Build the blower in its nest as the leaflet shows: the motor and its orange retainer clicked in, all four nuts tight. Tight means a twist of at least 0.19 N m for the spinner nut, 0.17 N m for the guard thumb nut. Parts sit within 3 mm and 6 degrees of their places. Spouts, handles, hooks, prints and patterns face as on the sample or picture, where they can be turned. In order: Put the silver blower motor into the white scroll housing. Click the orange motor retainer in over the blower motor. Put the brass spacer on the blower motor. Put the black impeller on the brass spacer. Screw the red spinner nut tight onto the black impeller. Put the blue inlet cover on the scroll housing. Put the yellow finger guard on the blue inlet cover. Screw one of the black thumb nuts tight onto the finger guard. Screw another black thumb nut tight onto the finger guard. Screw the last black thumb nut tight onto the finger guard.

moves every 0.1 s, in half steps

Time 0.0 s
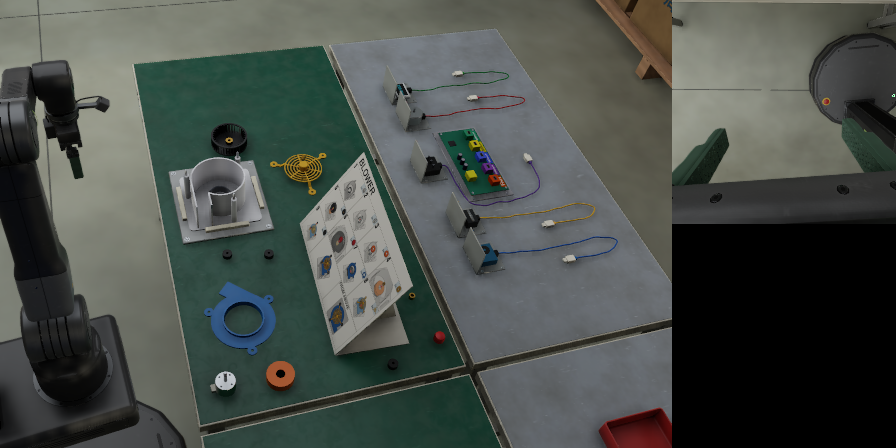C550 R377813550500600500537500407110e384713467

R502498499500500500460
R506490494500500500460
R512476485500500500460
R530468466
R552472444500500500469
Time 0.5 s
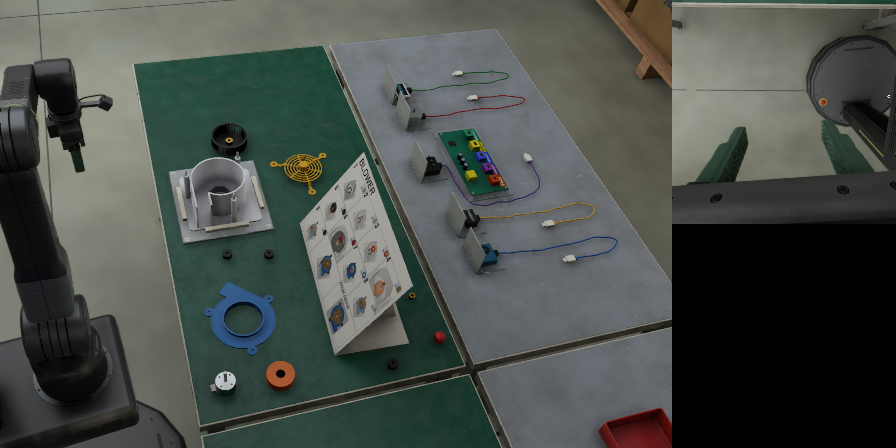C550 R381808545500600500537500407062e386712462

R570484425
R579494417
R581504413
R583510412500500500500
R583512412
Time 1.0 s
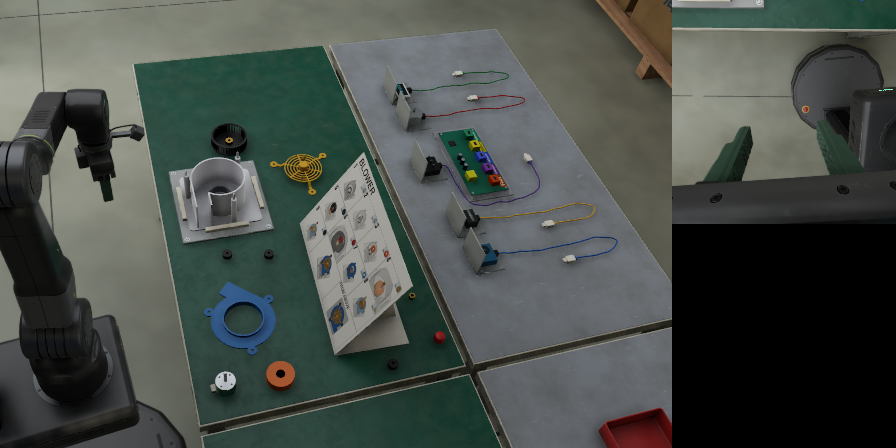C550 R403808522500600500537501407062e392709441

R582512410
R582512410
R583512412
R584514413
R584514413
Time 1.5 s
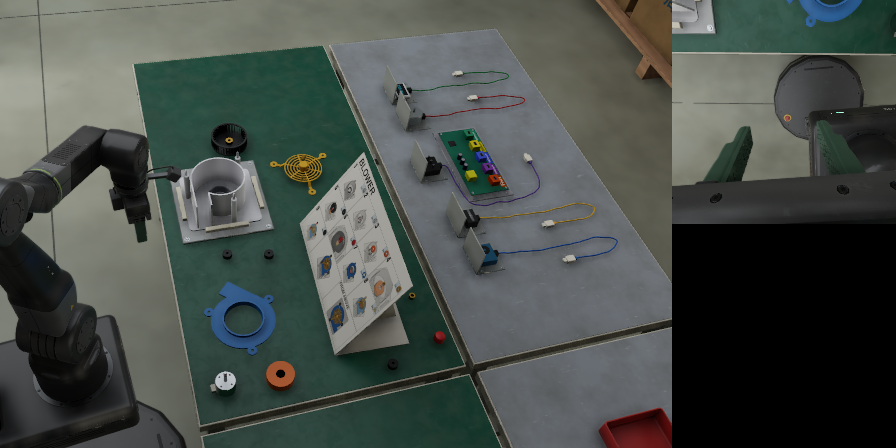C550 R425812497499600501537501407062e389710424

R578512418
R570510425
R557510441
R544508457
R528504474
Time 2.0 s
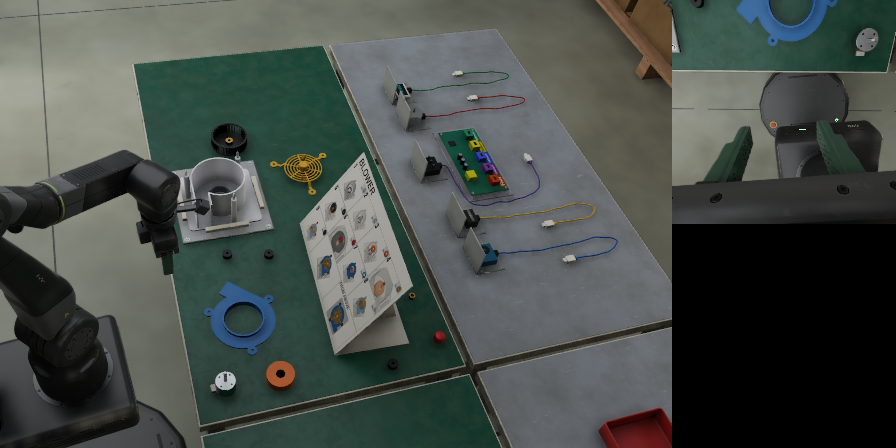C550 R439814481499600501537501407062e383711423

hold
R503500498
hold
hold
R507498493
R520494480
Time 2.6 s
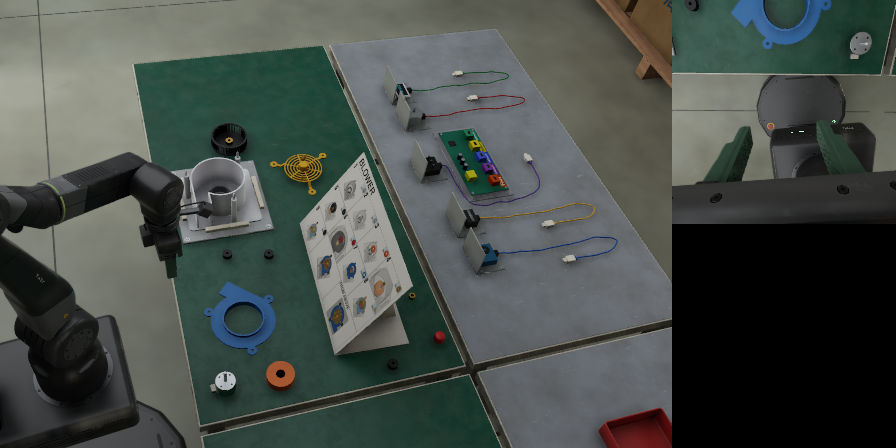C550 R441814479500600500537500407062e382711424

R538506460
R560528442
R573544426
R580552418
R579558417
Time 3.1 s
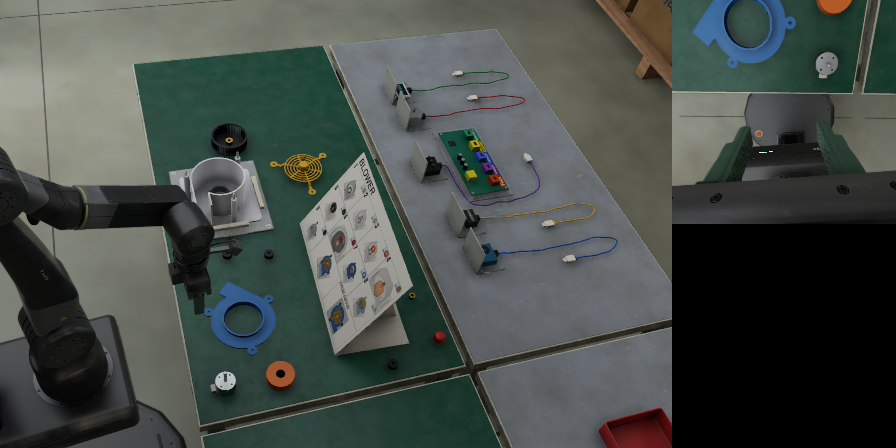C550 R459824461499600501537501407062e387709435

R579564419
R567580432
R550602448
R532618465
R519624478
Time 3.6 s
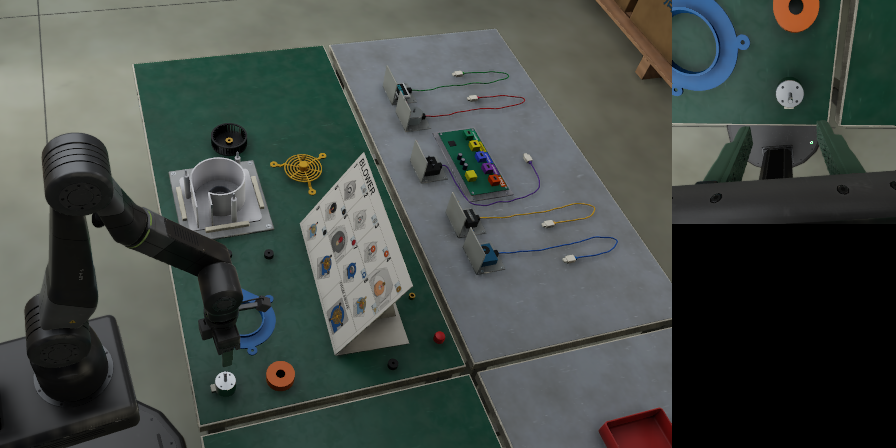C550 R472850446499600500537501407062e418713446

R511620488
R506612494
R502592496
R499568498
R497538499
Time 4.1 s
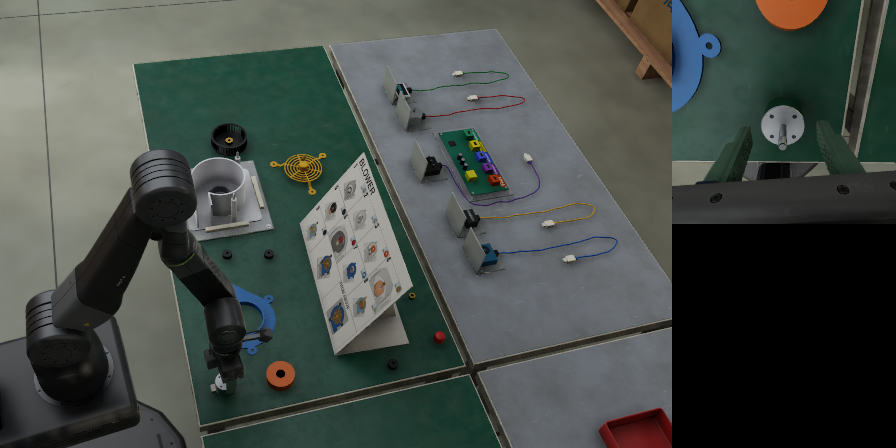C550 R474875445499600500537500407062e449726454

R497514499
hold
hold
hold
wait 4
R496508501
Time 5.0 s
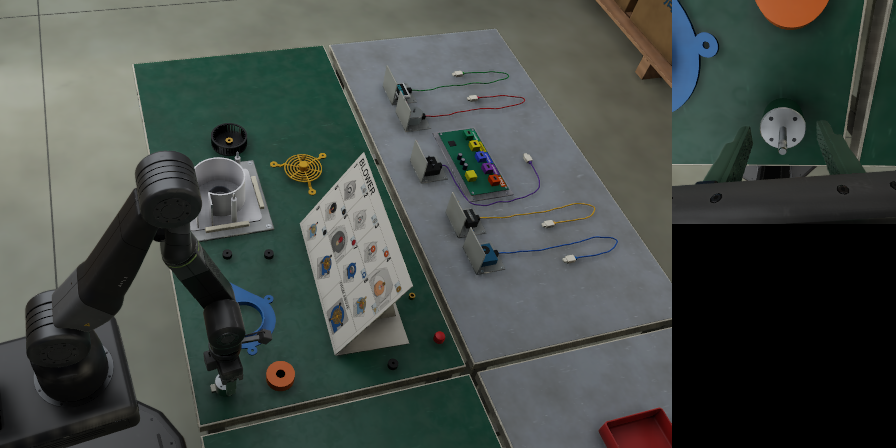C550 R474876445500600500537500407062e451728455

R494518502
R496522501
R498518501
R497510499
hold
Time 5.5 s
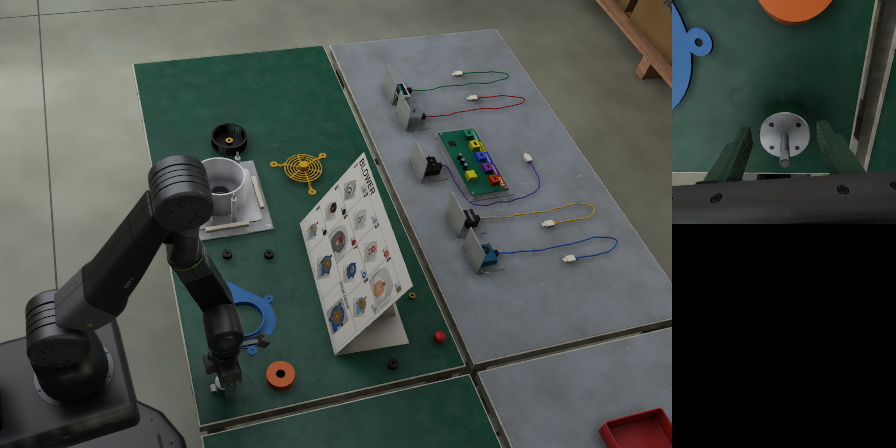C550 R473880445500600500537500407062e455731457

hold
R500498500499500498478
R500500500
R498500501500500500500
hold
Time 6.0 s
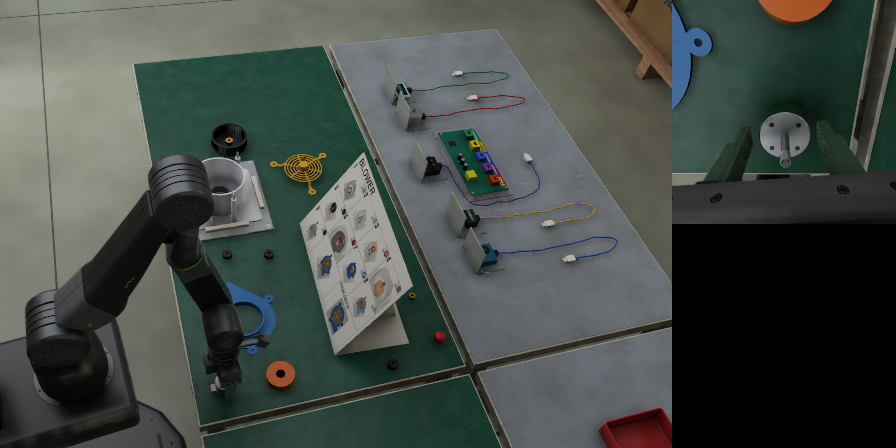C550 R473880445500600500537500407051e455731457

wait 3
R499500498500500500492
hold
hold
R496484508
R491468523
R481456551
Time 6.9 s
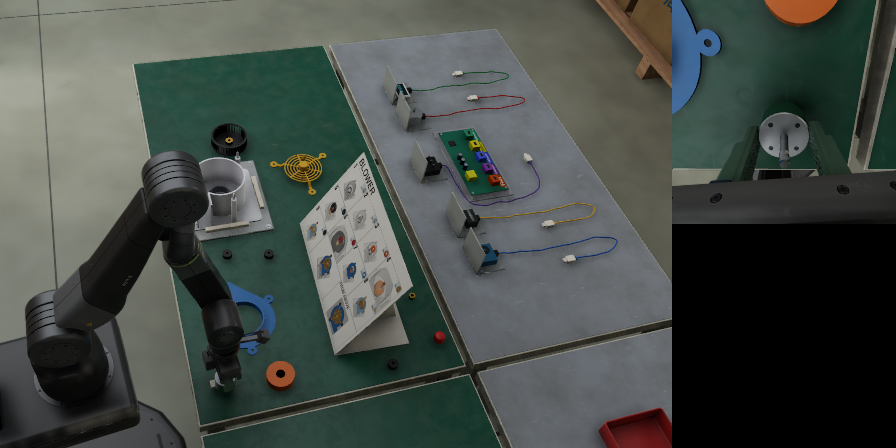C550 R472877447500600500537500407046e451729458

R473454575
R466454594
R463458604
R462460609
R463464611
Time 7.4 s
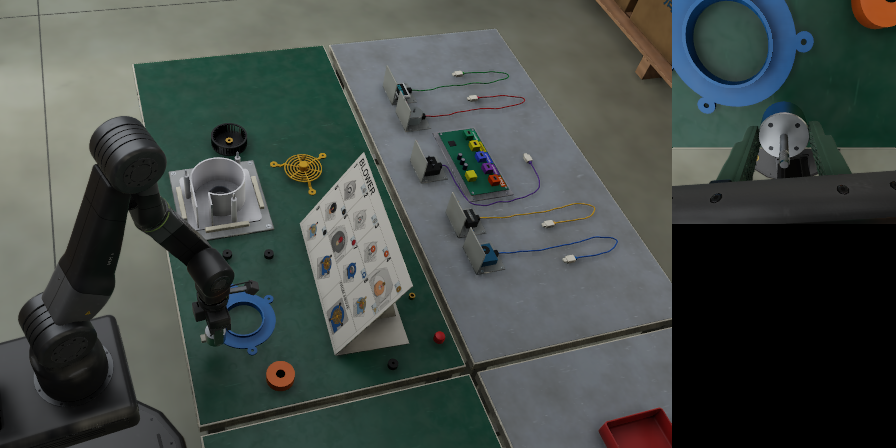C550 R464866472500600499537499407046e431721468

R464466612
R467466613
R469468614
R472470614
R476472616
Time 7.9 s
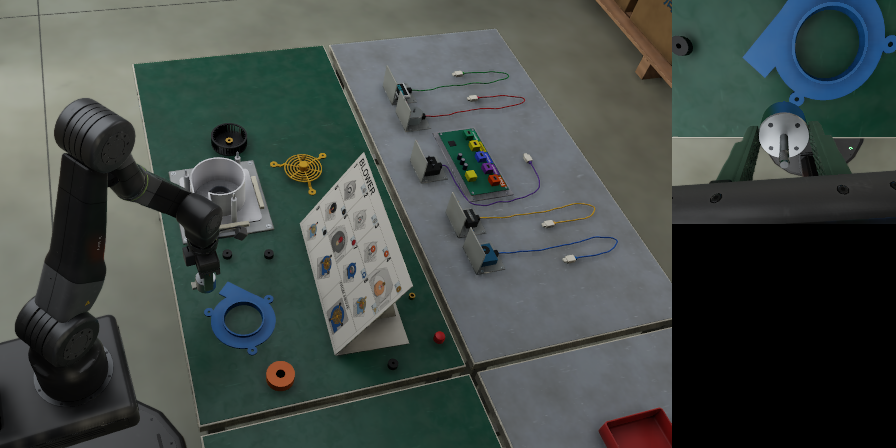C550 R456857503500600499537499407046e417719476

R480474619
R485476620
R490478619
R493480617
R496480618
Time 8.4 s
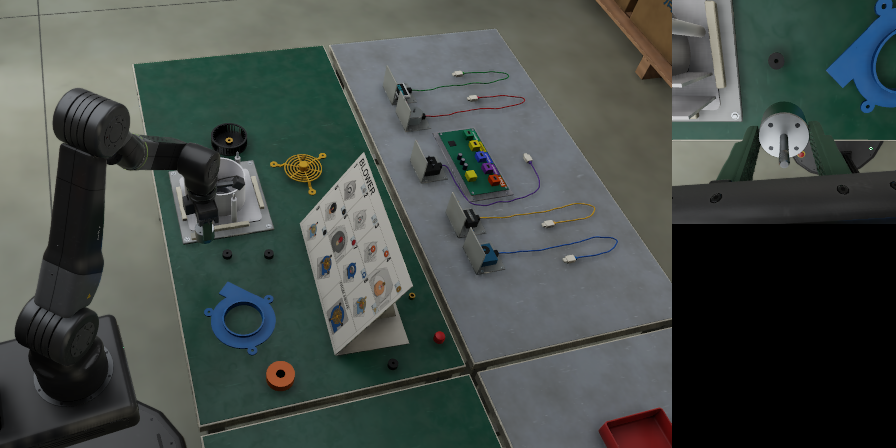C550 R453851536500600499537499407046e414724488

R502482619
R506486618
R508490617
R508496617
R507508615
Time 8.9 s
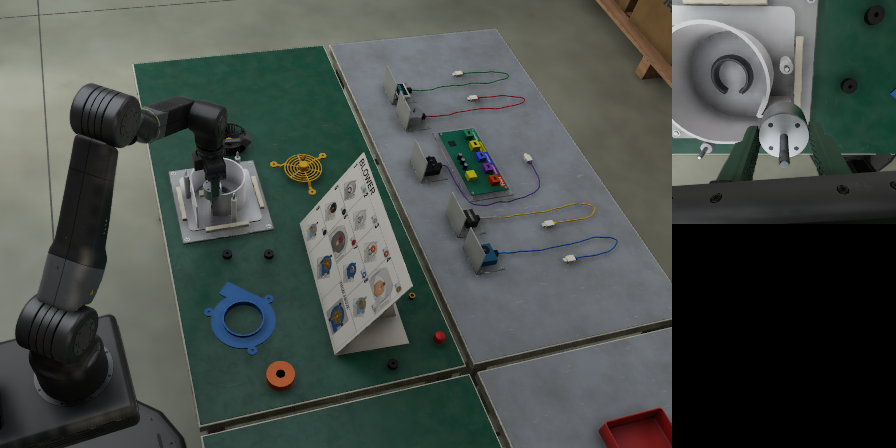C550 R454848569500600499537499407046e415735505

R507524608
R505544580
R504558550
R502562521
R501560504
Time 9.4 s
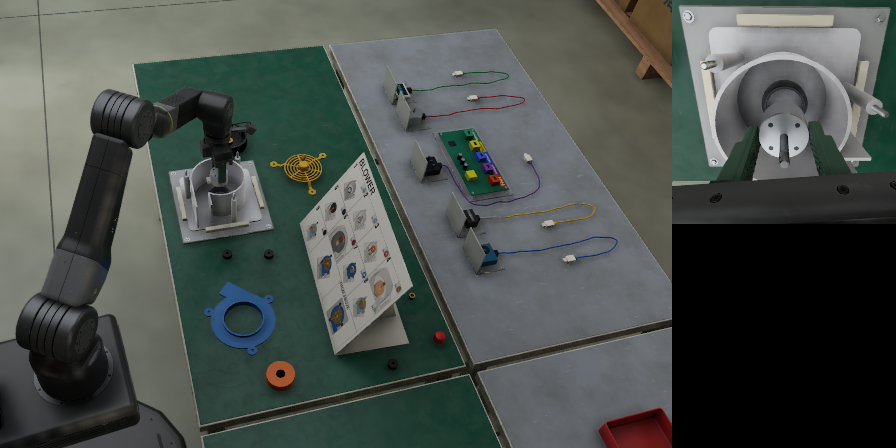C550 R456861588500600499537499407046e418752521

R499552496
R499540496
R499520498
hold
hold
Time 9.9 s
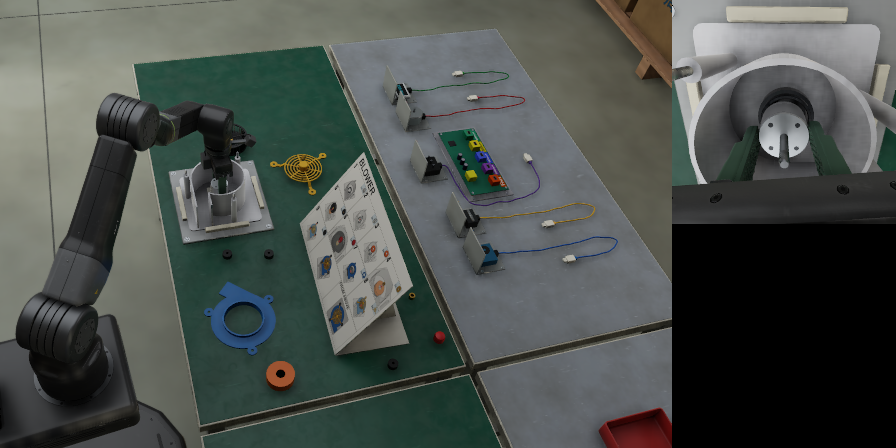C550 R456870588500600500537500407046e419756524

hold
hold
hold
R499496496
hold
R499496496
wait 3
R501498497
R501500497503498501500
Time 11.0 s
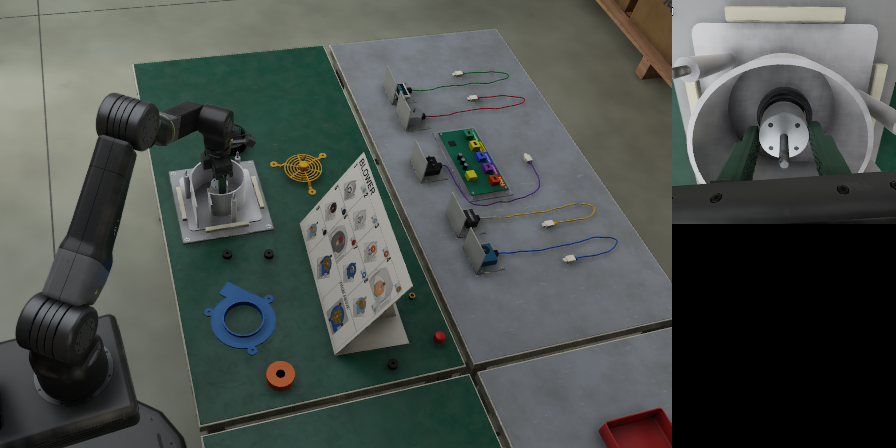C550 R456870588500600500537499407046e419756524

R499504496
R498506497
R499508498
R499508498
R499506498
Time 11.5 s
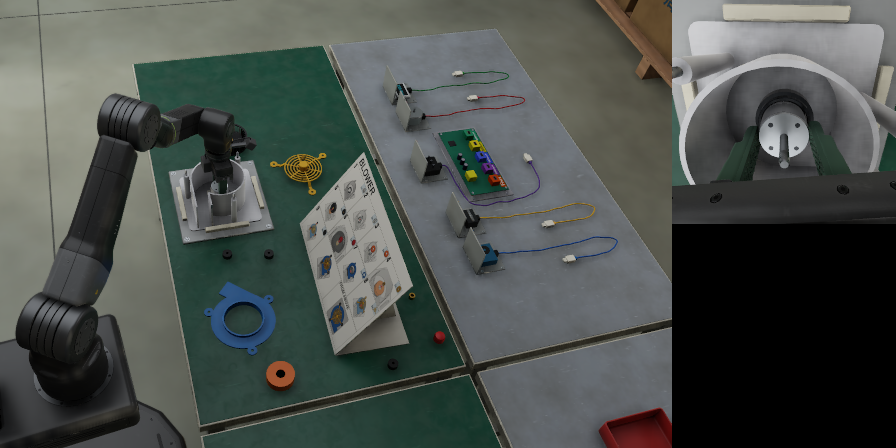C550 R456873588500600501538501407046e419757524

R499506498
R499506498
R501506497
R499506496
R498508497
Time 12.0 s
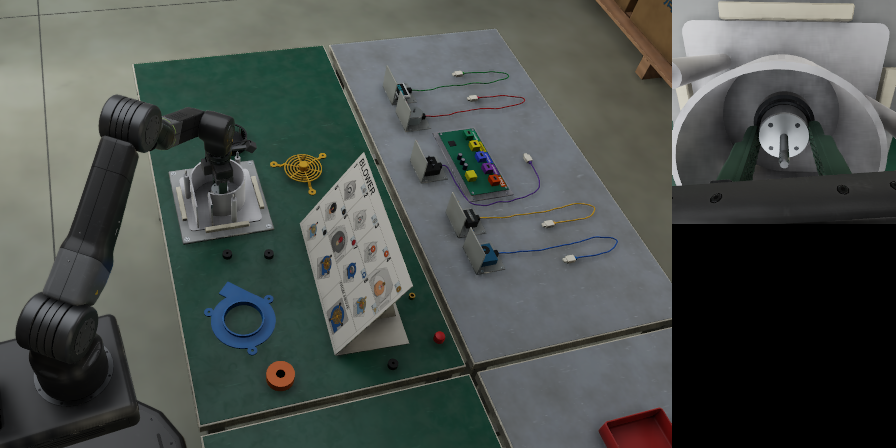C550 R456875588500600501538501407046e420758525

R499508498
R499506498
R499506498
R499508498
R499512498
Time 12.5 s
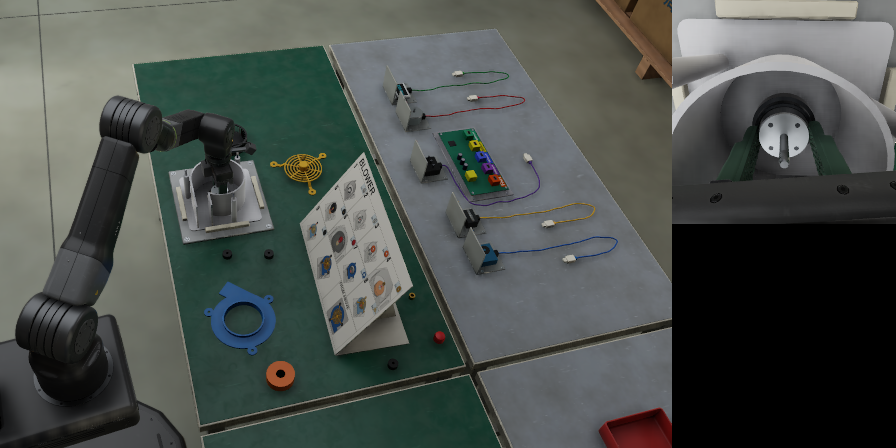C550 R456877588500600501538500407046e420760526

R499516498500500500500
R499520498
R501522497
R501524497
hold
hold
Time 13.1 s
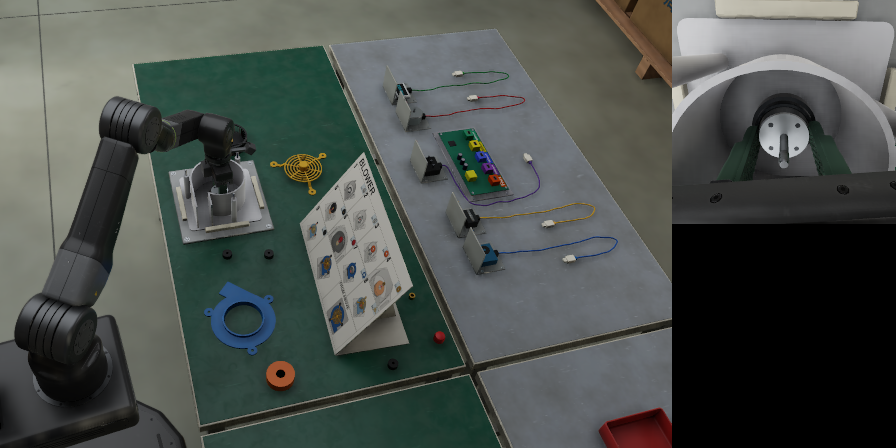C550 R456877588500600500538500407046e420760526

R499512498500500500511
R499500498
R501498497
hold
hold
R498496497
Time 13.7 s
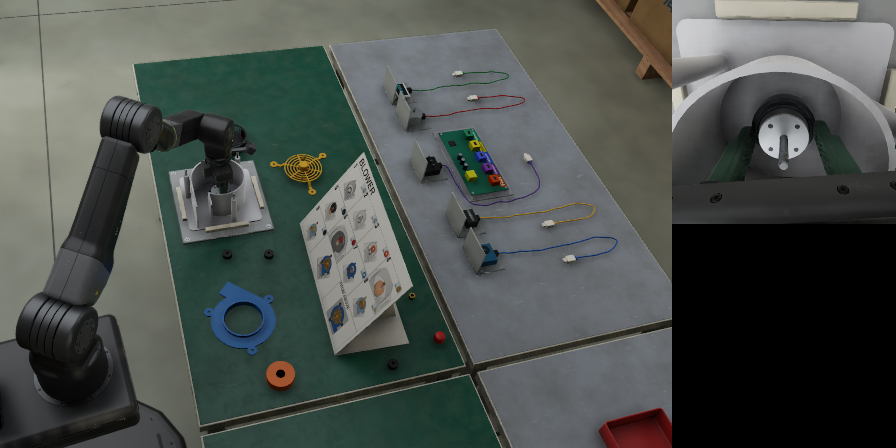C550 R456877588500600500538500407057e420760526

hold
hold
hold
hold
R499478498
R499454498
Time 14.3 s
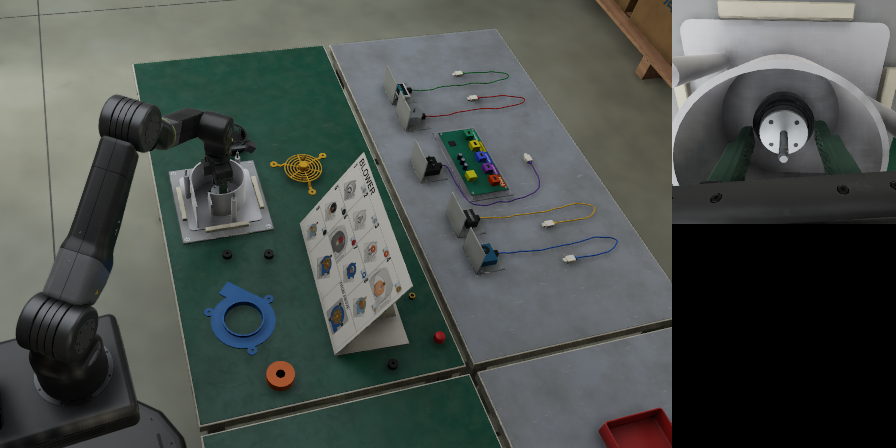C550 R456874588500600500538500407057e419759525

R501426497
R500406493500500500525
R507400474
R516410449
R530442418
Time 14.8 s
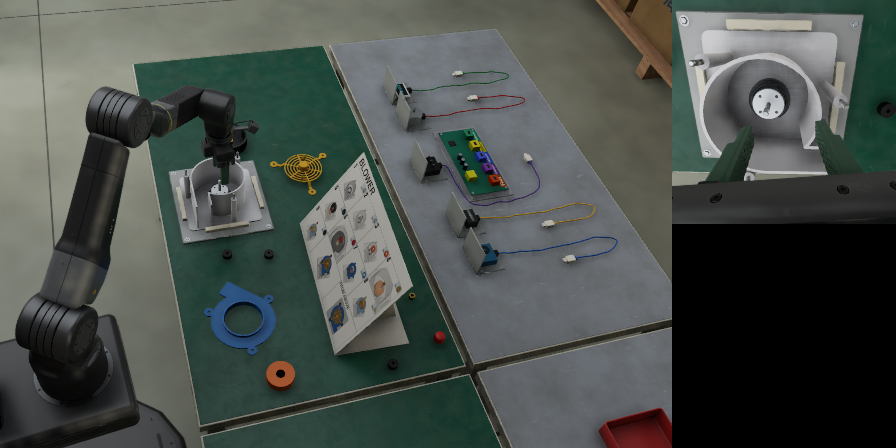C550 R459851580501600501538500407070e418745514

R538474394
R542500382
R541514380
R542522382
R542526382
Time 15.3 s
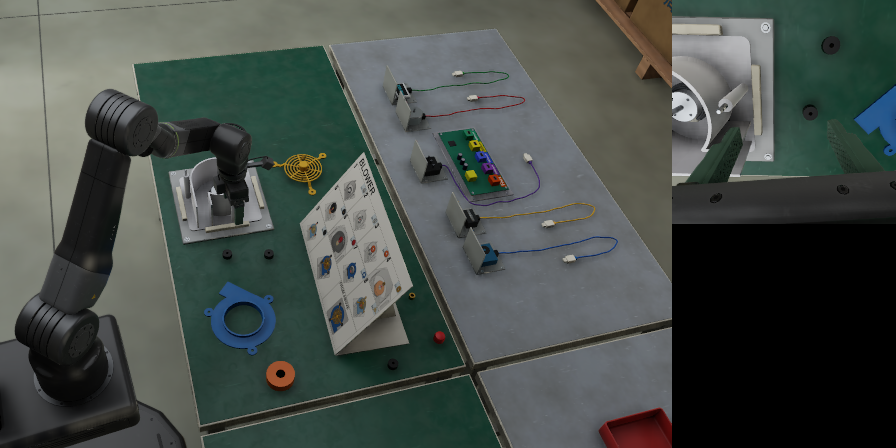C550 R470854549500600501538500407082e423733498

R542528382
R540526383
R540526383
R542526382
R542526382
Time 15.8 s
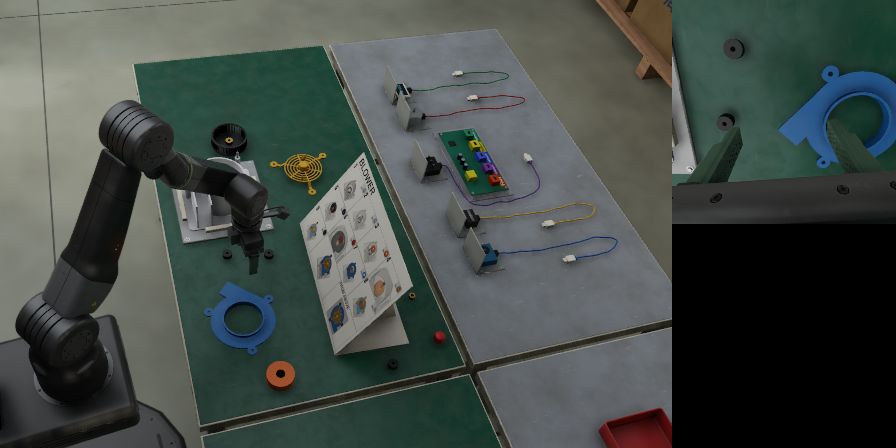C550 R481861517500600501538501407082e432729487

R542524382
R543524383
R543524383
R543524383498500501500
R543524383
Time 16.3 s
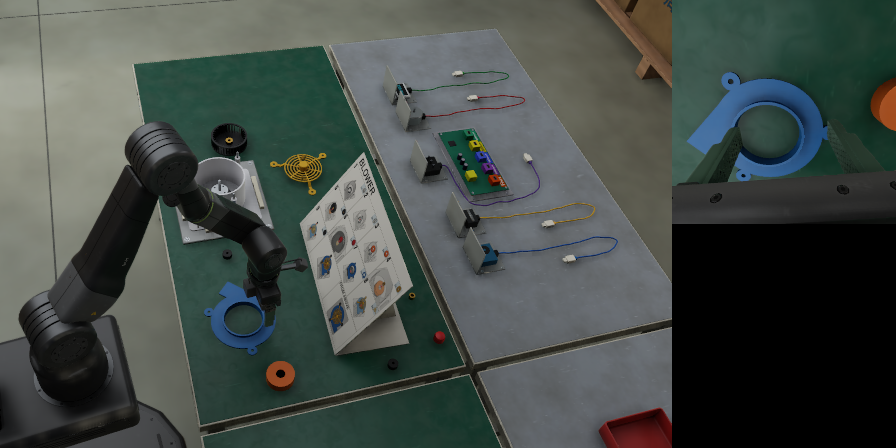C550 R493868485499600501538501408082e445730475

R543526383
R541526384
R539528393
R537530406
R529528431
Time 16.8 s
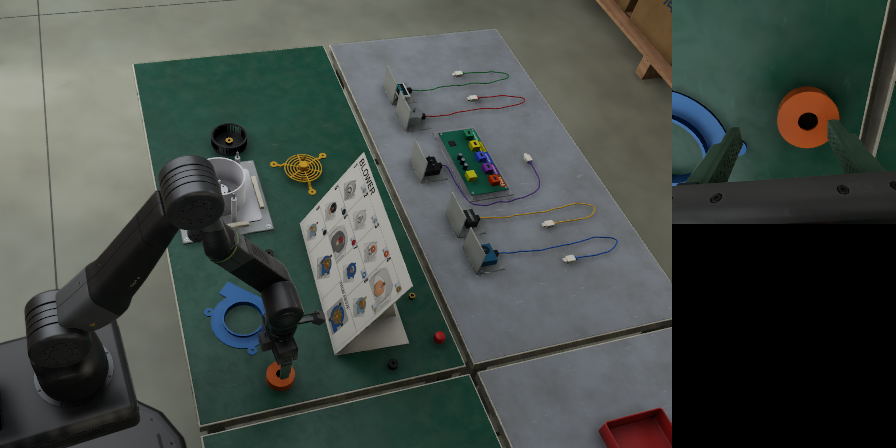C550 R503876456499600501538501407082e459735461

R519520456
R507510478
hold
hold
hold
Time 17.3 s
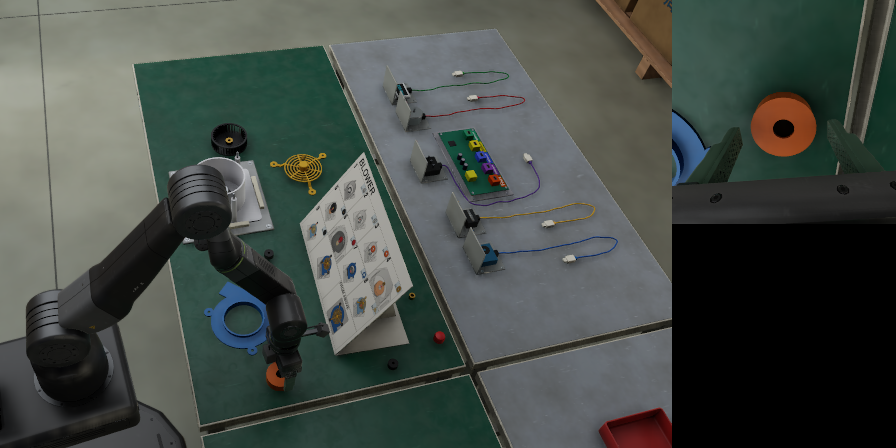C550 R505878452499600500538500408082e463737457

hold
hold
R499500503
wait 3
R494512499
R493526497501500497500
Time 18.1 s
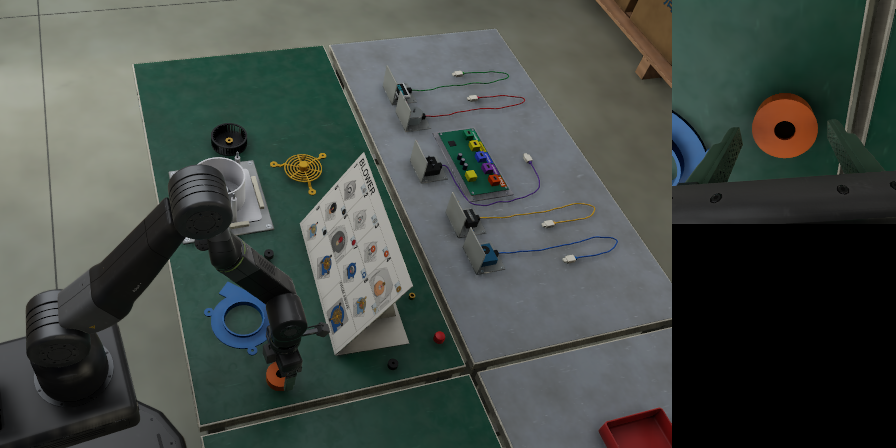C550 R505880452499600500538500408082e463738458

R496530498
R497524499
R500514500
hold
hold
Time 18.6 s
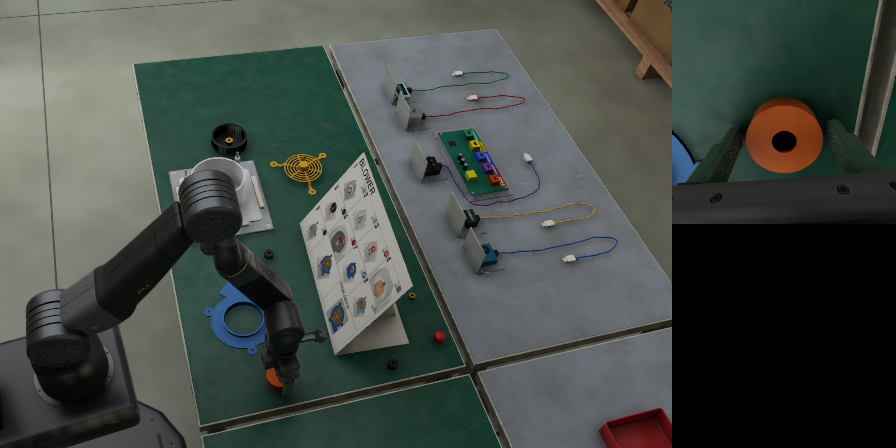C550 R505885452500600500538500408082e467742459

R497498499500500500478
hold
hold
R498500501
hold
hold
R499500498500500500495
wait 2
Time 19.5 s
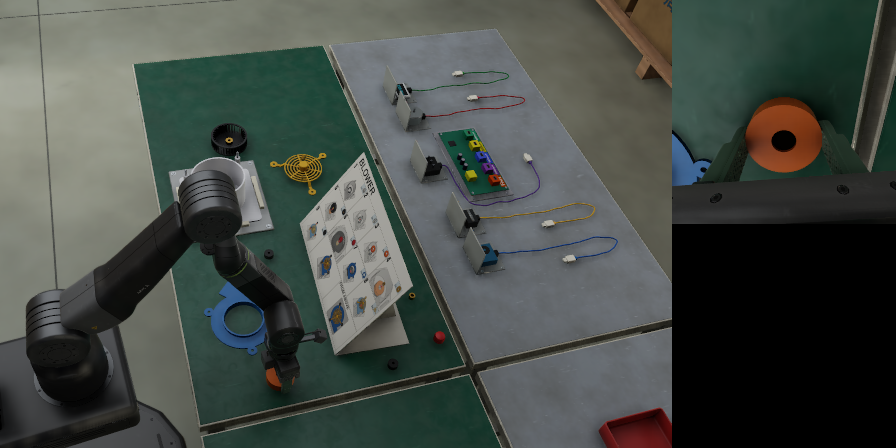C550 R504885452500600500538500408065e467742459

R498480501
R498456504
R493428514
R485410529
R478406553
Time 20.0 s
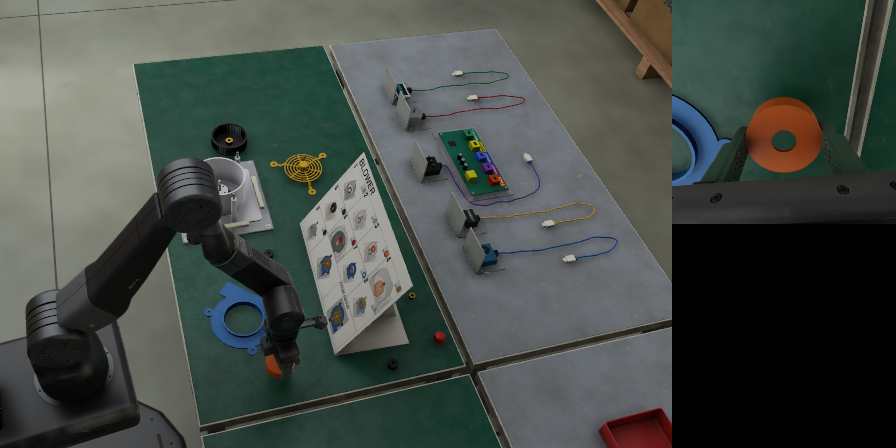C550 R503871455500600500538500408065e456732458

R469416576
R463436596
R459454606
R458472611
R456482615
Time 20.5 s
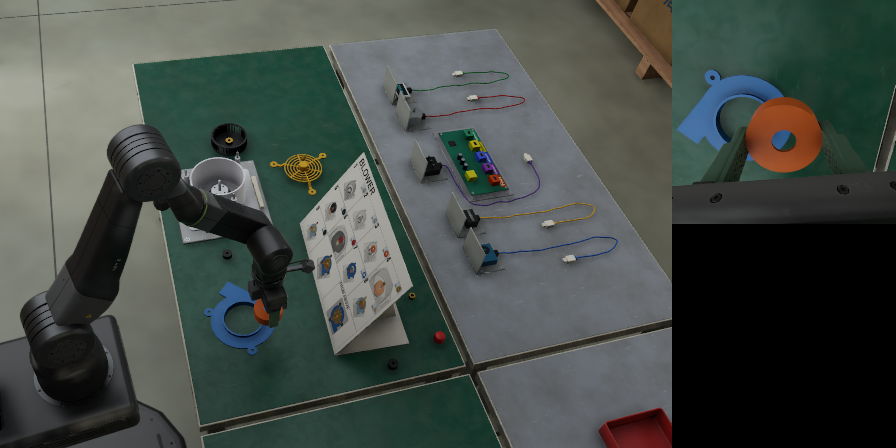C550 R494855481501600500538499407065e438724467

R454488616
R456490615
R456492615
R456492615
R456492615
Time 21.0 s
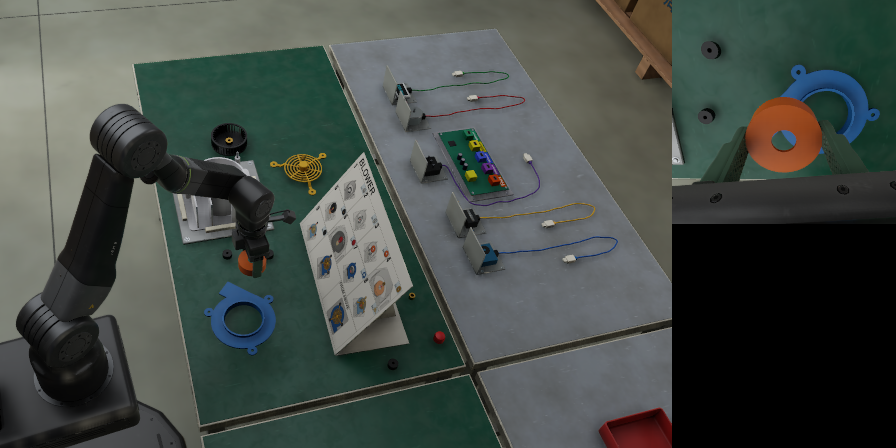C550 R482852513501600499538499407065e430725480

R456492615
R456492615
R456492615
R455492613
R457490612
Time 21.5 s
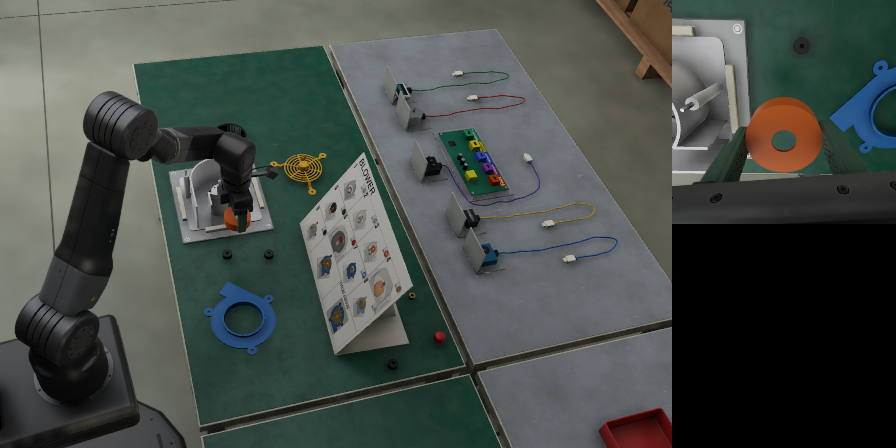C550 R471850545501600500538499407065e423730494

R457492612
R457494612
R457500612
R457508610
R463526596
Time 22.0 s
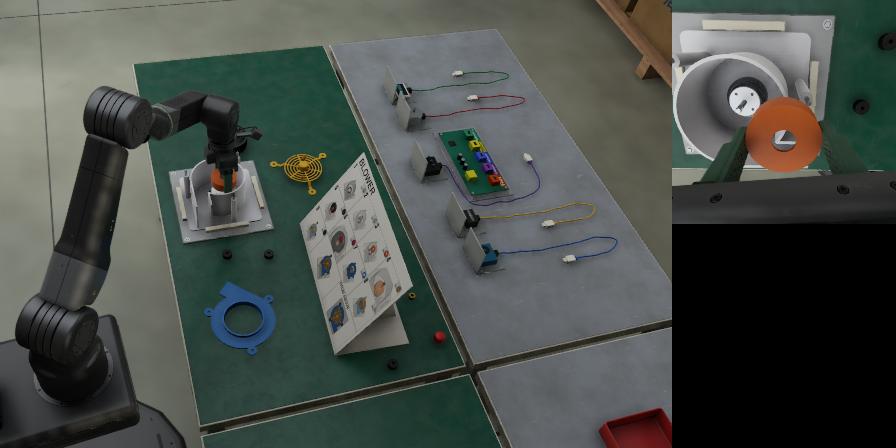C550 R460850577500600499538499407065e418741511

R470542577
R483554543
R493558514
R500552500
R501542497
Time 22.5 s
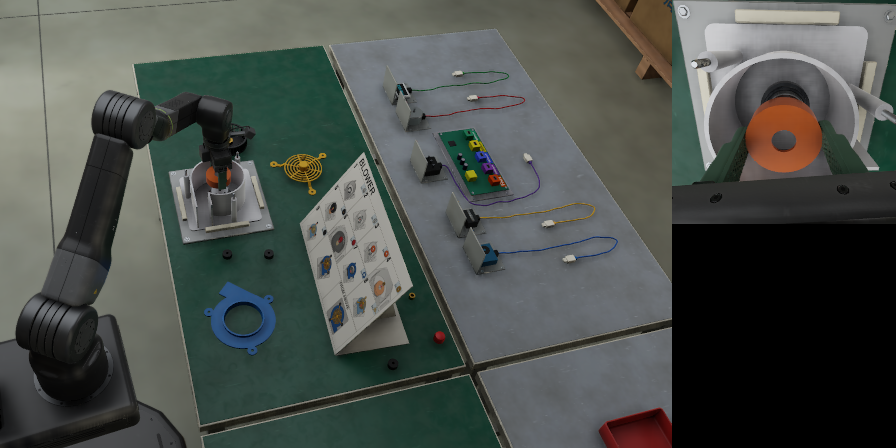C550 R455865588500600500538500407065e418753522

R499522496500498500500
R499506496
hold
hold
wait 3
R499496496
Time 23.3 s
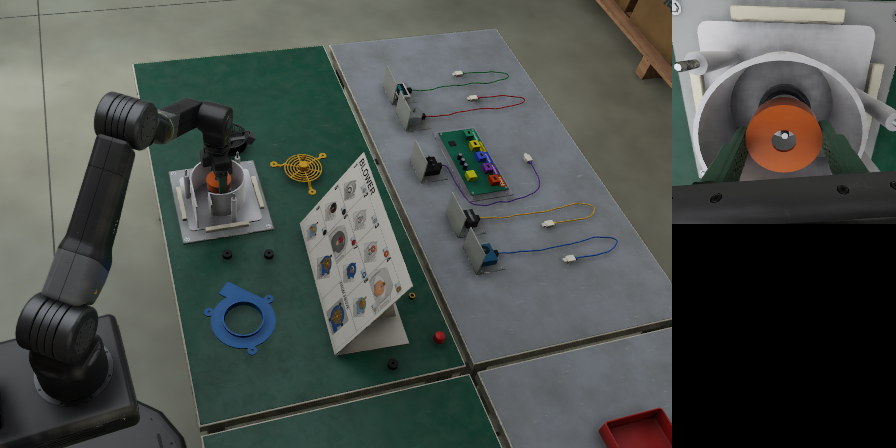C550 R456868588500600500539500408065e418754523

hold
R501498497
hold
hold
hold
R499502498
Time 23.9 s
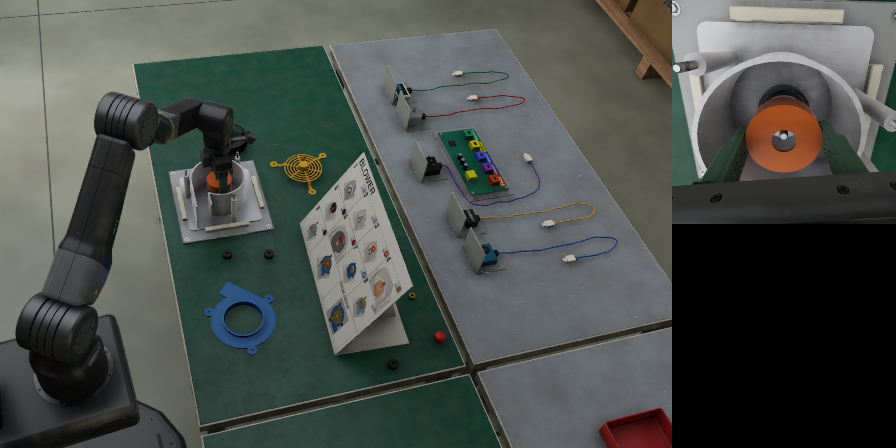C550 R456868588500600500539500408065e418754522

R499506498
R499506498
R499506498
R499508498
R499508498
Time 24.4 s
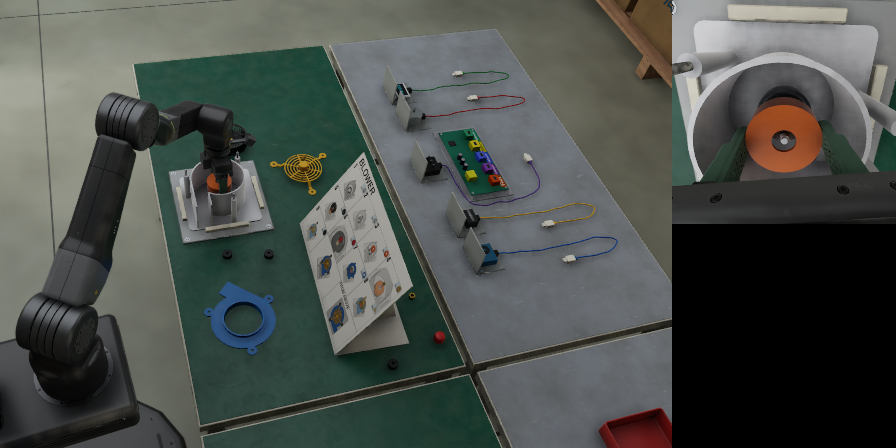C550 R456870588500600500539500408065e419756523

R501508497
R501508497
R499508498
R499508498
R499508498
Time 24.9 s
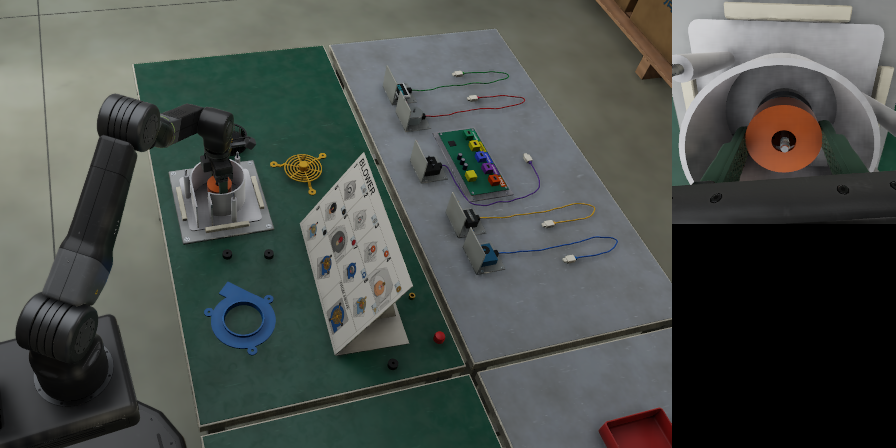C550 R456873588500600500539500408065e419757524

R499508498
R498508497
R498508497
R501508497
R501508497
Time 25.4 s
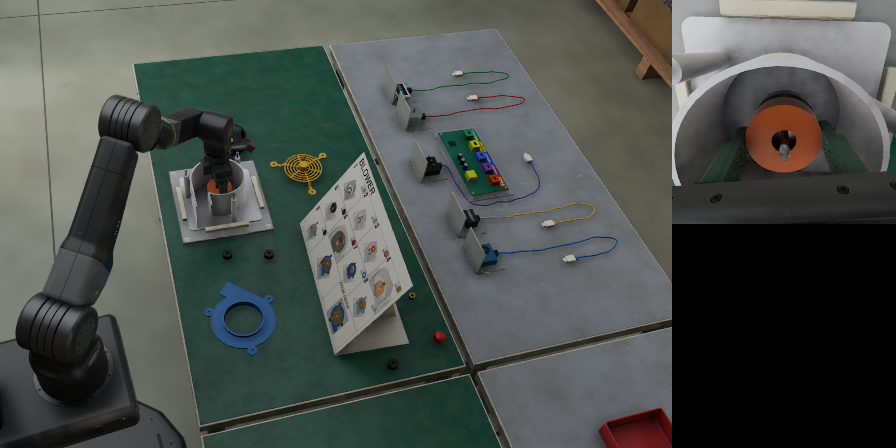C550 R456876588500600500539500408065e419759525

R499508498
R499508498
R499508498
R499508498
R499508498
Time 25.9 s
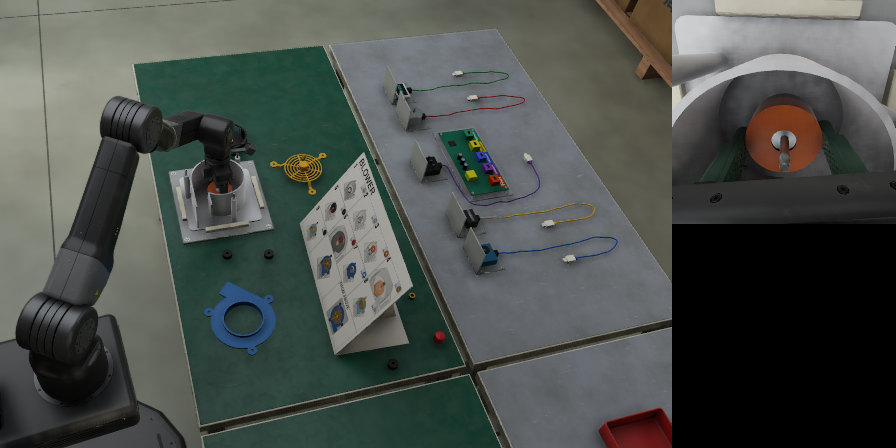C550 R456878588500600500539500408065e420760526

R499512498
R499516498
R499520498
R499526498
hold
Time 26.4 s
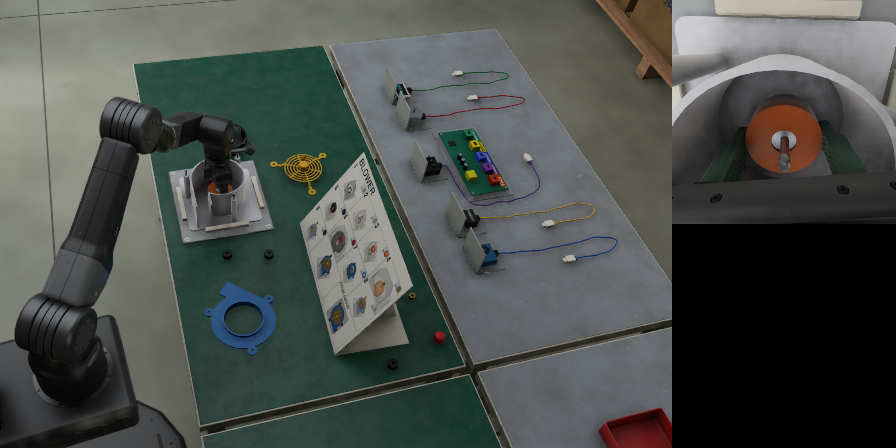C550 R456879588501600500538500408066e420761527

R498526497
hold
hold
hold
R499510498501500502511
R499500498
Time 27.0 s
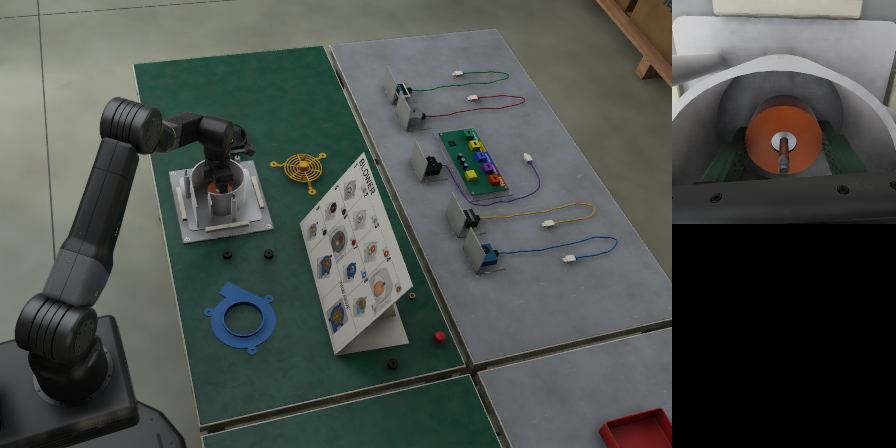C550 R456879588501600500538500408065e420761527

R499498498
hold
hold
hold
hold
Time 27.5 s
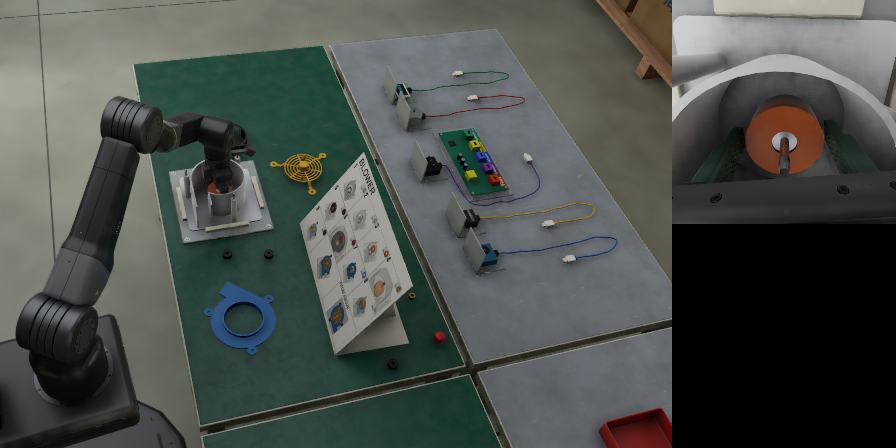C550 R456879588500600501538500408076e420761526

R499480498
R499458498
R498432497
R498414497500500500460
R501394497500502500460
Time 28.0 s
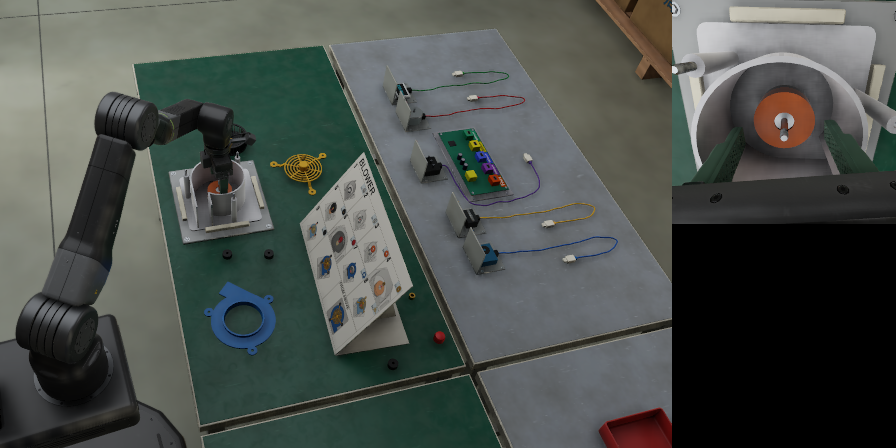C550 R456866588500600501538501408076e418753522

R504384495498506501460
R507380488498512501500
R514382481500516500465
R527388468500518500500
R540400455500520500500
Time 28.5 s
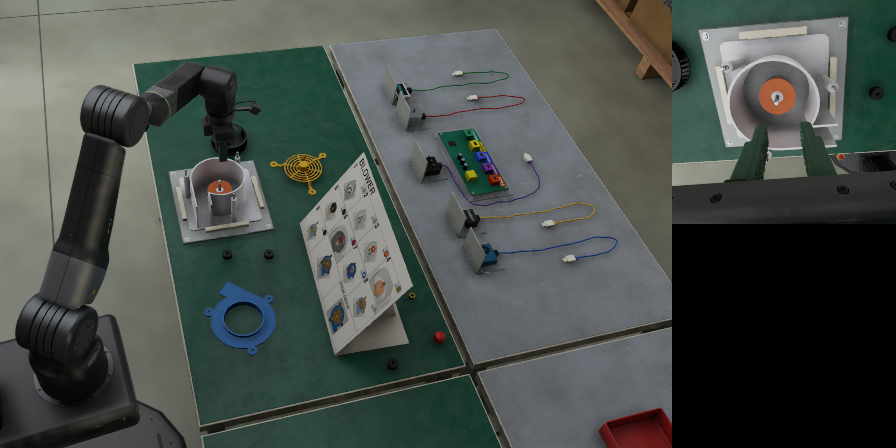C550 R459834584500600500527500404030e417740509

R555424438500520500500
R566448423500522500500
R575464414498522501500
R576472412497522499500
R576474412499522498500
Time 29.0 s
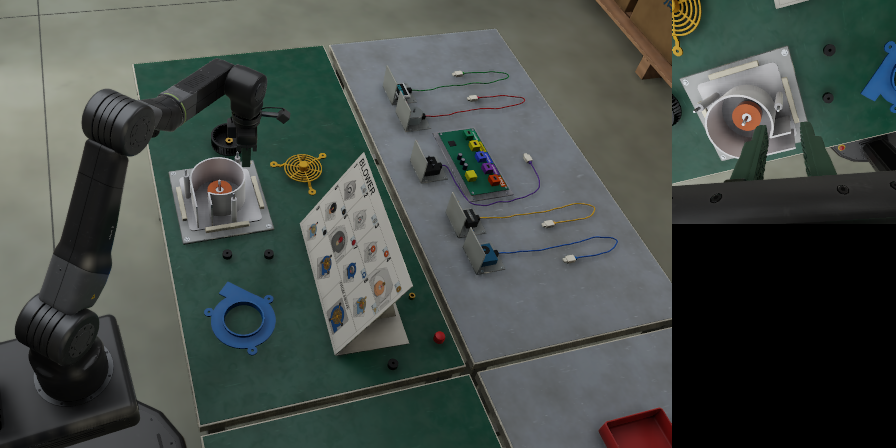C550 R478820564500600500507500400030e423731495

R578476411500522500500
R578476411500520500500
R577480413499518498500
R570492421499514498500
R561508429500512500500
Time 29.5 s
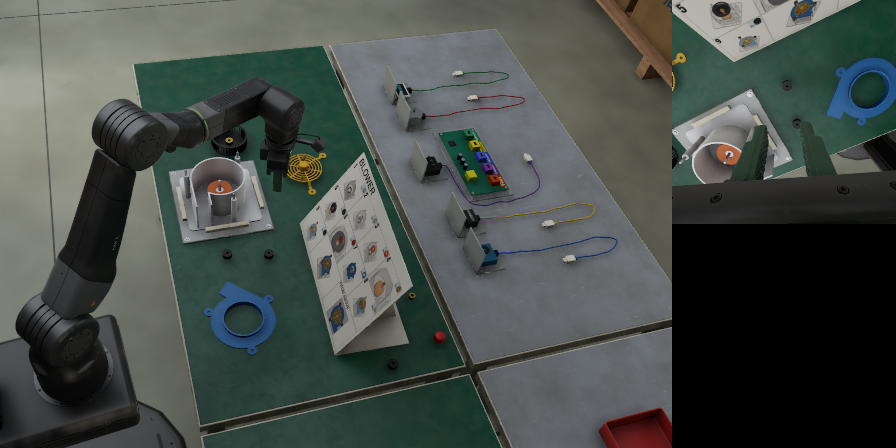C550 R498816541500600500489500401030e431727484

R539522453
R518530476
R503520491499502498500
hold
hold
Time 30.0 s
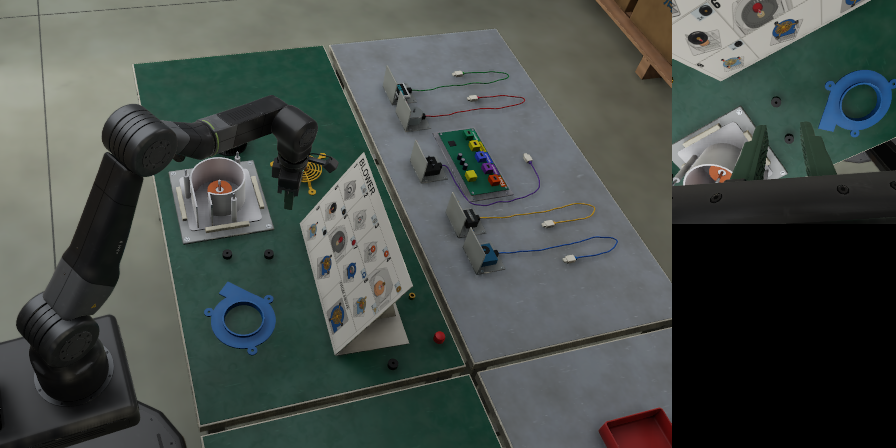C550 R504821534500600500485500401030e434728483

hold
hold
hold
R499494498
R499482498e503484501
R499464498e503466501
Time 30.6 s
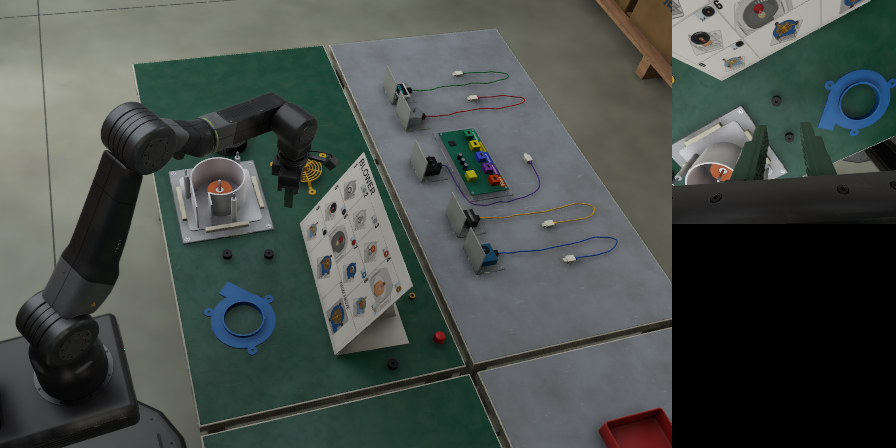C550 R504818534500600500485500401030e434727483

R499452498e501458502
R499450498e500458500
R499452498e500458500
R498460497e503460501
R498476497e505468504
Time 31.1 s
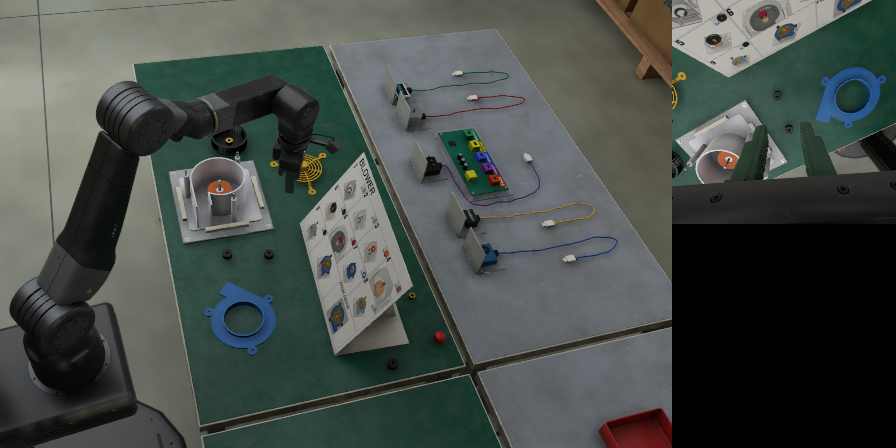C550 R504806534500600500485500401030e434715483

hold
hold
hold
hold
hold
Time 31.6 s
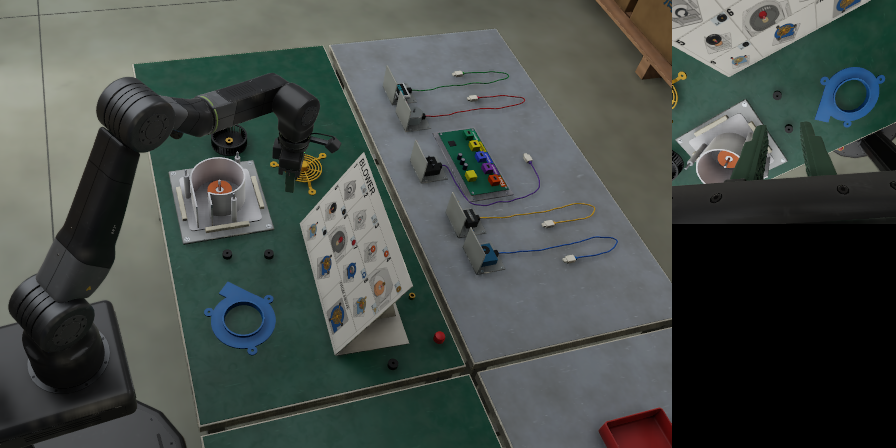C550 R504806534500600500485500401030e434713483

B502503500
B507511500
B515522500
B523533500
R501502504 B529542500
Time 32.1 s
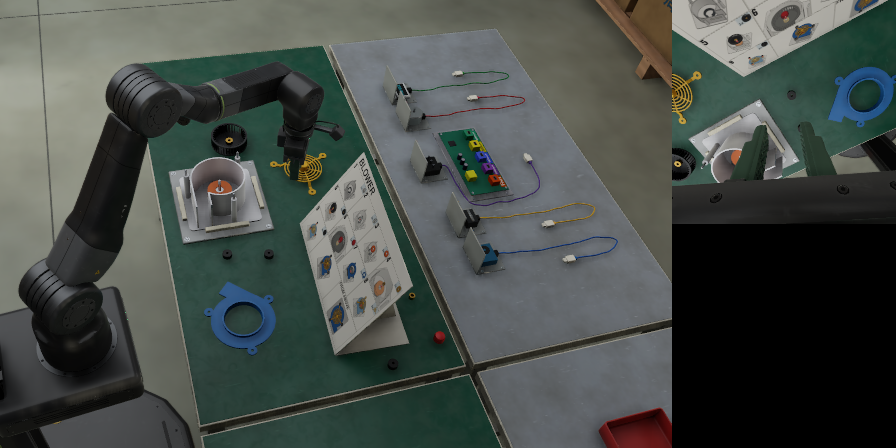C550 R507806546500600500485500401030e436713493

B533547500
B534549500
B534549500
B531545500
B526538500
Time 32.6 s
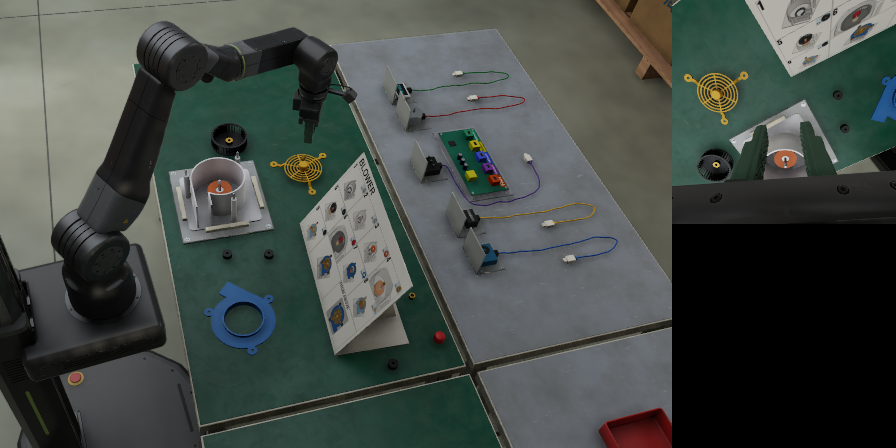C550 R514806578500600500485500401030e444713524

B520529500
B513519500
B506508500
B509503500
B521504500
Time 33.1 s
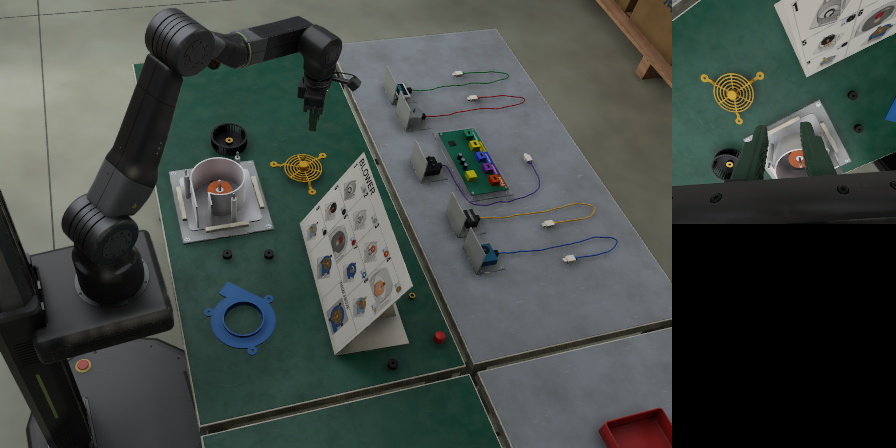C550 R517805586501600500485500401030e447713535

B536508500
B547511500
B554513500
B556513500
B552512500
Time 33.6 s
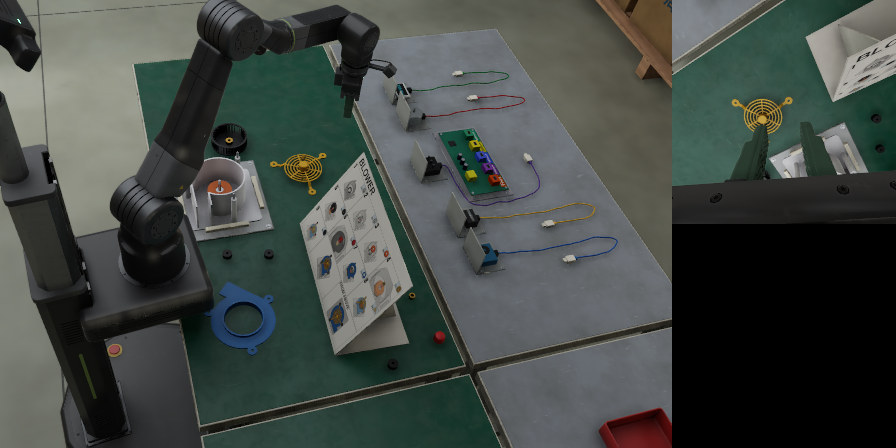C550 R541806603500600500485500401030e468713550

B544510500
B533508500
B519504500
hold
hold
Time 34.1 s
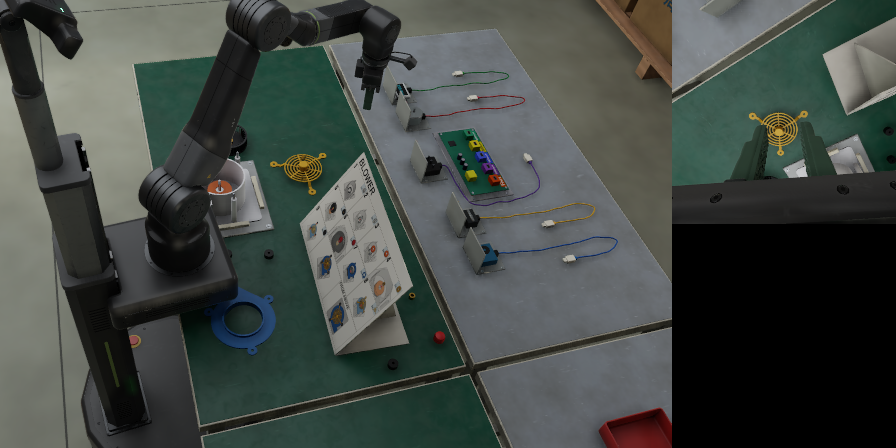C550 R551806610500600500485500401030e481713558

hold
hold
hold
hold
hold
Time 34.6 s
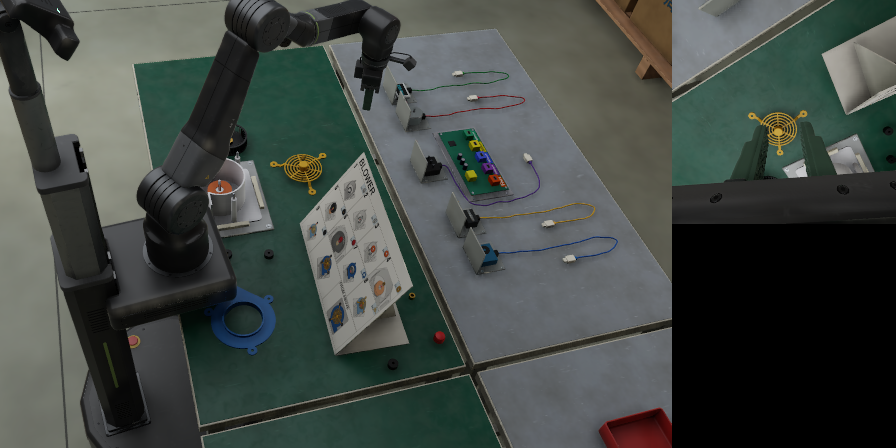C550 R551806609500600500485500401030e481713559

R510506482
R524518463
R536536443499500503500
R541548425501500504500
R545560413502500506500
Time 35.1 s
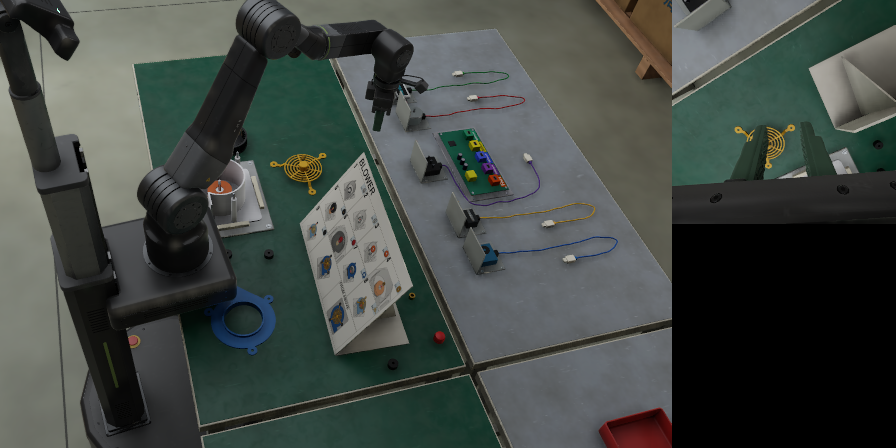C550 R559815596498600500485500401030e487715556

R544568406502500506500
R544570406502500506500
R544570406502500506500
R548566406500500507500
R551566407500500507500
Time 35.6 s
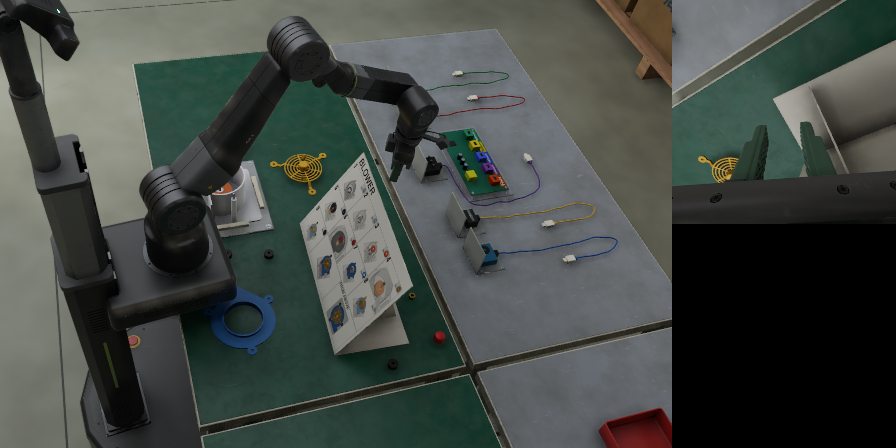C550 R572834570490600501486500401030e502722549

R554564407500500507500
R554562407500500507500
R555560409502500506500
R552562408502500506500
R544566406499500506500
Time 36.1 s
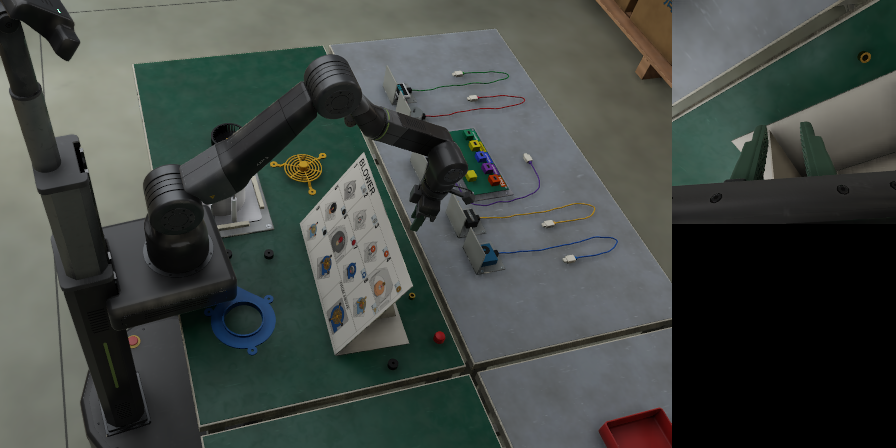C550 R587852545483599503486500401030e521736540

R534572406499500506500
R520578407501500504500
R509582408501500504500
R497578416
R490572427500500500500
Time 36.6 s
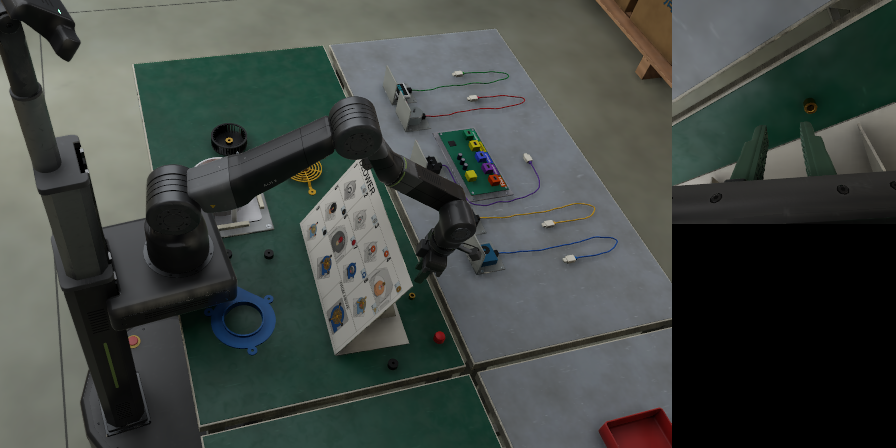C550 R590874521479598503486500401030e534752527

R488554448
R487536466
R492516484
hold
hold
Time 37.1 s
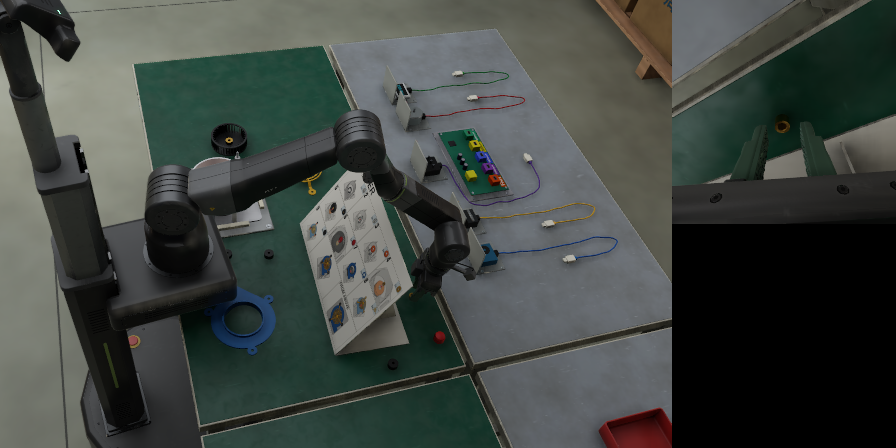C550 R588881514479598503486500401030e537756523

hold
hold
R497498502
hold
R497498502
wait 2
R498498501
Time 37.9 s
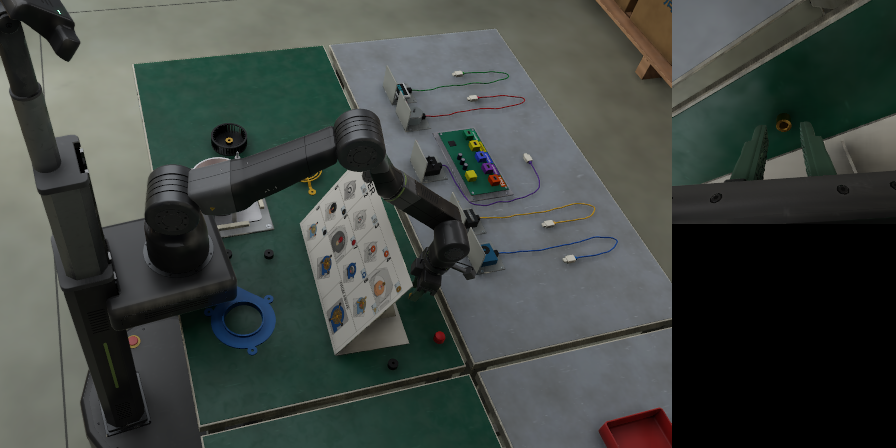C550 R588881514479598503486500401030e536756523

R498502501
R496510501
R496516501
R497516502
R498510501
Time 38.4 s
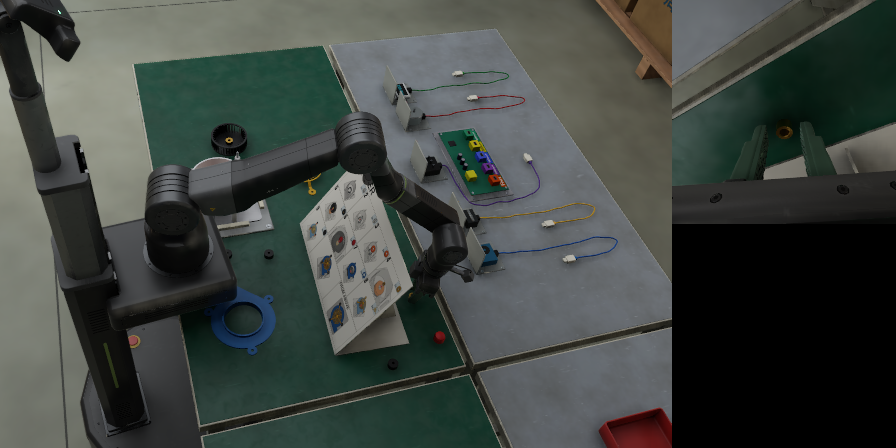C550 R588884515479598503486500401030e537758523

hold
R497500499
R498500501500500500479
hold
hold
hold
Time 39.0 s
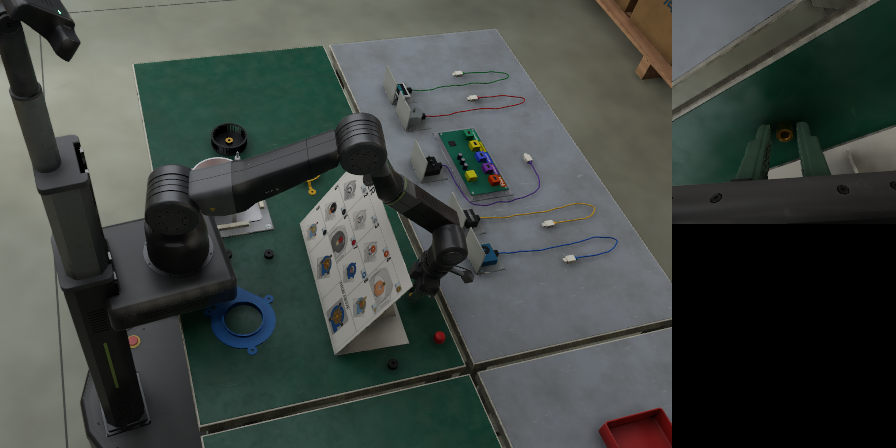C550 R588885515479598503486500401014e538759523

hold
hold
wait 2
R505476504
R514450510
R524428518500498500500
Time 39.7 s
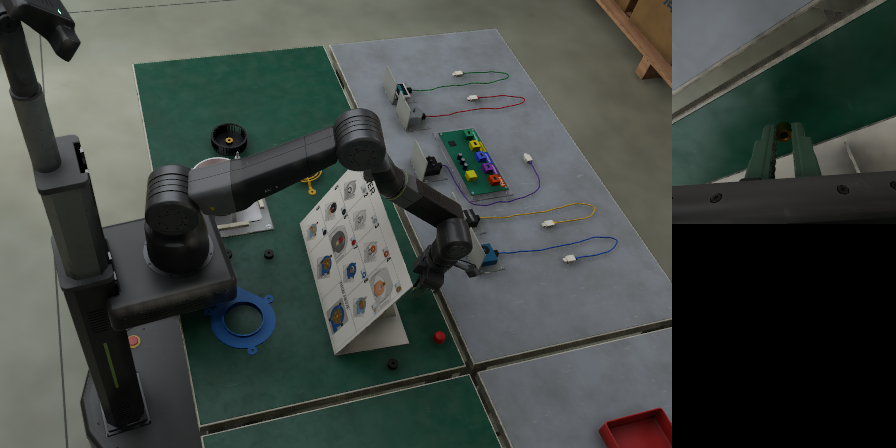C550 R590878516479598503486500401014e537756524

R530414523500494500500
R535400527500492500500
R534388530500490500500
R526384536500488500500
R516382539500486500500
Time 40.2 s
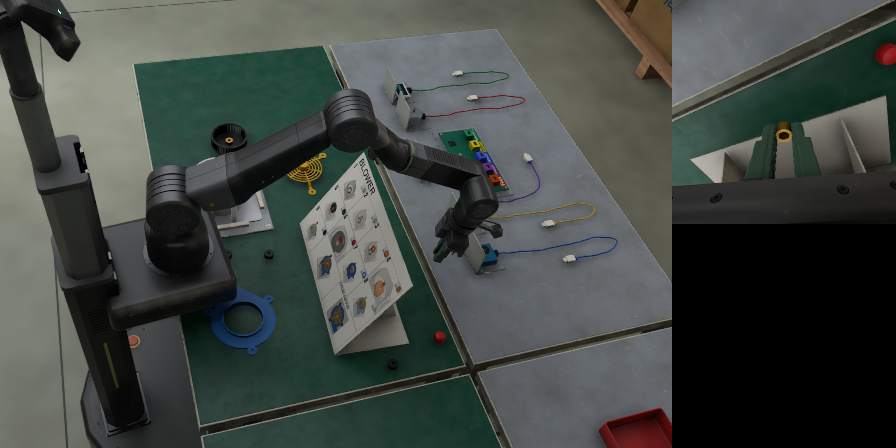C550 R599849524479598501495500400014e531747527

R504382543500486500500
R491384544500486500500
R469392547500484500500
R446400550500482500500
R422416549500482500500
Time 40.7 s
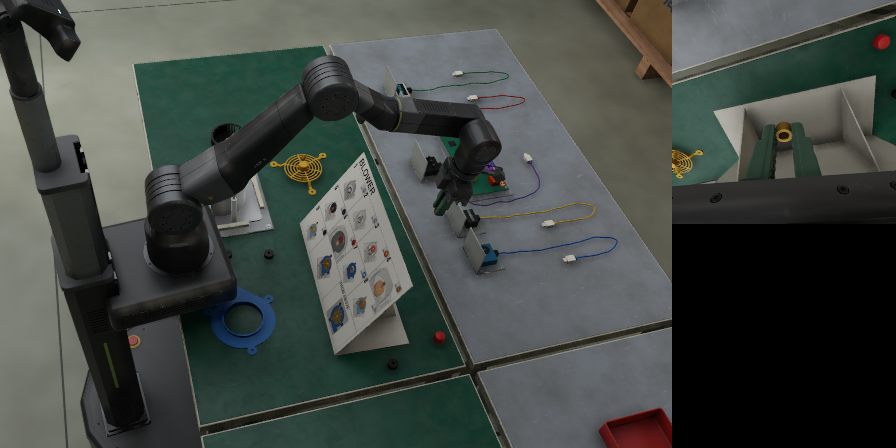C550 R592820537480598498510500401014e519732533

R407434547500482500500
R394452543501482502500
R386466542501482502500
R382476539500480500500
R381484538498480501500
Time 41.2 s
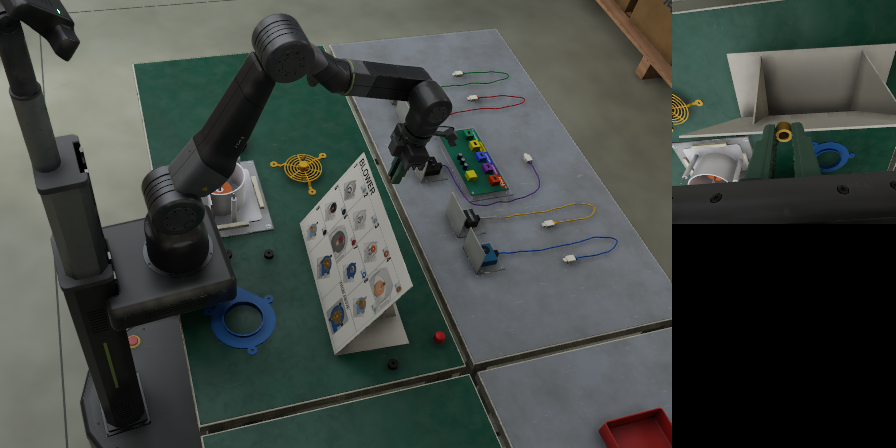C550 R562810549481598494528500404014e494712536

R380492536499480503500
R381498538501480502500
R381506538501480502500
R381512538500480500500
R382518539500482500500
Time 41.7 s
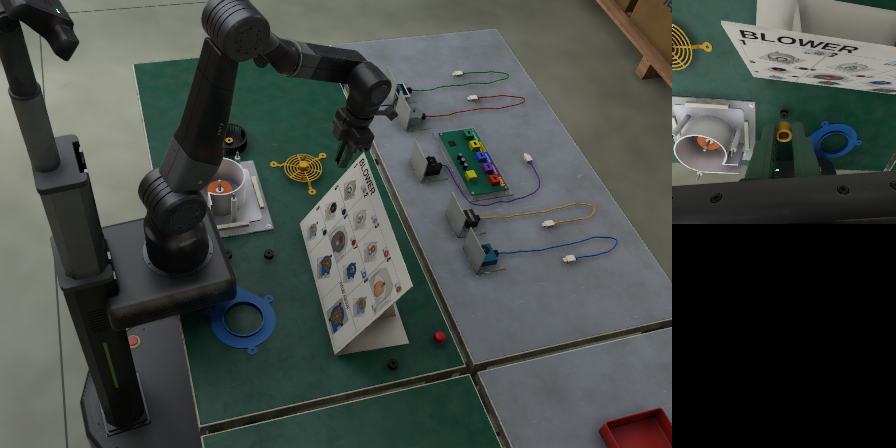C550 R530811560482598490546499411014e472702536

R384524538501482502500
R386534537501482502500
R388540538501482502500
R393548537501482502500
R396554538501484502500
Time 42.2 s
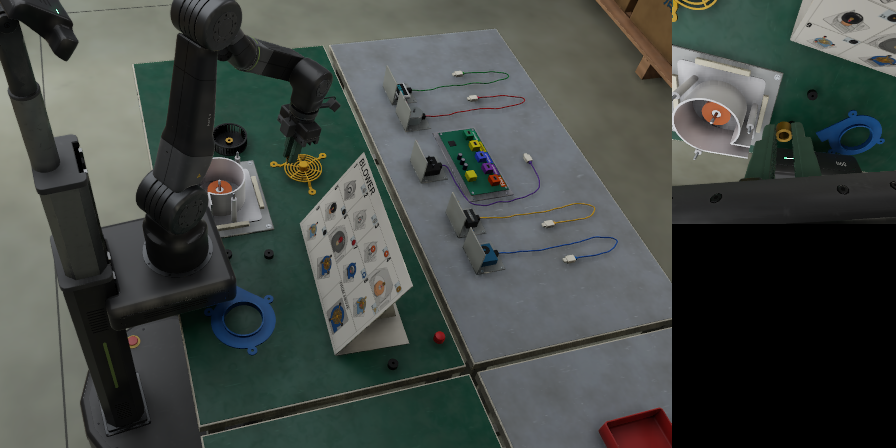C550 R499822571483598487560500420014e459699538

R398560538500486500500
R400566537500486500500
R403570535501486502500
R406572536501486502500
R407574537501488502500
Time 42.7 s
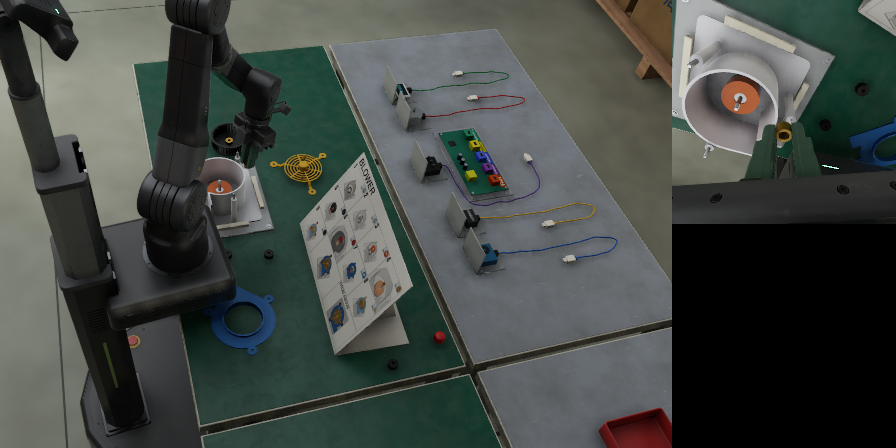C550 R473841581485598484571499429014e453702552

R409576536503490501500
R418576532
R433572525501498502500
R459562515
R486548507
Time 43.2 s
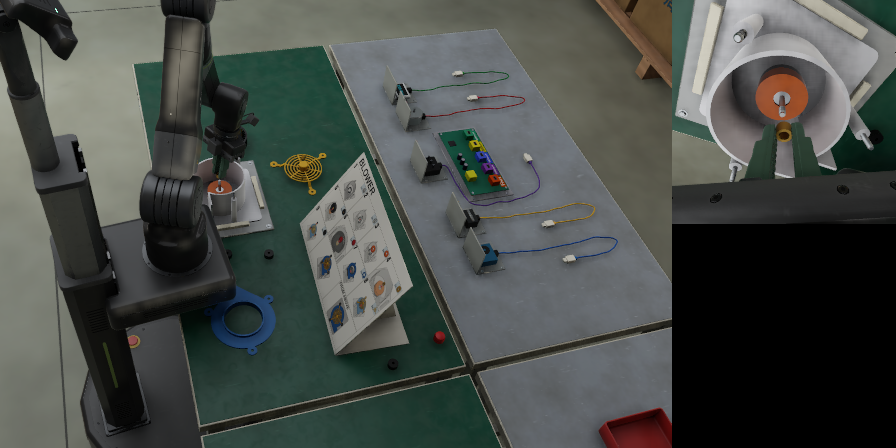C550 R456860587486598484574500432014e446713574

R498526501
hold
hold
hold
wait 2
R502500496
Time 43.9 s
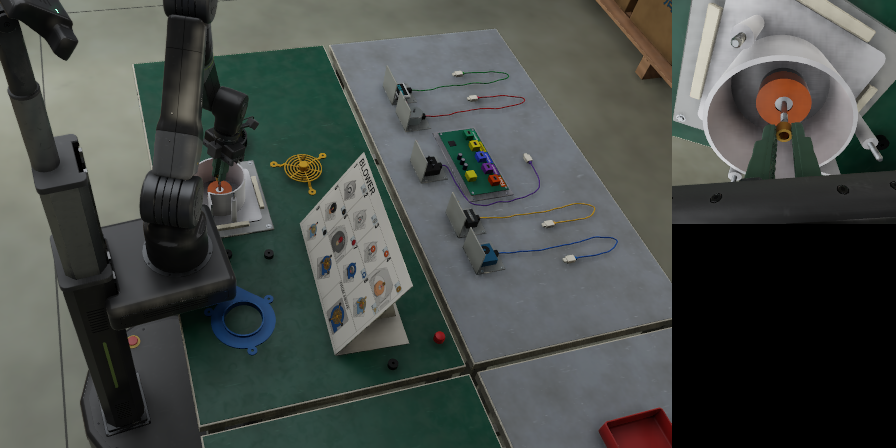C550 R456862588485598484573500432014e446715578

hold
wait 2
R500500500
R501502502
R502504503
R501508502
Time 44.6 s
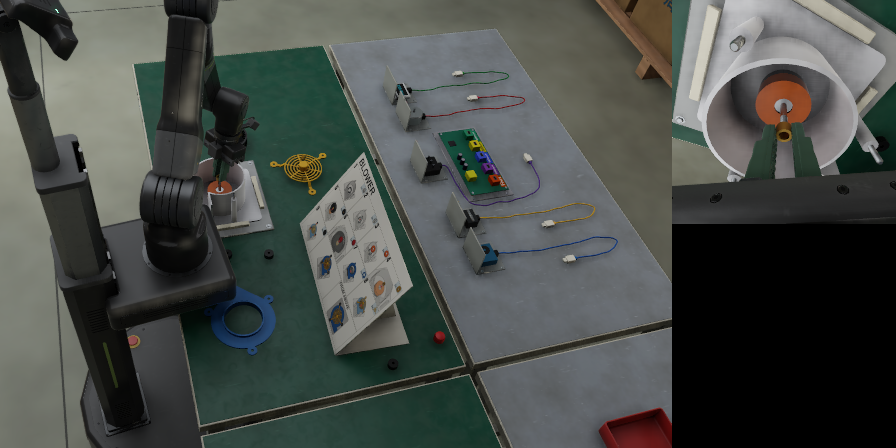C550 R456863588485598484573500432014e446716578

R502510499
R501510497
R499510498
R499510498
R502510499
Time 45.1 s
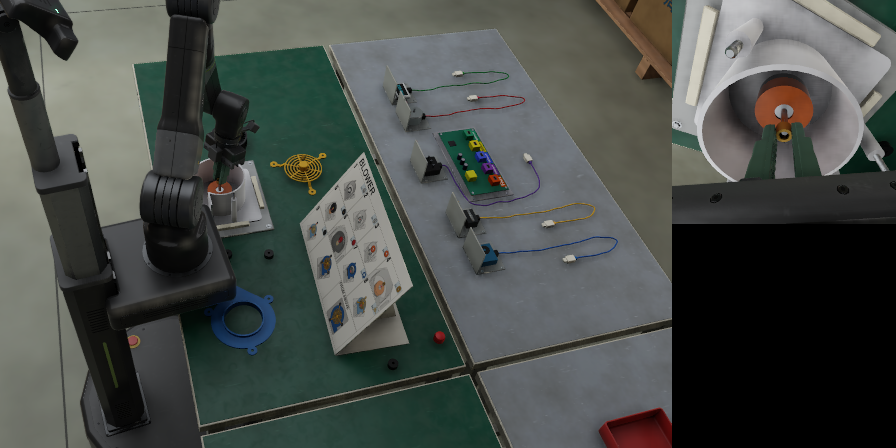C550 R456866588486598484573500432014e447718581

R501510497
R499510498
R499510498
R500510500
R502510499
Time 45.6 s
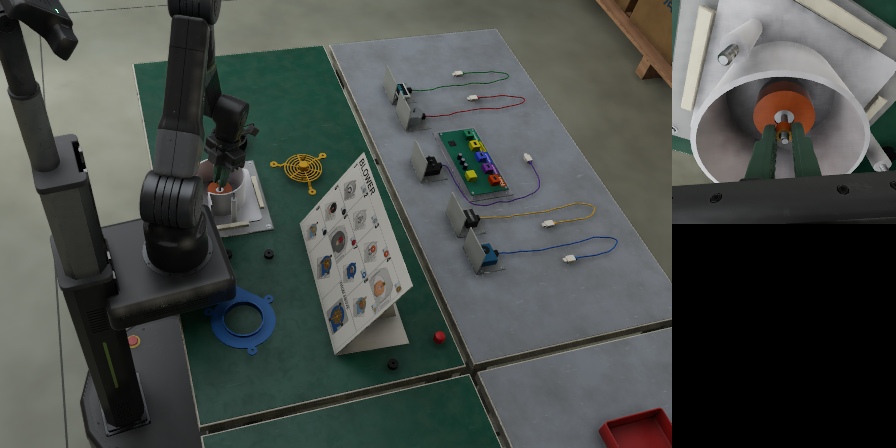C550 R456869588485598484573500432014e447721584

R501510497
R499510498
R499510498
R502510499
R501512497
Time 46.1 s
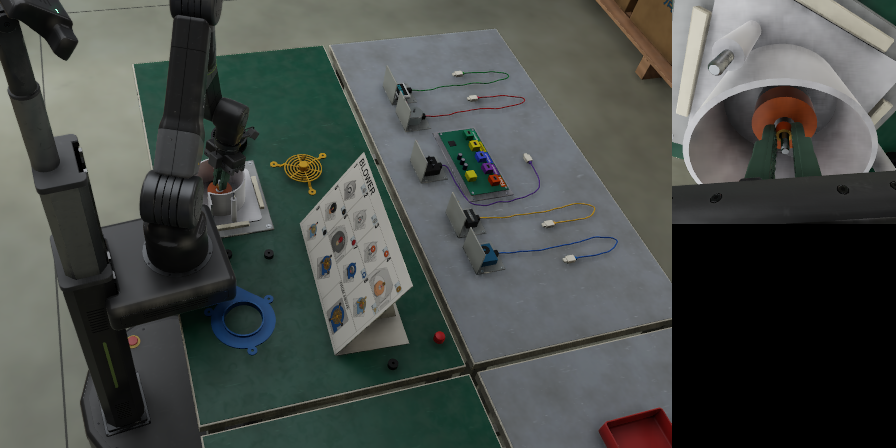C550 R456872588485598484573500432014e448723587

R499512498
R499508498
hold
R501500497
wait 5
R499500498500500500511
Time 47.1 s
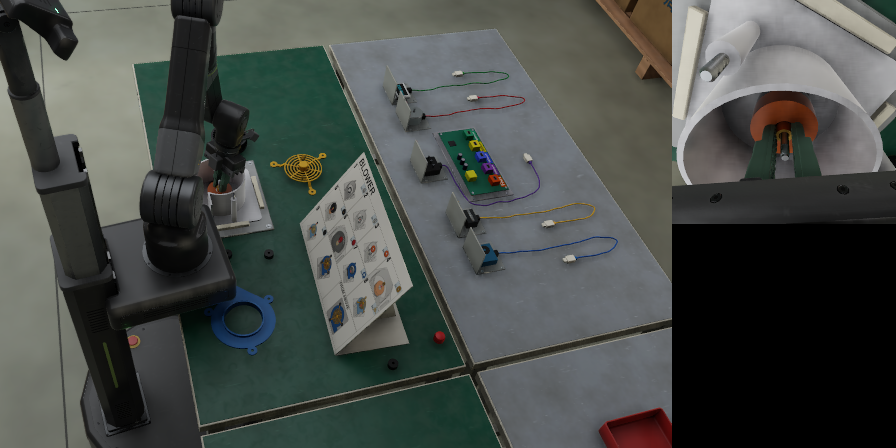C550 R456873588485598484573500432014e448725589

hold
hold
hold
R502498499
hold
hold
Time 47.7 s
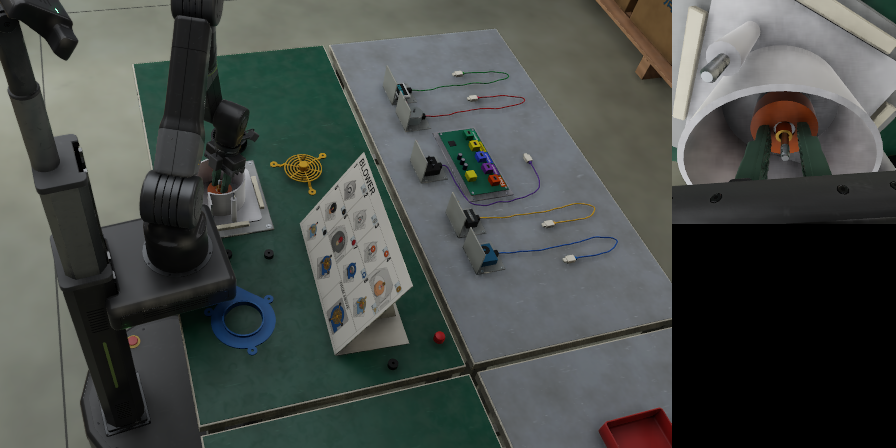C550 R456873588485598484573500432025e448725589

hold
R499480498
R499458498500500500507
R501432497
R501418504502500499512
R498426530503498498500
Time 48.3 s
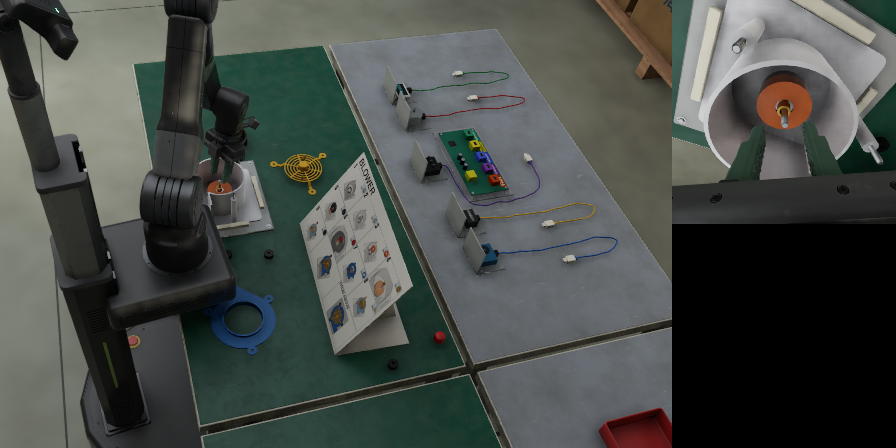C550 R456860589486598485573500432037e446714576

R494448559505496497500
R491482592506494494500
R492512611507494493500
R494530619510492493500
R500538617512492492500
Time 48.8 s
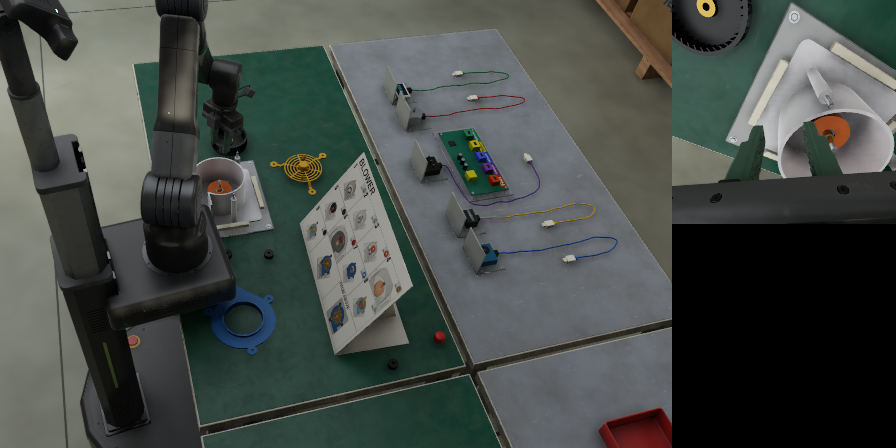C550 R454857614492599490577500436037e441716579

R507544613512492492500
R512550609512492492500
R514554598510494493500
R512556583508496494500
R503548555507498496500
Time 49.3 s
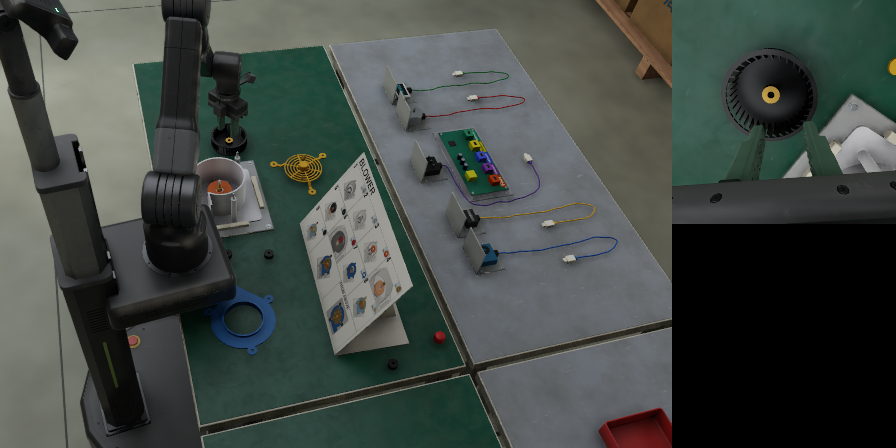C550 R457870642499600498581500441037e441733597

R497536531506498498500
R498518511
hold
hold
hold
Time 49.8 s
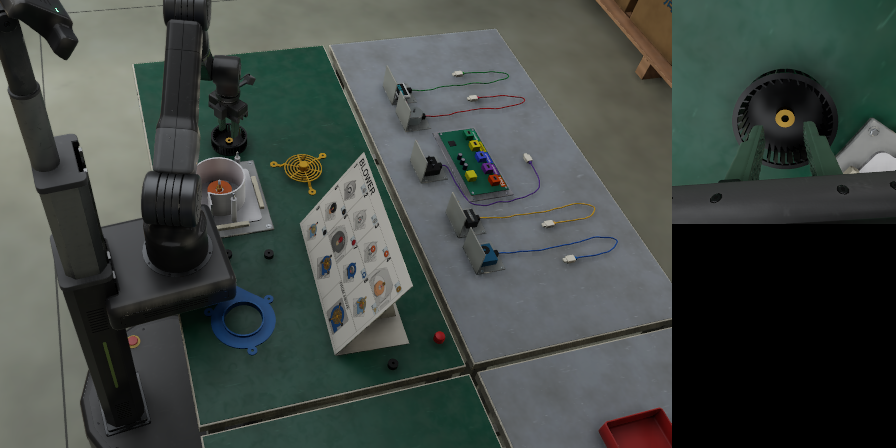C550 R457875646500600500581501442037e440737600

R501512497
R502524499499500498500
R502534499
R500534500
R501530497
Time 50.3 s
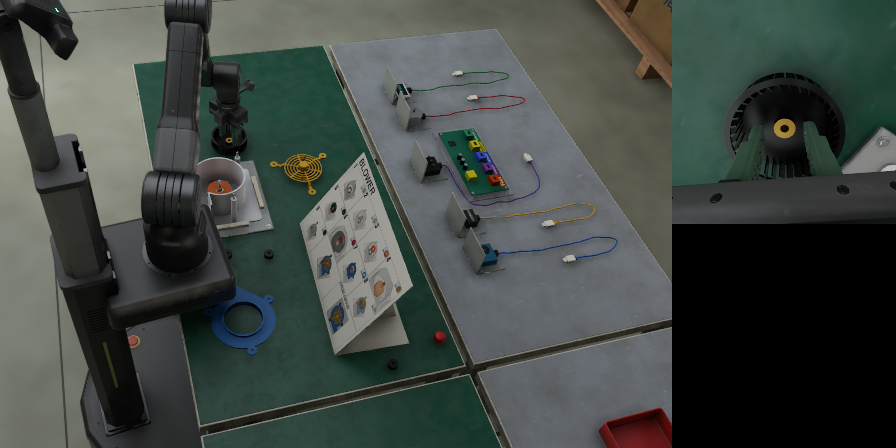C550 R457882646500600500581500442037e440743604

R501522497
hold
hold
R499498498500500500479
hold
R501500497
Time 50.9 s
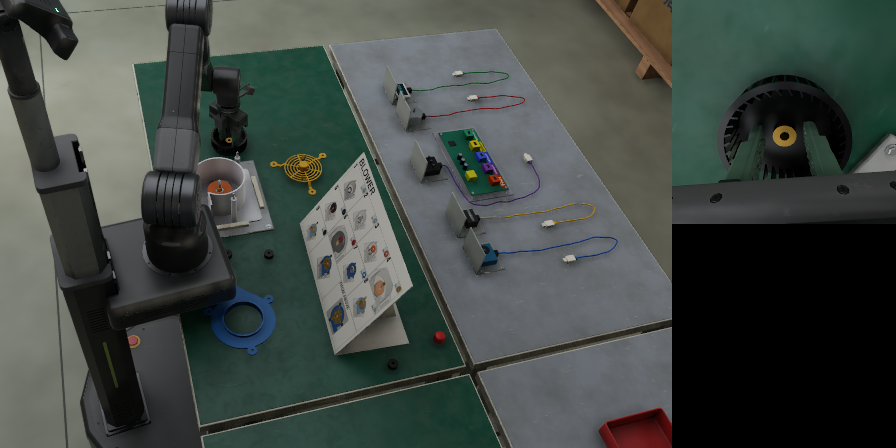C550 R457885646500600500581499442037e440745606

hold
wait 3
R500498500500500500494
hold
hold
R499480496
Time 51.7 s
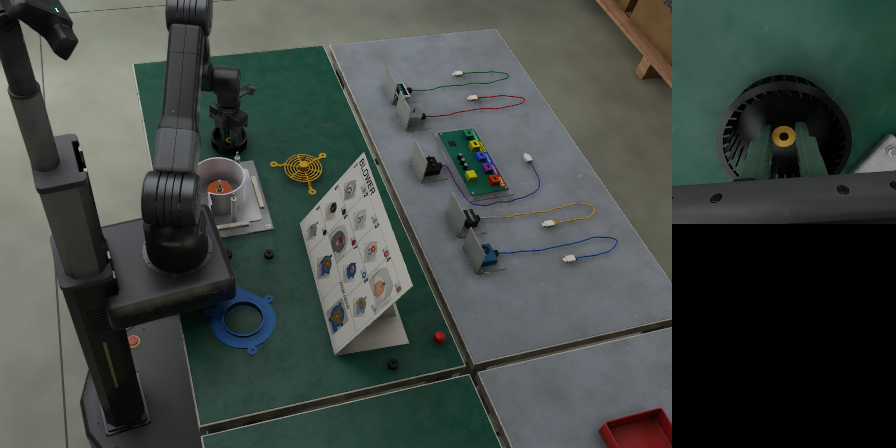C550 R457885646500600499581499442021e440745606

R501458490
R500432481
R496414469
R485408448
R473416429500500500500
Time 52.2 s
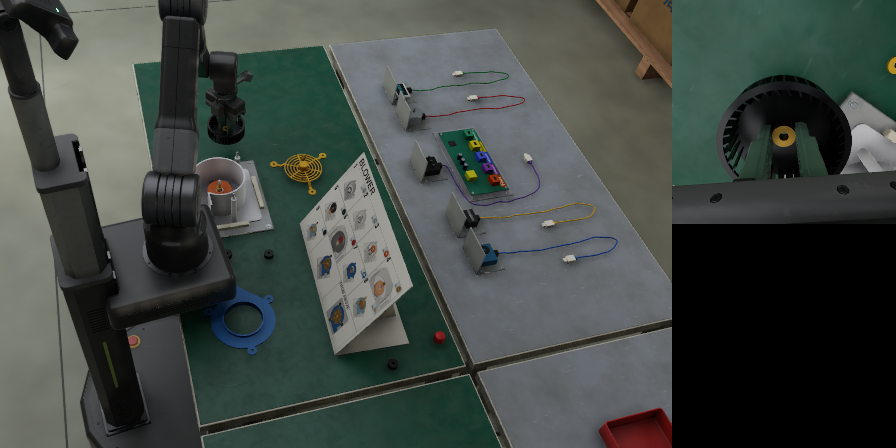C550 R455865637500600500581500442021e439729594

R463434412
R460452399
R467466392
R484474388
R509482386
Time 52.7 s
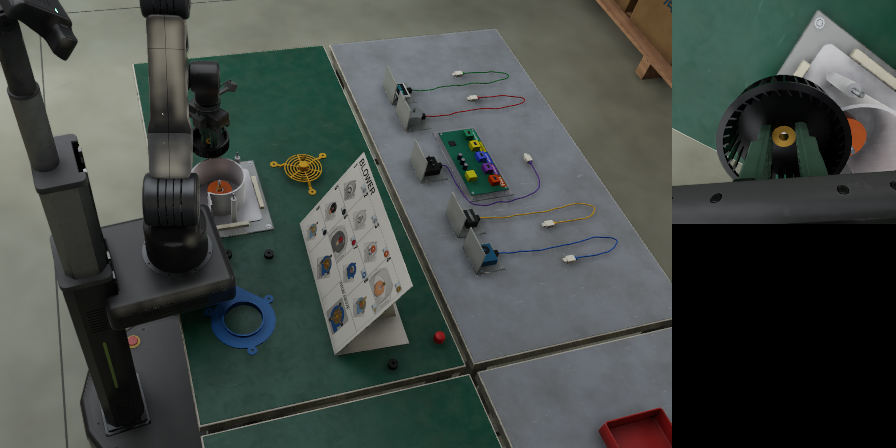C550 R447854609500600500581500442021e434713574

R527490389
R537502399
R538512415
R527522446
R515528476
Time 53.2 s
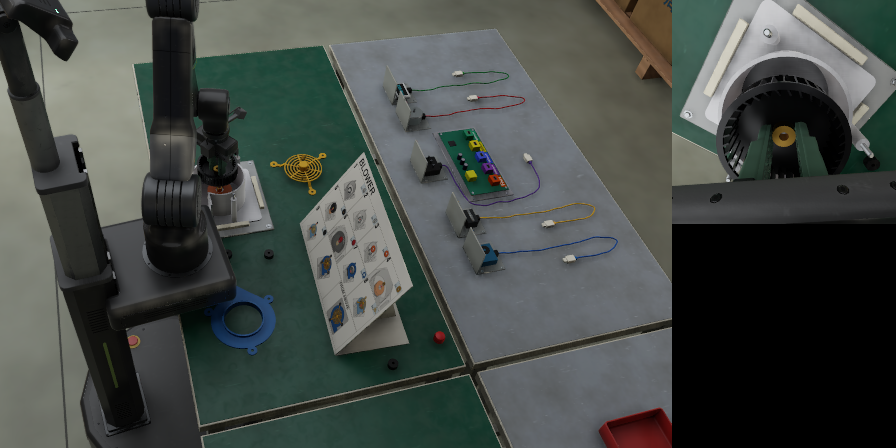C550 R455857588500600500581500442021e439709568

R506520491
hold
hold
hold
hold
R502502499
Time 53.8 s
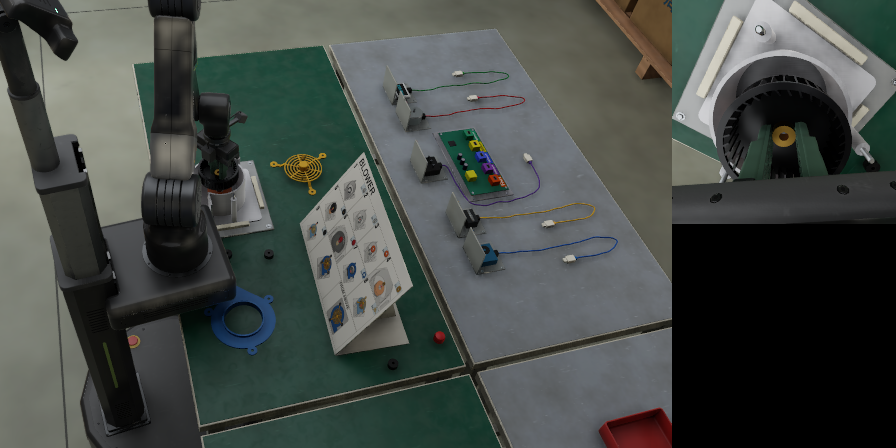C550 R456859588500600500581500442021e439711572

R502506499
R500506500
R499506498
R501506497
R502508499
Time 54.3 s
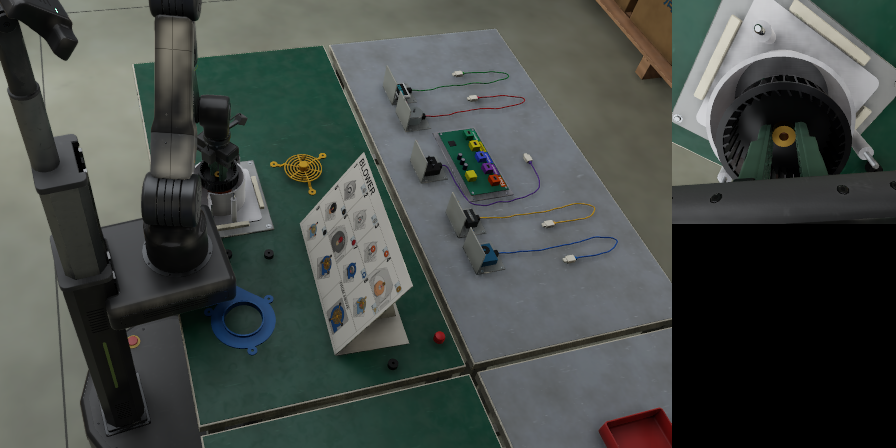C550 R456861588500600500581500442021e439712574

R502510499
R501510497
R501508497
R501508497
R500508500
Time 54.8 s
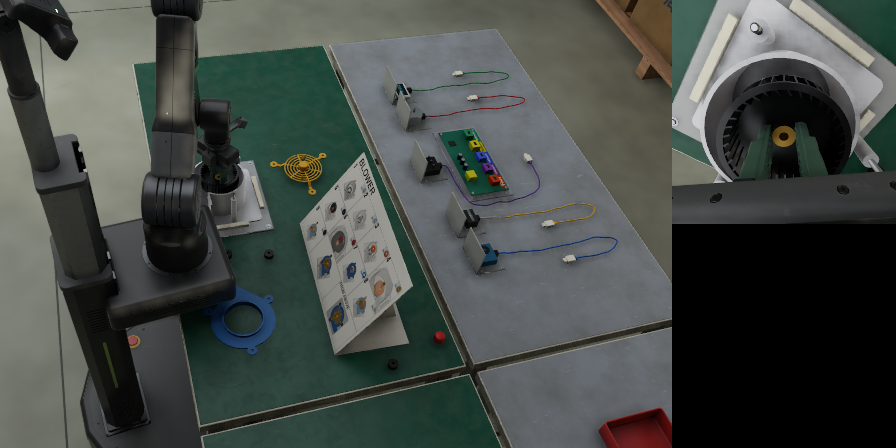C550 R456864588500600500581500442021e439715578

R500508500
R501508497
R501508497
R501508497
R500508500
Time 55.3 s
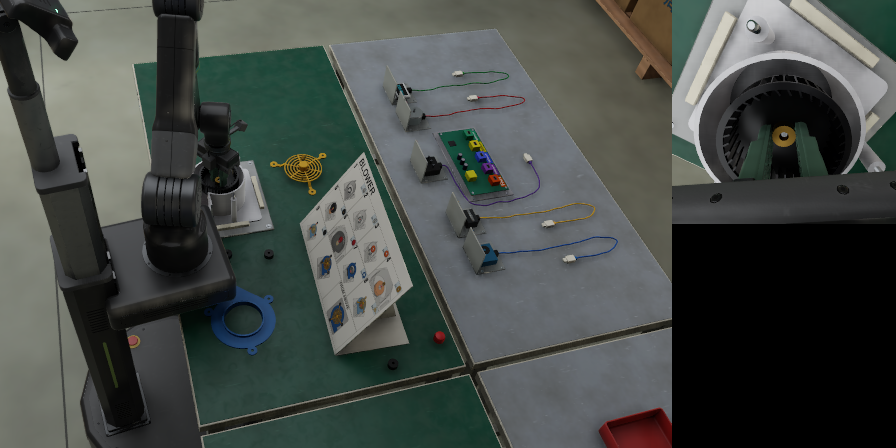C550 R456867588500600500581500442021e439717581

R500508500
R501510497
R501510497
R501508497
R502508499
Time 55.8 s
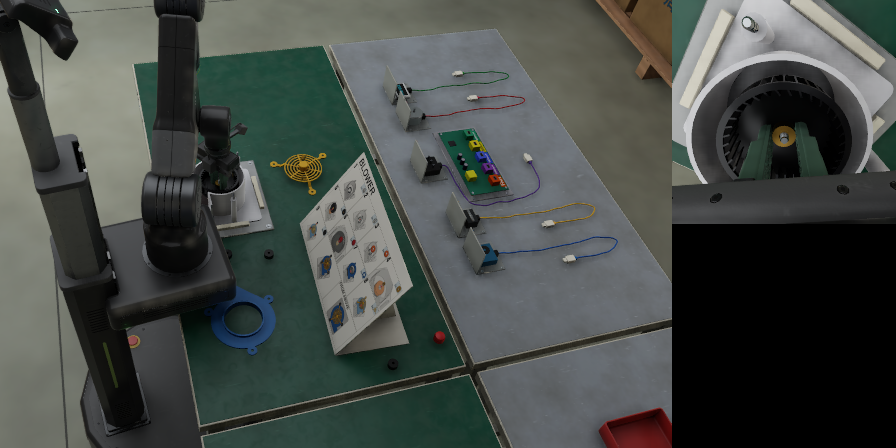C550 R456870588500600500581500442021e439720584

R502508499
R499504498
R501498497
R501498497
hold
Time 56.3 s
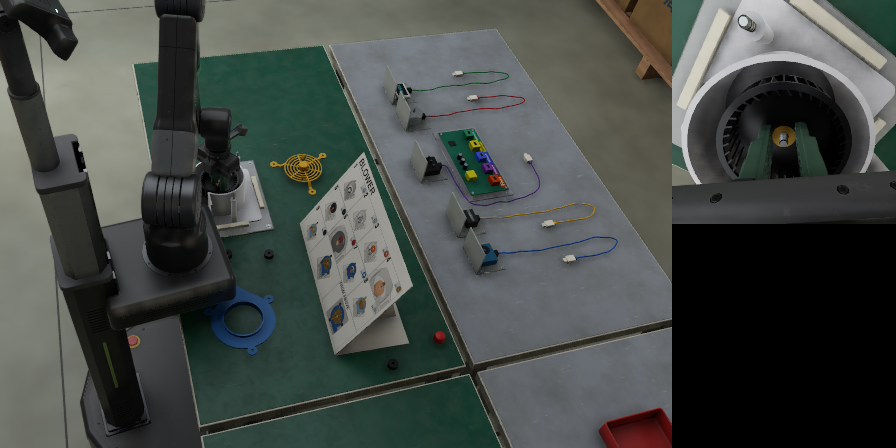C550 R456871588500600500581500442021e439721585

hold
hold
hold
R500500500500500500510
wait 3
R501500497
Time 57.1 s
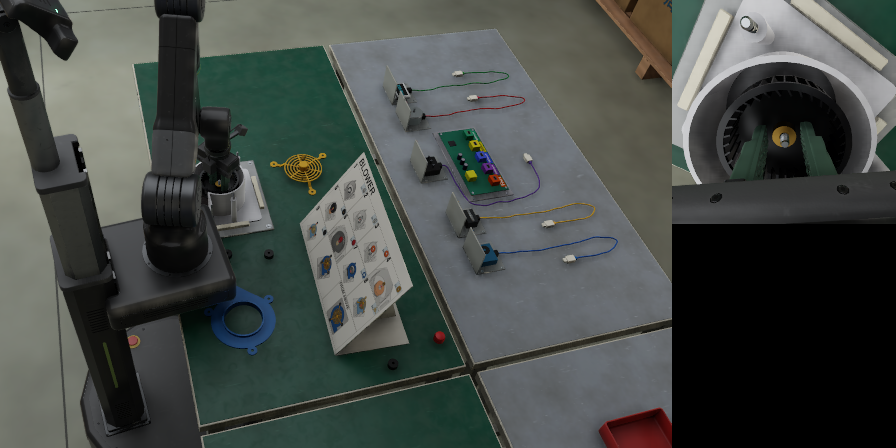C550 R456871588500600500581500442031e439721585

hold
R501498497
hold
hold
R501480497
R501458497501500502512
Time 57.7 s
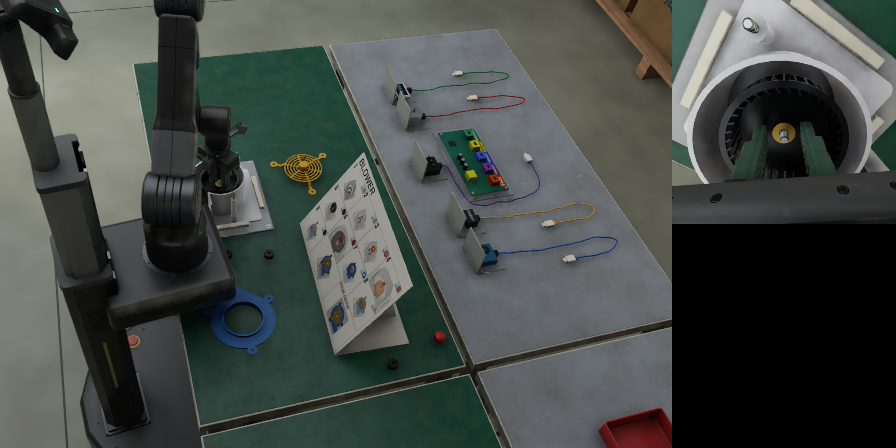C550 R456868588500600500581500442031e439720584

R507436493
R518420488
R543418471500496500500
R567424456500492500500
R585432447500492500500
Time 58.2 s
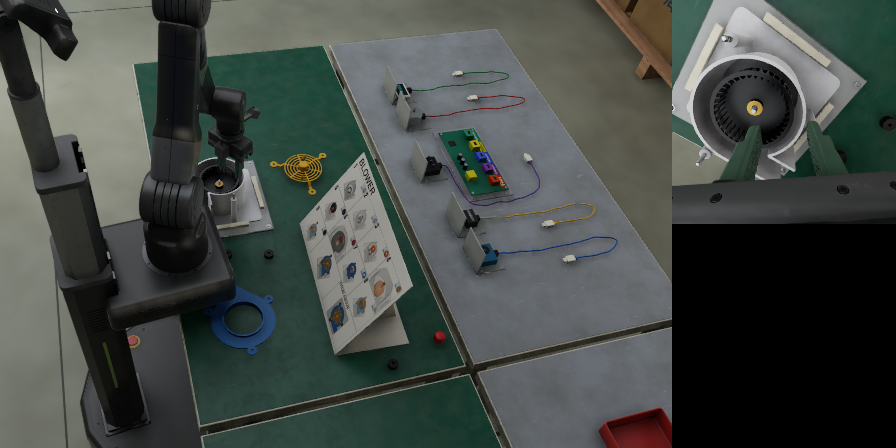C550 R467847581499600501583501445043e445704558

R593440441499490498500
R596446439499488498500
R596450439499488498500
R598452438499488498500
R600454437499486498500
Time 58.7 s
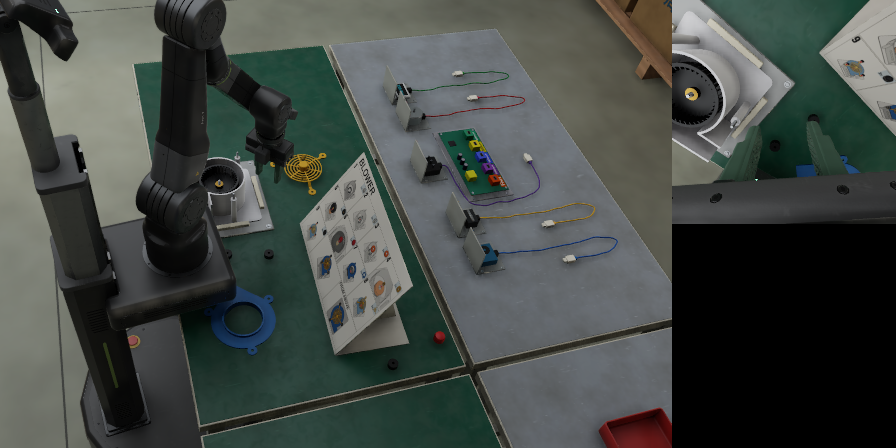C550 R492833564499600501589501454043e452697535

R602456437499486498500
R602458437499486498500
R602460437499484498500
R602462437499484498500
R605466438499484498500
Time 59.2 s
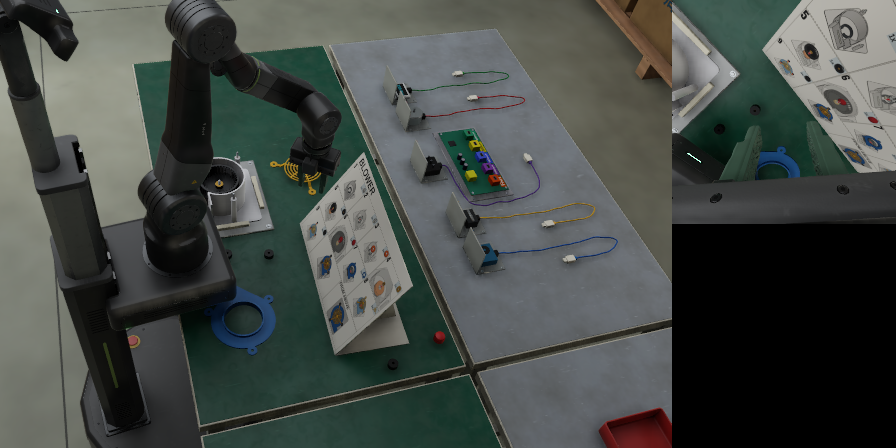C550 R519822547499600501595501467043e458697527

R605468438499484498500
R605470438499484498500
R605470438499482498500
R607472437499482498500
R607476437499484498500
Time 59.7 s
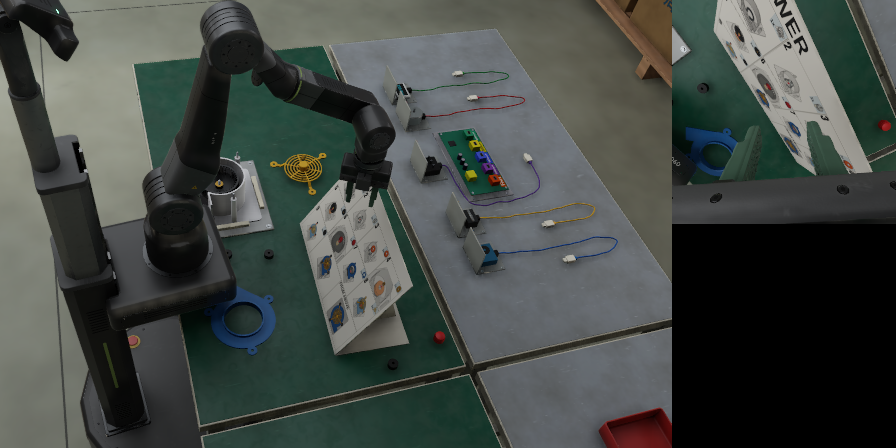C550 R548813530500600501599501483043e471700524

R605478438499484498500
R605480438499484498500
R604490436499484498500
R603504435499484498500
R597524433499484498500
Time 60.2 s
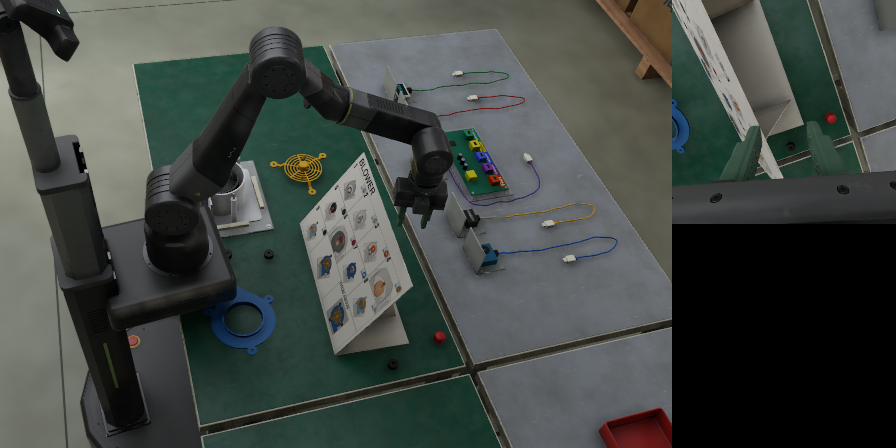C550 R577812512500600501600500498043e492708520

R590544436499484498500
R579564441499484498500
R567580446499484498500
R555594449499486498500
R544604454500488500500
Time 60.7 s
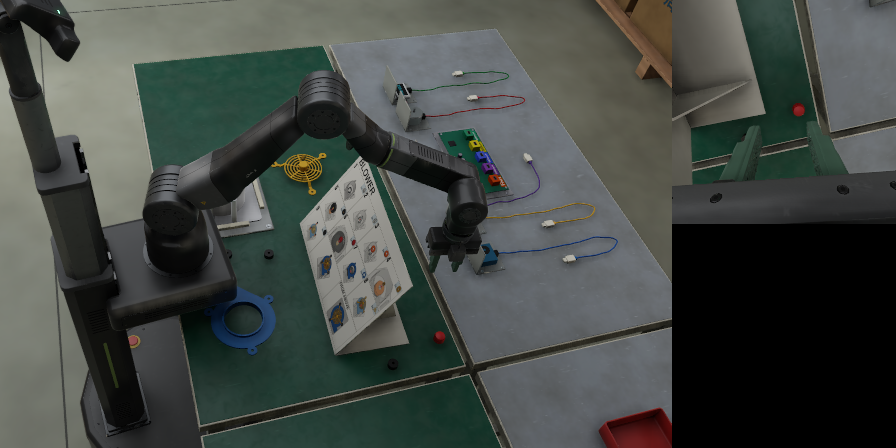C550 R596832496499600500599501513043e515726514

R534610461501488497500
R526614466501488497500
R519614471499490498500
R514612474499490498500
R509598477499492498500
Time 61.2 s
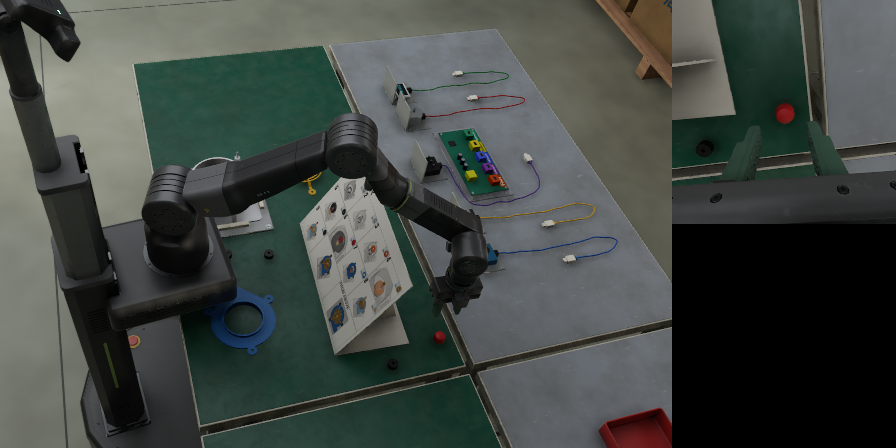C550 R602864487499600501597500523043e531746508

R505582482500494500500
R501570487500496500500
R501560490499498498500
R500534493499498498500
hold
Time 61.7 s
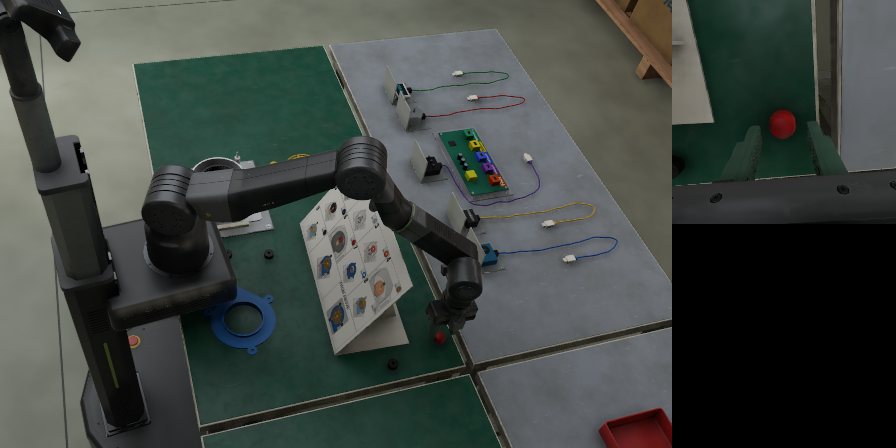C550 R603879483499600500597501526043e538758506

hold
R497498502
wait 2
R497496502
R495496503
hold
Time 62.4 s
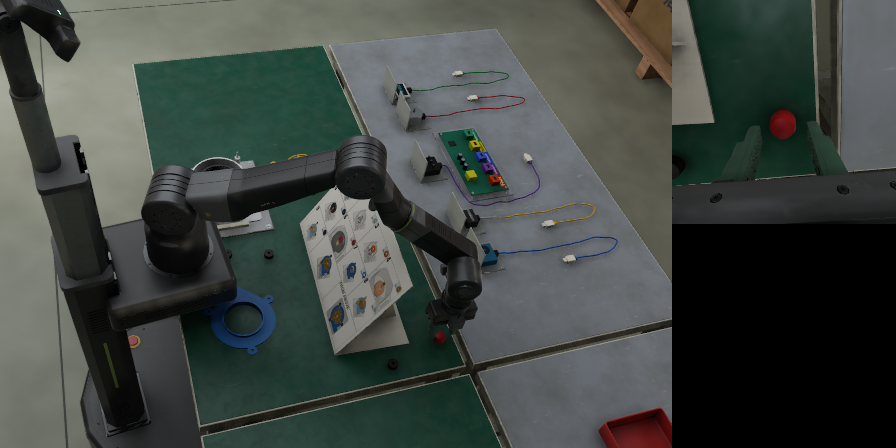C550 R603879484500600500597500526043e537758506

hold
hold
R497512499
R496526498
R496530498
R497524499
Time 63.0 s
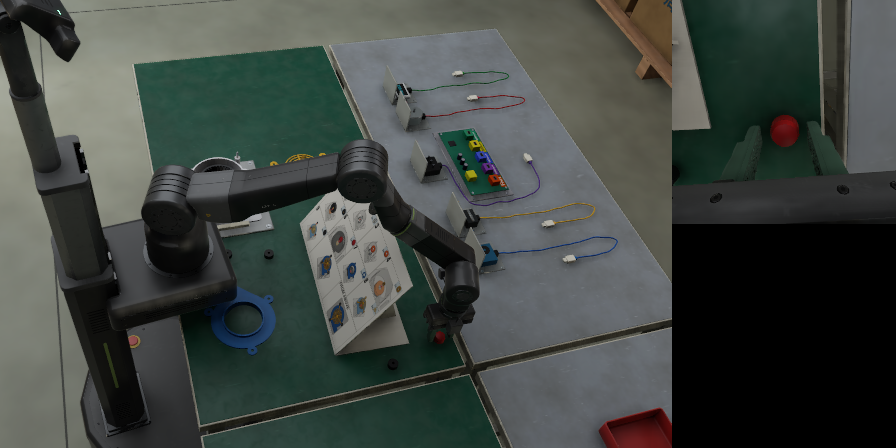C550 R603883483499600500597501526043e539761505

R498512501
hold
hold
R498498501499500498479
hold
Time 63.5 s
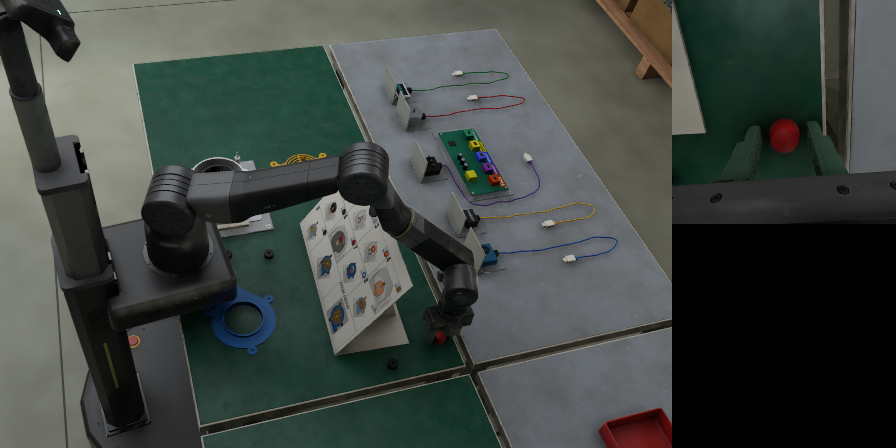C550 R603885483500600500597500526043e539762505

hold
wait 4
R498498501500500500494
hold
hold
R497472502
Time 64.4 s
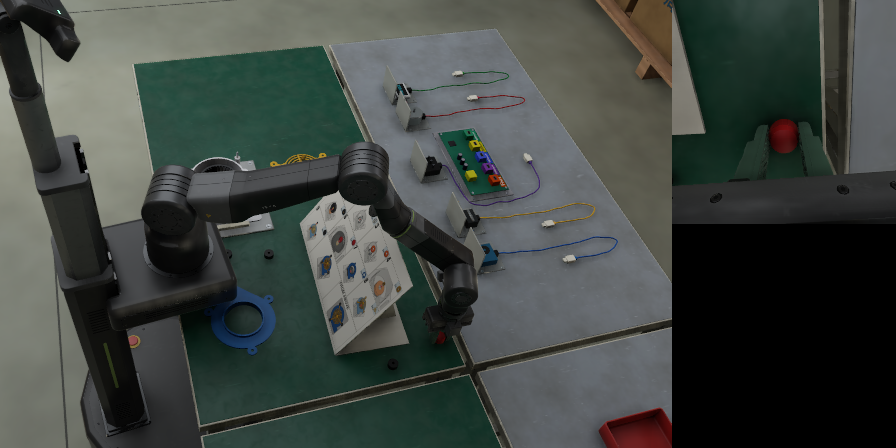C550 R603885484500600500597500526027e539762505

R498446504
R496424505
R493414507500498500500
R492394510500494500500
R488382515501488502500
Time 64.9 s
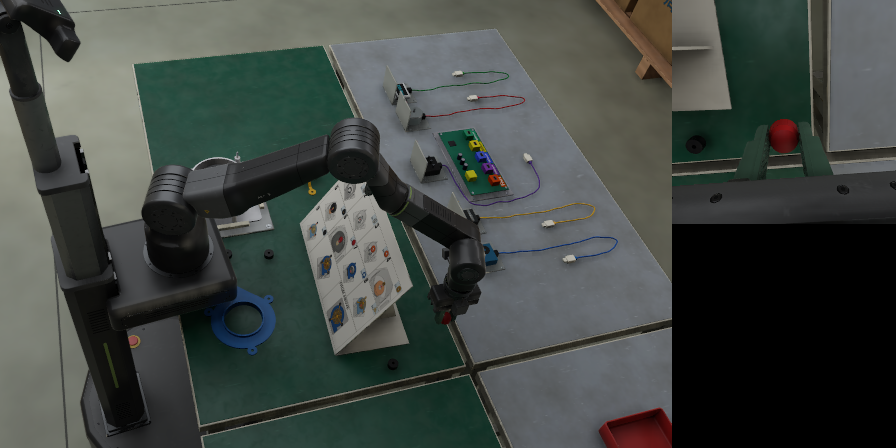C550 R602861485500600500596500529027e532748507

R483378518501480502500
R479378519500476500500
R470382524500472500500
R464384529500468500500
R454392535500464500500
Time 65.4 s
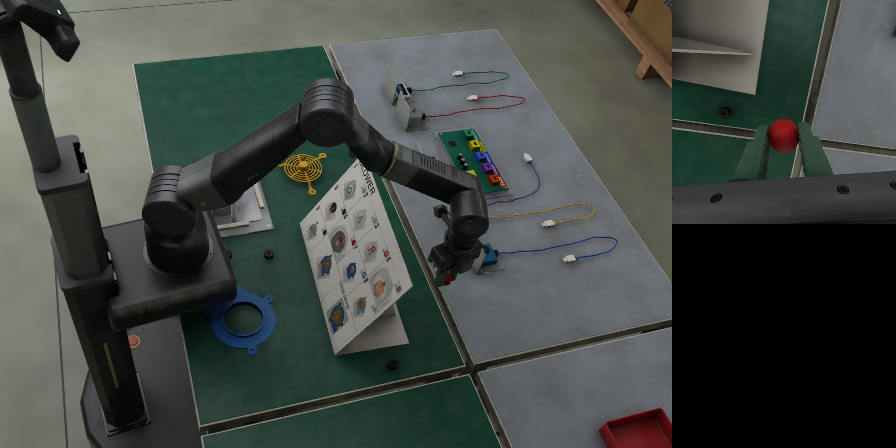C550 R595829492501600500585499553027e517728511

R443400540500462500500
R429414549500462500500
R418428554500460500500
R410450559501458502500
R404470561501458502500
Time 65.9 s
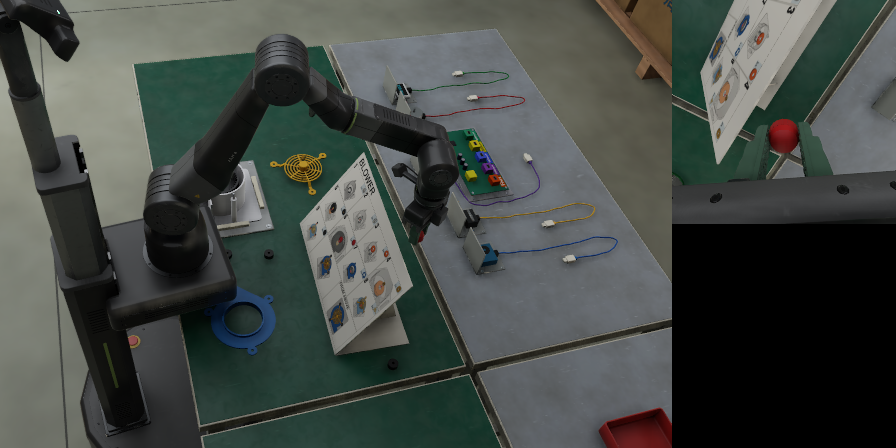C550 R574810506500600500559499581027e495710517

R399492562500456500500
R398506563500454500500
R398516563500454500500
R399522562501454502500
R400524559501452502500
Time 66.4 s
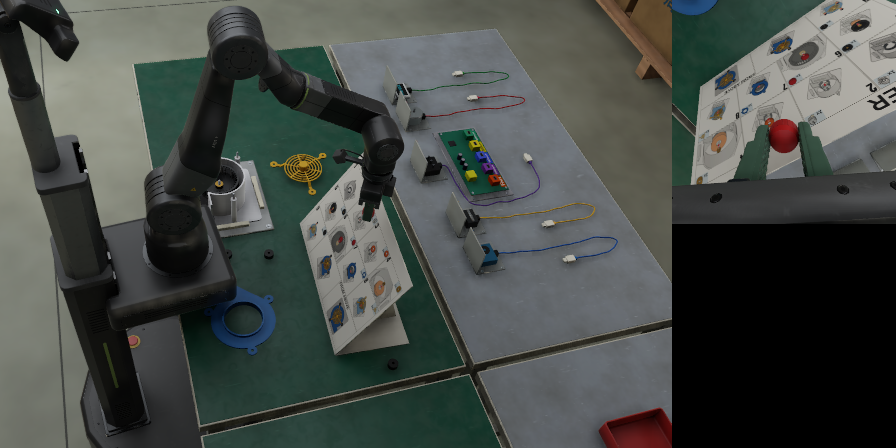C550 R547814523500600500519500598027e474700522

R401522560500452500500
R401522560500452500500
R399522562500454500500
R402522562501454502500
R403520564501452502500
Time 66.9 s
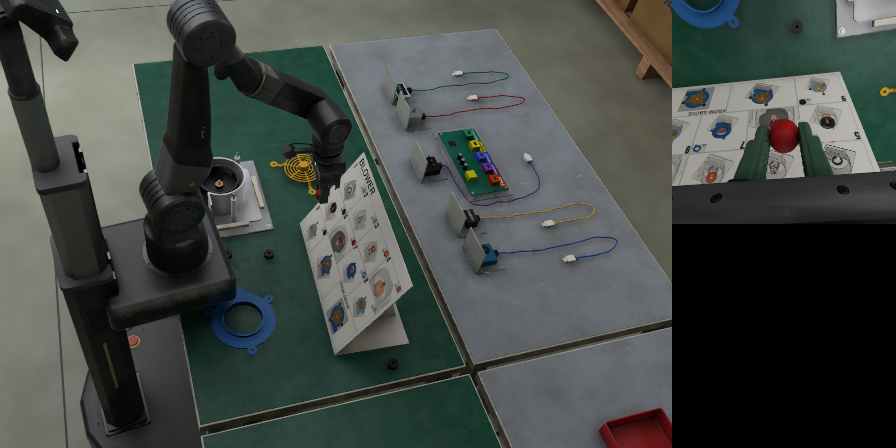C550 R520820540500600500474501596027e458696524

R403520564503452501500
R401520565503454501500
R403520567501456502500
R404518568501456502500
R403516571501458502500
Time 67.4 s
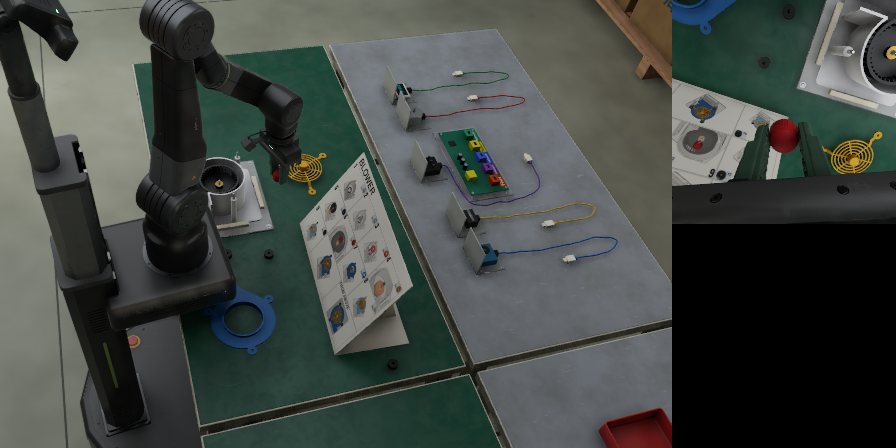C550 R494826559501600500435501576027e448695524

R403516571501458502500
R404522573501460502500
R406526572501462502500
R408538570501464502500
R413552567501466502500
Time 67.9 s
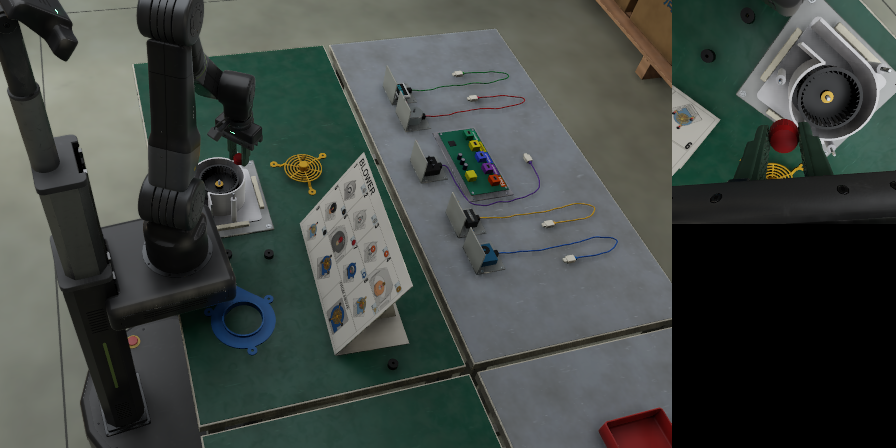C550 R468834578501600500412501547027e444696533

R425570561501468502500
R438586551501472502500
R457594536501478502500
R475594521501482502500
R492576510503488501500
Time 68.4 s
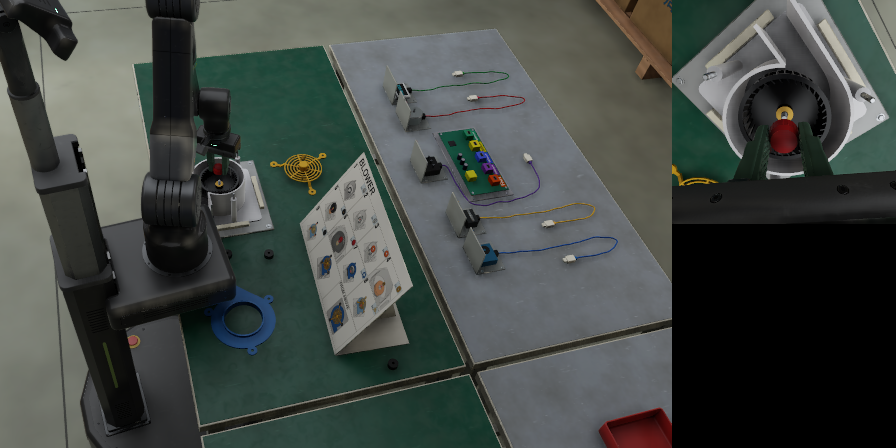C550 R456857588500600499403500526027e439708566

R499552503
R500526500
hold
hold
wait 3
R502500496
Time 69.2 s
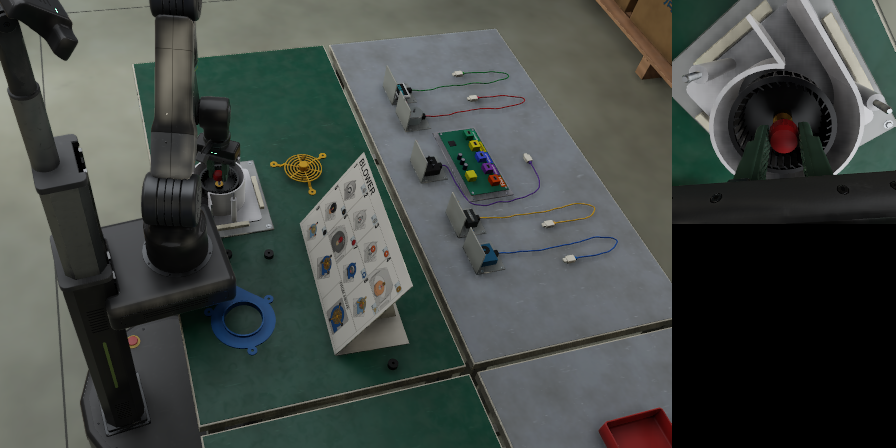C550 R455862588500600500403500525027e439713575

R504500495
hold
hold
hold
R500500500
R501502502498500501500
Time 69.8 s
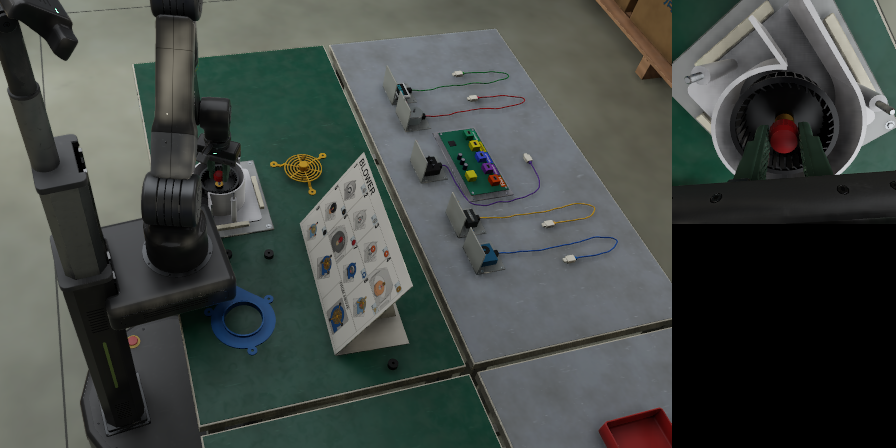C550 R456862588500600500403500525027e439713575

R501504502
R502506499
R501506497
R501508497
R501508497
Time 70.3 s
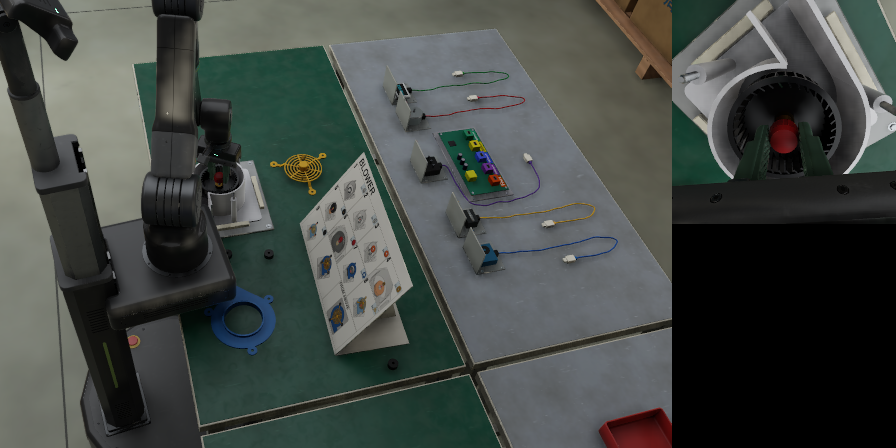C550 R456864588500600500403500525027e440715578

R501508497
R501508497
R499508498
R499506498
hold
hold
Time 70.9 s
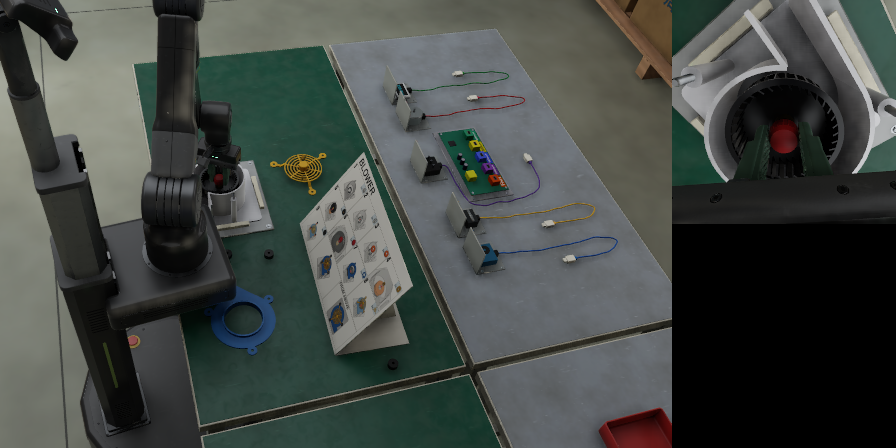C550 R456866588500600500403500525027e440717580

R500504500500548500500
R500504500500598500500
R500502500500618500500
R500502500500620500500
R500502500500620500500
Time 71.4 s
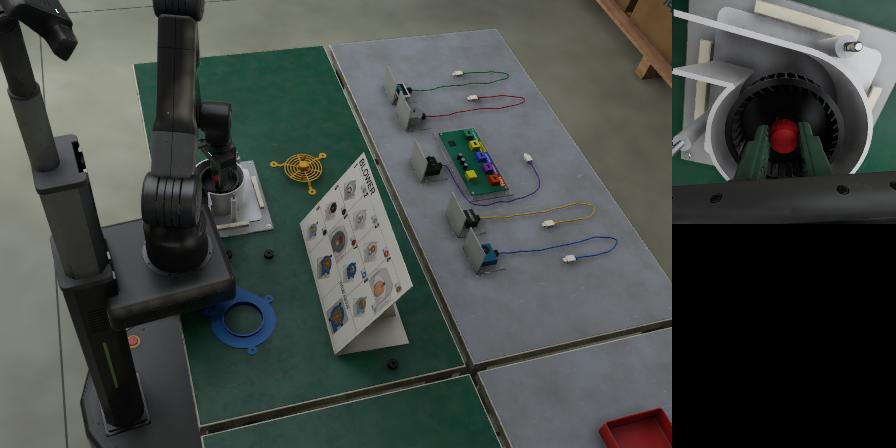C550 R456866588500600500451500587027e440717580

R500502500500618500500
R500502500500618500500
R500502500500620500500
R500502500500620500500
R500502500500620500500
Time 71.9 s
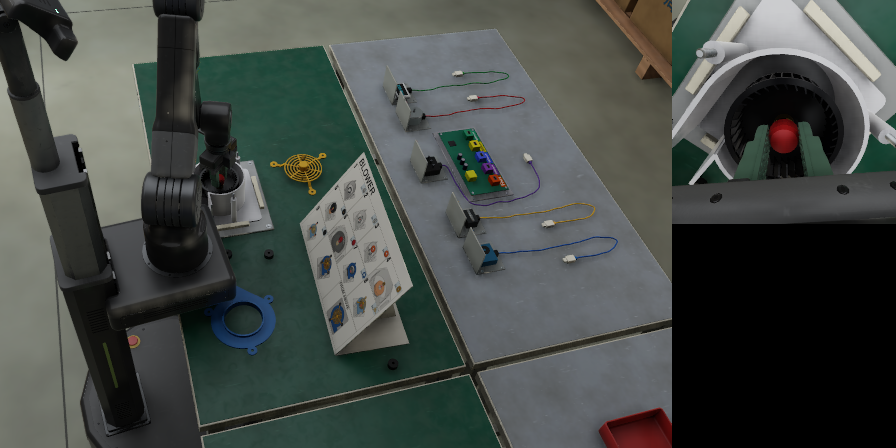C550 R456866588500600500556500583027e440717580

R500502500500620500500
R500502500500620500500
R500502500500618500500
R500502500500618500500
R500502500500620500500
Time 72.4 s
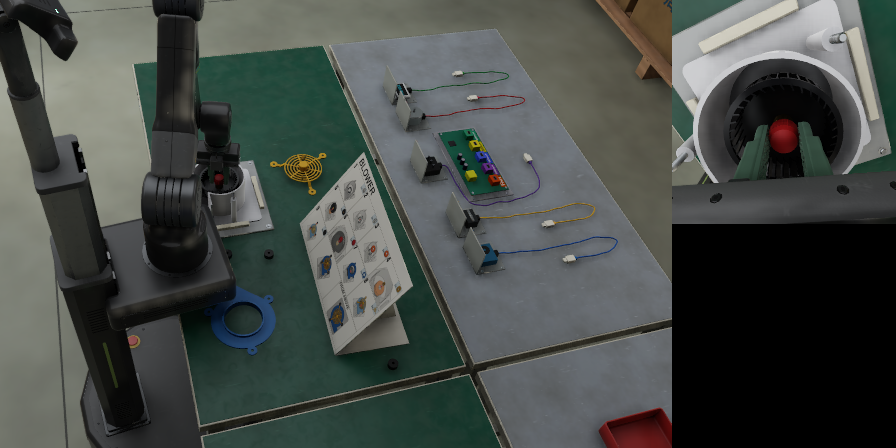C550 R456866588500600500599500486027e440717580

R500502500500620500500
R500502500500620500500
R500502500500620500500
R500502500501620502500
R500502500501618502500
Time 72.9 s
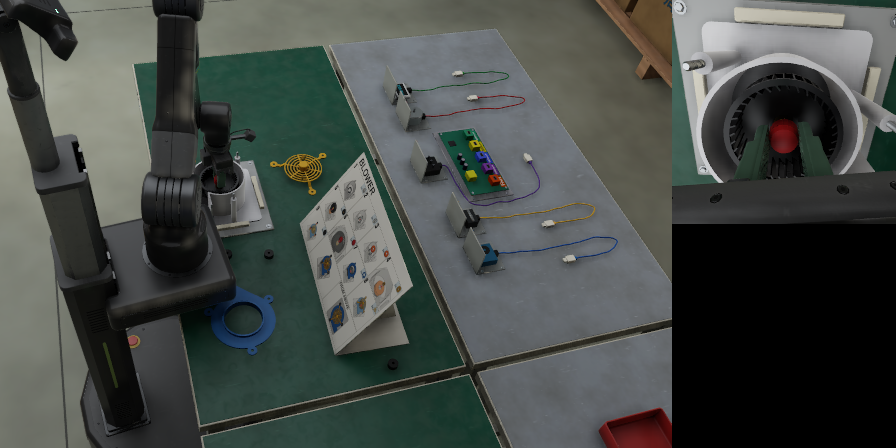C550 R456866588500600500531500405027e440717580

R500502500500618500500
R500502500500620500500
R500502500501620502500
R500502500500620500500
R500502500500620500500
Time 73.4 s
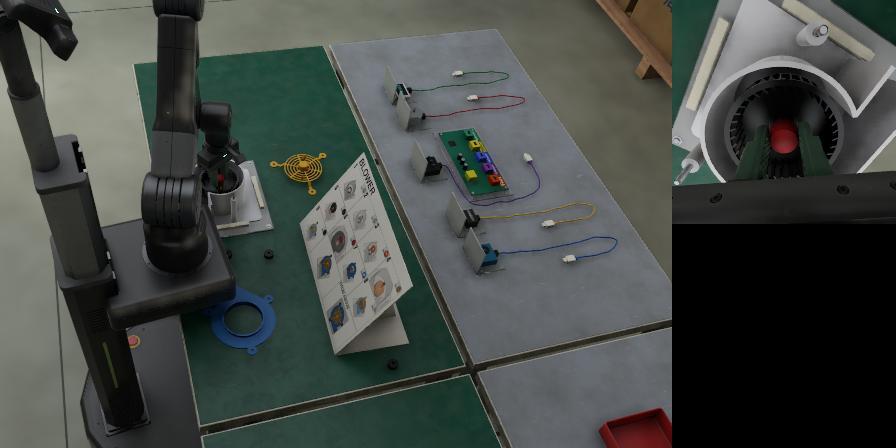C550 R456866588500600500429500430027e440717580

R500502500500610500510
R500500500500568500509
R500500500500514500500
R501500497500452500500
R501500497501406502500
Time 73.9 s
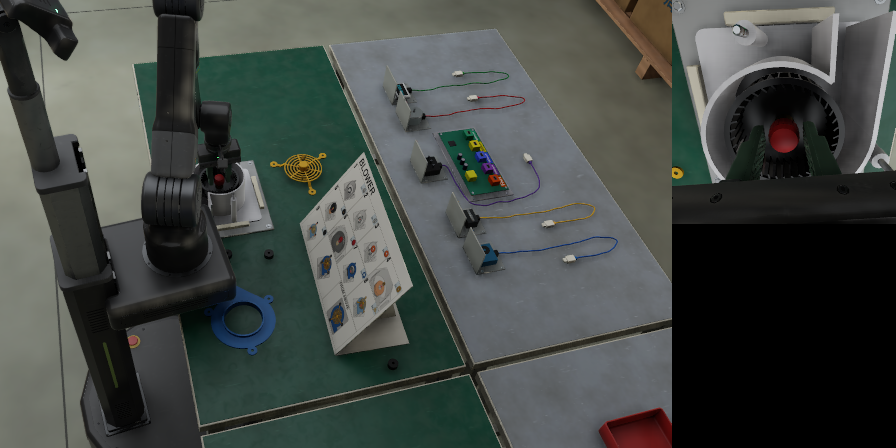C550 R456866588500600499409500459036e439717580

R501500497501386502500
R502498499500382500500
R502498499500382500500
R501500497500384500500
R501500497500384500500
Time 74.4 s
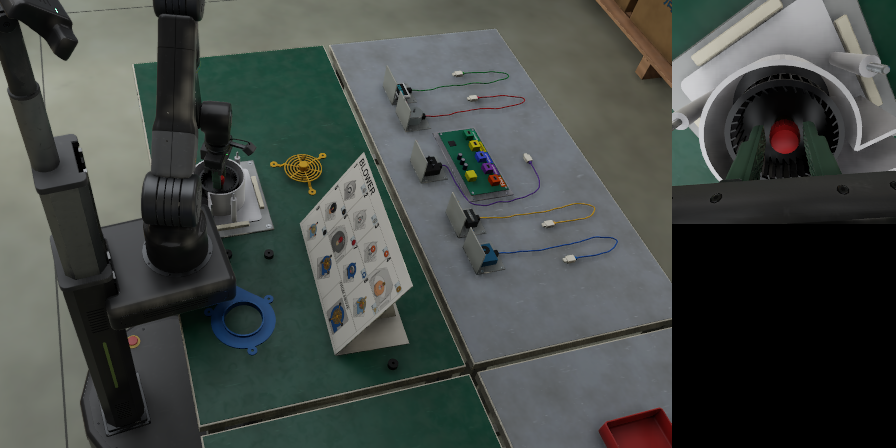C550 R456866588500600500493500400036e440717580

R499498498501382502500
R500498500501382502500
R502500499500384500500
R502500499500384500500
R501500497500382500500
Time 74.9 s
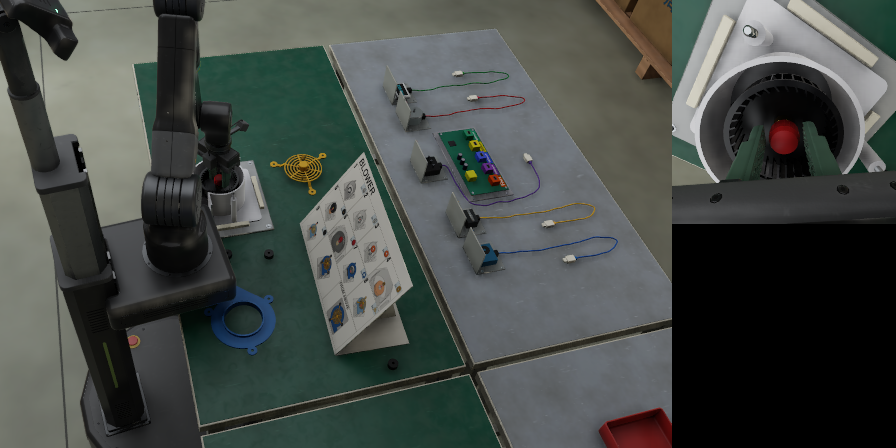C550 R456866588500600500586500449036e440717580

R501498497500382500500
R499498498500382500500
R500498500501384502500
R502500499501384502500
R502500499502382499500
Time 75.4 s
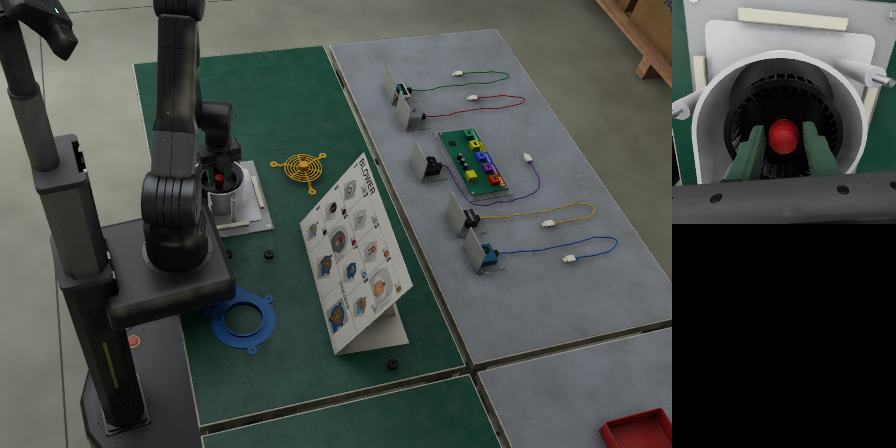C550 R456866588499600500584501554036e440717580

R501500497502382499500
R501498497500382500500
R501498497500384500500
R500500500500384500500
R500500500500382500500
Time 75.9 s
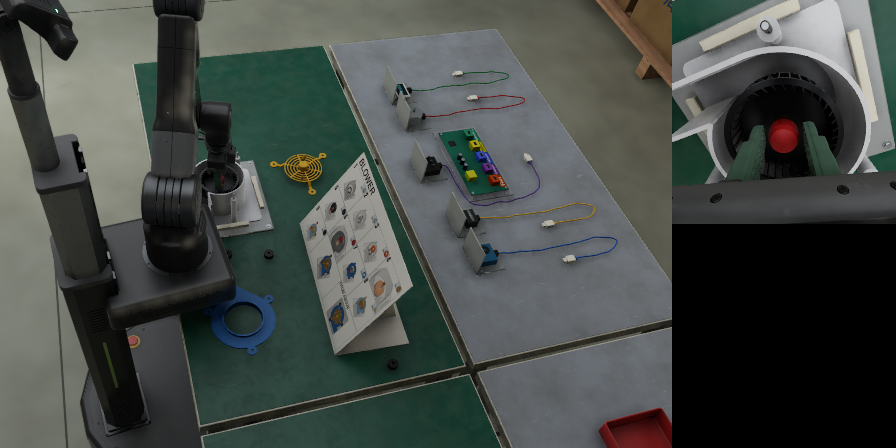C550 R456866588500600500489500599036e440717580

R501500497500382500500
R501498497501384502500
R501498497501384502500
R502498499502390499486
R502500499500428500500
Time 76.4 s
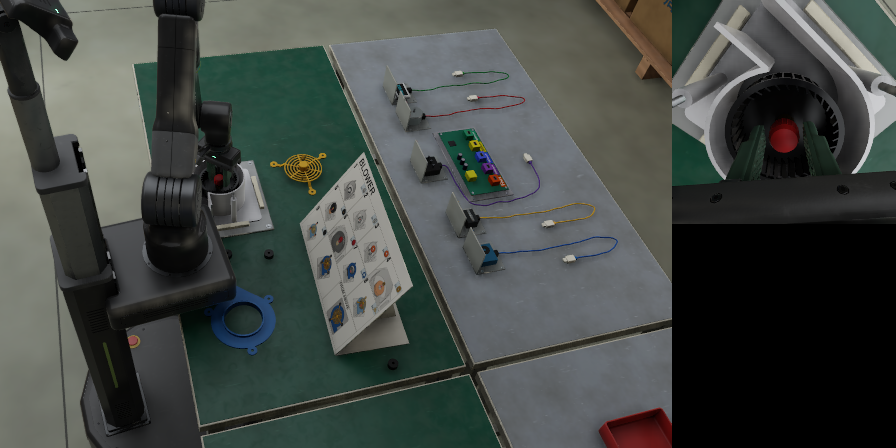C550 R456866588500600500407500537036e440717580

R499500498500472500500
R499500498500494500500
hold
hold
R501500497500500500494
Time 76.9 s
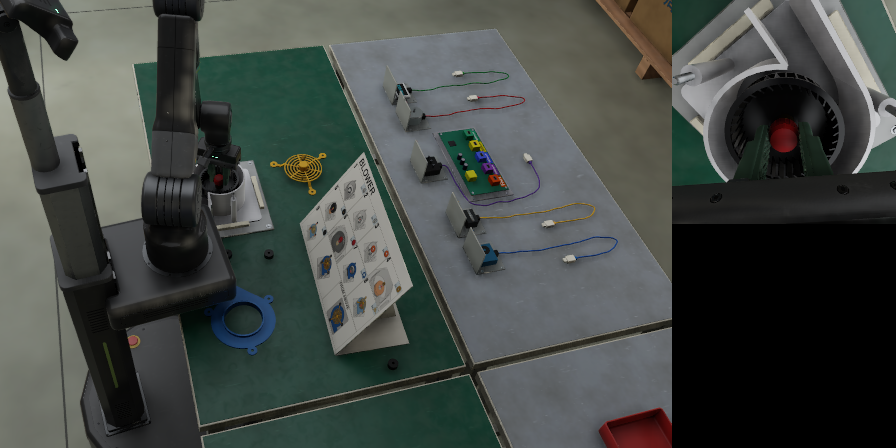C550 R456866588500600500403500525027e440717580

hold
hold
R501500497500550500500
R501500497500600500500
R501500497500616500500
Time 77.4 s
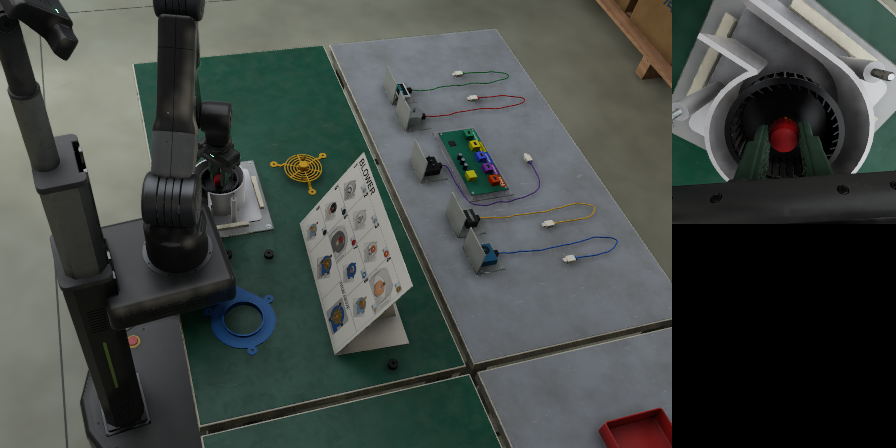C550 R456866588500600500425500566027e440717580

R499500498500616500500
R499500498500618500500
R499500498500618500500
R499500498500618500500
R500500500500618500500
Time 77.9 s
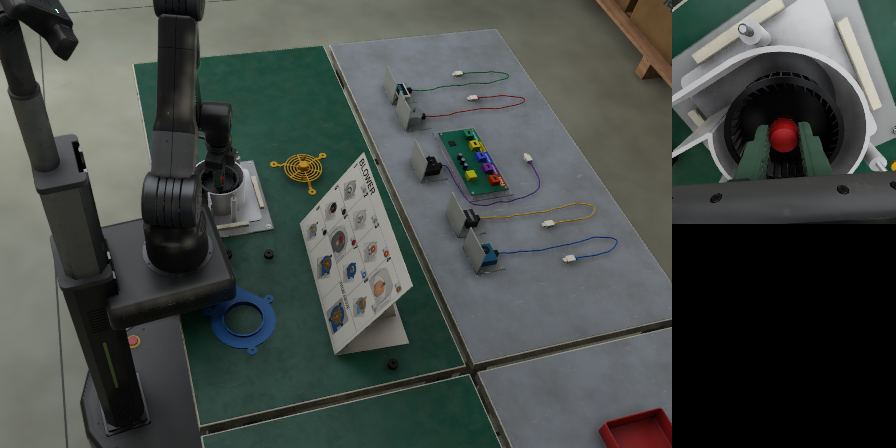C550 R456866588500600500526500597027e440717580

R500500500500618500500
R500500500500618500500
R500500500500618500500
R500500500500618500500
R500500500500618500500
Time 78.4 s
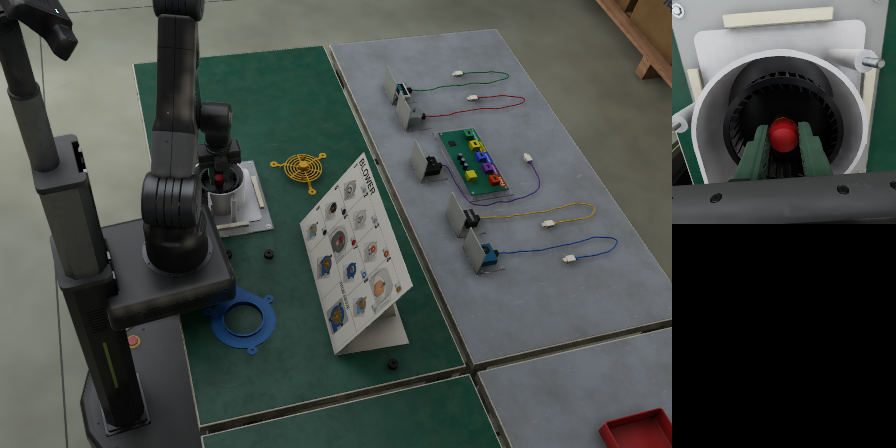C550 R456866588500600500598500519027e440717580

R500500500500620500500
R501500502500620500500
R501500502500618500500
R501500502500618500500
R500500500500618500500
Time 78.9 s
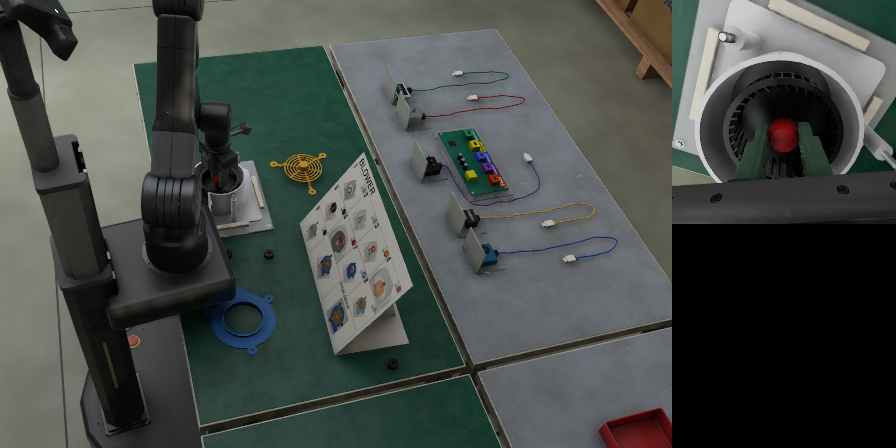C550 R456866588500600500560500420027e439717580

R500500500500618500500
R500500500500618500500
R502500499500618500500
R502500499500618500500
R502500499500618500500
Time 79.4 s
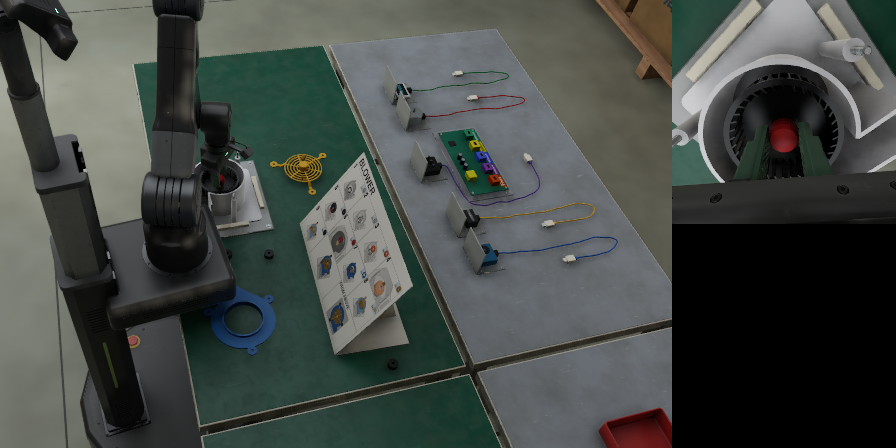C550 R456866588500600500455500411027e440717580

R502500499500618500500
R502500499500618500500
R501500497500610500510
R501500497500566500509
R501500497500512500500
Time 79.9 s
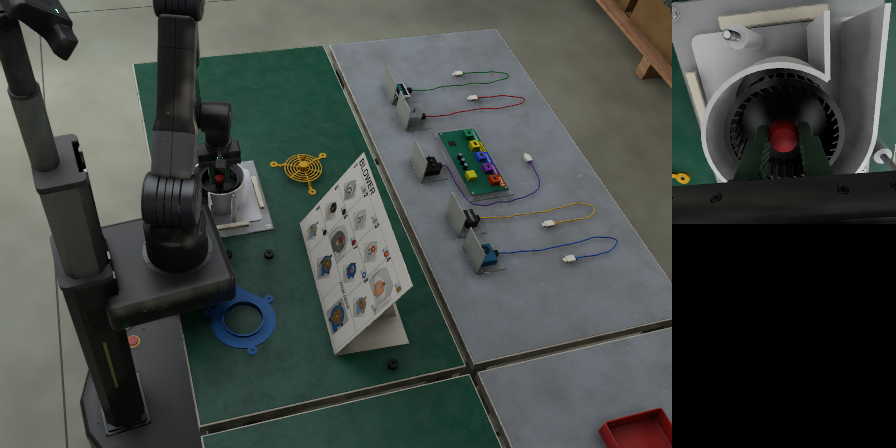C550 R456866588500600500403500474027e440717580

R501500497500452500500
R501500497500406500500
R499498498500386500500
R500498500501382502500
R502500499501382502500
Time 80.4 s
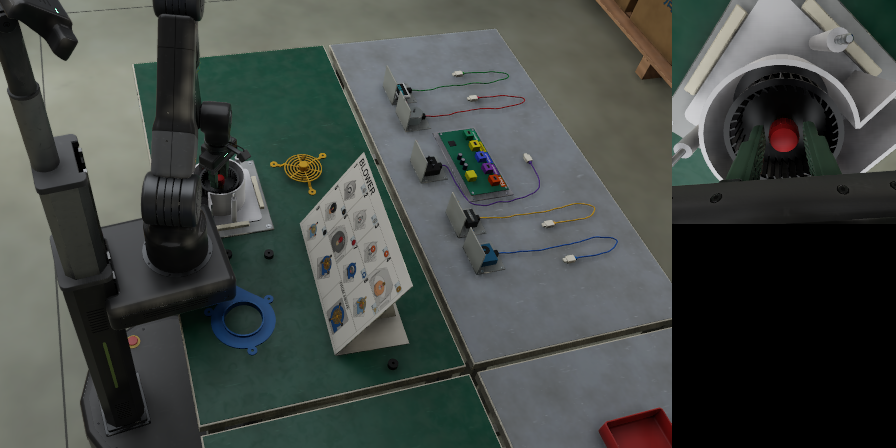C550 R456866588500600500461500408036e440717580

R502500499500382500500
R501498497500382500500
R499498498500384500500
R502500499500384500500
R502500499500382500500
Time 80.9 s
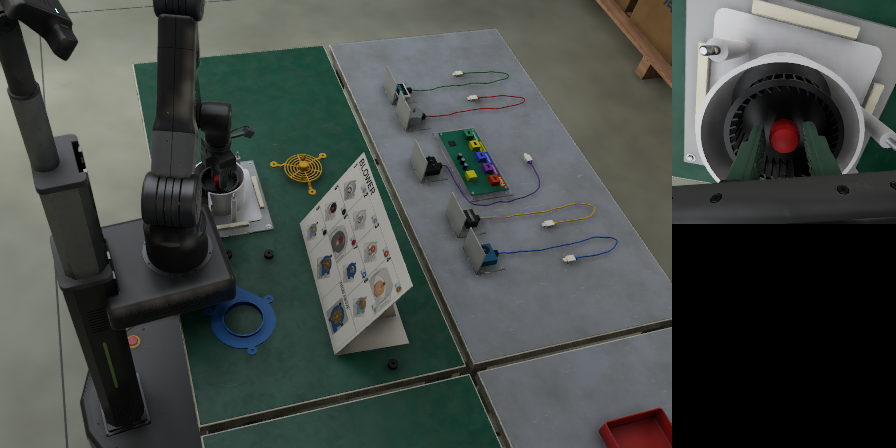C550 R456866588500600500565500424036e440717580

R501500497500382500500
R499500498500384500500
R499500498500384500500
R502498499501382502500
R502498499501382502500
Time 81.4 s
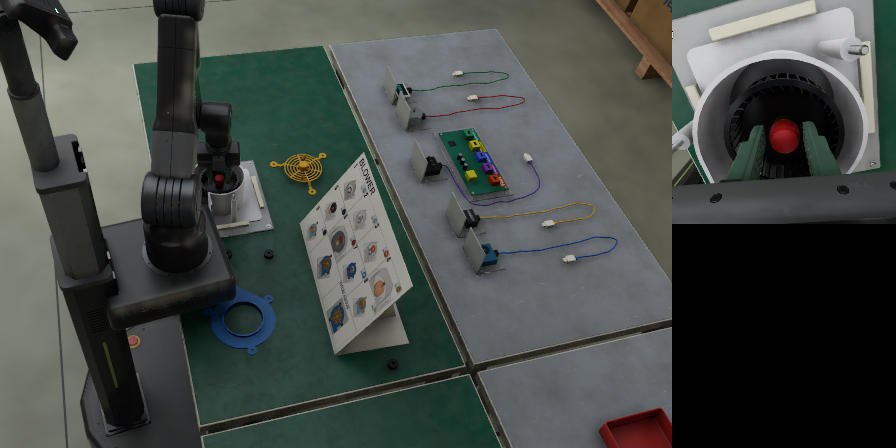C550 R456866588499600500597501524036e440717580

R502498499500382500500
R499500498500384500500
R499500498500384500500
R501500497502382499500
R501500497502382499500
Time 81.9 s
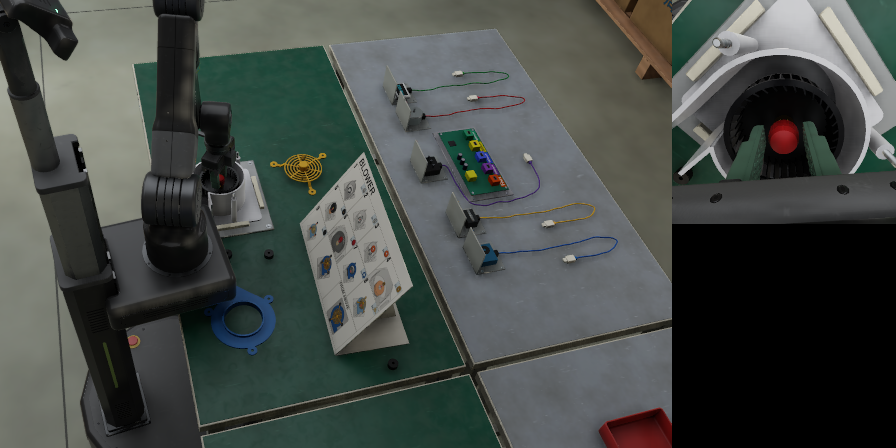C550 R456867588500600500522500598036e440717580

R502498499500384500500
R502498499500384500500
R501500497501382502500
R501500497500382500500
R500498500500384500500
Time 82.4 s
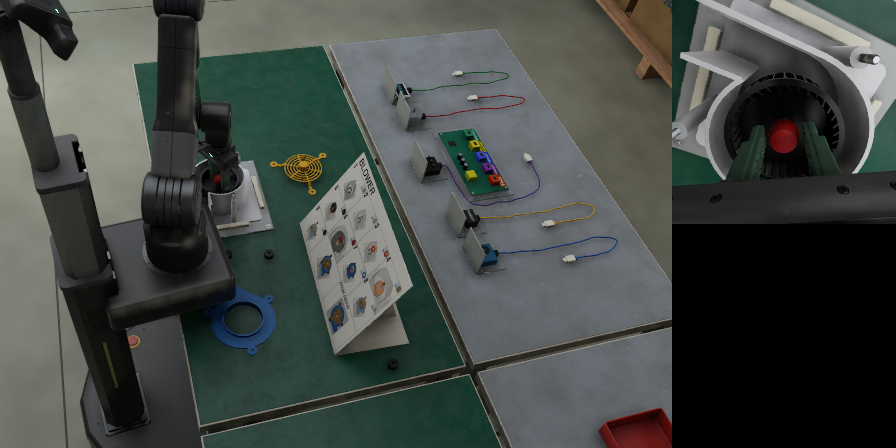C550 R456866588500600500423500563036e440717580

R499498498500390500486
R501500497500428500500
R501500497500472500500
R502500499501494502500
hold
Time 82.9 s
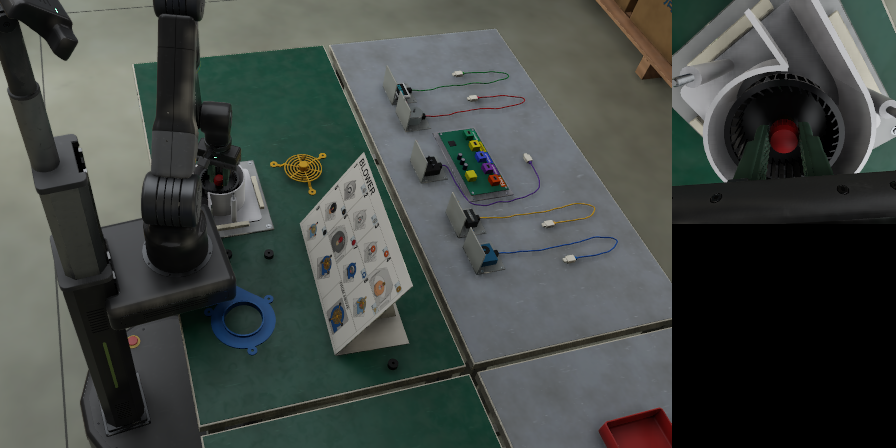C550 R456866588500600500403500525027e440717580

hold
R500498500500500500494
hold
hold
R500500500500550500500
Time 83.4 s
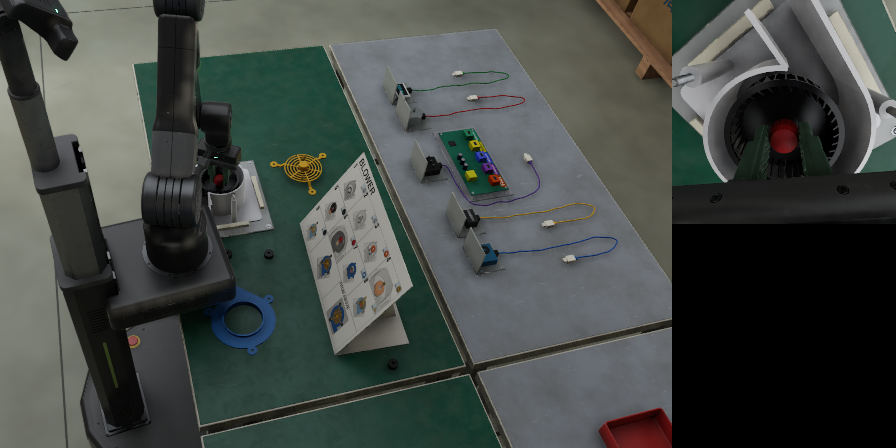C550 R456866588500600500404500529027e440717580

R500500500500600500500
R500500500500618500500
R500500500500618500500
R500500500500618500500
R500500500500620500500
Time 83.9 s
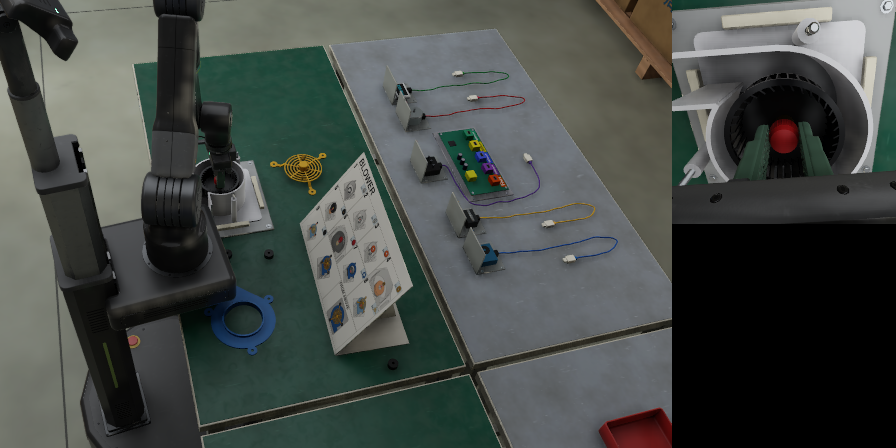C550 R456867588500600500481500598027e440717581

R500500500500620500500
R500500500500620500500
R500500500500620500500
R500500500500620500500
R500500500500620500500
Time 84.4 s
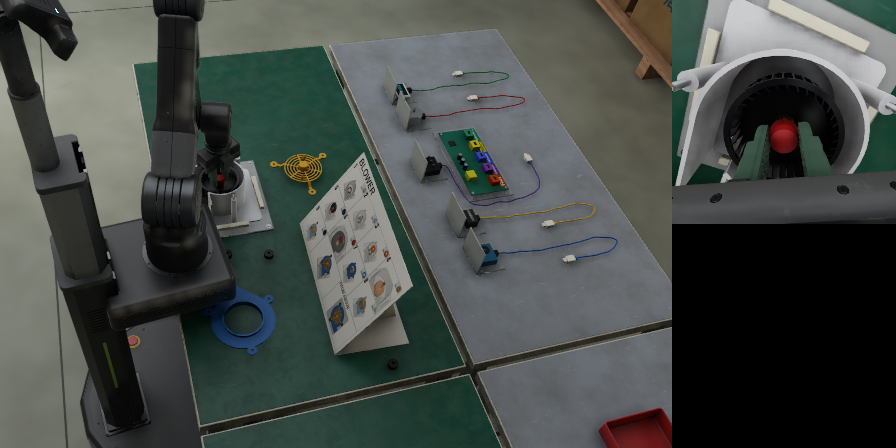C550 R456867588500600500580500560027e440717581

R500500500500620500500
R500500500500620500500
R500500500500620500500
R500500500500620500500
R500500500500620500500
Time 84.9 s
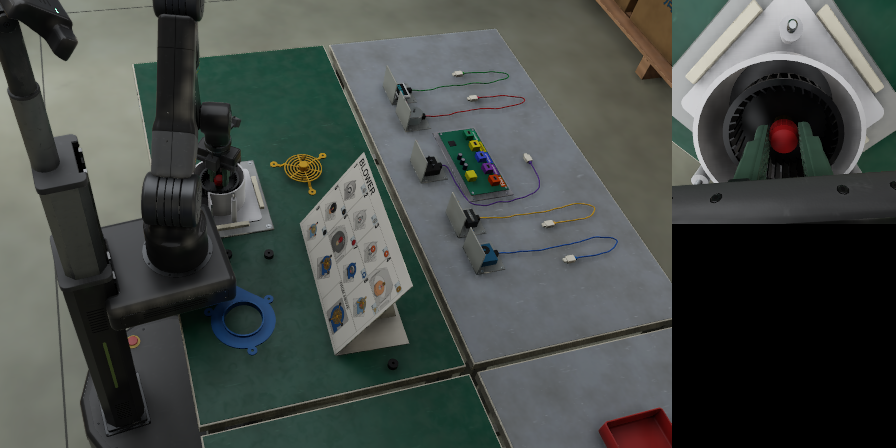C550 R456867588500600500589500455027e440717581

R500500500500620500500
R500500500500620500500
R500500500500620500500
R500500500500620500500
R500500500500620500500
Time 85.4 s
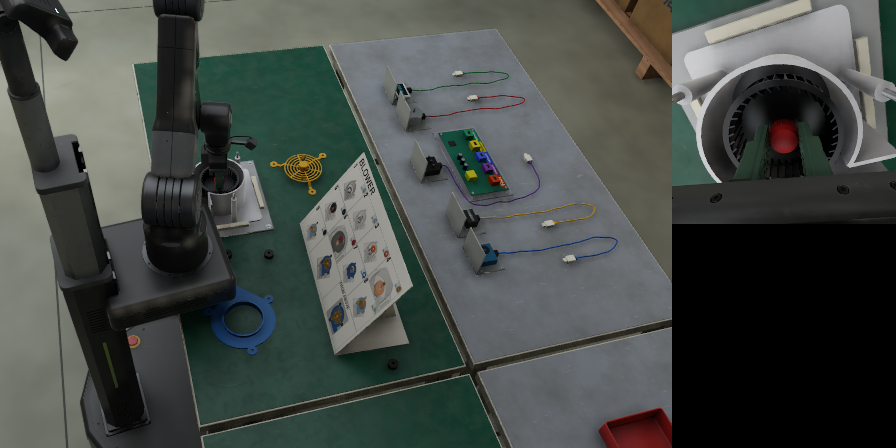C550 R456867588500600500498500400027e440717581

R500500500500620500500
R500500500500620500500
R500500500500620500500
R500500500500620500500
R500500500500610500510
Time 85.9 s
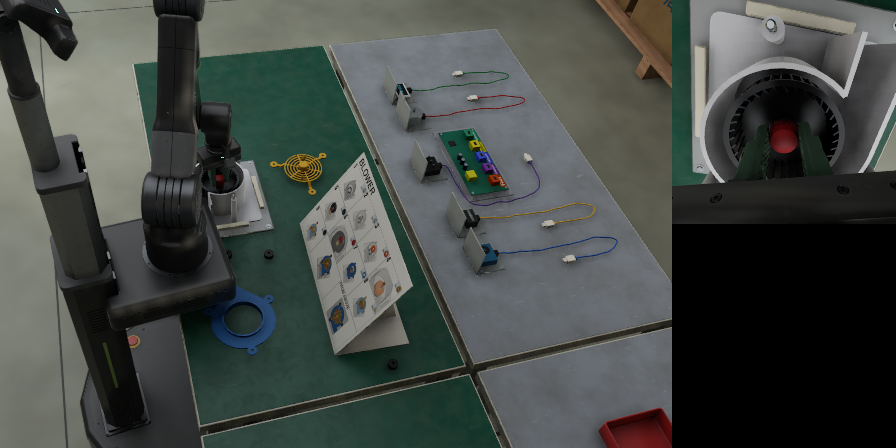C550 R456867588500600500410500457027e440717581

R500500500500566500509
R500500500500514500500
R500500500500454500500
R500500500500406500500
R501498497500386500500
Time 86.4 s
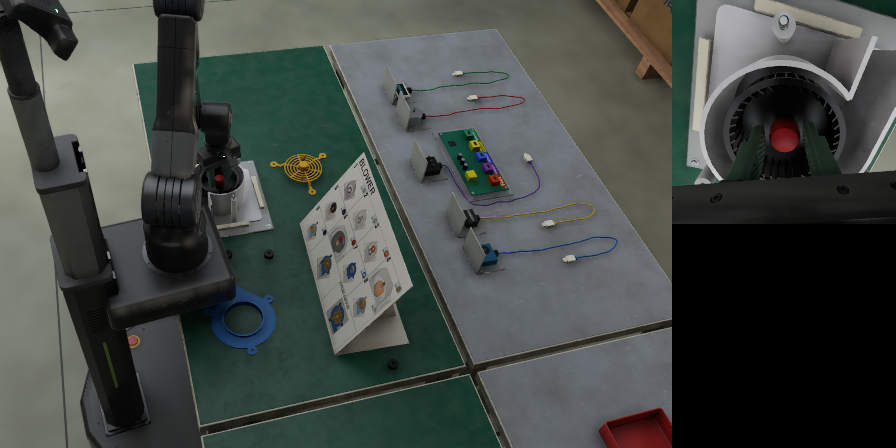C550 R456867588500600500426500433036e440717581

R501498497501384502500
R501500497501384502500
R501500497500382500500
R501498497500382500500
R501498497500382500500
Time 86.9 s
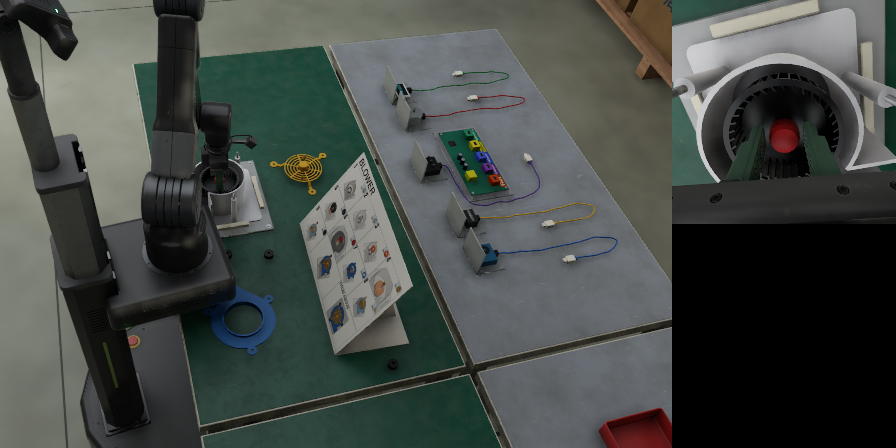C550 R456867588500600500526500404036e440717581

R502500499500382500500
R500500500500384500500
R499500498500384500500
R501498497500382500500
R501498497500382500500
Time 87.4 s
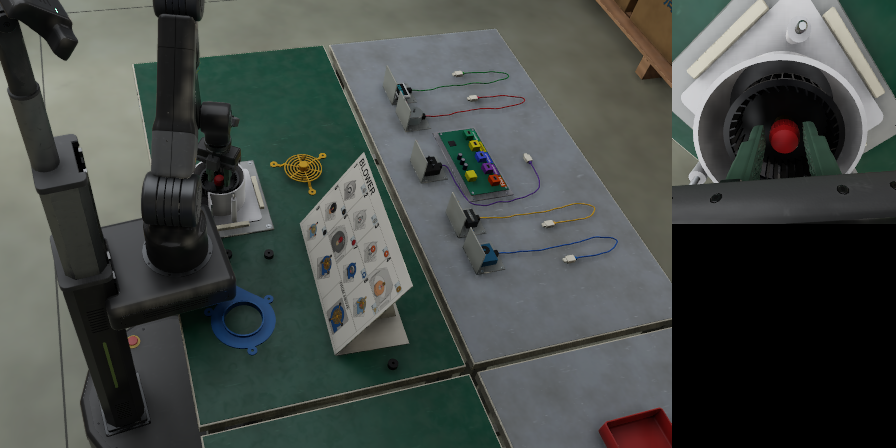C550 R456867588500600500598500481036e440717581

R502500499501384502500
R502500499501384502500
R502500499500382500500
R499498498502382499500
R499500498502382499500
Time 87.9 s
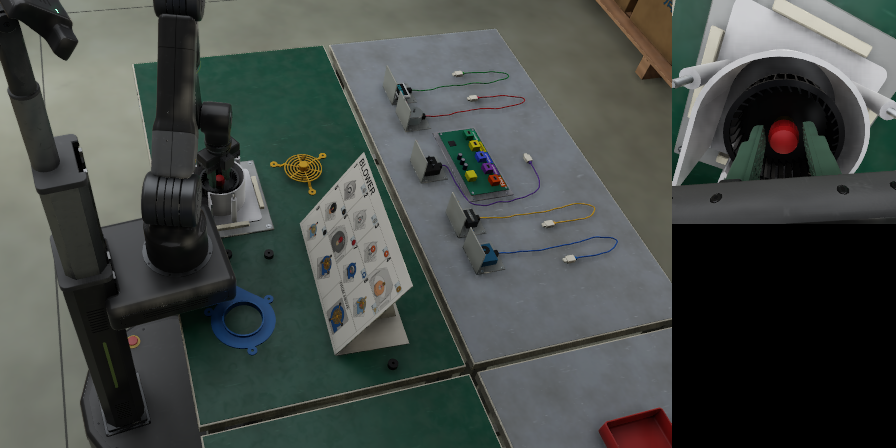C550 R456867588500600500562500579036e440717581

R501500497500384500500
R501500497500384500500
R502498499500382500500
R502498499500382500500
R502500499500384500500
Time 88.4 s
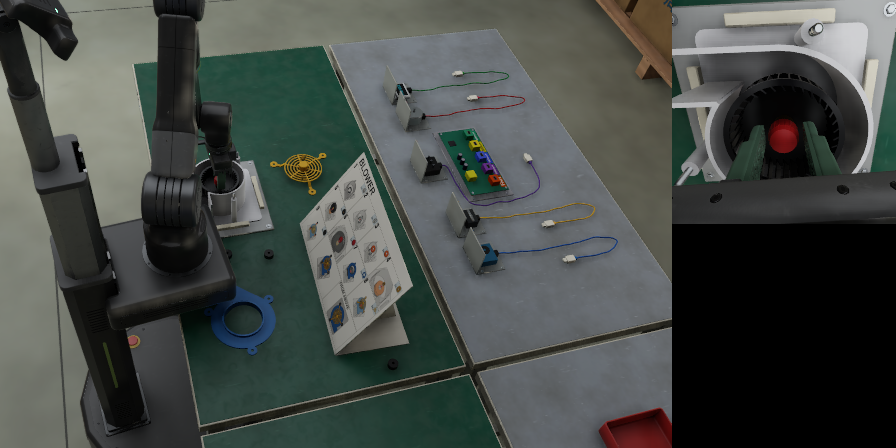C550 R456867588500600500457500590036e440717581

R499500498501384502500
R499498498501382502500
R502498499502390499486
R502500499502430499500
R501500497500472500500
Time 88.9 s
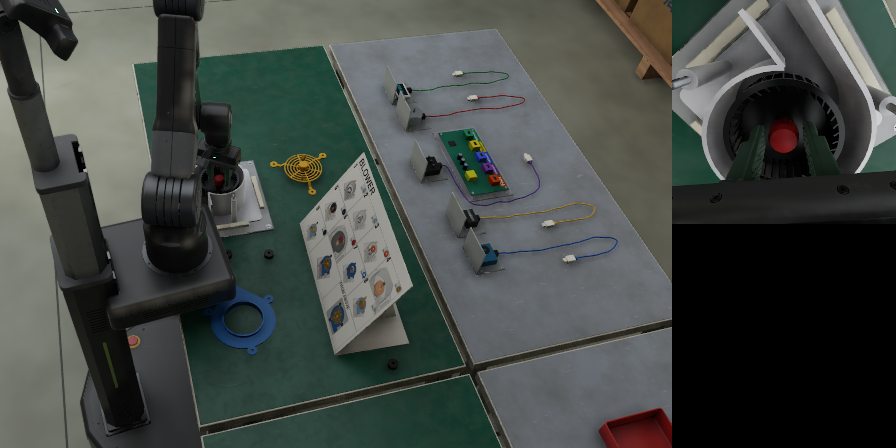C550 R456867588500600500403500526035e440717581

R501500497500492500500
hold
hold
R501498497500502500494
hold
hold
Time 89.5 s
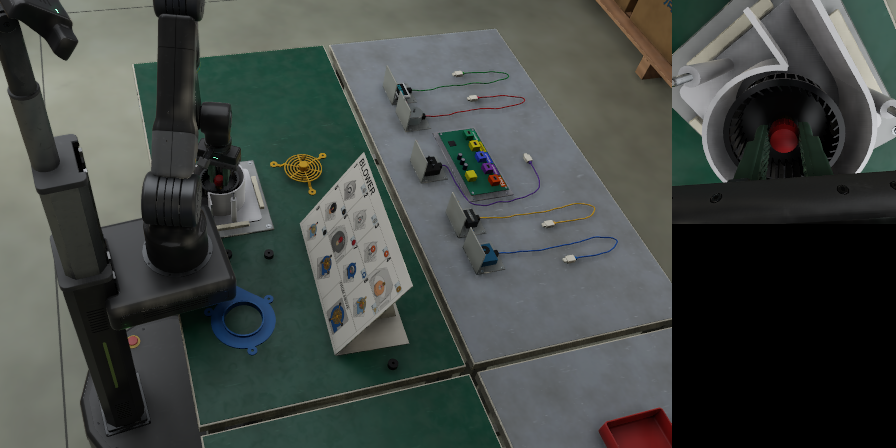C550 R456867588500600500403500525027e440717581

hold
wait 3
R501498497500548500500
R501498497500598500500
R501498497500616500500
R499498498500618500500
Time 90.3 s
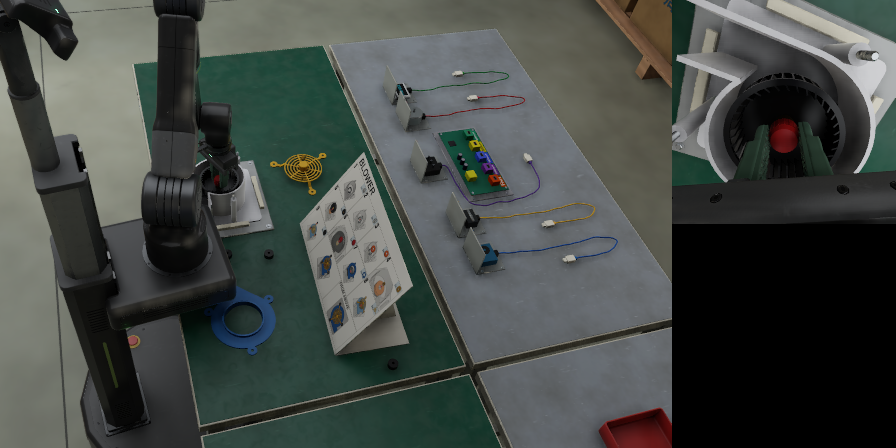C550 R456867588500600500441500581027e440717581

R499498498500618500500
R499498498500618500500
R499498498500620500500
R499498498500618500500
R499498498500618500500
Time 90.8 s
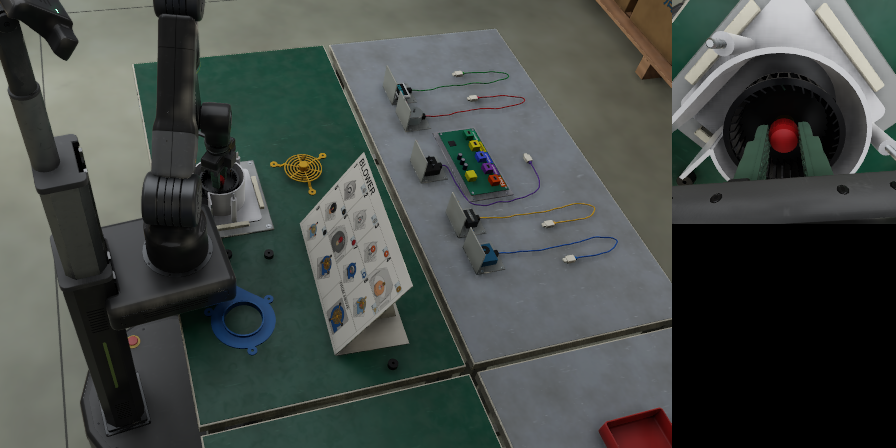C550 R456867588500600500547500588027e440717581

R499498498500618500500
R499498498500618500500
R499498498500618500500
R499498498500618500500
R500498500500618500500
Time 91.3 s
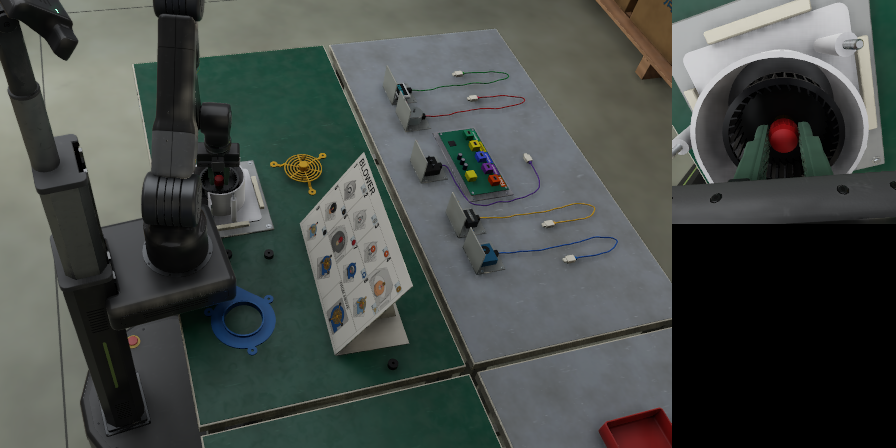C550 R456867588500600500600500497027e439717581

R502498499500618500500
R502498499500618500500
R502498499500620500500
R501498497500620500500
R501498497500618500500
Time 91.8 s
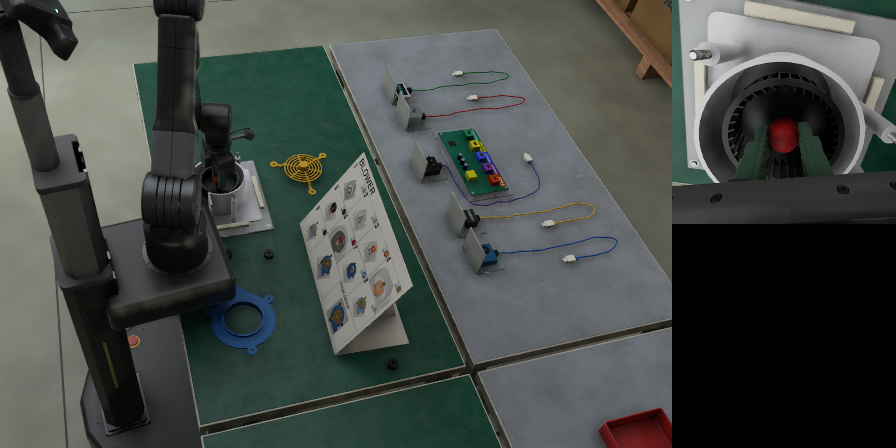C550 R456867588500600500541500409027e440717581

R501498497500618500500
R501498497500618500500
R501498497500618500500
R501498497500618500500
R499498498500618500500
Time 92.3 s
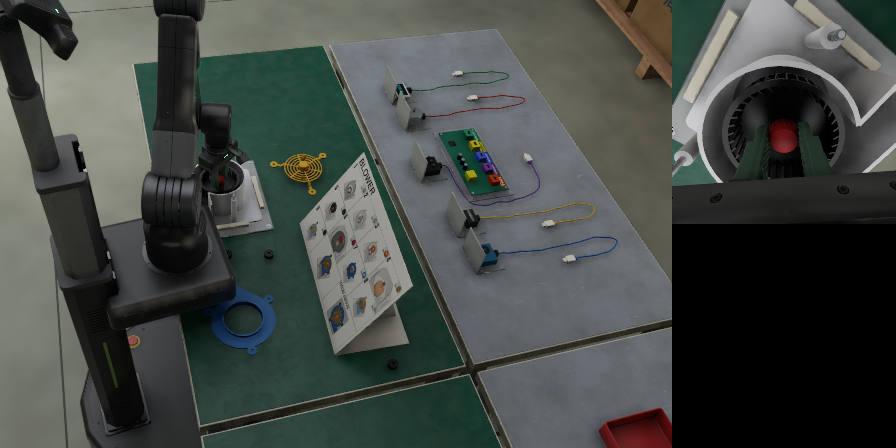C550 R456867588500600500436500423027e440717581

R499498498500618500500
R501498497500610500500
R501498497500570500500
hold
hold
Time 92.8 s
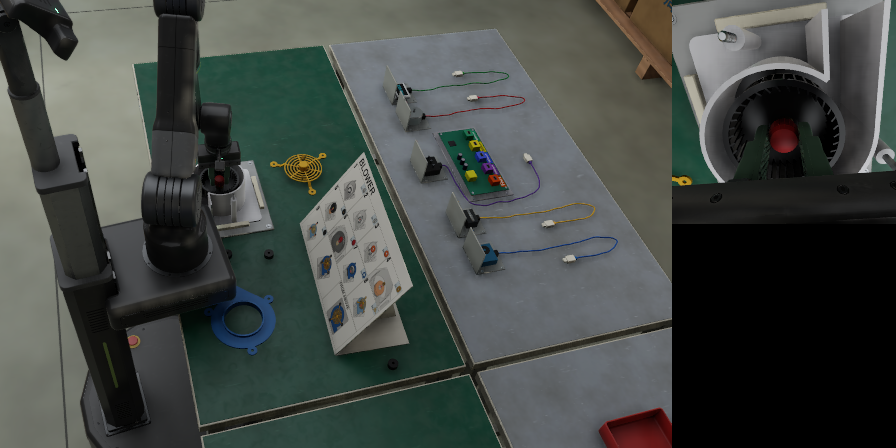C550 R456867588500600500403500476027e440718581

hold
R501498497500498500510
R501498497500486500509
R501498497500446500500
R501498497500406500500
R501498497500388500500
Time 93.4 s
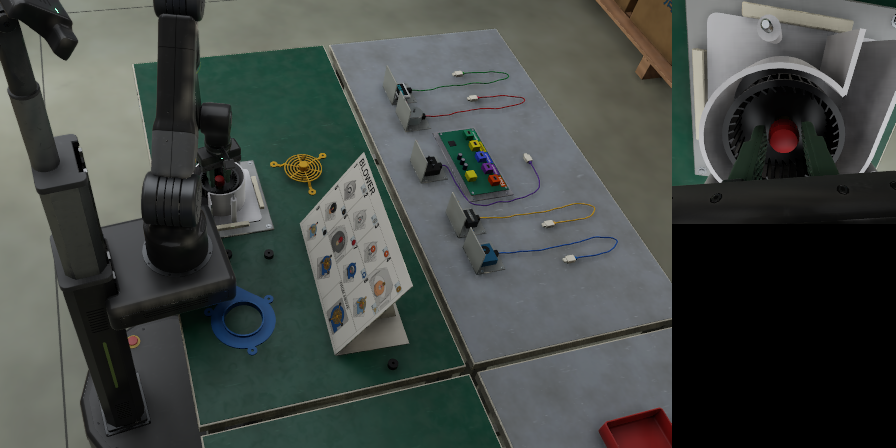C550 R456867588500600500419500441036e440717581

R500498500500384500500
R500500500500382500500
R500500500500382500500
R501500497500382500500
R501498497500382500500
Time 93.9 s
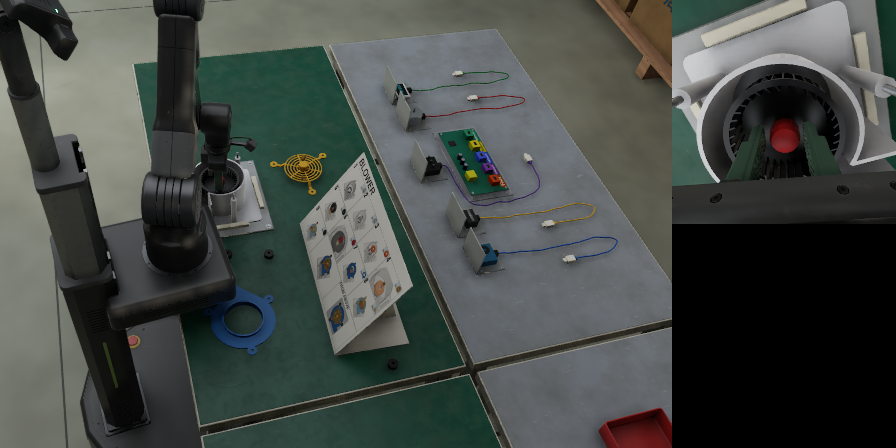C550 R456867588500600500516500401036e440717581

R501498497500384500500
R500500500500384500500
R500500500500382500500
R501500497500382500500
R501498497500384500500
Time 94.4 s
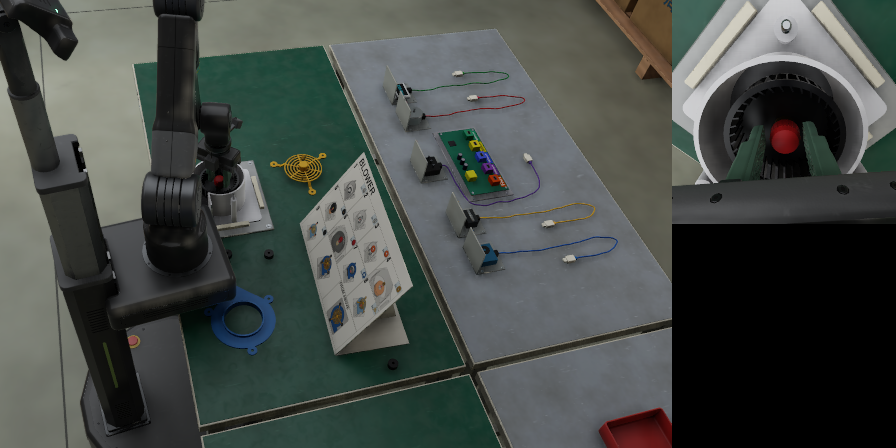C550 R456867588500600500595500470036e439718581

R502498499500384500500
R502500499500382500500
R501500497500382500500
R499500498500382500500
R499498498500384500500
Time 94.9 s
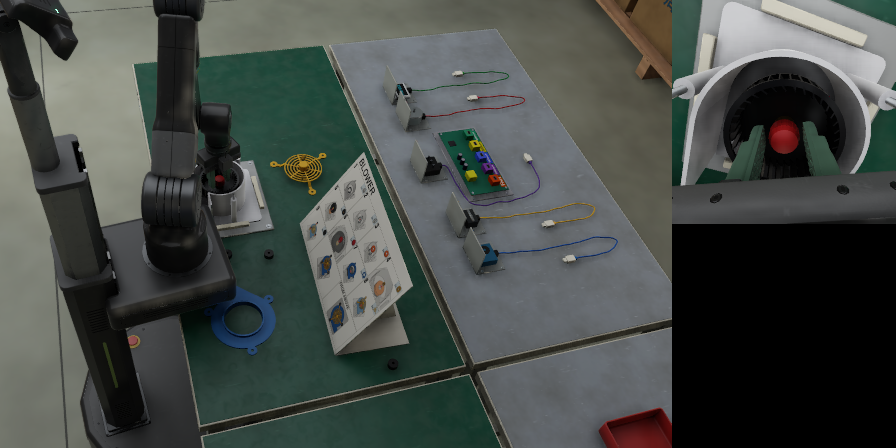C550 R456867588500600500570500572036e439718581

R502498499500384500500
R502500499500382500500
R502500499501382502500
R501498497501384502500
R501498497500384500500
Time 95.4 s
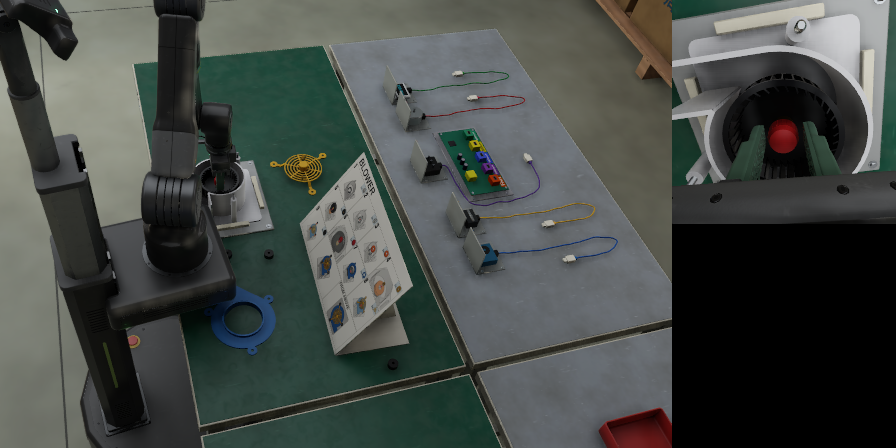C550 R456867588499600500468500595036e440717581

R499500498500382500500
R500500500500382500500
R502500499502390499486
R501498497500430500500
R501498497500472500500
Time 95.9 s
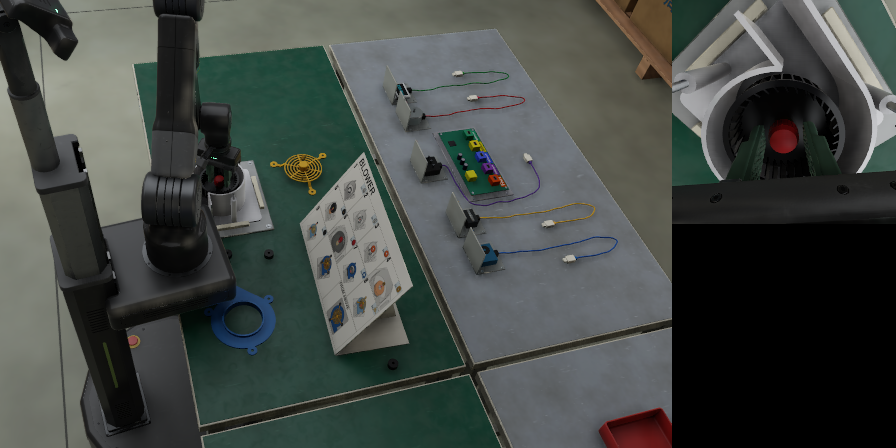C550 R456867588500600499404500528036e440717581

R502500499501492502500
R501500497
hold
hold
R501500497500502500494
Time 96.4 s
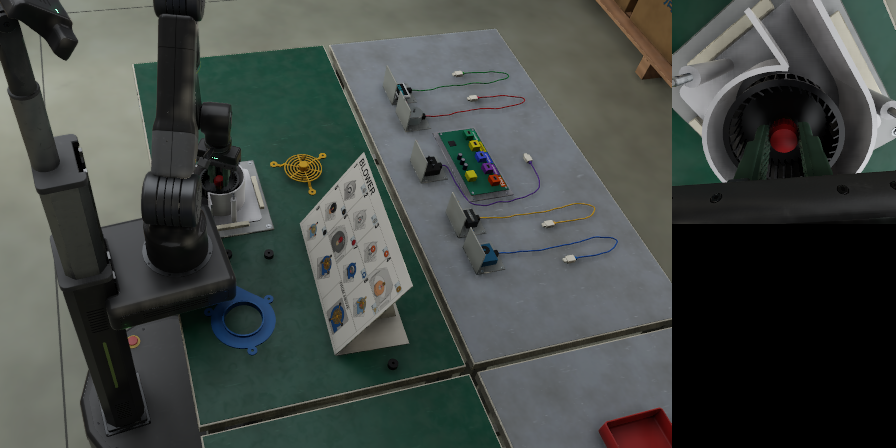C550 R456867588500600500403500524026e440717581

hold
R501500497500500500500
hold
hold
R501500497500550500500
R501500497500598500500
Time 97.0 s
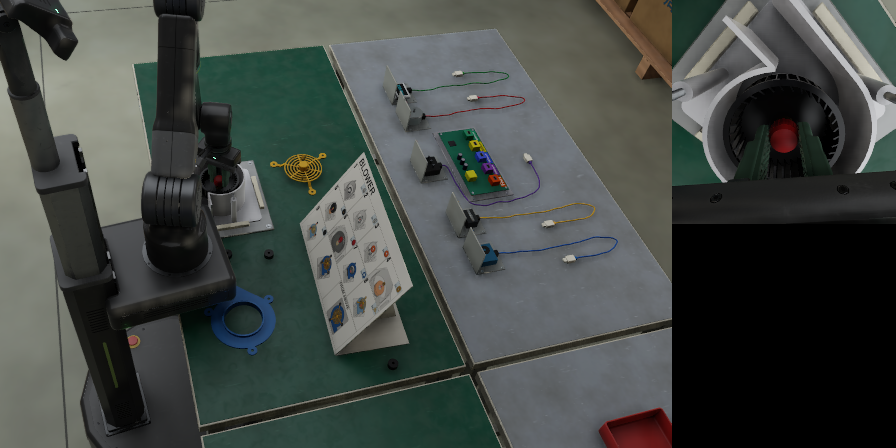C550 R456867588500600500412500548026e440717581

R499500498500616500500
R499500498500618500500
R499500498500618500500
R499500498500618500500
R499500498500618500500
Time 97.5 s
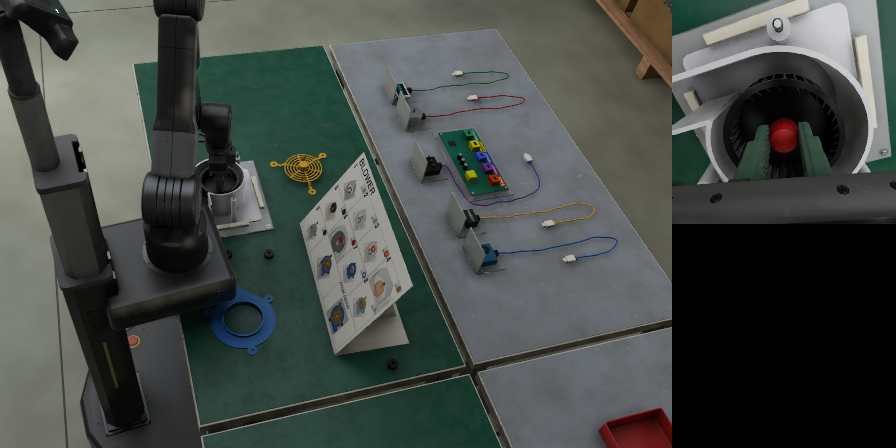C550 R456867588500600500504500600026e440717581

R499500498500618500500
R499500498500618500500
R499500498498618501500
R500500500498618501500
R500500500500618500500
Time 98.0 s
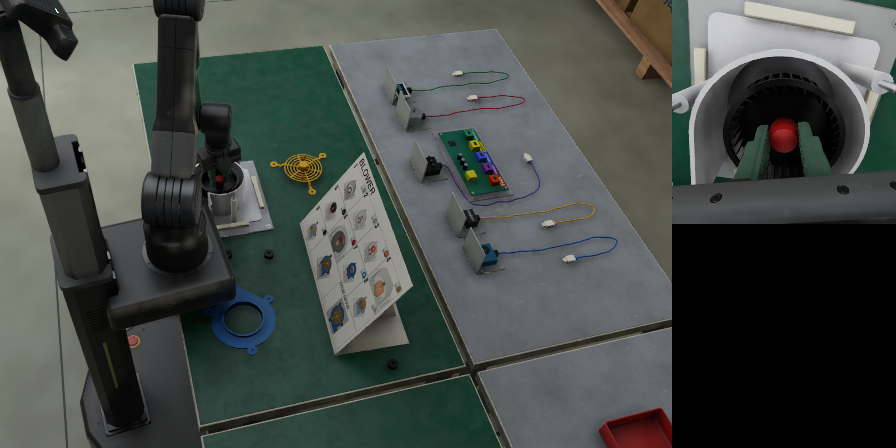C550 R456867588500600500591500541026e440717581

R499500498500620500500
R501500497500616500500
R501500497500490500500
R499498498500442500504
hold
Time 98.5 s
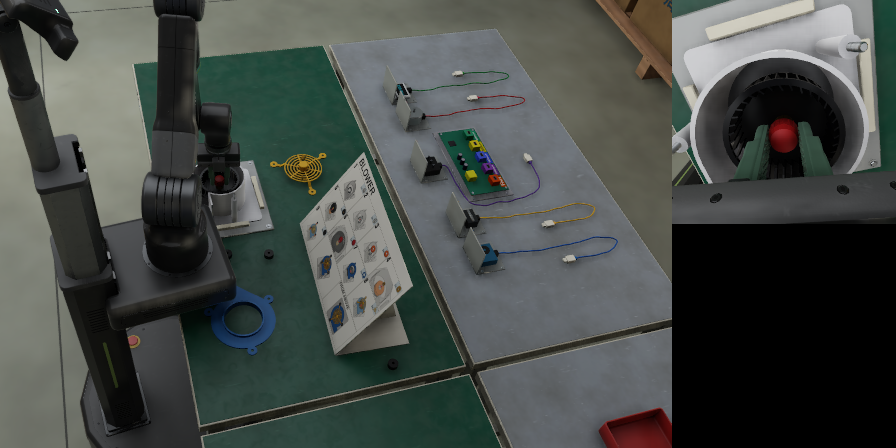C550 R456867588500600500599500512026e440718581

hold
hold
R500498500500524500500
R500498500500548500500
R499498498502538499500
hold
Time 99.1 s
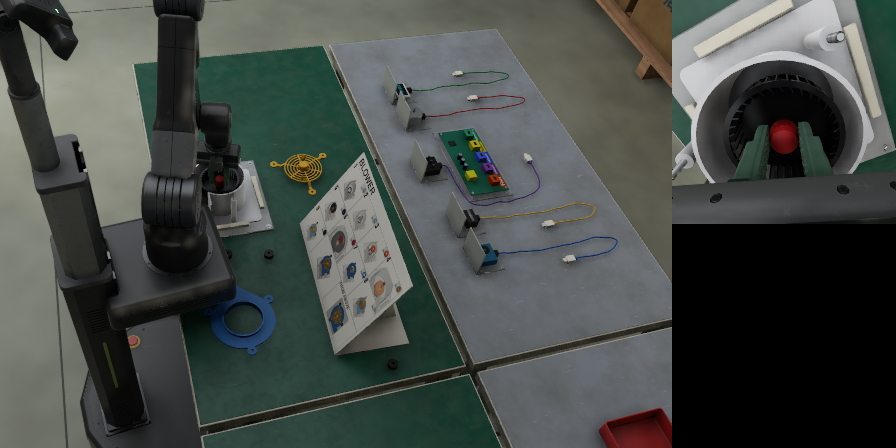C550 R456867588501600500600499491027e439718581

hold
hold
R501498497500500500500
hold
hold
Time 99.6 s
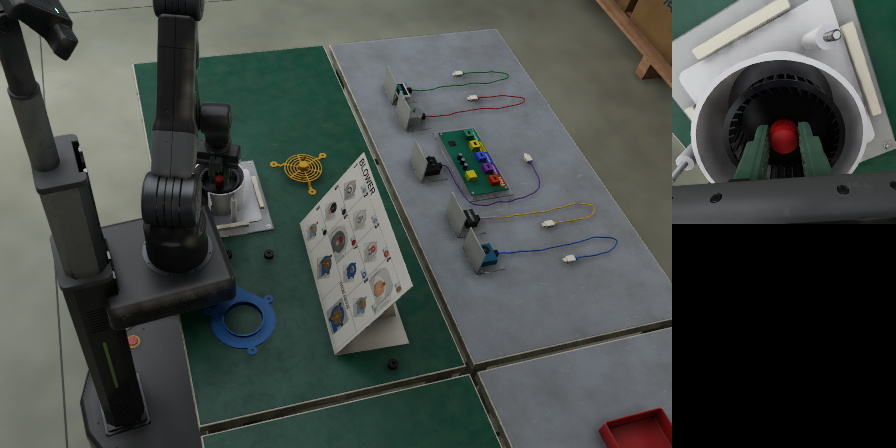C550 R456867588501600500600499491027e439718581

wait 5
R501500497500500500510
R501500497500500500509
hold
hold
R500498500
hold
hold
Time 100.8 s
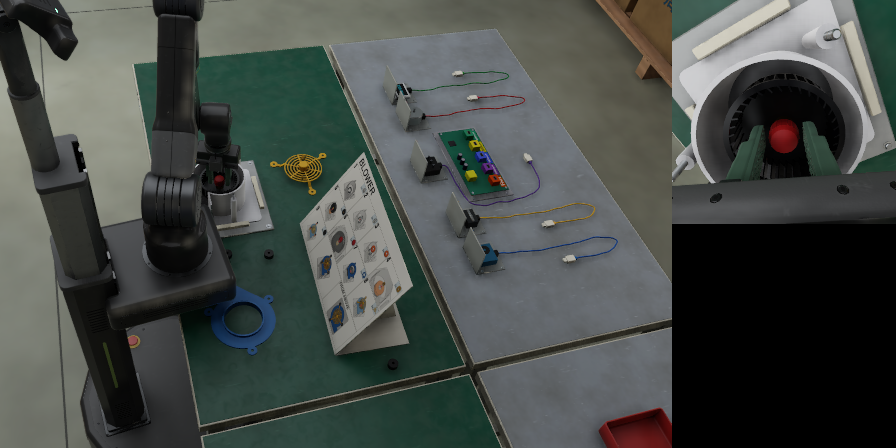C550 R456867588501600500600499491036e439718581

hold
hold
hold
R502500499500500500486
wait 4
R499498498501522502500
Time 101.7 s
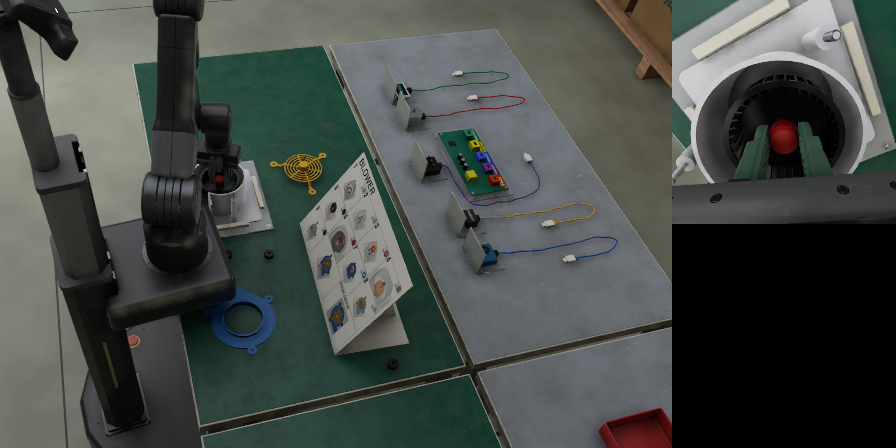C550 R456867588501600500600499491027e439718581

R498498497501556502494
R499498496500576500500
R499498498500580500500
R499498498500560500500
R499498498500530500500
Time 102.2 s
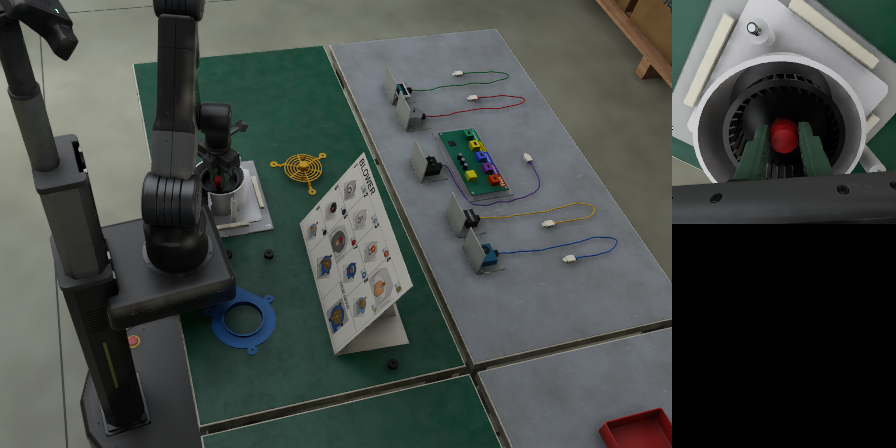C550 R456867588500600500579499439027e439718581

hold
hold
R500498500501502502510
R500498500501502502509
hold
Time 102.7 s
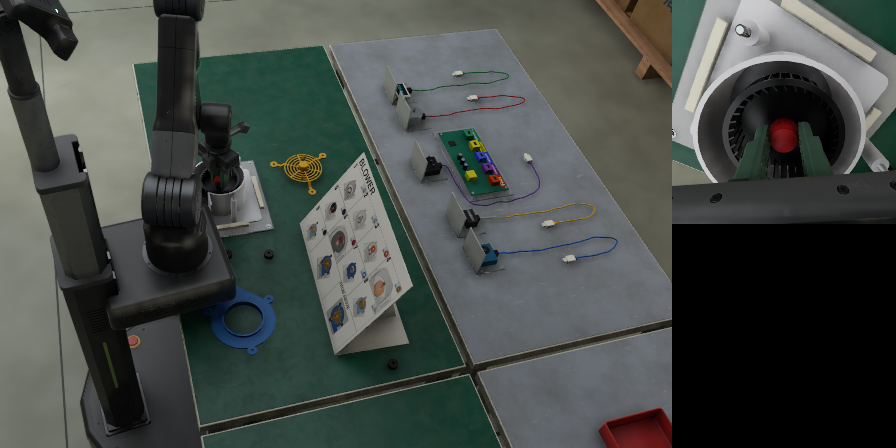C550 R456867588500600500577500436027e440718581

hold
R501500497
hold
hold
hold
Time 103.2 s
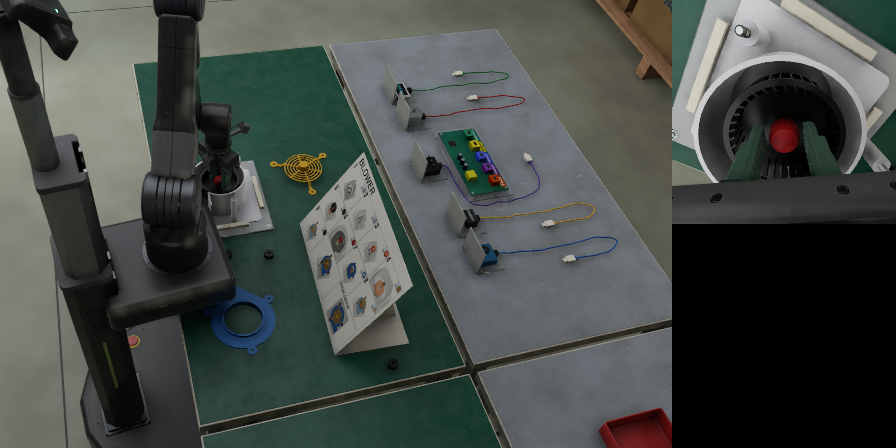C550 R456867588500600500576500435036e440718581

R501498497500500500484
hold
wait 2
R500498500500508500492
R500498500500542500500
R499498498500568500500
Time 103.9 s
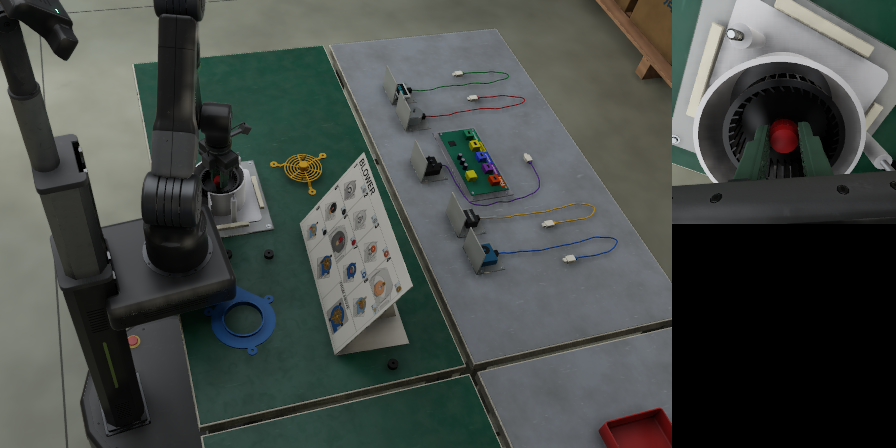C550 R456867588500600500568500427027e440718581

R499498498500550500500
R500498500502520499500
hold
hold
R500498500500504500510
R500498500500502500509
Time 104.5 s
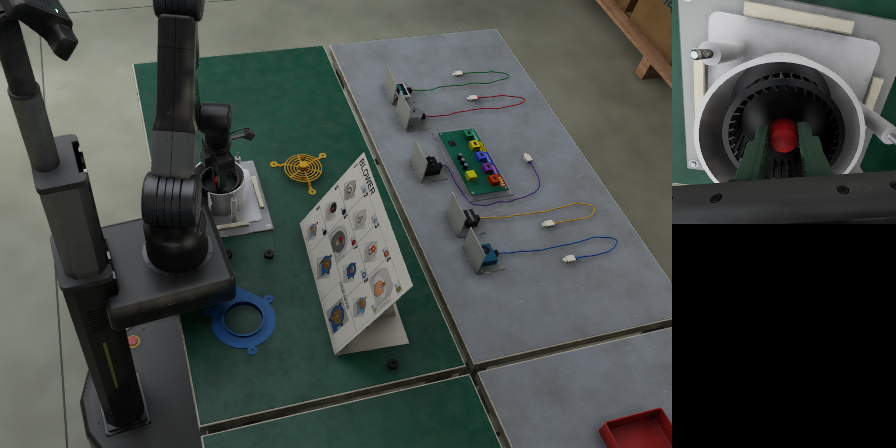C550 R456867588500600500551500414026e439718581

hold
hold
hold
R501500497
hold
hold
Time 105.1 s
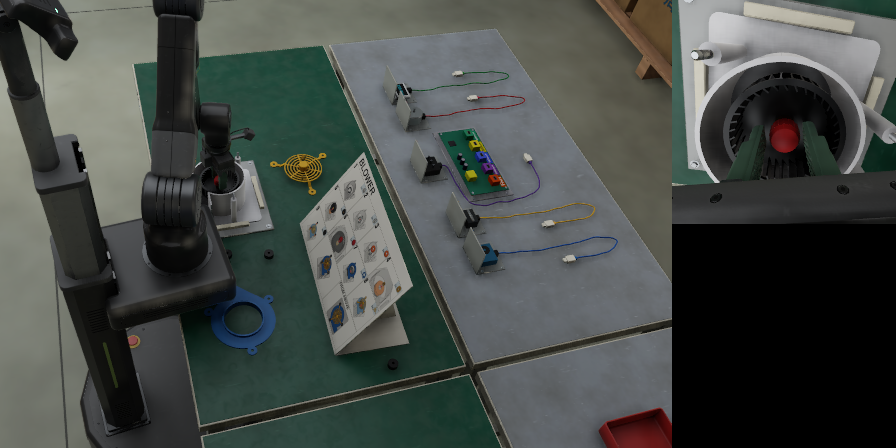C550 R456867588500600500550500414035e439718581

R501496497
R501478497
R501458497500500500540
R501442497500500500540
R501438497500500500540
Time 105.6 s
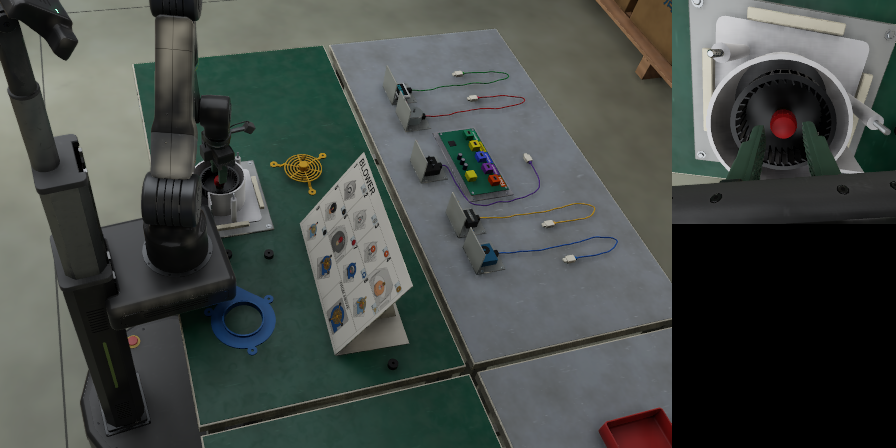C550 R456859588500600500550500413035e439711572

R500456500500500500540
R500480500500500500540
R500494500500500500540
R502498499500500500528
hold
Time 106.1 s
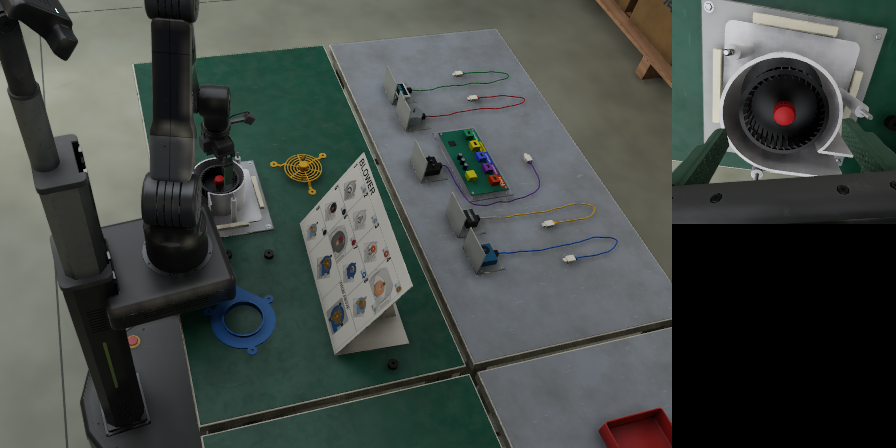C550 R456853588501600500550500413110e439706564

R501500497
hold
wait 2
B497500500
B487500500
B473501500
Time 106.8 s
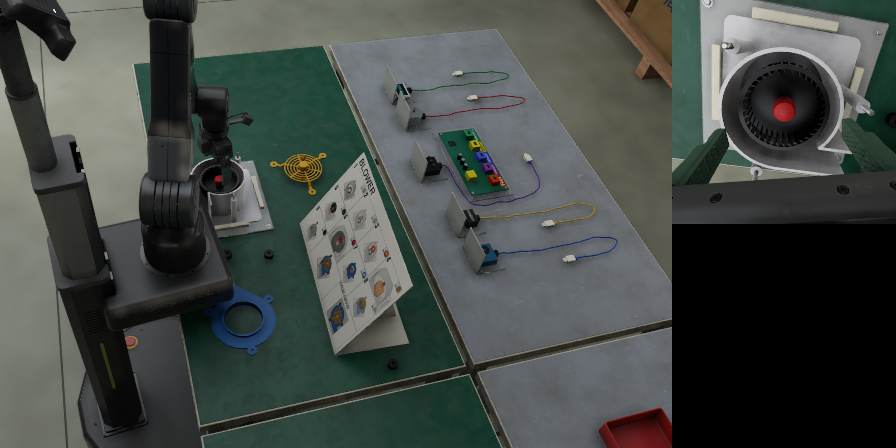C550 R453853587500600500550500413110e437706563

B459501500
B449501499
B443501499
B440501500
B440501500
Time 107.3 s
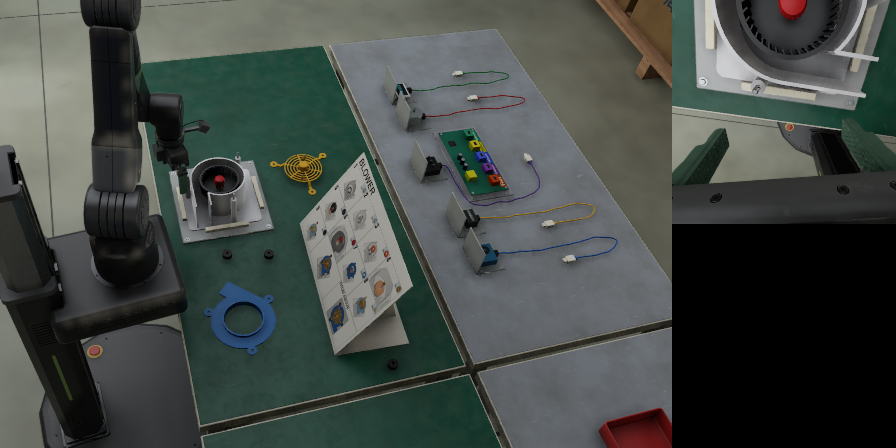C550 R425853576500600500550500413110e412706554

B445501499
B453501499
B463501500
B475501500
B489500500
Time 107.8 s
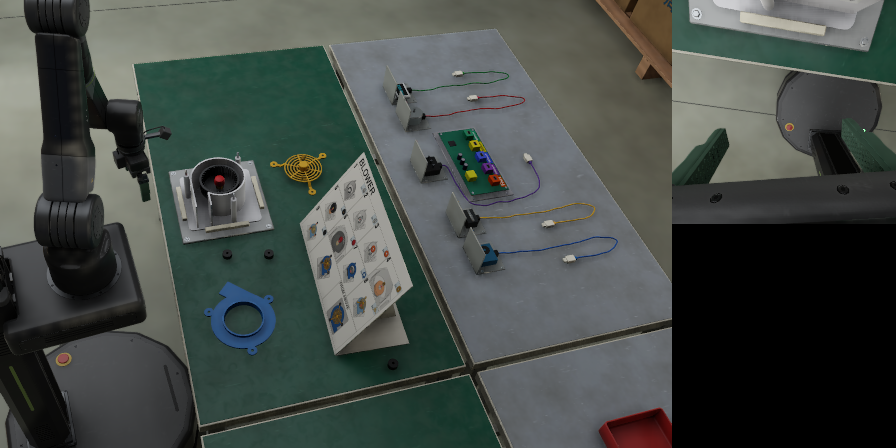C550 R405853569501600500550500413110e390706545

hold
hold
hold
hold
hold
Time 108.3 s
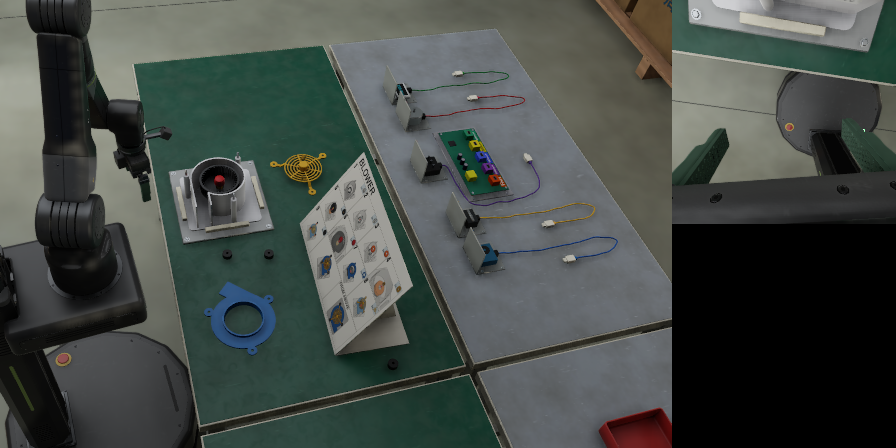C550 R406853569501600500550500413110e389706545

hold
hold
R506480491
R517464482
R539460458500502500500
R562468435
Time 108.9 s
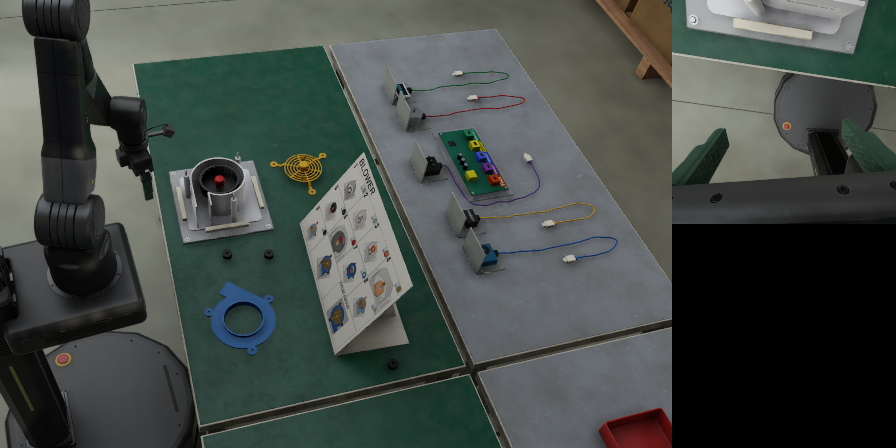C550 R410847564501600500549500413110e392702536

R579484419500502500500
R586498412500504500500
R589508410500504500500
R590512407499504498500
R590512407499504498500
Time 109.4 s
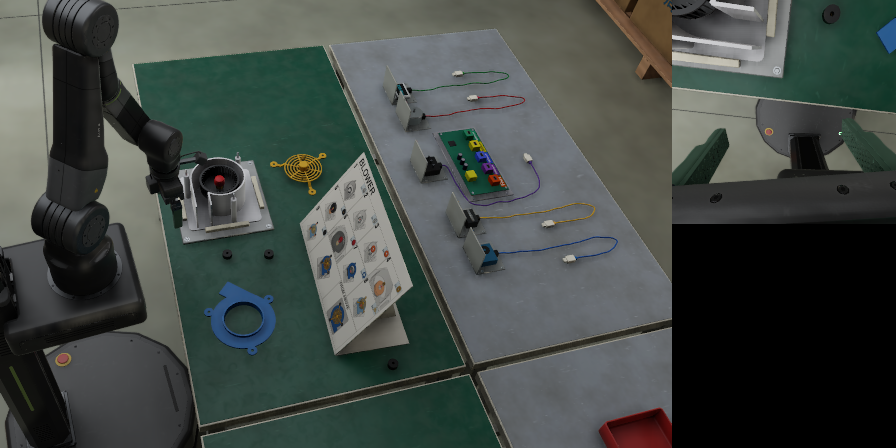C550 R432846541500600500547500412110e406700526

R588512408499504498500
R590512407499506498500
R590512407
R590512407499504498500
R589514410499504498500
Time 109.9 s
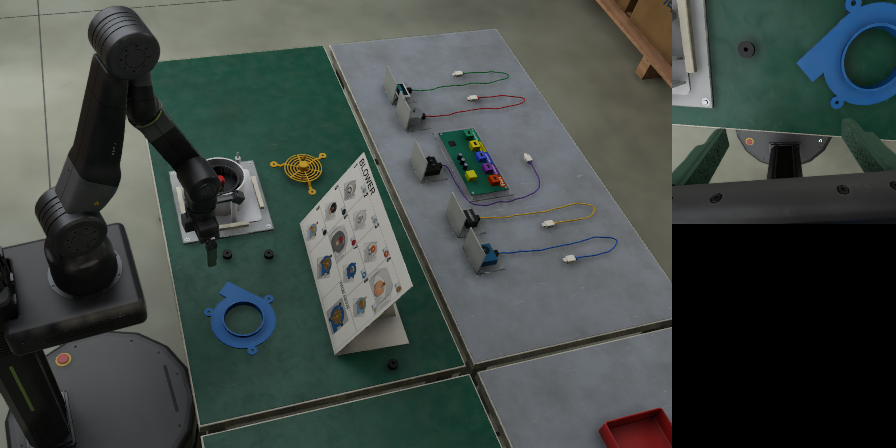C550 R456849516500600501543501410110e426703517

R588524411499504498500
R584538413497504499500
R575560422497504499500
R562582435499504498500
R544596454499504498500
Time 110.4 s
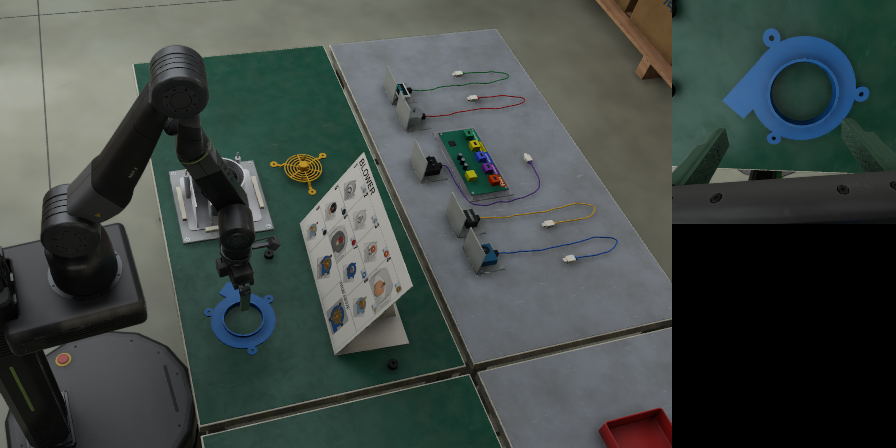C550 R477863494499600501540501408110e452715506

R526598474
R512578490
R502552496
R499526498
hold
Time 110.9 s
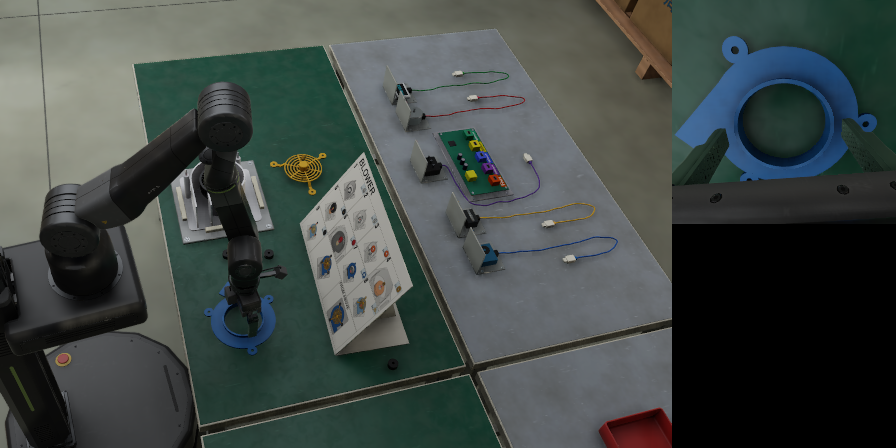C550 R480880491500600500539500408110e470731506

hold
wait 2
R498500501
R498500504
hold
hold
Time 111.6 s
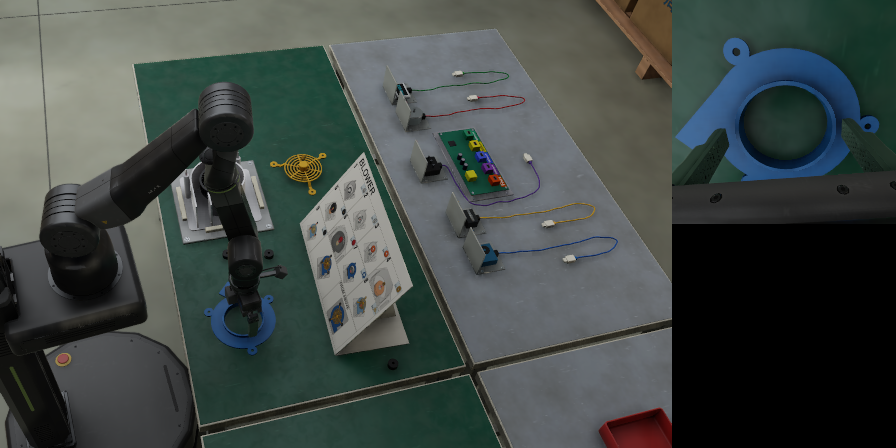C550 R481881491500600500539500408110e470731506

hold
R493508497
R492516496
R493518497
R497516499
R498510501
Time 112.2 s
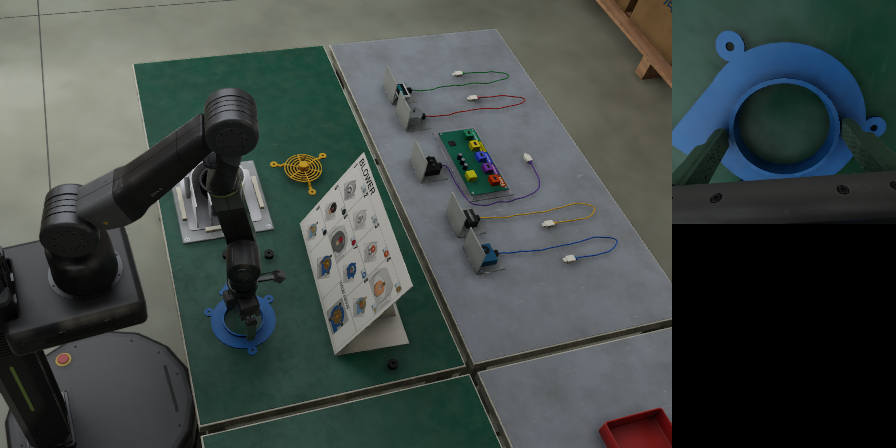C550 R480884491500600500539500408110e473735506

hold
R497498499
R497498499500502500488
hold
hold
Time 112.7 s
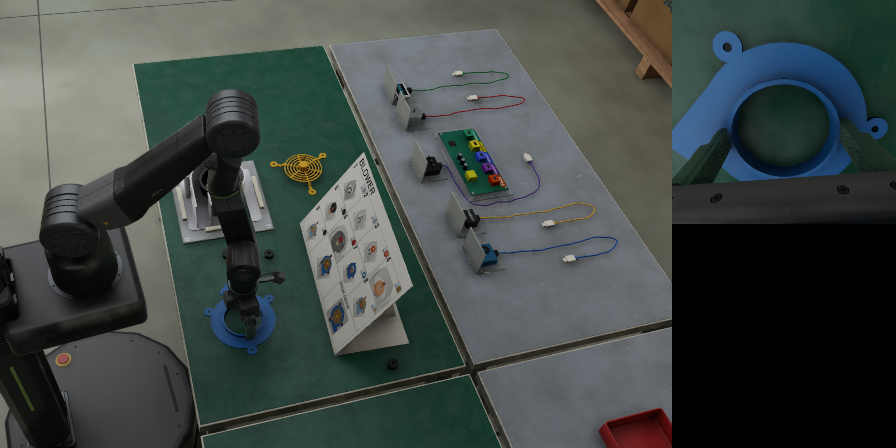C550 R480885491500600500538500407103e473735506

hold
hold
R498500501500500500494
hold
hold
R497478499500496500500
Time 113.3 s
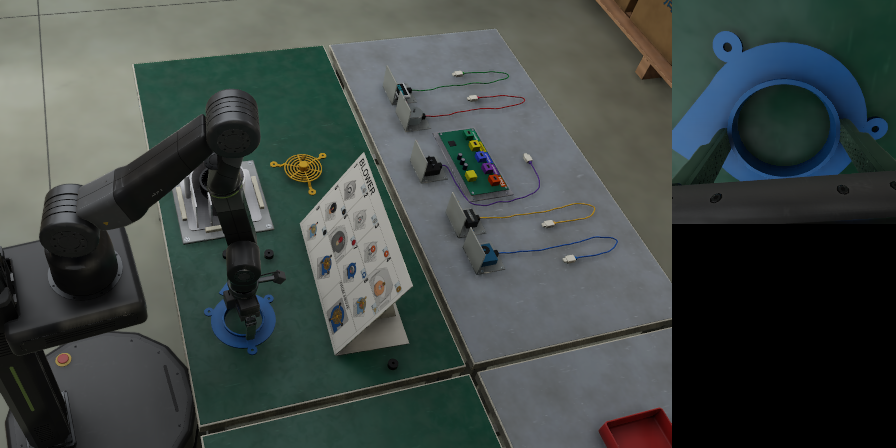C550 R480885491500600500538500408102e473735506

R498452501499490498500
R497424509499478498500
R493406519500464500500
R488398537500452500500
R485404553500446500500
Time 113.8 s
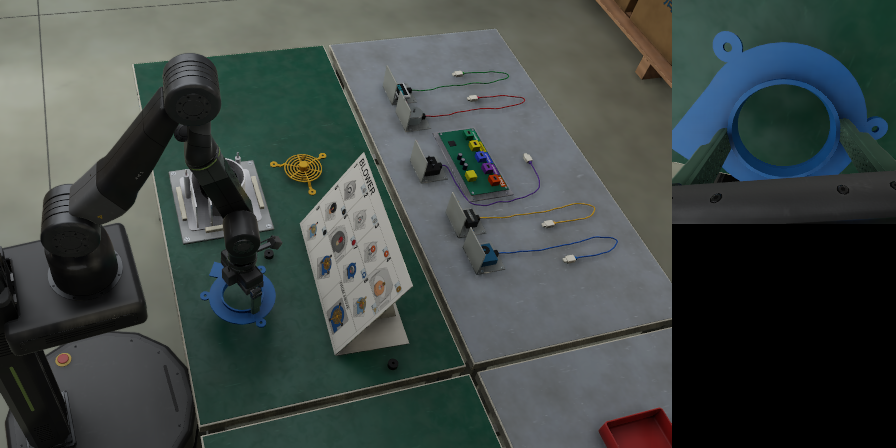C550 R478862497501600500565499424102e454717507

R481422573500440500500
R478442586501438502500
R475462596501436502500
R474478599500434500500
R475486600500432500500
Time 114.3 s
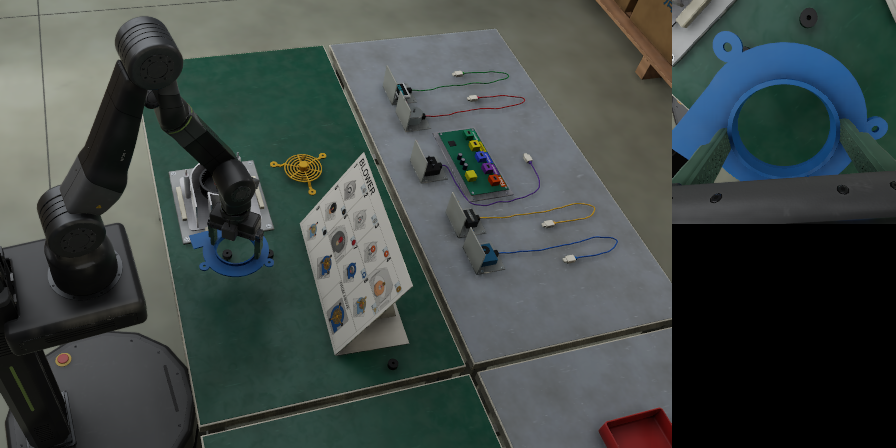C550 R472850521500600499597499475102e435707518

R475488600501432502500
R474488599503432501500
R476488597503432501500
R474488599501434502500
R476488602500434500500
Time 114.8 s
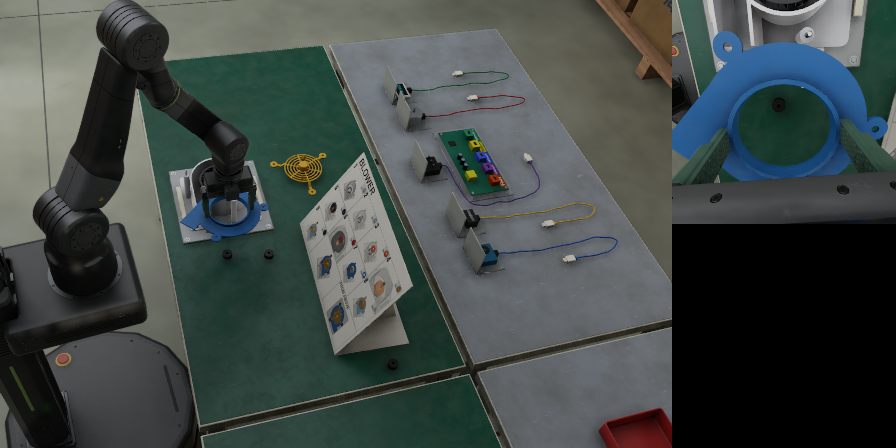C550 R466846548500600499592500538102e426707530

R474488603502434499500
R473488604503436501500
R473492609501440502500
R473498609501444502500
R474512603501452502500
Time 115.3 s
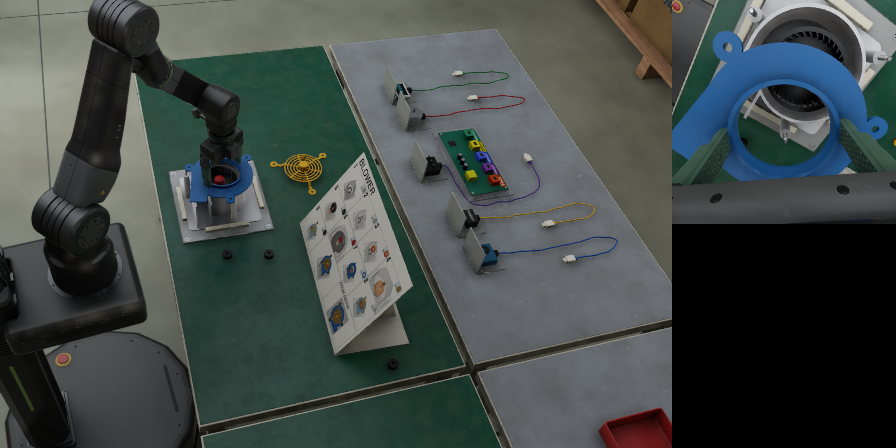C550 R459845578500600499556501583102e419710542

R477528589502462499500
R484538556502476499500
R493538522503490501500
R499522503
R501506497500500500500
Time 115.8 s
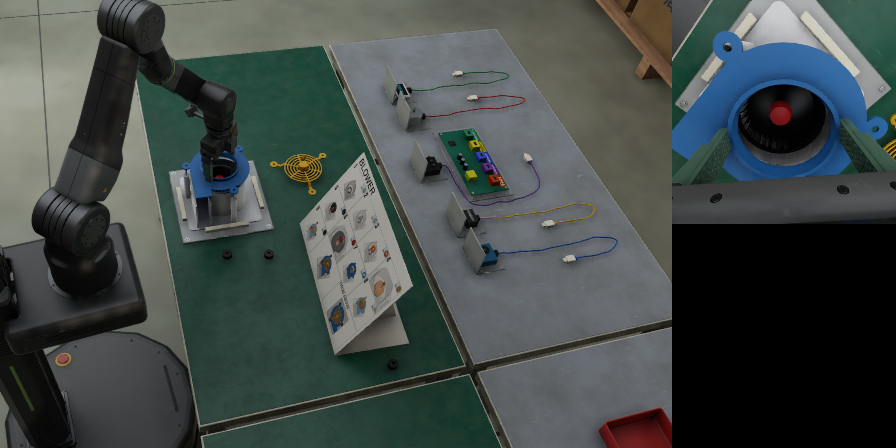C550 R457853589500600500543500590102e420717553

hold
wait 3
R499498496
hold
R499498496
hold
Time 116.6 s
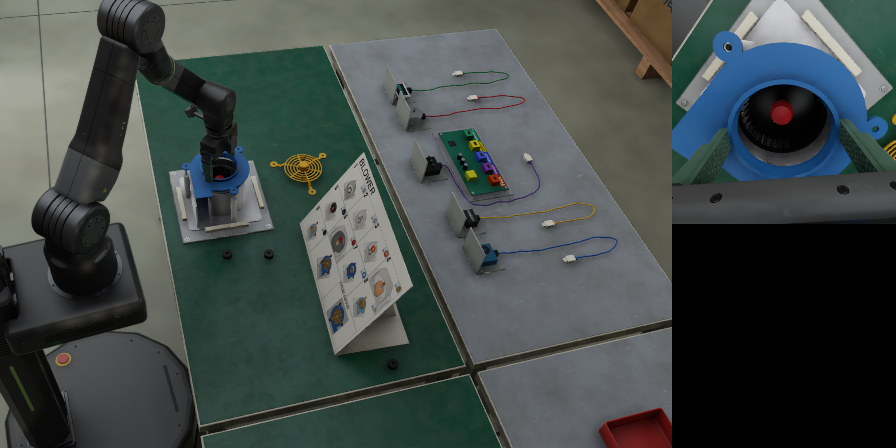C550 R457853588500600500543500590102e420717553

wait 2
R498498497
R496502493500498500500
R496504493
R498506497
R499508498
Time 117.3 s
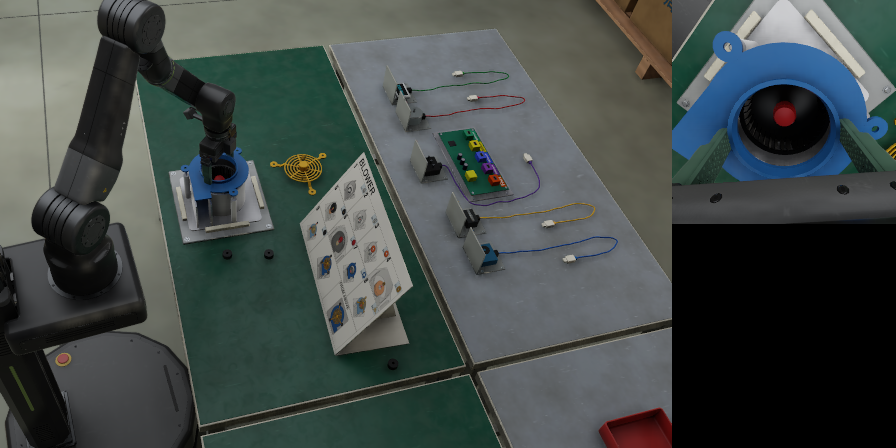C550 R456854588500600499542500591102e420717554

R501508497
R501508497503500501500
R499508498
R498508497
R498508497
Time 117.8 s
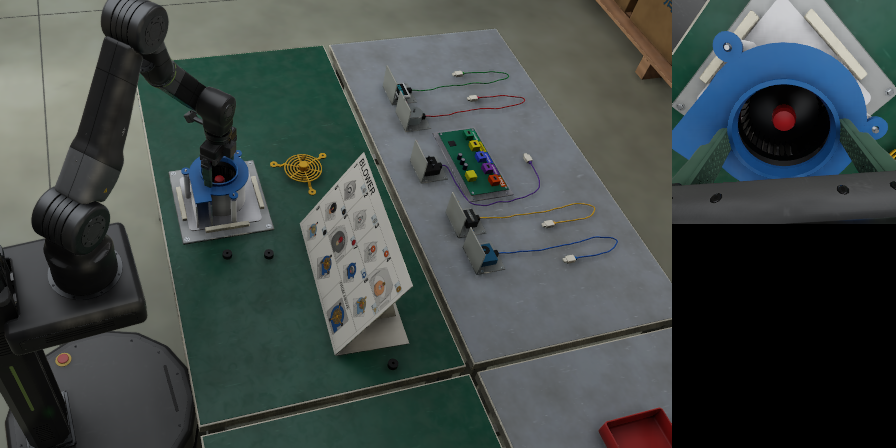C550 R456857588500600501542500591102e421719555

R501508497
R501508497
R499508498
R499508498
R498506497
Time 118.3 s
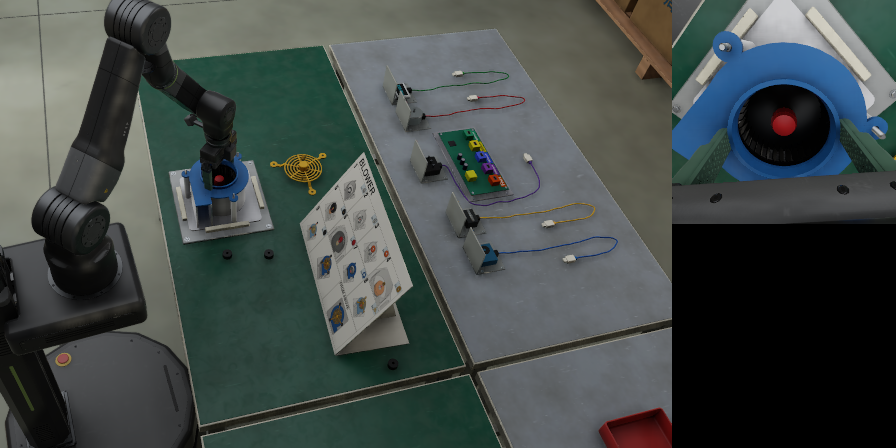C550 R456860588500600501542500591102e422720557

hold
hold
R501500497502500499510
hold
hold
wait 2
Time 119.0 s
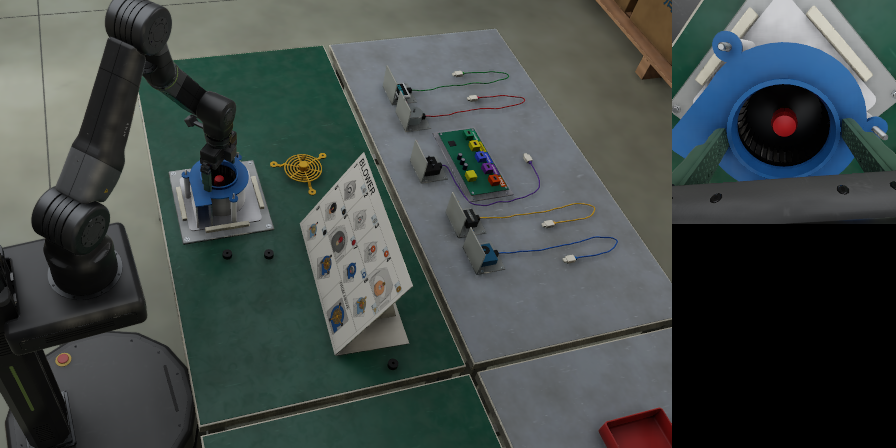C550 R456860588500600500542500591110e422721558

hold
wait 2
R499482498
R502462499500500500460
R514446507500500500460
R532444520500500500460
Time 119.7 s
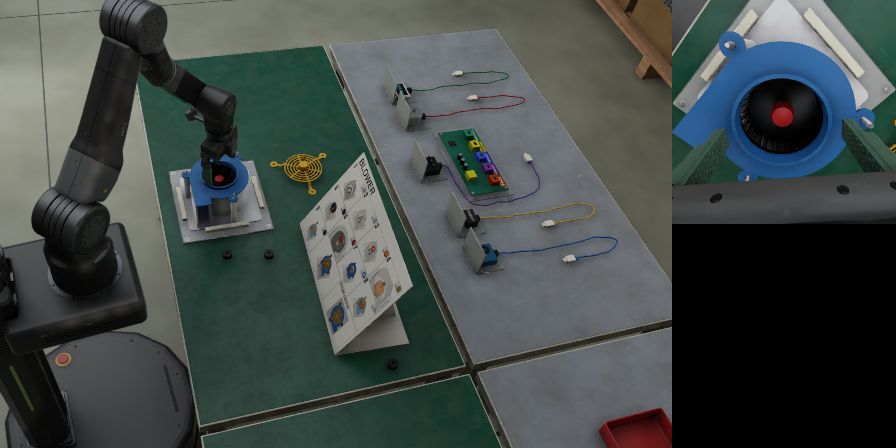C550 R458853588500600501542500591110e421717554

R560462537
R585484552500500500460
R596502559500500500470
R597510560
R597512560
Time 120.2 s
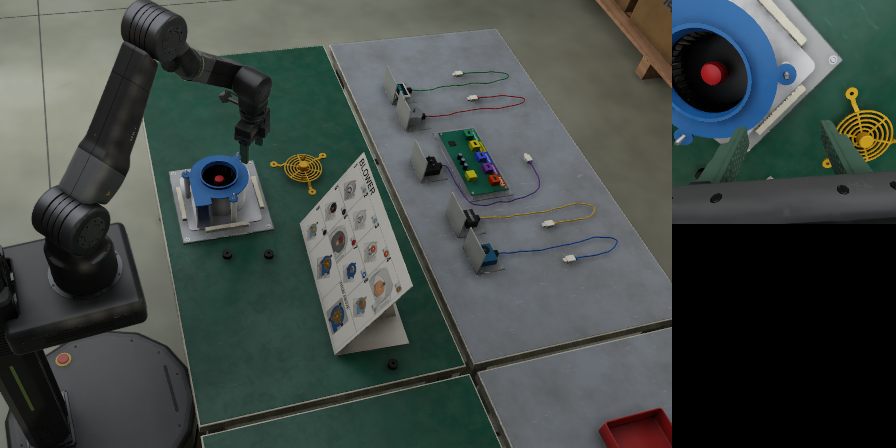C550 R480850602500600500542500591059e431725558

R599512559
R597514560
R595520557
R585542552
R571566542
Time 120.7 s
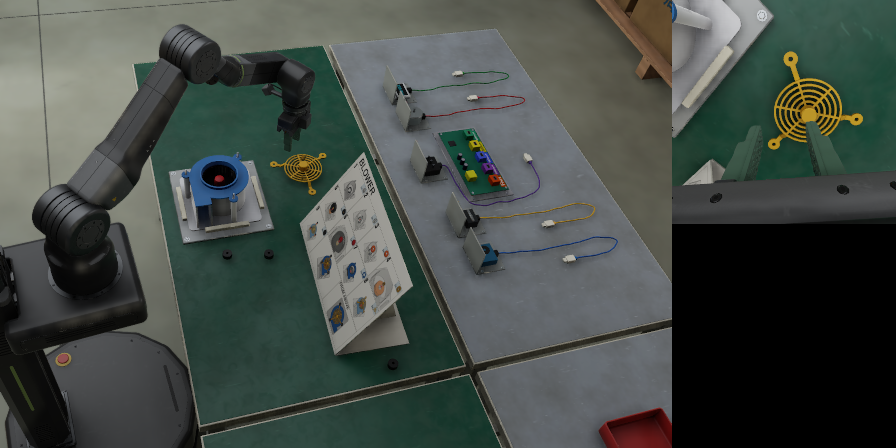C550 R506856618499600500542500591041e446747568

R546582530
R525584517
R511566505
R503544501
R499522498
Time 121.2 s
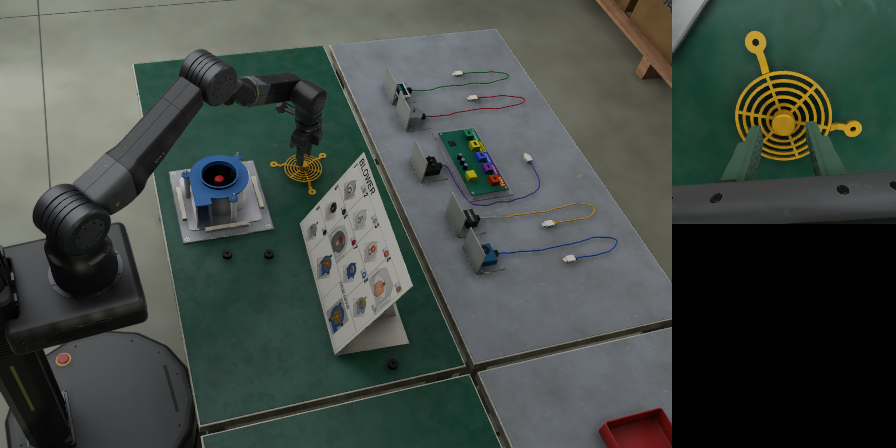C550 R514875623500600500542500591041e453765574

hold
hold
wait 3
R499496498
hold
hold
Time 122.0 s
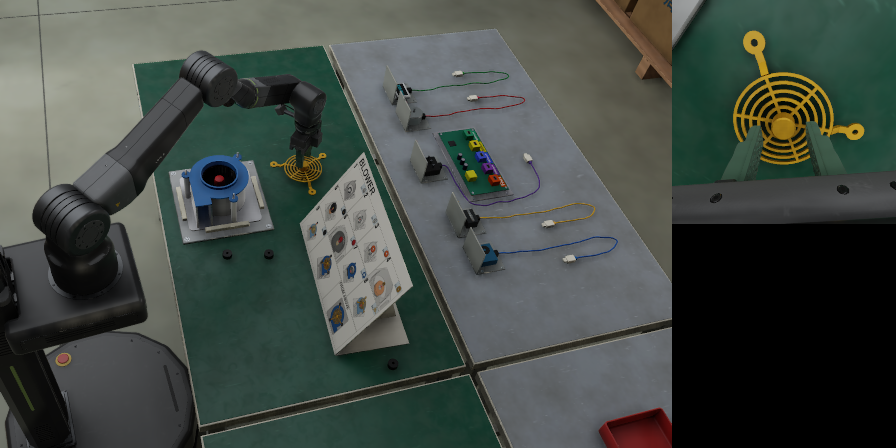C550 R513876623500600500542500591041e453766574

R499498498
hold
R499500498
R501510497499500498500
R501522494
R501526494
R499522496
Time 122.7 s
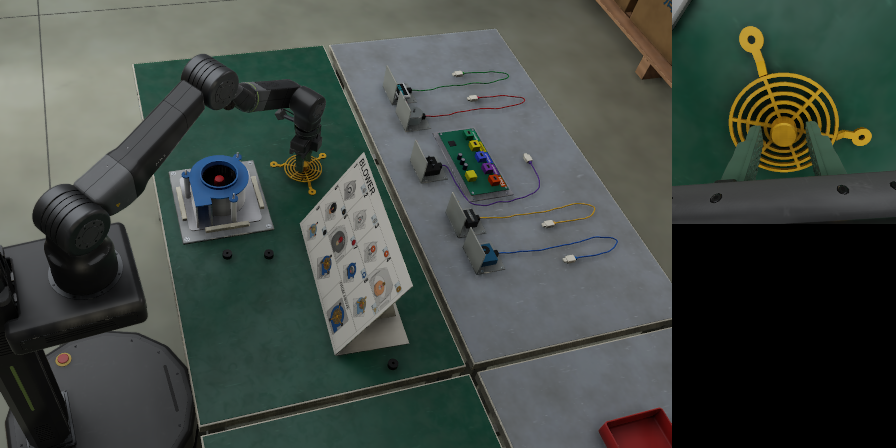C550 R514881623501600500542500591041e454769575

R499512498
R499502498
hold
R499498498500500500479
R499498498
hold
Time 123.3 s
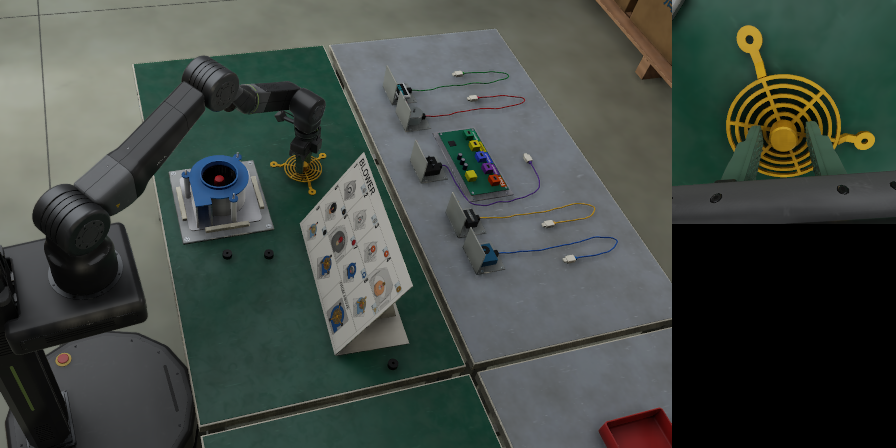C550 R514882623500600500542500591041e454770575

hold
hold
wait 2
R501498497500500500495
hold
hold
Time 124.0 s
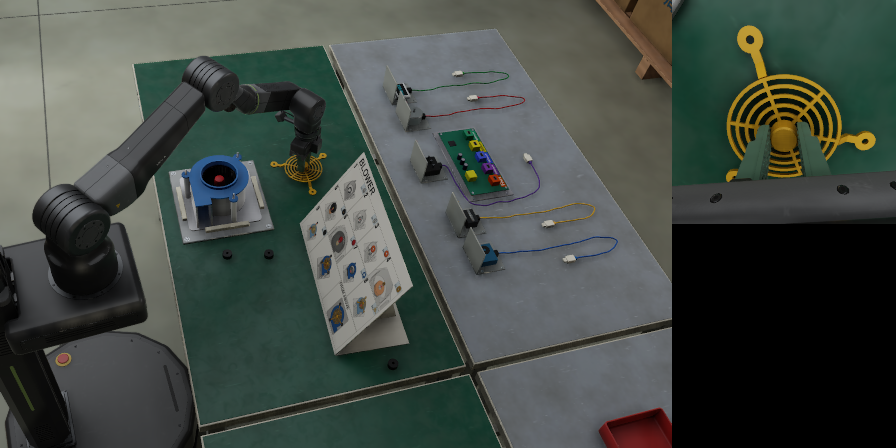C550 R514882623500600499542500591024e454770575

hold
R498476497
R497450492500498500500
R493418486500496500500
R482398476500494500500
R465390465500492500500
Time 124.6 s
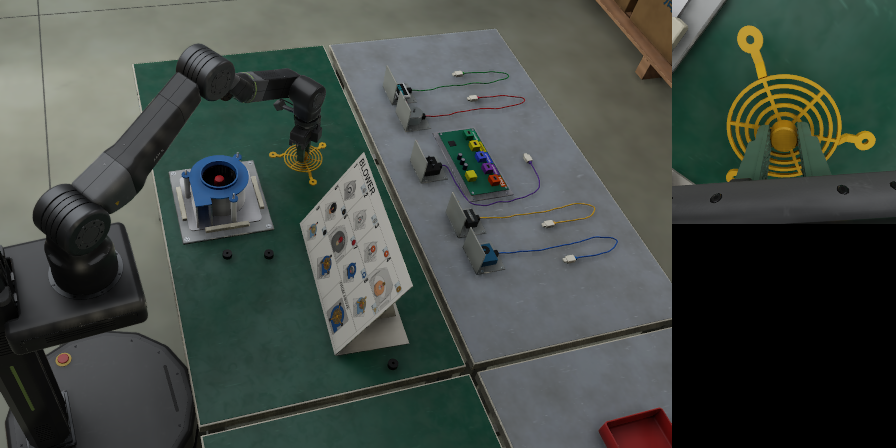C550 R512867620501600500540500592024e451757571

R444398455500490500500
R423418445501488502500
R404440438499488503500
R394460433498488501500
R389472434498488501500
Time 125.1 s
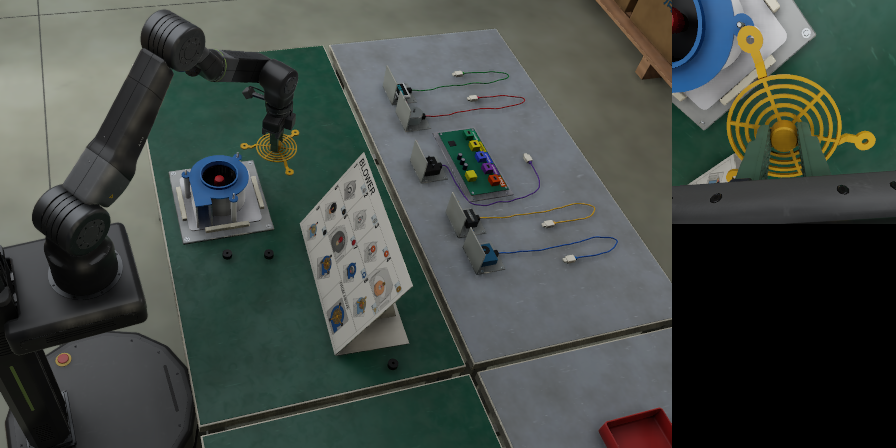C550 R490847606500600500530500595024e436729559

R388482435498490501500
R386492436500490500500
R392504442500492500500
R404512448
R432520466498498501500
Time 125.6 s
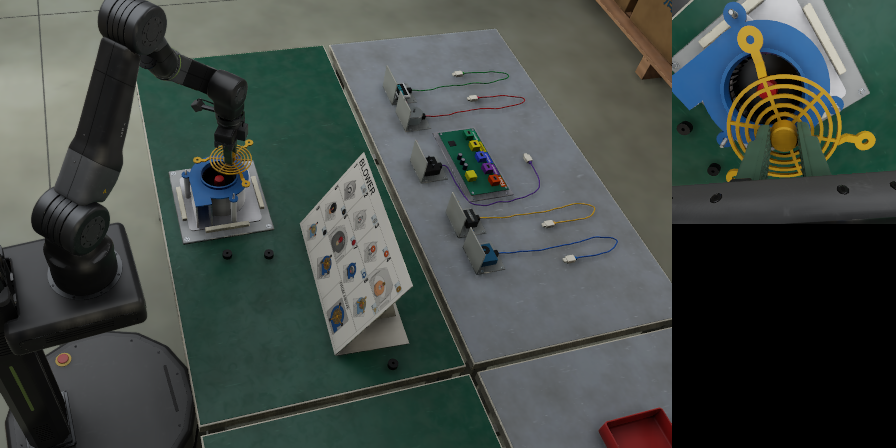C550 R461847590501600500523500597024e420715550

R459522481
R482516490
hold
R499498498
hold
hold
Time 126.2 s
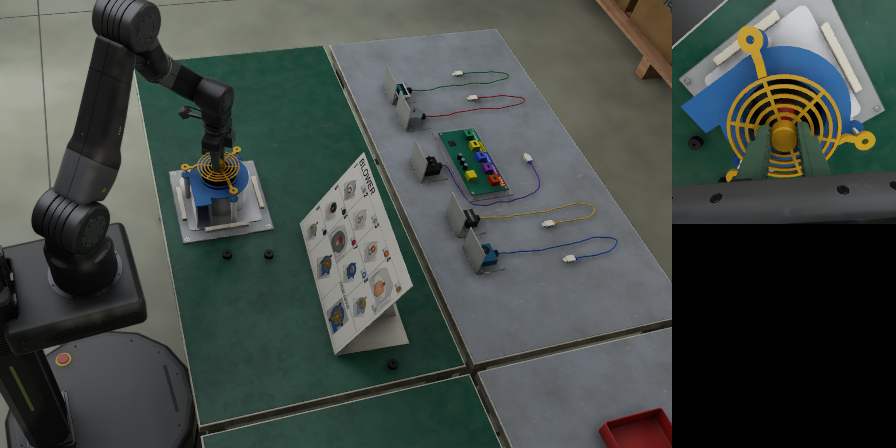C550 R456850588500600499522501598024e418715551

R499502498503500501500
R499506498
R501508497
R502508499
R499508498
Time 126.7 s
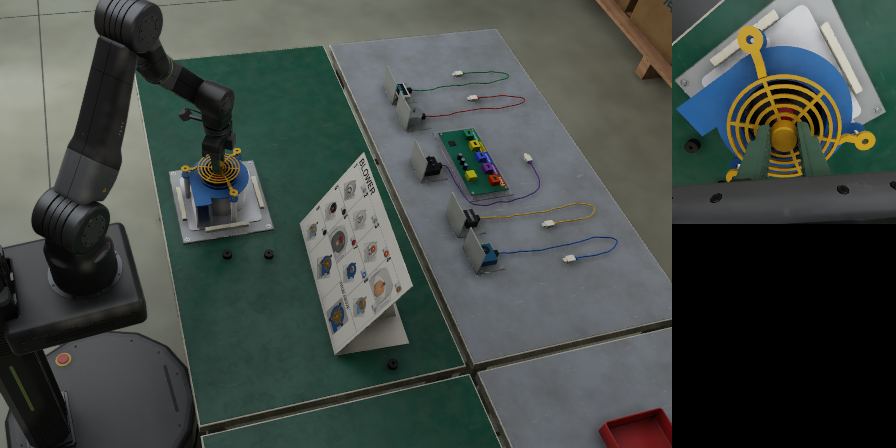C550 R456852588500600500522500598024e419716553

R499508498
R499508498
R499508498
R499508498
R499508498
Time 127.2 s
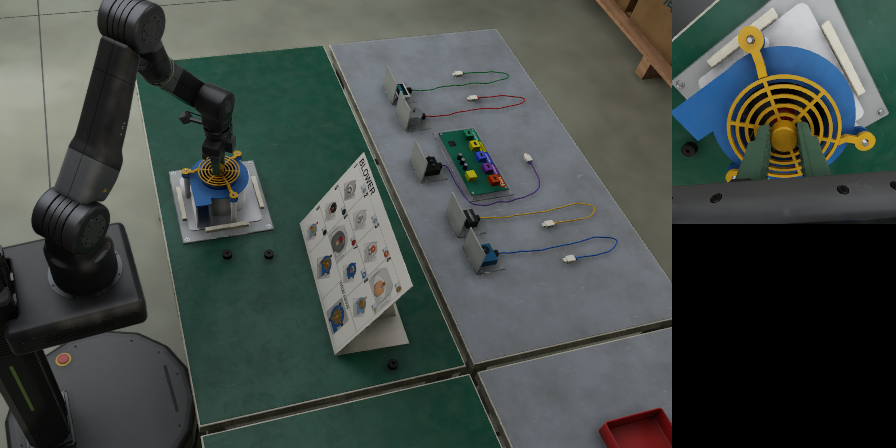C550 R456855588500600500522500598024e420717554

R499508498
R499506498
R499504498
hold
hold
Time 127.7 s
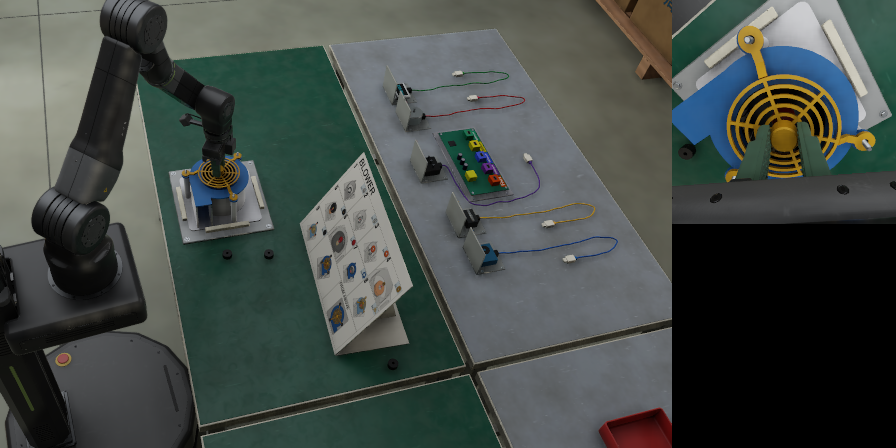C550 R456856588500600500522500598024e420718556

R499500496502500499511
hold
hold
R499500498
hold
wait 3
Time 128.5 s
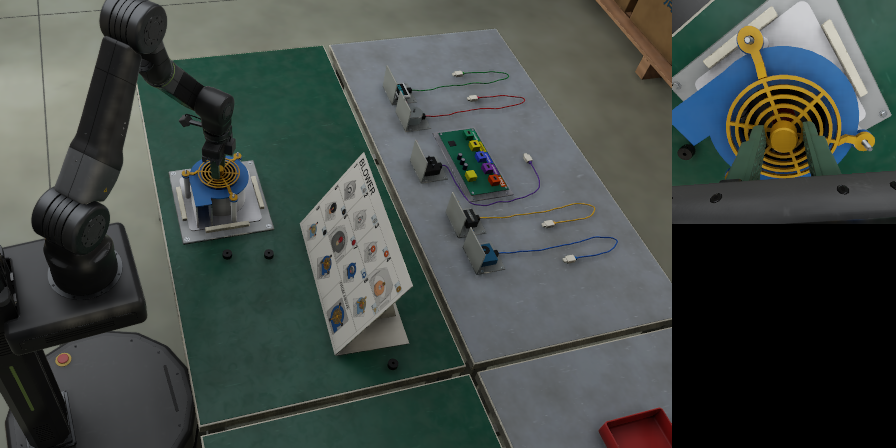C550 R456857588500600500522499598035e420718555

R501478497
R503458493501500502504
R517452475
R536460452500500500500
R558482428
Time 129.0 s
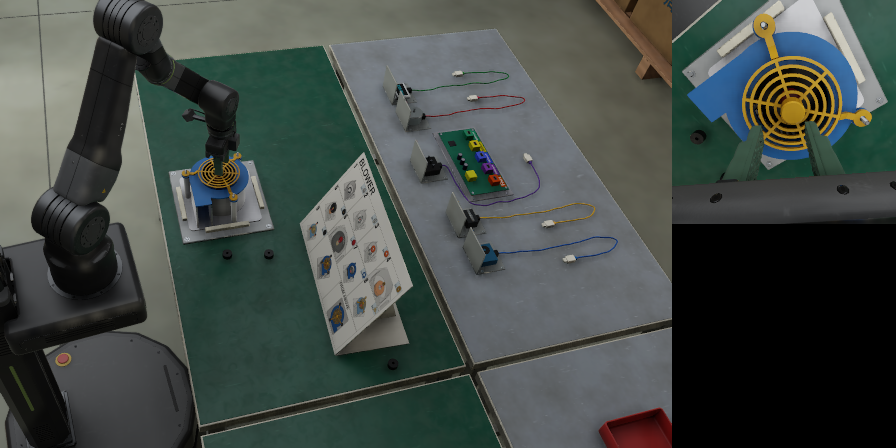C550 R460848583500600501522499598039e420713547

R573504411
R579516402
R579520402
R578522403
R576528404
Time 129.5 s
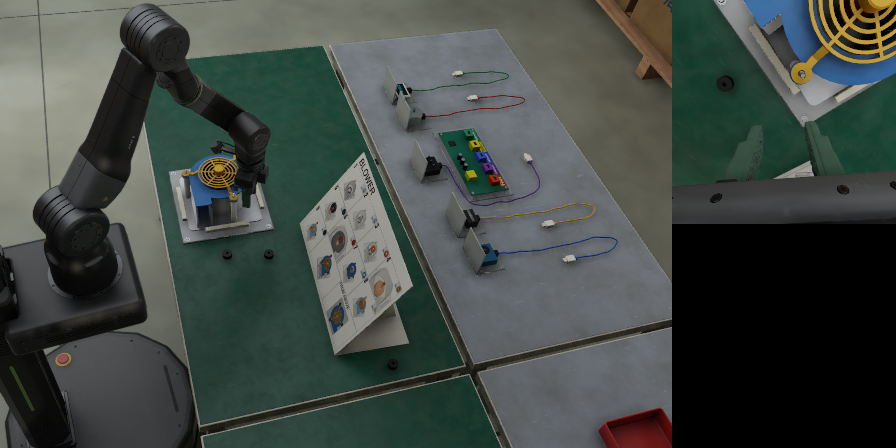C550 R480852558499600501522499598039e435714538

R566554415
R554580433
R536594457
R518596476
R505578489499500498500
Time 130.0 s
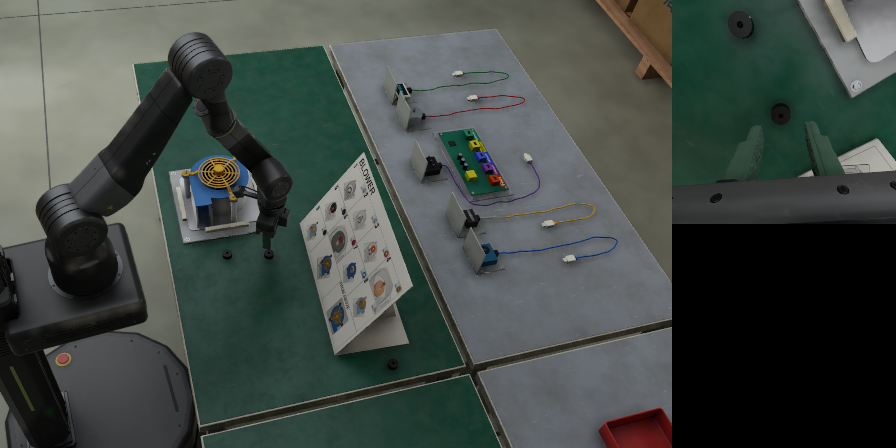C550 R493873542499600501522499598039e456729537

R501552494
R499524498
hold
hold
hold
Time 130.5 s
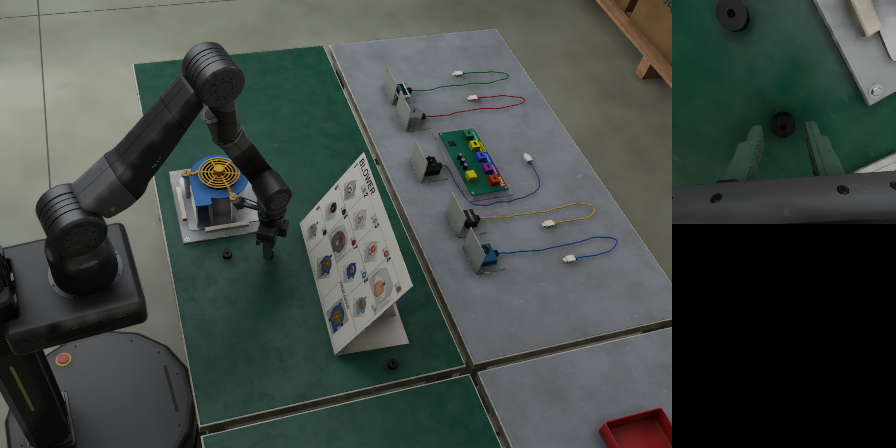C550 R493880542500600500522500598039e460734540

R497510499
R496520498
R496522498
R498518497
hold
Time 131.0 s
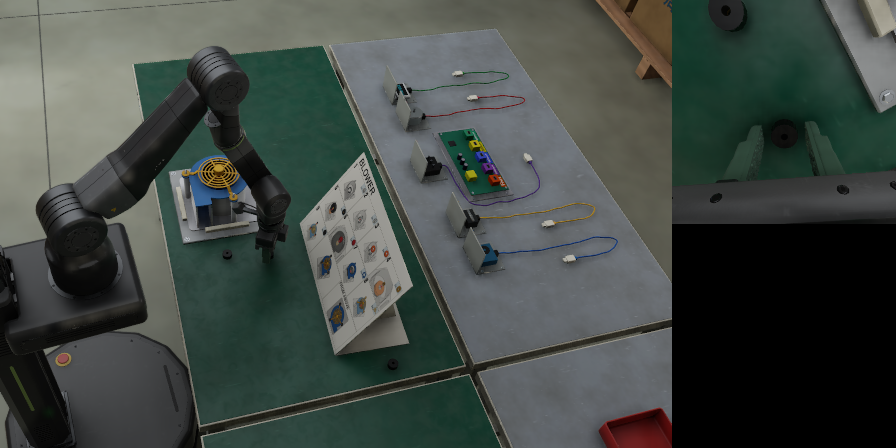C550 R493884541500600500522500598039e462738541

hold
R498500501500500500479
hold
R499500498
hold
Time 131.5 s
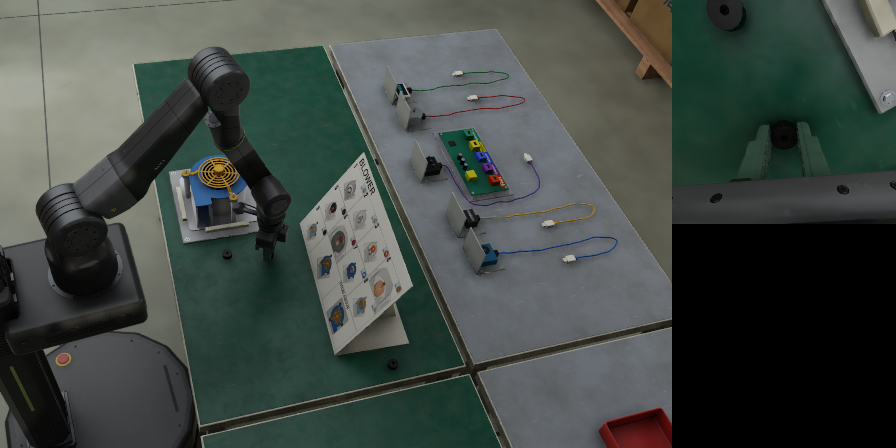C550 R493885541500600500522500598024e463738541

hold
hold
R499498498500500500494
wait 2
R498478501499498498500
R498454501499494498500
R494426506500486500500
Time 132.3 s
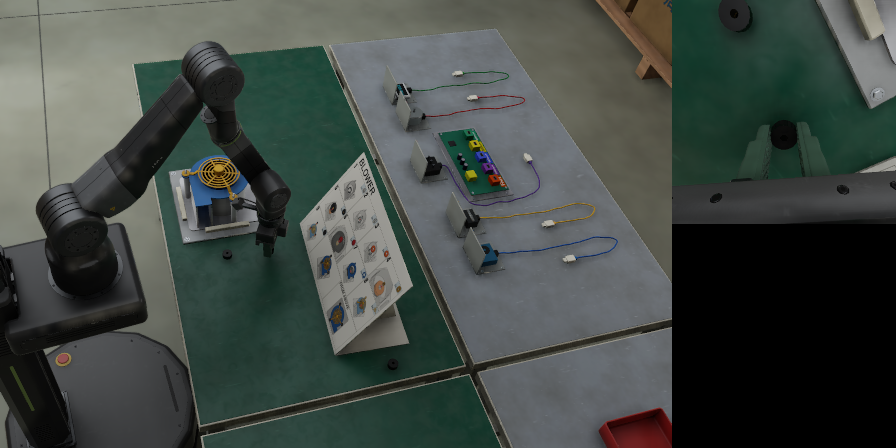C550 R493878542500600500519500598024e460734540

R493406512501478502500
R486396526500468500500
R478398543500462500500
R467416567500458500500
R458440585500454500500
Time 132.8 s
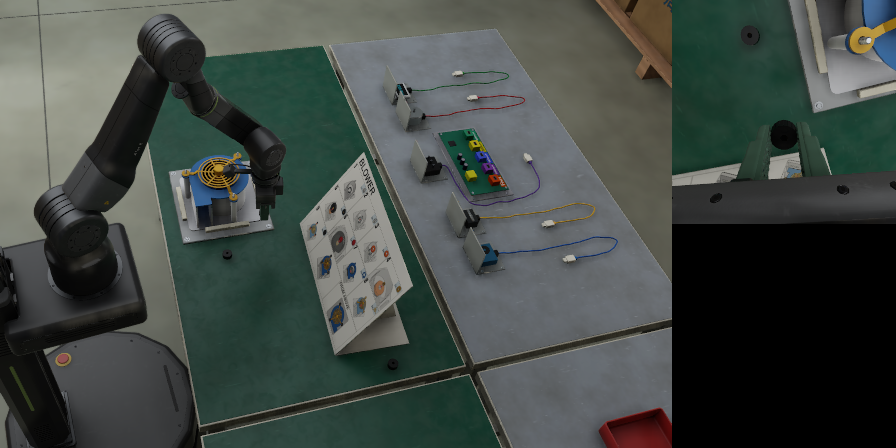C550 R487853554501600500485500599024e441717536

R452460598499452503500
R450474602501454502500
R448480603501454502500
R448478603500454500500
R448478606502456499500
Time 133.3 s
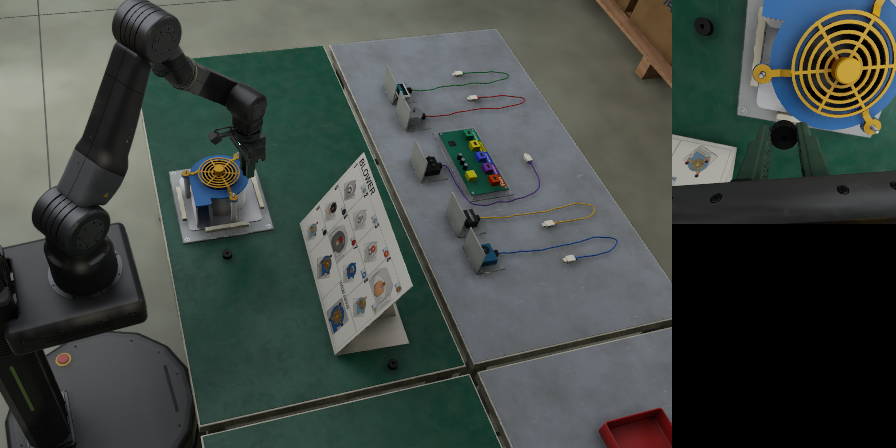C550 R474846583500600499444501583024e428716546

R449482605503460501500
R453498596501468502500
R458516582501476502500
R475530553503484501500
R488534522
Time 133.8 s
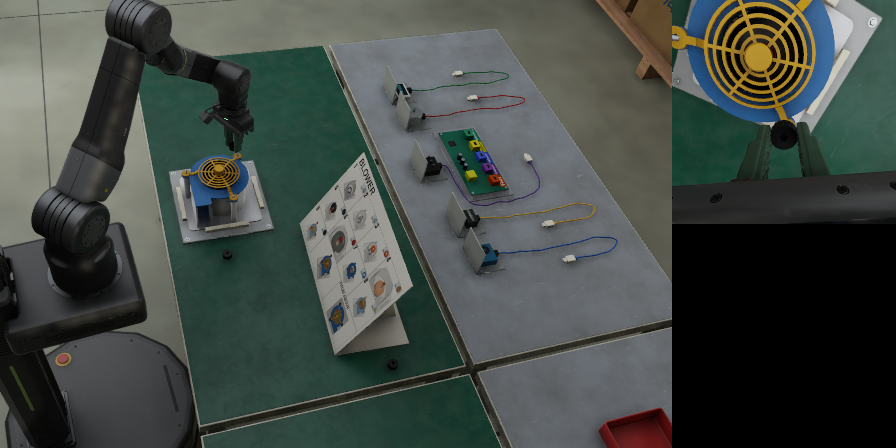C550 R464849604500600500426500567024e422721558

R497520502
R498504497500500500500
hold
hold
R501500497
R503500501
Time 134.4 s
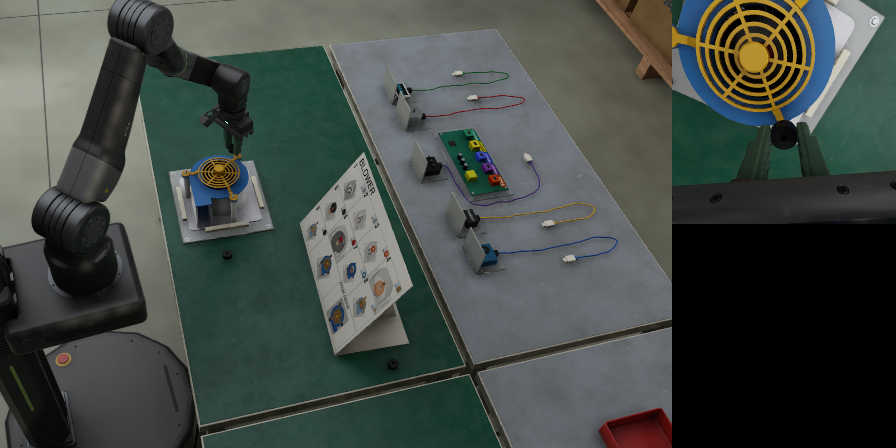C550 R464851604500600500425500567024e423723560

R505502504
R505502504
R505502504
R505502504
R505502504
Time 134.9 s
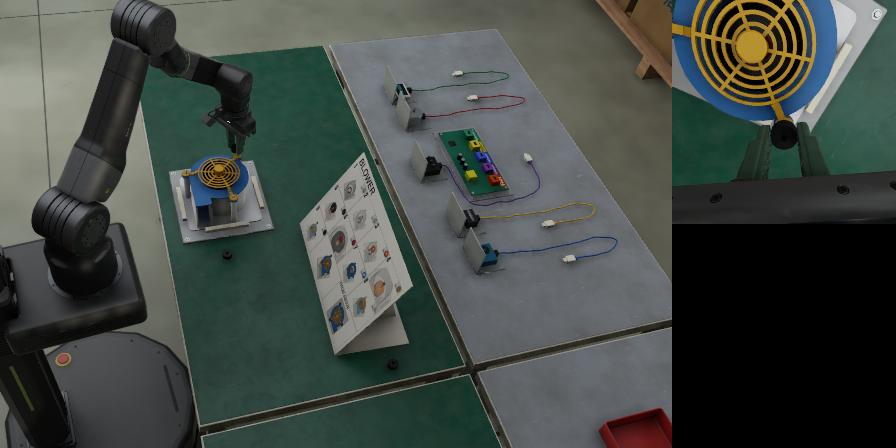C550 R466852606500600500425500567024e424724561

R505502504
R505502504
R504504502
R502506499
R499508496
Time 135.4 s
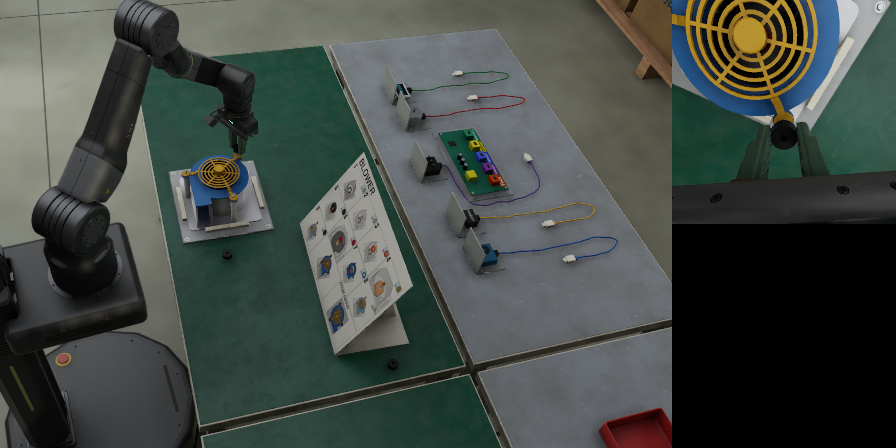C550 R467854607500600500426500567024e425726563

R498508497
R499508498
R499508498
R499508498
R499506498
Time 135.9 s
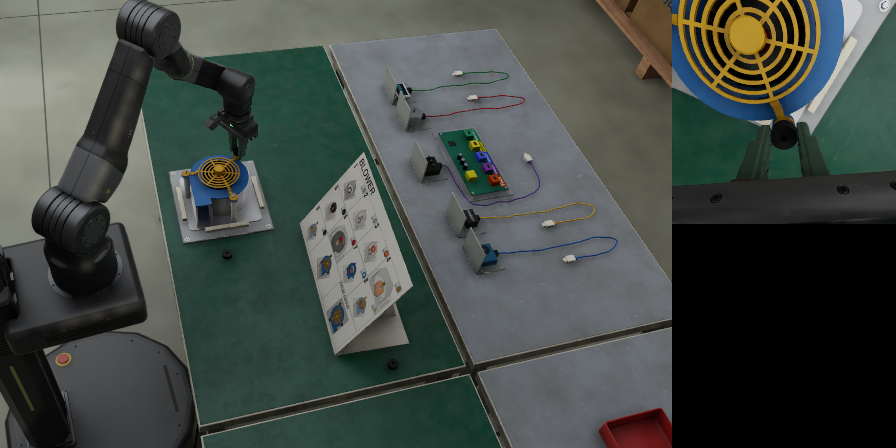C550 R467857607500600500426500567024e425727564

R499502498
hold
hold
R499502498500550500500
R499502498500598500500
R499502498502616499500
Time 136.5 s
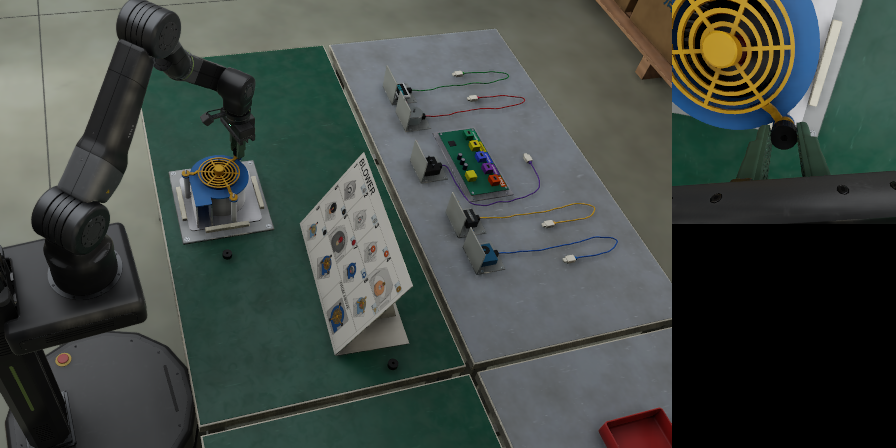C550 R467857607500600500453500588024e425727564

R501502497499620498500
R501502497500620500500
R501502497500620500500
R501502497500620500500
R499502498500620500500
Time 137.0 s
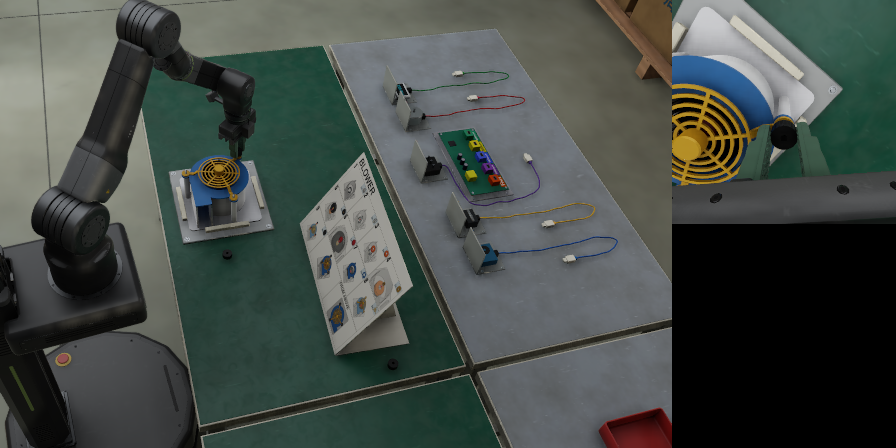C550 R467857607500600500559500581024e425727564

R499502498500620500500
R498502497500620500500
R499502496500618500500
R499502496500618500500
R498502497500620500500
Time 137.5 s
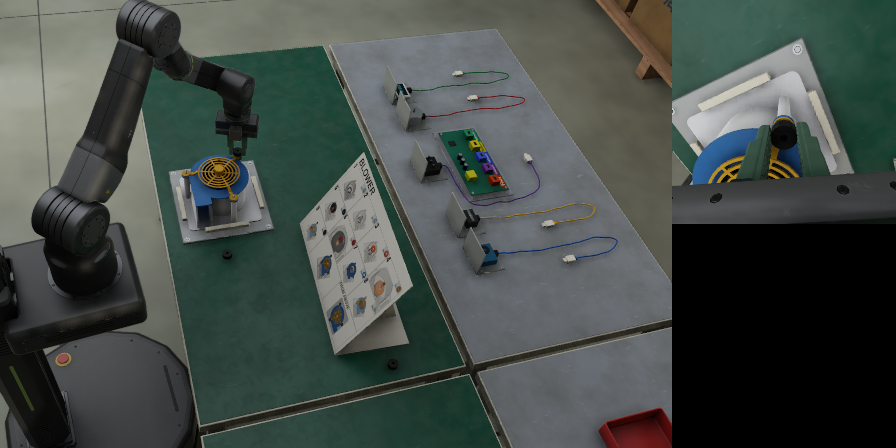C550 R467857607500600500599500483024e425727564

R498502497500620500500
R498502497500620500500
R498502497500620500500
R498502497500620500500
R498502497500620500500
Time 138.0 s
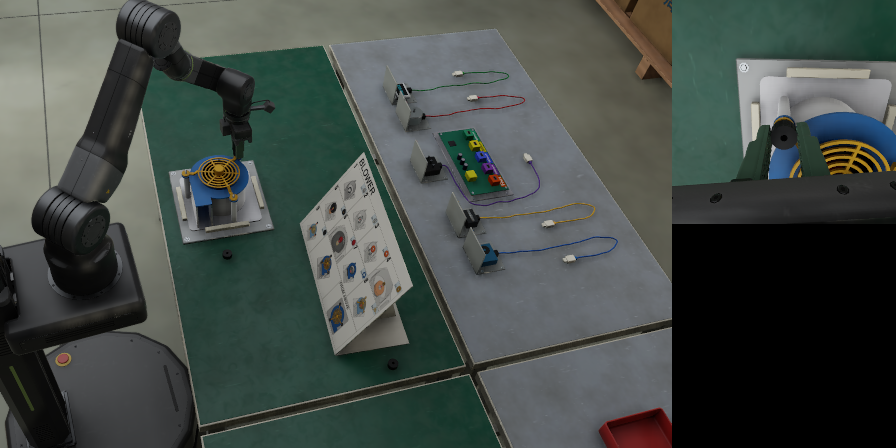C550 R467857607500600500528500404024e425727564

R498502497500620500500
R498502497500620500500
R498502497500620500500
R499502498500618500500
R499502498500618500500
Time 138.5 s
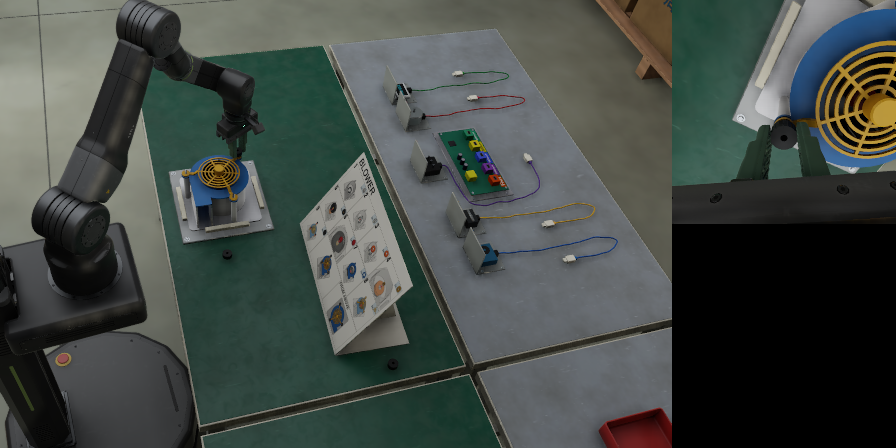C550 R467857607500600500426500433024e425727564

R499502498500620500500
R499502498500620500500
R499502498500612500510
R499500498500568500509
R499500498500512500500
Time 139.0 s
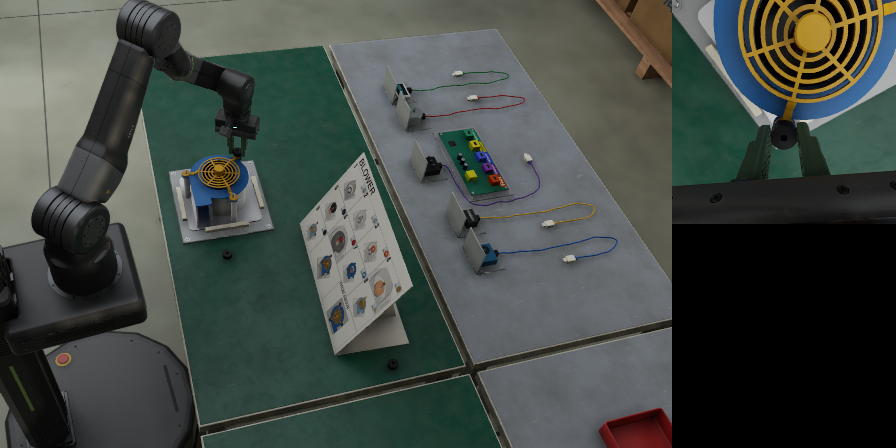C550 R467857607500600500402500522024e425728564

R499498498500452500500
R499494498500406500500
R498494497500386500500
R499496496500382500500
R501498497501382502500
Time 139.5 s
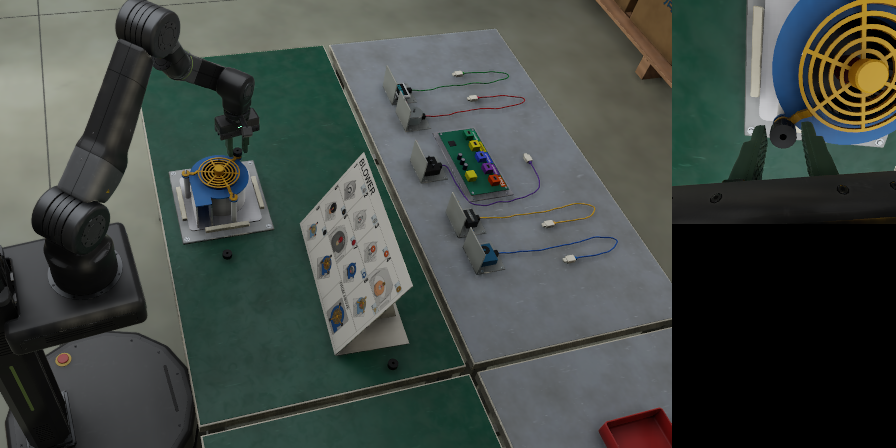C550 R467856607500600499417500445033e425727564

R499498498501384502500
R499498498500384500500
R499498498500382500500
R499498498500382500500
R499498498500384500500
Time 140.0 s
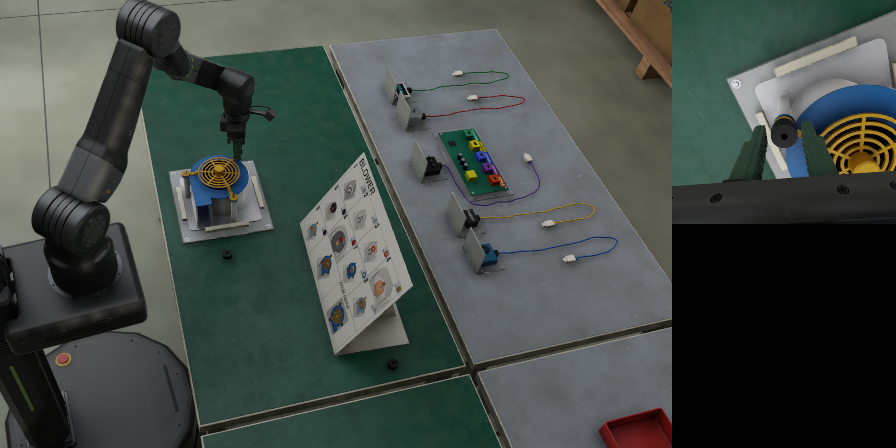C550 R467856607500600500512500401033e425727564

R498498497500384500500
R499498496500382500500
R501498497500382500500
R499498498500384500500
R499498498500384500500
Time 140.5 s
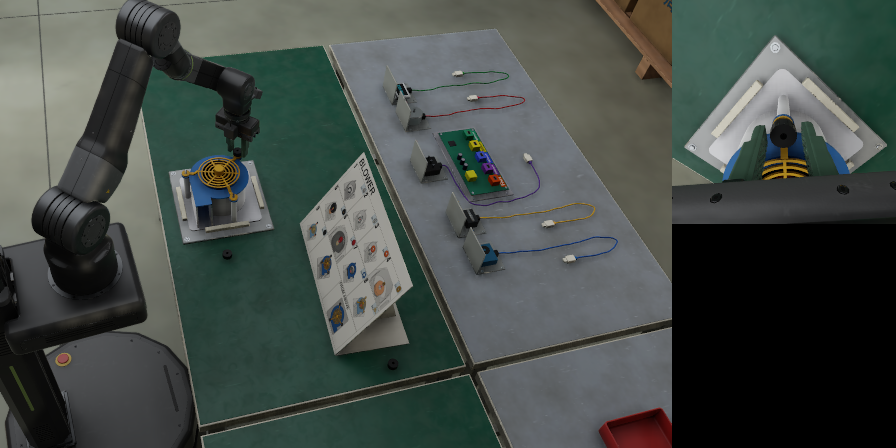C550 R467856607500600500594500465033e425727564

R499498498500382500500
R499498498500382500500
R499498498500382500500
R499498498500382500500
R501498497500384500500
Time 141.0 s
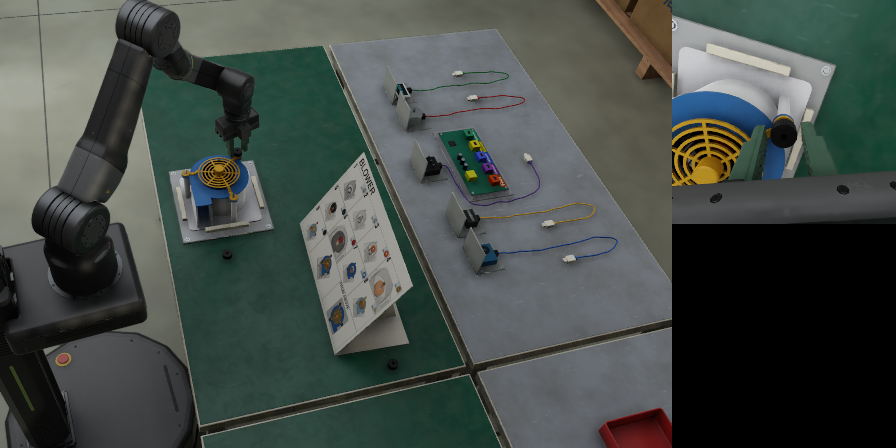C550 R467856607500600500573500569033e425727564

R499500496500384500500
R498500497500382500500
R499498498500382500500
R499498498500384500500
R499500498500384500500
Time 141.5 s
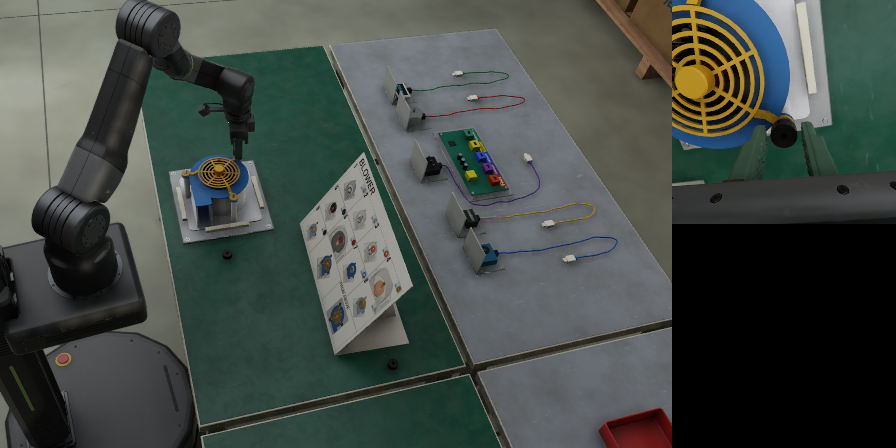C550 R467856607500600500472501596033e425727564

R499500498500390500486
R499500498501428502500
R499498496501472502500
R499498496500494500500
hold
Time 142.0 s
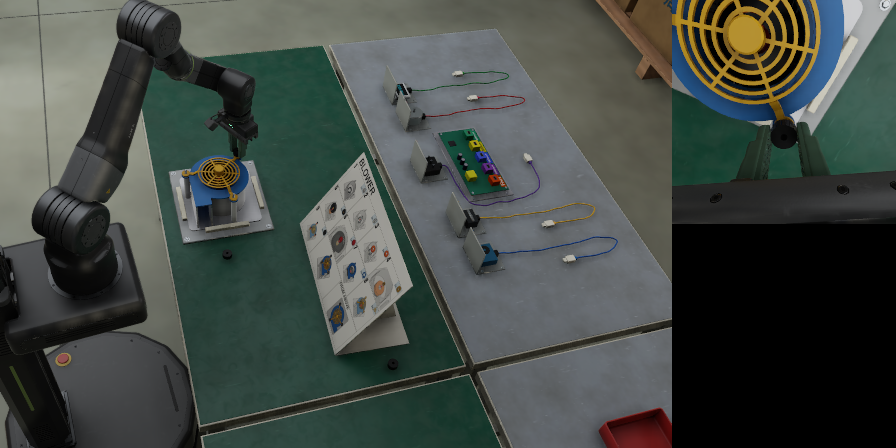C550 R467857607500600500426500567024e425727564

hold
R499498498500500500494
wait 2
R499498498500550500500
R499498498500600500500
R499498498500616500500
R499498498499616498500
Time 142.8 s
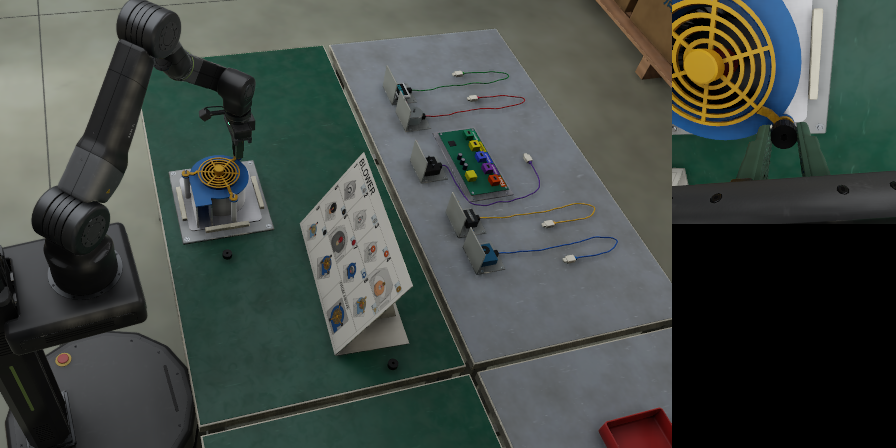C550 R467857607500600500475500597024e425727564

R499498498499618498500
R499498498500618500500
R499498496500618500500
R499498496500618500500
R499498498500618500500
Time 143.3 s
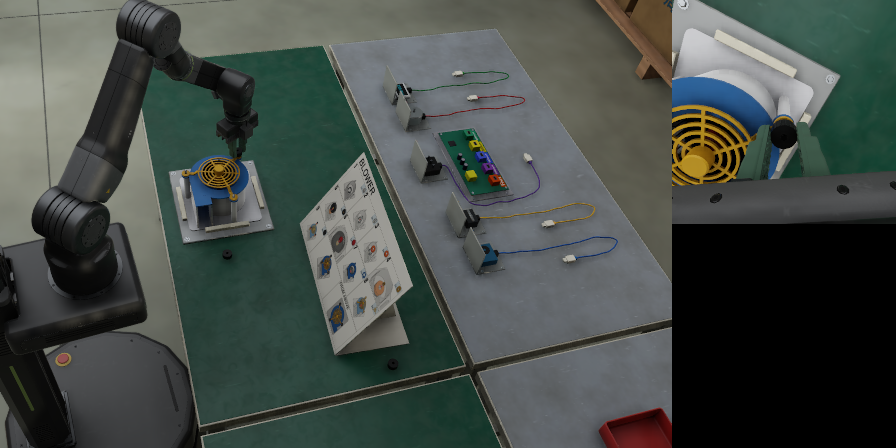C550 R467857607500600500575500566024e425727564

R499498498500618500500
R499498498500618500500
R499498498500620500500
R499498498500620500500
R499498498500618500500
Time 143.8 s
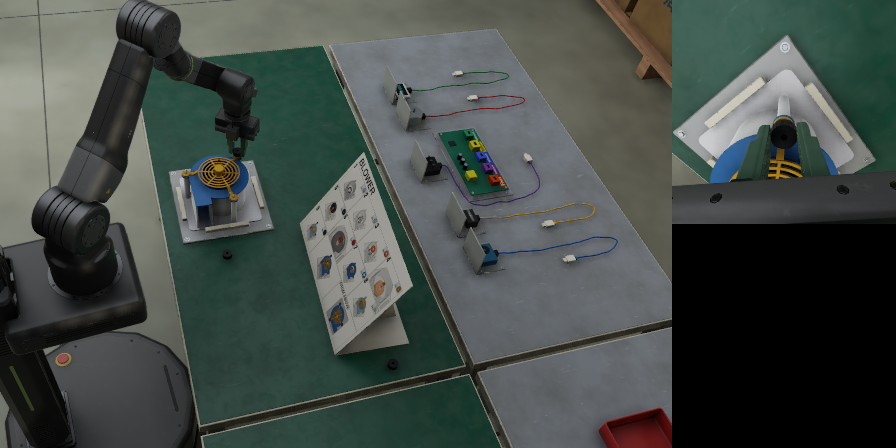C550 R467857607500600500592500461024e425727564

R501498497500618500500
R501498497500618500500
R501498497500618500500
R498498497500618500500
R498498497500618500500
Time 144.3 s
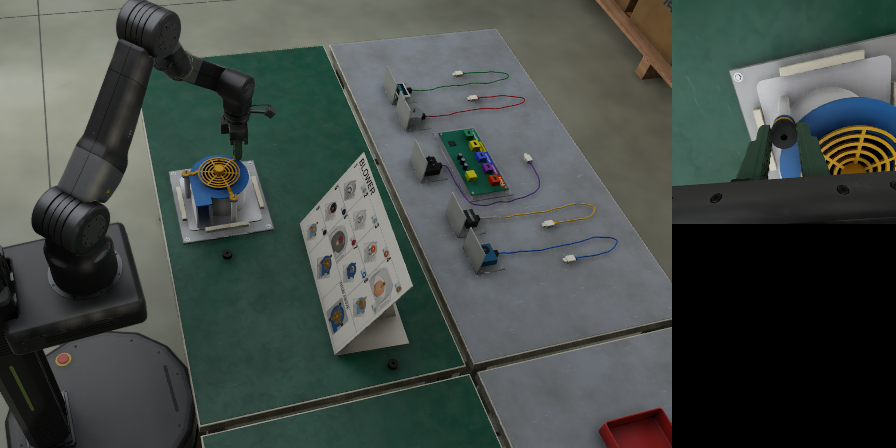C550 R467857607500600500505500400024e425727564

R498498497500618500500
R498498497500618500500
R498498497500618500500
R498498497500618500500
R499498498500618500500
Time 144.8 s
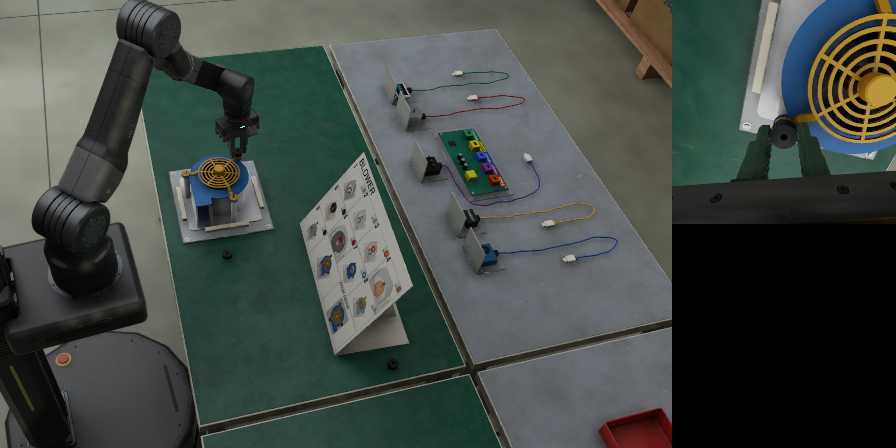C550 R467857607500600500413500451024e425727564

R499498498500618500500
R499498498500610500510
R499498498500566500509
R499498498500512500500
R499496496500452500500
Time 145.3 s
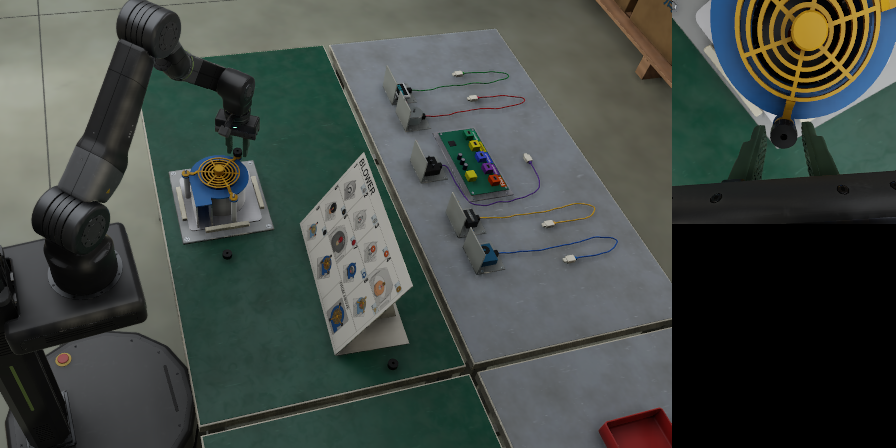C550 R467857607500600500402500520033e425727564

R499494496500406500500
R499494498500386500500
R499496498500382500500
R499498498500382500500
R499498498500384500500
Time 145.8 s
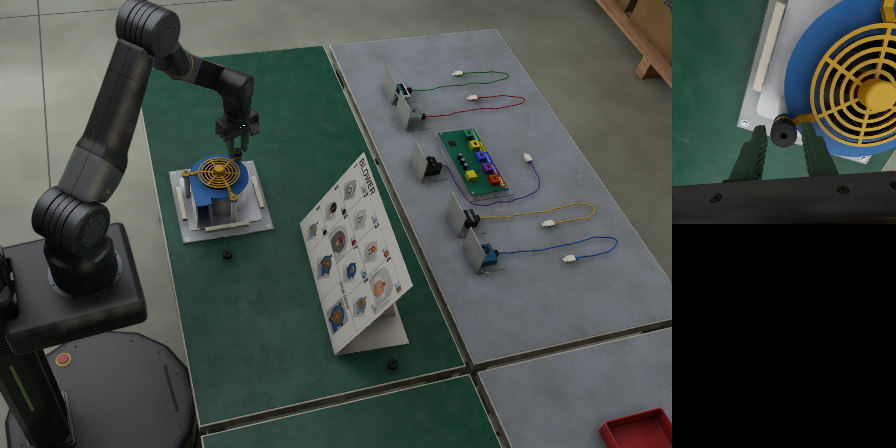C550 R467856607500600499431500428033e425727564

R499498498501384502500
R501498497501382502500
R501498497500382500500
R498498497500384500500
R498498497500384500500
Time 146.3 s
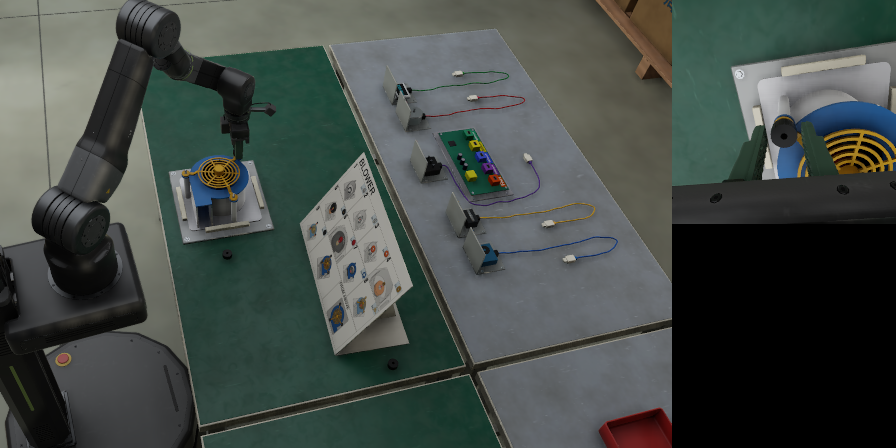C550 R467856607500600500533500406033e425727564

R499498498500382500500
R499498498500382500500
R499498498500382500500
R499498498500384500500
R499498498500384500500
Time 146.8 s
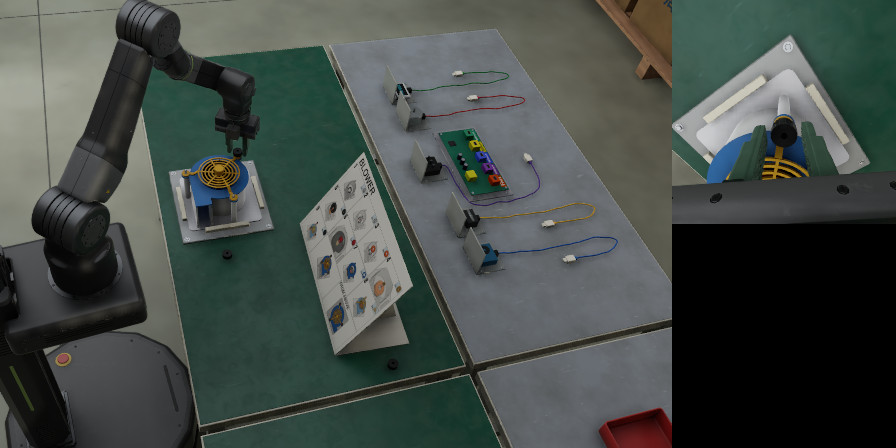C550 R467856607500600499599500487033e425727564

R499500496500382500500
R499498496500382500500
R499498498500384500500
R499498498500384500500
R499498498501382502500
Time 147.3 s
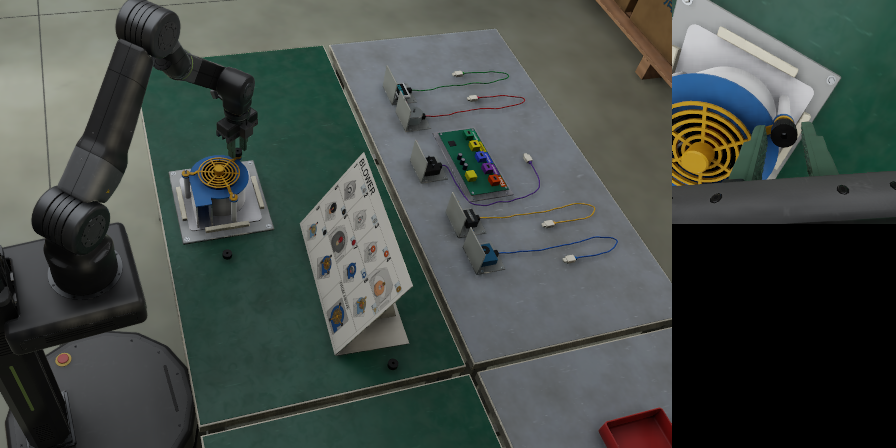C550 R467856607500600499556500583033e425727564

R499498498501382502500
R501498497502382499500
R498498497502384499500
R498500497500384500500
R499502498500390500486
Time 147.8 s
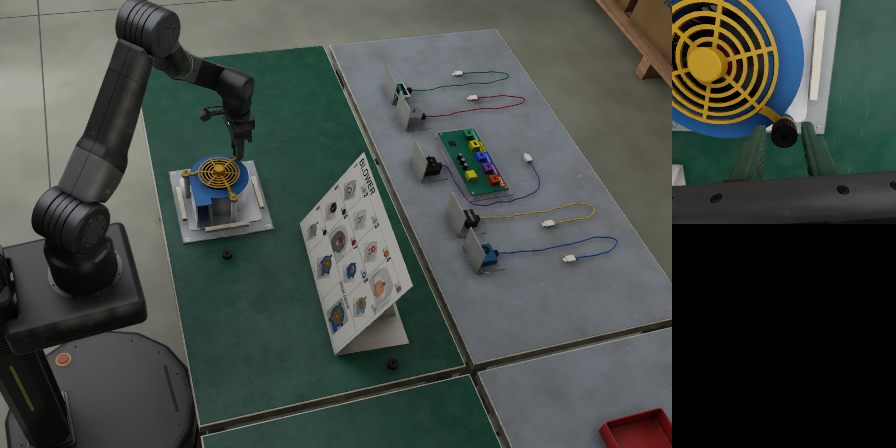C550 R467857607500600500451500587033e425727564

R499500498500428500500
R499498498500472500500
R501498497500494500500
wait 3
R499498498500500500494
hold
hold
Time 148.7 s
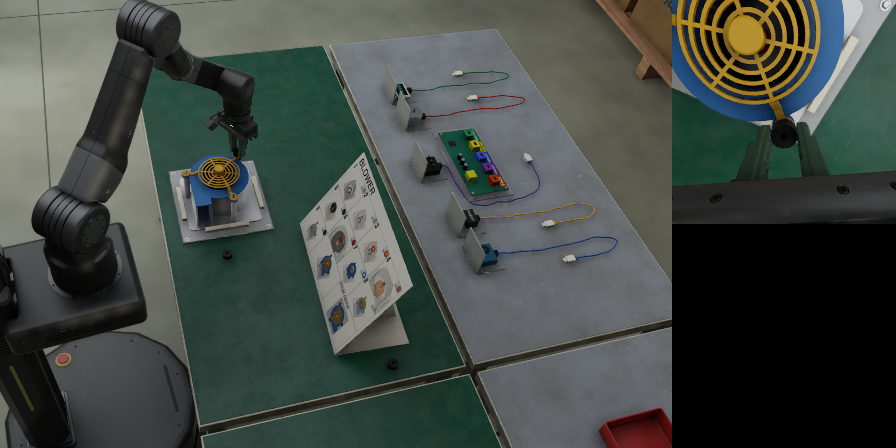C550 R467857607500600500426500567024e425727564

R499498498500548500500
R499498498500598500500
R499498498500618500500
R499498498500618500500
R499498498500618500500
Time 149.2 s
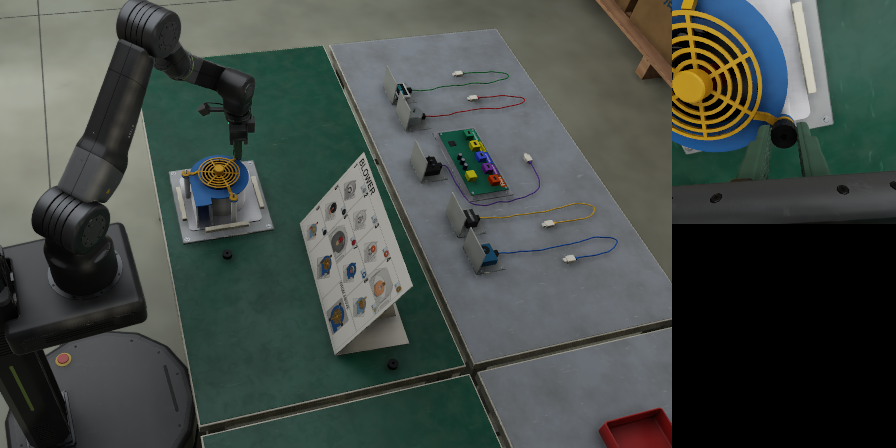C550 R467857607500600500497500600024e425727564

R501498497500618500500
R501498497500618500500
R499498498500618500500
R498498497499618498500
R498498497500618500500
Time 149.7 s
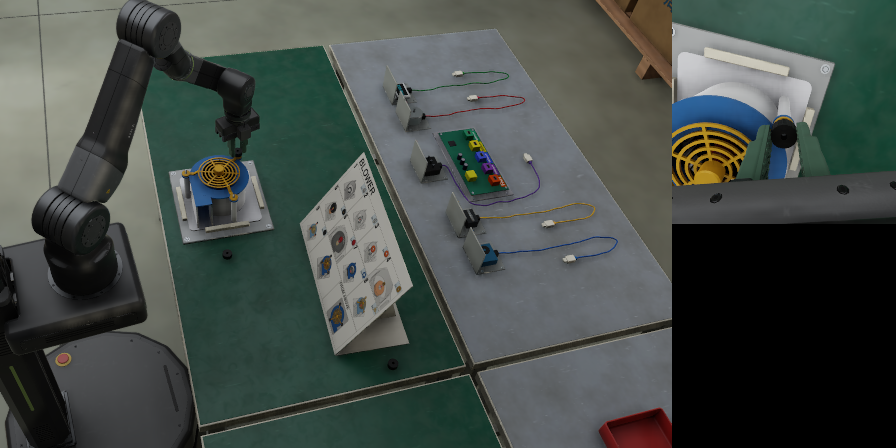C550 R467857607500600500588500547024e425727564

R498498497500618500500
R498498497500618500500
R499500498500618500500
R499500498500618500500
R499500498500620500500
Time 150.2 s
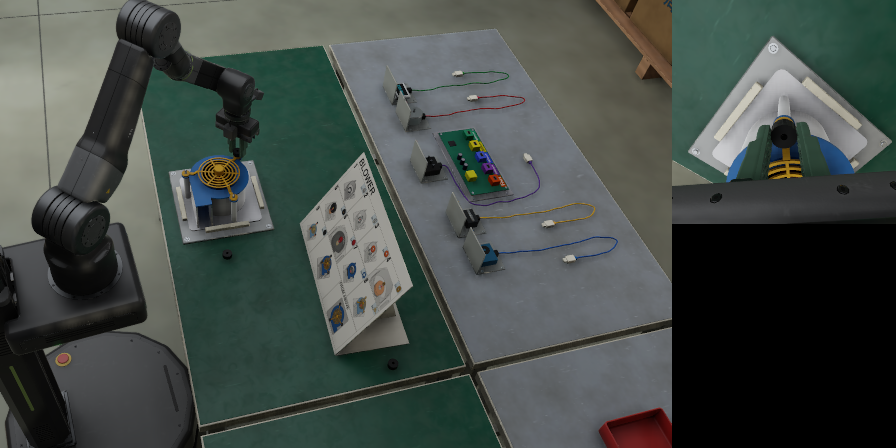C550 R467857607500600500581500442024e425727564

R499500498500620500500
R499500498500618500500
R499500498500618500500
R499500498500618500500
R501500497500618500500
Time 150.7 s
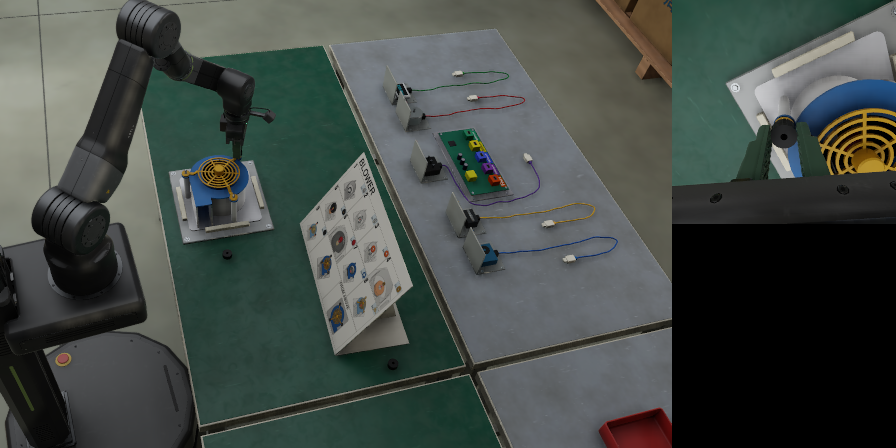C550 R467857607500600500483500401024e425727564

R501500497500618500500
R499500498500618500500
R499500498500618500500
R499500498500618500500
R499500498500618500500
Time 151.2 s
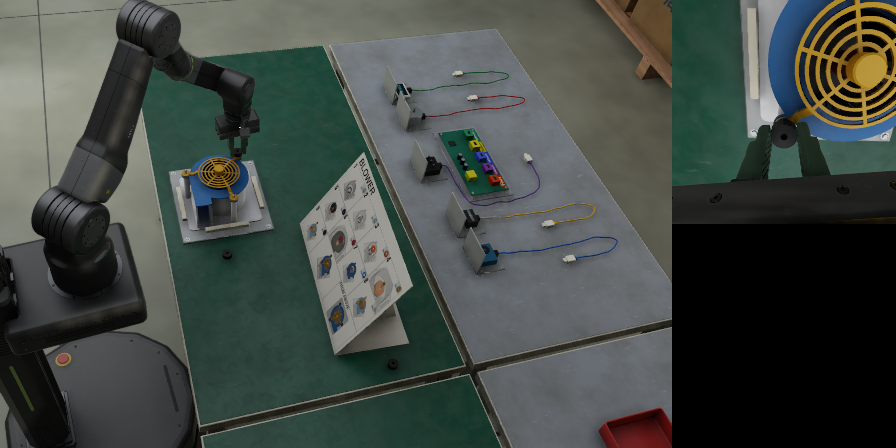C550 R467857607500600500404500471024e425727564

R499500498500610500510
R501500497500566500509
R501498497500512500500
R501496497500452500500
R498494497500404500500
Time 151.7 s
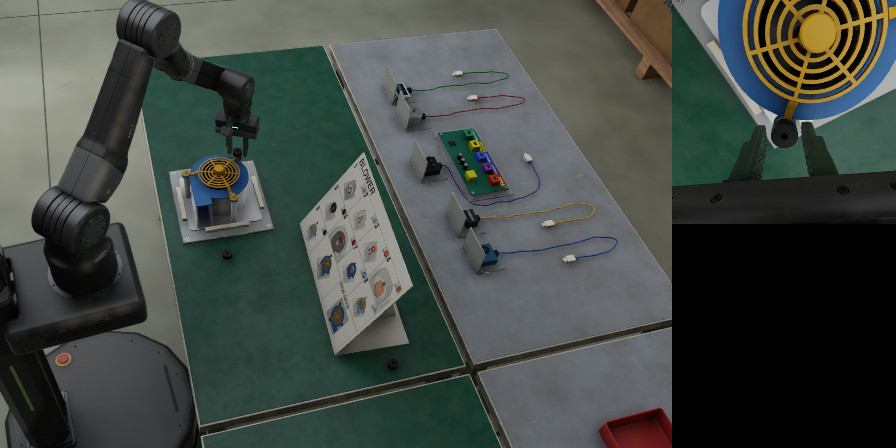C550 R467857607500600500400500507033e425727564

R498494497500386500500
R499496498500384500500
R499498498500382500500
R499498498500382500500
R499498498500382500500
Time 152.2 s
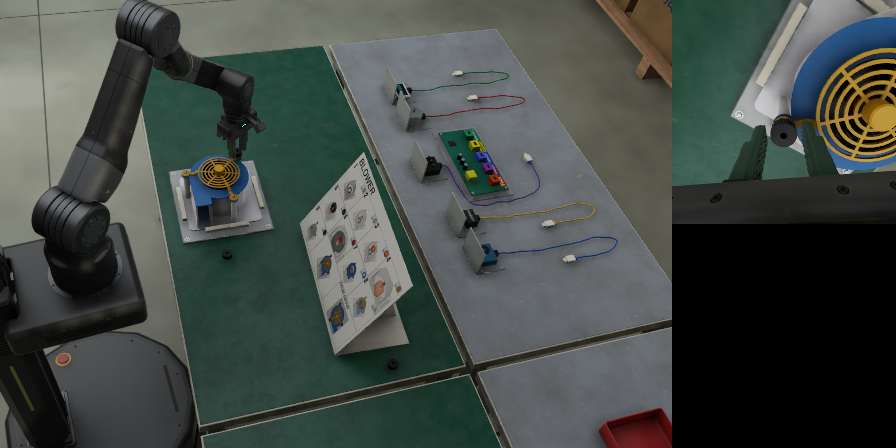C550 R467856607500600500448500414033e425727564

R499498498500384500500
R501498497500384500500
R499498496500382500500
R498498497500382500500
R499498498500384500500
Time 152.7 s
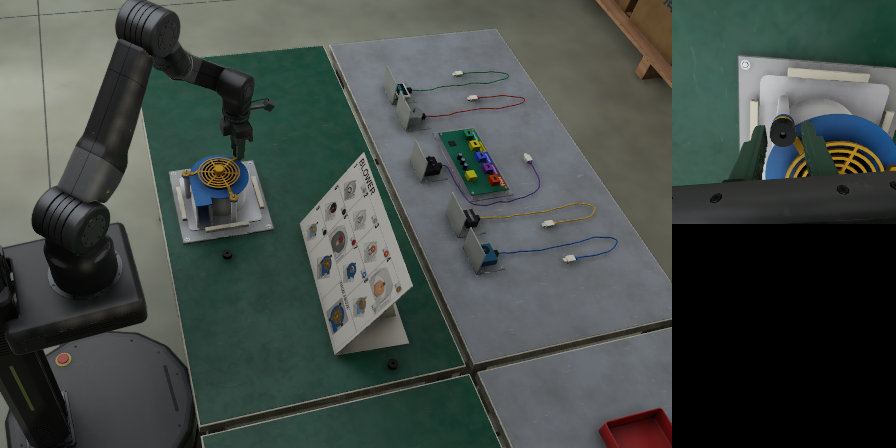C550 R467856607500600500553500415033e425727564

R499498498500384500500
R499498498500382500500
R499498498500382500500
R499498498500384500500
R499500496500384500500
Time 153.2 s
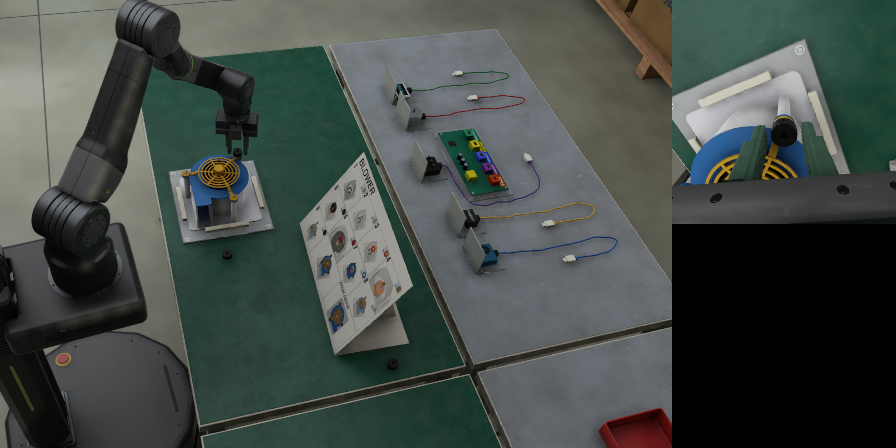C550 R467856607500600500600500509033e425727564

R499498496500382500500
R499498498500382500500
R499498498500382500500
R499498498500384500500
R499498498500384500500
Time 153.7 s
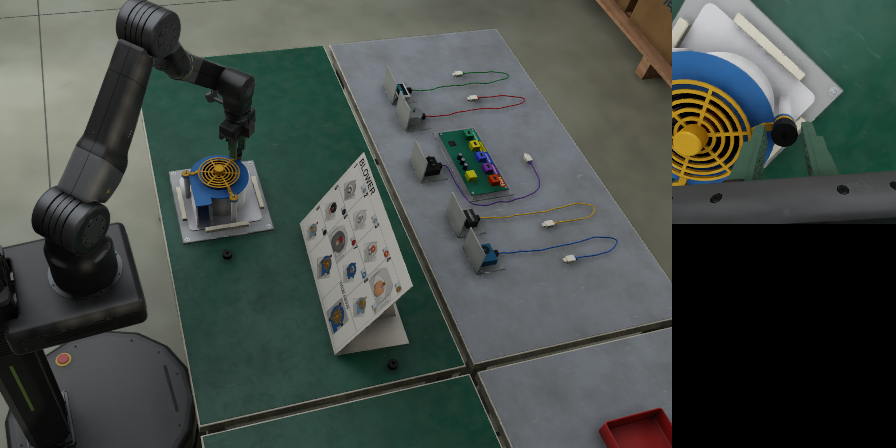C550 R467856607500600500537500593033e425727564

R499498498500382500500
R499500498502382499500
R499500496502384499500
R499500496500390500486
R499500498500428500500
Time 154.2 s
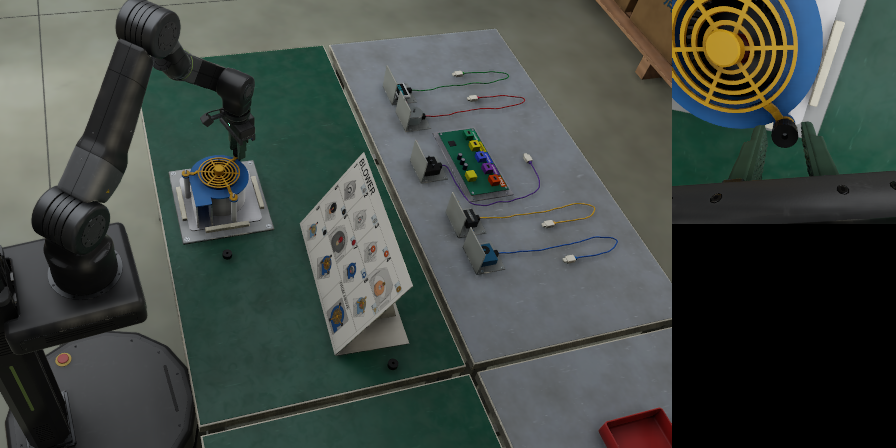C550 R467857607500600500435500576033e425727564

R499500498500472500500
R499498498500494500500
hold
hold
R498498497500500500494
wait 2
R499498498500550500500
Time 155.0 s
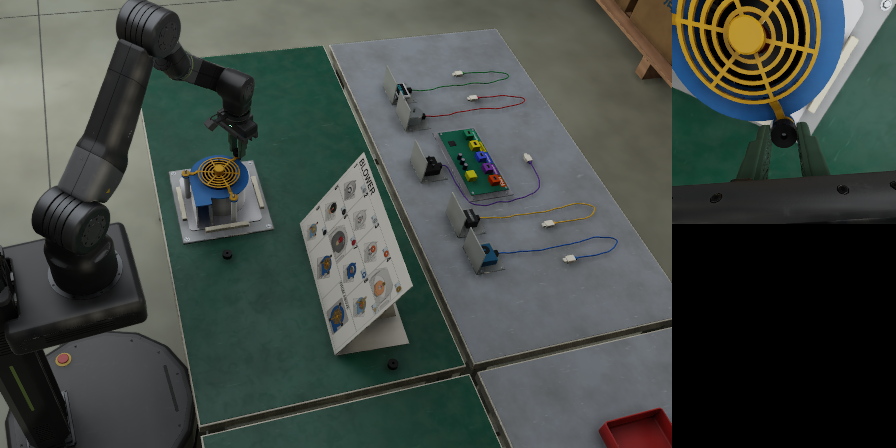C550 R467857607500600500425500567024e425727564

R501498497500600500500
R501498497500616500500
R499498498500616500500
R499498498500618500500
R499498498500618500500
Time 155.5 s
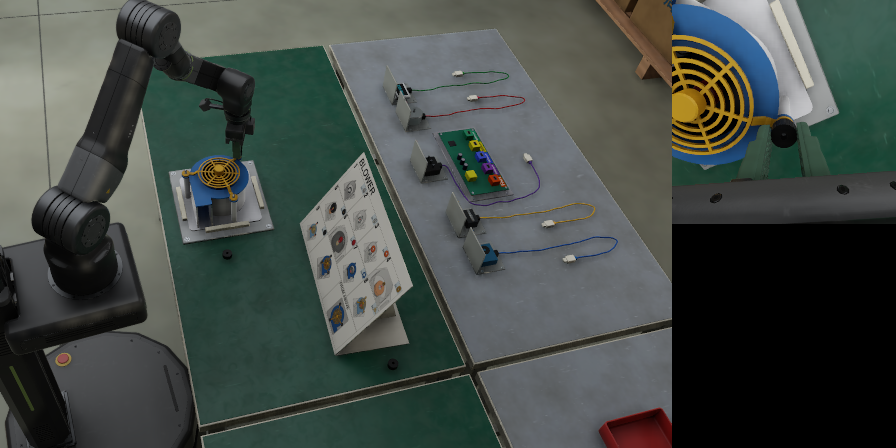C550 R467857607500600500519500598024e425727564

R499498498500618500500
R499498498500618500500
R499498498500618500500
R499498498500618500500
R499498498500620500500
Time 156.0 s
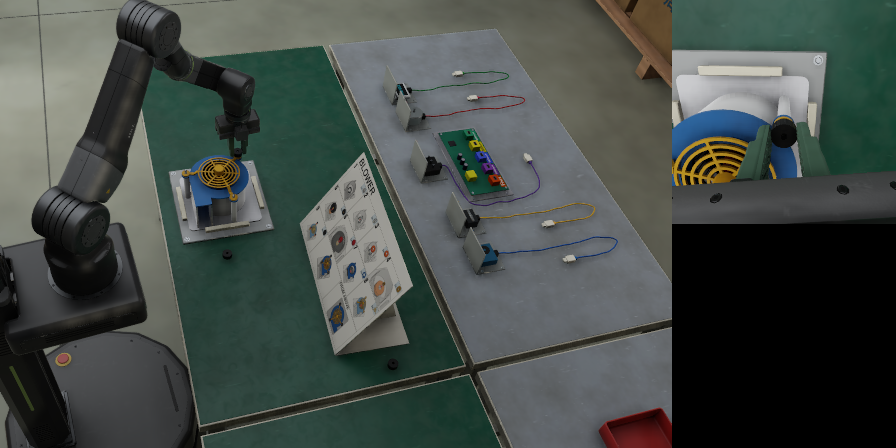C550 R467857607500600500596500527024e425727564

R499498498500620500500
R499498498500618500500
R499498498500612500500
R501498497500586500500
R499498496500556500500
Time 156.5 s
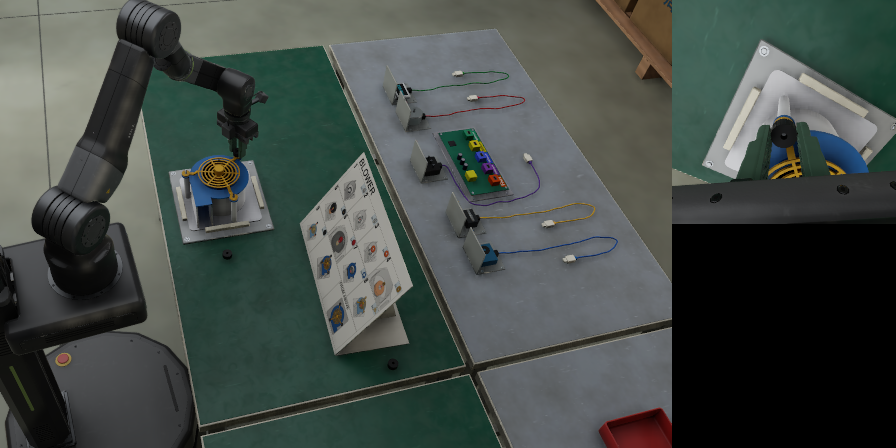C550 R467857607500600500573500432024e425727564

R498498497500542500500
R498498497500538500500
R498498497500538500500
R499498498500544500500
R499498498500572500500
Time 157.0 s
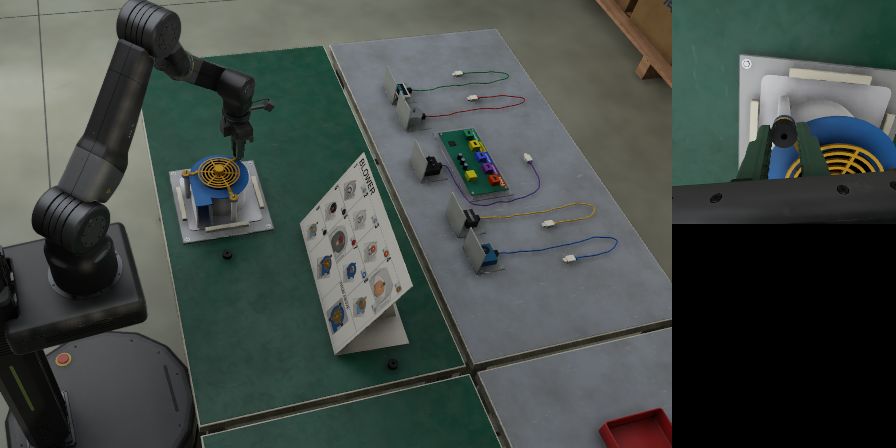C550 R467857607500600500541500409024e425727564

R499498498500602500500
R499498498500614500500
R498498497500618500500
R499498496500618500500
R499498496500618500500
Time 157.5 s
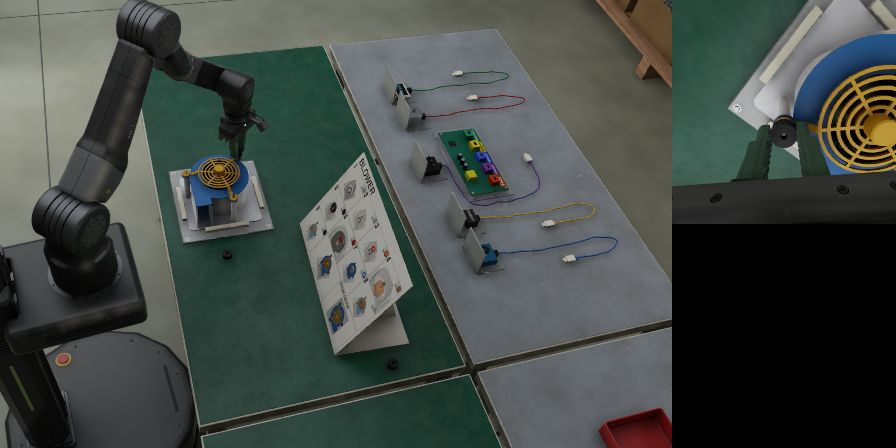C550 R467857607500600500442500418024e425727564

R499498498500618500500
R499498498500614500500
R499498498500586500500
R499498498500556500500
R499498498500542500500
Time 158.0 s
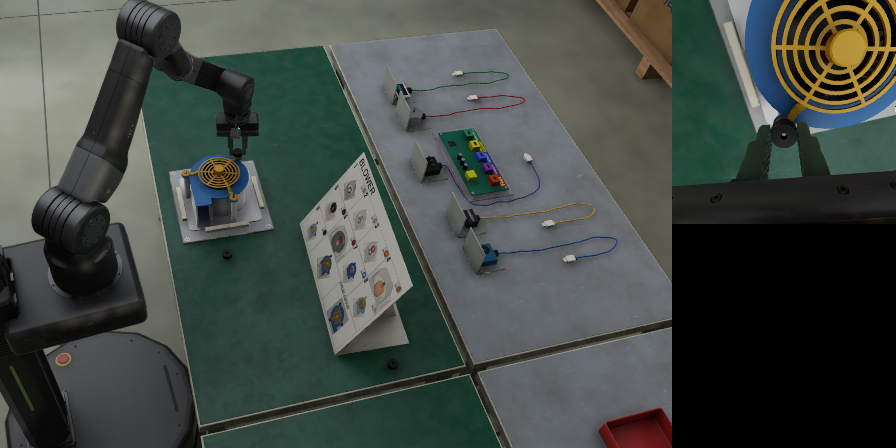C550 R467857607500600500400500492024e425727564

R499498498500538500500
R499498498500538500500
R498498497500536500500
R498498497500522500500
hold
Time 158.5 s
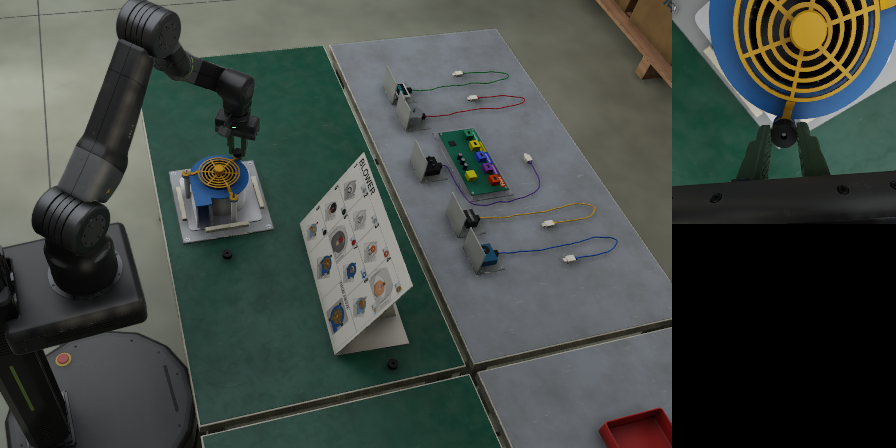C550 R467857607500600500403500524024e425727564

hold
R499498498500500500510
R499498498500500500509
hold
hold
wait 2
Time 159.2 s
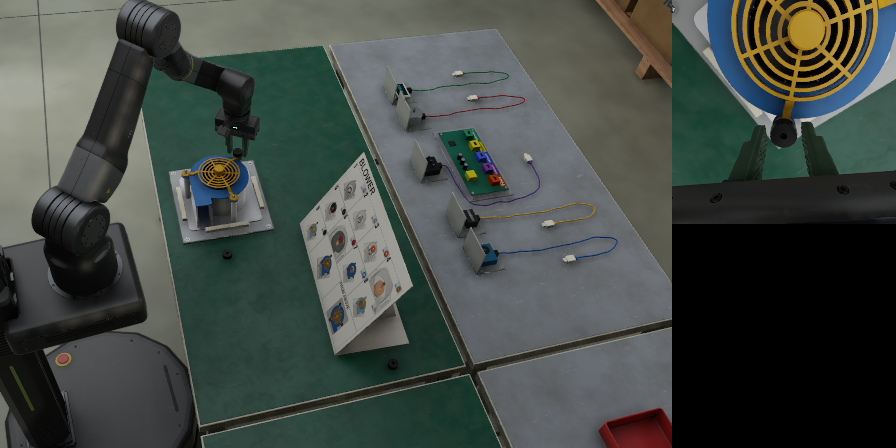C550 R467857607500600500403500524033e425727564

hold
hold
R499496496500452500500
R499494496500404500500
R499494498500386500500
R499496498500386500500
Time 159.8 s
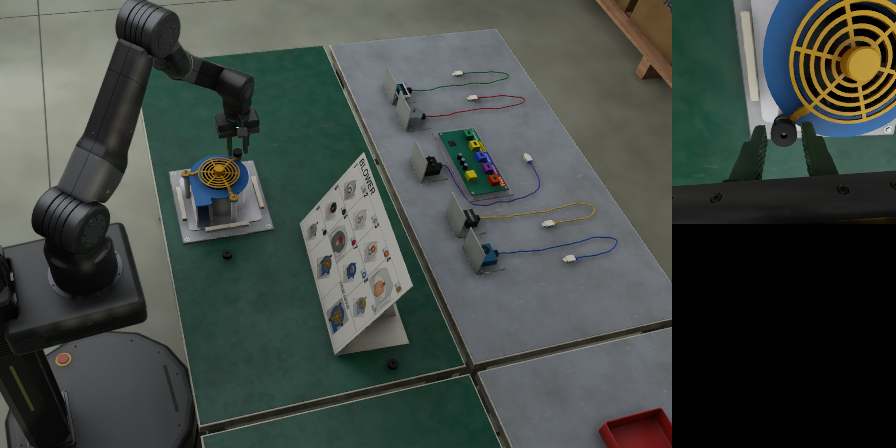C550 R467856607500600500409500458033e425727564

R499498498500386500500
R499498498500384500500
R499498498500384500500
R501498497500386500500
R501498497500386500500
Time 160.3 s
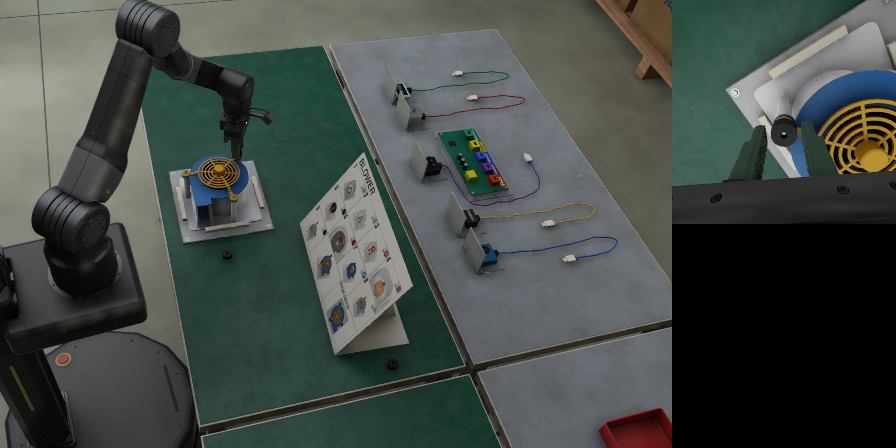C550 R467856607501600500495500400033e425727564

R499498498500384500500
R498498497500384500500
R498498497500386500500
R499498498500386500500
R499498498500384500500
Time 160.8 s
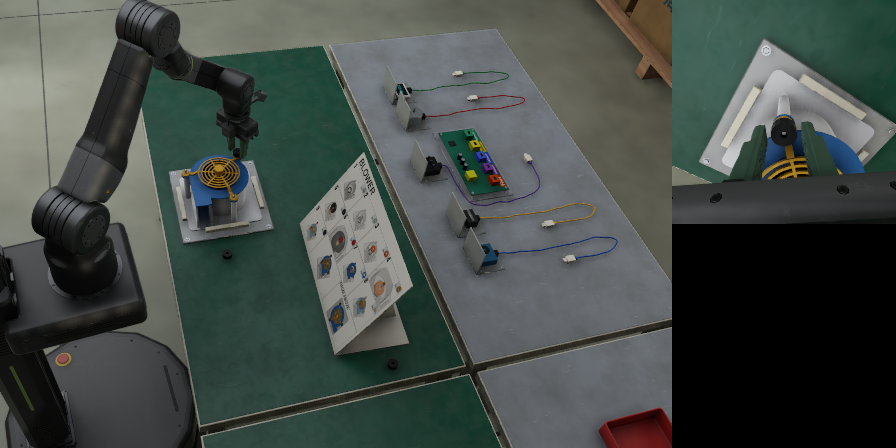C550 R467856607500600500586500449033e425727564

R499498498500384500500
R501498497500386500500
R501498497500386500500
R498498497500386500500
R498500497500384500500
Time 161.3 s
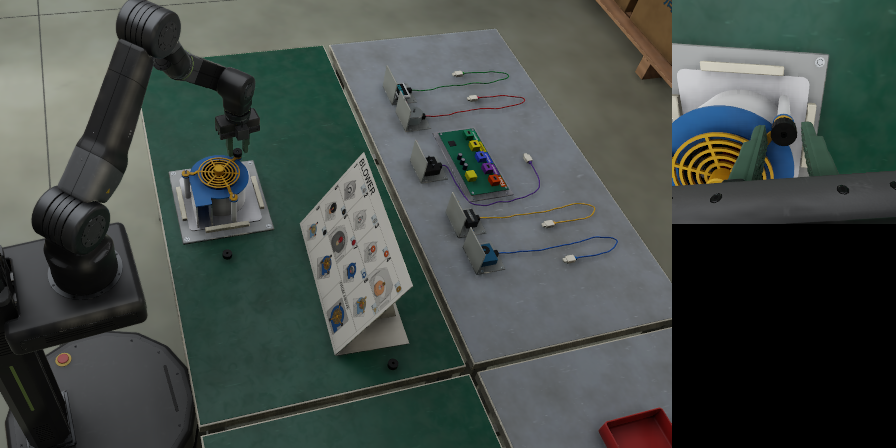C550 R467856607500600500585500552033e425727564

R499500498500392500486
R499500498500430500500
R499500498500472500500
hold
hold
R501498497502500499500
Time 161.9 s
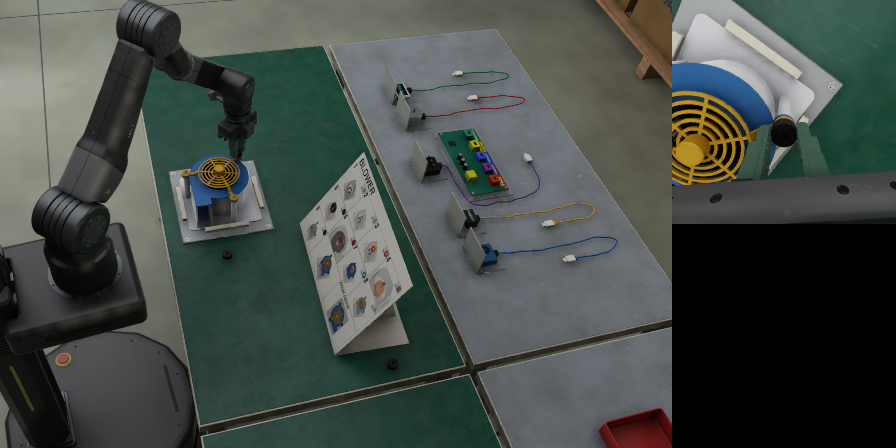C550 R467857607500600500556501583023e425727564

R501498497502500499495
hold
hold
R499498498500548500500
R499498498500596500500
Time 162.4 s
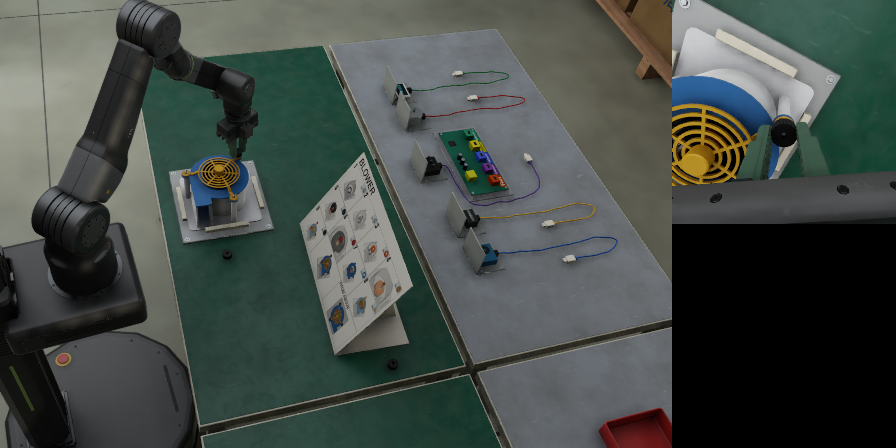C550 R467857607500600500574500567023e425727564

R499498498500614500500
R499498498500616500500
R499498498500616500500
R499498498500616500500
R499498498500616500500
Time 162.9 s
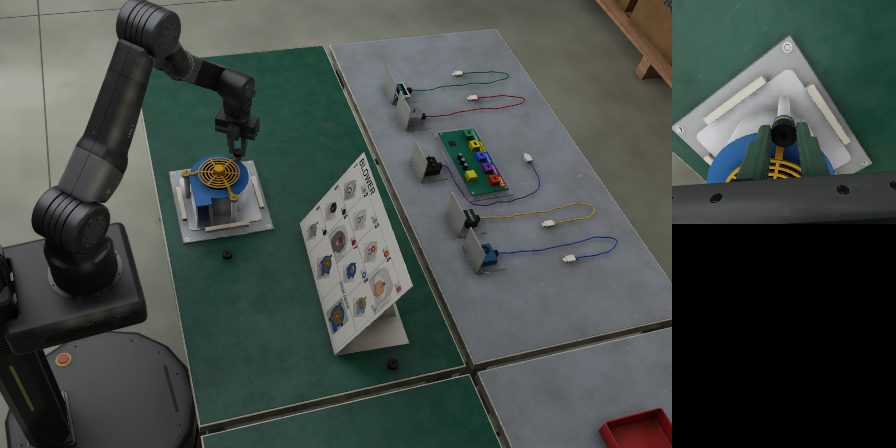C550 R467857607500600500594500465023e425727564

R499498498500616500500
R499498498500616500500
R499498498500614500500
R499498498500616500500
R498498497500616500500
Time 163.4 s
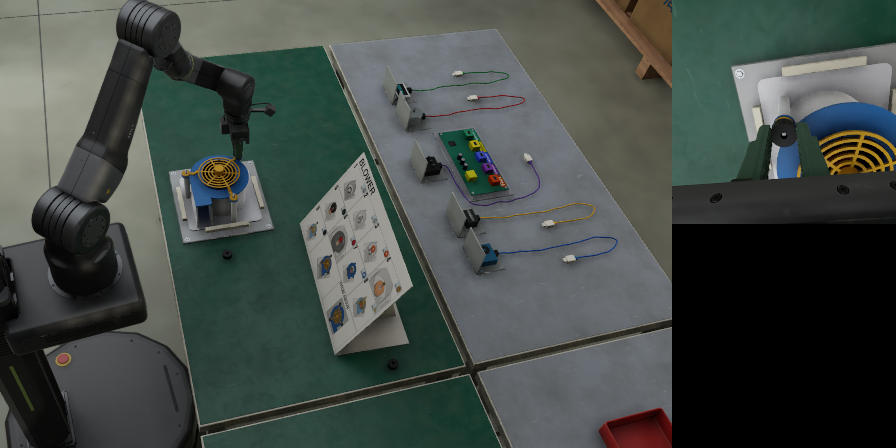C550 R467857607500600500513500401024e425727564

R498498497500616500500
R499498498500466500500
hold
hold
hold
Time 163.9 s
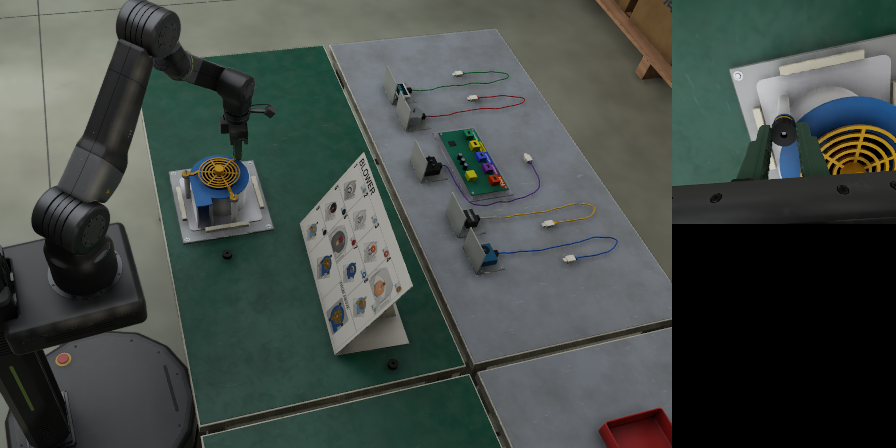C550 R467857607500600500518500402023e425727564

hold
R501498497502528499500
R501498497502550499500
R501498497500538500500
hold
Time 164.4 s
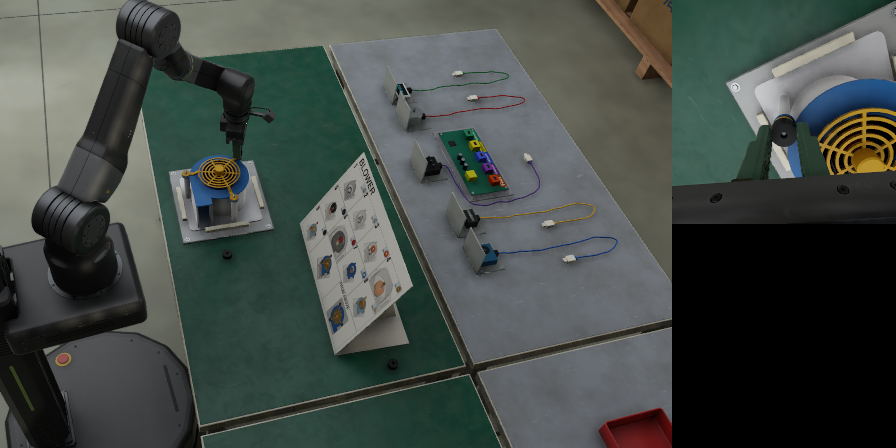C550 R467857607500600500494500400023e425727564

hold
R499498498500502500510
R499498498500502500509
hold
hold
hold
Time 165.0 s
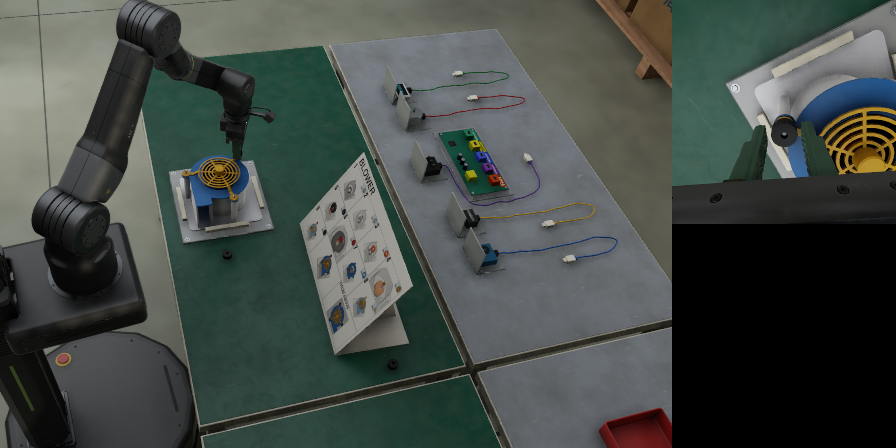C550 R467857607500600500493500400032e425727564

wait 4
R499498498500500500487
hold
hold
hold
R501498497502506499500
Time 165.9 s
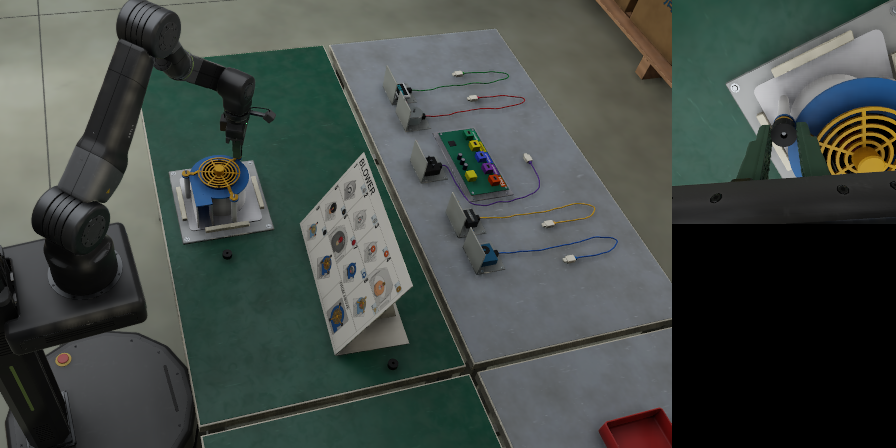C550 R467857607500600500492500400023e425727564

R499498496502532499495
R498498497500562500500
R499498498500578500500
R499498498500576500500
R499498498500548500500
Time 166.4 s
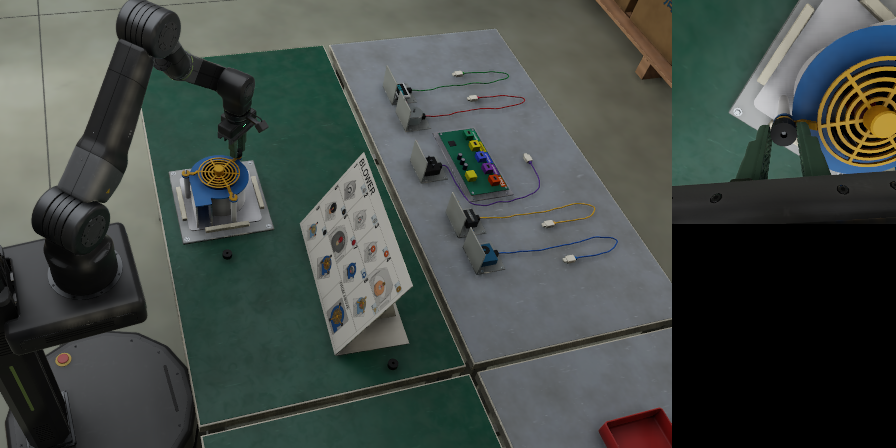C550 R467857607500600500441500419024e425727564

hold
R499498498502504499500
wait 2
R499498498500502500510
R499498498500502500509
hold
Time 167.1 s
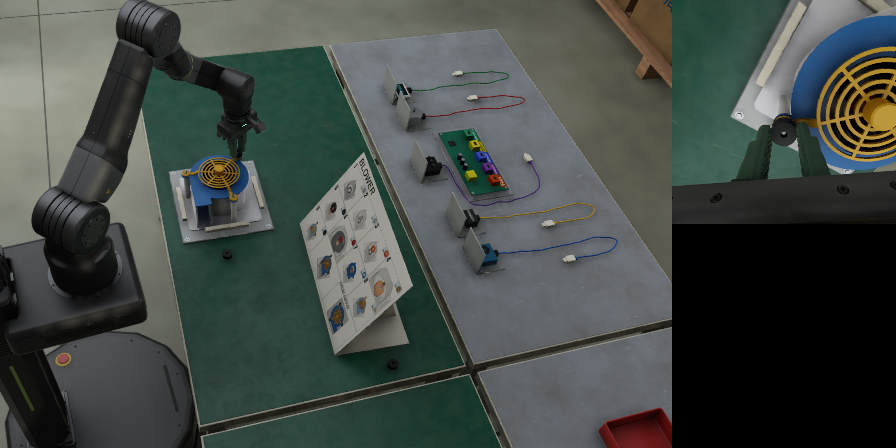C550 R467857607500600499439500421024e425727564

hold
hold
hold
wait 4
R499500496
hold
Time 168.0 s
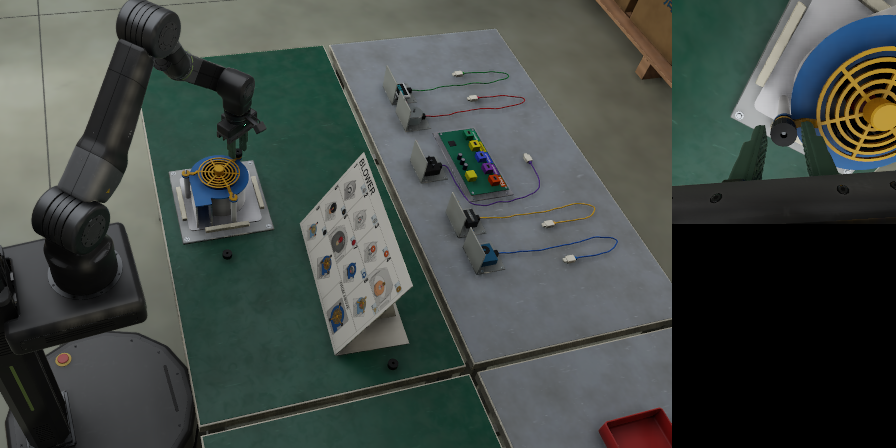C550 R467857607500600500438500421033e425727564

hold
hold
R499498498500500500486
hold
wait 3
R498498497502500499494
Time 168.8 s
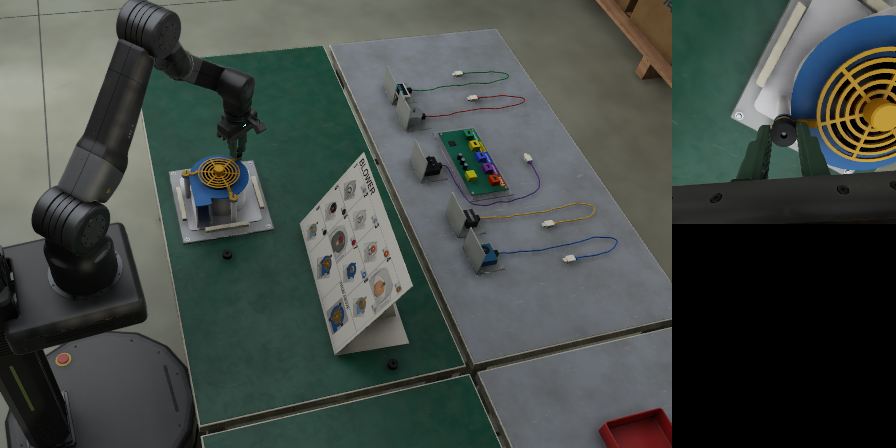C550 R467857607500600499438500421024e425727564

R498498497502518499500
R498498497500548500500
R499498496500572500500
R499498496500580500500
R499498496500564500500
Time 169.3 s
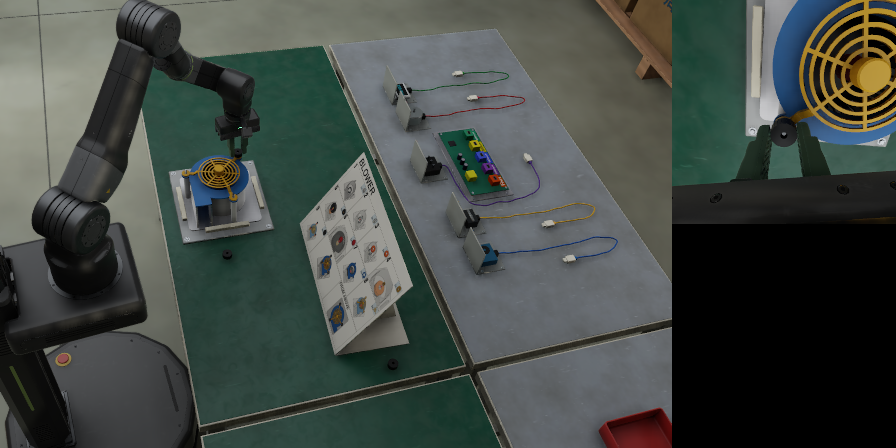C550 R467857607500600500408500461024e425727564

R498498497500534500500
hold
hold
R498498497500500500510
R498498497500500500509
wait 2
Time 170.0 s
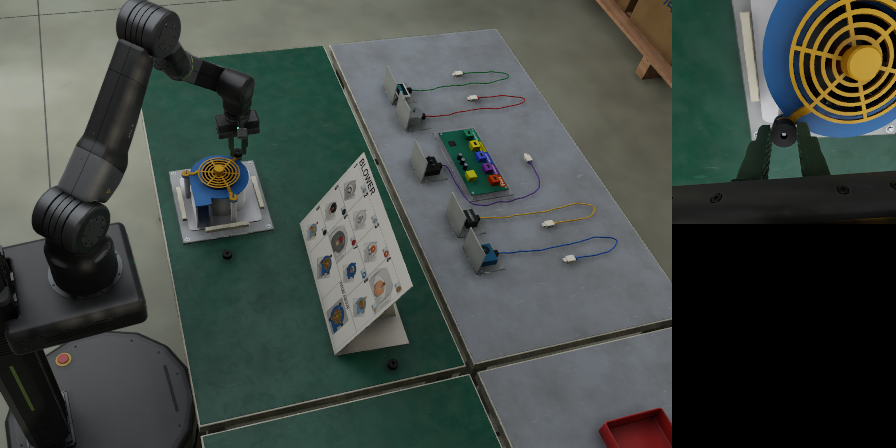C550 R467857607500600500405500469031e425727564

hold
hold
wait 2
R501480494500500500505
R506462487500496500507
R520458458500488500500
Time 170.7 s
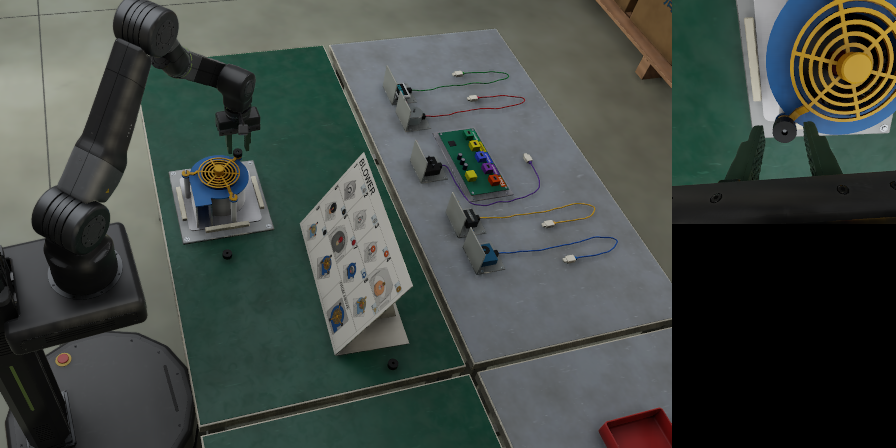C550 R468852605500600500406500467040e425725562

R535466426497482499500
R547476404496476498500
R555488394496468498500
R556498389495464496500
R556502389495462496500
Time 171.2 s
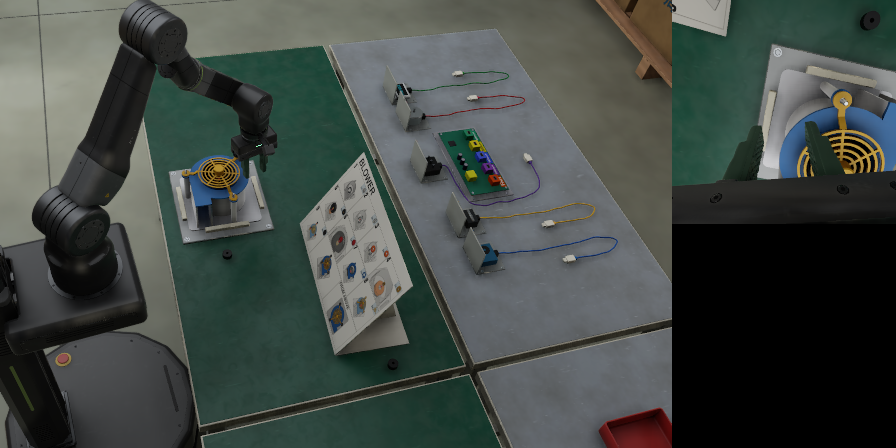C550 R482848578503600497419500442040e431718548

R554504390494460494500
R556506392494458494500
R557506393494456494500
R558506392496454493500
R557504393494452492500
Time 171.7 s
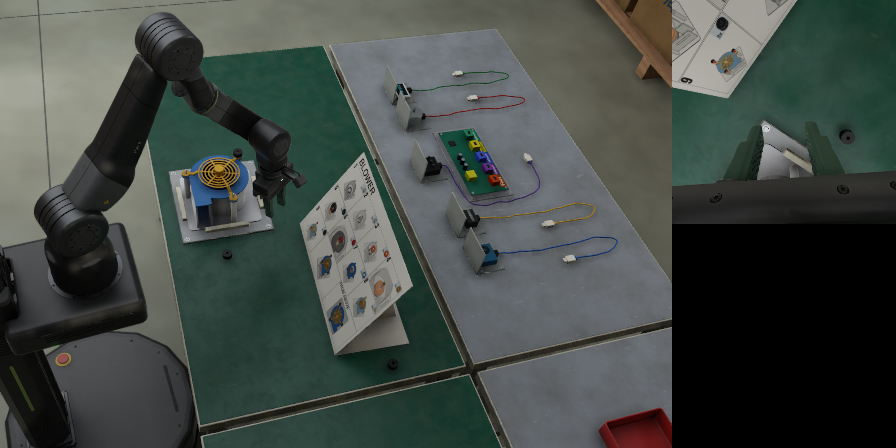C550 R497850549510599495449501414040e440716536

R558502395496452491500
R558502399497452492500
R559500401497450492500
R559498401498448489500
R559496401498448489500
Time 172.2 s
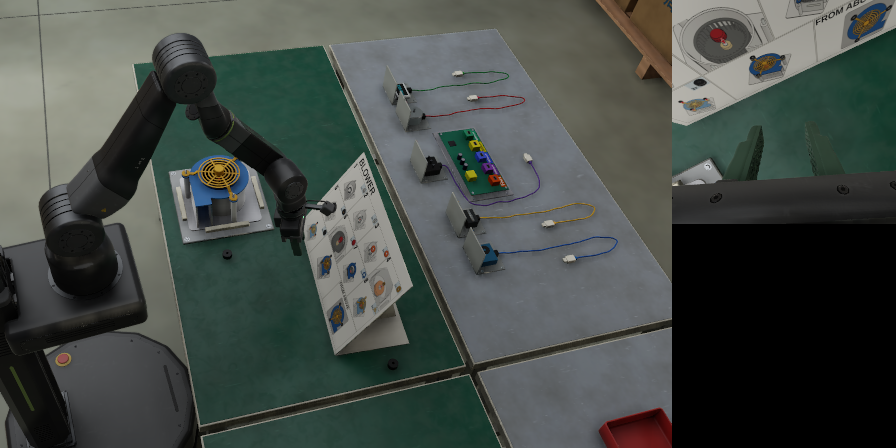C550 R513851521519598500494501400040e449716520

R560494403499450491500
R562492404499450491500
R562490404501448490500
R560488405502448492500
R560488405502450492500
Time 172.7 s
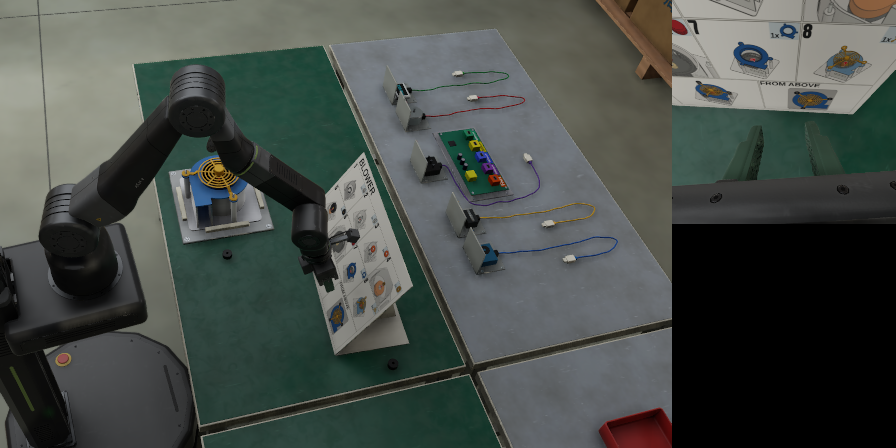C550 R530848495524596512540501408040e458719502

R561488407502450492500
R564490408504450492500
R565494409504452492500
R567504413504454492500
R570514418504456495500
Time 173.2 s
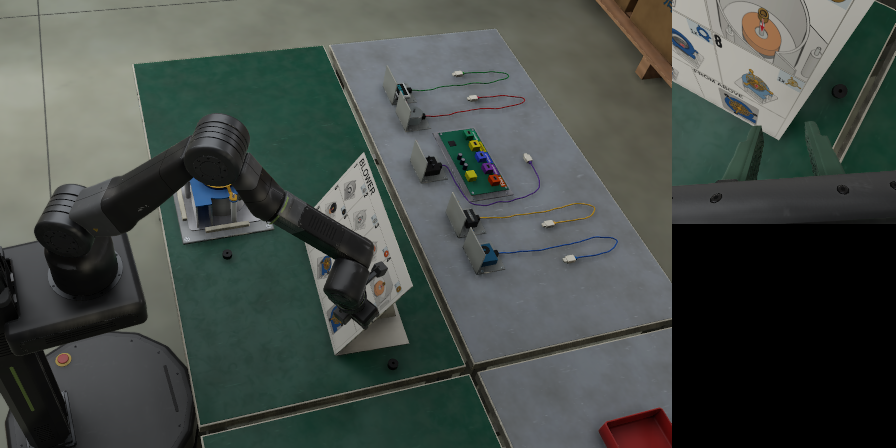C550 R548848470522594526576501435040e468730483

R574532427504458495500
R576552438504462495500
R573572459505464497500
R566584480505466497500
R555586500504472495500
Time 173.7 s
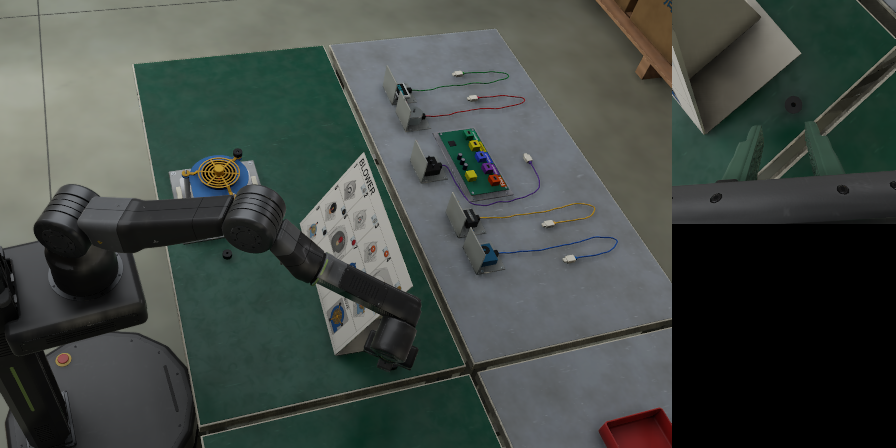C550 R568866457512592537594501465040e486761470

R542580513502478496500
R528564517503486498500
R517546515502492499500
R508522509501496497500
R501506504
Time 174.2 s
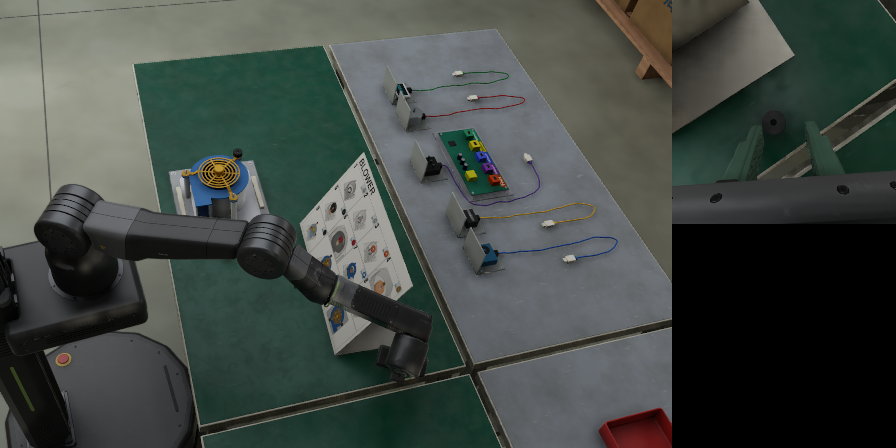C550 R574880460510591540597500475040e492782470

hold
hold
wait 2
R498496504
hold
R498498504
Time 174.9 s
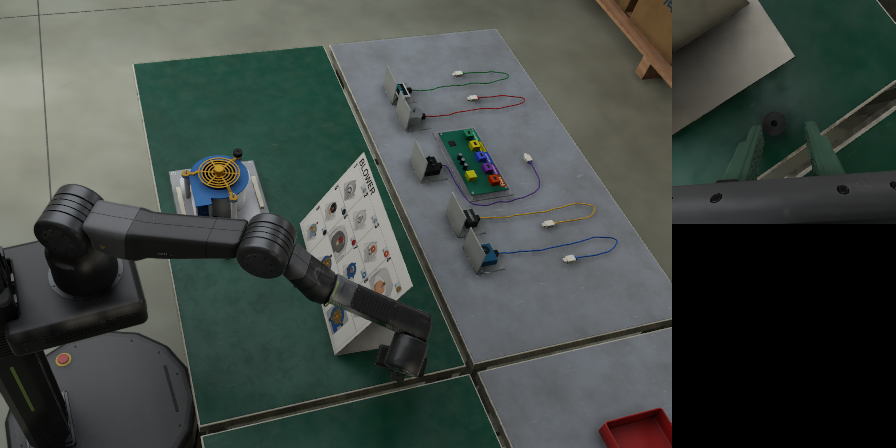C550 R574880461510591540597500475040e492782470

hold
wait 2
R491502511
R484508520497500499500
R487514516
R493516507
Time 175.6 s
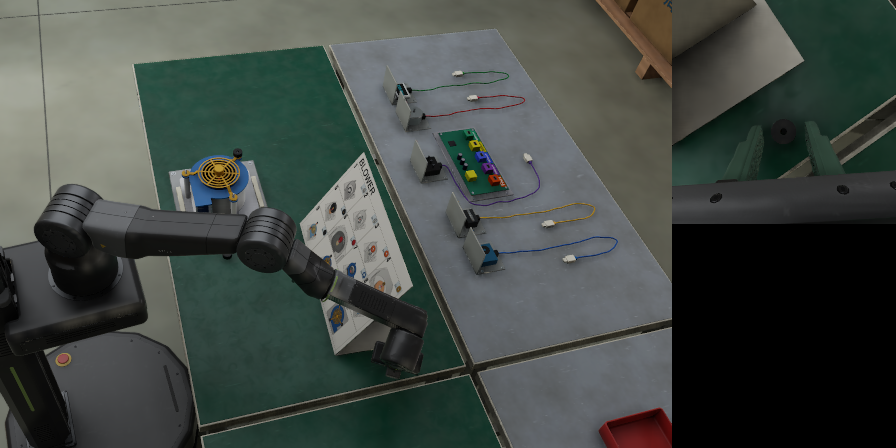C550 R572882463510592539597500475040e492780472

R496512501
hold
hold
R498498501500500500479
hold
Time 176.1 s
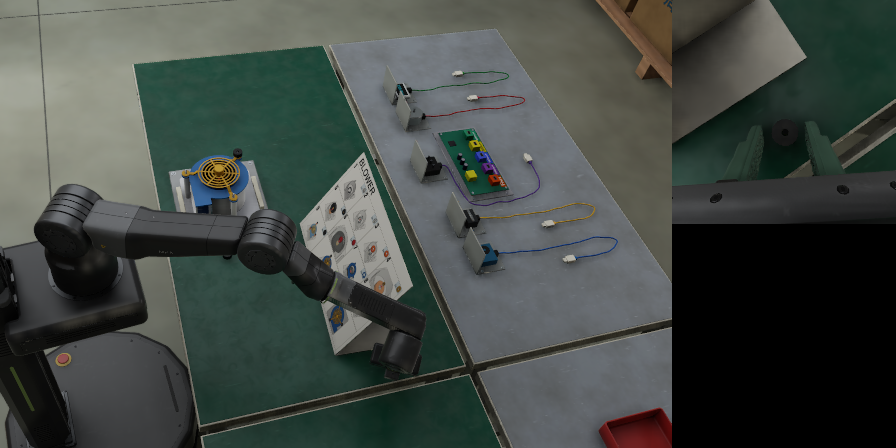C550 R572884463510592539597500475040e492781472

hold
hold
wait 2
R498498501500500500494
hold
hold
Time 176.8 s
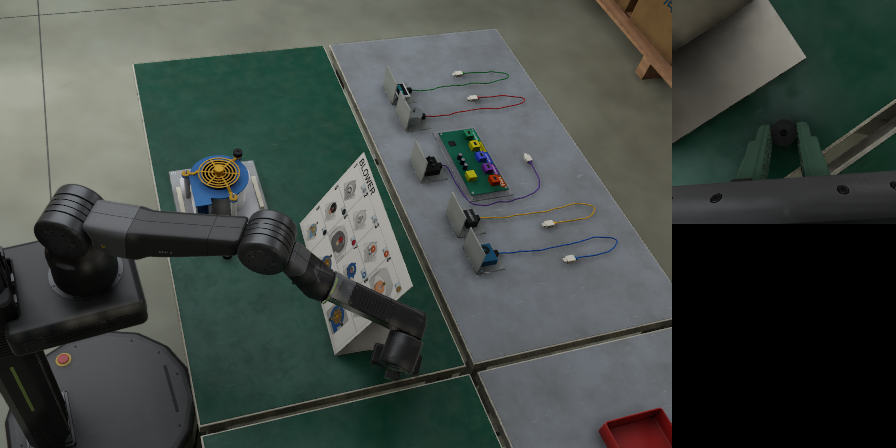C550 R572884463510592539597500475024e492781472

R487482492
R475462480
R456442469500494500500
R435434466500486500500
R415426477500478500500
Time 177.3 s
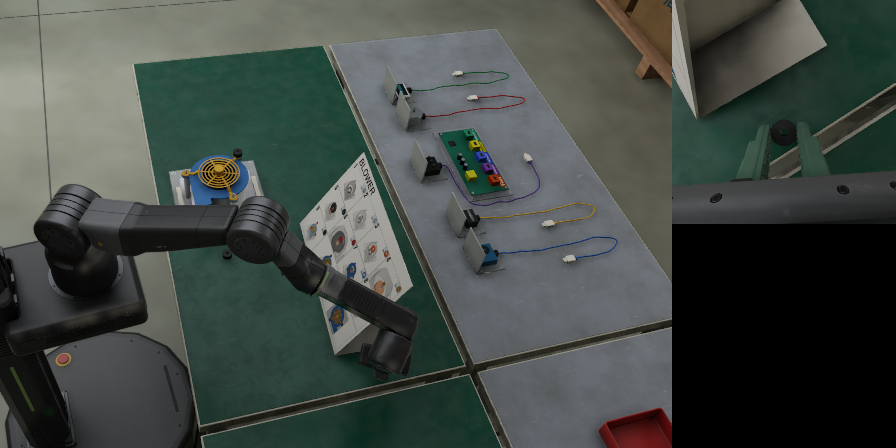C550 R561871457508591540598500482024e488767469

R402424500500470500500
R401434534498466501500
R404450565499464503500
R415468589499460503500
R426480602501458502500
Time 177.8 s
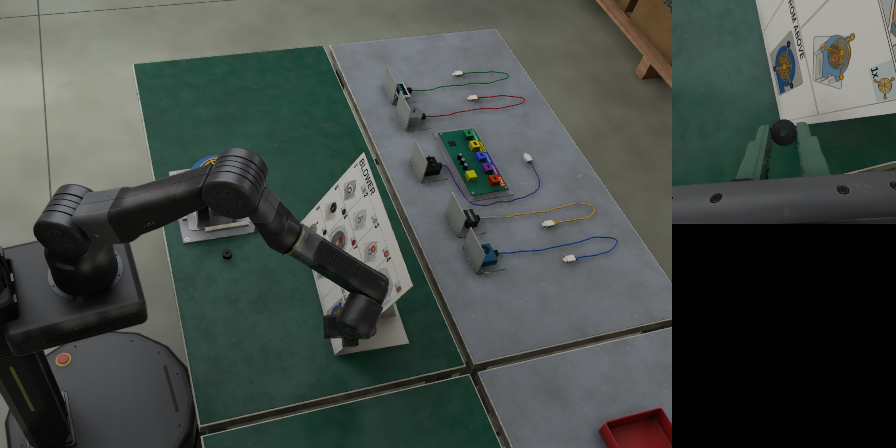C550 R537858472494592540599500515024e477743475

R433490609501456502500
R437492611500456500500
R438492610500454500500
R440490609500454500500
R441490606501454502500
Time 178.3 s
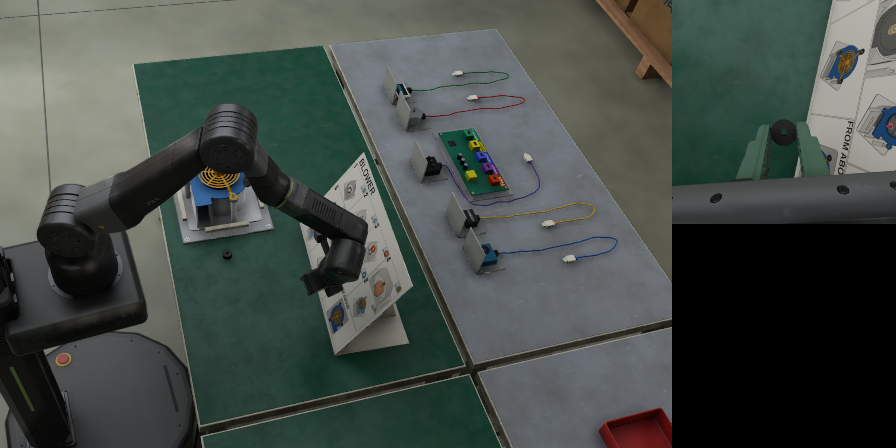C550 R521856501478592533584500554024e472734494

R441486606501452502500
R441484606500452500500
R441482606500454500500
R441480603500456500500
R441478603500456500500
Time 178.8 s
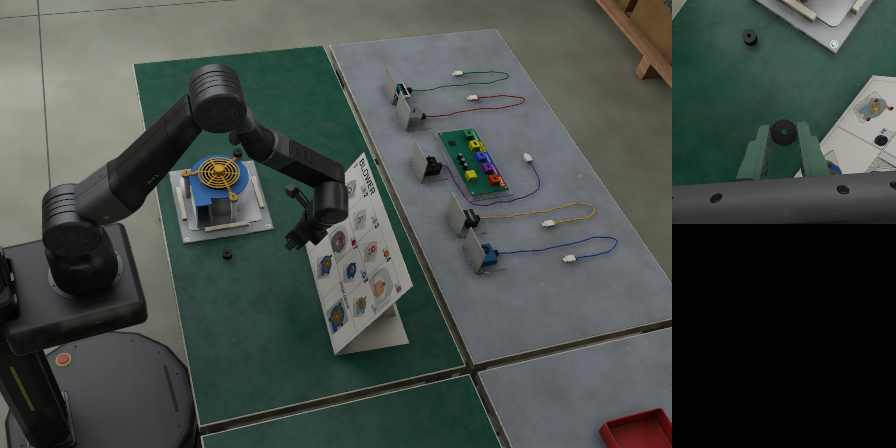C550 R505851530466592520552501585024e465728515

R441476603500456500500
R441476603501458502500
R436476599501460502500
R428480595500462500500
R416488587502466499500
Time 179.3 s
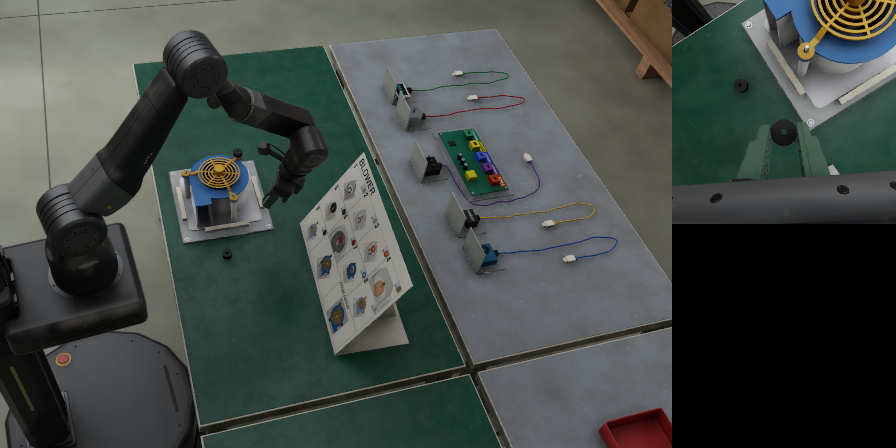C550 R488846558460592505516501599024e453724533

R406496576503470501500
R402508555501474502500
R405516534500480500500
R428518514500488500500
R453516502
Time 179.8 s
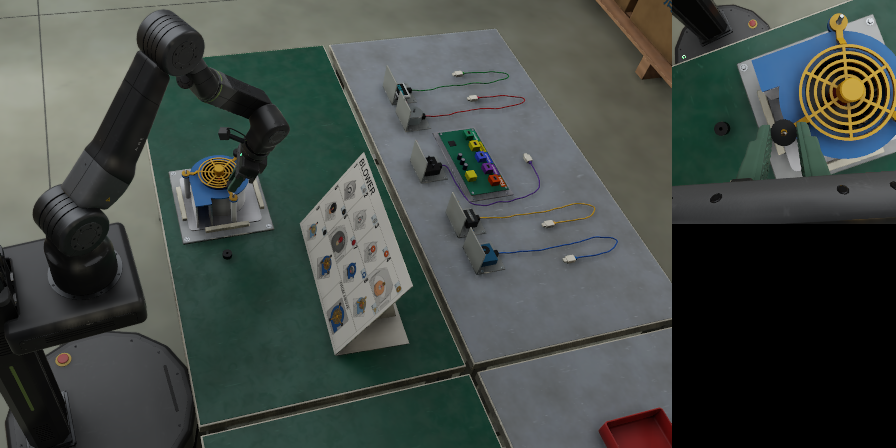C550 R465849569460592498497501600024e440720544

R479510497
hold
hold
R499498498
hold
R498500497
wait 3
R501500497
R505502497
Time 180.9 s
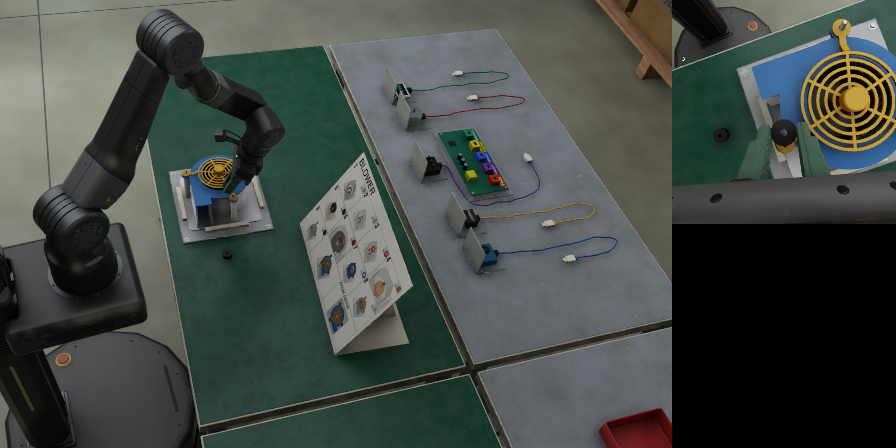C550 R463851569460591498497501600024e439721545

R508502497
R508502497
R508502497
R508502497
R508502497
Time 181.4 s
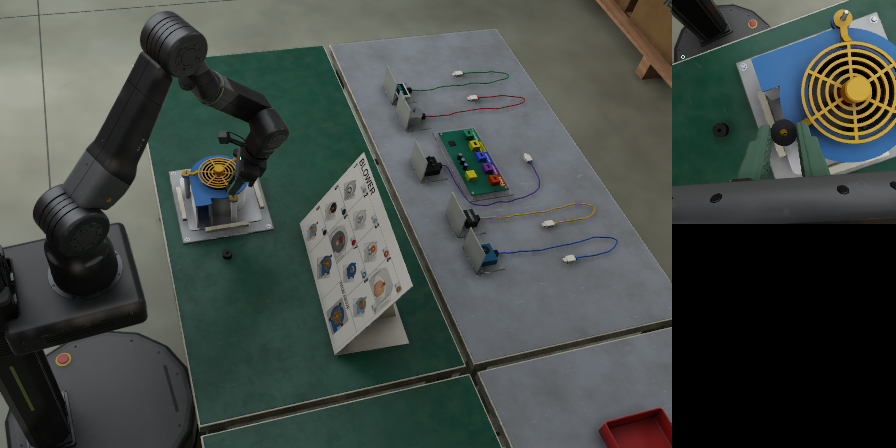C550 R466852569460591498497501600024e441722545

R508502497
R506504498
R503506498
R499508498
R499508498
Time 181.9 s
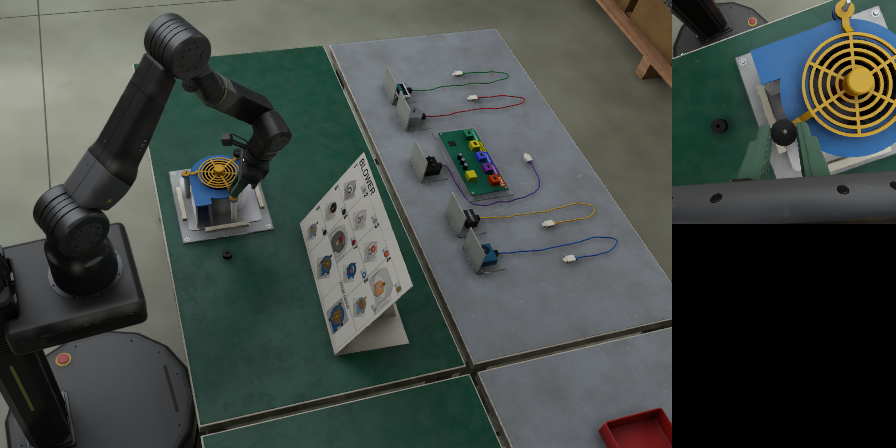C550 R467853568460591498497501600024e443723546

R499508498
R499508498
R499508498
R499508498
R498506497
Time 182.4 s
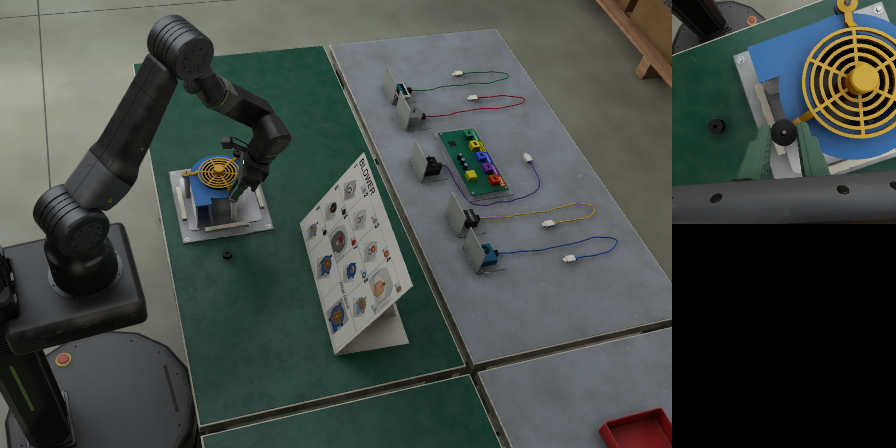C550 R467856569460591498497501600024e444725547

R498504497
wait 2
R498502497500500500510
R498500497500500500509
hold
R498500497501496497500
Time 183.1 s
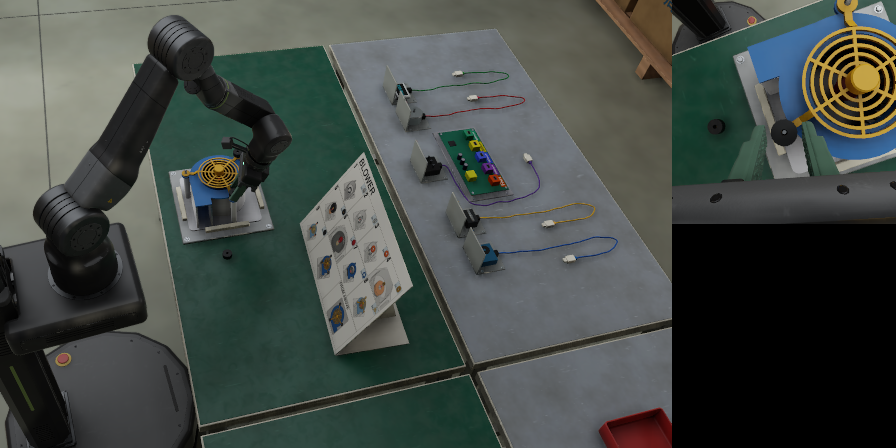C550 R467856568460591498497501600033e444725547

R498498497502482489500
R497498499505466478500
R497500499507460474500
R499500498508458473500
R501500497510458472500
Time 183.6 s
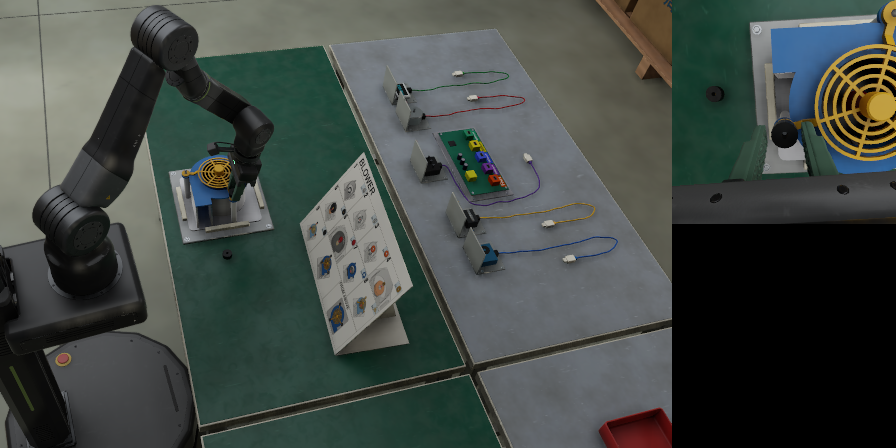C550 R467856568481598494465499594033e436721548

R499500498511458473500
R499500498513458477500
R499500498515462478486
R501500497510476486500
hold
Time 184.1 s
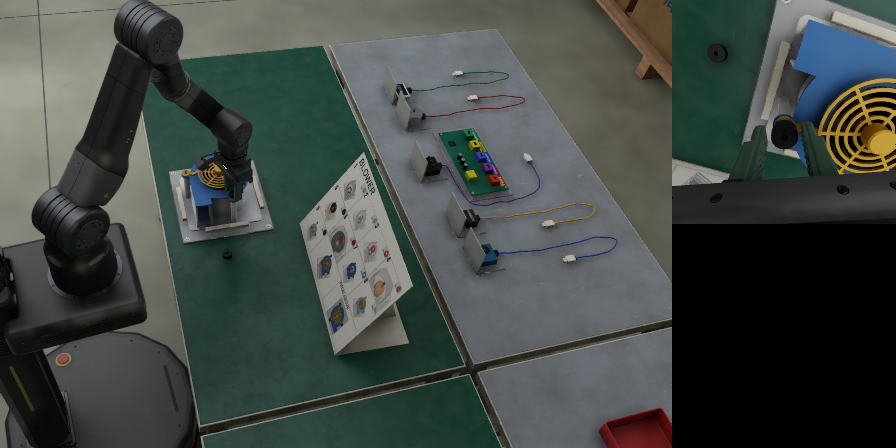C550 R467856568500600501438499578029e429716546

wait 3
R499498498500500500495
hold
hold
R499500498500550500500
R499500498500600500500
R499500498500618500500
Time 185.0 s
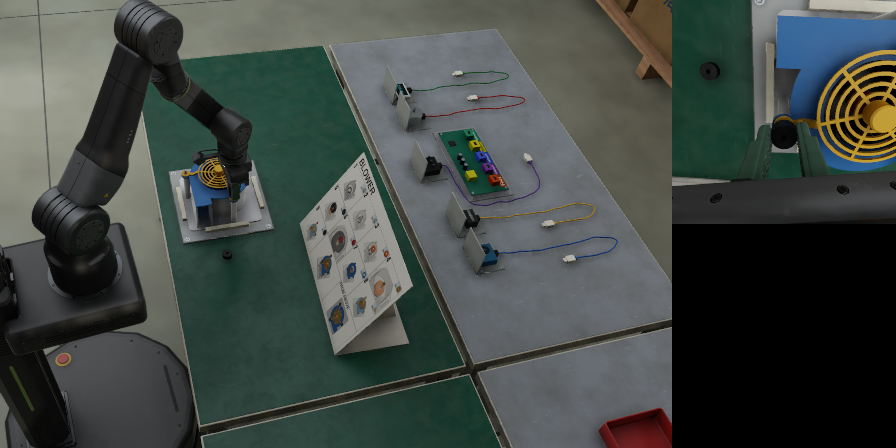C550 R467856569500600501470499595023e429716546

R499500498500618500500
R499500498500618500500
R501500497501618502500
R499500496501618502500
R499500496500618500500
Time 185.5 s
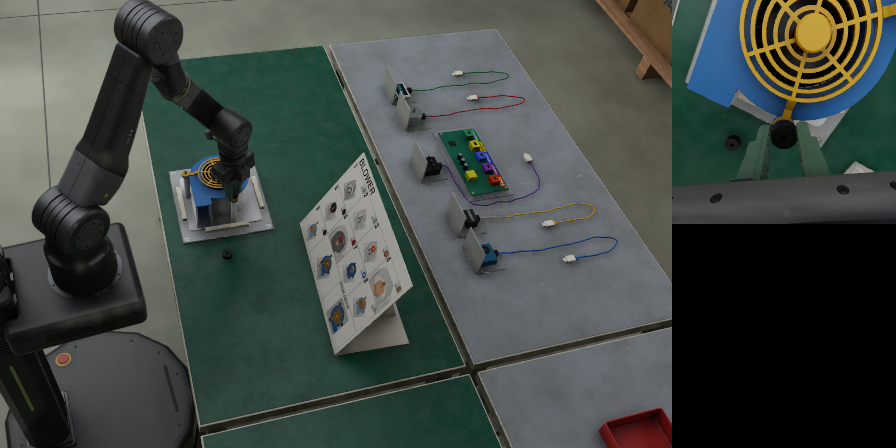C550 R467857569500600501572499569023e429716546

R498500497498618501500
R498500497499618503500
R498500497501618502500
R498500497500618500500
R498500497498618501500
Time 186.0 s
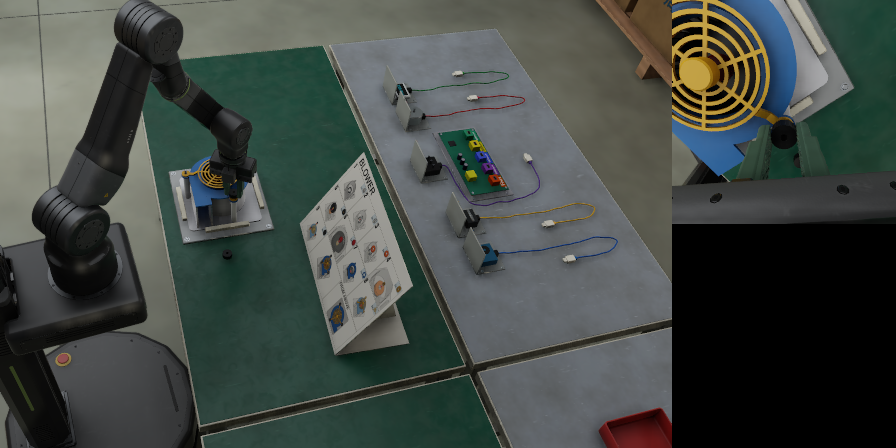C550 R467857569501600500594499466023e429716547

R498500497501620502500
R498500497501620502500
R498500497501618502500
R498500497501618502500
R498500497501618502500
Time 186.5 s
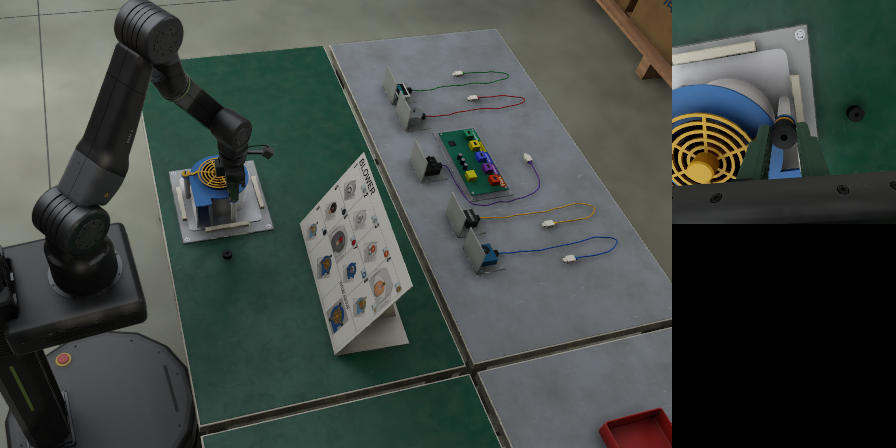C550 R468857569500600500510500401023e429716547

R498500497501618502500
R498500497501618502500
R498500497500618500500
R498500497500618500500
R499500498500618500500
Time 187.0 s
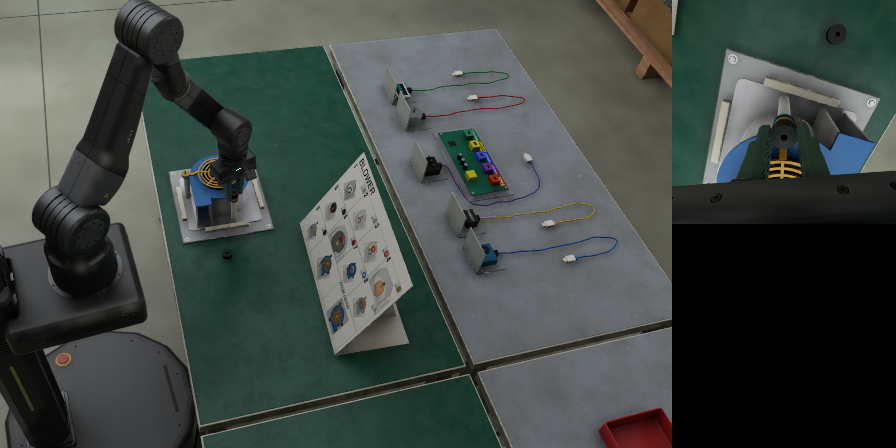C550 R467857569500600500415500447023e429716547

R499500498500620500500
R499500498500620500500
R499500498500610500510
R499500498500566500509
R499500498500510500500
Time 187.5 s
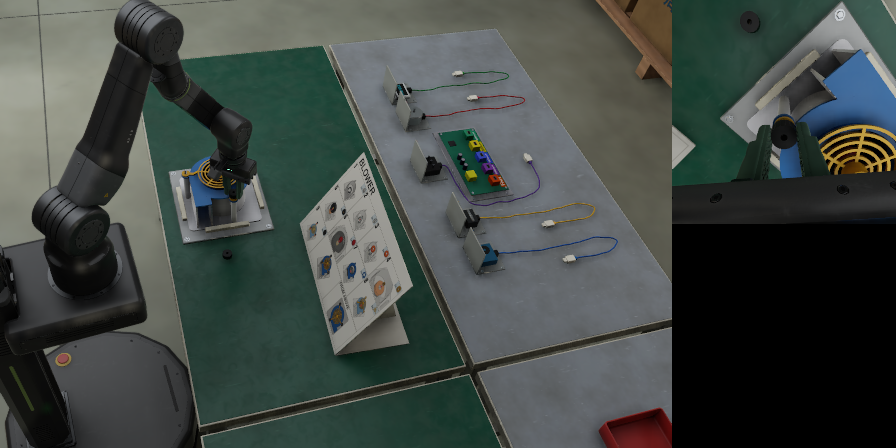C550 R467857569500600500408500538023e429716547

R499498498500450500500
R499496498500406500500
R499494498502386499500
R499496498502382499500
R499498498500384500500
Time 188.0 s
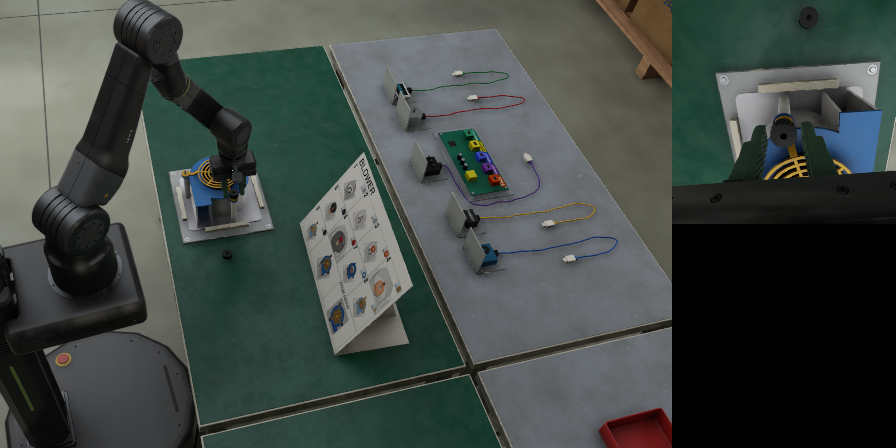C550 R467856569501600500408501460032e429716546

R499500498500384500500
R499500498500382500500
R498498497500382500500
R499498498500382500500
R501498497500384500500
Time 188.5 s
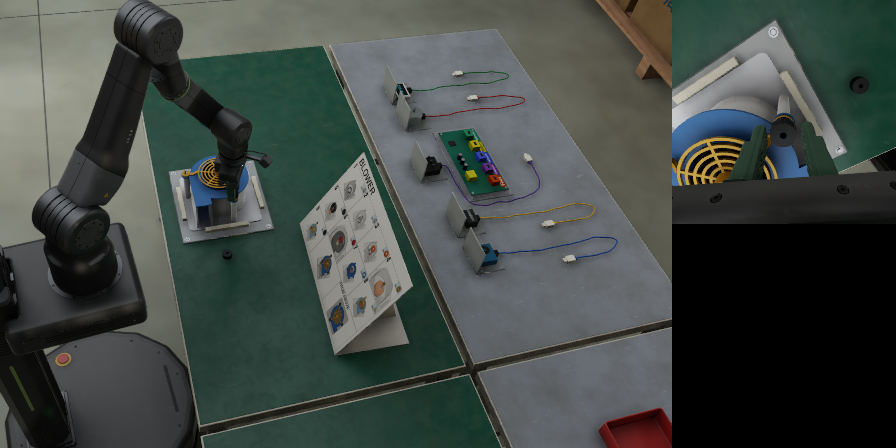C550 R467856569500600500495500400032e429716546

R501498497500384500500
R499498498500382500500
R499500498502382499500
R499500498502384499500
R499498498499384498500
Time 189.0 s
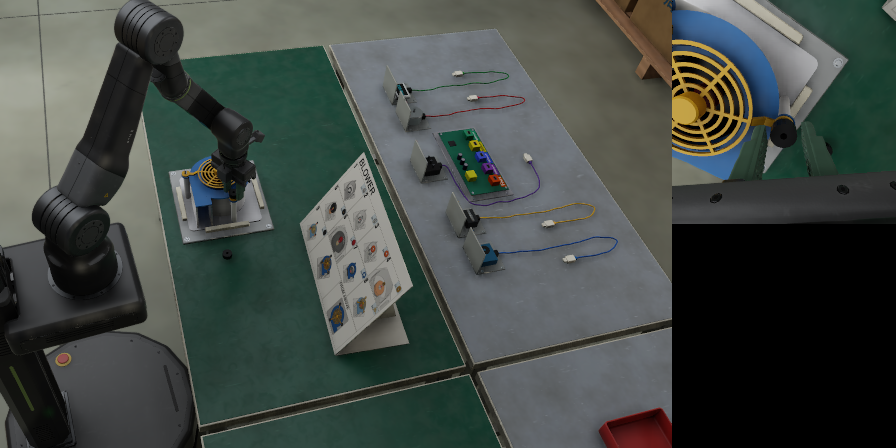C550 R467856569500600501587501450032e429716546

R499498498499382498500
R499498498500382500500
R498498497500384500500
R499500498502384499500
R499500498502382499500
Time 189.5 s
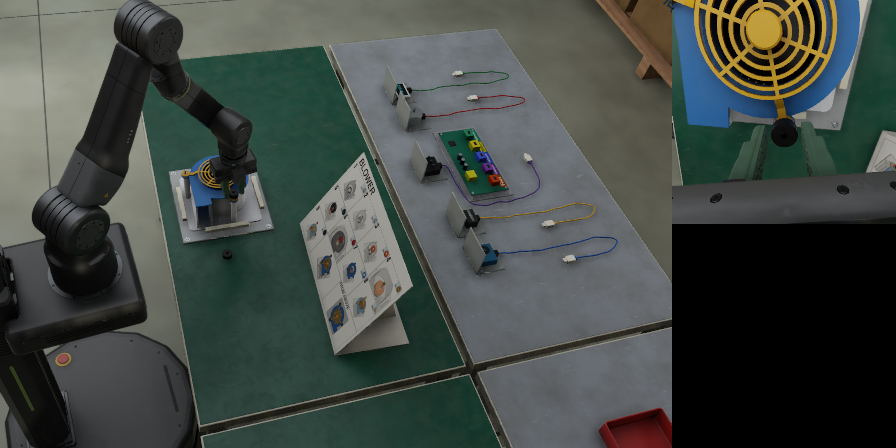C550 R467856569500600500584500555032e429716546

R499498498500382500500
R499498498500382500500
R499498498502384499500
R498500497502384499500
R498500497499382498500
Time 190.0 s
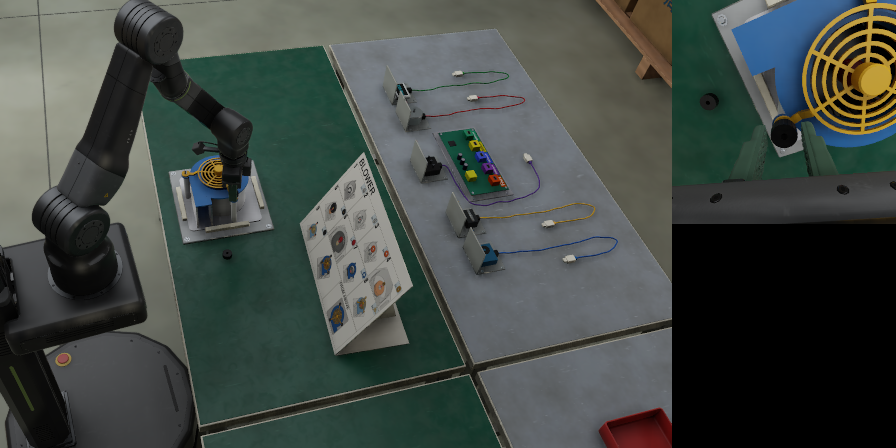C550 R467856569500600501489499599032e429716546

R499500498499390498486
R499500498500430500500
R499500498500472500500
R499500498500492500500
hold
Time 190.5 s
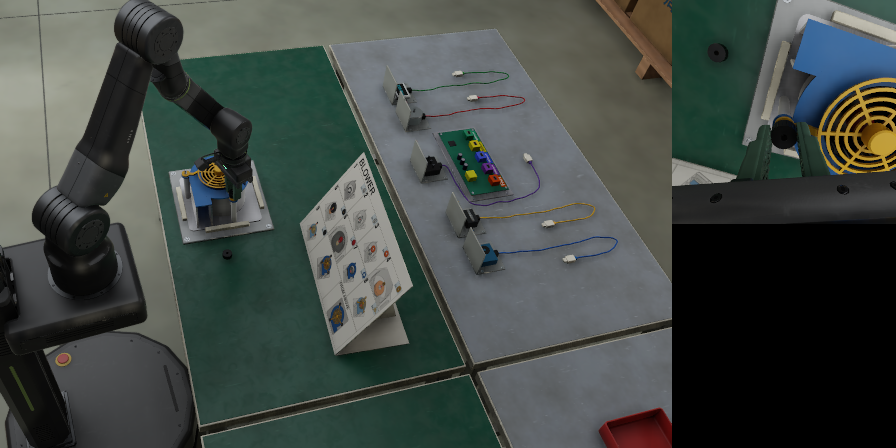C550 R467857569500600500438500578023e429716547

hold
hold
hold
R499500498500550500500
R499500498500600500500
R499500498500616500500
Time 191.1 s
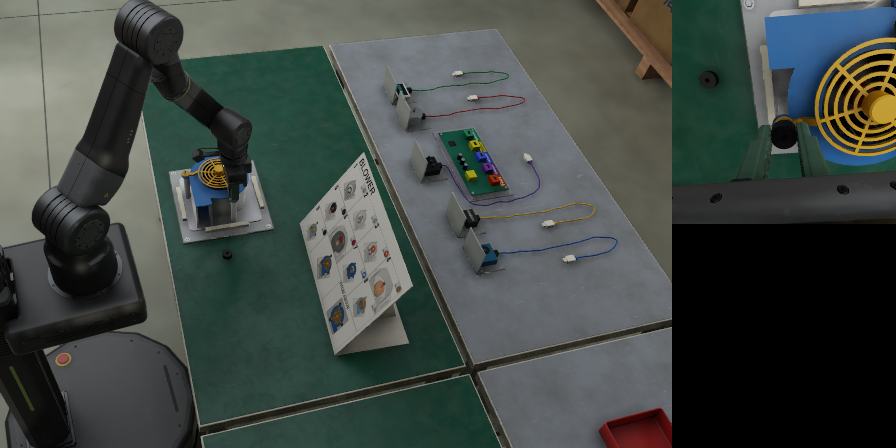C550 R467857569500600500481500598023e429716547

R501500497500618500500
R501500497500618500500
R501500497500618500500
R501500497500618500500
R501500497500618500500
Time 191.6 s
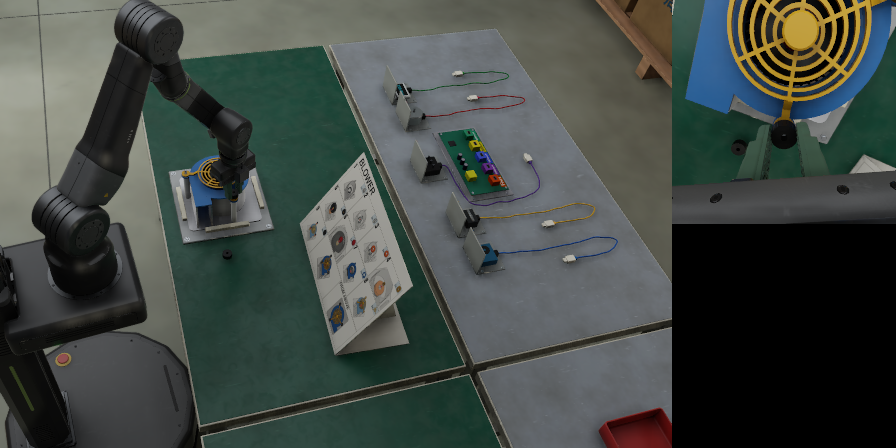C550 R467857569500600500579500561023e429716547

R499500496500618500500
R499500496500618500500
R499500496500618500500
R498500497500620500500
R498500497500620500500
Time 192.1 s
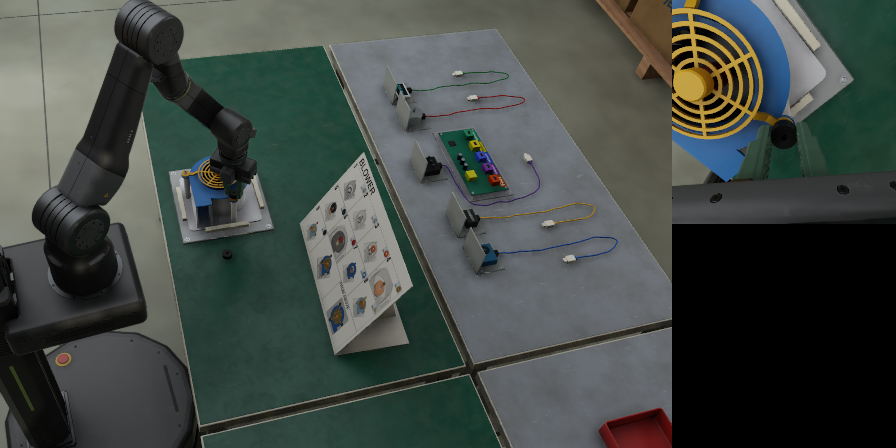C550 R468857569500600500589500455023e429716547

R498500497500618500500
R498500497501618502500
R498500497501618502500
R498500497500618500500
R498500497500618500500
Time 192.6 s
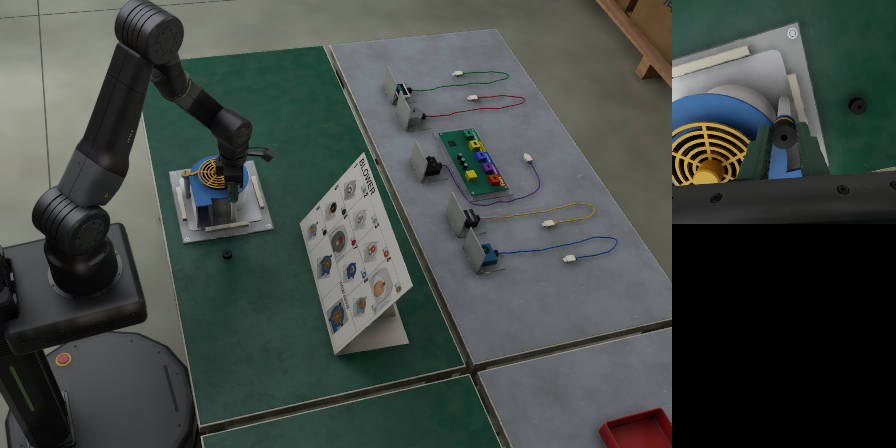C550 R468857569500600500499500400023e429716547

R498500497501618502500
R498500497501618502500
R498500497500618500500
R498500497500618500500
R499500498500618500500
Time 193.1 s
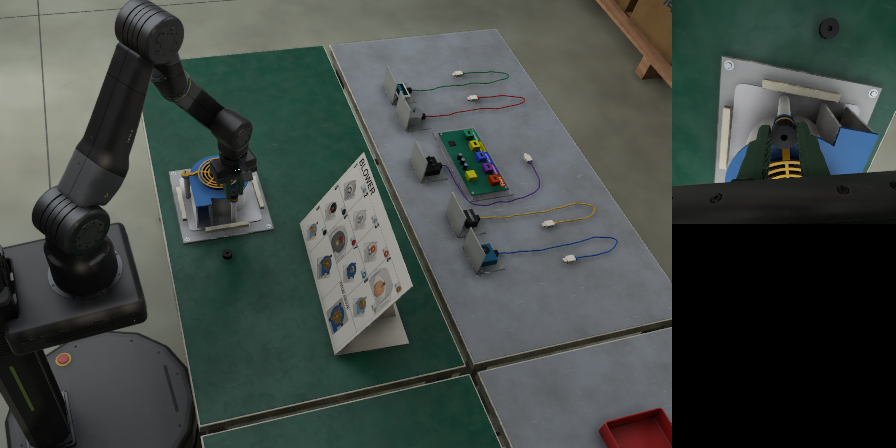C550 R468857568500600500410500456023e430716547

R499500498500618500500
R499500498500620500500
R499500498500610500510
R499500498500566500509
R499500498500512500500
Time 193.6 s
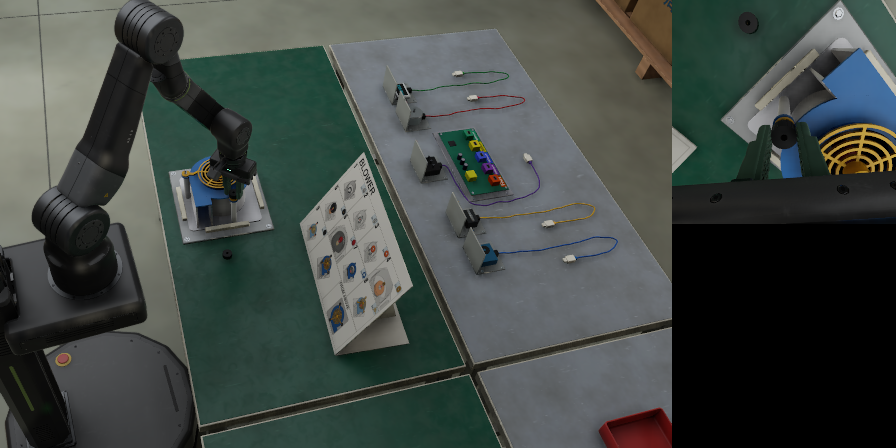C550 R467857568500600500408500538023e429716547

R499498498500450500500
R499496498500404500500
R499496498500386500500
R499498498500384500500
R499498498500384500500
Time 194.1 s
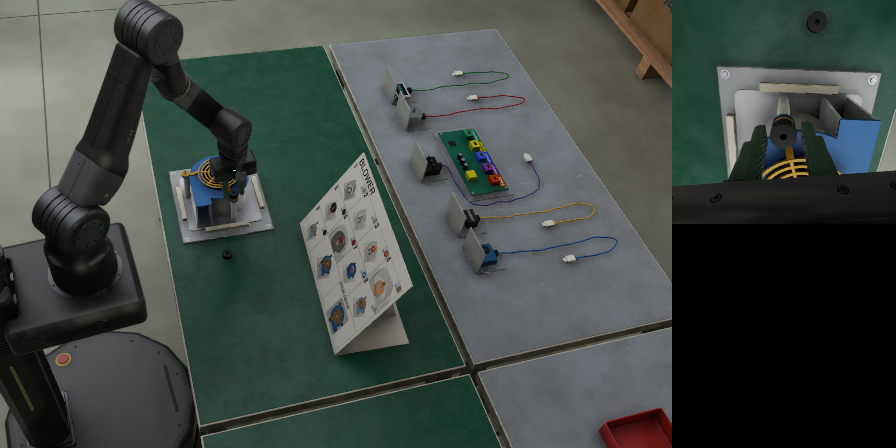C550 R467857568500600500413500450032e429716547

R499498498500382500500
R499498498500382500500
R499498498500384500500
R499498498500384500500
R499498498500382500500
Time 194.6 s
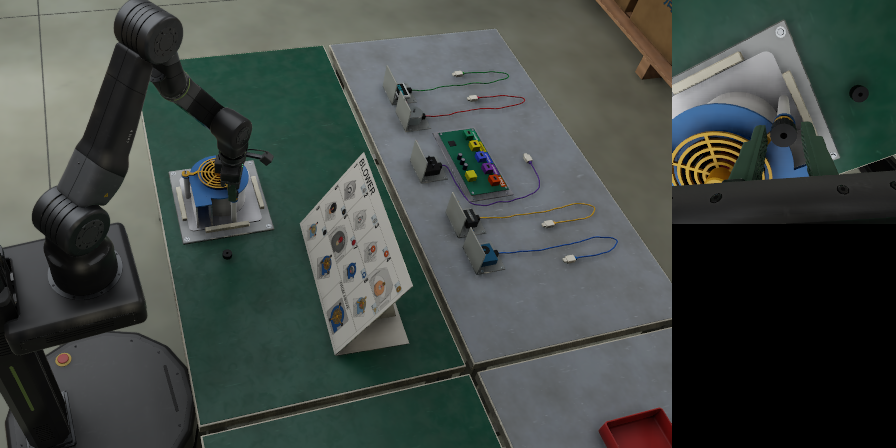C550 R467856569500600500505500400032e429716546

R499500498500382500500
R499500498500384500500
R499498498500384500500
R499498498500382500500
R501498497500382500500
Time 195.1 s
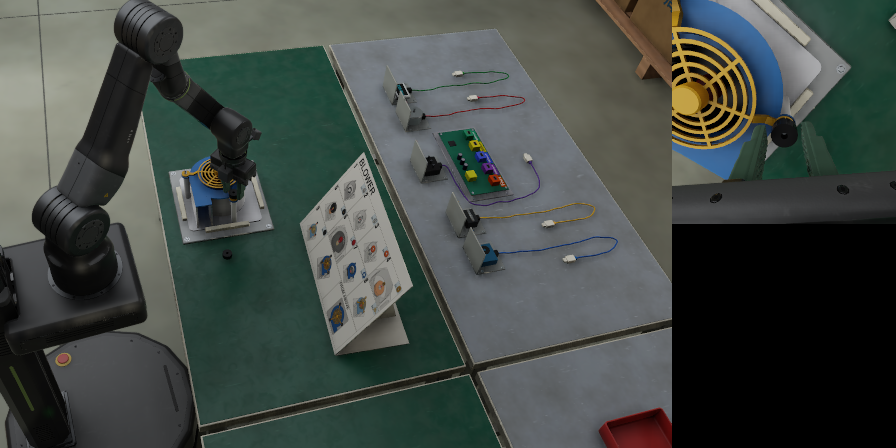C550 R467856569500600500592500460032e429716546

R501500497500382500500
R498500497502384499500
R498498497502384499500
R499498498500382500500
R499498498500382500500
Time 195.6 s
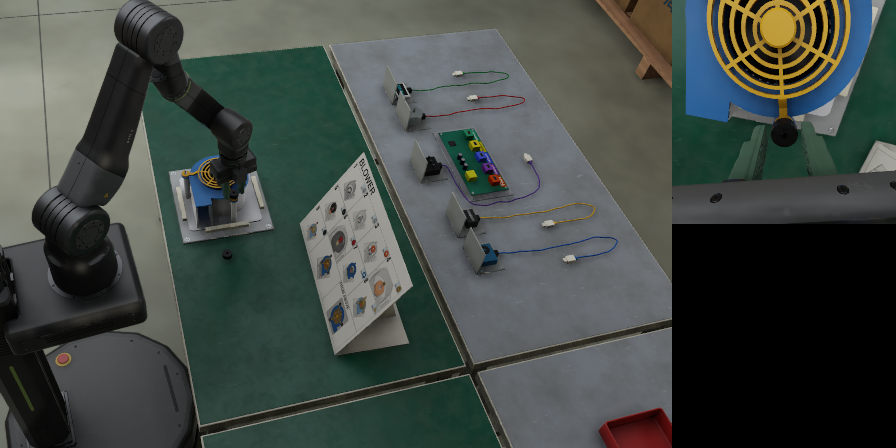C550 R467856569500600500577500564032e429716546

R499498498500384500500
R499498498501384497500
R499500498501382497500
R499500498500382500500
R499500498500382500500
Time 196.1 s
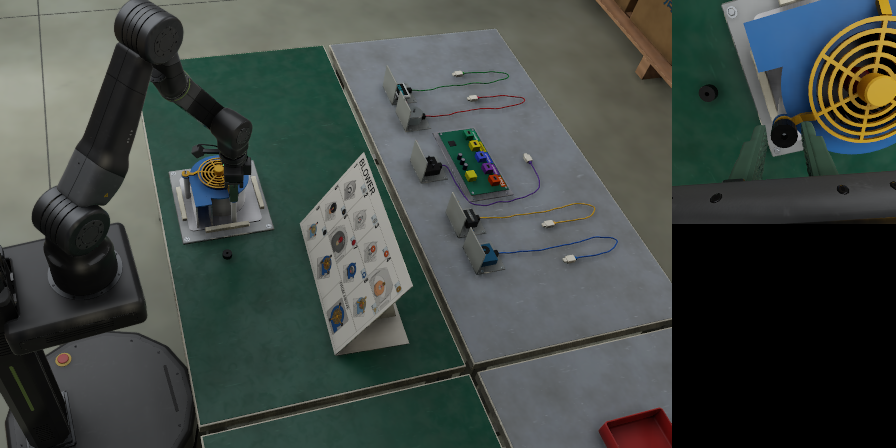C550 R467857569500600500477500597032e429716547

R499500498500390500486
R498500497500430500500
R499500498500472500500
hold
hold
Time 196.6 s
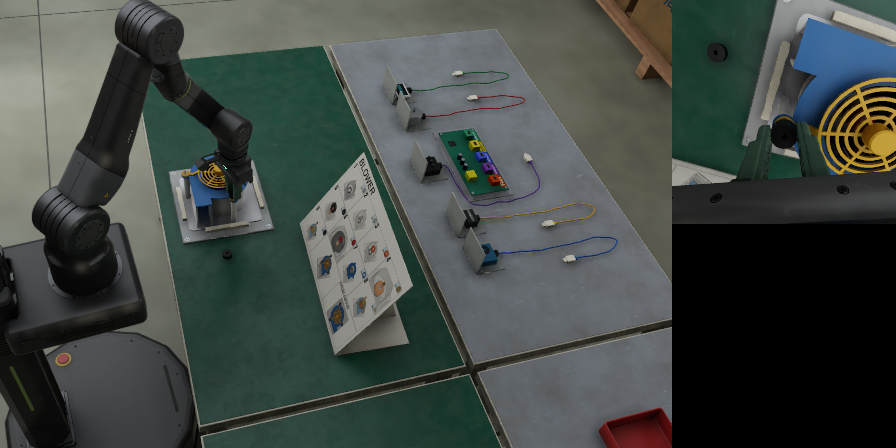C550 R467857569500600500438500579023e430716547

hold
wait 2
R499498498500548500500
R499498498500598500500
R499498498500616500500
R499498498500618500500
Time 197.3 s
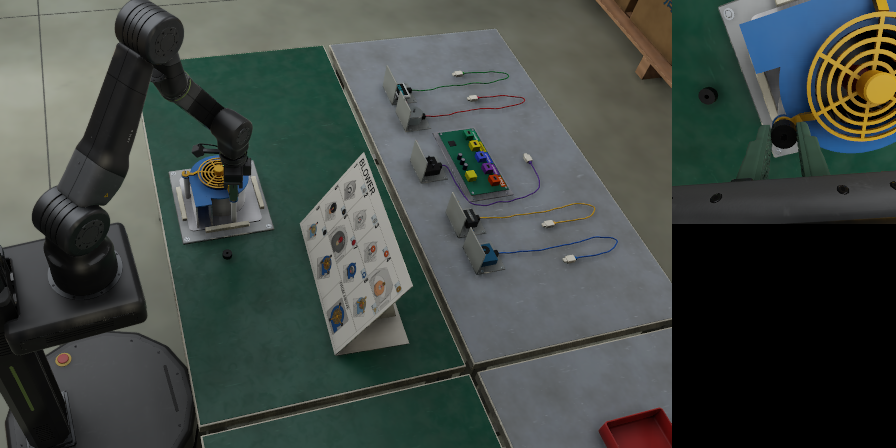C550 R467857569500600500503500600023e430716547

R499498498500618500500
R499498498500618500500
R498498497500618500500
R498498497500618500500
R498498497500620500500
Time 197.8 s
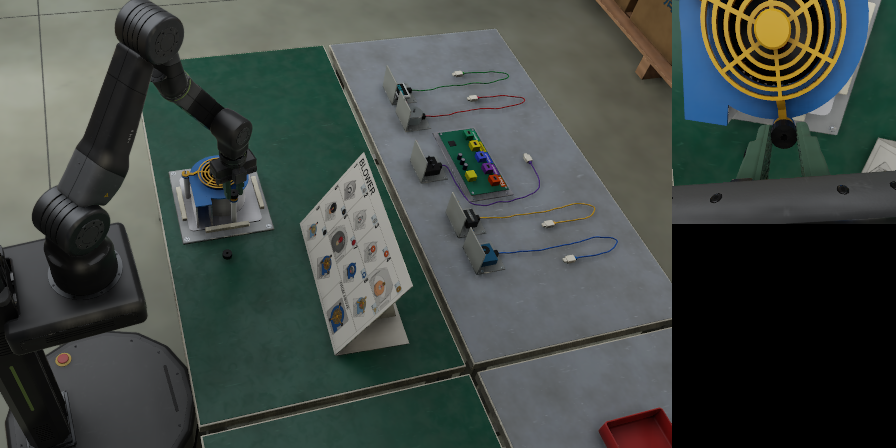C550 R467857569500600500591500542023e429716547

R498498497500620500500
R498498497500618500500
R498498497500618500500
R498498497501618502500
R498500497501618502500
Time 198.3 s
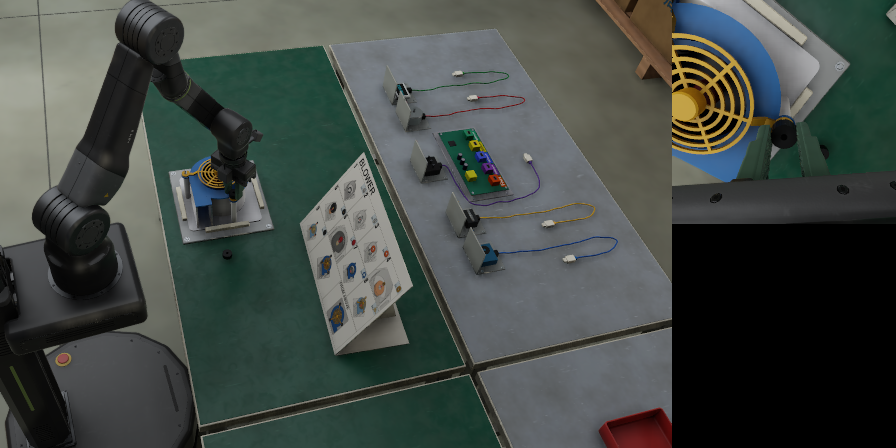C550 R467857569500600500577500437023e429716547

R498500497500618500500
R498500497500618500500
R498500497501618502500
R498500497501618502500
R498500497500618500500
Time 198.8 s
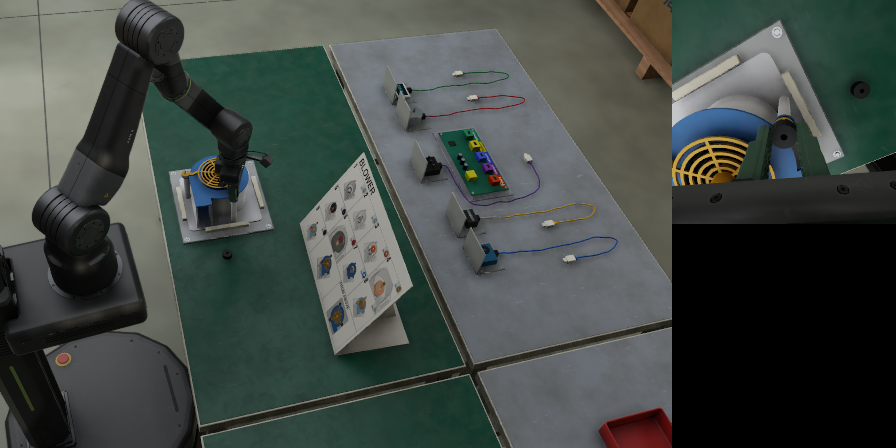C550 R467857569500600500477500403023e430717547

R498500497500618500500
R498500497500618500500
R498500497500620500500
R498500497501620502500
R499500498501618502500
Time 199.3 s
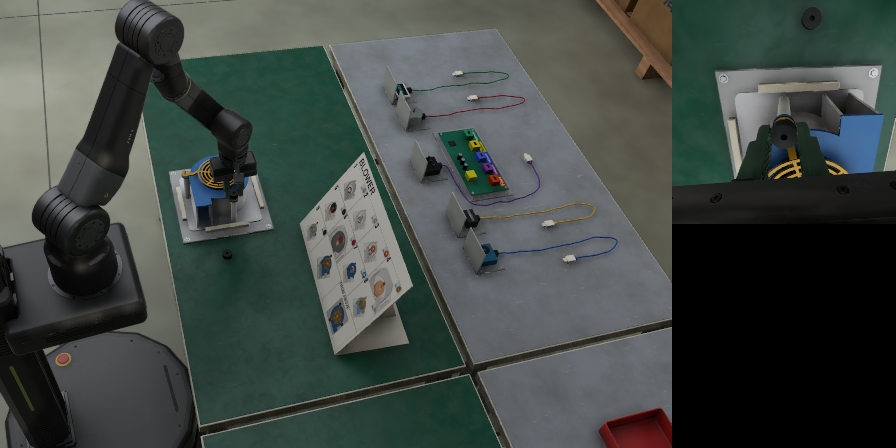C550 R467857569500600501402500478023e430717547

R499500498500618500500
R499500498500610500510
R499500498500566500509
R499498498500510500500
R499496498500450500500
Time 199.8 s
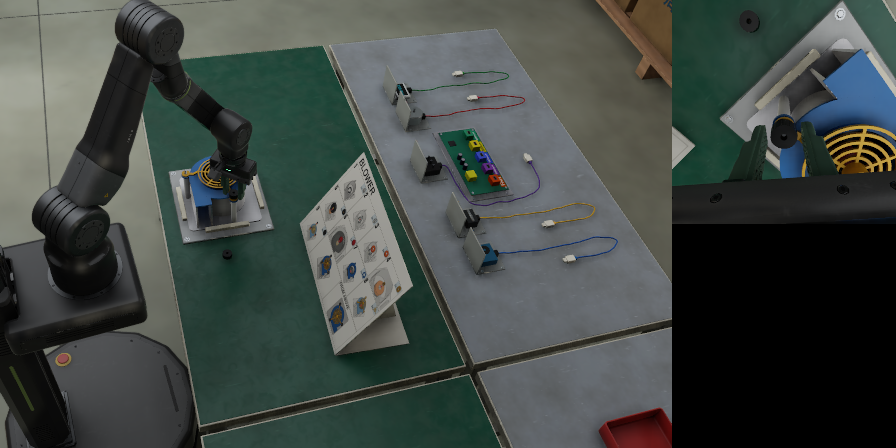C550 R467857569500600500405500531032e430717547

R499494498500406500500
R499496498500386500500
R499498498500384500500
R499498498500384500500
R499498498500382500500
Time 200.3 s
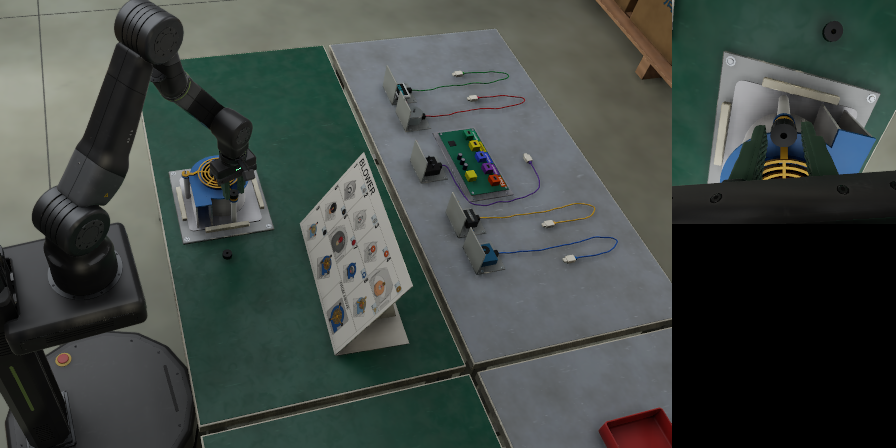C550 R467856569500600500426500433032e429716547

R499498498502382499500
R499498498502382499500
R498498497500384500500
R498498497500384500500
R501500497500382500500
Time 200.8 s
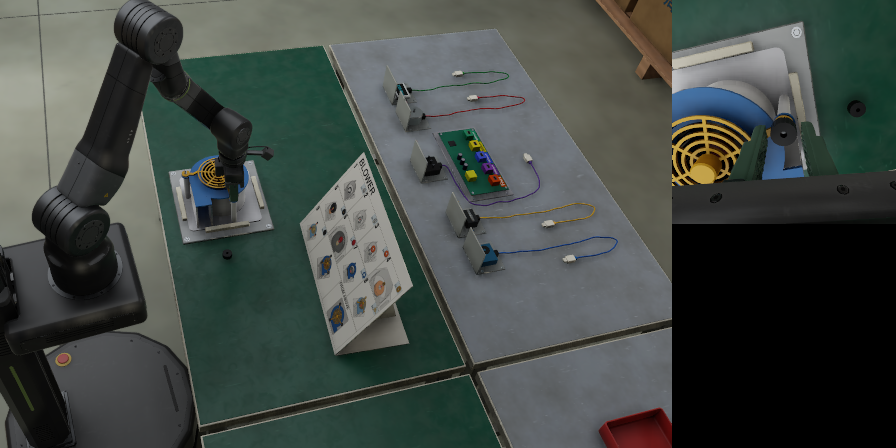C550 R467856568500600501527501404032e429716546

R501500497500382500500
R499498498499382498500
R499498498501384497500
R499498498500384500500
R499498498500382500500
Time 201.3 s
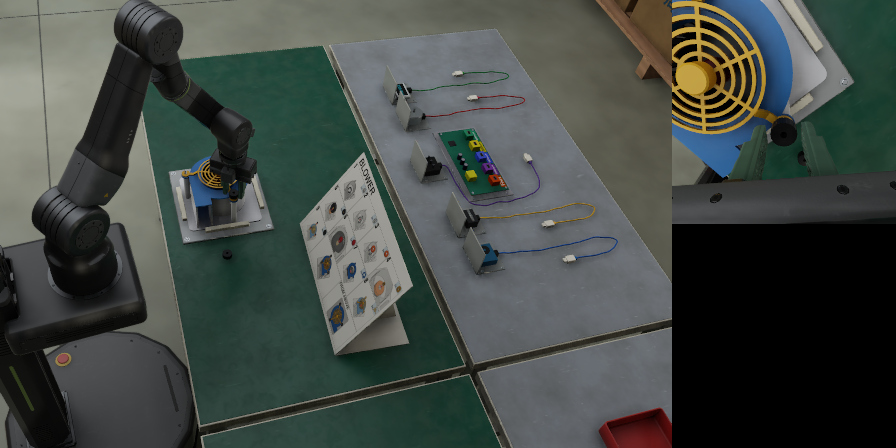C550 R467856569500600500598500481032e429716546

R499500498500382500500
R499500498500384500500
R499498498500384500500
R499498498502382499500
R499498498502382499500
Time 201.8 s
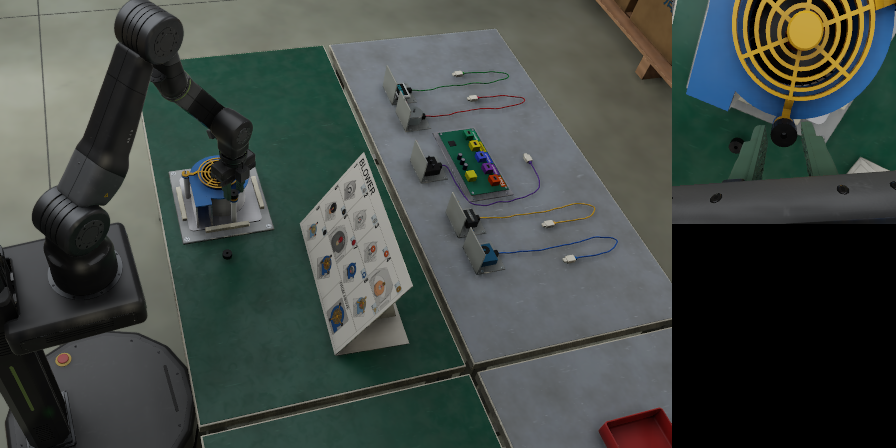C550 R467856569500600501561500579032e429716546

R498498497500384500500
R499498498499384498500
R499500498502382499500
R499500498502382499500
R501502497500390500486
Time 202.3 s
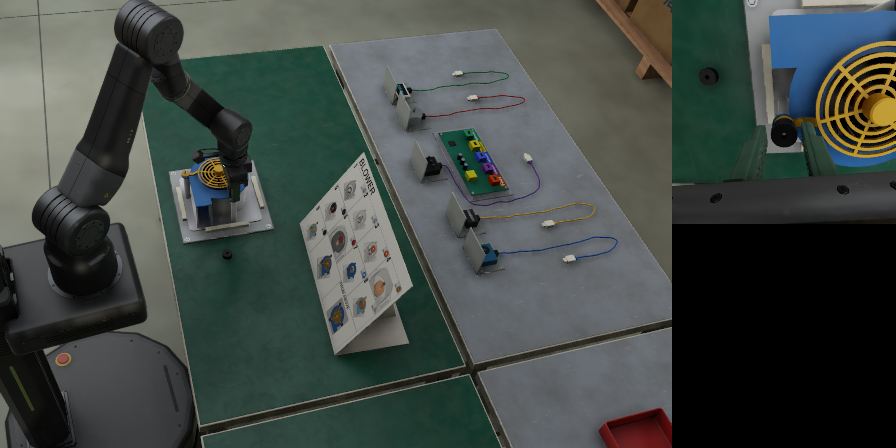C550 R467857569500600500457500590032e429716546

R499500498500430500500
R499500498500472500500
hold
hold
hold
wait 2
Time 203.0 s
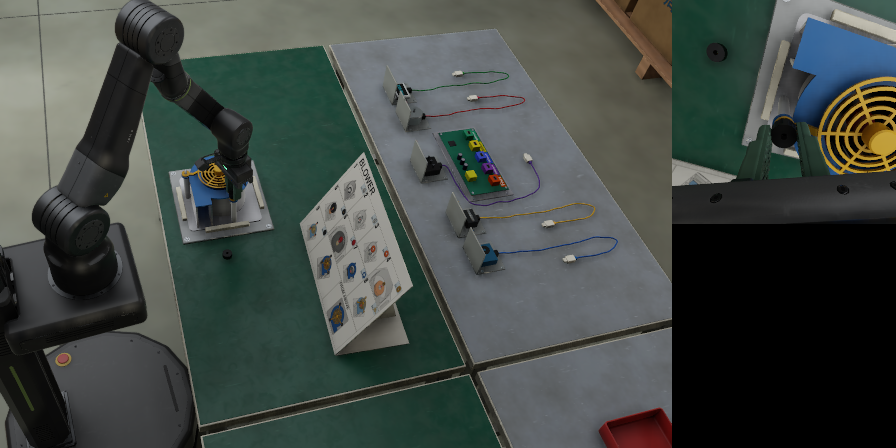C550 R467857569500600500438500579023e430716547

R498498497500548500500
R498498497500598500500
R498498497500616500500
R498498497500618500500
R498498497500618500500
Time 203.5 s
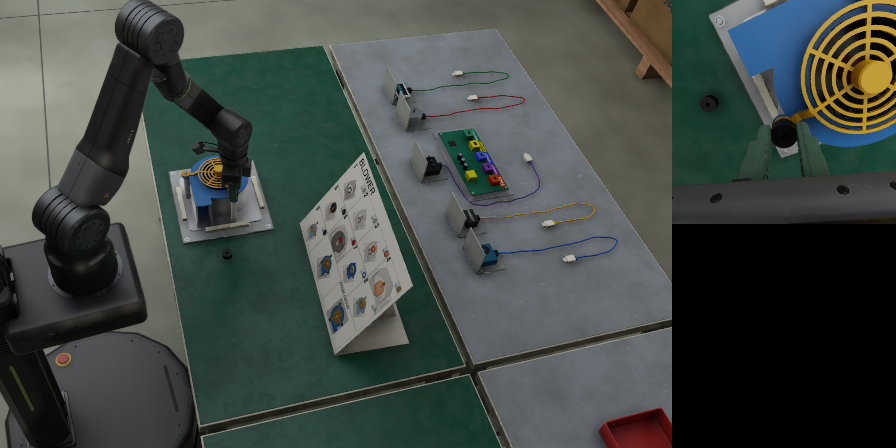C550 R467857569500600500514500599023e430716547

R498498497500618500500
R498498497500618500500
R499498498500618500500
R499498498501618502500
R499498498501620502500
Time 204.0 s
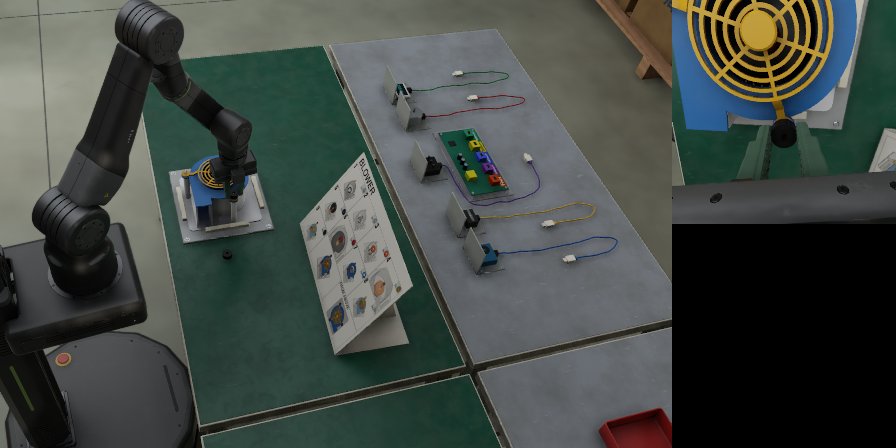C550 R467857569500600500595500532023e430716547

R499498498500620500500
R498498497500618500500
R498498497501618502500
R499498498501618502500
R499498498501618502500
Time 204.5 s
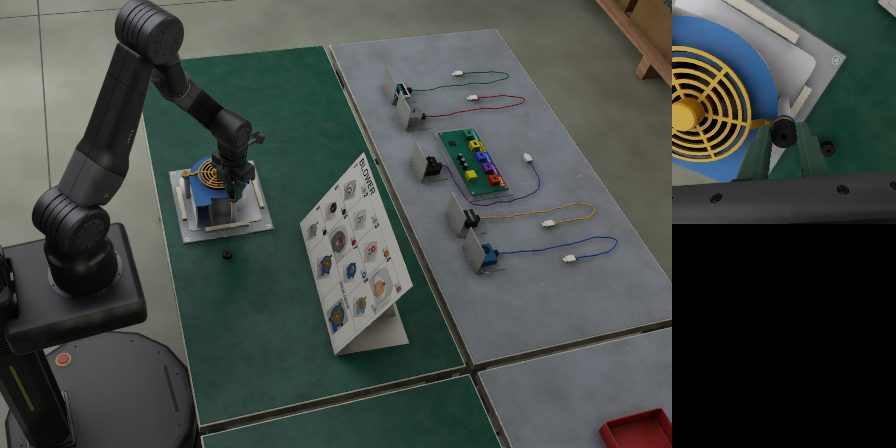C550 R467857569500600500570500428023e429716547

R499498498501618502500
R499498498501618502500
R499498498500618500500
R498498497500618500500
R498498497500618500500
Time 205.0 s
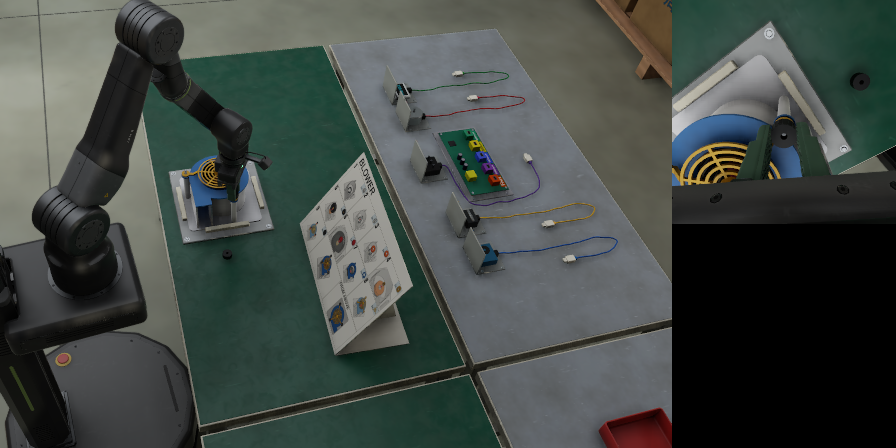C550 R467857569500600500467500406023e430717547

R498498497500618500500
R498498497500618500500
R498500497500618500500
R498500497500620500500
R498500497500620500500
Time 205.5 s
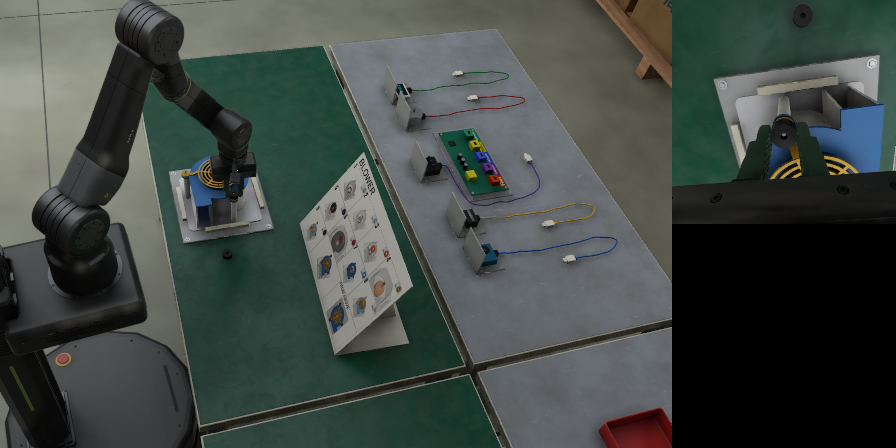C550 R467857569500600500401500489023e430717547

R498500497500610500510
R498500497500566500509
R498498497500512500500
R498496497500452500500
R498494497500408500500
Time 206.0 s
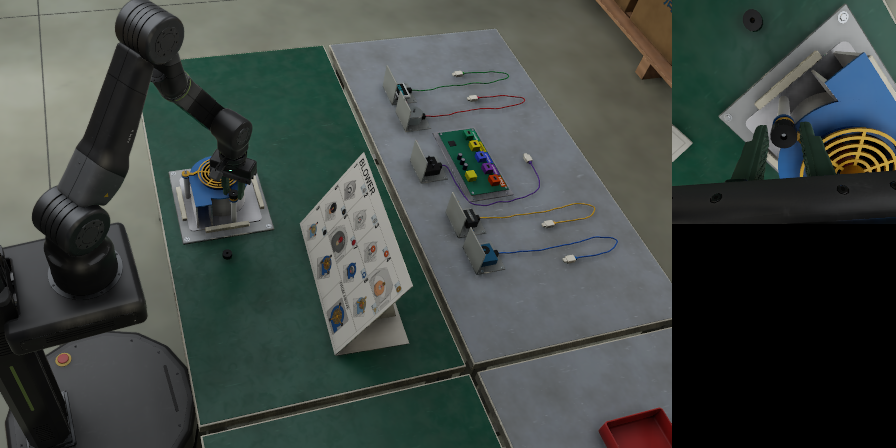C550 R467857568500600500403500525032e429716547

R499494498502390499500
R500496500502386499500
R499498498500388500500
R499498498500388500500
R499500498500388500500
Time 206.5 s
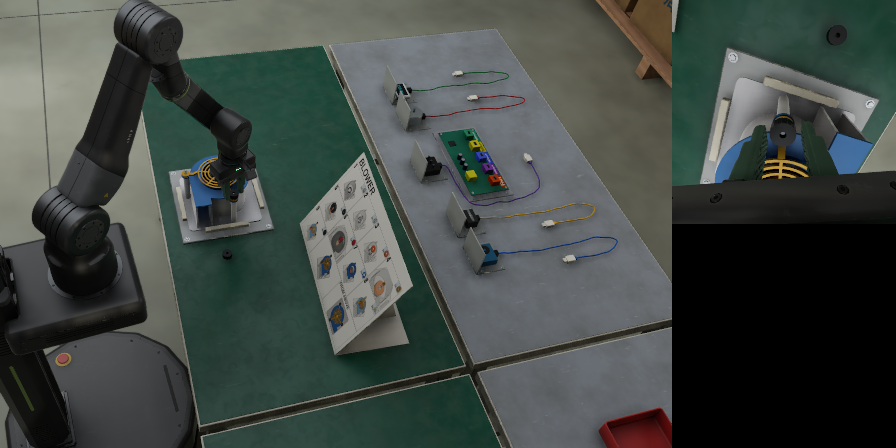C550 R467856568500600500431500428032e429716546

R501500497500388500500
R499498498500386500500
R499498498500386500500
R499498498500388500500
R499498498500388500500
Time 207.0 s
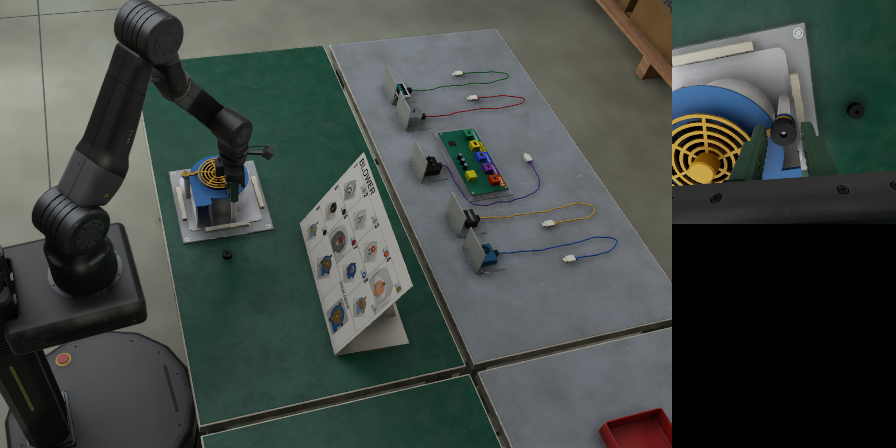C550 R467856569500600500529500404032e429716546

R499498498502388499500
R499500498502388499500
R499500498499388498500
R499498498499388498500
R499498498500388500500
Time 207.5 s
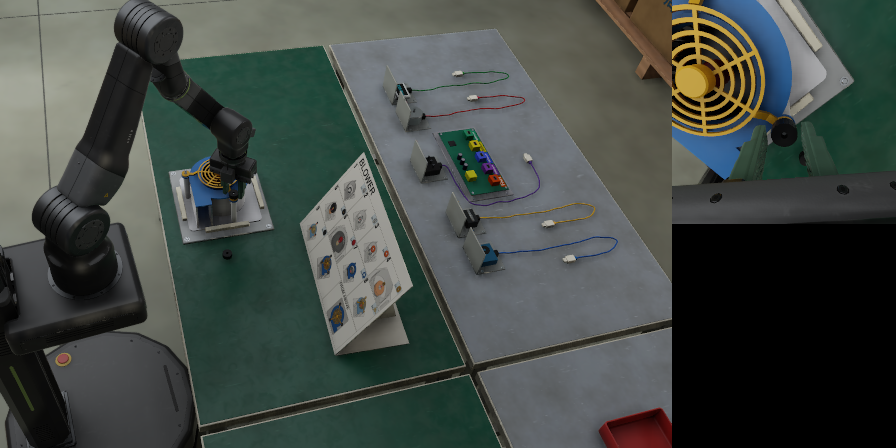C550 R467856569500600500598500478032e429716547

R499498496500388500500
R499500498500388500500
R499502498502394499486
R499502498502432499500
R498500497500472500500
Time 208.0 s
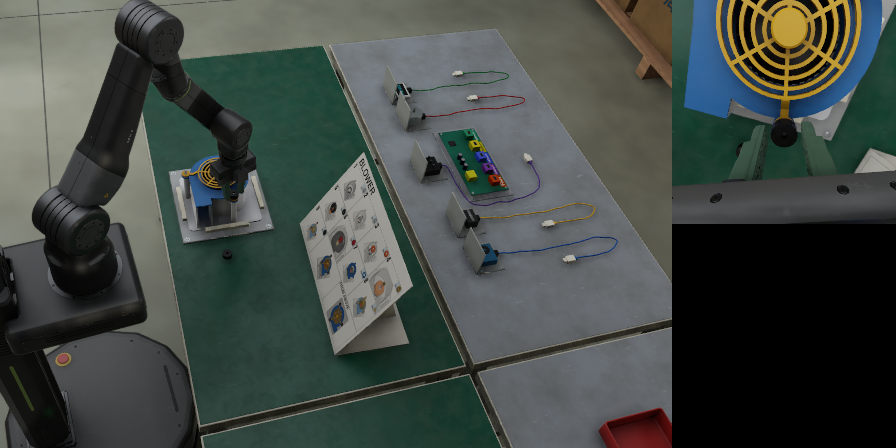C550 R467857569500600501576500565032e430716547

R499498498
hold
R498498497500500500500
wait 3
R499498498500550500500
R499498498500598500500
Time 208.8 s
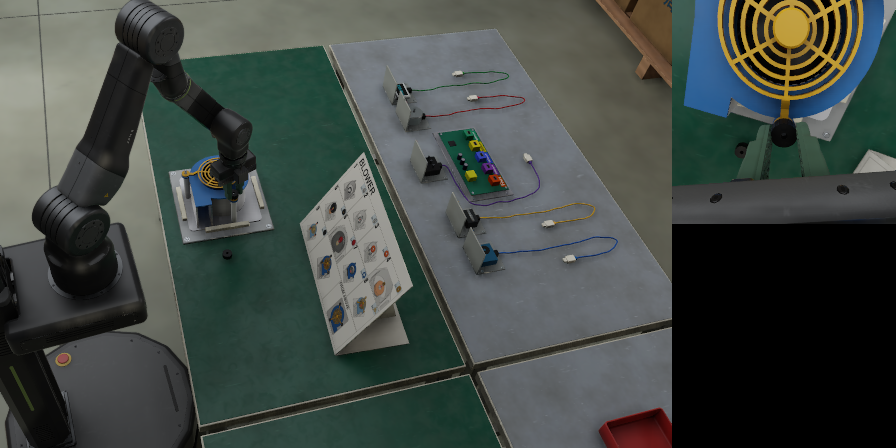C550 R467857569500600500583500556023e430716547

R499498498500616500500
R499498498500616500500
R499498498501616502500
R499498498501618502500
R499498498501618502500
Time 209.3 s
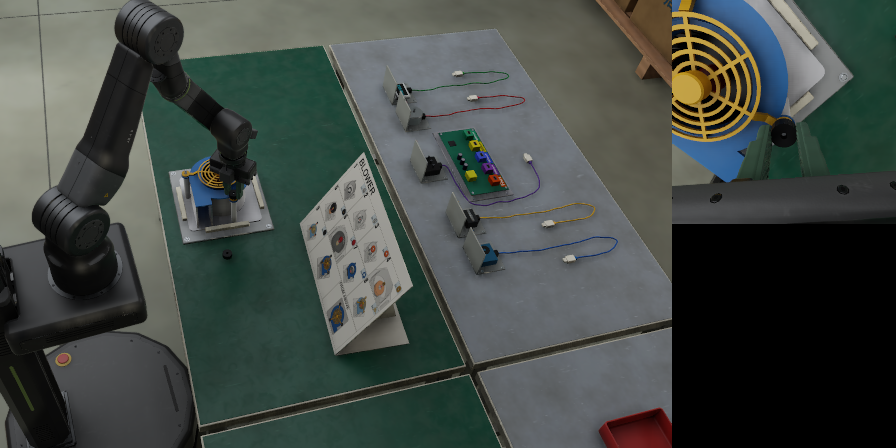C550 R467857569501600500587500452023e429716547

R499498498501618502500
R499498498501618502500
R499498498501618502500
R499498498501618502500
R499498498501618502500
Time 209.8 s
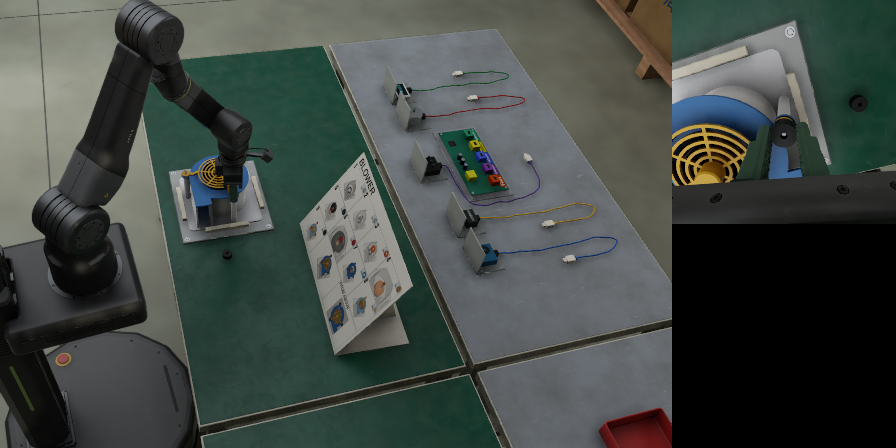C550 R467857569500600500496500400023e430717547

R498498497500620500500
R498498497500620500500
R498498497500620500500
R499500496500616500500
R499500496500596500500
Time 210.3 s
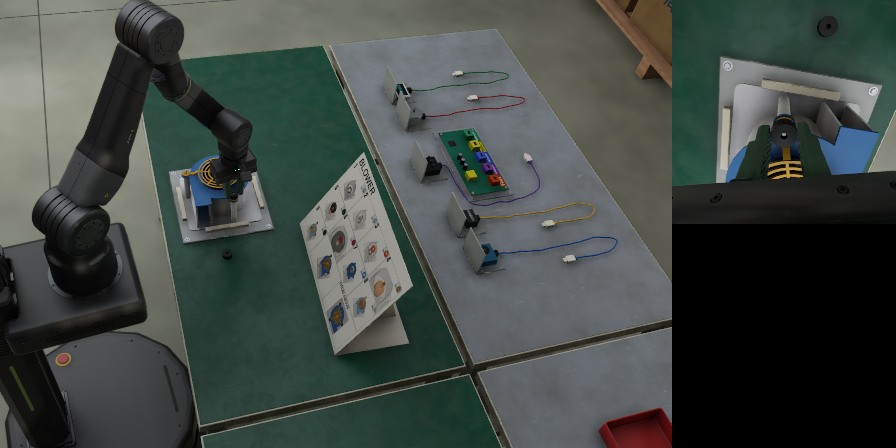C550 R467857569500600500409500458024e430716547

R499500498500570500500
R499498498500540500500
hold
hold
R499498498500502500510
R499498498500502500509
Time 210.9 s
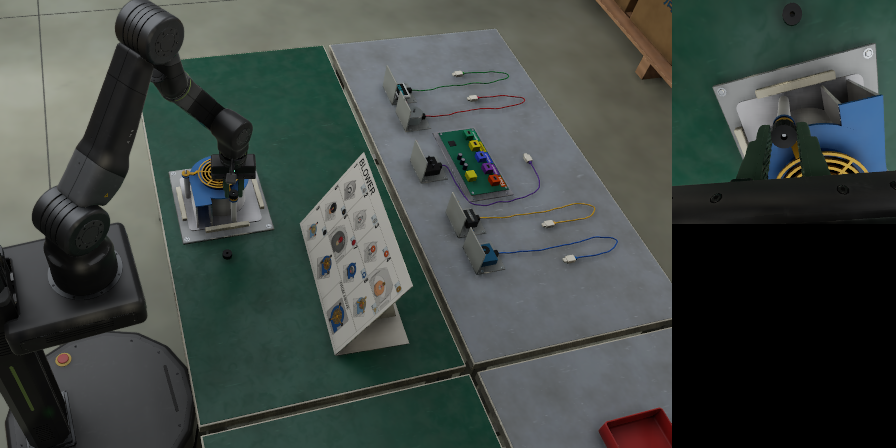C550 R467857568500600500401500488024e430716547

hold
hold
hold
hold
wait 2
R498484494500498500503
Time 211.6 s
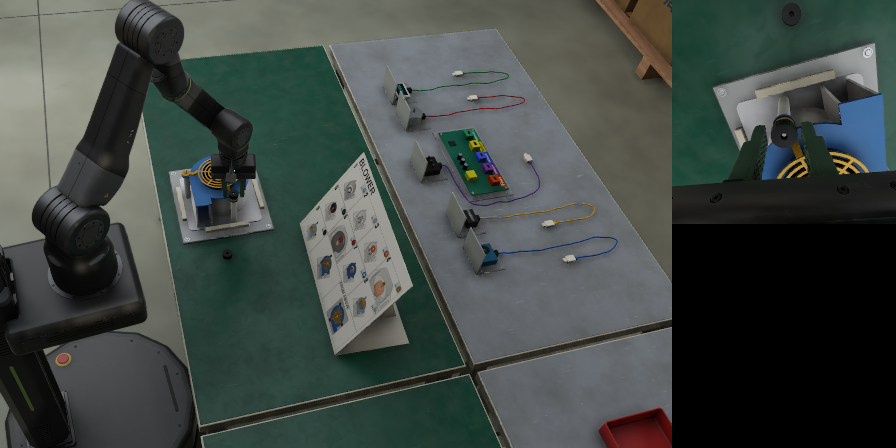C550 R467857569500600500401500489033e430716547

R501470487500492500507
R503476465502474499500
R506496441500458500500
R506514429500442500500
R504524430500430500500
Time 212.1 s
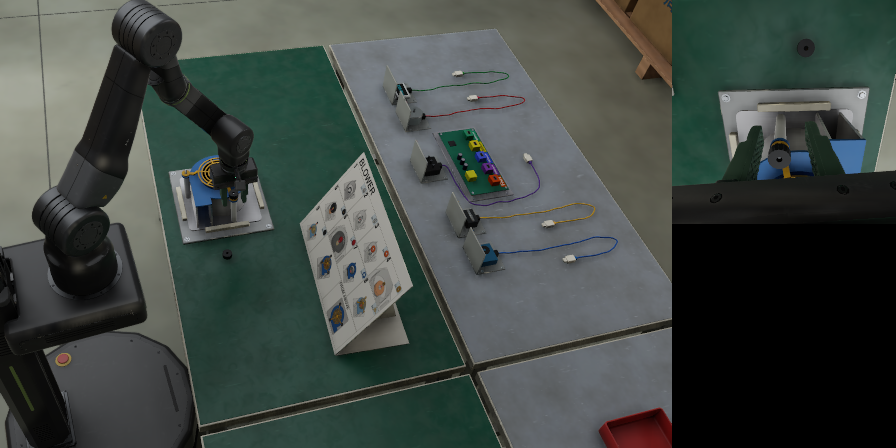C550 R469854558500600500408500460040e430713540

R499532433499426498500
R496540440499424498500
R493550449500424500500
R491558458500426500500
R491564468500430500500
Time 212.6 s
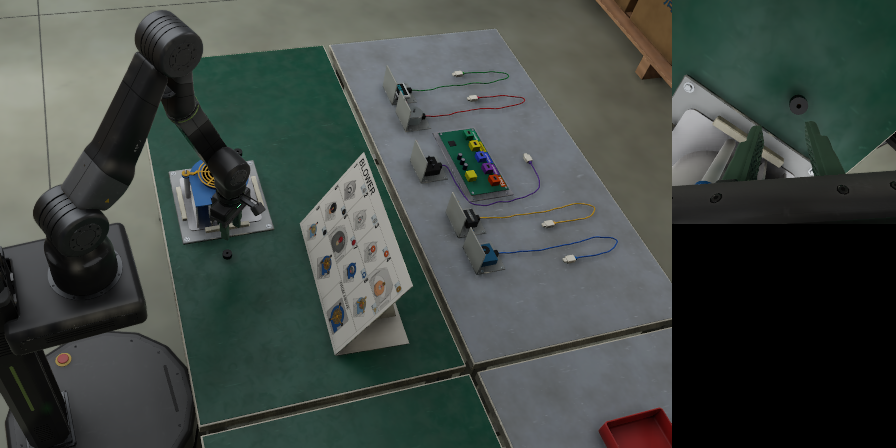C550 R468867543500600500456500410040e441719541

R491564475500438500500
R492554484499456498500
R493540490499472498500
R495522496500486500500
hold
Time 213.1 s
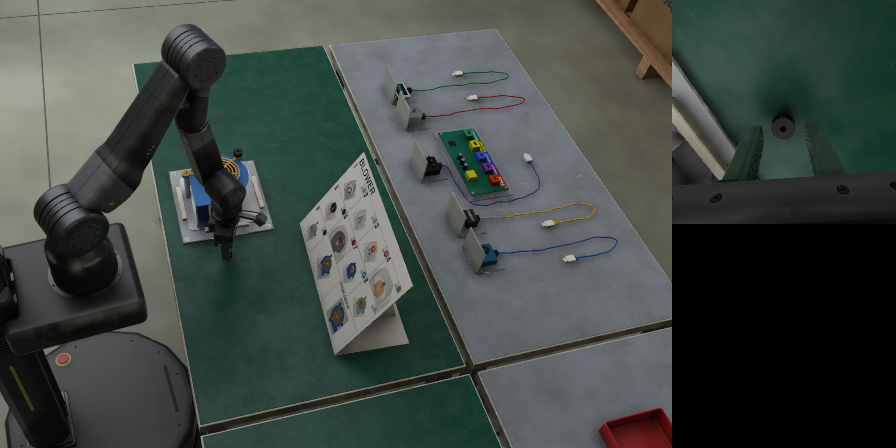C550 R466880539500600500492500400040e450730547

hold
hold
R497508499
R496518501502500499500
R497520499
R499516498
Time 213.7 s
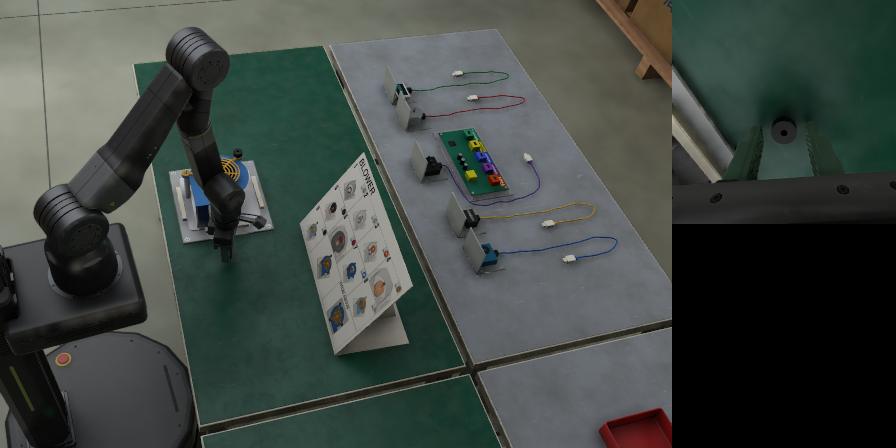C550 R465883539500600500492501400040e452733549

R499510498
hold
hold
R497498499500500500479
hold
R499500498
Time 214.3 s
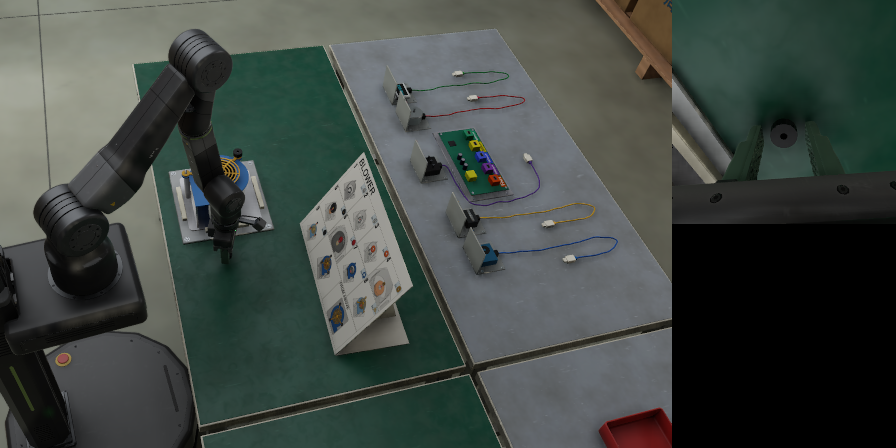C550 R465884539500600500492500400040e453735550

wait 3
R499500498500500500495
hold
hold
R499480498500496500500
R497456499500488500500
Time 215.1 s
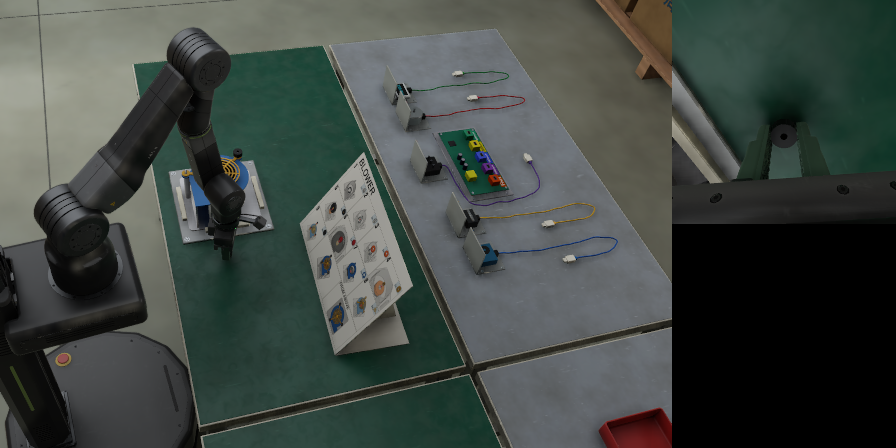C550 R465882539500600500494500400023e452733549

R495430503500474500500
R493416507500458500500
R488408515500446500500
R480410525500438500500
R472424538500432500500
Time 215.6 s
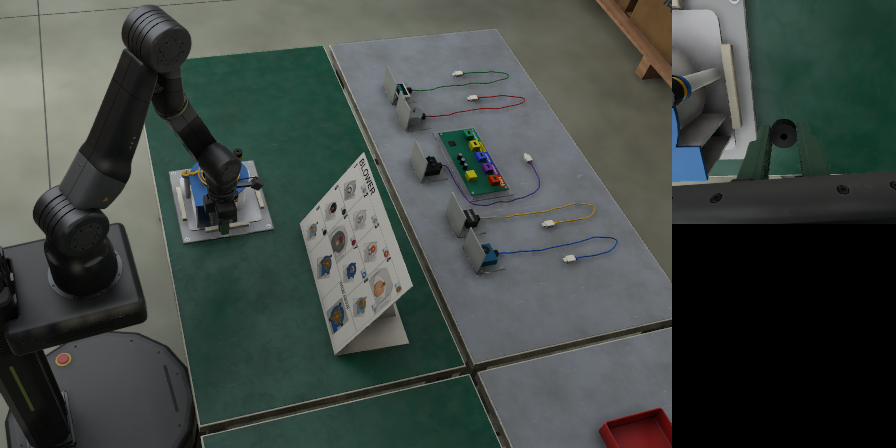C550 R462859544500600501540500408023e434714538

R465440549500430500500
R460458560500430500500
R456474565500430500500
R455482566500430500500
R453482567500430500500
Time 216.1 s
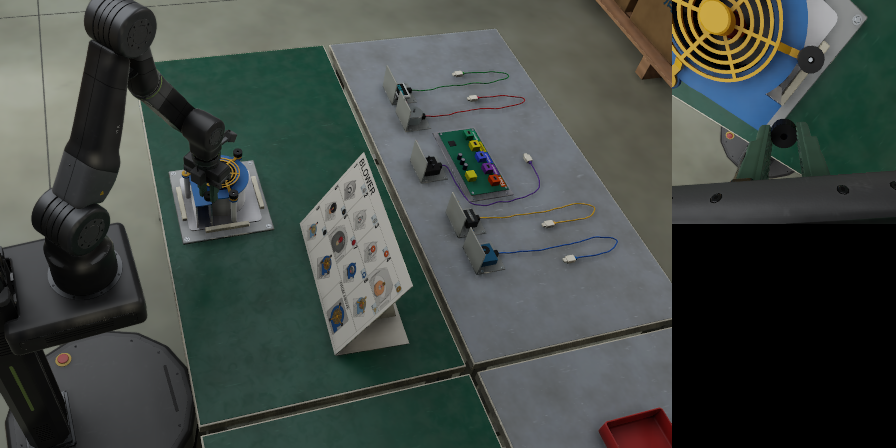C550 R451850561501600500588499453023e418708539

R452482570500432500500
R454482571501432502500
R450482574501432502500
R449484575500436500500
R449494575500444500500
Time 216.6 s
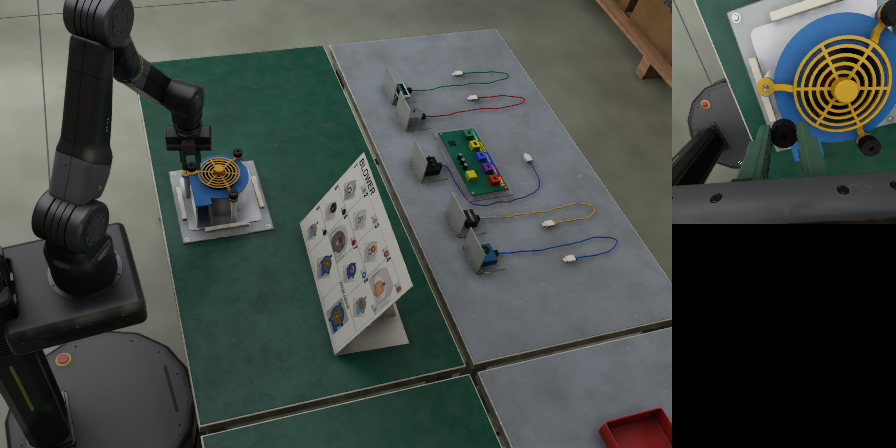C550 R438845582501600500599499514023e408708544

R452508570503454501500
R469522547503470501500
R487530520501486502500
R498520504
hold
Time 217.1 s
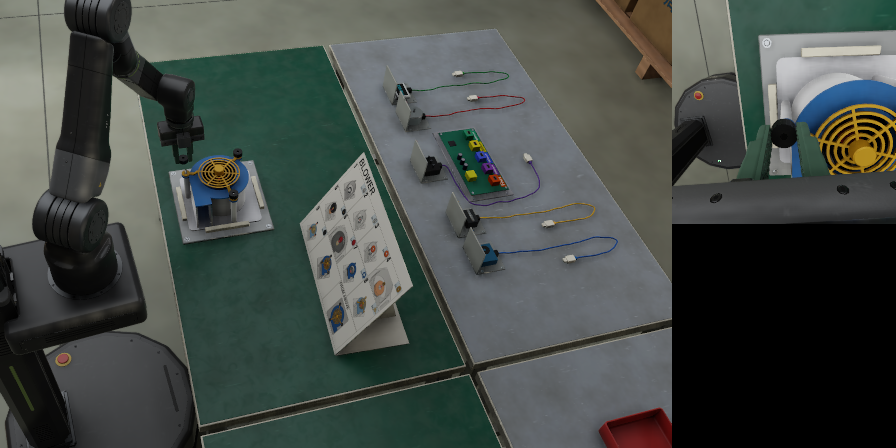C550 R432851591500600500594500533023e405712552

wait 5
R501500497
hold
hold
hold
R501500497
R503500493
R503502491
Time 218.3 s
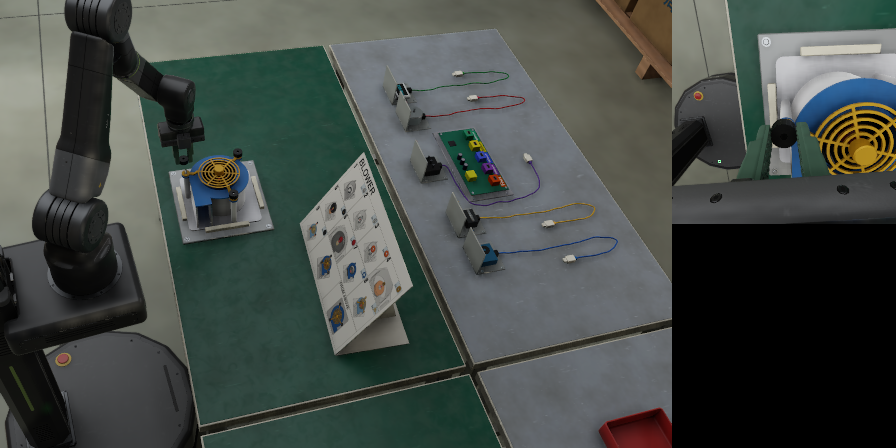C550 R433851590500600500594500533023e405712552

R503502491
R503504491
R503504491
R502502492499500498500
R502502492
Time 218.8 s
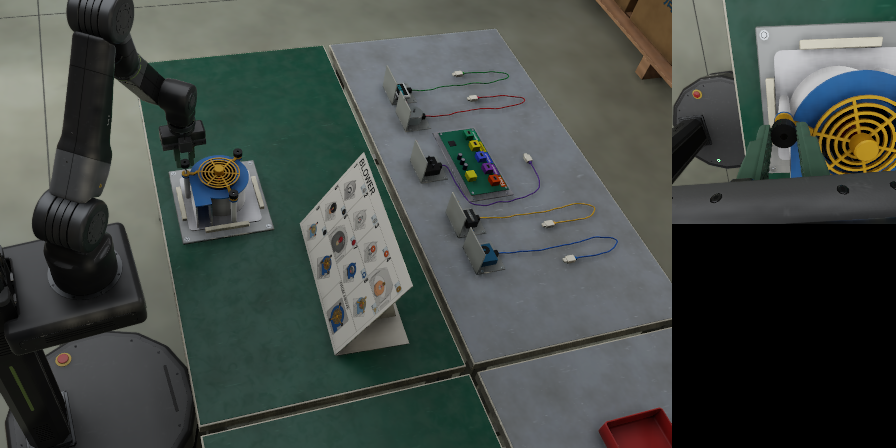C550 R434852588500600500594500533023e406712553

R502504492
R501506494
R501508497
R501510497
R501510497
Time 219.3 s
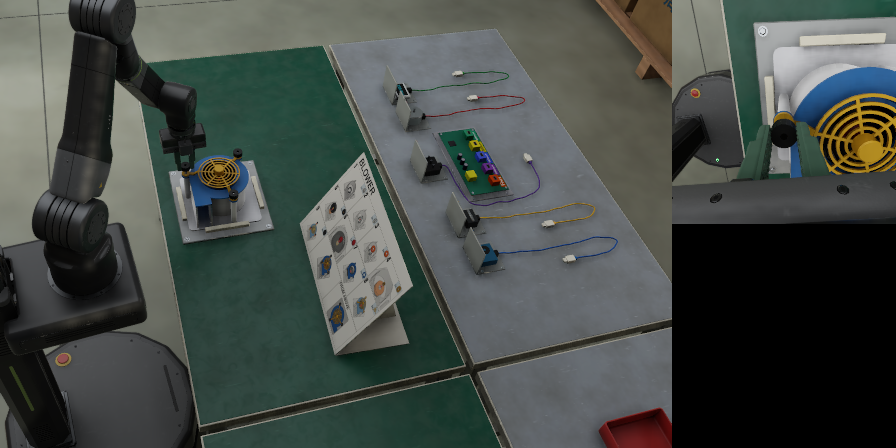C550 R434854587501600500594500533023e407714554

R499508498
R499508498
R499508498
R501506497
hold
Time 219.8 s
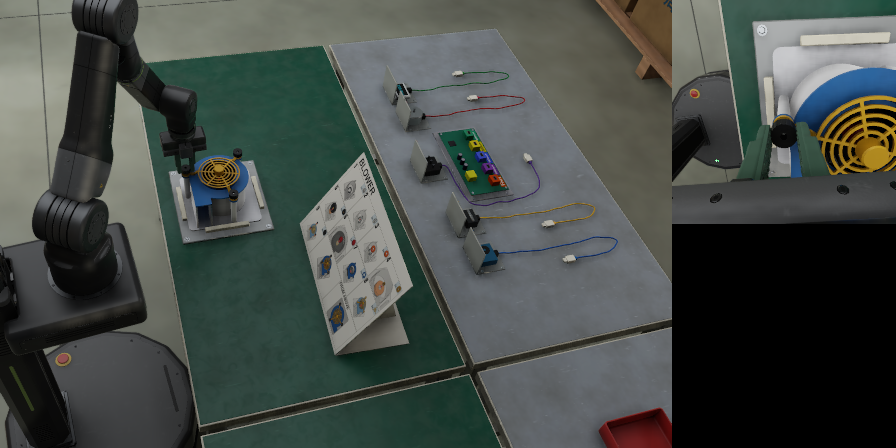C550 R434856587500600500594500533023e407715556

hold
R499502498500548500500
R499502498500598500500
R499502498501616502500
R501502497502618499500
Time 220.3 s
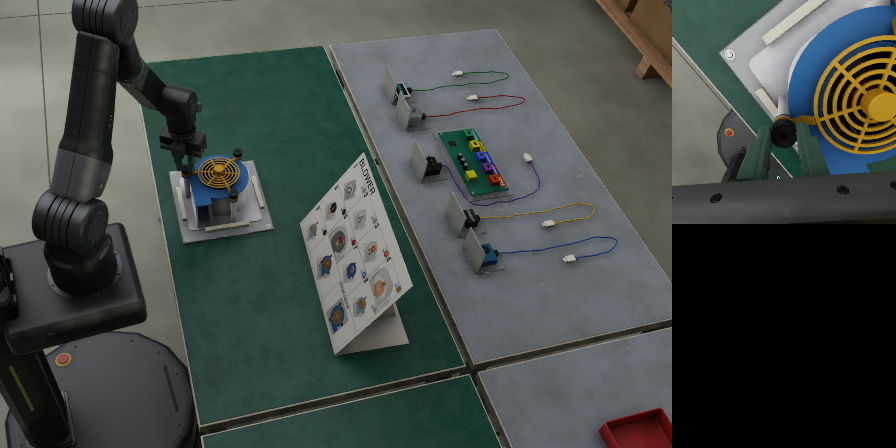C550 R434856587500600500594500466023e407715556

R501502497500618500500
R501502497501618502500
R501502497500618500500
R501502497500618500500
R501500497502618499500
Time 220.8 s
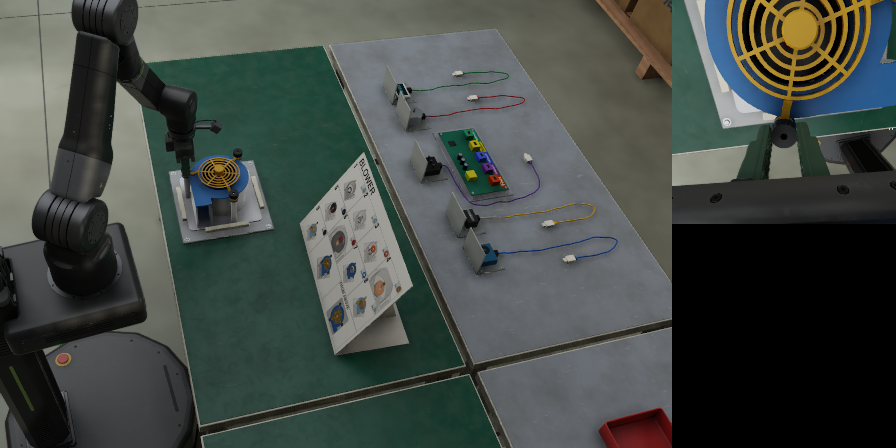C550 R434857587500600500512500401023e407715556

R501500497502618499500
R501500497500618500500
R501500497500618500500
R501500497502616499500
R501500497502616499500
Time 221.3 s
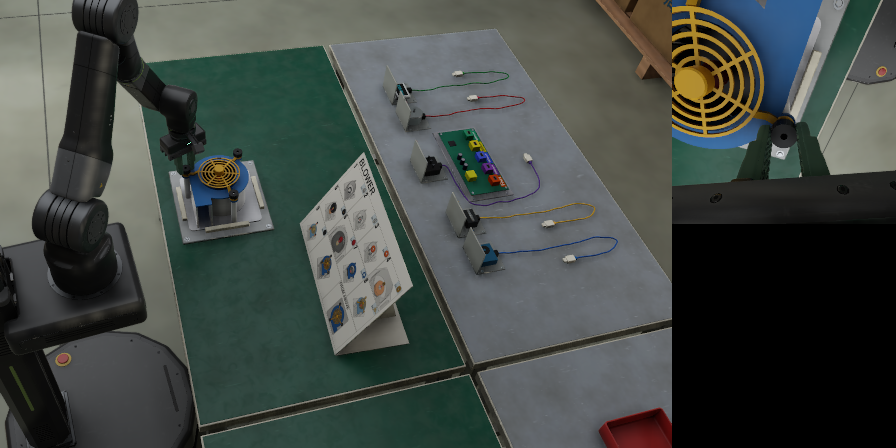C550 R434857588500600500417500444023e407715556

R501500497500618500500
R501500497500608500510
R501498497502564499509
R501498497502512499500
R499498498500452500500
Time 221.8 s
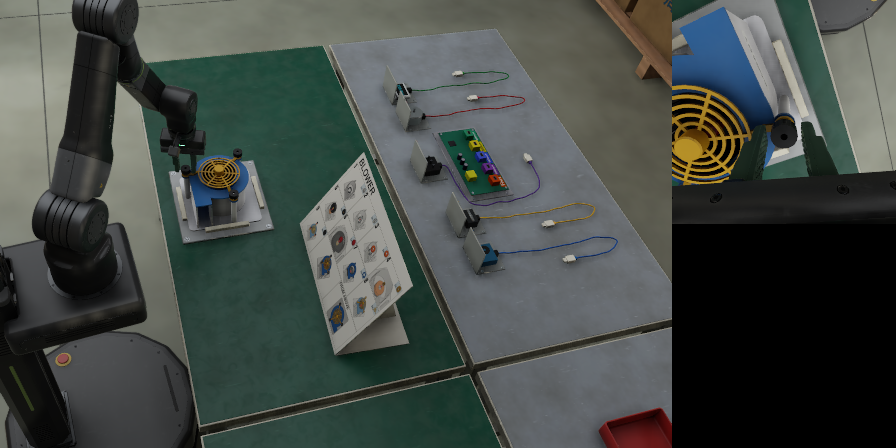C550 R434857587500600500400500496032e407715556

R499496498500406500500
R499496498500386500500
R501498497500382500500
R501500497500382500500
R499500498500384500500
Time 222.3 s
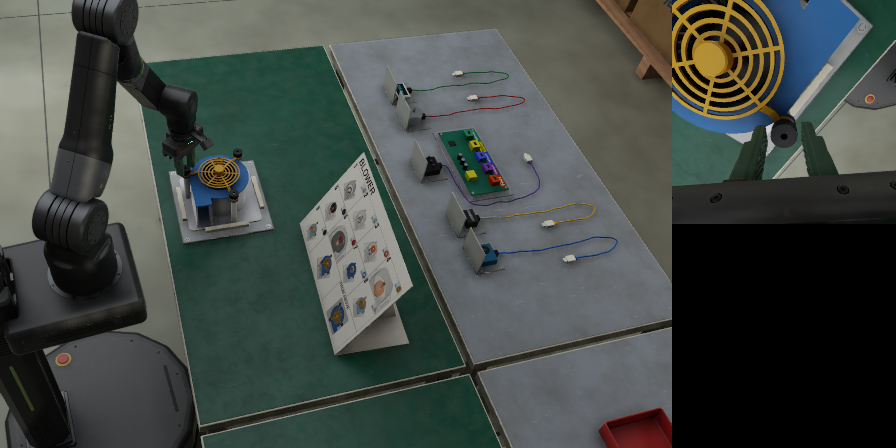C550 R434856587500600500455500411032e407715556

R499498498500384500500
R499498498500382500500
R501498497500382500500
R501500497500382500500
R502500499500384500500
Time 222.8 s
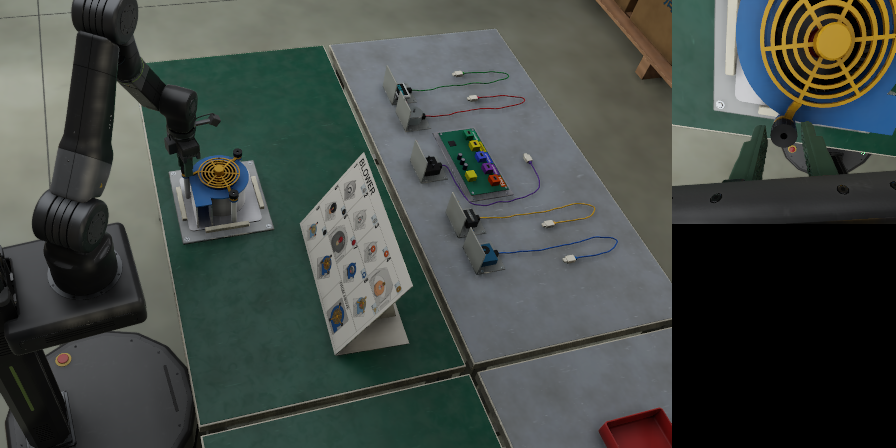C550 R434856587500600500560500420032e407715556

R500498500500384500500
R499498498500382500500
R499498498500382500500
R501500497500384500500
R501500497500384500500
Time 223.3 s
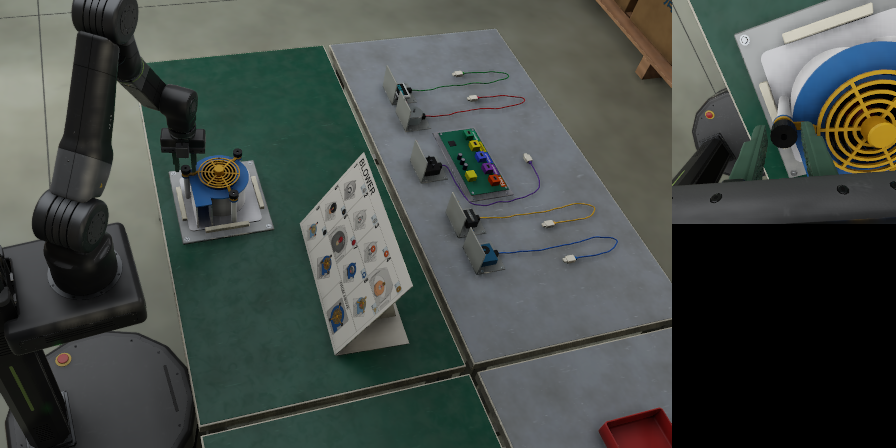C550 R434856587500600500599500517032e407715556

R499500498500382500500
R499498498500382500500
R501498497502382499500
R501498497502384499500
R499498498500384500500
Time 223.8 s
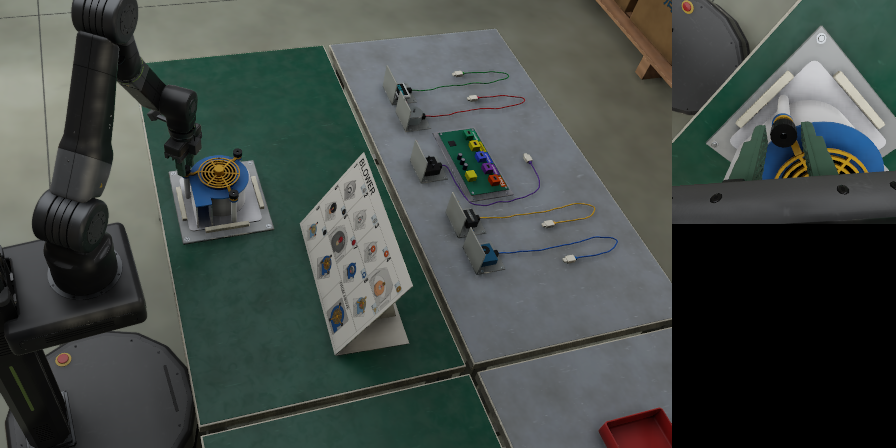C550 R434856587500600500529500596032e407715556

R499500498500382500500
R501500497500382500500
R501498497500384500500
R499500498500384500500
R499502498500390500487
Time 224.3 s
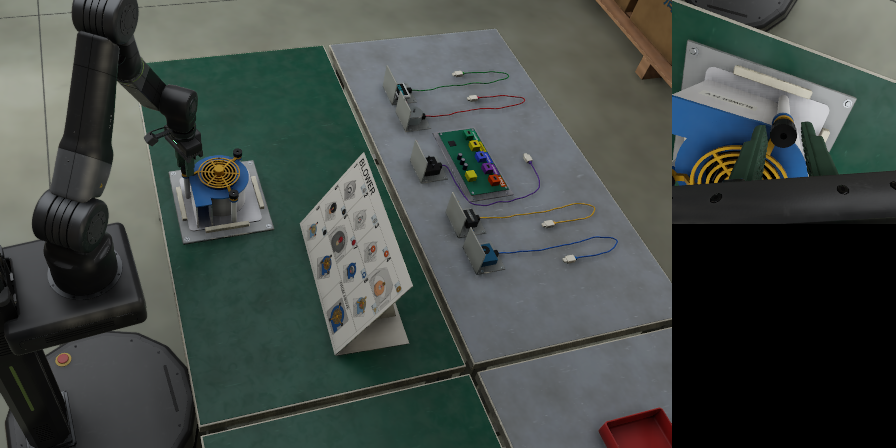C550 R434856587500600500428500569032e407715556

R501502497500428500500
R501498497502470499500
hold
R499498498500500500500
hold
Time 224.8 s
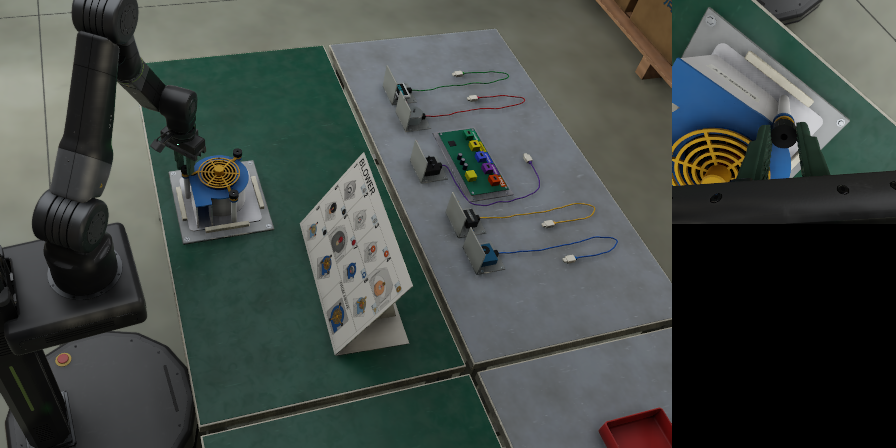C550 R434857587500600500414500551023e407715556

hold
R499500498500500500495
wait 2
R499500498500550500500
R499500498500600500500
R499500498500616500500
R501500497500616500500
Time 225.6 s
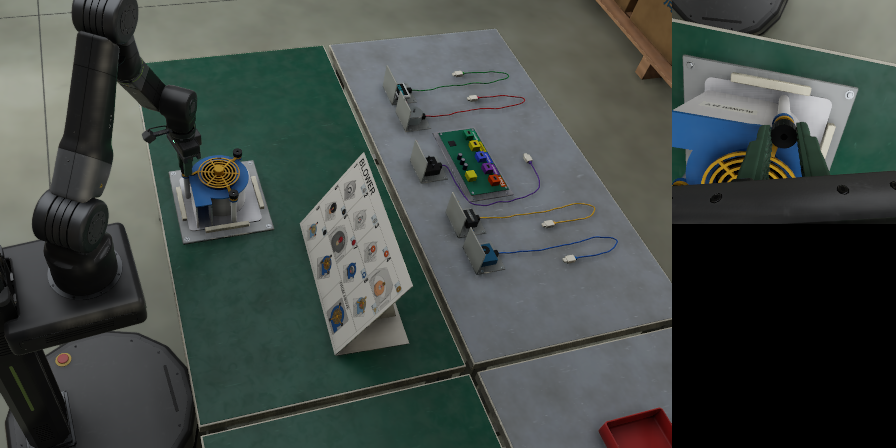C550 R434857587500600500457500590023e407715556

R501500497500618500500
R499500498500618500500
R499500498500618500500
R499500498502618499500
R499500498502618499500
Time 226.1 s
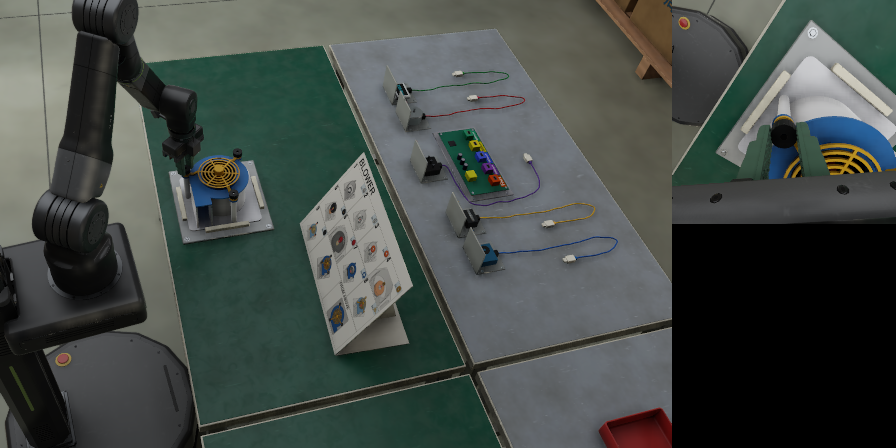C550 R434857587500600500561500579023e407715556

R499500498500618500500
R499500498501620502500
R500500500502620499500
R500500500500618500500
R501500497502618499500
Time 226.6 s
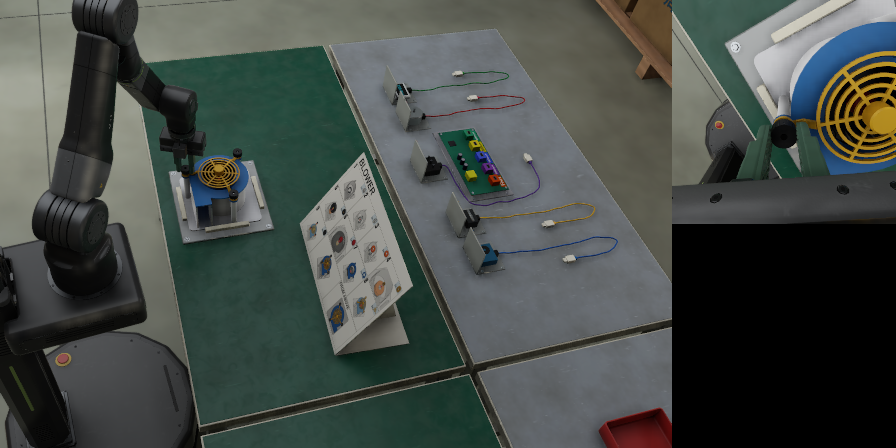C550 R434857587500600500598500479023e407715556

R501500497502618499500
R501500497501618502500
R501500497500618500500
R501500497500618500500
R501500497502618499500
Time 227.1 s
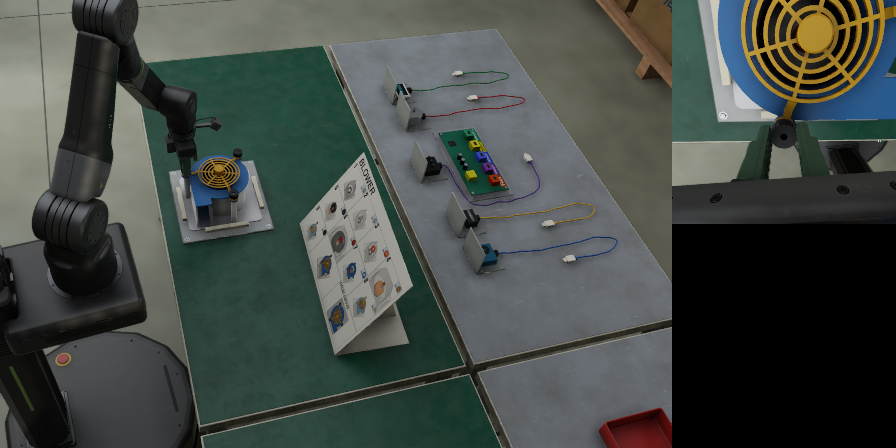C550 R434857587500600500525500403023e407715556

R501500497502618499500
R499500498500618500500
R499500498500618500500
R501500497502618499500
R501500497502618499500
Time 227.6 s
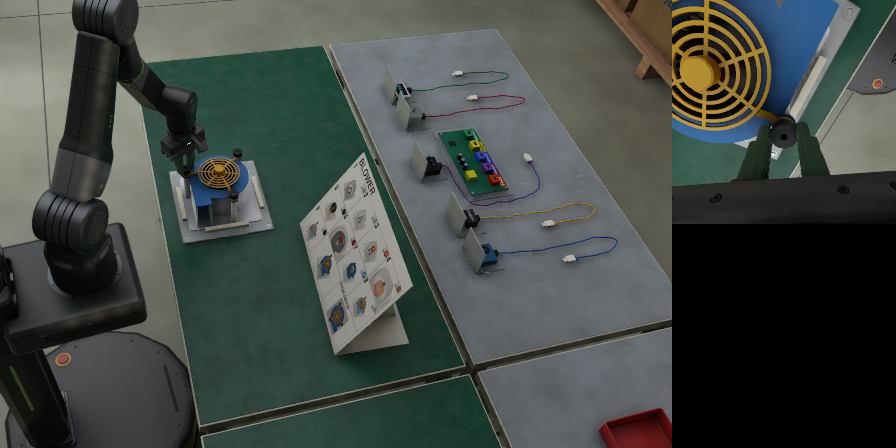C550 R434857587500600500424500435023e407715556

R501500497502620499500
R501500497502610499510
R501500497502566499509
R499500498500512500500
R499498498500450500500
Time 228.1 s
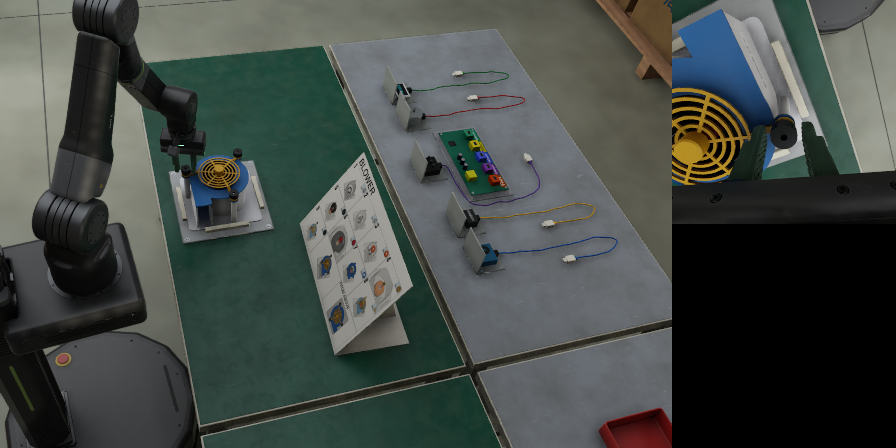C550 R434857587500600500400500501033e407715556

R499496498502404499500
R501496497502386499500
R501498497500384500500
R500498500500384500500
R500498500500382500500
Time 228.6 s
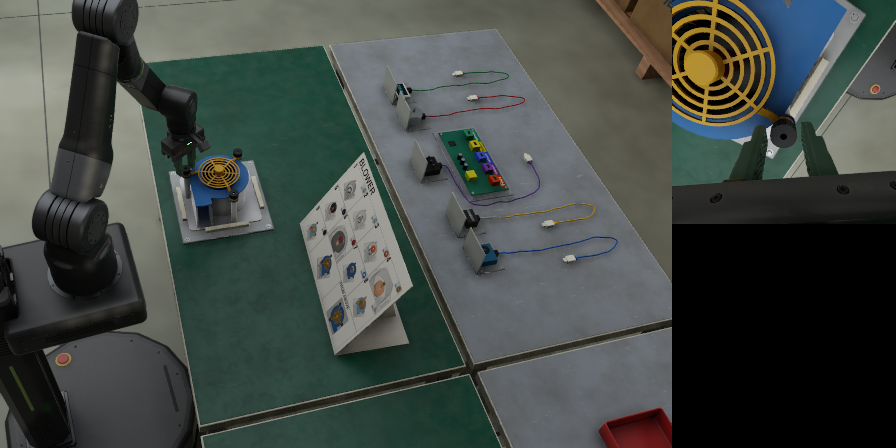C550 R434856587500600500446500416032e407715556

R501498497500382500500
R501500497500384500500
R499500498500384500500
R499500498500382500500
R501498497500382500500
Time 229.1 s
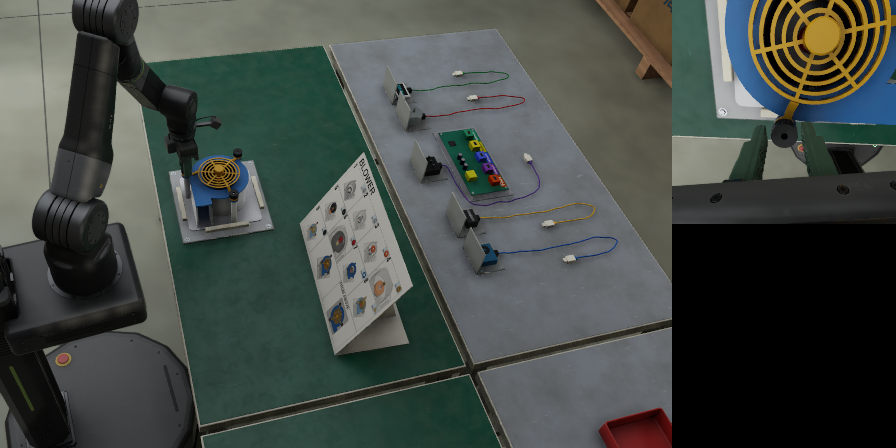C550 R434857588500600500551500414032e407715556

R501498497500382500500
R499498498500384500500
R499500498500384500500
R501500497500382500500
R501498497502382499500
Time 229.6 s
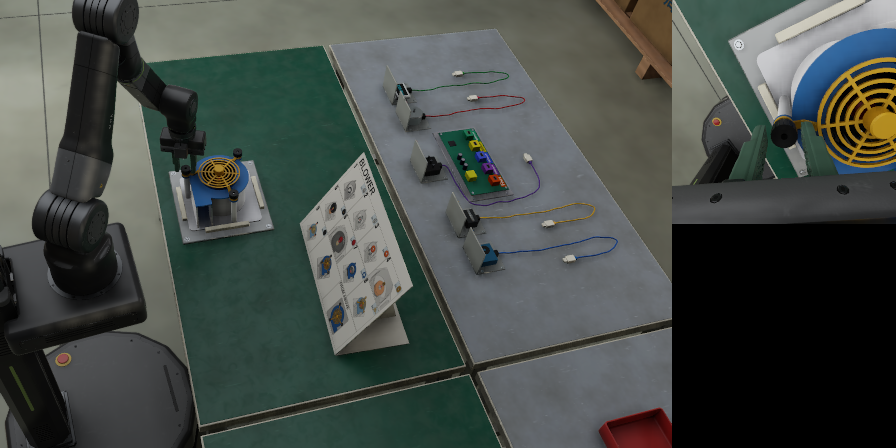C550 R434857587500600500600500507032e407715556

R499498498502384499500
R499498498499384498500
R499500498499382498500
R501500497500382500500
R501498497500382500500
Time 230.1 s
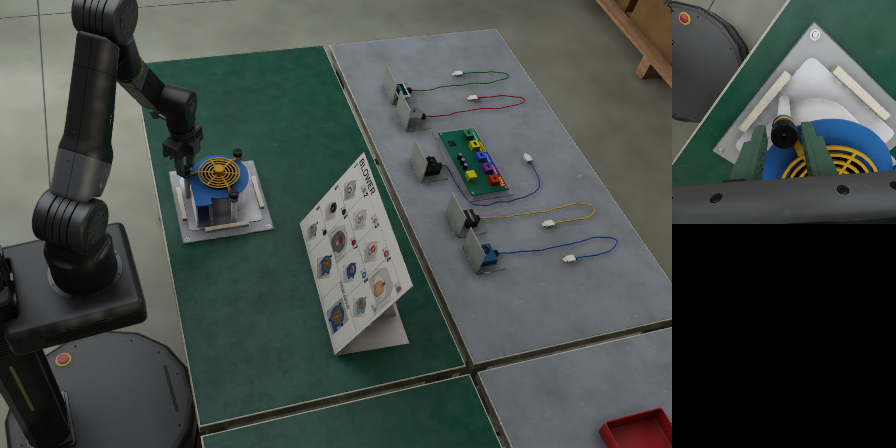C550 R434857587500600500539500592032e407715556

R501498497500384500500
R499498498500384500500
R499500498500382500500
R499500498500382500500
R501502497500390500487
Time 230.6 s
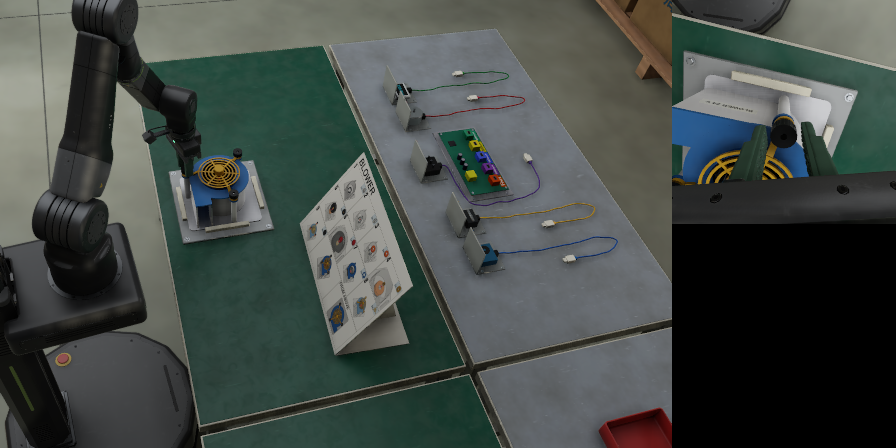C550 R434857587500600500435500576032e407715556

R501502497500430500500
R499500498500472500500
R499498498
hold
R499498498500500500495
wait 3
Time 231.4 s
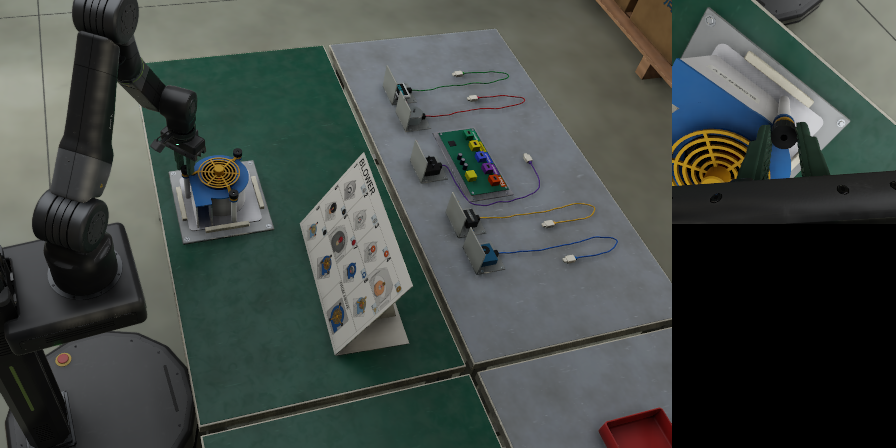C550 R434857587500600500414501551023e407715556

R501498497500550500500
R501498497500598500500
R501498497502616499500
R501498497502618499500
R499498498500618500500
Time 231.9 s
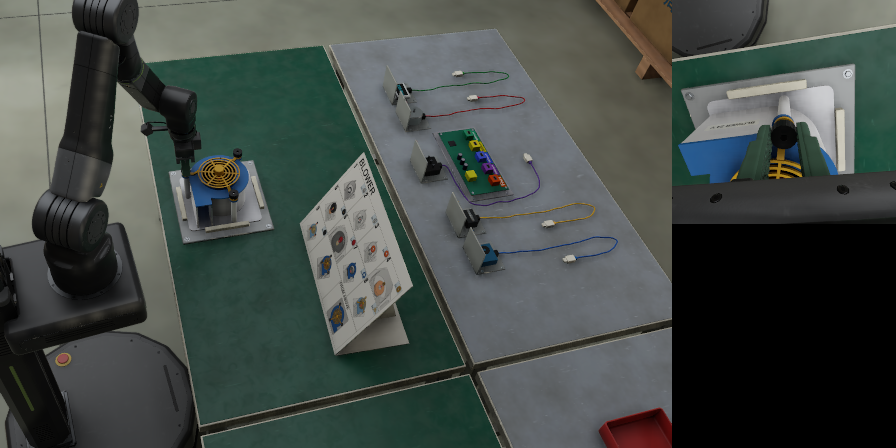C550 R434857587500600500488500599023e407715556

R499498498500618500500
R499498498502618499500
R501498497502618499500
R501498497502618499500
R501498497502618499500
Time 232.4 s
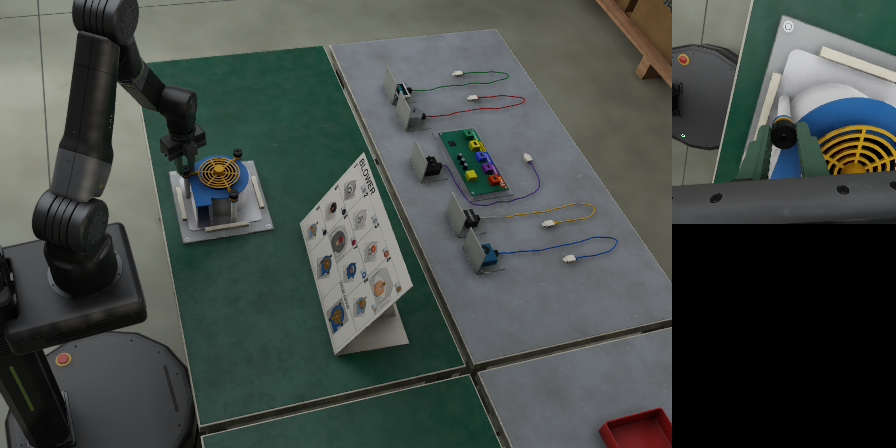C550 R434857587500600500584500554023e407715556

R499498498502618499500
R499498498502618499500
R499498498502618499500
R499498498500620500500
R499498498500620500500
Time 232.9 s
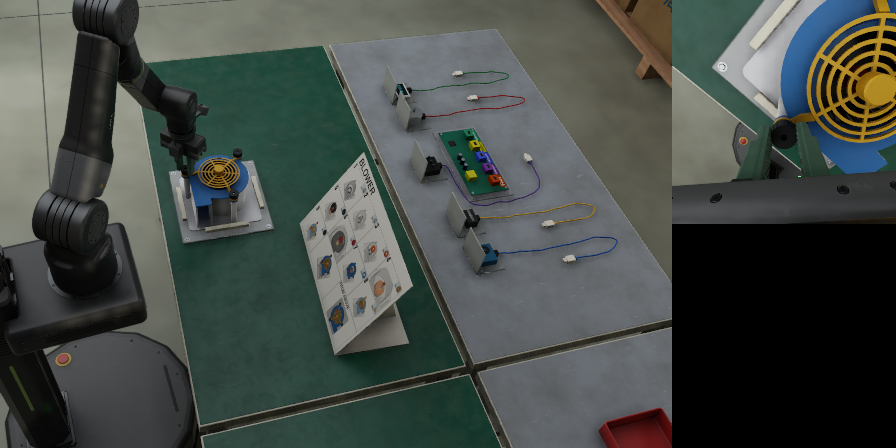C550 R434857587500600500585500448023e407715556

R501498497502618499500
R501498497502618499500
R499498498500618500500
R499498498500618500500
R499498498502618499500
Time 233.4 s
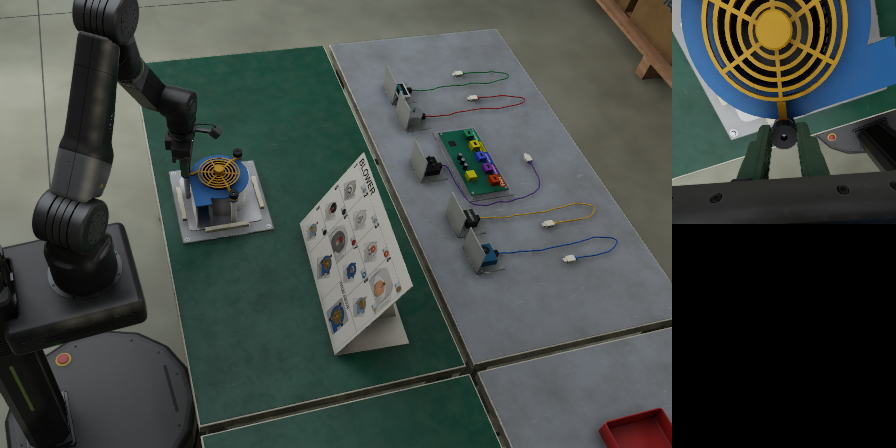C550 R434857587500600500491500400023e407715556

R499498498502618499500
R499498498503618501500
R499498498503618501500
R499498498502618499500
R499500498500618500500
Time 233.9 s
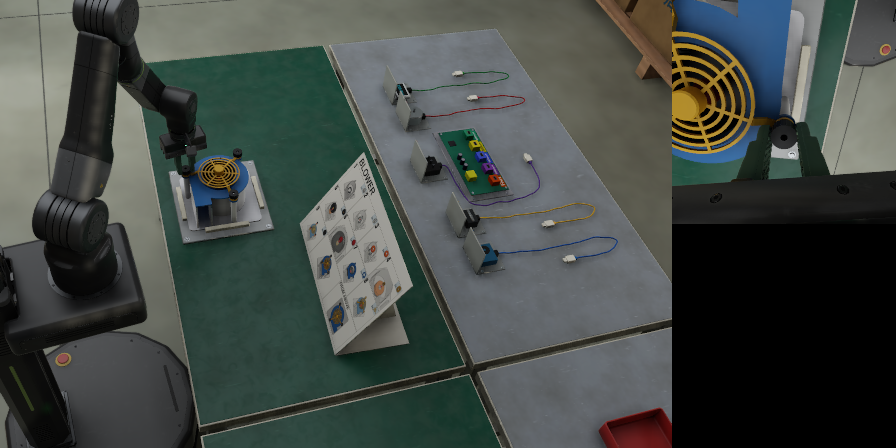C550 R434857587500600500407500463023e407715556

R499500498500610500510
R501498497502566499509
R501498497502512499500
R499496498500452500500
R500494500500406500500
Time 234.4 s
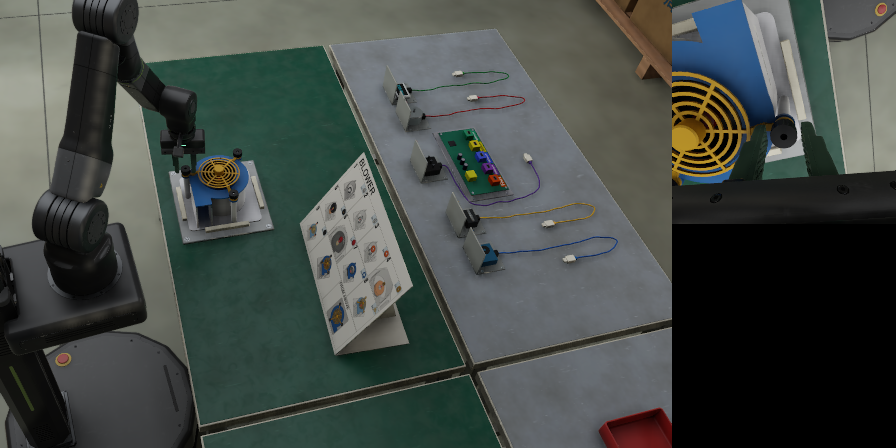C550 R434857588500600500403500478032e407715556

R501496497500386500500
R501498497500382500500
R499498498500382500500
R499498498500384500500
R501500497500384500500
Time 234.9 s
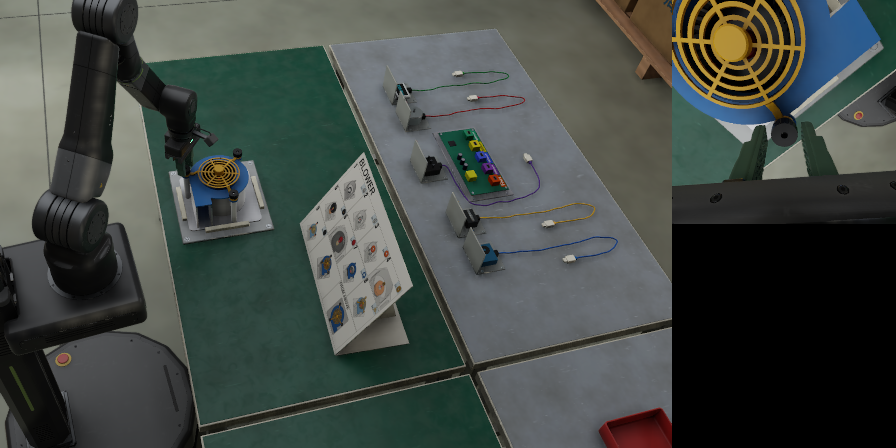C550 R434856588500600500476500403032e407715556

R501500497500382500500
R501498497500382500500
R499498498499382498500
R499498498499384498500
R499500498500384500500
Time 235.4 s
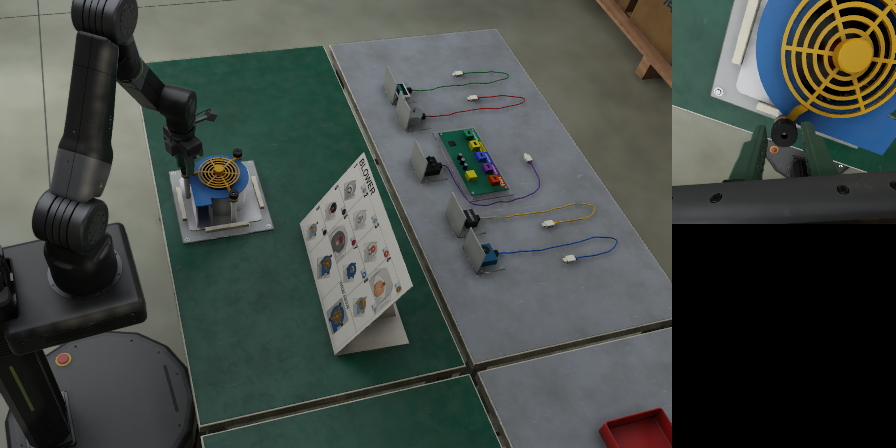C550 R434856588501600500576500435032e407715556

R501500497500382500500
R501498497500382500500
R499498498500384500500
R499498498500384500500
R501500497500382500500
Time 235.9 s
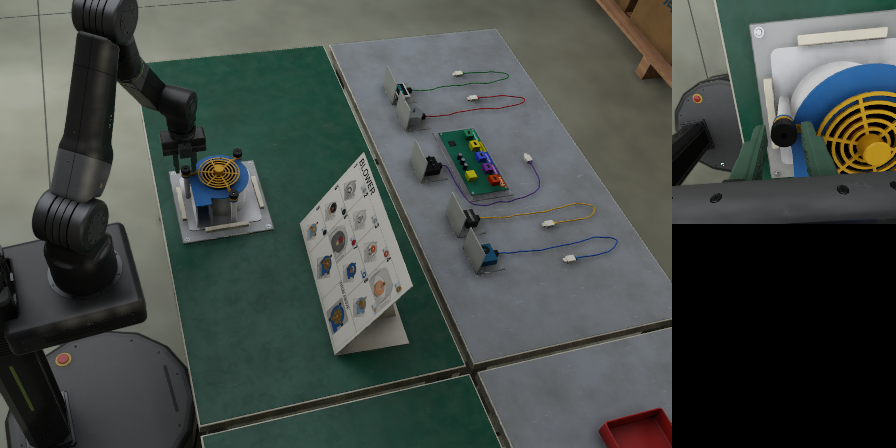C550 R434856587500600500592500539032e407715556

R501500497500382500500
R499498498500382500500
R499498498500384500500
R501498497500384500500
R501500497502382499500
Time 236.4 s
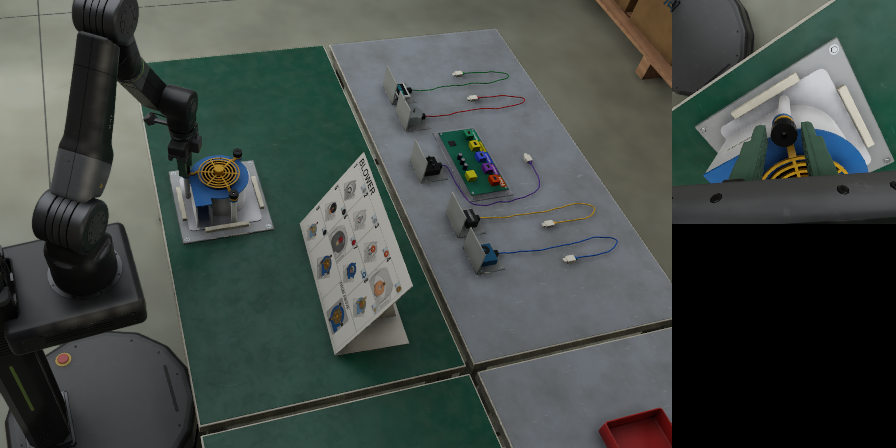C550 R434856587500600500507500600032e407715556

R499500498502382499500
R499498498500384500500
R501500497500384500500
R501502497500390500486
R499502498500428500500
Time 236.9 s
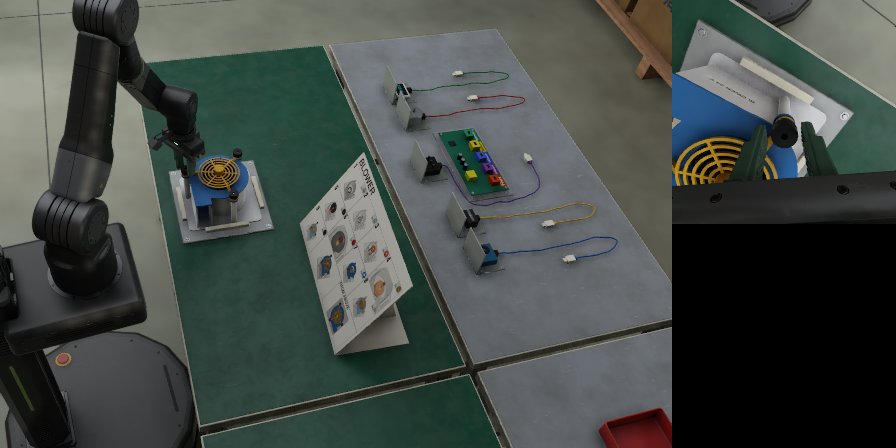C550 R434857587500600500417500556032e407715556

R499498498500470500500
hold
R501498497
hold
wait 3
R501500497502550499500
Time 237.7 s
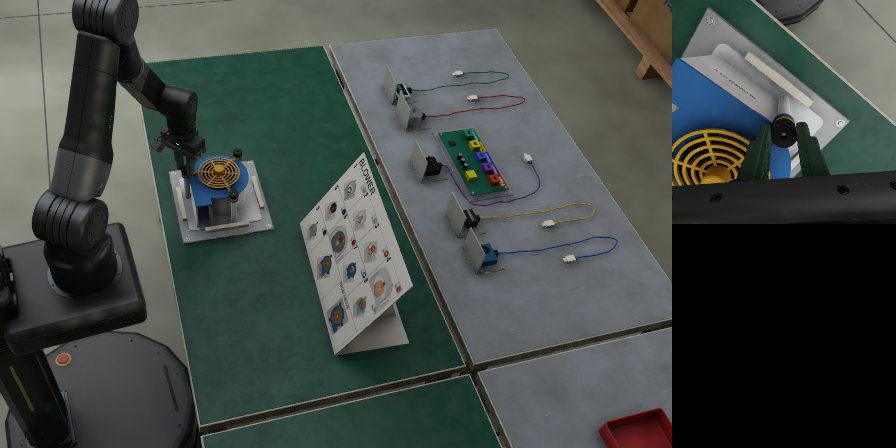C550 R434857587500600500414500551023e407715556

R501500497502600499500
R501500497500616500500
R499500498500618500500
R499500498500618500500
R499500498500618500500
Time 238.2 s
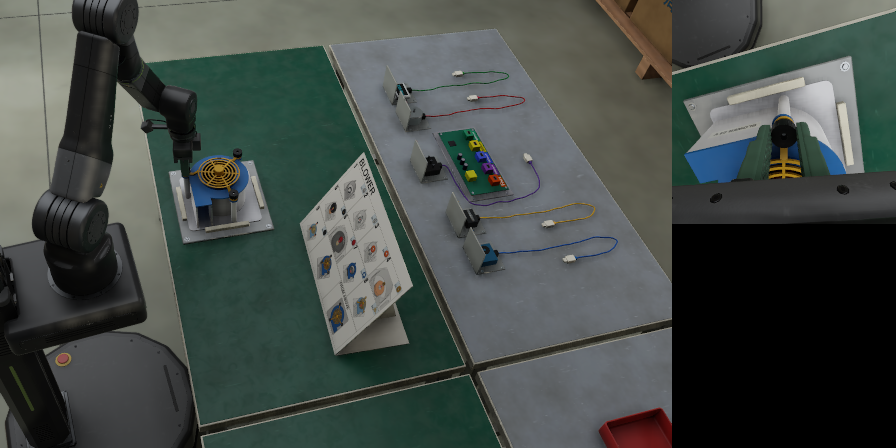C550 R434857587500600500500500600023e407715556

R499500498500618500500
R501500497500618500500
R501500497500618500500
R501500497500618500500
R501500497500618500500
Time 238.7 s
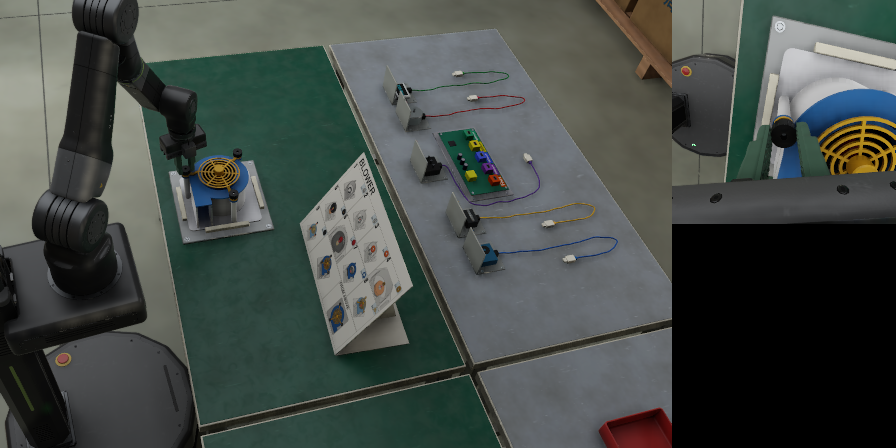C550 R434857587500600500589500545023e407715556

R499500498502618499500
R499500498502618499500
R499500498500618500500
R501500497500618500500
R501500497500618500500
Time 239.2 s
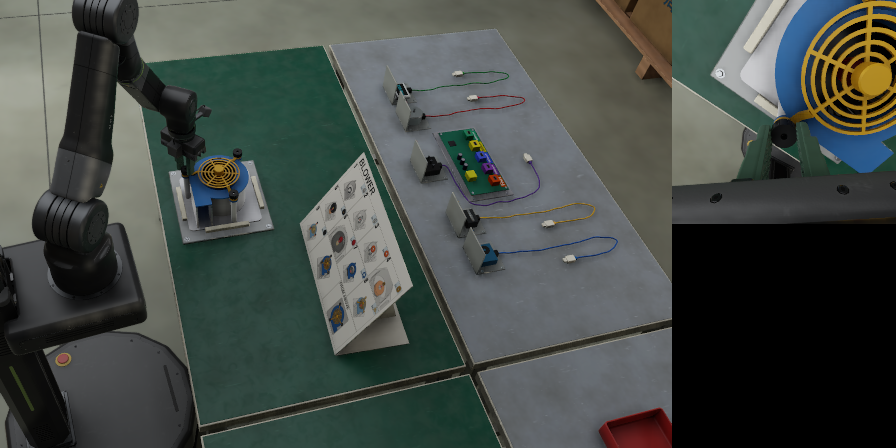C550 R434857587500600500580500440023e407715556

R501500497500620500500
R499500498502620499500
R499500498502618499500
R499500498500618500500
R499500498501618502500
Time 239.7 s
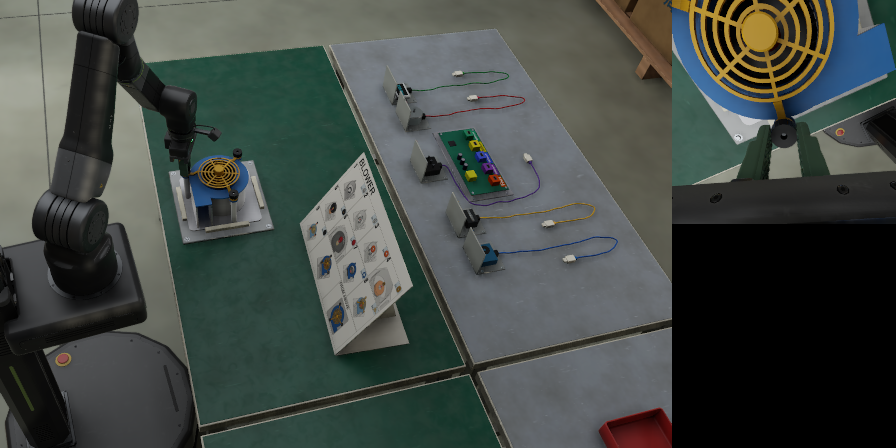C550 R434857587500600500480500402023e407715556

R499500498503618501500
R499500498502618499500
R502500499500618500500
R502500499502618499500
R499500498502610499510
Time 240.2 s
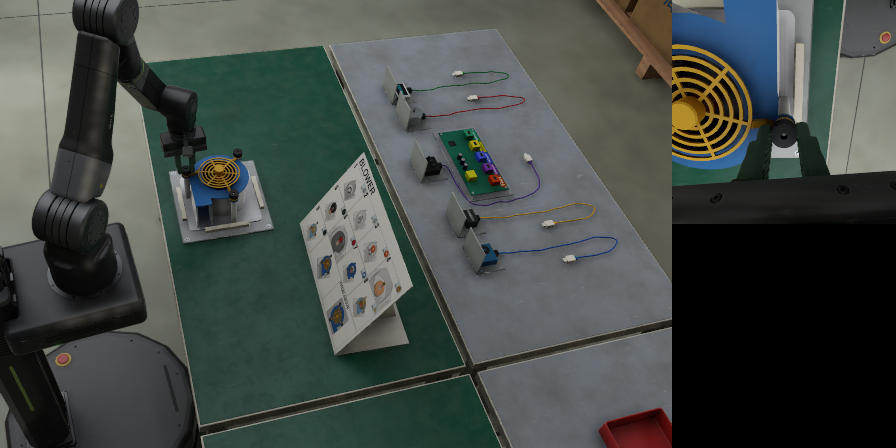C550 R434857587500600500403500474023e407715556

R499500498502566499509
R499500498500512500500
R499498498500450500500
R499496498500404500500
R501496497500386500500
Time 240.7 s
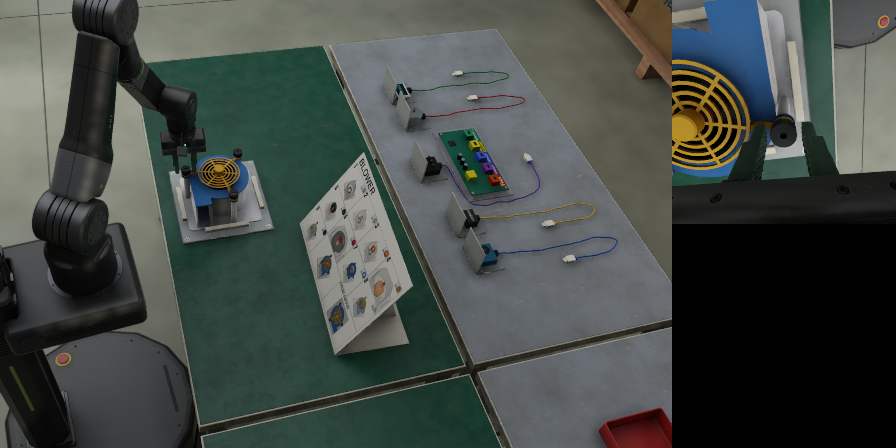C550 R434857588500600500406500467033e407715556

R501498497500384500500
R501498497500384500500
R499498498500382500500
R499498498500382500500
R501500497500382500500
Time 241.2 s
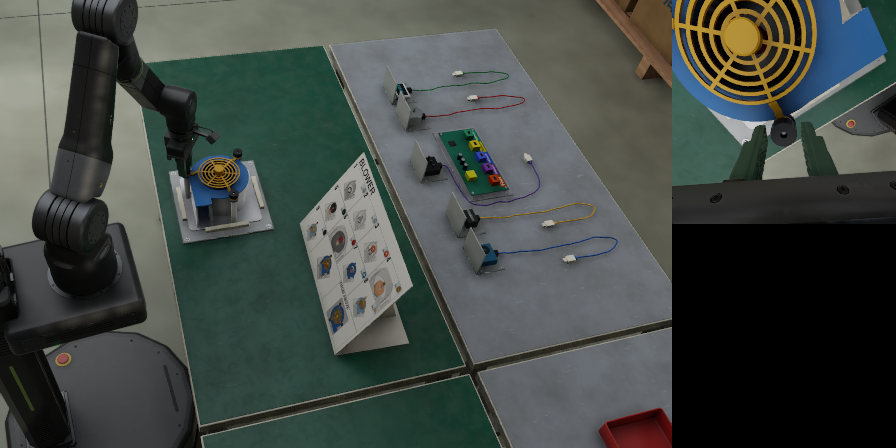C550 R434856587501600500487500401032e407715556

R501500497500384500500
R501498497500384500500
R499498498500382500500
R499500498500382500500
R500500500500384500500
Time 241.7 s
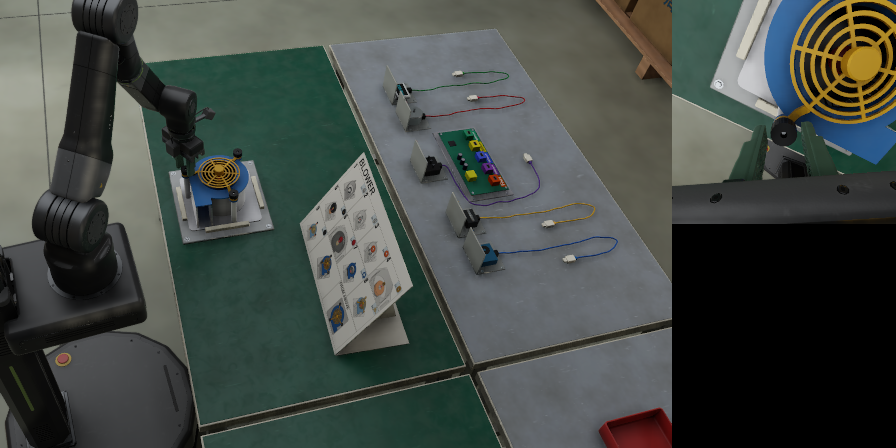C550 R434857587500600500583500444032e407715556

R502498499500384500500
R501498497500382500500
R499498498499382498500
R499500498499384498500
R498500497500384500500
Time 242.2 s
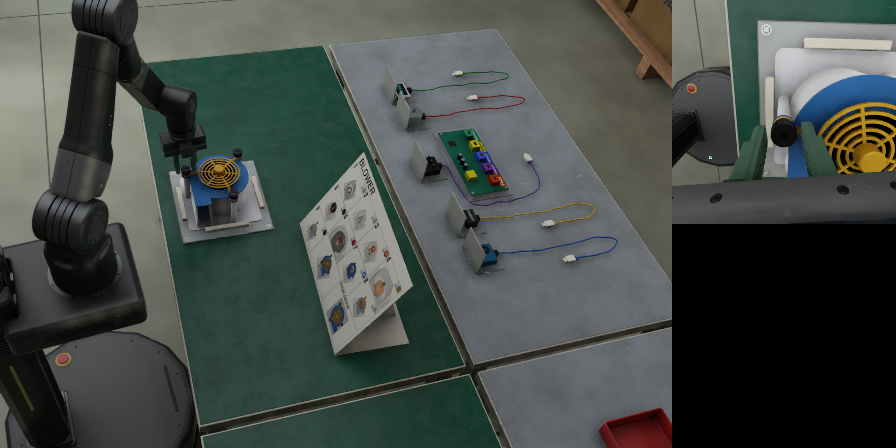C550 R434857588501600500587500549032e407715556

R501498497500382500500
R501498497500382500500
R501498497500382500500
R499500498500384500500
R499500498500384500500
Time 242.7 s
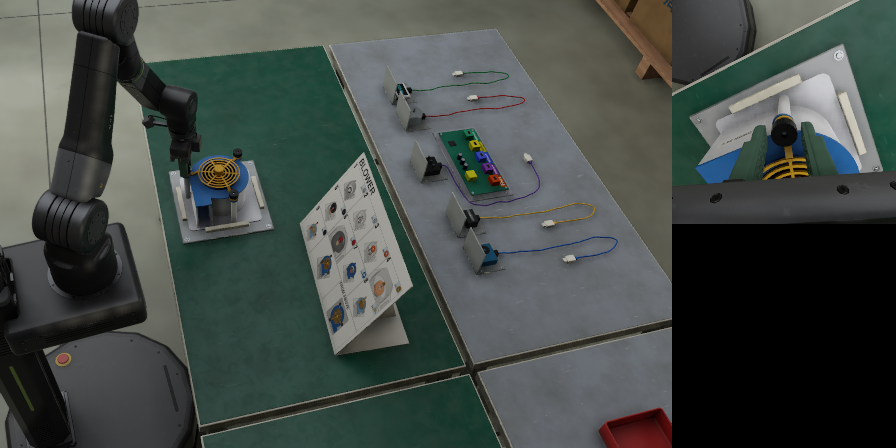C550 R434857587500600500496500600032e407715556

R499500498500382500500
R501500497500382500500
R501500497500390500487
R501500497500430500500
R499500498500472500500
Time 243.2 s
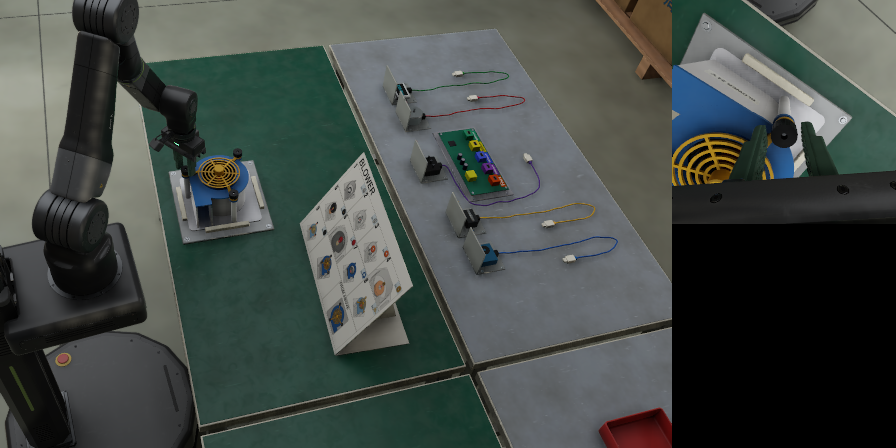C550 R434857587500600500416500554032e407715556

hold
hold
hold
R499498498502500499495
hold
hold
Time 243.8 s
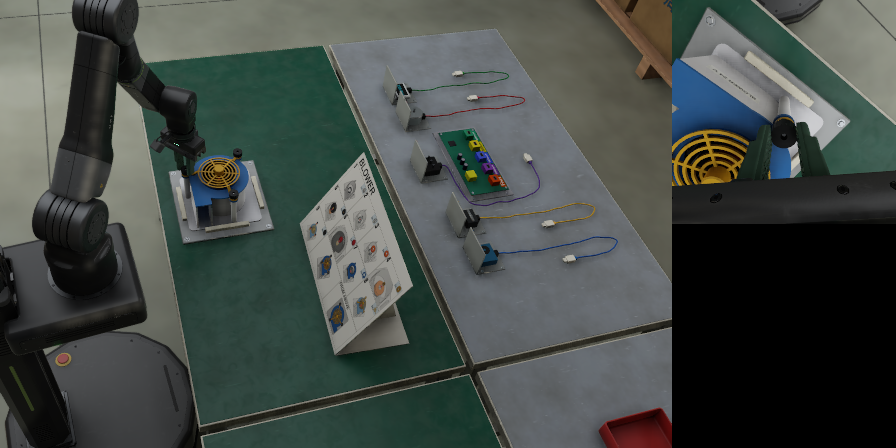C550 R434857587501600500414501551023e407715556

R501498497500546500500
R501498497500594500500
R501498497500612500500
R501498497500614500500
R501498497502614499500
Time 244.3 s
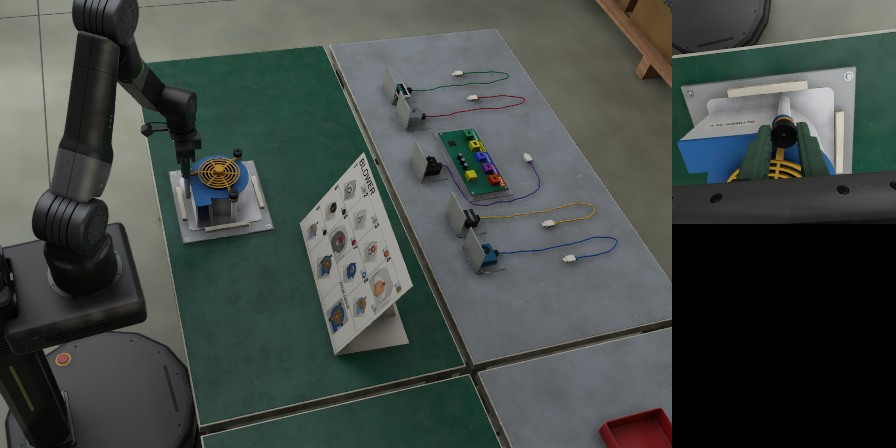C550 R434857587500600500485500599023e407715556

R499498498502614499500
R499498498500614500500
R500498500501614502500
R499498498503614501500
R501498497502612499500
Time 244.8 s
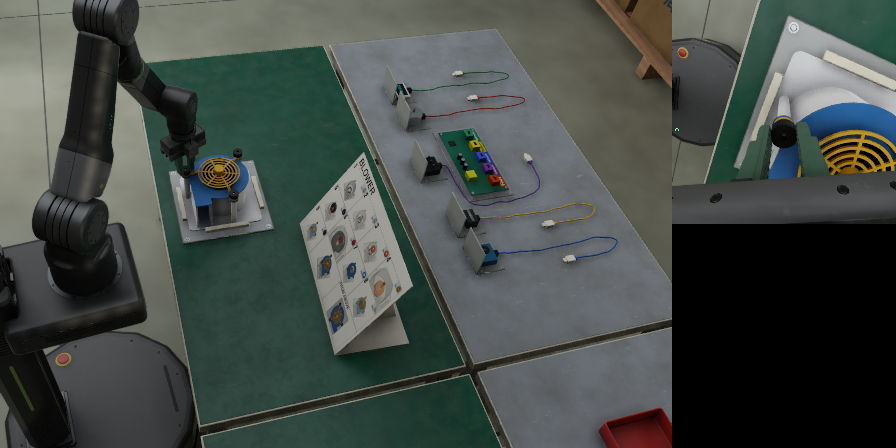C550 R434857587500600500580500561023e407715556

R501498497500612500500
R501498497500614500500
R499498498500614500500
R499500498500614500500
R499500498500614500500
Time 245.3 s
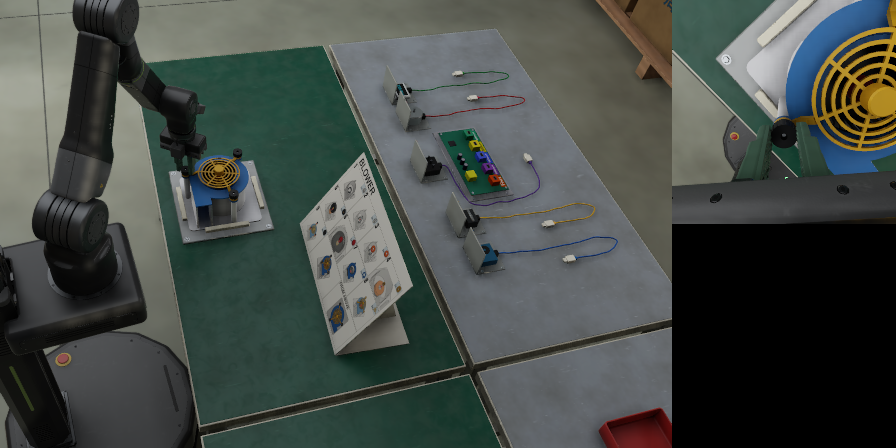C550 R434857587500600500591500459023e407715556

R499500498500614500500
R499500498500614500500
R501500497500614500500
R501500497500614500500
R499500498500612500500
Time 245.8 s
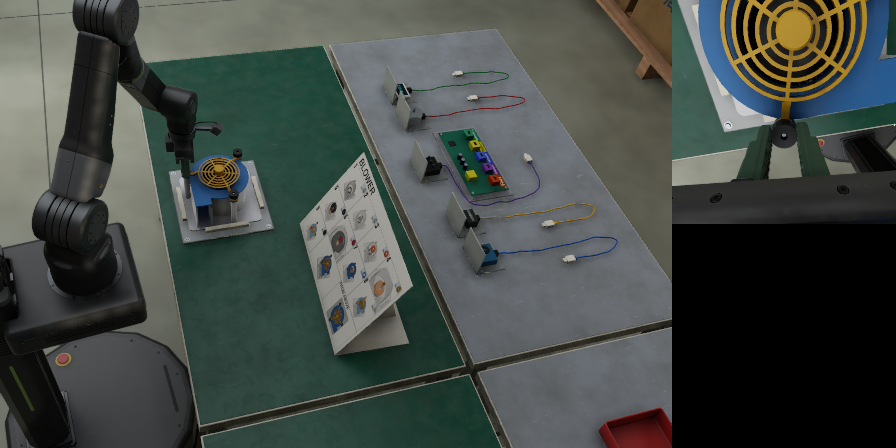C550 R434857587500600500508500400023e407715556

R499500498500612500500
R499500498500614500500
R499500498500616500500
R499500498502616499500
R501500497502616499500
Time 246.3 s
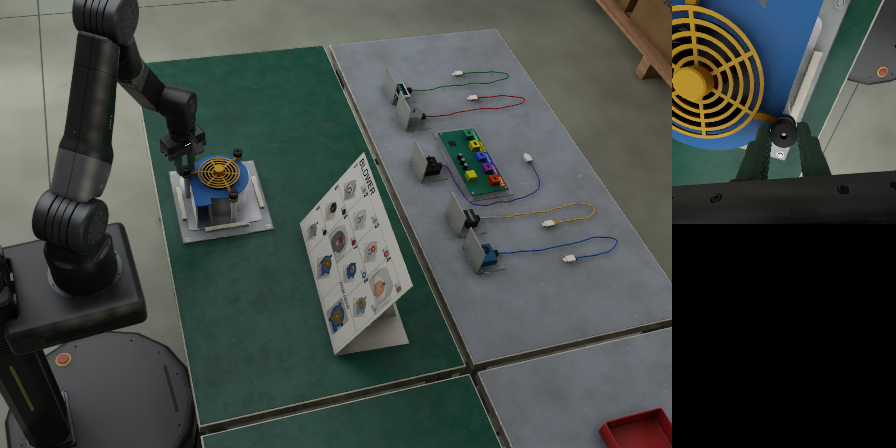C550 R434857588501600500417501444024e407715557

R501500497500612500500
R501498497500592500500
R499498498500570500500
R499498498500540500500
hold
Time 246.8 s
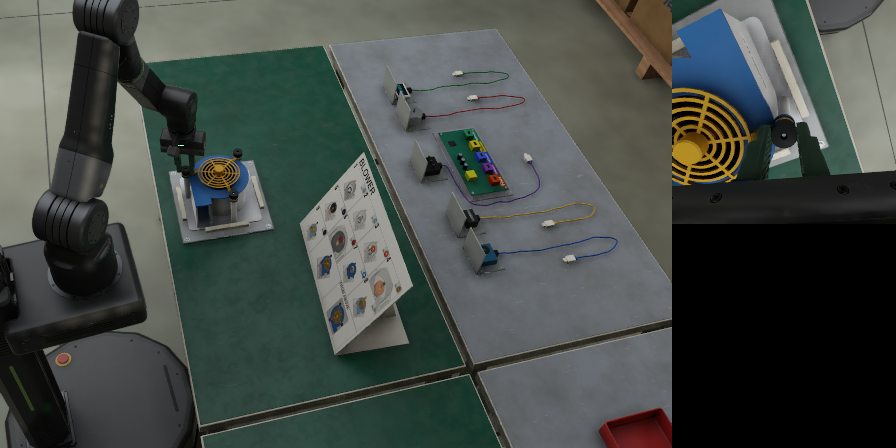C550 R434857588500600500400500504023e407715557

hold
R501498497502500499510
R501498497502500499509
hold
R501498497500500500500
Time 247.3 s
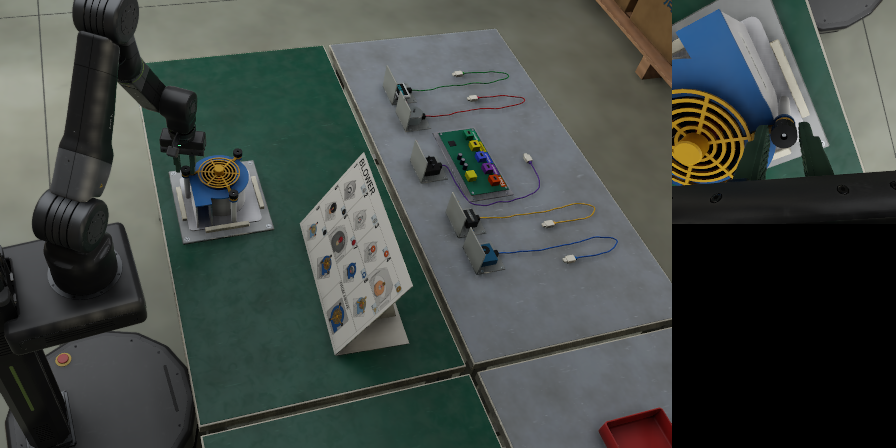C550 R434857587500600500400500504033e407715557

hold
R499500498
hold
hold
hold
R501498497500466500500
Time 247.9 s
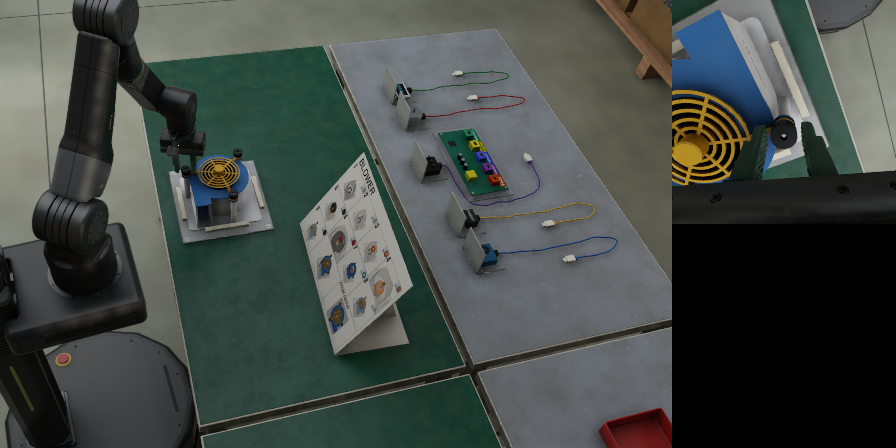C550 R434857587500600500400500501032e407715557

R499498498500430500500
R499498498500418500500
R499500498500424500500
R501500497500452500500
hold
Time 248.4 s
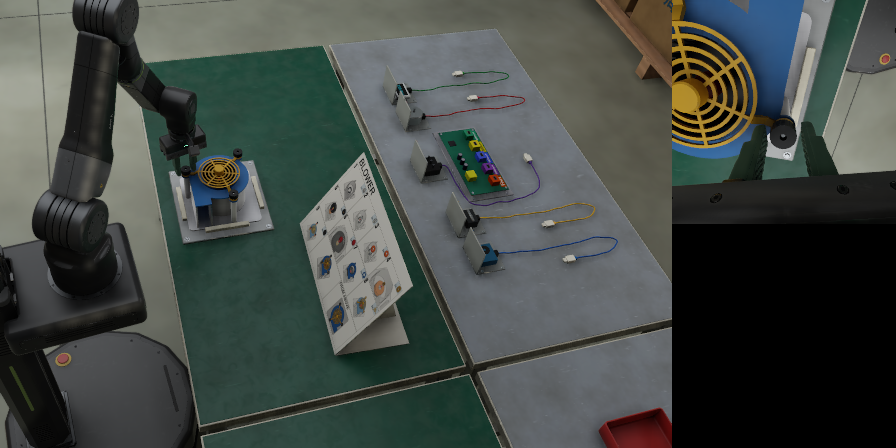C550 R434857587501600500416500445032e407715557

hold
R500498500500500500486
hold
hold
hold
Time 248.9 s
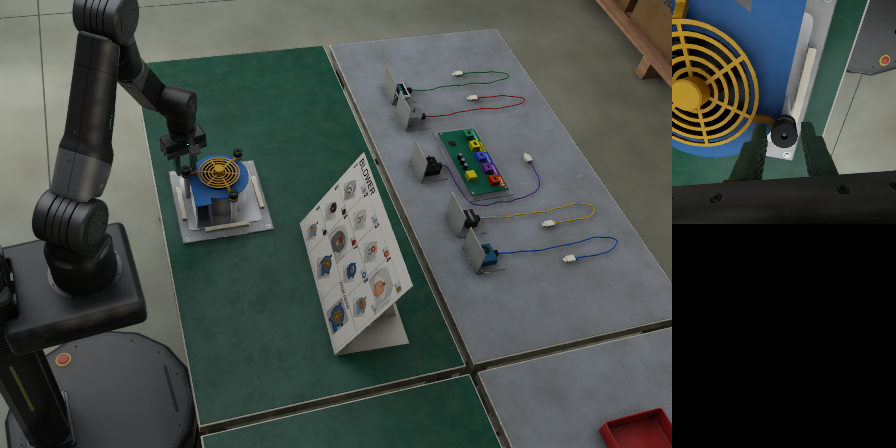C550 R434857588501600500417500445025e407715557

hold
hold
R501498497500506500500
R501498497500534500500
R501498497501562502500
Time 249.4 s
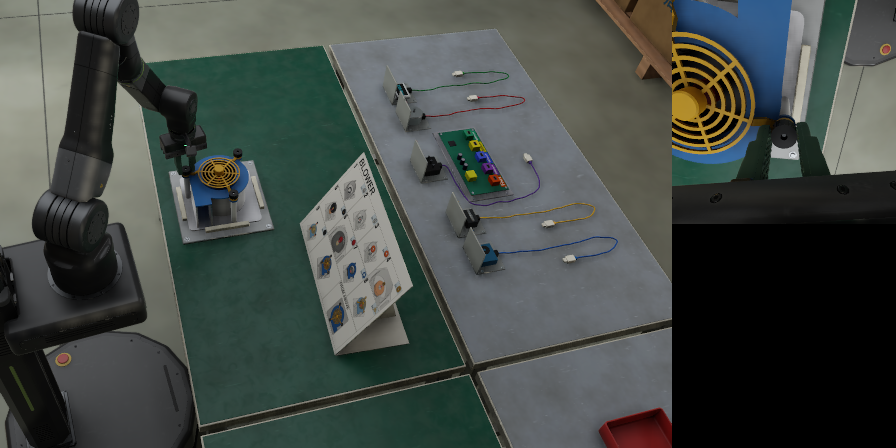C550 R434857587500600500409500459024e407715557

R499498498502576499500
R499498498502576499500
R499498498500548500500
R501498497500518500500
hold
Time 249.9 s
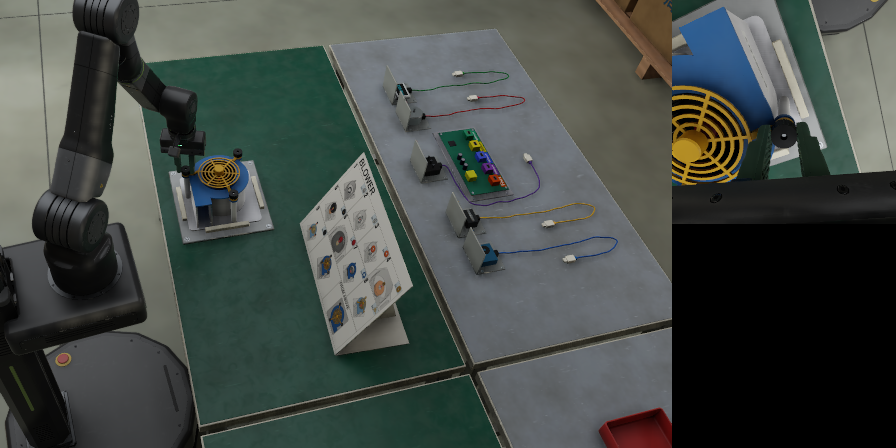C550 R434857587500600500400500501023e407715557

hold
R501498497500500500510
R501498497500500500509
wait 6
R499500498
hold
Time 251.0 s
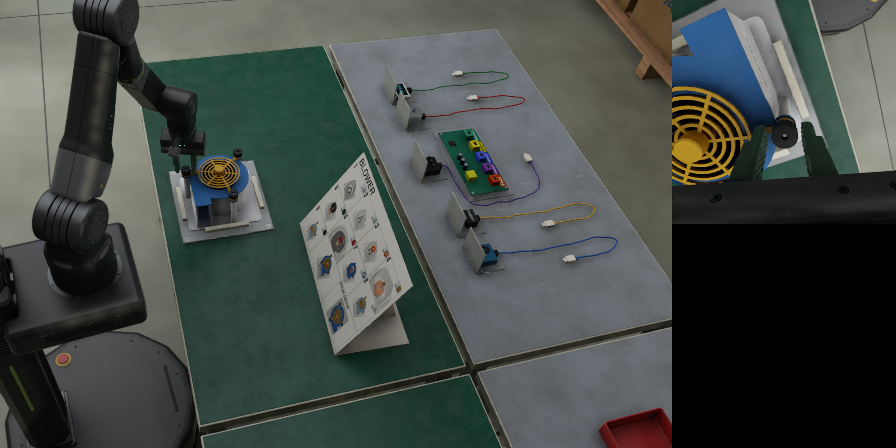C550 R434857587500600500400500501032e407715557

hold
hold
R499498498500454500500
R499496498500408500500
R501496497500390500500
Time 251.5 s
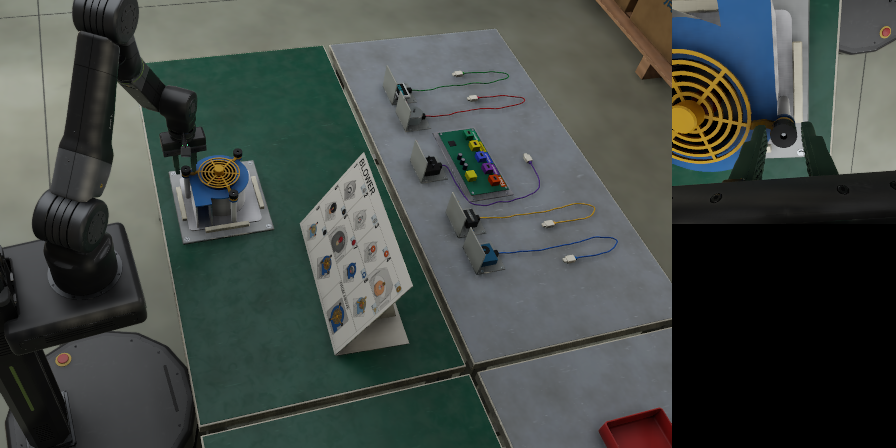C550 R434857588500600500409500458032e407715556

R501498497500396500485
R501498497500436500500
R499498498500478500500
hold
hold
hold
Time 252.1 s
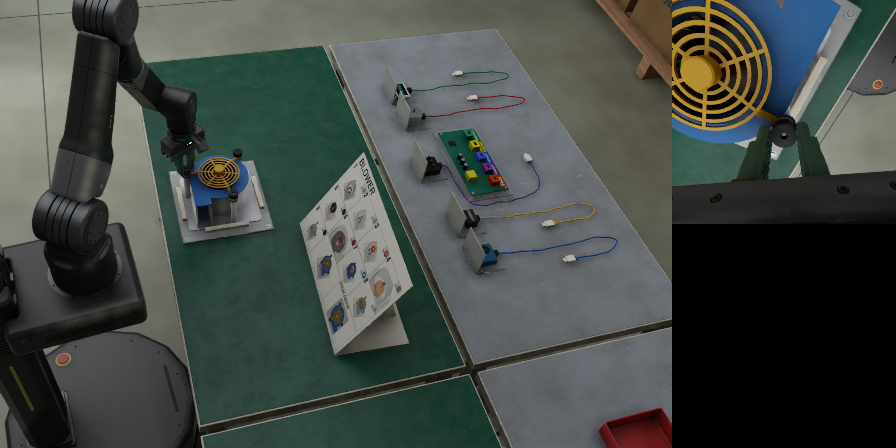C550 R434857587500600500432500426023e407715556

R499500498500508500493
R499500498500544500504
R499500498501580502500
R501498497503562501500
R499498496500524500500
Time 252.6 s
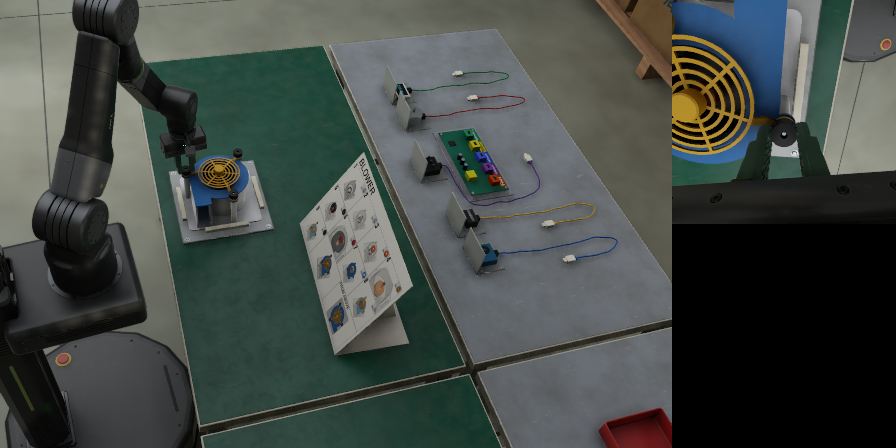C550 R434857588500600500409500458023e407715556

hold
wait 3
R501498497500502500510
hold
hold
hold
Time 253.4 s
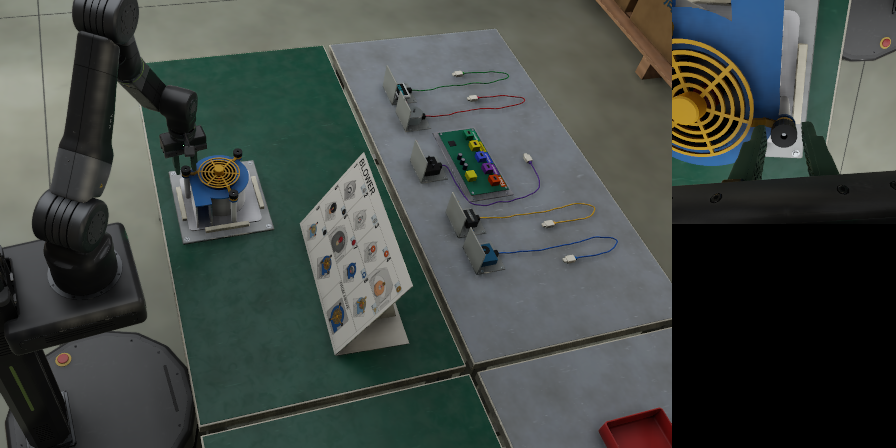C550 R434857587500600500409500459033e407715556

R499500498
hold
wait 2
R501480497500500500537
R501460497
R499436498
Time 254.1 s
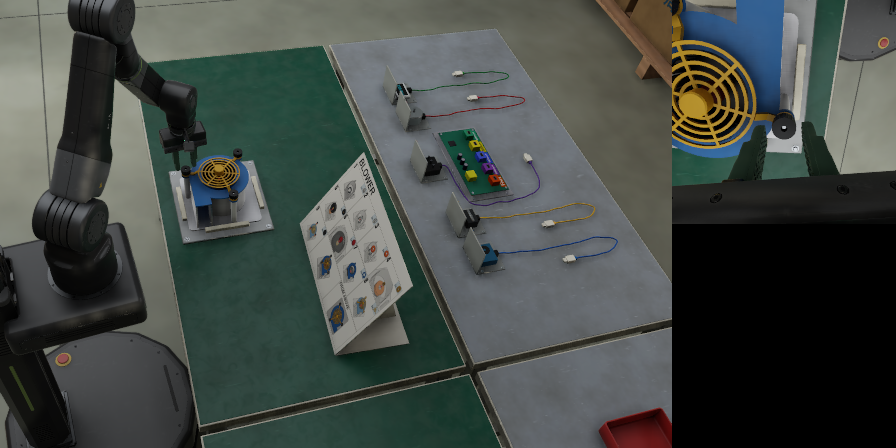C550 R434851587500600500409500459033e406713553

R499416498
R499404498
R499406498
R499426498
R499450498
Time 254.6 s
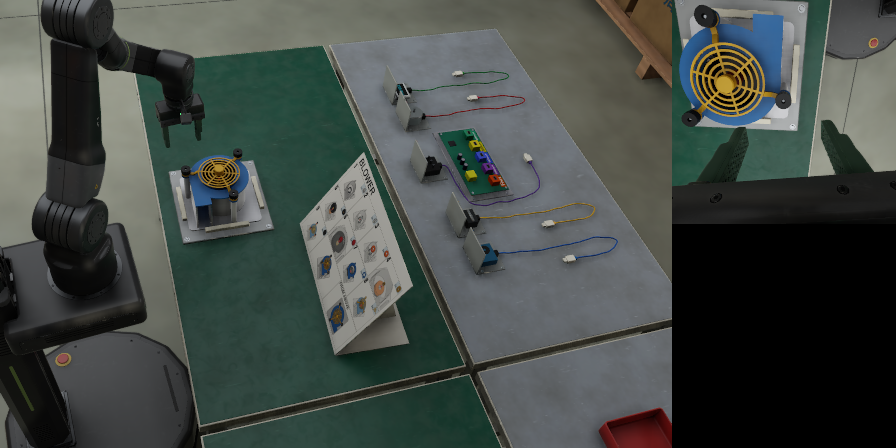C550 R434829587500600500409500459070e401702535

R501474497
hold
hold
hold
hold
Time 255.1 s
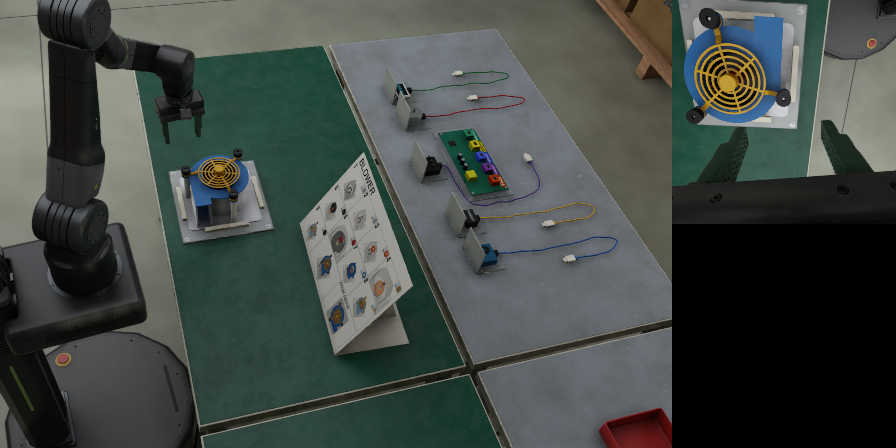C550 R434827587500600500409500459070e400701532

hold
hold
hold
hold
hold
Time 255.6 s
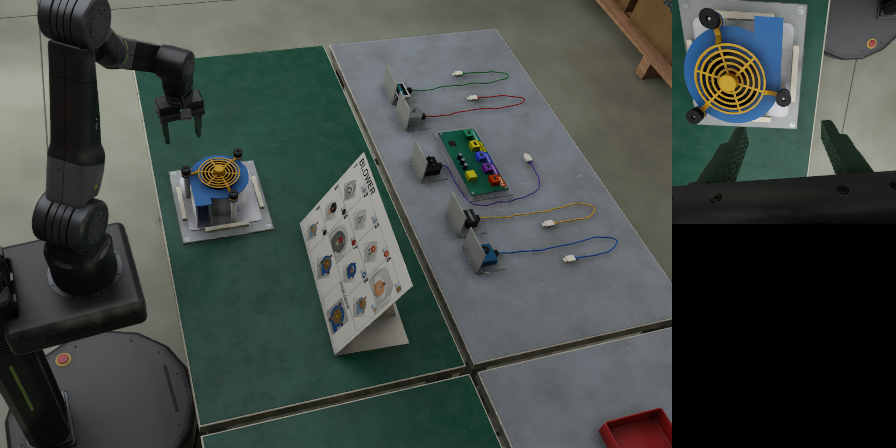C550 R434827587500600500409500459070e400701532

done
